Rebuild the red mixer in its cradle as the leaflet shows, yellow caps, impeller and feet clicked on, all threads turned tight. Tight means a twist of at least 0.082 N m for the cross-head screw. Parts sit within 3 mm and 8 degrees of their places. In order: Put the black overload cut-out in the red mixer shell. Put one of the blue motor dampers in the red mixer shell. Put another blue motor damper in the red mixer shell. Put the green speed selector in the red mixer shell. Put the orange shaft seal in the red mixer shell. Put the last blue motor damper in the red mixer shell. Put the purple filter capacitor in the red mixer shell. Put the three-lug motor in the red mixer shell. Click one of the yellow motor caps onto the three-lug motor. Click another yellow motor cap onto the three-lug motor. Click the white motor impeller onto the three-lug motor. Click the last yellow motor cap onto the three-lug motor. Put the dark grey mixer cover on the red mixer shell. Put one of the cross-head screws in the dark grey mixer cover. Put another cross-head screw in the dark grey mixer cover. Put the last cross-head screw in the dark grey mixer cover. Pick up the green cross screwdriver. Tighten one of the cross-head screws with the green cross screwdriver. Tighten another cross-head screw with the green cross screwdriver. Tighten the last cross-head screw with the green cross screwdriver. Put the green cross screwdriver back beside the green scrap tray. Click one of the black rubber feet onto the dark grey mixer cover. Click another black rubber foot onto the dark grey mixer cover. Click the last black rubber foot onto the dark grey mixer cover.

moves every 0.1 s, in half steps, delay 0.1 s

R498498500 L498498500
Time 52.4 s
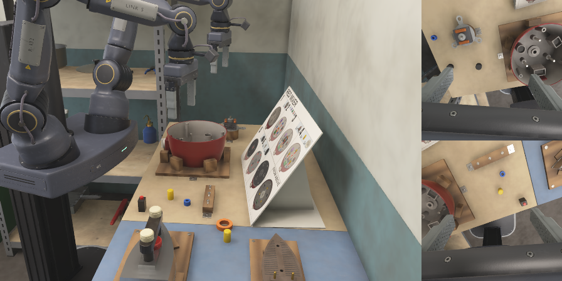C523 R478578491500600500465500406110e405499472 L505570584500600500465500406110e431498606

R498494500 L498492500
R498480500e500482500 L498480500e500482500
R496462499e500464500 L496462499e500464500
R496448499e500454500 L496448499e500454500
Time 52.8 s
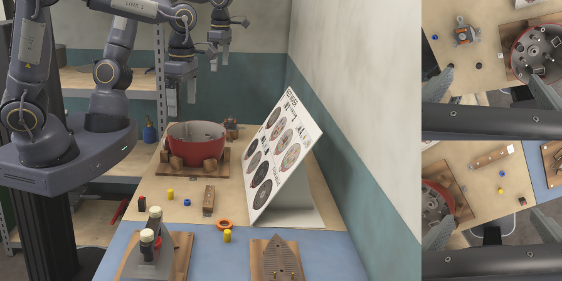C523 R478575491500600500465500406110e405498472 L505567584500600500465500406110e431497606

R496450499e500456500 L496448499e500458500
R498452500e500458500 L498452498e502458500
R498456500e502458500 L498456500e502458498
R498464500e504458501 L498464500e502456498
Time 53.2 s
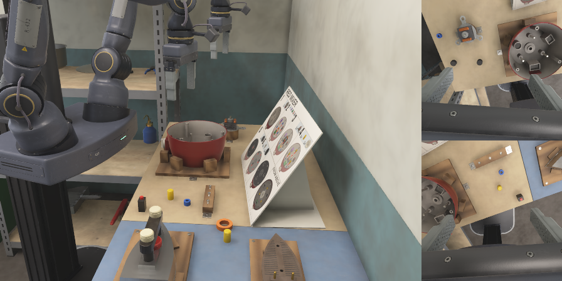C523 R478564491500600500465500406110e404486472 L505556584500600500465500406110e430485606

R498480500e504470501 L498480500e504468499
hold
hold
hold
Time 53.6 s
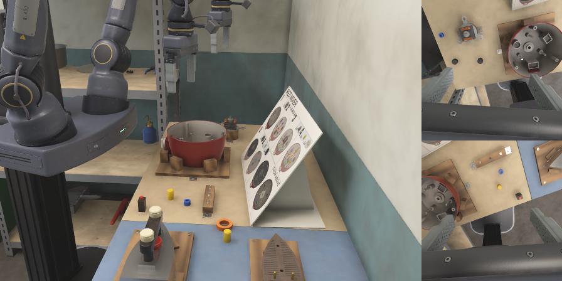C523 R478562491500600500465500406110e405482472 L505554584500600500465500406110e431481606

hold
R487520492500498500460
R474544482500494500460
R463566473500492500460
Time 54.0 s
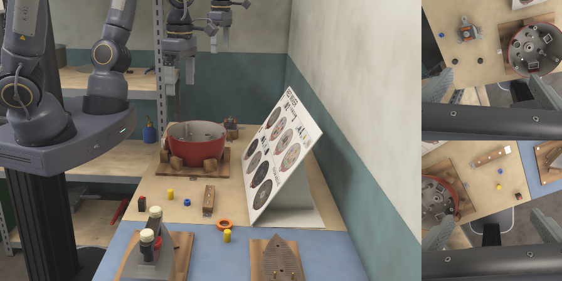C523 R477565490500600500466500406110e405482472 L505554584500600500465500406110e431481606

R456580470500492498500
R454588469500490498500
R454588467500490500460
R454590467500490500460
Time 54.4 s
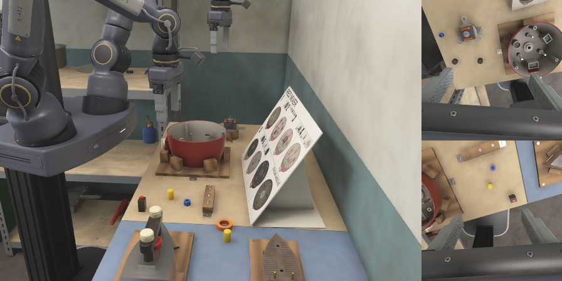C523 R468581484500600500473500404077e403482468 L505553584500600500465500406110e431481606

R454592467500490500468
R456588470500490500500
R454592469500490500500
R455592472500490500500
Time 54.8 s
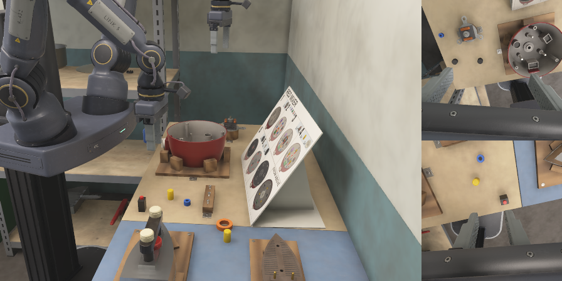C523 R458603477500600500481500402038e408485465 L505553584500600500465500406110e431481606

R459590474500492500500
R469582478500492500500
R476576483500492498500
R485560492
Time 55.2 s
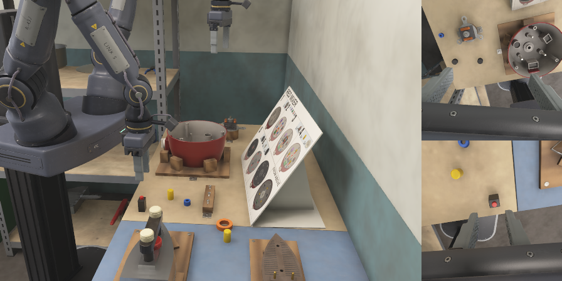C523 R452621472500600500487500401038e419492463 L505553584500600500465500406110e431481606

R492544497
R498522500
hold
hold
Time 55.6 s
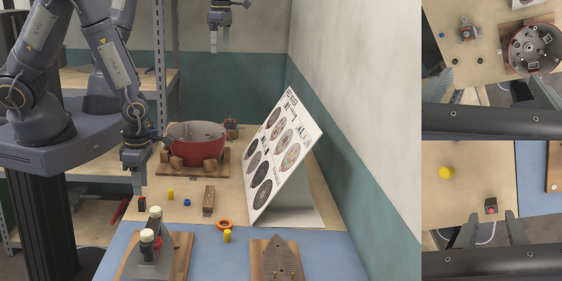C523 R451628472501600500487500401038e425496464 L505553584500600500465500406110e431481606

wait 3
R498498500
hold
hold
R498510500500494502500
R498522502500488502500
R500534502500490500500
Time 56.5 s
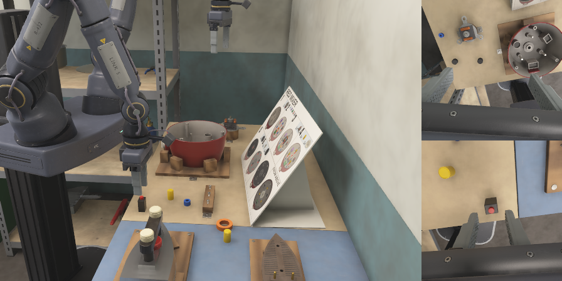C523 R451629472500600500490500401038e426497464 L505553584500600500465500406110e431481606

R500538500500494500500
R498536500
R498532500
R498520500
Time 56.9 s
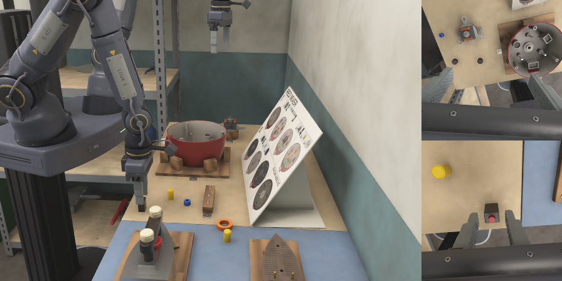C523 R451637472499600500494500400038e433503466 L505553584500600500465500406110e431481606

hold
hold
R498498500500500500479
hold
hold
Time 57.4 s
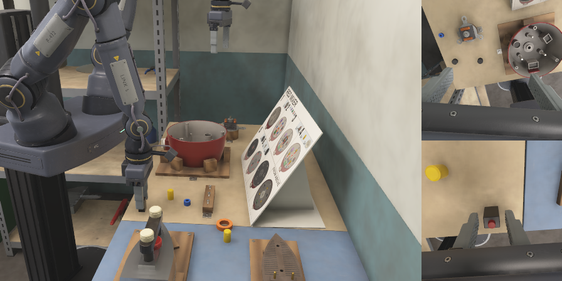C523 R451638472499600500494500400038e434504466 L505553584500600500465500406110e431481606

hold
hold
hold
hold
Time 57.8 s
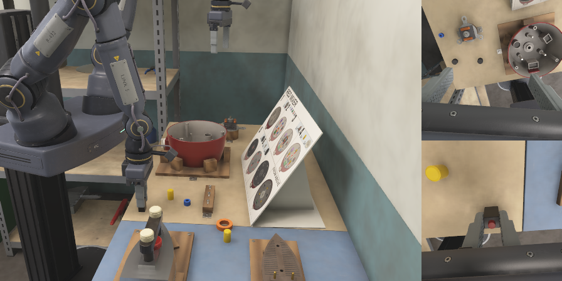C523 R451638472499600500494500400021e434504466 L505553584500600500465500406110e431481606

R498500500500500500495
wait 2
R498474502500506498500
R501444506500512498500
R510420517500522500500
R518408531500530502500
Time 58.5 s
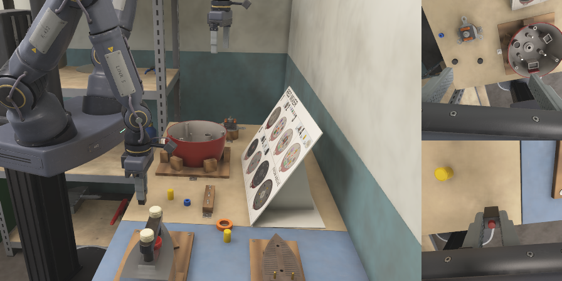C523 R451631473500600500488500401021e430499466 L505553584500600500465500406110e431481606

R530410546500534500500
R540422560500536500500
R547438571500536500500
R550448577500534500500
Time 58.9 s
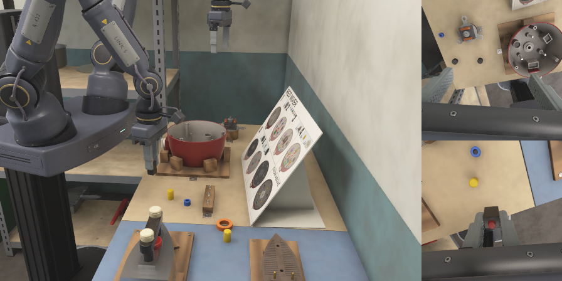C523 R459613483500600500463500407021e418489471 L505553584500600500465500406110e431481606

R553458584500534500500
R555468586500536500500
R559476589502536500500
R559482589502536500500
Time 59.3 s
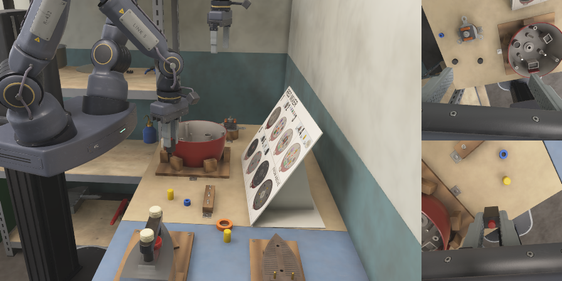C523 R471605501499600500441499419021e420488483 L505553584500600500465500406110e431481606

R559492589500534498500
R560500591500534498500
R557510587500534498500
R555518584500534500500
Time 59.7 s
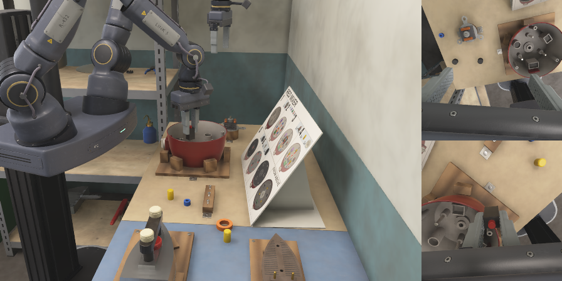C523 R484604520499600500423499437021e427494497 L505553584500600500465500406110e431481606

R545536569500532500500
R532548549502526498500
R517550525502516498500
R505542509
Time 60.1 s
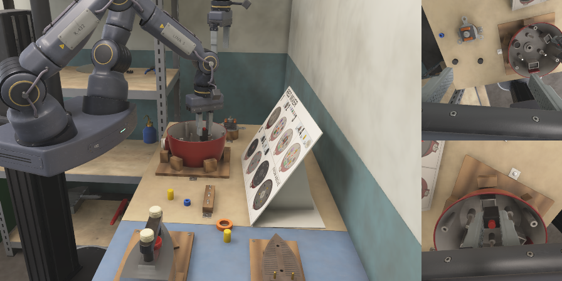C523 R493614534499600500411499455021e436506511 L505554584500600500465500406110e431481606

R498526500
hold
hold
hold
hold
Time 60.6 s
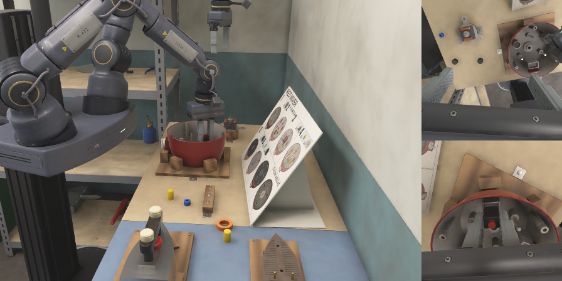C523 R493617534499600501411500455021e437508511 L505553584500600500465500406110e431481606

hold
R496498497
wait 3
R498500498
R498504498500500498500
R498508498
R498510500
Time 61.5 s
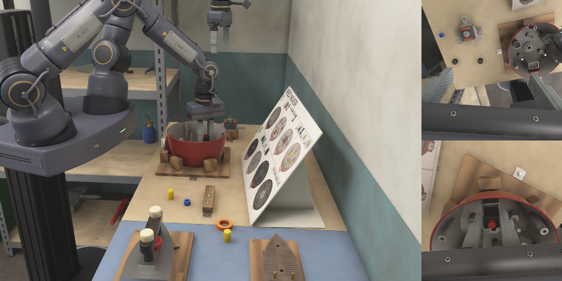C523 R493618533500600501411500455021e437508511 L505553584500600500465500406110e431481606

R500512500
R498512500
R498510498
R496510497
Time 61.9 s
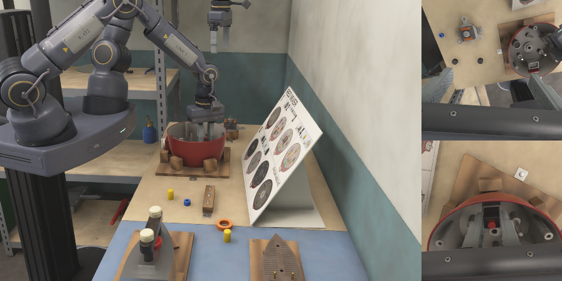C523 R493621533500600501411500455021e438510512 L505553584500600500465500406110e431481606

R498510500
R498510500
R498506500
hold
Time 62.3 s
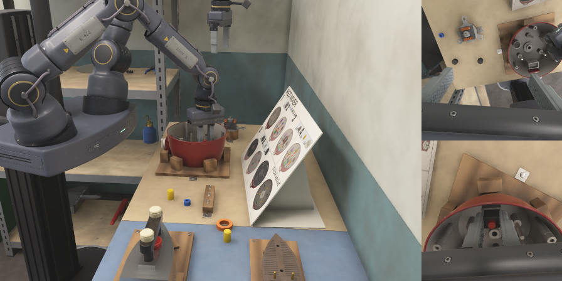C523 R493622533500600501411500455021e439511512 L505553584500600500465500406110e431481606

hold
R498498500
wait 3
R498498498500500500510
R498498498500500500509
hold
hold
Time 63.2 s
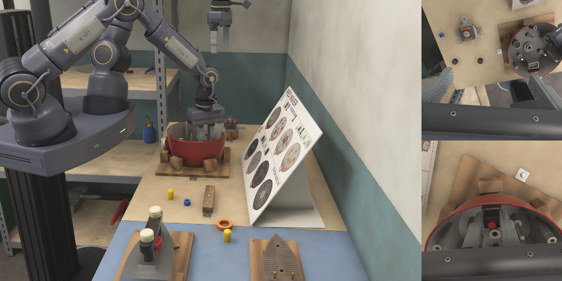C523 R493622533500600501410500455021e439511512 L505553584500600500465500406110e431481606

hold
hold
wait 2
R496478499
R495456495500500500505
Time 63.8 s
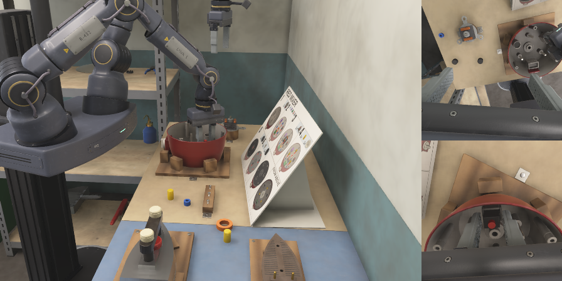C523 R493621533500600501411500455030e439510512 L505554584500600500465500406110e431481606

R493442481500492500500
R489450460500484500500
R485472431500472500500
R479498406500464500500
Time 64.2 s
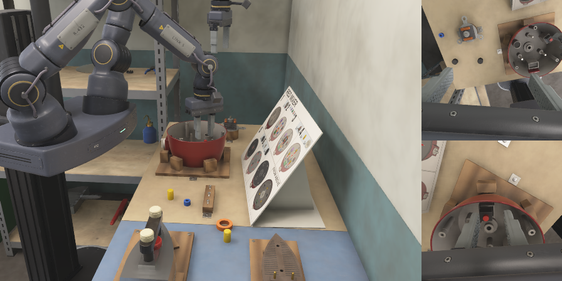C523 R491612526500600501416500446035e435503505 L505553584500600500465500406110e431481606

R474518394500460500500
R474524394500460500500
R476528398498460500500
R476532398498460500500
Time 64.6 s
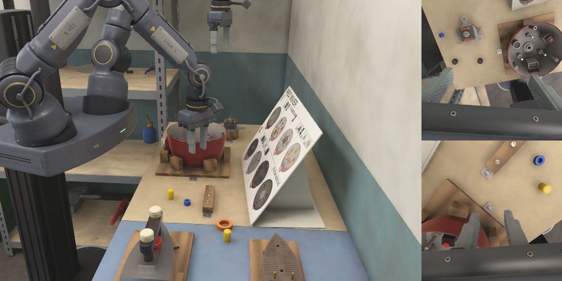C523 R487616506500600501433500426035e435501493 L505553584500600500465500406110e431481606

R475538400500460500500
R477544400500460500500
R481548415500462500500
R485552435500468500500
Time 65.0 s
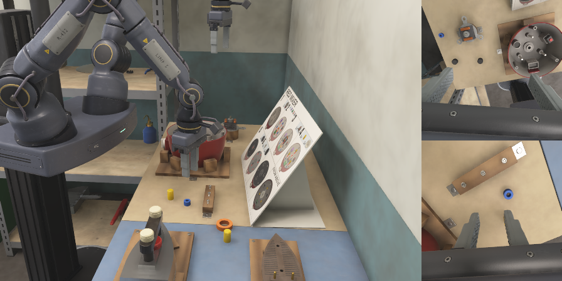C523 R483624486500600500457500410035e436502478 L505553584500600500465500406110e431481606

R489552462500480500500
R494544487
R498526498
R498508500
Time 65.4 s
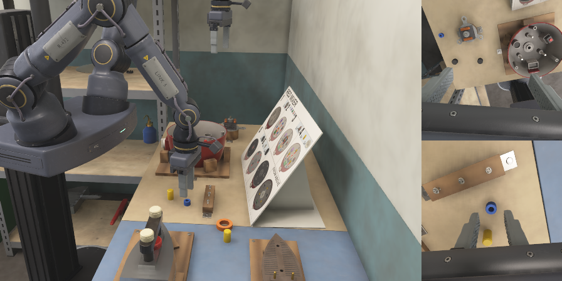C523 R481635479500600500468500405035e441509471 L505553584500600500465500406110e430481606

hold
hold
R498516500
R500532500
R500538500
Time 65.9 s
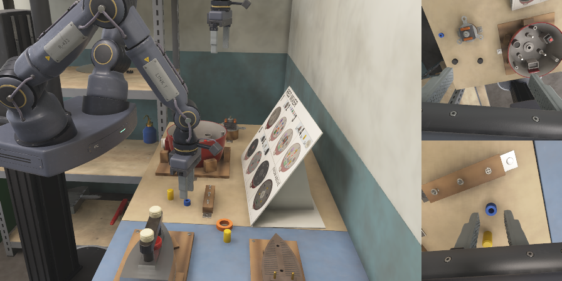C523 R481637479500600500468500405035e442512472 L505553584500600500465500406110e431481606

R500530500
R498518502
hold
hold
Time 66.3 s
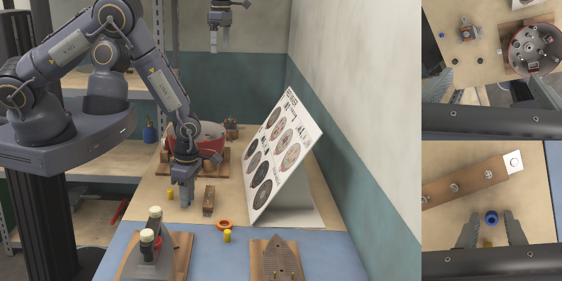C523 R481643479500600500468500405035e445515472 L505553584500600500465500406110e430481606

R498498500500500498497
R498498500500500498496
hold
R498498498500500500497
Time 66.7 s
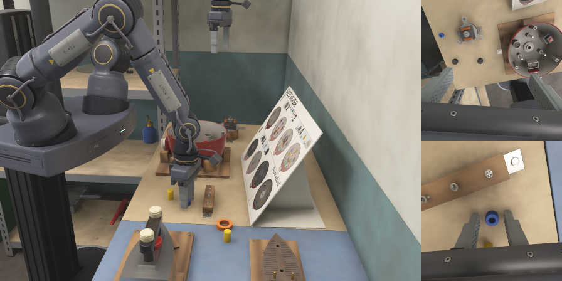C523 R481643479500600500468500405031e445515472 L505553584500600500465500406110e430481606

hold
R498500500500500500497
hold
R498500500500500500497
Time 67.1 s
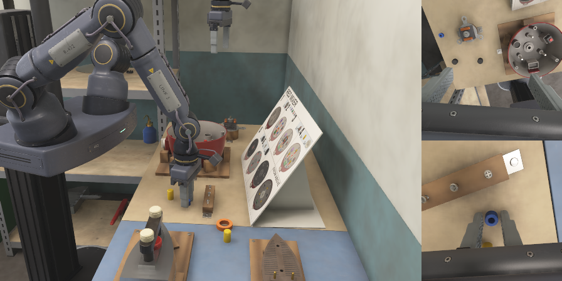C523 R481643479500600500468500405025e445515472 L505553584500600500465500406110e431481606

R498498500
R498498500500500500497
hold
R498498500500500500497
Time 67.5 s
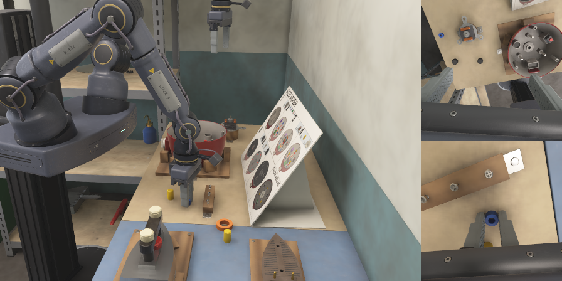C523 R481643479500600500468500405019e445515472 L505553584500600500465500406110e431481606

hold
hold
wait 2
R498472502500496500500
R497442508500490500500
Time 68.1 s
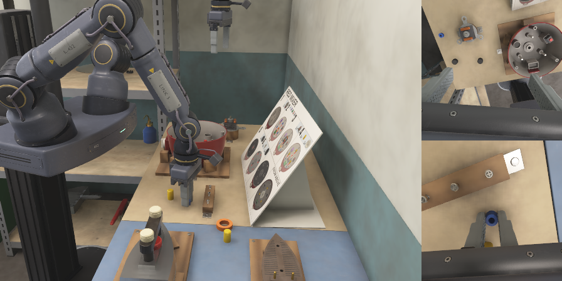C523 R481643479500600500468500405017e445515472 L505553584500600500465500406110e431481606

R496418528500484500500
R495408548500480500500
R494414570500478500500
R493424584500476500500
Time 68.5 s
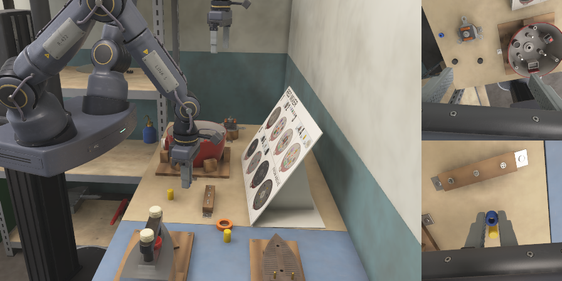C523 R481625487500600500480500402017e435502475 L505553584500600500465500406110e430481606

R491440596500476500500
R492450600500478500500
R492462604500478500500
R493468610500476500500
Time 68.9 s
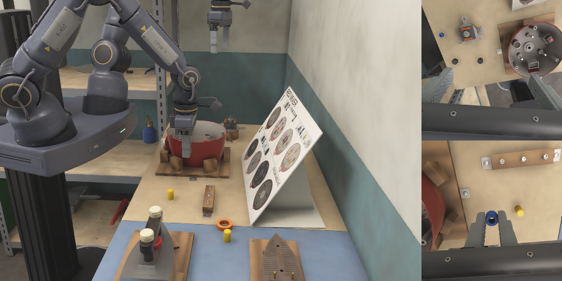C523 R480614504500600500494500400017e432498482 L505553584500600500465500406110e431481606

R490480614500476500500
R491494608500478500500
R491514594502480500500
R494534574502482500500
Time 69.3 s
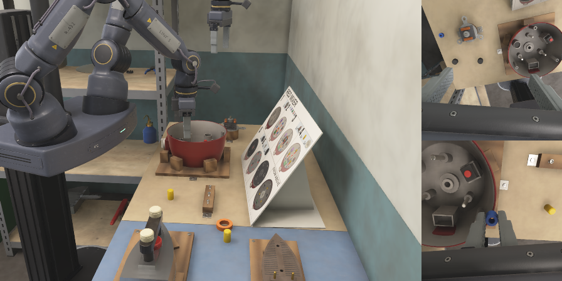C523 R479610527500600499511499401017e432498494 L505553584500600500465500406110e431481606

R497542540500490500500
R498542514500496500500
R498524500
hold
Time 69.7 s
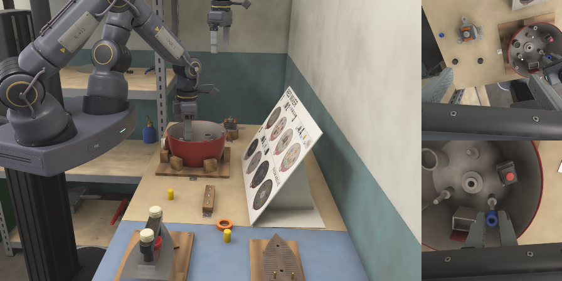C523 R478619538500600500520500402017e437504502 L505553584500600500465500406110e431481606

hold
hold
R498506498
R498512498
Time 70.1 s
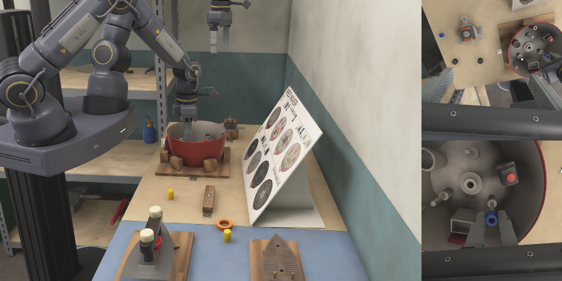C523 R478619538500600500520500402017e437505502 L505553584500600500465500406110e431481606

R498514498
R498512498
R498516498
R498520498
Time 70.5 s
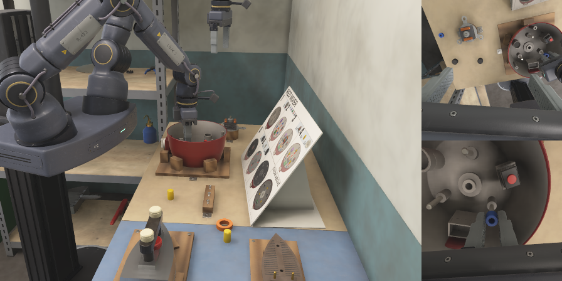C523 R478622537500600500520500402017e438506503 L505553584500600500465500406110e431481606

R498520500
R498522500
R498520500502500498496
R496520497502500500509
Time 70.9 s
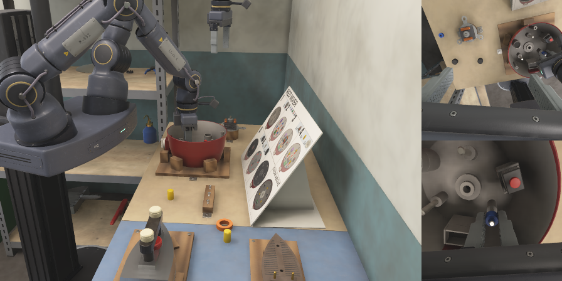C523 R479627537500600500520500402018e440509504 L505553584500600500465500406110e431481606

R496520497500500500500
R498520500
R498512500
hold
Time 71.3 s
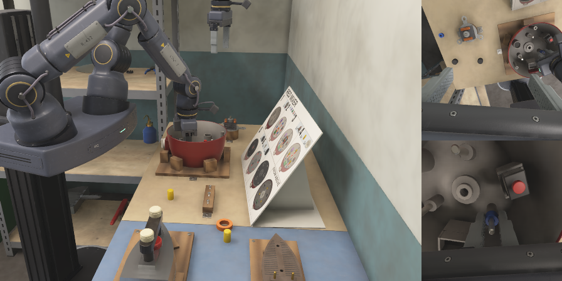C523 R479631537500600500520500402019e442511505 L505553584500600500465500406110e431481606

R498500500500500500509
hold
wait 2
R498500500502500498510
R498500500502500500508
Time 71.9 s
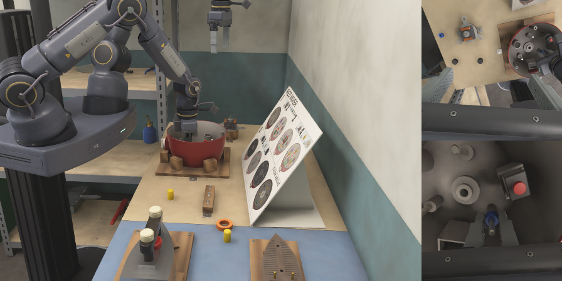C523 R479631537500600500520500402026e442511505 L505553584500600500465500406110e431481606

R498498498500500500500
hold
hold
hold
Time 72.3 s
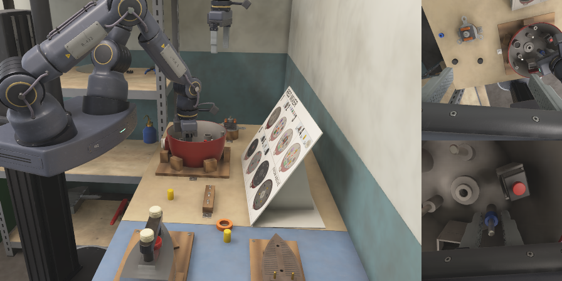C523 R479631537500600500520500402027e442512505 L505553584500600500465500406110e431481606

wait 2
R498476500e496488487 L510518503500502500460
R498454500 L525540509500504500460
R498440500 L541564514500506500460
R496436499 L550576517500506498500
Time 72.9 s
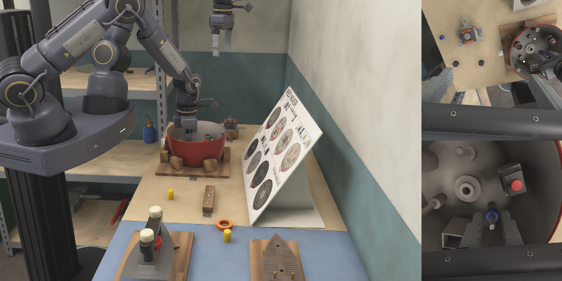C523 R479626537500600500519500402027e439507502 L509559586499600500463500407110e437483605

R496432497 L556584520500508498500
R497436490 L554582519500508498460
R497442459 L554584519500508498460
R498454425 L554582519500506498465
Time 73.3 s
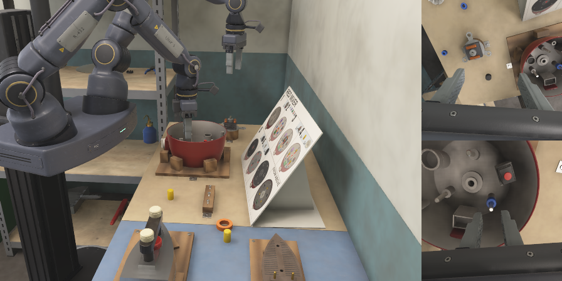C523 R479613537500600500520500402027e435501499 L519575589499600500459500409070e448487603

R499464401 L554584519500506498500
R500476395 L552582517500508498500
R499480393 L554584519500508498500
R498484395 L554584519500508498500
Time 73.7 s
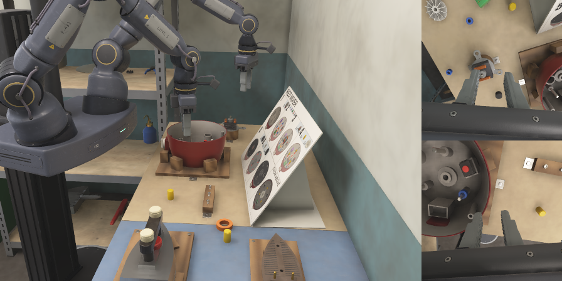C523 R479605516500600501520501402027e428494482 L532595594500600500453500412035e466500602

R499486393 L552586519500508498500
R500488399 L550586517500508498500
R499490419498500500500 L550584517500508498500
R498494443 L546584516500508500500
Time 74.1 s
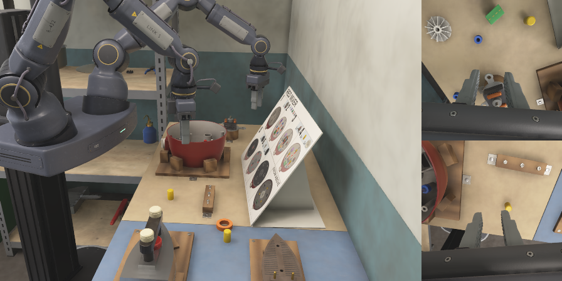C523 R479603497500600501520501402027e424493473 L543611598500600500449500414035e476511602

R498496469 L538580515500506500500
L527570510500504498500
R498498498 L516558504
L504540501
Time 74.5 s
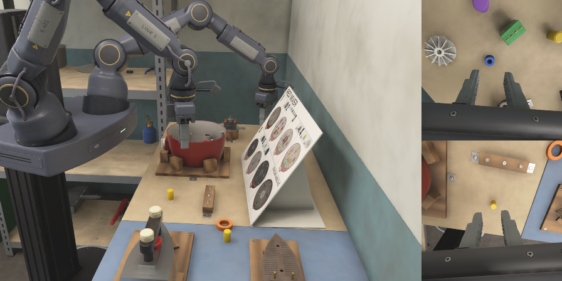C523 R479602489500600500520500402027e422492469 L552630601500600500445500417035e486529602

L498522500
hold
hold
L498496498
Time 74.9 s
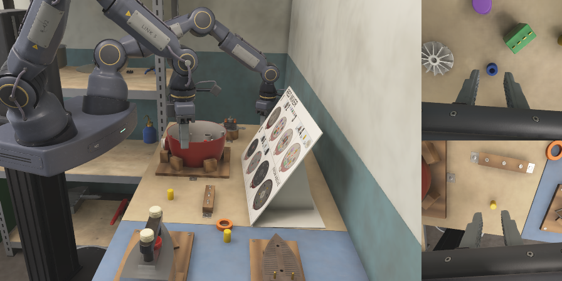C523 R479602489500600500520500402027e422492469 L552635601500600500445500417035e487531602

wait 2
L496496497
L496494497
L496494497
hold
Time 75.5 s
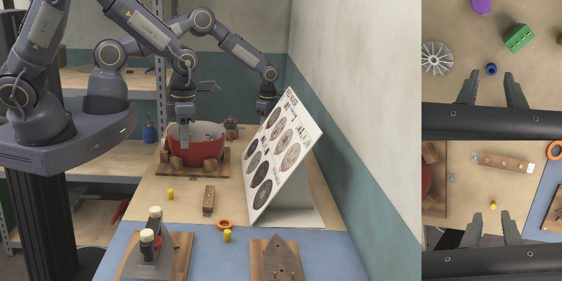C523 R479602489500600500520500402027e423492469 L552634601501600500445500417035e487531602

hold
L498516500
L498534500
L496540501502502500500
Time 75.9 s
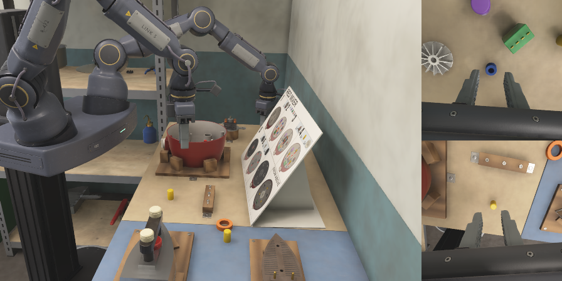C523 R479602489500600500520500402027e423492469 L552635601501600500445500417035e487532602

L498534502
L498518500500500500500
hold
hold
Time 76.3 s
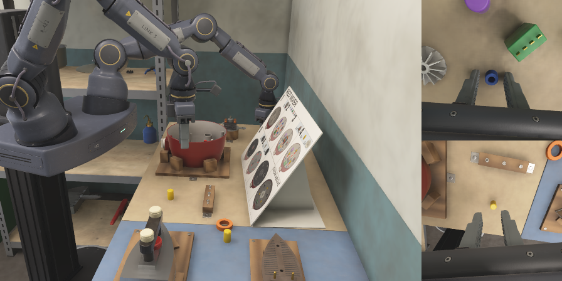C523 R479602489500600500520500402027e423492469 L552643601500600500444500417035e489537602

L496498499500500500497
L498498500500500500496
hold
hold
L496498497500500500497
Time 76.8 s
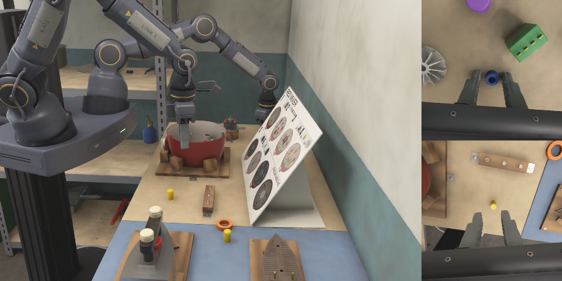C523 R479602489500600500520500402027e423492469 L552643601500600500444500417031e489537602

hold
L498498500500500500497
L498496500
L498498500500500500497
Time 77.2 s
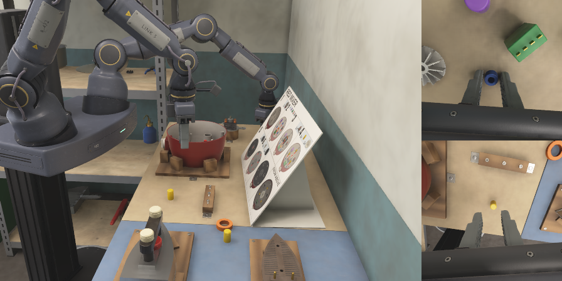C523 R479602489500600500520500402027e423492469 L552643601500600500444500417025e489537602

hold
L496498499500500500497
hold
L498496498500500498497
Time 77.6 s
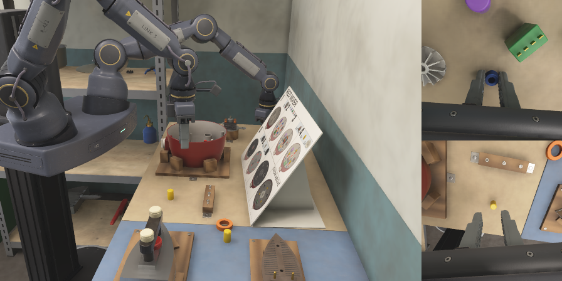C523 R479602489500600500520500402027e423492469 L552643601500600500444500417019e489537602

hold
hold
hold
L496472499
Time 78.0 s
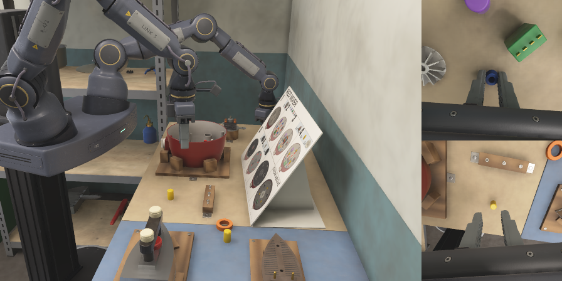C523 R479602489500600500520500402027e423492469 L552643601500600500444500417017e489537602

L493444495
L484418484
L472410472
L457410458
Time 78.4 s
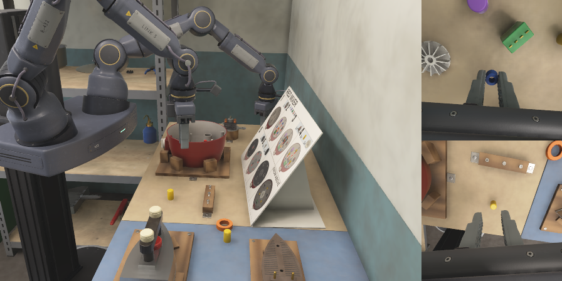C523 R479602489500600500520500402027e423492469 L550631599501600500444500417017e484524601

L447424446
L438438437
L433450432
L427460427
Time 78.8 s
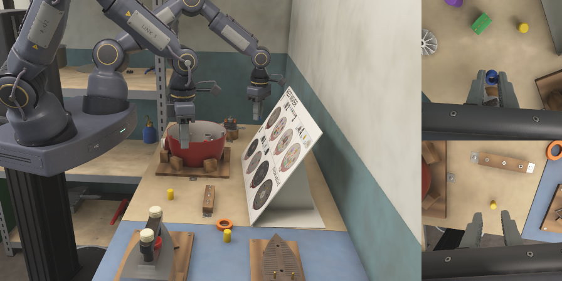C523 R479602489500600500520500402027e423492469 L539616587501600500444501417017e475508597

L425468425
L425476425
L423484425
L422490423
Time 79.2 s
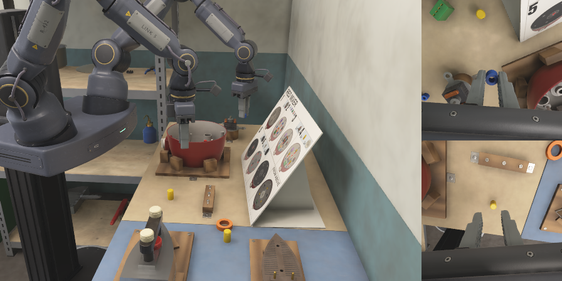C523 R479602489500600500520500402027e423492469 L523610572501600500444501417017e467498592

L424496423
L424502423
L423510425
L436520437e498500467
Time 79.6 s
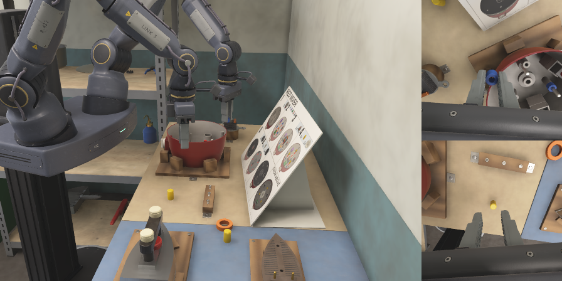C523 R479602489500600500520500402027e423492469 L509610558501600500444501417017e463494587

L448532451
L470540470
L489536490
L496524499
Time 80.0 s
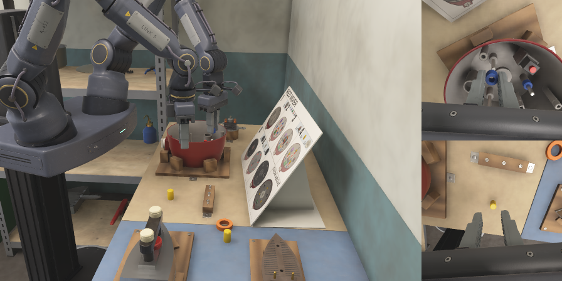C523 R479602489500600500520500402027e422493469 L499617547501600500444501417017e465496579

L498508502
L498500500500500500500
hold
hold
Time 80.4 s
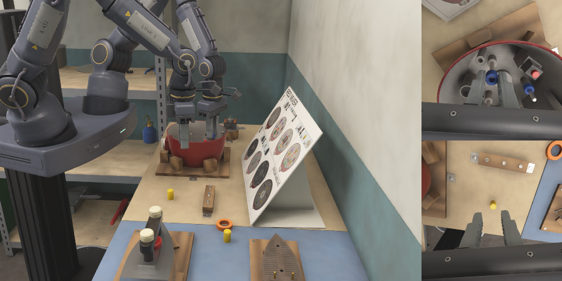C523 R479602489500600500520500402027e422492469 L499619547500600500444500417017e465496578

L498504500
L498510500
L498512500
L498512500
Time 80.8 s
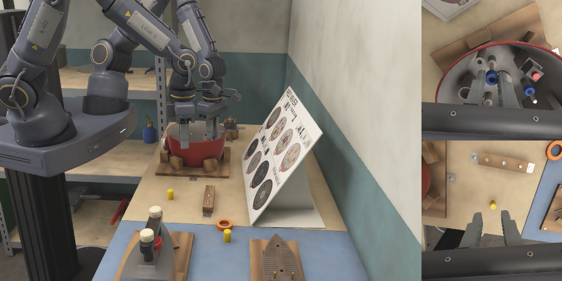C523 R479602489500600500520500402027e422493469 L499621547500600500444500417017e467497577

L498516500
L498520502
L498520502
L498520502
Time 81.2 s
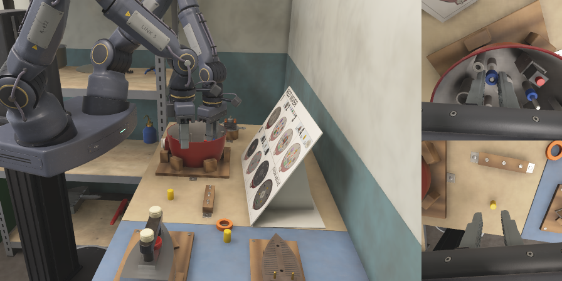C523 R479602489500600500520500402027e422493469 L499625547500600500444500417017e469500576

L498520500
L498522500500500500496
L498522500500500500509
L498518500
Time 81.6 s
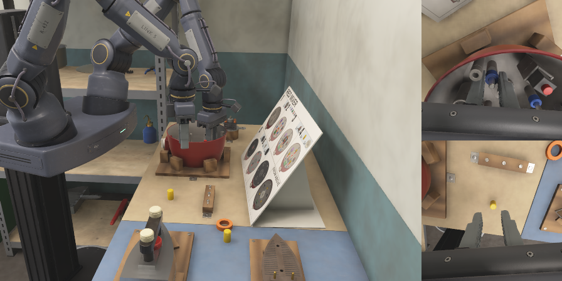C523 R479602489500600500520500402027e422492469 L499630547500600500444500417018e471502574

L498512500
hold
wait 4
L498498500
hold
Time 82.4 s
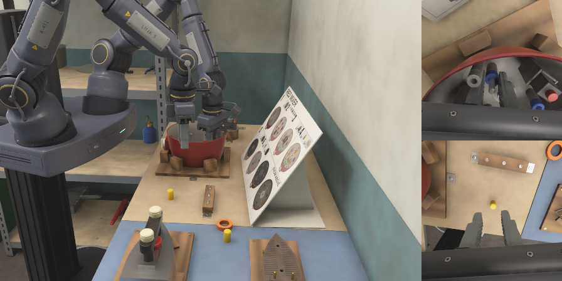C523 R479602489500600500520500402027e423493469 L499631547500600500444500417018e472503573

hold
hold
L498498500500500500510
L498498500500500500509
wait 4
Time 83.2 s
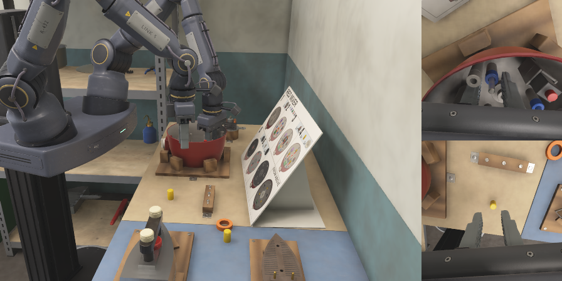C523 R479602489500600500520500402027e422492469 L498631547500600500444500417027e472503573

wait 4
L498500502
hold
L498500502
hold
hold
L498478500
L498454500
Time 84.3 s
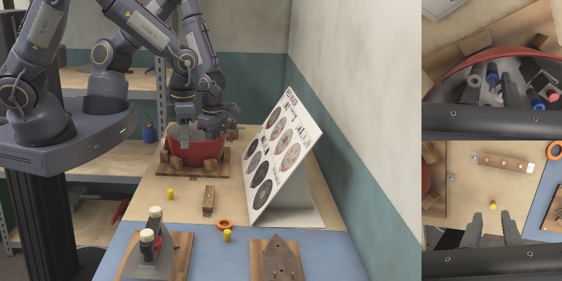C523 R479602489500600500520500402027e422493469 L499630548500600500444500417027e471502574

L498438500
L498434502
L501432506500498500500
L506438515500494500523
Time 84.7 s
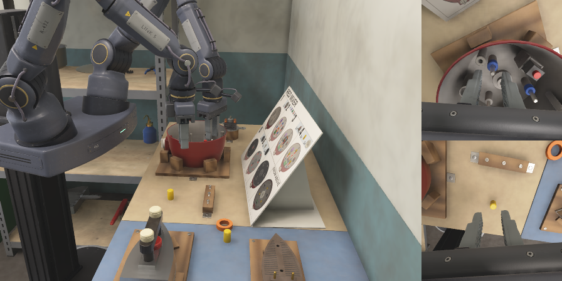C523 R479602489500600500520500402027e422492469 L499618548500600500444500417027e466497578

L525458542500484500500
L543476570500474500500
L559494587500470500500
L569500586500468500500
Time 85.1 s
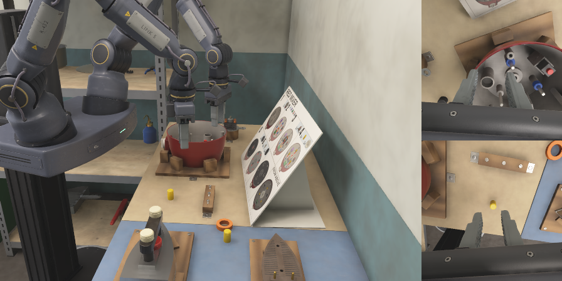C523 R479602489500600500520500402027e422493469 L507611560500600500458500409050e462493587

L574508579502468500500
L577510569502468500500
L584512562500468500500
L589514559500468498500
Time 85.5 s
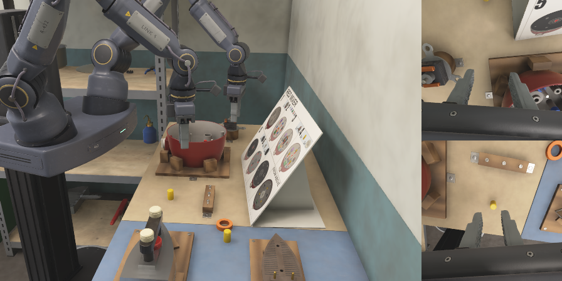C523 R479602489500600500520500402027e422492469 L524613576499600500481500402050e469500591

L592516551500470498500
L595520541500468498500
L597522531500468500500
L595526525500470500500
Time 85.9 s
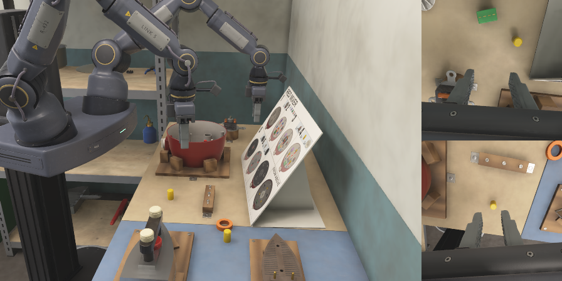C523 R479602489500600500520500402027e422492469 L545617585499600500504500400050e480514591

L587532516500472498500
L570538508500476498500
L540540501500486498500
L514538500
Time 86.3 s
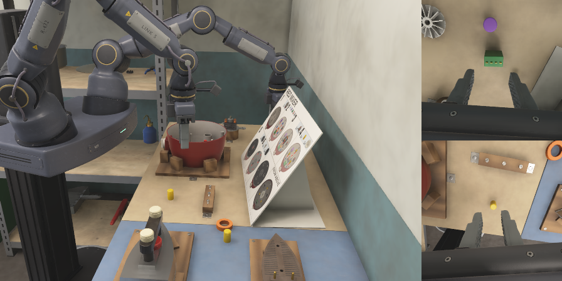C523 R479602489500600500520500402027e422492469 L559626587499600500521500402050e489532589

L500522500
hold
hold
hold
hold
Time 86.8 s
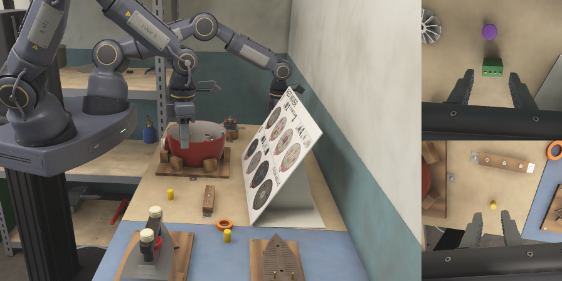C523 R479602489500600500520500402027e422492469 L560629587500600500521500402050e490534589

hold
L496498497
hold
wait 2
L496516499500498500500
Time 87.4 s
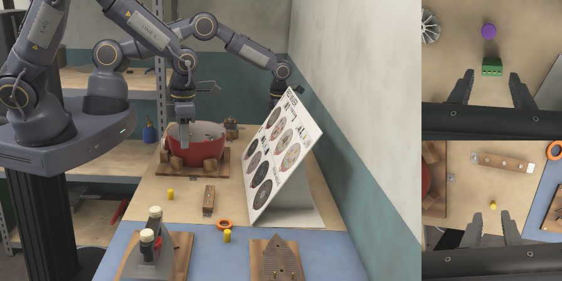C523 R479602489500600500520500402027e422492469 L560629587500600500521500402050e490534589

L496536499500496500500
L496546499500496500500
L498538500500496498500
L498522500
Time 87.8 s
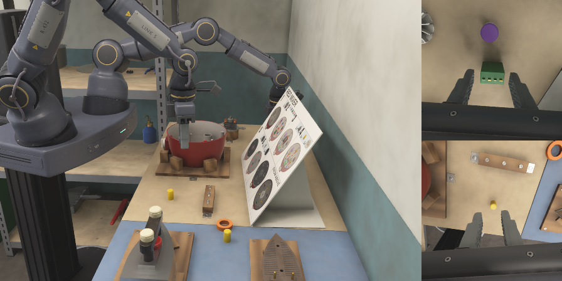C523 R479602489500600500520500402027e422492469 L559636587499600500523500403050e491538588

hold
hold
L498496498500500500479
hold
hold
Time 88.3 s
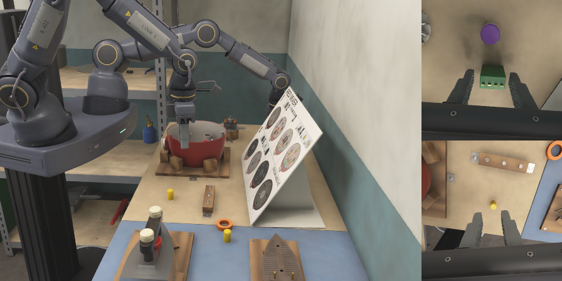C523 R479602489500600500520500402027e422492469 L559638587500600500524500403050e492539588

hold
hold
hold
hold
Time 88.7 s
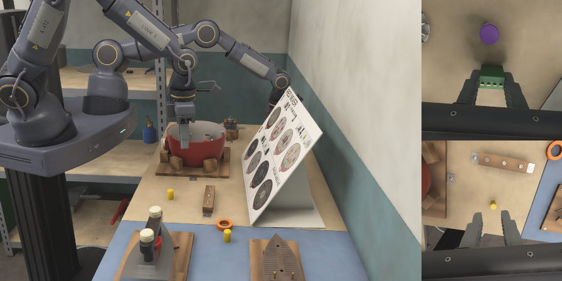C523 R479602489500600500520500402027e422492469 L560638587500600500524500403033e492540588

hold
L496472499502502500495
L492442497
L481416491500504500500
L466406485500508500500
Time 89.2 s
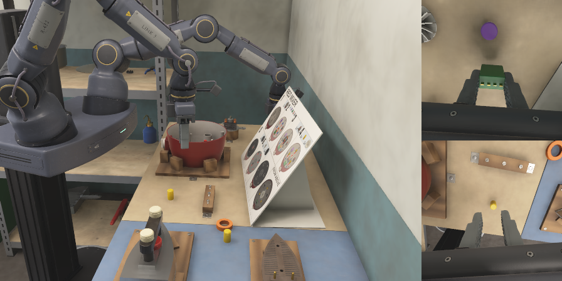C523 R479602489500600500520500402027e422492469 L558628586500600500522500403033e489532588

L446406479500508500500
L433420473500508500500
L420432465500508500500
L412446462500508502500
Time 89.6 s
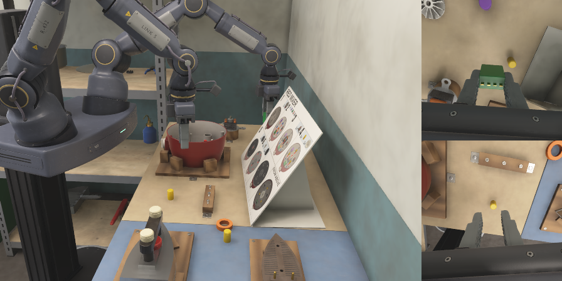C523 R479602489500600500520500402027e422492469 L545611581501600500516500401033e478511588

L405456459500508502500
L401466458500508502500
L399476458500508500500
L401484458500508500500
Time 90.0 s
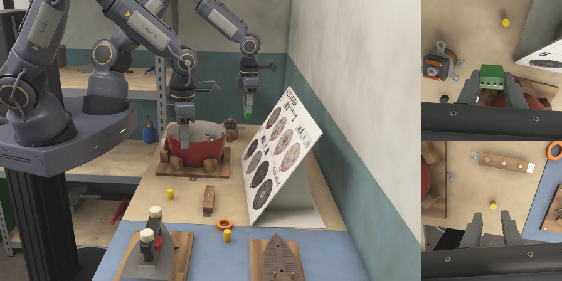C523 R479602489500600500520500402027e422492469 L528605574500600500511500401033e469499588

L397490456500510502500
L397494456500508502500
L397498458500508500500
L397502458500508500500
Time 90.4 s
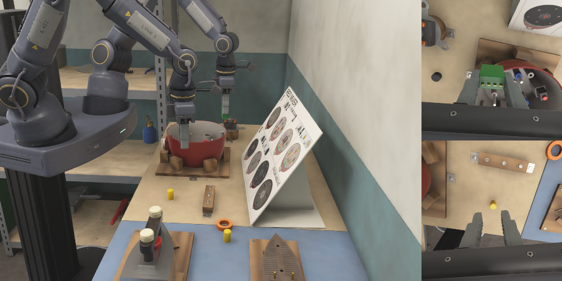C523 R479602489500600500520500402027e422493469 L507603565500600500505500400033e457490587

L399508458500508502500
L399512456500508502500
L399518458500508500500
L403522458500508500500
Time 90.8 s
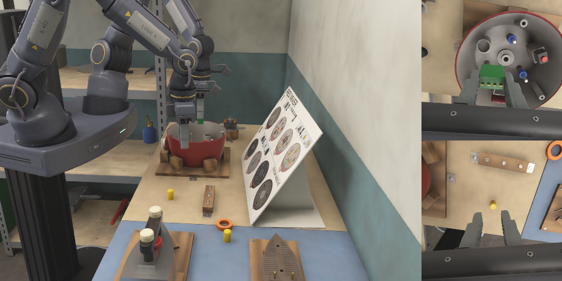C523 R479602489500600500520500402027e423493469 L483606555500600501498501400033e447484585

L416530464500508500500
L431538472500506502500
L462542485
L487538494
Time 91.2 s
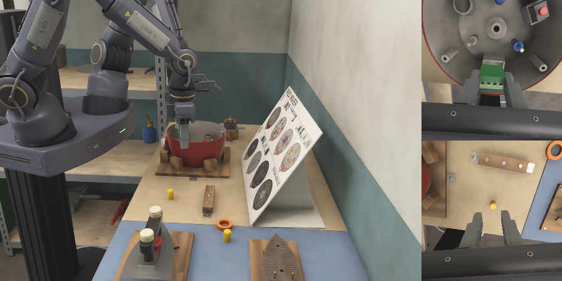C523 R479602489500600500520500402027e423493469 L469614549500600501494501400033e448485576

L498524502
L498508502
hold
hold
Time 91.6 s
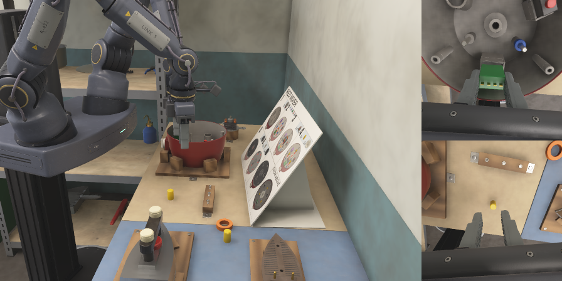C523 R479602489500600500520500402027e423493469 L469617549499600500494500400033e451486574

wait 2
L500498500
L500500502
L500500502
hold
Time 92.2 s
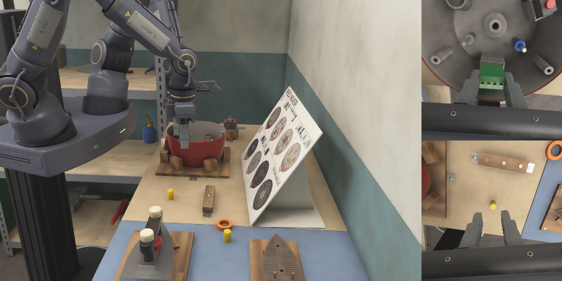C523 R479602489500600500520500402027e423493469 L470617549499600500494500400033e451486574

hold
L498500500500502500500
L498504500498504498500
L498510500
L498512500
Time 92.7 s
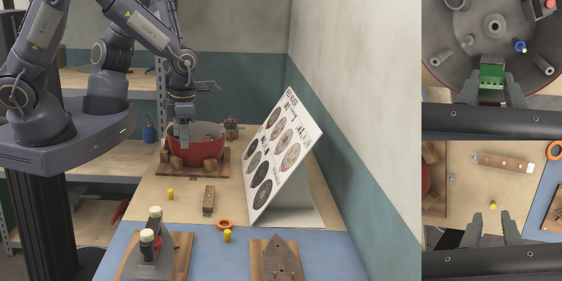C523 R479602489500600500520500402027e423493469 L470618549500600500492500400033e451487574

L498510500
L498510500
L498510500
L498510500
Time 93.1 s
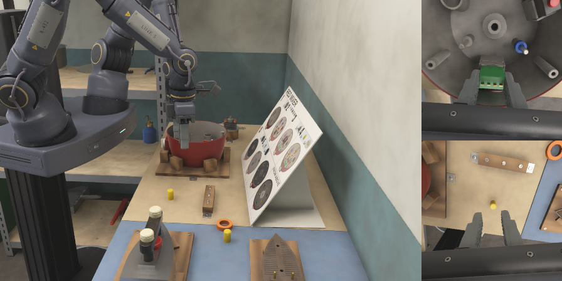C523 R479602489500600500520500402027e423493469 L470621549500600500492500400033e453488571

L498510502
L498510502
L498506500
L498506500
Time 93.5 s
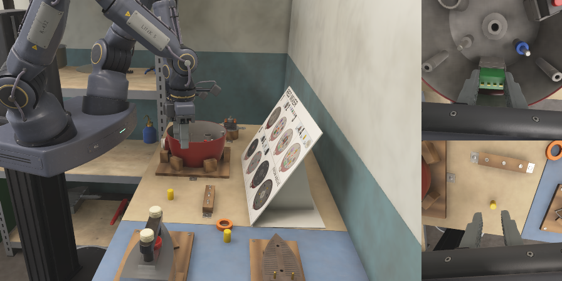C523 R479602489500600500520500402027e423493469 L470622549500600500492500400033e454489569

L498498500
hold
hold
hold
hold
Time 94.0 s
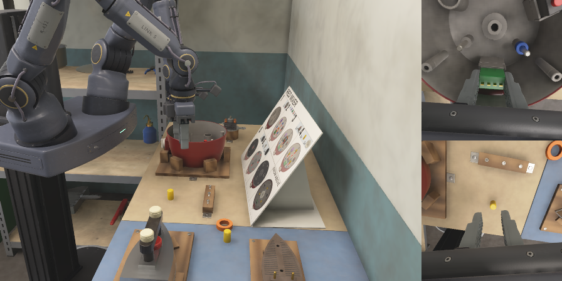C523 R479602489500600500520500402027e423493469 L470622549500600500492500400033e454489569

hold
L498500502500500500510
L498500502500500500509
hold
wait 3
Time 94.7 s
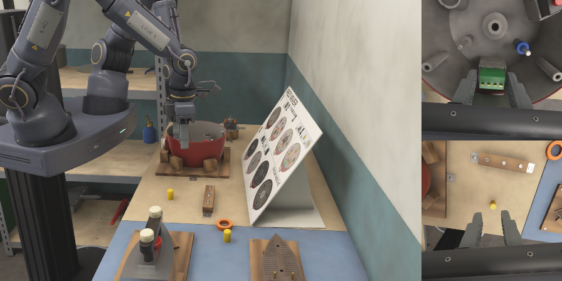C523 R479602489500600500520500402027e423493469 L469622549500600500492500400042e455489569

L498498500
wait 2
R510508483500510500531 L498478500
R525520465500520500500 L500456502
R540532447500530500500 L505440507
R547538440500536500500 L514442518
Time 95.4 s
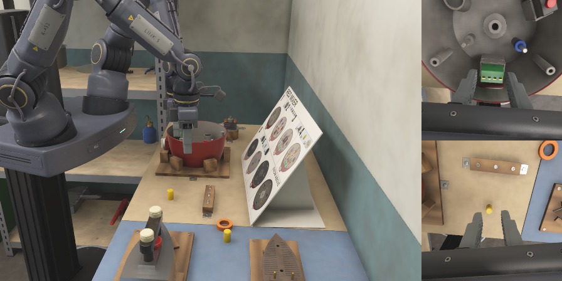C523 R484606483500600500507500400027e426496468 L470615550500600500492500400042e449485576

R551542434500540500500 L535450541
R552542432500540498500 L552462564
R551542436498540498500 L560474575
R549544436498540498500 L564480577
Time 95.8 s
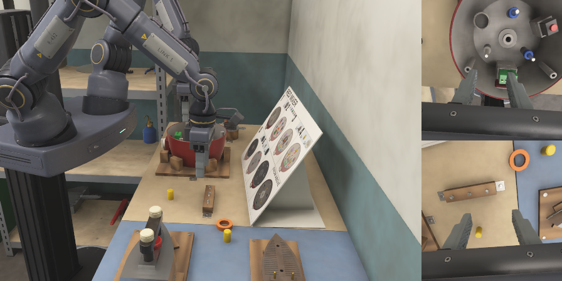C523 R495615469500600500478500402058e435505465 L480606561500600499492499400042e445483590

R547548436500540500500 L566484580
R545552438500538500500 L564486579
R539554449500536498500 L564488577502500500500
R530556460500532498500 L562488575
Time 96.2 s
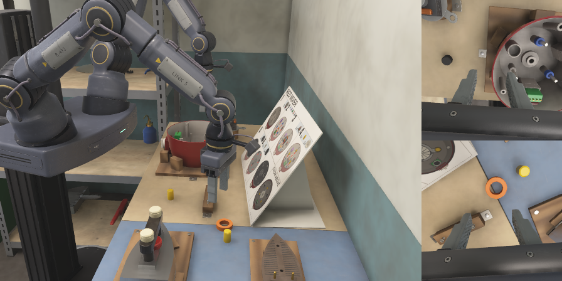C523 R505626456499600500452500412058e444518462 L494603578500600500492500400042e446485596

R515552478500518498500 L548492561
R505544493 L532494543
R498524500 L515496522
hold
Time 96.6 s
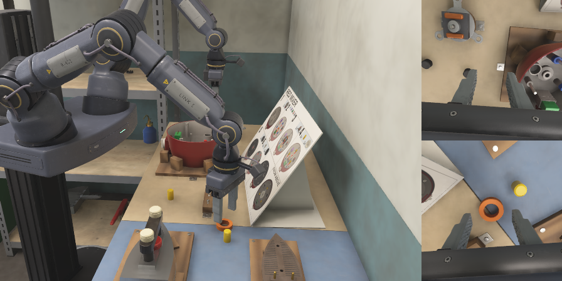C523 R507635453500600500445500417058e447525461 L502602587499600500492500400042e449487598

hold
hold
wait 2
R500500500500502500500
R500500502
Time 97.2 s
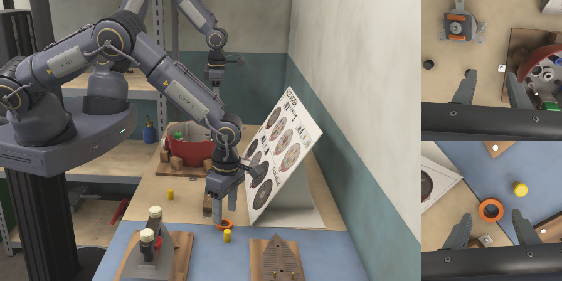C523 R507635453500600500445500417058e447526461 L502602587500600500492500400042e449487598

hold
hold
hold
R498512500
R498528500
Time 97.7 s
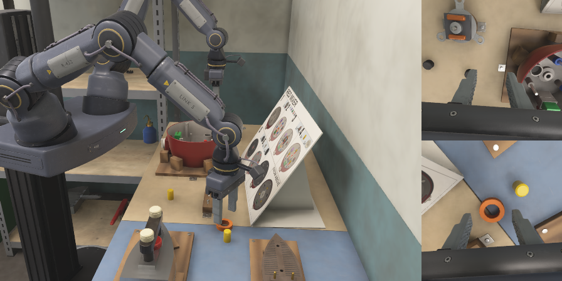C523 R507636453500600500444500417058e448526461 L502602587500600500492500400042e449487598

R496534499
R496530499
R498516498
R498506498
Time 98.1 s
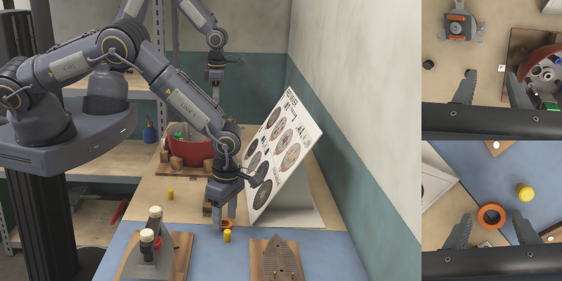C523 R507642453500600500444500417058e449531461 L502602587500600500492500400042e449487598

hold
R498498500500500500497
R498498500500500500496
hold
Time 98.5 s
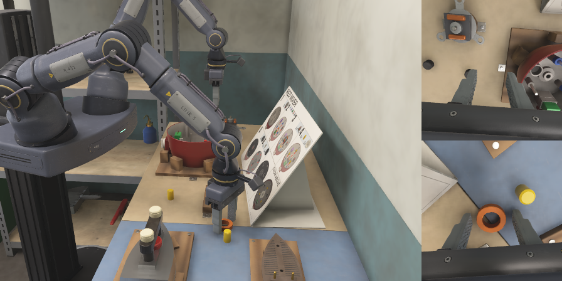C523 R507642453500600500444500417058e449531461 L502602587500600500492500400042e449487598

hold
R498498500500500500497
hold
R498498500500500500497
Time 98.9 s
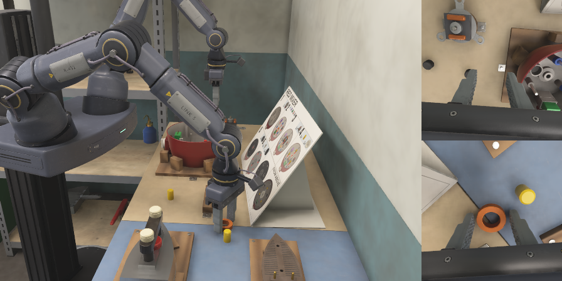C523 R507642453500600500444500417051e449531461 L502602587500600500492500400042e449487598

hold
R498498500500500500497
hold
R498498500500500500497
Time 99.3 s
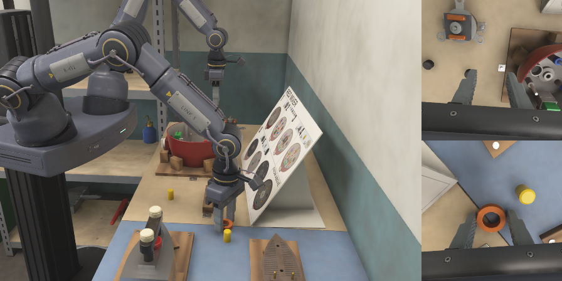C523 R507642453500600500444500417045e449531461 L502602587500600500492500400042e449487598

hold
R498500500500500498497
hold
hold
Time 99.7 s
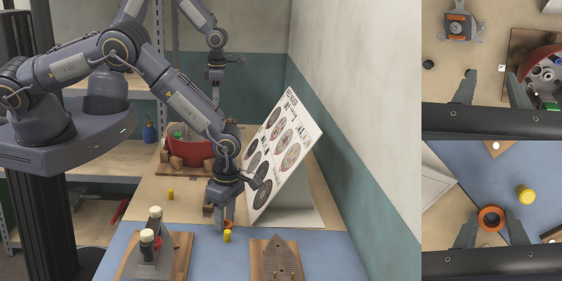C523 R507642453500600500444500417039e449531461 L502602587500600500492500400042e449487598

R498498500500500500497
hold
hold
R497472504500496500497
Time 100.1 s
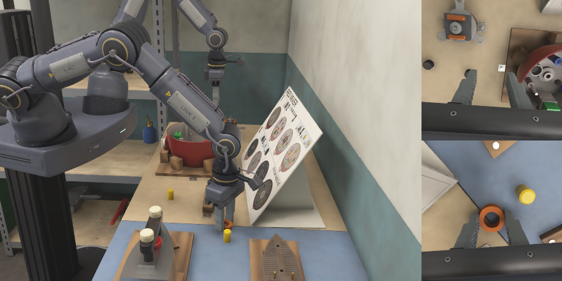C523 R507642453500600500444500417036e449531461 L502602587500600500492500400042e449487598

R495442509500494500500
R492414527500490500500 L498498500
R488406547500488500500
R483408566500486500500
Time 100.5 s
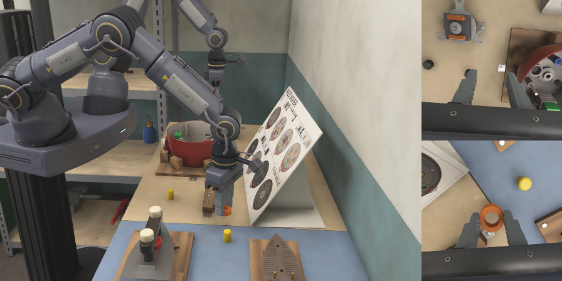C523 R506627459501600500450500414034e445519464 L502602587500600500492500400042e449487598

R479422578500486500500
R478436588500486500500
R477446598500486500500
R474456601500486502500
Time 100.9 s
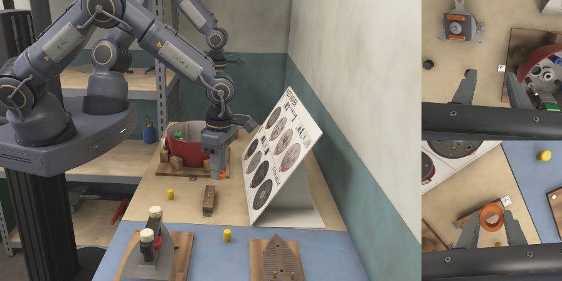C523 R502614474501600500458500409034e440509470 L502602587500600500492500400042e449487598

R474464603500486502500
R473470607500486500500
R473478609500486500500
R473486609502486500500
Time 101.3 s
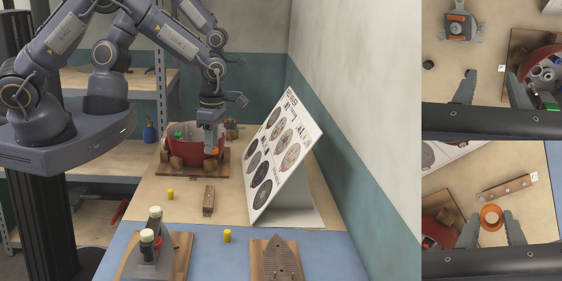C523 R497607497500600499467499405034e436502480 L502602587500600500492500400042e449487598

R473494607502486500500
R471500607500486500500
R471508611500486500500
R473518609502486500500
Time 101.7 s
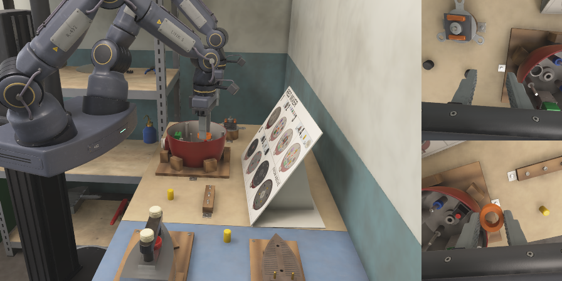C523 R491607523500600499479499402034e435501495 L502602587500600500492500400042e449487598

R474530603502486500500
R475548595500486500500
R479562582500486498500
R483576562502488498500
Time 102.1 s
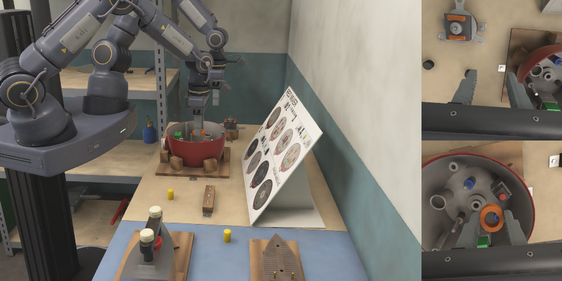C523 R487617543500600499489499401034e438508508 L502602587500600500492500400042e449487598

R489580537502490500500
R494568513500494500500
R497550504
R498526500
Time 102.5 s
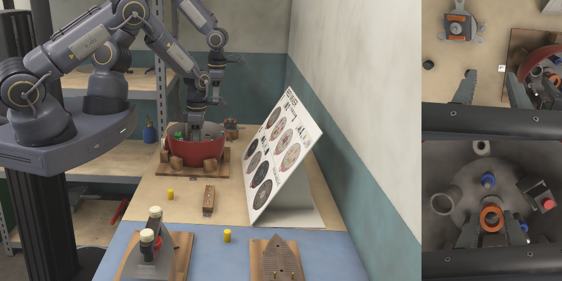C523 R486631548500600500493500400034e442517514 L502602587500600500492500400042e449487598

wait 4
R498498498
hold
hold
hold
R498502498
R498506498502498500506
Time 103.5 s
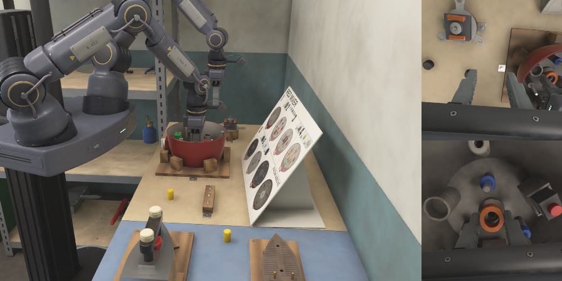C523 R486632548500600500493500400034e443517514 L502602587500600500492500400042e449487598

hold
hold
hold
hold
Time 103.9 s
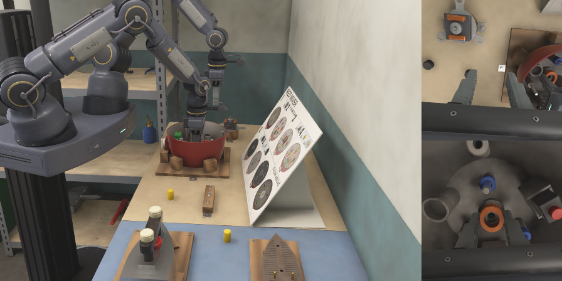C523 R486633548500600501494501400040e443518514 L502602587500600500492500400042e449487598

hold
hold
R498504500
R498508500
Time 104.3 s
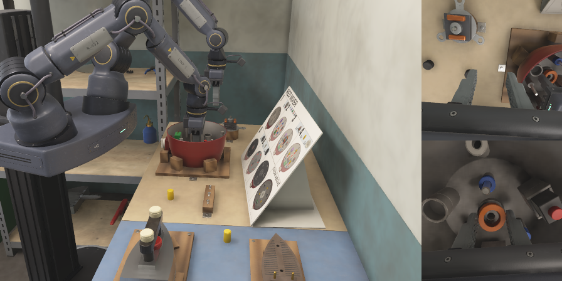C523 R486633548500600501494501400040e443518514 L502602587500600500492500400042e449487598

R498512498
R498510498
R496506499
hold
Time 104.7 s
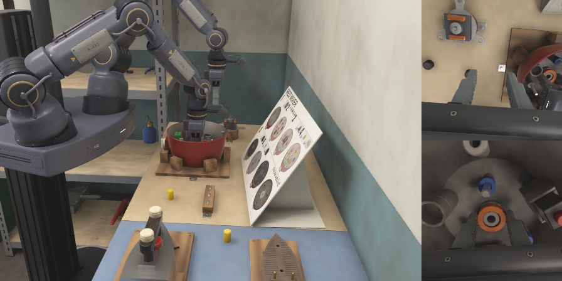C523 R486636548500600501494501400040e444520514 L502602587500600500492500400042e449487598

hold
R498498498
R498498498500500500510
hold
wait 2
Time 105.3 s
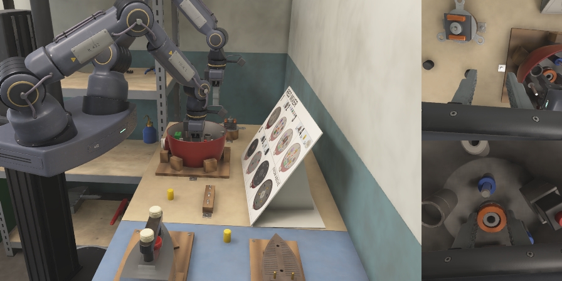C523 R486636548500600501494501400045e444520514 L502602587500600500492500400042e449487598

hold
hold
R498476500 L507506523500490500493
R498450500 L518514549500480500500
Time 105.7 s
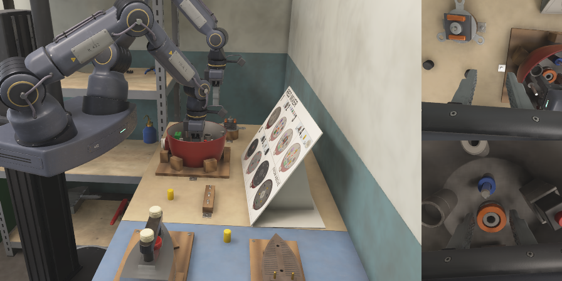C523 R486635548500600500494500400050e444520514 L502602588500600500493500400042e449487598

R498434500 L528522575500470500500
R498432500 L532528587500462500500
R498430500 L536532594500460500500
R497432495 L536534592500460498500
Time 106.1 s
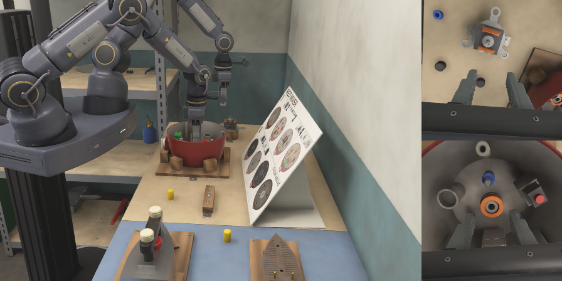C523 R486622548500600501494501400050e440512512 L509608604499600500516500401042e455491601

R491434479 L536538592500460498500
R482442457 L532540587500460498500
R474454428e474452440 L532548587502460498500
R466468407e473456430 L529554581502460498500
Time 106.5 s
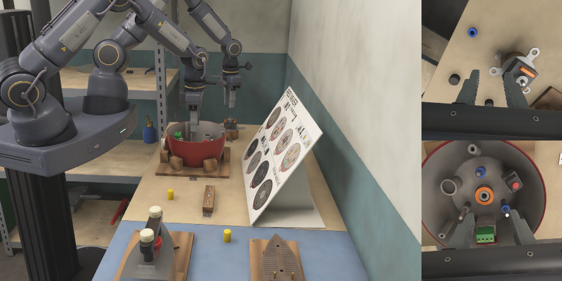C523 R484609542500600501494501400050e435503506 L517617623500600499545499410035e464500606

R464478394 L524562562500464500500
R462480392 L516568545500468500500
R462484392 L507562521500480498500
R462486394498500500500 L501546506
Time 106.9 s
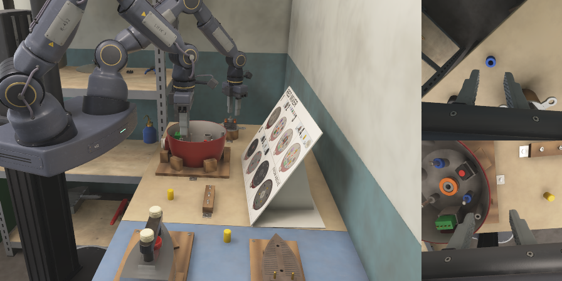C523 R476604518500600501494501400050e426492487 L522632636499600499566500425035e475515611

R462488394 L498524500
R463490398
R469492415
R478494440
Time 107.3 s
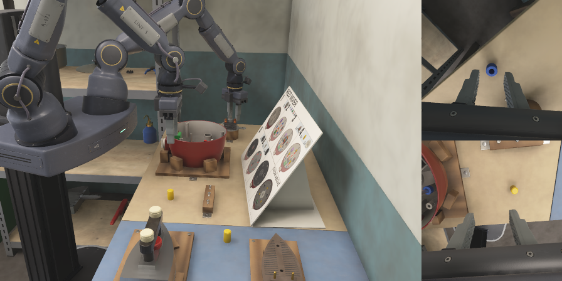C523 R469603499501600500494500400050e419488478 L522635636500600499566500425035e476517612

R488496468
R495498489
hold
hold
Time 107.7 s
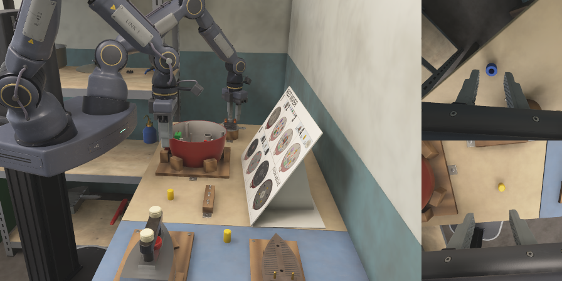C523 R467602493500600500494500400050e416487473 L522635636500600499566500425035e476517612

hold
L496498497
L496496497
L496496497
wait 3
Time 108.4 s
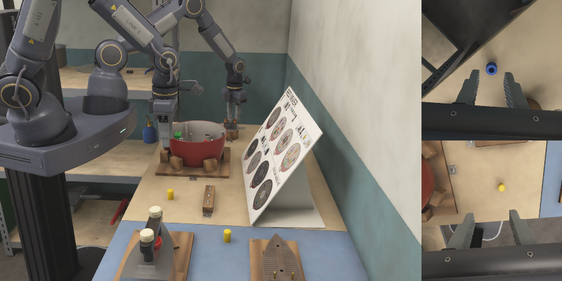C523 R467602493500600500494500400050e416487474 L522635635500600500566500425035e476517612

L498514500
L498530500
L498536500
L498530500
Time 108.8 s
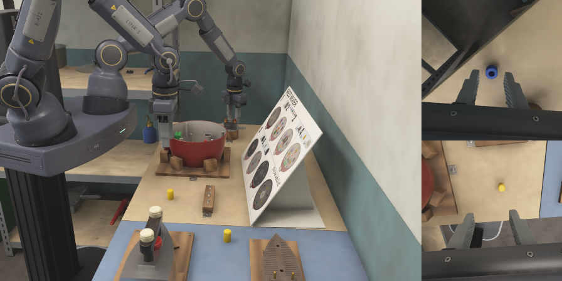C523 R467602494500600500494500400050e416487474 L522640635500600499566500425035e478520612

L498516500
hold
L498498498
L496498497502500500497
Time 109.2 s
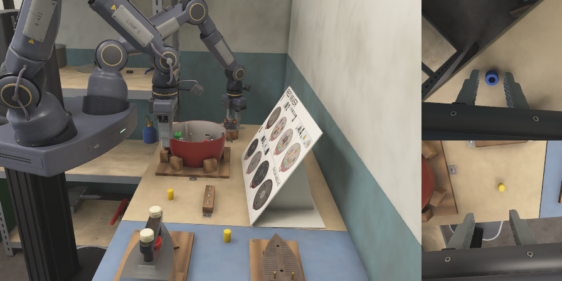C523 R467602493500600500494500400050e416487474 L522643636500600500566500425035e479522613

hold
L498498500500500500500
hold
hold
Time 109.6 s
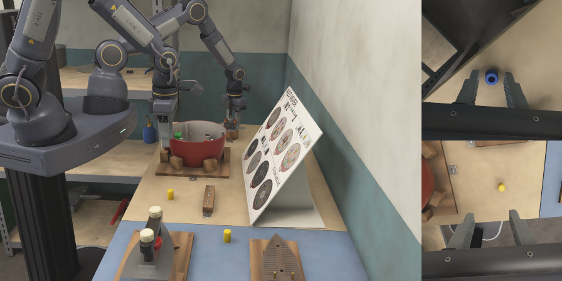C523 R467602493500600500494500400050e416487474 L522643636500600500566500425032e479522612

L498498498500500500497
hold
L498498498500500500497
hold
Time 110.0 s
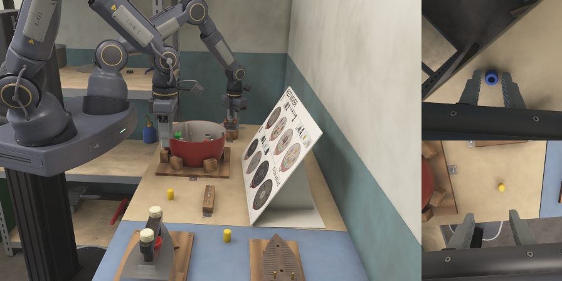C523 R467602493500600500494500400050e416487474 L522643635500600500566500425026e479522613

L498496500500500498497
hold
L496498499500500500497
hold
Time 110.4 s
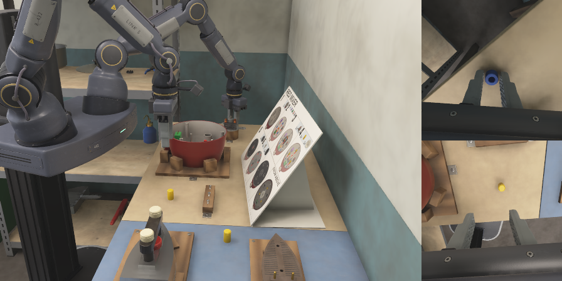C523 R467602494500600500494500400050e416487474 L522643635500600500566500425020e479522613

L498498500500500500497
hold
hold
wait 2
L497472495500506500497
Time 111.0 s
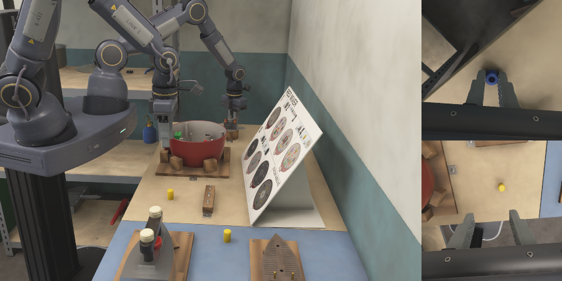C523 R467602494500600500494500400050e416487474 L522643636500600500566500425018e479522613

L495444491500512500496
L489420480500520500500
L477412464500526500500
L469414445500530500500
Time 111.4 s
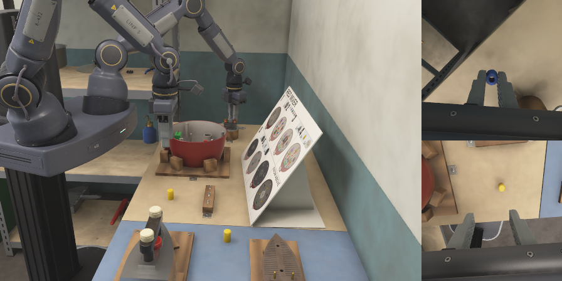C523 R467602494500600500494500400050e416487474 L521631633500600500558500418016e472511610

L461422432500532500496
L456436421500532500509
L451448417500532500500
L449460412500532502497
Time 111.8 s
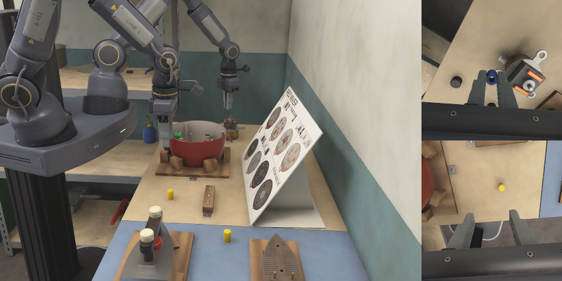C523 R467602493500600500494500400050e416487474 L514617620501600500540500408015e464499606

L450466408500532502496
L450472408500530500509
L446476406500530500500
L446484406500530500500
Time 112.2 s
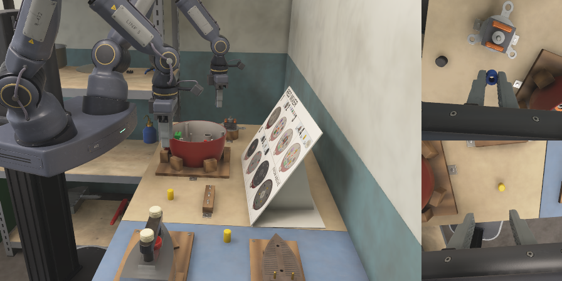C523 R467602493500600500494500400050e416487474 L502609599500600500515500401015e452488599

L447490404500530502500
L447494404500532502497
L448498406500532500509
L448506408498530500509
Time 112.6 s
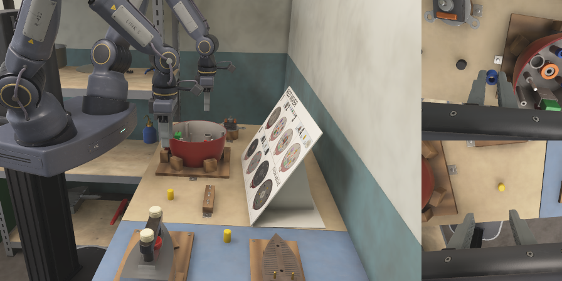C523 R467602493500600500494500400050e416487474 L491608580500600501492501400016e448485594

L448516408498530500500
L456530421500528500500
L468540441500522500500
L480546467498514500500
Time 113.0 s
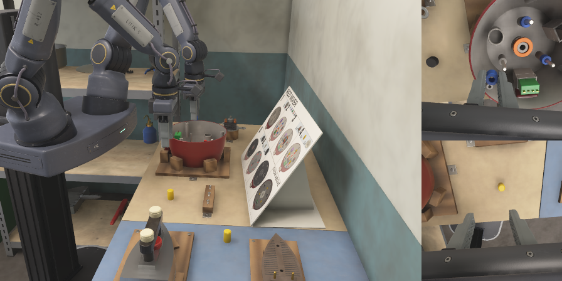C523 R467602493500600500494500400050e416487474 L481612562500600501472501404016e452486585

L491540491
L496524501
hold
hold
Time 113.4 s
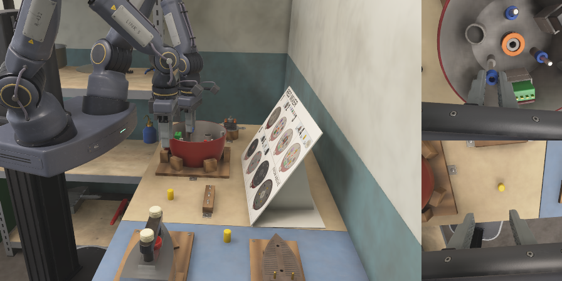C523 R467602493500600500494500400050e416487474 L480619560500600500468500405016e456489581

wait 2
L500500500
hold
L500500500
hold
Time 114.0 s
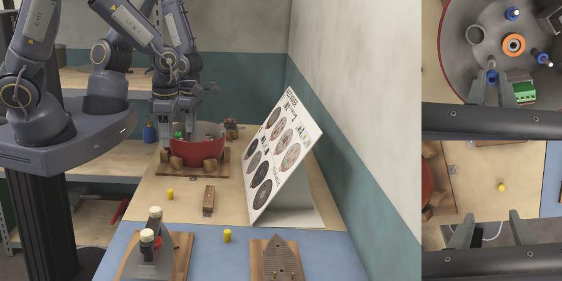C523 R467602493500600500494500400050e416487474 L480619560500600500468500405016e456489581

hold
hold
L496504501502500500500
L494510503
L496512501
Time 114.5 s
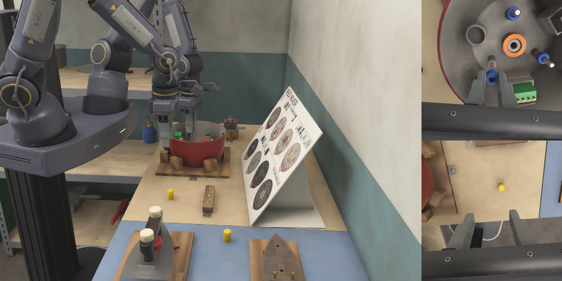C523 R467602493500600500494500400050e416487474 L480621560500600501468500405016e457490580

L496512499
L498516500500500500509
L498520500
L498522500
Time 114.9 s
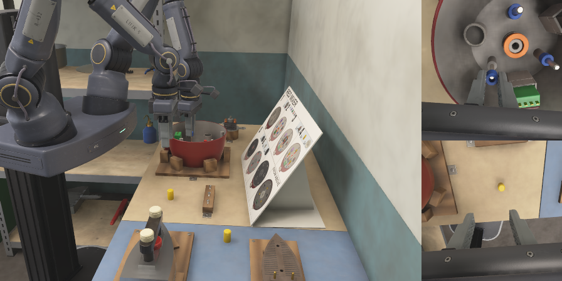C523 R467602493500600500494500400050e416487474 L480624560500600501468500405016e460492578

L498522500
L498520502
L498520502
L498520500500500500509
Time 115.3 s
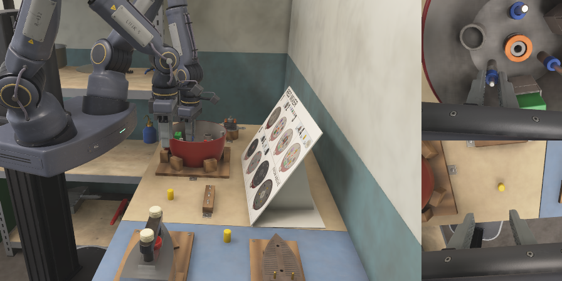C523 R467602493500600500494500400050e416487474 L480628560500600501468500405017e463494575

L498520500
L498512500
hold
L498500500500500500509
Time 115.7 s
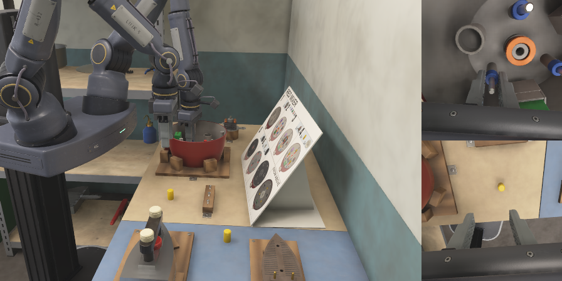C523 R467602493500600500494500400050e416487474 L480631560500600501468500405017e465497573

hold
L498500500500500500510
hold
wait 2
L498476500
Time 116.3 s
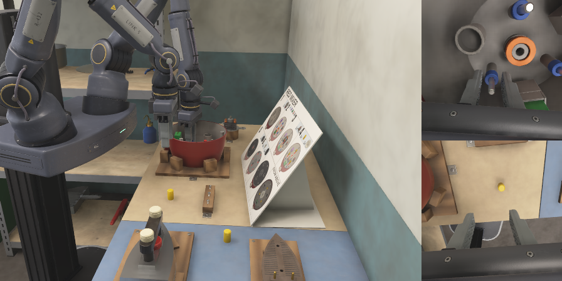C523 R467602493500600500494500400050e416487474 L480632560500600501468500405027e466497573

L498452500
L498436500
L500432502
L504432503
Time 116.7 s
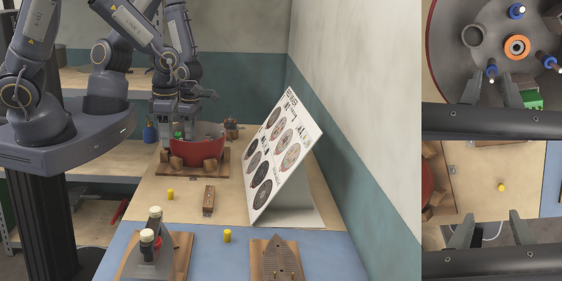C523 R467602493500600500494500400050e416487474 L480622560500600500468500405027e456489580

L516438504500498500511
L546450516498496498500
L581468529499494496500
L600482536499492496500
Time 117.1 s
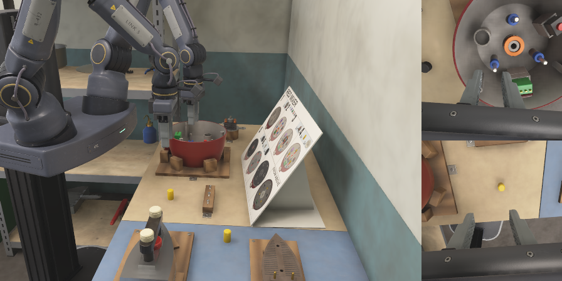C523 R467602493500600500494500400050e416487474 L486610562501600500470500405038e451486588

L604490536499492494500
L602494536499492494500
L606494537499492494500
L604498536499492494500
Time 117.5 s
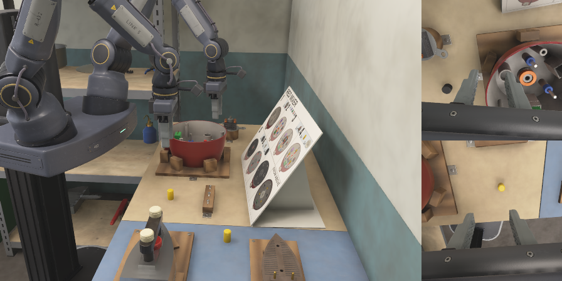C523 R467602493500600500494500400050e416487474 L509608570504600499476500403038e459492590

L602500536499492494500
L602502536499492494500
L606504537499492492500
L602508536499492492500
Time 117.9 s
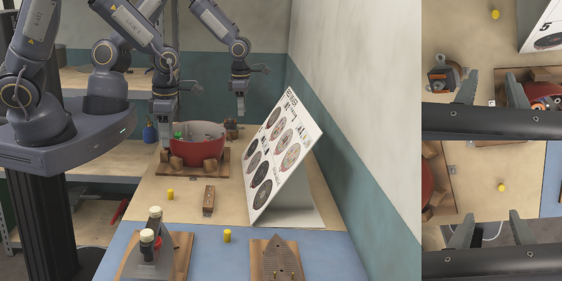C523 R467602493500600500494500400050e416487474 L529609577507600498481500402038e467498591

L602510536499492494500
L600514536501492494500
L602518536501492492500
L602526536499492492500
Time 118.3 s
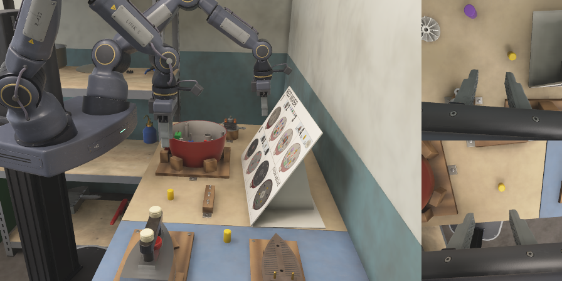C523 R467602493500600500494500400050e416487474 L553612585512599499487500401038e481515592

L594534533499492494500
L577546527501492494500
L556556520501494494500
L529554510
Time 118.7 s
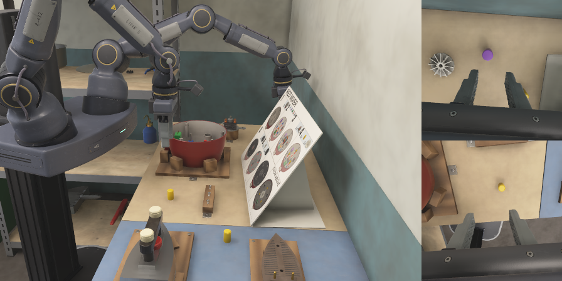C523 R467602494500600500494500400050e416487474 L570619591515599499492500400038e488531592

L508542501
L498522498
L496506497500500498500
hold
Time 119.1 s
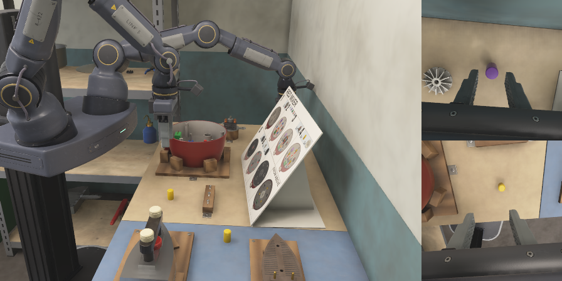C523 R467602494500600500494500400050e416487474 L574628592516599499493500400038e491541592

hold
hold
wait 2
L496496499
hold
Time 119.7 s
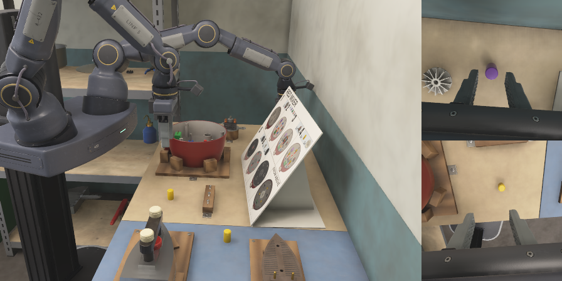C523 R467602493500600500494500400050e416487474 L574628592517599499493500400038e491540592

hold
L496498497
hold
L496508497
L496528499
L496542499
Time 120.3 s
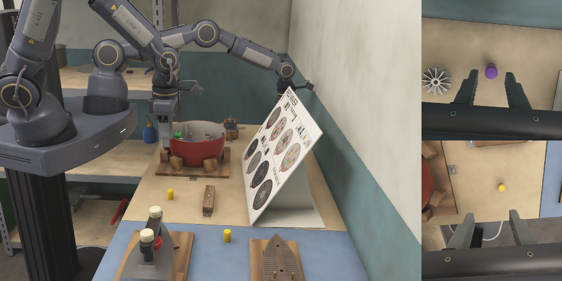C523 R467602493500600500494500400050e416487474 L574629592517599499493500400038e491540592

L498544500
L498530498
hold
hold
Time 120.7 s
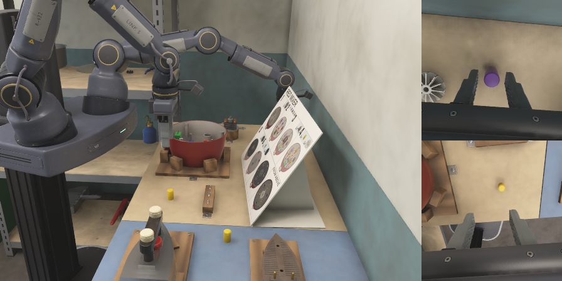C523 R467602494500600500494500400050e416487474 L574638592517599499493500400038e493546592

hold
L498498500500500500479
hold
hold
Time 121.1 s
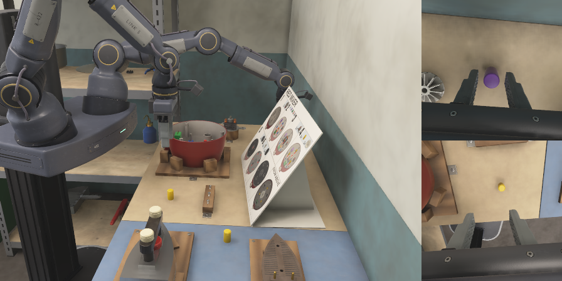C523 R467602493500600500494500400050e416487474 L574638592517599499493500400038e493547592

hold
hold
hold
hold
L496498499500500498495
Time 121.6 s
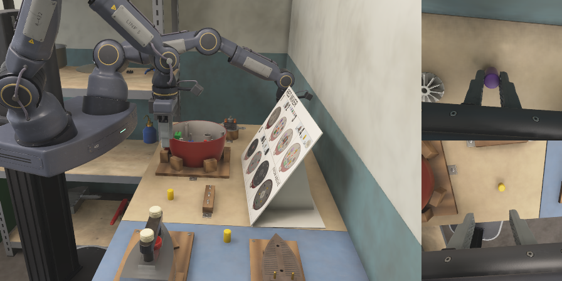C523 R467602493500600500494500400050e416487474 L574638592517599499493500400021e493547592

hold
hold
hold
L492472497500496500500
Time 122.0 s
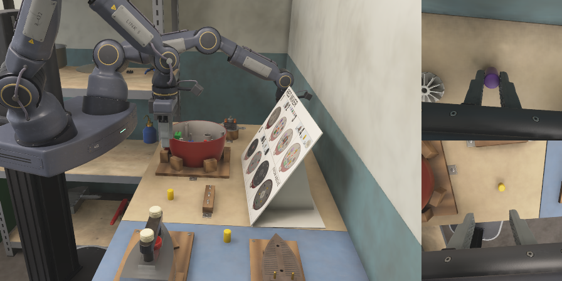C523 R467602493500600500494500400050e416487474 L574638592518598499493500400021e493546592

L483444494500490500500
L462422485500484500500
L441422476500480502500
L427422470500478500500
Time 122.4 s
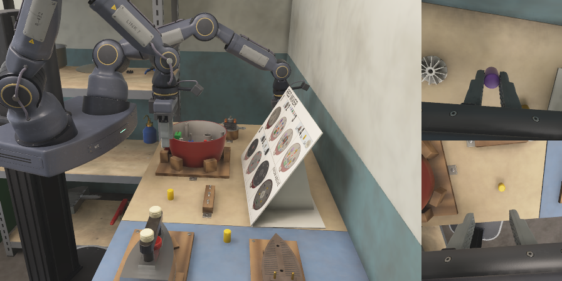C523 R467602494500600500494500400050e416487474 L569627590518598500502500400021e490534591

L418428467500476500500
L412434466500476500500
L410442465502476502500
L408446463502476502500
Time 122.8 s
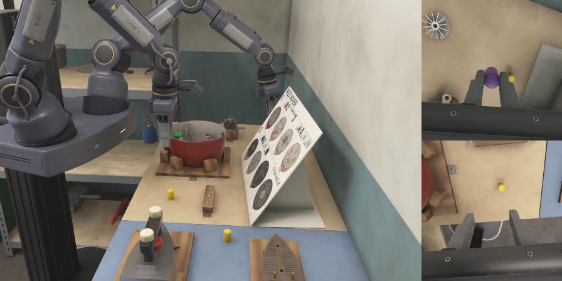C523 R467602493500600500494500400050e416487474 L550611583518598504521500402021e476507586

L404450461500476502500
L404456463500478502500
L402460462500478500500
L400464460500476500500
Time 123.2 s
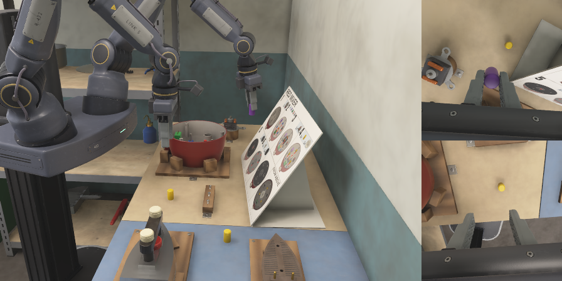C523 R467602493500600500494500400050e416487474 L530602575517598506537500407021e461493581

L399470460500476500500
L397482460502476502500
L397496460502478502500e447472487
L404520463500478502500
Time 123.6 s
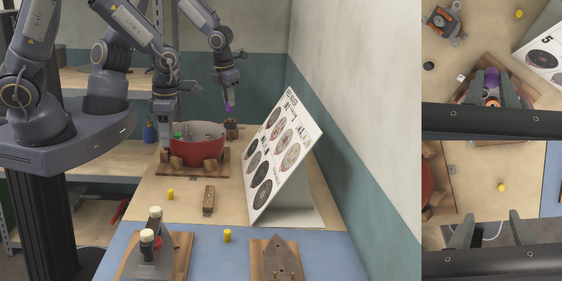C523 R467602493500600500494500400050e416487474 L511598568515598509551500414021e450485579

L414542466500476500500
L439564475500478500500
L465572487500482500500
L482566496
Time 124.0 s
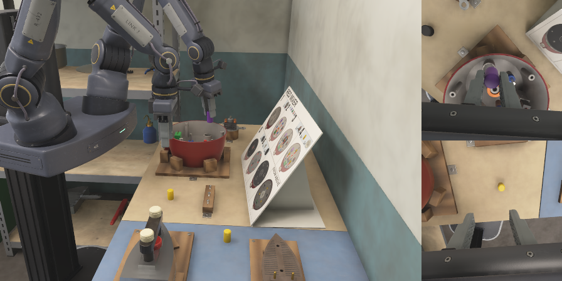C523 R467602493500600500494500400050e416487474 L496608562514598512564500423021e446484572

L492548499500496500500
L498524500
hold
hold
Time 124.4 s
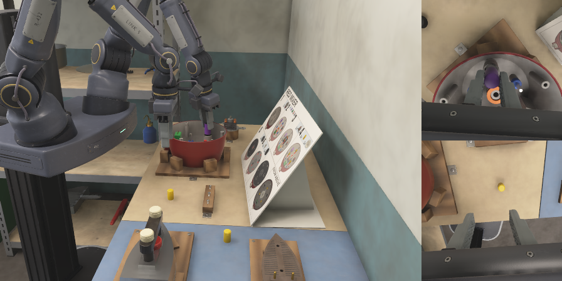C523 R467602493500600500494500400050e416487474 L495617562513598512566500425021e453489564

hold
hold
hold
L500500502
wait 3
L496500499
L496504501498500500500
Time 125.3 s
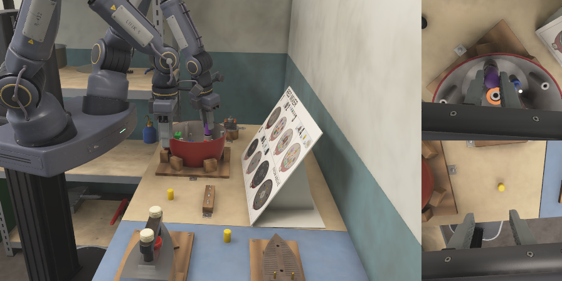C523 R467602493500600500494500400050e416487474 L495617562513598512566500425021e453489564

L496508501
L498510502
L498510500
L498510500
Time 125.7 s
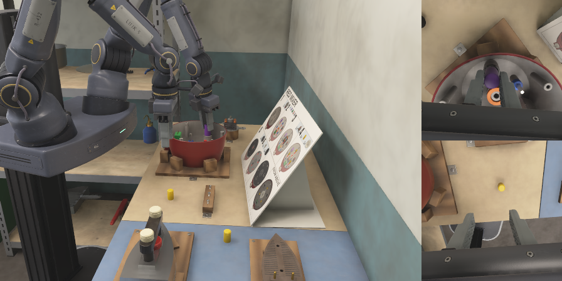C523 R467602493500600500494500400050e416487474 L495619562513598511566500425021e454490563

L498510500
L498510500
L498510500
L498510500
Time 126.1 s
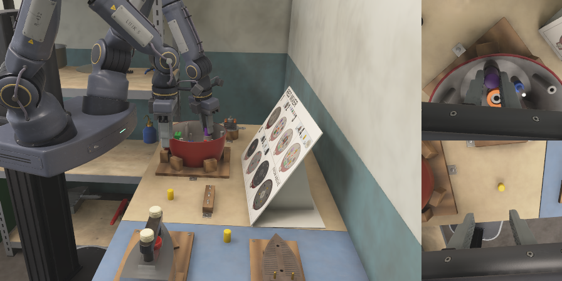C523 R467602493500600500494500400050e416487474 L495621562513598511566500425021e456492562

L498508500
L498498500
hold
hold
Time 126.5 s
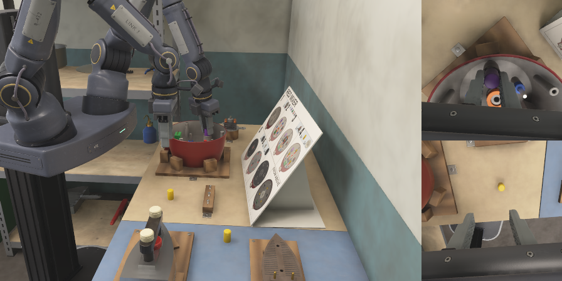C523 R467602493500600500494500400050e416487474 L495622562513598511566500425021e456492562

hold
hold
hold
L498498502500500500510
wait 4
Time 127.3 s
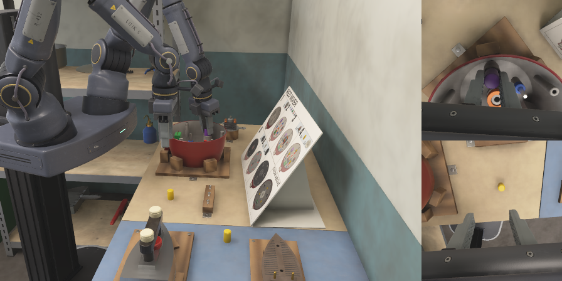C523 R467602493500600500494500400050e416487474 L495622562513598511566500425030e456492562

hold
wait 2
L500474500
L500450502500502500535
L506438517498510502500
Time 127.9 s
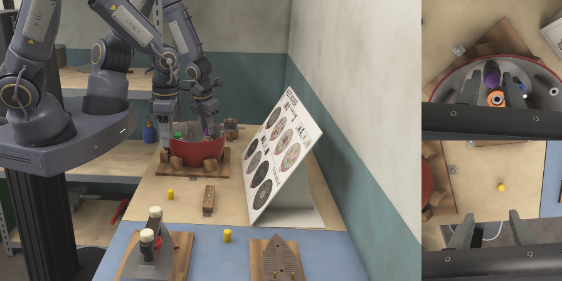C523 R467602493500600500494500400050e416487474 L495618562513598511566500425031e453489565

L515442536497522504500
L534458563497536508500
L545476587495544509500
L549488600495548509500
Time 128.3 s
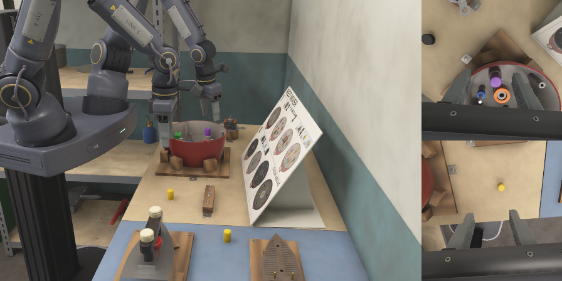C523 R467602493500600500494500400050e416487474 L499609569512599508554500416066e450486579

L548494604497550510500
L547502599499550510500
L547510599499552510500
L540524590499548510500
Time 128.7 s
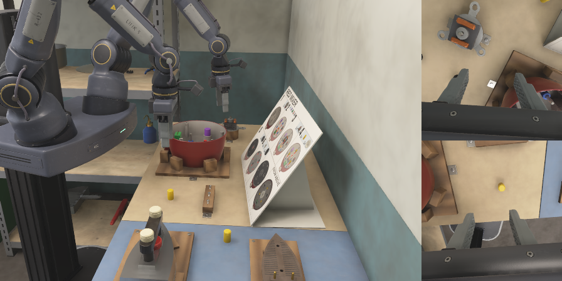C523 R467602493500600500494500400050e416487474 L510608590506600502522500402066e455490596

L532536573499540508500
L518542543501524504500
L506540515502510502500
L498524498
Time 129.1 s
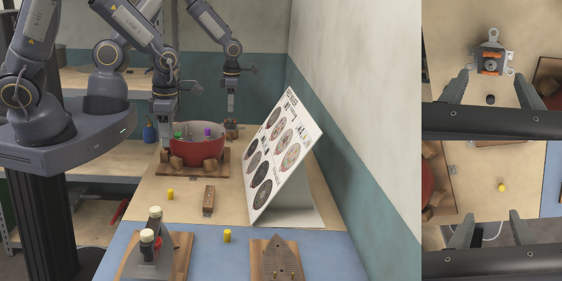C523 R467602494500600500494500400050e416487474 L517616606500600500493500400066e465499604

hold
hold
hold
hold
hold
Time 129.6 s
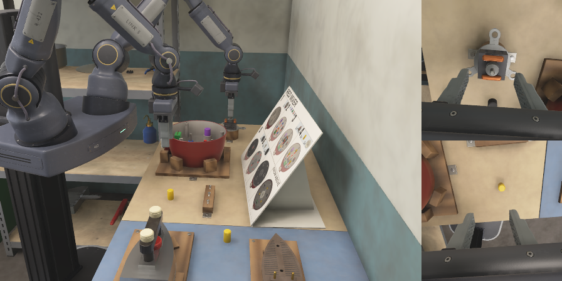C523 R467602494500600500494500400050e416487474 L517618605499600500493500400066e466500604

L496498499
hold
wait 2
L498514498
L498532498
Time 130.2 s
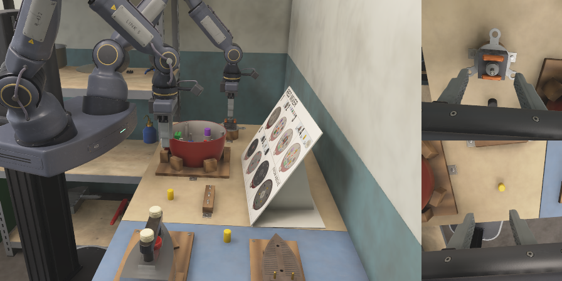C523 R467602493500600500494500400050e416487474 L517619605500600500493500400066e466501604

L498544498
L498546498
L498540498498500498500
L498532498
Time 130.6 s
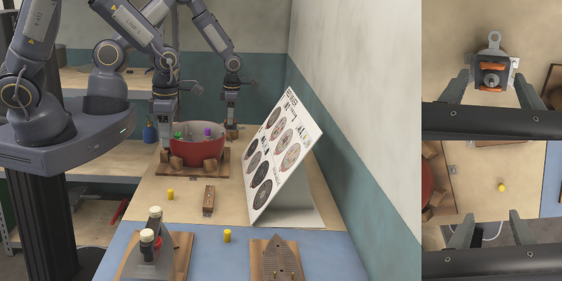C523 R467602493500600500494500400050e416487474 L517628605500600500493500400066e471506604

L496518499
hold
hold
L498498500500500500460
L498498500500500500460
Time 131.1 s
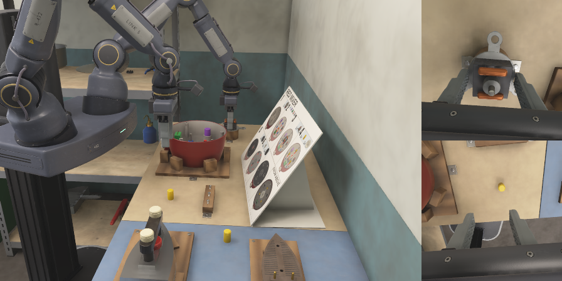C523 R467602493500600500494500400050e416487474 L517631605500600500493500400066e472508604

L498498498500500500460
hold
L498498500502500500460
L498498500500500500460
L498498500500500500490
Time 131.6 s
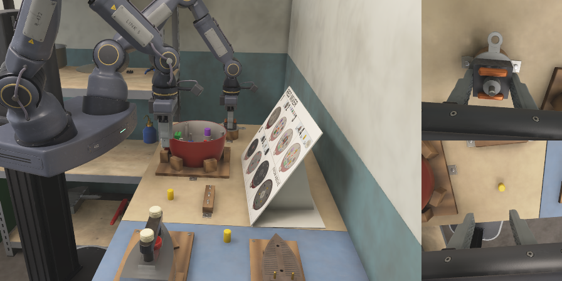C523 R467602493500600500494500400050e416487474 L517631605500600500493500400050e473508604

L498498500500500498490
L498498500502500500490
hold
hold
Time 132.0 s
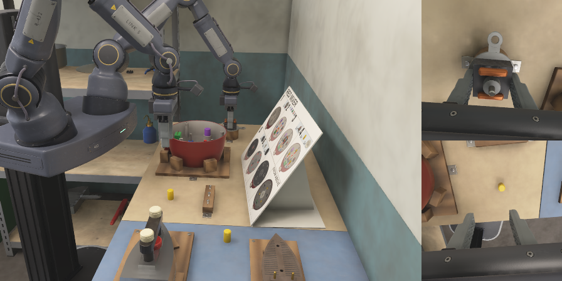C523 R467602493500600500494500400050e416487474 L517631605500600500493500400050e473508604

L498498500500500498500
hold
hold
L498474500
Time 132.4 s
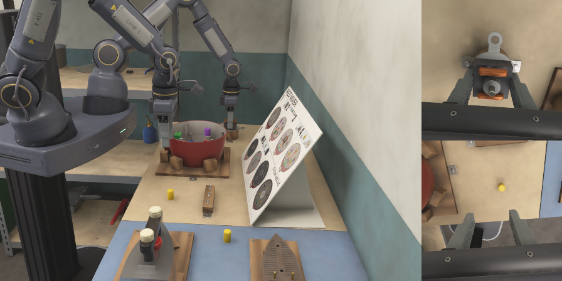C523 R467602493500600500494500400050e416487474 L517631605500600500493500400050e472508604

L496450497
L499428496
L495418493
L487410480
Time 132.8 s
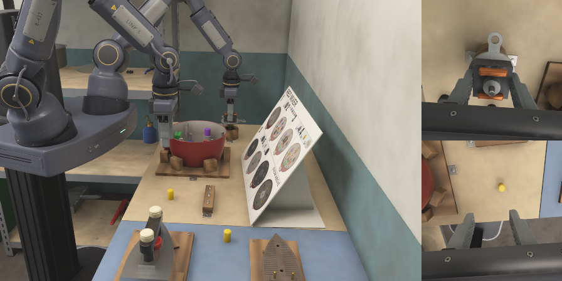C523 R467602494500600500494500400050e416487474 L517619605501600500493500400050e466500603

L475406460
L464418439
L458432422
L450450408
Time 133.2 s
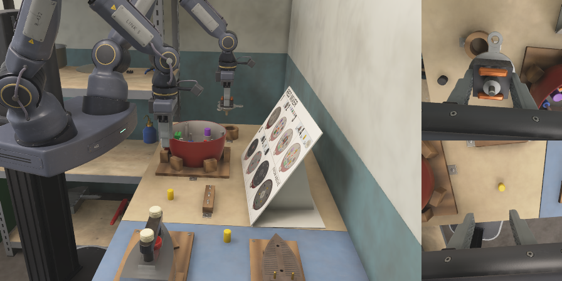C523 R467602493500600500494500400050e416487474 L510603593501600500493500400050e453490600

L448464406
L445478404
L445488404
L443498399
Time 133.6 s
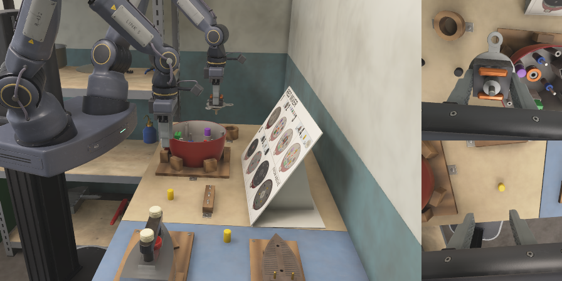C523 R467602493500600500494500400050e416487474 L499598573501600500493500400050e447485595

L445508402
L446524406
L453540415
L463556434
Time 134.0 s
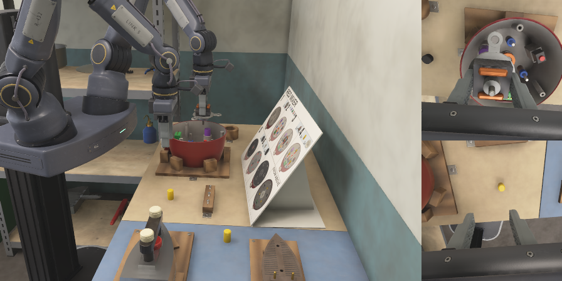C523 R467602493500600500494500400050e416487474 L489604554501600500493500400050e449485586

L474564456
L486556482
L495544495
L498520502
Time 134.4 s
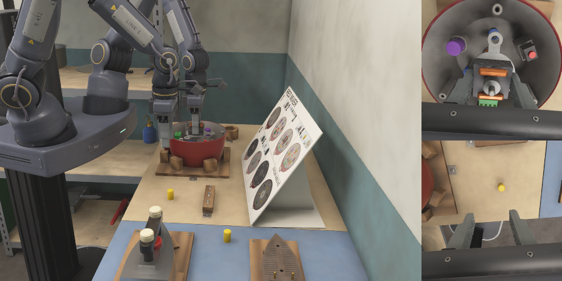C523 R467602493500600500494500400050e416487474 L485616548500600500493500400050e457490576

L498504502
hold
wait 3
L500496500
hold
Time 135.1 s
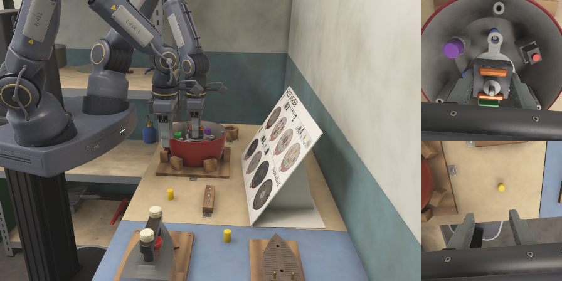C523 R467602493500600500494500400050e416487474 L485618548501600500493500400050e458491576

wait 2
L498498502
L498502500498498500500
L498506500
L498506500
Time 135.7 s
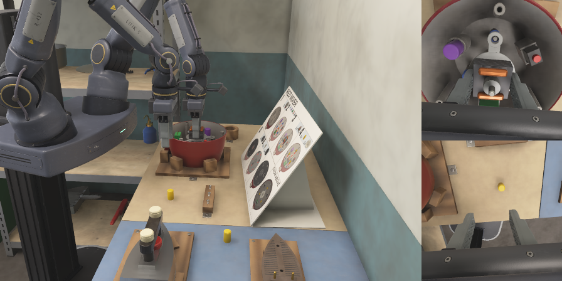C523 R467602493500600500494500400050e416487474 L486619548500600499494499400050e459491575

L498506500
L498506500
L498506502
L498506502
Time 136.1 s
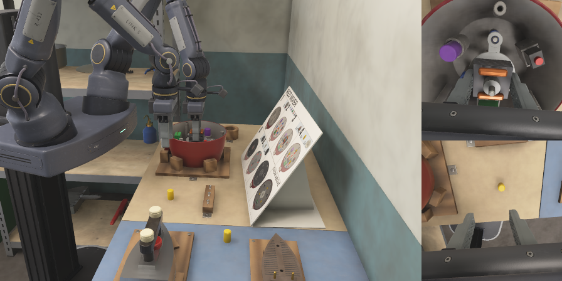C523 R467602493500600500494500400050e416487474 L486621548500600499494499400050e460493574

L498506500
L498506500
L498506500
L498506500
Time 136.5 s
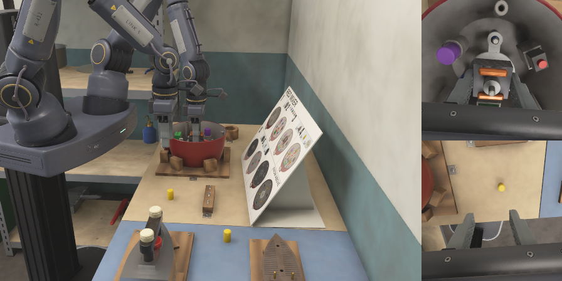C523 R467602493500600500494500400050e416487474 L486623548500600499494499400050e462494573

L498504500
L498504500
L498506500
L498506500
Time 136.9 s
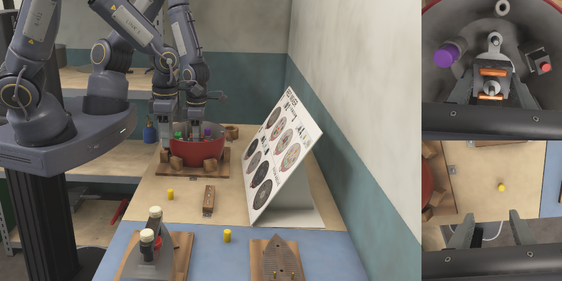C523 R467602493500600500494500400050e416487474 L486625548501600499494499400050e463495571

L498504500
L498494500
hold
L498496500
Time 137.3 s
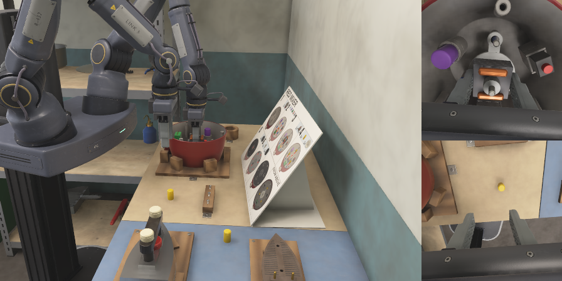C523 R467602493500600500494500400050e416487474 L486626548500600499494499400050e463495571

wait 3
L498498500500500500510
L498498500500500500508
hold
hold
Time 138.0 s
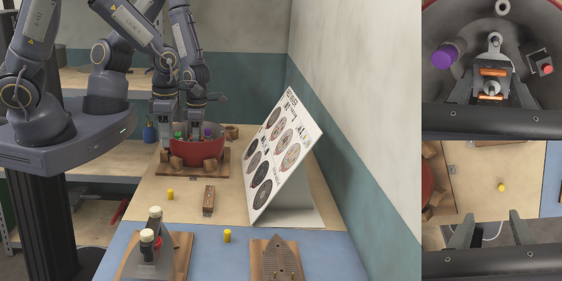C523 R467602493500600500494500400050e416487474 L486626548500600499494499400050e464496571

hold
hold
hold
hold
R488498472 L498478500
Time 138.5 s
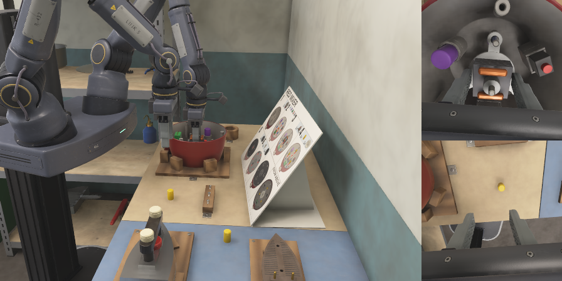C523 R467602493500600500494500400050e416487474 L486626548500600499494499400058e464495571

R478498442 L498454500
R467498415 L496440499
R461500400 L496438497500500500476
R458500391 L493436479500504500500
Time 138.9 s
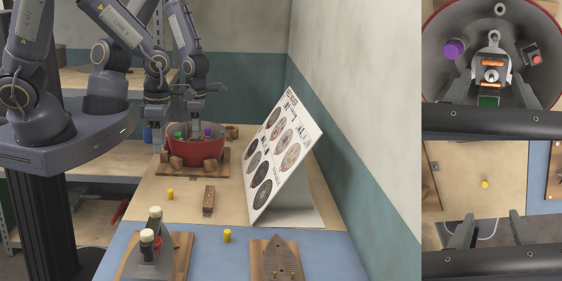C523 R461602477500600500494500400050e409486465 L485615548500600499494499400058e456489577

R458498391 L488440456500508500500
R458498393 L479460431502510500500
R460500394 L474484410502510500500
R469500417 L471506401500512502500
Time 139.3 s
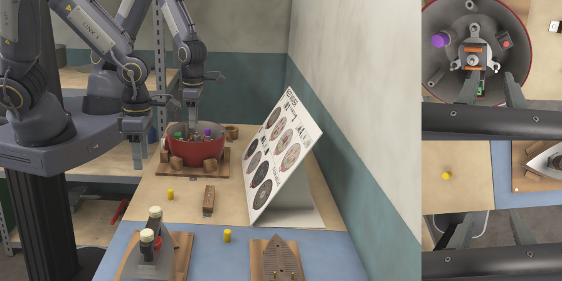C523 R454602457500600500494500400050e402485458 L483607537500600500489500401034e451486577

R476498438 L472516397498512502500
R486498468 L473522401500510500500
L473526401500512500500
L473530405500512500500
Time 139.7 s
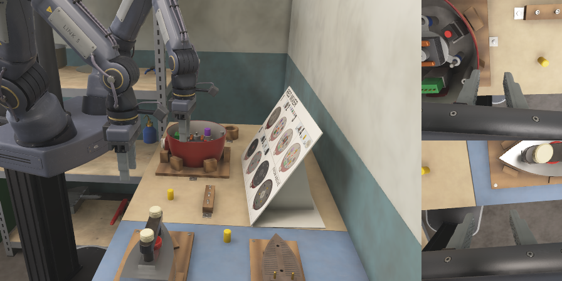C523 R449602446500600500494500400050e397486454 L476611513500600500479500402034e454492557

L474534410498510500500
L472540407498510500500
L475544414498512500500
L480550429500510500500
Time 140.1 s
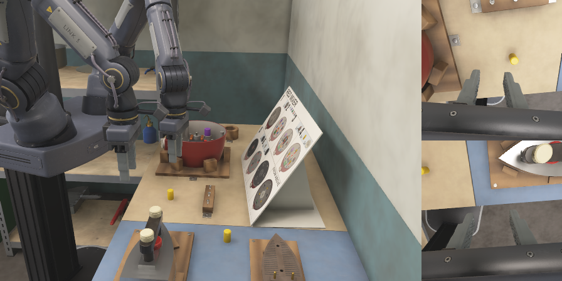C523 R450602446500600500494500400050e397486454 L471620494499600500471500404034e454501541

L485552449500508500500
L490548472
L497538494
L500522502
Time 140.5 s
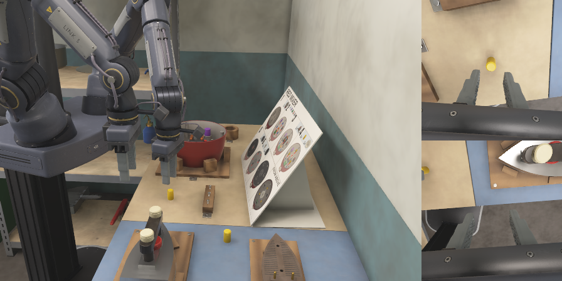C523 R450602446500600500494500400050e397486454 L468630486499600501468501405034e455509532

hold
hold
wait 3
R501498506 L499498506
hold
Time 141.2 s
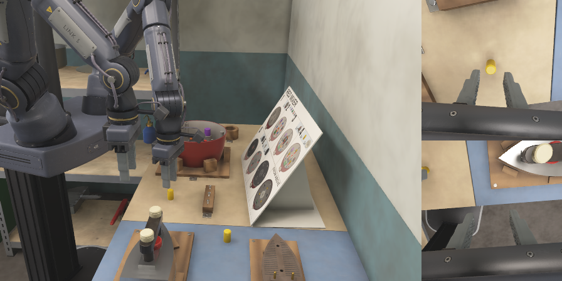C523 R450602446500600500494500400050e397486454 L469631486499600500468500405034e455509531

hold
hold
L500512502
L500528502
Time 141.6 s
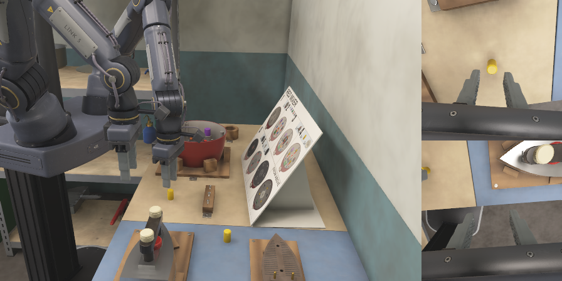C523 R450602447500600500494500400050e397486454 L469632487499600500468500405034e455510531

L500536502498500498500
L500536502
L498532502
L500526502
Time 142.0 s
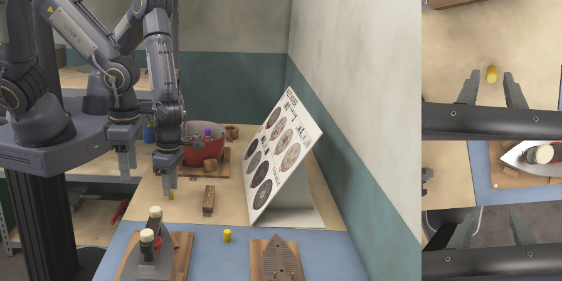C523 R450602447500600500494500400050e397486454 L469639487500600500468500405034e456515527

L500514500
hold
hold
L498498502500500500466
hold
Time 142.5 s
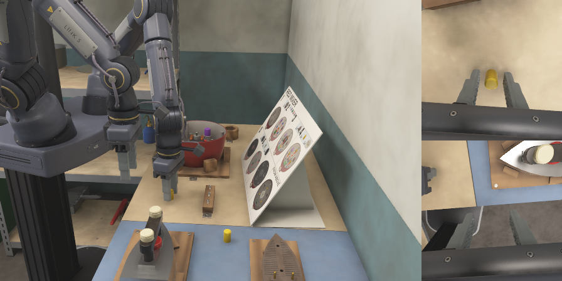C523 R450602447500600500494500400050e397486454 L469641487500600500468500405034e456516526

hold
hold
hold
hold
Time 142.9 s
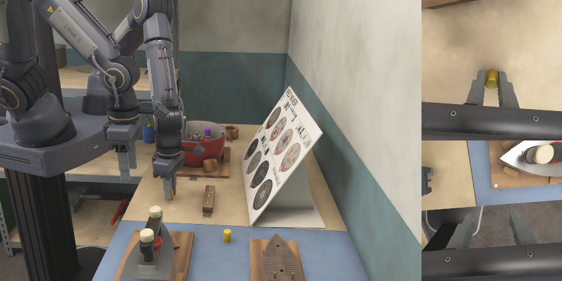C523 R450602447500600500494500400050e397486454 L469642487500600500468500405017e456516526

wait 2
L501472504
L503442508e500462532
L507414521e499442554
L515406538
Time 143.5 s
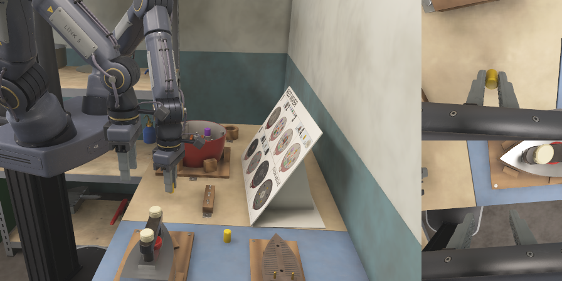C523 R450602447500600500494500400050e397486454 L470631488500600500468500405017e456509533

L525410556
L532420573
L539440584
L542452591
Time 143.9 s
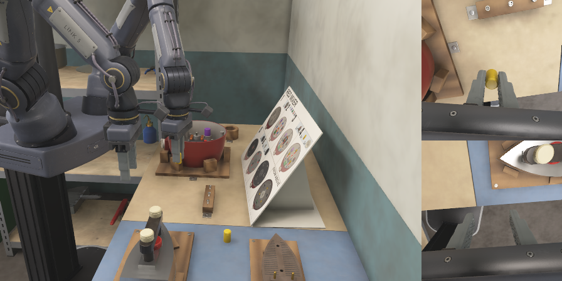C523 R450602447500600500494500400050e397486454 L475616500500600500468500405017e456499545

L544464595
L545474599
L548482604
L548490604
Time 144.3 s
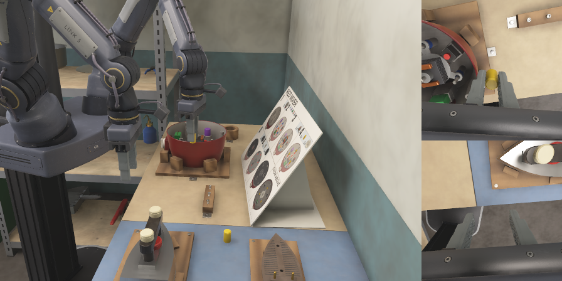C523 R450602447500600500494500400050e397486454 L485609520500600500468500405017e457493562

L546500603
L545508597
L539522586
L531532569
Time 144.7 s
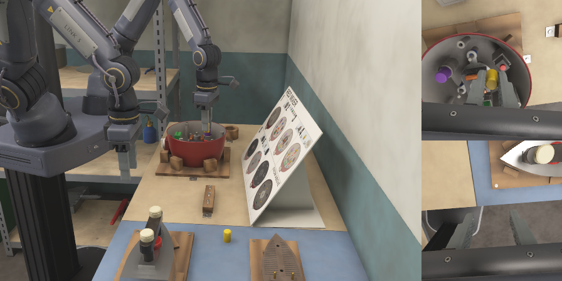C523 R450602447500600500494500400050e397486454 L496611542500600500468500405017e460492578

L519542541
L506540513
L500526502
hold
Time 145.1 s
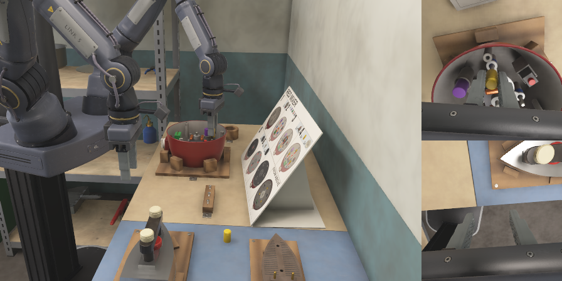C523 R450602447500600500494500400050e397486454 L499618547500600500468500405017e464495578

hold
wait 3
L498498498
hold
hold
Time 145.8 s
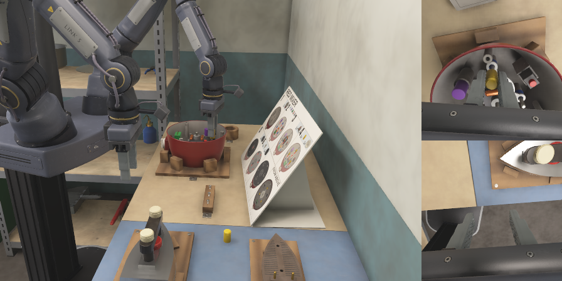C523 R450602447500600500494500400050e397486454 L499618547500600500468500405017e465496578

hold
L498500502
L496504501
L496506501
L498508502
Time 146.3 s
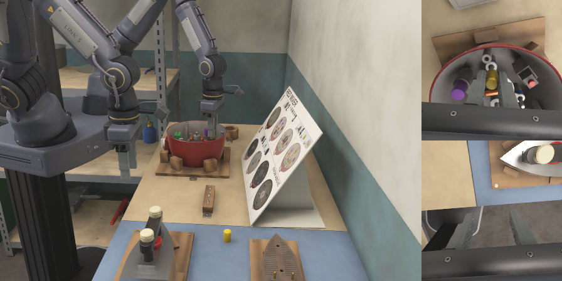C523 R450602447500600500494500400050e397486454 L499619547500600500468500405017e465496578

L498508502
L498508502
L498506500
L498504500
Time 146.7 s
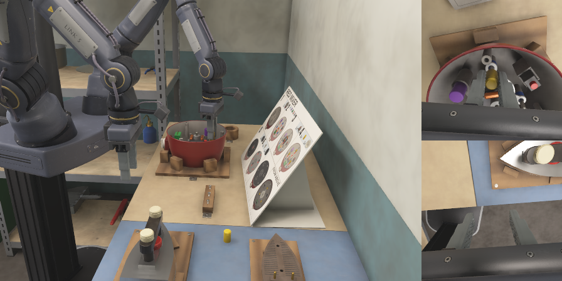C523 R450602447500600500494500400050e397486454 L498621547500600500468500405017e466497577

hold
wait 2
L498500502
L498504502
L498508500
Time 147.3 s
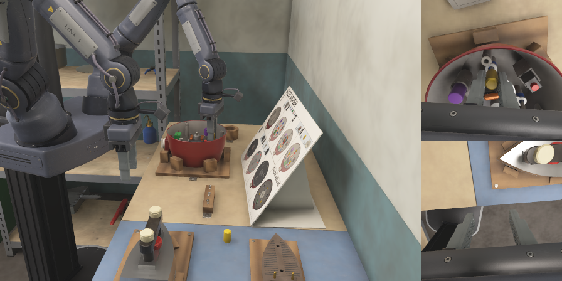C523 R450602447500600500494500400050e397486454 L498621547500600500468500405017e466497577

L498510500
L498510500
L498510502
L498508502
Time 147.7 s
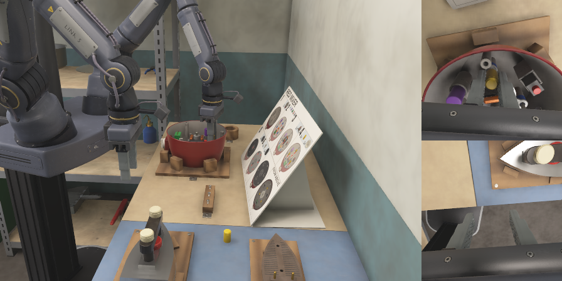C523 R450602447500600500494500400050e397486454 L499624547500600500468500405017e468499575

L498508502
L498510500
L498510500
L498514500
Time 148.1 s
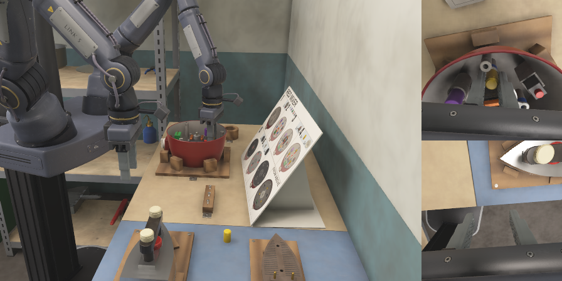C523 R450602447500600500494500400050e397486454 L498625547500600500468500405017e468499575

L498520502
L498522502
L498528502
L498532502
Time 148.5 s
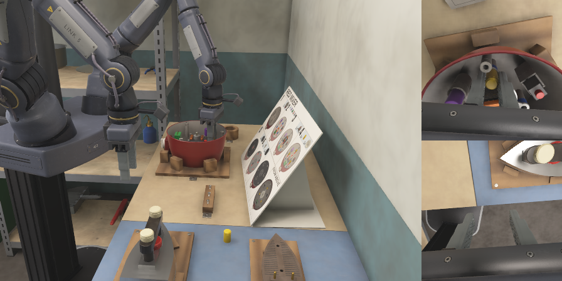C523 R450602447500600500494500400050e398486454 L499625547500600500468500405017e469500575

L498536502
L496536501
L496536501
L500500502500500500500
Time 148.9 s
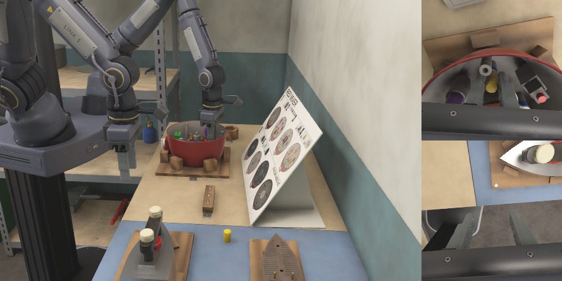C523 R450602447500600500494500400050e398486454 L499627547501600500468500405017e470501574

R502500500 L498500502
hold
hold
hold
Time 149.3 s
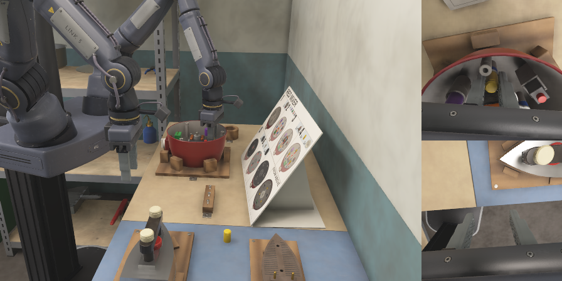C523 R450602447500600500494500400050e397486454 L499627547501600500468500405017e469500574

hold
L496498499
hold
hold
L496496501
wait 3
L496496499500500502510
L496498499500500500509
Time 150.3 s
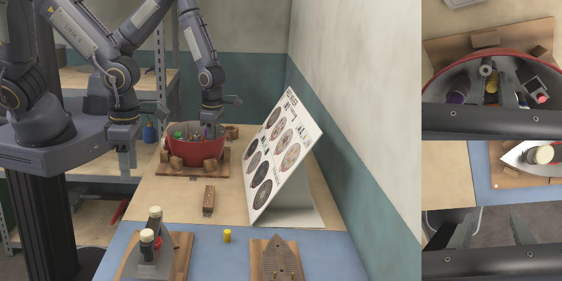C523 R450602447500600500494500400050e397486454 L499627547501600500468500405017e469500574

L498498500500500500500
hold
hold
hold
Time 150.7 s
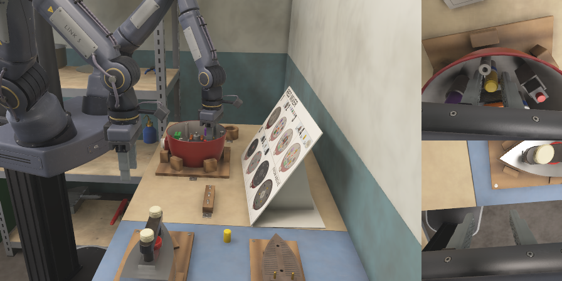C523 R450602447500600500494500400050e397486454 L499627547501600500468500405026e469500574

hold
L498498502
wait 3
L498478500
L498454500
L498438502
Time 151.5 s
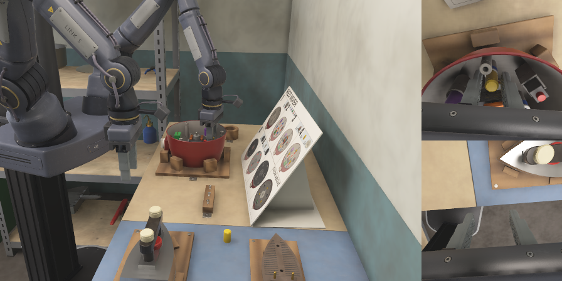C523 R450602447500600500494500400050e397486454 L499624547501600500468500405026e467498576

L504436503500502500508
L525444511500516498500
L547458523499530496500
L572480536497542495500
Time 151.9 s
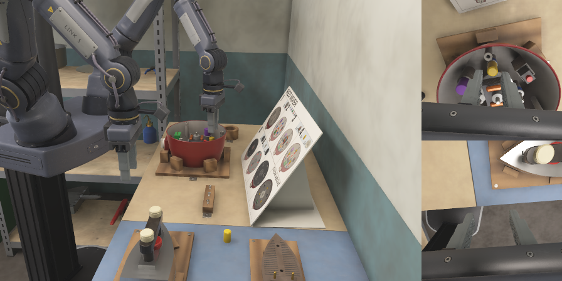C523 R450602447500600500494500400050e397486454 L502612549502600500461500408026e462493583

L587498542495548493500
L596510548495552493500
L596514548495554493500
L591520545493554493500
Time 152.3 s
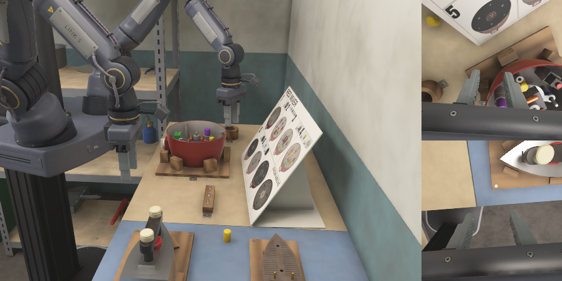C523 R450602447500600500494500400050e397486454 L521612557505600495432500427034e470501592

L591524543493554493500
L589532542493554495500
L583538540493552495500
L568548534493548495500
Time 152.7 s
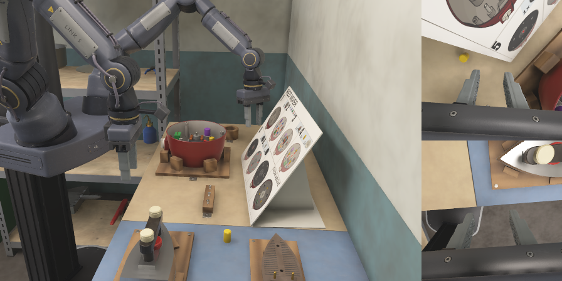C523 R450602447500600500494500400050e397486454 L540618566504599488409499458034e480516600

L547554523494540497500
L523550511496522497500
L506540503498508498500
L498522500
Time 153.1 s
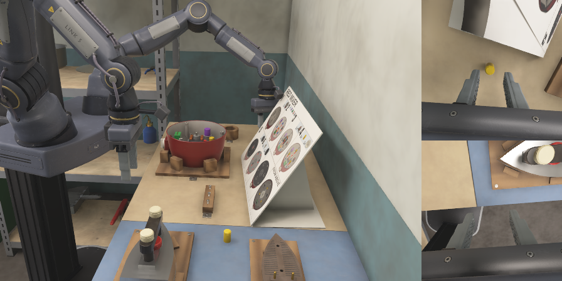C523 R450602447500600500494500400050e397486454 L549628570503598483402499480034e485529603

hold
L498498500
hold
L498500500
L498512498
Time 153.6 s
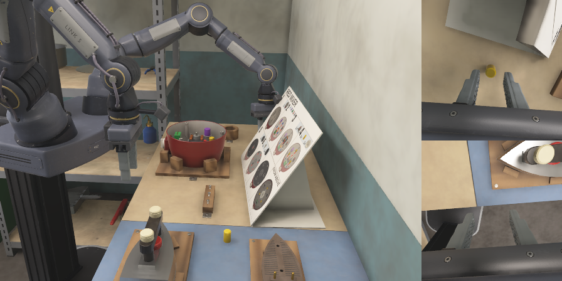C523 R450602447500600500494500400050e397486454 L549631570503598483402500481034e486529603

L498526498
L498534500
L500536500
L498532500
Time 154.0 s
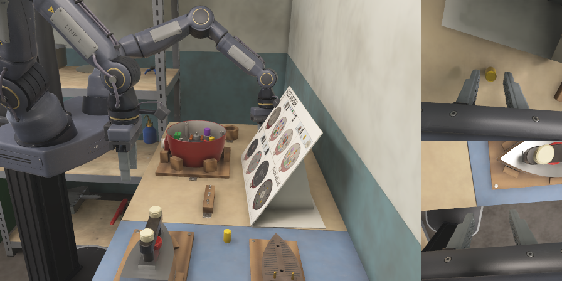C523 R450602447500600500494500400050e397486454 L549636570503598483402500481034e487534602

L498526500
L498514500
L498504500
hold
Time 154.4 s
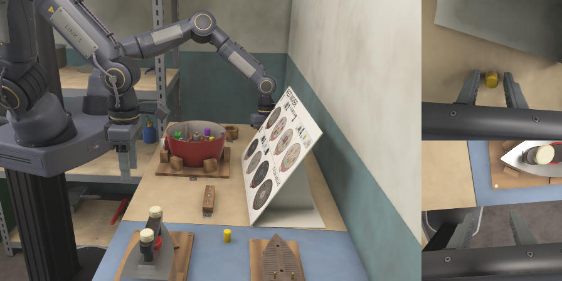C523 R450602447500600500494500400050e397486454 L549641570503598483402499481034e488536602

L498496500500500498466
hold
hold
hold
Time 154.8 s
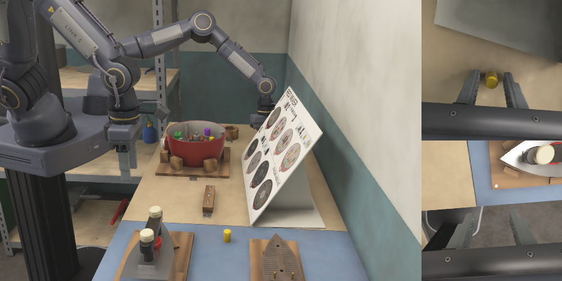C523 R450602447500600500494500400050e397486454 L549641570504598483402500481034e488536602

hold
hold
hold
hold
L496470499500502500500
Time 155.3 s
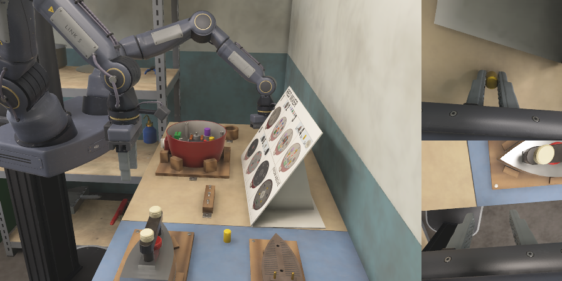C523 R450602447500600500494500400050e397486454 L549641570504598483402500481017e488536602

L490440499500504500500
L476414497500506500500
L457406492500508500500
L435406487500510500500
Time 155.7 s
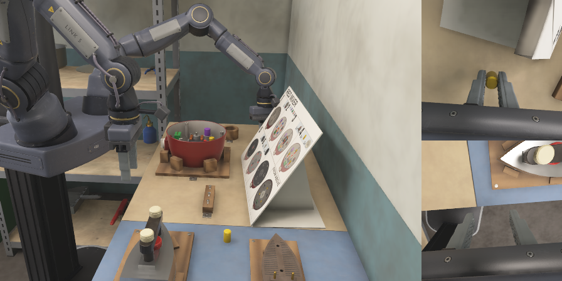C523 R450602447500600500494500400050e397486454 L547631570503598483401500483017e485528603

L417420487500510502500
L405438485500510502500
L397450484500510502500
L391462483500510500500
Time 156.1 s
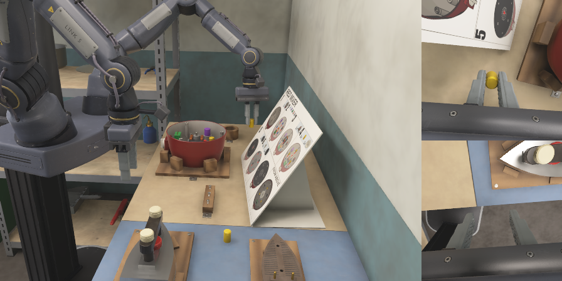C523 R450602447500600500494500400050e397486454 L531614567502598483401501490017e473510606

L389472483500510500500
L388484481500510502500
L386490480500510502500
L387498483500510500500
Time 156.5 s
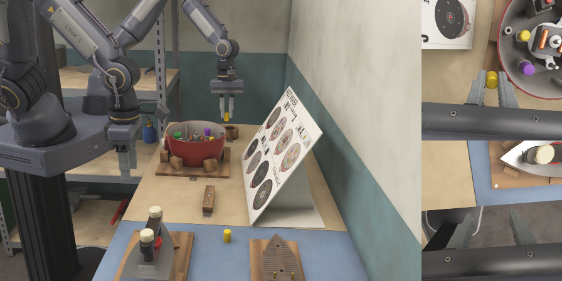C523 R450602447500600500494500400050e397486454 L505608563501599483400500498017e458495608

L387506483500510500500
L401522484500510502500
L419534487500508502500
L452540493
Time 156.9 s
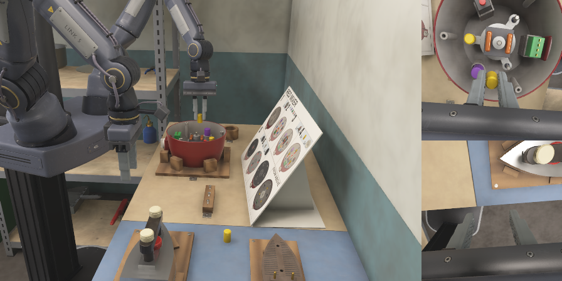C523 R450602447500600500494500400050e397486454 L486610560500599483400501504017e452491607

L480540497500502500500
L496524499
L500508500
L498500502
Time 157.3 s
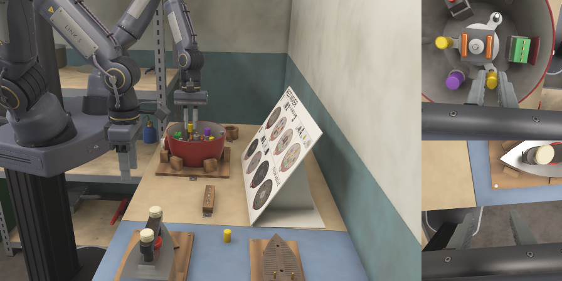C523 R450602447500600500494500400050e397486454 L480617559499598483400500506017e457493604

hold
hold
L500502502
L497504504
L498508502
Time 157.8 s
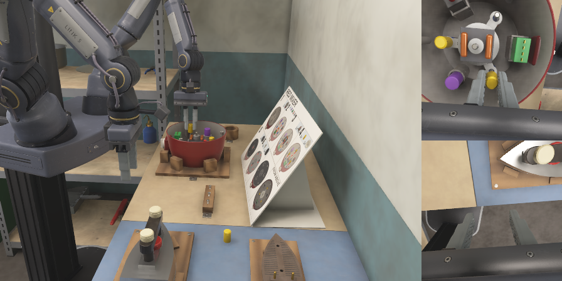C523 R450602447500600500494500400050e397486454 L480618559499599483400500506017e457494604

L498508502
L498508500
L498508502
hold
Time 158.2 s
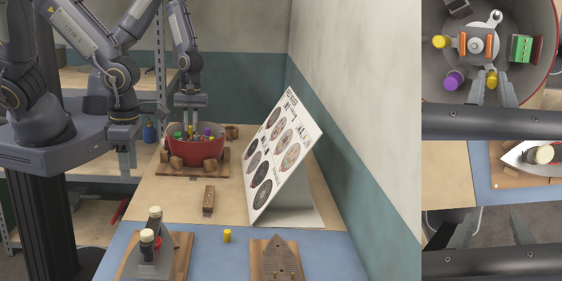C523 R450602447500600500494500400050e397486454 L480619559499598483400500506017e459494603

hold
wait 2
L498502502
L498506502
L498510502
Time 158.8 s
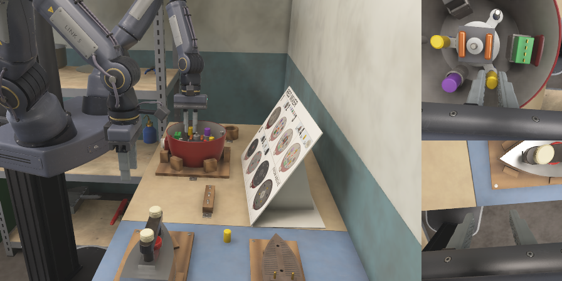C523 R450602447500600500494500400050e397486454 L480621559499598483400500506017e460495603

L498510502
L500510502
L500510502
L500510502
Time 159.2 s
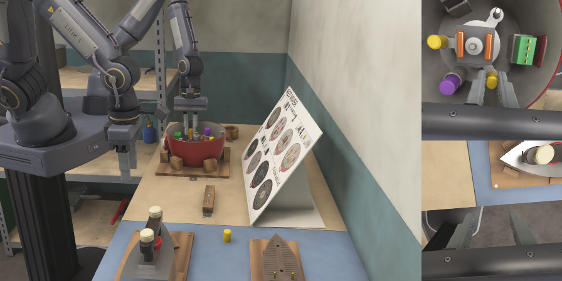C523 R450602447500600500494500400050e397486454 L480623559499598483400500506017e461496602

L498510502
L498510502
L498510502
L500514502
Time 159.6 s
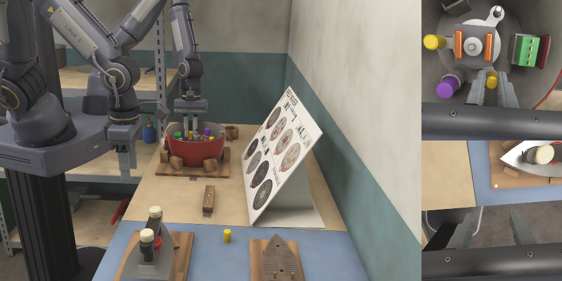C523 R450602447500600500494500400050e397486454 L480625559499598483400500506017e463497601

L500520502
L499522504
L499528504
L499532504
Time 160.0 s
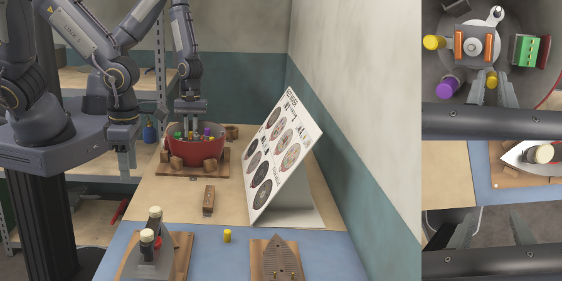C523 R450602447500600500494500400050e398486454 L480625559500598482400501507017e464498601

L499534504
L499534504
L500534502
R500500502 L500500502
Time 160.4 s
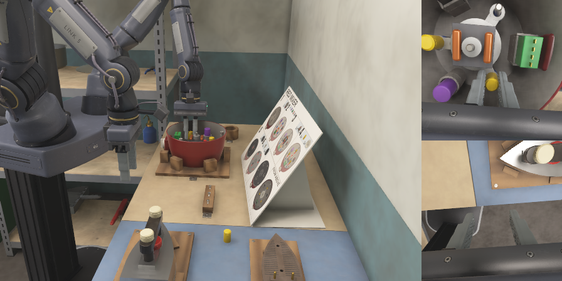C523 R450602447500600500494500400050e398486454 L480627559500598482400501507017e465499600

hold
hold
hold
hold
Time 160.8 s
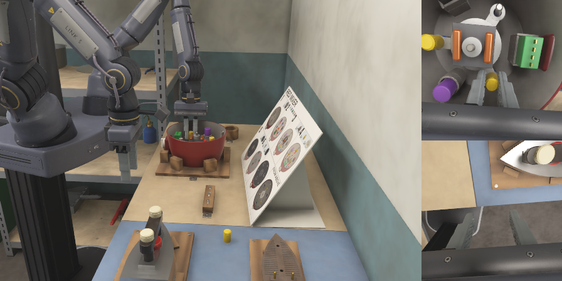C523 R450602447500600500494500400050e397486454 L480627559499598483400500506017e465498600

hold
L498498500
hold
hold
L498496500
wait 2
L498496500500500500510
L498498500
hold
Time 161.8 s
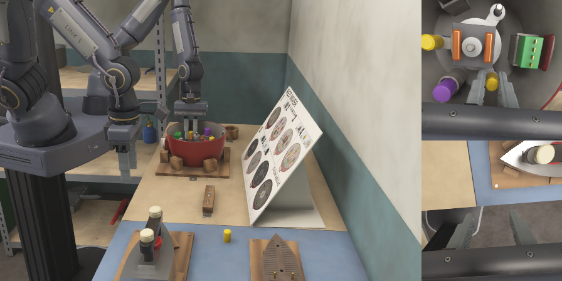C523 R450602447500600500494500400050e397486454 L480627559499599483400500506017e465498600

hold
hold
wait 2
L498476502
L498450502
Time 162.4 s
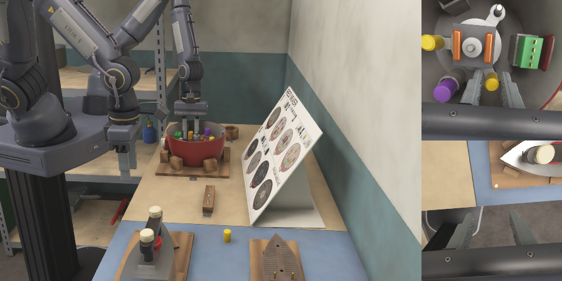C523 R450602447500600500494500400050e397486454 L480626559499599483400500506027e463497601

L498434502
L502434502500498500540
L524444517500486500540
L552460535500472500540
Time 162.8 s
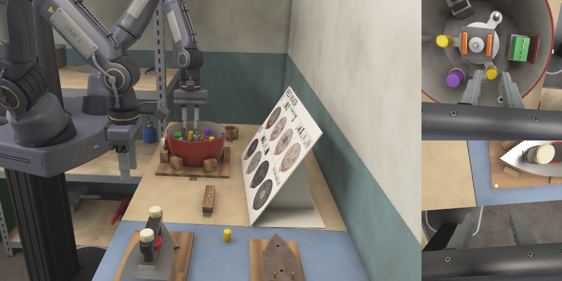C523 R450602447500600500494500400050e398486454 L481613560500599483400500505027e452491606

L570476550500464500540
L579486555500460500540
L581492558500460500529
L583496558500460500500
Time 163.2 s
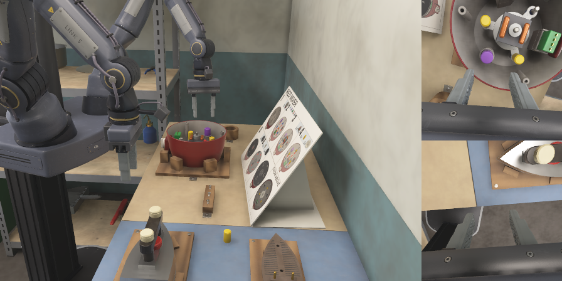C523 R450602447500600500494500400050e398486454 L493609569503599483402500482058e451491609

L583498560500460500500
L581500558500460498500
L581502559500460498500
L583502558500460498500
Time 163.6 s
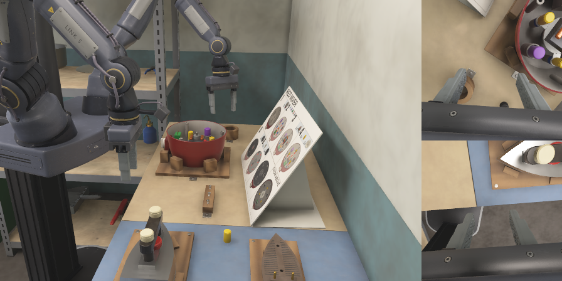C523 R450602447500600500494500400050e397486454 L511608581508599485411500454073e455495611

L581504558500460500500
L581508559500460500500
L581510558500460498500
L581512558500460498500
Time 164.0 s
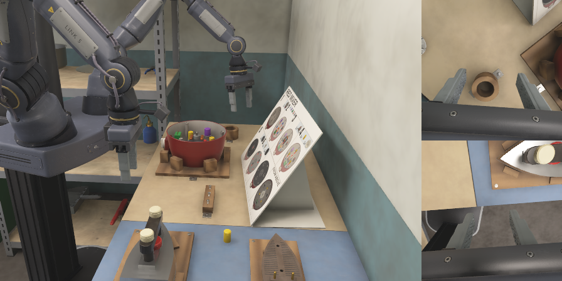C523 R450602447500600500494500400050e397486454 L529610593511599487428499431073e463501612

L579514555500460500500
L579518557500460500500
L579524555500460498500
L577530557502460498500
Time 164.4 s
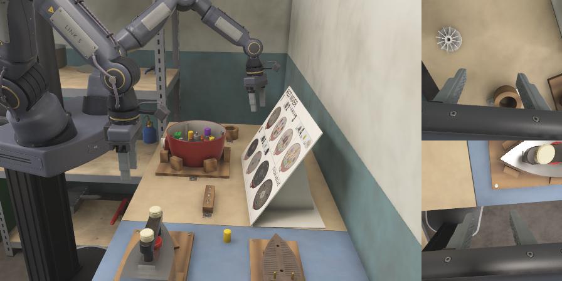C523 R450602447500600500494500400050e397486454 L548614606515599491454499411073e475515611

L572538552502460498500
L564548547500460498500
L551560537500462498500
L533564527500468498500
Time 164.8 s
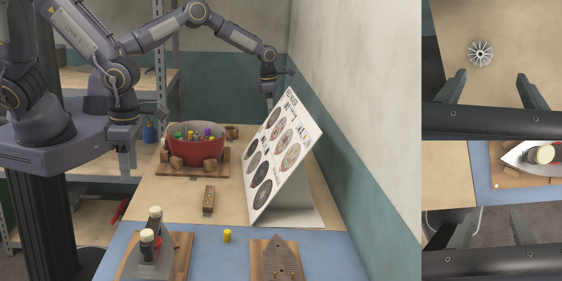C523 R450602447500600500494500400050e397486454 L563623617517599497482500402073e485532609

L514556512500482498500
L503544505
L500524500
hold
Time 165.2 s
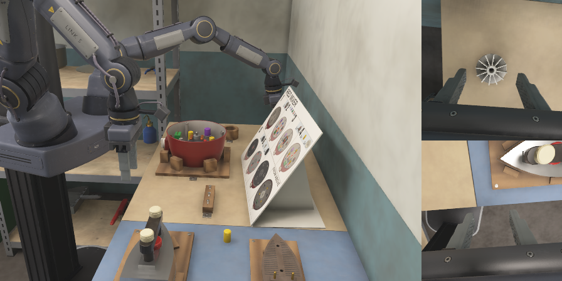C523 R450602447500600500494500400050e397486454 L567634619517598498493500400073e488541609

L498498498
hold
L498500500
L498514500
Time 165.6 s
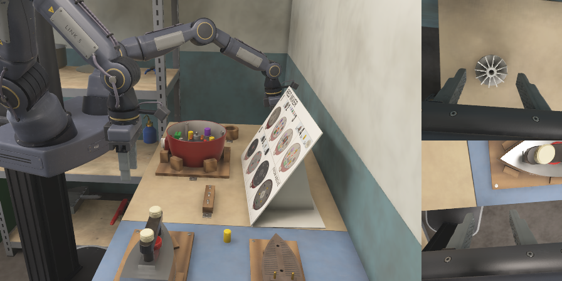C523 R450602447500600500494500400050e397486454 L567635619518598499493500400073e488541609

L498528500
L498532498
L498530498502498500500
L498516500
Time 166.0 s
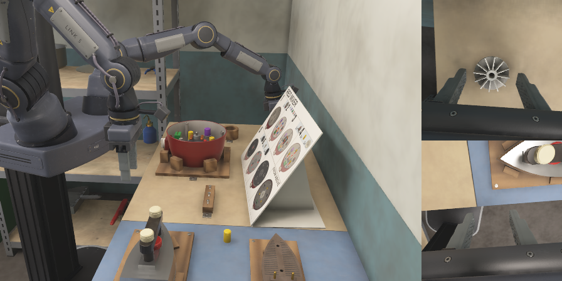C523 R450602447500600500494500400050e397486454 L567640619518598498493500400073e488544609

L498506500500500500500
L498496500
L496498497500500500460
L498496498500500500460
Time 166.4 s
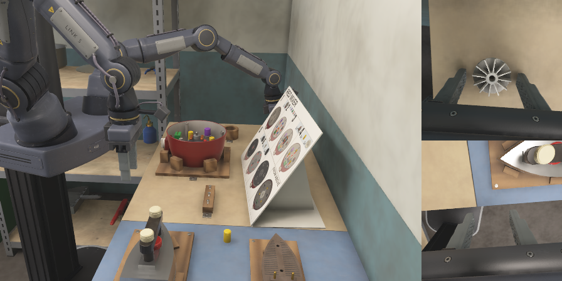C523 R450602447500600500494500400050e397486454 L567642619517599499494500400073e489546608

L498496500500500500460
hold
L498498500500500500460
L498498500500500500460
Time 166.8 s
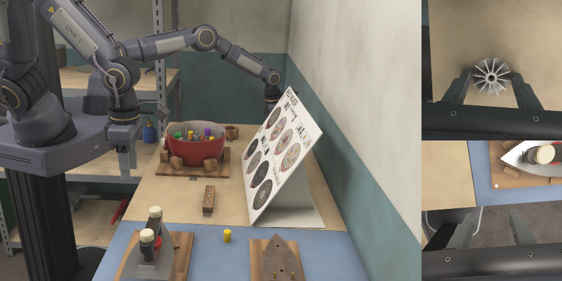C523 R450602447500600500494500400050e397486454 L567642619517599499494500400055e489546608

L498498500500500498490
L496498499500500498490
L496498499500500500490
hold
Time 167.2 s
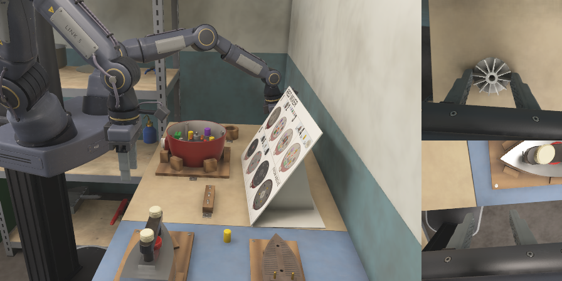C523 R450602447500600500494500400050e397486454 L567642619518598499494500400055e489546608

hold
hold
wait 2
L496470497
L491440493500498500500
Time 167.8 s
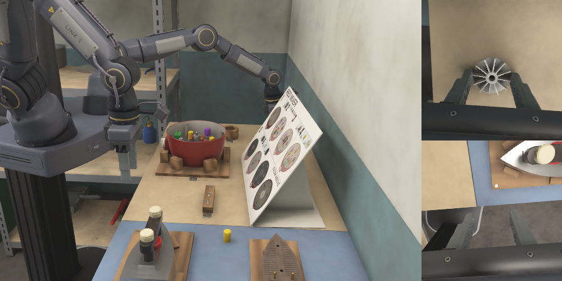C523 R450602447500600500494500400050e397486454 L567642619517599499494500400055e489546608

L477416479500494500500
L458412466500494500500
L444414452500494500500
L431426442500494500500
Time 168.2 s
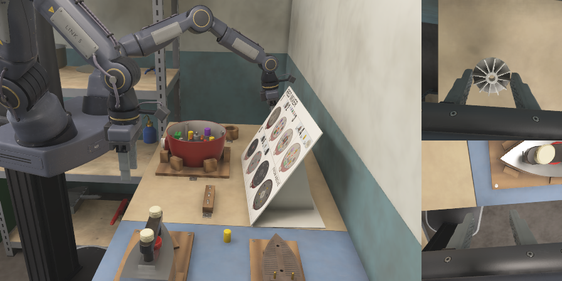C523 R450602447500600500494500400050e397486454 L559623613518598500498500400055e482524606

L424440435500492502500
L419448428500492502500
L417458428500494502500
L417466428500494500500
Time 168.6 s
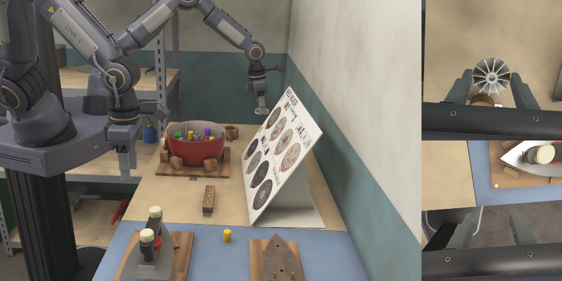C523 R450602447500600500494500400050e397486454 L543612598518598501503500400055e472505600

L417470426500492500500
L415474426500492502500
L414478424500494502500
L413482426500494500500
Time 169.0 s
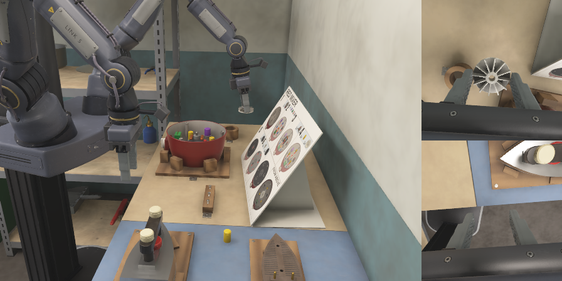C523 R450602447500600500494500400050e397486454 L526607583518598502508500400055e461493592

L413486426500494500500
L413488426500492502500
L413492426500492502500e462474471
L414494424500494500500
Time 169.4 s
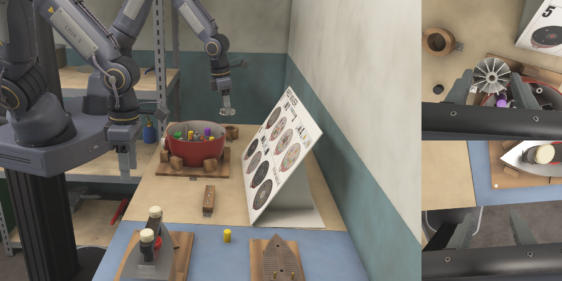C523 R450602447500600500494500400050e398486454 L508605567517598503514500401055e451486585

L412498423500494500500
L415504428500492500500
L422516435500492500500
L435526445
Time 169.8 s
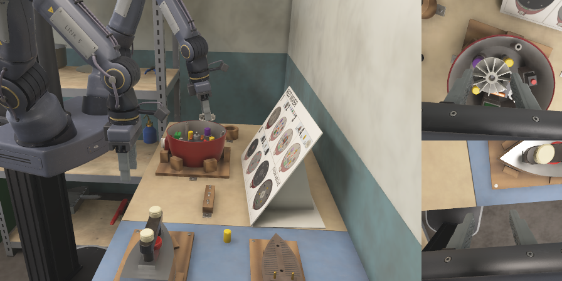C523 R450602447500600500494500400050e398486454 L490606552518598504519501402055e444483576

L460534466500498502500
L486538488
R500498502 L496526499
hold
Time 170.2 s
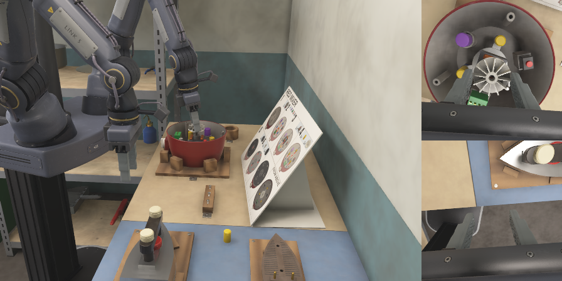C523 R450603447500600500494500400050e398486454 L485613548517599504520501402055e447485567

hold
L500498502
hold
L501502504
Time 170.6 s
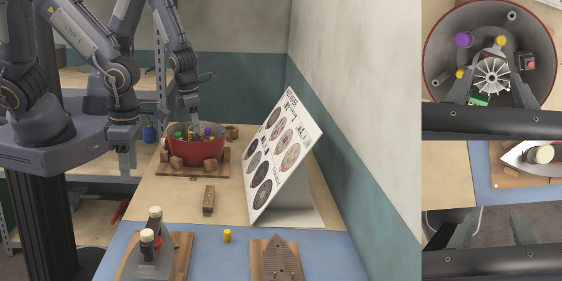C523 R450602447500600500494500400050e398486454 L485613548517598504519501402055e447485567

L501506506498500498500
L501508506
L499510504
L500510502
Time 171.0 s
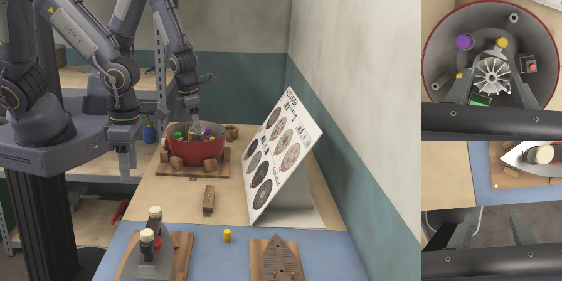C523 R450602447500600500494500400050e398486454 L486615549518598503519500402055e448486566

L498510502
L500512502
L500512502
L498510502
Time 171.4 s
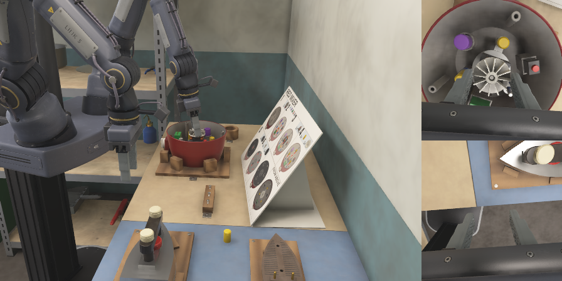C523 R450602447500600500494500400050e398486454 L486617549518598503519500402055e449487564

L498512502
L500516502
L500520502
L500524502
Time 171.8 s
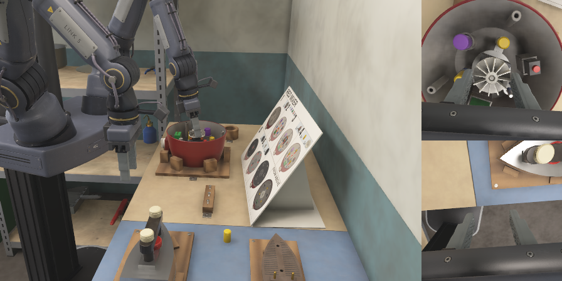C523 R450602447500600500494500400050e398486454 L486617549518598503519500402055e449487563

L500528502
L500532502
L500534502
L498534502
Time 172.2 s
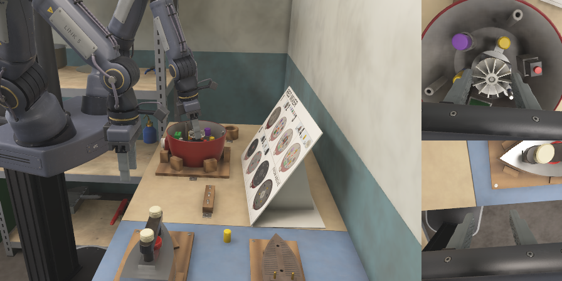C523 R450603447500600500494500400050e398486454 L486619549519598504520500402056e450489561

L498532502
L498532502
L498534502
L498534502
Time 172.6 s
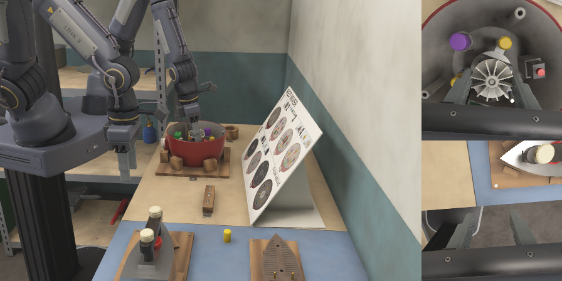C523 R450602447500600500494500400050e398486454 L486621549519598504520500402055e451490559

L500500502500500500500
L498500502498500502500
hold
L498500502
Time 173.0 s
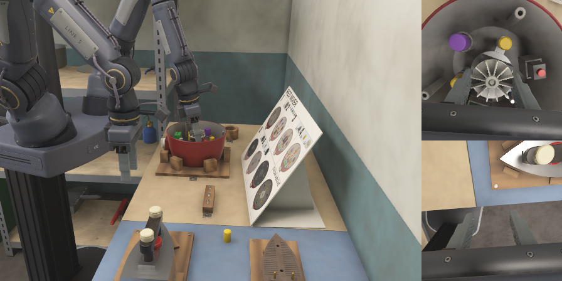C523 R450602447500600500494500400050e398486454 L486621549518598504520501402054e451490559

hold
R498500502
hold
L496498501
L496496501
hold
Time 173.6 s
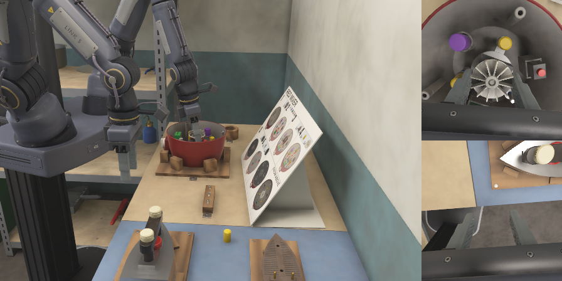C523 R450603447500600500494500400050e398486454 L486621549518598504520501402054e451490559

hold
L498496502498500500510
L498498500
hold
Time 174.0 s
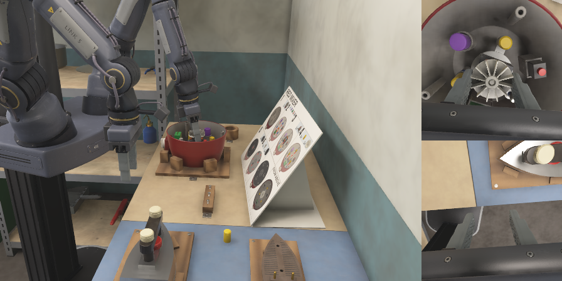C523 R450602447500600500494500400050e397486454 L486621549518598503520500402054e452490560

hold
hold
hold
hold
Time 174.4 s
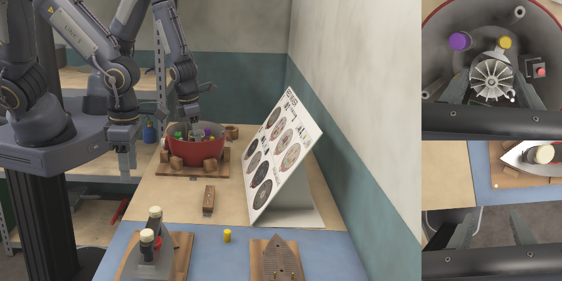C523 R450603447500600500494500400050e398486454 L486621548518598503520500402064e451490560

hold
L498500502
hold
L497500504
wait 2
L497478504
L497454504
L498434502
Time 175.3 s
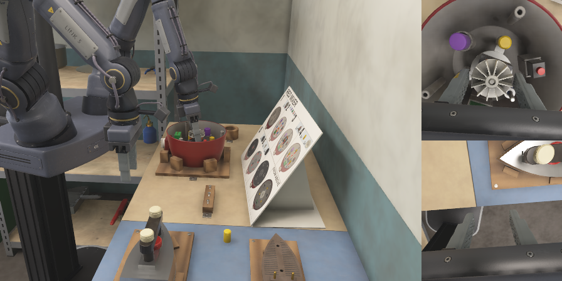C523 R450603447500600500494500400050e398486454 L486618549518598503520500402064e449487564

L500428502
L500430500
L498446500
L500470500
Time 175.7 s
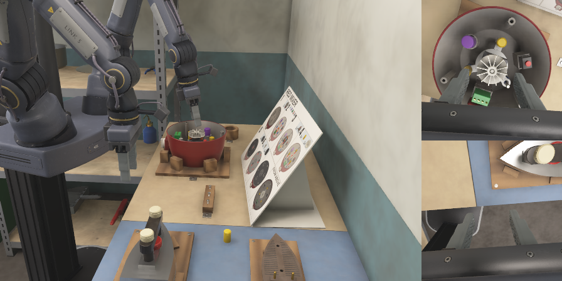C523 R450603447500600500494500400050e398486454 L485604549518598503520499402064e440481576

hold
L498500502
hold
L498498502
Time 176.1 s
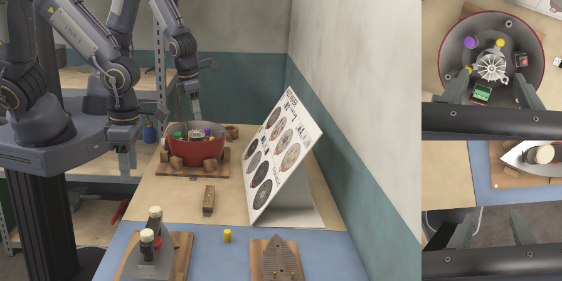C523 R450603447500600500494500400050e398486454 L486602549518598503520500402064e439481577

B499498506
B498493516
B497488528
B497483539
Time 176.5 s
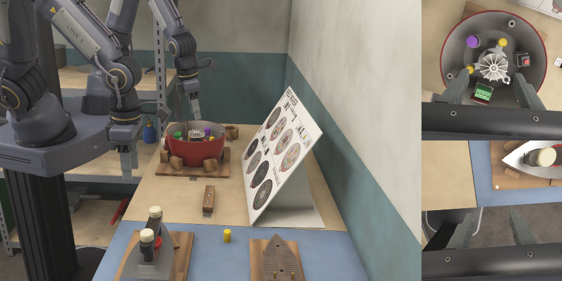C523 R452602448500600500497500400050e400486453 L484602551518598504523499403064e436481577

B496479549
B495475559
B494472567
B494469573
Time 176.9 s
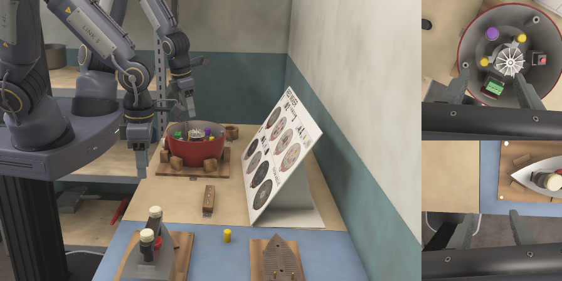C523 R459603451500600500510500400050e406486450 L478602557517598506535500406064e428481578

B494467577
B494465581
B494465580
B494465581
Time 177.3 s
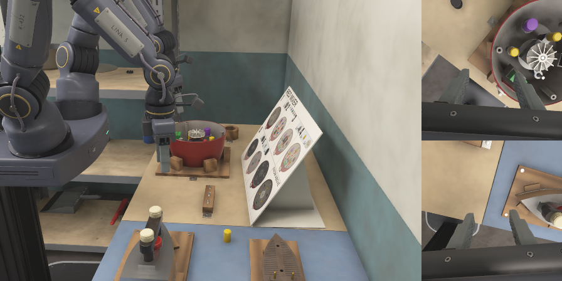C523 R471603460500600500534500406050e422486445 L463602568515598510557499418064e408481574

B494467578
B495469572
B495471568
B495474561
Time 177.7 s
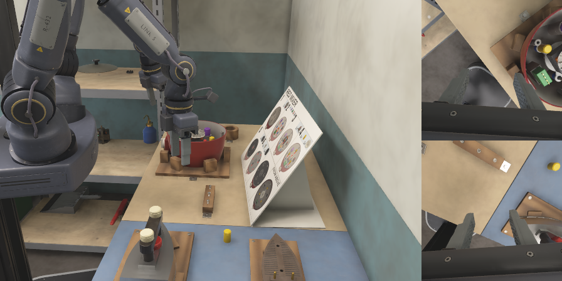C523 R480602470500600500554500416050e435486445 L448602574513598513574499433064e393481568

B495479551
B496483541
B497487530
B498492519
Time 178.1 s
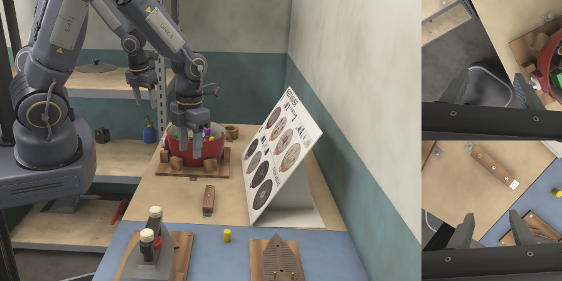C523 R484603478500600500566500425050e443486446 L438602576511598515583500444064e385481563

hold
hold
hold
hold
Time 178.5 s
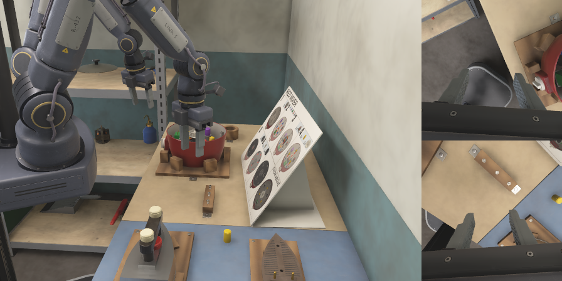C523 R485603479500600500567500426050e443486447 L437602576510598515584500446064e385481562

hold
R511508477500504500497
R527518453500508500496
R540530427500514500500
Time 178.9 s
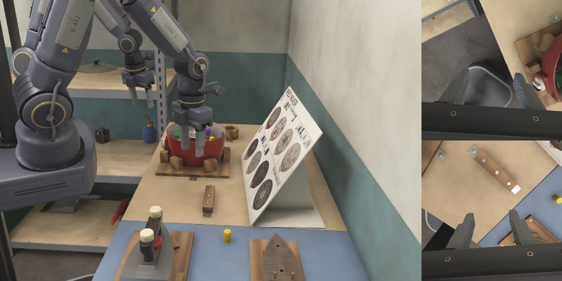C523 R487604476500600500566500425050e445487446 L437602576510598515584500446064e385481562

R548538414500516500500
R551542410500518500500
R553544408500518500497
R550544412500516498500
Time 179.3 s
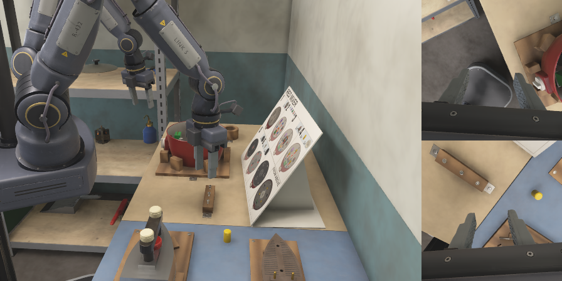C523 R497612458499600500556501417043e453493441 L437602576510598515584500446064e385481562

R548548416498516498497
R540554427498516500500
R532560444500514500497
R517556468500508498500
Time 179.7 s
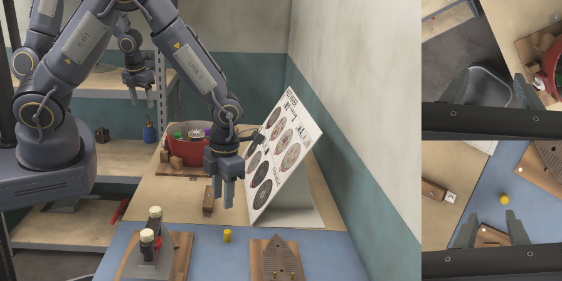C523 R506621443500600500548500412040e460499438 L437602576510598515584500446064e385481562

R503542490500502498497
R498522500
hold
hold
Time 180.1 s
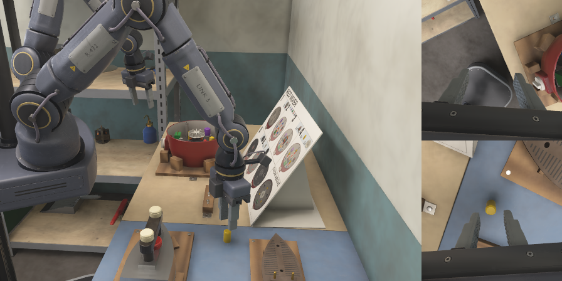C523 R508631439500600501545501410034e466506436 L437602576510598515584500446064e384481562

hold
hold
R498512502
R498526502498502500500
R498534502
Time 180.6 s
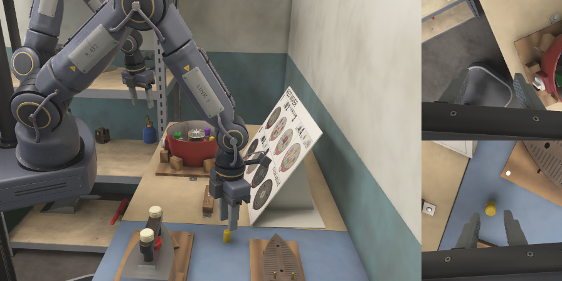C523 R508633439500600500544500410034e468508436 L437602576510598515584500446064e385481562

R497534504
R498532502
R498526502
R496514501
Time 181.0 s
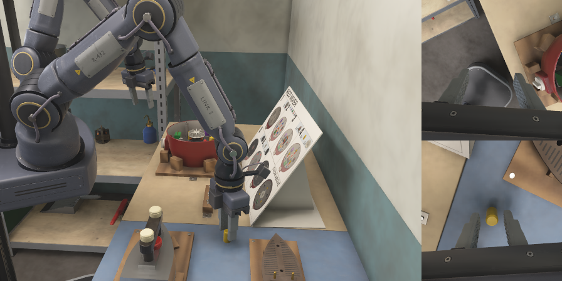C523 R508640439500600500544500410034e471513437 L437602576510598515584500446064e385481562

hold
R498498500
R498498500500500500466
hold
hold
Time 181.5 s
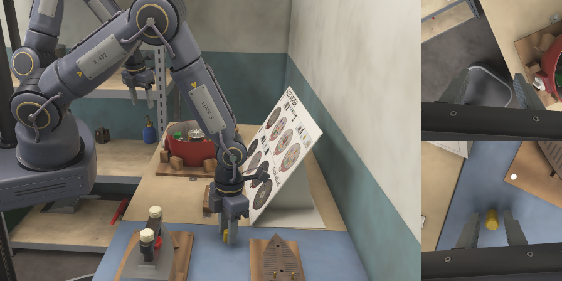C523 R508641440500600500544500410034e472513437 L437602576510598515584500446064e385481562

hold
hold
hold
hold
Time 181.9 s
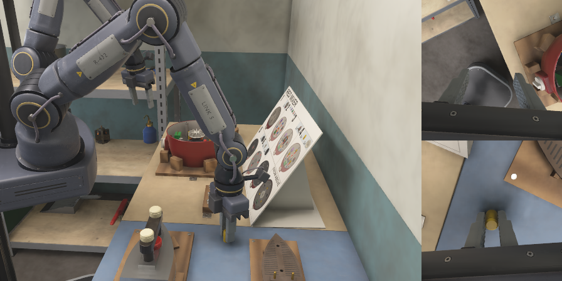C523 R508641440500600500544500410017e472513437 L437602576510598515584500446064e385481562

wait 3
R498470502500498500500
R497440508500494500500
R493414521500490500500
R487406537500488500500
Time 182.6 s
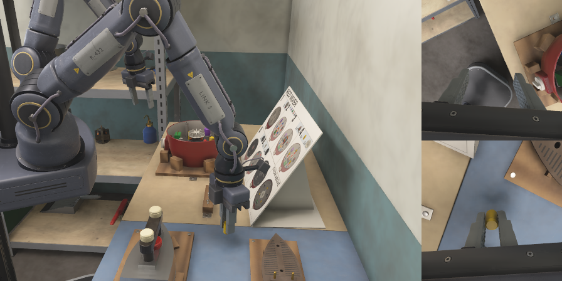C523 R508631441500600500547500412017e466506438 L437602576510598515584500446064e385481562

R480406556500486500500
R476416573500486500500
R472434587500486500500
R469446595500486500500
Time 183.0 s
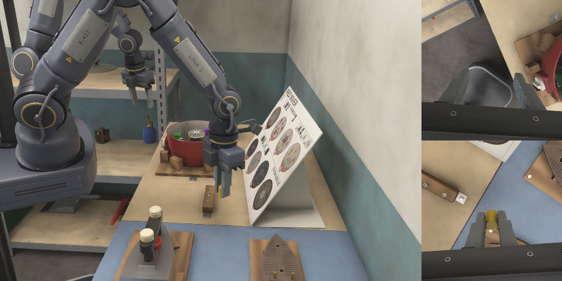C523 R503614456500600500556500417017e456494442 L437602576510598515584500446064e385481562

R466458600500486500500
R466466602500486502500
R465476606500486502500
R465482608500484500500
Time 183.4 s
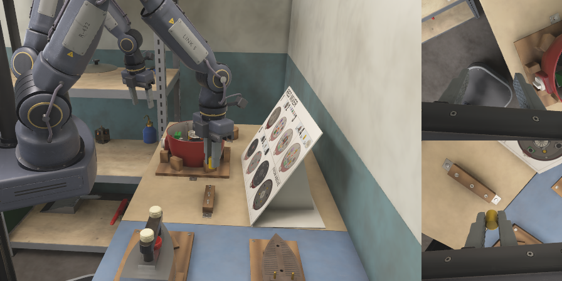C523 R497607477500600499564500423017e451490450 L437602576510598515584500446064e385481562

R463488608500484500500
R463492606502486500500
R466498604502486500500
R465502606500486500500
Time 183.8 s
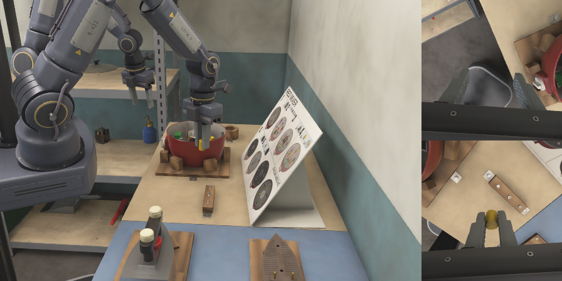C523 R490605500500600500572500431017e451491461 L437602576510598515584500446064e385481562

R465506606500486500500
R465508606502486500500
R466514604502486500500
R466520600500486500500
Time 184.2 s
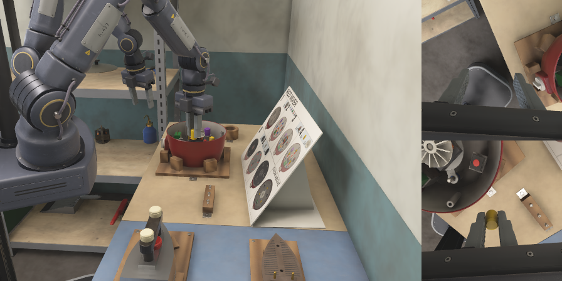C523 R483607522500600499579500438017e452495475 L437602576510598515584500446064e385481562

R469528591500488500500
R476536573502490498500
R486540541502494498500
R494540513
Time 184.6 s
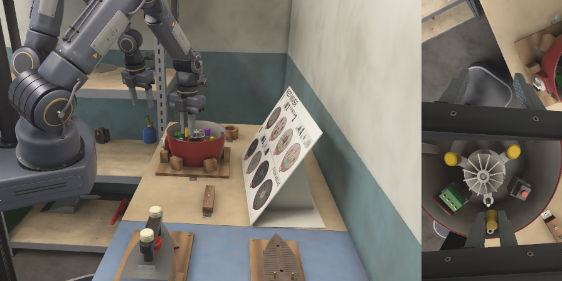C523 R478615538500600499583499445017e453501488 L437602576510598515584500446064e384481562

R498524498
hold
hold
hold
hold
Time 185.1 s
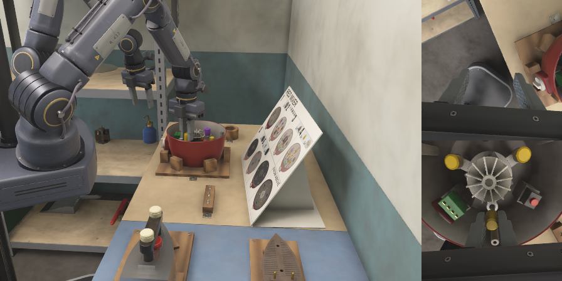C523 R478618538500600500583500444017e454503489 L437602576510598515584500446064e384481562

hold
R500498498
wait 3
R500502498
R501506496
R501508496
R498508498
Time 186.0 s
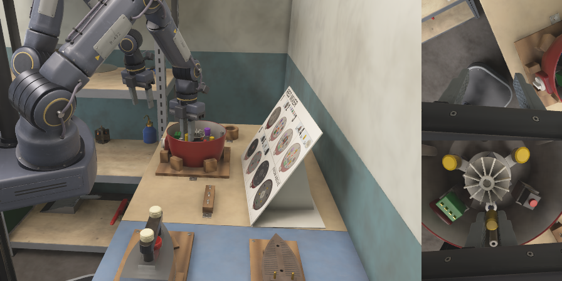C523 R479619538500600500583500444017e455503489 L437602576510598515584500446064e384481562

R498508498
R498508498
R498510498
hold
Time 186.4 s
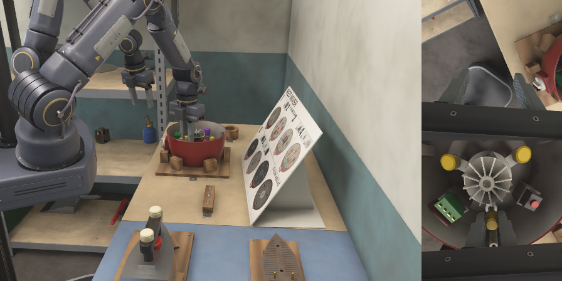C523 R478621538500600500583500444017e455504490 L437602576510598515584500446064e385481562

hold
hold
R498500498
R498504498
R498508498
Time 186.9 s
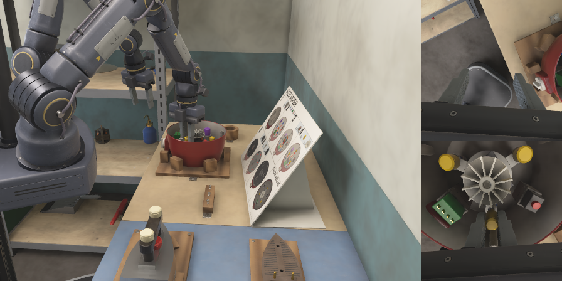C523 R478621538500600500583500444017e455505491 L437602576510598515584500446064e384481562

R498510498
R498510498
R498508498
R498508498
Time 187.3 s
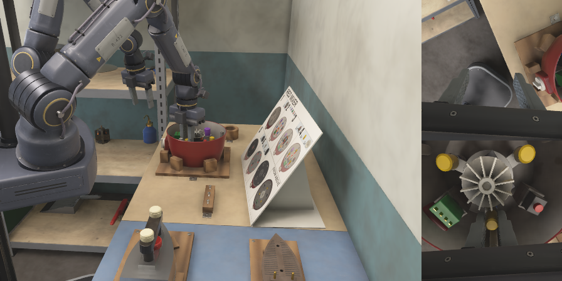C523 R478624538500600500583500444017e456506492 L437602576510598515584500446064e384481562

R500510498
R500510498
R498510498
R498514498
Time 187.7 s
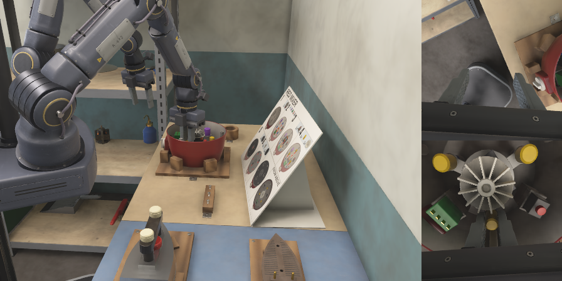C523 R478625538500600500583500444017e456507492 L437602576510598515584499446064e385481562

R498518498
R498524498
R498528498
R499532496
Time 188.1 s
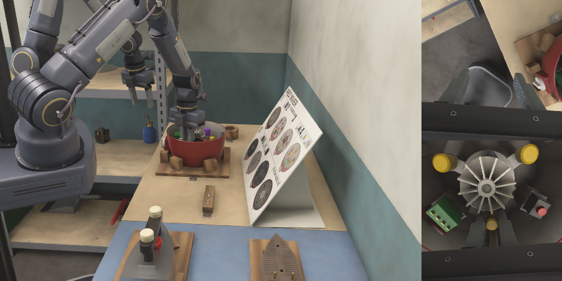C523 R478625538500600500583500444017e457507493 L436602576510598515584499446064e385481562

R499536496
R499538496
R499538496
R500500500500500500500 L500500500
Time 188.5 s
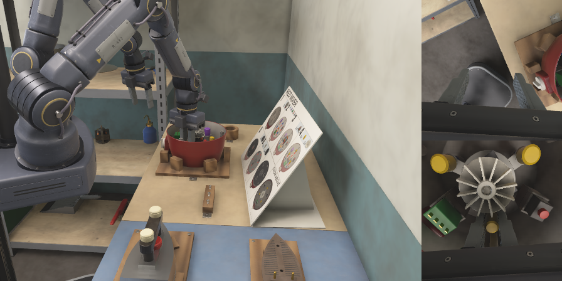C523 R478627538501600500583500445017e457508493 L436602576510598515584499446064e385481562

R498500498
R498500498
hold
hold
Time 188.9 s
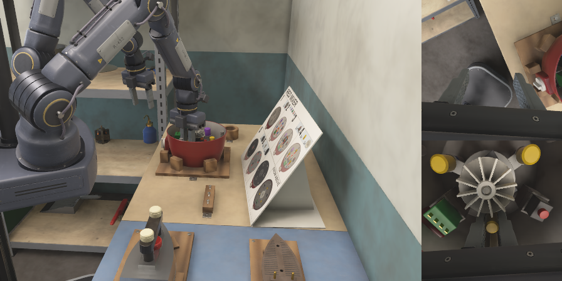C523 R479627538501600500583500445017e457508493 L437602576510598515584500446064e385481562

hold
R497498495
hold
hold
R498498498498500502500
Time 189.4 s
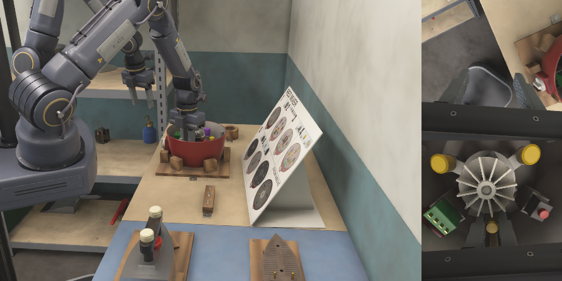C523 R479627538501600501583500445017e457507493 L437602576510598515584500446064e385481562

hold
hold
R498496498
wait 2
R498496498500500500510
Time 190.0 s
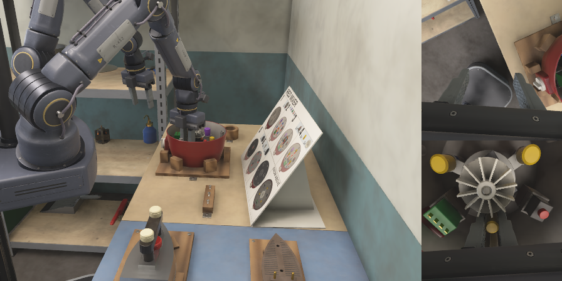C523 R479627538500600500583500445017e457507493 L437602576510598515584500446064e385481562

R498498498500500500509
hold
hold
R498498498
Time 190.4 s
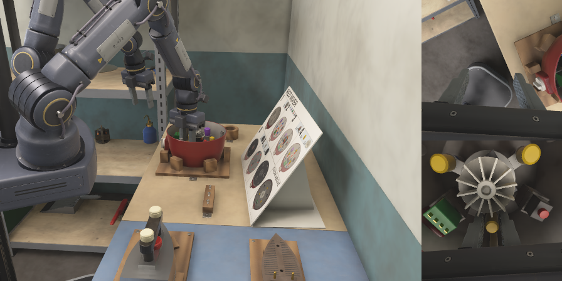C523 R478627538500600500583500445027e457507493 L437602576510598515584500446064e385481562

hold
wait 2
R498476500
R498452500
R498434500
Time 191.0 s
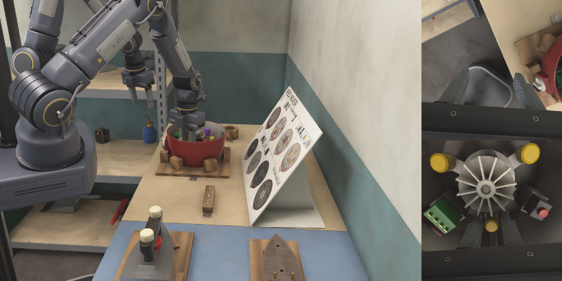C523 R479624538500600500583500445026e455505491 L437602576510598515584500446064e385481562

R501434492500500500540
R514438472500504500500
R530446446500506500500
R539460421500506500500
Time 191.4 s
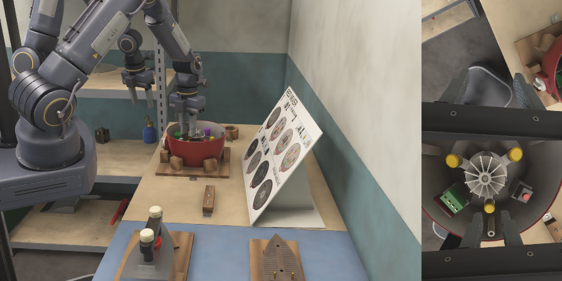C523 R480612536501600500583500444027e453499485 L437602576510598515584499446064e385481562

R543472405500508502500
R544480397500508500500
R540486397500508500500
R535490394498508500500
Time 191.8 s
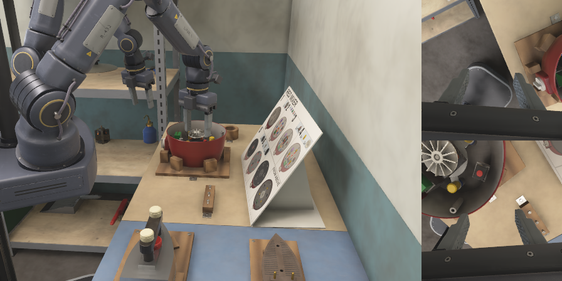C523 R488605517500600500580500440066e453494471 L437602576510598515584500446064e385481562

R533492391498510500500
R529494393500508500500
R525496392500508500500
R519498392500508500500
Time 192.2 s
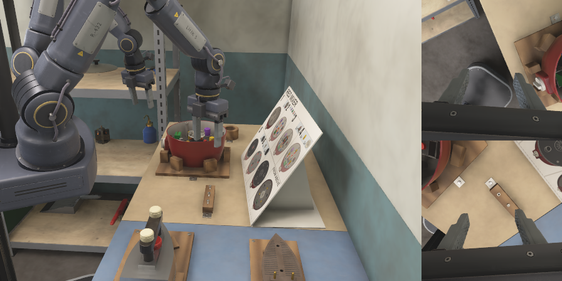C523 R496604492500600500575500434066e452491454 L437602576510598515584500446064e385481562

R517498387498508500500
R513498387498508500500
R509500388500508500500
R507502392500508500500
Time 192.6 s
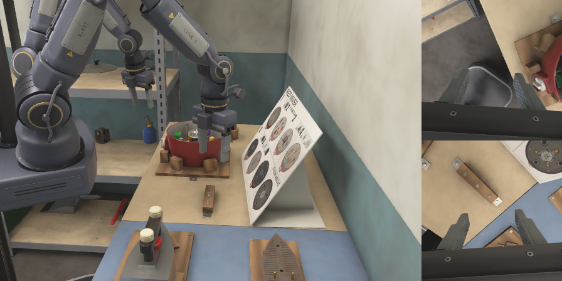C523 R500604469500600500571500430066e449490443 L437602576510598515584500446064e385481562

R505502388500510500500
R501504389500510500500
R495504388498508500500
R493506392498508500500
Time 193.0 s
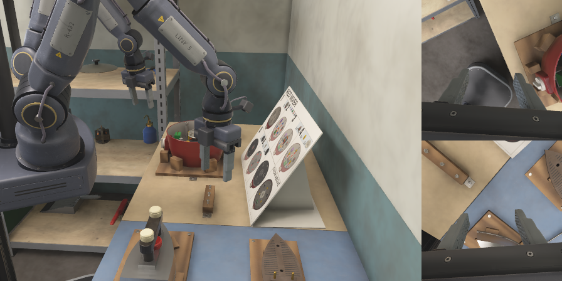C523 R501604448500600500567501426066e447490436 L437602576510598515584500446064e385481562

R489506391500508500500
R485508391500508500500
R481508390498508498500
R479510390498508498500
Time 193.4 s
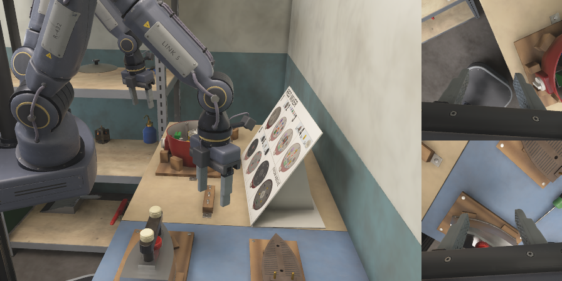C523 R498606425499600500563501422066e445491429 L437602576510598515584500446064e385481562

R474510394500508500500
R470512393500508500500
R468512395500508500500
R464514396498508500500
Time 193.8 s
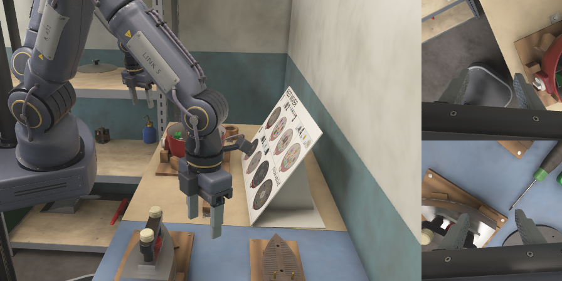C523 R494609402500600500558500419066e444493422 L437602576510598515584500446064e385481562

R460516396498510500500
R457518399500508500500
R455518403500508500500
R453522403498508500500
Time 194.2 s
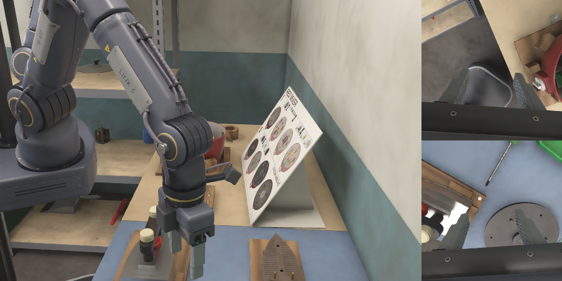C523 R486612380500600500553500415066e444497415 L437602576510598515584500446064e385481562

R449524404498508500500
R444530408500508500500
R445536414500508500500
R451546431498508500500
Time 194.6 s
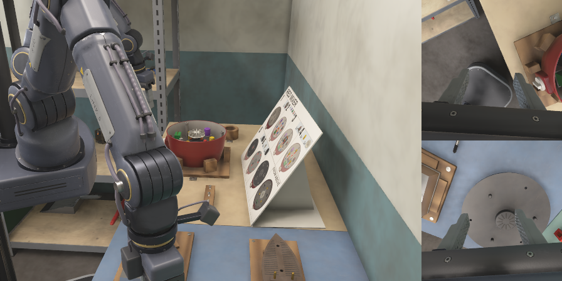C523 R474619358500600500547500412066e443506402 L437602576510598515584500446064e385481562

R461552448498508500500
R476552472
R491542491
R498524500
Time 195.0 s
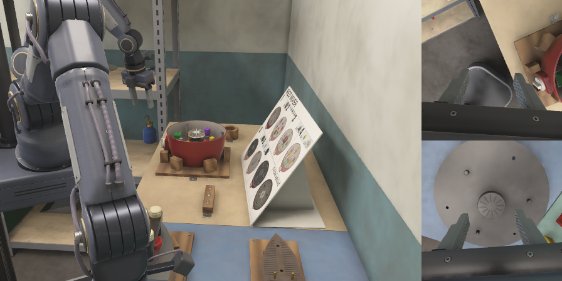C523 R467630348499600500543500410066e444514396 L437602576510598515584500446064e385481562

hold
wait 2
R498498502
hold
R497498504
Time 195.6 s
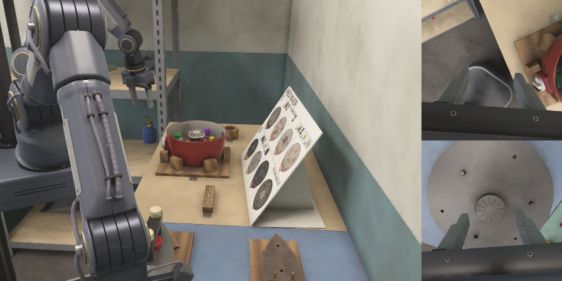C523 R467632348499600500544500410066e445515395 L437602576510598515584500446064e385481562

hold
hold
hold
R498514502
R498532502500498498500
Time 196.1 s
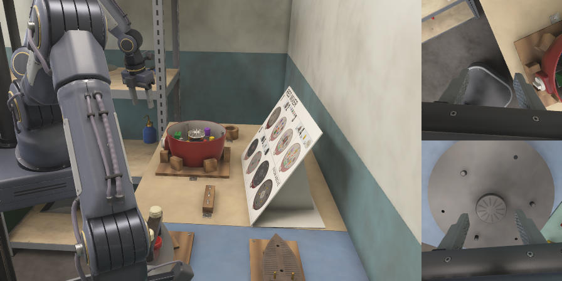C523 R467632349499600500544500410066e445515395 L437602576510598515584500446064e385481562

R497538504
R498532502
R498520502
hold
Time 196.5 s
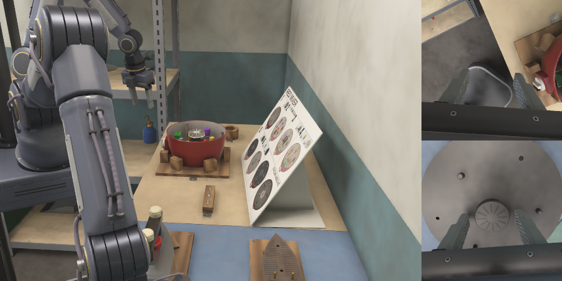C523 R467639349500600500544500410066e446519393 L437602576510598515584500446064e385481562

hold
R498496502500500500460
R498498502500500500460
R498498500500500500460
R498498500500500500460
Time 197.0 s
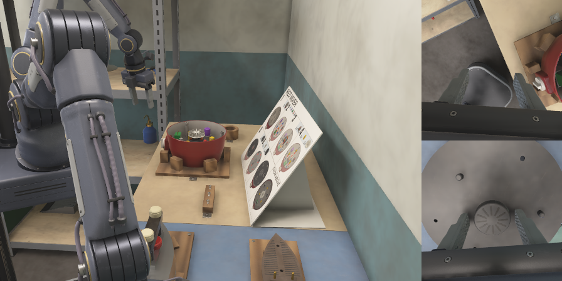C523 R467640349500600500544500410053e446520393 L437602576510598515584500446064e385481562

R498498500500500500490
R498498502500500500490
R498498502500500500490
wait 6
R498474502
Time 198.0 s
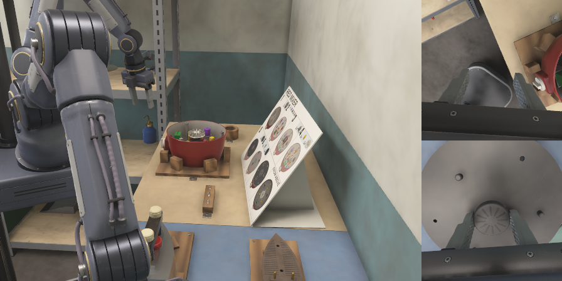C523 R467640349500600500544500410050e446520393 L437602576510598515584500446064e385481562

R498446502
R497420504
R496410512
R500398526
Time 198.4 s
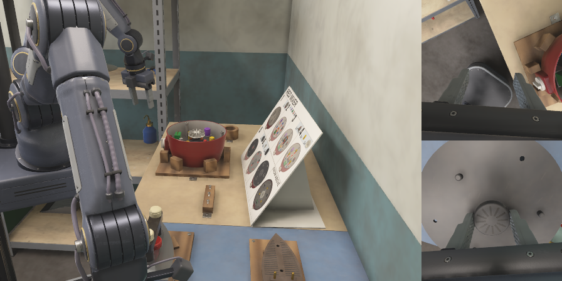C523 R467626350500600500544500410050e443510398 L437602576510598515584500446064e385481562

R502398545
R503402563
R504414577
R504430589
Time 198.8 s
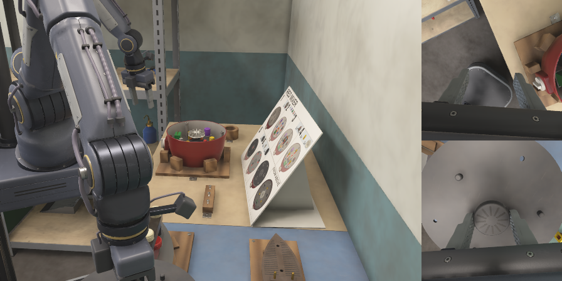C523 R468606362500600499544499410050e436495410 L437602576510598515584500446064e385481562

R505440598
R506448602
R506456606
R507464610
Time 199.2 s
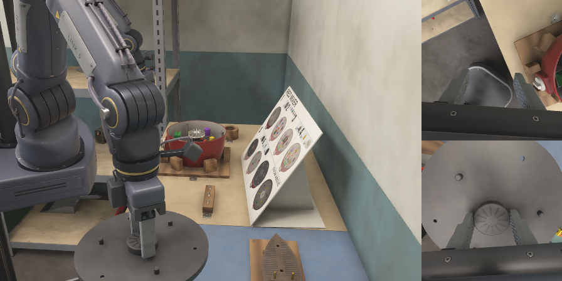C523 R470596383500600499544499410050e426485422 L437602576510598515584500446064e385481562

R507470612
R507474612
R505478612
R507482614
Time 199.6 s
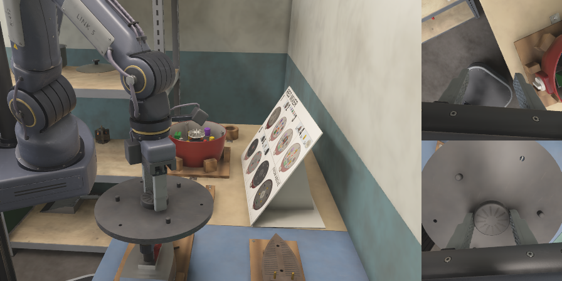C523 R472591403500600499544499410050e418481426 L437602576510598515584500446064e385481562

R507486614
R507488614
R506492616
R507494614
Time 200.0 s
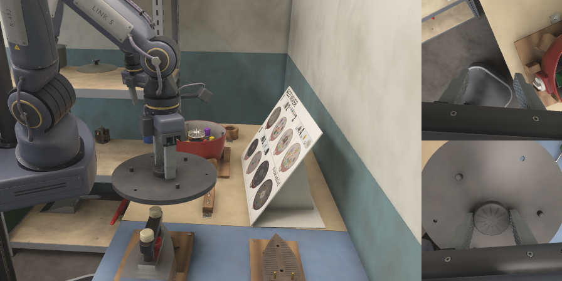C523 R474588430500600499544499410050e414480428 L437602576510598515584500446064e385481562

R507496614
R507498614
R507500614
R507502614
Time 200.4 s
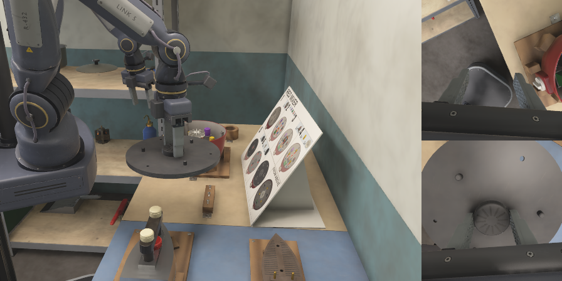C523 R476588454500600499544499410050e421481428 L437602576510598515584500446064e385481562

R507504614
R507506612
R507506612
R507508612
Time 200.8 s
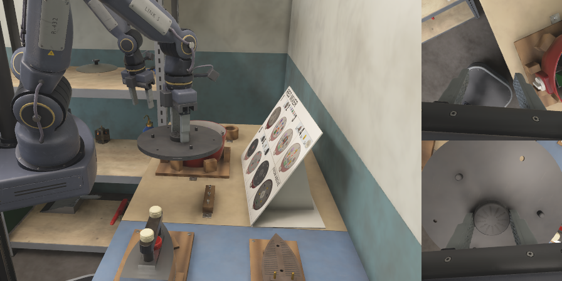C523 R478590478500600499544499410050e435485433 L437602576510598515584500446064e385481562

R506510616
R507510614e571528558
R507512614
R507514608
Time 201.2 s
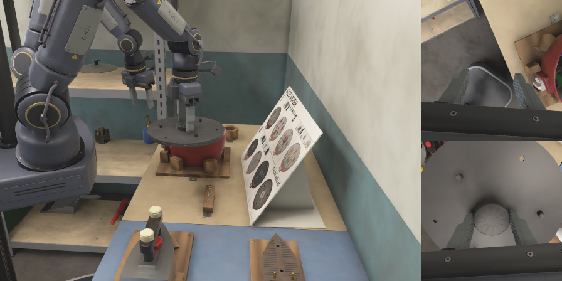C523 R480592500500600499544499410050e447489442 L437602576510598515584500446064e385481562

R507516610
R507518612
R507518610
R507520610
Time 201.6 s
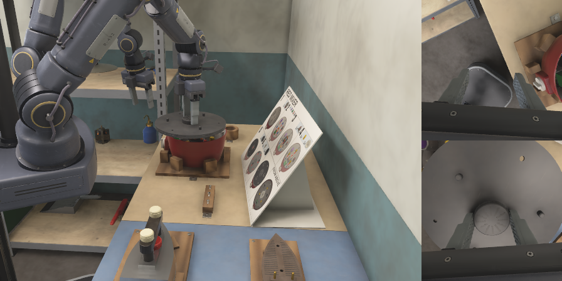C523 R483597526500600499544500410050e460498463 L437602576510598515584500446064e385481562

R507524608
R507530596
R505534579
R504538547
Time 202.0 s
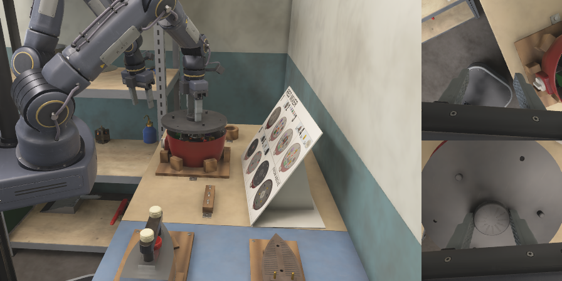C523 R484603547500600499544500410050e464508481 L437602576510598515584500446064e385481562

R502538516e515530520
R500524498
R499508496
hold
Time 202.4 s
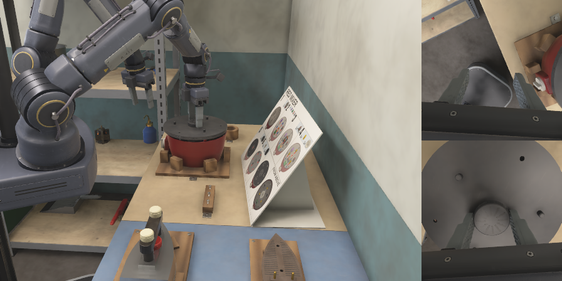C523 R485609549500600500544500410050e466511484 L437602576510598515584500446064e385481562

hold
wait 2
R501498494
hold
hold
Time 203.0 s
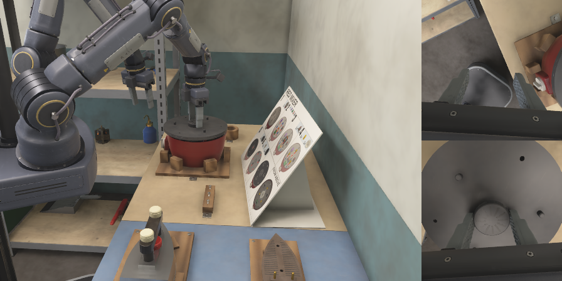C523 R485609548500600500544500410050e466511483 L437602576510598515584500446064e385481562

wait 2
R500500500
R502504500
R502508498
R502508498
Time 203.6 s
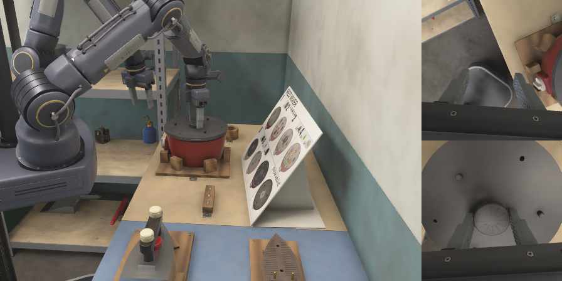C523 R485610549500600500544500410050e466512484 L437602576510598515584500446064e385481562

R500508500
R498508500
R498510498
R498508498
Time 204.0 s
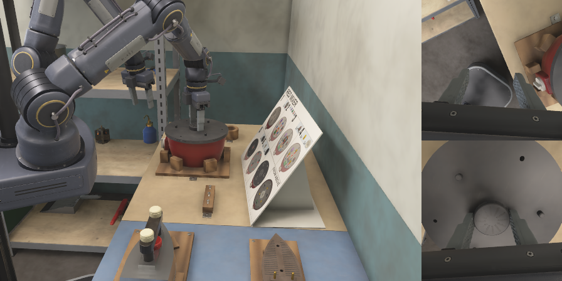C523 R486612549500600500544500410050e467513484 L437602576510598515584500446064e385481562

hold
hold
R498498498
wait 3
R498498500500500500510
R498498500500500500508
hold
hold
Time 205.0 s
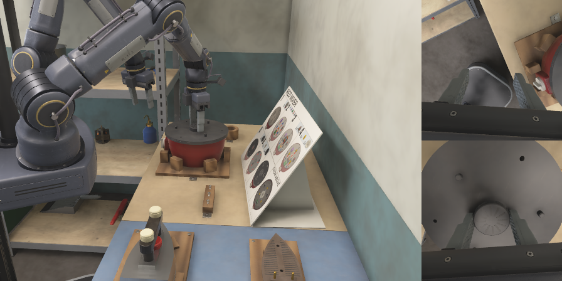C523 R486613549500600500544500410050e467513484 L437602576510598515584500446064e385481562

hold
hold
hold
hold
R498480498
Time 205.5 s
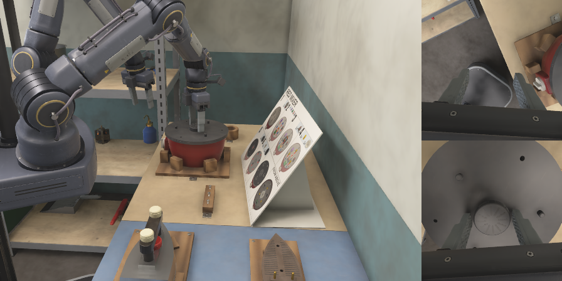C523 R486612549500600500544500410058e467513484 L437602576510598515584500446064e385481562

R499460492500500500467
R505452464
R513464433
R521484406
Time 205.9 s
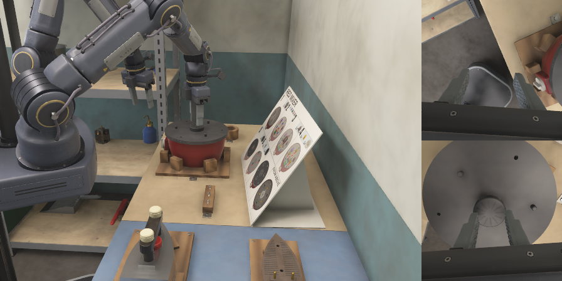C523 R486605544500600500544500410025e465507477 L437602576510598515584499446064e385481562

R522506398
R523522394
R520530396
R520536398e509500437
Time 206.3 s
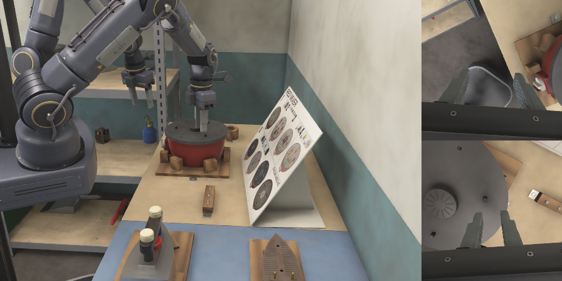C523 R491607523500600500544500410025e465503463 L437602576510598515584500446064e385481562

R522540400e510504439
R521544406
R518552412500500500500
R514560429
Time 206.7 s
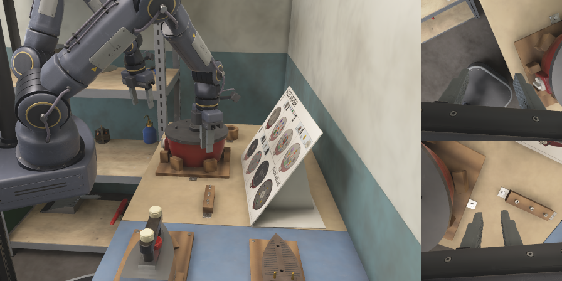C523 R495615505500600500544500410025e467504454 L437602576510598515584500446064e385481562

R509564447
R504554474
R501542490
R498524500500500498500
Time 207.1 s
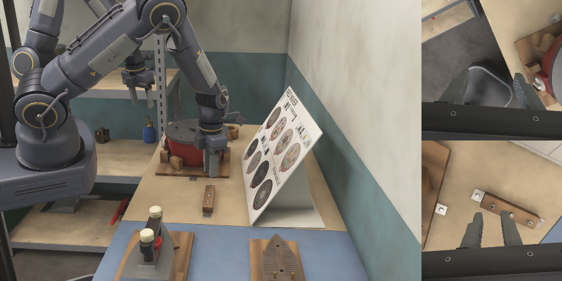C523 R497629494500600500545500410025e472510451 L437602576510598515584500446064e385481562

R498508500
hold
hold
hold
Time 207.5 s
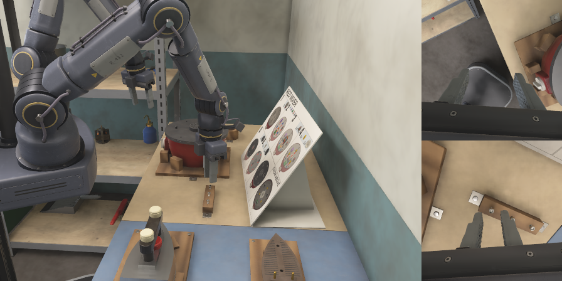C523 R498631494500600500545500410025e472511452 L437602576510598515584500446064e385481562

hold
R498498502
hold
R498498502
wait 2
R498512500
R498526500
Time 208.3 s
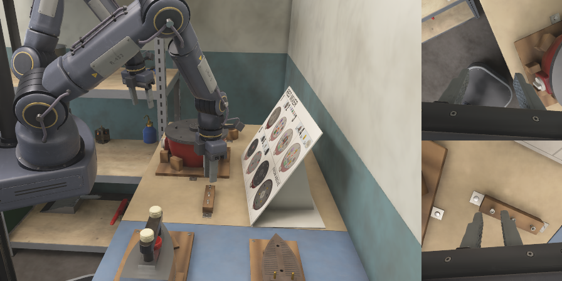C523 R497631494500600500545500410025e472511452 L437602576510598515584500446064e385481562

R498532500
R500526498
R498514500
hold
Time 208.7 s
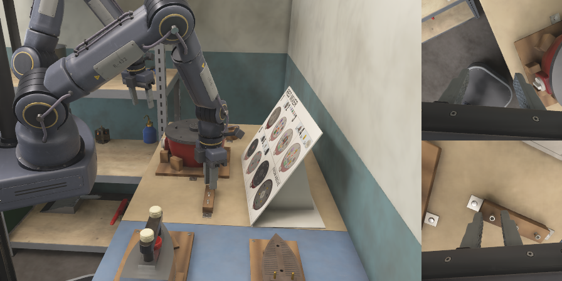C523 R498637494500600500545500410025e474514454 L437602576510598515584500446064e385481562

hold
R498498498500500500482
hold
hold
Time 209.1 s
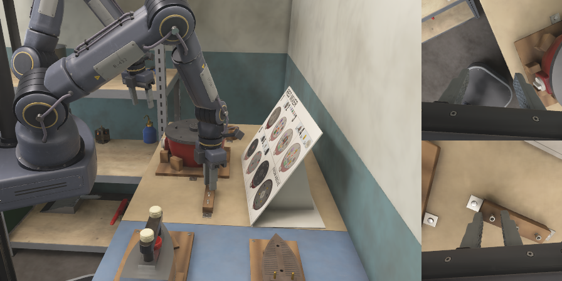C523 R497637494500600500545500410023e475515454 L437602576510598515584500446064e385481562

hold
hold
hold
R498498500500500500497
hold
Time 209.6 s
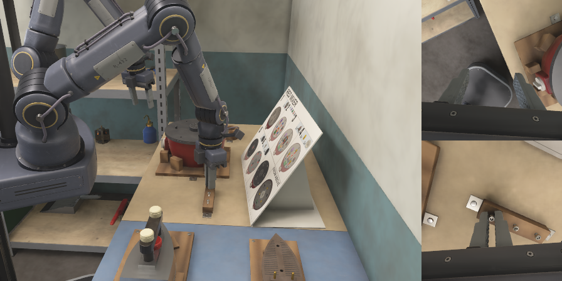C523 R498637494500600500545500410008e475515454 L437602576510598515584500446064e385481562

hold
R497476504
R492452511
R478434531e475464494
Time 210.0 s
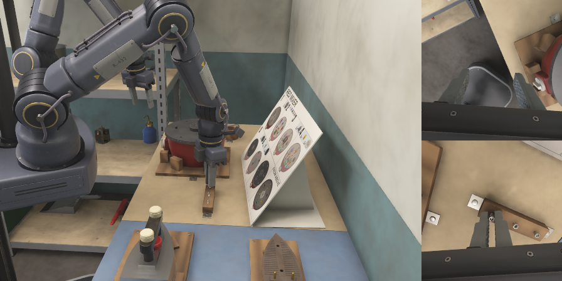C523 R497634494500600500544500410008e474514454 L437602576510598515584500446064e385481562

R465426550
R457426563
R452432568
R452438572
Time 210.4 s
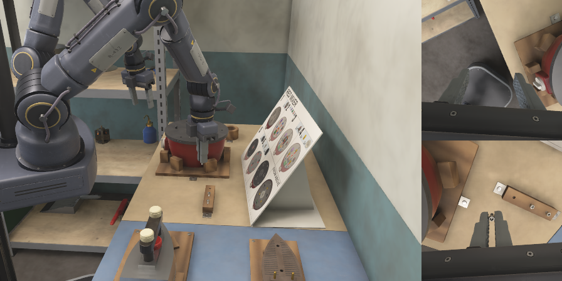C523 R490619505500600500545500410008e468505455 L437602576510598515584500446064e385481562

R450440574
R449442576
R450450574
R452468570
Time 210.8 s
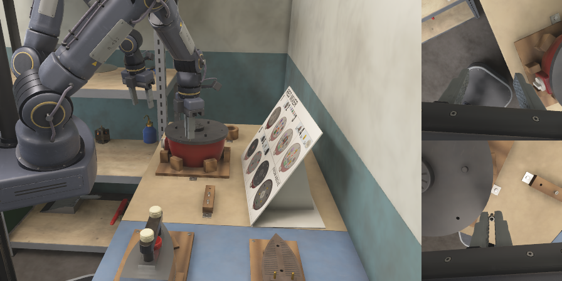C523 R479606523500600500545500410008e461499464 L437602576510598515584500446064e385481562

R460492559
R475516535e508514531
R490528511e514518518
R498524498e511512506
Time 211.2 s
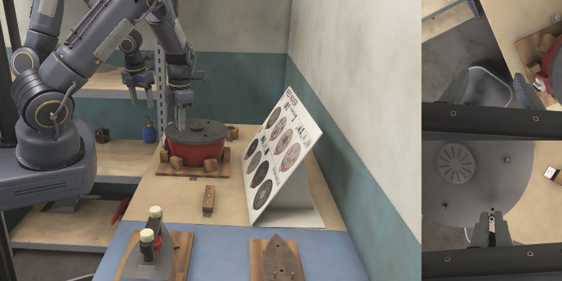C523 R474608531500600500544500410008e461501471 L437602576510598515584500446064e385481562

hold
hold
hold
R500500500
R500504498
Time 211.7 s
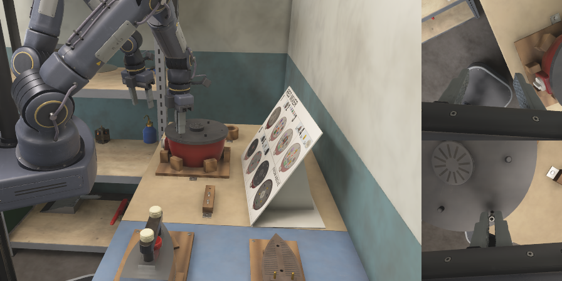C523 R473609531500600500544500410008e461501471 L437602576510598515584500446064e385481562

R500508498
R498510498
R498510498
R498510498
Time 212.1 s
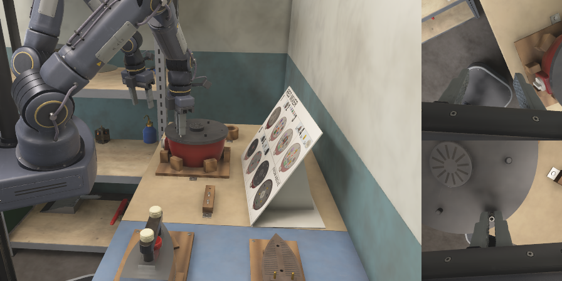C523 R474611531500600500545500410008e462502472 L437602576510598515584500446064e385481562

R498508500
R498498500
hold
hold
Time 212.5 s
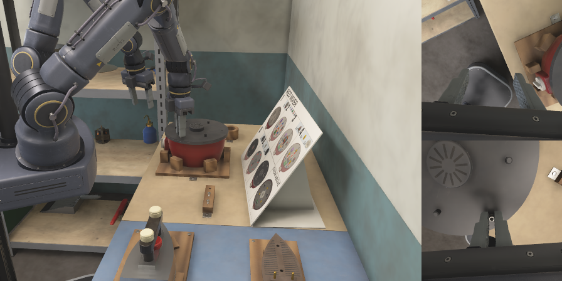C523 R474612531500600500545500410008e462502472 L437602576510598515584500446064e385481562

hold
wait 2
R498500500500542500500
R498500500500582500500
R498500500500600498500
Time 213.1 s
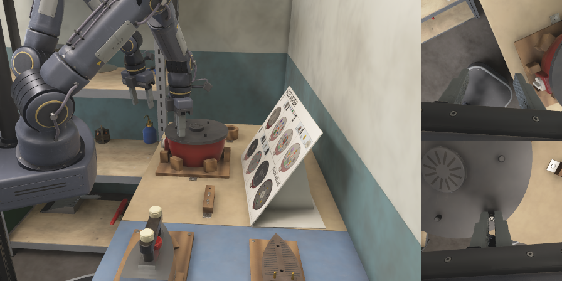C523 R474612531500600500517500401008e460501474 L437602576510598515584500446064e385481562

R498500500500602498500
R498500500502602500500
R498500500502596500500e481492518
R498500500502560500500
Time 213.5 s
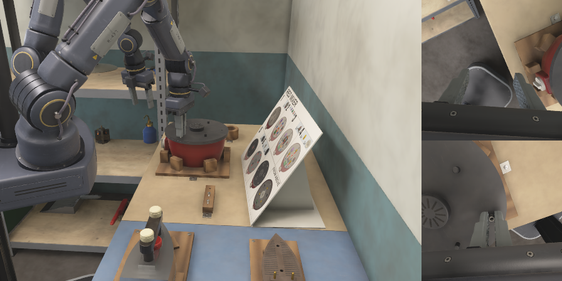C523 R474612531500600500447500415008e455498478 L437602576510598515584500446064e385481562

R500500500500522500500
hold
hold
R500500502502500500509
hold
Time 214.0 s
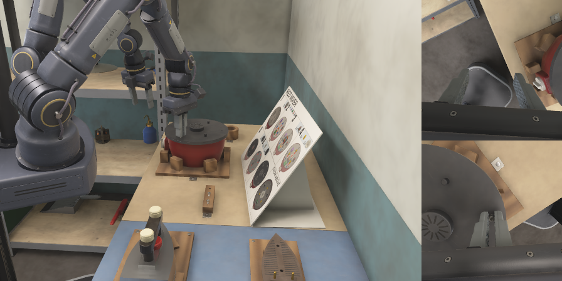C523 R474612531500600500439500421008e454497479 L437602576510598515584500446064e385481562

hold
R500500502500498498500
R498500500
hold
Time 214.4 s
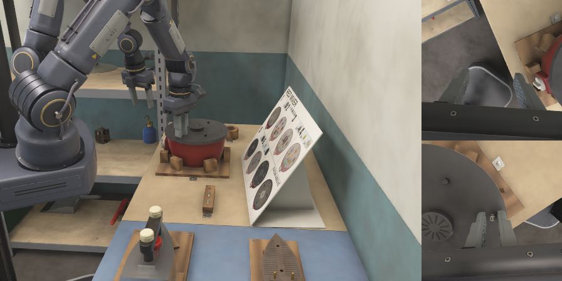C523 R474612531500600500439500421017e454498479 L437602576510598515584500446064e385481562

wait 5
R498500498
hold
hold
R498498498
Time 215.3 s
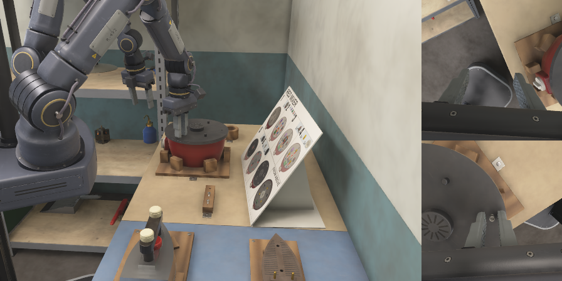C523 R474612531501600500439501421017e454497479 L437602576510598515584500446064e385481562

hold
R501486496
R501466494500496500500
R509462477500488500508
R523480449500474500500
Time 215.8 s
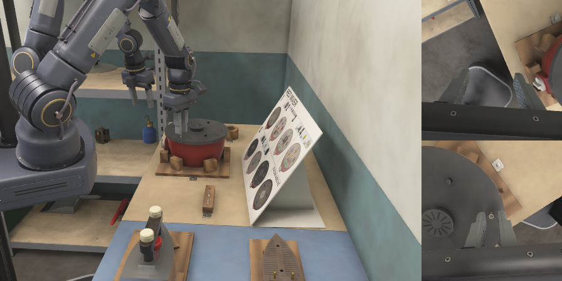C523 R474608530501600500441501419017e453496477 L437602576510598515584500446064e385481562

R535500424500464500500
R540514417500462500500
R540524417500460500500
R539528419500460500500
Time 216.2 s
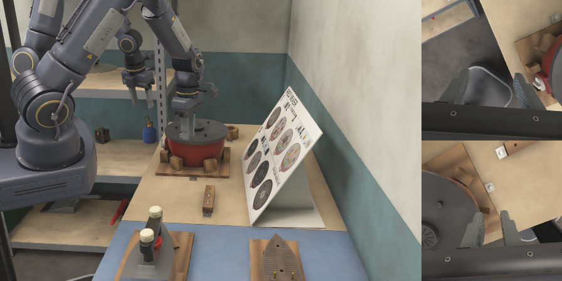C523 R481608515501600501462501407025e455494466 L437602576510598515584500446064e385481562

R537530418500460500500
R537532418498460500500
R537536420498460500500
R537540424500460500500e529528451
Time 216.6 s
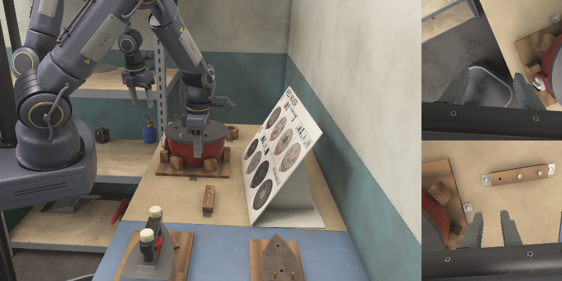C523 R491616496500600500494500400025e461498453 L437602576510598515584500446064e385481562

R532546432500462500500e530532456
R526548445500466498500e530534470
R517548464500476498500
R506546483
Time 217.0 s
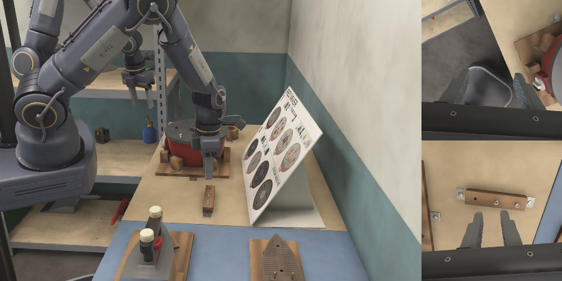C523 R497627484500600501519501402025e468505446 L437602576510598515584500446064e385481562

R501534496
hold
hold
hold
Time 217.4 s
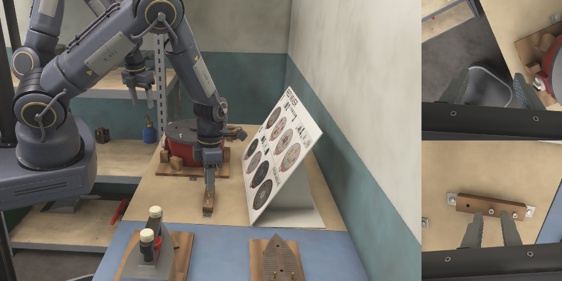C523 R497631483500600501519501402025e470508447 L437602576510598515584500446064e385481562

hold
hold
hold
R498498502
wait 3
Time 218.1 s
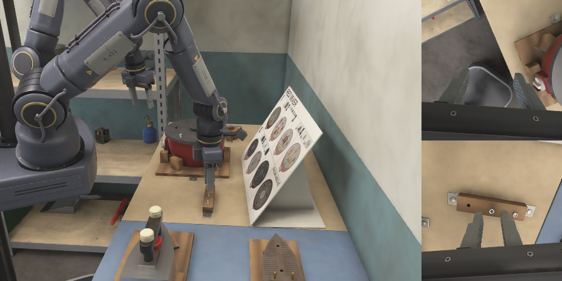C523 R497631484500600501519501402025e470508447 L437602576510598515584500446064e385481562

R498512500
R498526500498498500500
R498530500
R498524502
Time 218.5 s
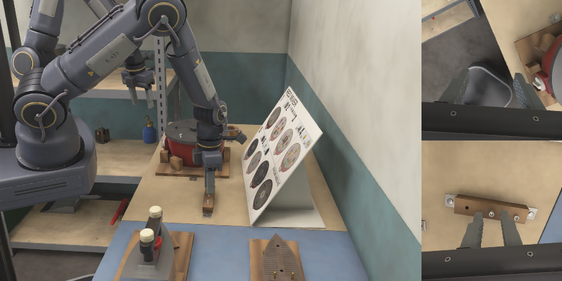C523 R497635484500600500520500402025e471510449 L437602576510598515584500446064e385481562

R498514500500500500500
hold
R498498500
R498498500500500500482
hold
R498498500
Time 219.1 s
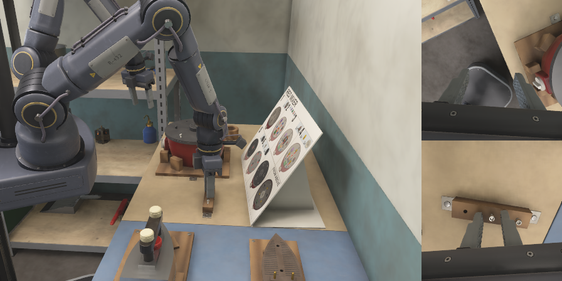C523 R497637484500600500520500402025e473512450 L437602576510598515584500446064e385481562

hold
hold
hold
hold
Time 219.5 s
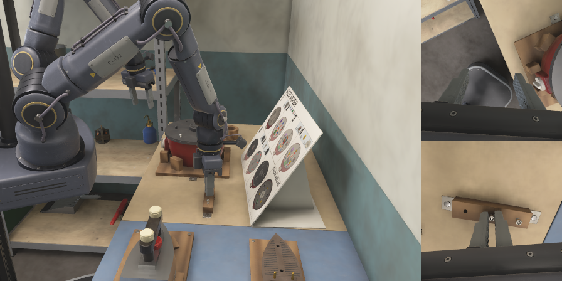C523 R497637484500600500520500402008e473512450 L437602576510598515584500446064e385481562

hold
R499476504
R500454512
R503440539
R507436564
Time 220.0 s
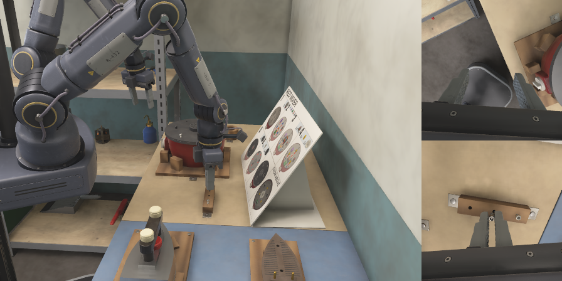C523 R497630487500600500520500402008e470508450 L437602576510598515584500446064e385481562

R511436580
R511442584
R510444588
R510448588e501506538
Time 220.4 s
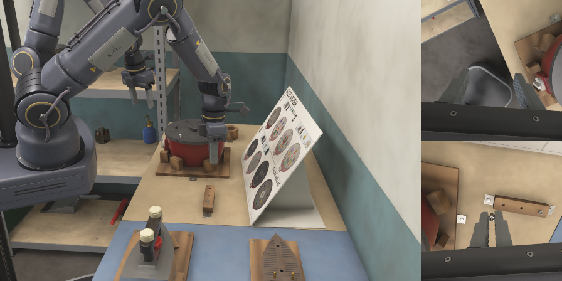C523 R500617505500600500520500402008e468505457 L437602576510598515584500446064e385481562

R512450590
R512454588
R514454593
R511458594
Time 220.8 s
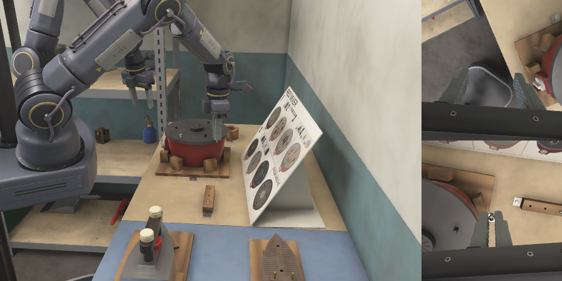C523 R503608521500600500520500402008e468507464 L437602576510598515584500446064e385481562

R511464594
R511472594
R511496582
R508520560
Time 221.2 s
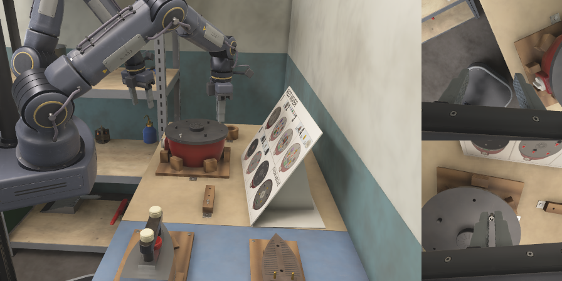C523 R506602543500600500520500402008e468514481 L437602576510598515584500446064e385481562

R506536531
R501536510
R498524498
hold
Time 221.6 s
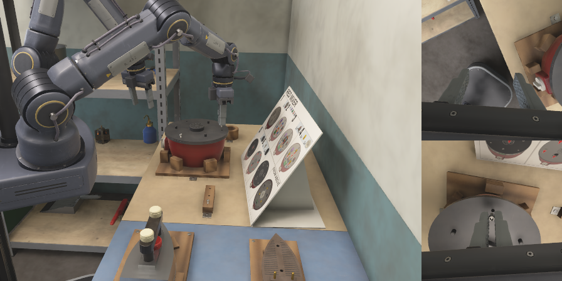C523 R507609548500600500520500402008e470519486 L437602576510598515584500446064e385481562

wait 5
R498498498
hold
hold
R500500498
R500504498
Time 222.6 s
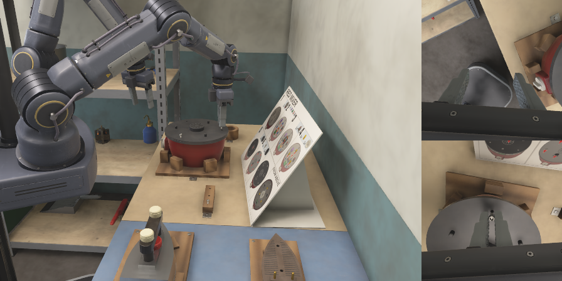C523 R507609547500600500520500402008e470519486 L437602576510598515584500446064e385481562

R500508498
R498510498
R498510498
R498510498
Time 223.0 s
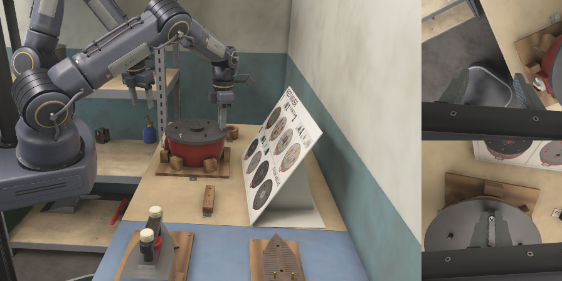C523 R507611547500600500520500402008e470520486 L437602576510598515584500446064e385481562

R498508498
R498498498
hold
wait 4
R498498498500542500500
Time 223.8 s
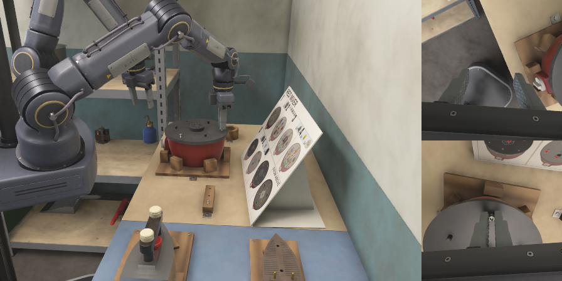C523 R507612547500600500520500402008e470520486 L437602576510598515584500446064e385481562

R498498498500584500500
R498500498500602500500
R498500498500606500500
R498500498500606500500
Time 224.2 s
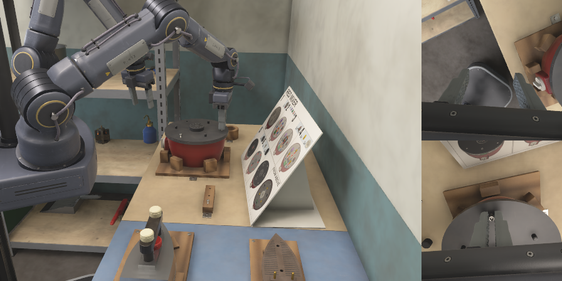C523 R507612547500600500464500407008e467518489 L437602576510598515584500446064e385481562

R498500498498600500500
R498500498498564500500
hold
R498500498500504498500
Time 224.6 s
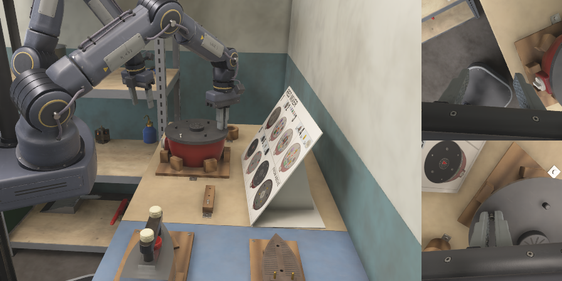C523 R507612547500600499419499441008e465517492 L437602576510598515584500446064e385481562

hold
hold
R498500498500500500509
hold
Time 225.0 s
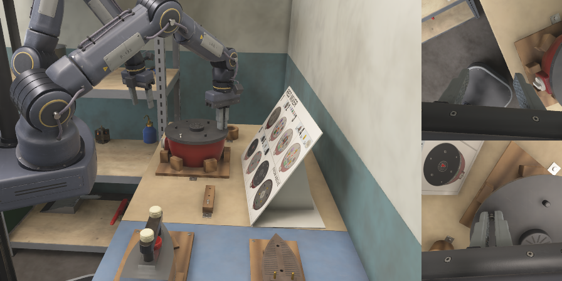C523 R507612547500600500419500442008e464516492 L437602576510598515584500446064e385481562

hold
hold
hold
hold
R499476496500496500500e504494488 L492498517495500503500
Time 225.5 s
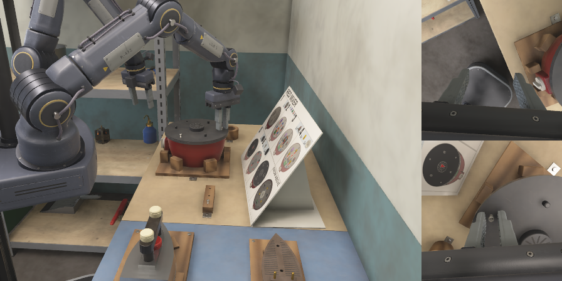C523 R507612547500600500419500442017e465516492 L437602576510598515584500446064e385481562

R496458487500492500508 L485500536489500507500
R494462457500480500500 L480500558485500510500
R488484426500468500500 L477500565482500512500
R486502409500464500500 L480500556485500510500
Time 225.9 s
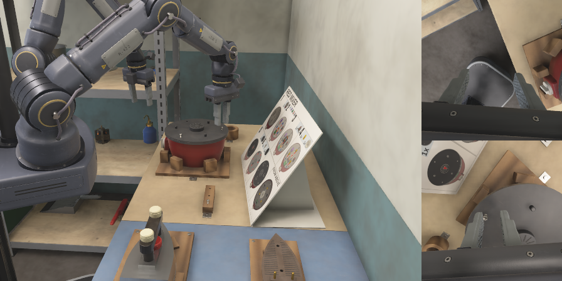C523 R506606541500600499425500434025e464512487 L434602585505600507584500446064e383482569

R484510407500462500500 L485500538489500507500
R485514405500460502500 L491498519
R485516405500460502500 L497498506
R486518407500462500500
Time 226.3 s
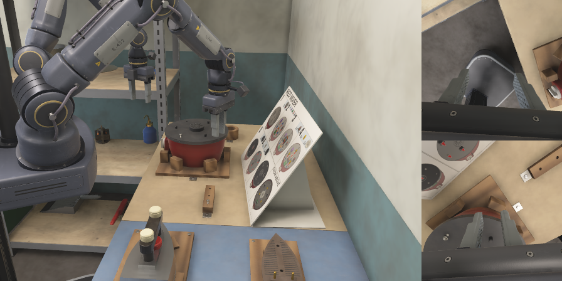C523 R503608522500600500447500415025e464504473 L431602592500600500584499446064e382484576

R486520407500460500500
R486522407500460500500
R486524409500462500500
R484526407500462500500e502500438
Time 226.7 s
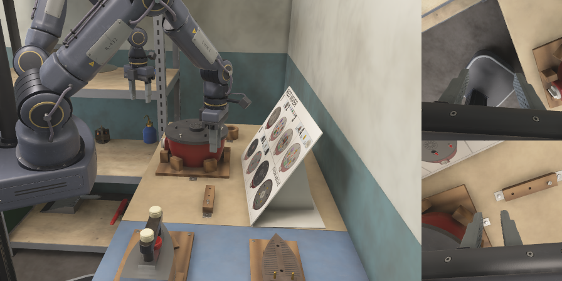C523 R500614500501600500476500403025e464501456 L432602592500600500584500446064e383484576

R484528409500460502500
R486530411500460500500
R488532414498462500500
R488538424498464500500
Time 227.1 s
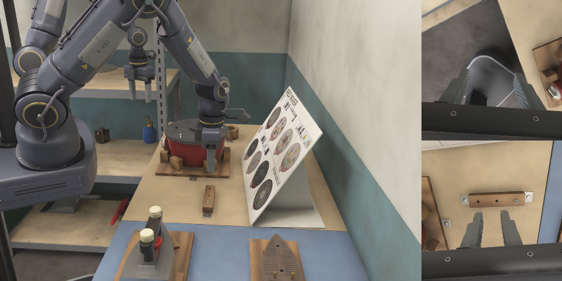C523 R498619484500600500502500400025e464501447 L432602592500600500584500446064e383484576

R490542442500470500500
R494544467500482500500
R496542487
R498526498
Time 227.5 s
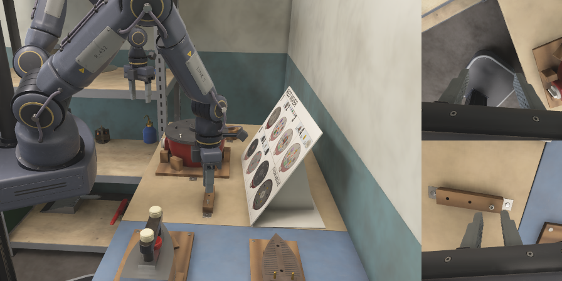C523 R496630473500600500519500402025e467506442 L432602592500600500584500446064e383484575

R498508502500500500500
hold
R498498500
R498500500
R500512500
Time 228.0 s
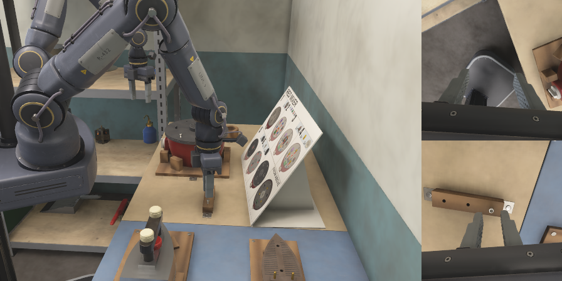C523 R496631473500600500520500402025e468506442 L432602592500600500584500446064e383484575

R500524500
R498528500
R498524500
R498514500
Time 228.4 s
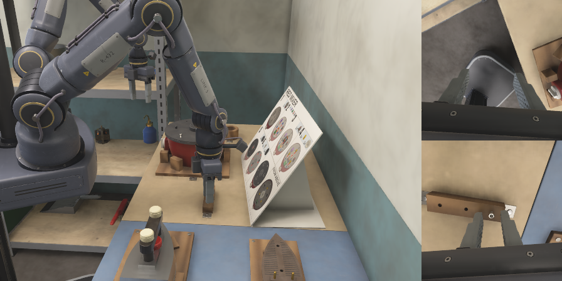C523 R496636474500600500519500402025e471510444 L432602592500600500584500446064e383484575

hold
hold
R498498500500500500482
hold
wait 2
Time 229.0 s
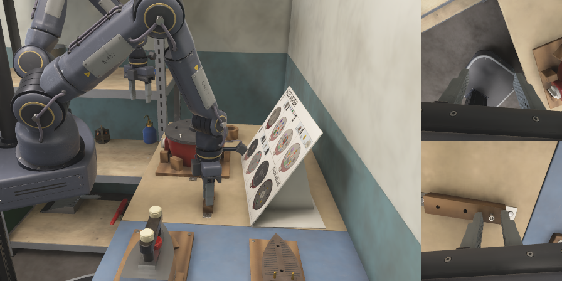C523 R496637474500600500519500402023e471510444 L432602592500600500584500446064e383484575

hold
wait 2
R498500500500500498497
hold
R498500500500500500500
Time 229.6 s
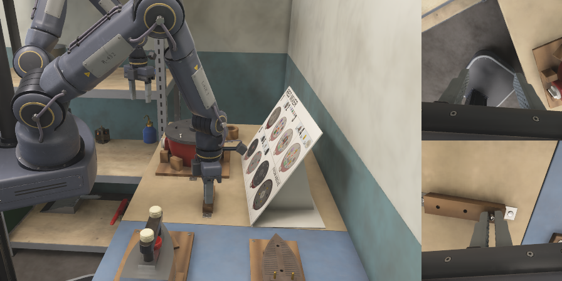C523 R496637474500600500520500402008e471510445 L432602592500600500584500446064e383484575

hold
hold
R498474502
R497446510500498500500
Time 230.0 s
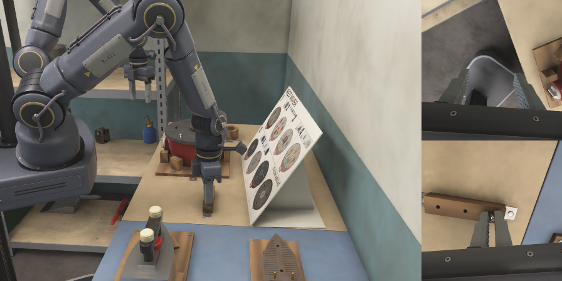C523 R496637474500600500520500402008e470509444 L432602592500600500584500446064e383484575

R491424533500494500500
R484420558500492500500e467464506
R481424582500492500500e473470521
R477436592500492500500e483480534
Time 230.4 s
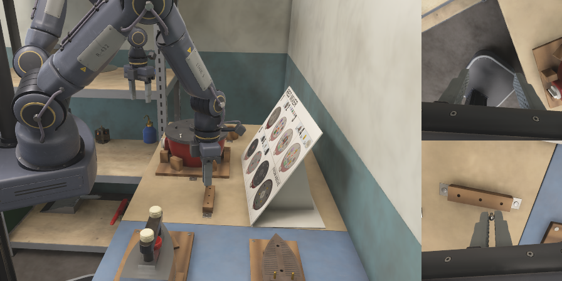C523 R494621482500600500523500403008e463501445 L431602592500600500584500446064e382484575

R477448598500492500500e492486543
R476452602500492500500e495494548
R476458604500492500500e499500552
R476462604500492500500e503504555
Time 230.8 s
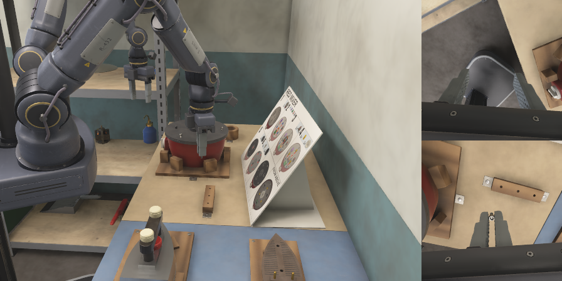C523 R490611503500600500529499404008e461499454 L432602592500600500584500446064e382484575

R475466608500492500500
R475470608500492500500
R473474605500492500500
R473476607502492500500
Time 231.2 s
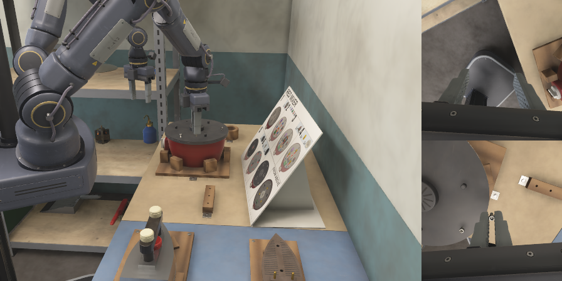C523 R485604526500600499535499406008e462501468 L432602592500600500584500446064e383484575

R475480608502494500500
R475484608500494500500
R473490609500492498500
R475496606502492498500e495542578
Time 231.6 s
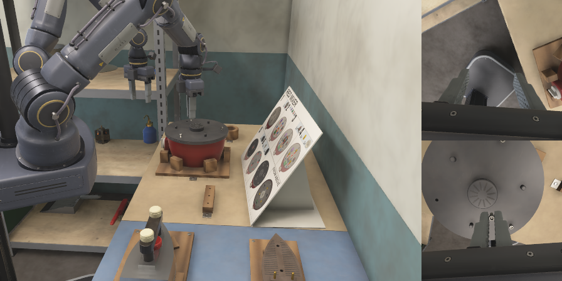C523 R480600549500600499539499408008e461506485 L432602592500600500584500446064e383484575

R477514594502492500500
R482530574500494500500
R490540541
R496540514502498498500
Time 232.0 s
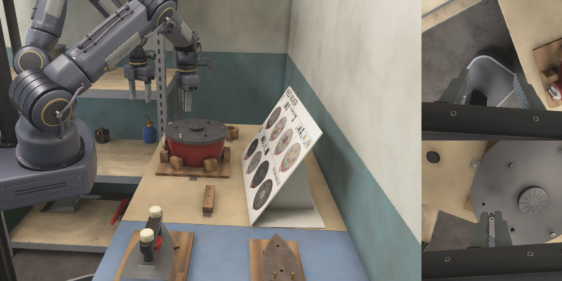C523 R476604568500600499544499410008e460516498 L432602593500600500584500446064e383484575

R500526498
hold
hold
hold
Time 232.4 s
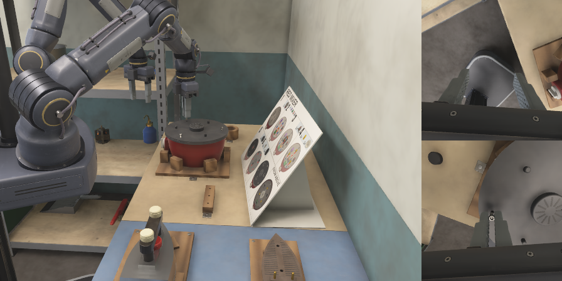C523 R476609568501600500544499410008e460517499 L431602592500600500584500446064e383484575

R499500496
R499504496
R501508496
R500510498
R498510498
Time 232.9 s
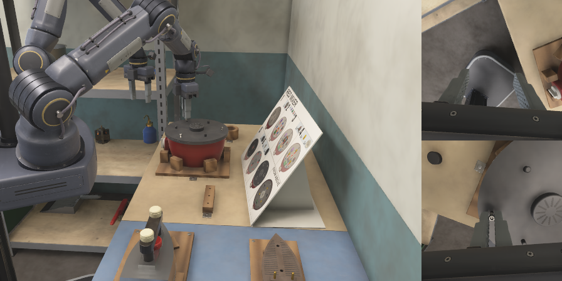C523 R476610568501600500544499410008e461517499 L431602592500600500584500446064e383484575

R498510498
R498506498
R498498498
hold
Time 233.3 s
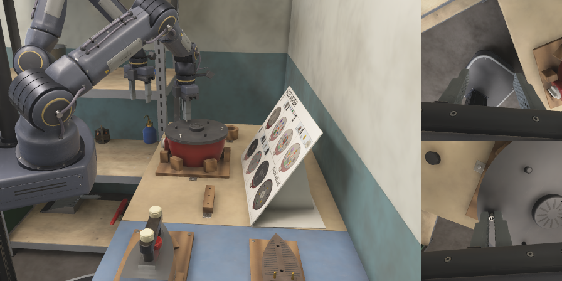C523 R476611568501600500544500410008e461518499 L431602592500600500584500446064e383484575

hold
hold
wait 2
R498498498500542500500
R498500498500584500500
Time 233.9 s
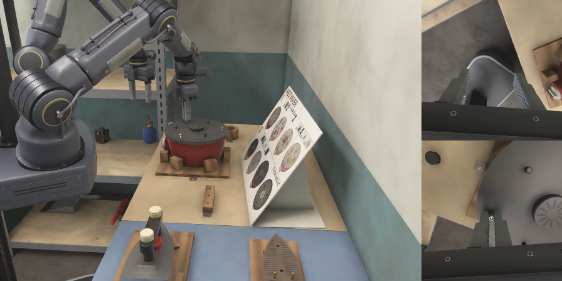C523 R476611568501600500544499410008e461518499 L431602592500600500584500446064e383484575

R498500498500600500500
R498500498500602500500
R498500498500604500500
R500500498500598500500e482494512
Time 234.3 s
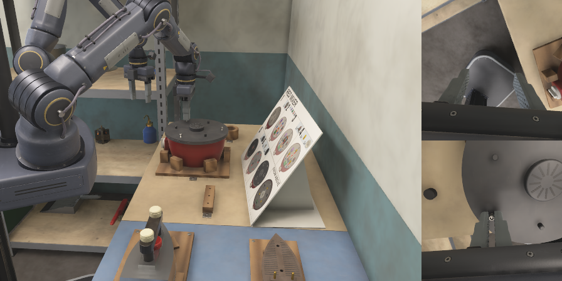C523 R476611568500600499481499402008e456515502 L431602592500600500584500446064e383484575

R500500498500564500500
hold
hold
hold
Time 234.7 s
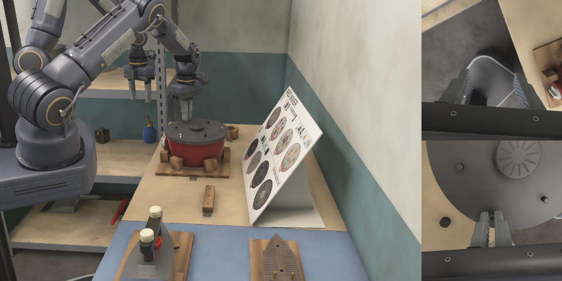C523 R476611568500600499438499421008e453514504 L431602592500600500584500446064e383484575

R500500498500500498510
hold
hold
hold
R498500498
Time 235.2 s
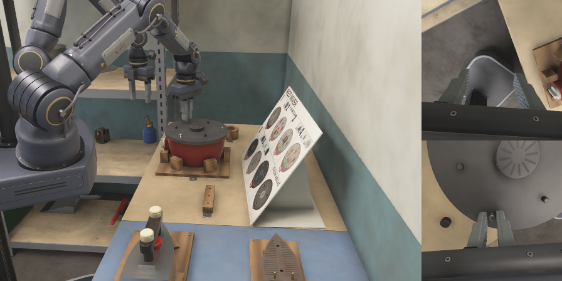C523 R476611568500600499438500421018e453514504 L431602592500600500584500446064e383484575

hold
hold
hold
R501476490502498500500
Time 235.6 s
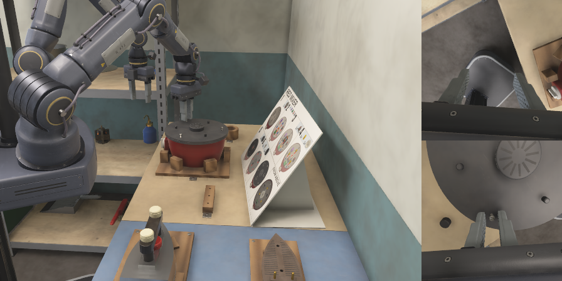C523 R476612568501600499438500421018e453514504 L431602592500600500584500446064e383484575

R505458476502498500527
R512462441500496500500
R521478408500492500500
R527488389500490500500
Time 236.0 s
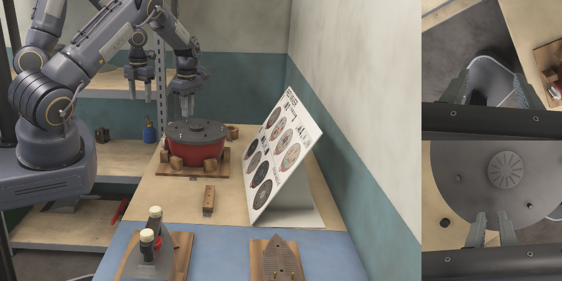C523 R479605557501600500441500419032e454506494 L431602593500600500584500446064e383484575

R528492387500490502500e519466418
R526494386500490502500e517472418
R525496390500490500500e513474421
R525498388498490500500
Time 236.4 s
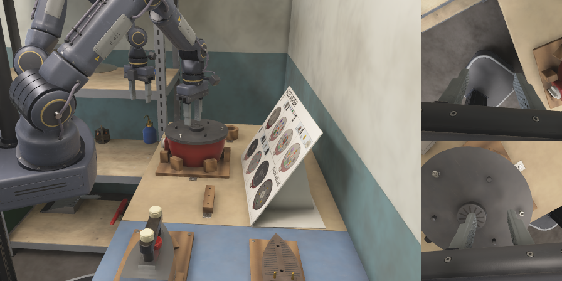C523 R484604534500600500447500415045e457499477 L432602592500600500584500446064e382484575

R525500388498490500500
R525500388500490500500
R526500386500490500500
R525502388500490500500
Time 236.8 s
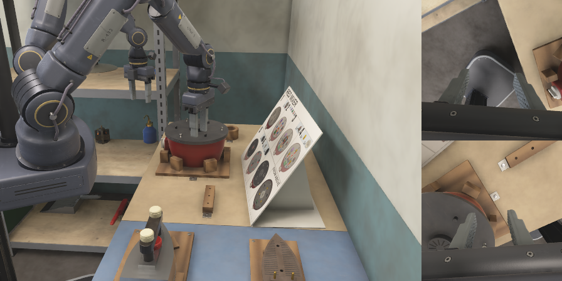C523 R490604510500600500454500411045e456494461 L431602592500600500584500446064e383484576

R527504391500490500500
R527504391500490500500
R525504390498492500500
R525504388498492500500
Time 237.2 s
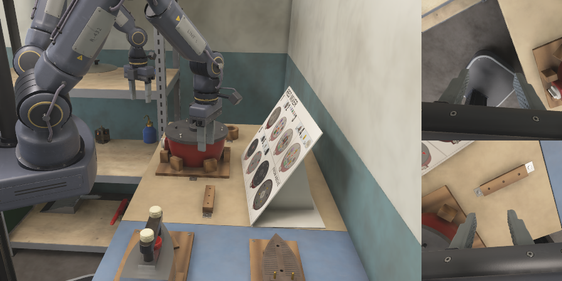C523 R495605490500600501460501409045e455493450 L432602592500600500584500446064e383484576

R525504390500490500500e494504441
R525506388500490500500
R525508390500490500500
R527508391500490500500
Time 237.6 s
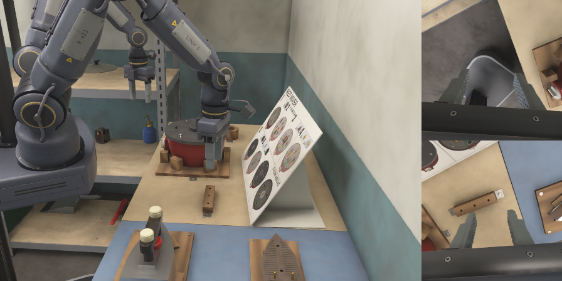C523 R501607464500600500467500406045e452493436 L432602592500600500584500446064e383484576

R527508389498490500500
R525508388498490500500
R525510392500490500500
R525512390500490500500
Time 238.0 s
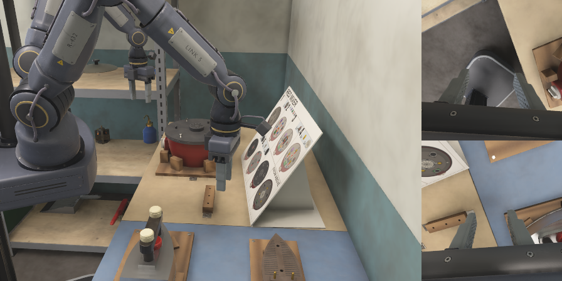C523 R506609443500600500473500404045e452495429 L432602592500600500584500446064e383484576

R525512392500490500500
R525514392500490500500
R525516390498490500500
R523520392498490500500
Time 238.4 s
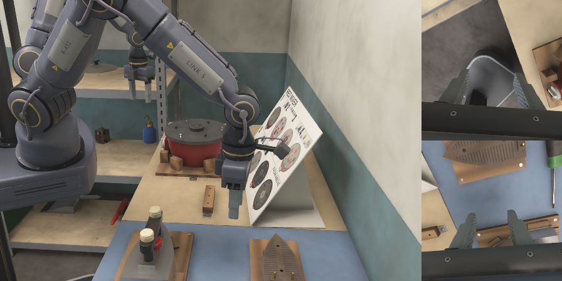C523 R512612418499600500481500402045e454501419 L432602592500600500584500446064e383484576

R523522392500490500500e514544454
R524528396500490498500e515552452
R524534396498490498500
R520544416498492500500
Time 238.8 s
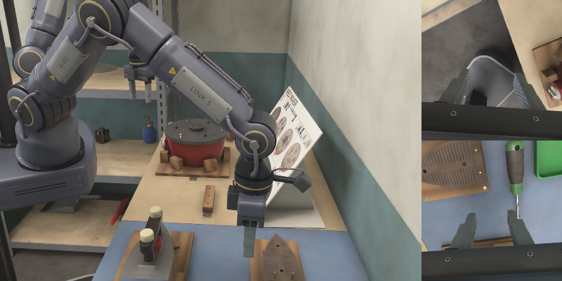C523 R517618395500600500488500401045e457512410 L432602592500600500584500446064e383484576

R513552433500494500500
R507552465500496498500
R500544488
R498524502
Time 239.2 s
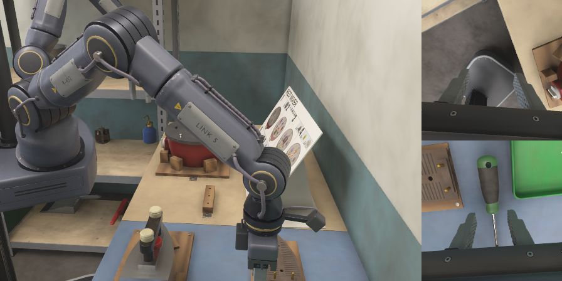C523 R520629386500600501491501400045e461522405 L432602592500600500584500446064e383484575

R498506502498500500500
hold
R498498502
R498500502
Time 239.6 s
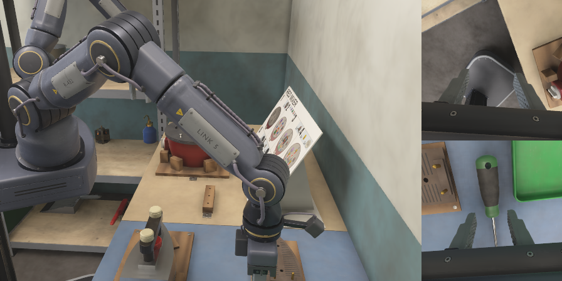C523 R520630386500600500491500400045e462522405 L432602592500600500584500446064e383484575

R498514502
R498530502
R496540501500498500500
R496540501
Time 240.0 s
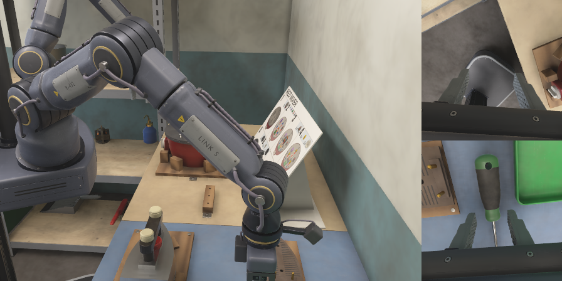C523 R520635386500600500491500400045e463525405 L432602592500600500584500446064e383484575

R498536502
R498530502
R498516500500498498500
R496506499
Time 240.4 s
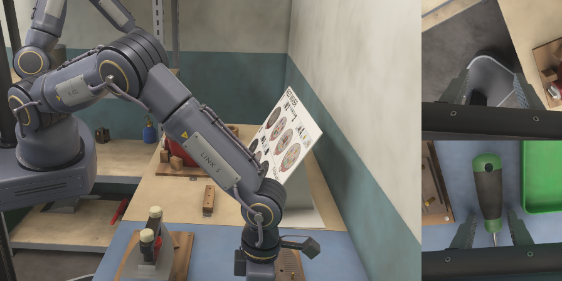C523 R519642386500600500492500400045e465530404 L432602592500600500584500446064e383484575

hold
R498496502500500500460
R498496502500500500460
R498498502500500500460
R498498500
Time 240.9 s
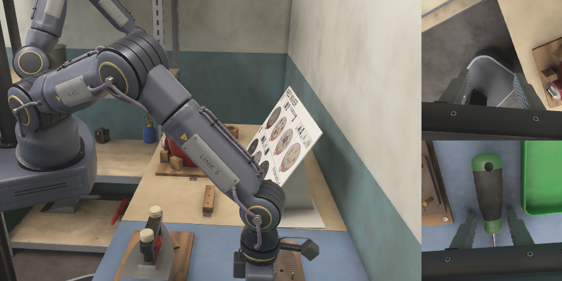C523 R519643386500600500493500400039e465530404 L432602592500600500584500446064e383484575

R498498500500500500461
hold
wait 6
R497496504
hold
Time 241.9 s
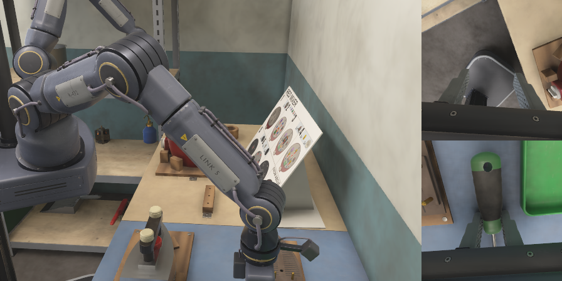C523 R519643386500600500493500400027e465530404 L432602592500600500584500446064e383484575

hold
hold
R498472502500498498500 L513492482494496503486
R497444506501492496500 L532484460487492508500
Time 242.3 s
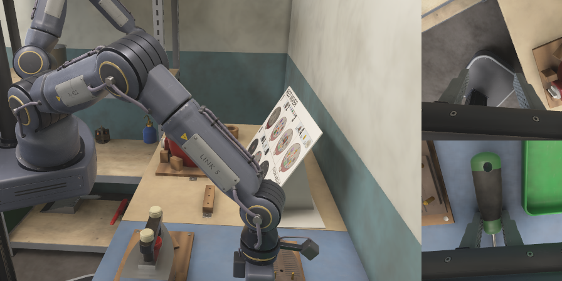C523 R519641387500600500494500400027e464529404 L433602591499600498585500447064e383485575

R496418518499480492500 L549478440480488511500
R492404531499470490500 L558474427476484513500
R487402551502466486500 L563470420472484512500
R483408568504464486500 L566470416470484512500
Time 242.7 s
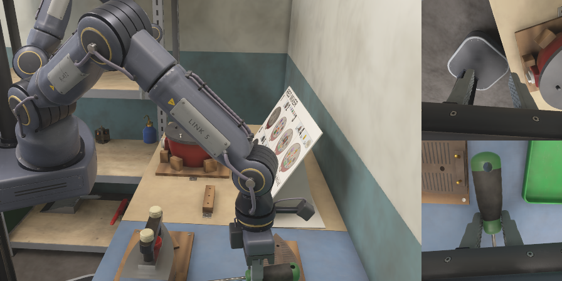C523 R519625391507600500510500400027e458518405 L443597578492598485589500455050e390486574

R479422582504464486500 L564470418472484512500
R479430592504462486500 L566468418470484512500
R475442597506464487500 L568468418470484510500
R474448599506464487500e454458514 L568468418471482508500
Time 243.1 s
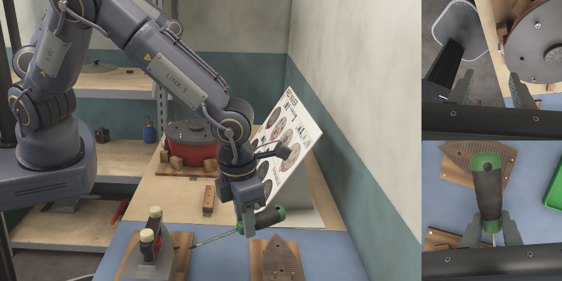C523 R514608411517598507538500408027e445500411 L459590559486591461594500467050e403492573

R472452603508464487500 L568468418471482508500
R471458605508464489500 L567468420469484508500
R471464607510464489500 L567468420469484506500
R471468609510464489500 L569466421469482504500
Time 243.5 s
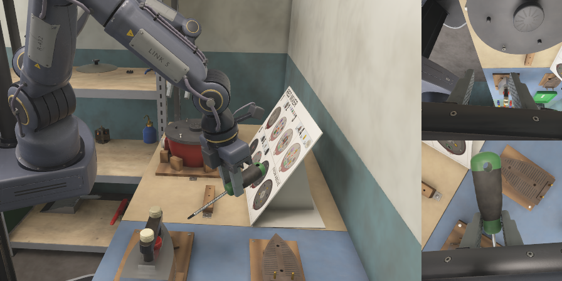C523 R509600433523596517561500421027e436492415 L474583541486579440598501478050e413499572

R469472609510464489500 L567466422469482504500
R468472615512462489500 L565466424471484504500
R466476614513462492500 L553472439475486503500
R467480611513464494500 L536480458484490500500
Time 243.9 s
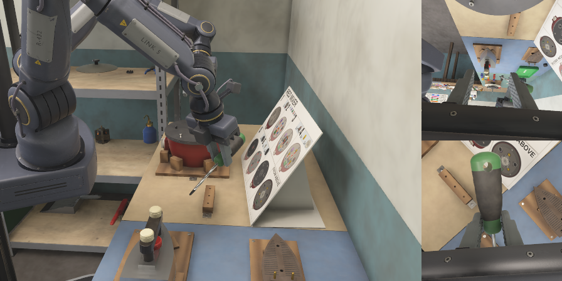C523 R503595456523592530580500440027e433490417 L487577526491566425599501489050e421506570

R466482614513464494500 L519488478490494499500
R466484616513464494500
R464486616513462494500
R464490614515464494500
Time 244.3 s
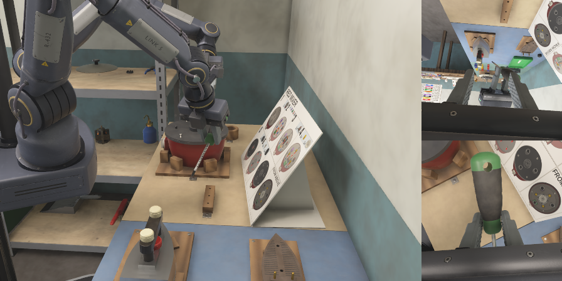C523 R497592478518589542592500460027e435490418 L490576523493562422600500492050e422508570

R465494610515464496500e553532495
R465498606515466496500
R472504585512472498500
R477510562508480499500
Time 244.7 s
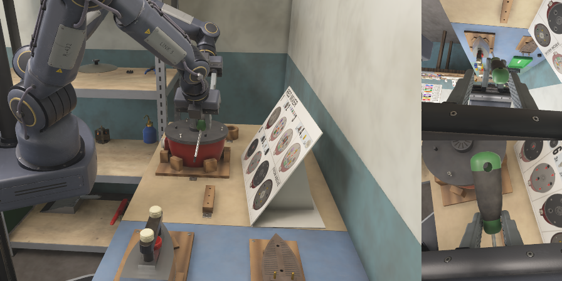C523 R491591500509584554599500484027e445496418 L490576523494562422600500492050e422507570

R488506531504490499500
R494500511
hold
hold
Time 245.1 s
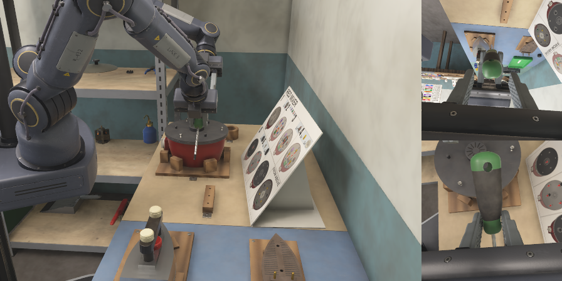C523 R489593506505582557600500491027e451499419 L490576523494562422600500492050e422507570

hold
hold
R498500498
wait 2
R498498500500498500500
hold
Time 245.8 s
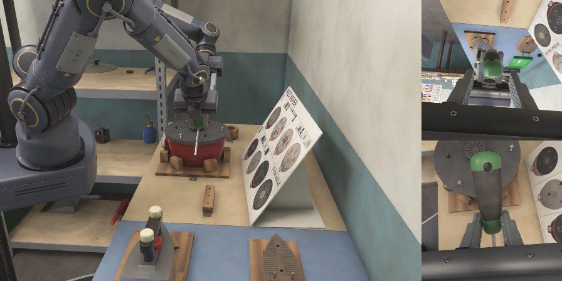C523 R489593506505582557600500491027e451499419 L490576523494562422600500492050e422507570

hold
L498512488
L497524475
L497528465500502500500
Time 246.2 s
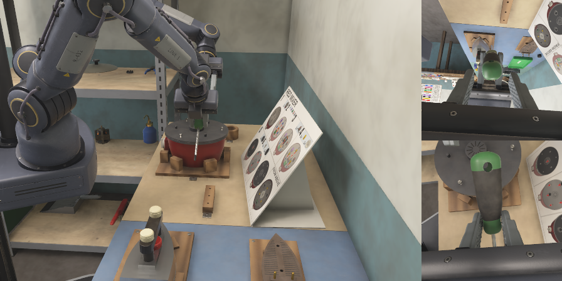C523 R489593506505582557600500492027e451500418 L490578521494562422600500492050e422508570

L497528465
L495530463
L493528465
L494524469
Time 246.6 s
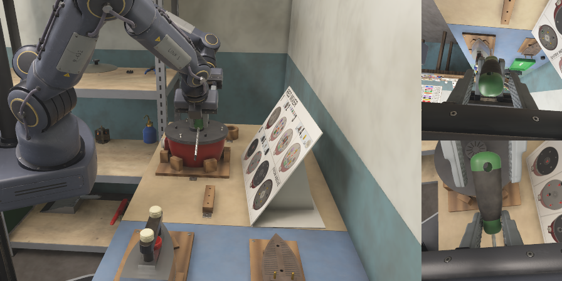C523 R489593506505582557600500492027e451500418 L490584513493562422600500491050e425510566

L494520473
L496510485
hold
hold
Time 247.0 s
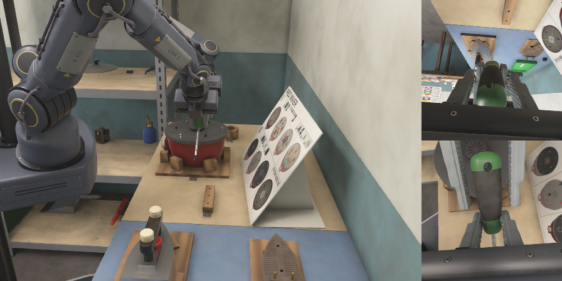C523 R489593506505582557600500492027e451500418 L489587509493562422600500491050e426511565

L498498502500500500460
L498498500500500500460
L498500500500500500460
hold
L496498501500500500460
hold
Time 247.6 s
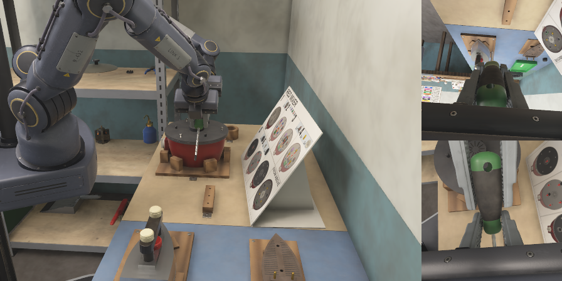C523 R489593506505582557600500492027e451500418 L489588509493562422600500491033e426511565

L498498502
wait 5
R496498501500500500518
hold
hold
hold
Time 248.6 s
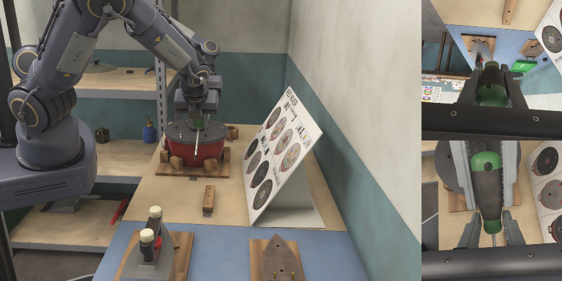C523 R489593506505582557600500491038e451500419 L489588509493562422600500491033e426511565

R498498500
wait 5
R496498501
hold
hold
R498498502
hold
L498500502
L498516514
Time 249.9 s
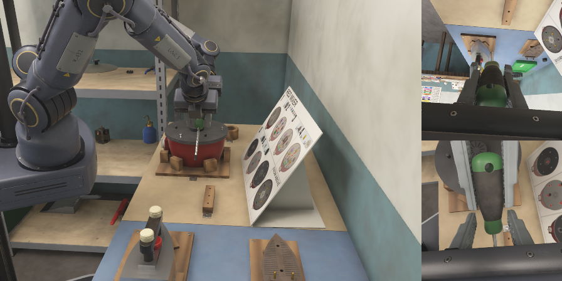C523 R489593506505582557600500492045e451499419 L489588509493562422600500491033e427511565

L498532526
L499534534502500498500
L501522538510500497500
L501484551529504496500
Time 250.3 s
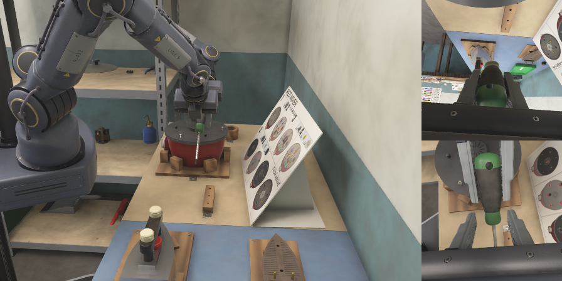C523 R489593506505582557600500492045e451499419 L490593514493563423600500491033e428514567

L501446563545506496500
L496422570553506493500
L488420573557506494500
L469418564558508492500
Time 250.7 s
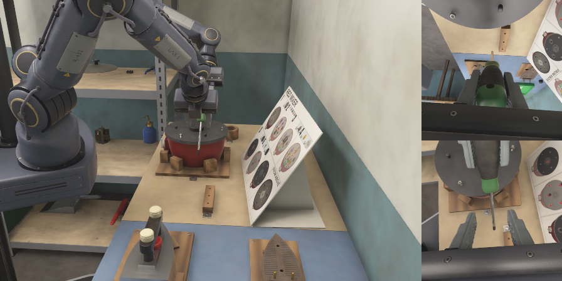C523 R489593506505582557600500492045e451499419 L490583527494584447599499487033e420502559

L449420546558508492500
L432436511556508491500
L425454486554506491500
L440486478539504493500
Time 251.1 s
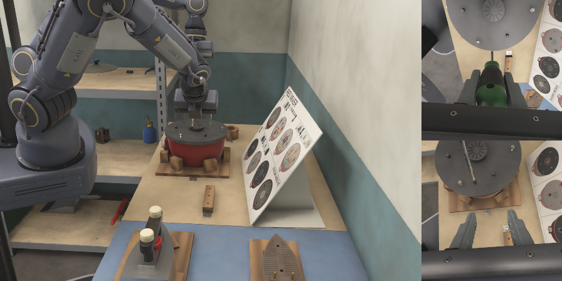C523 R489593506505582557600500492045e451500419 L480569534498599484598499482033e404487547

L464510485525504497500
L484516496510502499500
hold
L496498499
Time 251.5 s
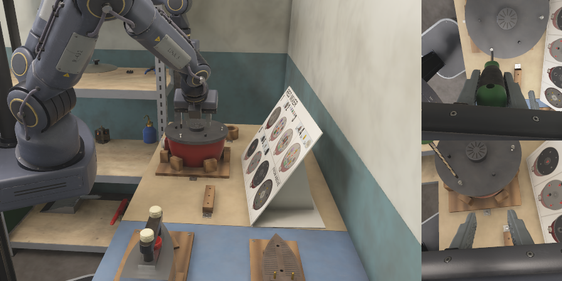C523 R489593506505582557600500492045e451500419 L474570531500600500598500480033e401485543

L496498499500500500500
L496500499
L494512501500494500500
L491524505500490500500
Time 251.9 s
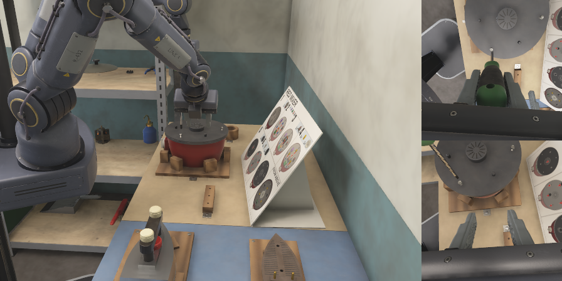C523 R489593506505582557600500492045e451500419 L474571531500600500598500480033e400485543

L493518505
hold
L498500502
hold
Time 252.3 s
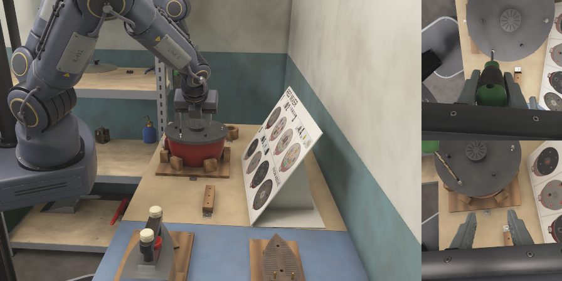C523 R489593506505582557600500492045e451500419 L473574531500600500599500484033e401486542

hold
L498506500
L498514498500506500500
L498512500500542500500
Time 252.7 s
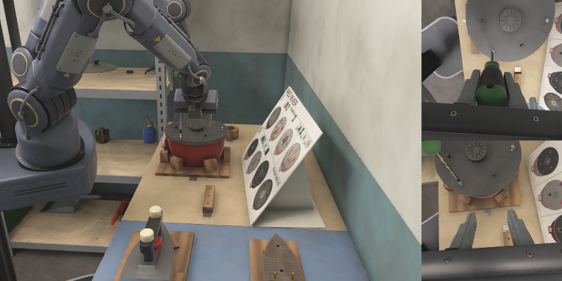C523 R489593506505582557600500492045e451499419 L473575531500600500598500483033e402486542

L498508502500584500500
L498508502500604500500
L498508500500608500500
L498508500500610500500
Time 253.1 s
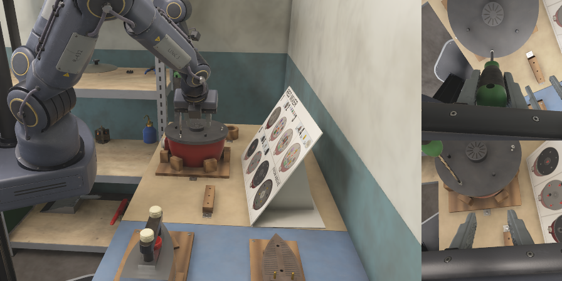C523 R489593506505582557600500492045e451500419 L473575531500600500574500432033e403486546

L498508500500612500500
L496508499500612500500
L496508501498610500500
L496508501498610500500
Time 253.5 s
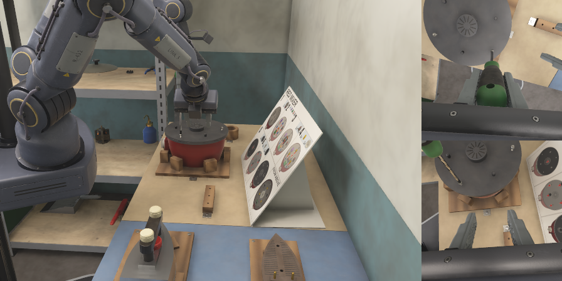C523 R489593506505582557600500492045e451500419 L474575531500600501503501400033e404488552

L496508499500610500500
L494508499500610500500
L494508499500610502500
L494508501500610502500
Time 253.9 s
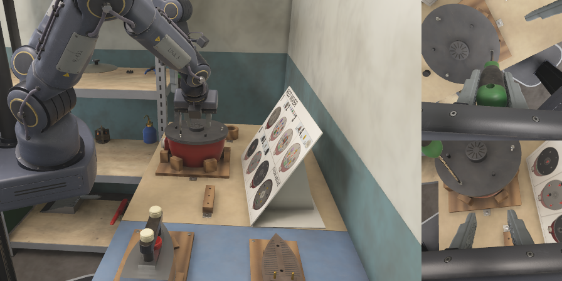C523 R489593506505582557600500491045e451500419 L473575531501600500425501434033e405490560

L494508501500612502500
L494508501500610502500
L494508501500610502500
L494508501500612502500
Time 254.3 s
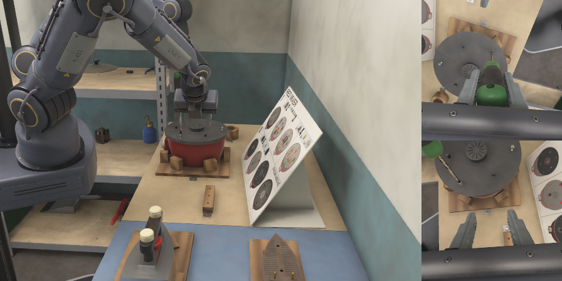C523 R489593506505582557600500492045e451500419 L473576530501600500400501507033e407492566

L494508503500612502500
L494508503500610502500
L494508503502612502500
L494508503502612502500
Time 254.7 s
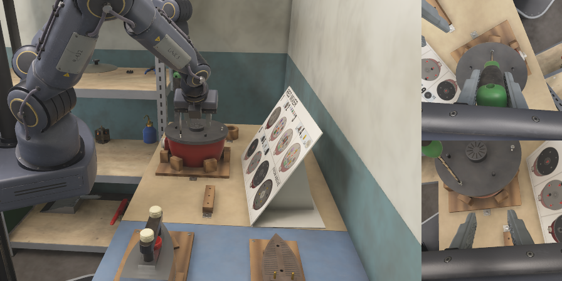C523 R489593506505582557600500492045e451500419 L473576531501600500427501569033e408495570

L495508503502604502500
L495508503500568502500
L495508503500528502500
hold
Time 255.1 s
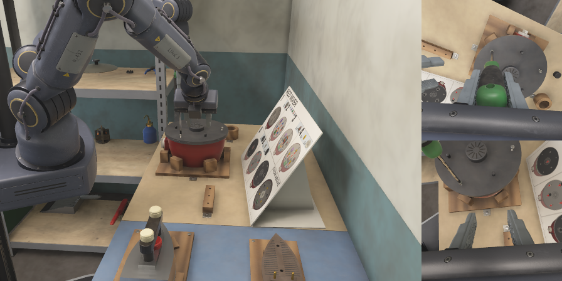C523 R489593506505582557600500492045e451500419 L473576531501600499478501598033e410498574

hold
L496498501502494502500
L496490501502480502500
L496488501502446500500
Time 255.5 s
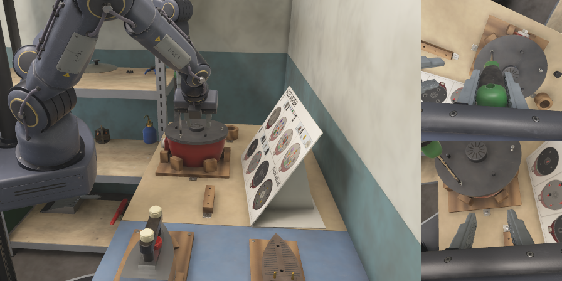C523 R489593506505582557600500492045e451500419 L473575531500600500473500596033e410498574

L496492499500414500500
L496498499500396500500
L498498500500392500500
L498498500500392498500
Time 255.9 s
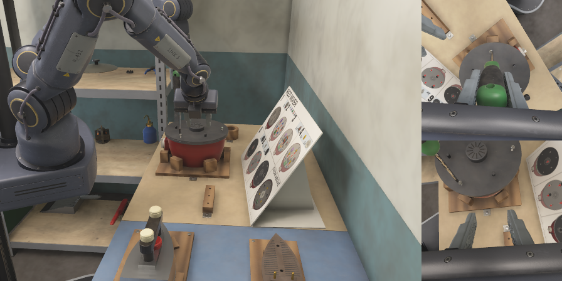C523 R489593506505582557600500492045e451499419 L473574531500600500418500557033e408494569

L498498500500394498500
L498498502500392500500
L498498502500394500500
L498498500500394500500
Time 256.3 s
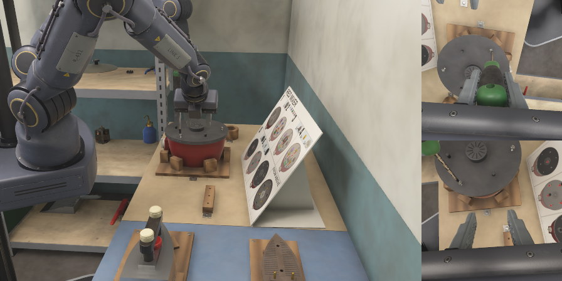C523 R489593506505582557600500492045e451499419 L473574531500600500401500483033e406491564

L498498500500392500500
L500498502500392500500
L498498502500392500500
L498498502500394500500
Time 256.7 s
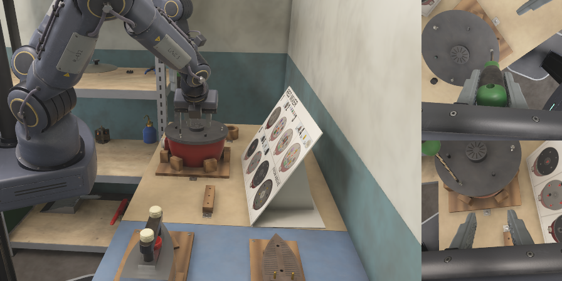C523 R489593506505582557600500492045e451500419 L473574531500600500442500419033e405489558

L498498502500394500500
L498498502500394500500
L496500501500392500500
L496498501500394498500
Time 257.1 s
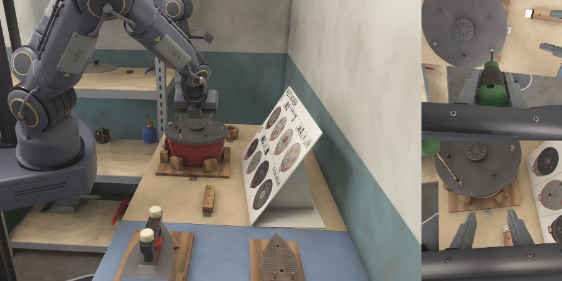C523 R489593506505582557600500492045e451500419 L473574531500600500505500400033e404488554

L498498502500392498500
L498498502500394500500
L496500501500392500500
L496498501500394500500
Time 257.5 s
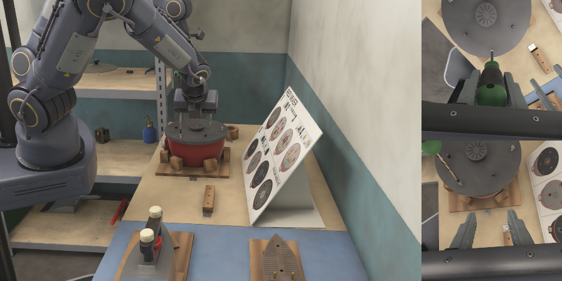C523 R489593506505582557600500492045e451500419 L473574531500600500574500433033e402486548

L496498501500394500500
L496498501500392500500
L496498501500400498500
L498498502500436498500
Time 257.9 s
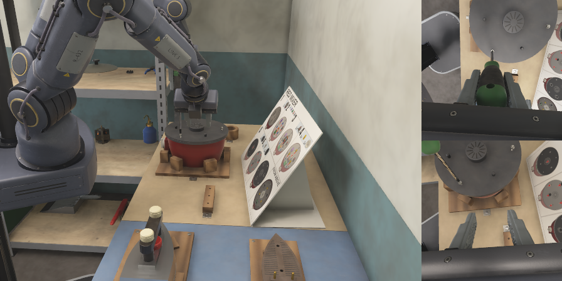C523 R489593506505582557600500492045e451500419 L473574531500600500600500503033e401486542

hold
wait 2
L496498501500500500500
L496500499
L496506499
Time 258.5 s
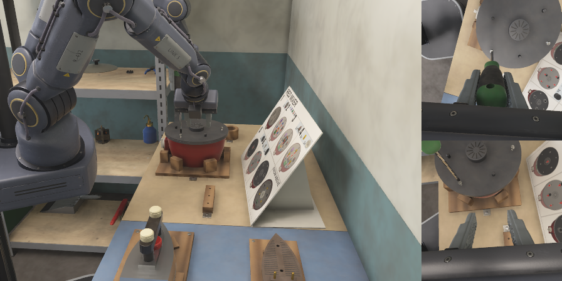C523 R489593506505582557600500492045e451500419 L473574531500600500597500522033e401486539

L496512499500508500500
L496510499500548500500
L496506501500590500500
L498506502500614502500
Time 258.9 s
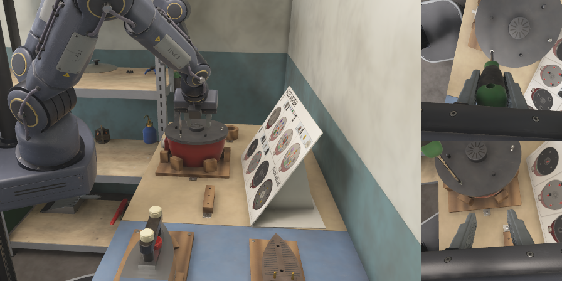C523 R489593506505582557600500492045e451500419 L473576531500600501600500500033e401486542

L498506502500618502500
L496506499500620502500
L496506499498618500500
L496506499498620502500
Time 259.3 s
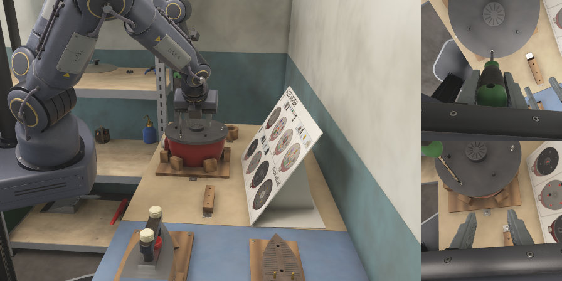C523 R489593506505582557600500492045e451500419 L473576531500600501574500433033e403487547

L496506499498618502500
L494506499498620502500
L494506499498618502500
L494506499500620502500
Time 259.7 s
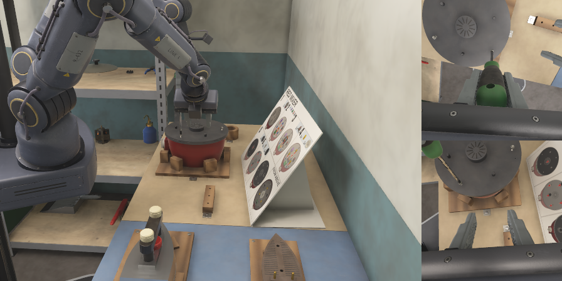C523 R489593506505582557600500492045e451500419 L473576531501600501498501400033e404488554

L494506499500618502500
L494506499500620502500
L494504501499620504500
L494504501499618504500
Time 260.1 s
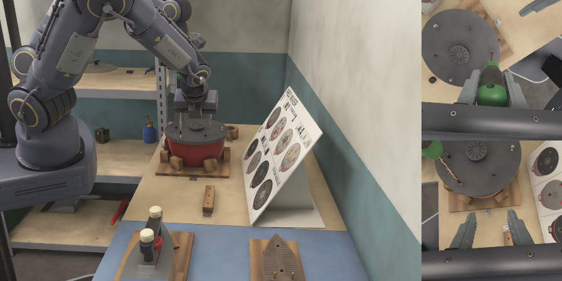C523 R489593506505582557600500491045e451500419 L473576530501600501417502445033e406491562

L494504501499620504500
L492504501500618502500
L494504503500622502500
L494504503499620504500
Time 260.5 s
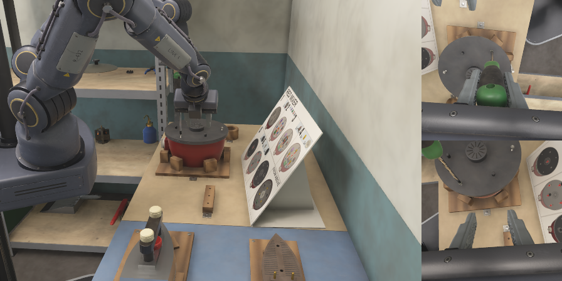C523 R489593506505582557600500491045e451500419 L473576530502600501404501527033e408494568

L494504503499618504500
L494504503500620502500
L494502503500610502500
L496496501502566502500
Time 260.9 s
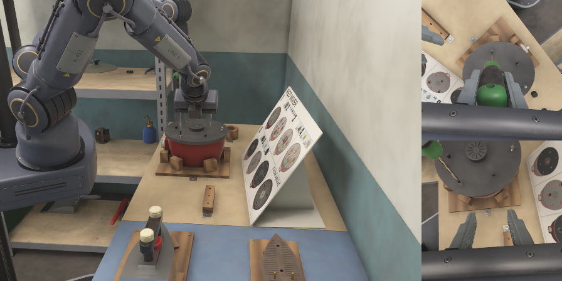C523 R489593506505582557600500492045e451500419 L473576531501600500456501590033e410498574

L496488501502510502500
L496488501500448502500
L496492501500406500500
L498496500500388500500
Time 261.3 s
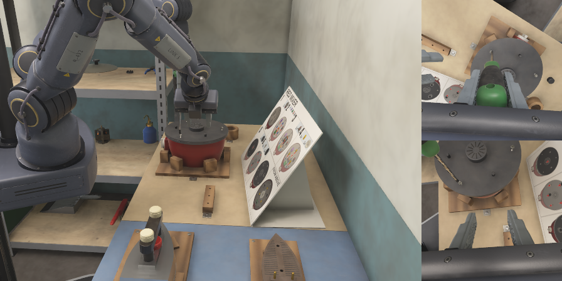C523 R489593506505582557600500492045e451499419 L473575531500600500450500587033e409496572

L498498500500384500500
L498498500500382500500
L498498500500386500500
L498498500500384500500
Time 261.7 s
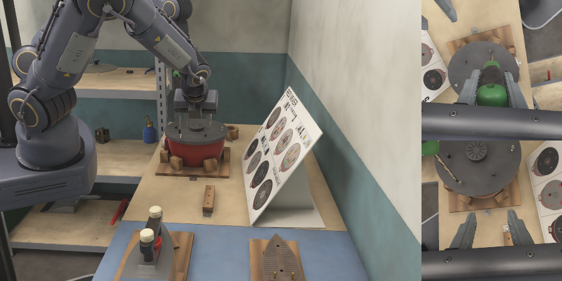C523 R489593506505582557600500492045e451499419 L473575530500600500402500521033e407493566

L498498500500384500500
L498498500500384500500
L498498502500384500500
L498498502500382500500
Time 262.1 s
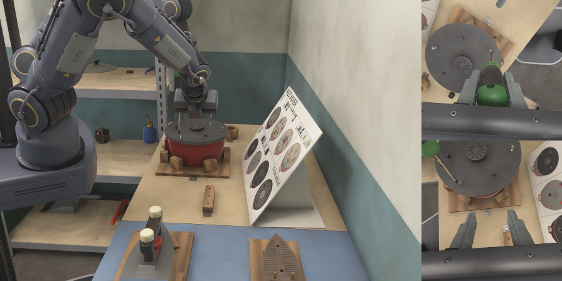C523 R489593506505582557600500492045e451500419 L473575530500600500420500440033e405490560

L498498502500384500500
L498498500500382500500
L498498500500384500500
L498498502500384500500
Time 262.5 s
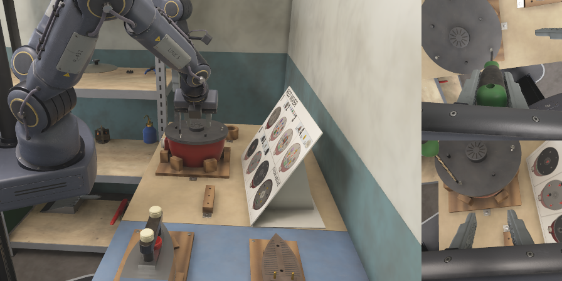C523 R489593506505582557600500492045e451500419 L473575530500600500481500402033e404488556

L498500502500382500500
L498500502500384500500
L498498502500384500500
L496498501500382500500
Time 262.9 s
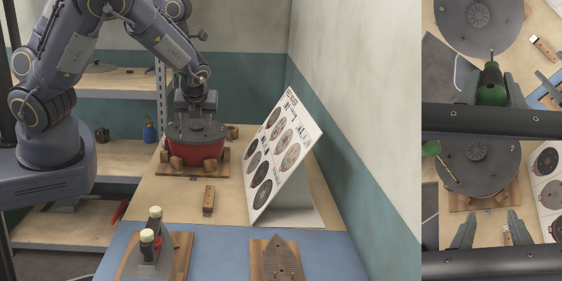C523 R489593506505582557600500492045e451500419 L473575531500600500568500427033e402486548

L496498501500382500500
L496498501500384500500
L498498502500392498500
L498498502502430498500
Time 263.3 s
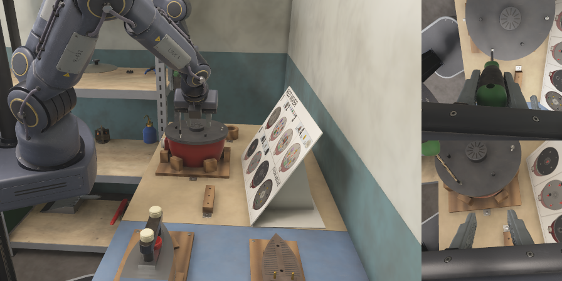C523 R489593506505582557600500492045e451500419 L473575531500600500600500503033e401486541

L496498501500474500500
hold
L498498502500500500500
hold
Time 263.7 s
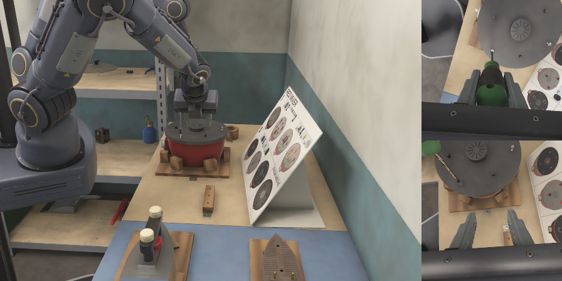C523 R489593506505582557600500492045e451500419 L473575531500600500597500524033e401486540

L498500502
L495506503
L497514504500508500500
L498510502500548500500
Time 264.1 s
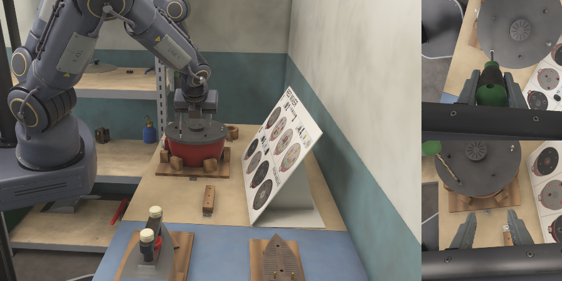C523 R489593506505582557600500492045e451500419 L473576531500600500597500524033e401486540

L498504502500590500500
L498504502500614500500
L498504502500620500500
L498504500500620500500
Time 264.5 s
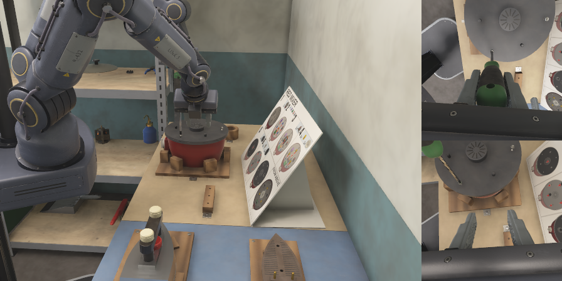C523 R489593506505582557600500492045e451500419 L473576531500600500592500461033e403486546

L496504499500620500500
L496504499500622500500
L496504499500622502500
L496504499500622502500
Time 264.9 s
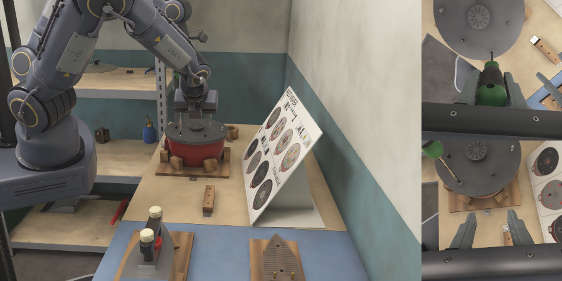C523 R489593506505582557600500492045e451500419 L473576531501600501531500405033e404488553

L494504499500618502500
L494504499500618502500
L492504501500622502500
L492504501500620502500
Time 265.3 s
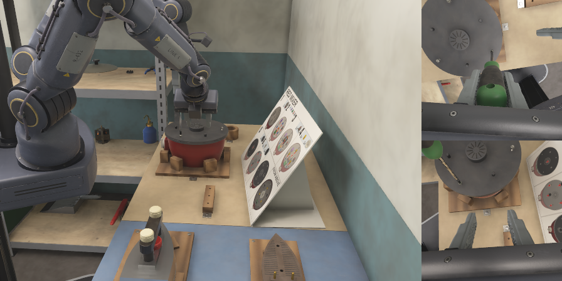C523 R489593506505582557600500492045e451500419 L473576530501600501449501414033e405490559

L492504501499620504500
L494504501499620504500
L494504503499620504500
L492504503500622502500
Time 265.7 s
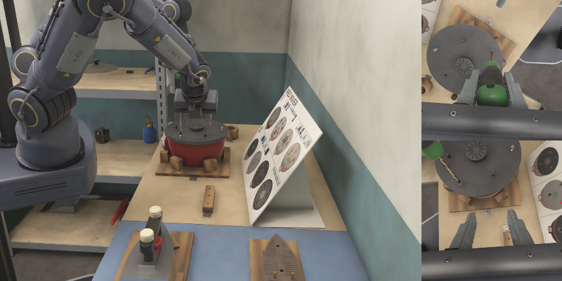C523 R489593506505582557600500491045e451500419 L473576530501600500401501483033e407492566

L492504503502618502500
L494504503502622502500
L494504503501620504500
L495504503502620502500
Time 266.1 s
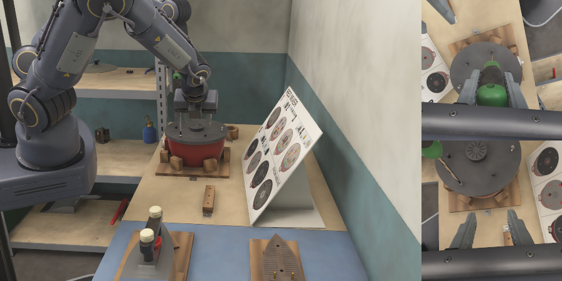C523 R489593506505582557600500491045e451500419 L473576531501600500423501564033e409496572

L495502505502610502500
L495496503502564502500
L495488503502508502500
L494488501502448502500
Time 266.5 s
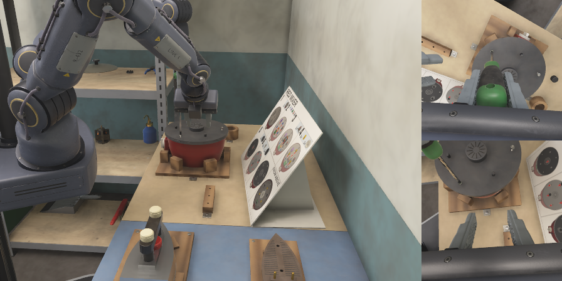C523 R489593506505582557600500492045e451500419 L473576531501600499472501596033e410498575

L496492499502406500500
L498496498500386498500
L498498500500382500500
L498498500500384500500
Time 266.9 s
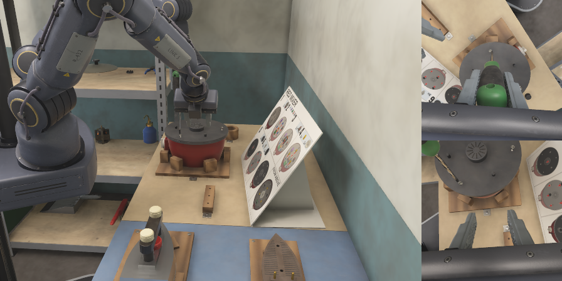C523 R489593506505582557600500492045e451499419 L473575531500600500418500558033e408494569

L498498500500384500500
L498498500500384500500
L498498500500384500500
L498498500500382498500
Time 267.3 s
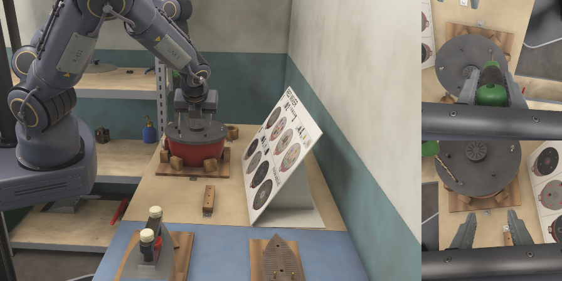C523 R489593506505582557600500492045e451499419 L473575531500600500401500489033e407492565

L498498500500382498500
L498498502500382500500
L500498502500384500500
L500498502500382500500
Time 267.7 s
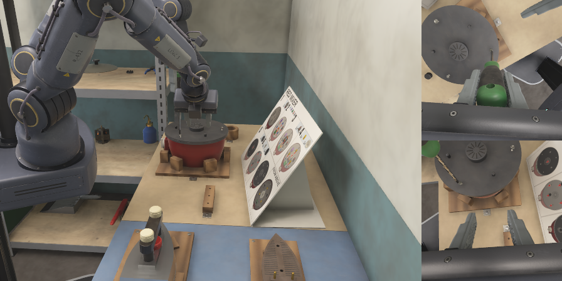C523 R489593506505582557600500492045e451500419 L473575531500600500443500418033e405489559

L498498502500380500500
L498498502500384500500
L498500502500384500500
L498500502500382500500
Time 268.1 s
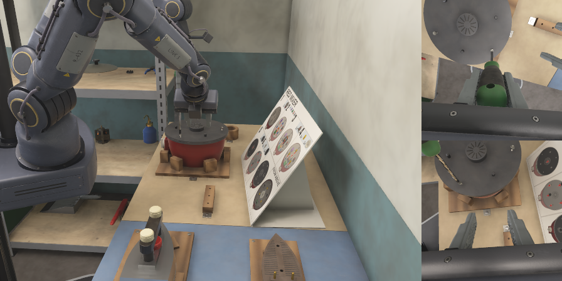C523 R489593506505582557600500492045e451500419 L473575531500600500524500403033e403487553

L496498501500384498500
L496498501500384498500
L495498503500382500500
L497498504500382500500
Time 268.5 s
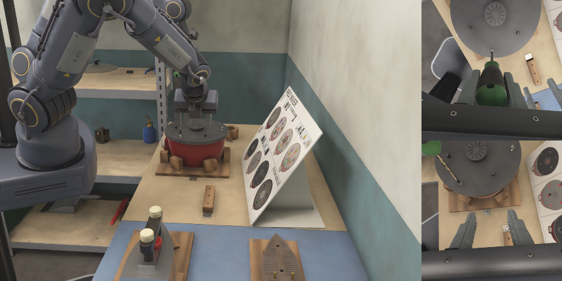C523 R489593506505582557600500492045e451500419 L473575531500600500589500454033e402486546

L498498502500392500500
L496498501500430498500
L496498501500474498500
L496498501500496500500
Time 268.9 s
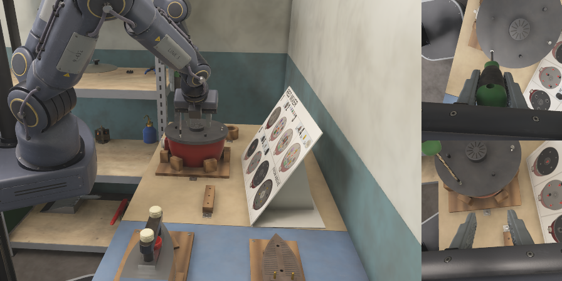C523 R489593506505582557600500492045e451500419 L473575531500600500597500525033e401486540

L498498502
hold
L498500500
L496506499
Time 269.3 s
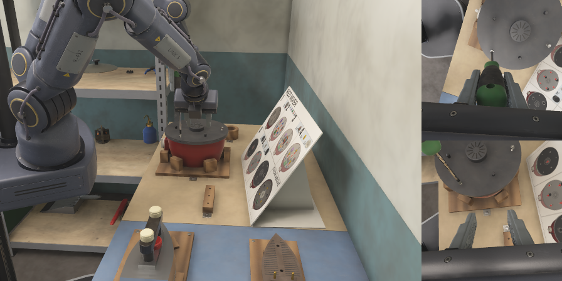C523 R489593506505582557600500492045e451500419 L473575531500600500597500525033e401486540

L496512499500508500500
L498510500500546500500
L498504502500590500500
L498504502500616500500
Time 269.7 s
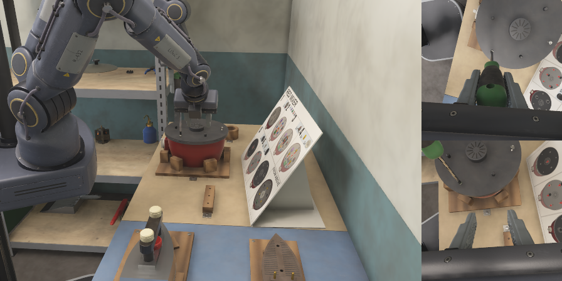C523 R489593506505582557600500492045e451500419 L473576531500600501600500504033e402486542

L498504502498620500500
L498504500500618500500
L498504500500620500500
L498504500500620502500
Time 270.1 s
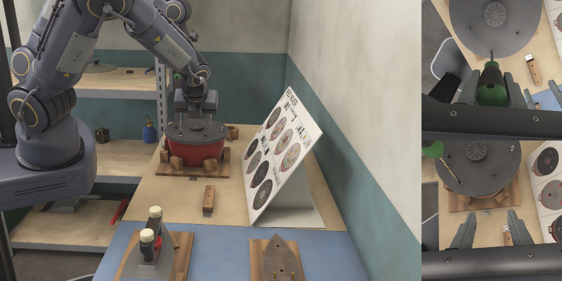C523 R489593506505582557600500492045e451500419 L473576531500600500577500436033e403487548

L496504499498622502500
L496504499498620502500
L494504499498620500500
L494504499500618502500
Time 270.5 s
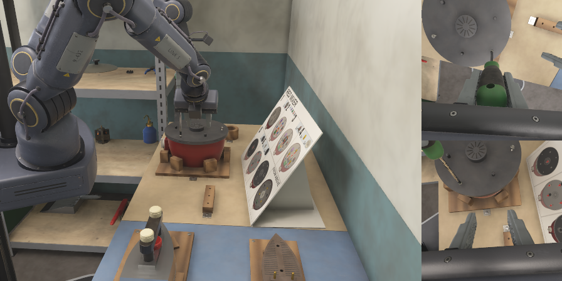C523 R489593506505582557600500492045e451500419 L474576531500600500490500401033e405489557

L494504499500620502500
L494504499500620502500
L494504499500620502500
L494504501500618502500
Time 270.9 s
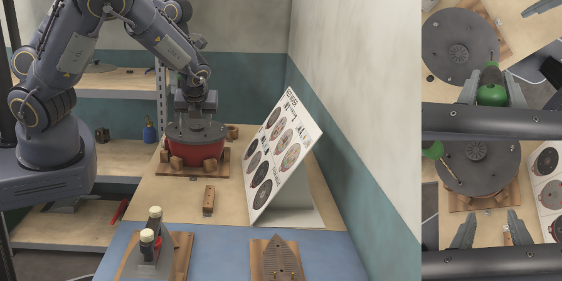C523 R489593506505582557600500491045e451500419 L473576530501600501425501434033e406490561

L494504501500622502500
L494504503500620502500
L494504501500622502500
L494504503500620502500
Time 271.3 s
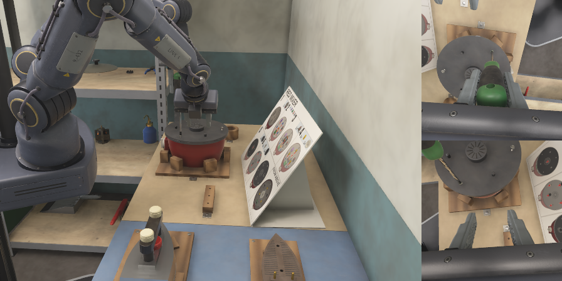C523 R489593506505582557600500492045e451500419 L473577530501600500403501523033e408494569

L494504503500622502500
L495504503500618502500
L495502503502610502500
L496496501502568502500
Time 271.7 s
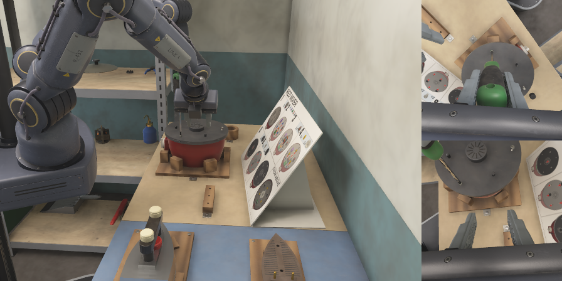C523 R489593506505582557600500492045e451500419 L473577531501600500444501583033e410497573

L496488501500508502500
L496488501500448500500
L496492499502406500500
L496498499502386500500
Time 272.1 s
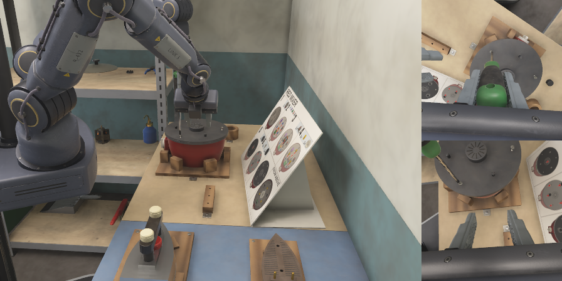C523 R489593506505582557600500492045e451499419 L473575531500600500456500590033e410498574

L498498500500384500500
L498498500500382498500
L498498500500384498500
L498498500500386500500
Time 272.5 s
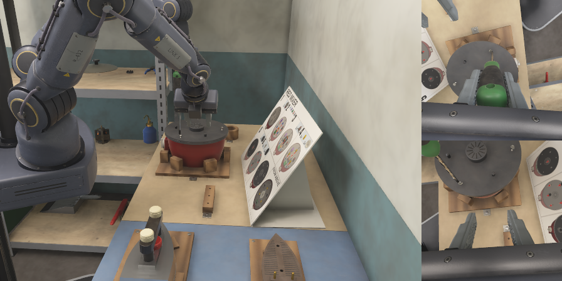C523 R489593506505582557600500492045e451499419 L473575530500600500402500517033e407493566

L500498500500384500500
L500498500500384500500
L498498500500382500500
L498498502500382500500
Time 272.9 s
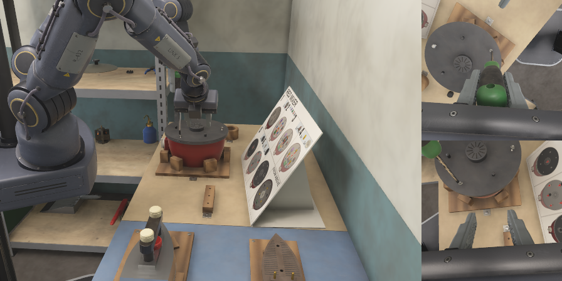C523 R489593506505582557600500492045e451500419 L473575530500600500421500439033e406490561

L498498502500382498500
L498498502500382498500
L498498502500384500500
L498498502500384500500
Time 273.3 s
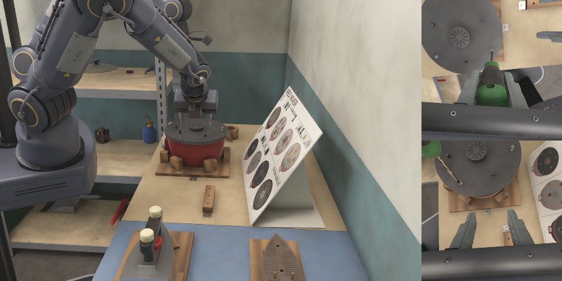C523 R489593506505582557600500492045e451500419 L473575530500600500494500400033e404488554

L498498502500382500500
L496498501500386500500
L495498503500386500500
L497498504500382498500
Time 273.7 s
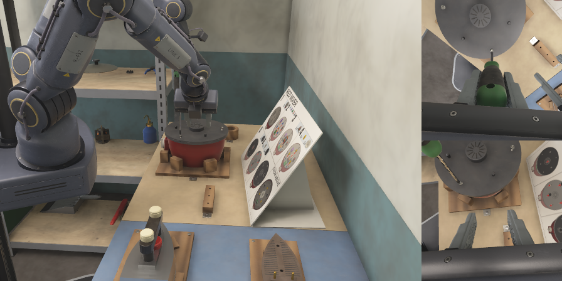C523 R489593506505582557600500492045e451500419 L473575531500600500571500429033e403487548

L498500502500382498500
L496500501500384500500
L496498501500390500500
L496498501500432500500
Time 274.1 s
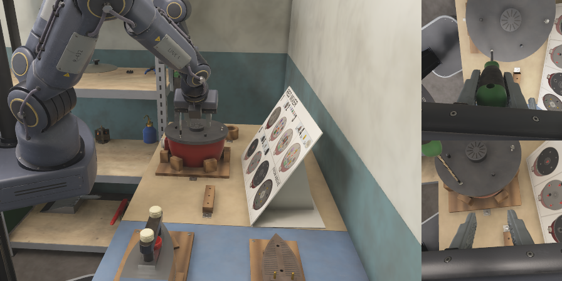C523 R489593506505582557600500492045e451500419 L473575531500600500600500506033e401486541

L498498502500472498500
L498498502
L498498502500500500500
hold
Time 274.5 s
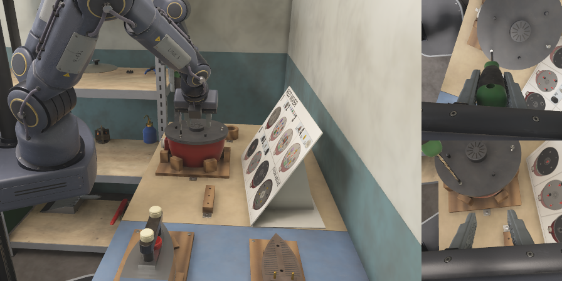C523 R489593506505582557600500492045e451500419 L473575531500600500596500527033e401486540

hold
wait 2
L496496501
hold
hold
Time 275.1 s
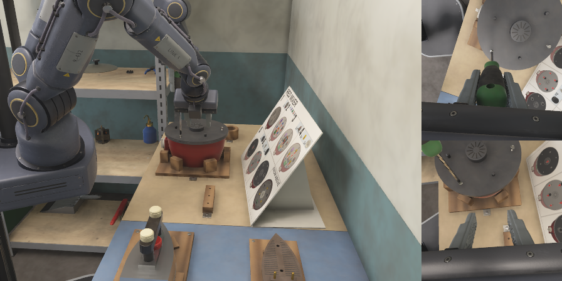C523 R489593506505582557600500492045e451500419 L473575531500600500596500527033e401486540

hold
L498506502
L496514501500508500500
L496512501500548500500
L498504502500590500500
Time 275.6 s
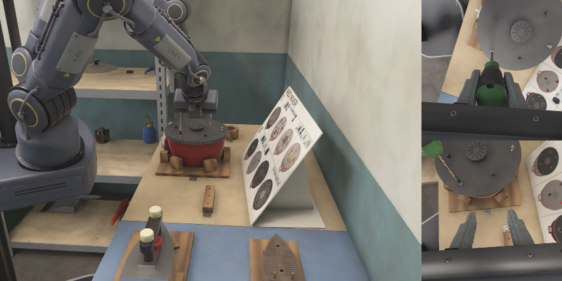C523 R489593506505582557600500492045e451500419 L473577531500600500597500525033e402486540

L498502502500614502500
L498502502500618502500
L498502500500618500500
L496502499500620500500
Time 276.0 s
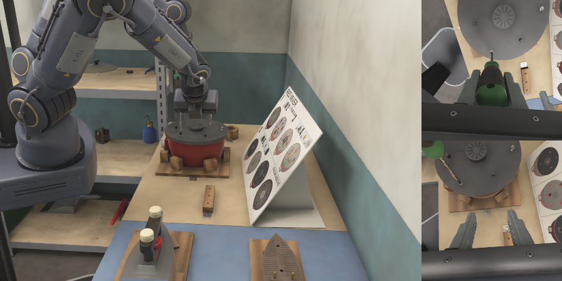C523 R489593506505582557600500492045e451500419 L473577531500600500583500445033e403487548

L496502499500618502500
L496502499500620502500
L496502499500620502500
L494502499500620502500
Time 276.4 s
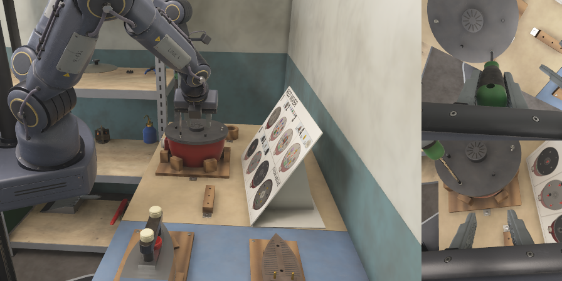C523 R489593506505582557600500492045e451500419 L474577531501600501524500403033e404488553

L494502499500618502500
L494502499500622502500
L494504501500620502500
L494502501500620502500
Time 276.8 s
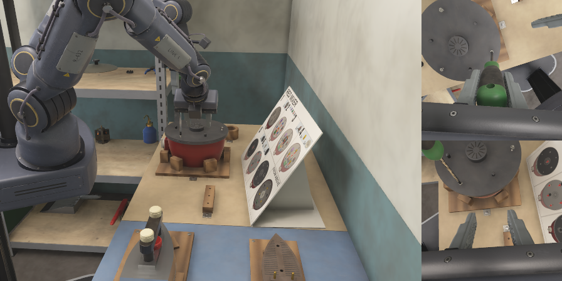C523 R489593506505582557600500492045e451500419 L473577530501600500434501425033e406490561

L494502501500620502500
L494504501500622502500
L492502503500620502500
L492504503502622502500
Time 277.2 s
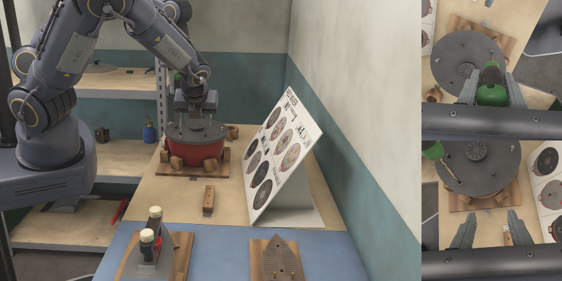C523 R489593506505582557600500492045e451500419 L473577530501600500400501501033e407493568

L494504503502620502500
L494502503502620502500
L495502503502620502500
L495502503502610502500
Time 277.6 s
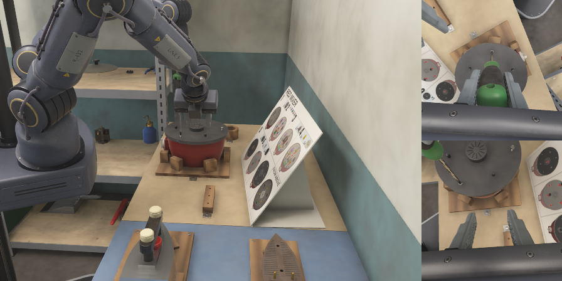C523 R489593506505582557600500491045e451500419 L473577530501600500435501576033e409497573

L495494503502564502500
L495488503500506502500
L496488501500448502500
L496492499500406500500
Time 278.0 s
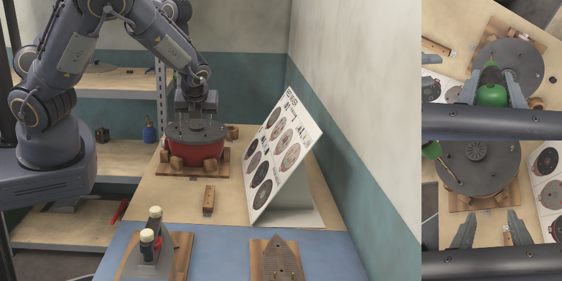C523 R489593506505582557600500492045e451500419 L473576531500600500466500594033e410498575

L498496498502388498500
L498498498502386500500
L498498500500384500500
L498498500500382500500
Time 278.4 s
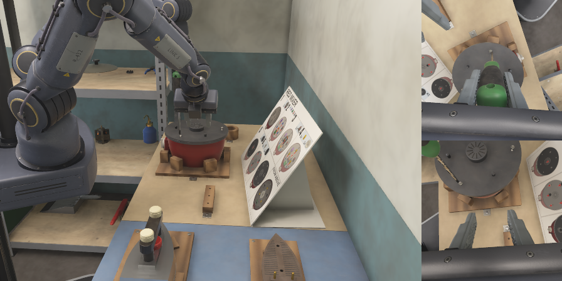C523 R489593506505582557600500492045e451499419 L473575530500600500407499537033e408494568

L498498500500384498500
L500498500500382498500
L500498502500384500500
L500498502500384500500
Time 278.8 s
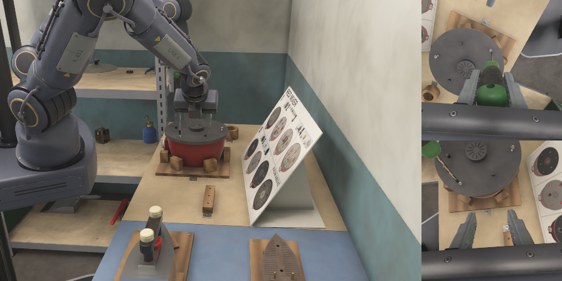C523 R489593506505582557600500492045e451500419 L473575530500600500411500455033e406491562

L498498500500384500500
L498498500500384500500
L498498502500382500500
L497498504500384500500
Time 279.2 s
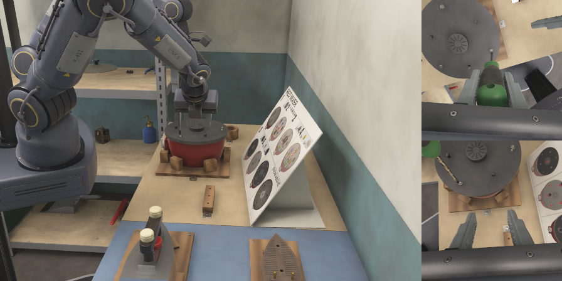C523 R489593506505582557600500492045e451500419 L473575530500600500475500403033e405489556

L497498504500384498500
L498498502500384498500
L498498502500384500500
L497498504500384500500
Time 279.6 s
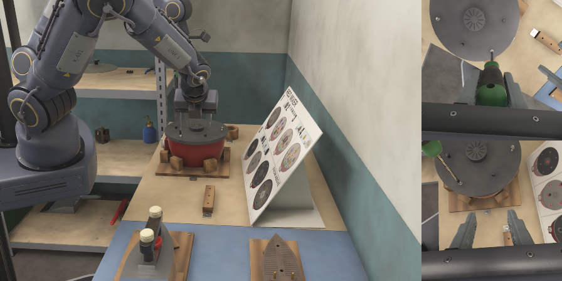C523 R489593506505582557600500492045e451500419 L473575531500600500556500417033e403487550

L495498503500382500500
L496498501500384500500
L496500501500384500500
L496500501500390498500
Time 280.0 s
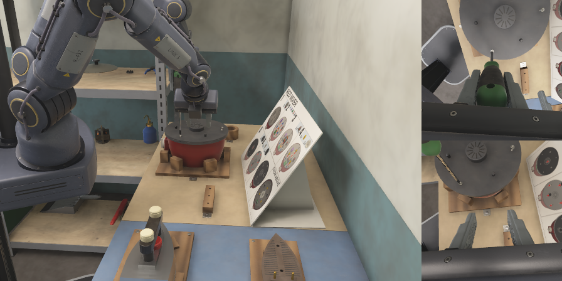C523 R489593506505582557600500492045e451500419 L473575531500600500599500488033e402486542

L496498501500432498500
L496498501500472500500
hold
L498498502
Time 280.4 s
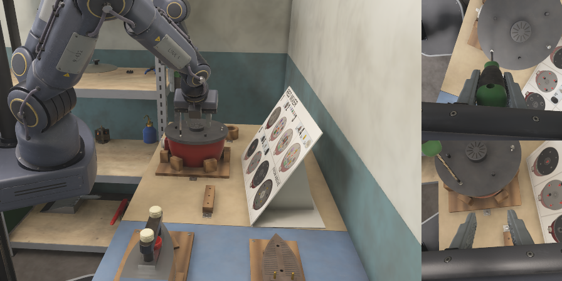C523 R489593506505582557600500492045e451500419 L473575531500600500596500529033e401486540

L498498502
L498506502
L498514502500508500500
L498510502500546500500
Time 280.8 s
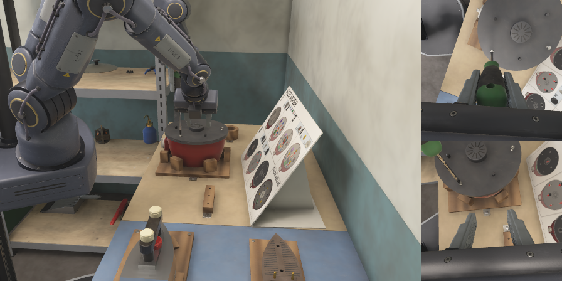C523 R489593506505582557600500492045e451500419 L473576531500600500596500528033e401486540

L498504502500590500500
L498504502500614500500
L498504500500620500500
L498504500500618500500
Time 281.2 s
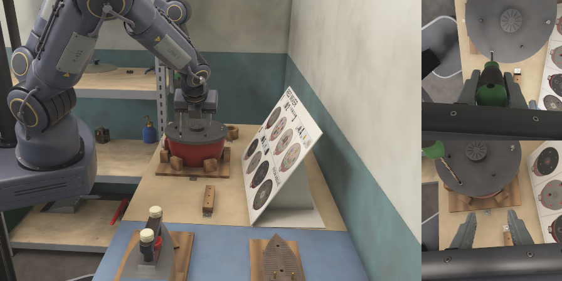C523 R489593506505582557600500492045e451500419 L473577531500600500597500475033e403486545

L496504499500620500500
L496504499500622500500
L496504499500618502500
L496504499500618502500
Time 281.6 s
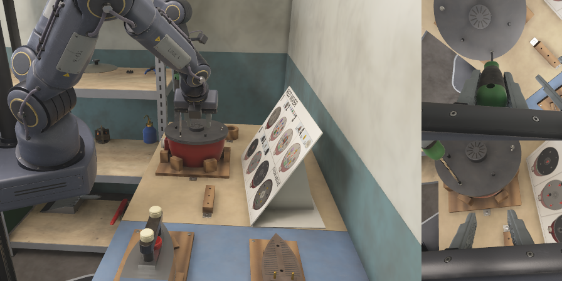C523 R489593506505582557600500492045e451500419 L473577531501600500545500411033e404488551

L494504499500620502500
L494504499500622502500
L494504499500622502500
L492504501500620502500
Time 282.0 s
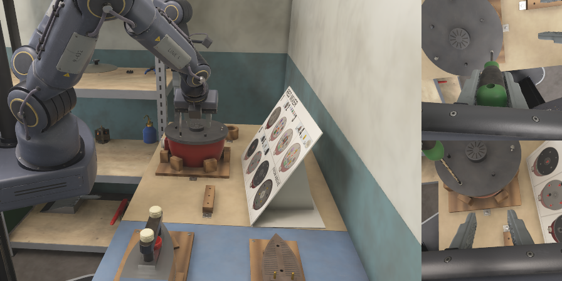C523 R489593506505582557600500491045e451500419 L474577530501600500453501412033e406490560

L492504501500622502500
L492504501500622502500
L492504501500618502500
L492504503502622502500
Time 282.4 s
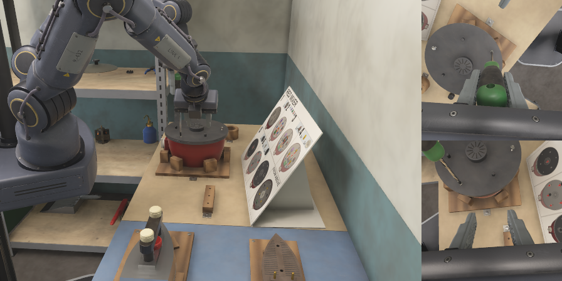C523 R489593506505582557600500492045e451500419 L473577530501600500406501467033e407492564

L494504503502620502500
L494504503502618502500
L493504505502618502500
L493504505502620502500
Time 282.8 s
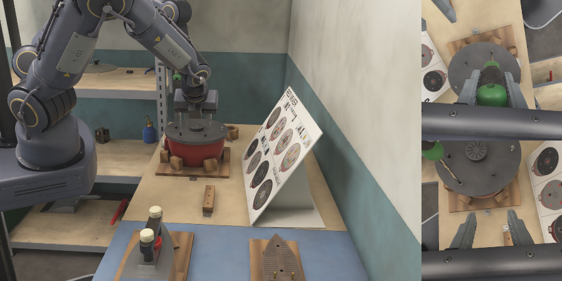C523 R489593506505582557600500492045e451500419 L473577530501600500420501559033e409496572

L495502505502610502500
L495494505502566502500
L495488503502506502500
L496488501502448500500
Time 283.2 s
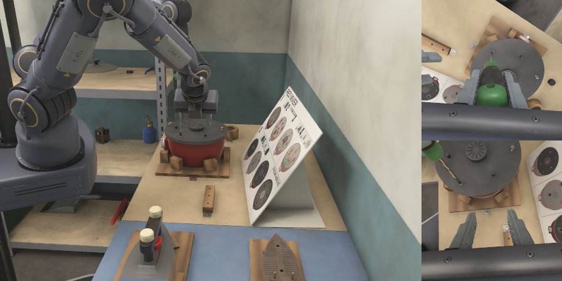C523 R489593506505582557600500492045e451500419 L473577531500600499466501594033e410498575

L496492497500408500500e494488483
L498496498500388500500
L498498500500384500500
L498498500500382500500
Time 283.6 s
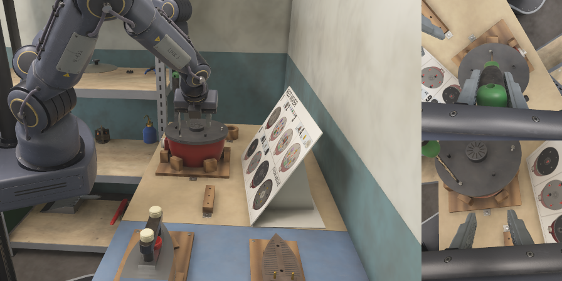C523 R489593506505582557600500492045e451500419 L472576531500600500422500563033e409496572

L498498500500386500500
L500498500500382500500
L500498500500382498500
L500498500500384500500
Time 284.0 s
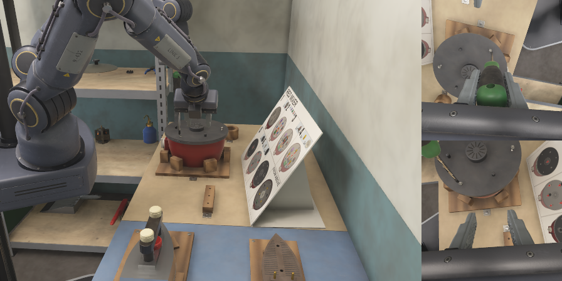C523 R489593506505582557600500492045e451500419 L473576531500600500404500473033e406492564

L498498500500382500500
L500498502500382500500
L498498502500384500500
L498498502500386500500
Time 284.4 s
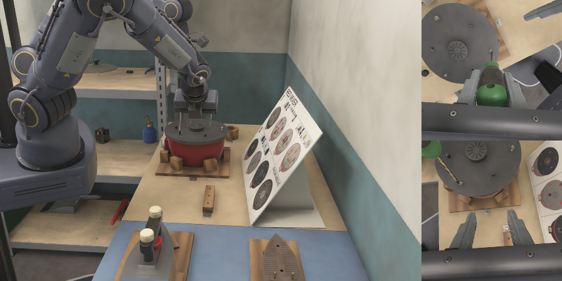C523 R489593506505582557600500492045e451500419 L473576531500600500457500410033e405489558

L498498502500382500500
L499498504500382500500
L497498504500384500500
L497500504500382500500
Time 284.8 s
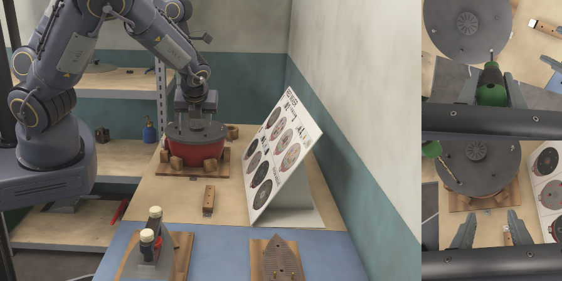C523 R489593506505582557600500492045e451500419 L473575531500600500528500404033e404488554

L496500501500384500500
L496498501500384500500
L496498501500386500500
L495498503500384500500
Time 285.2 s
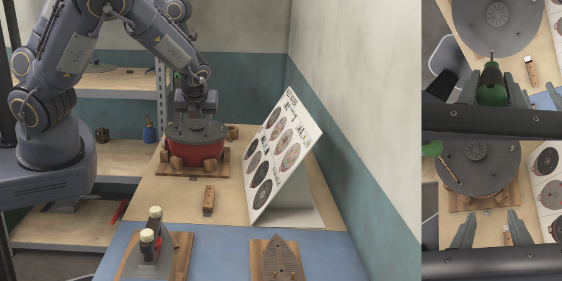C523 R489593506505582557600500492045e451500419 L473576531500600500591500458033e403487547

L495498503500392500500
L496498501502432498500
L496498499502472498500
L498498502
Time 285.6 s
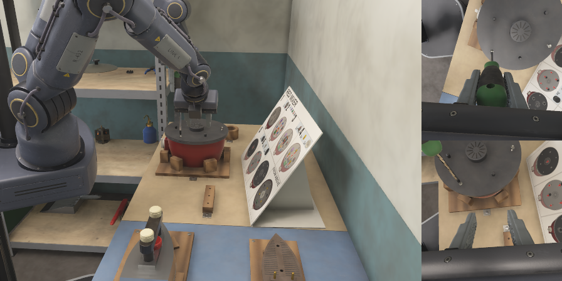C523 R489593506505582557600500492045e451500419 L473576531500600500596500530033e401486540

L498498502
L498500502
L496506499
L496512499500506500500
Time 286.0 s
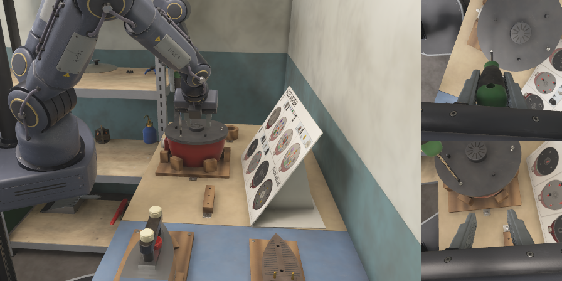C523 R489593506505582557600500492045e451500419 L473576531500600501595499530033e401486540

L496510499498542500500
L498504502500584500500
L498504502500606502500
L498504500500610502500
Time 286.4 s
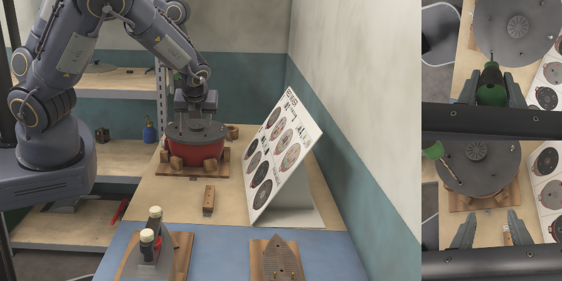C523 R489593506505582557600500492045e451500419 L473577531501600500600499491033e403486545

L498504500500610502500
L496504499500610500500
L496504499498610502500
L496504499498610502500
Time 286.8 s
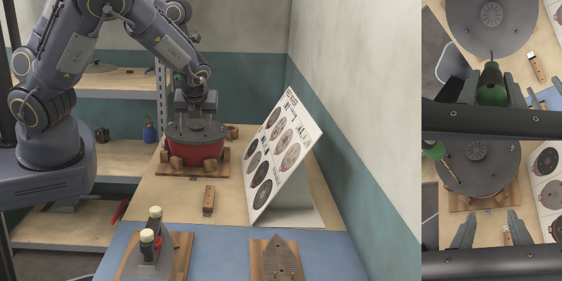C523 R489593506505582557600500492045e451500419 L473577531501600501572500430033e404487549

L496504499500610502500
L494504499500610502500
L494504499500612502500
L494504499500606502500
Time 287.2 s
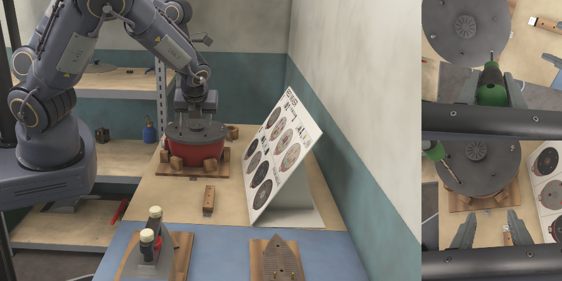C523 R489593506505582557600500491045e451500419 L474577530501600501491501400033e405489557

L494504499500586502500
L494504501500566502500
L494504501500556502500
L494504501500554502500
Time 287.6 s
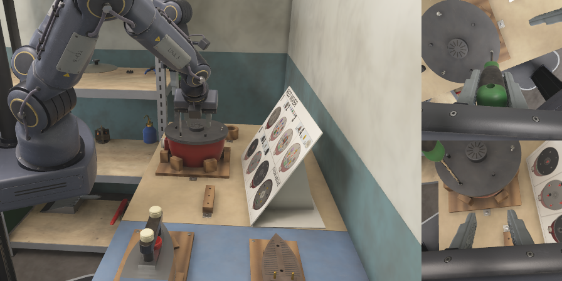C523 R489593506505582557600500492045e451500419 L473577530501600501442501418033e406490560

L494504501500552502500
L494506501500548502500
L494506501500530502500
hold
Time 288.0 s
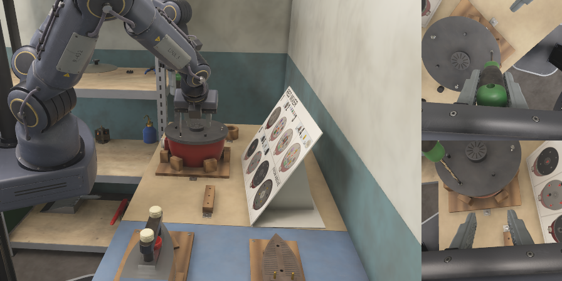C523 R489593506505582557600500492045e451500419 L473577530501600500415501447033e407492563

hold
hold
L494504501500504502500
L494506501500520502500
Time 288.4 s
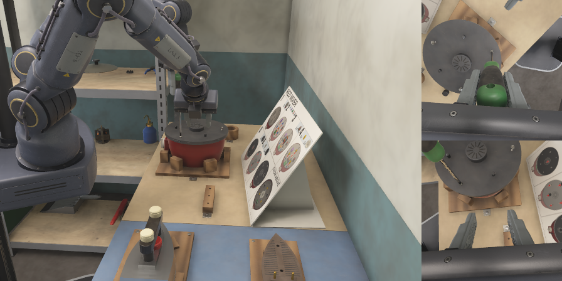C523 R489593506505582557600500492045e451500419 L473577530501600500413501450033e407492563

L494506501499538504500
L494506501499546504500
L494506501500548502500
L492506503500548502500
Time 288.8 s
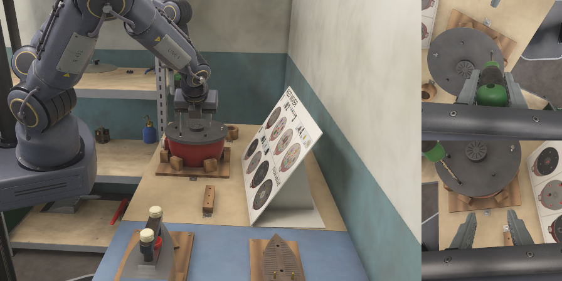C523 R489593506505582557600500492045e451500419 L473577530501600500404501473033e407492565

L494506503500548502500
L494506503500550502500
L494506501502546502500
L494506501502530502500
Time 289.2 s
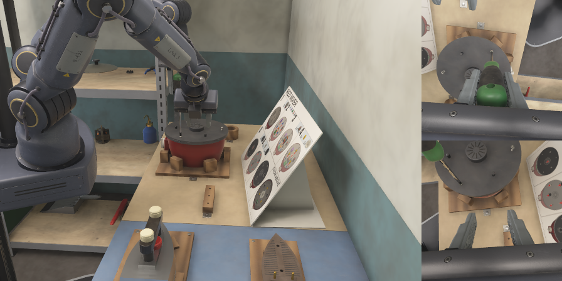C523 R489593506505582557600500492045e451500419 L473577530501600500401501511033e408494568

hold
hold
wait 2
L495504503499504504500
L495504503499520504500
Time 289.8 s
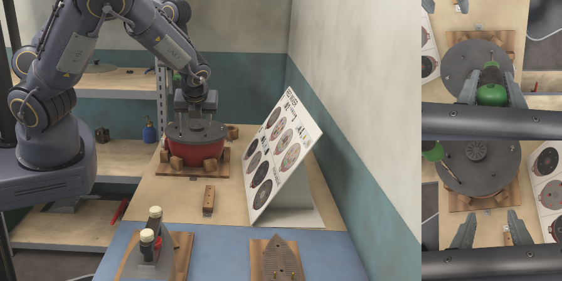C523 R489593506505582557600500492045e451500419 L473577530501600500401501517033e408494568

L494506503500536502500
L492506501502546502500
L494506501502550502500
L494506503502550502500
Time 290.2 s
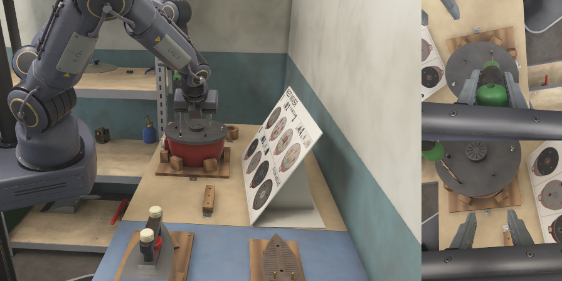C523 R489593506505582557600500492045e451500419 L473577530501600500409501541033e409495570

L493506505500550502500
L494506503500550502500
L495506503502548502500
L498498502500494500500
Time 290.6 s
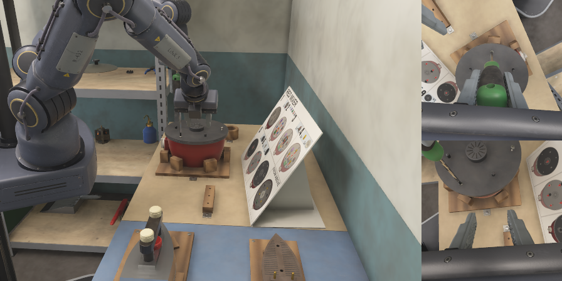C523 R489593506505582557600500492045e451500419 L473577530501600500428501569033e409497573

hold
hold
hold
hold
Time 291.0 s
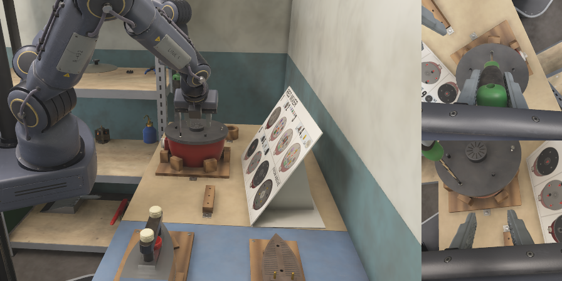C523 R489593506505582557600500492045e451500419 L473577531501600499423501564033e409496572

L496502499502500500500
L496504501502502502500
L496506501502516502500
L495506503502528502500
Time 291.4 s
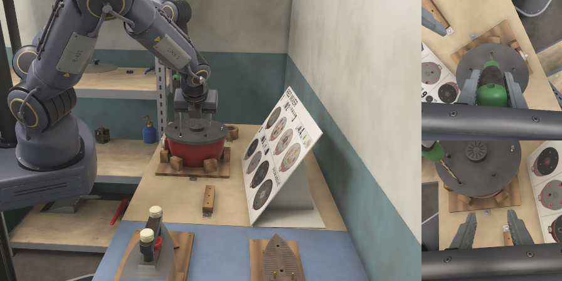C523 R489593506505582557600500491045e451500419 L473577530501600500424501565033e409496572

L495508503502522502500
hold
hold
L495502503502492500500
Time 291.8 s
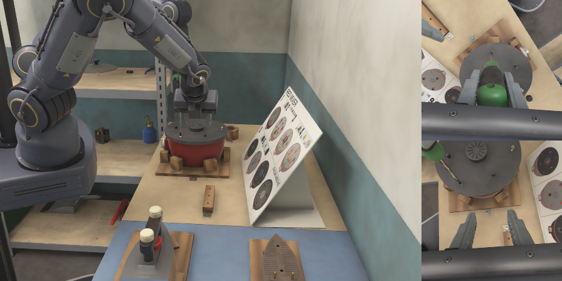C523 R489593506505582557600500492045e451500419 L473577530501600500432501573033e410497573

L496498501502482500500
L496490501502484500500
L496480501502486500500
L496466501500452500500
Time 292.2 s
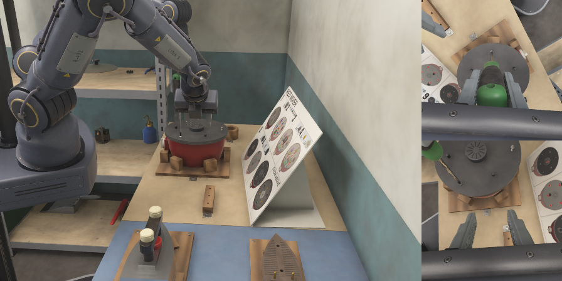C523 R489593506505582557600500492045e451500419 L473576531500600501424500565033e409496571

L498460500498408500500
L499470506500386500500
L500490512500386500500
L503498525500386500500
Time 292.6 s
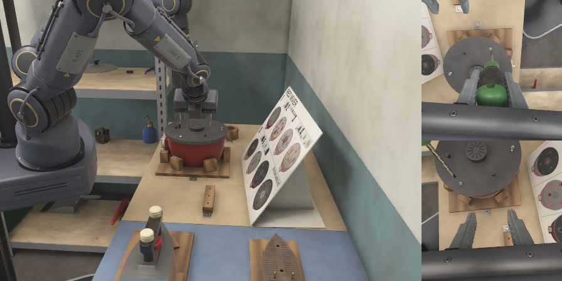C523 R489593506505582557600500492045e451500419 L473570532500600501400500498033e406492567

L503498537500388500500
L504498547500386500500
L505498555500386498500
L503498563500384498500
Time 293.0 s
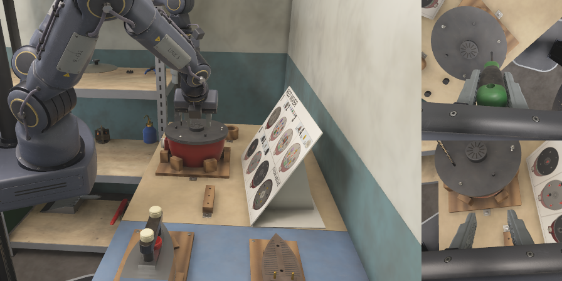C523 R489593506505582557600500492045e451500419 L474570541500600500434500425033e403490565

L503498565500388500500
L505498565500390500500
L505498565500388498500
L503498565500384498500
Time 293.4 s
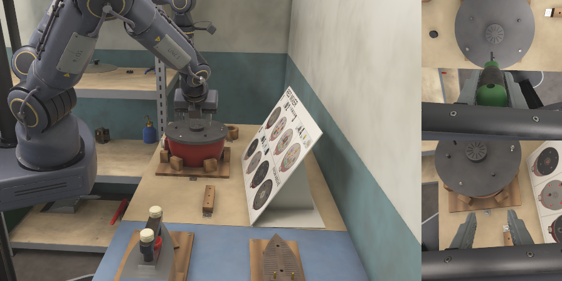C523 R489593506505582557600500492045e451500419 L476570554500600500510500400033e401489565

L502498561500388500500
L501498553500388500500
L500500542500388500500
L500498532500386498500
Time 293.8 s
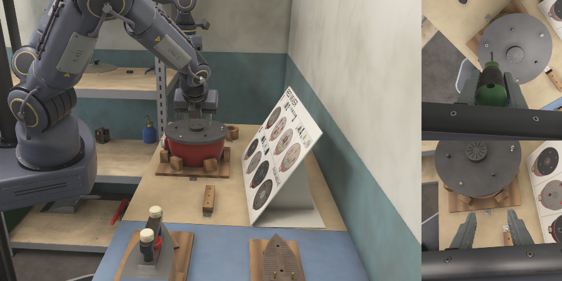C523 R489593506505582557600500492045e451500419 L477570565500600500579500439033e402488563

L499498522500392498500
L499498510500430498500
L497498504500472500500
hold
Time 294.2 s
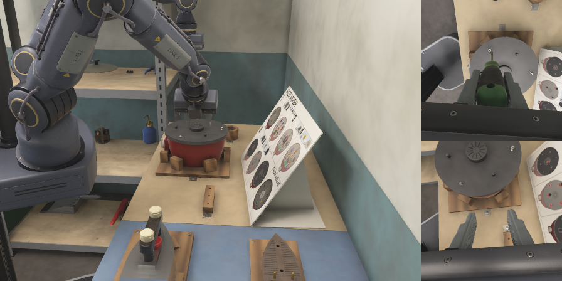C523 R489593506505582557600500492045e451500419 L477570568501600500599499486033e402488561

hold
L494506499500468500500
L490514501500434500500
L488518498500418500500
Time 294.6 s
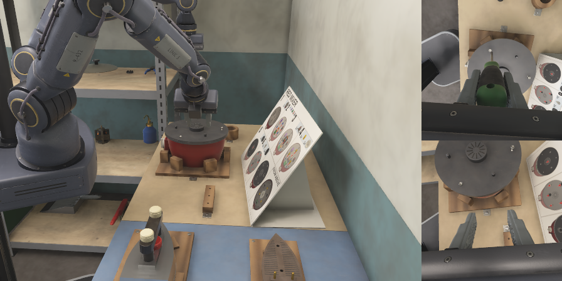C523 R489593506505582557600500492045e451500419 L476572568500600500600500509033e402488559

L490516499500422500500
L492510499500450500500
L496502501500482500500
hold
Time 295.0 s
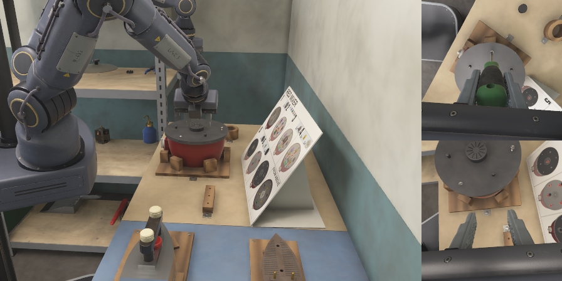C523 R489593506505582557600500492045e451500419 L475574568500600500590500544033e403488556

hold
L498508500
L500514500500506500500
L500512500500542500500
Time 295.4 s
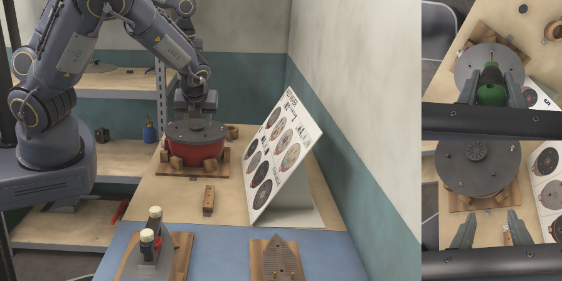C523 R489593506505582557600500492045e451500419 L476576568500600500590500543033e403488556

L498506500500582500500
L498506500500604500500
L498506500498608500500
L498506500498610500500
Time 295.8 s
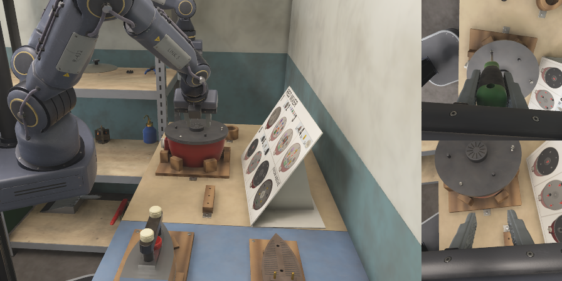C523 R489593506505582557600500492045e451500419 L476576568500600501598500479033e403489561

L498506498498610500500
L498506498498608500500
L497506495498608500500
L497506495498610502500
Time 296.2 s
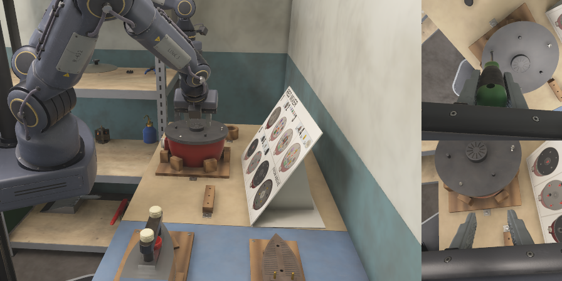C523 R489593506505582557600500492045e451500419 L476576568500600501555500416033e402490567

L495506495498608502500
L494506497498608502500
L492506497498608502500
L492506497498610502500
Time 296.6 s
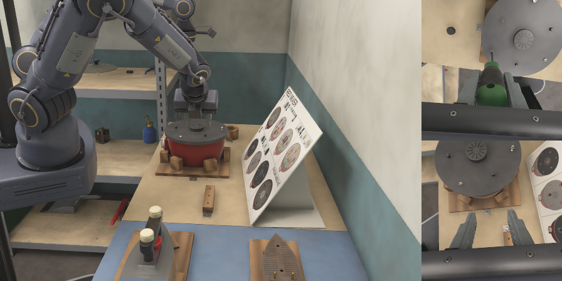C523 R489593506505582557600500492045e451500419 L476576568501600501490501400033e402491571

L492506497498610502500
L492506499497610504500
L492506499499612504500
L492506499499608504500
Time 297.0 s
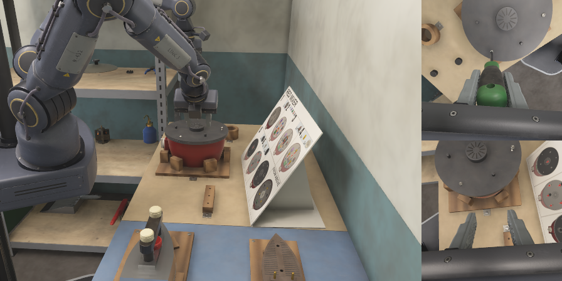C523 R489593506505582557600500492045e451500419 L476576567501600501423501436033e401493576

L492506501500608502500
L492506503499610504500
L492506503499610504500
L492506503499610504500
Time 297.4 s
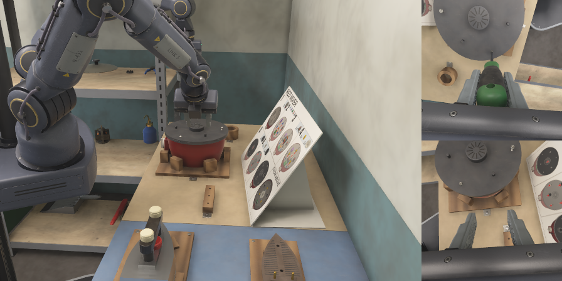C523 R489593506505582557600500492045e451500419 L475576567501600500400501509033e401495581

L492506503500608502500
L494506503500608502500
L494506503502602502500
L495506503502568502500
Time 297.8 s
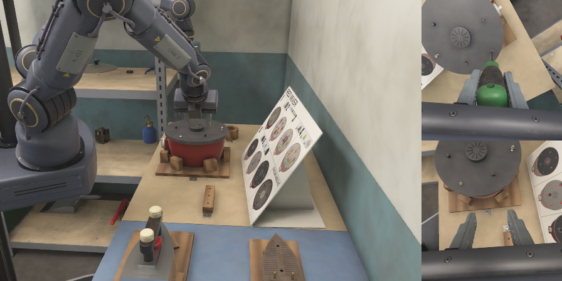C523 R489593506505582557600500492045e451500419 L475576568501600500441501581033e400498587

hold
hold
hold
L496498501500494502500
L496490501500480502500
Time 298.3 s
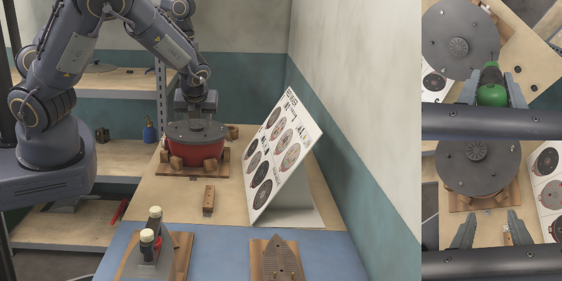C523 R489593506505582557600500492045e451500419 L475576568501600500451501587033e400499587

L496490501502446502500
L494492499502412502500
L498496498500396500500
L498498498500394500500
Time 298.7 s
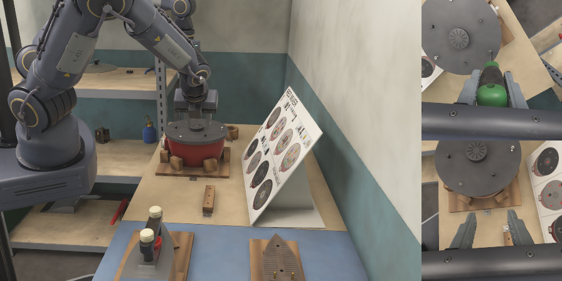C523 R489593506505582557600500492045e451500419 L475575568500600500417500556033e400496584

L498498498500394500500
L500498498500394500500
L500498498500392500500e504494484
L500498500500394500500
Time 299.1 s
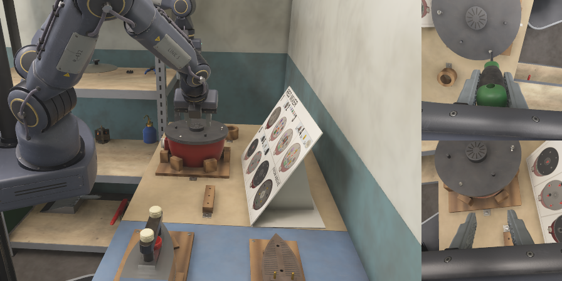C523 R489593506505582557600500492045e451500419 L475575567500600500402500482033e401494579

L500498500500394500500
L500498500500392500500
L500498500500394500500
L500498502500392500500
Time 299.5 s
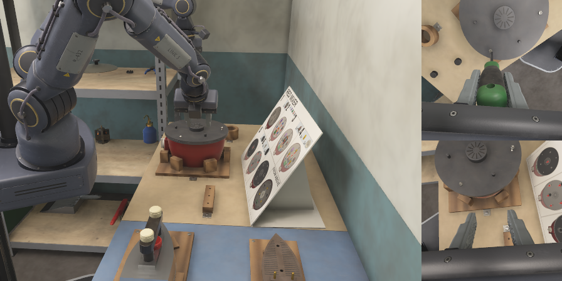C523 R489593506505582557600500492045e451500419 L476575567500600500442500419033e401492575

L498498502500392500500
L498498502500392500500
L498498502500394500500
L500498502500394500500
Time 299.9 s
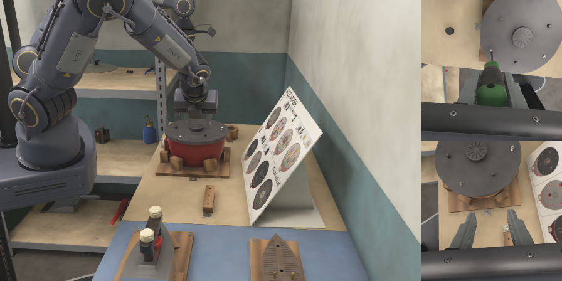C523 R489593506505582557600500492045e451500419 L476575568500600500507500400033e401491571

L500500502500392500500
L498500502500394500500
L496498501500392500500
L495498503500394500500
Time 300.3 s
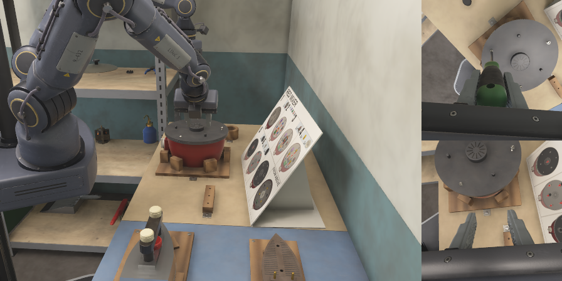C523 R489593506505582557600500492045e451500419 L476575568500600500580500440033e402489565

L495498503500392500500
L496498501500392500500
L496498501500392500500
L496498501502400500500
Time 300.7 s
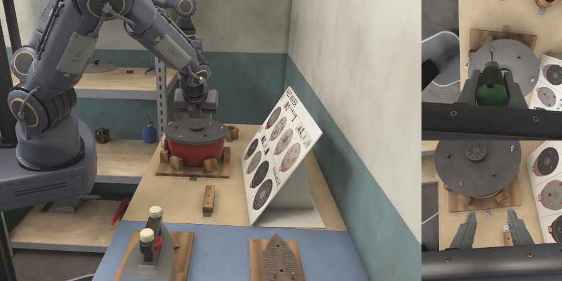C523 R489593506505582557600500492045e451500419 L476575568500600500599500514033e403488559

L496498501502436500500
hold
hold
L498500500498500500500
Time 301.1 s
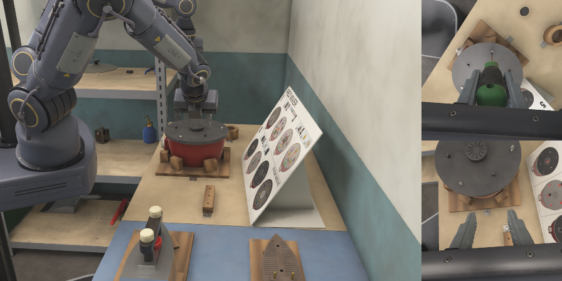C523 R489593506505582557600500492045e451500419 L476575568500600500587500550033e403488556

hold
hold
hold
hold
L496506501
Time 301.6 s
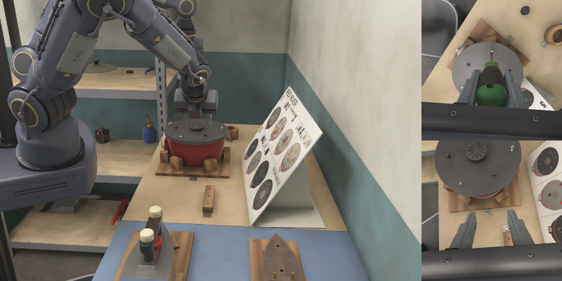C523 R489593506505582557600500492045e451500419 L476575568500600500587501550033e403488557

L495512503500508500500
L498510502500546500500
L498506502502590500500
L498506502500614500500
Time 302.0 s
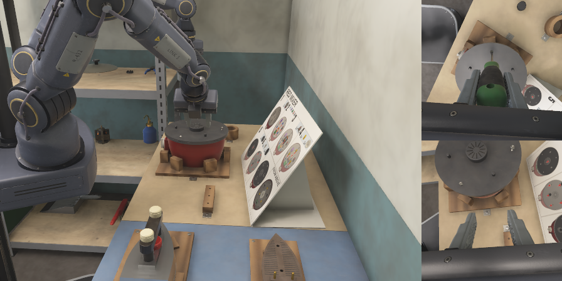C523 R489593506505582557600500492045e451500419 L476576568500600500598500519033e403488559

L498506502500618500500
L498506500500618500500
L498506500500618500500
L498506500500620500500
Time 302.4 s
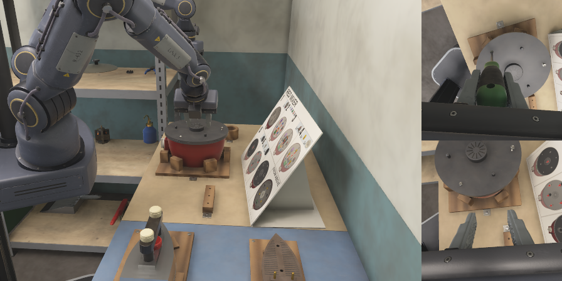C523 R489593506505582557600500492045e451500419 L476576568500600500586500448033e403489564

L496506499500620500500
L496506499500622500500
L496506499500620502500
L494506499500620502500
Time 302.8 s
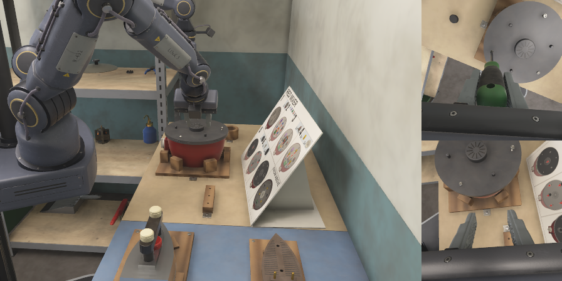C523 R489593506505582557600500492045e451500419 L476576568501600500516500401033e402491570

L494506499500618502500
L492506499500618502500
L492506499500618502500
L492506501500620502500
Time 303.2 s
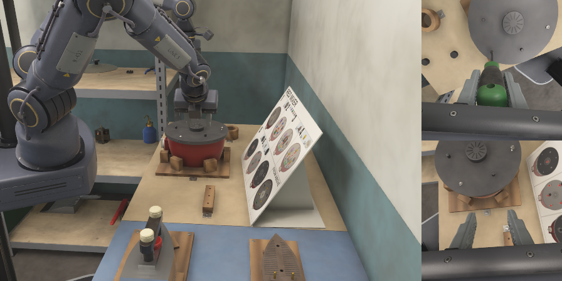C523 R489593506505582557600500492045e451500419 L476576567501600500428501430033e401493577

L492506501500618502500
L492506503500620502500
L492506503502620502500
L494506503502620502500
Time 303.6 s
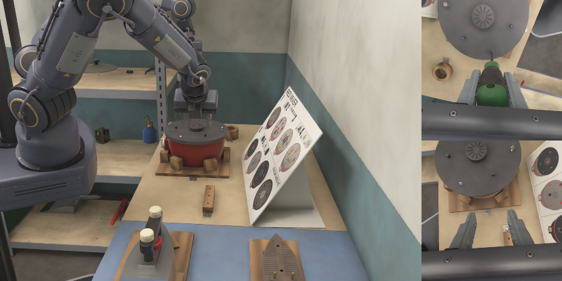C523 R489593506505582557600500492045e451500419 L476576567501600500400501507033e401496582

L494506503502622502500
L493506505502620502500
L493506505502610502500
L495498505502562502500
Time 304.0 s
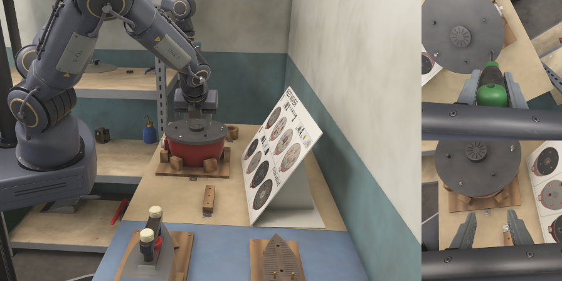C523 R489593506505582557600500492045e451500419 L475576568501600500439501580033e401499587

L495492503502506502500
L496490501502448502500
L496492501502406502500
L498496498500390500500
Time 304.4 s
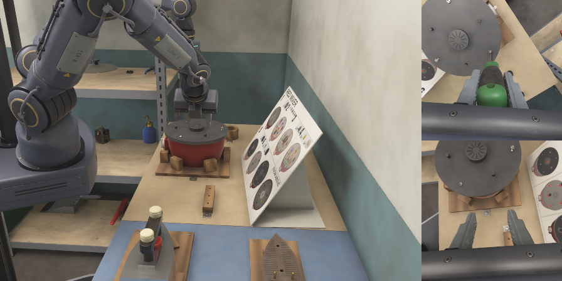C523 R489593506505582557600500492045e451500419 L475575568499600500421500561033e401498585

L498498498500382498500
L498498498500382500500
L500498498500382500500e504492482
L502498500500382500500
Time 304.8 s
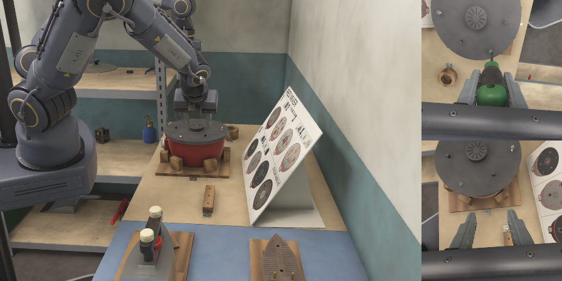C523 R489593506505582557600500492045e451500419 L475575568500600500402500482033e401495580

L500500500500382500500
L498498500500384500500
L498498500500384500500
L500498502500382500500
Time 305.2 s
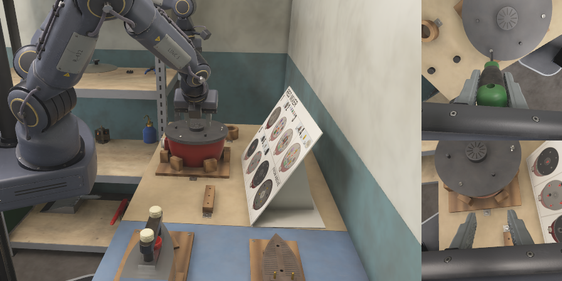C523 R489593506505582557600500492045e451500419 L476575568500600500440500420033e401493577

L500498502500382500500
L498498502500384500500
L498498502500384500500
L497498504500384500500
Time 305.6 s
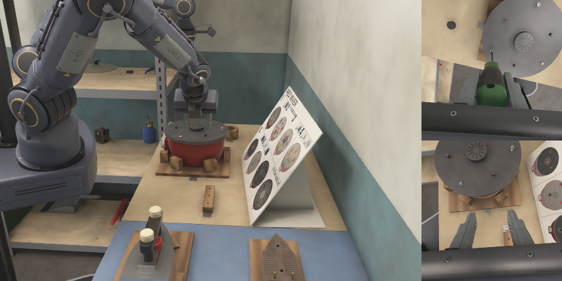C523 R489593506505582557600500492045e451499419 L476575568500600500522500402033e402491571

L497498504500386500500
L498498502500382500500
L498498502500382500500
L496498501500382500500
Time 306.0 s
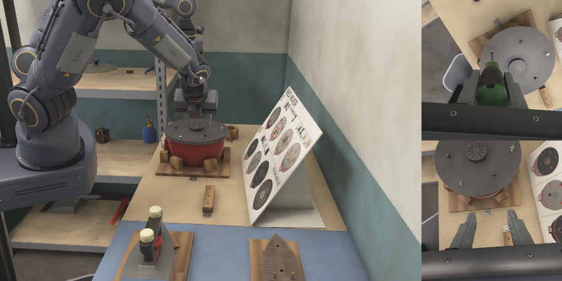C523 R489593506505582557600500492045e451499419 L476575568500600500587500451033e402489566

L496498501500384500500
L494498501500380500500
L496498501500392500500
L496500499500432500500
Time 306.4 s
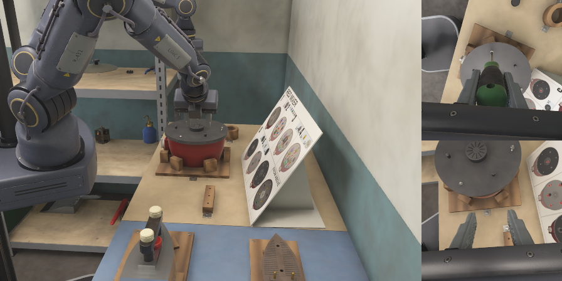C523 R489593506505582557600500492045e451500419 L476575569500600500594500533033e403488560

hold
hold
L498498502500500500500
hold
L496506501
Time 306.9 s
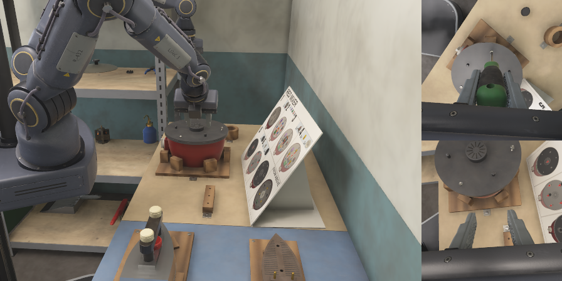C523 R489593506505582557600500492045e451500419 L476575569500600500586501552033e403488557

L496512501500508498500
L498510500500548500500
L498506502502590500500
L500506500500612500500
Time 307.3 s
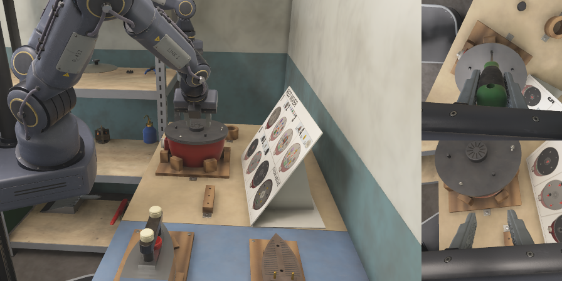C523 R489593506505582557600500492045e451500419 L476576568500600500598500521033e403488560

L498506500500618500500
L498506500500620500500
L498506500500622500500
L496506499500622500500
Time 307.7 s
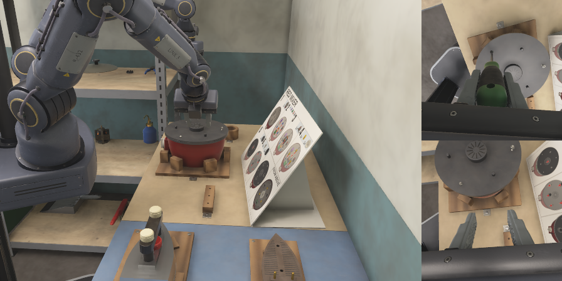C523 R489593506505582557600500492045e451500419 L476576568500600500581500441033e403490566

L496506497500622500500
L496506497500618502500
L494506497500618502500
L494506499500622502500
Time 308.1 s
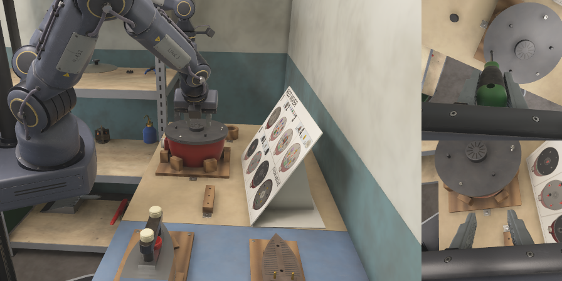C523 R489593506505582557600500492045e451500419 L476576568501600500509500400033e402491571

L492506499500622502500
L492506499500622502500
L492506501500620502500
L492506501500622502500
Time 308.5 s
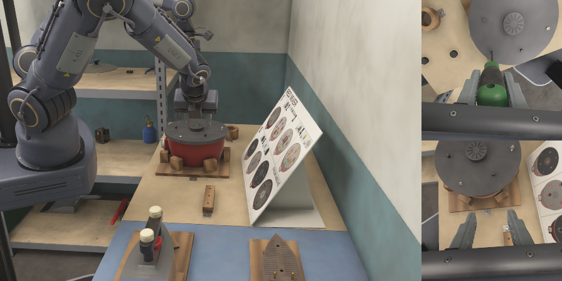C523 R489593506505582557600500492045e451500419 L476576567501600500438501421033e401493576

L492506501502620502500
L492506501502620502500
L492506503502620502500
L493506505502618502500
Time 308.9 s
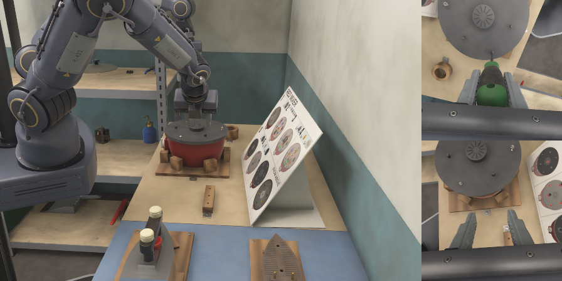C523 R489593506505582557600500492045e451500419 L475576567501600500400501506033e401496582

L493506505502622502500
L493506505502622502500
L493506505502610502500
L495498503502564502500
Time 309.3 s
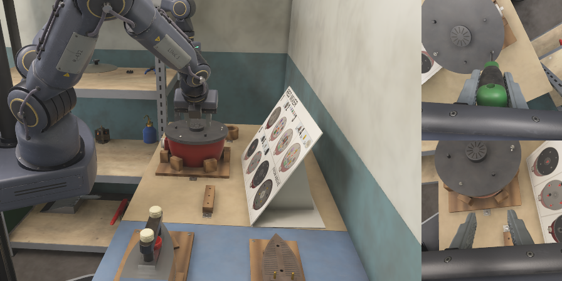C523 R489593506505582557600500492045e451500419 L475576568501600499437501578033e401499587

L495492503502508502500
L496490501502448502500
L496492499502408502500e502490484
L499496496502388500500e503490480
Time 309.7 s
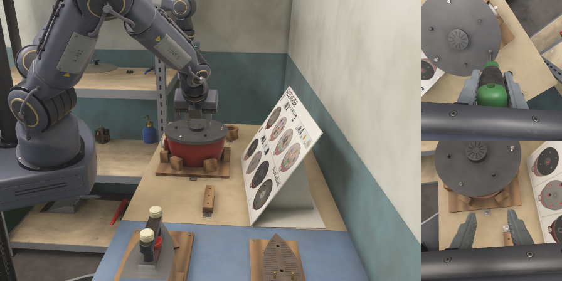C523 R489593506505582557600500492045e451500419 L475575568500600500426500567033e401499587

L500498498502382500500
L500498498500384500500
L500498500500382498500
L500498500500384498500
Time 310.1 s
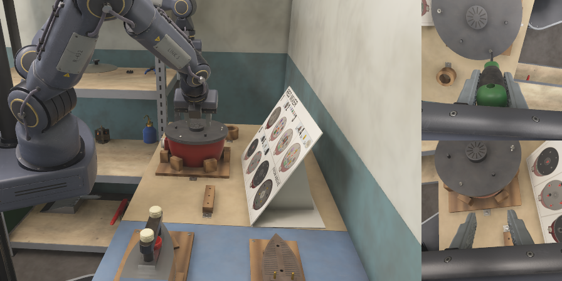C523 R489593506505582557600500492045e451500419 L475575568500600500402500479033e401495581

L500498500500384500500
L500498500500384500500
L500498500500384500500
L498498502500384500500
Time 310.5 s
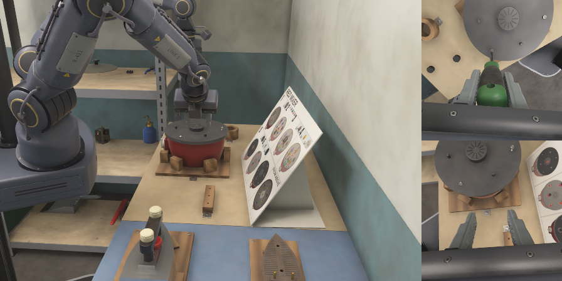C523 R489593506505582557600500492045e451500419 L476575568500600500442500419033e401493577

L498498502500384500500
L498498502500384500500
L500498502500380500500
L499498504500382500500
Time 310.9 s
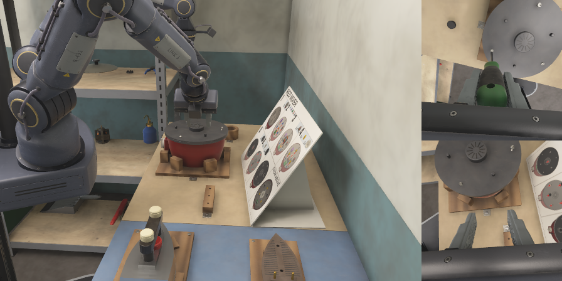C523 R489593506505582557600500492045e451500419 L476575568500600500523500403033e402491572

L497498504500384500500
L495498503500384498500
L496498501500384498500
L496498501500384500500
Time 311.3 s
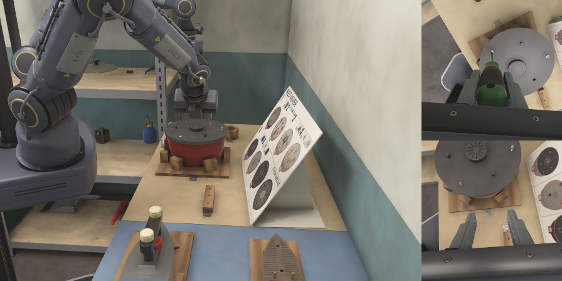C523 R489593506505582557600500492045e451500419 L476575569500600500588500452033e402490566

L496500501500382500500
L496500501500384500500
L494498499500390500500
L496498499500428500500
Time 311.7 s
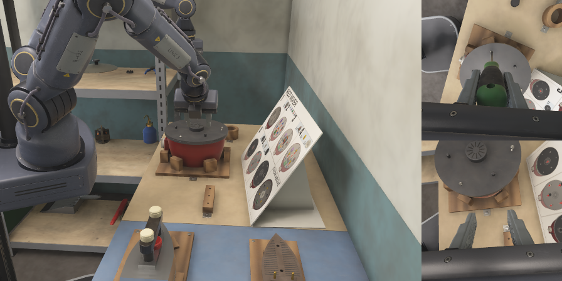C523 R489593506505582557600500492045e451500419 L476575569500600500594500534033e403488560

hold
hold
L496498501500500500500
hold
hold
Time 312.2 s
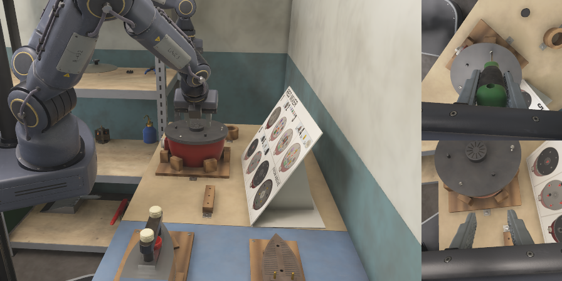C523 R489593506505582557600500492045e451500419 L475575569500600500585500553033e403488557

L496506499
L496514499500508500500
L498512500500548500500
L498506500500590500500
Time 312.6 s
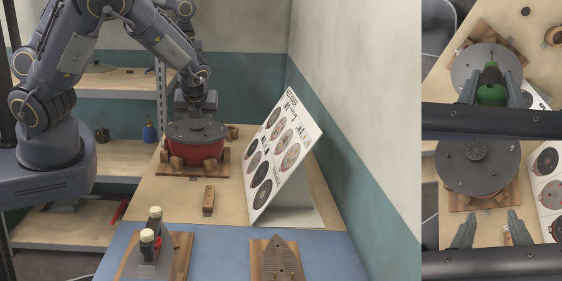C523 R489593506505582557600500492045e451500419 L475576568500600500591500541033e403488558

L498506500500612500500
L498506500500618500500
L498506500500622502500
L498506498500620502500
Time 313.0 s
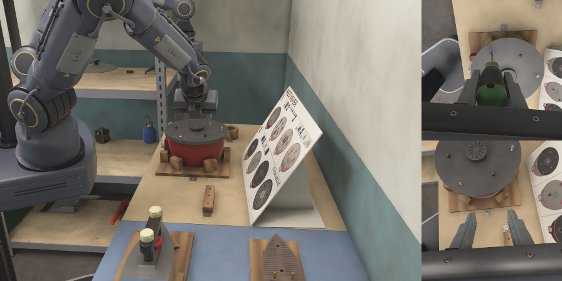C523 R489593506505582557600500492045e451500419 L476576568501600500592500460033e402489564

L496506497500618502500
L496506497500618502500
L494506497500618502500
L494506497500620502500
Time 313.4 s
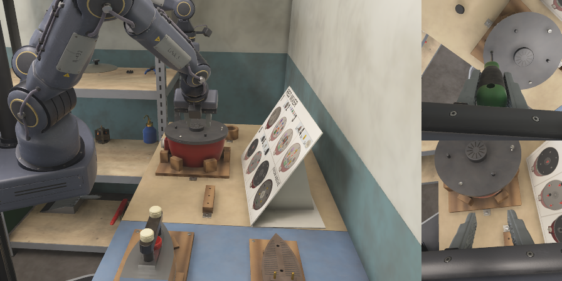C523 R489593506505582557600500492045e451500419 L476577568501600501531501405033e402491570

L494506499498620502500
L494506499499620504500
L492506499499620504500
L492506499500620502500
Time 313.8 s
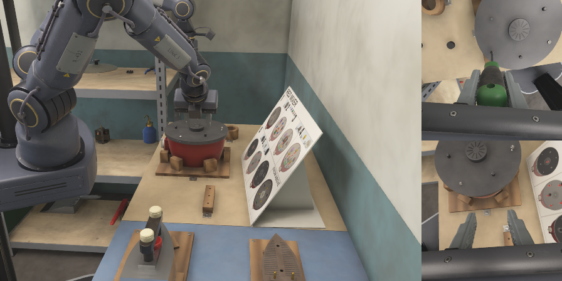C523 R489593506505582557600500492045e451500419 L476577567501600500447501415033e401493576

L492506501500618502500
L492506501500622502500
L492506501501620504500
L492506501502622502500e506522533
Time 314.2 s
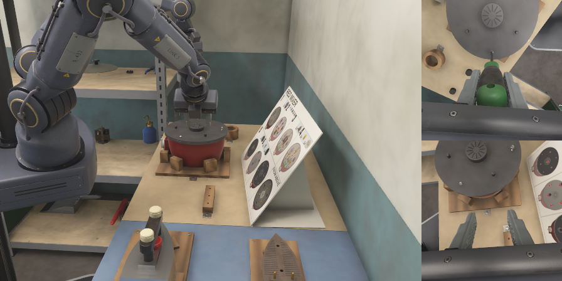C523 R489593506505582557600500492045e451500419 L475577567501600500401501483033e401495581

L492506503502620502500
L491506505500620502500
L493506505502622502500
L494506503502612502500
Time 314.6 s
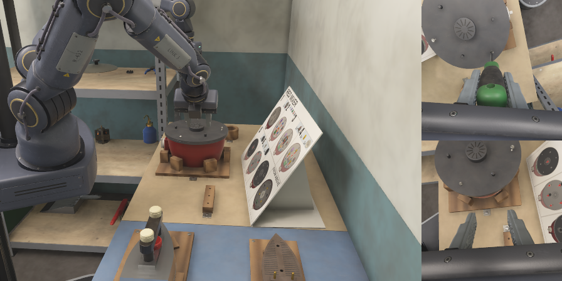C523 R489593506505582557600500492045e451500419 L475577568501600499423501564033e400499587

L495498503502564502500
L495492503502508502500
L496490501502448502500
L496492499502406502500
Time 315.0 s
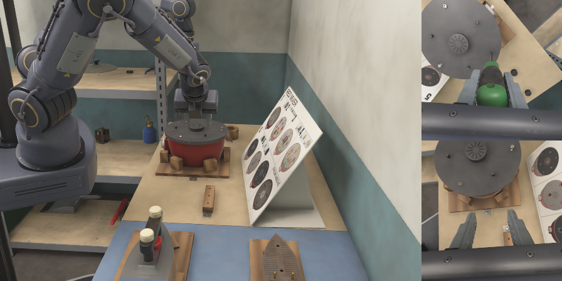C523 R489593506505582557600500492045e451500419 L475576568500600500437501578033e400500589

L499496496500388500500
L501498496500382500500
L500498498500384500500
L500498500500382500500
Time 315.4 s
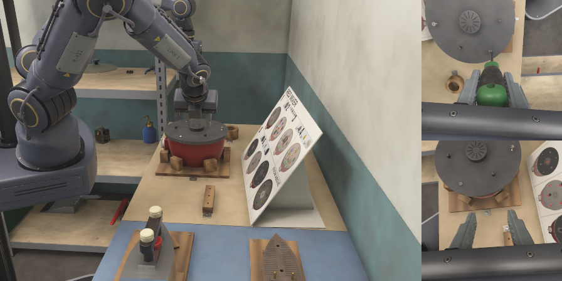C523 R489593506505582557600500492045e451500419 L475576567500600500400500509033e401497584

L500498500500382500500
L500498500500384500500
L500498500500384500500
L500498500500384500500
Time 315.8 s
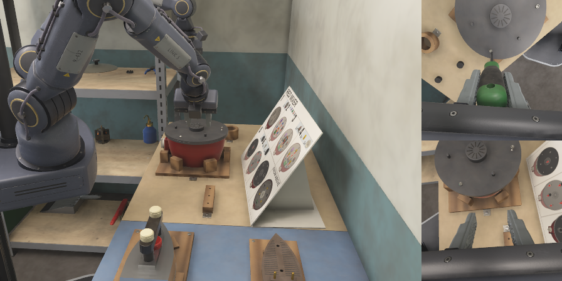C523 R489593506505582557600500492045e451500419 L475576567500600500435500424033e401493577

L500498500500384500500
L498498502500384500500
L497498504500384500500
L497498504500384500500
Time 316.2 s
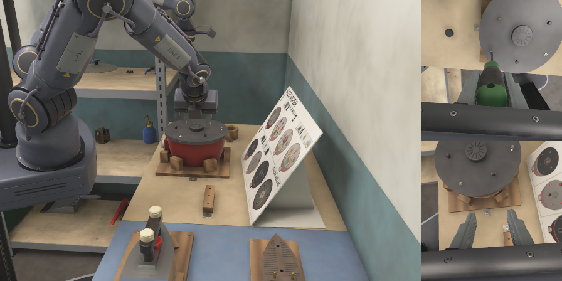C523 R489593506505582557600500492045e451500419 L476576568500600500514500401033e402491572

L498498502500384500500
L498498502500384500500
L498498502502384500500
L495498503500382500500
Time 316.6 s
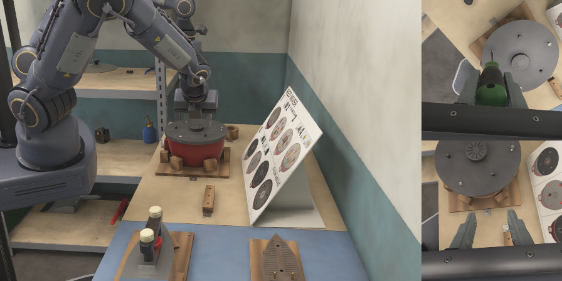C523 R489593506505582557600500492045e451500419 L476576568500600500583500445033e402489566

L496498501500384500500
L496500501500382500500
L496500501500384500500
L494498501500390500500e503498478
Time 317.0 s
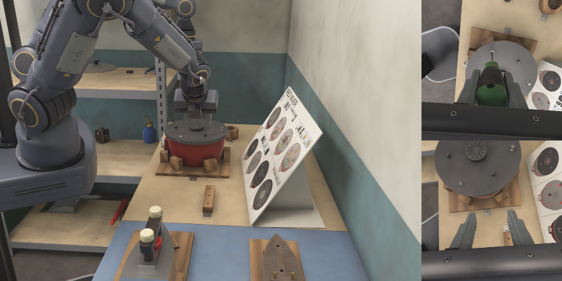C523 R489593506505582557600500492045e451500419 L476576569500600500597500526033e403488560

L496498501500432500500
L496498499500474500500
hold
hold
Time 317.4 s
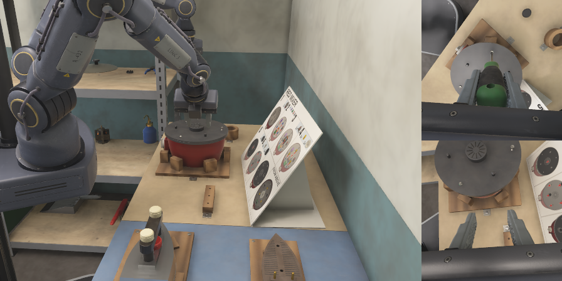C523 R489593506505582557600500492045e451500419 L475576568500600500584500554033e403488558

L498506502
L500514502500508500500
L500512502500546500500
L500506502500590500500
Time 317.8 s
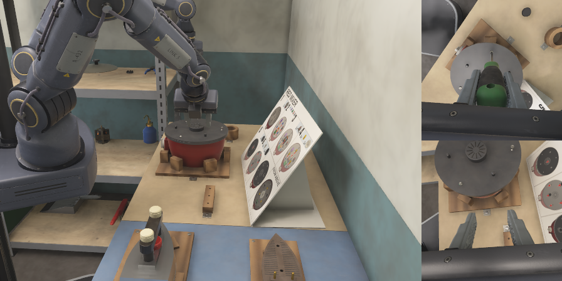C523 R489593506505582557600500492045e451500419 L476577569500600500590500543033e404489559

L500506502500614498500
L500506500500618500500
L498506500500622500500
L498506498500622500500
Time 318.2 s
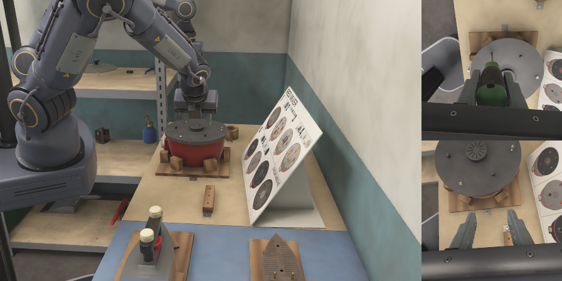C523 R489593506505582557600500492045e451500419 L476577568500600500592500462033e403490565

L498506498498620500500
L496506497500618500500
L496506497500622500500
L496506497500620500500
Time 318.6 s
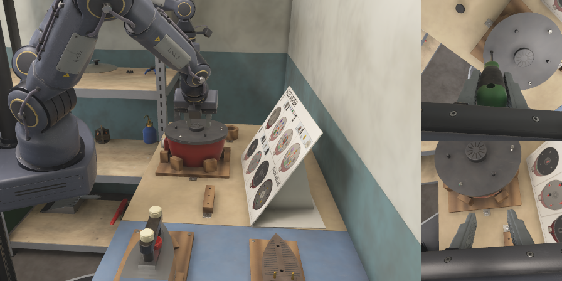C523 R489593506505582557600500492045e451500419 L476577568501600501532501405033e402491571

L496506497498620502500
L494506497500620502500
L492506499500620502500
L492506499500620502500
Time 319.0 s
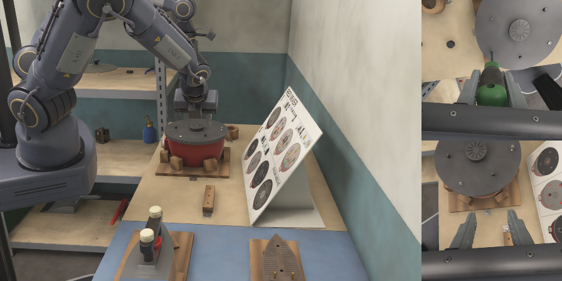C523 R489593506505582557600500492045e451500419 L476577567501600501459501409033e402493575

L492506501500622502500
L492506501500622502500
L492506501500622502500
L492506503500620502500
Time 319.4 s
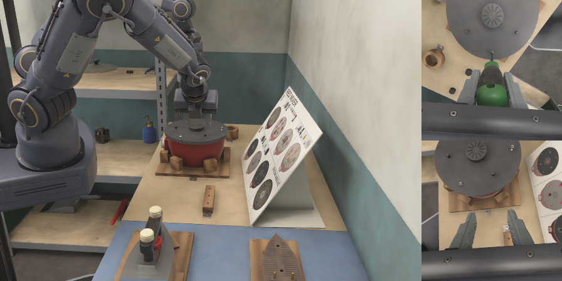C523 R489593506505582557600500492045e451500419 L476577567501600500402501482033e401496582

L492506503502620502500
L494506503502622502500
L493506505502622502500
L493506505502610502500e506524531
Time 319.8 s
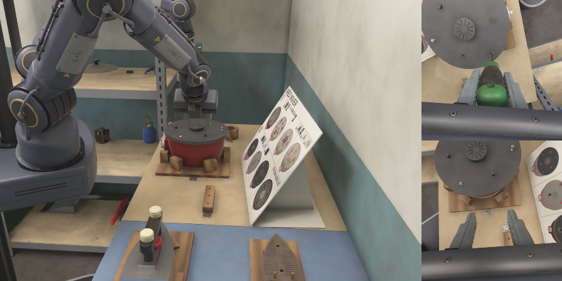C523 R489593506505582557600500492045e451500419 L475577567501600500415501553033e401498585

L495498505502566502500
L495492503500508502500
L496490501502448502500
L496492499502406500500
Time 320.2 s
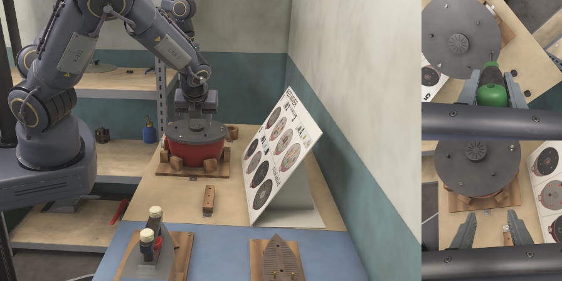C523 R489593506505582557600500492045e451500419 L475576568500600499436501577033e401501589

L499496496502388500500
L500498498500384500500
L500498498500382500500
L500498498500382500500
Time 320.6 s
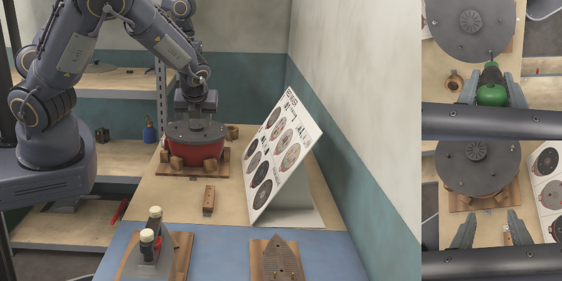C523 R489593506505582557600500492045e451499419 L475576568500600500400500498033e401496583

L500498498500382500500
L500498500500386500500
L500498502500384500500
L502498502500382500500
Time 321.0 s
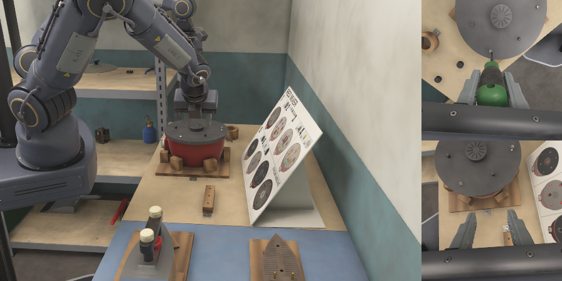C523 R489593506505582557600500492045e451499419 L476576567500600500428500431033e401494579

L500498502500384500500
L500498502500384500500
L498498502500382500500
L498498502500382500500
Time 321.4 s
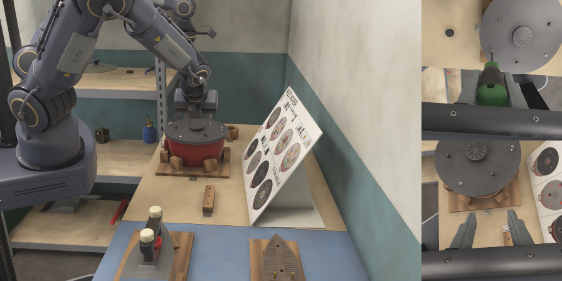C523 R489593506505582557600500492045e451499419 L476576568500600500515500401033e402491572

L497498504500382500500
L497498504500384500500
L498498502500384500500
L496498501500382500500
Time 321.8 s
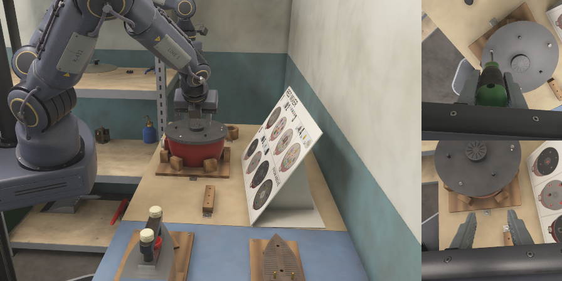C523 R489593506505582557600500492045e451499419 L476576568500600500584500446033e402490566

L495498503502384500500
L495500503502384500500
L496500501500384498500
L494498501500390498500
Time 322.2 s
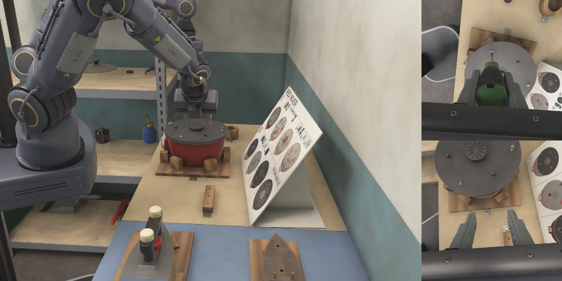C523 R489593506505582557600500492045e451499419 L476576569500600500599500517033e403489562

L494498501500430500500
L496498499
L498498500500496500500
hold
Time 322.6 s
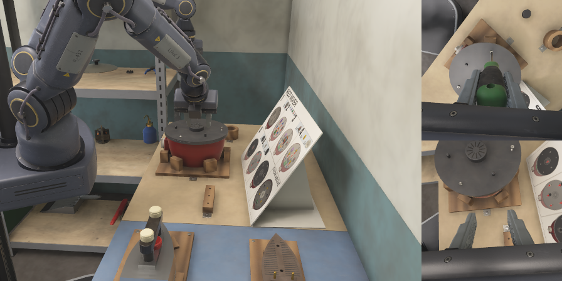C523 R489593506505582557600500492045e451500419 L476576569500600500583500556033e403488558

hold
L496506501
L496514501500508500500
L496512499500548500500
L498506500500590500500
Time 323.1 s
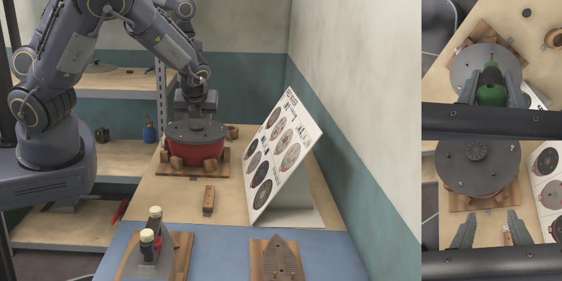C523 R489593506505582557600500492045e451499419 L475577569500600500590500544033e403488559

L500506500500614500500
L500506500500618502500
L500506500500620500500
L498506500498618500500
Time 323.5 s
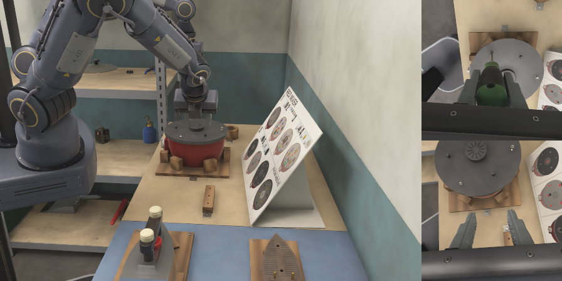C523 R489593506505582557600500492045e451500419 L476577568500600501593500463033e403489565

L498506498498620500500
L496506497500622502500e501514536
L497506495500622502500
L494506497500618502500
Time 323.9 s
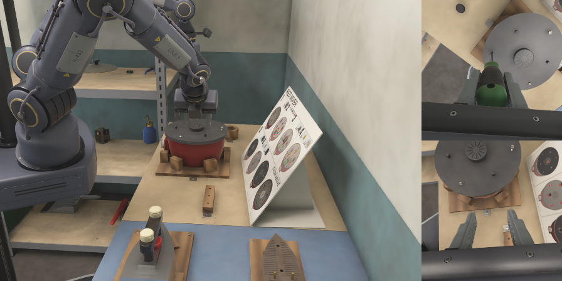C523 R489593506505582557600500492045e451500419 L476577568500600501533500406033e402491572

L494506497500620502500
L494506497498618502500
L492506499500618502500
L492506499500620502500
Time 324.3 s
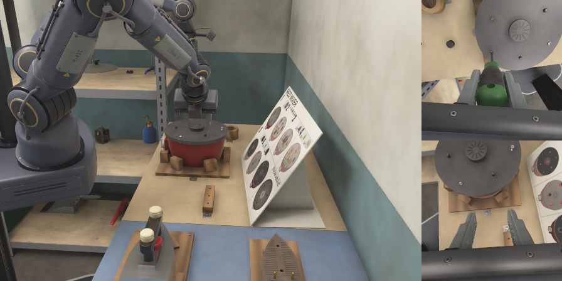C523 R489593506505582557600500492045e451500419 L476577567501600500451501413033e402493577

L492506499500620502500
L492506501500622502500
L492506501500620502500
L492506501500620502500
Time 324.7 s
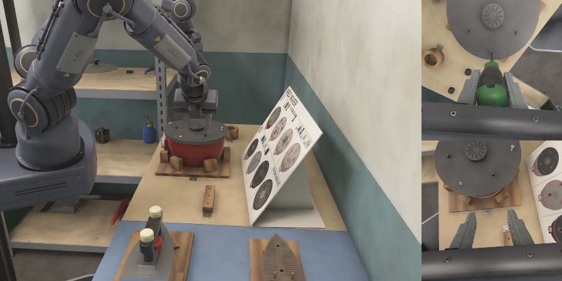C523 R489593506505582557600500492045e451500419 L475577567501600500402501481033e401496582

L492506503502620502500
L494506503502618502500
L493506505502620502500
L493506505502610502500
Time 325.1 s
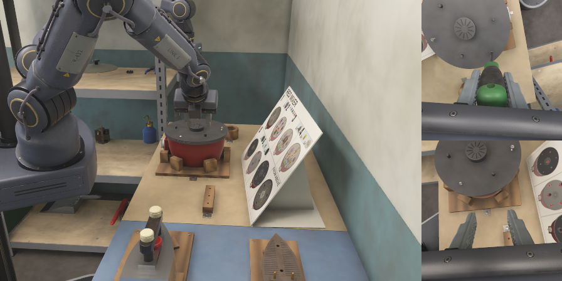C523 R489593506505582557600500492045e451500419 L475577567501600500421501562033e401499587

L494498503500564502500
L496492501500506502500
L496490499502448502500
L496492499502406502500
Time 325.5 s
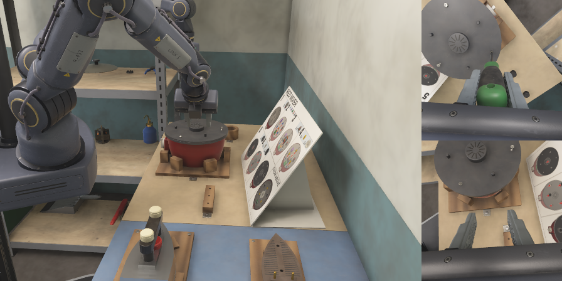C523 R489593506505582557600500492045e451500419 L475576568500600500429500570033e401499588

L498496498500388500500
L500498498500384498500e502490482
L500498498500382500500
L500498500500384500500
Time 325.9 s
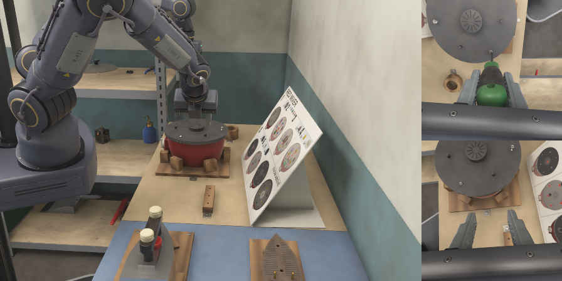C523 R489593506505582557600500492045e451500419 L475576567500600500400500495033e401497583

L502498498500384500500
L500498500500382500500
L500498500500384500500
L500498502500384500500
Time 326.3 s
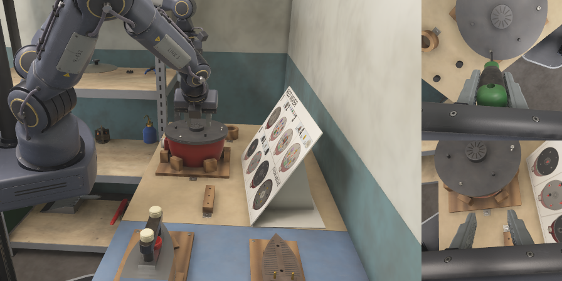C523 R489593506505582557600500492045e451500419 L475576567500600500436500423033e401494578

L500498502500380500500
L498498502500384500500
L498498502500384500500
L498498502500384500500
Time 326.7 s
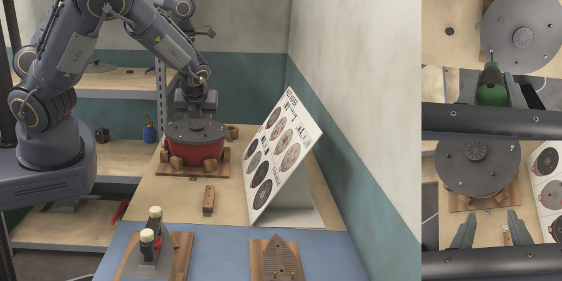C523 R489593506505582557600500492045e451500419 L476576568500600500517500401033e402492573

L497498504500384500500
L497498504500384500500
L497498504500384500500
L496498501500382500500
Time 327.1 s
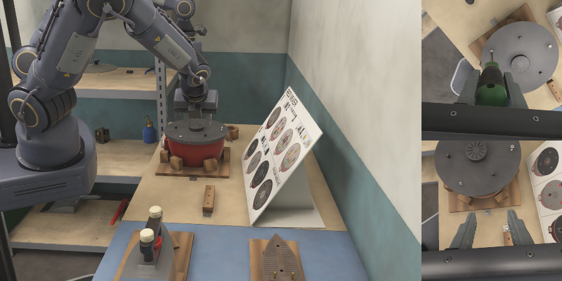C523 R489593506505582557600500492045e451500419 L476576568500600500579500438033e402490568

L496500501500382500500
L496500501500384500500
L494498501500382500500
L494498501500392500500
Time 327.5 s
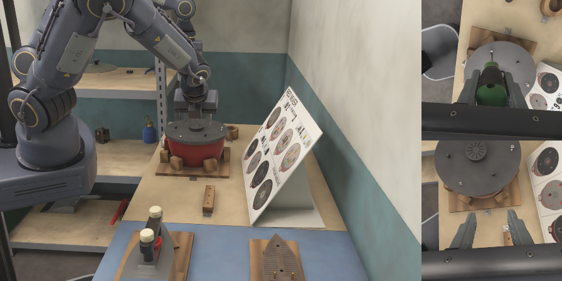C523 R489593506505582557600500492045e451500419 L475576569500600500596500529033e403488561

L496498501502430500500
L498498500502472500500
L498498500500496500500
hold
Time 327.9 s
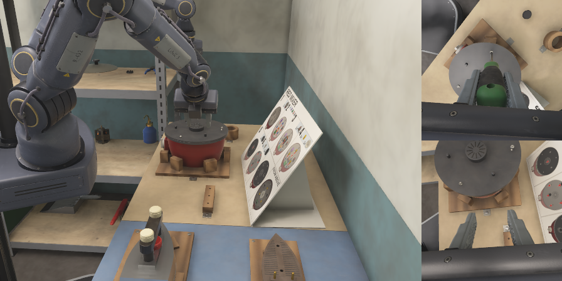C523 R489593506505582557600500492045e451500419 L475576568500600500582500557033e403488558

L496500501
L496506499
L496512499500506500500
L498510500500544500500
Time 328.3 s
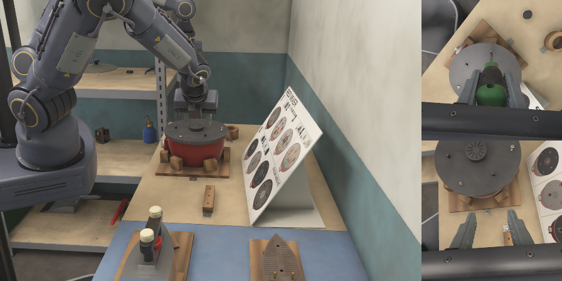C523 R489593506505582557600500492045e451500419 L475577569500600500583500556033e403488558

L500506502500586500500
L500506500500610500500
L500506500498614500500
L500506498500614500500
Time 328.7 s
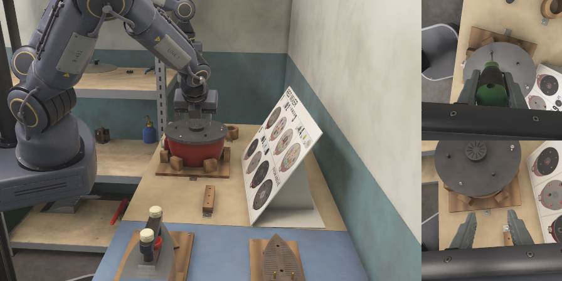C523 R489593506505582557600500492045e451500419 L476577569500600501600500490033e403489563

L500506498500616502500
L499506496498614502500
L496506497498614500500
L495506495498614500500
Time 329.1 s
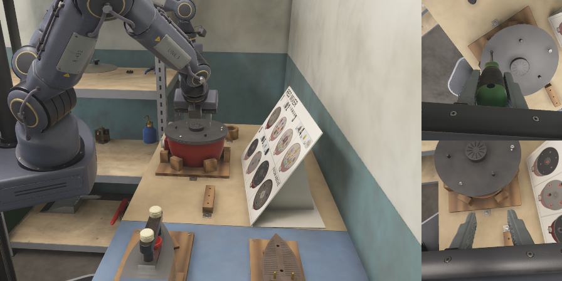C523 R489593506505582557600500492045e451500419 L476577568500600501561500420033e402491569

L495506495498610502500
L497508495498588502500
L494508497498566502500e505512525
L494508497498556502500
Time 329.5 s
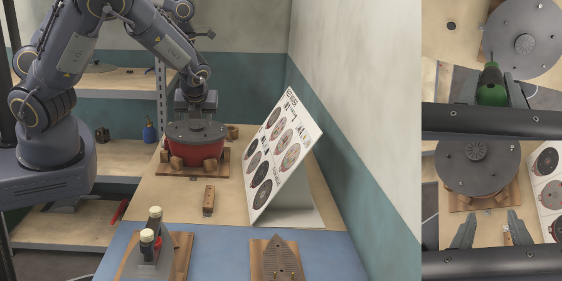C523 R489593506505582557600500491045e451500419 L476577568501600501501501400033e402492574

L494508497498554502500
L494508497498554502500
L494508497498550502500
L494508497498532502500
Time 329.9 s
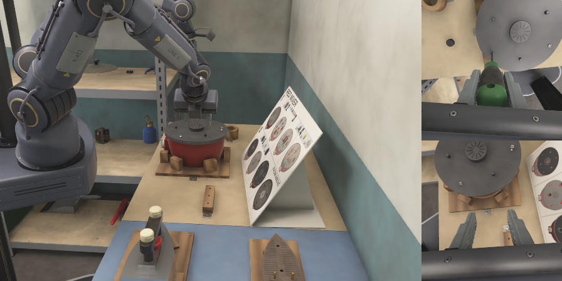C523 R489593506505582557600500492045e451500419 L476577567501600501466501406033e402493576

hold
L494508497499506504500
L498498500500500500500
hold
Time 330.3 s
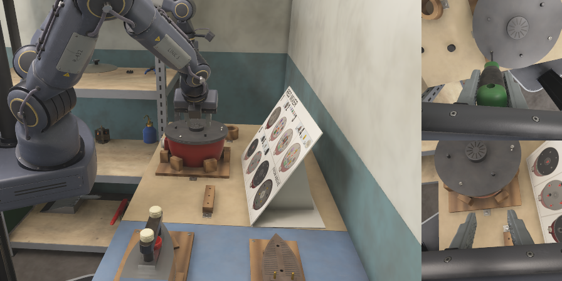C523 R489593506505582557600500492045e451500419 L476577567501600501461501408033e402493576

hold
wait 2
L498502500
L496504499498502502500
L496506499498514502500
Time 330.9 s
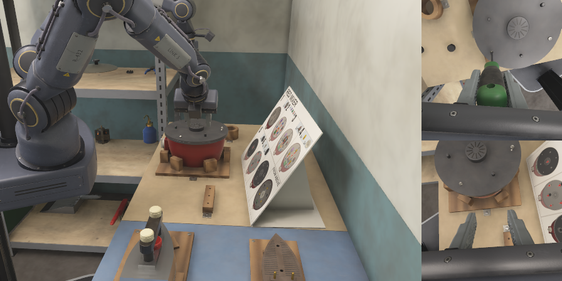C523 R489593506505582557600500491045e451499419 L476577567501600501461501408033e402493577

L496508499498526502500
L496508499500524502500
hold
hold
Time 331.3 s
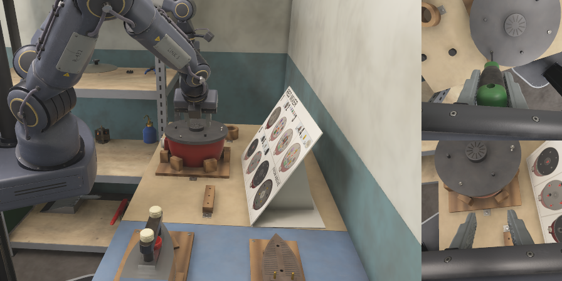C523 R489593506505582557600500492045e451500419 L476577567501600501451501413033e402494577

L496502499498492502500
L496498499498482502500
L496490499
L496480499500486500500
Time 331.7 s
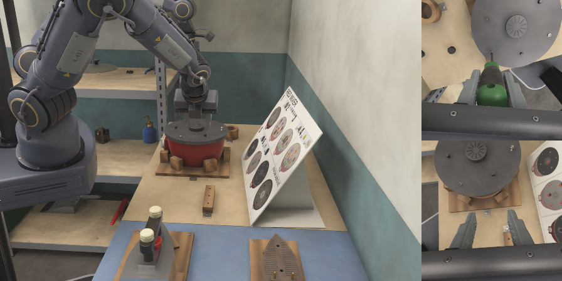C523 R489593506505582557600500492045e451500419 L476577567500600500458500409033e402493577

L496466499500450500500
L500460502500408500500
L513470494500394500500
L526490485500402500500
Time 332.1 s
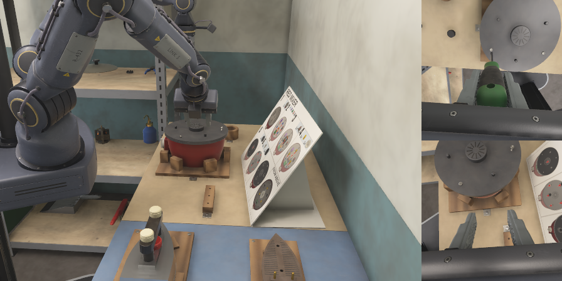C523 R489593506505582557600500491045e451499419 L476571567500600500501500400033e400491574

L548498472500404500500
L564498462500406500500
L577498452500406500500
L579500450500406498500
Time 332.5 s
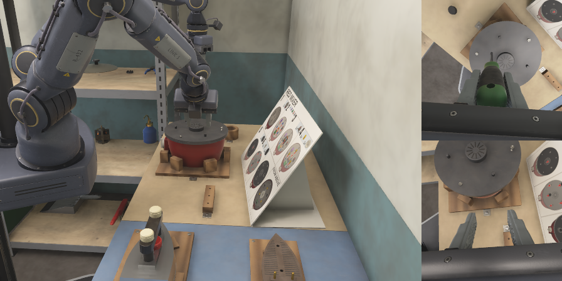C523 R489593506505582557600500491045e451499419 L487570561499600500564501423033e409494566

L579500450500404498500
L571498455500404498500
L553498467500404498500
L533498478500410498500
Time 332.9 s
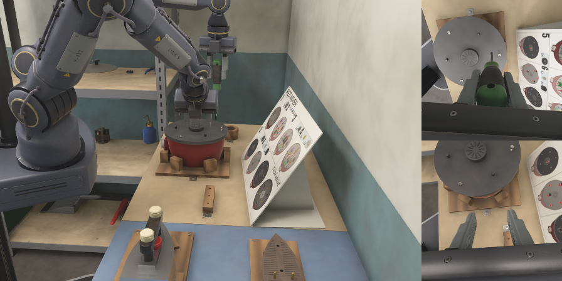C523 R489593506505582557600500491045e451499419 L505570550500600500600500491033e426507552

L515498490498442498500
hold
L498498502500496500500
hold
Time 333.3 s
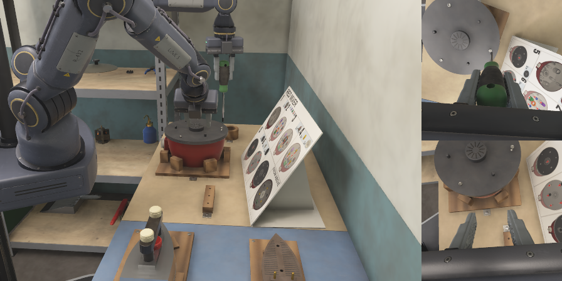C523 R489593506505582557600500492045e451499419 L507570549500600500599500516033e428510550

hold
L496506499500528498500
L495512495500556498500
L495516495500568500500
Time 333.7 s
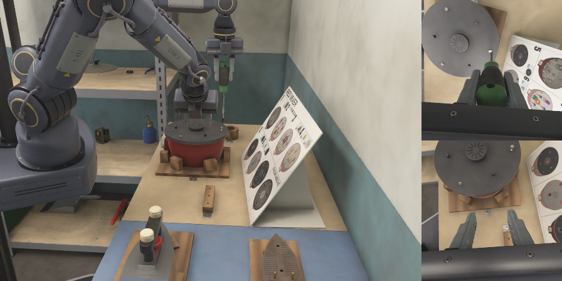C523 R489593506505582557600500492045e451499419 L507572548501600500600499497033e428509550

L495516495500566500500
L494510497500540500500
L496500499500514500500
hold
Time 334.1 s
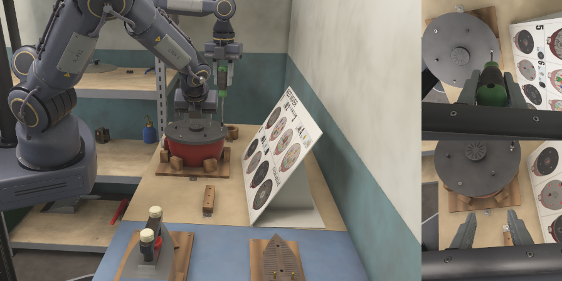C523 R489593506505582557600500492045e451499419 L507574547500600500594500467033e428510551

hold
L495508503500500500500
L495514503500508500500
L497512504500544500500
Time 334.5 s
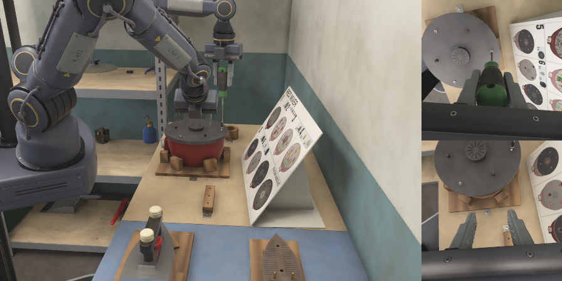C523 R489593506505582557600500492045e451499419 L507575548500600500594500466033e428510551

L498506500500582500500
L498506500500604500500
L498506498500610500500
L498508498500608500500
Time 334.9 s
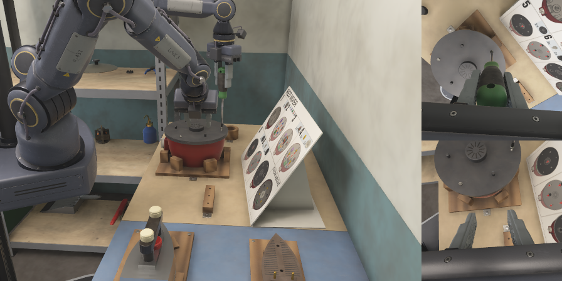C523 R489593506505582557600500492045e451500419 L507575547501600500552500415033e428511554

L496508497500610500500
L496508497500610500500
L496508497500608502500
L496508499500608502500
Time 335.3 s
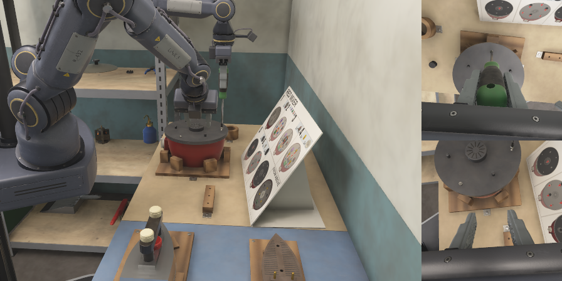C523 R489593506505582557600500492045e451500419 L507575547501600501477501403033e429512556

L494508499500608502500
L492508499500610500500
L492508501500610500500
L492508501500610502500e503512523
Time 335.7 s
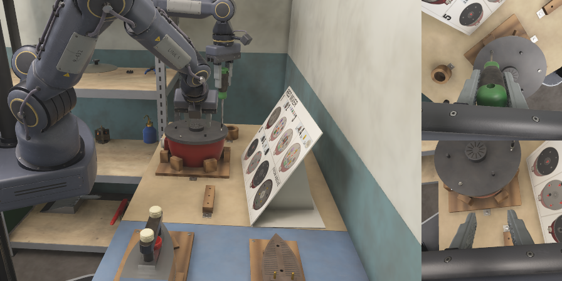C523 R489593506505582557600500492045e451500419 L507576546501600500416501446033e428512560

L494508501500610502500
L494508501500608502500
L492508503500608502500
L492508503502608502500
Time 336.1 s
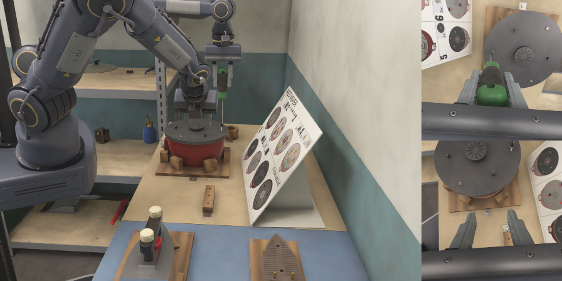C523 R489593506505582557600500492045e451499419 L506576547501600500403501522033e429514563

L494508503502608502500
L494508503502610502500
L493508505500600502500
L495508505500564500500
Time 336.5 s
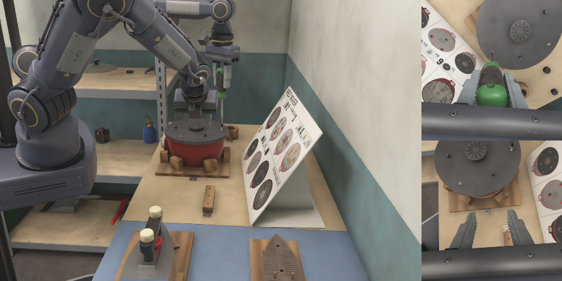C523 R489593506505582557600500492045e451499419 L506576547501600500444501583033e429515566

hold
L496508501502506502500
hold
hold
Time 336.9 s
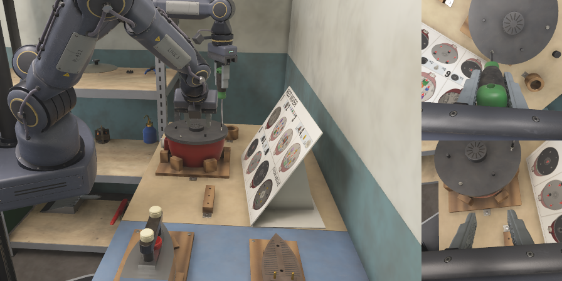C523 R489593506505582557600500492045e451499419 L506576547501600500455501589033e429515566

L495498503500492500500
L495490503500478500500
L496488501500444500500
L496492497500414500500
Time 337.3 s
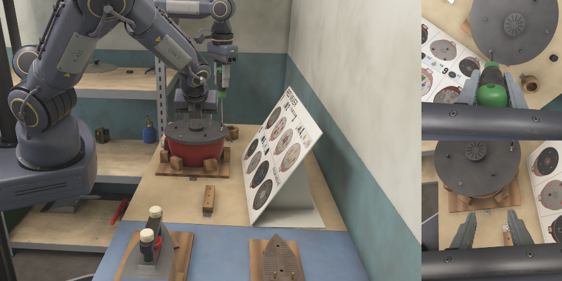C523 R489593506505582557600500492045e451499419 L506575547501600500438501579033e429514565

L498496498500398500500
L498498498500396500500
L498498498500394500500
L498498500500392500500
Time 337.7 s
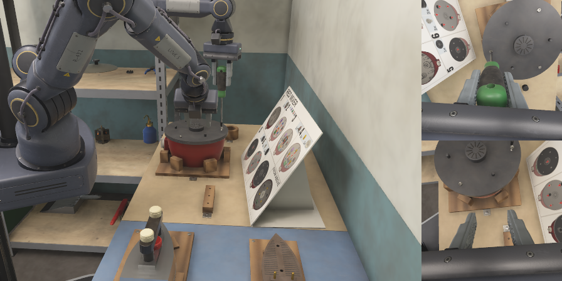C523 R489593506505582557600500492045e451499419 L506574546500600500401500515033e428513562

L500498502500392500500
L500498500498392500500e503504492
L500498500498392500500
L500500502500392500500
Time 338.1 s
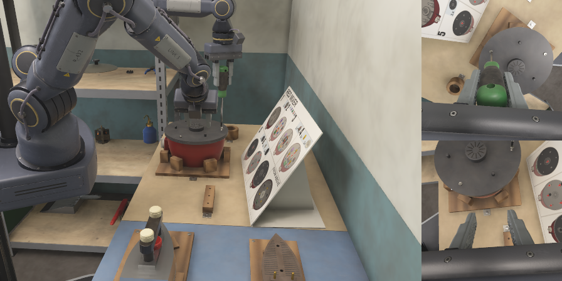C523 R489593506505582557600500492045e451499419 L506574546500600500414500449033e429512560

L498498502500394500500
L498498502500394500500
L497496504500392500500
L499498504500394500500
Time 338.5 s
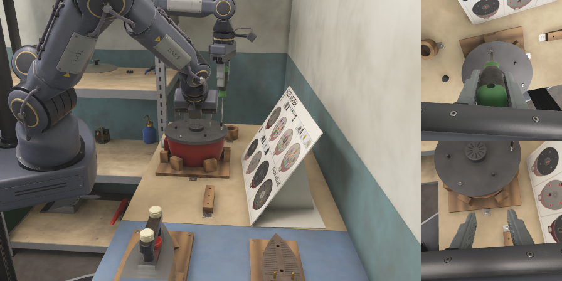C523 R489593506505582557600500492045e451499419 L507574547500600500473500404033e429512558

L497498504500392498500
L497498504500394498500
L495498503498392500500
L495498503498394500500
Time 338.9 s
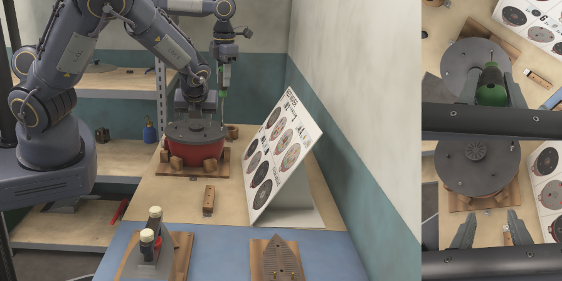C523 R489593506505582557600500492045e451499419 L507574547500600501548500413033e428511555

L495498503500392500500
L495498503500394500500
L494498501500392500500
L494498501500394498500
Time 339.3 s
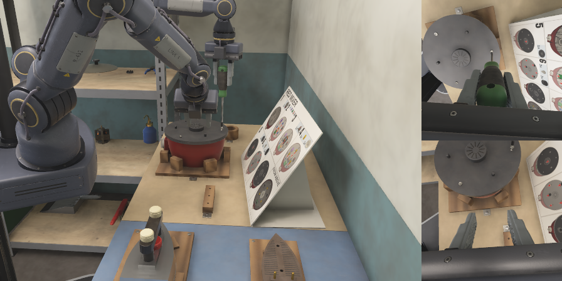C523 R489593506505582557600500492045e451500419 L507574548500600500598500481033e428510551

L494498501500392498500
L496498501500400500500
L496498501500436500500
hold
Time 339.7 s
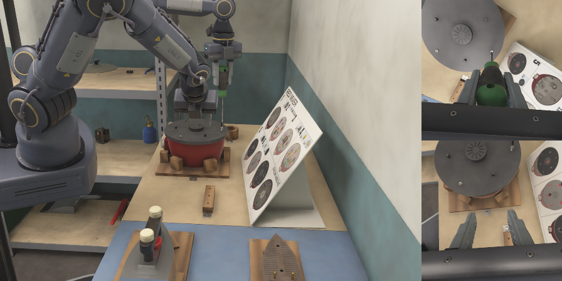C523 R489593506505582557600500492045e451500419 L506574548500600500590500543033e428509549

hold
hold
L496506499
L496514499500508500500
L498512500500546500500
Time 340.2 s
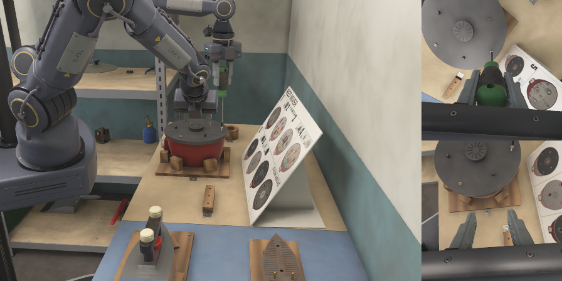C523 R489593506505582557600500492045e451499419 L506575548500600501589499546033e428509548

L498506500500590500500
L500506500500616500500
L500506500498620502500
L498504498498618502500
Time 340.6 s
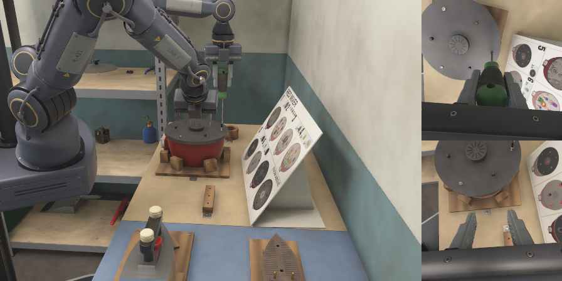C523 R489593506505582557600500492045e451500419 L506576548501600501599499485033e428510551

L496504497500622500500
L496504497500620500500
L496504497498620502500
L496504497498620502500
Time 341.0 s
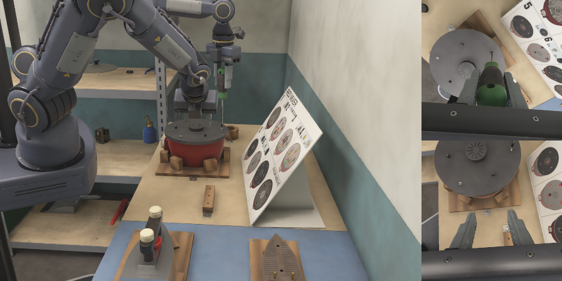C523 R489593506505582557600500492045e451500419 L507576547501600501562500422033e428510553

L494504497498618502500
L492504497500620502500e505512525
L492504497500622502500
L492504499499618504500
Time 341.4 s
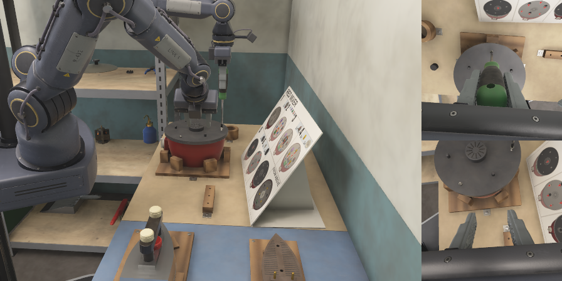C523 R489593506505582557600500492045e451500419 L507576547502600501471502404033e428511559

L492504501499620504500
L492504501499620504500
L490504501500622502500
L492504503500620502500
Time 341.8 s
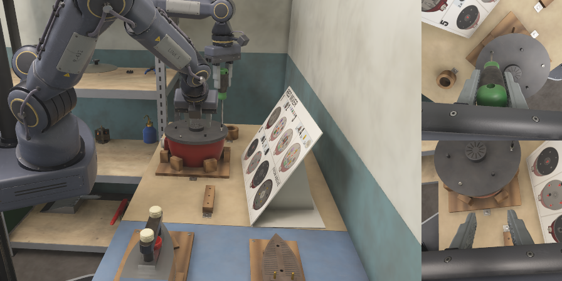C523 R489593506505582557600500491045e451500419 L506576546502600501414502449033e428512561

L492504503499620504500
L494504503501618504500
L492504503502618502500
L493504505502618502500
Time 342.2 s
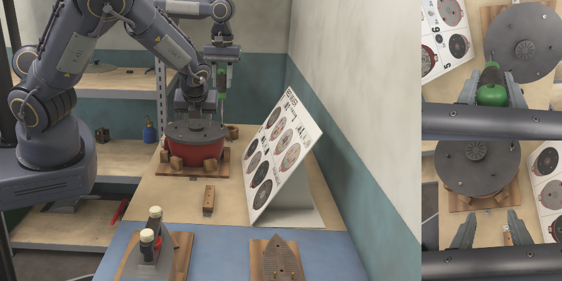C523 R489593506505582557600500492045e451499419 L506576546501600500410501543033e428514565

L493502505500610502500
L495496503500564502500
L495488503500508502500
L496488501500448502500
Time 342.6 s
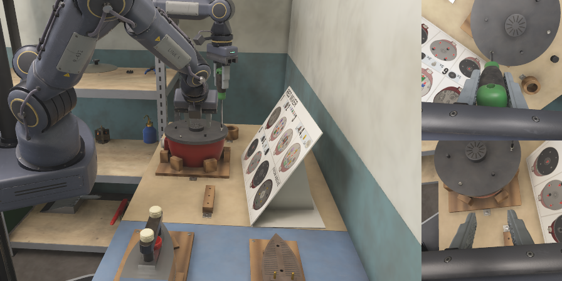C523 R489593506505582557600500492045e451500419 L506576547501600500449501586033e429515566

L496492499500406500500
L496496497500386500500
L498498498500382500500
L498498498500384500500
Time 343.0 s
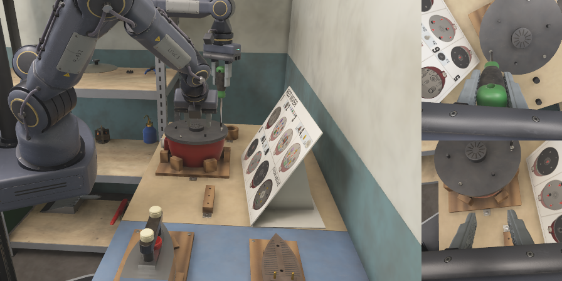C523 R489593506505582557600500492045e451499419 L505575547500600500407500537033e428513563

L498498498500382500500e504498488
L500498500500384500500
L500498502500382500500
L500498500500382500500
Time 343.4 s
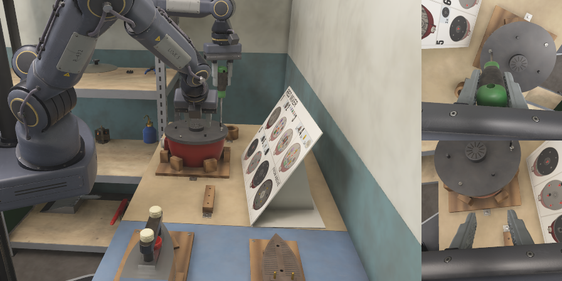C523 R489593506505582557600500492045e451499419 L506575546500600500411500454033e429512560

L500498500500384498500
L500498502500382498500
L497498504498382500500
L497498504498382500500
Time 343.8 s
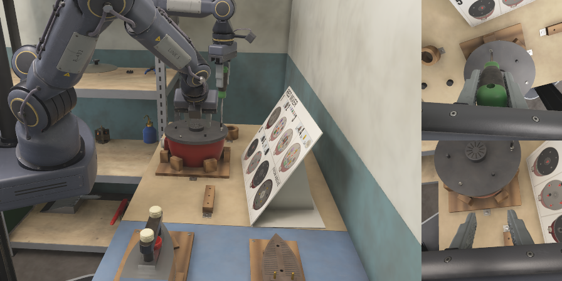C523 R489593506505582557600500492045e451499419 L507575546501600501475501403033e428511557

L497498504500382500500
L498498502500384500500
L497498504500384500500
L497498504500382500500
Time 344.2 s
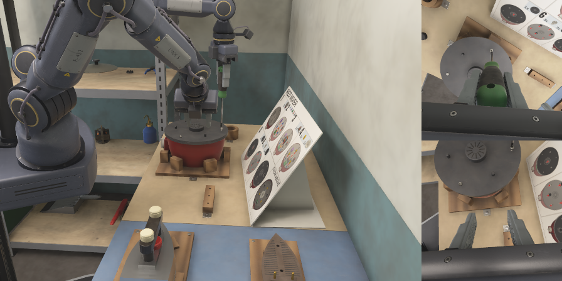C523 R489593506505582557600500492045e451499419 L507575547500600500557500418033e428510554

L495498503500384498500
L495498503500384498500
L494496503498382498500
L494498503498384500500
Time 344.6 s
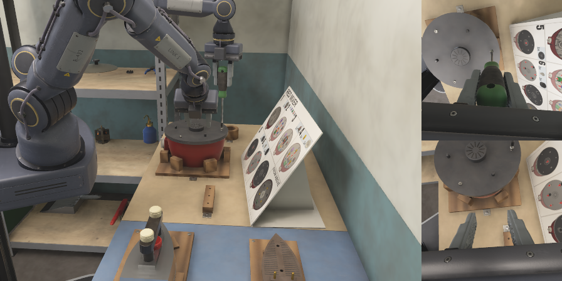C523 R489593506505582557600500492045e451499419 L507575547500600500599500488033e428509551

L494498503500392500500
L496498501500430500500
L496498499500474500500
hold
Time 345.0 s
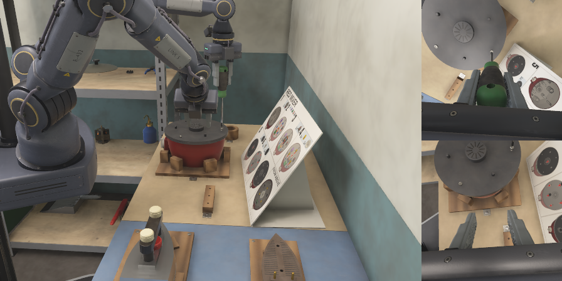C523 R489593506505582557600500492045e451499419 L506575548500600500589500546033e427508548

L498498502500500500500
hold
hold
L496506501
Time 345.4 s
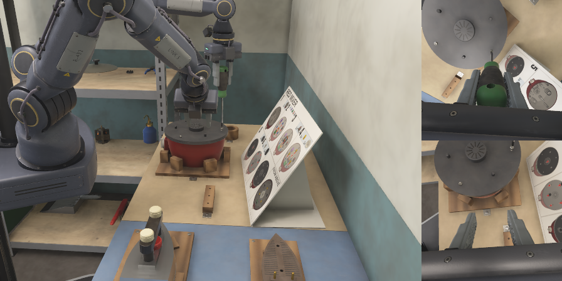C523 R489593506505582557600500492045e451499419 L506575548500600500588500548033e428509548

L496514501500508500500
L498510502500546500500
L500504502500590500500e505510521
L500504500500614500500
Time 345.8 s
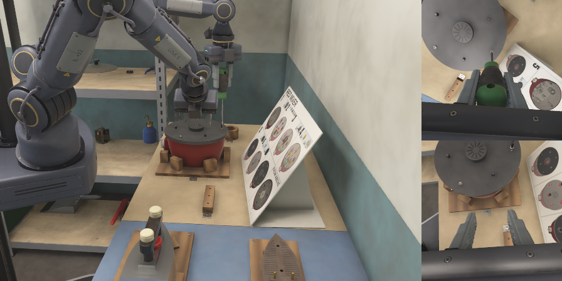C523 R489593506505582557600500492045e451499419 L506576548500600500596500528033e428509550

L500504500500620500500
L498504498500620500500
L498504498498620500500
L496504497498618500500
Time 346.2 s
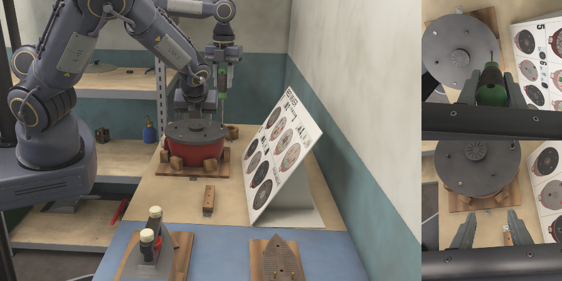C523 R489593506505582557600500492045e451499419 L507576547500600501585500447033e428510554

L496504497498620502500
L496504497500620502500
L494504497500620502500
L494504497498620502500
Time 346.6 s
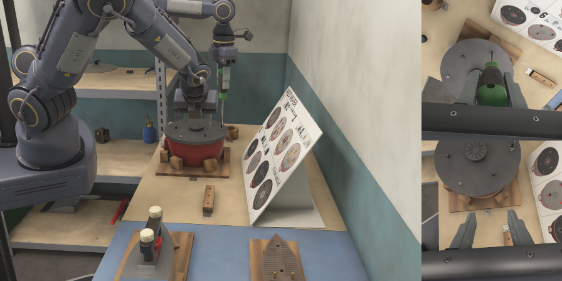C523 R489593506505582557600500492045e451499419 L507576547501600501515501401033e429511557

L492504499498622502500
L492504499500620502500
L492504499500618502500
L492504499500620502500
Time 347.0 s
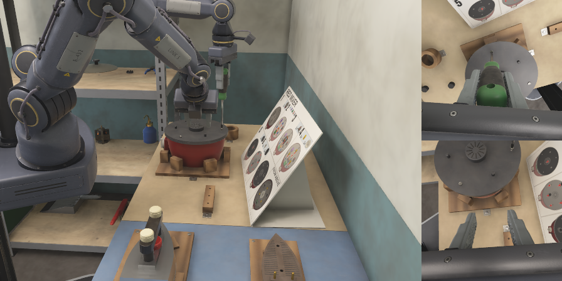C523 R489593506505582557600500492045e451499419 L507576547502600501435501424033e428512560

L492504501500620502500
L492504501502620502500
L492504503502620502500
L494504503502618502500e507520519
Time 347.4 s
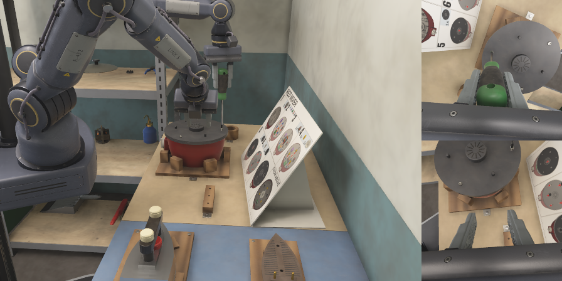C523 R489593506505582557600500492045e451499419 L506576546502600500401502489033e428513563

L493504505502618502500
L493504505502622502500
L493502507502612502500
L495496505502564502500
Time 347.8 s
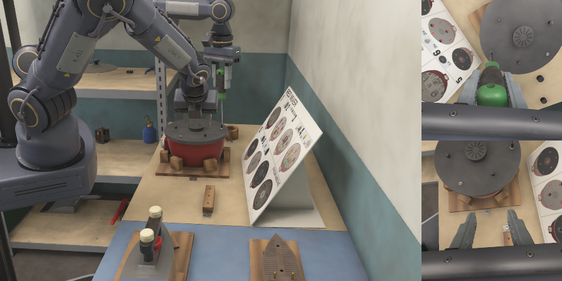C523 R489593506505582557600500492045e451499419 L506576547501600500427501568033e429515566

L495488503500506502500
L496488501500448502500
L496492499500406500500
L498496498500386500500
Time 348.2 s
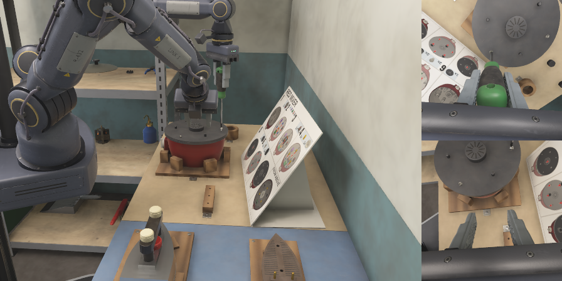C523 R489593506505582557600500492045e451499419 L505575547500600500428500570033e429515566

L498496498500386500500
L498498498500384500500
L498498500500382500500
L500498500500384500500
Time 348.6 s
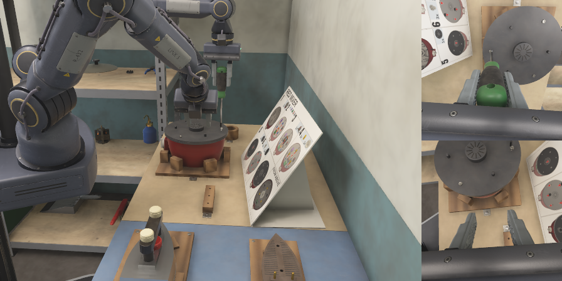C523 R489593506505582557600500492045e451499419 L506575547500600500400500504033e429513563

L500498502500386500500
L500500500500382500500
L500498502500382500500
L500498502500382500500
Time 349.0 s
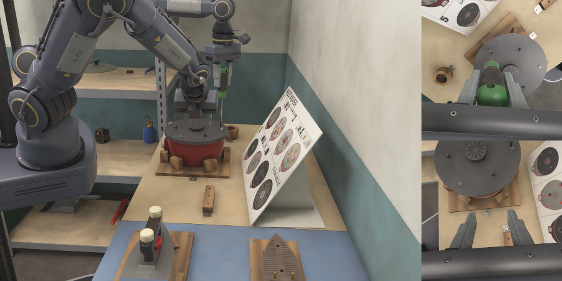C523 R489593506505582557600500492045e451499419 L506575547500600500438500421033e429512559

L498498502500382498500
L497498504500382498500e501498494
L497498504498384500500
L497498506498380500500
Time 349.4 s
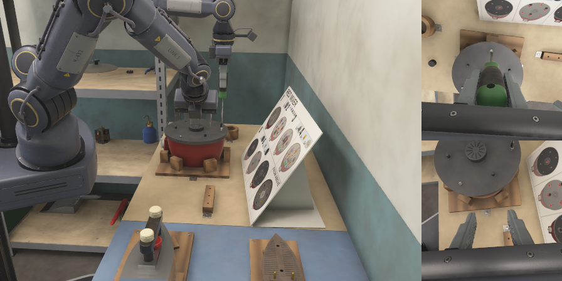C523 R489593506505582557600500492045e451499419 L507575547501600500518500402033e429511557

L495498503500382500500
L496498501500384500500
L496498501500384500500
L495498503500382498500
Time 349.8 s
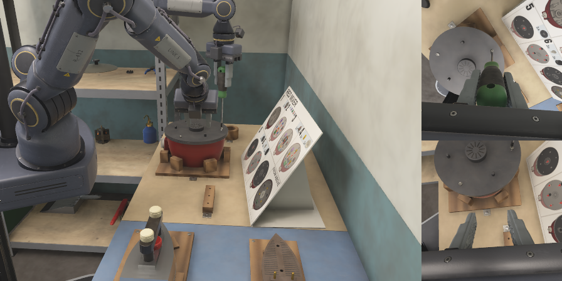C523 R489593506505582557600500492045e451499419 L507575547500600500580500440033e428510554

L495498503500382498500
L494498503498384500500
L494498501498390500500
L496498501500428500500
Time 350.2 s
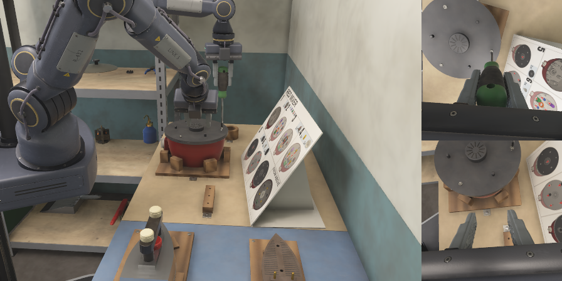C523 R489593506505582557600500492045e451499419 L506575548500600500595500531033e428509550

hold
L498498502500496500500
hold
L496500501
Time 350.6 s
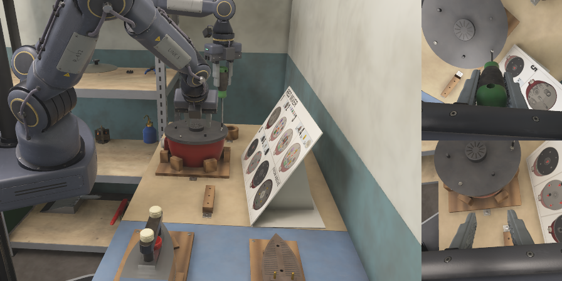C523 R489593506505582557600500492045e451499419 L506575548500600500587500550033e428509549

L496506501
L495512503500508500500
L497510504500548500500
L498504502500590500500
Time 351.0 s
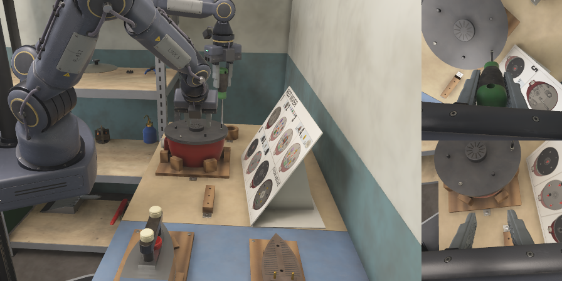C523 R489593506505582557600500492045e451499419 L506576548500600500590500544033e428509550

L498504500500612500500
L500504500500618500500
L500504500500622500500
L498504498500622500500
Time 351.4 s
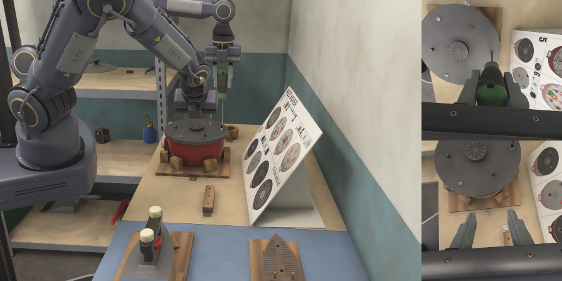C523 R489593506505582557600500492045e451499419 L507576548500600500598500478033e428510552

L498504498500620500500
L496504497500618500500
L496504497500620502500
L496504497500618502500
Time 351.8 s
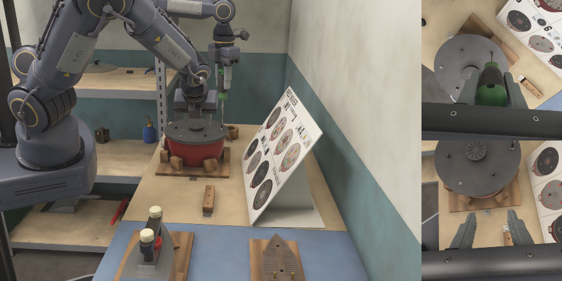C523 R489593506505582557600500492045e451499419 L507576547501600501537500407033e429511556

L494504497500620502500
L492504499500620502500
L492504499500622502500
L492504499500618502500e505514523
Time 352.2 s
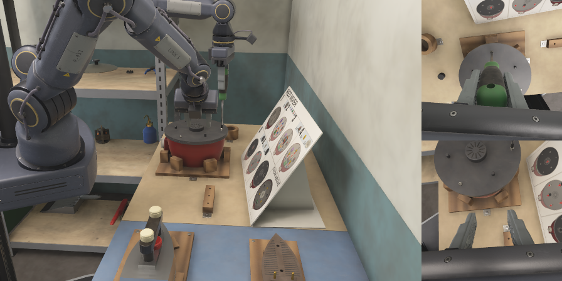C523 R489593506505582557600500492045e451499419 L507577547501600501454501411033e428512559

L492504499500620502500
L492504501500622502500
L492504501500620502500
L492504503502618502500
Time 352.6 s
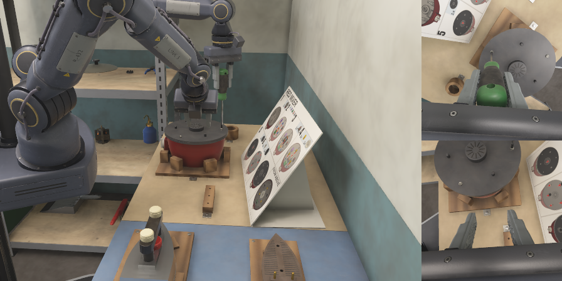C523 R489593506505582557600500492045e451499419 L506577547502600500406502467033e429513563

L492504503502618502500
L494504503502620502500
L493504505502618502500
L493502505502612502500
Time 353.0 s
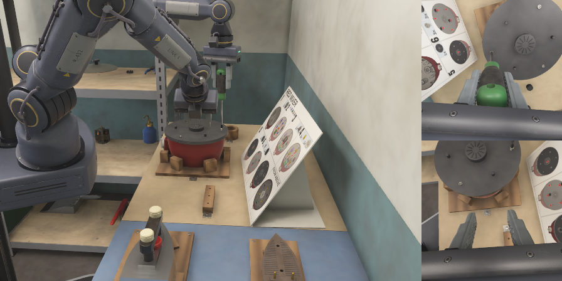C523 R489593506505582557600500492045e451499419 L506577547501600500419501558033e429515566

L493496505502564502500
L495488503500506502500
L496488501500448502500
L496492497500406500500
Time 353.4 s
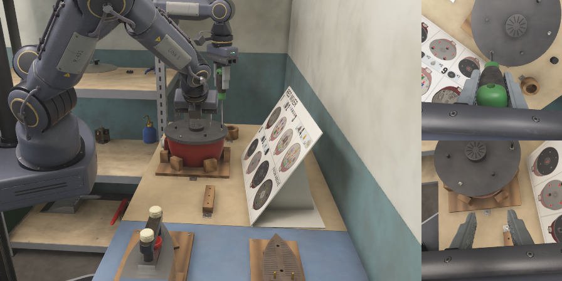C523 R489593506505582557600500492045e451499419 L506576547501600500444501583033e429516567

L498496498502388500500
L498496498500386500500
L500500500500386500500e503502490
L500498500500382500500
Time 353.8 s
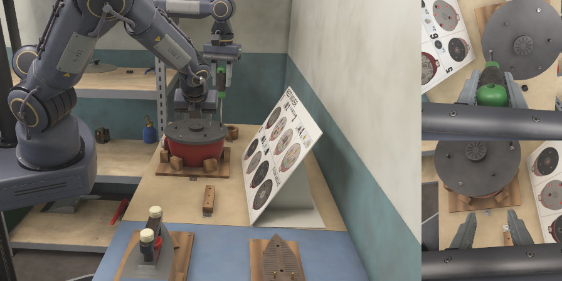C523 R489593506505582557600500492045e451499419 L506575547500600500403500524033e429514564

L500498500500382500500
L500498500500380498500
L500498502500384498500
L498498502498382500500
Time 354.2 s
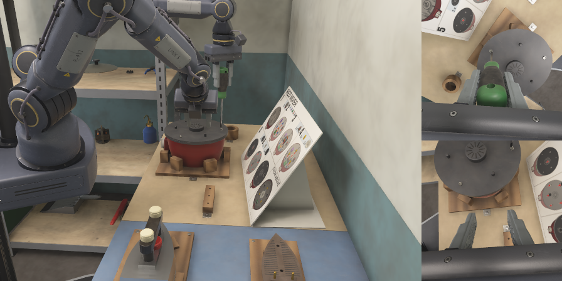C523 R489593506505582557600500492045e451499419 L506575547500600501418501443033e429513561

L499498504498384500500
L499498504500384500500
L497498504500382500500
L495498503500382500500
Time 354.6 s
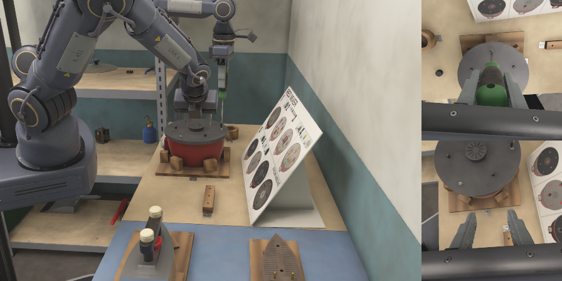C523 R489593506505582557600500492045e451499419 L507575547500600500488500401033e429512558

L495498503500384498500
L495498503500382498500
L495498503498384500500
L495498503498382500500
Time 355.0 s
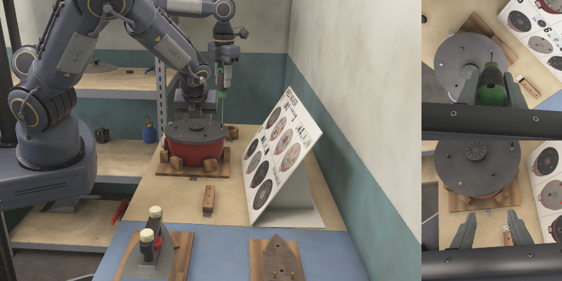C523 R489593506505582557600500492045e451499419 L507575548500600501567500425033e428510555

L495498503500382500500
L494498503500384500500
L494498501500384498500
L494498501500392498500
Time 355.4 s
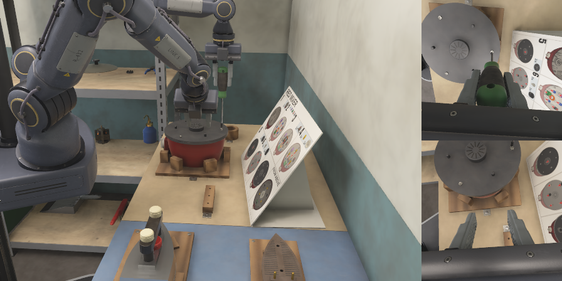C523 R489593506505582557600500492045e451499419 L506575548500600500600500502033e428509552

L496498501500428500500
hold
L498498502500496500500
hold
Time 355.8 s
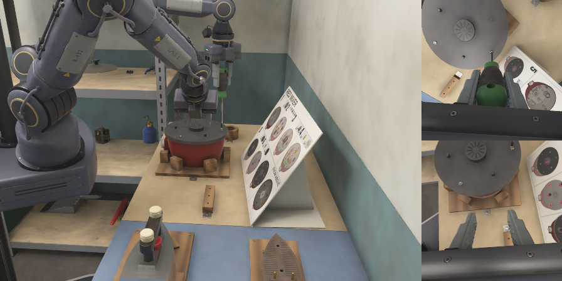C523 R489593506505582557600500492045e451499419 L506575548500600500586500551033e428509549

L496498499
L496506499
L496512499500508500500
L498510502500546500500e504508517
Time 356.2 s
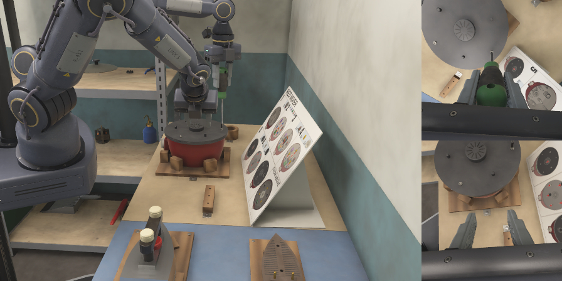C523 R489593506505582557600500492045e451499419 L506577548500600500587500549033e428509549

L498504502500590500500
L500504502500614500500
L500504500500618500500
L500504498500620502500
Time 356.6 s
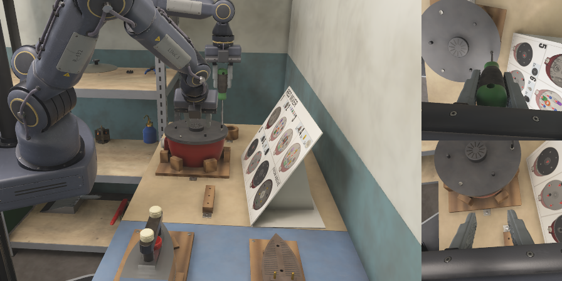C523 R489593506505582557600500492045e451499419 L506577548501600501599499490033e428509552

L498504498500620502500
L498504498498618500500
L496504497498622500500
L496504497500618502500
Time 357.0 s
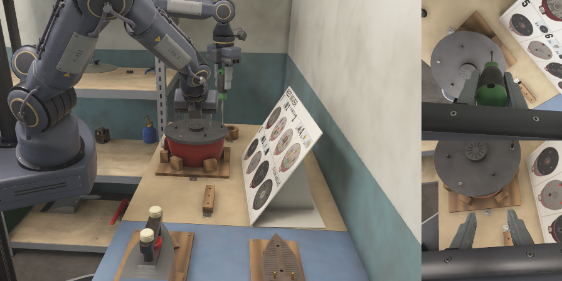C523 R489593506505582557600500492045e451499419 L507577547501600501548500412033e428511556

L496504497500620502500
L494504497500622502500
L494504497500620502500
L492504499500622502500
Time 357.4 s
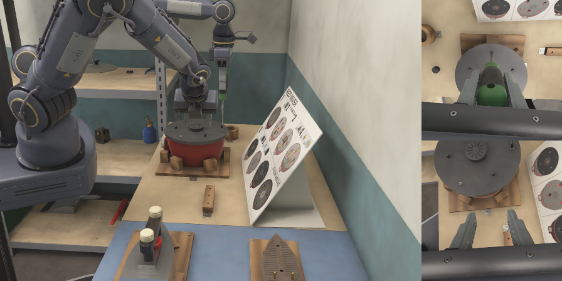C523 R489593506505582557600500492045e451499419 L507577547501600501466501406033e429512559

L492504499500622502500
L492504499500620502500
L492504501500618502500
L492504501500622502500
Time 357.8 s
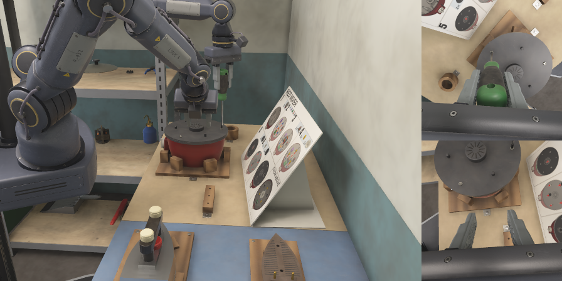C523 R489593506505582557600500492045e451499419 L506577546501600500407502464033e429513562

L492504501500622502500
L494504503502620502500e507520519
L494504503502618502500
L493504505500620502500
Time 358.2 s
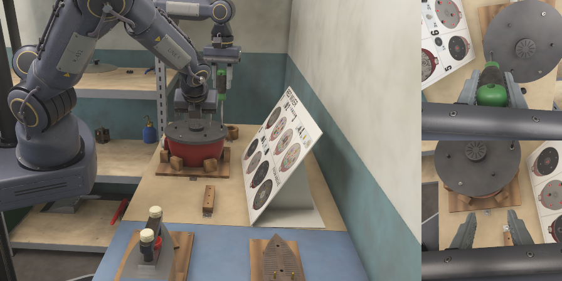C523 R489593506505582557600500492045e451500419 L506577547501600500412501548033e429516566

L493502505500610502500
L494496503502564502500
L496488501502508500500
L496488499500448500500
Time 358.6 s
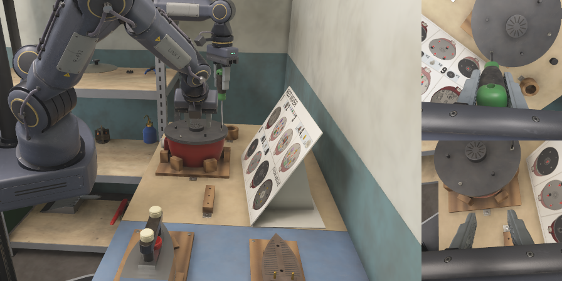C523 R489593506505582557600500491045e451500419 L506577547501600500445500583033e429517568

L496492497500406500500
L498496500500386500500
L500496500500384500500
L500498500500384500500
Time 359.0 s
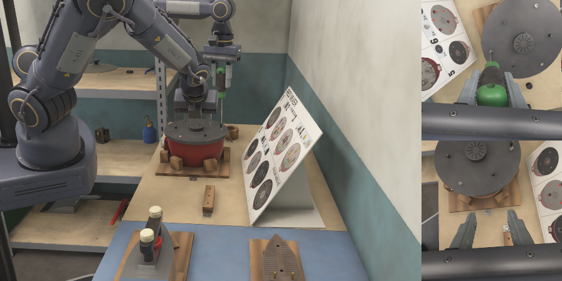C523 R489593506505582557600500492045e451499419 L506575547500600500402500521033e429514564

L498500500500384500500
L498498500500382500500
L498498502498382498500
L500498502498384498500
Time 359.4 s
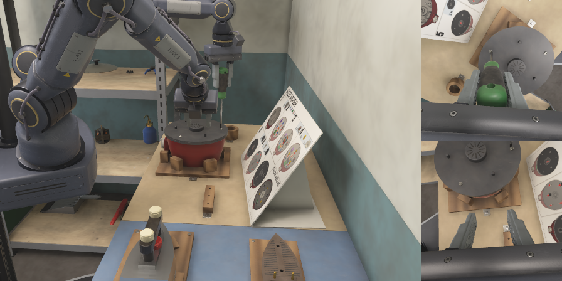C523 R489593506505582557600500492045e451499419 L506576547500600500419500441033e429513561

L500498502500382500500
L500498502500384502500e506506489
L498498502500384500500
L497498504500382498500
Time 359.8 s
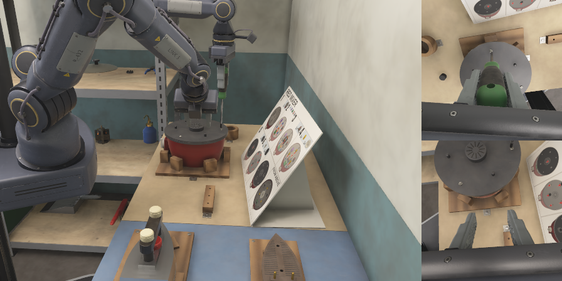C523 R489593506505582557600500491045e451499419 L507576547500600500479500402033e429513559

L497498504500380498500
L495498503498382500500
L495498503498386500500
L495498503500382500500
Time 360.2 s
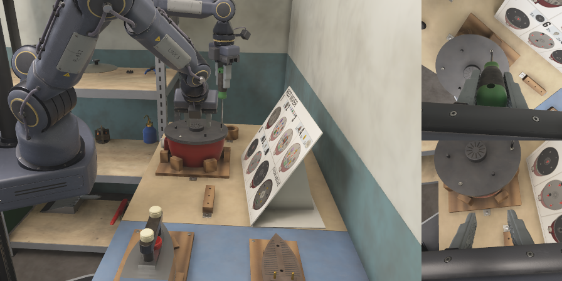C523 R489593506505582557600500492045e451499419 L507575547500600500560500420033e429511556

L495498503500382500500
L496498501500382498500
L496498501500384498500
L494498501498382500500
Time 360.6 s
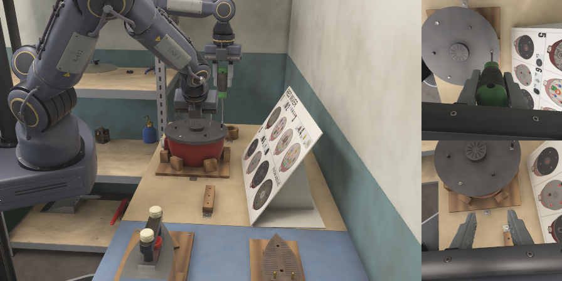C523 R489593506505582557600500492045e451499419 L506576548500600501600500503033e428509552

L494498501498392500500
L495498503500430500500
hold
L496498499500496500500
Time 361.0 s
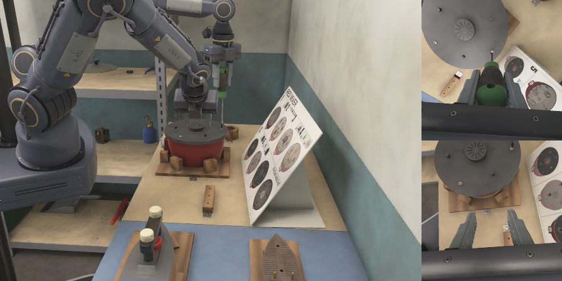C523 R489593506505582557600500492045e451499419 L506576548500600500585500552033e428509550

hold
hold
L498506502
L497514504500508500500
L497512504500546500500
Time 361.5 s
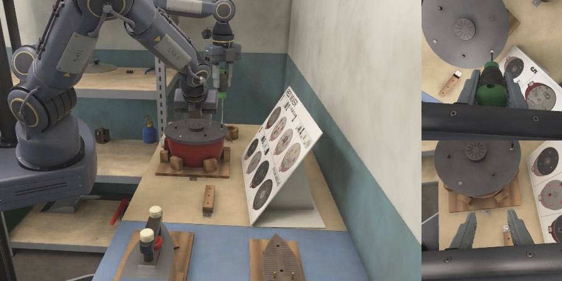C523 R489593506505582557600500492045e451499419 L506577548500600500586500551033e428509550

L498504500500590500500
L500504500500614500500
L500504500500618500500
L498504498498620500500
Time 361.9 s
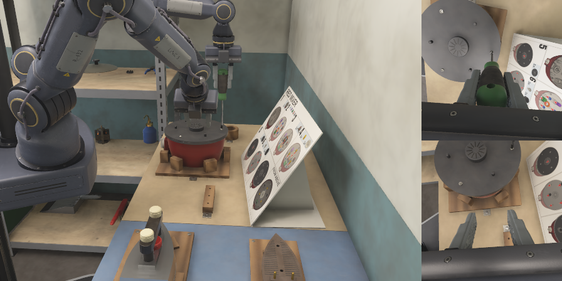C523 R489593506505582557600500492045e451499419 L507577548500600501598500480033e428510553

L498504498500620500500
L499504496500622500500
L496504497498618502500e507514525
L496504497498620502500
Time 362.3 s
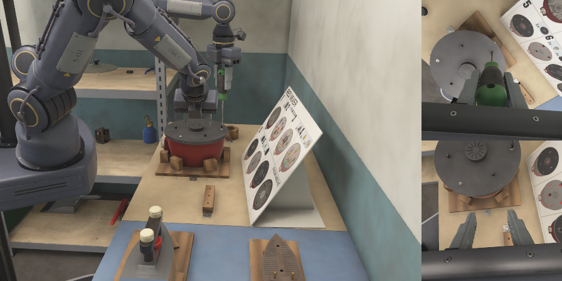C523 R489593506505582557600500492045e451499419 L507577547501600501549501413033e429511556

L494504497498618502500
L495504495500620502500
L493504495500620502500
L492504497498622502500
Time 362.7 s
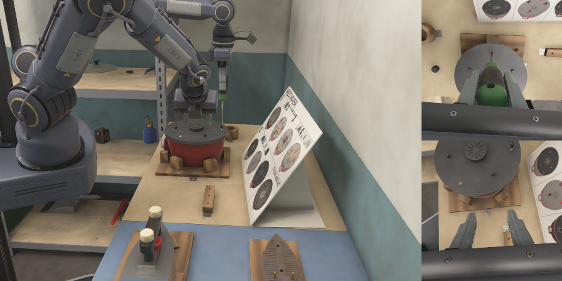C523 R489593506505582557600500492045e451499419 L507577547501600501468502405033e429512559

L492504499497622504500
L492504499499622504500
L490504499500618502500
L490504501500620502500
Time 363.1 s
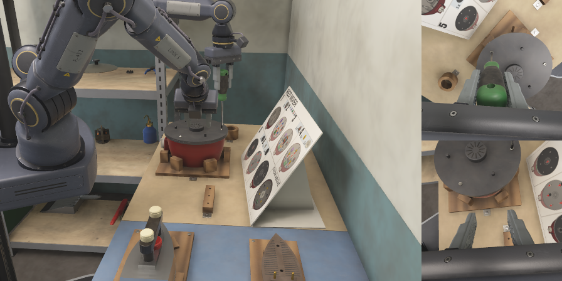C523 R489593506505582557600500492045e451499419 L506577546502600501407502463033e429513563

L490504503499622504500
L492504503499618504500
L492504503502622502500
L492504503502618502500e505520519
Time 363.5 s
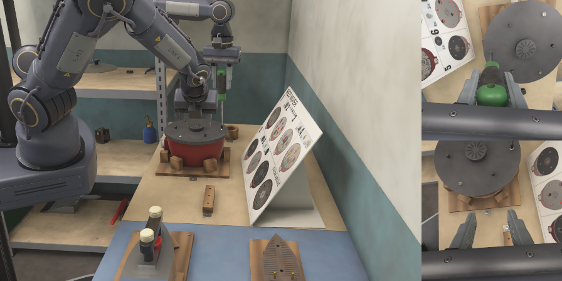C523 R489593506505582557600500492045e451499419 L506577547501600500407501536033e429514565

L493502505502610502500
L493496505499566504500
L495488503500510502500
L494488501500448502500
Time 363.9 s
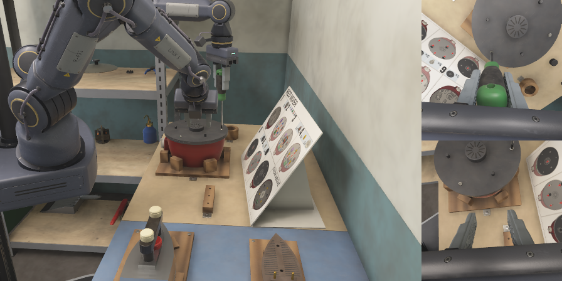C523 R489593506505582557600500491045e451499419 L506577547501600500442501581033e429517568

L496492499500406502500
L498496498500386500500
L500498498500384498500
L500498498500384500500
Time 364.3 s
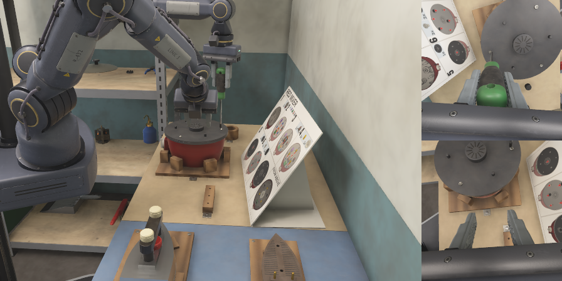C523 R489593506505582557600500492045e451499419 L506576547501600500402500519033e429514565

L498498498500386500500
L500498500500382500500
L500498500500384500500
L500498502500384500500
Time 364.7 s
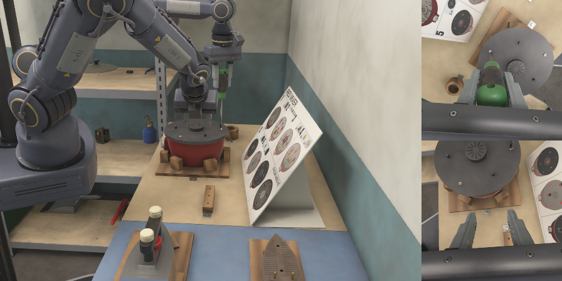C523 R489593506505582557600500492045e451499419 L506576546500600500420500440033e429513561

L500498502500382498500
L499496504500382498500
L497498504498384500500
L497498504498382500500e503502492
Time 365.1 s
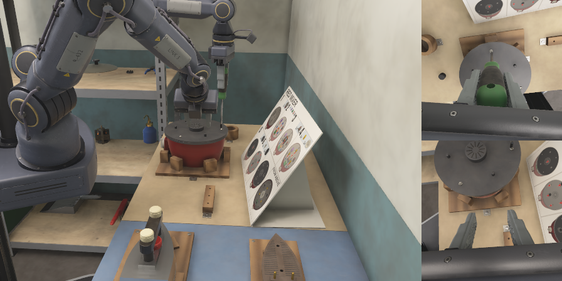C523 R489593506505582557600500492045e451499419 L507576547500600501482501402033e429512559

L497498504500384500500
L497498504500384500500
L497498504500382500500
L495498503498384498500
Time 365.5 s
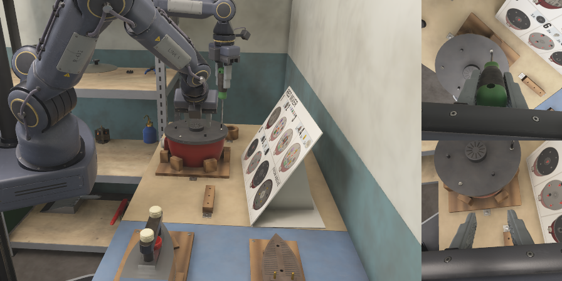C523 R489593506505582557600500492045e451500419 L507576547500600500569500428033e429511556

L495498503498384498500
L494498503500384500500
L494498503500382500500
L494498503500382500500
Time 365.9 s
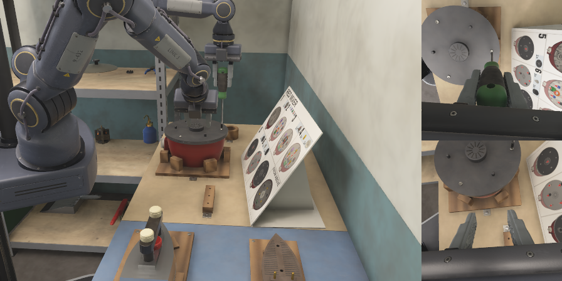C523 R489593506505582557600500492045e451500419 L506576548500600500600500503033e428510552

L494498501500388500500
L496498501500430500500
hold
hold
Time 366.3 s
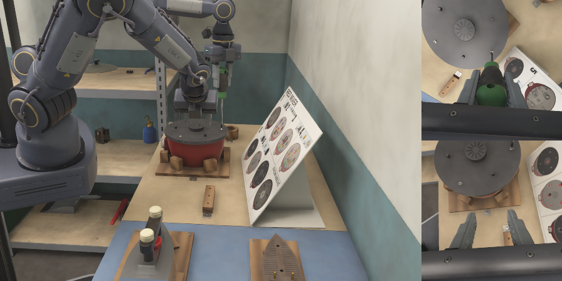C523 R489593506505582557600500492045e451500419 L506576548500600500584500554033e428509550

L496498499
L496500499
L496506499
L498512502500506500500
L498510502500542500500
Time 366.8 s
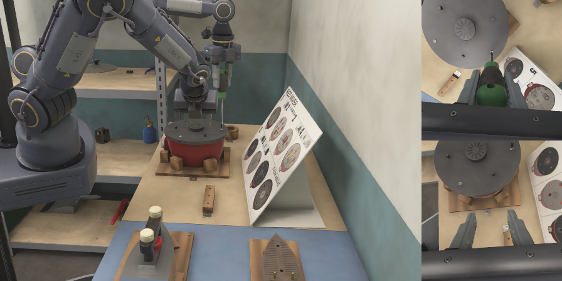C523 R489593506505582557600500492045e451500419 L506576548500600500584500554033e428509550

L498504500500584500500
L498504500500606500500
L500504500500612500500
L500504500498612500500
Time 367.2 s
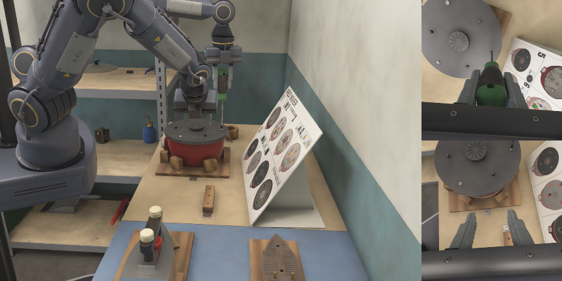C523 R489593506505582557600500492045e451500419 L506577548501600501600499499033e428510553

L498504498498612502500
L498504498498612502500e507514521
L496504497498612500500
L496504497498612502500
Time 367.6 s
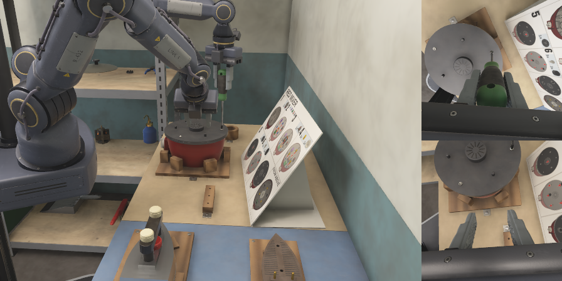C523 R489593506505582557600500492045e451500419 L507577548500600501576500435033e429511555

L497504495498612502500
L495504495500610502500
L492504497498608502500
L492504497498610502500
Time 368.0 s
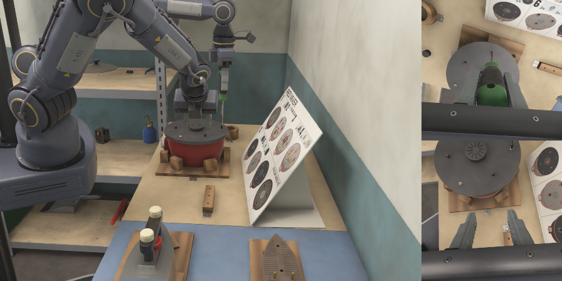C523 R489593506505582557600500492045e451499419 L507577547501600501497502400033e429512559

L492504497498610502500
L492504497500588502500
L494506499499568504500
L494506499497556504500
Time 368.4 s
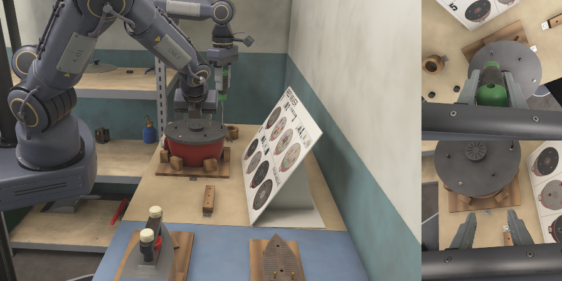C523 R489593506505582557600500492045e451499419 L507577547502600501438502421033e428512561

L492506501497552504500
L492506499500552502500
L492506499500548502500e504512513
L494506501499532504500
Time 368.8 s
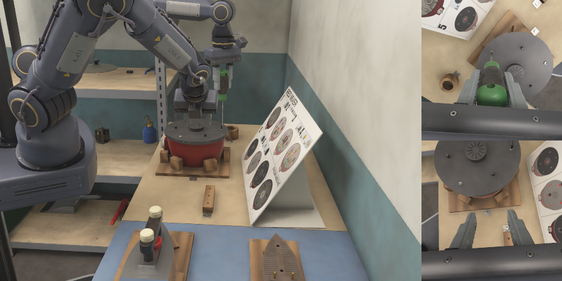C523 R489593506505582557600500492045e451499419 L506577546502600501413502450033e429513562

hold
L494506501
hold
hold
hold
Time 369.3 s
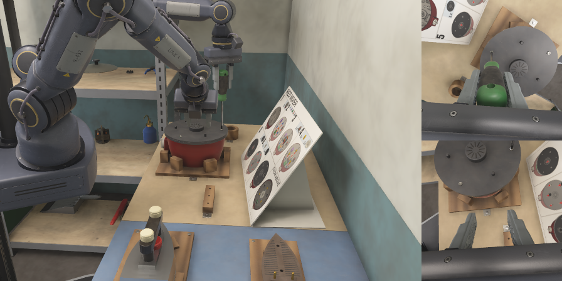C523 R489593506505582557600500492045e451500419 L506577546501600501407502463033e429514563

L494506501500504502500
L492506501500520502500
L492506501500536502500
L492506501499546504500
L494508501499548504500
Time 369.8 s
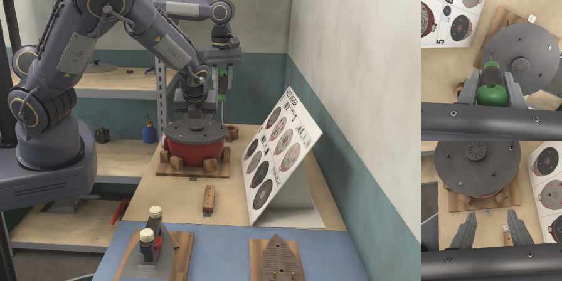C523 R489593506505582557600500492045e451500419 L506577546502600501402502479033e429514564

L494508501499548504500
L492508503500548502500
L492508503500550502500
L494508503499546504500
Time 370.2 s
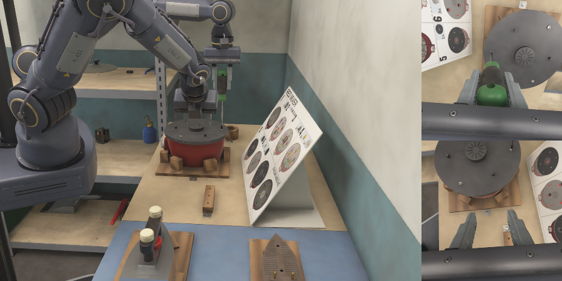C523 R489593506505582557600500492045e451500419 L506577546502600501400502510033e429515565

L494508501499530504500
hold
hold
hold
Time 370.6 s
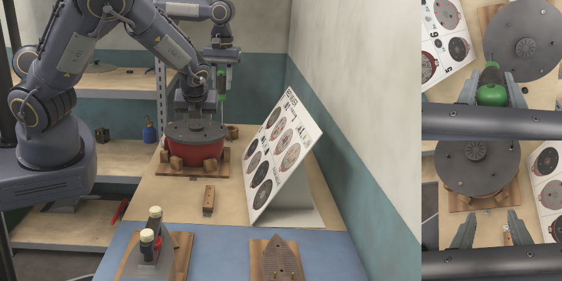C523 R489593506505582557600500492045e451500419 L506577546502600500405502531033e429515566

hold
L494506501500504502500
L494506503500520502500
L494506503500538502500
L494508503499546504500
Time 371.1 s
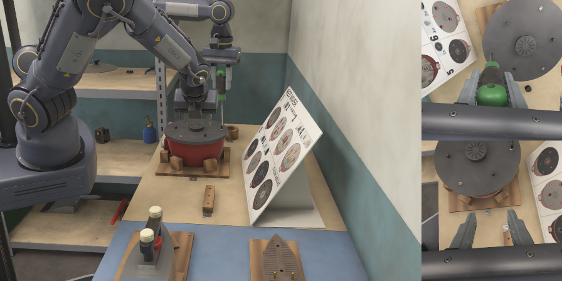C523 R489593506505582557600500492045e451500419 L506577547502600500410502543033e429515567

L494508503502550502500
L494508503502550502500
L494508503502548502500
L494508503500538502500
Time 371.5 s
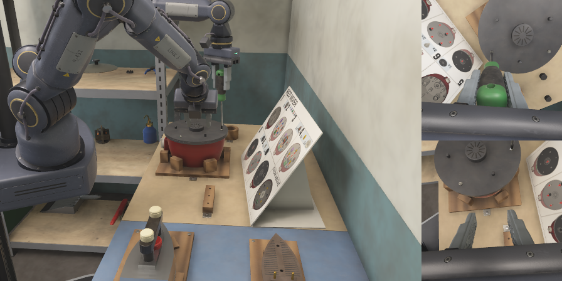C523 R489593506505582557600500492045e451500419 L506577547502600500426501567033e429516568

L498498502500488500500
hold
hold
hold
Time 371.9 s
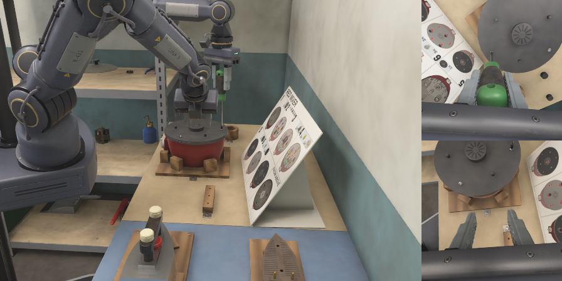C523 R489593506505582557600500492045e451500419 L506577547501600500425501566033e429516567

hold
L496502501
L496504501500502502500
L496506501500514502500
L496508501502526502500
L496508501502522502500
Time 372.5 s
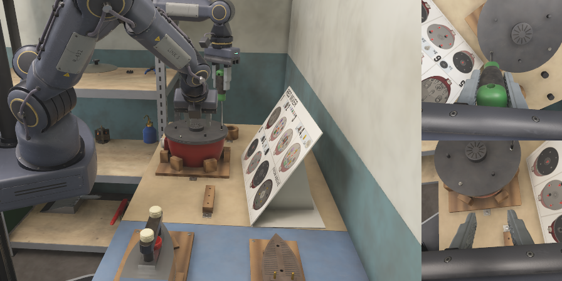C523 R489593506505582557600500492045e451499419 L506577547501600500428501569033e429516567

L496508501500510502500
hold
hold
L496502501500492502500
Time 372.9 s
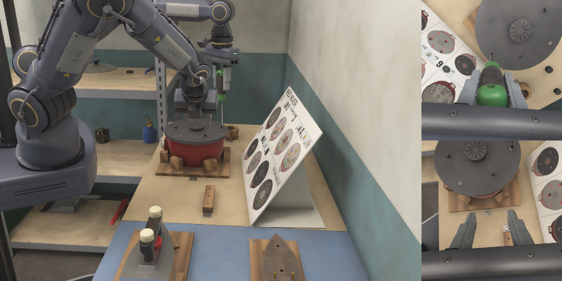C523 R489593506505582557600500492045e451500419 L506577547501600500433501575033e429517568

L496498501500482502500
L496490499502484502500
L494482499502486500500
L494484499500456500500
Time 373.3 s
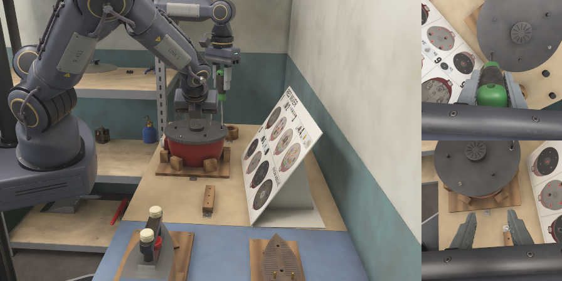C523 R489593506505582557600500492045e451499419 L506576547500600500427500568033e429516566

L498490500500418500500
L500494500500396500500
L500496498500392500500
L498496500500392498500
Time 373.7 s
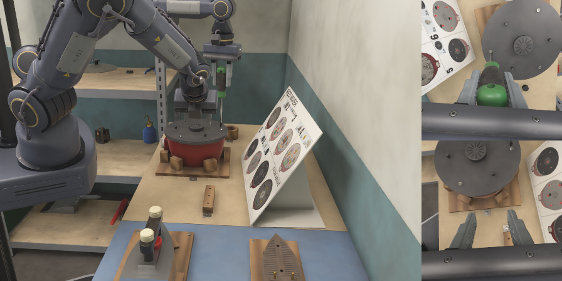C523 R489593506505582557600500492045e451499419 L506575546500600500401500516033e429514563

L500496500500392498500
L500496500498392500500
L500496502498392500500
L498496502500392500500
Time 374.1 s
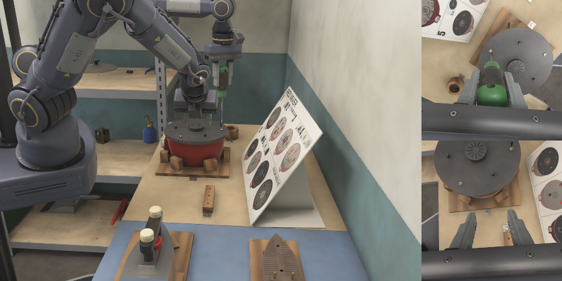C523 R489593506505582557600500492045e451499419 L506574546500600500419500442033e429513561

L498496502500390500500e503500492
L498496502500390500500
L499496504500390500500
L497496504500392500500
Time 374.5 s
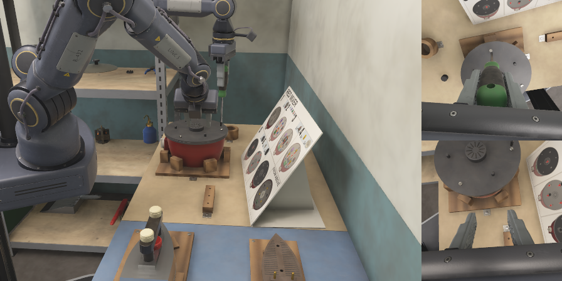C523 R489593506505582557600500492045e451499419 L507574547500600500485500401033e429512558

L497496504498398500500
L497496504498436500500
hold
hold
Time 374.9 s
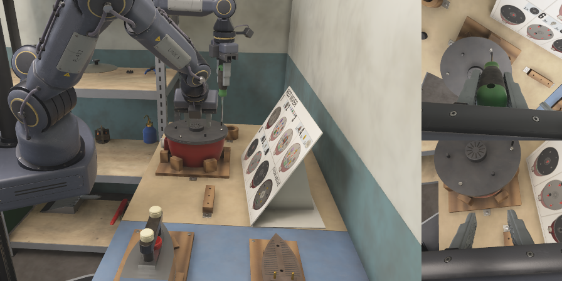C523 R489593506505582557600500492045e451499419 L507573547500600499542500409033e429512557

L496498499
hold
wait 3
L496498499500498498500
hold
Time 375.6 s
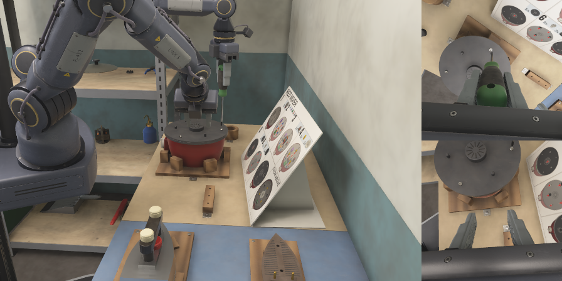C523 R489593506505582557600500492045e451499419 L507574547500600500542500409033e429511557

hold
hold
R496478485 L482488498497492508500
R494456471 L465482491492480515500
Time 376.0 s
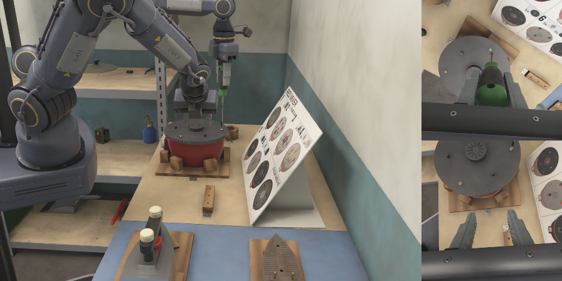C523 R489592505505582557600500492045e450499418 L506573547499600499544500410033e428511557

R492448467 L444490478485468524500
R494458473 L430508468480458530500
R496476485 L431522458475452533500
L439526447472452530500
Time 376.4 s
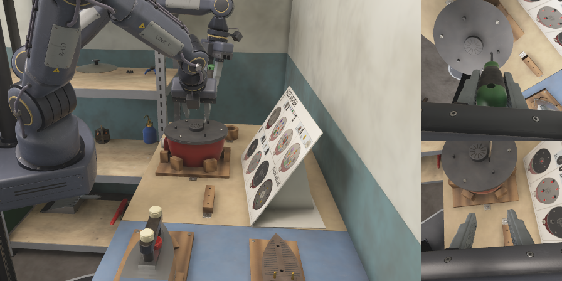C523 R488583499505582557600500492045e441494415 L494574540482597483568500427033e427509560

L450532437468452528500
L461532432466452526500
L476532428463452521500
L488532424461450517500
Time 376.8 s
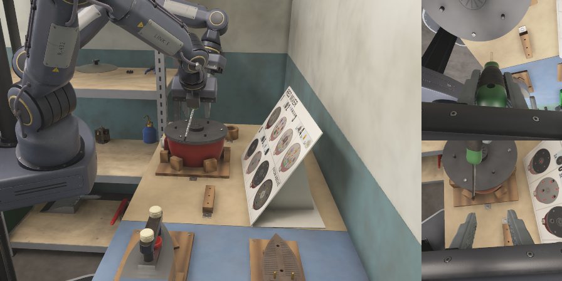C523 R488583499505582557600500492045e441494415 L486581526475585453589501454033e425510566

L502530424462452515500
L512526427462454511500
R498498500 L516520442469462506500
L514512459477472503500
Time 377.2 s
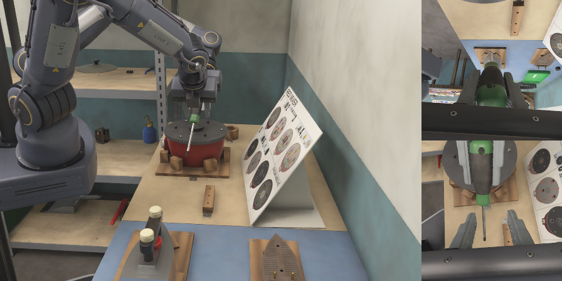C523 R488583499505582557600500492045e441494415 L487587511488568427599501485033e426514572

L509504481488486500500
L501502494
hold
hold
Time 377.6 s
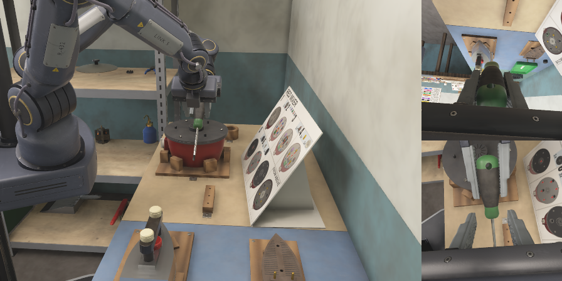C523 R488583499505582557600500492045e441494415 L489588508492563423600501491033e426515573

R497510510 L498498502
R498524518502500500500
R499532524
R499532524
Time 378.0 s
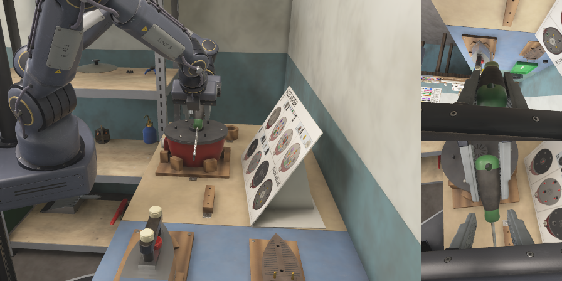C523 R488587501505581558600500492045e444496415 L489588509492564423600501491033e426515573

R497528524
R498522518
R499514510
R497504504
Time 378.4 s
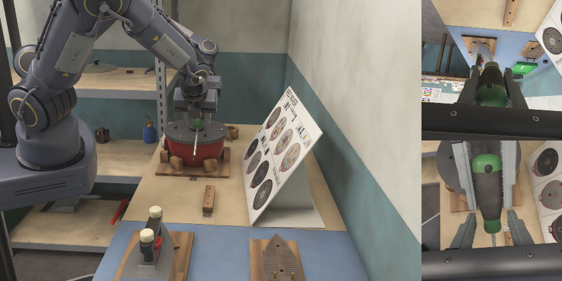C523 R488593506504581558600501492045e451500418 L489588509492564423600501491033e426515573

hold
R496498499500498500460
R498498502500498500460
R498498502500500500460
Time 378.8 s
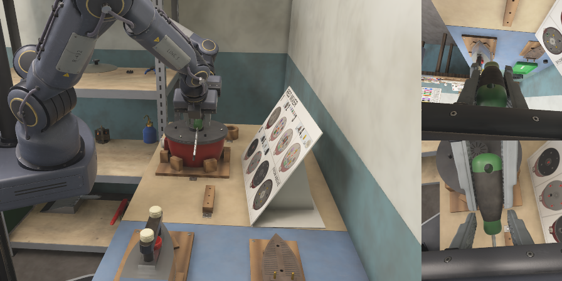C523 R488593506504581558600501492045e451500418 L489588509492564423600501491033e426515573

hold
R498498500500500500461
hold
hold
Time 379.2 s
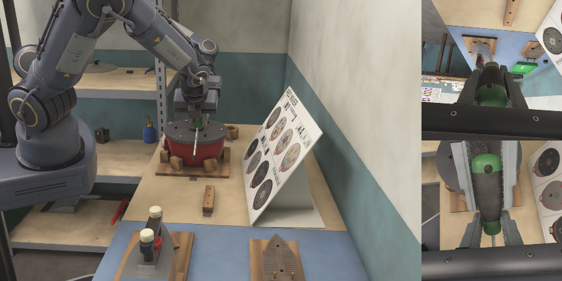C523 R488593506504581558600501492027e451500418 L489588508492564423600501491033e426515573

hold
hold
hold
hold
L498498502500500500518
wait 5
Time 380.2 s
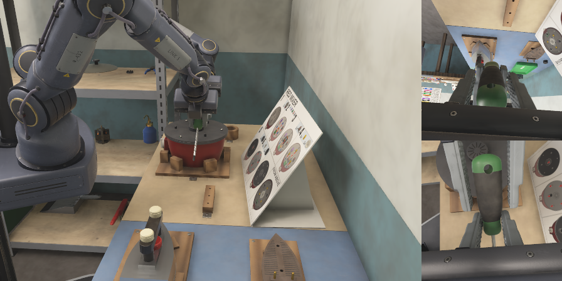C523 R489593506504581558600501492027e451500418 L489588509492564423600501491051e426515573

hold
hold
L498482518498500498500
L501466538
L501456551
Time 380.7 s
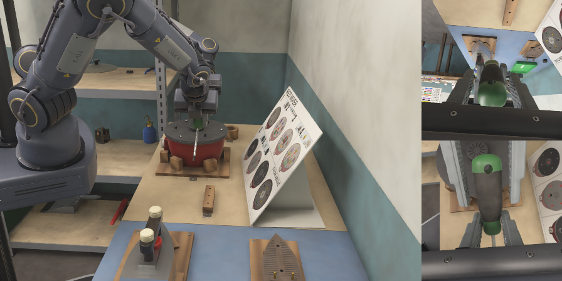C523 R489593506504581558600501492027e451500418 L489584512493563423600500491051e424514575

L501456553
L502460547
R499496496500502500500 L503464539
R506492475496510499500 L499478520
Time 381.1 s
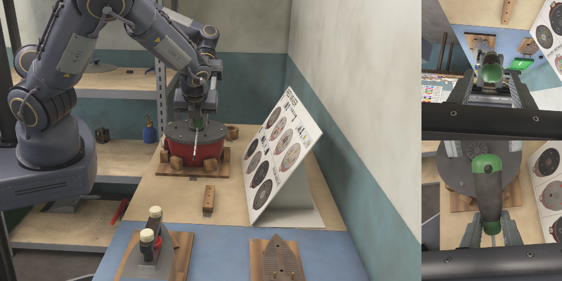C523 R489593505504581558600501492027e451500418 L490576522493563423600500491051e421511578

R513486447492518501500 L497490508
R521488418490528503500
R528494397488534502500
R532502387485536504500
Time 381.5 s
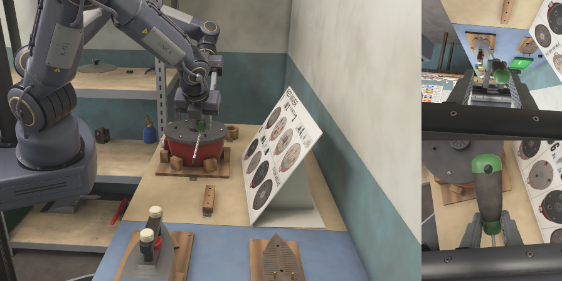C523 R493591490513585550596501473027e441493416 L490575523493563423600501491051e421511578

R532506385485536504500
R532508383485538506500 L498500500
R530510385487538506500
R529514389487536506500
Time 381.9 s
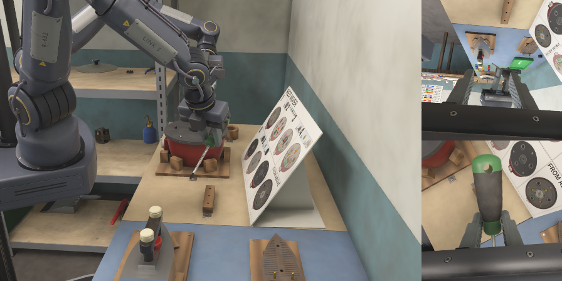C523 R499593468520590539587501451027e434490417 L490575523493563423600501491051e421511578

R530518387487536508500
R527518389487536508500
R528522387488538511500
R527524389488536511500
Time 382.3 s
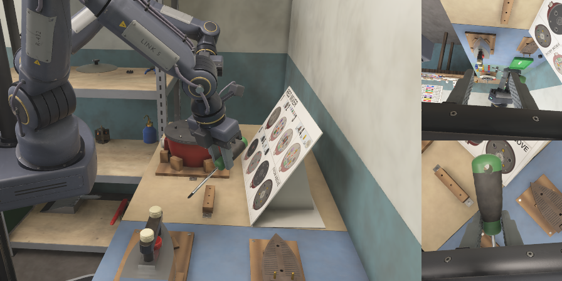C523 R506597442523595523569501428027e434491415 L490575523493563423600500491051e421511578

R527528391490536511500e527526479
R525532394490536511500e529530478
R523538392490538511500
R522542398492536513500
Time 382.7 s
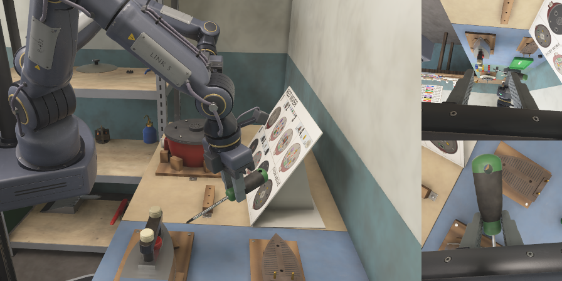C523 R512605418519597511547501412027e441497411 L490575523493563423600501491051e421511578

R521546402492536513500
R521554404494538513500
R520562412494536513500
R517574420496536514500
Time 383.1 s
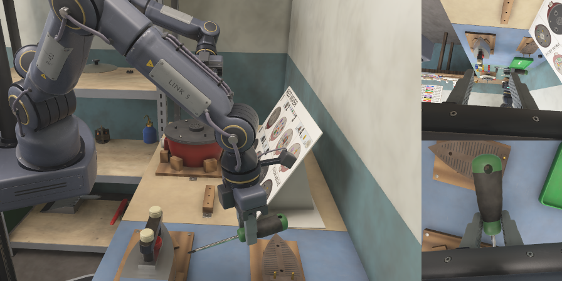C523 R516615400512599504525501403027e448504408 L490575523493563423600500491051e421511578

R513580433496536512500
R507586450498534512500
R502582472498530512500
R500562488499520508500
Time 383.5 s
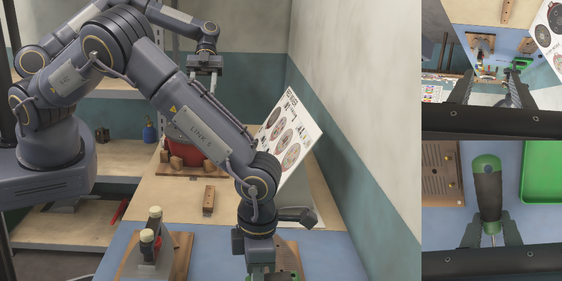C523 R519632387503600501500501400026e459520404 L490575523493563423600500491051e421511578

R498538498500510502500
R498522500
R498518500
R498512500
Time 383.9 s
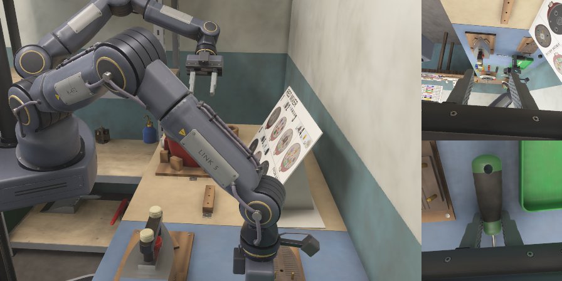C523 R519641386500600501493501400026e464529404 L490575523493563423600500491051e421511578

hold
hold
R498496502
hold
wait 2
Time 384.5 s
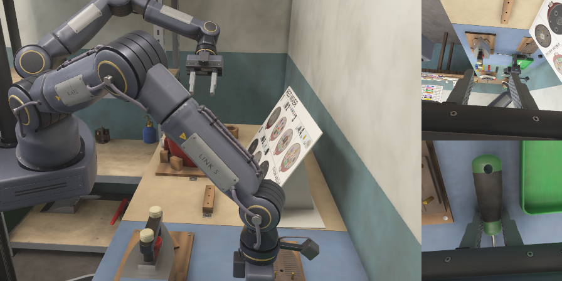C523 R519642386501600501493501400026e464530403 L490575523493563423600501491051e421511578

R500496502
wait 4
R496500501
R498504502
R498506500
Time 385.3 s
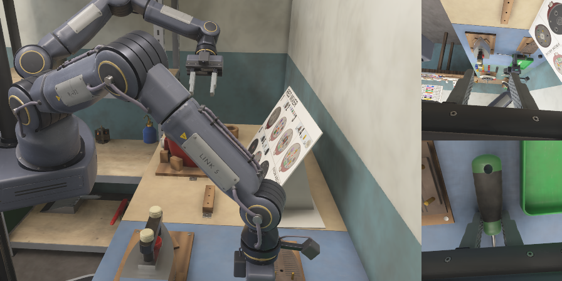C523 R519642386501600501493501400026e465530403 L490575523493563423600501491051e421511578

R498502500
R498498500
hold
hold
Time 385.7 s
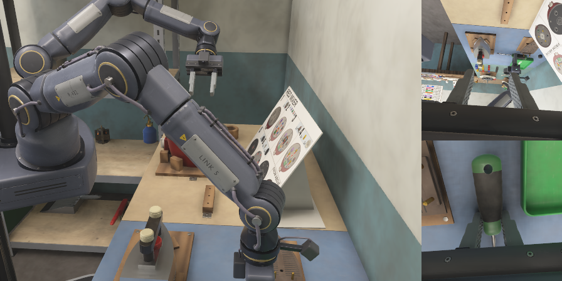C523 R519643386501600501493501400026e464530403 L490575523493563423600501491051e421511578

hold
hold
hold
R498498500500500500510
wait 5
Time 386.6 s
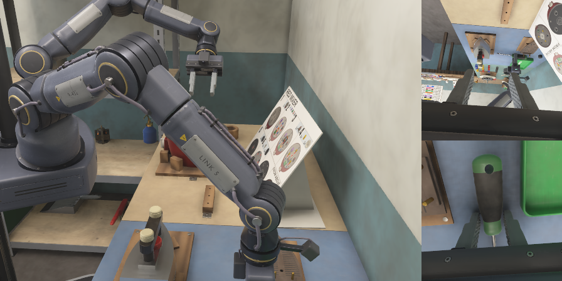C523 R520643386501600501493501400036e464530403 L490575523493563423600501491051e421511578

hold
hold
R498472502 L493512523506506499492
R495446503 L489528549514512498500
R492428513 L488544575521518497500
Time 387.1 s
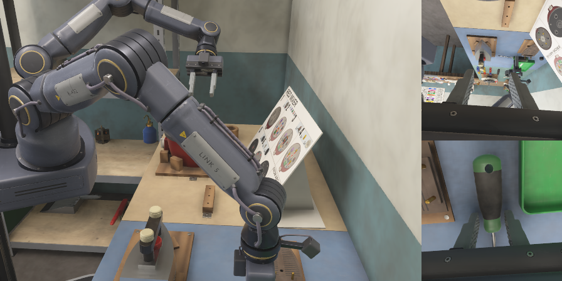C523 R519638386501600501493501400036e463526404 L490578527490567426599500487051e421512578

R485422524 L486552591527524496500
R470420544500500502500 L485556597529524494500
R457420563 L485558597529524492500
R452424574 L485558597528526490500
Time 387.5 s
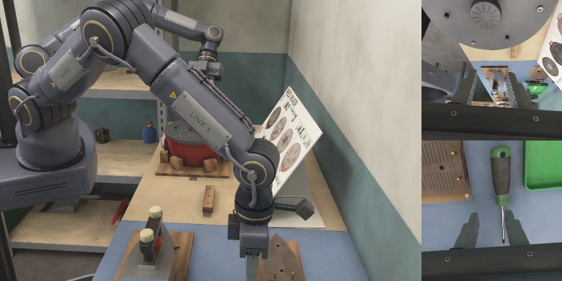C523 R515624393500600500493500400036e459516407 L487588544483579441596500472043e423515579

R449428578 L487556595528526490500
R447430580 L489556595528524488500
R449434578498500502500 L489558597528524488500
R457446563 L489558597526526485500
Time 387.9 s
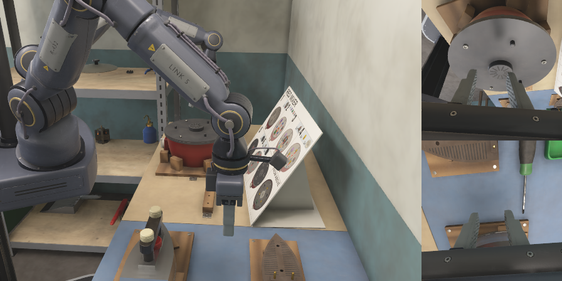C523 R504607411500600499493499400036e446496418 L485602567481591463589500453043e424518581

R467460548 L489560597526526483500
R482480526 L491558594525524483500
R493494509502500500500 L491558592525524483500
L493562592523526481500
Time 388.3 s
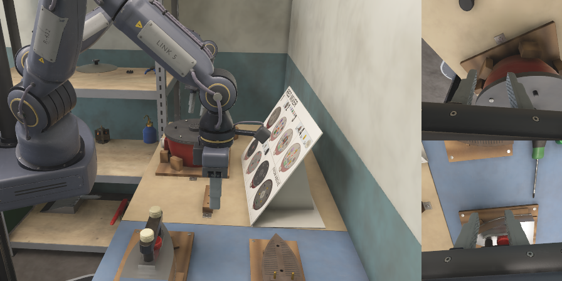C523 R500602418500600499493499400036e441492420 L484615587487598483578500438043e423520584

L492562590523524481500
L493562578521522481500
L496560560517518482500
L498554532510512489500
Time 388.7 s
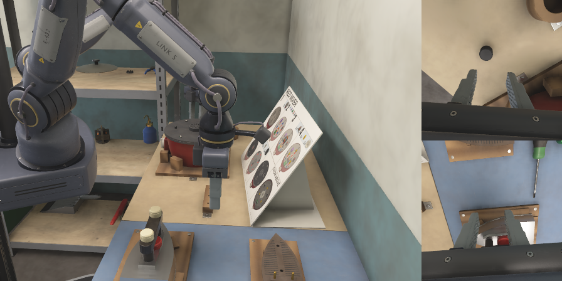C523 R500602417500600500493500400036e441492420 L483626602497600497568500427043e422522588

L498542512
L500524500
hold
hold
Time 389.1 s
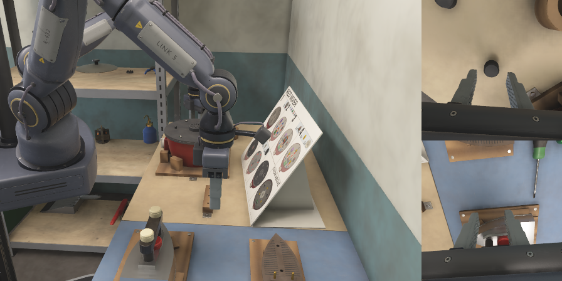C523 R500602417500600500493500400036e441492420 L483634604500600500566500425043e423526590

hold
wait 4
L498516500
L498534502
L496540501
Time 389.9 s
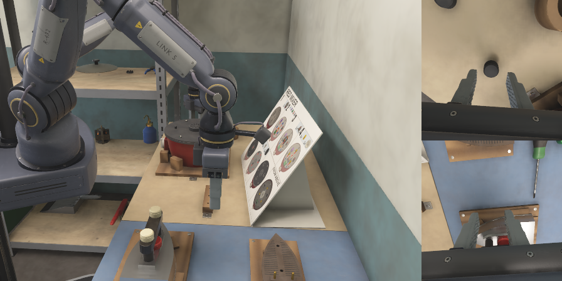C523 R500602417500600500493500400036e441492420 L483636604500600500566500425043e425529590

L496534501
L498520500
hold
hold
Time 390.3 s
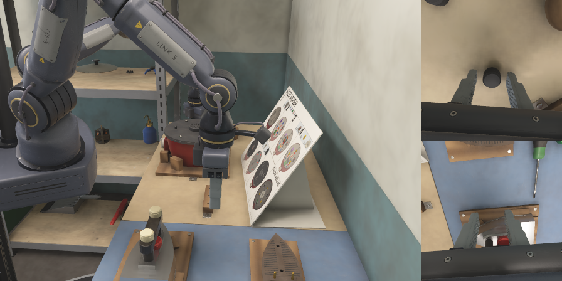C523 R500602417500600500493500400036e441492420 L483642604500600500566500425043e426532590

L498498500500500500460
L498498500500500500460
L498498500500500500460
hold
L498498502500500500460
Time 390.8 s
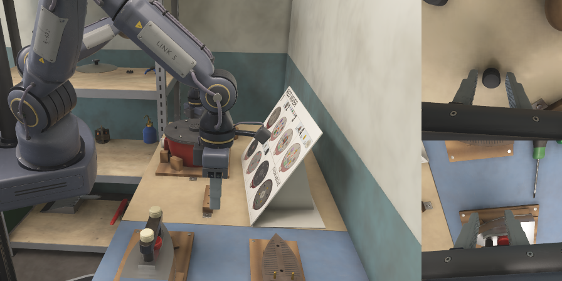C523 R500602417500600500493500400036e441492420 L483642604500600500566500425026e426532590

hold
hold
hold
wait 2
L499472496500502498500
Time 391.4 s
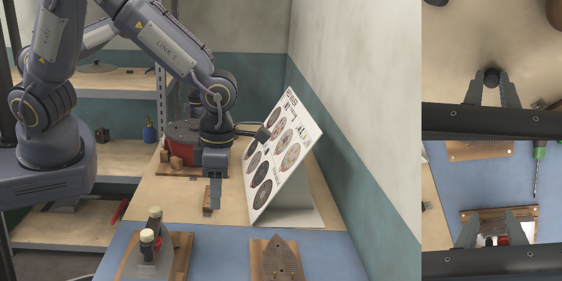C523 R500602417500600500493500400036e441492420 L483642604500600500566500425022e426532590

L500442488500504498500
L506414471500508500500e481448489
L512406453500512502500
L519406438500514500500
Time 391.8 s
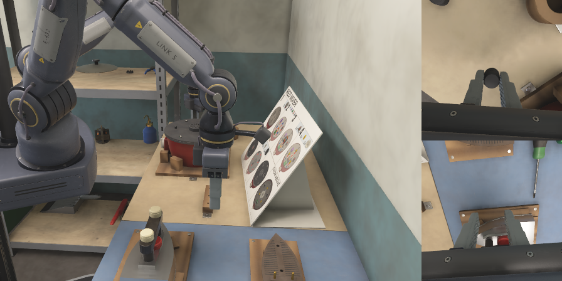C523 R500602417500600500493500400036e441492420 L485627599500600500562500421022e422522588

L520414428498514500500
L521420422498514500500
L523426418500514502500
L524432412500514500500
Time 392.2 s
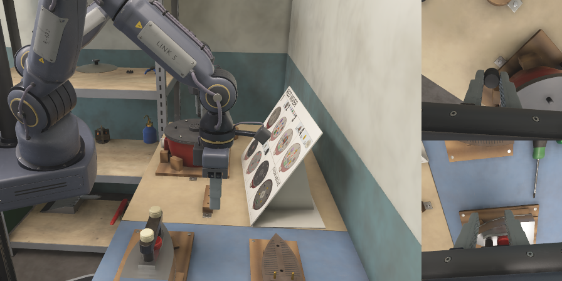C523 R500602417500600500493500400036e441492420 L489612585500600500554500416022e421514582

L526442411500512500500
L523468418500512500500
L520496428500510500500
L510524457500506500500
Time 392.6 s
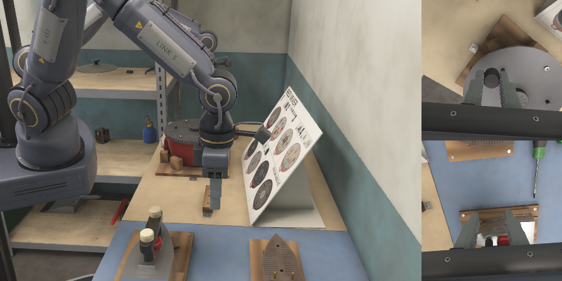C523 R500602417500600500493500400036e441492420 L495603565500600500546500411022e424511570

L502534486
L498526500
hold
hold
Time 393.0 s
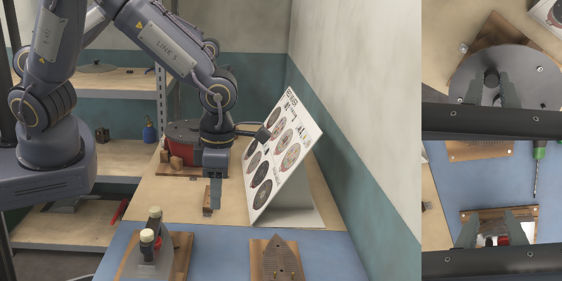C523 R500602417500600500493500400036e441492420 L496608563500600500545500411022e426513569

L498500502
L496502501
L494506501
L494508501
L496508501
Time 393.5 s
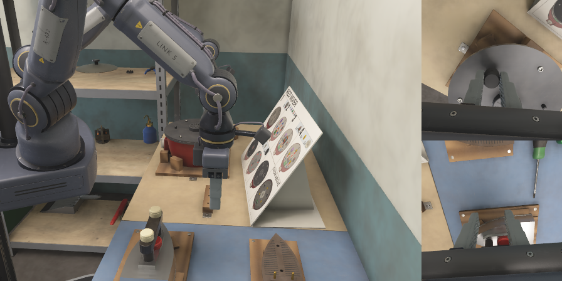C523 R500602417500600500493500400036e441492420 L495609563500600500545500411022e426513570

L496508501
L496510501
L496514501
L496518501
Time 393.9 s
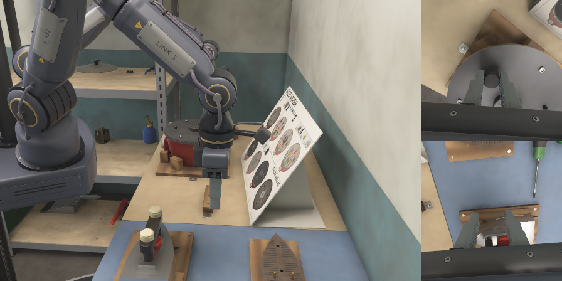C523 R500602417500600500493500400036e441492420 L495610563501600500545500411022e426513570

L496522501
L496528501
L496532501
L496538501
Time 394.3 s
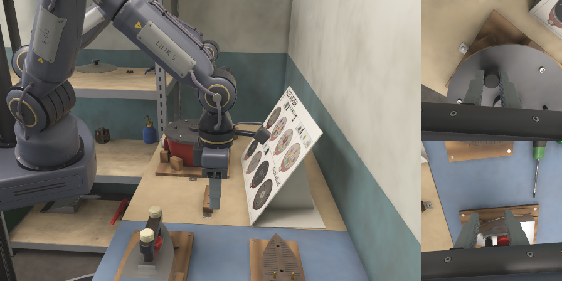C523 R500602417500600500493500400036e442492420 L495610563501600501545500411022e427514569

L495542503
L500500502500500500500
L498500502
L498500502498500500500
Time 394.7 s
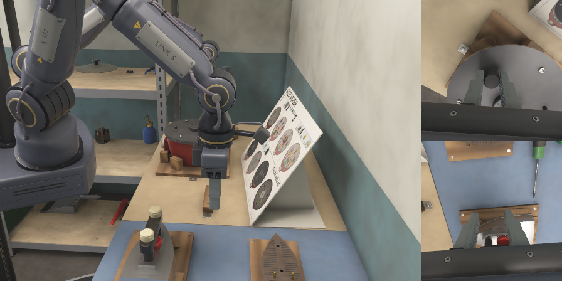C523 R500603417500600500493500400036e441492420 L495610563500600501545501411022e427514569

hold
hold
hold
L492500501
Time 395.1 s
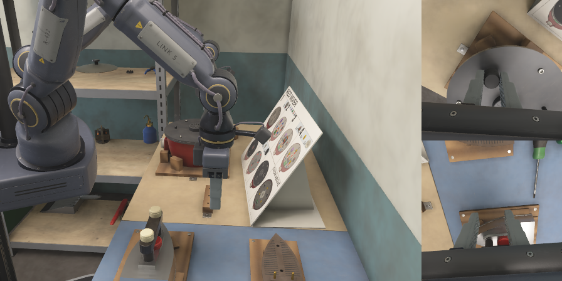C523 R500602417500600500493500400036e441492420 L496610563501600500545500411022e426513570

L492498501
hold
hold
hold
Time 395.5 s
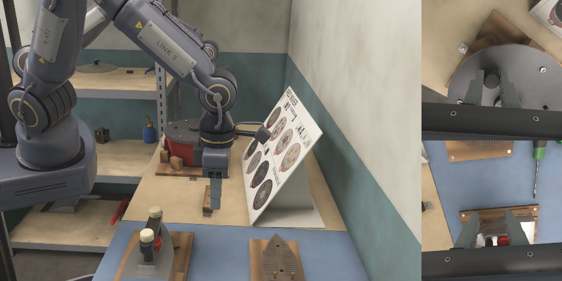C523 R500602417500600500493500400036e441492420 L495610563500600500545500411022e426513570

L498492502500502502500
L498488502
hold
L498496500
hold
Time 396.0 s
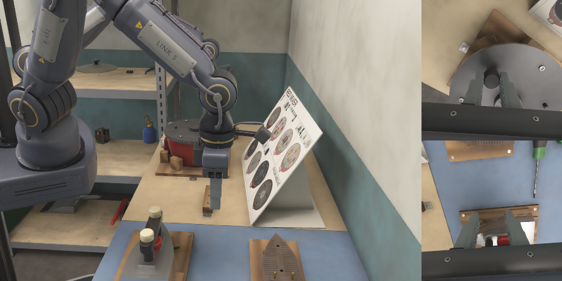C523 R500602417500600500493500400036e441492420 L495608563499600500544500410022e426513570

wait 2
L498502502
L498506500500500498500
L498510500
L496510499
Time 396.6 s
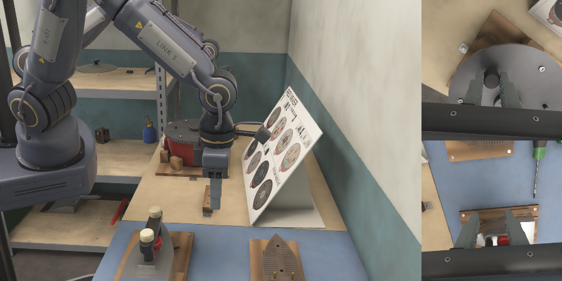C523 R500602417500600500493500400036e441492420 L495609563500600500544500410022e426513570

L496510501
L496512501
L496516501
L498498502
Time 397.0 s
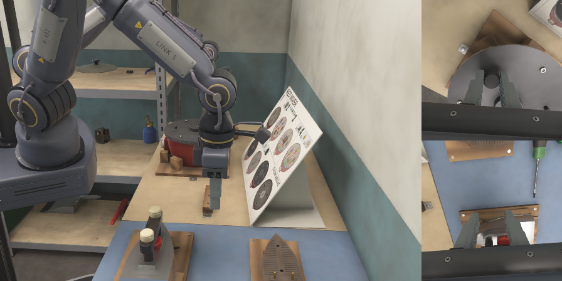C523 R500602417500600500493500400036e441492420 L495611563500600500544500410022e427514570

hold
L498490500
hold
hold
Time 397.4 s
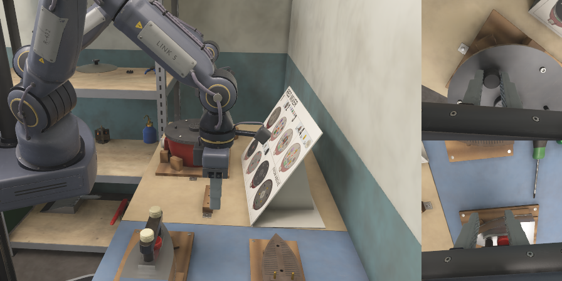C523 R500602417500600500493500400036e441492420 L495610563500600500544500410024e426513570

hold
L496500501
L496502501
L496506501
L498508500
L498508500
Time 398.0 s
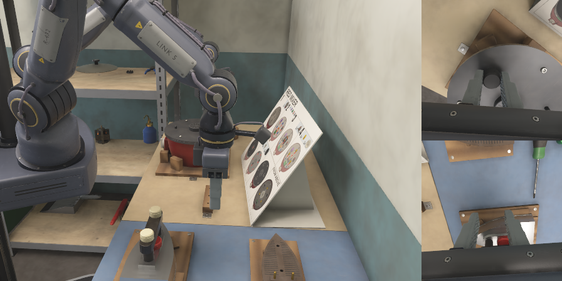C523 R500602417500600500493500400036e441492420 L495611563500600500544500410024e427514570

L498506500
L498506500
hold
hold
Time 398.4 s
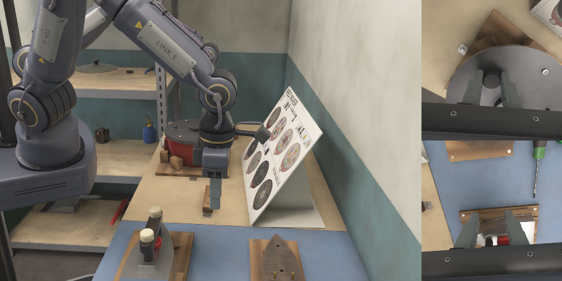C523 R500602417500600500493500400036e441492420 L495612563500600500544500410024e427514570

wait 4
L496506497
L494506499
L494504499
L496504501
L496506501
hold
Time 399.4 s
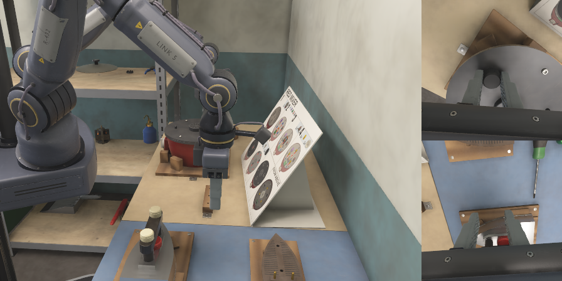C523 R500602417500600500493500400036e441492420 L495612563501600500544500410024e427514570

L498506502
L500506502
hold
L500504500
L500506498
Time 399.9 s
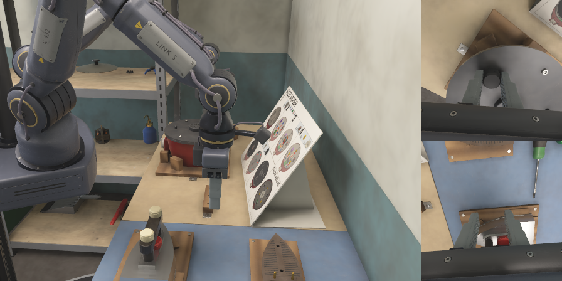C523 R500602417500600500493500400036e441492420 L495612563500600500544500410024e427514570

hold
L499504496
hold
L497504494
hold
L495504493
L493504495
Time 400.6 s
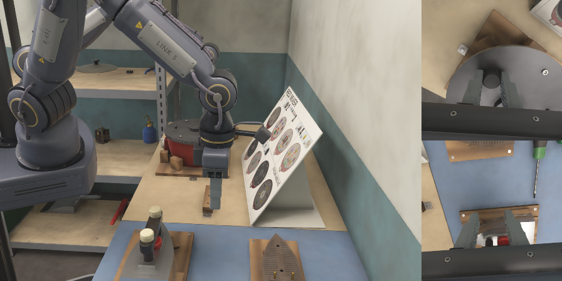C523 R500602417500600500493500400036e441492420 L495612563500600501544500410024e427514569

L491506495
L490506497
L490506499
hold
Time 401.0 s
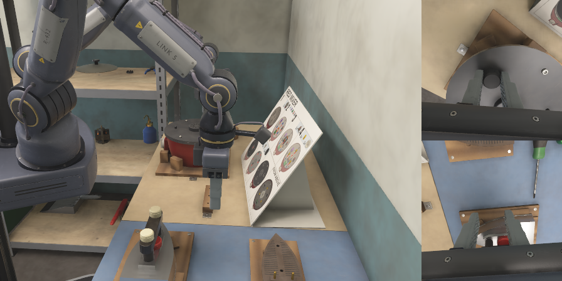C523 R500602417500600500493500400036e441492420 L495612563501600501544500410024e427513569

L490506503
L491506505
L493506505
L495506505
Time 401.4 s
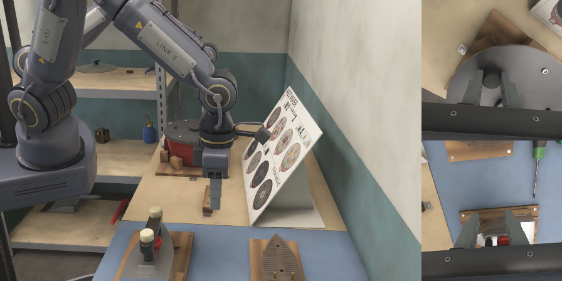C523 R500602417500600500493500400036e441492420 L495612563501600500544499410024e426513570

L497508508
L499508508
L501506508
L503506508
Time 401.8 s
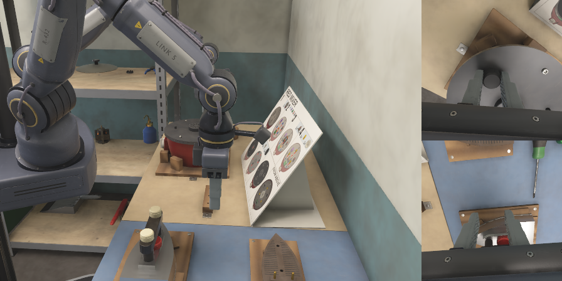C523 R500602417500600500493500400036e441492420 L495612563500600499544499410024e427514570

L505506509
hold
L505506505
L504504503
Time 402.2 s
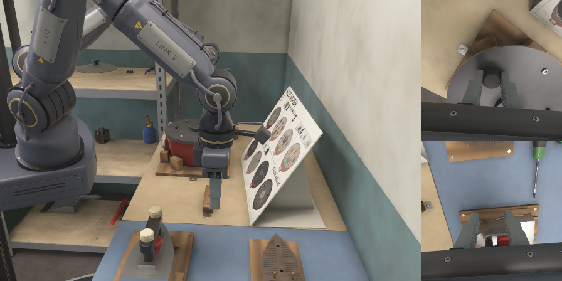C523 R500602417500600500493500400036e441492420 L495612564499600499544500410024e427515570

L502504500
L503504496
L501504496
L499504494
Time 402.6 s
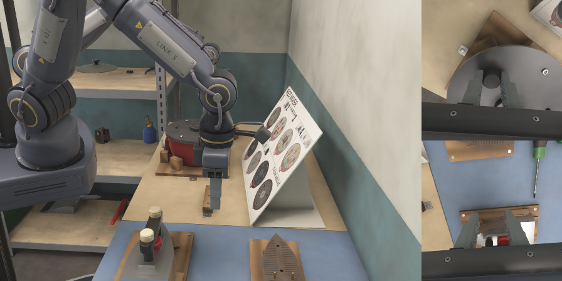C523 R500602417500600500493500400036e441492420 L496612564500600500544500410024e428515569

L497506492
L495504489
L491504489
L489506490
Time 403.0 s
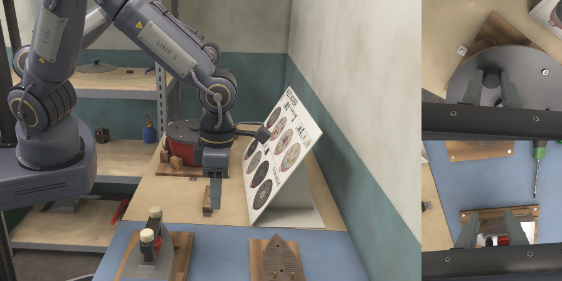C523 R500602417500600500493500400036e441492420 L496612563501600501544500410024e427514569

L489506490
L487504494
L486506496
L484506498
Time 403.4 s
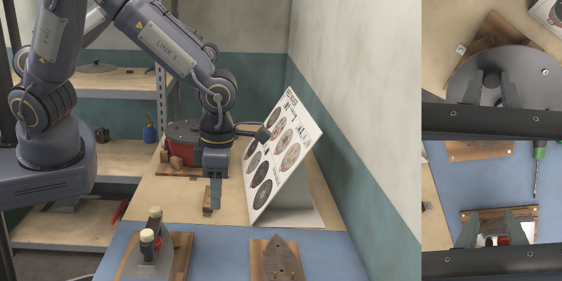C523 R500602417500600500493500400036e441492420 L495612562502600501544500410024e427513569

L484506500
L484506502
L486508502
L487508504
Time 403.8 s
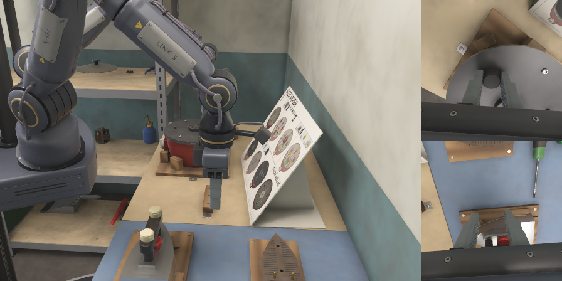C523 R500602417500600500493500400036e441492420 L494612563502600500544499410024e426513569

L489508505
L489508507
L493508507
L495506509
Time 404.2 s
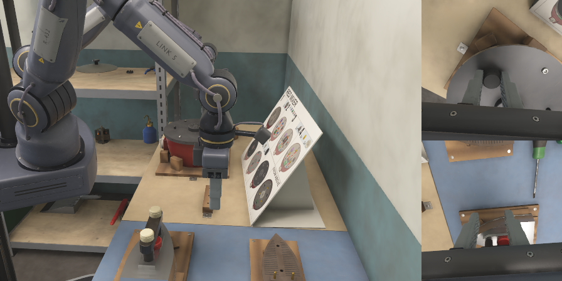C523 R500602417500600500493500400036e441492420 L494612563501600500544499410024e426513570

L497508510
L499508510
L501506510
L502506512
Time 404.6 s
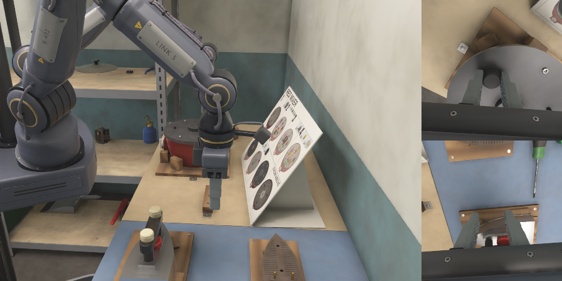C523 R500602417500600500493500400036e441492420 L494612564500600499544499410024e426514570

L505506511
L503506506
L505506507
L504506503
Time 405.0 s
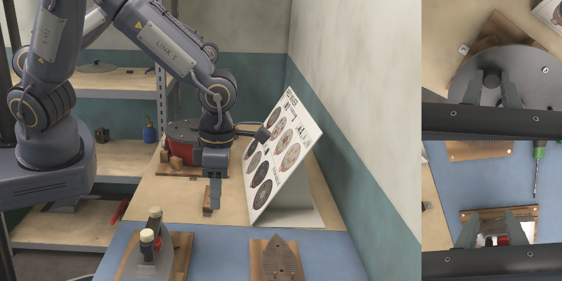C523 R500602417500600500493500400036e441492420 L495612564500600499544499410024e427515570

L504504503
L504504499
L505504497
L505504495
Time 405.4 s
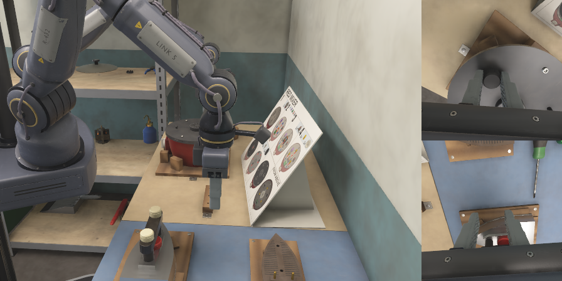C523 R500602417500600500493500400036e441492420 L496612564500600500544500410024e428515570

L503504494
hold
L499506494
L495506493
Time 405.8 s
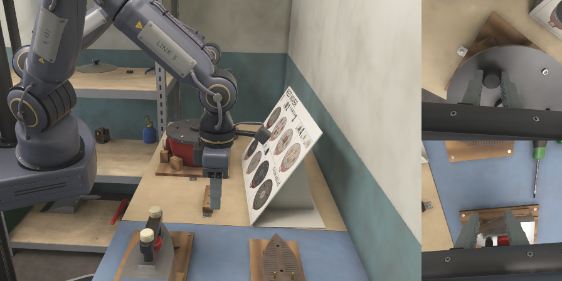C523 R500602417500600500493500400036e441492420 L496612564500600500544500410024e428515569

L493504491
L491504491
L491506489
L491506491
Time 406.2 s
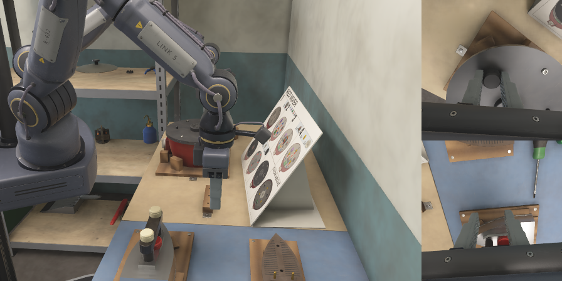C523 R500602417500600500493500400036e441492420 L496612563501600501544500410024e427514569

L489506492
L486506496
hold
L486506498
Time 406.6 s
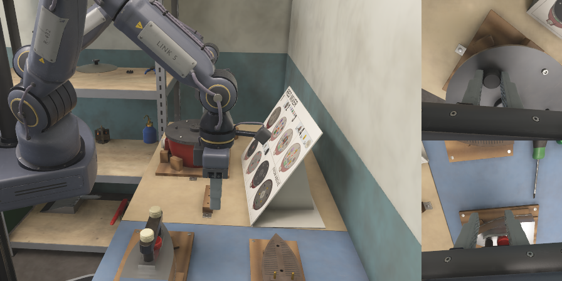C523 R500602417500600500493500400036e441492420 L495612562501600500544500410024e427513569

L488506502
L485506504
hold
L491508505
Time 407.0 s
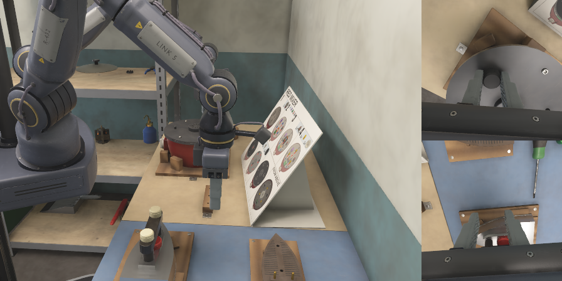C523 R500602417500600500493500400036e441492420 L495612563501600500544499410024e426513569

L493508507
hold
L495506509
L499508510
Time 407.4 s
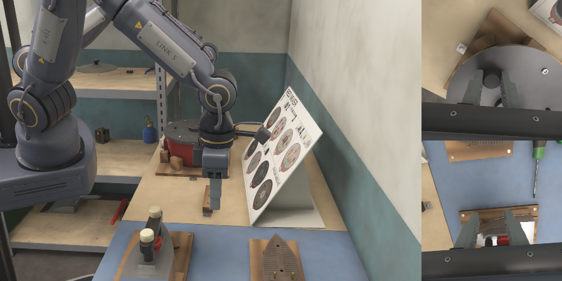C523 R500602417500600500493500400036e441492420 L495612563501600499544499410024e426513570

hold
L499506508502502500500
L501506508502504500500
L503506508502500500500
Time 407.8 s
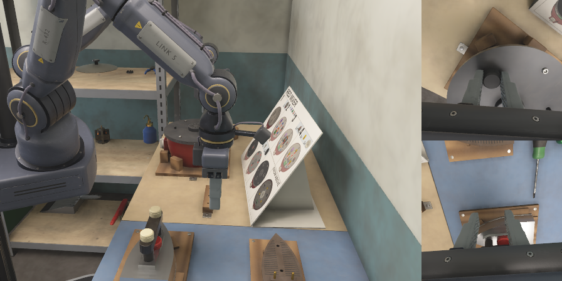C523 R500602417500600500493500400036e441492420 L495612563500600499543499410024e427514570

L501506508502494500500
L501506504
hold
L500504502502504498500
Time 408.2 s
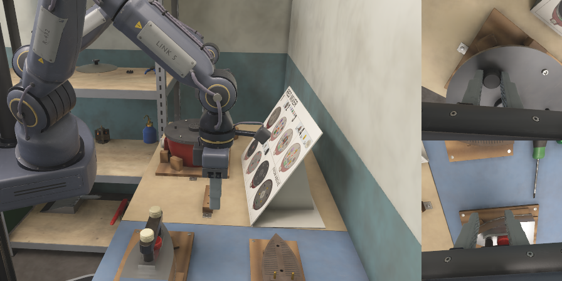C523 R500602417500600500493500400036e441492420 L495612563499600499545500411024e427515570

L500504502500506498500
hold
L500504502500496500500
L500504500502492500500
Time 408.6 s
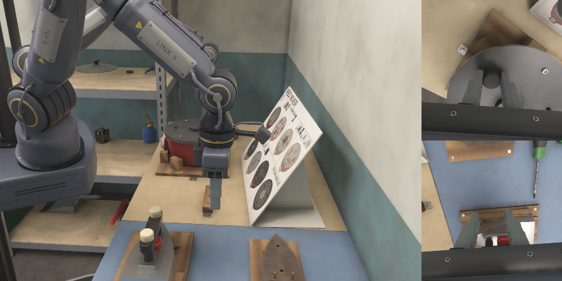C523 R500602417500600500493500400036e441492420 L495612563500600499543499410024e427515570

L498504500
L498504500500502498500
L498504500500508498500
hold
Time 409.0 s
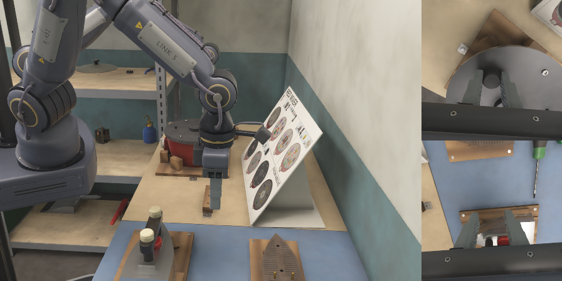C523 R500602417500600500493500400036e441492420 L495612563500600500543500410024e427514569

L498506500500500500500
L498506500500494500500
L498504500500494500500
L500504500500500500500
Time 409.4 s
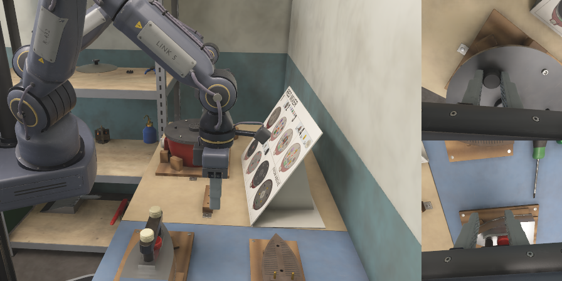C523 R500602417500600500493500400036e441492420 L495612563500600500545500411024e427514569

L500506500498506500500
hold
L500504498500500500500
L502504498500494500500
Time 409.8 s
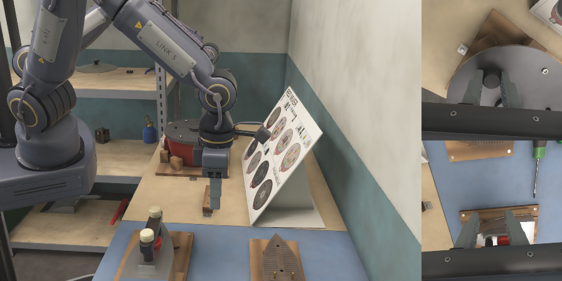C523 R500602417500600500493500400036e441492420 L495612563500600499543500410024e427514570

L501504496500494498500
L501504496500498498500
L499504496500506500500
L499506496500508500500
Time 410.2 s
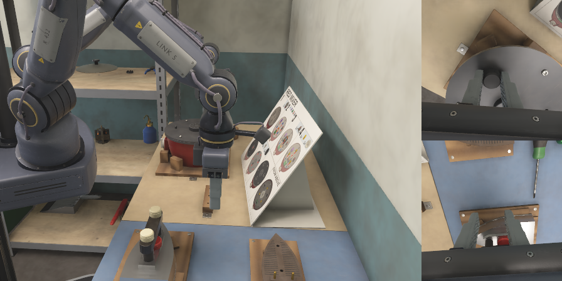C523 R500602417500600500493500400036e441492420 L495612563500600500544500410024e427514569

L497504495498504500500
L495504495498496500500
L495504495498492500500
L494506497500496500500
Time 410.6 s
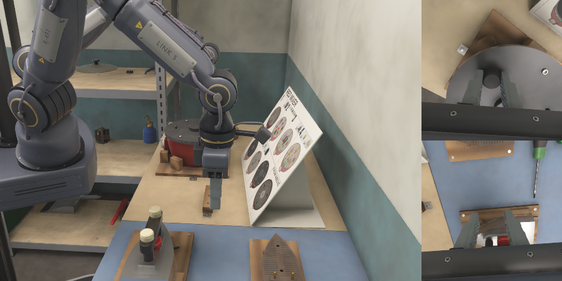C523 R500602417500600500493500400036e441492420 L495612563500600500544500410024e427514569

L492506497500504500500
L492504499500508502500
hold
L494506501500498502500
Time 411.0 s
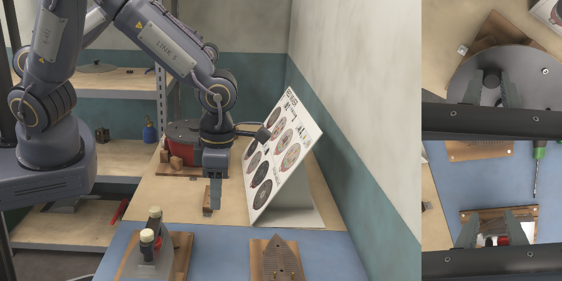C523 R500602417500600500493500400036e441492420 L495612563500600500542500409024e427514569

L494506501500492500500
hold
L495506503500502502500
L497506504500508502500
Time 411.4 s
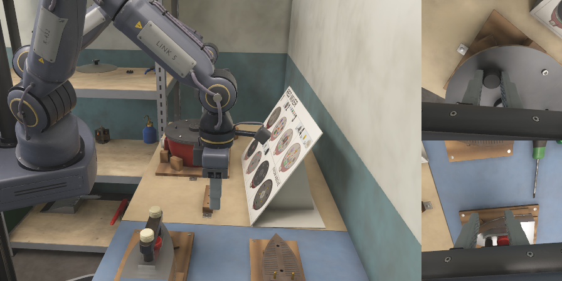C523 R500602417500600500493500400036e441492420 L495612563501600500545500411024e427514569

hold
L498508502500498500500
L498506500500492500500
L500506500
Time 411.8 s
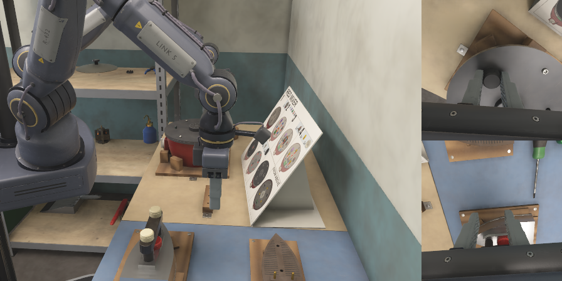C523 R500602417500600500493500400036e441492420 L495612563501600500545499411024e427514569

L498506500500500502500
L498506498500506500500
L499506496500508500500
L497504495500502500500
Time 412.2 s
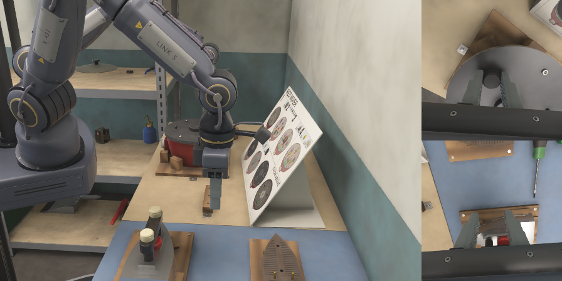C523 R500602417500600500493500400036e441492420 L495612563500600500543500410024e427514569

L497504495500494500500
L495504495500492500500
L495506493500498500500
L493506493498506500500
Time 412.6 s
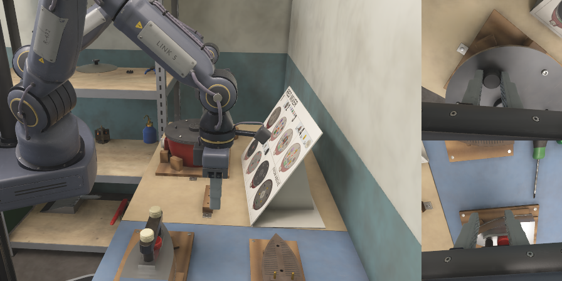C523 R500602417500600500493500400036e441492420 L495612563500600500546500411024e427514569

L491504495498508502500
hold
L490506497500496502500
L490506499500492502500
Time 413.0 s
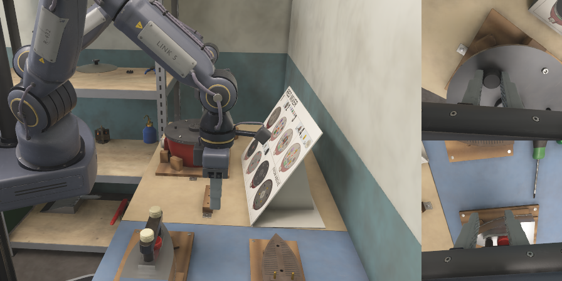C523 R500602417500600500493500400036e441492420 L495612563501600500544500410024e427513569

L490506501500496502500
L492506503498504502500
L494506503500508502500
L493506505
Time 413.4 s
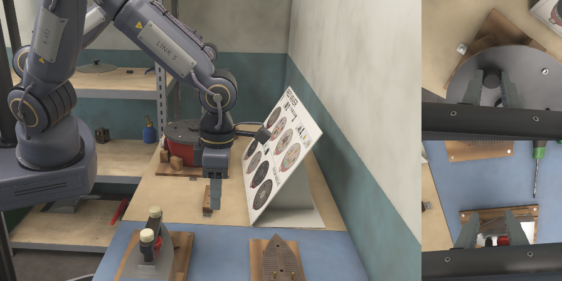C523 R500602417500600500493500400036e441492420 L495612563501600500543499410024e426513569

L495508507500498502500
L495506509500492502500
L497506510
L499508510502500500500
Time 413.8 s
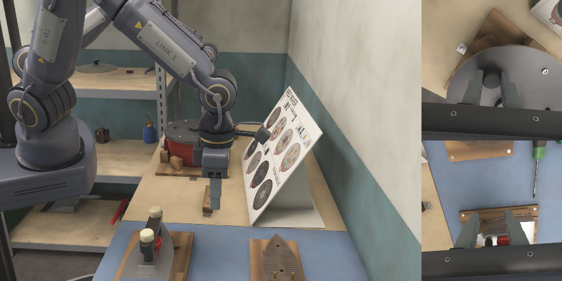C523 R500602417500600500493500400036e441492420 L495612564500600499545499411024e427514570

L501506508502506500500
L503506506502506500500
L503506506502502500500
L503506505502494498500
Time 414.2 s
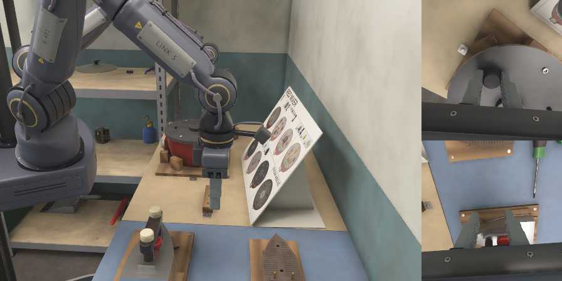C523 R500602417500600500493500400036e441492420 L495612564500600499543499410024e427515570

L506506503
L506504501502498498500
L502504500500504500500
L500504498500508500500
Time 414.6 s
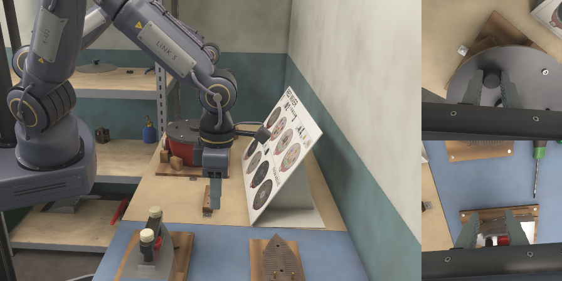C523 R500602417500600500493500400036e441492420 L496612564500600500545500411024e428515569

hold
hold
L500506498500500498500
L500510498500498498500
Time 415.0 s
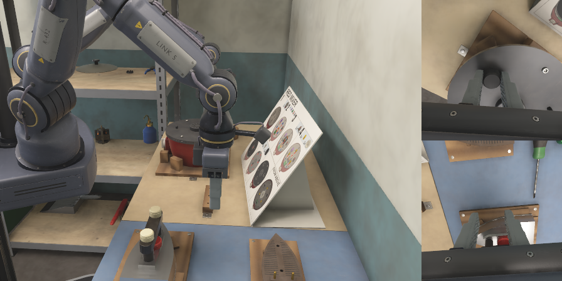C523 R500602417500600500493500400036e441492420 L496612564500600500542500409024e428515569

L500514498500496498500
L500520498
L500524498
L500530498
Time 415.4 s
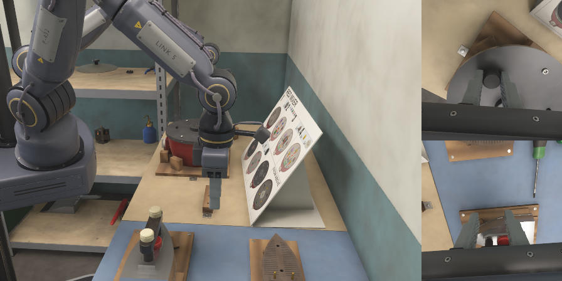C523 R500602417500600500493500400036e441492420 L496612564500600500544500410024e428515569

L500534498
L500538498
L500542498
L500546498
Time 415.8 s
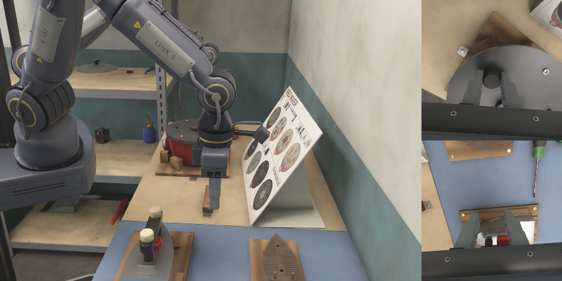C523 R500602417500600500493500400036e442492420 L496612564501600500544500410024e428515569

L500552498
L502502500
L504502503500500500500
hold
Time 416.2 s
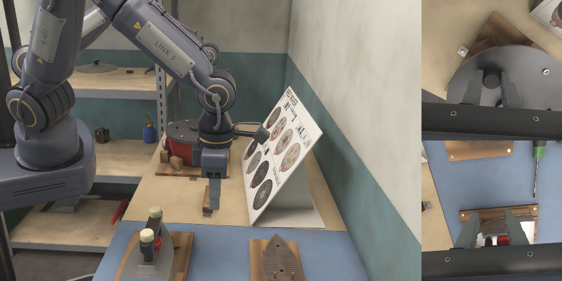C523 R500603417499600500493500400036e441492420 L496612564500600500544500410024e428515569

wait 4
L501500504
hold
hold
L501502504500500500510
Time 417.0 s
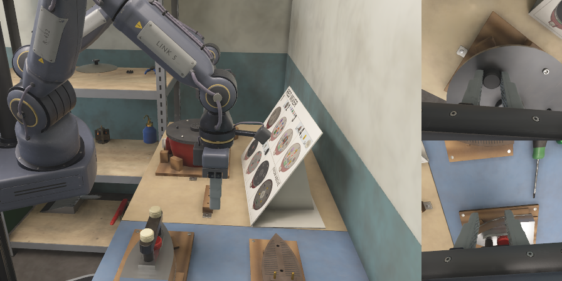C523 R500602417500600500493500400036e441492420 L496612564501600500544500410024e428515569

hold
hold
hold
L498502502
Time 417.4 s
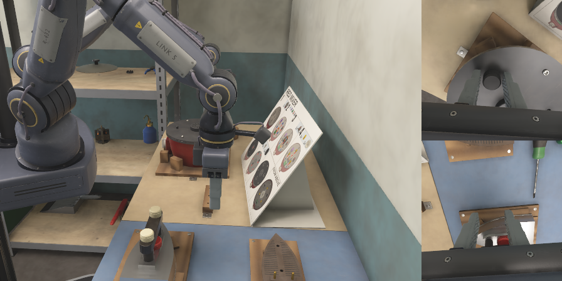C523 R500602417500600500493500400036e441492420 L497613564501600500544500410034e428515569

hold
hold
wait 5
L496500501
hold
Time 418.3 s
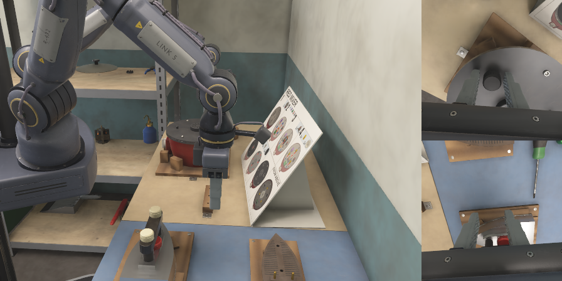C523 R500602417500600500493500400036e441492420 L496613564500600500544500410034e428515569

hold
hold
L498476502
L497458510502500498508
L494462542503500496500
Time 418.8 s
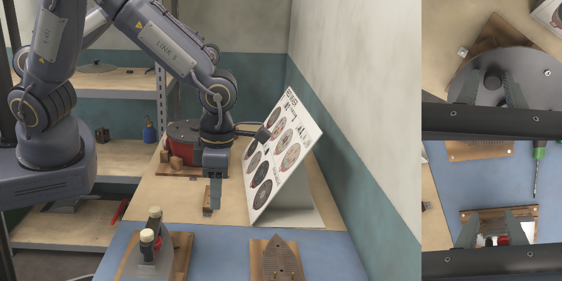C523 R500602417500600500493500400036e441492420 L496610564501600500544500410034e426513569

L489486577503500496500
L488504601503500494500
L488516603503500492500
L488522605503500492500
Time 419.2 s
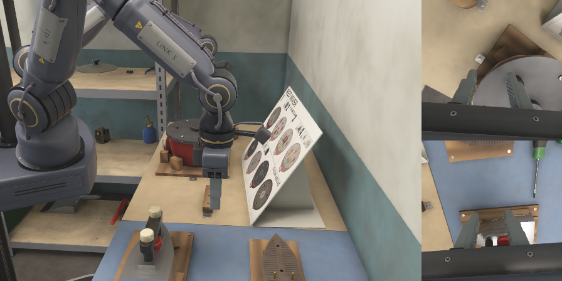C523 R500602417500600500493500400036e441492420 L495608580504600502544500410042e423513577

L488526605503500494500
L490528604503500494500
L488530601503500492500
L488532599503500492500
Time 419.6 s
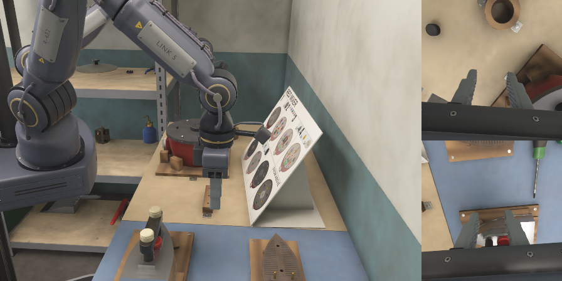C523 R500602417500600500493500400036e441492420 L493613600508600504544500410042e421517585

L488534599505498495500
L488538599505498495500
L489542595503500492500
L491546580503500492500
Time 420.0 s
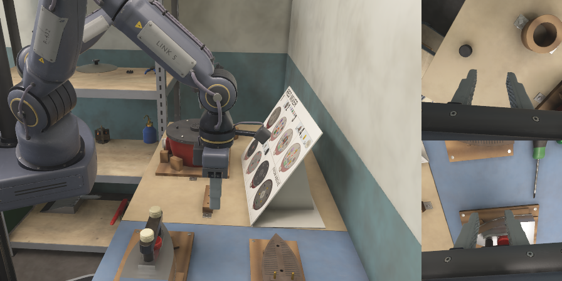C523 R500602417500600500493500400036e441492420 L491622624513599507545500410042e419527596

L494548562
L495546534502500498500
L497538510
L498524500
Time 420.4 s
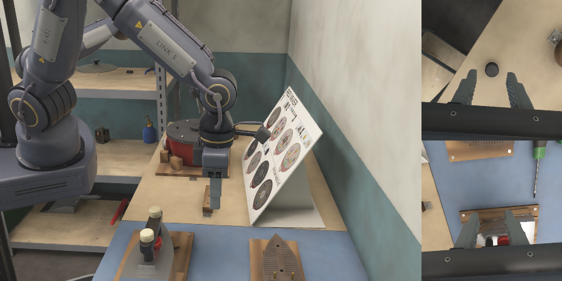C523 R500602418500600500493500400036e441492420 L491632634515599508544500410042e420536600

hold
hold
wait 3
L498498498
hold
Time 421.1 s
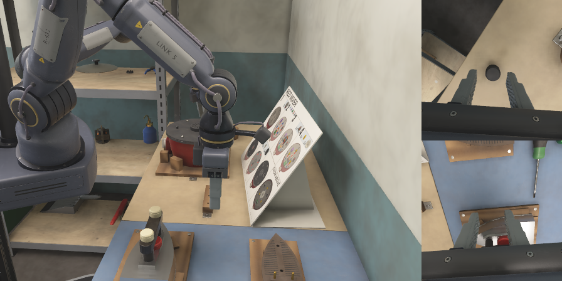C523 R500602417500600500493500400036e441492420 L491634634515598508544500410042e420537600

hold
hold
L498516500
L496534497
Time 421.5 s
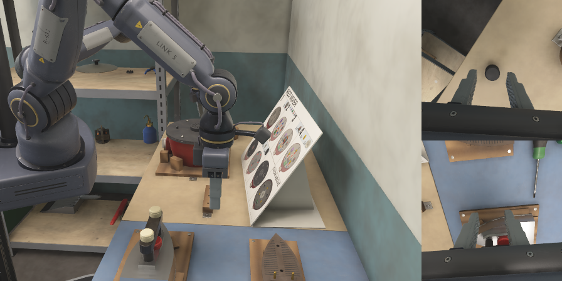C523 R500602417500600500493500400036e441492420 L491634634516598508544500410042e420537600

L496542497
L498532500
L496520499
hold
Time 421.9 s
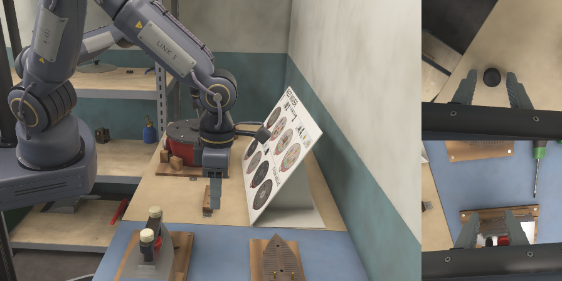C523 R500602417500600500493500400036e441492420 L491642634515598508544500410042e421541600

hold
L498498500500500500460
L498498498500500500460
L498498498500500500460
L498498500
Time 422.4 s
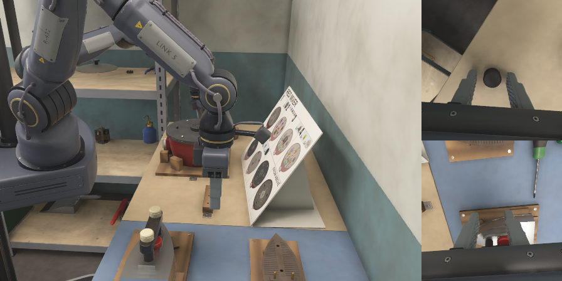C523 R500602417500600500493500400036e441492420 L490642633515598508544501410042e421542600

hold
L498500500498500498467
hold
L498500500500500500500
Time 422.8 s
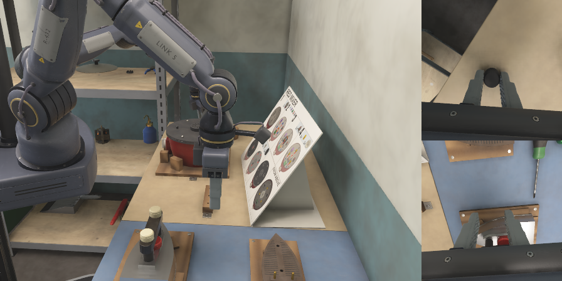C523 R500602417500600500493500400036e441492420 L490642634516598508544500410022e421542601

hold
hold
hold
hold
L497472495
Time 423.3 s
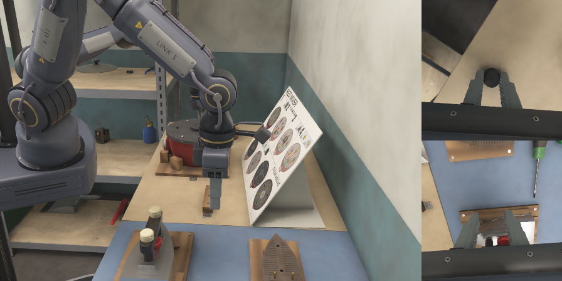C523 R500602417500600500493500400036e441492420 L490642634516598508544500410022e421542600

L496442487
L490414468
L485410445
L480416429e473412474
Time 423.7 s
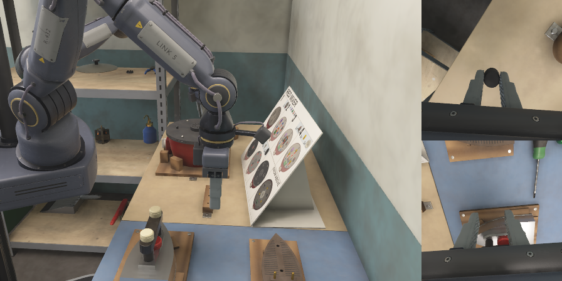C523 R500602417500600500493500400036e441492420 L489627627516598508544500410022e418527597

L477424418
L476434410
L475438404
L473444399
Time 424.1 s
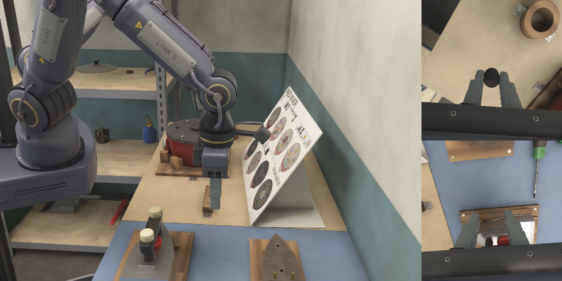C523 R500602417500600500493500400036e441492420 L484613609516598508544500410022e412510589

L473450401
L473456399
L471458399
L470460393
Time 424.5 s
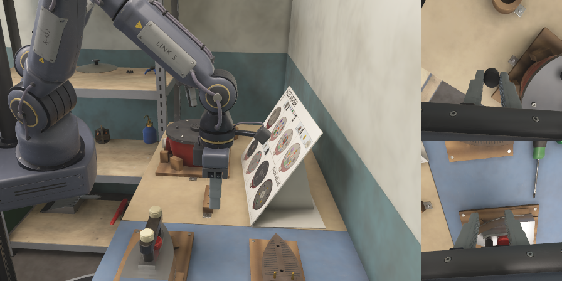C523 R500602417500600500493500400036e441492420 L479603588516598508544500410022e407498579

L472464393
L472468393
L472474395
L470482395
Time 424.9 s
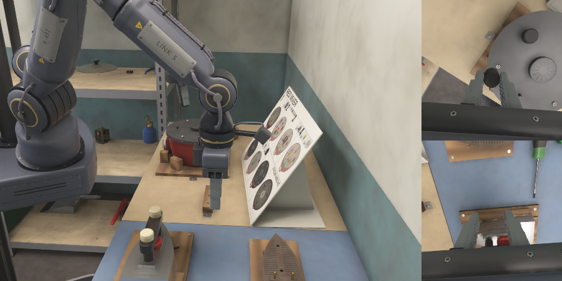C523 R500602417500600500493500400036e441492420 L473597565516598508544500410022e402490568

L473492403
L481510435
L488526466
L495522491
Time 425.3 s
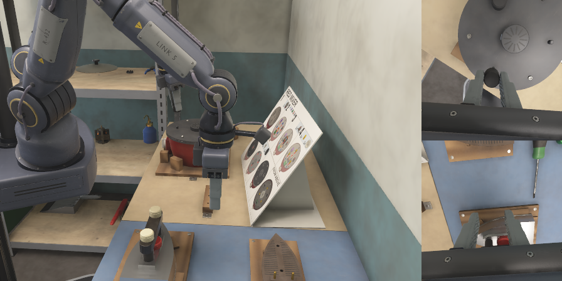C523 R500602417500600500493500400036e441492420 L469597551516598508544501410022e402488561

hold
hold
hold
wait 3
L498500502
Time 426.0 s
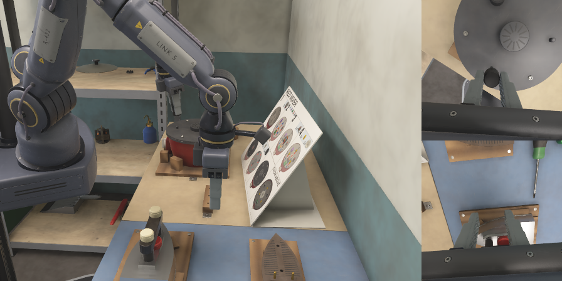C523 R500602417500600500493500400036e441492420 L469599550516598508544500410022e404489561

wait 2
L498498502
L498500502
L498516502
L498532500
L498540500
L498536500
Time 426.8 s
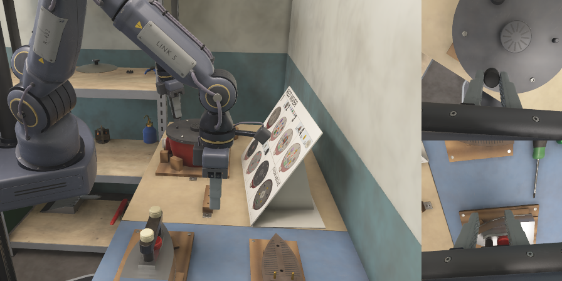C523 R500602417500600500493500400036e441492420 L469604550516598508544500410022e407491560

L496522501
hold
hold
hold
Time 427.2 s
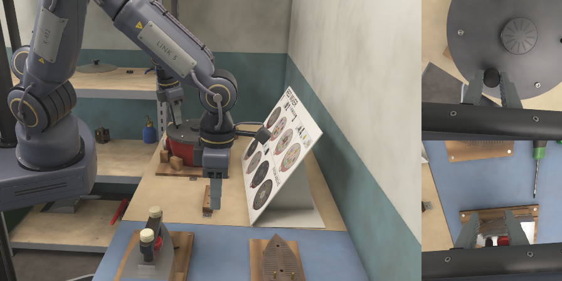C523 R500602417500600500493500400036e441492420 L469608550516598508544500410023e409492559

hold
L498500500
L498504500500502500500
L498504500500508500500
L498504500500514500500
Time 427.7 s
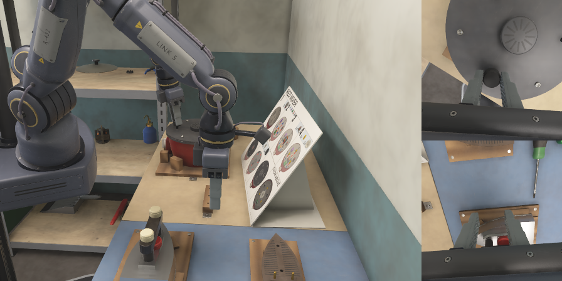C523 R500602417500600500493500400036e441492420 L469609550516598508542500409024e409492559

L498504500500518500500
L496506499500518500500
L496506501500520500500
L496508501500520500500
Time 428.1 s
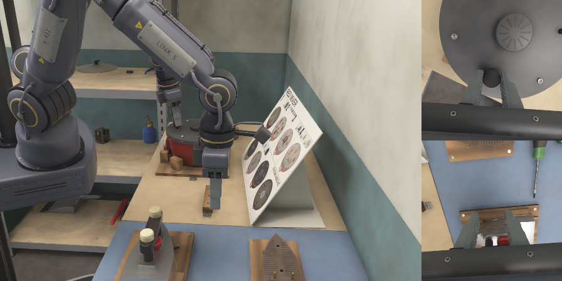C523 R500602417500600500493500400036e441492420 L469609550517598506532501405025e409493561

L498510500500520500500
L498508500500518500500
L498508500
L498510502500504500500
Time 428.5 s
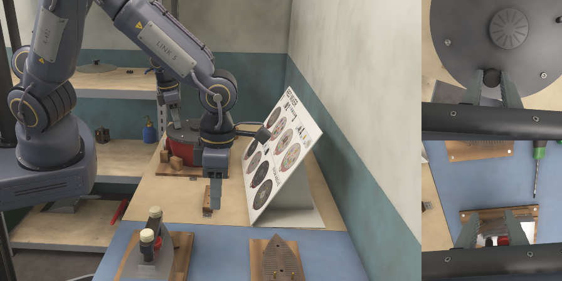C523 R500602417500600500493500400036e441492420 L469611550517598504518501402025e410494564

L496514501
L496520501
L496524501
L496528499
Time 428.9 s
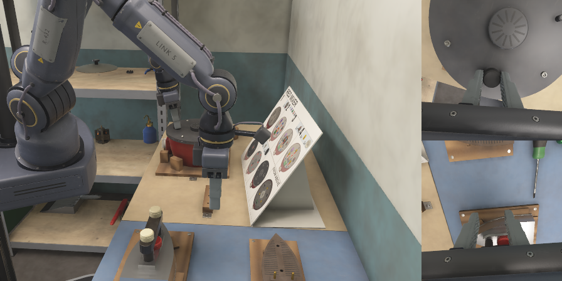C523 R500602417500600500493500400036e442492420 L469611550518598504518501402025e411494564

L496532499
L496536499
L496540499
L496542501
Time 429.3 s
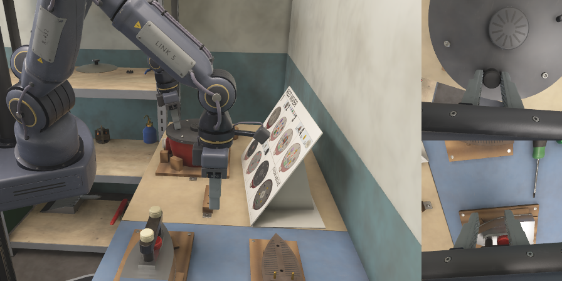C523 R500602417500600500493500400036e442492420 L469612550519598504518501402025e411495563

L500500502500500502500
R502500502 L498498502
hold
hold
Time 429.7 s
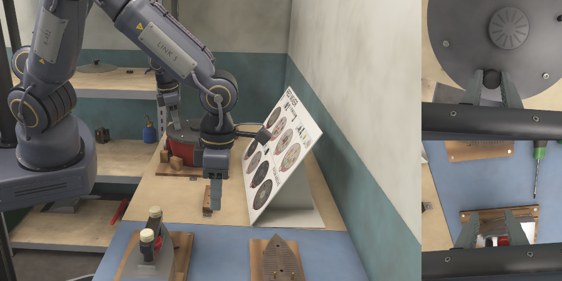C523 R500603417499600500493500400036e441492420 L469612550518598504518501402025e411495563

hold
hold
L496496499500500502500
hold
hold
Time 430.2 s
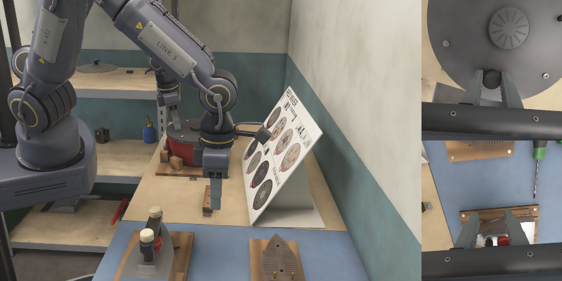C523 R500602417500600500493500400036e441492420 L469612550517598504518501402025e411495564

L496494499500500500510
L496496499
hold
hold
hold
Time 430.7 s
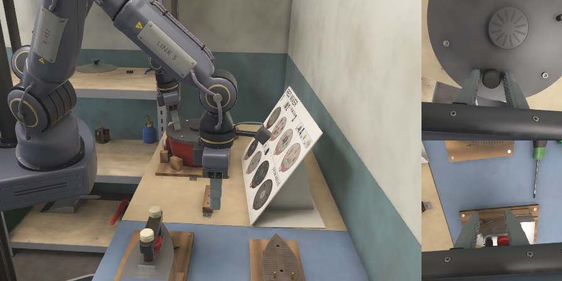C523 R500602417500600500493500400036e441492420 L469612550517598504518501402035e411494563

hold
hold
R520506489501502496506 L498480502
R546514476499506492500 L495462505500500502500
R569522465499508490500 L485454520497500506500
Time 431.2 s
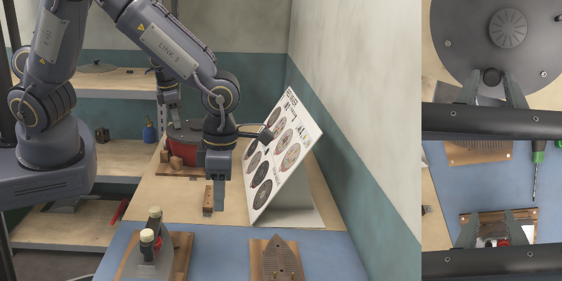C523 R503603416501600500492500400036e442493420 L469609550517598504518501402035e410494564

R586526459498510486500 L472456541497500510500
R595530454498512484500 L457468563496500512500
R593530454498512484500 L450484572496500514500
R593532452496512483500 L447494578498500516500
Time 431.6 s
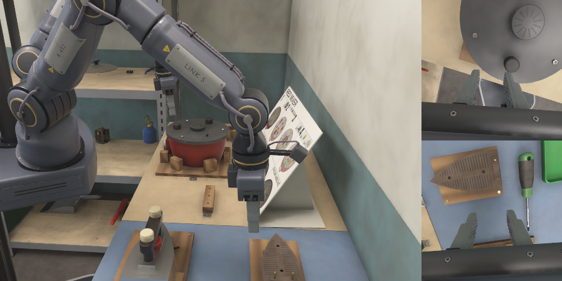C523 R524610406512599498483500401042e455505416 L462602561509600501518500402035e400490573

R593532452496510483500 L452498574498500514500
R593532454496510483500 L462500557496500512500
R591534454496512483500 L472502541499500508500
R593538452496512483500 L485500522499500504500
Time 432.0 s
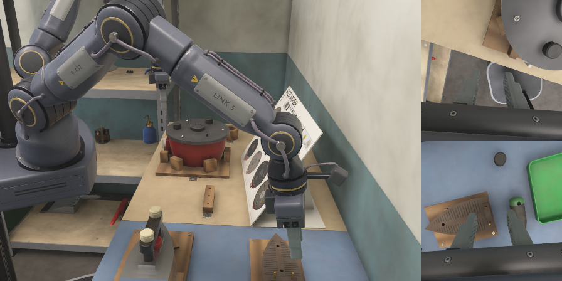C523 R542617397521598495477500403042e463515414 L454602573501600500518499402035e396491578

R589540454496512483500 L493500507
R574544462496510485500
R558548472496508487500
R532546484
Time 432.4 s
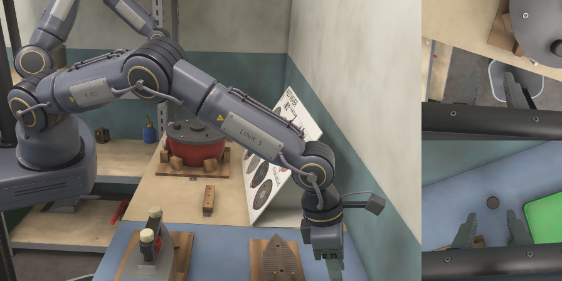C523 R559626388530595491469500405042e473533414 L453602575500600500518500402035e395491579

R513540496
R500522500498502498500
hold
hold
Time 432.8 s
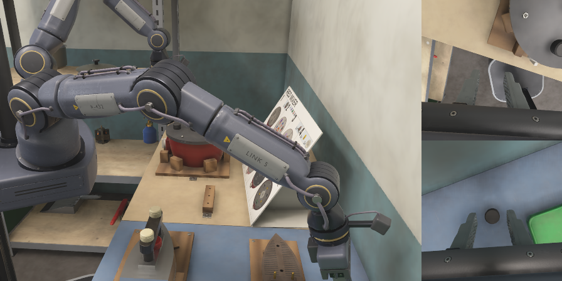C523 R562633386532594489467500405042e476543414 L453602575500600500518500402035e395491579

hold
R498516502
R498534502500498500500
R498540500
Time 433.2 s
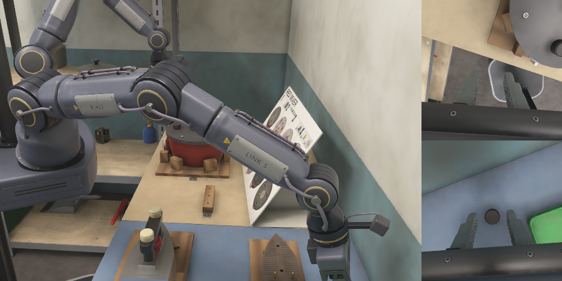C523 R562637387532594489468500405042e477546414 L453602575500600500518500402035e395491579

R498532500
R498518502
hold
hold
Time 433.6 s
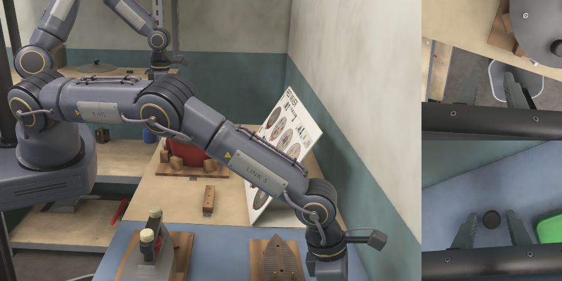C523 R562642386532594489468500405042e477549414 L453602575500600500518500402035e395491579

R496498501500500500460
R496498501500500500460
R498498500500500500460
R498496500500500500465
hold
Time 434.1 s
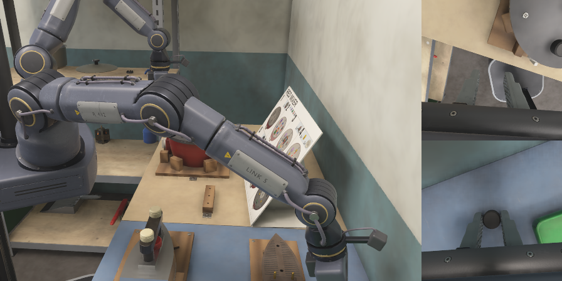C523 R562642386532594489468500405023e477550414 L453602575500600500518500402035e395491579

hold
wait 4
R495470503
R495442509500496498500
R486414526500494498500
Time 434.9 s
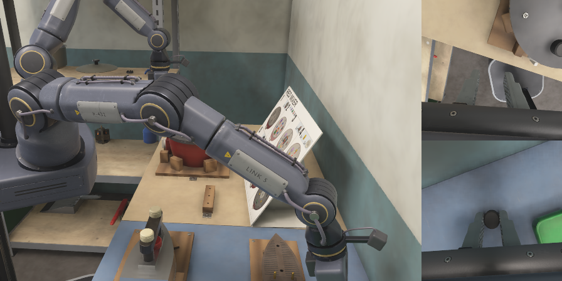C523 R562638387532594489468500405022e476544414 L454602575500600500518500402035e395491579

R478410543500492500500
R469412562500490502500e472404514
R464426574500490502500
R460436583500490500500
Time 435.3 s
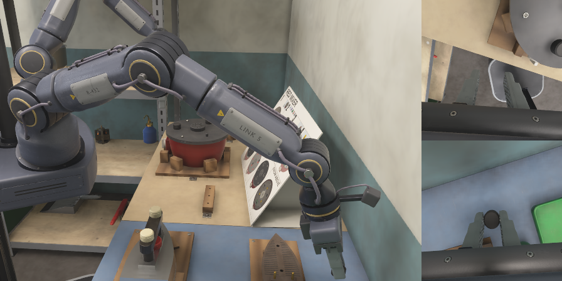C523 R557621397533594491475500403022e471524417 L453602575500600500518500402035e395491579

R456444589500490500500
R453452594500490500500
R453458594500490500500
R452464596500490502500
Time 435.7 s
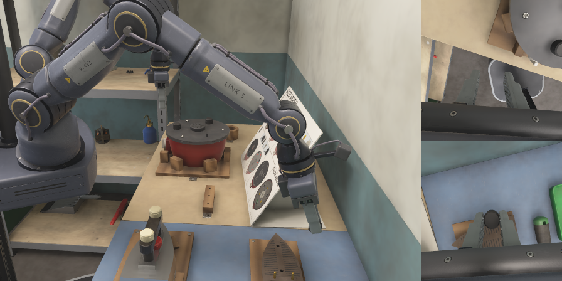C523 R549610416534594493482500402022e464508424 L453602575500600500518500402035e395491579

R452468596500492502500
R452472600500492500500
R452474600502490500500
R450478600502490500500
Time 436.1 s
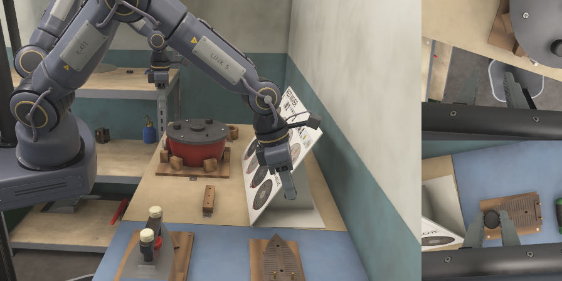C523 R541605433534594495487500401022e459501431 L453602575500600500518500402035e395491579

R450480600500490500500
R452484598500490500500e481476534
R452484600500490502500e483480534
R450488602500490502500e487482537
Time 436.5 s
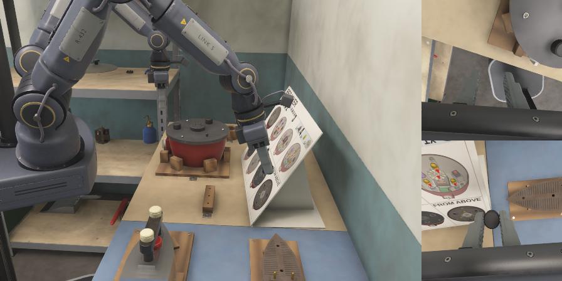C523 R531601454535594498494500400022e454494439 L453602575500600500518500402035e395491579

R450488600500492500500
R450490600500492500500
R450492600500490500500
R452494598500490500500
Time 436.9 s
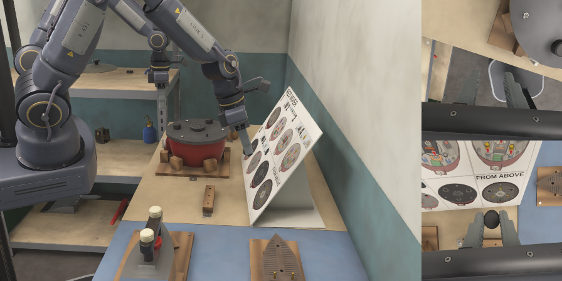C523 R520598478534594500501500400022e450489450 L453602575500600500518500402035e395491579

R452496602502490500500
R449498604502490500500
R450498600500490500500
R450500602500490500500
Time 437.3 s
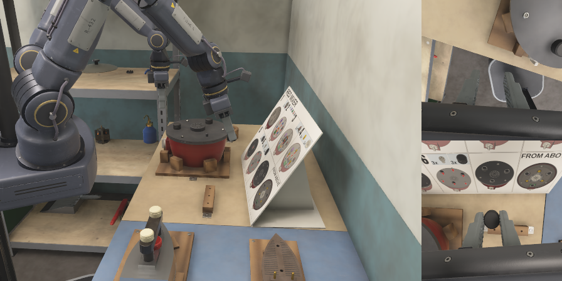C523 R510598500534594503509500400022e449488460 L453602575500600500518500402035e395491579

R450502602500490500500
R450506598500490500500
R452510596500490500500e500516557
R456516589502492500500
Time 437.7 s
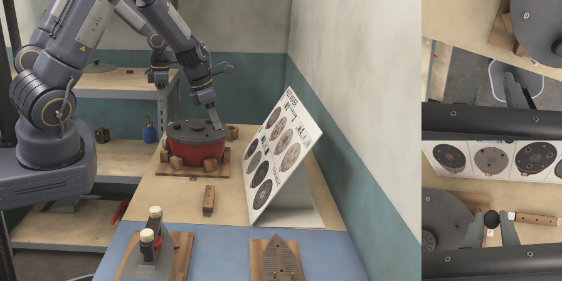C523 R500599521534594505516499401022e448490473 L453602575500600500518500402035e395491579

R464524570502494500500
R478532543
R492538515500498500500
R498526500
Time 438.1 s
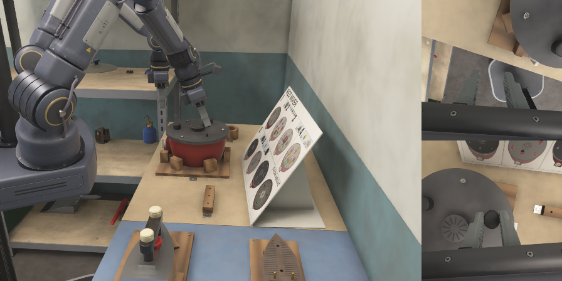C523 R494605534533594506519500402022e448494482 L453602575500600500518500402035e395491579

R499508496
hold
hold
hold
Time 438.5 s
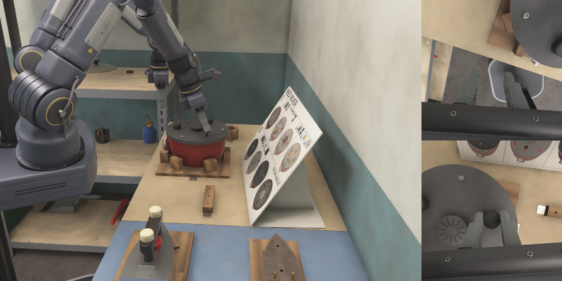C523 R494607533533594507520500402024e448495483 L453602575500600500518500402035e395491579

hold
hold
R498500498
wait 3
R500500498
R504502499
R506504499
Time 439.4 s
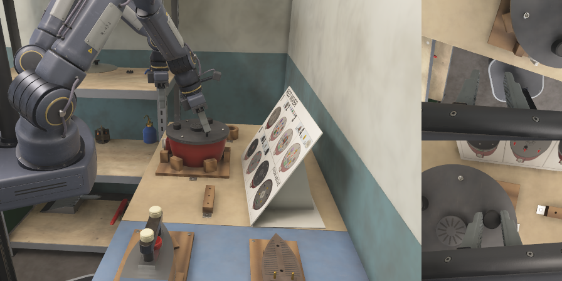C523 R495608533533594507520500402025e449495483 L453602575500600500518500402035e395491579

R502506498
R500506498500504500500
R498506498500512500500
R498504498500518500500
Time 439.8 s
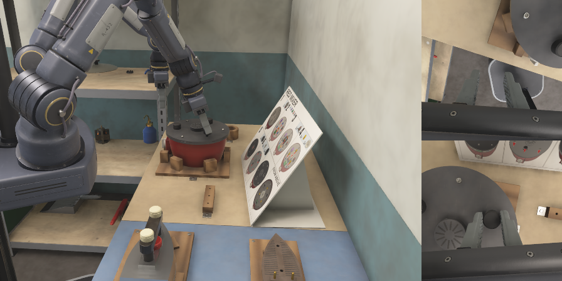C523 R495609533533594505516500401025e449496484 L453602575500600500518500402035e395491579

R498506498500518500500
R498508498500518500500
R498510498500520500500
R500512498500520500500
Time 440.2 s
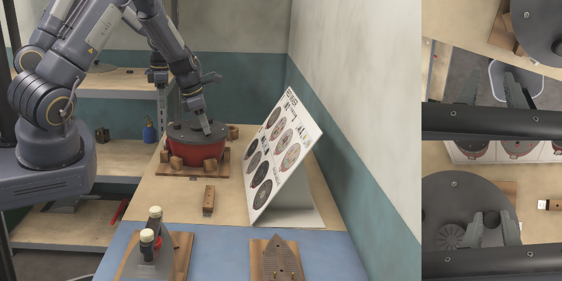C523 R495610533534594501504500400025e448496487 L453602575500600500518500402035e395491579

R500506498500520498500
R499506496500516498500
R498510498
R498514498
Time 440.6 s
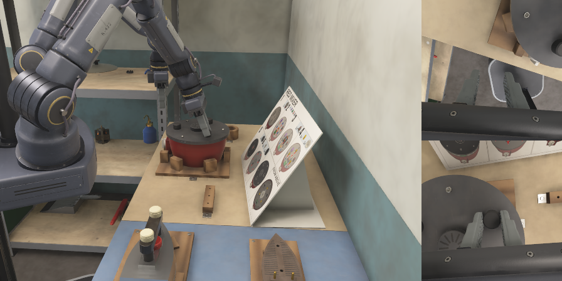C523 R495611533535594497492500400025e447498491 L453602575500600500518500402035e395491579

R498520498
R498524498
R499530496
R500532498
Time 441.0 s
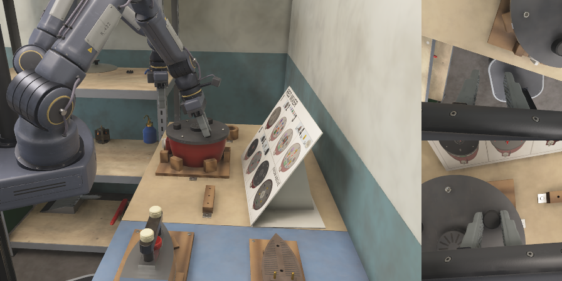C523 R495611533535594497492500400025e446498492 L453602575500600500518500402035e395491579

R500538498
R500500500500500500500
R500500498500500502500 L502500500
hold
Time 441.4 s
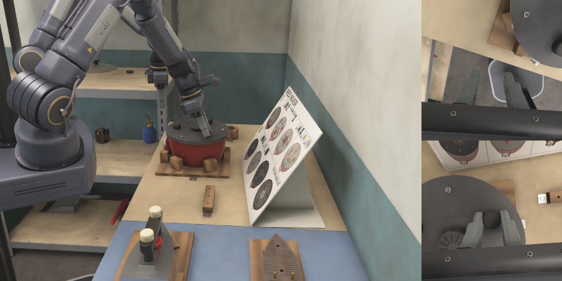C523 R495611533535593497492500400025e446498492 L453602575500600499518500402035e395491579

hold
hold
hold
R498498498500498502500
hold
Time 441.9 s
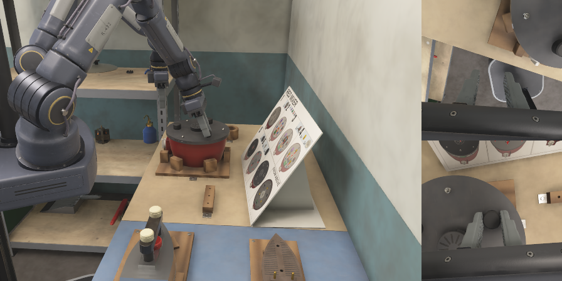C523 R495611533535594497492500400025e446498492 L453602575500600500518500402035e395491579

hold
R498498498500500502500
hold
R498496498
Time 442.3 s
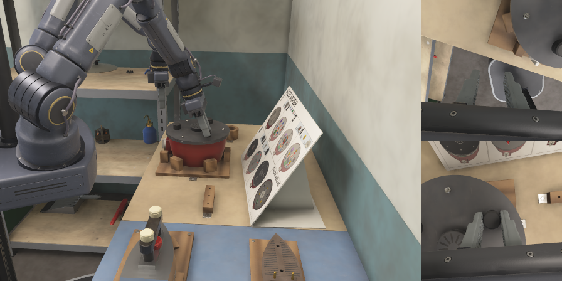C523 R495611533534594497492500400025e447498491 L453602575500600500518500402035e395491579

hold
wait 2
R497496495
R495496493500502500500
R493498493500504500500
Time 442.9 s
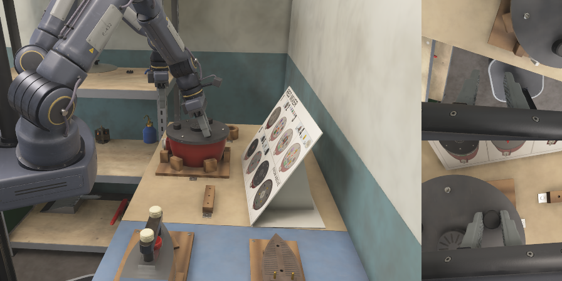C523 R495611533534594497491500400025e447497491 L453602575500600499518500402035e395491579

R491498493500504500500
R491498495500504500500
hold
hold
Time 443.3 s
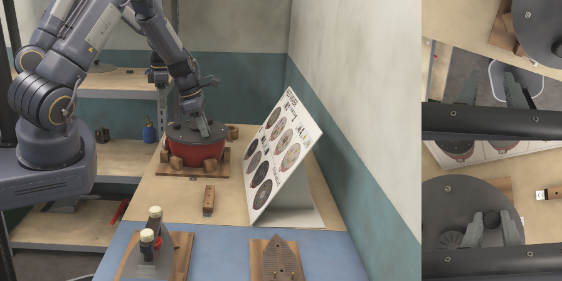C523 R494611532534594496489500401025e446497491 L453602575500600500518500402035e395491579

hold
R498498498500500500510
hold
hold
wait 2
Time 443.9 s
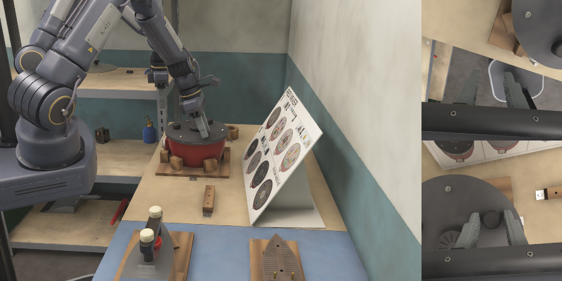C523 R494611532534594496489500401035e446497491 L453602575500600500518500402035e395491579

hold
R498478498 L492484503500500500525
R499456494500500500526 L485468510
R502438472 L478450515
R507436446 L475444519
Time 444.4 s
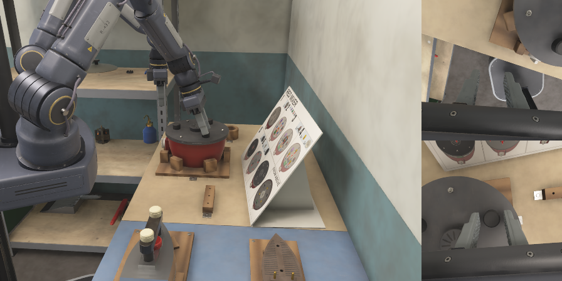C523 R494606531534594496489500401035e444493486 L451598577500600499518499402036e389488579

R512440427 L480450515
R514446415 L485464510
R516454411 L492482503
R516460413
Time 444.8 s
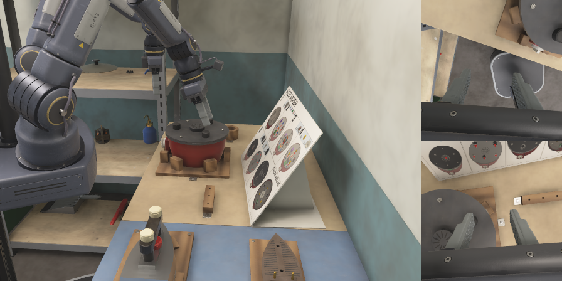C523 R497594516534594497489500401061e441486469 L448589580500600499518499402060e383486579

R512468429
R507478450
R502488474
R499496490
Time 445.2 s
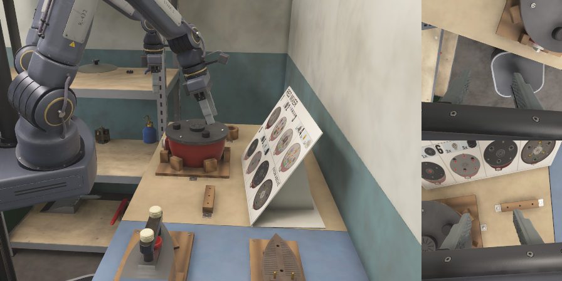C523 R499588504534594497489500401061e439483460 L448589580500600499518499402060e383486579

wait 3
L498498500
hold
L498498498
hold
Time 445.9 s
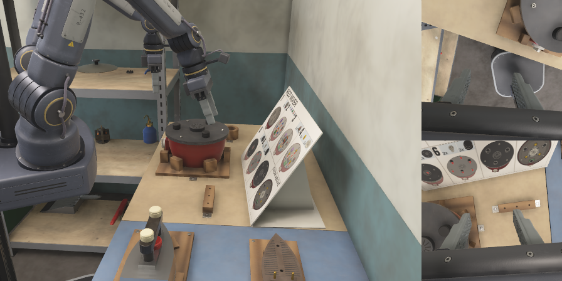C523 R499588503534594496489500401061e438483460 L448588580500600499518500402060e383486579

hold
hold
hold
hold
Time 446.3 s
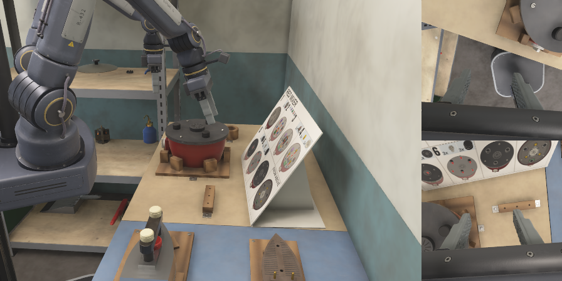C523 R499588503534594496489500401061e438483460 L448588580500600499518500402060e383486579

hold
hold
hold
hold
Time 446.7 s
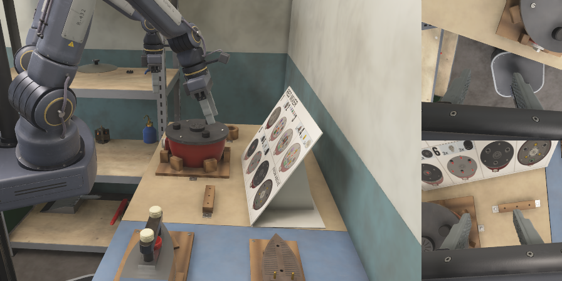C523 R499588503534594496489500401061e438483460 L448588580500600499518500402060e383486579

done
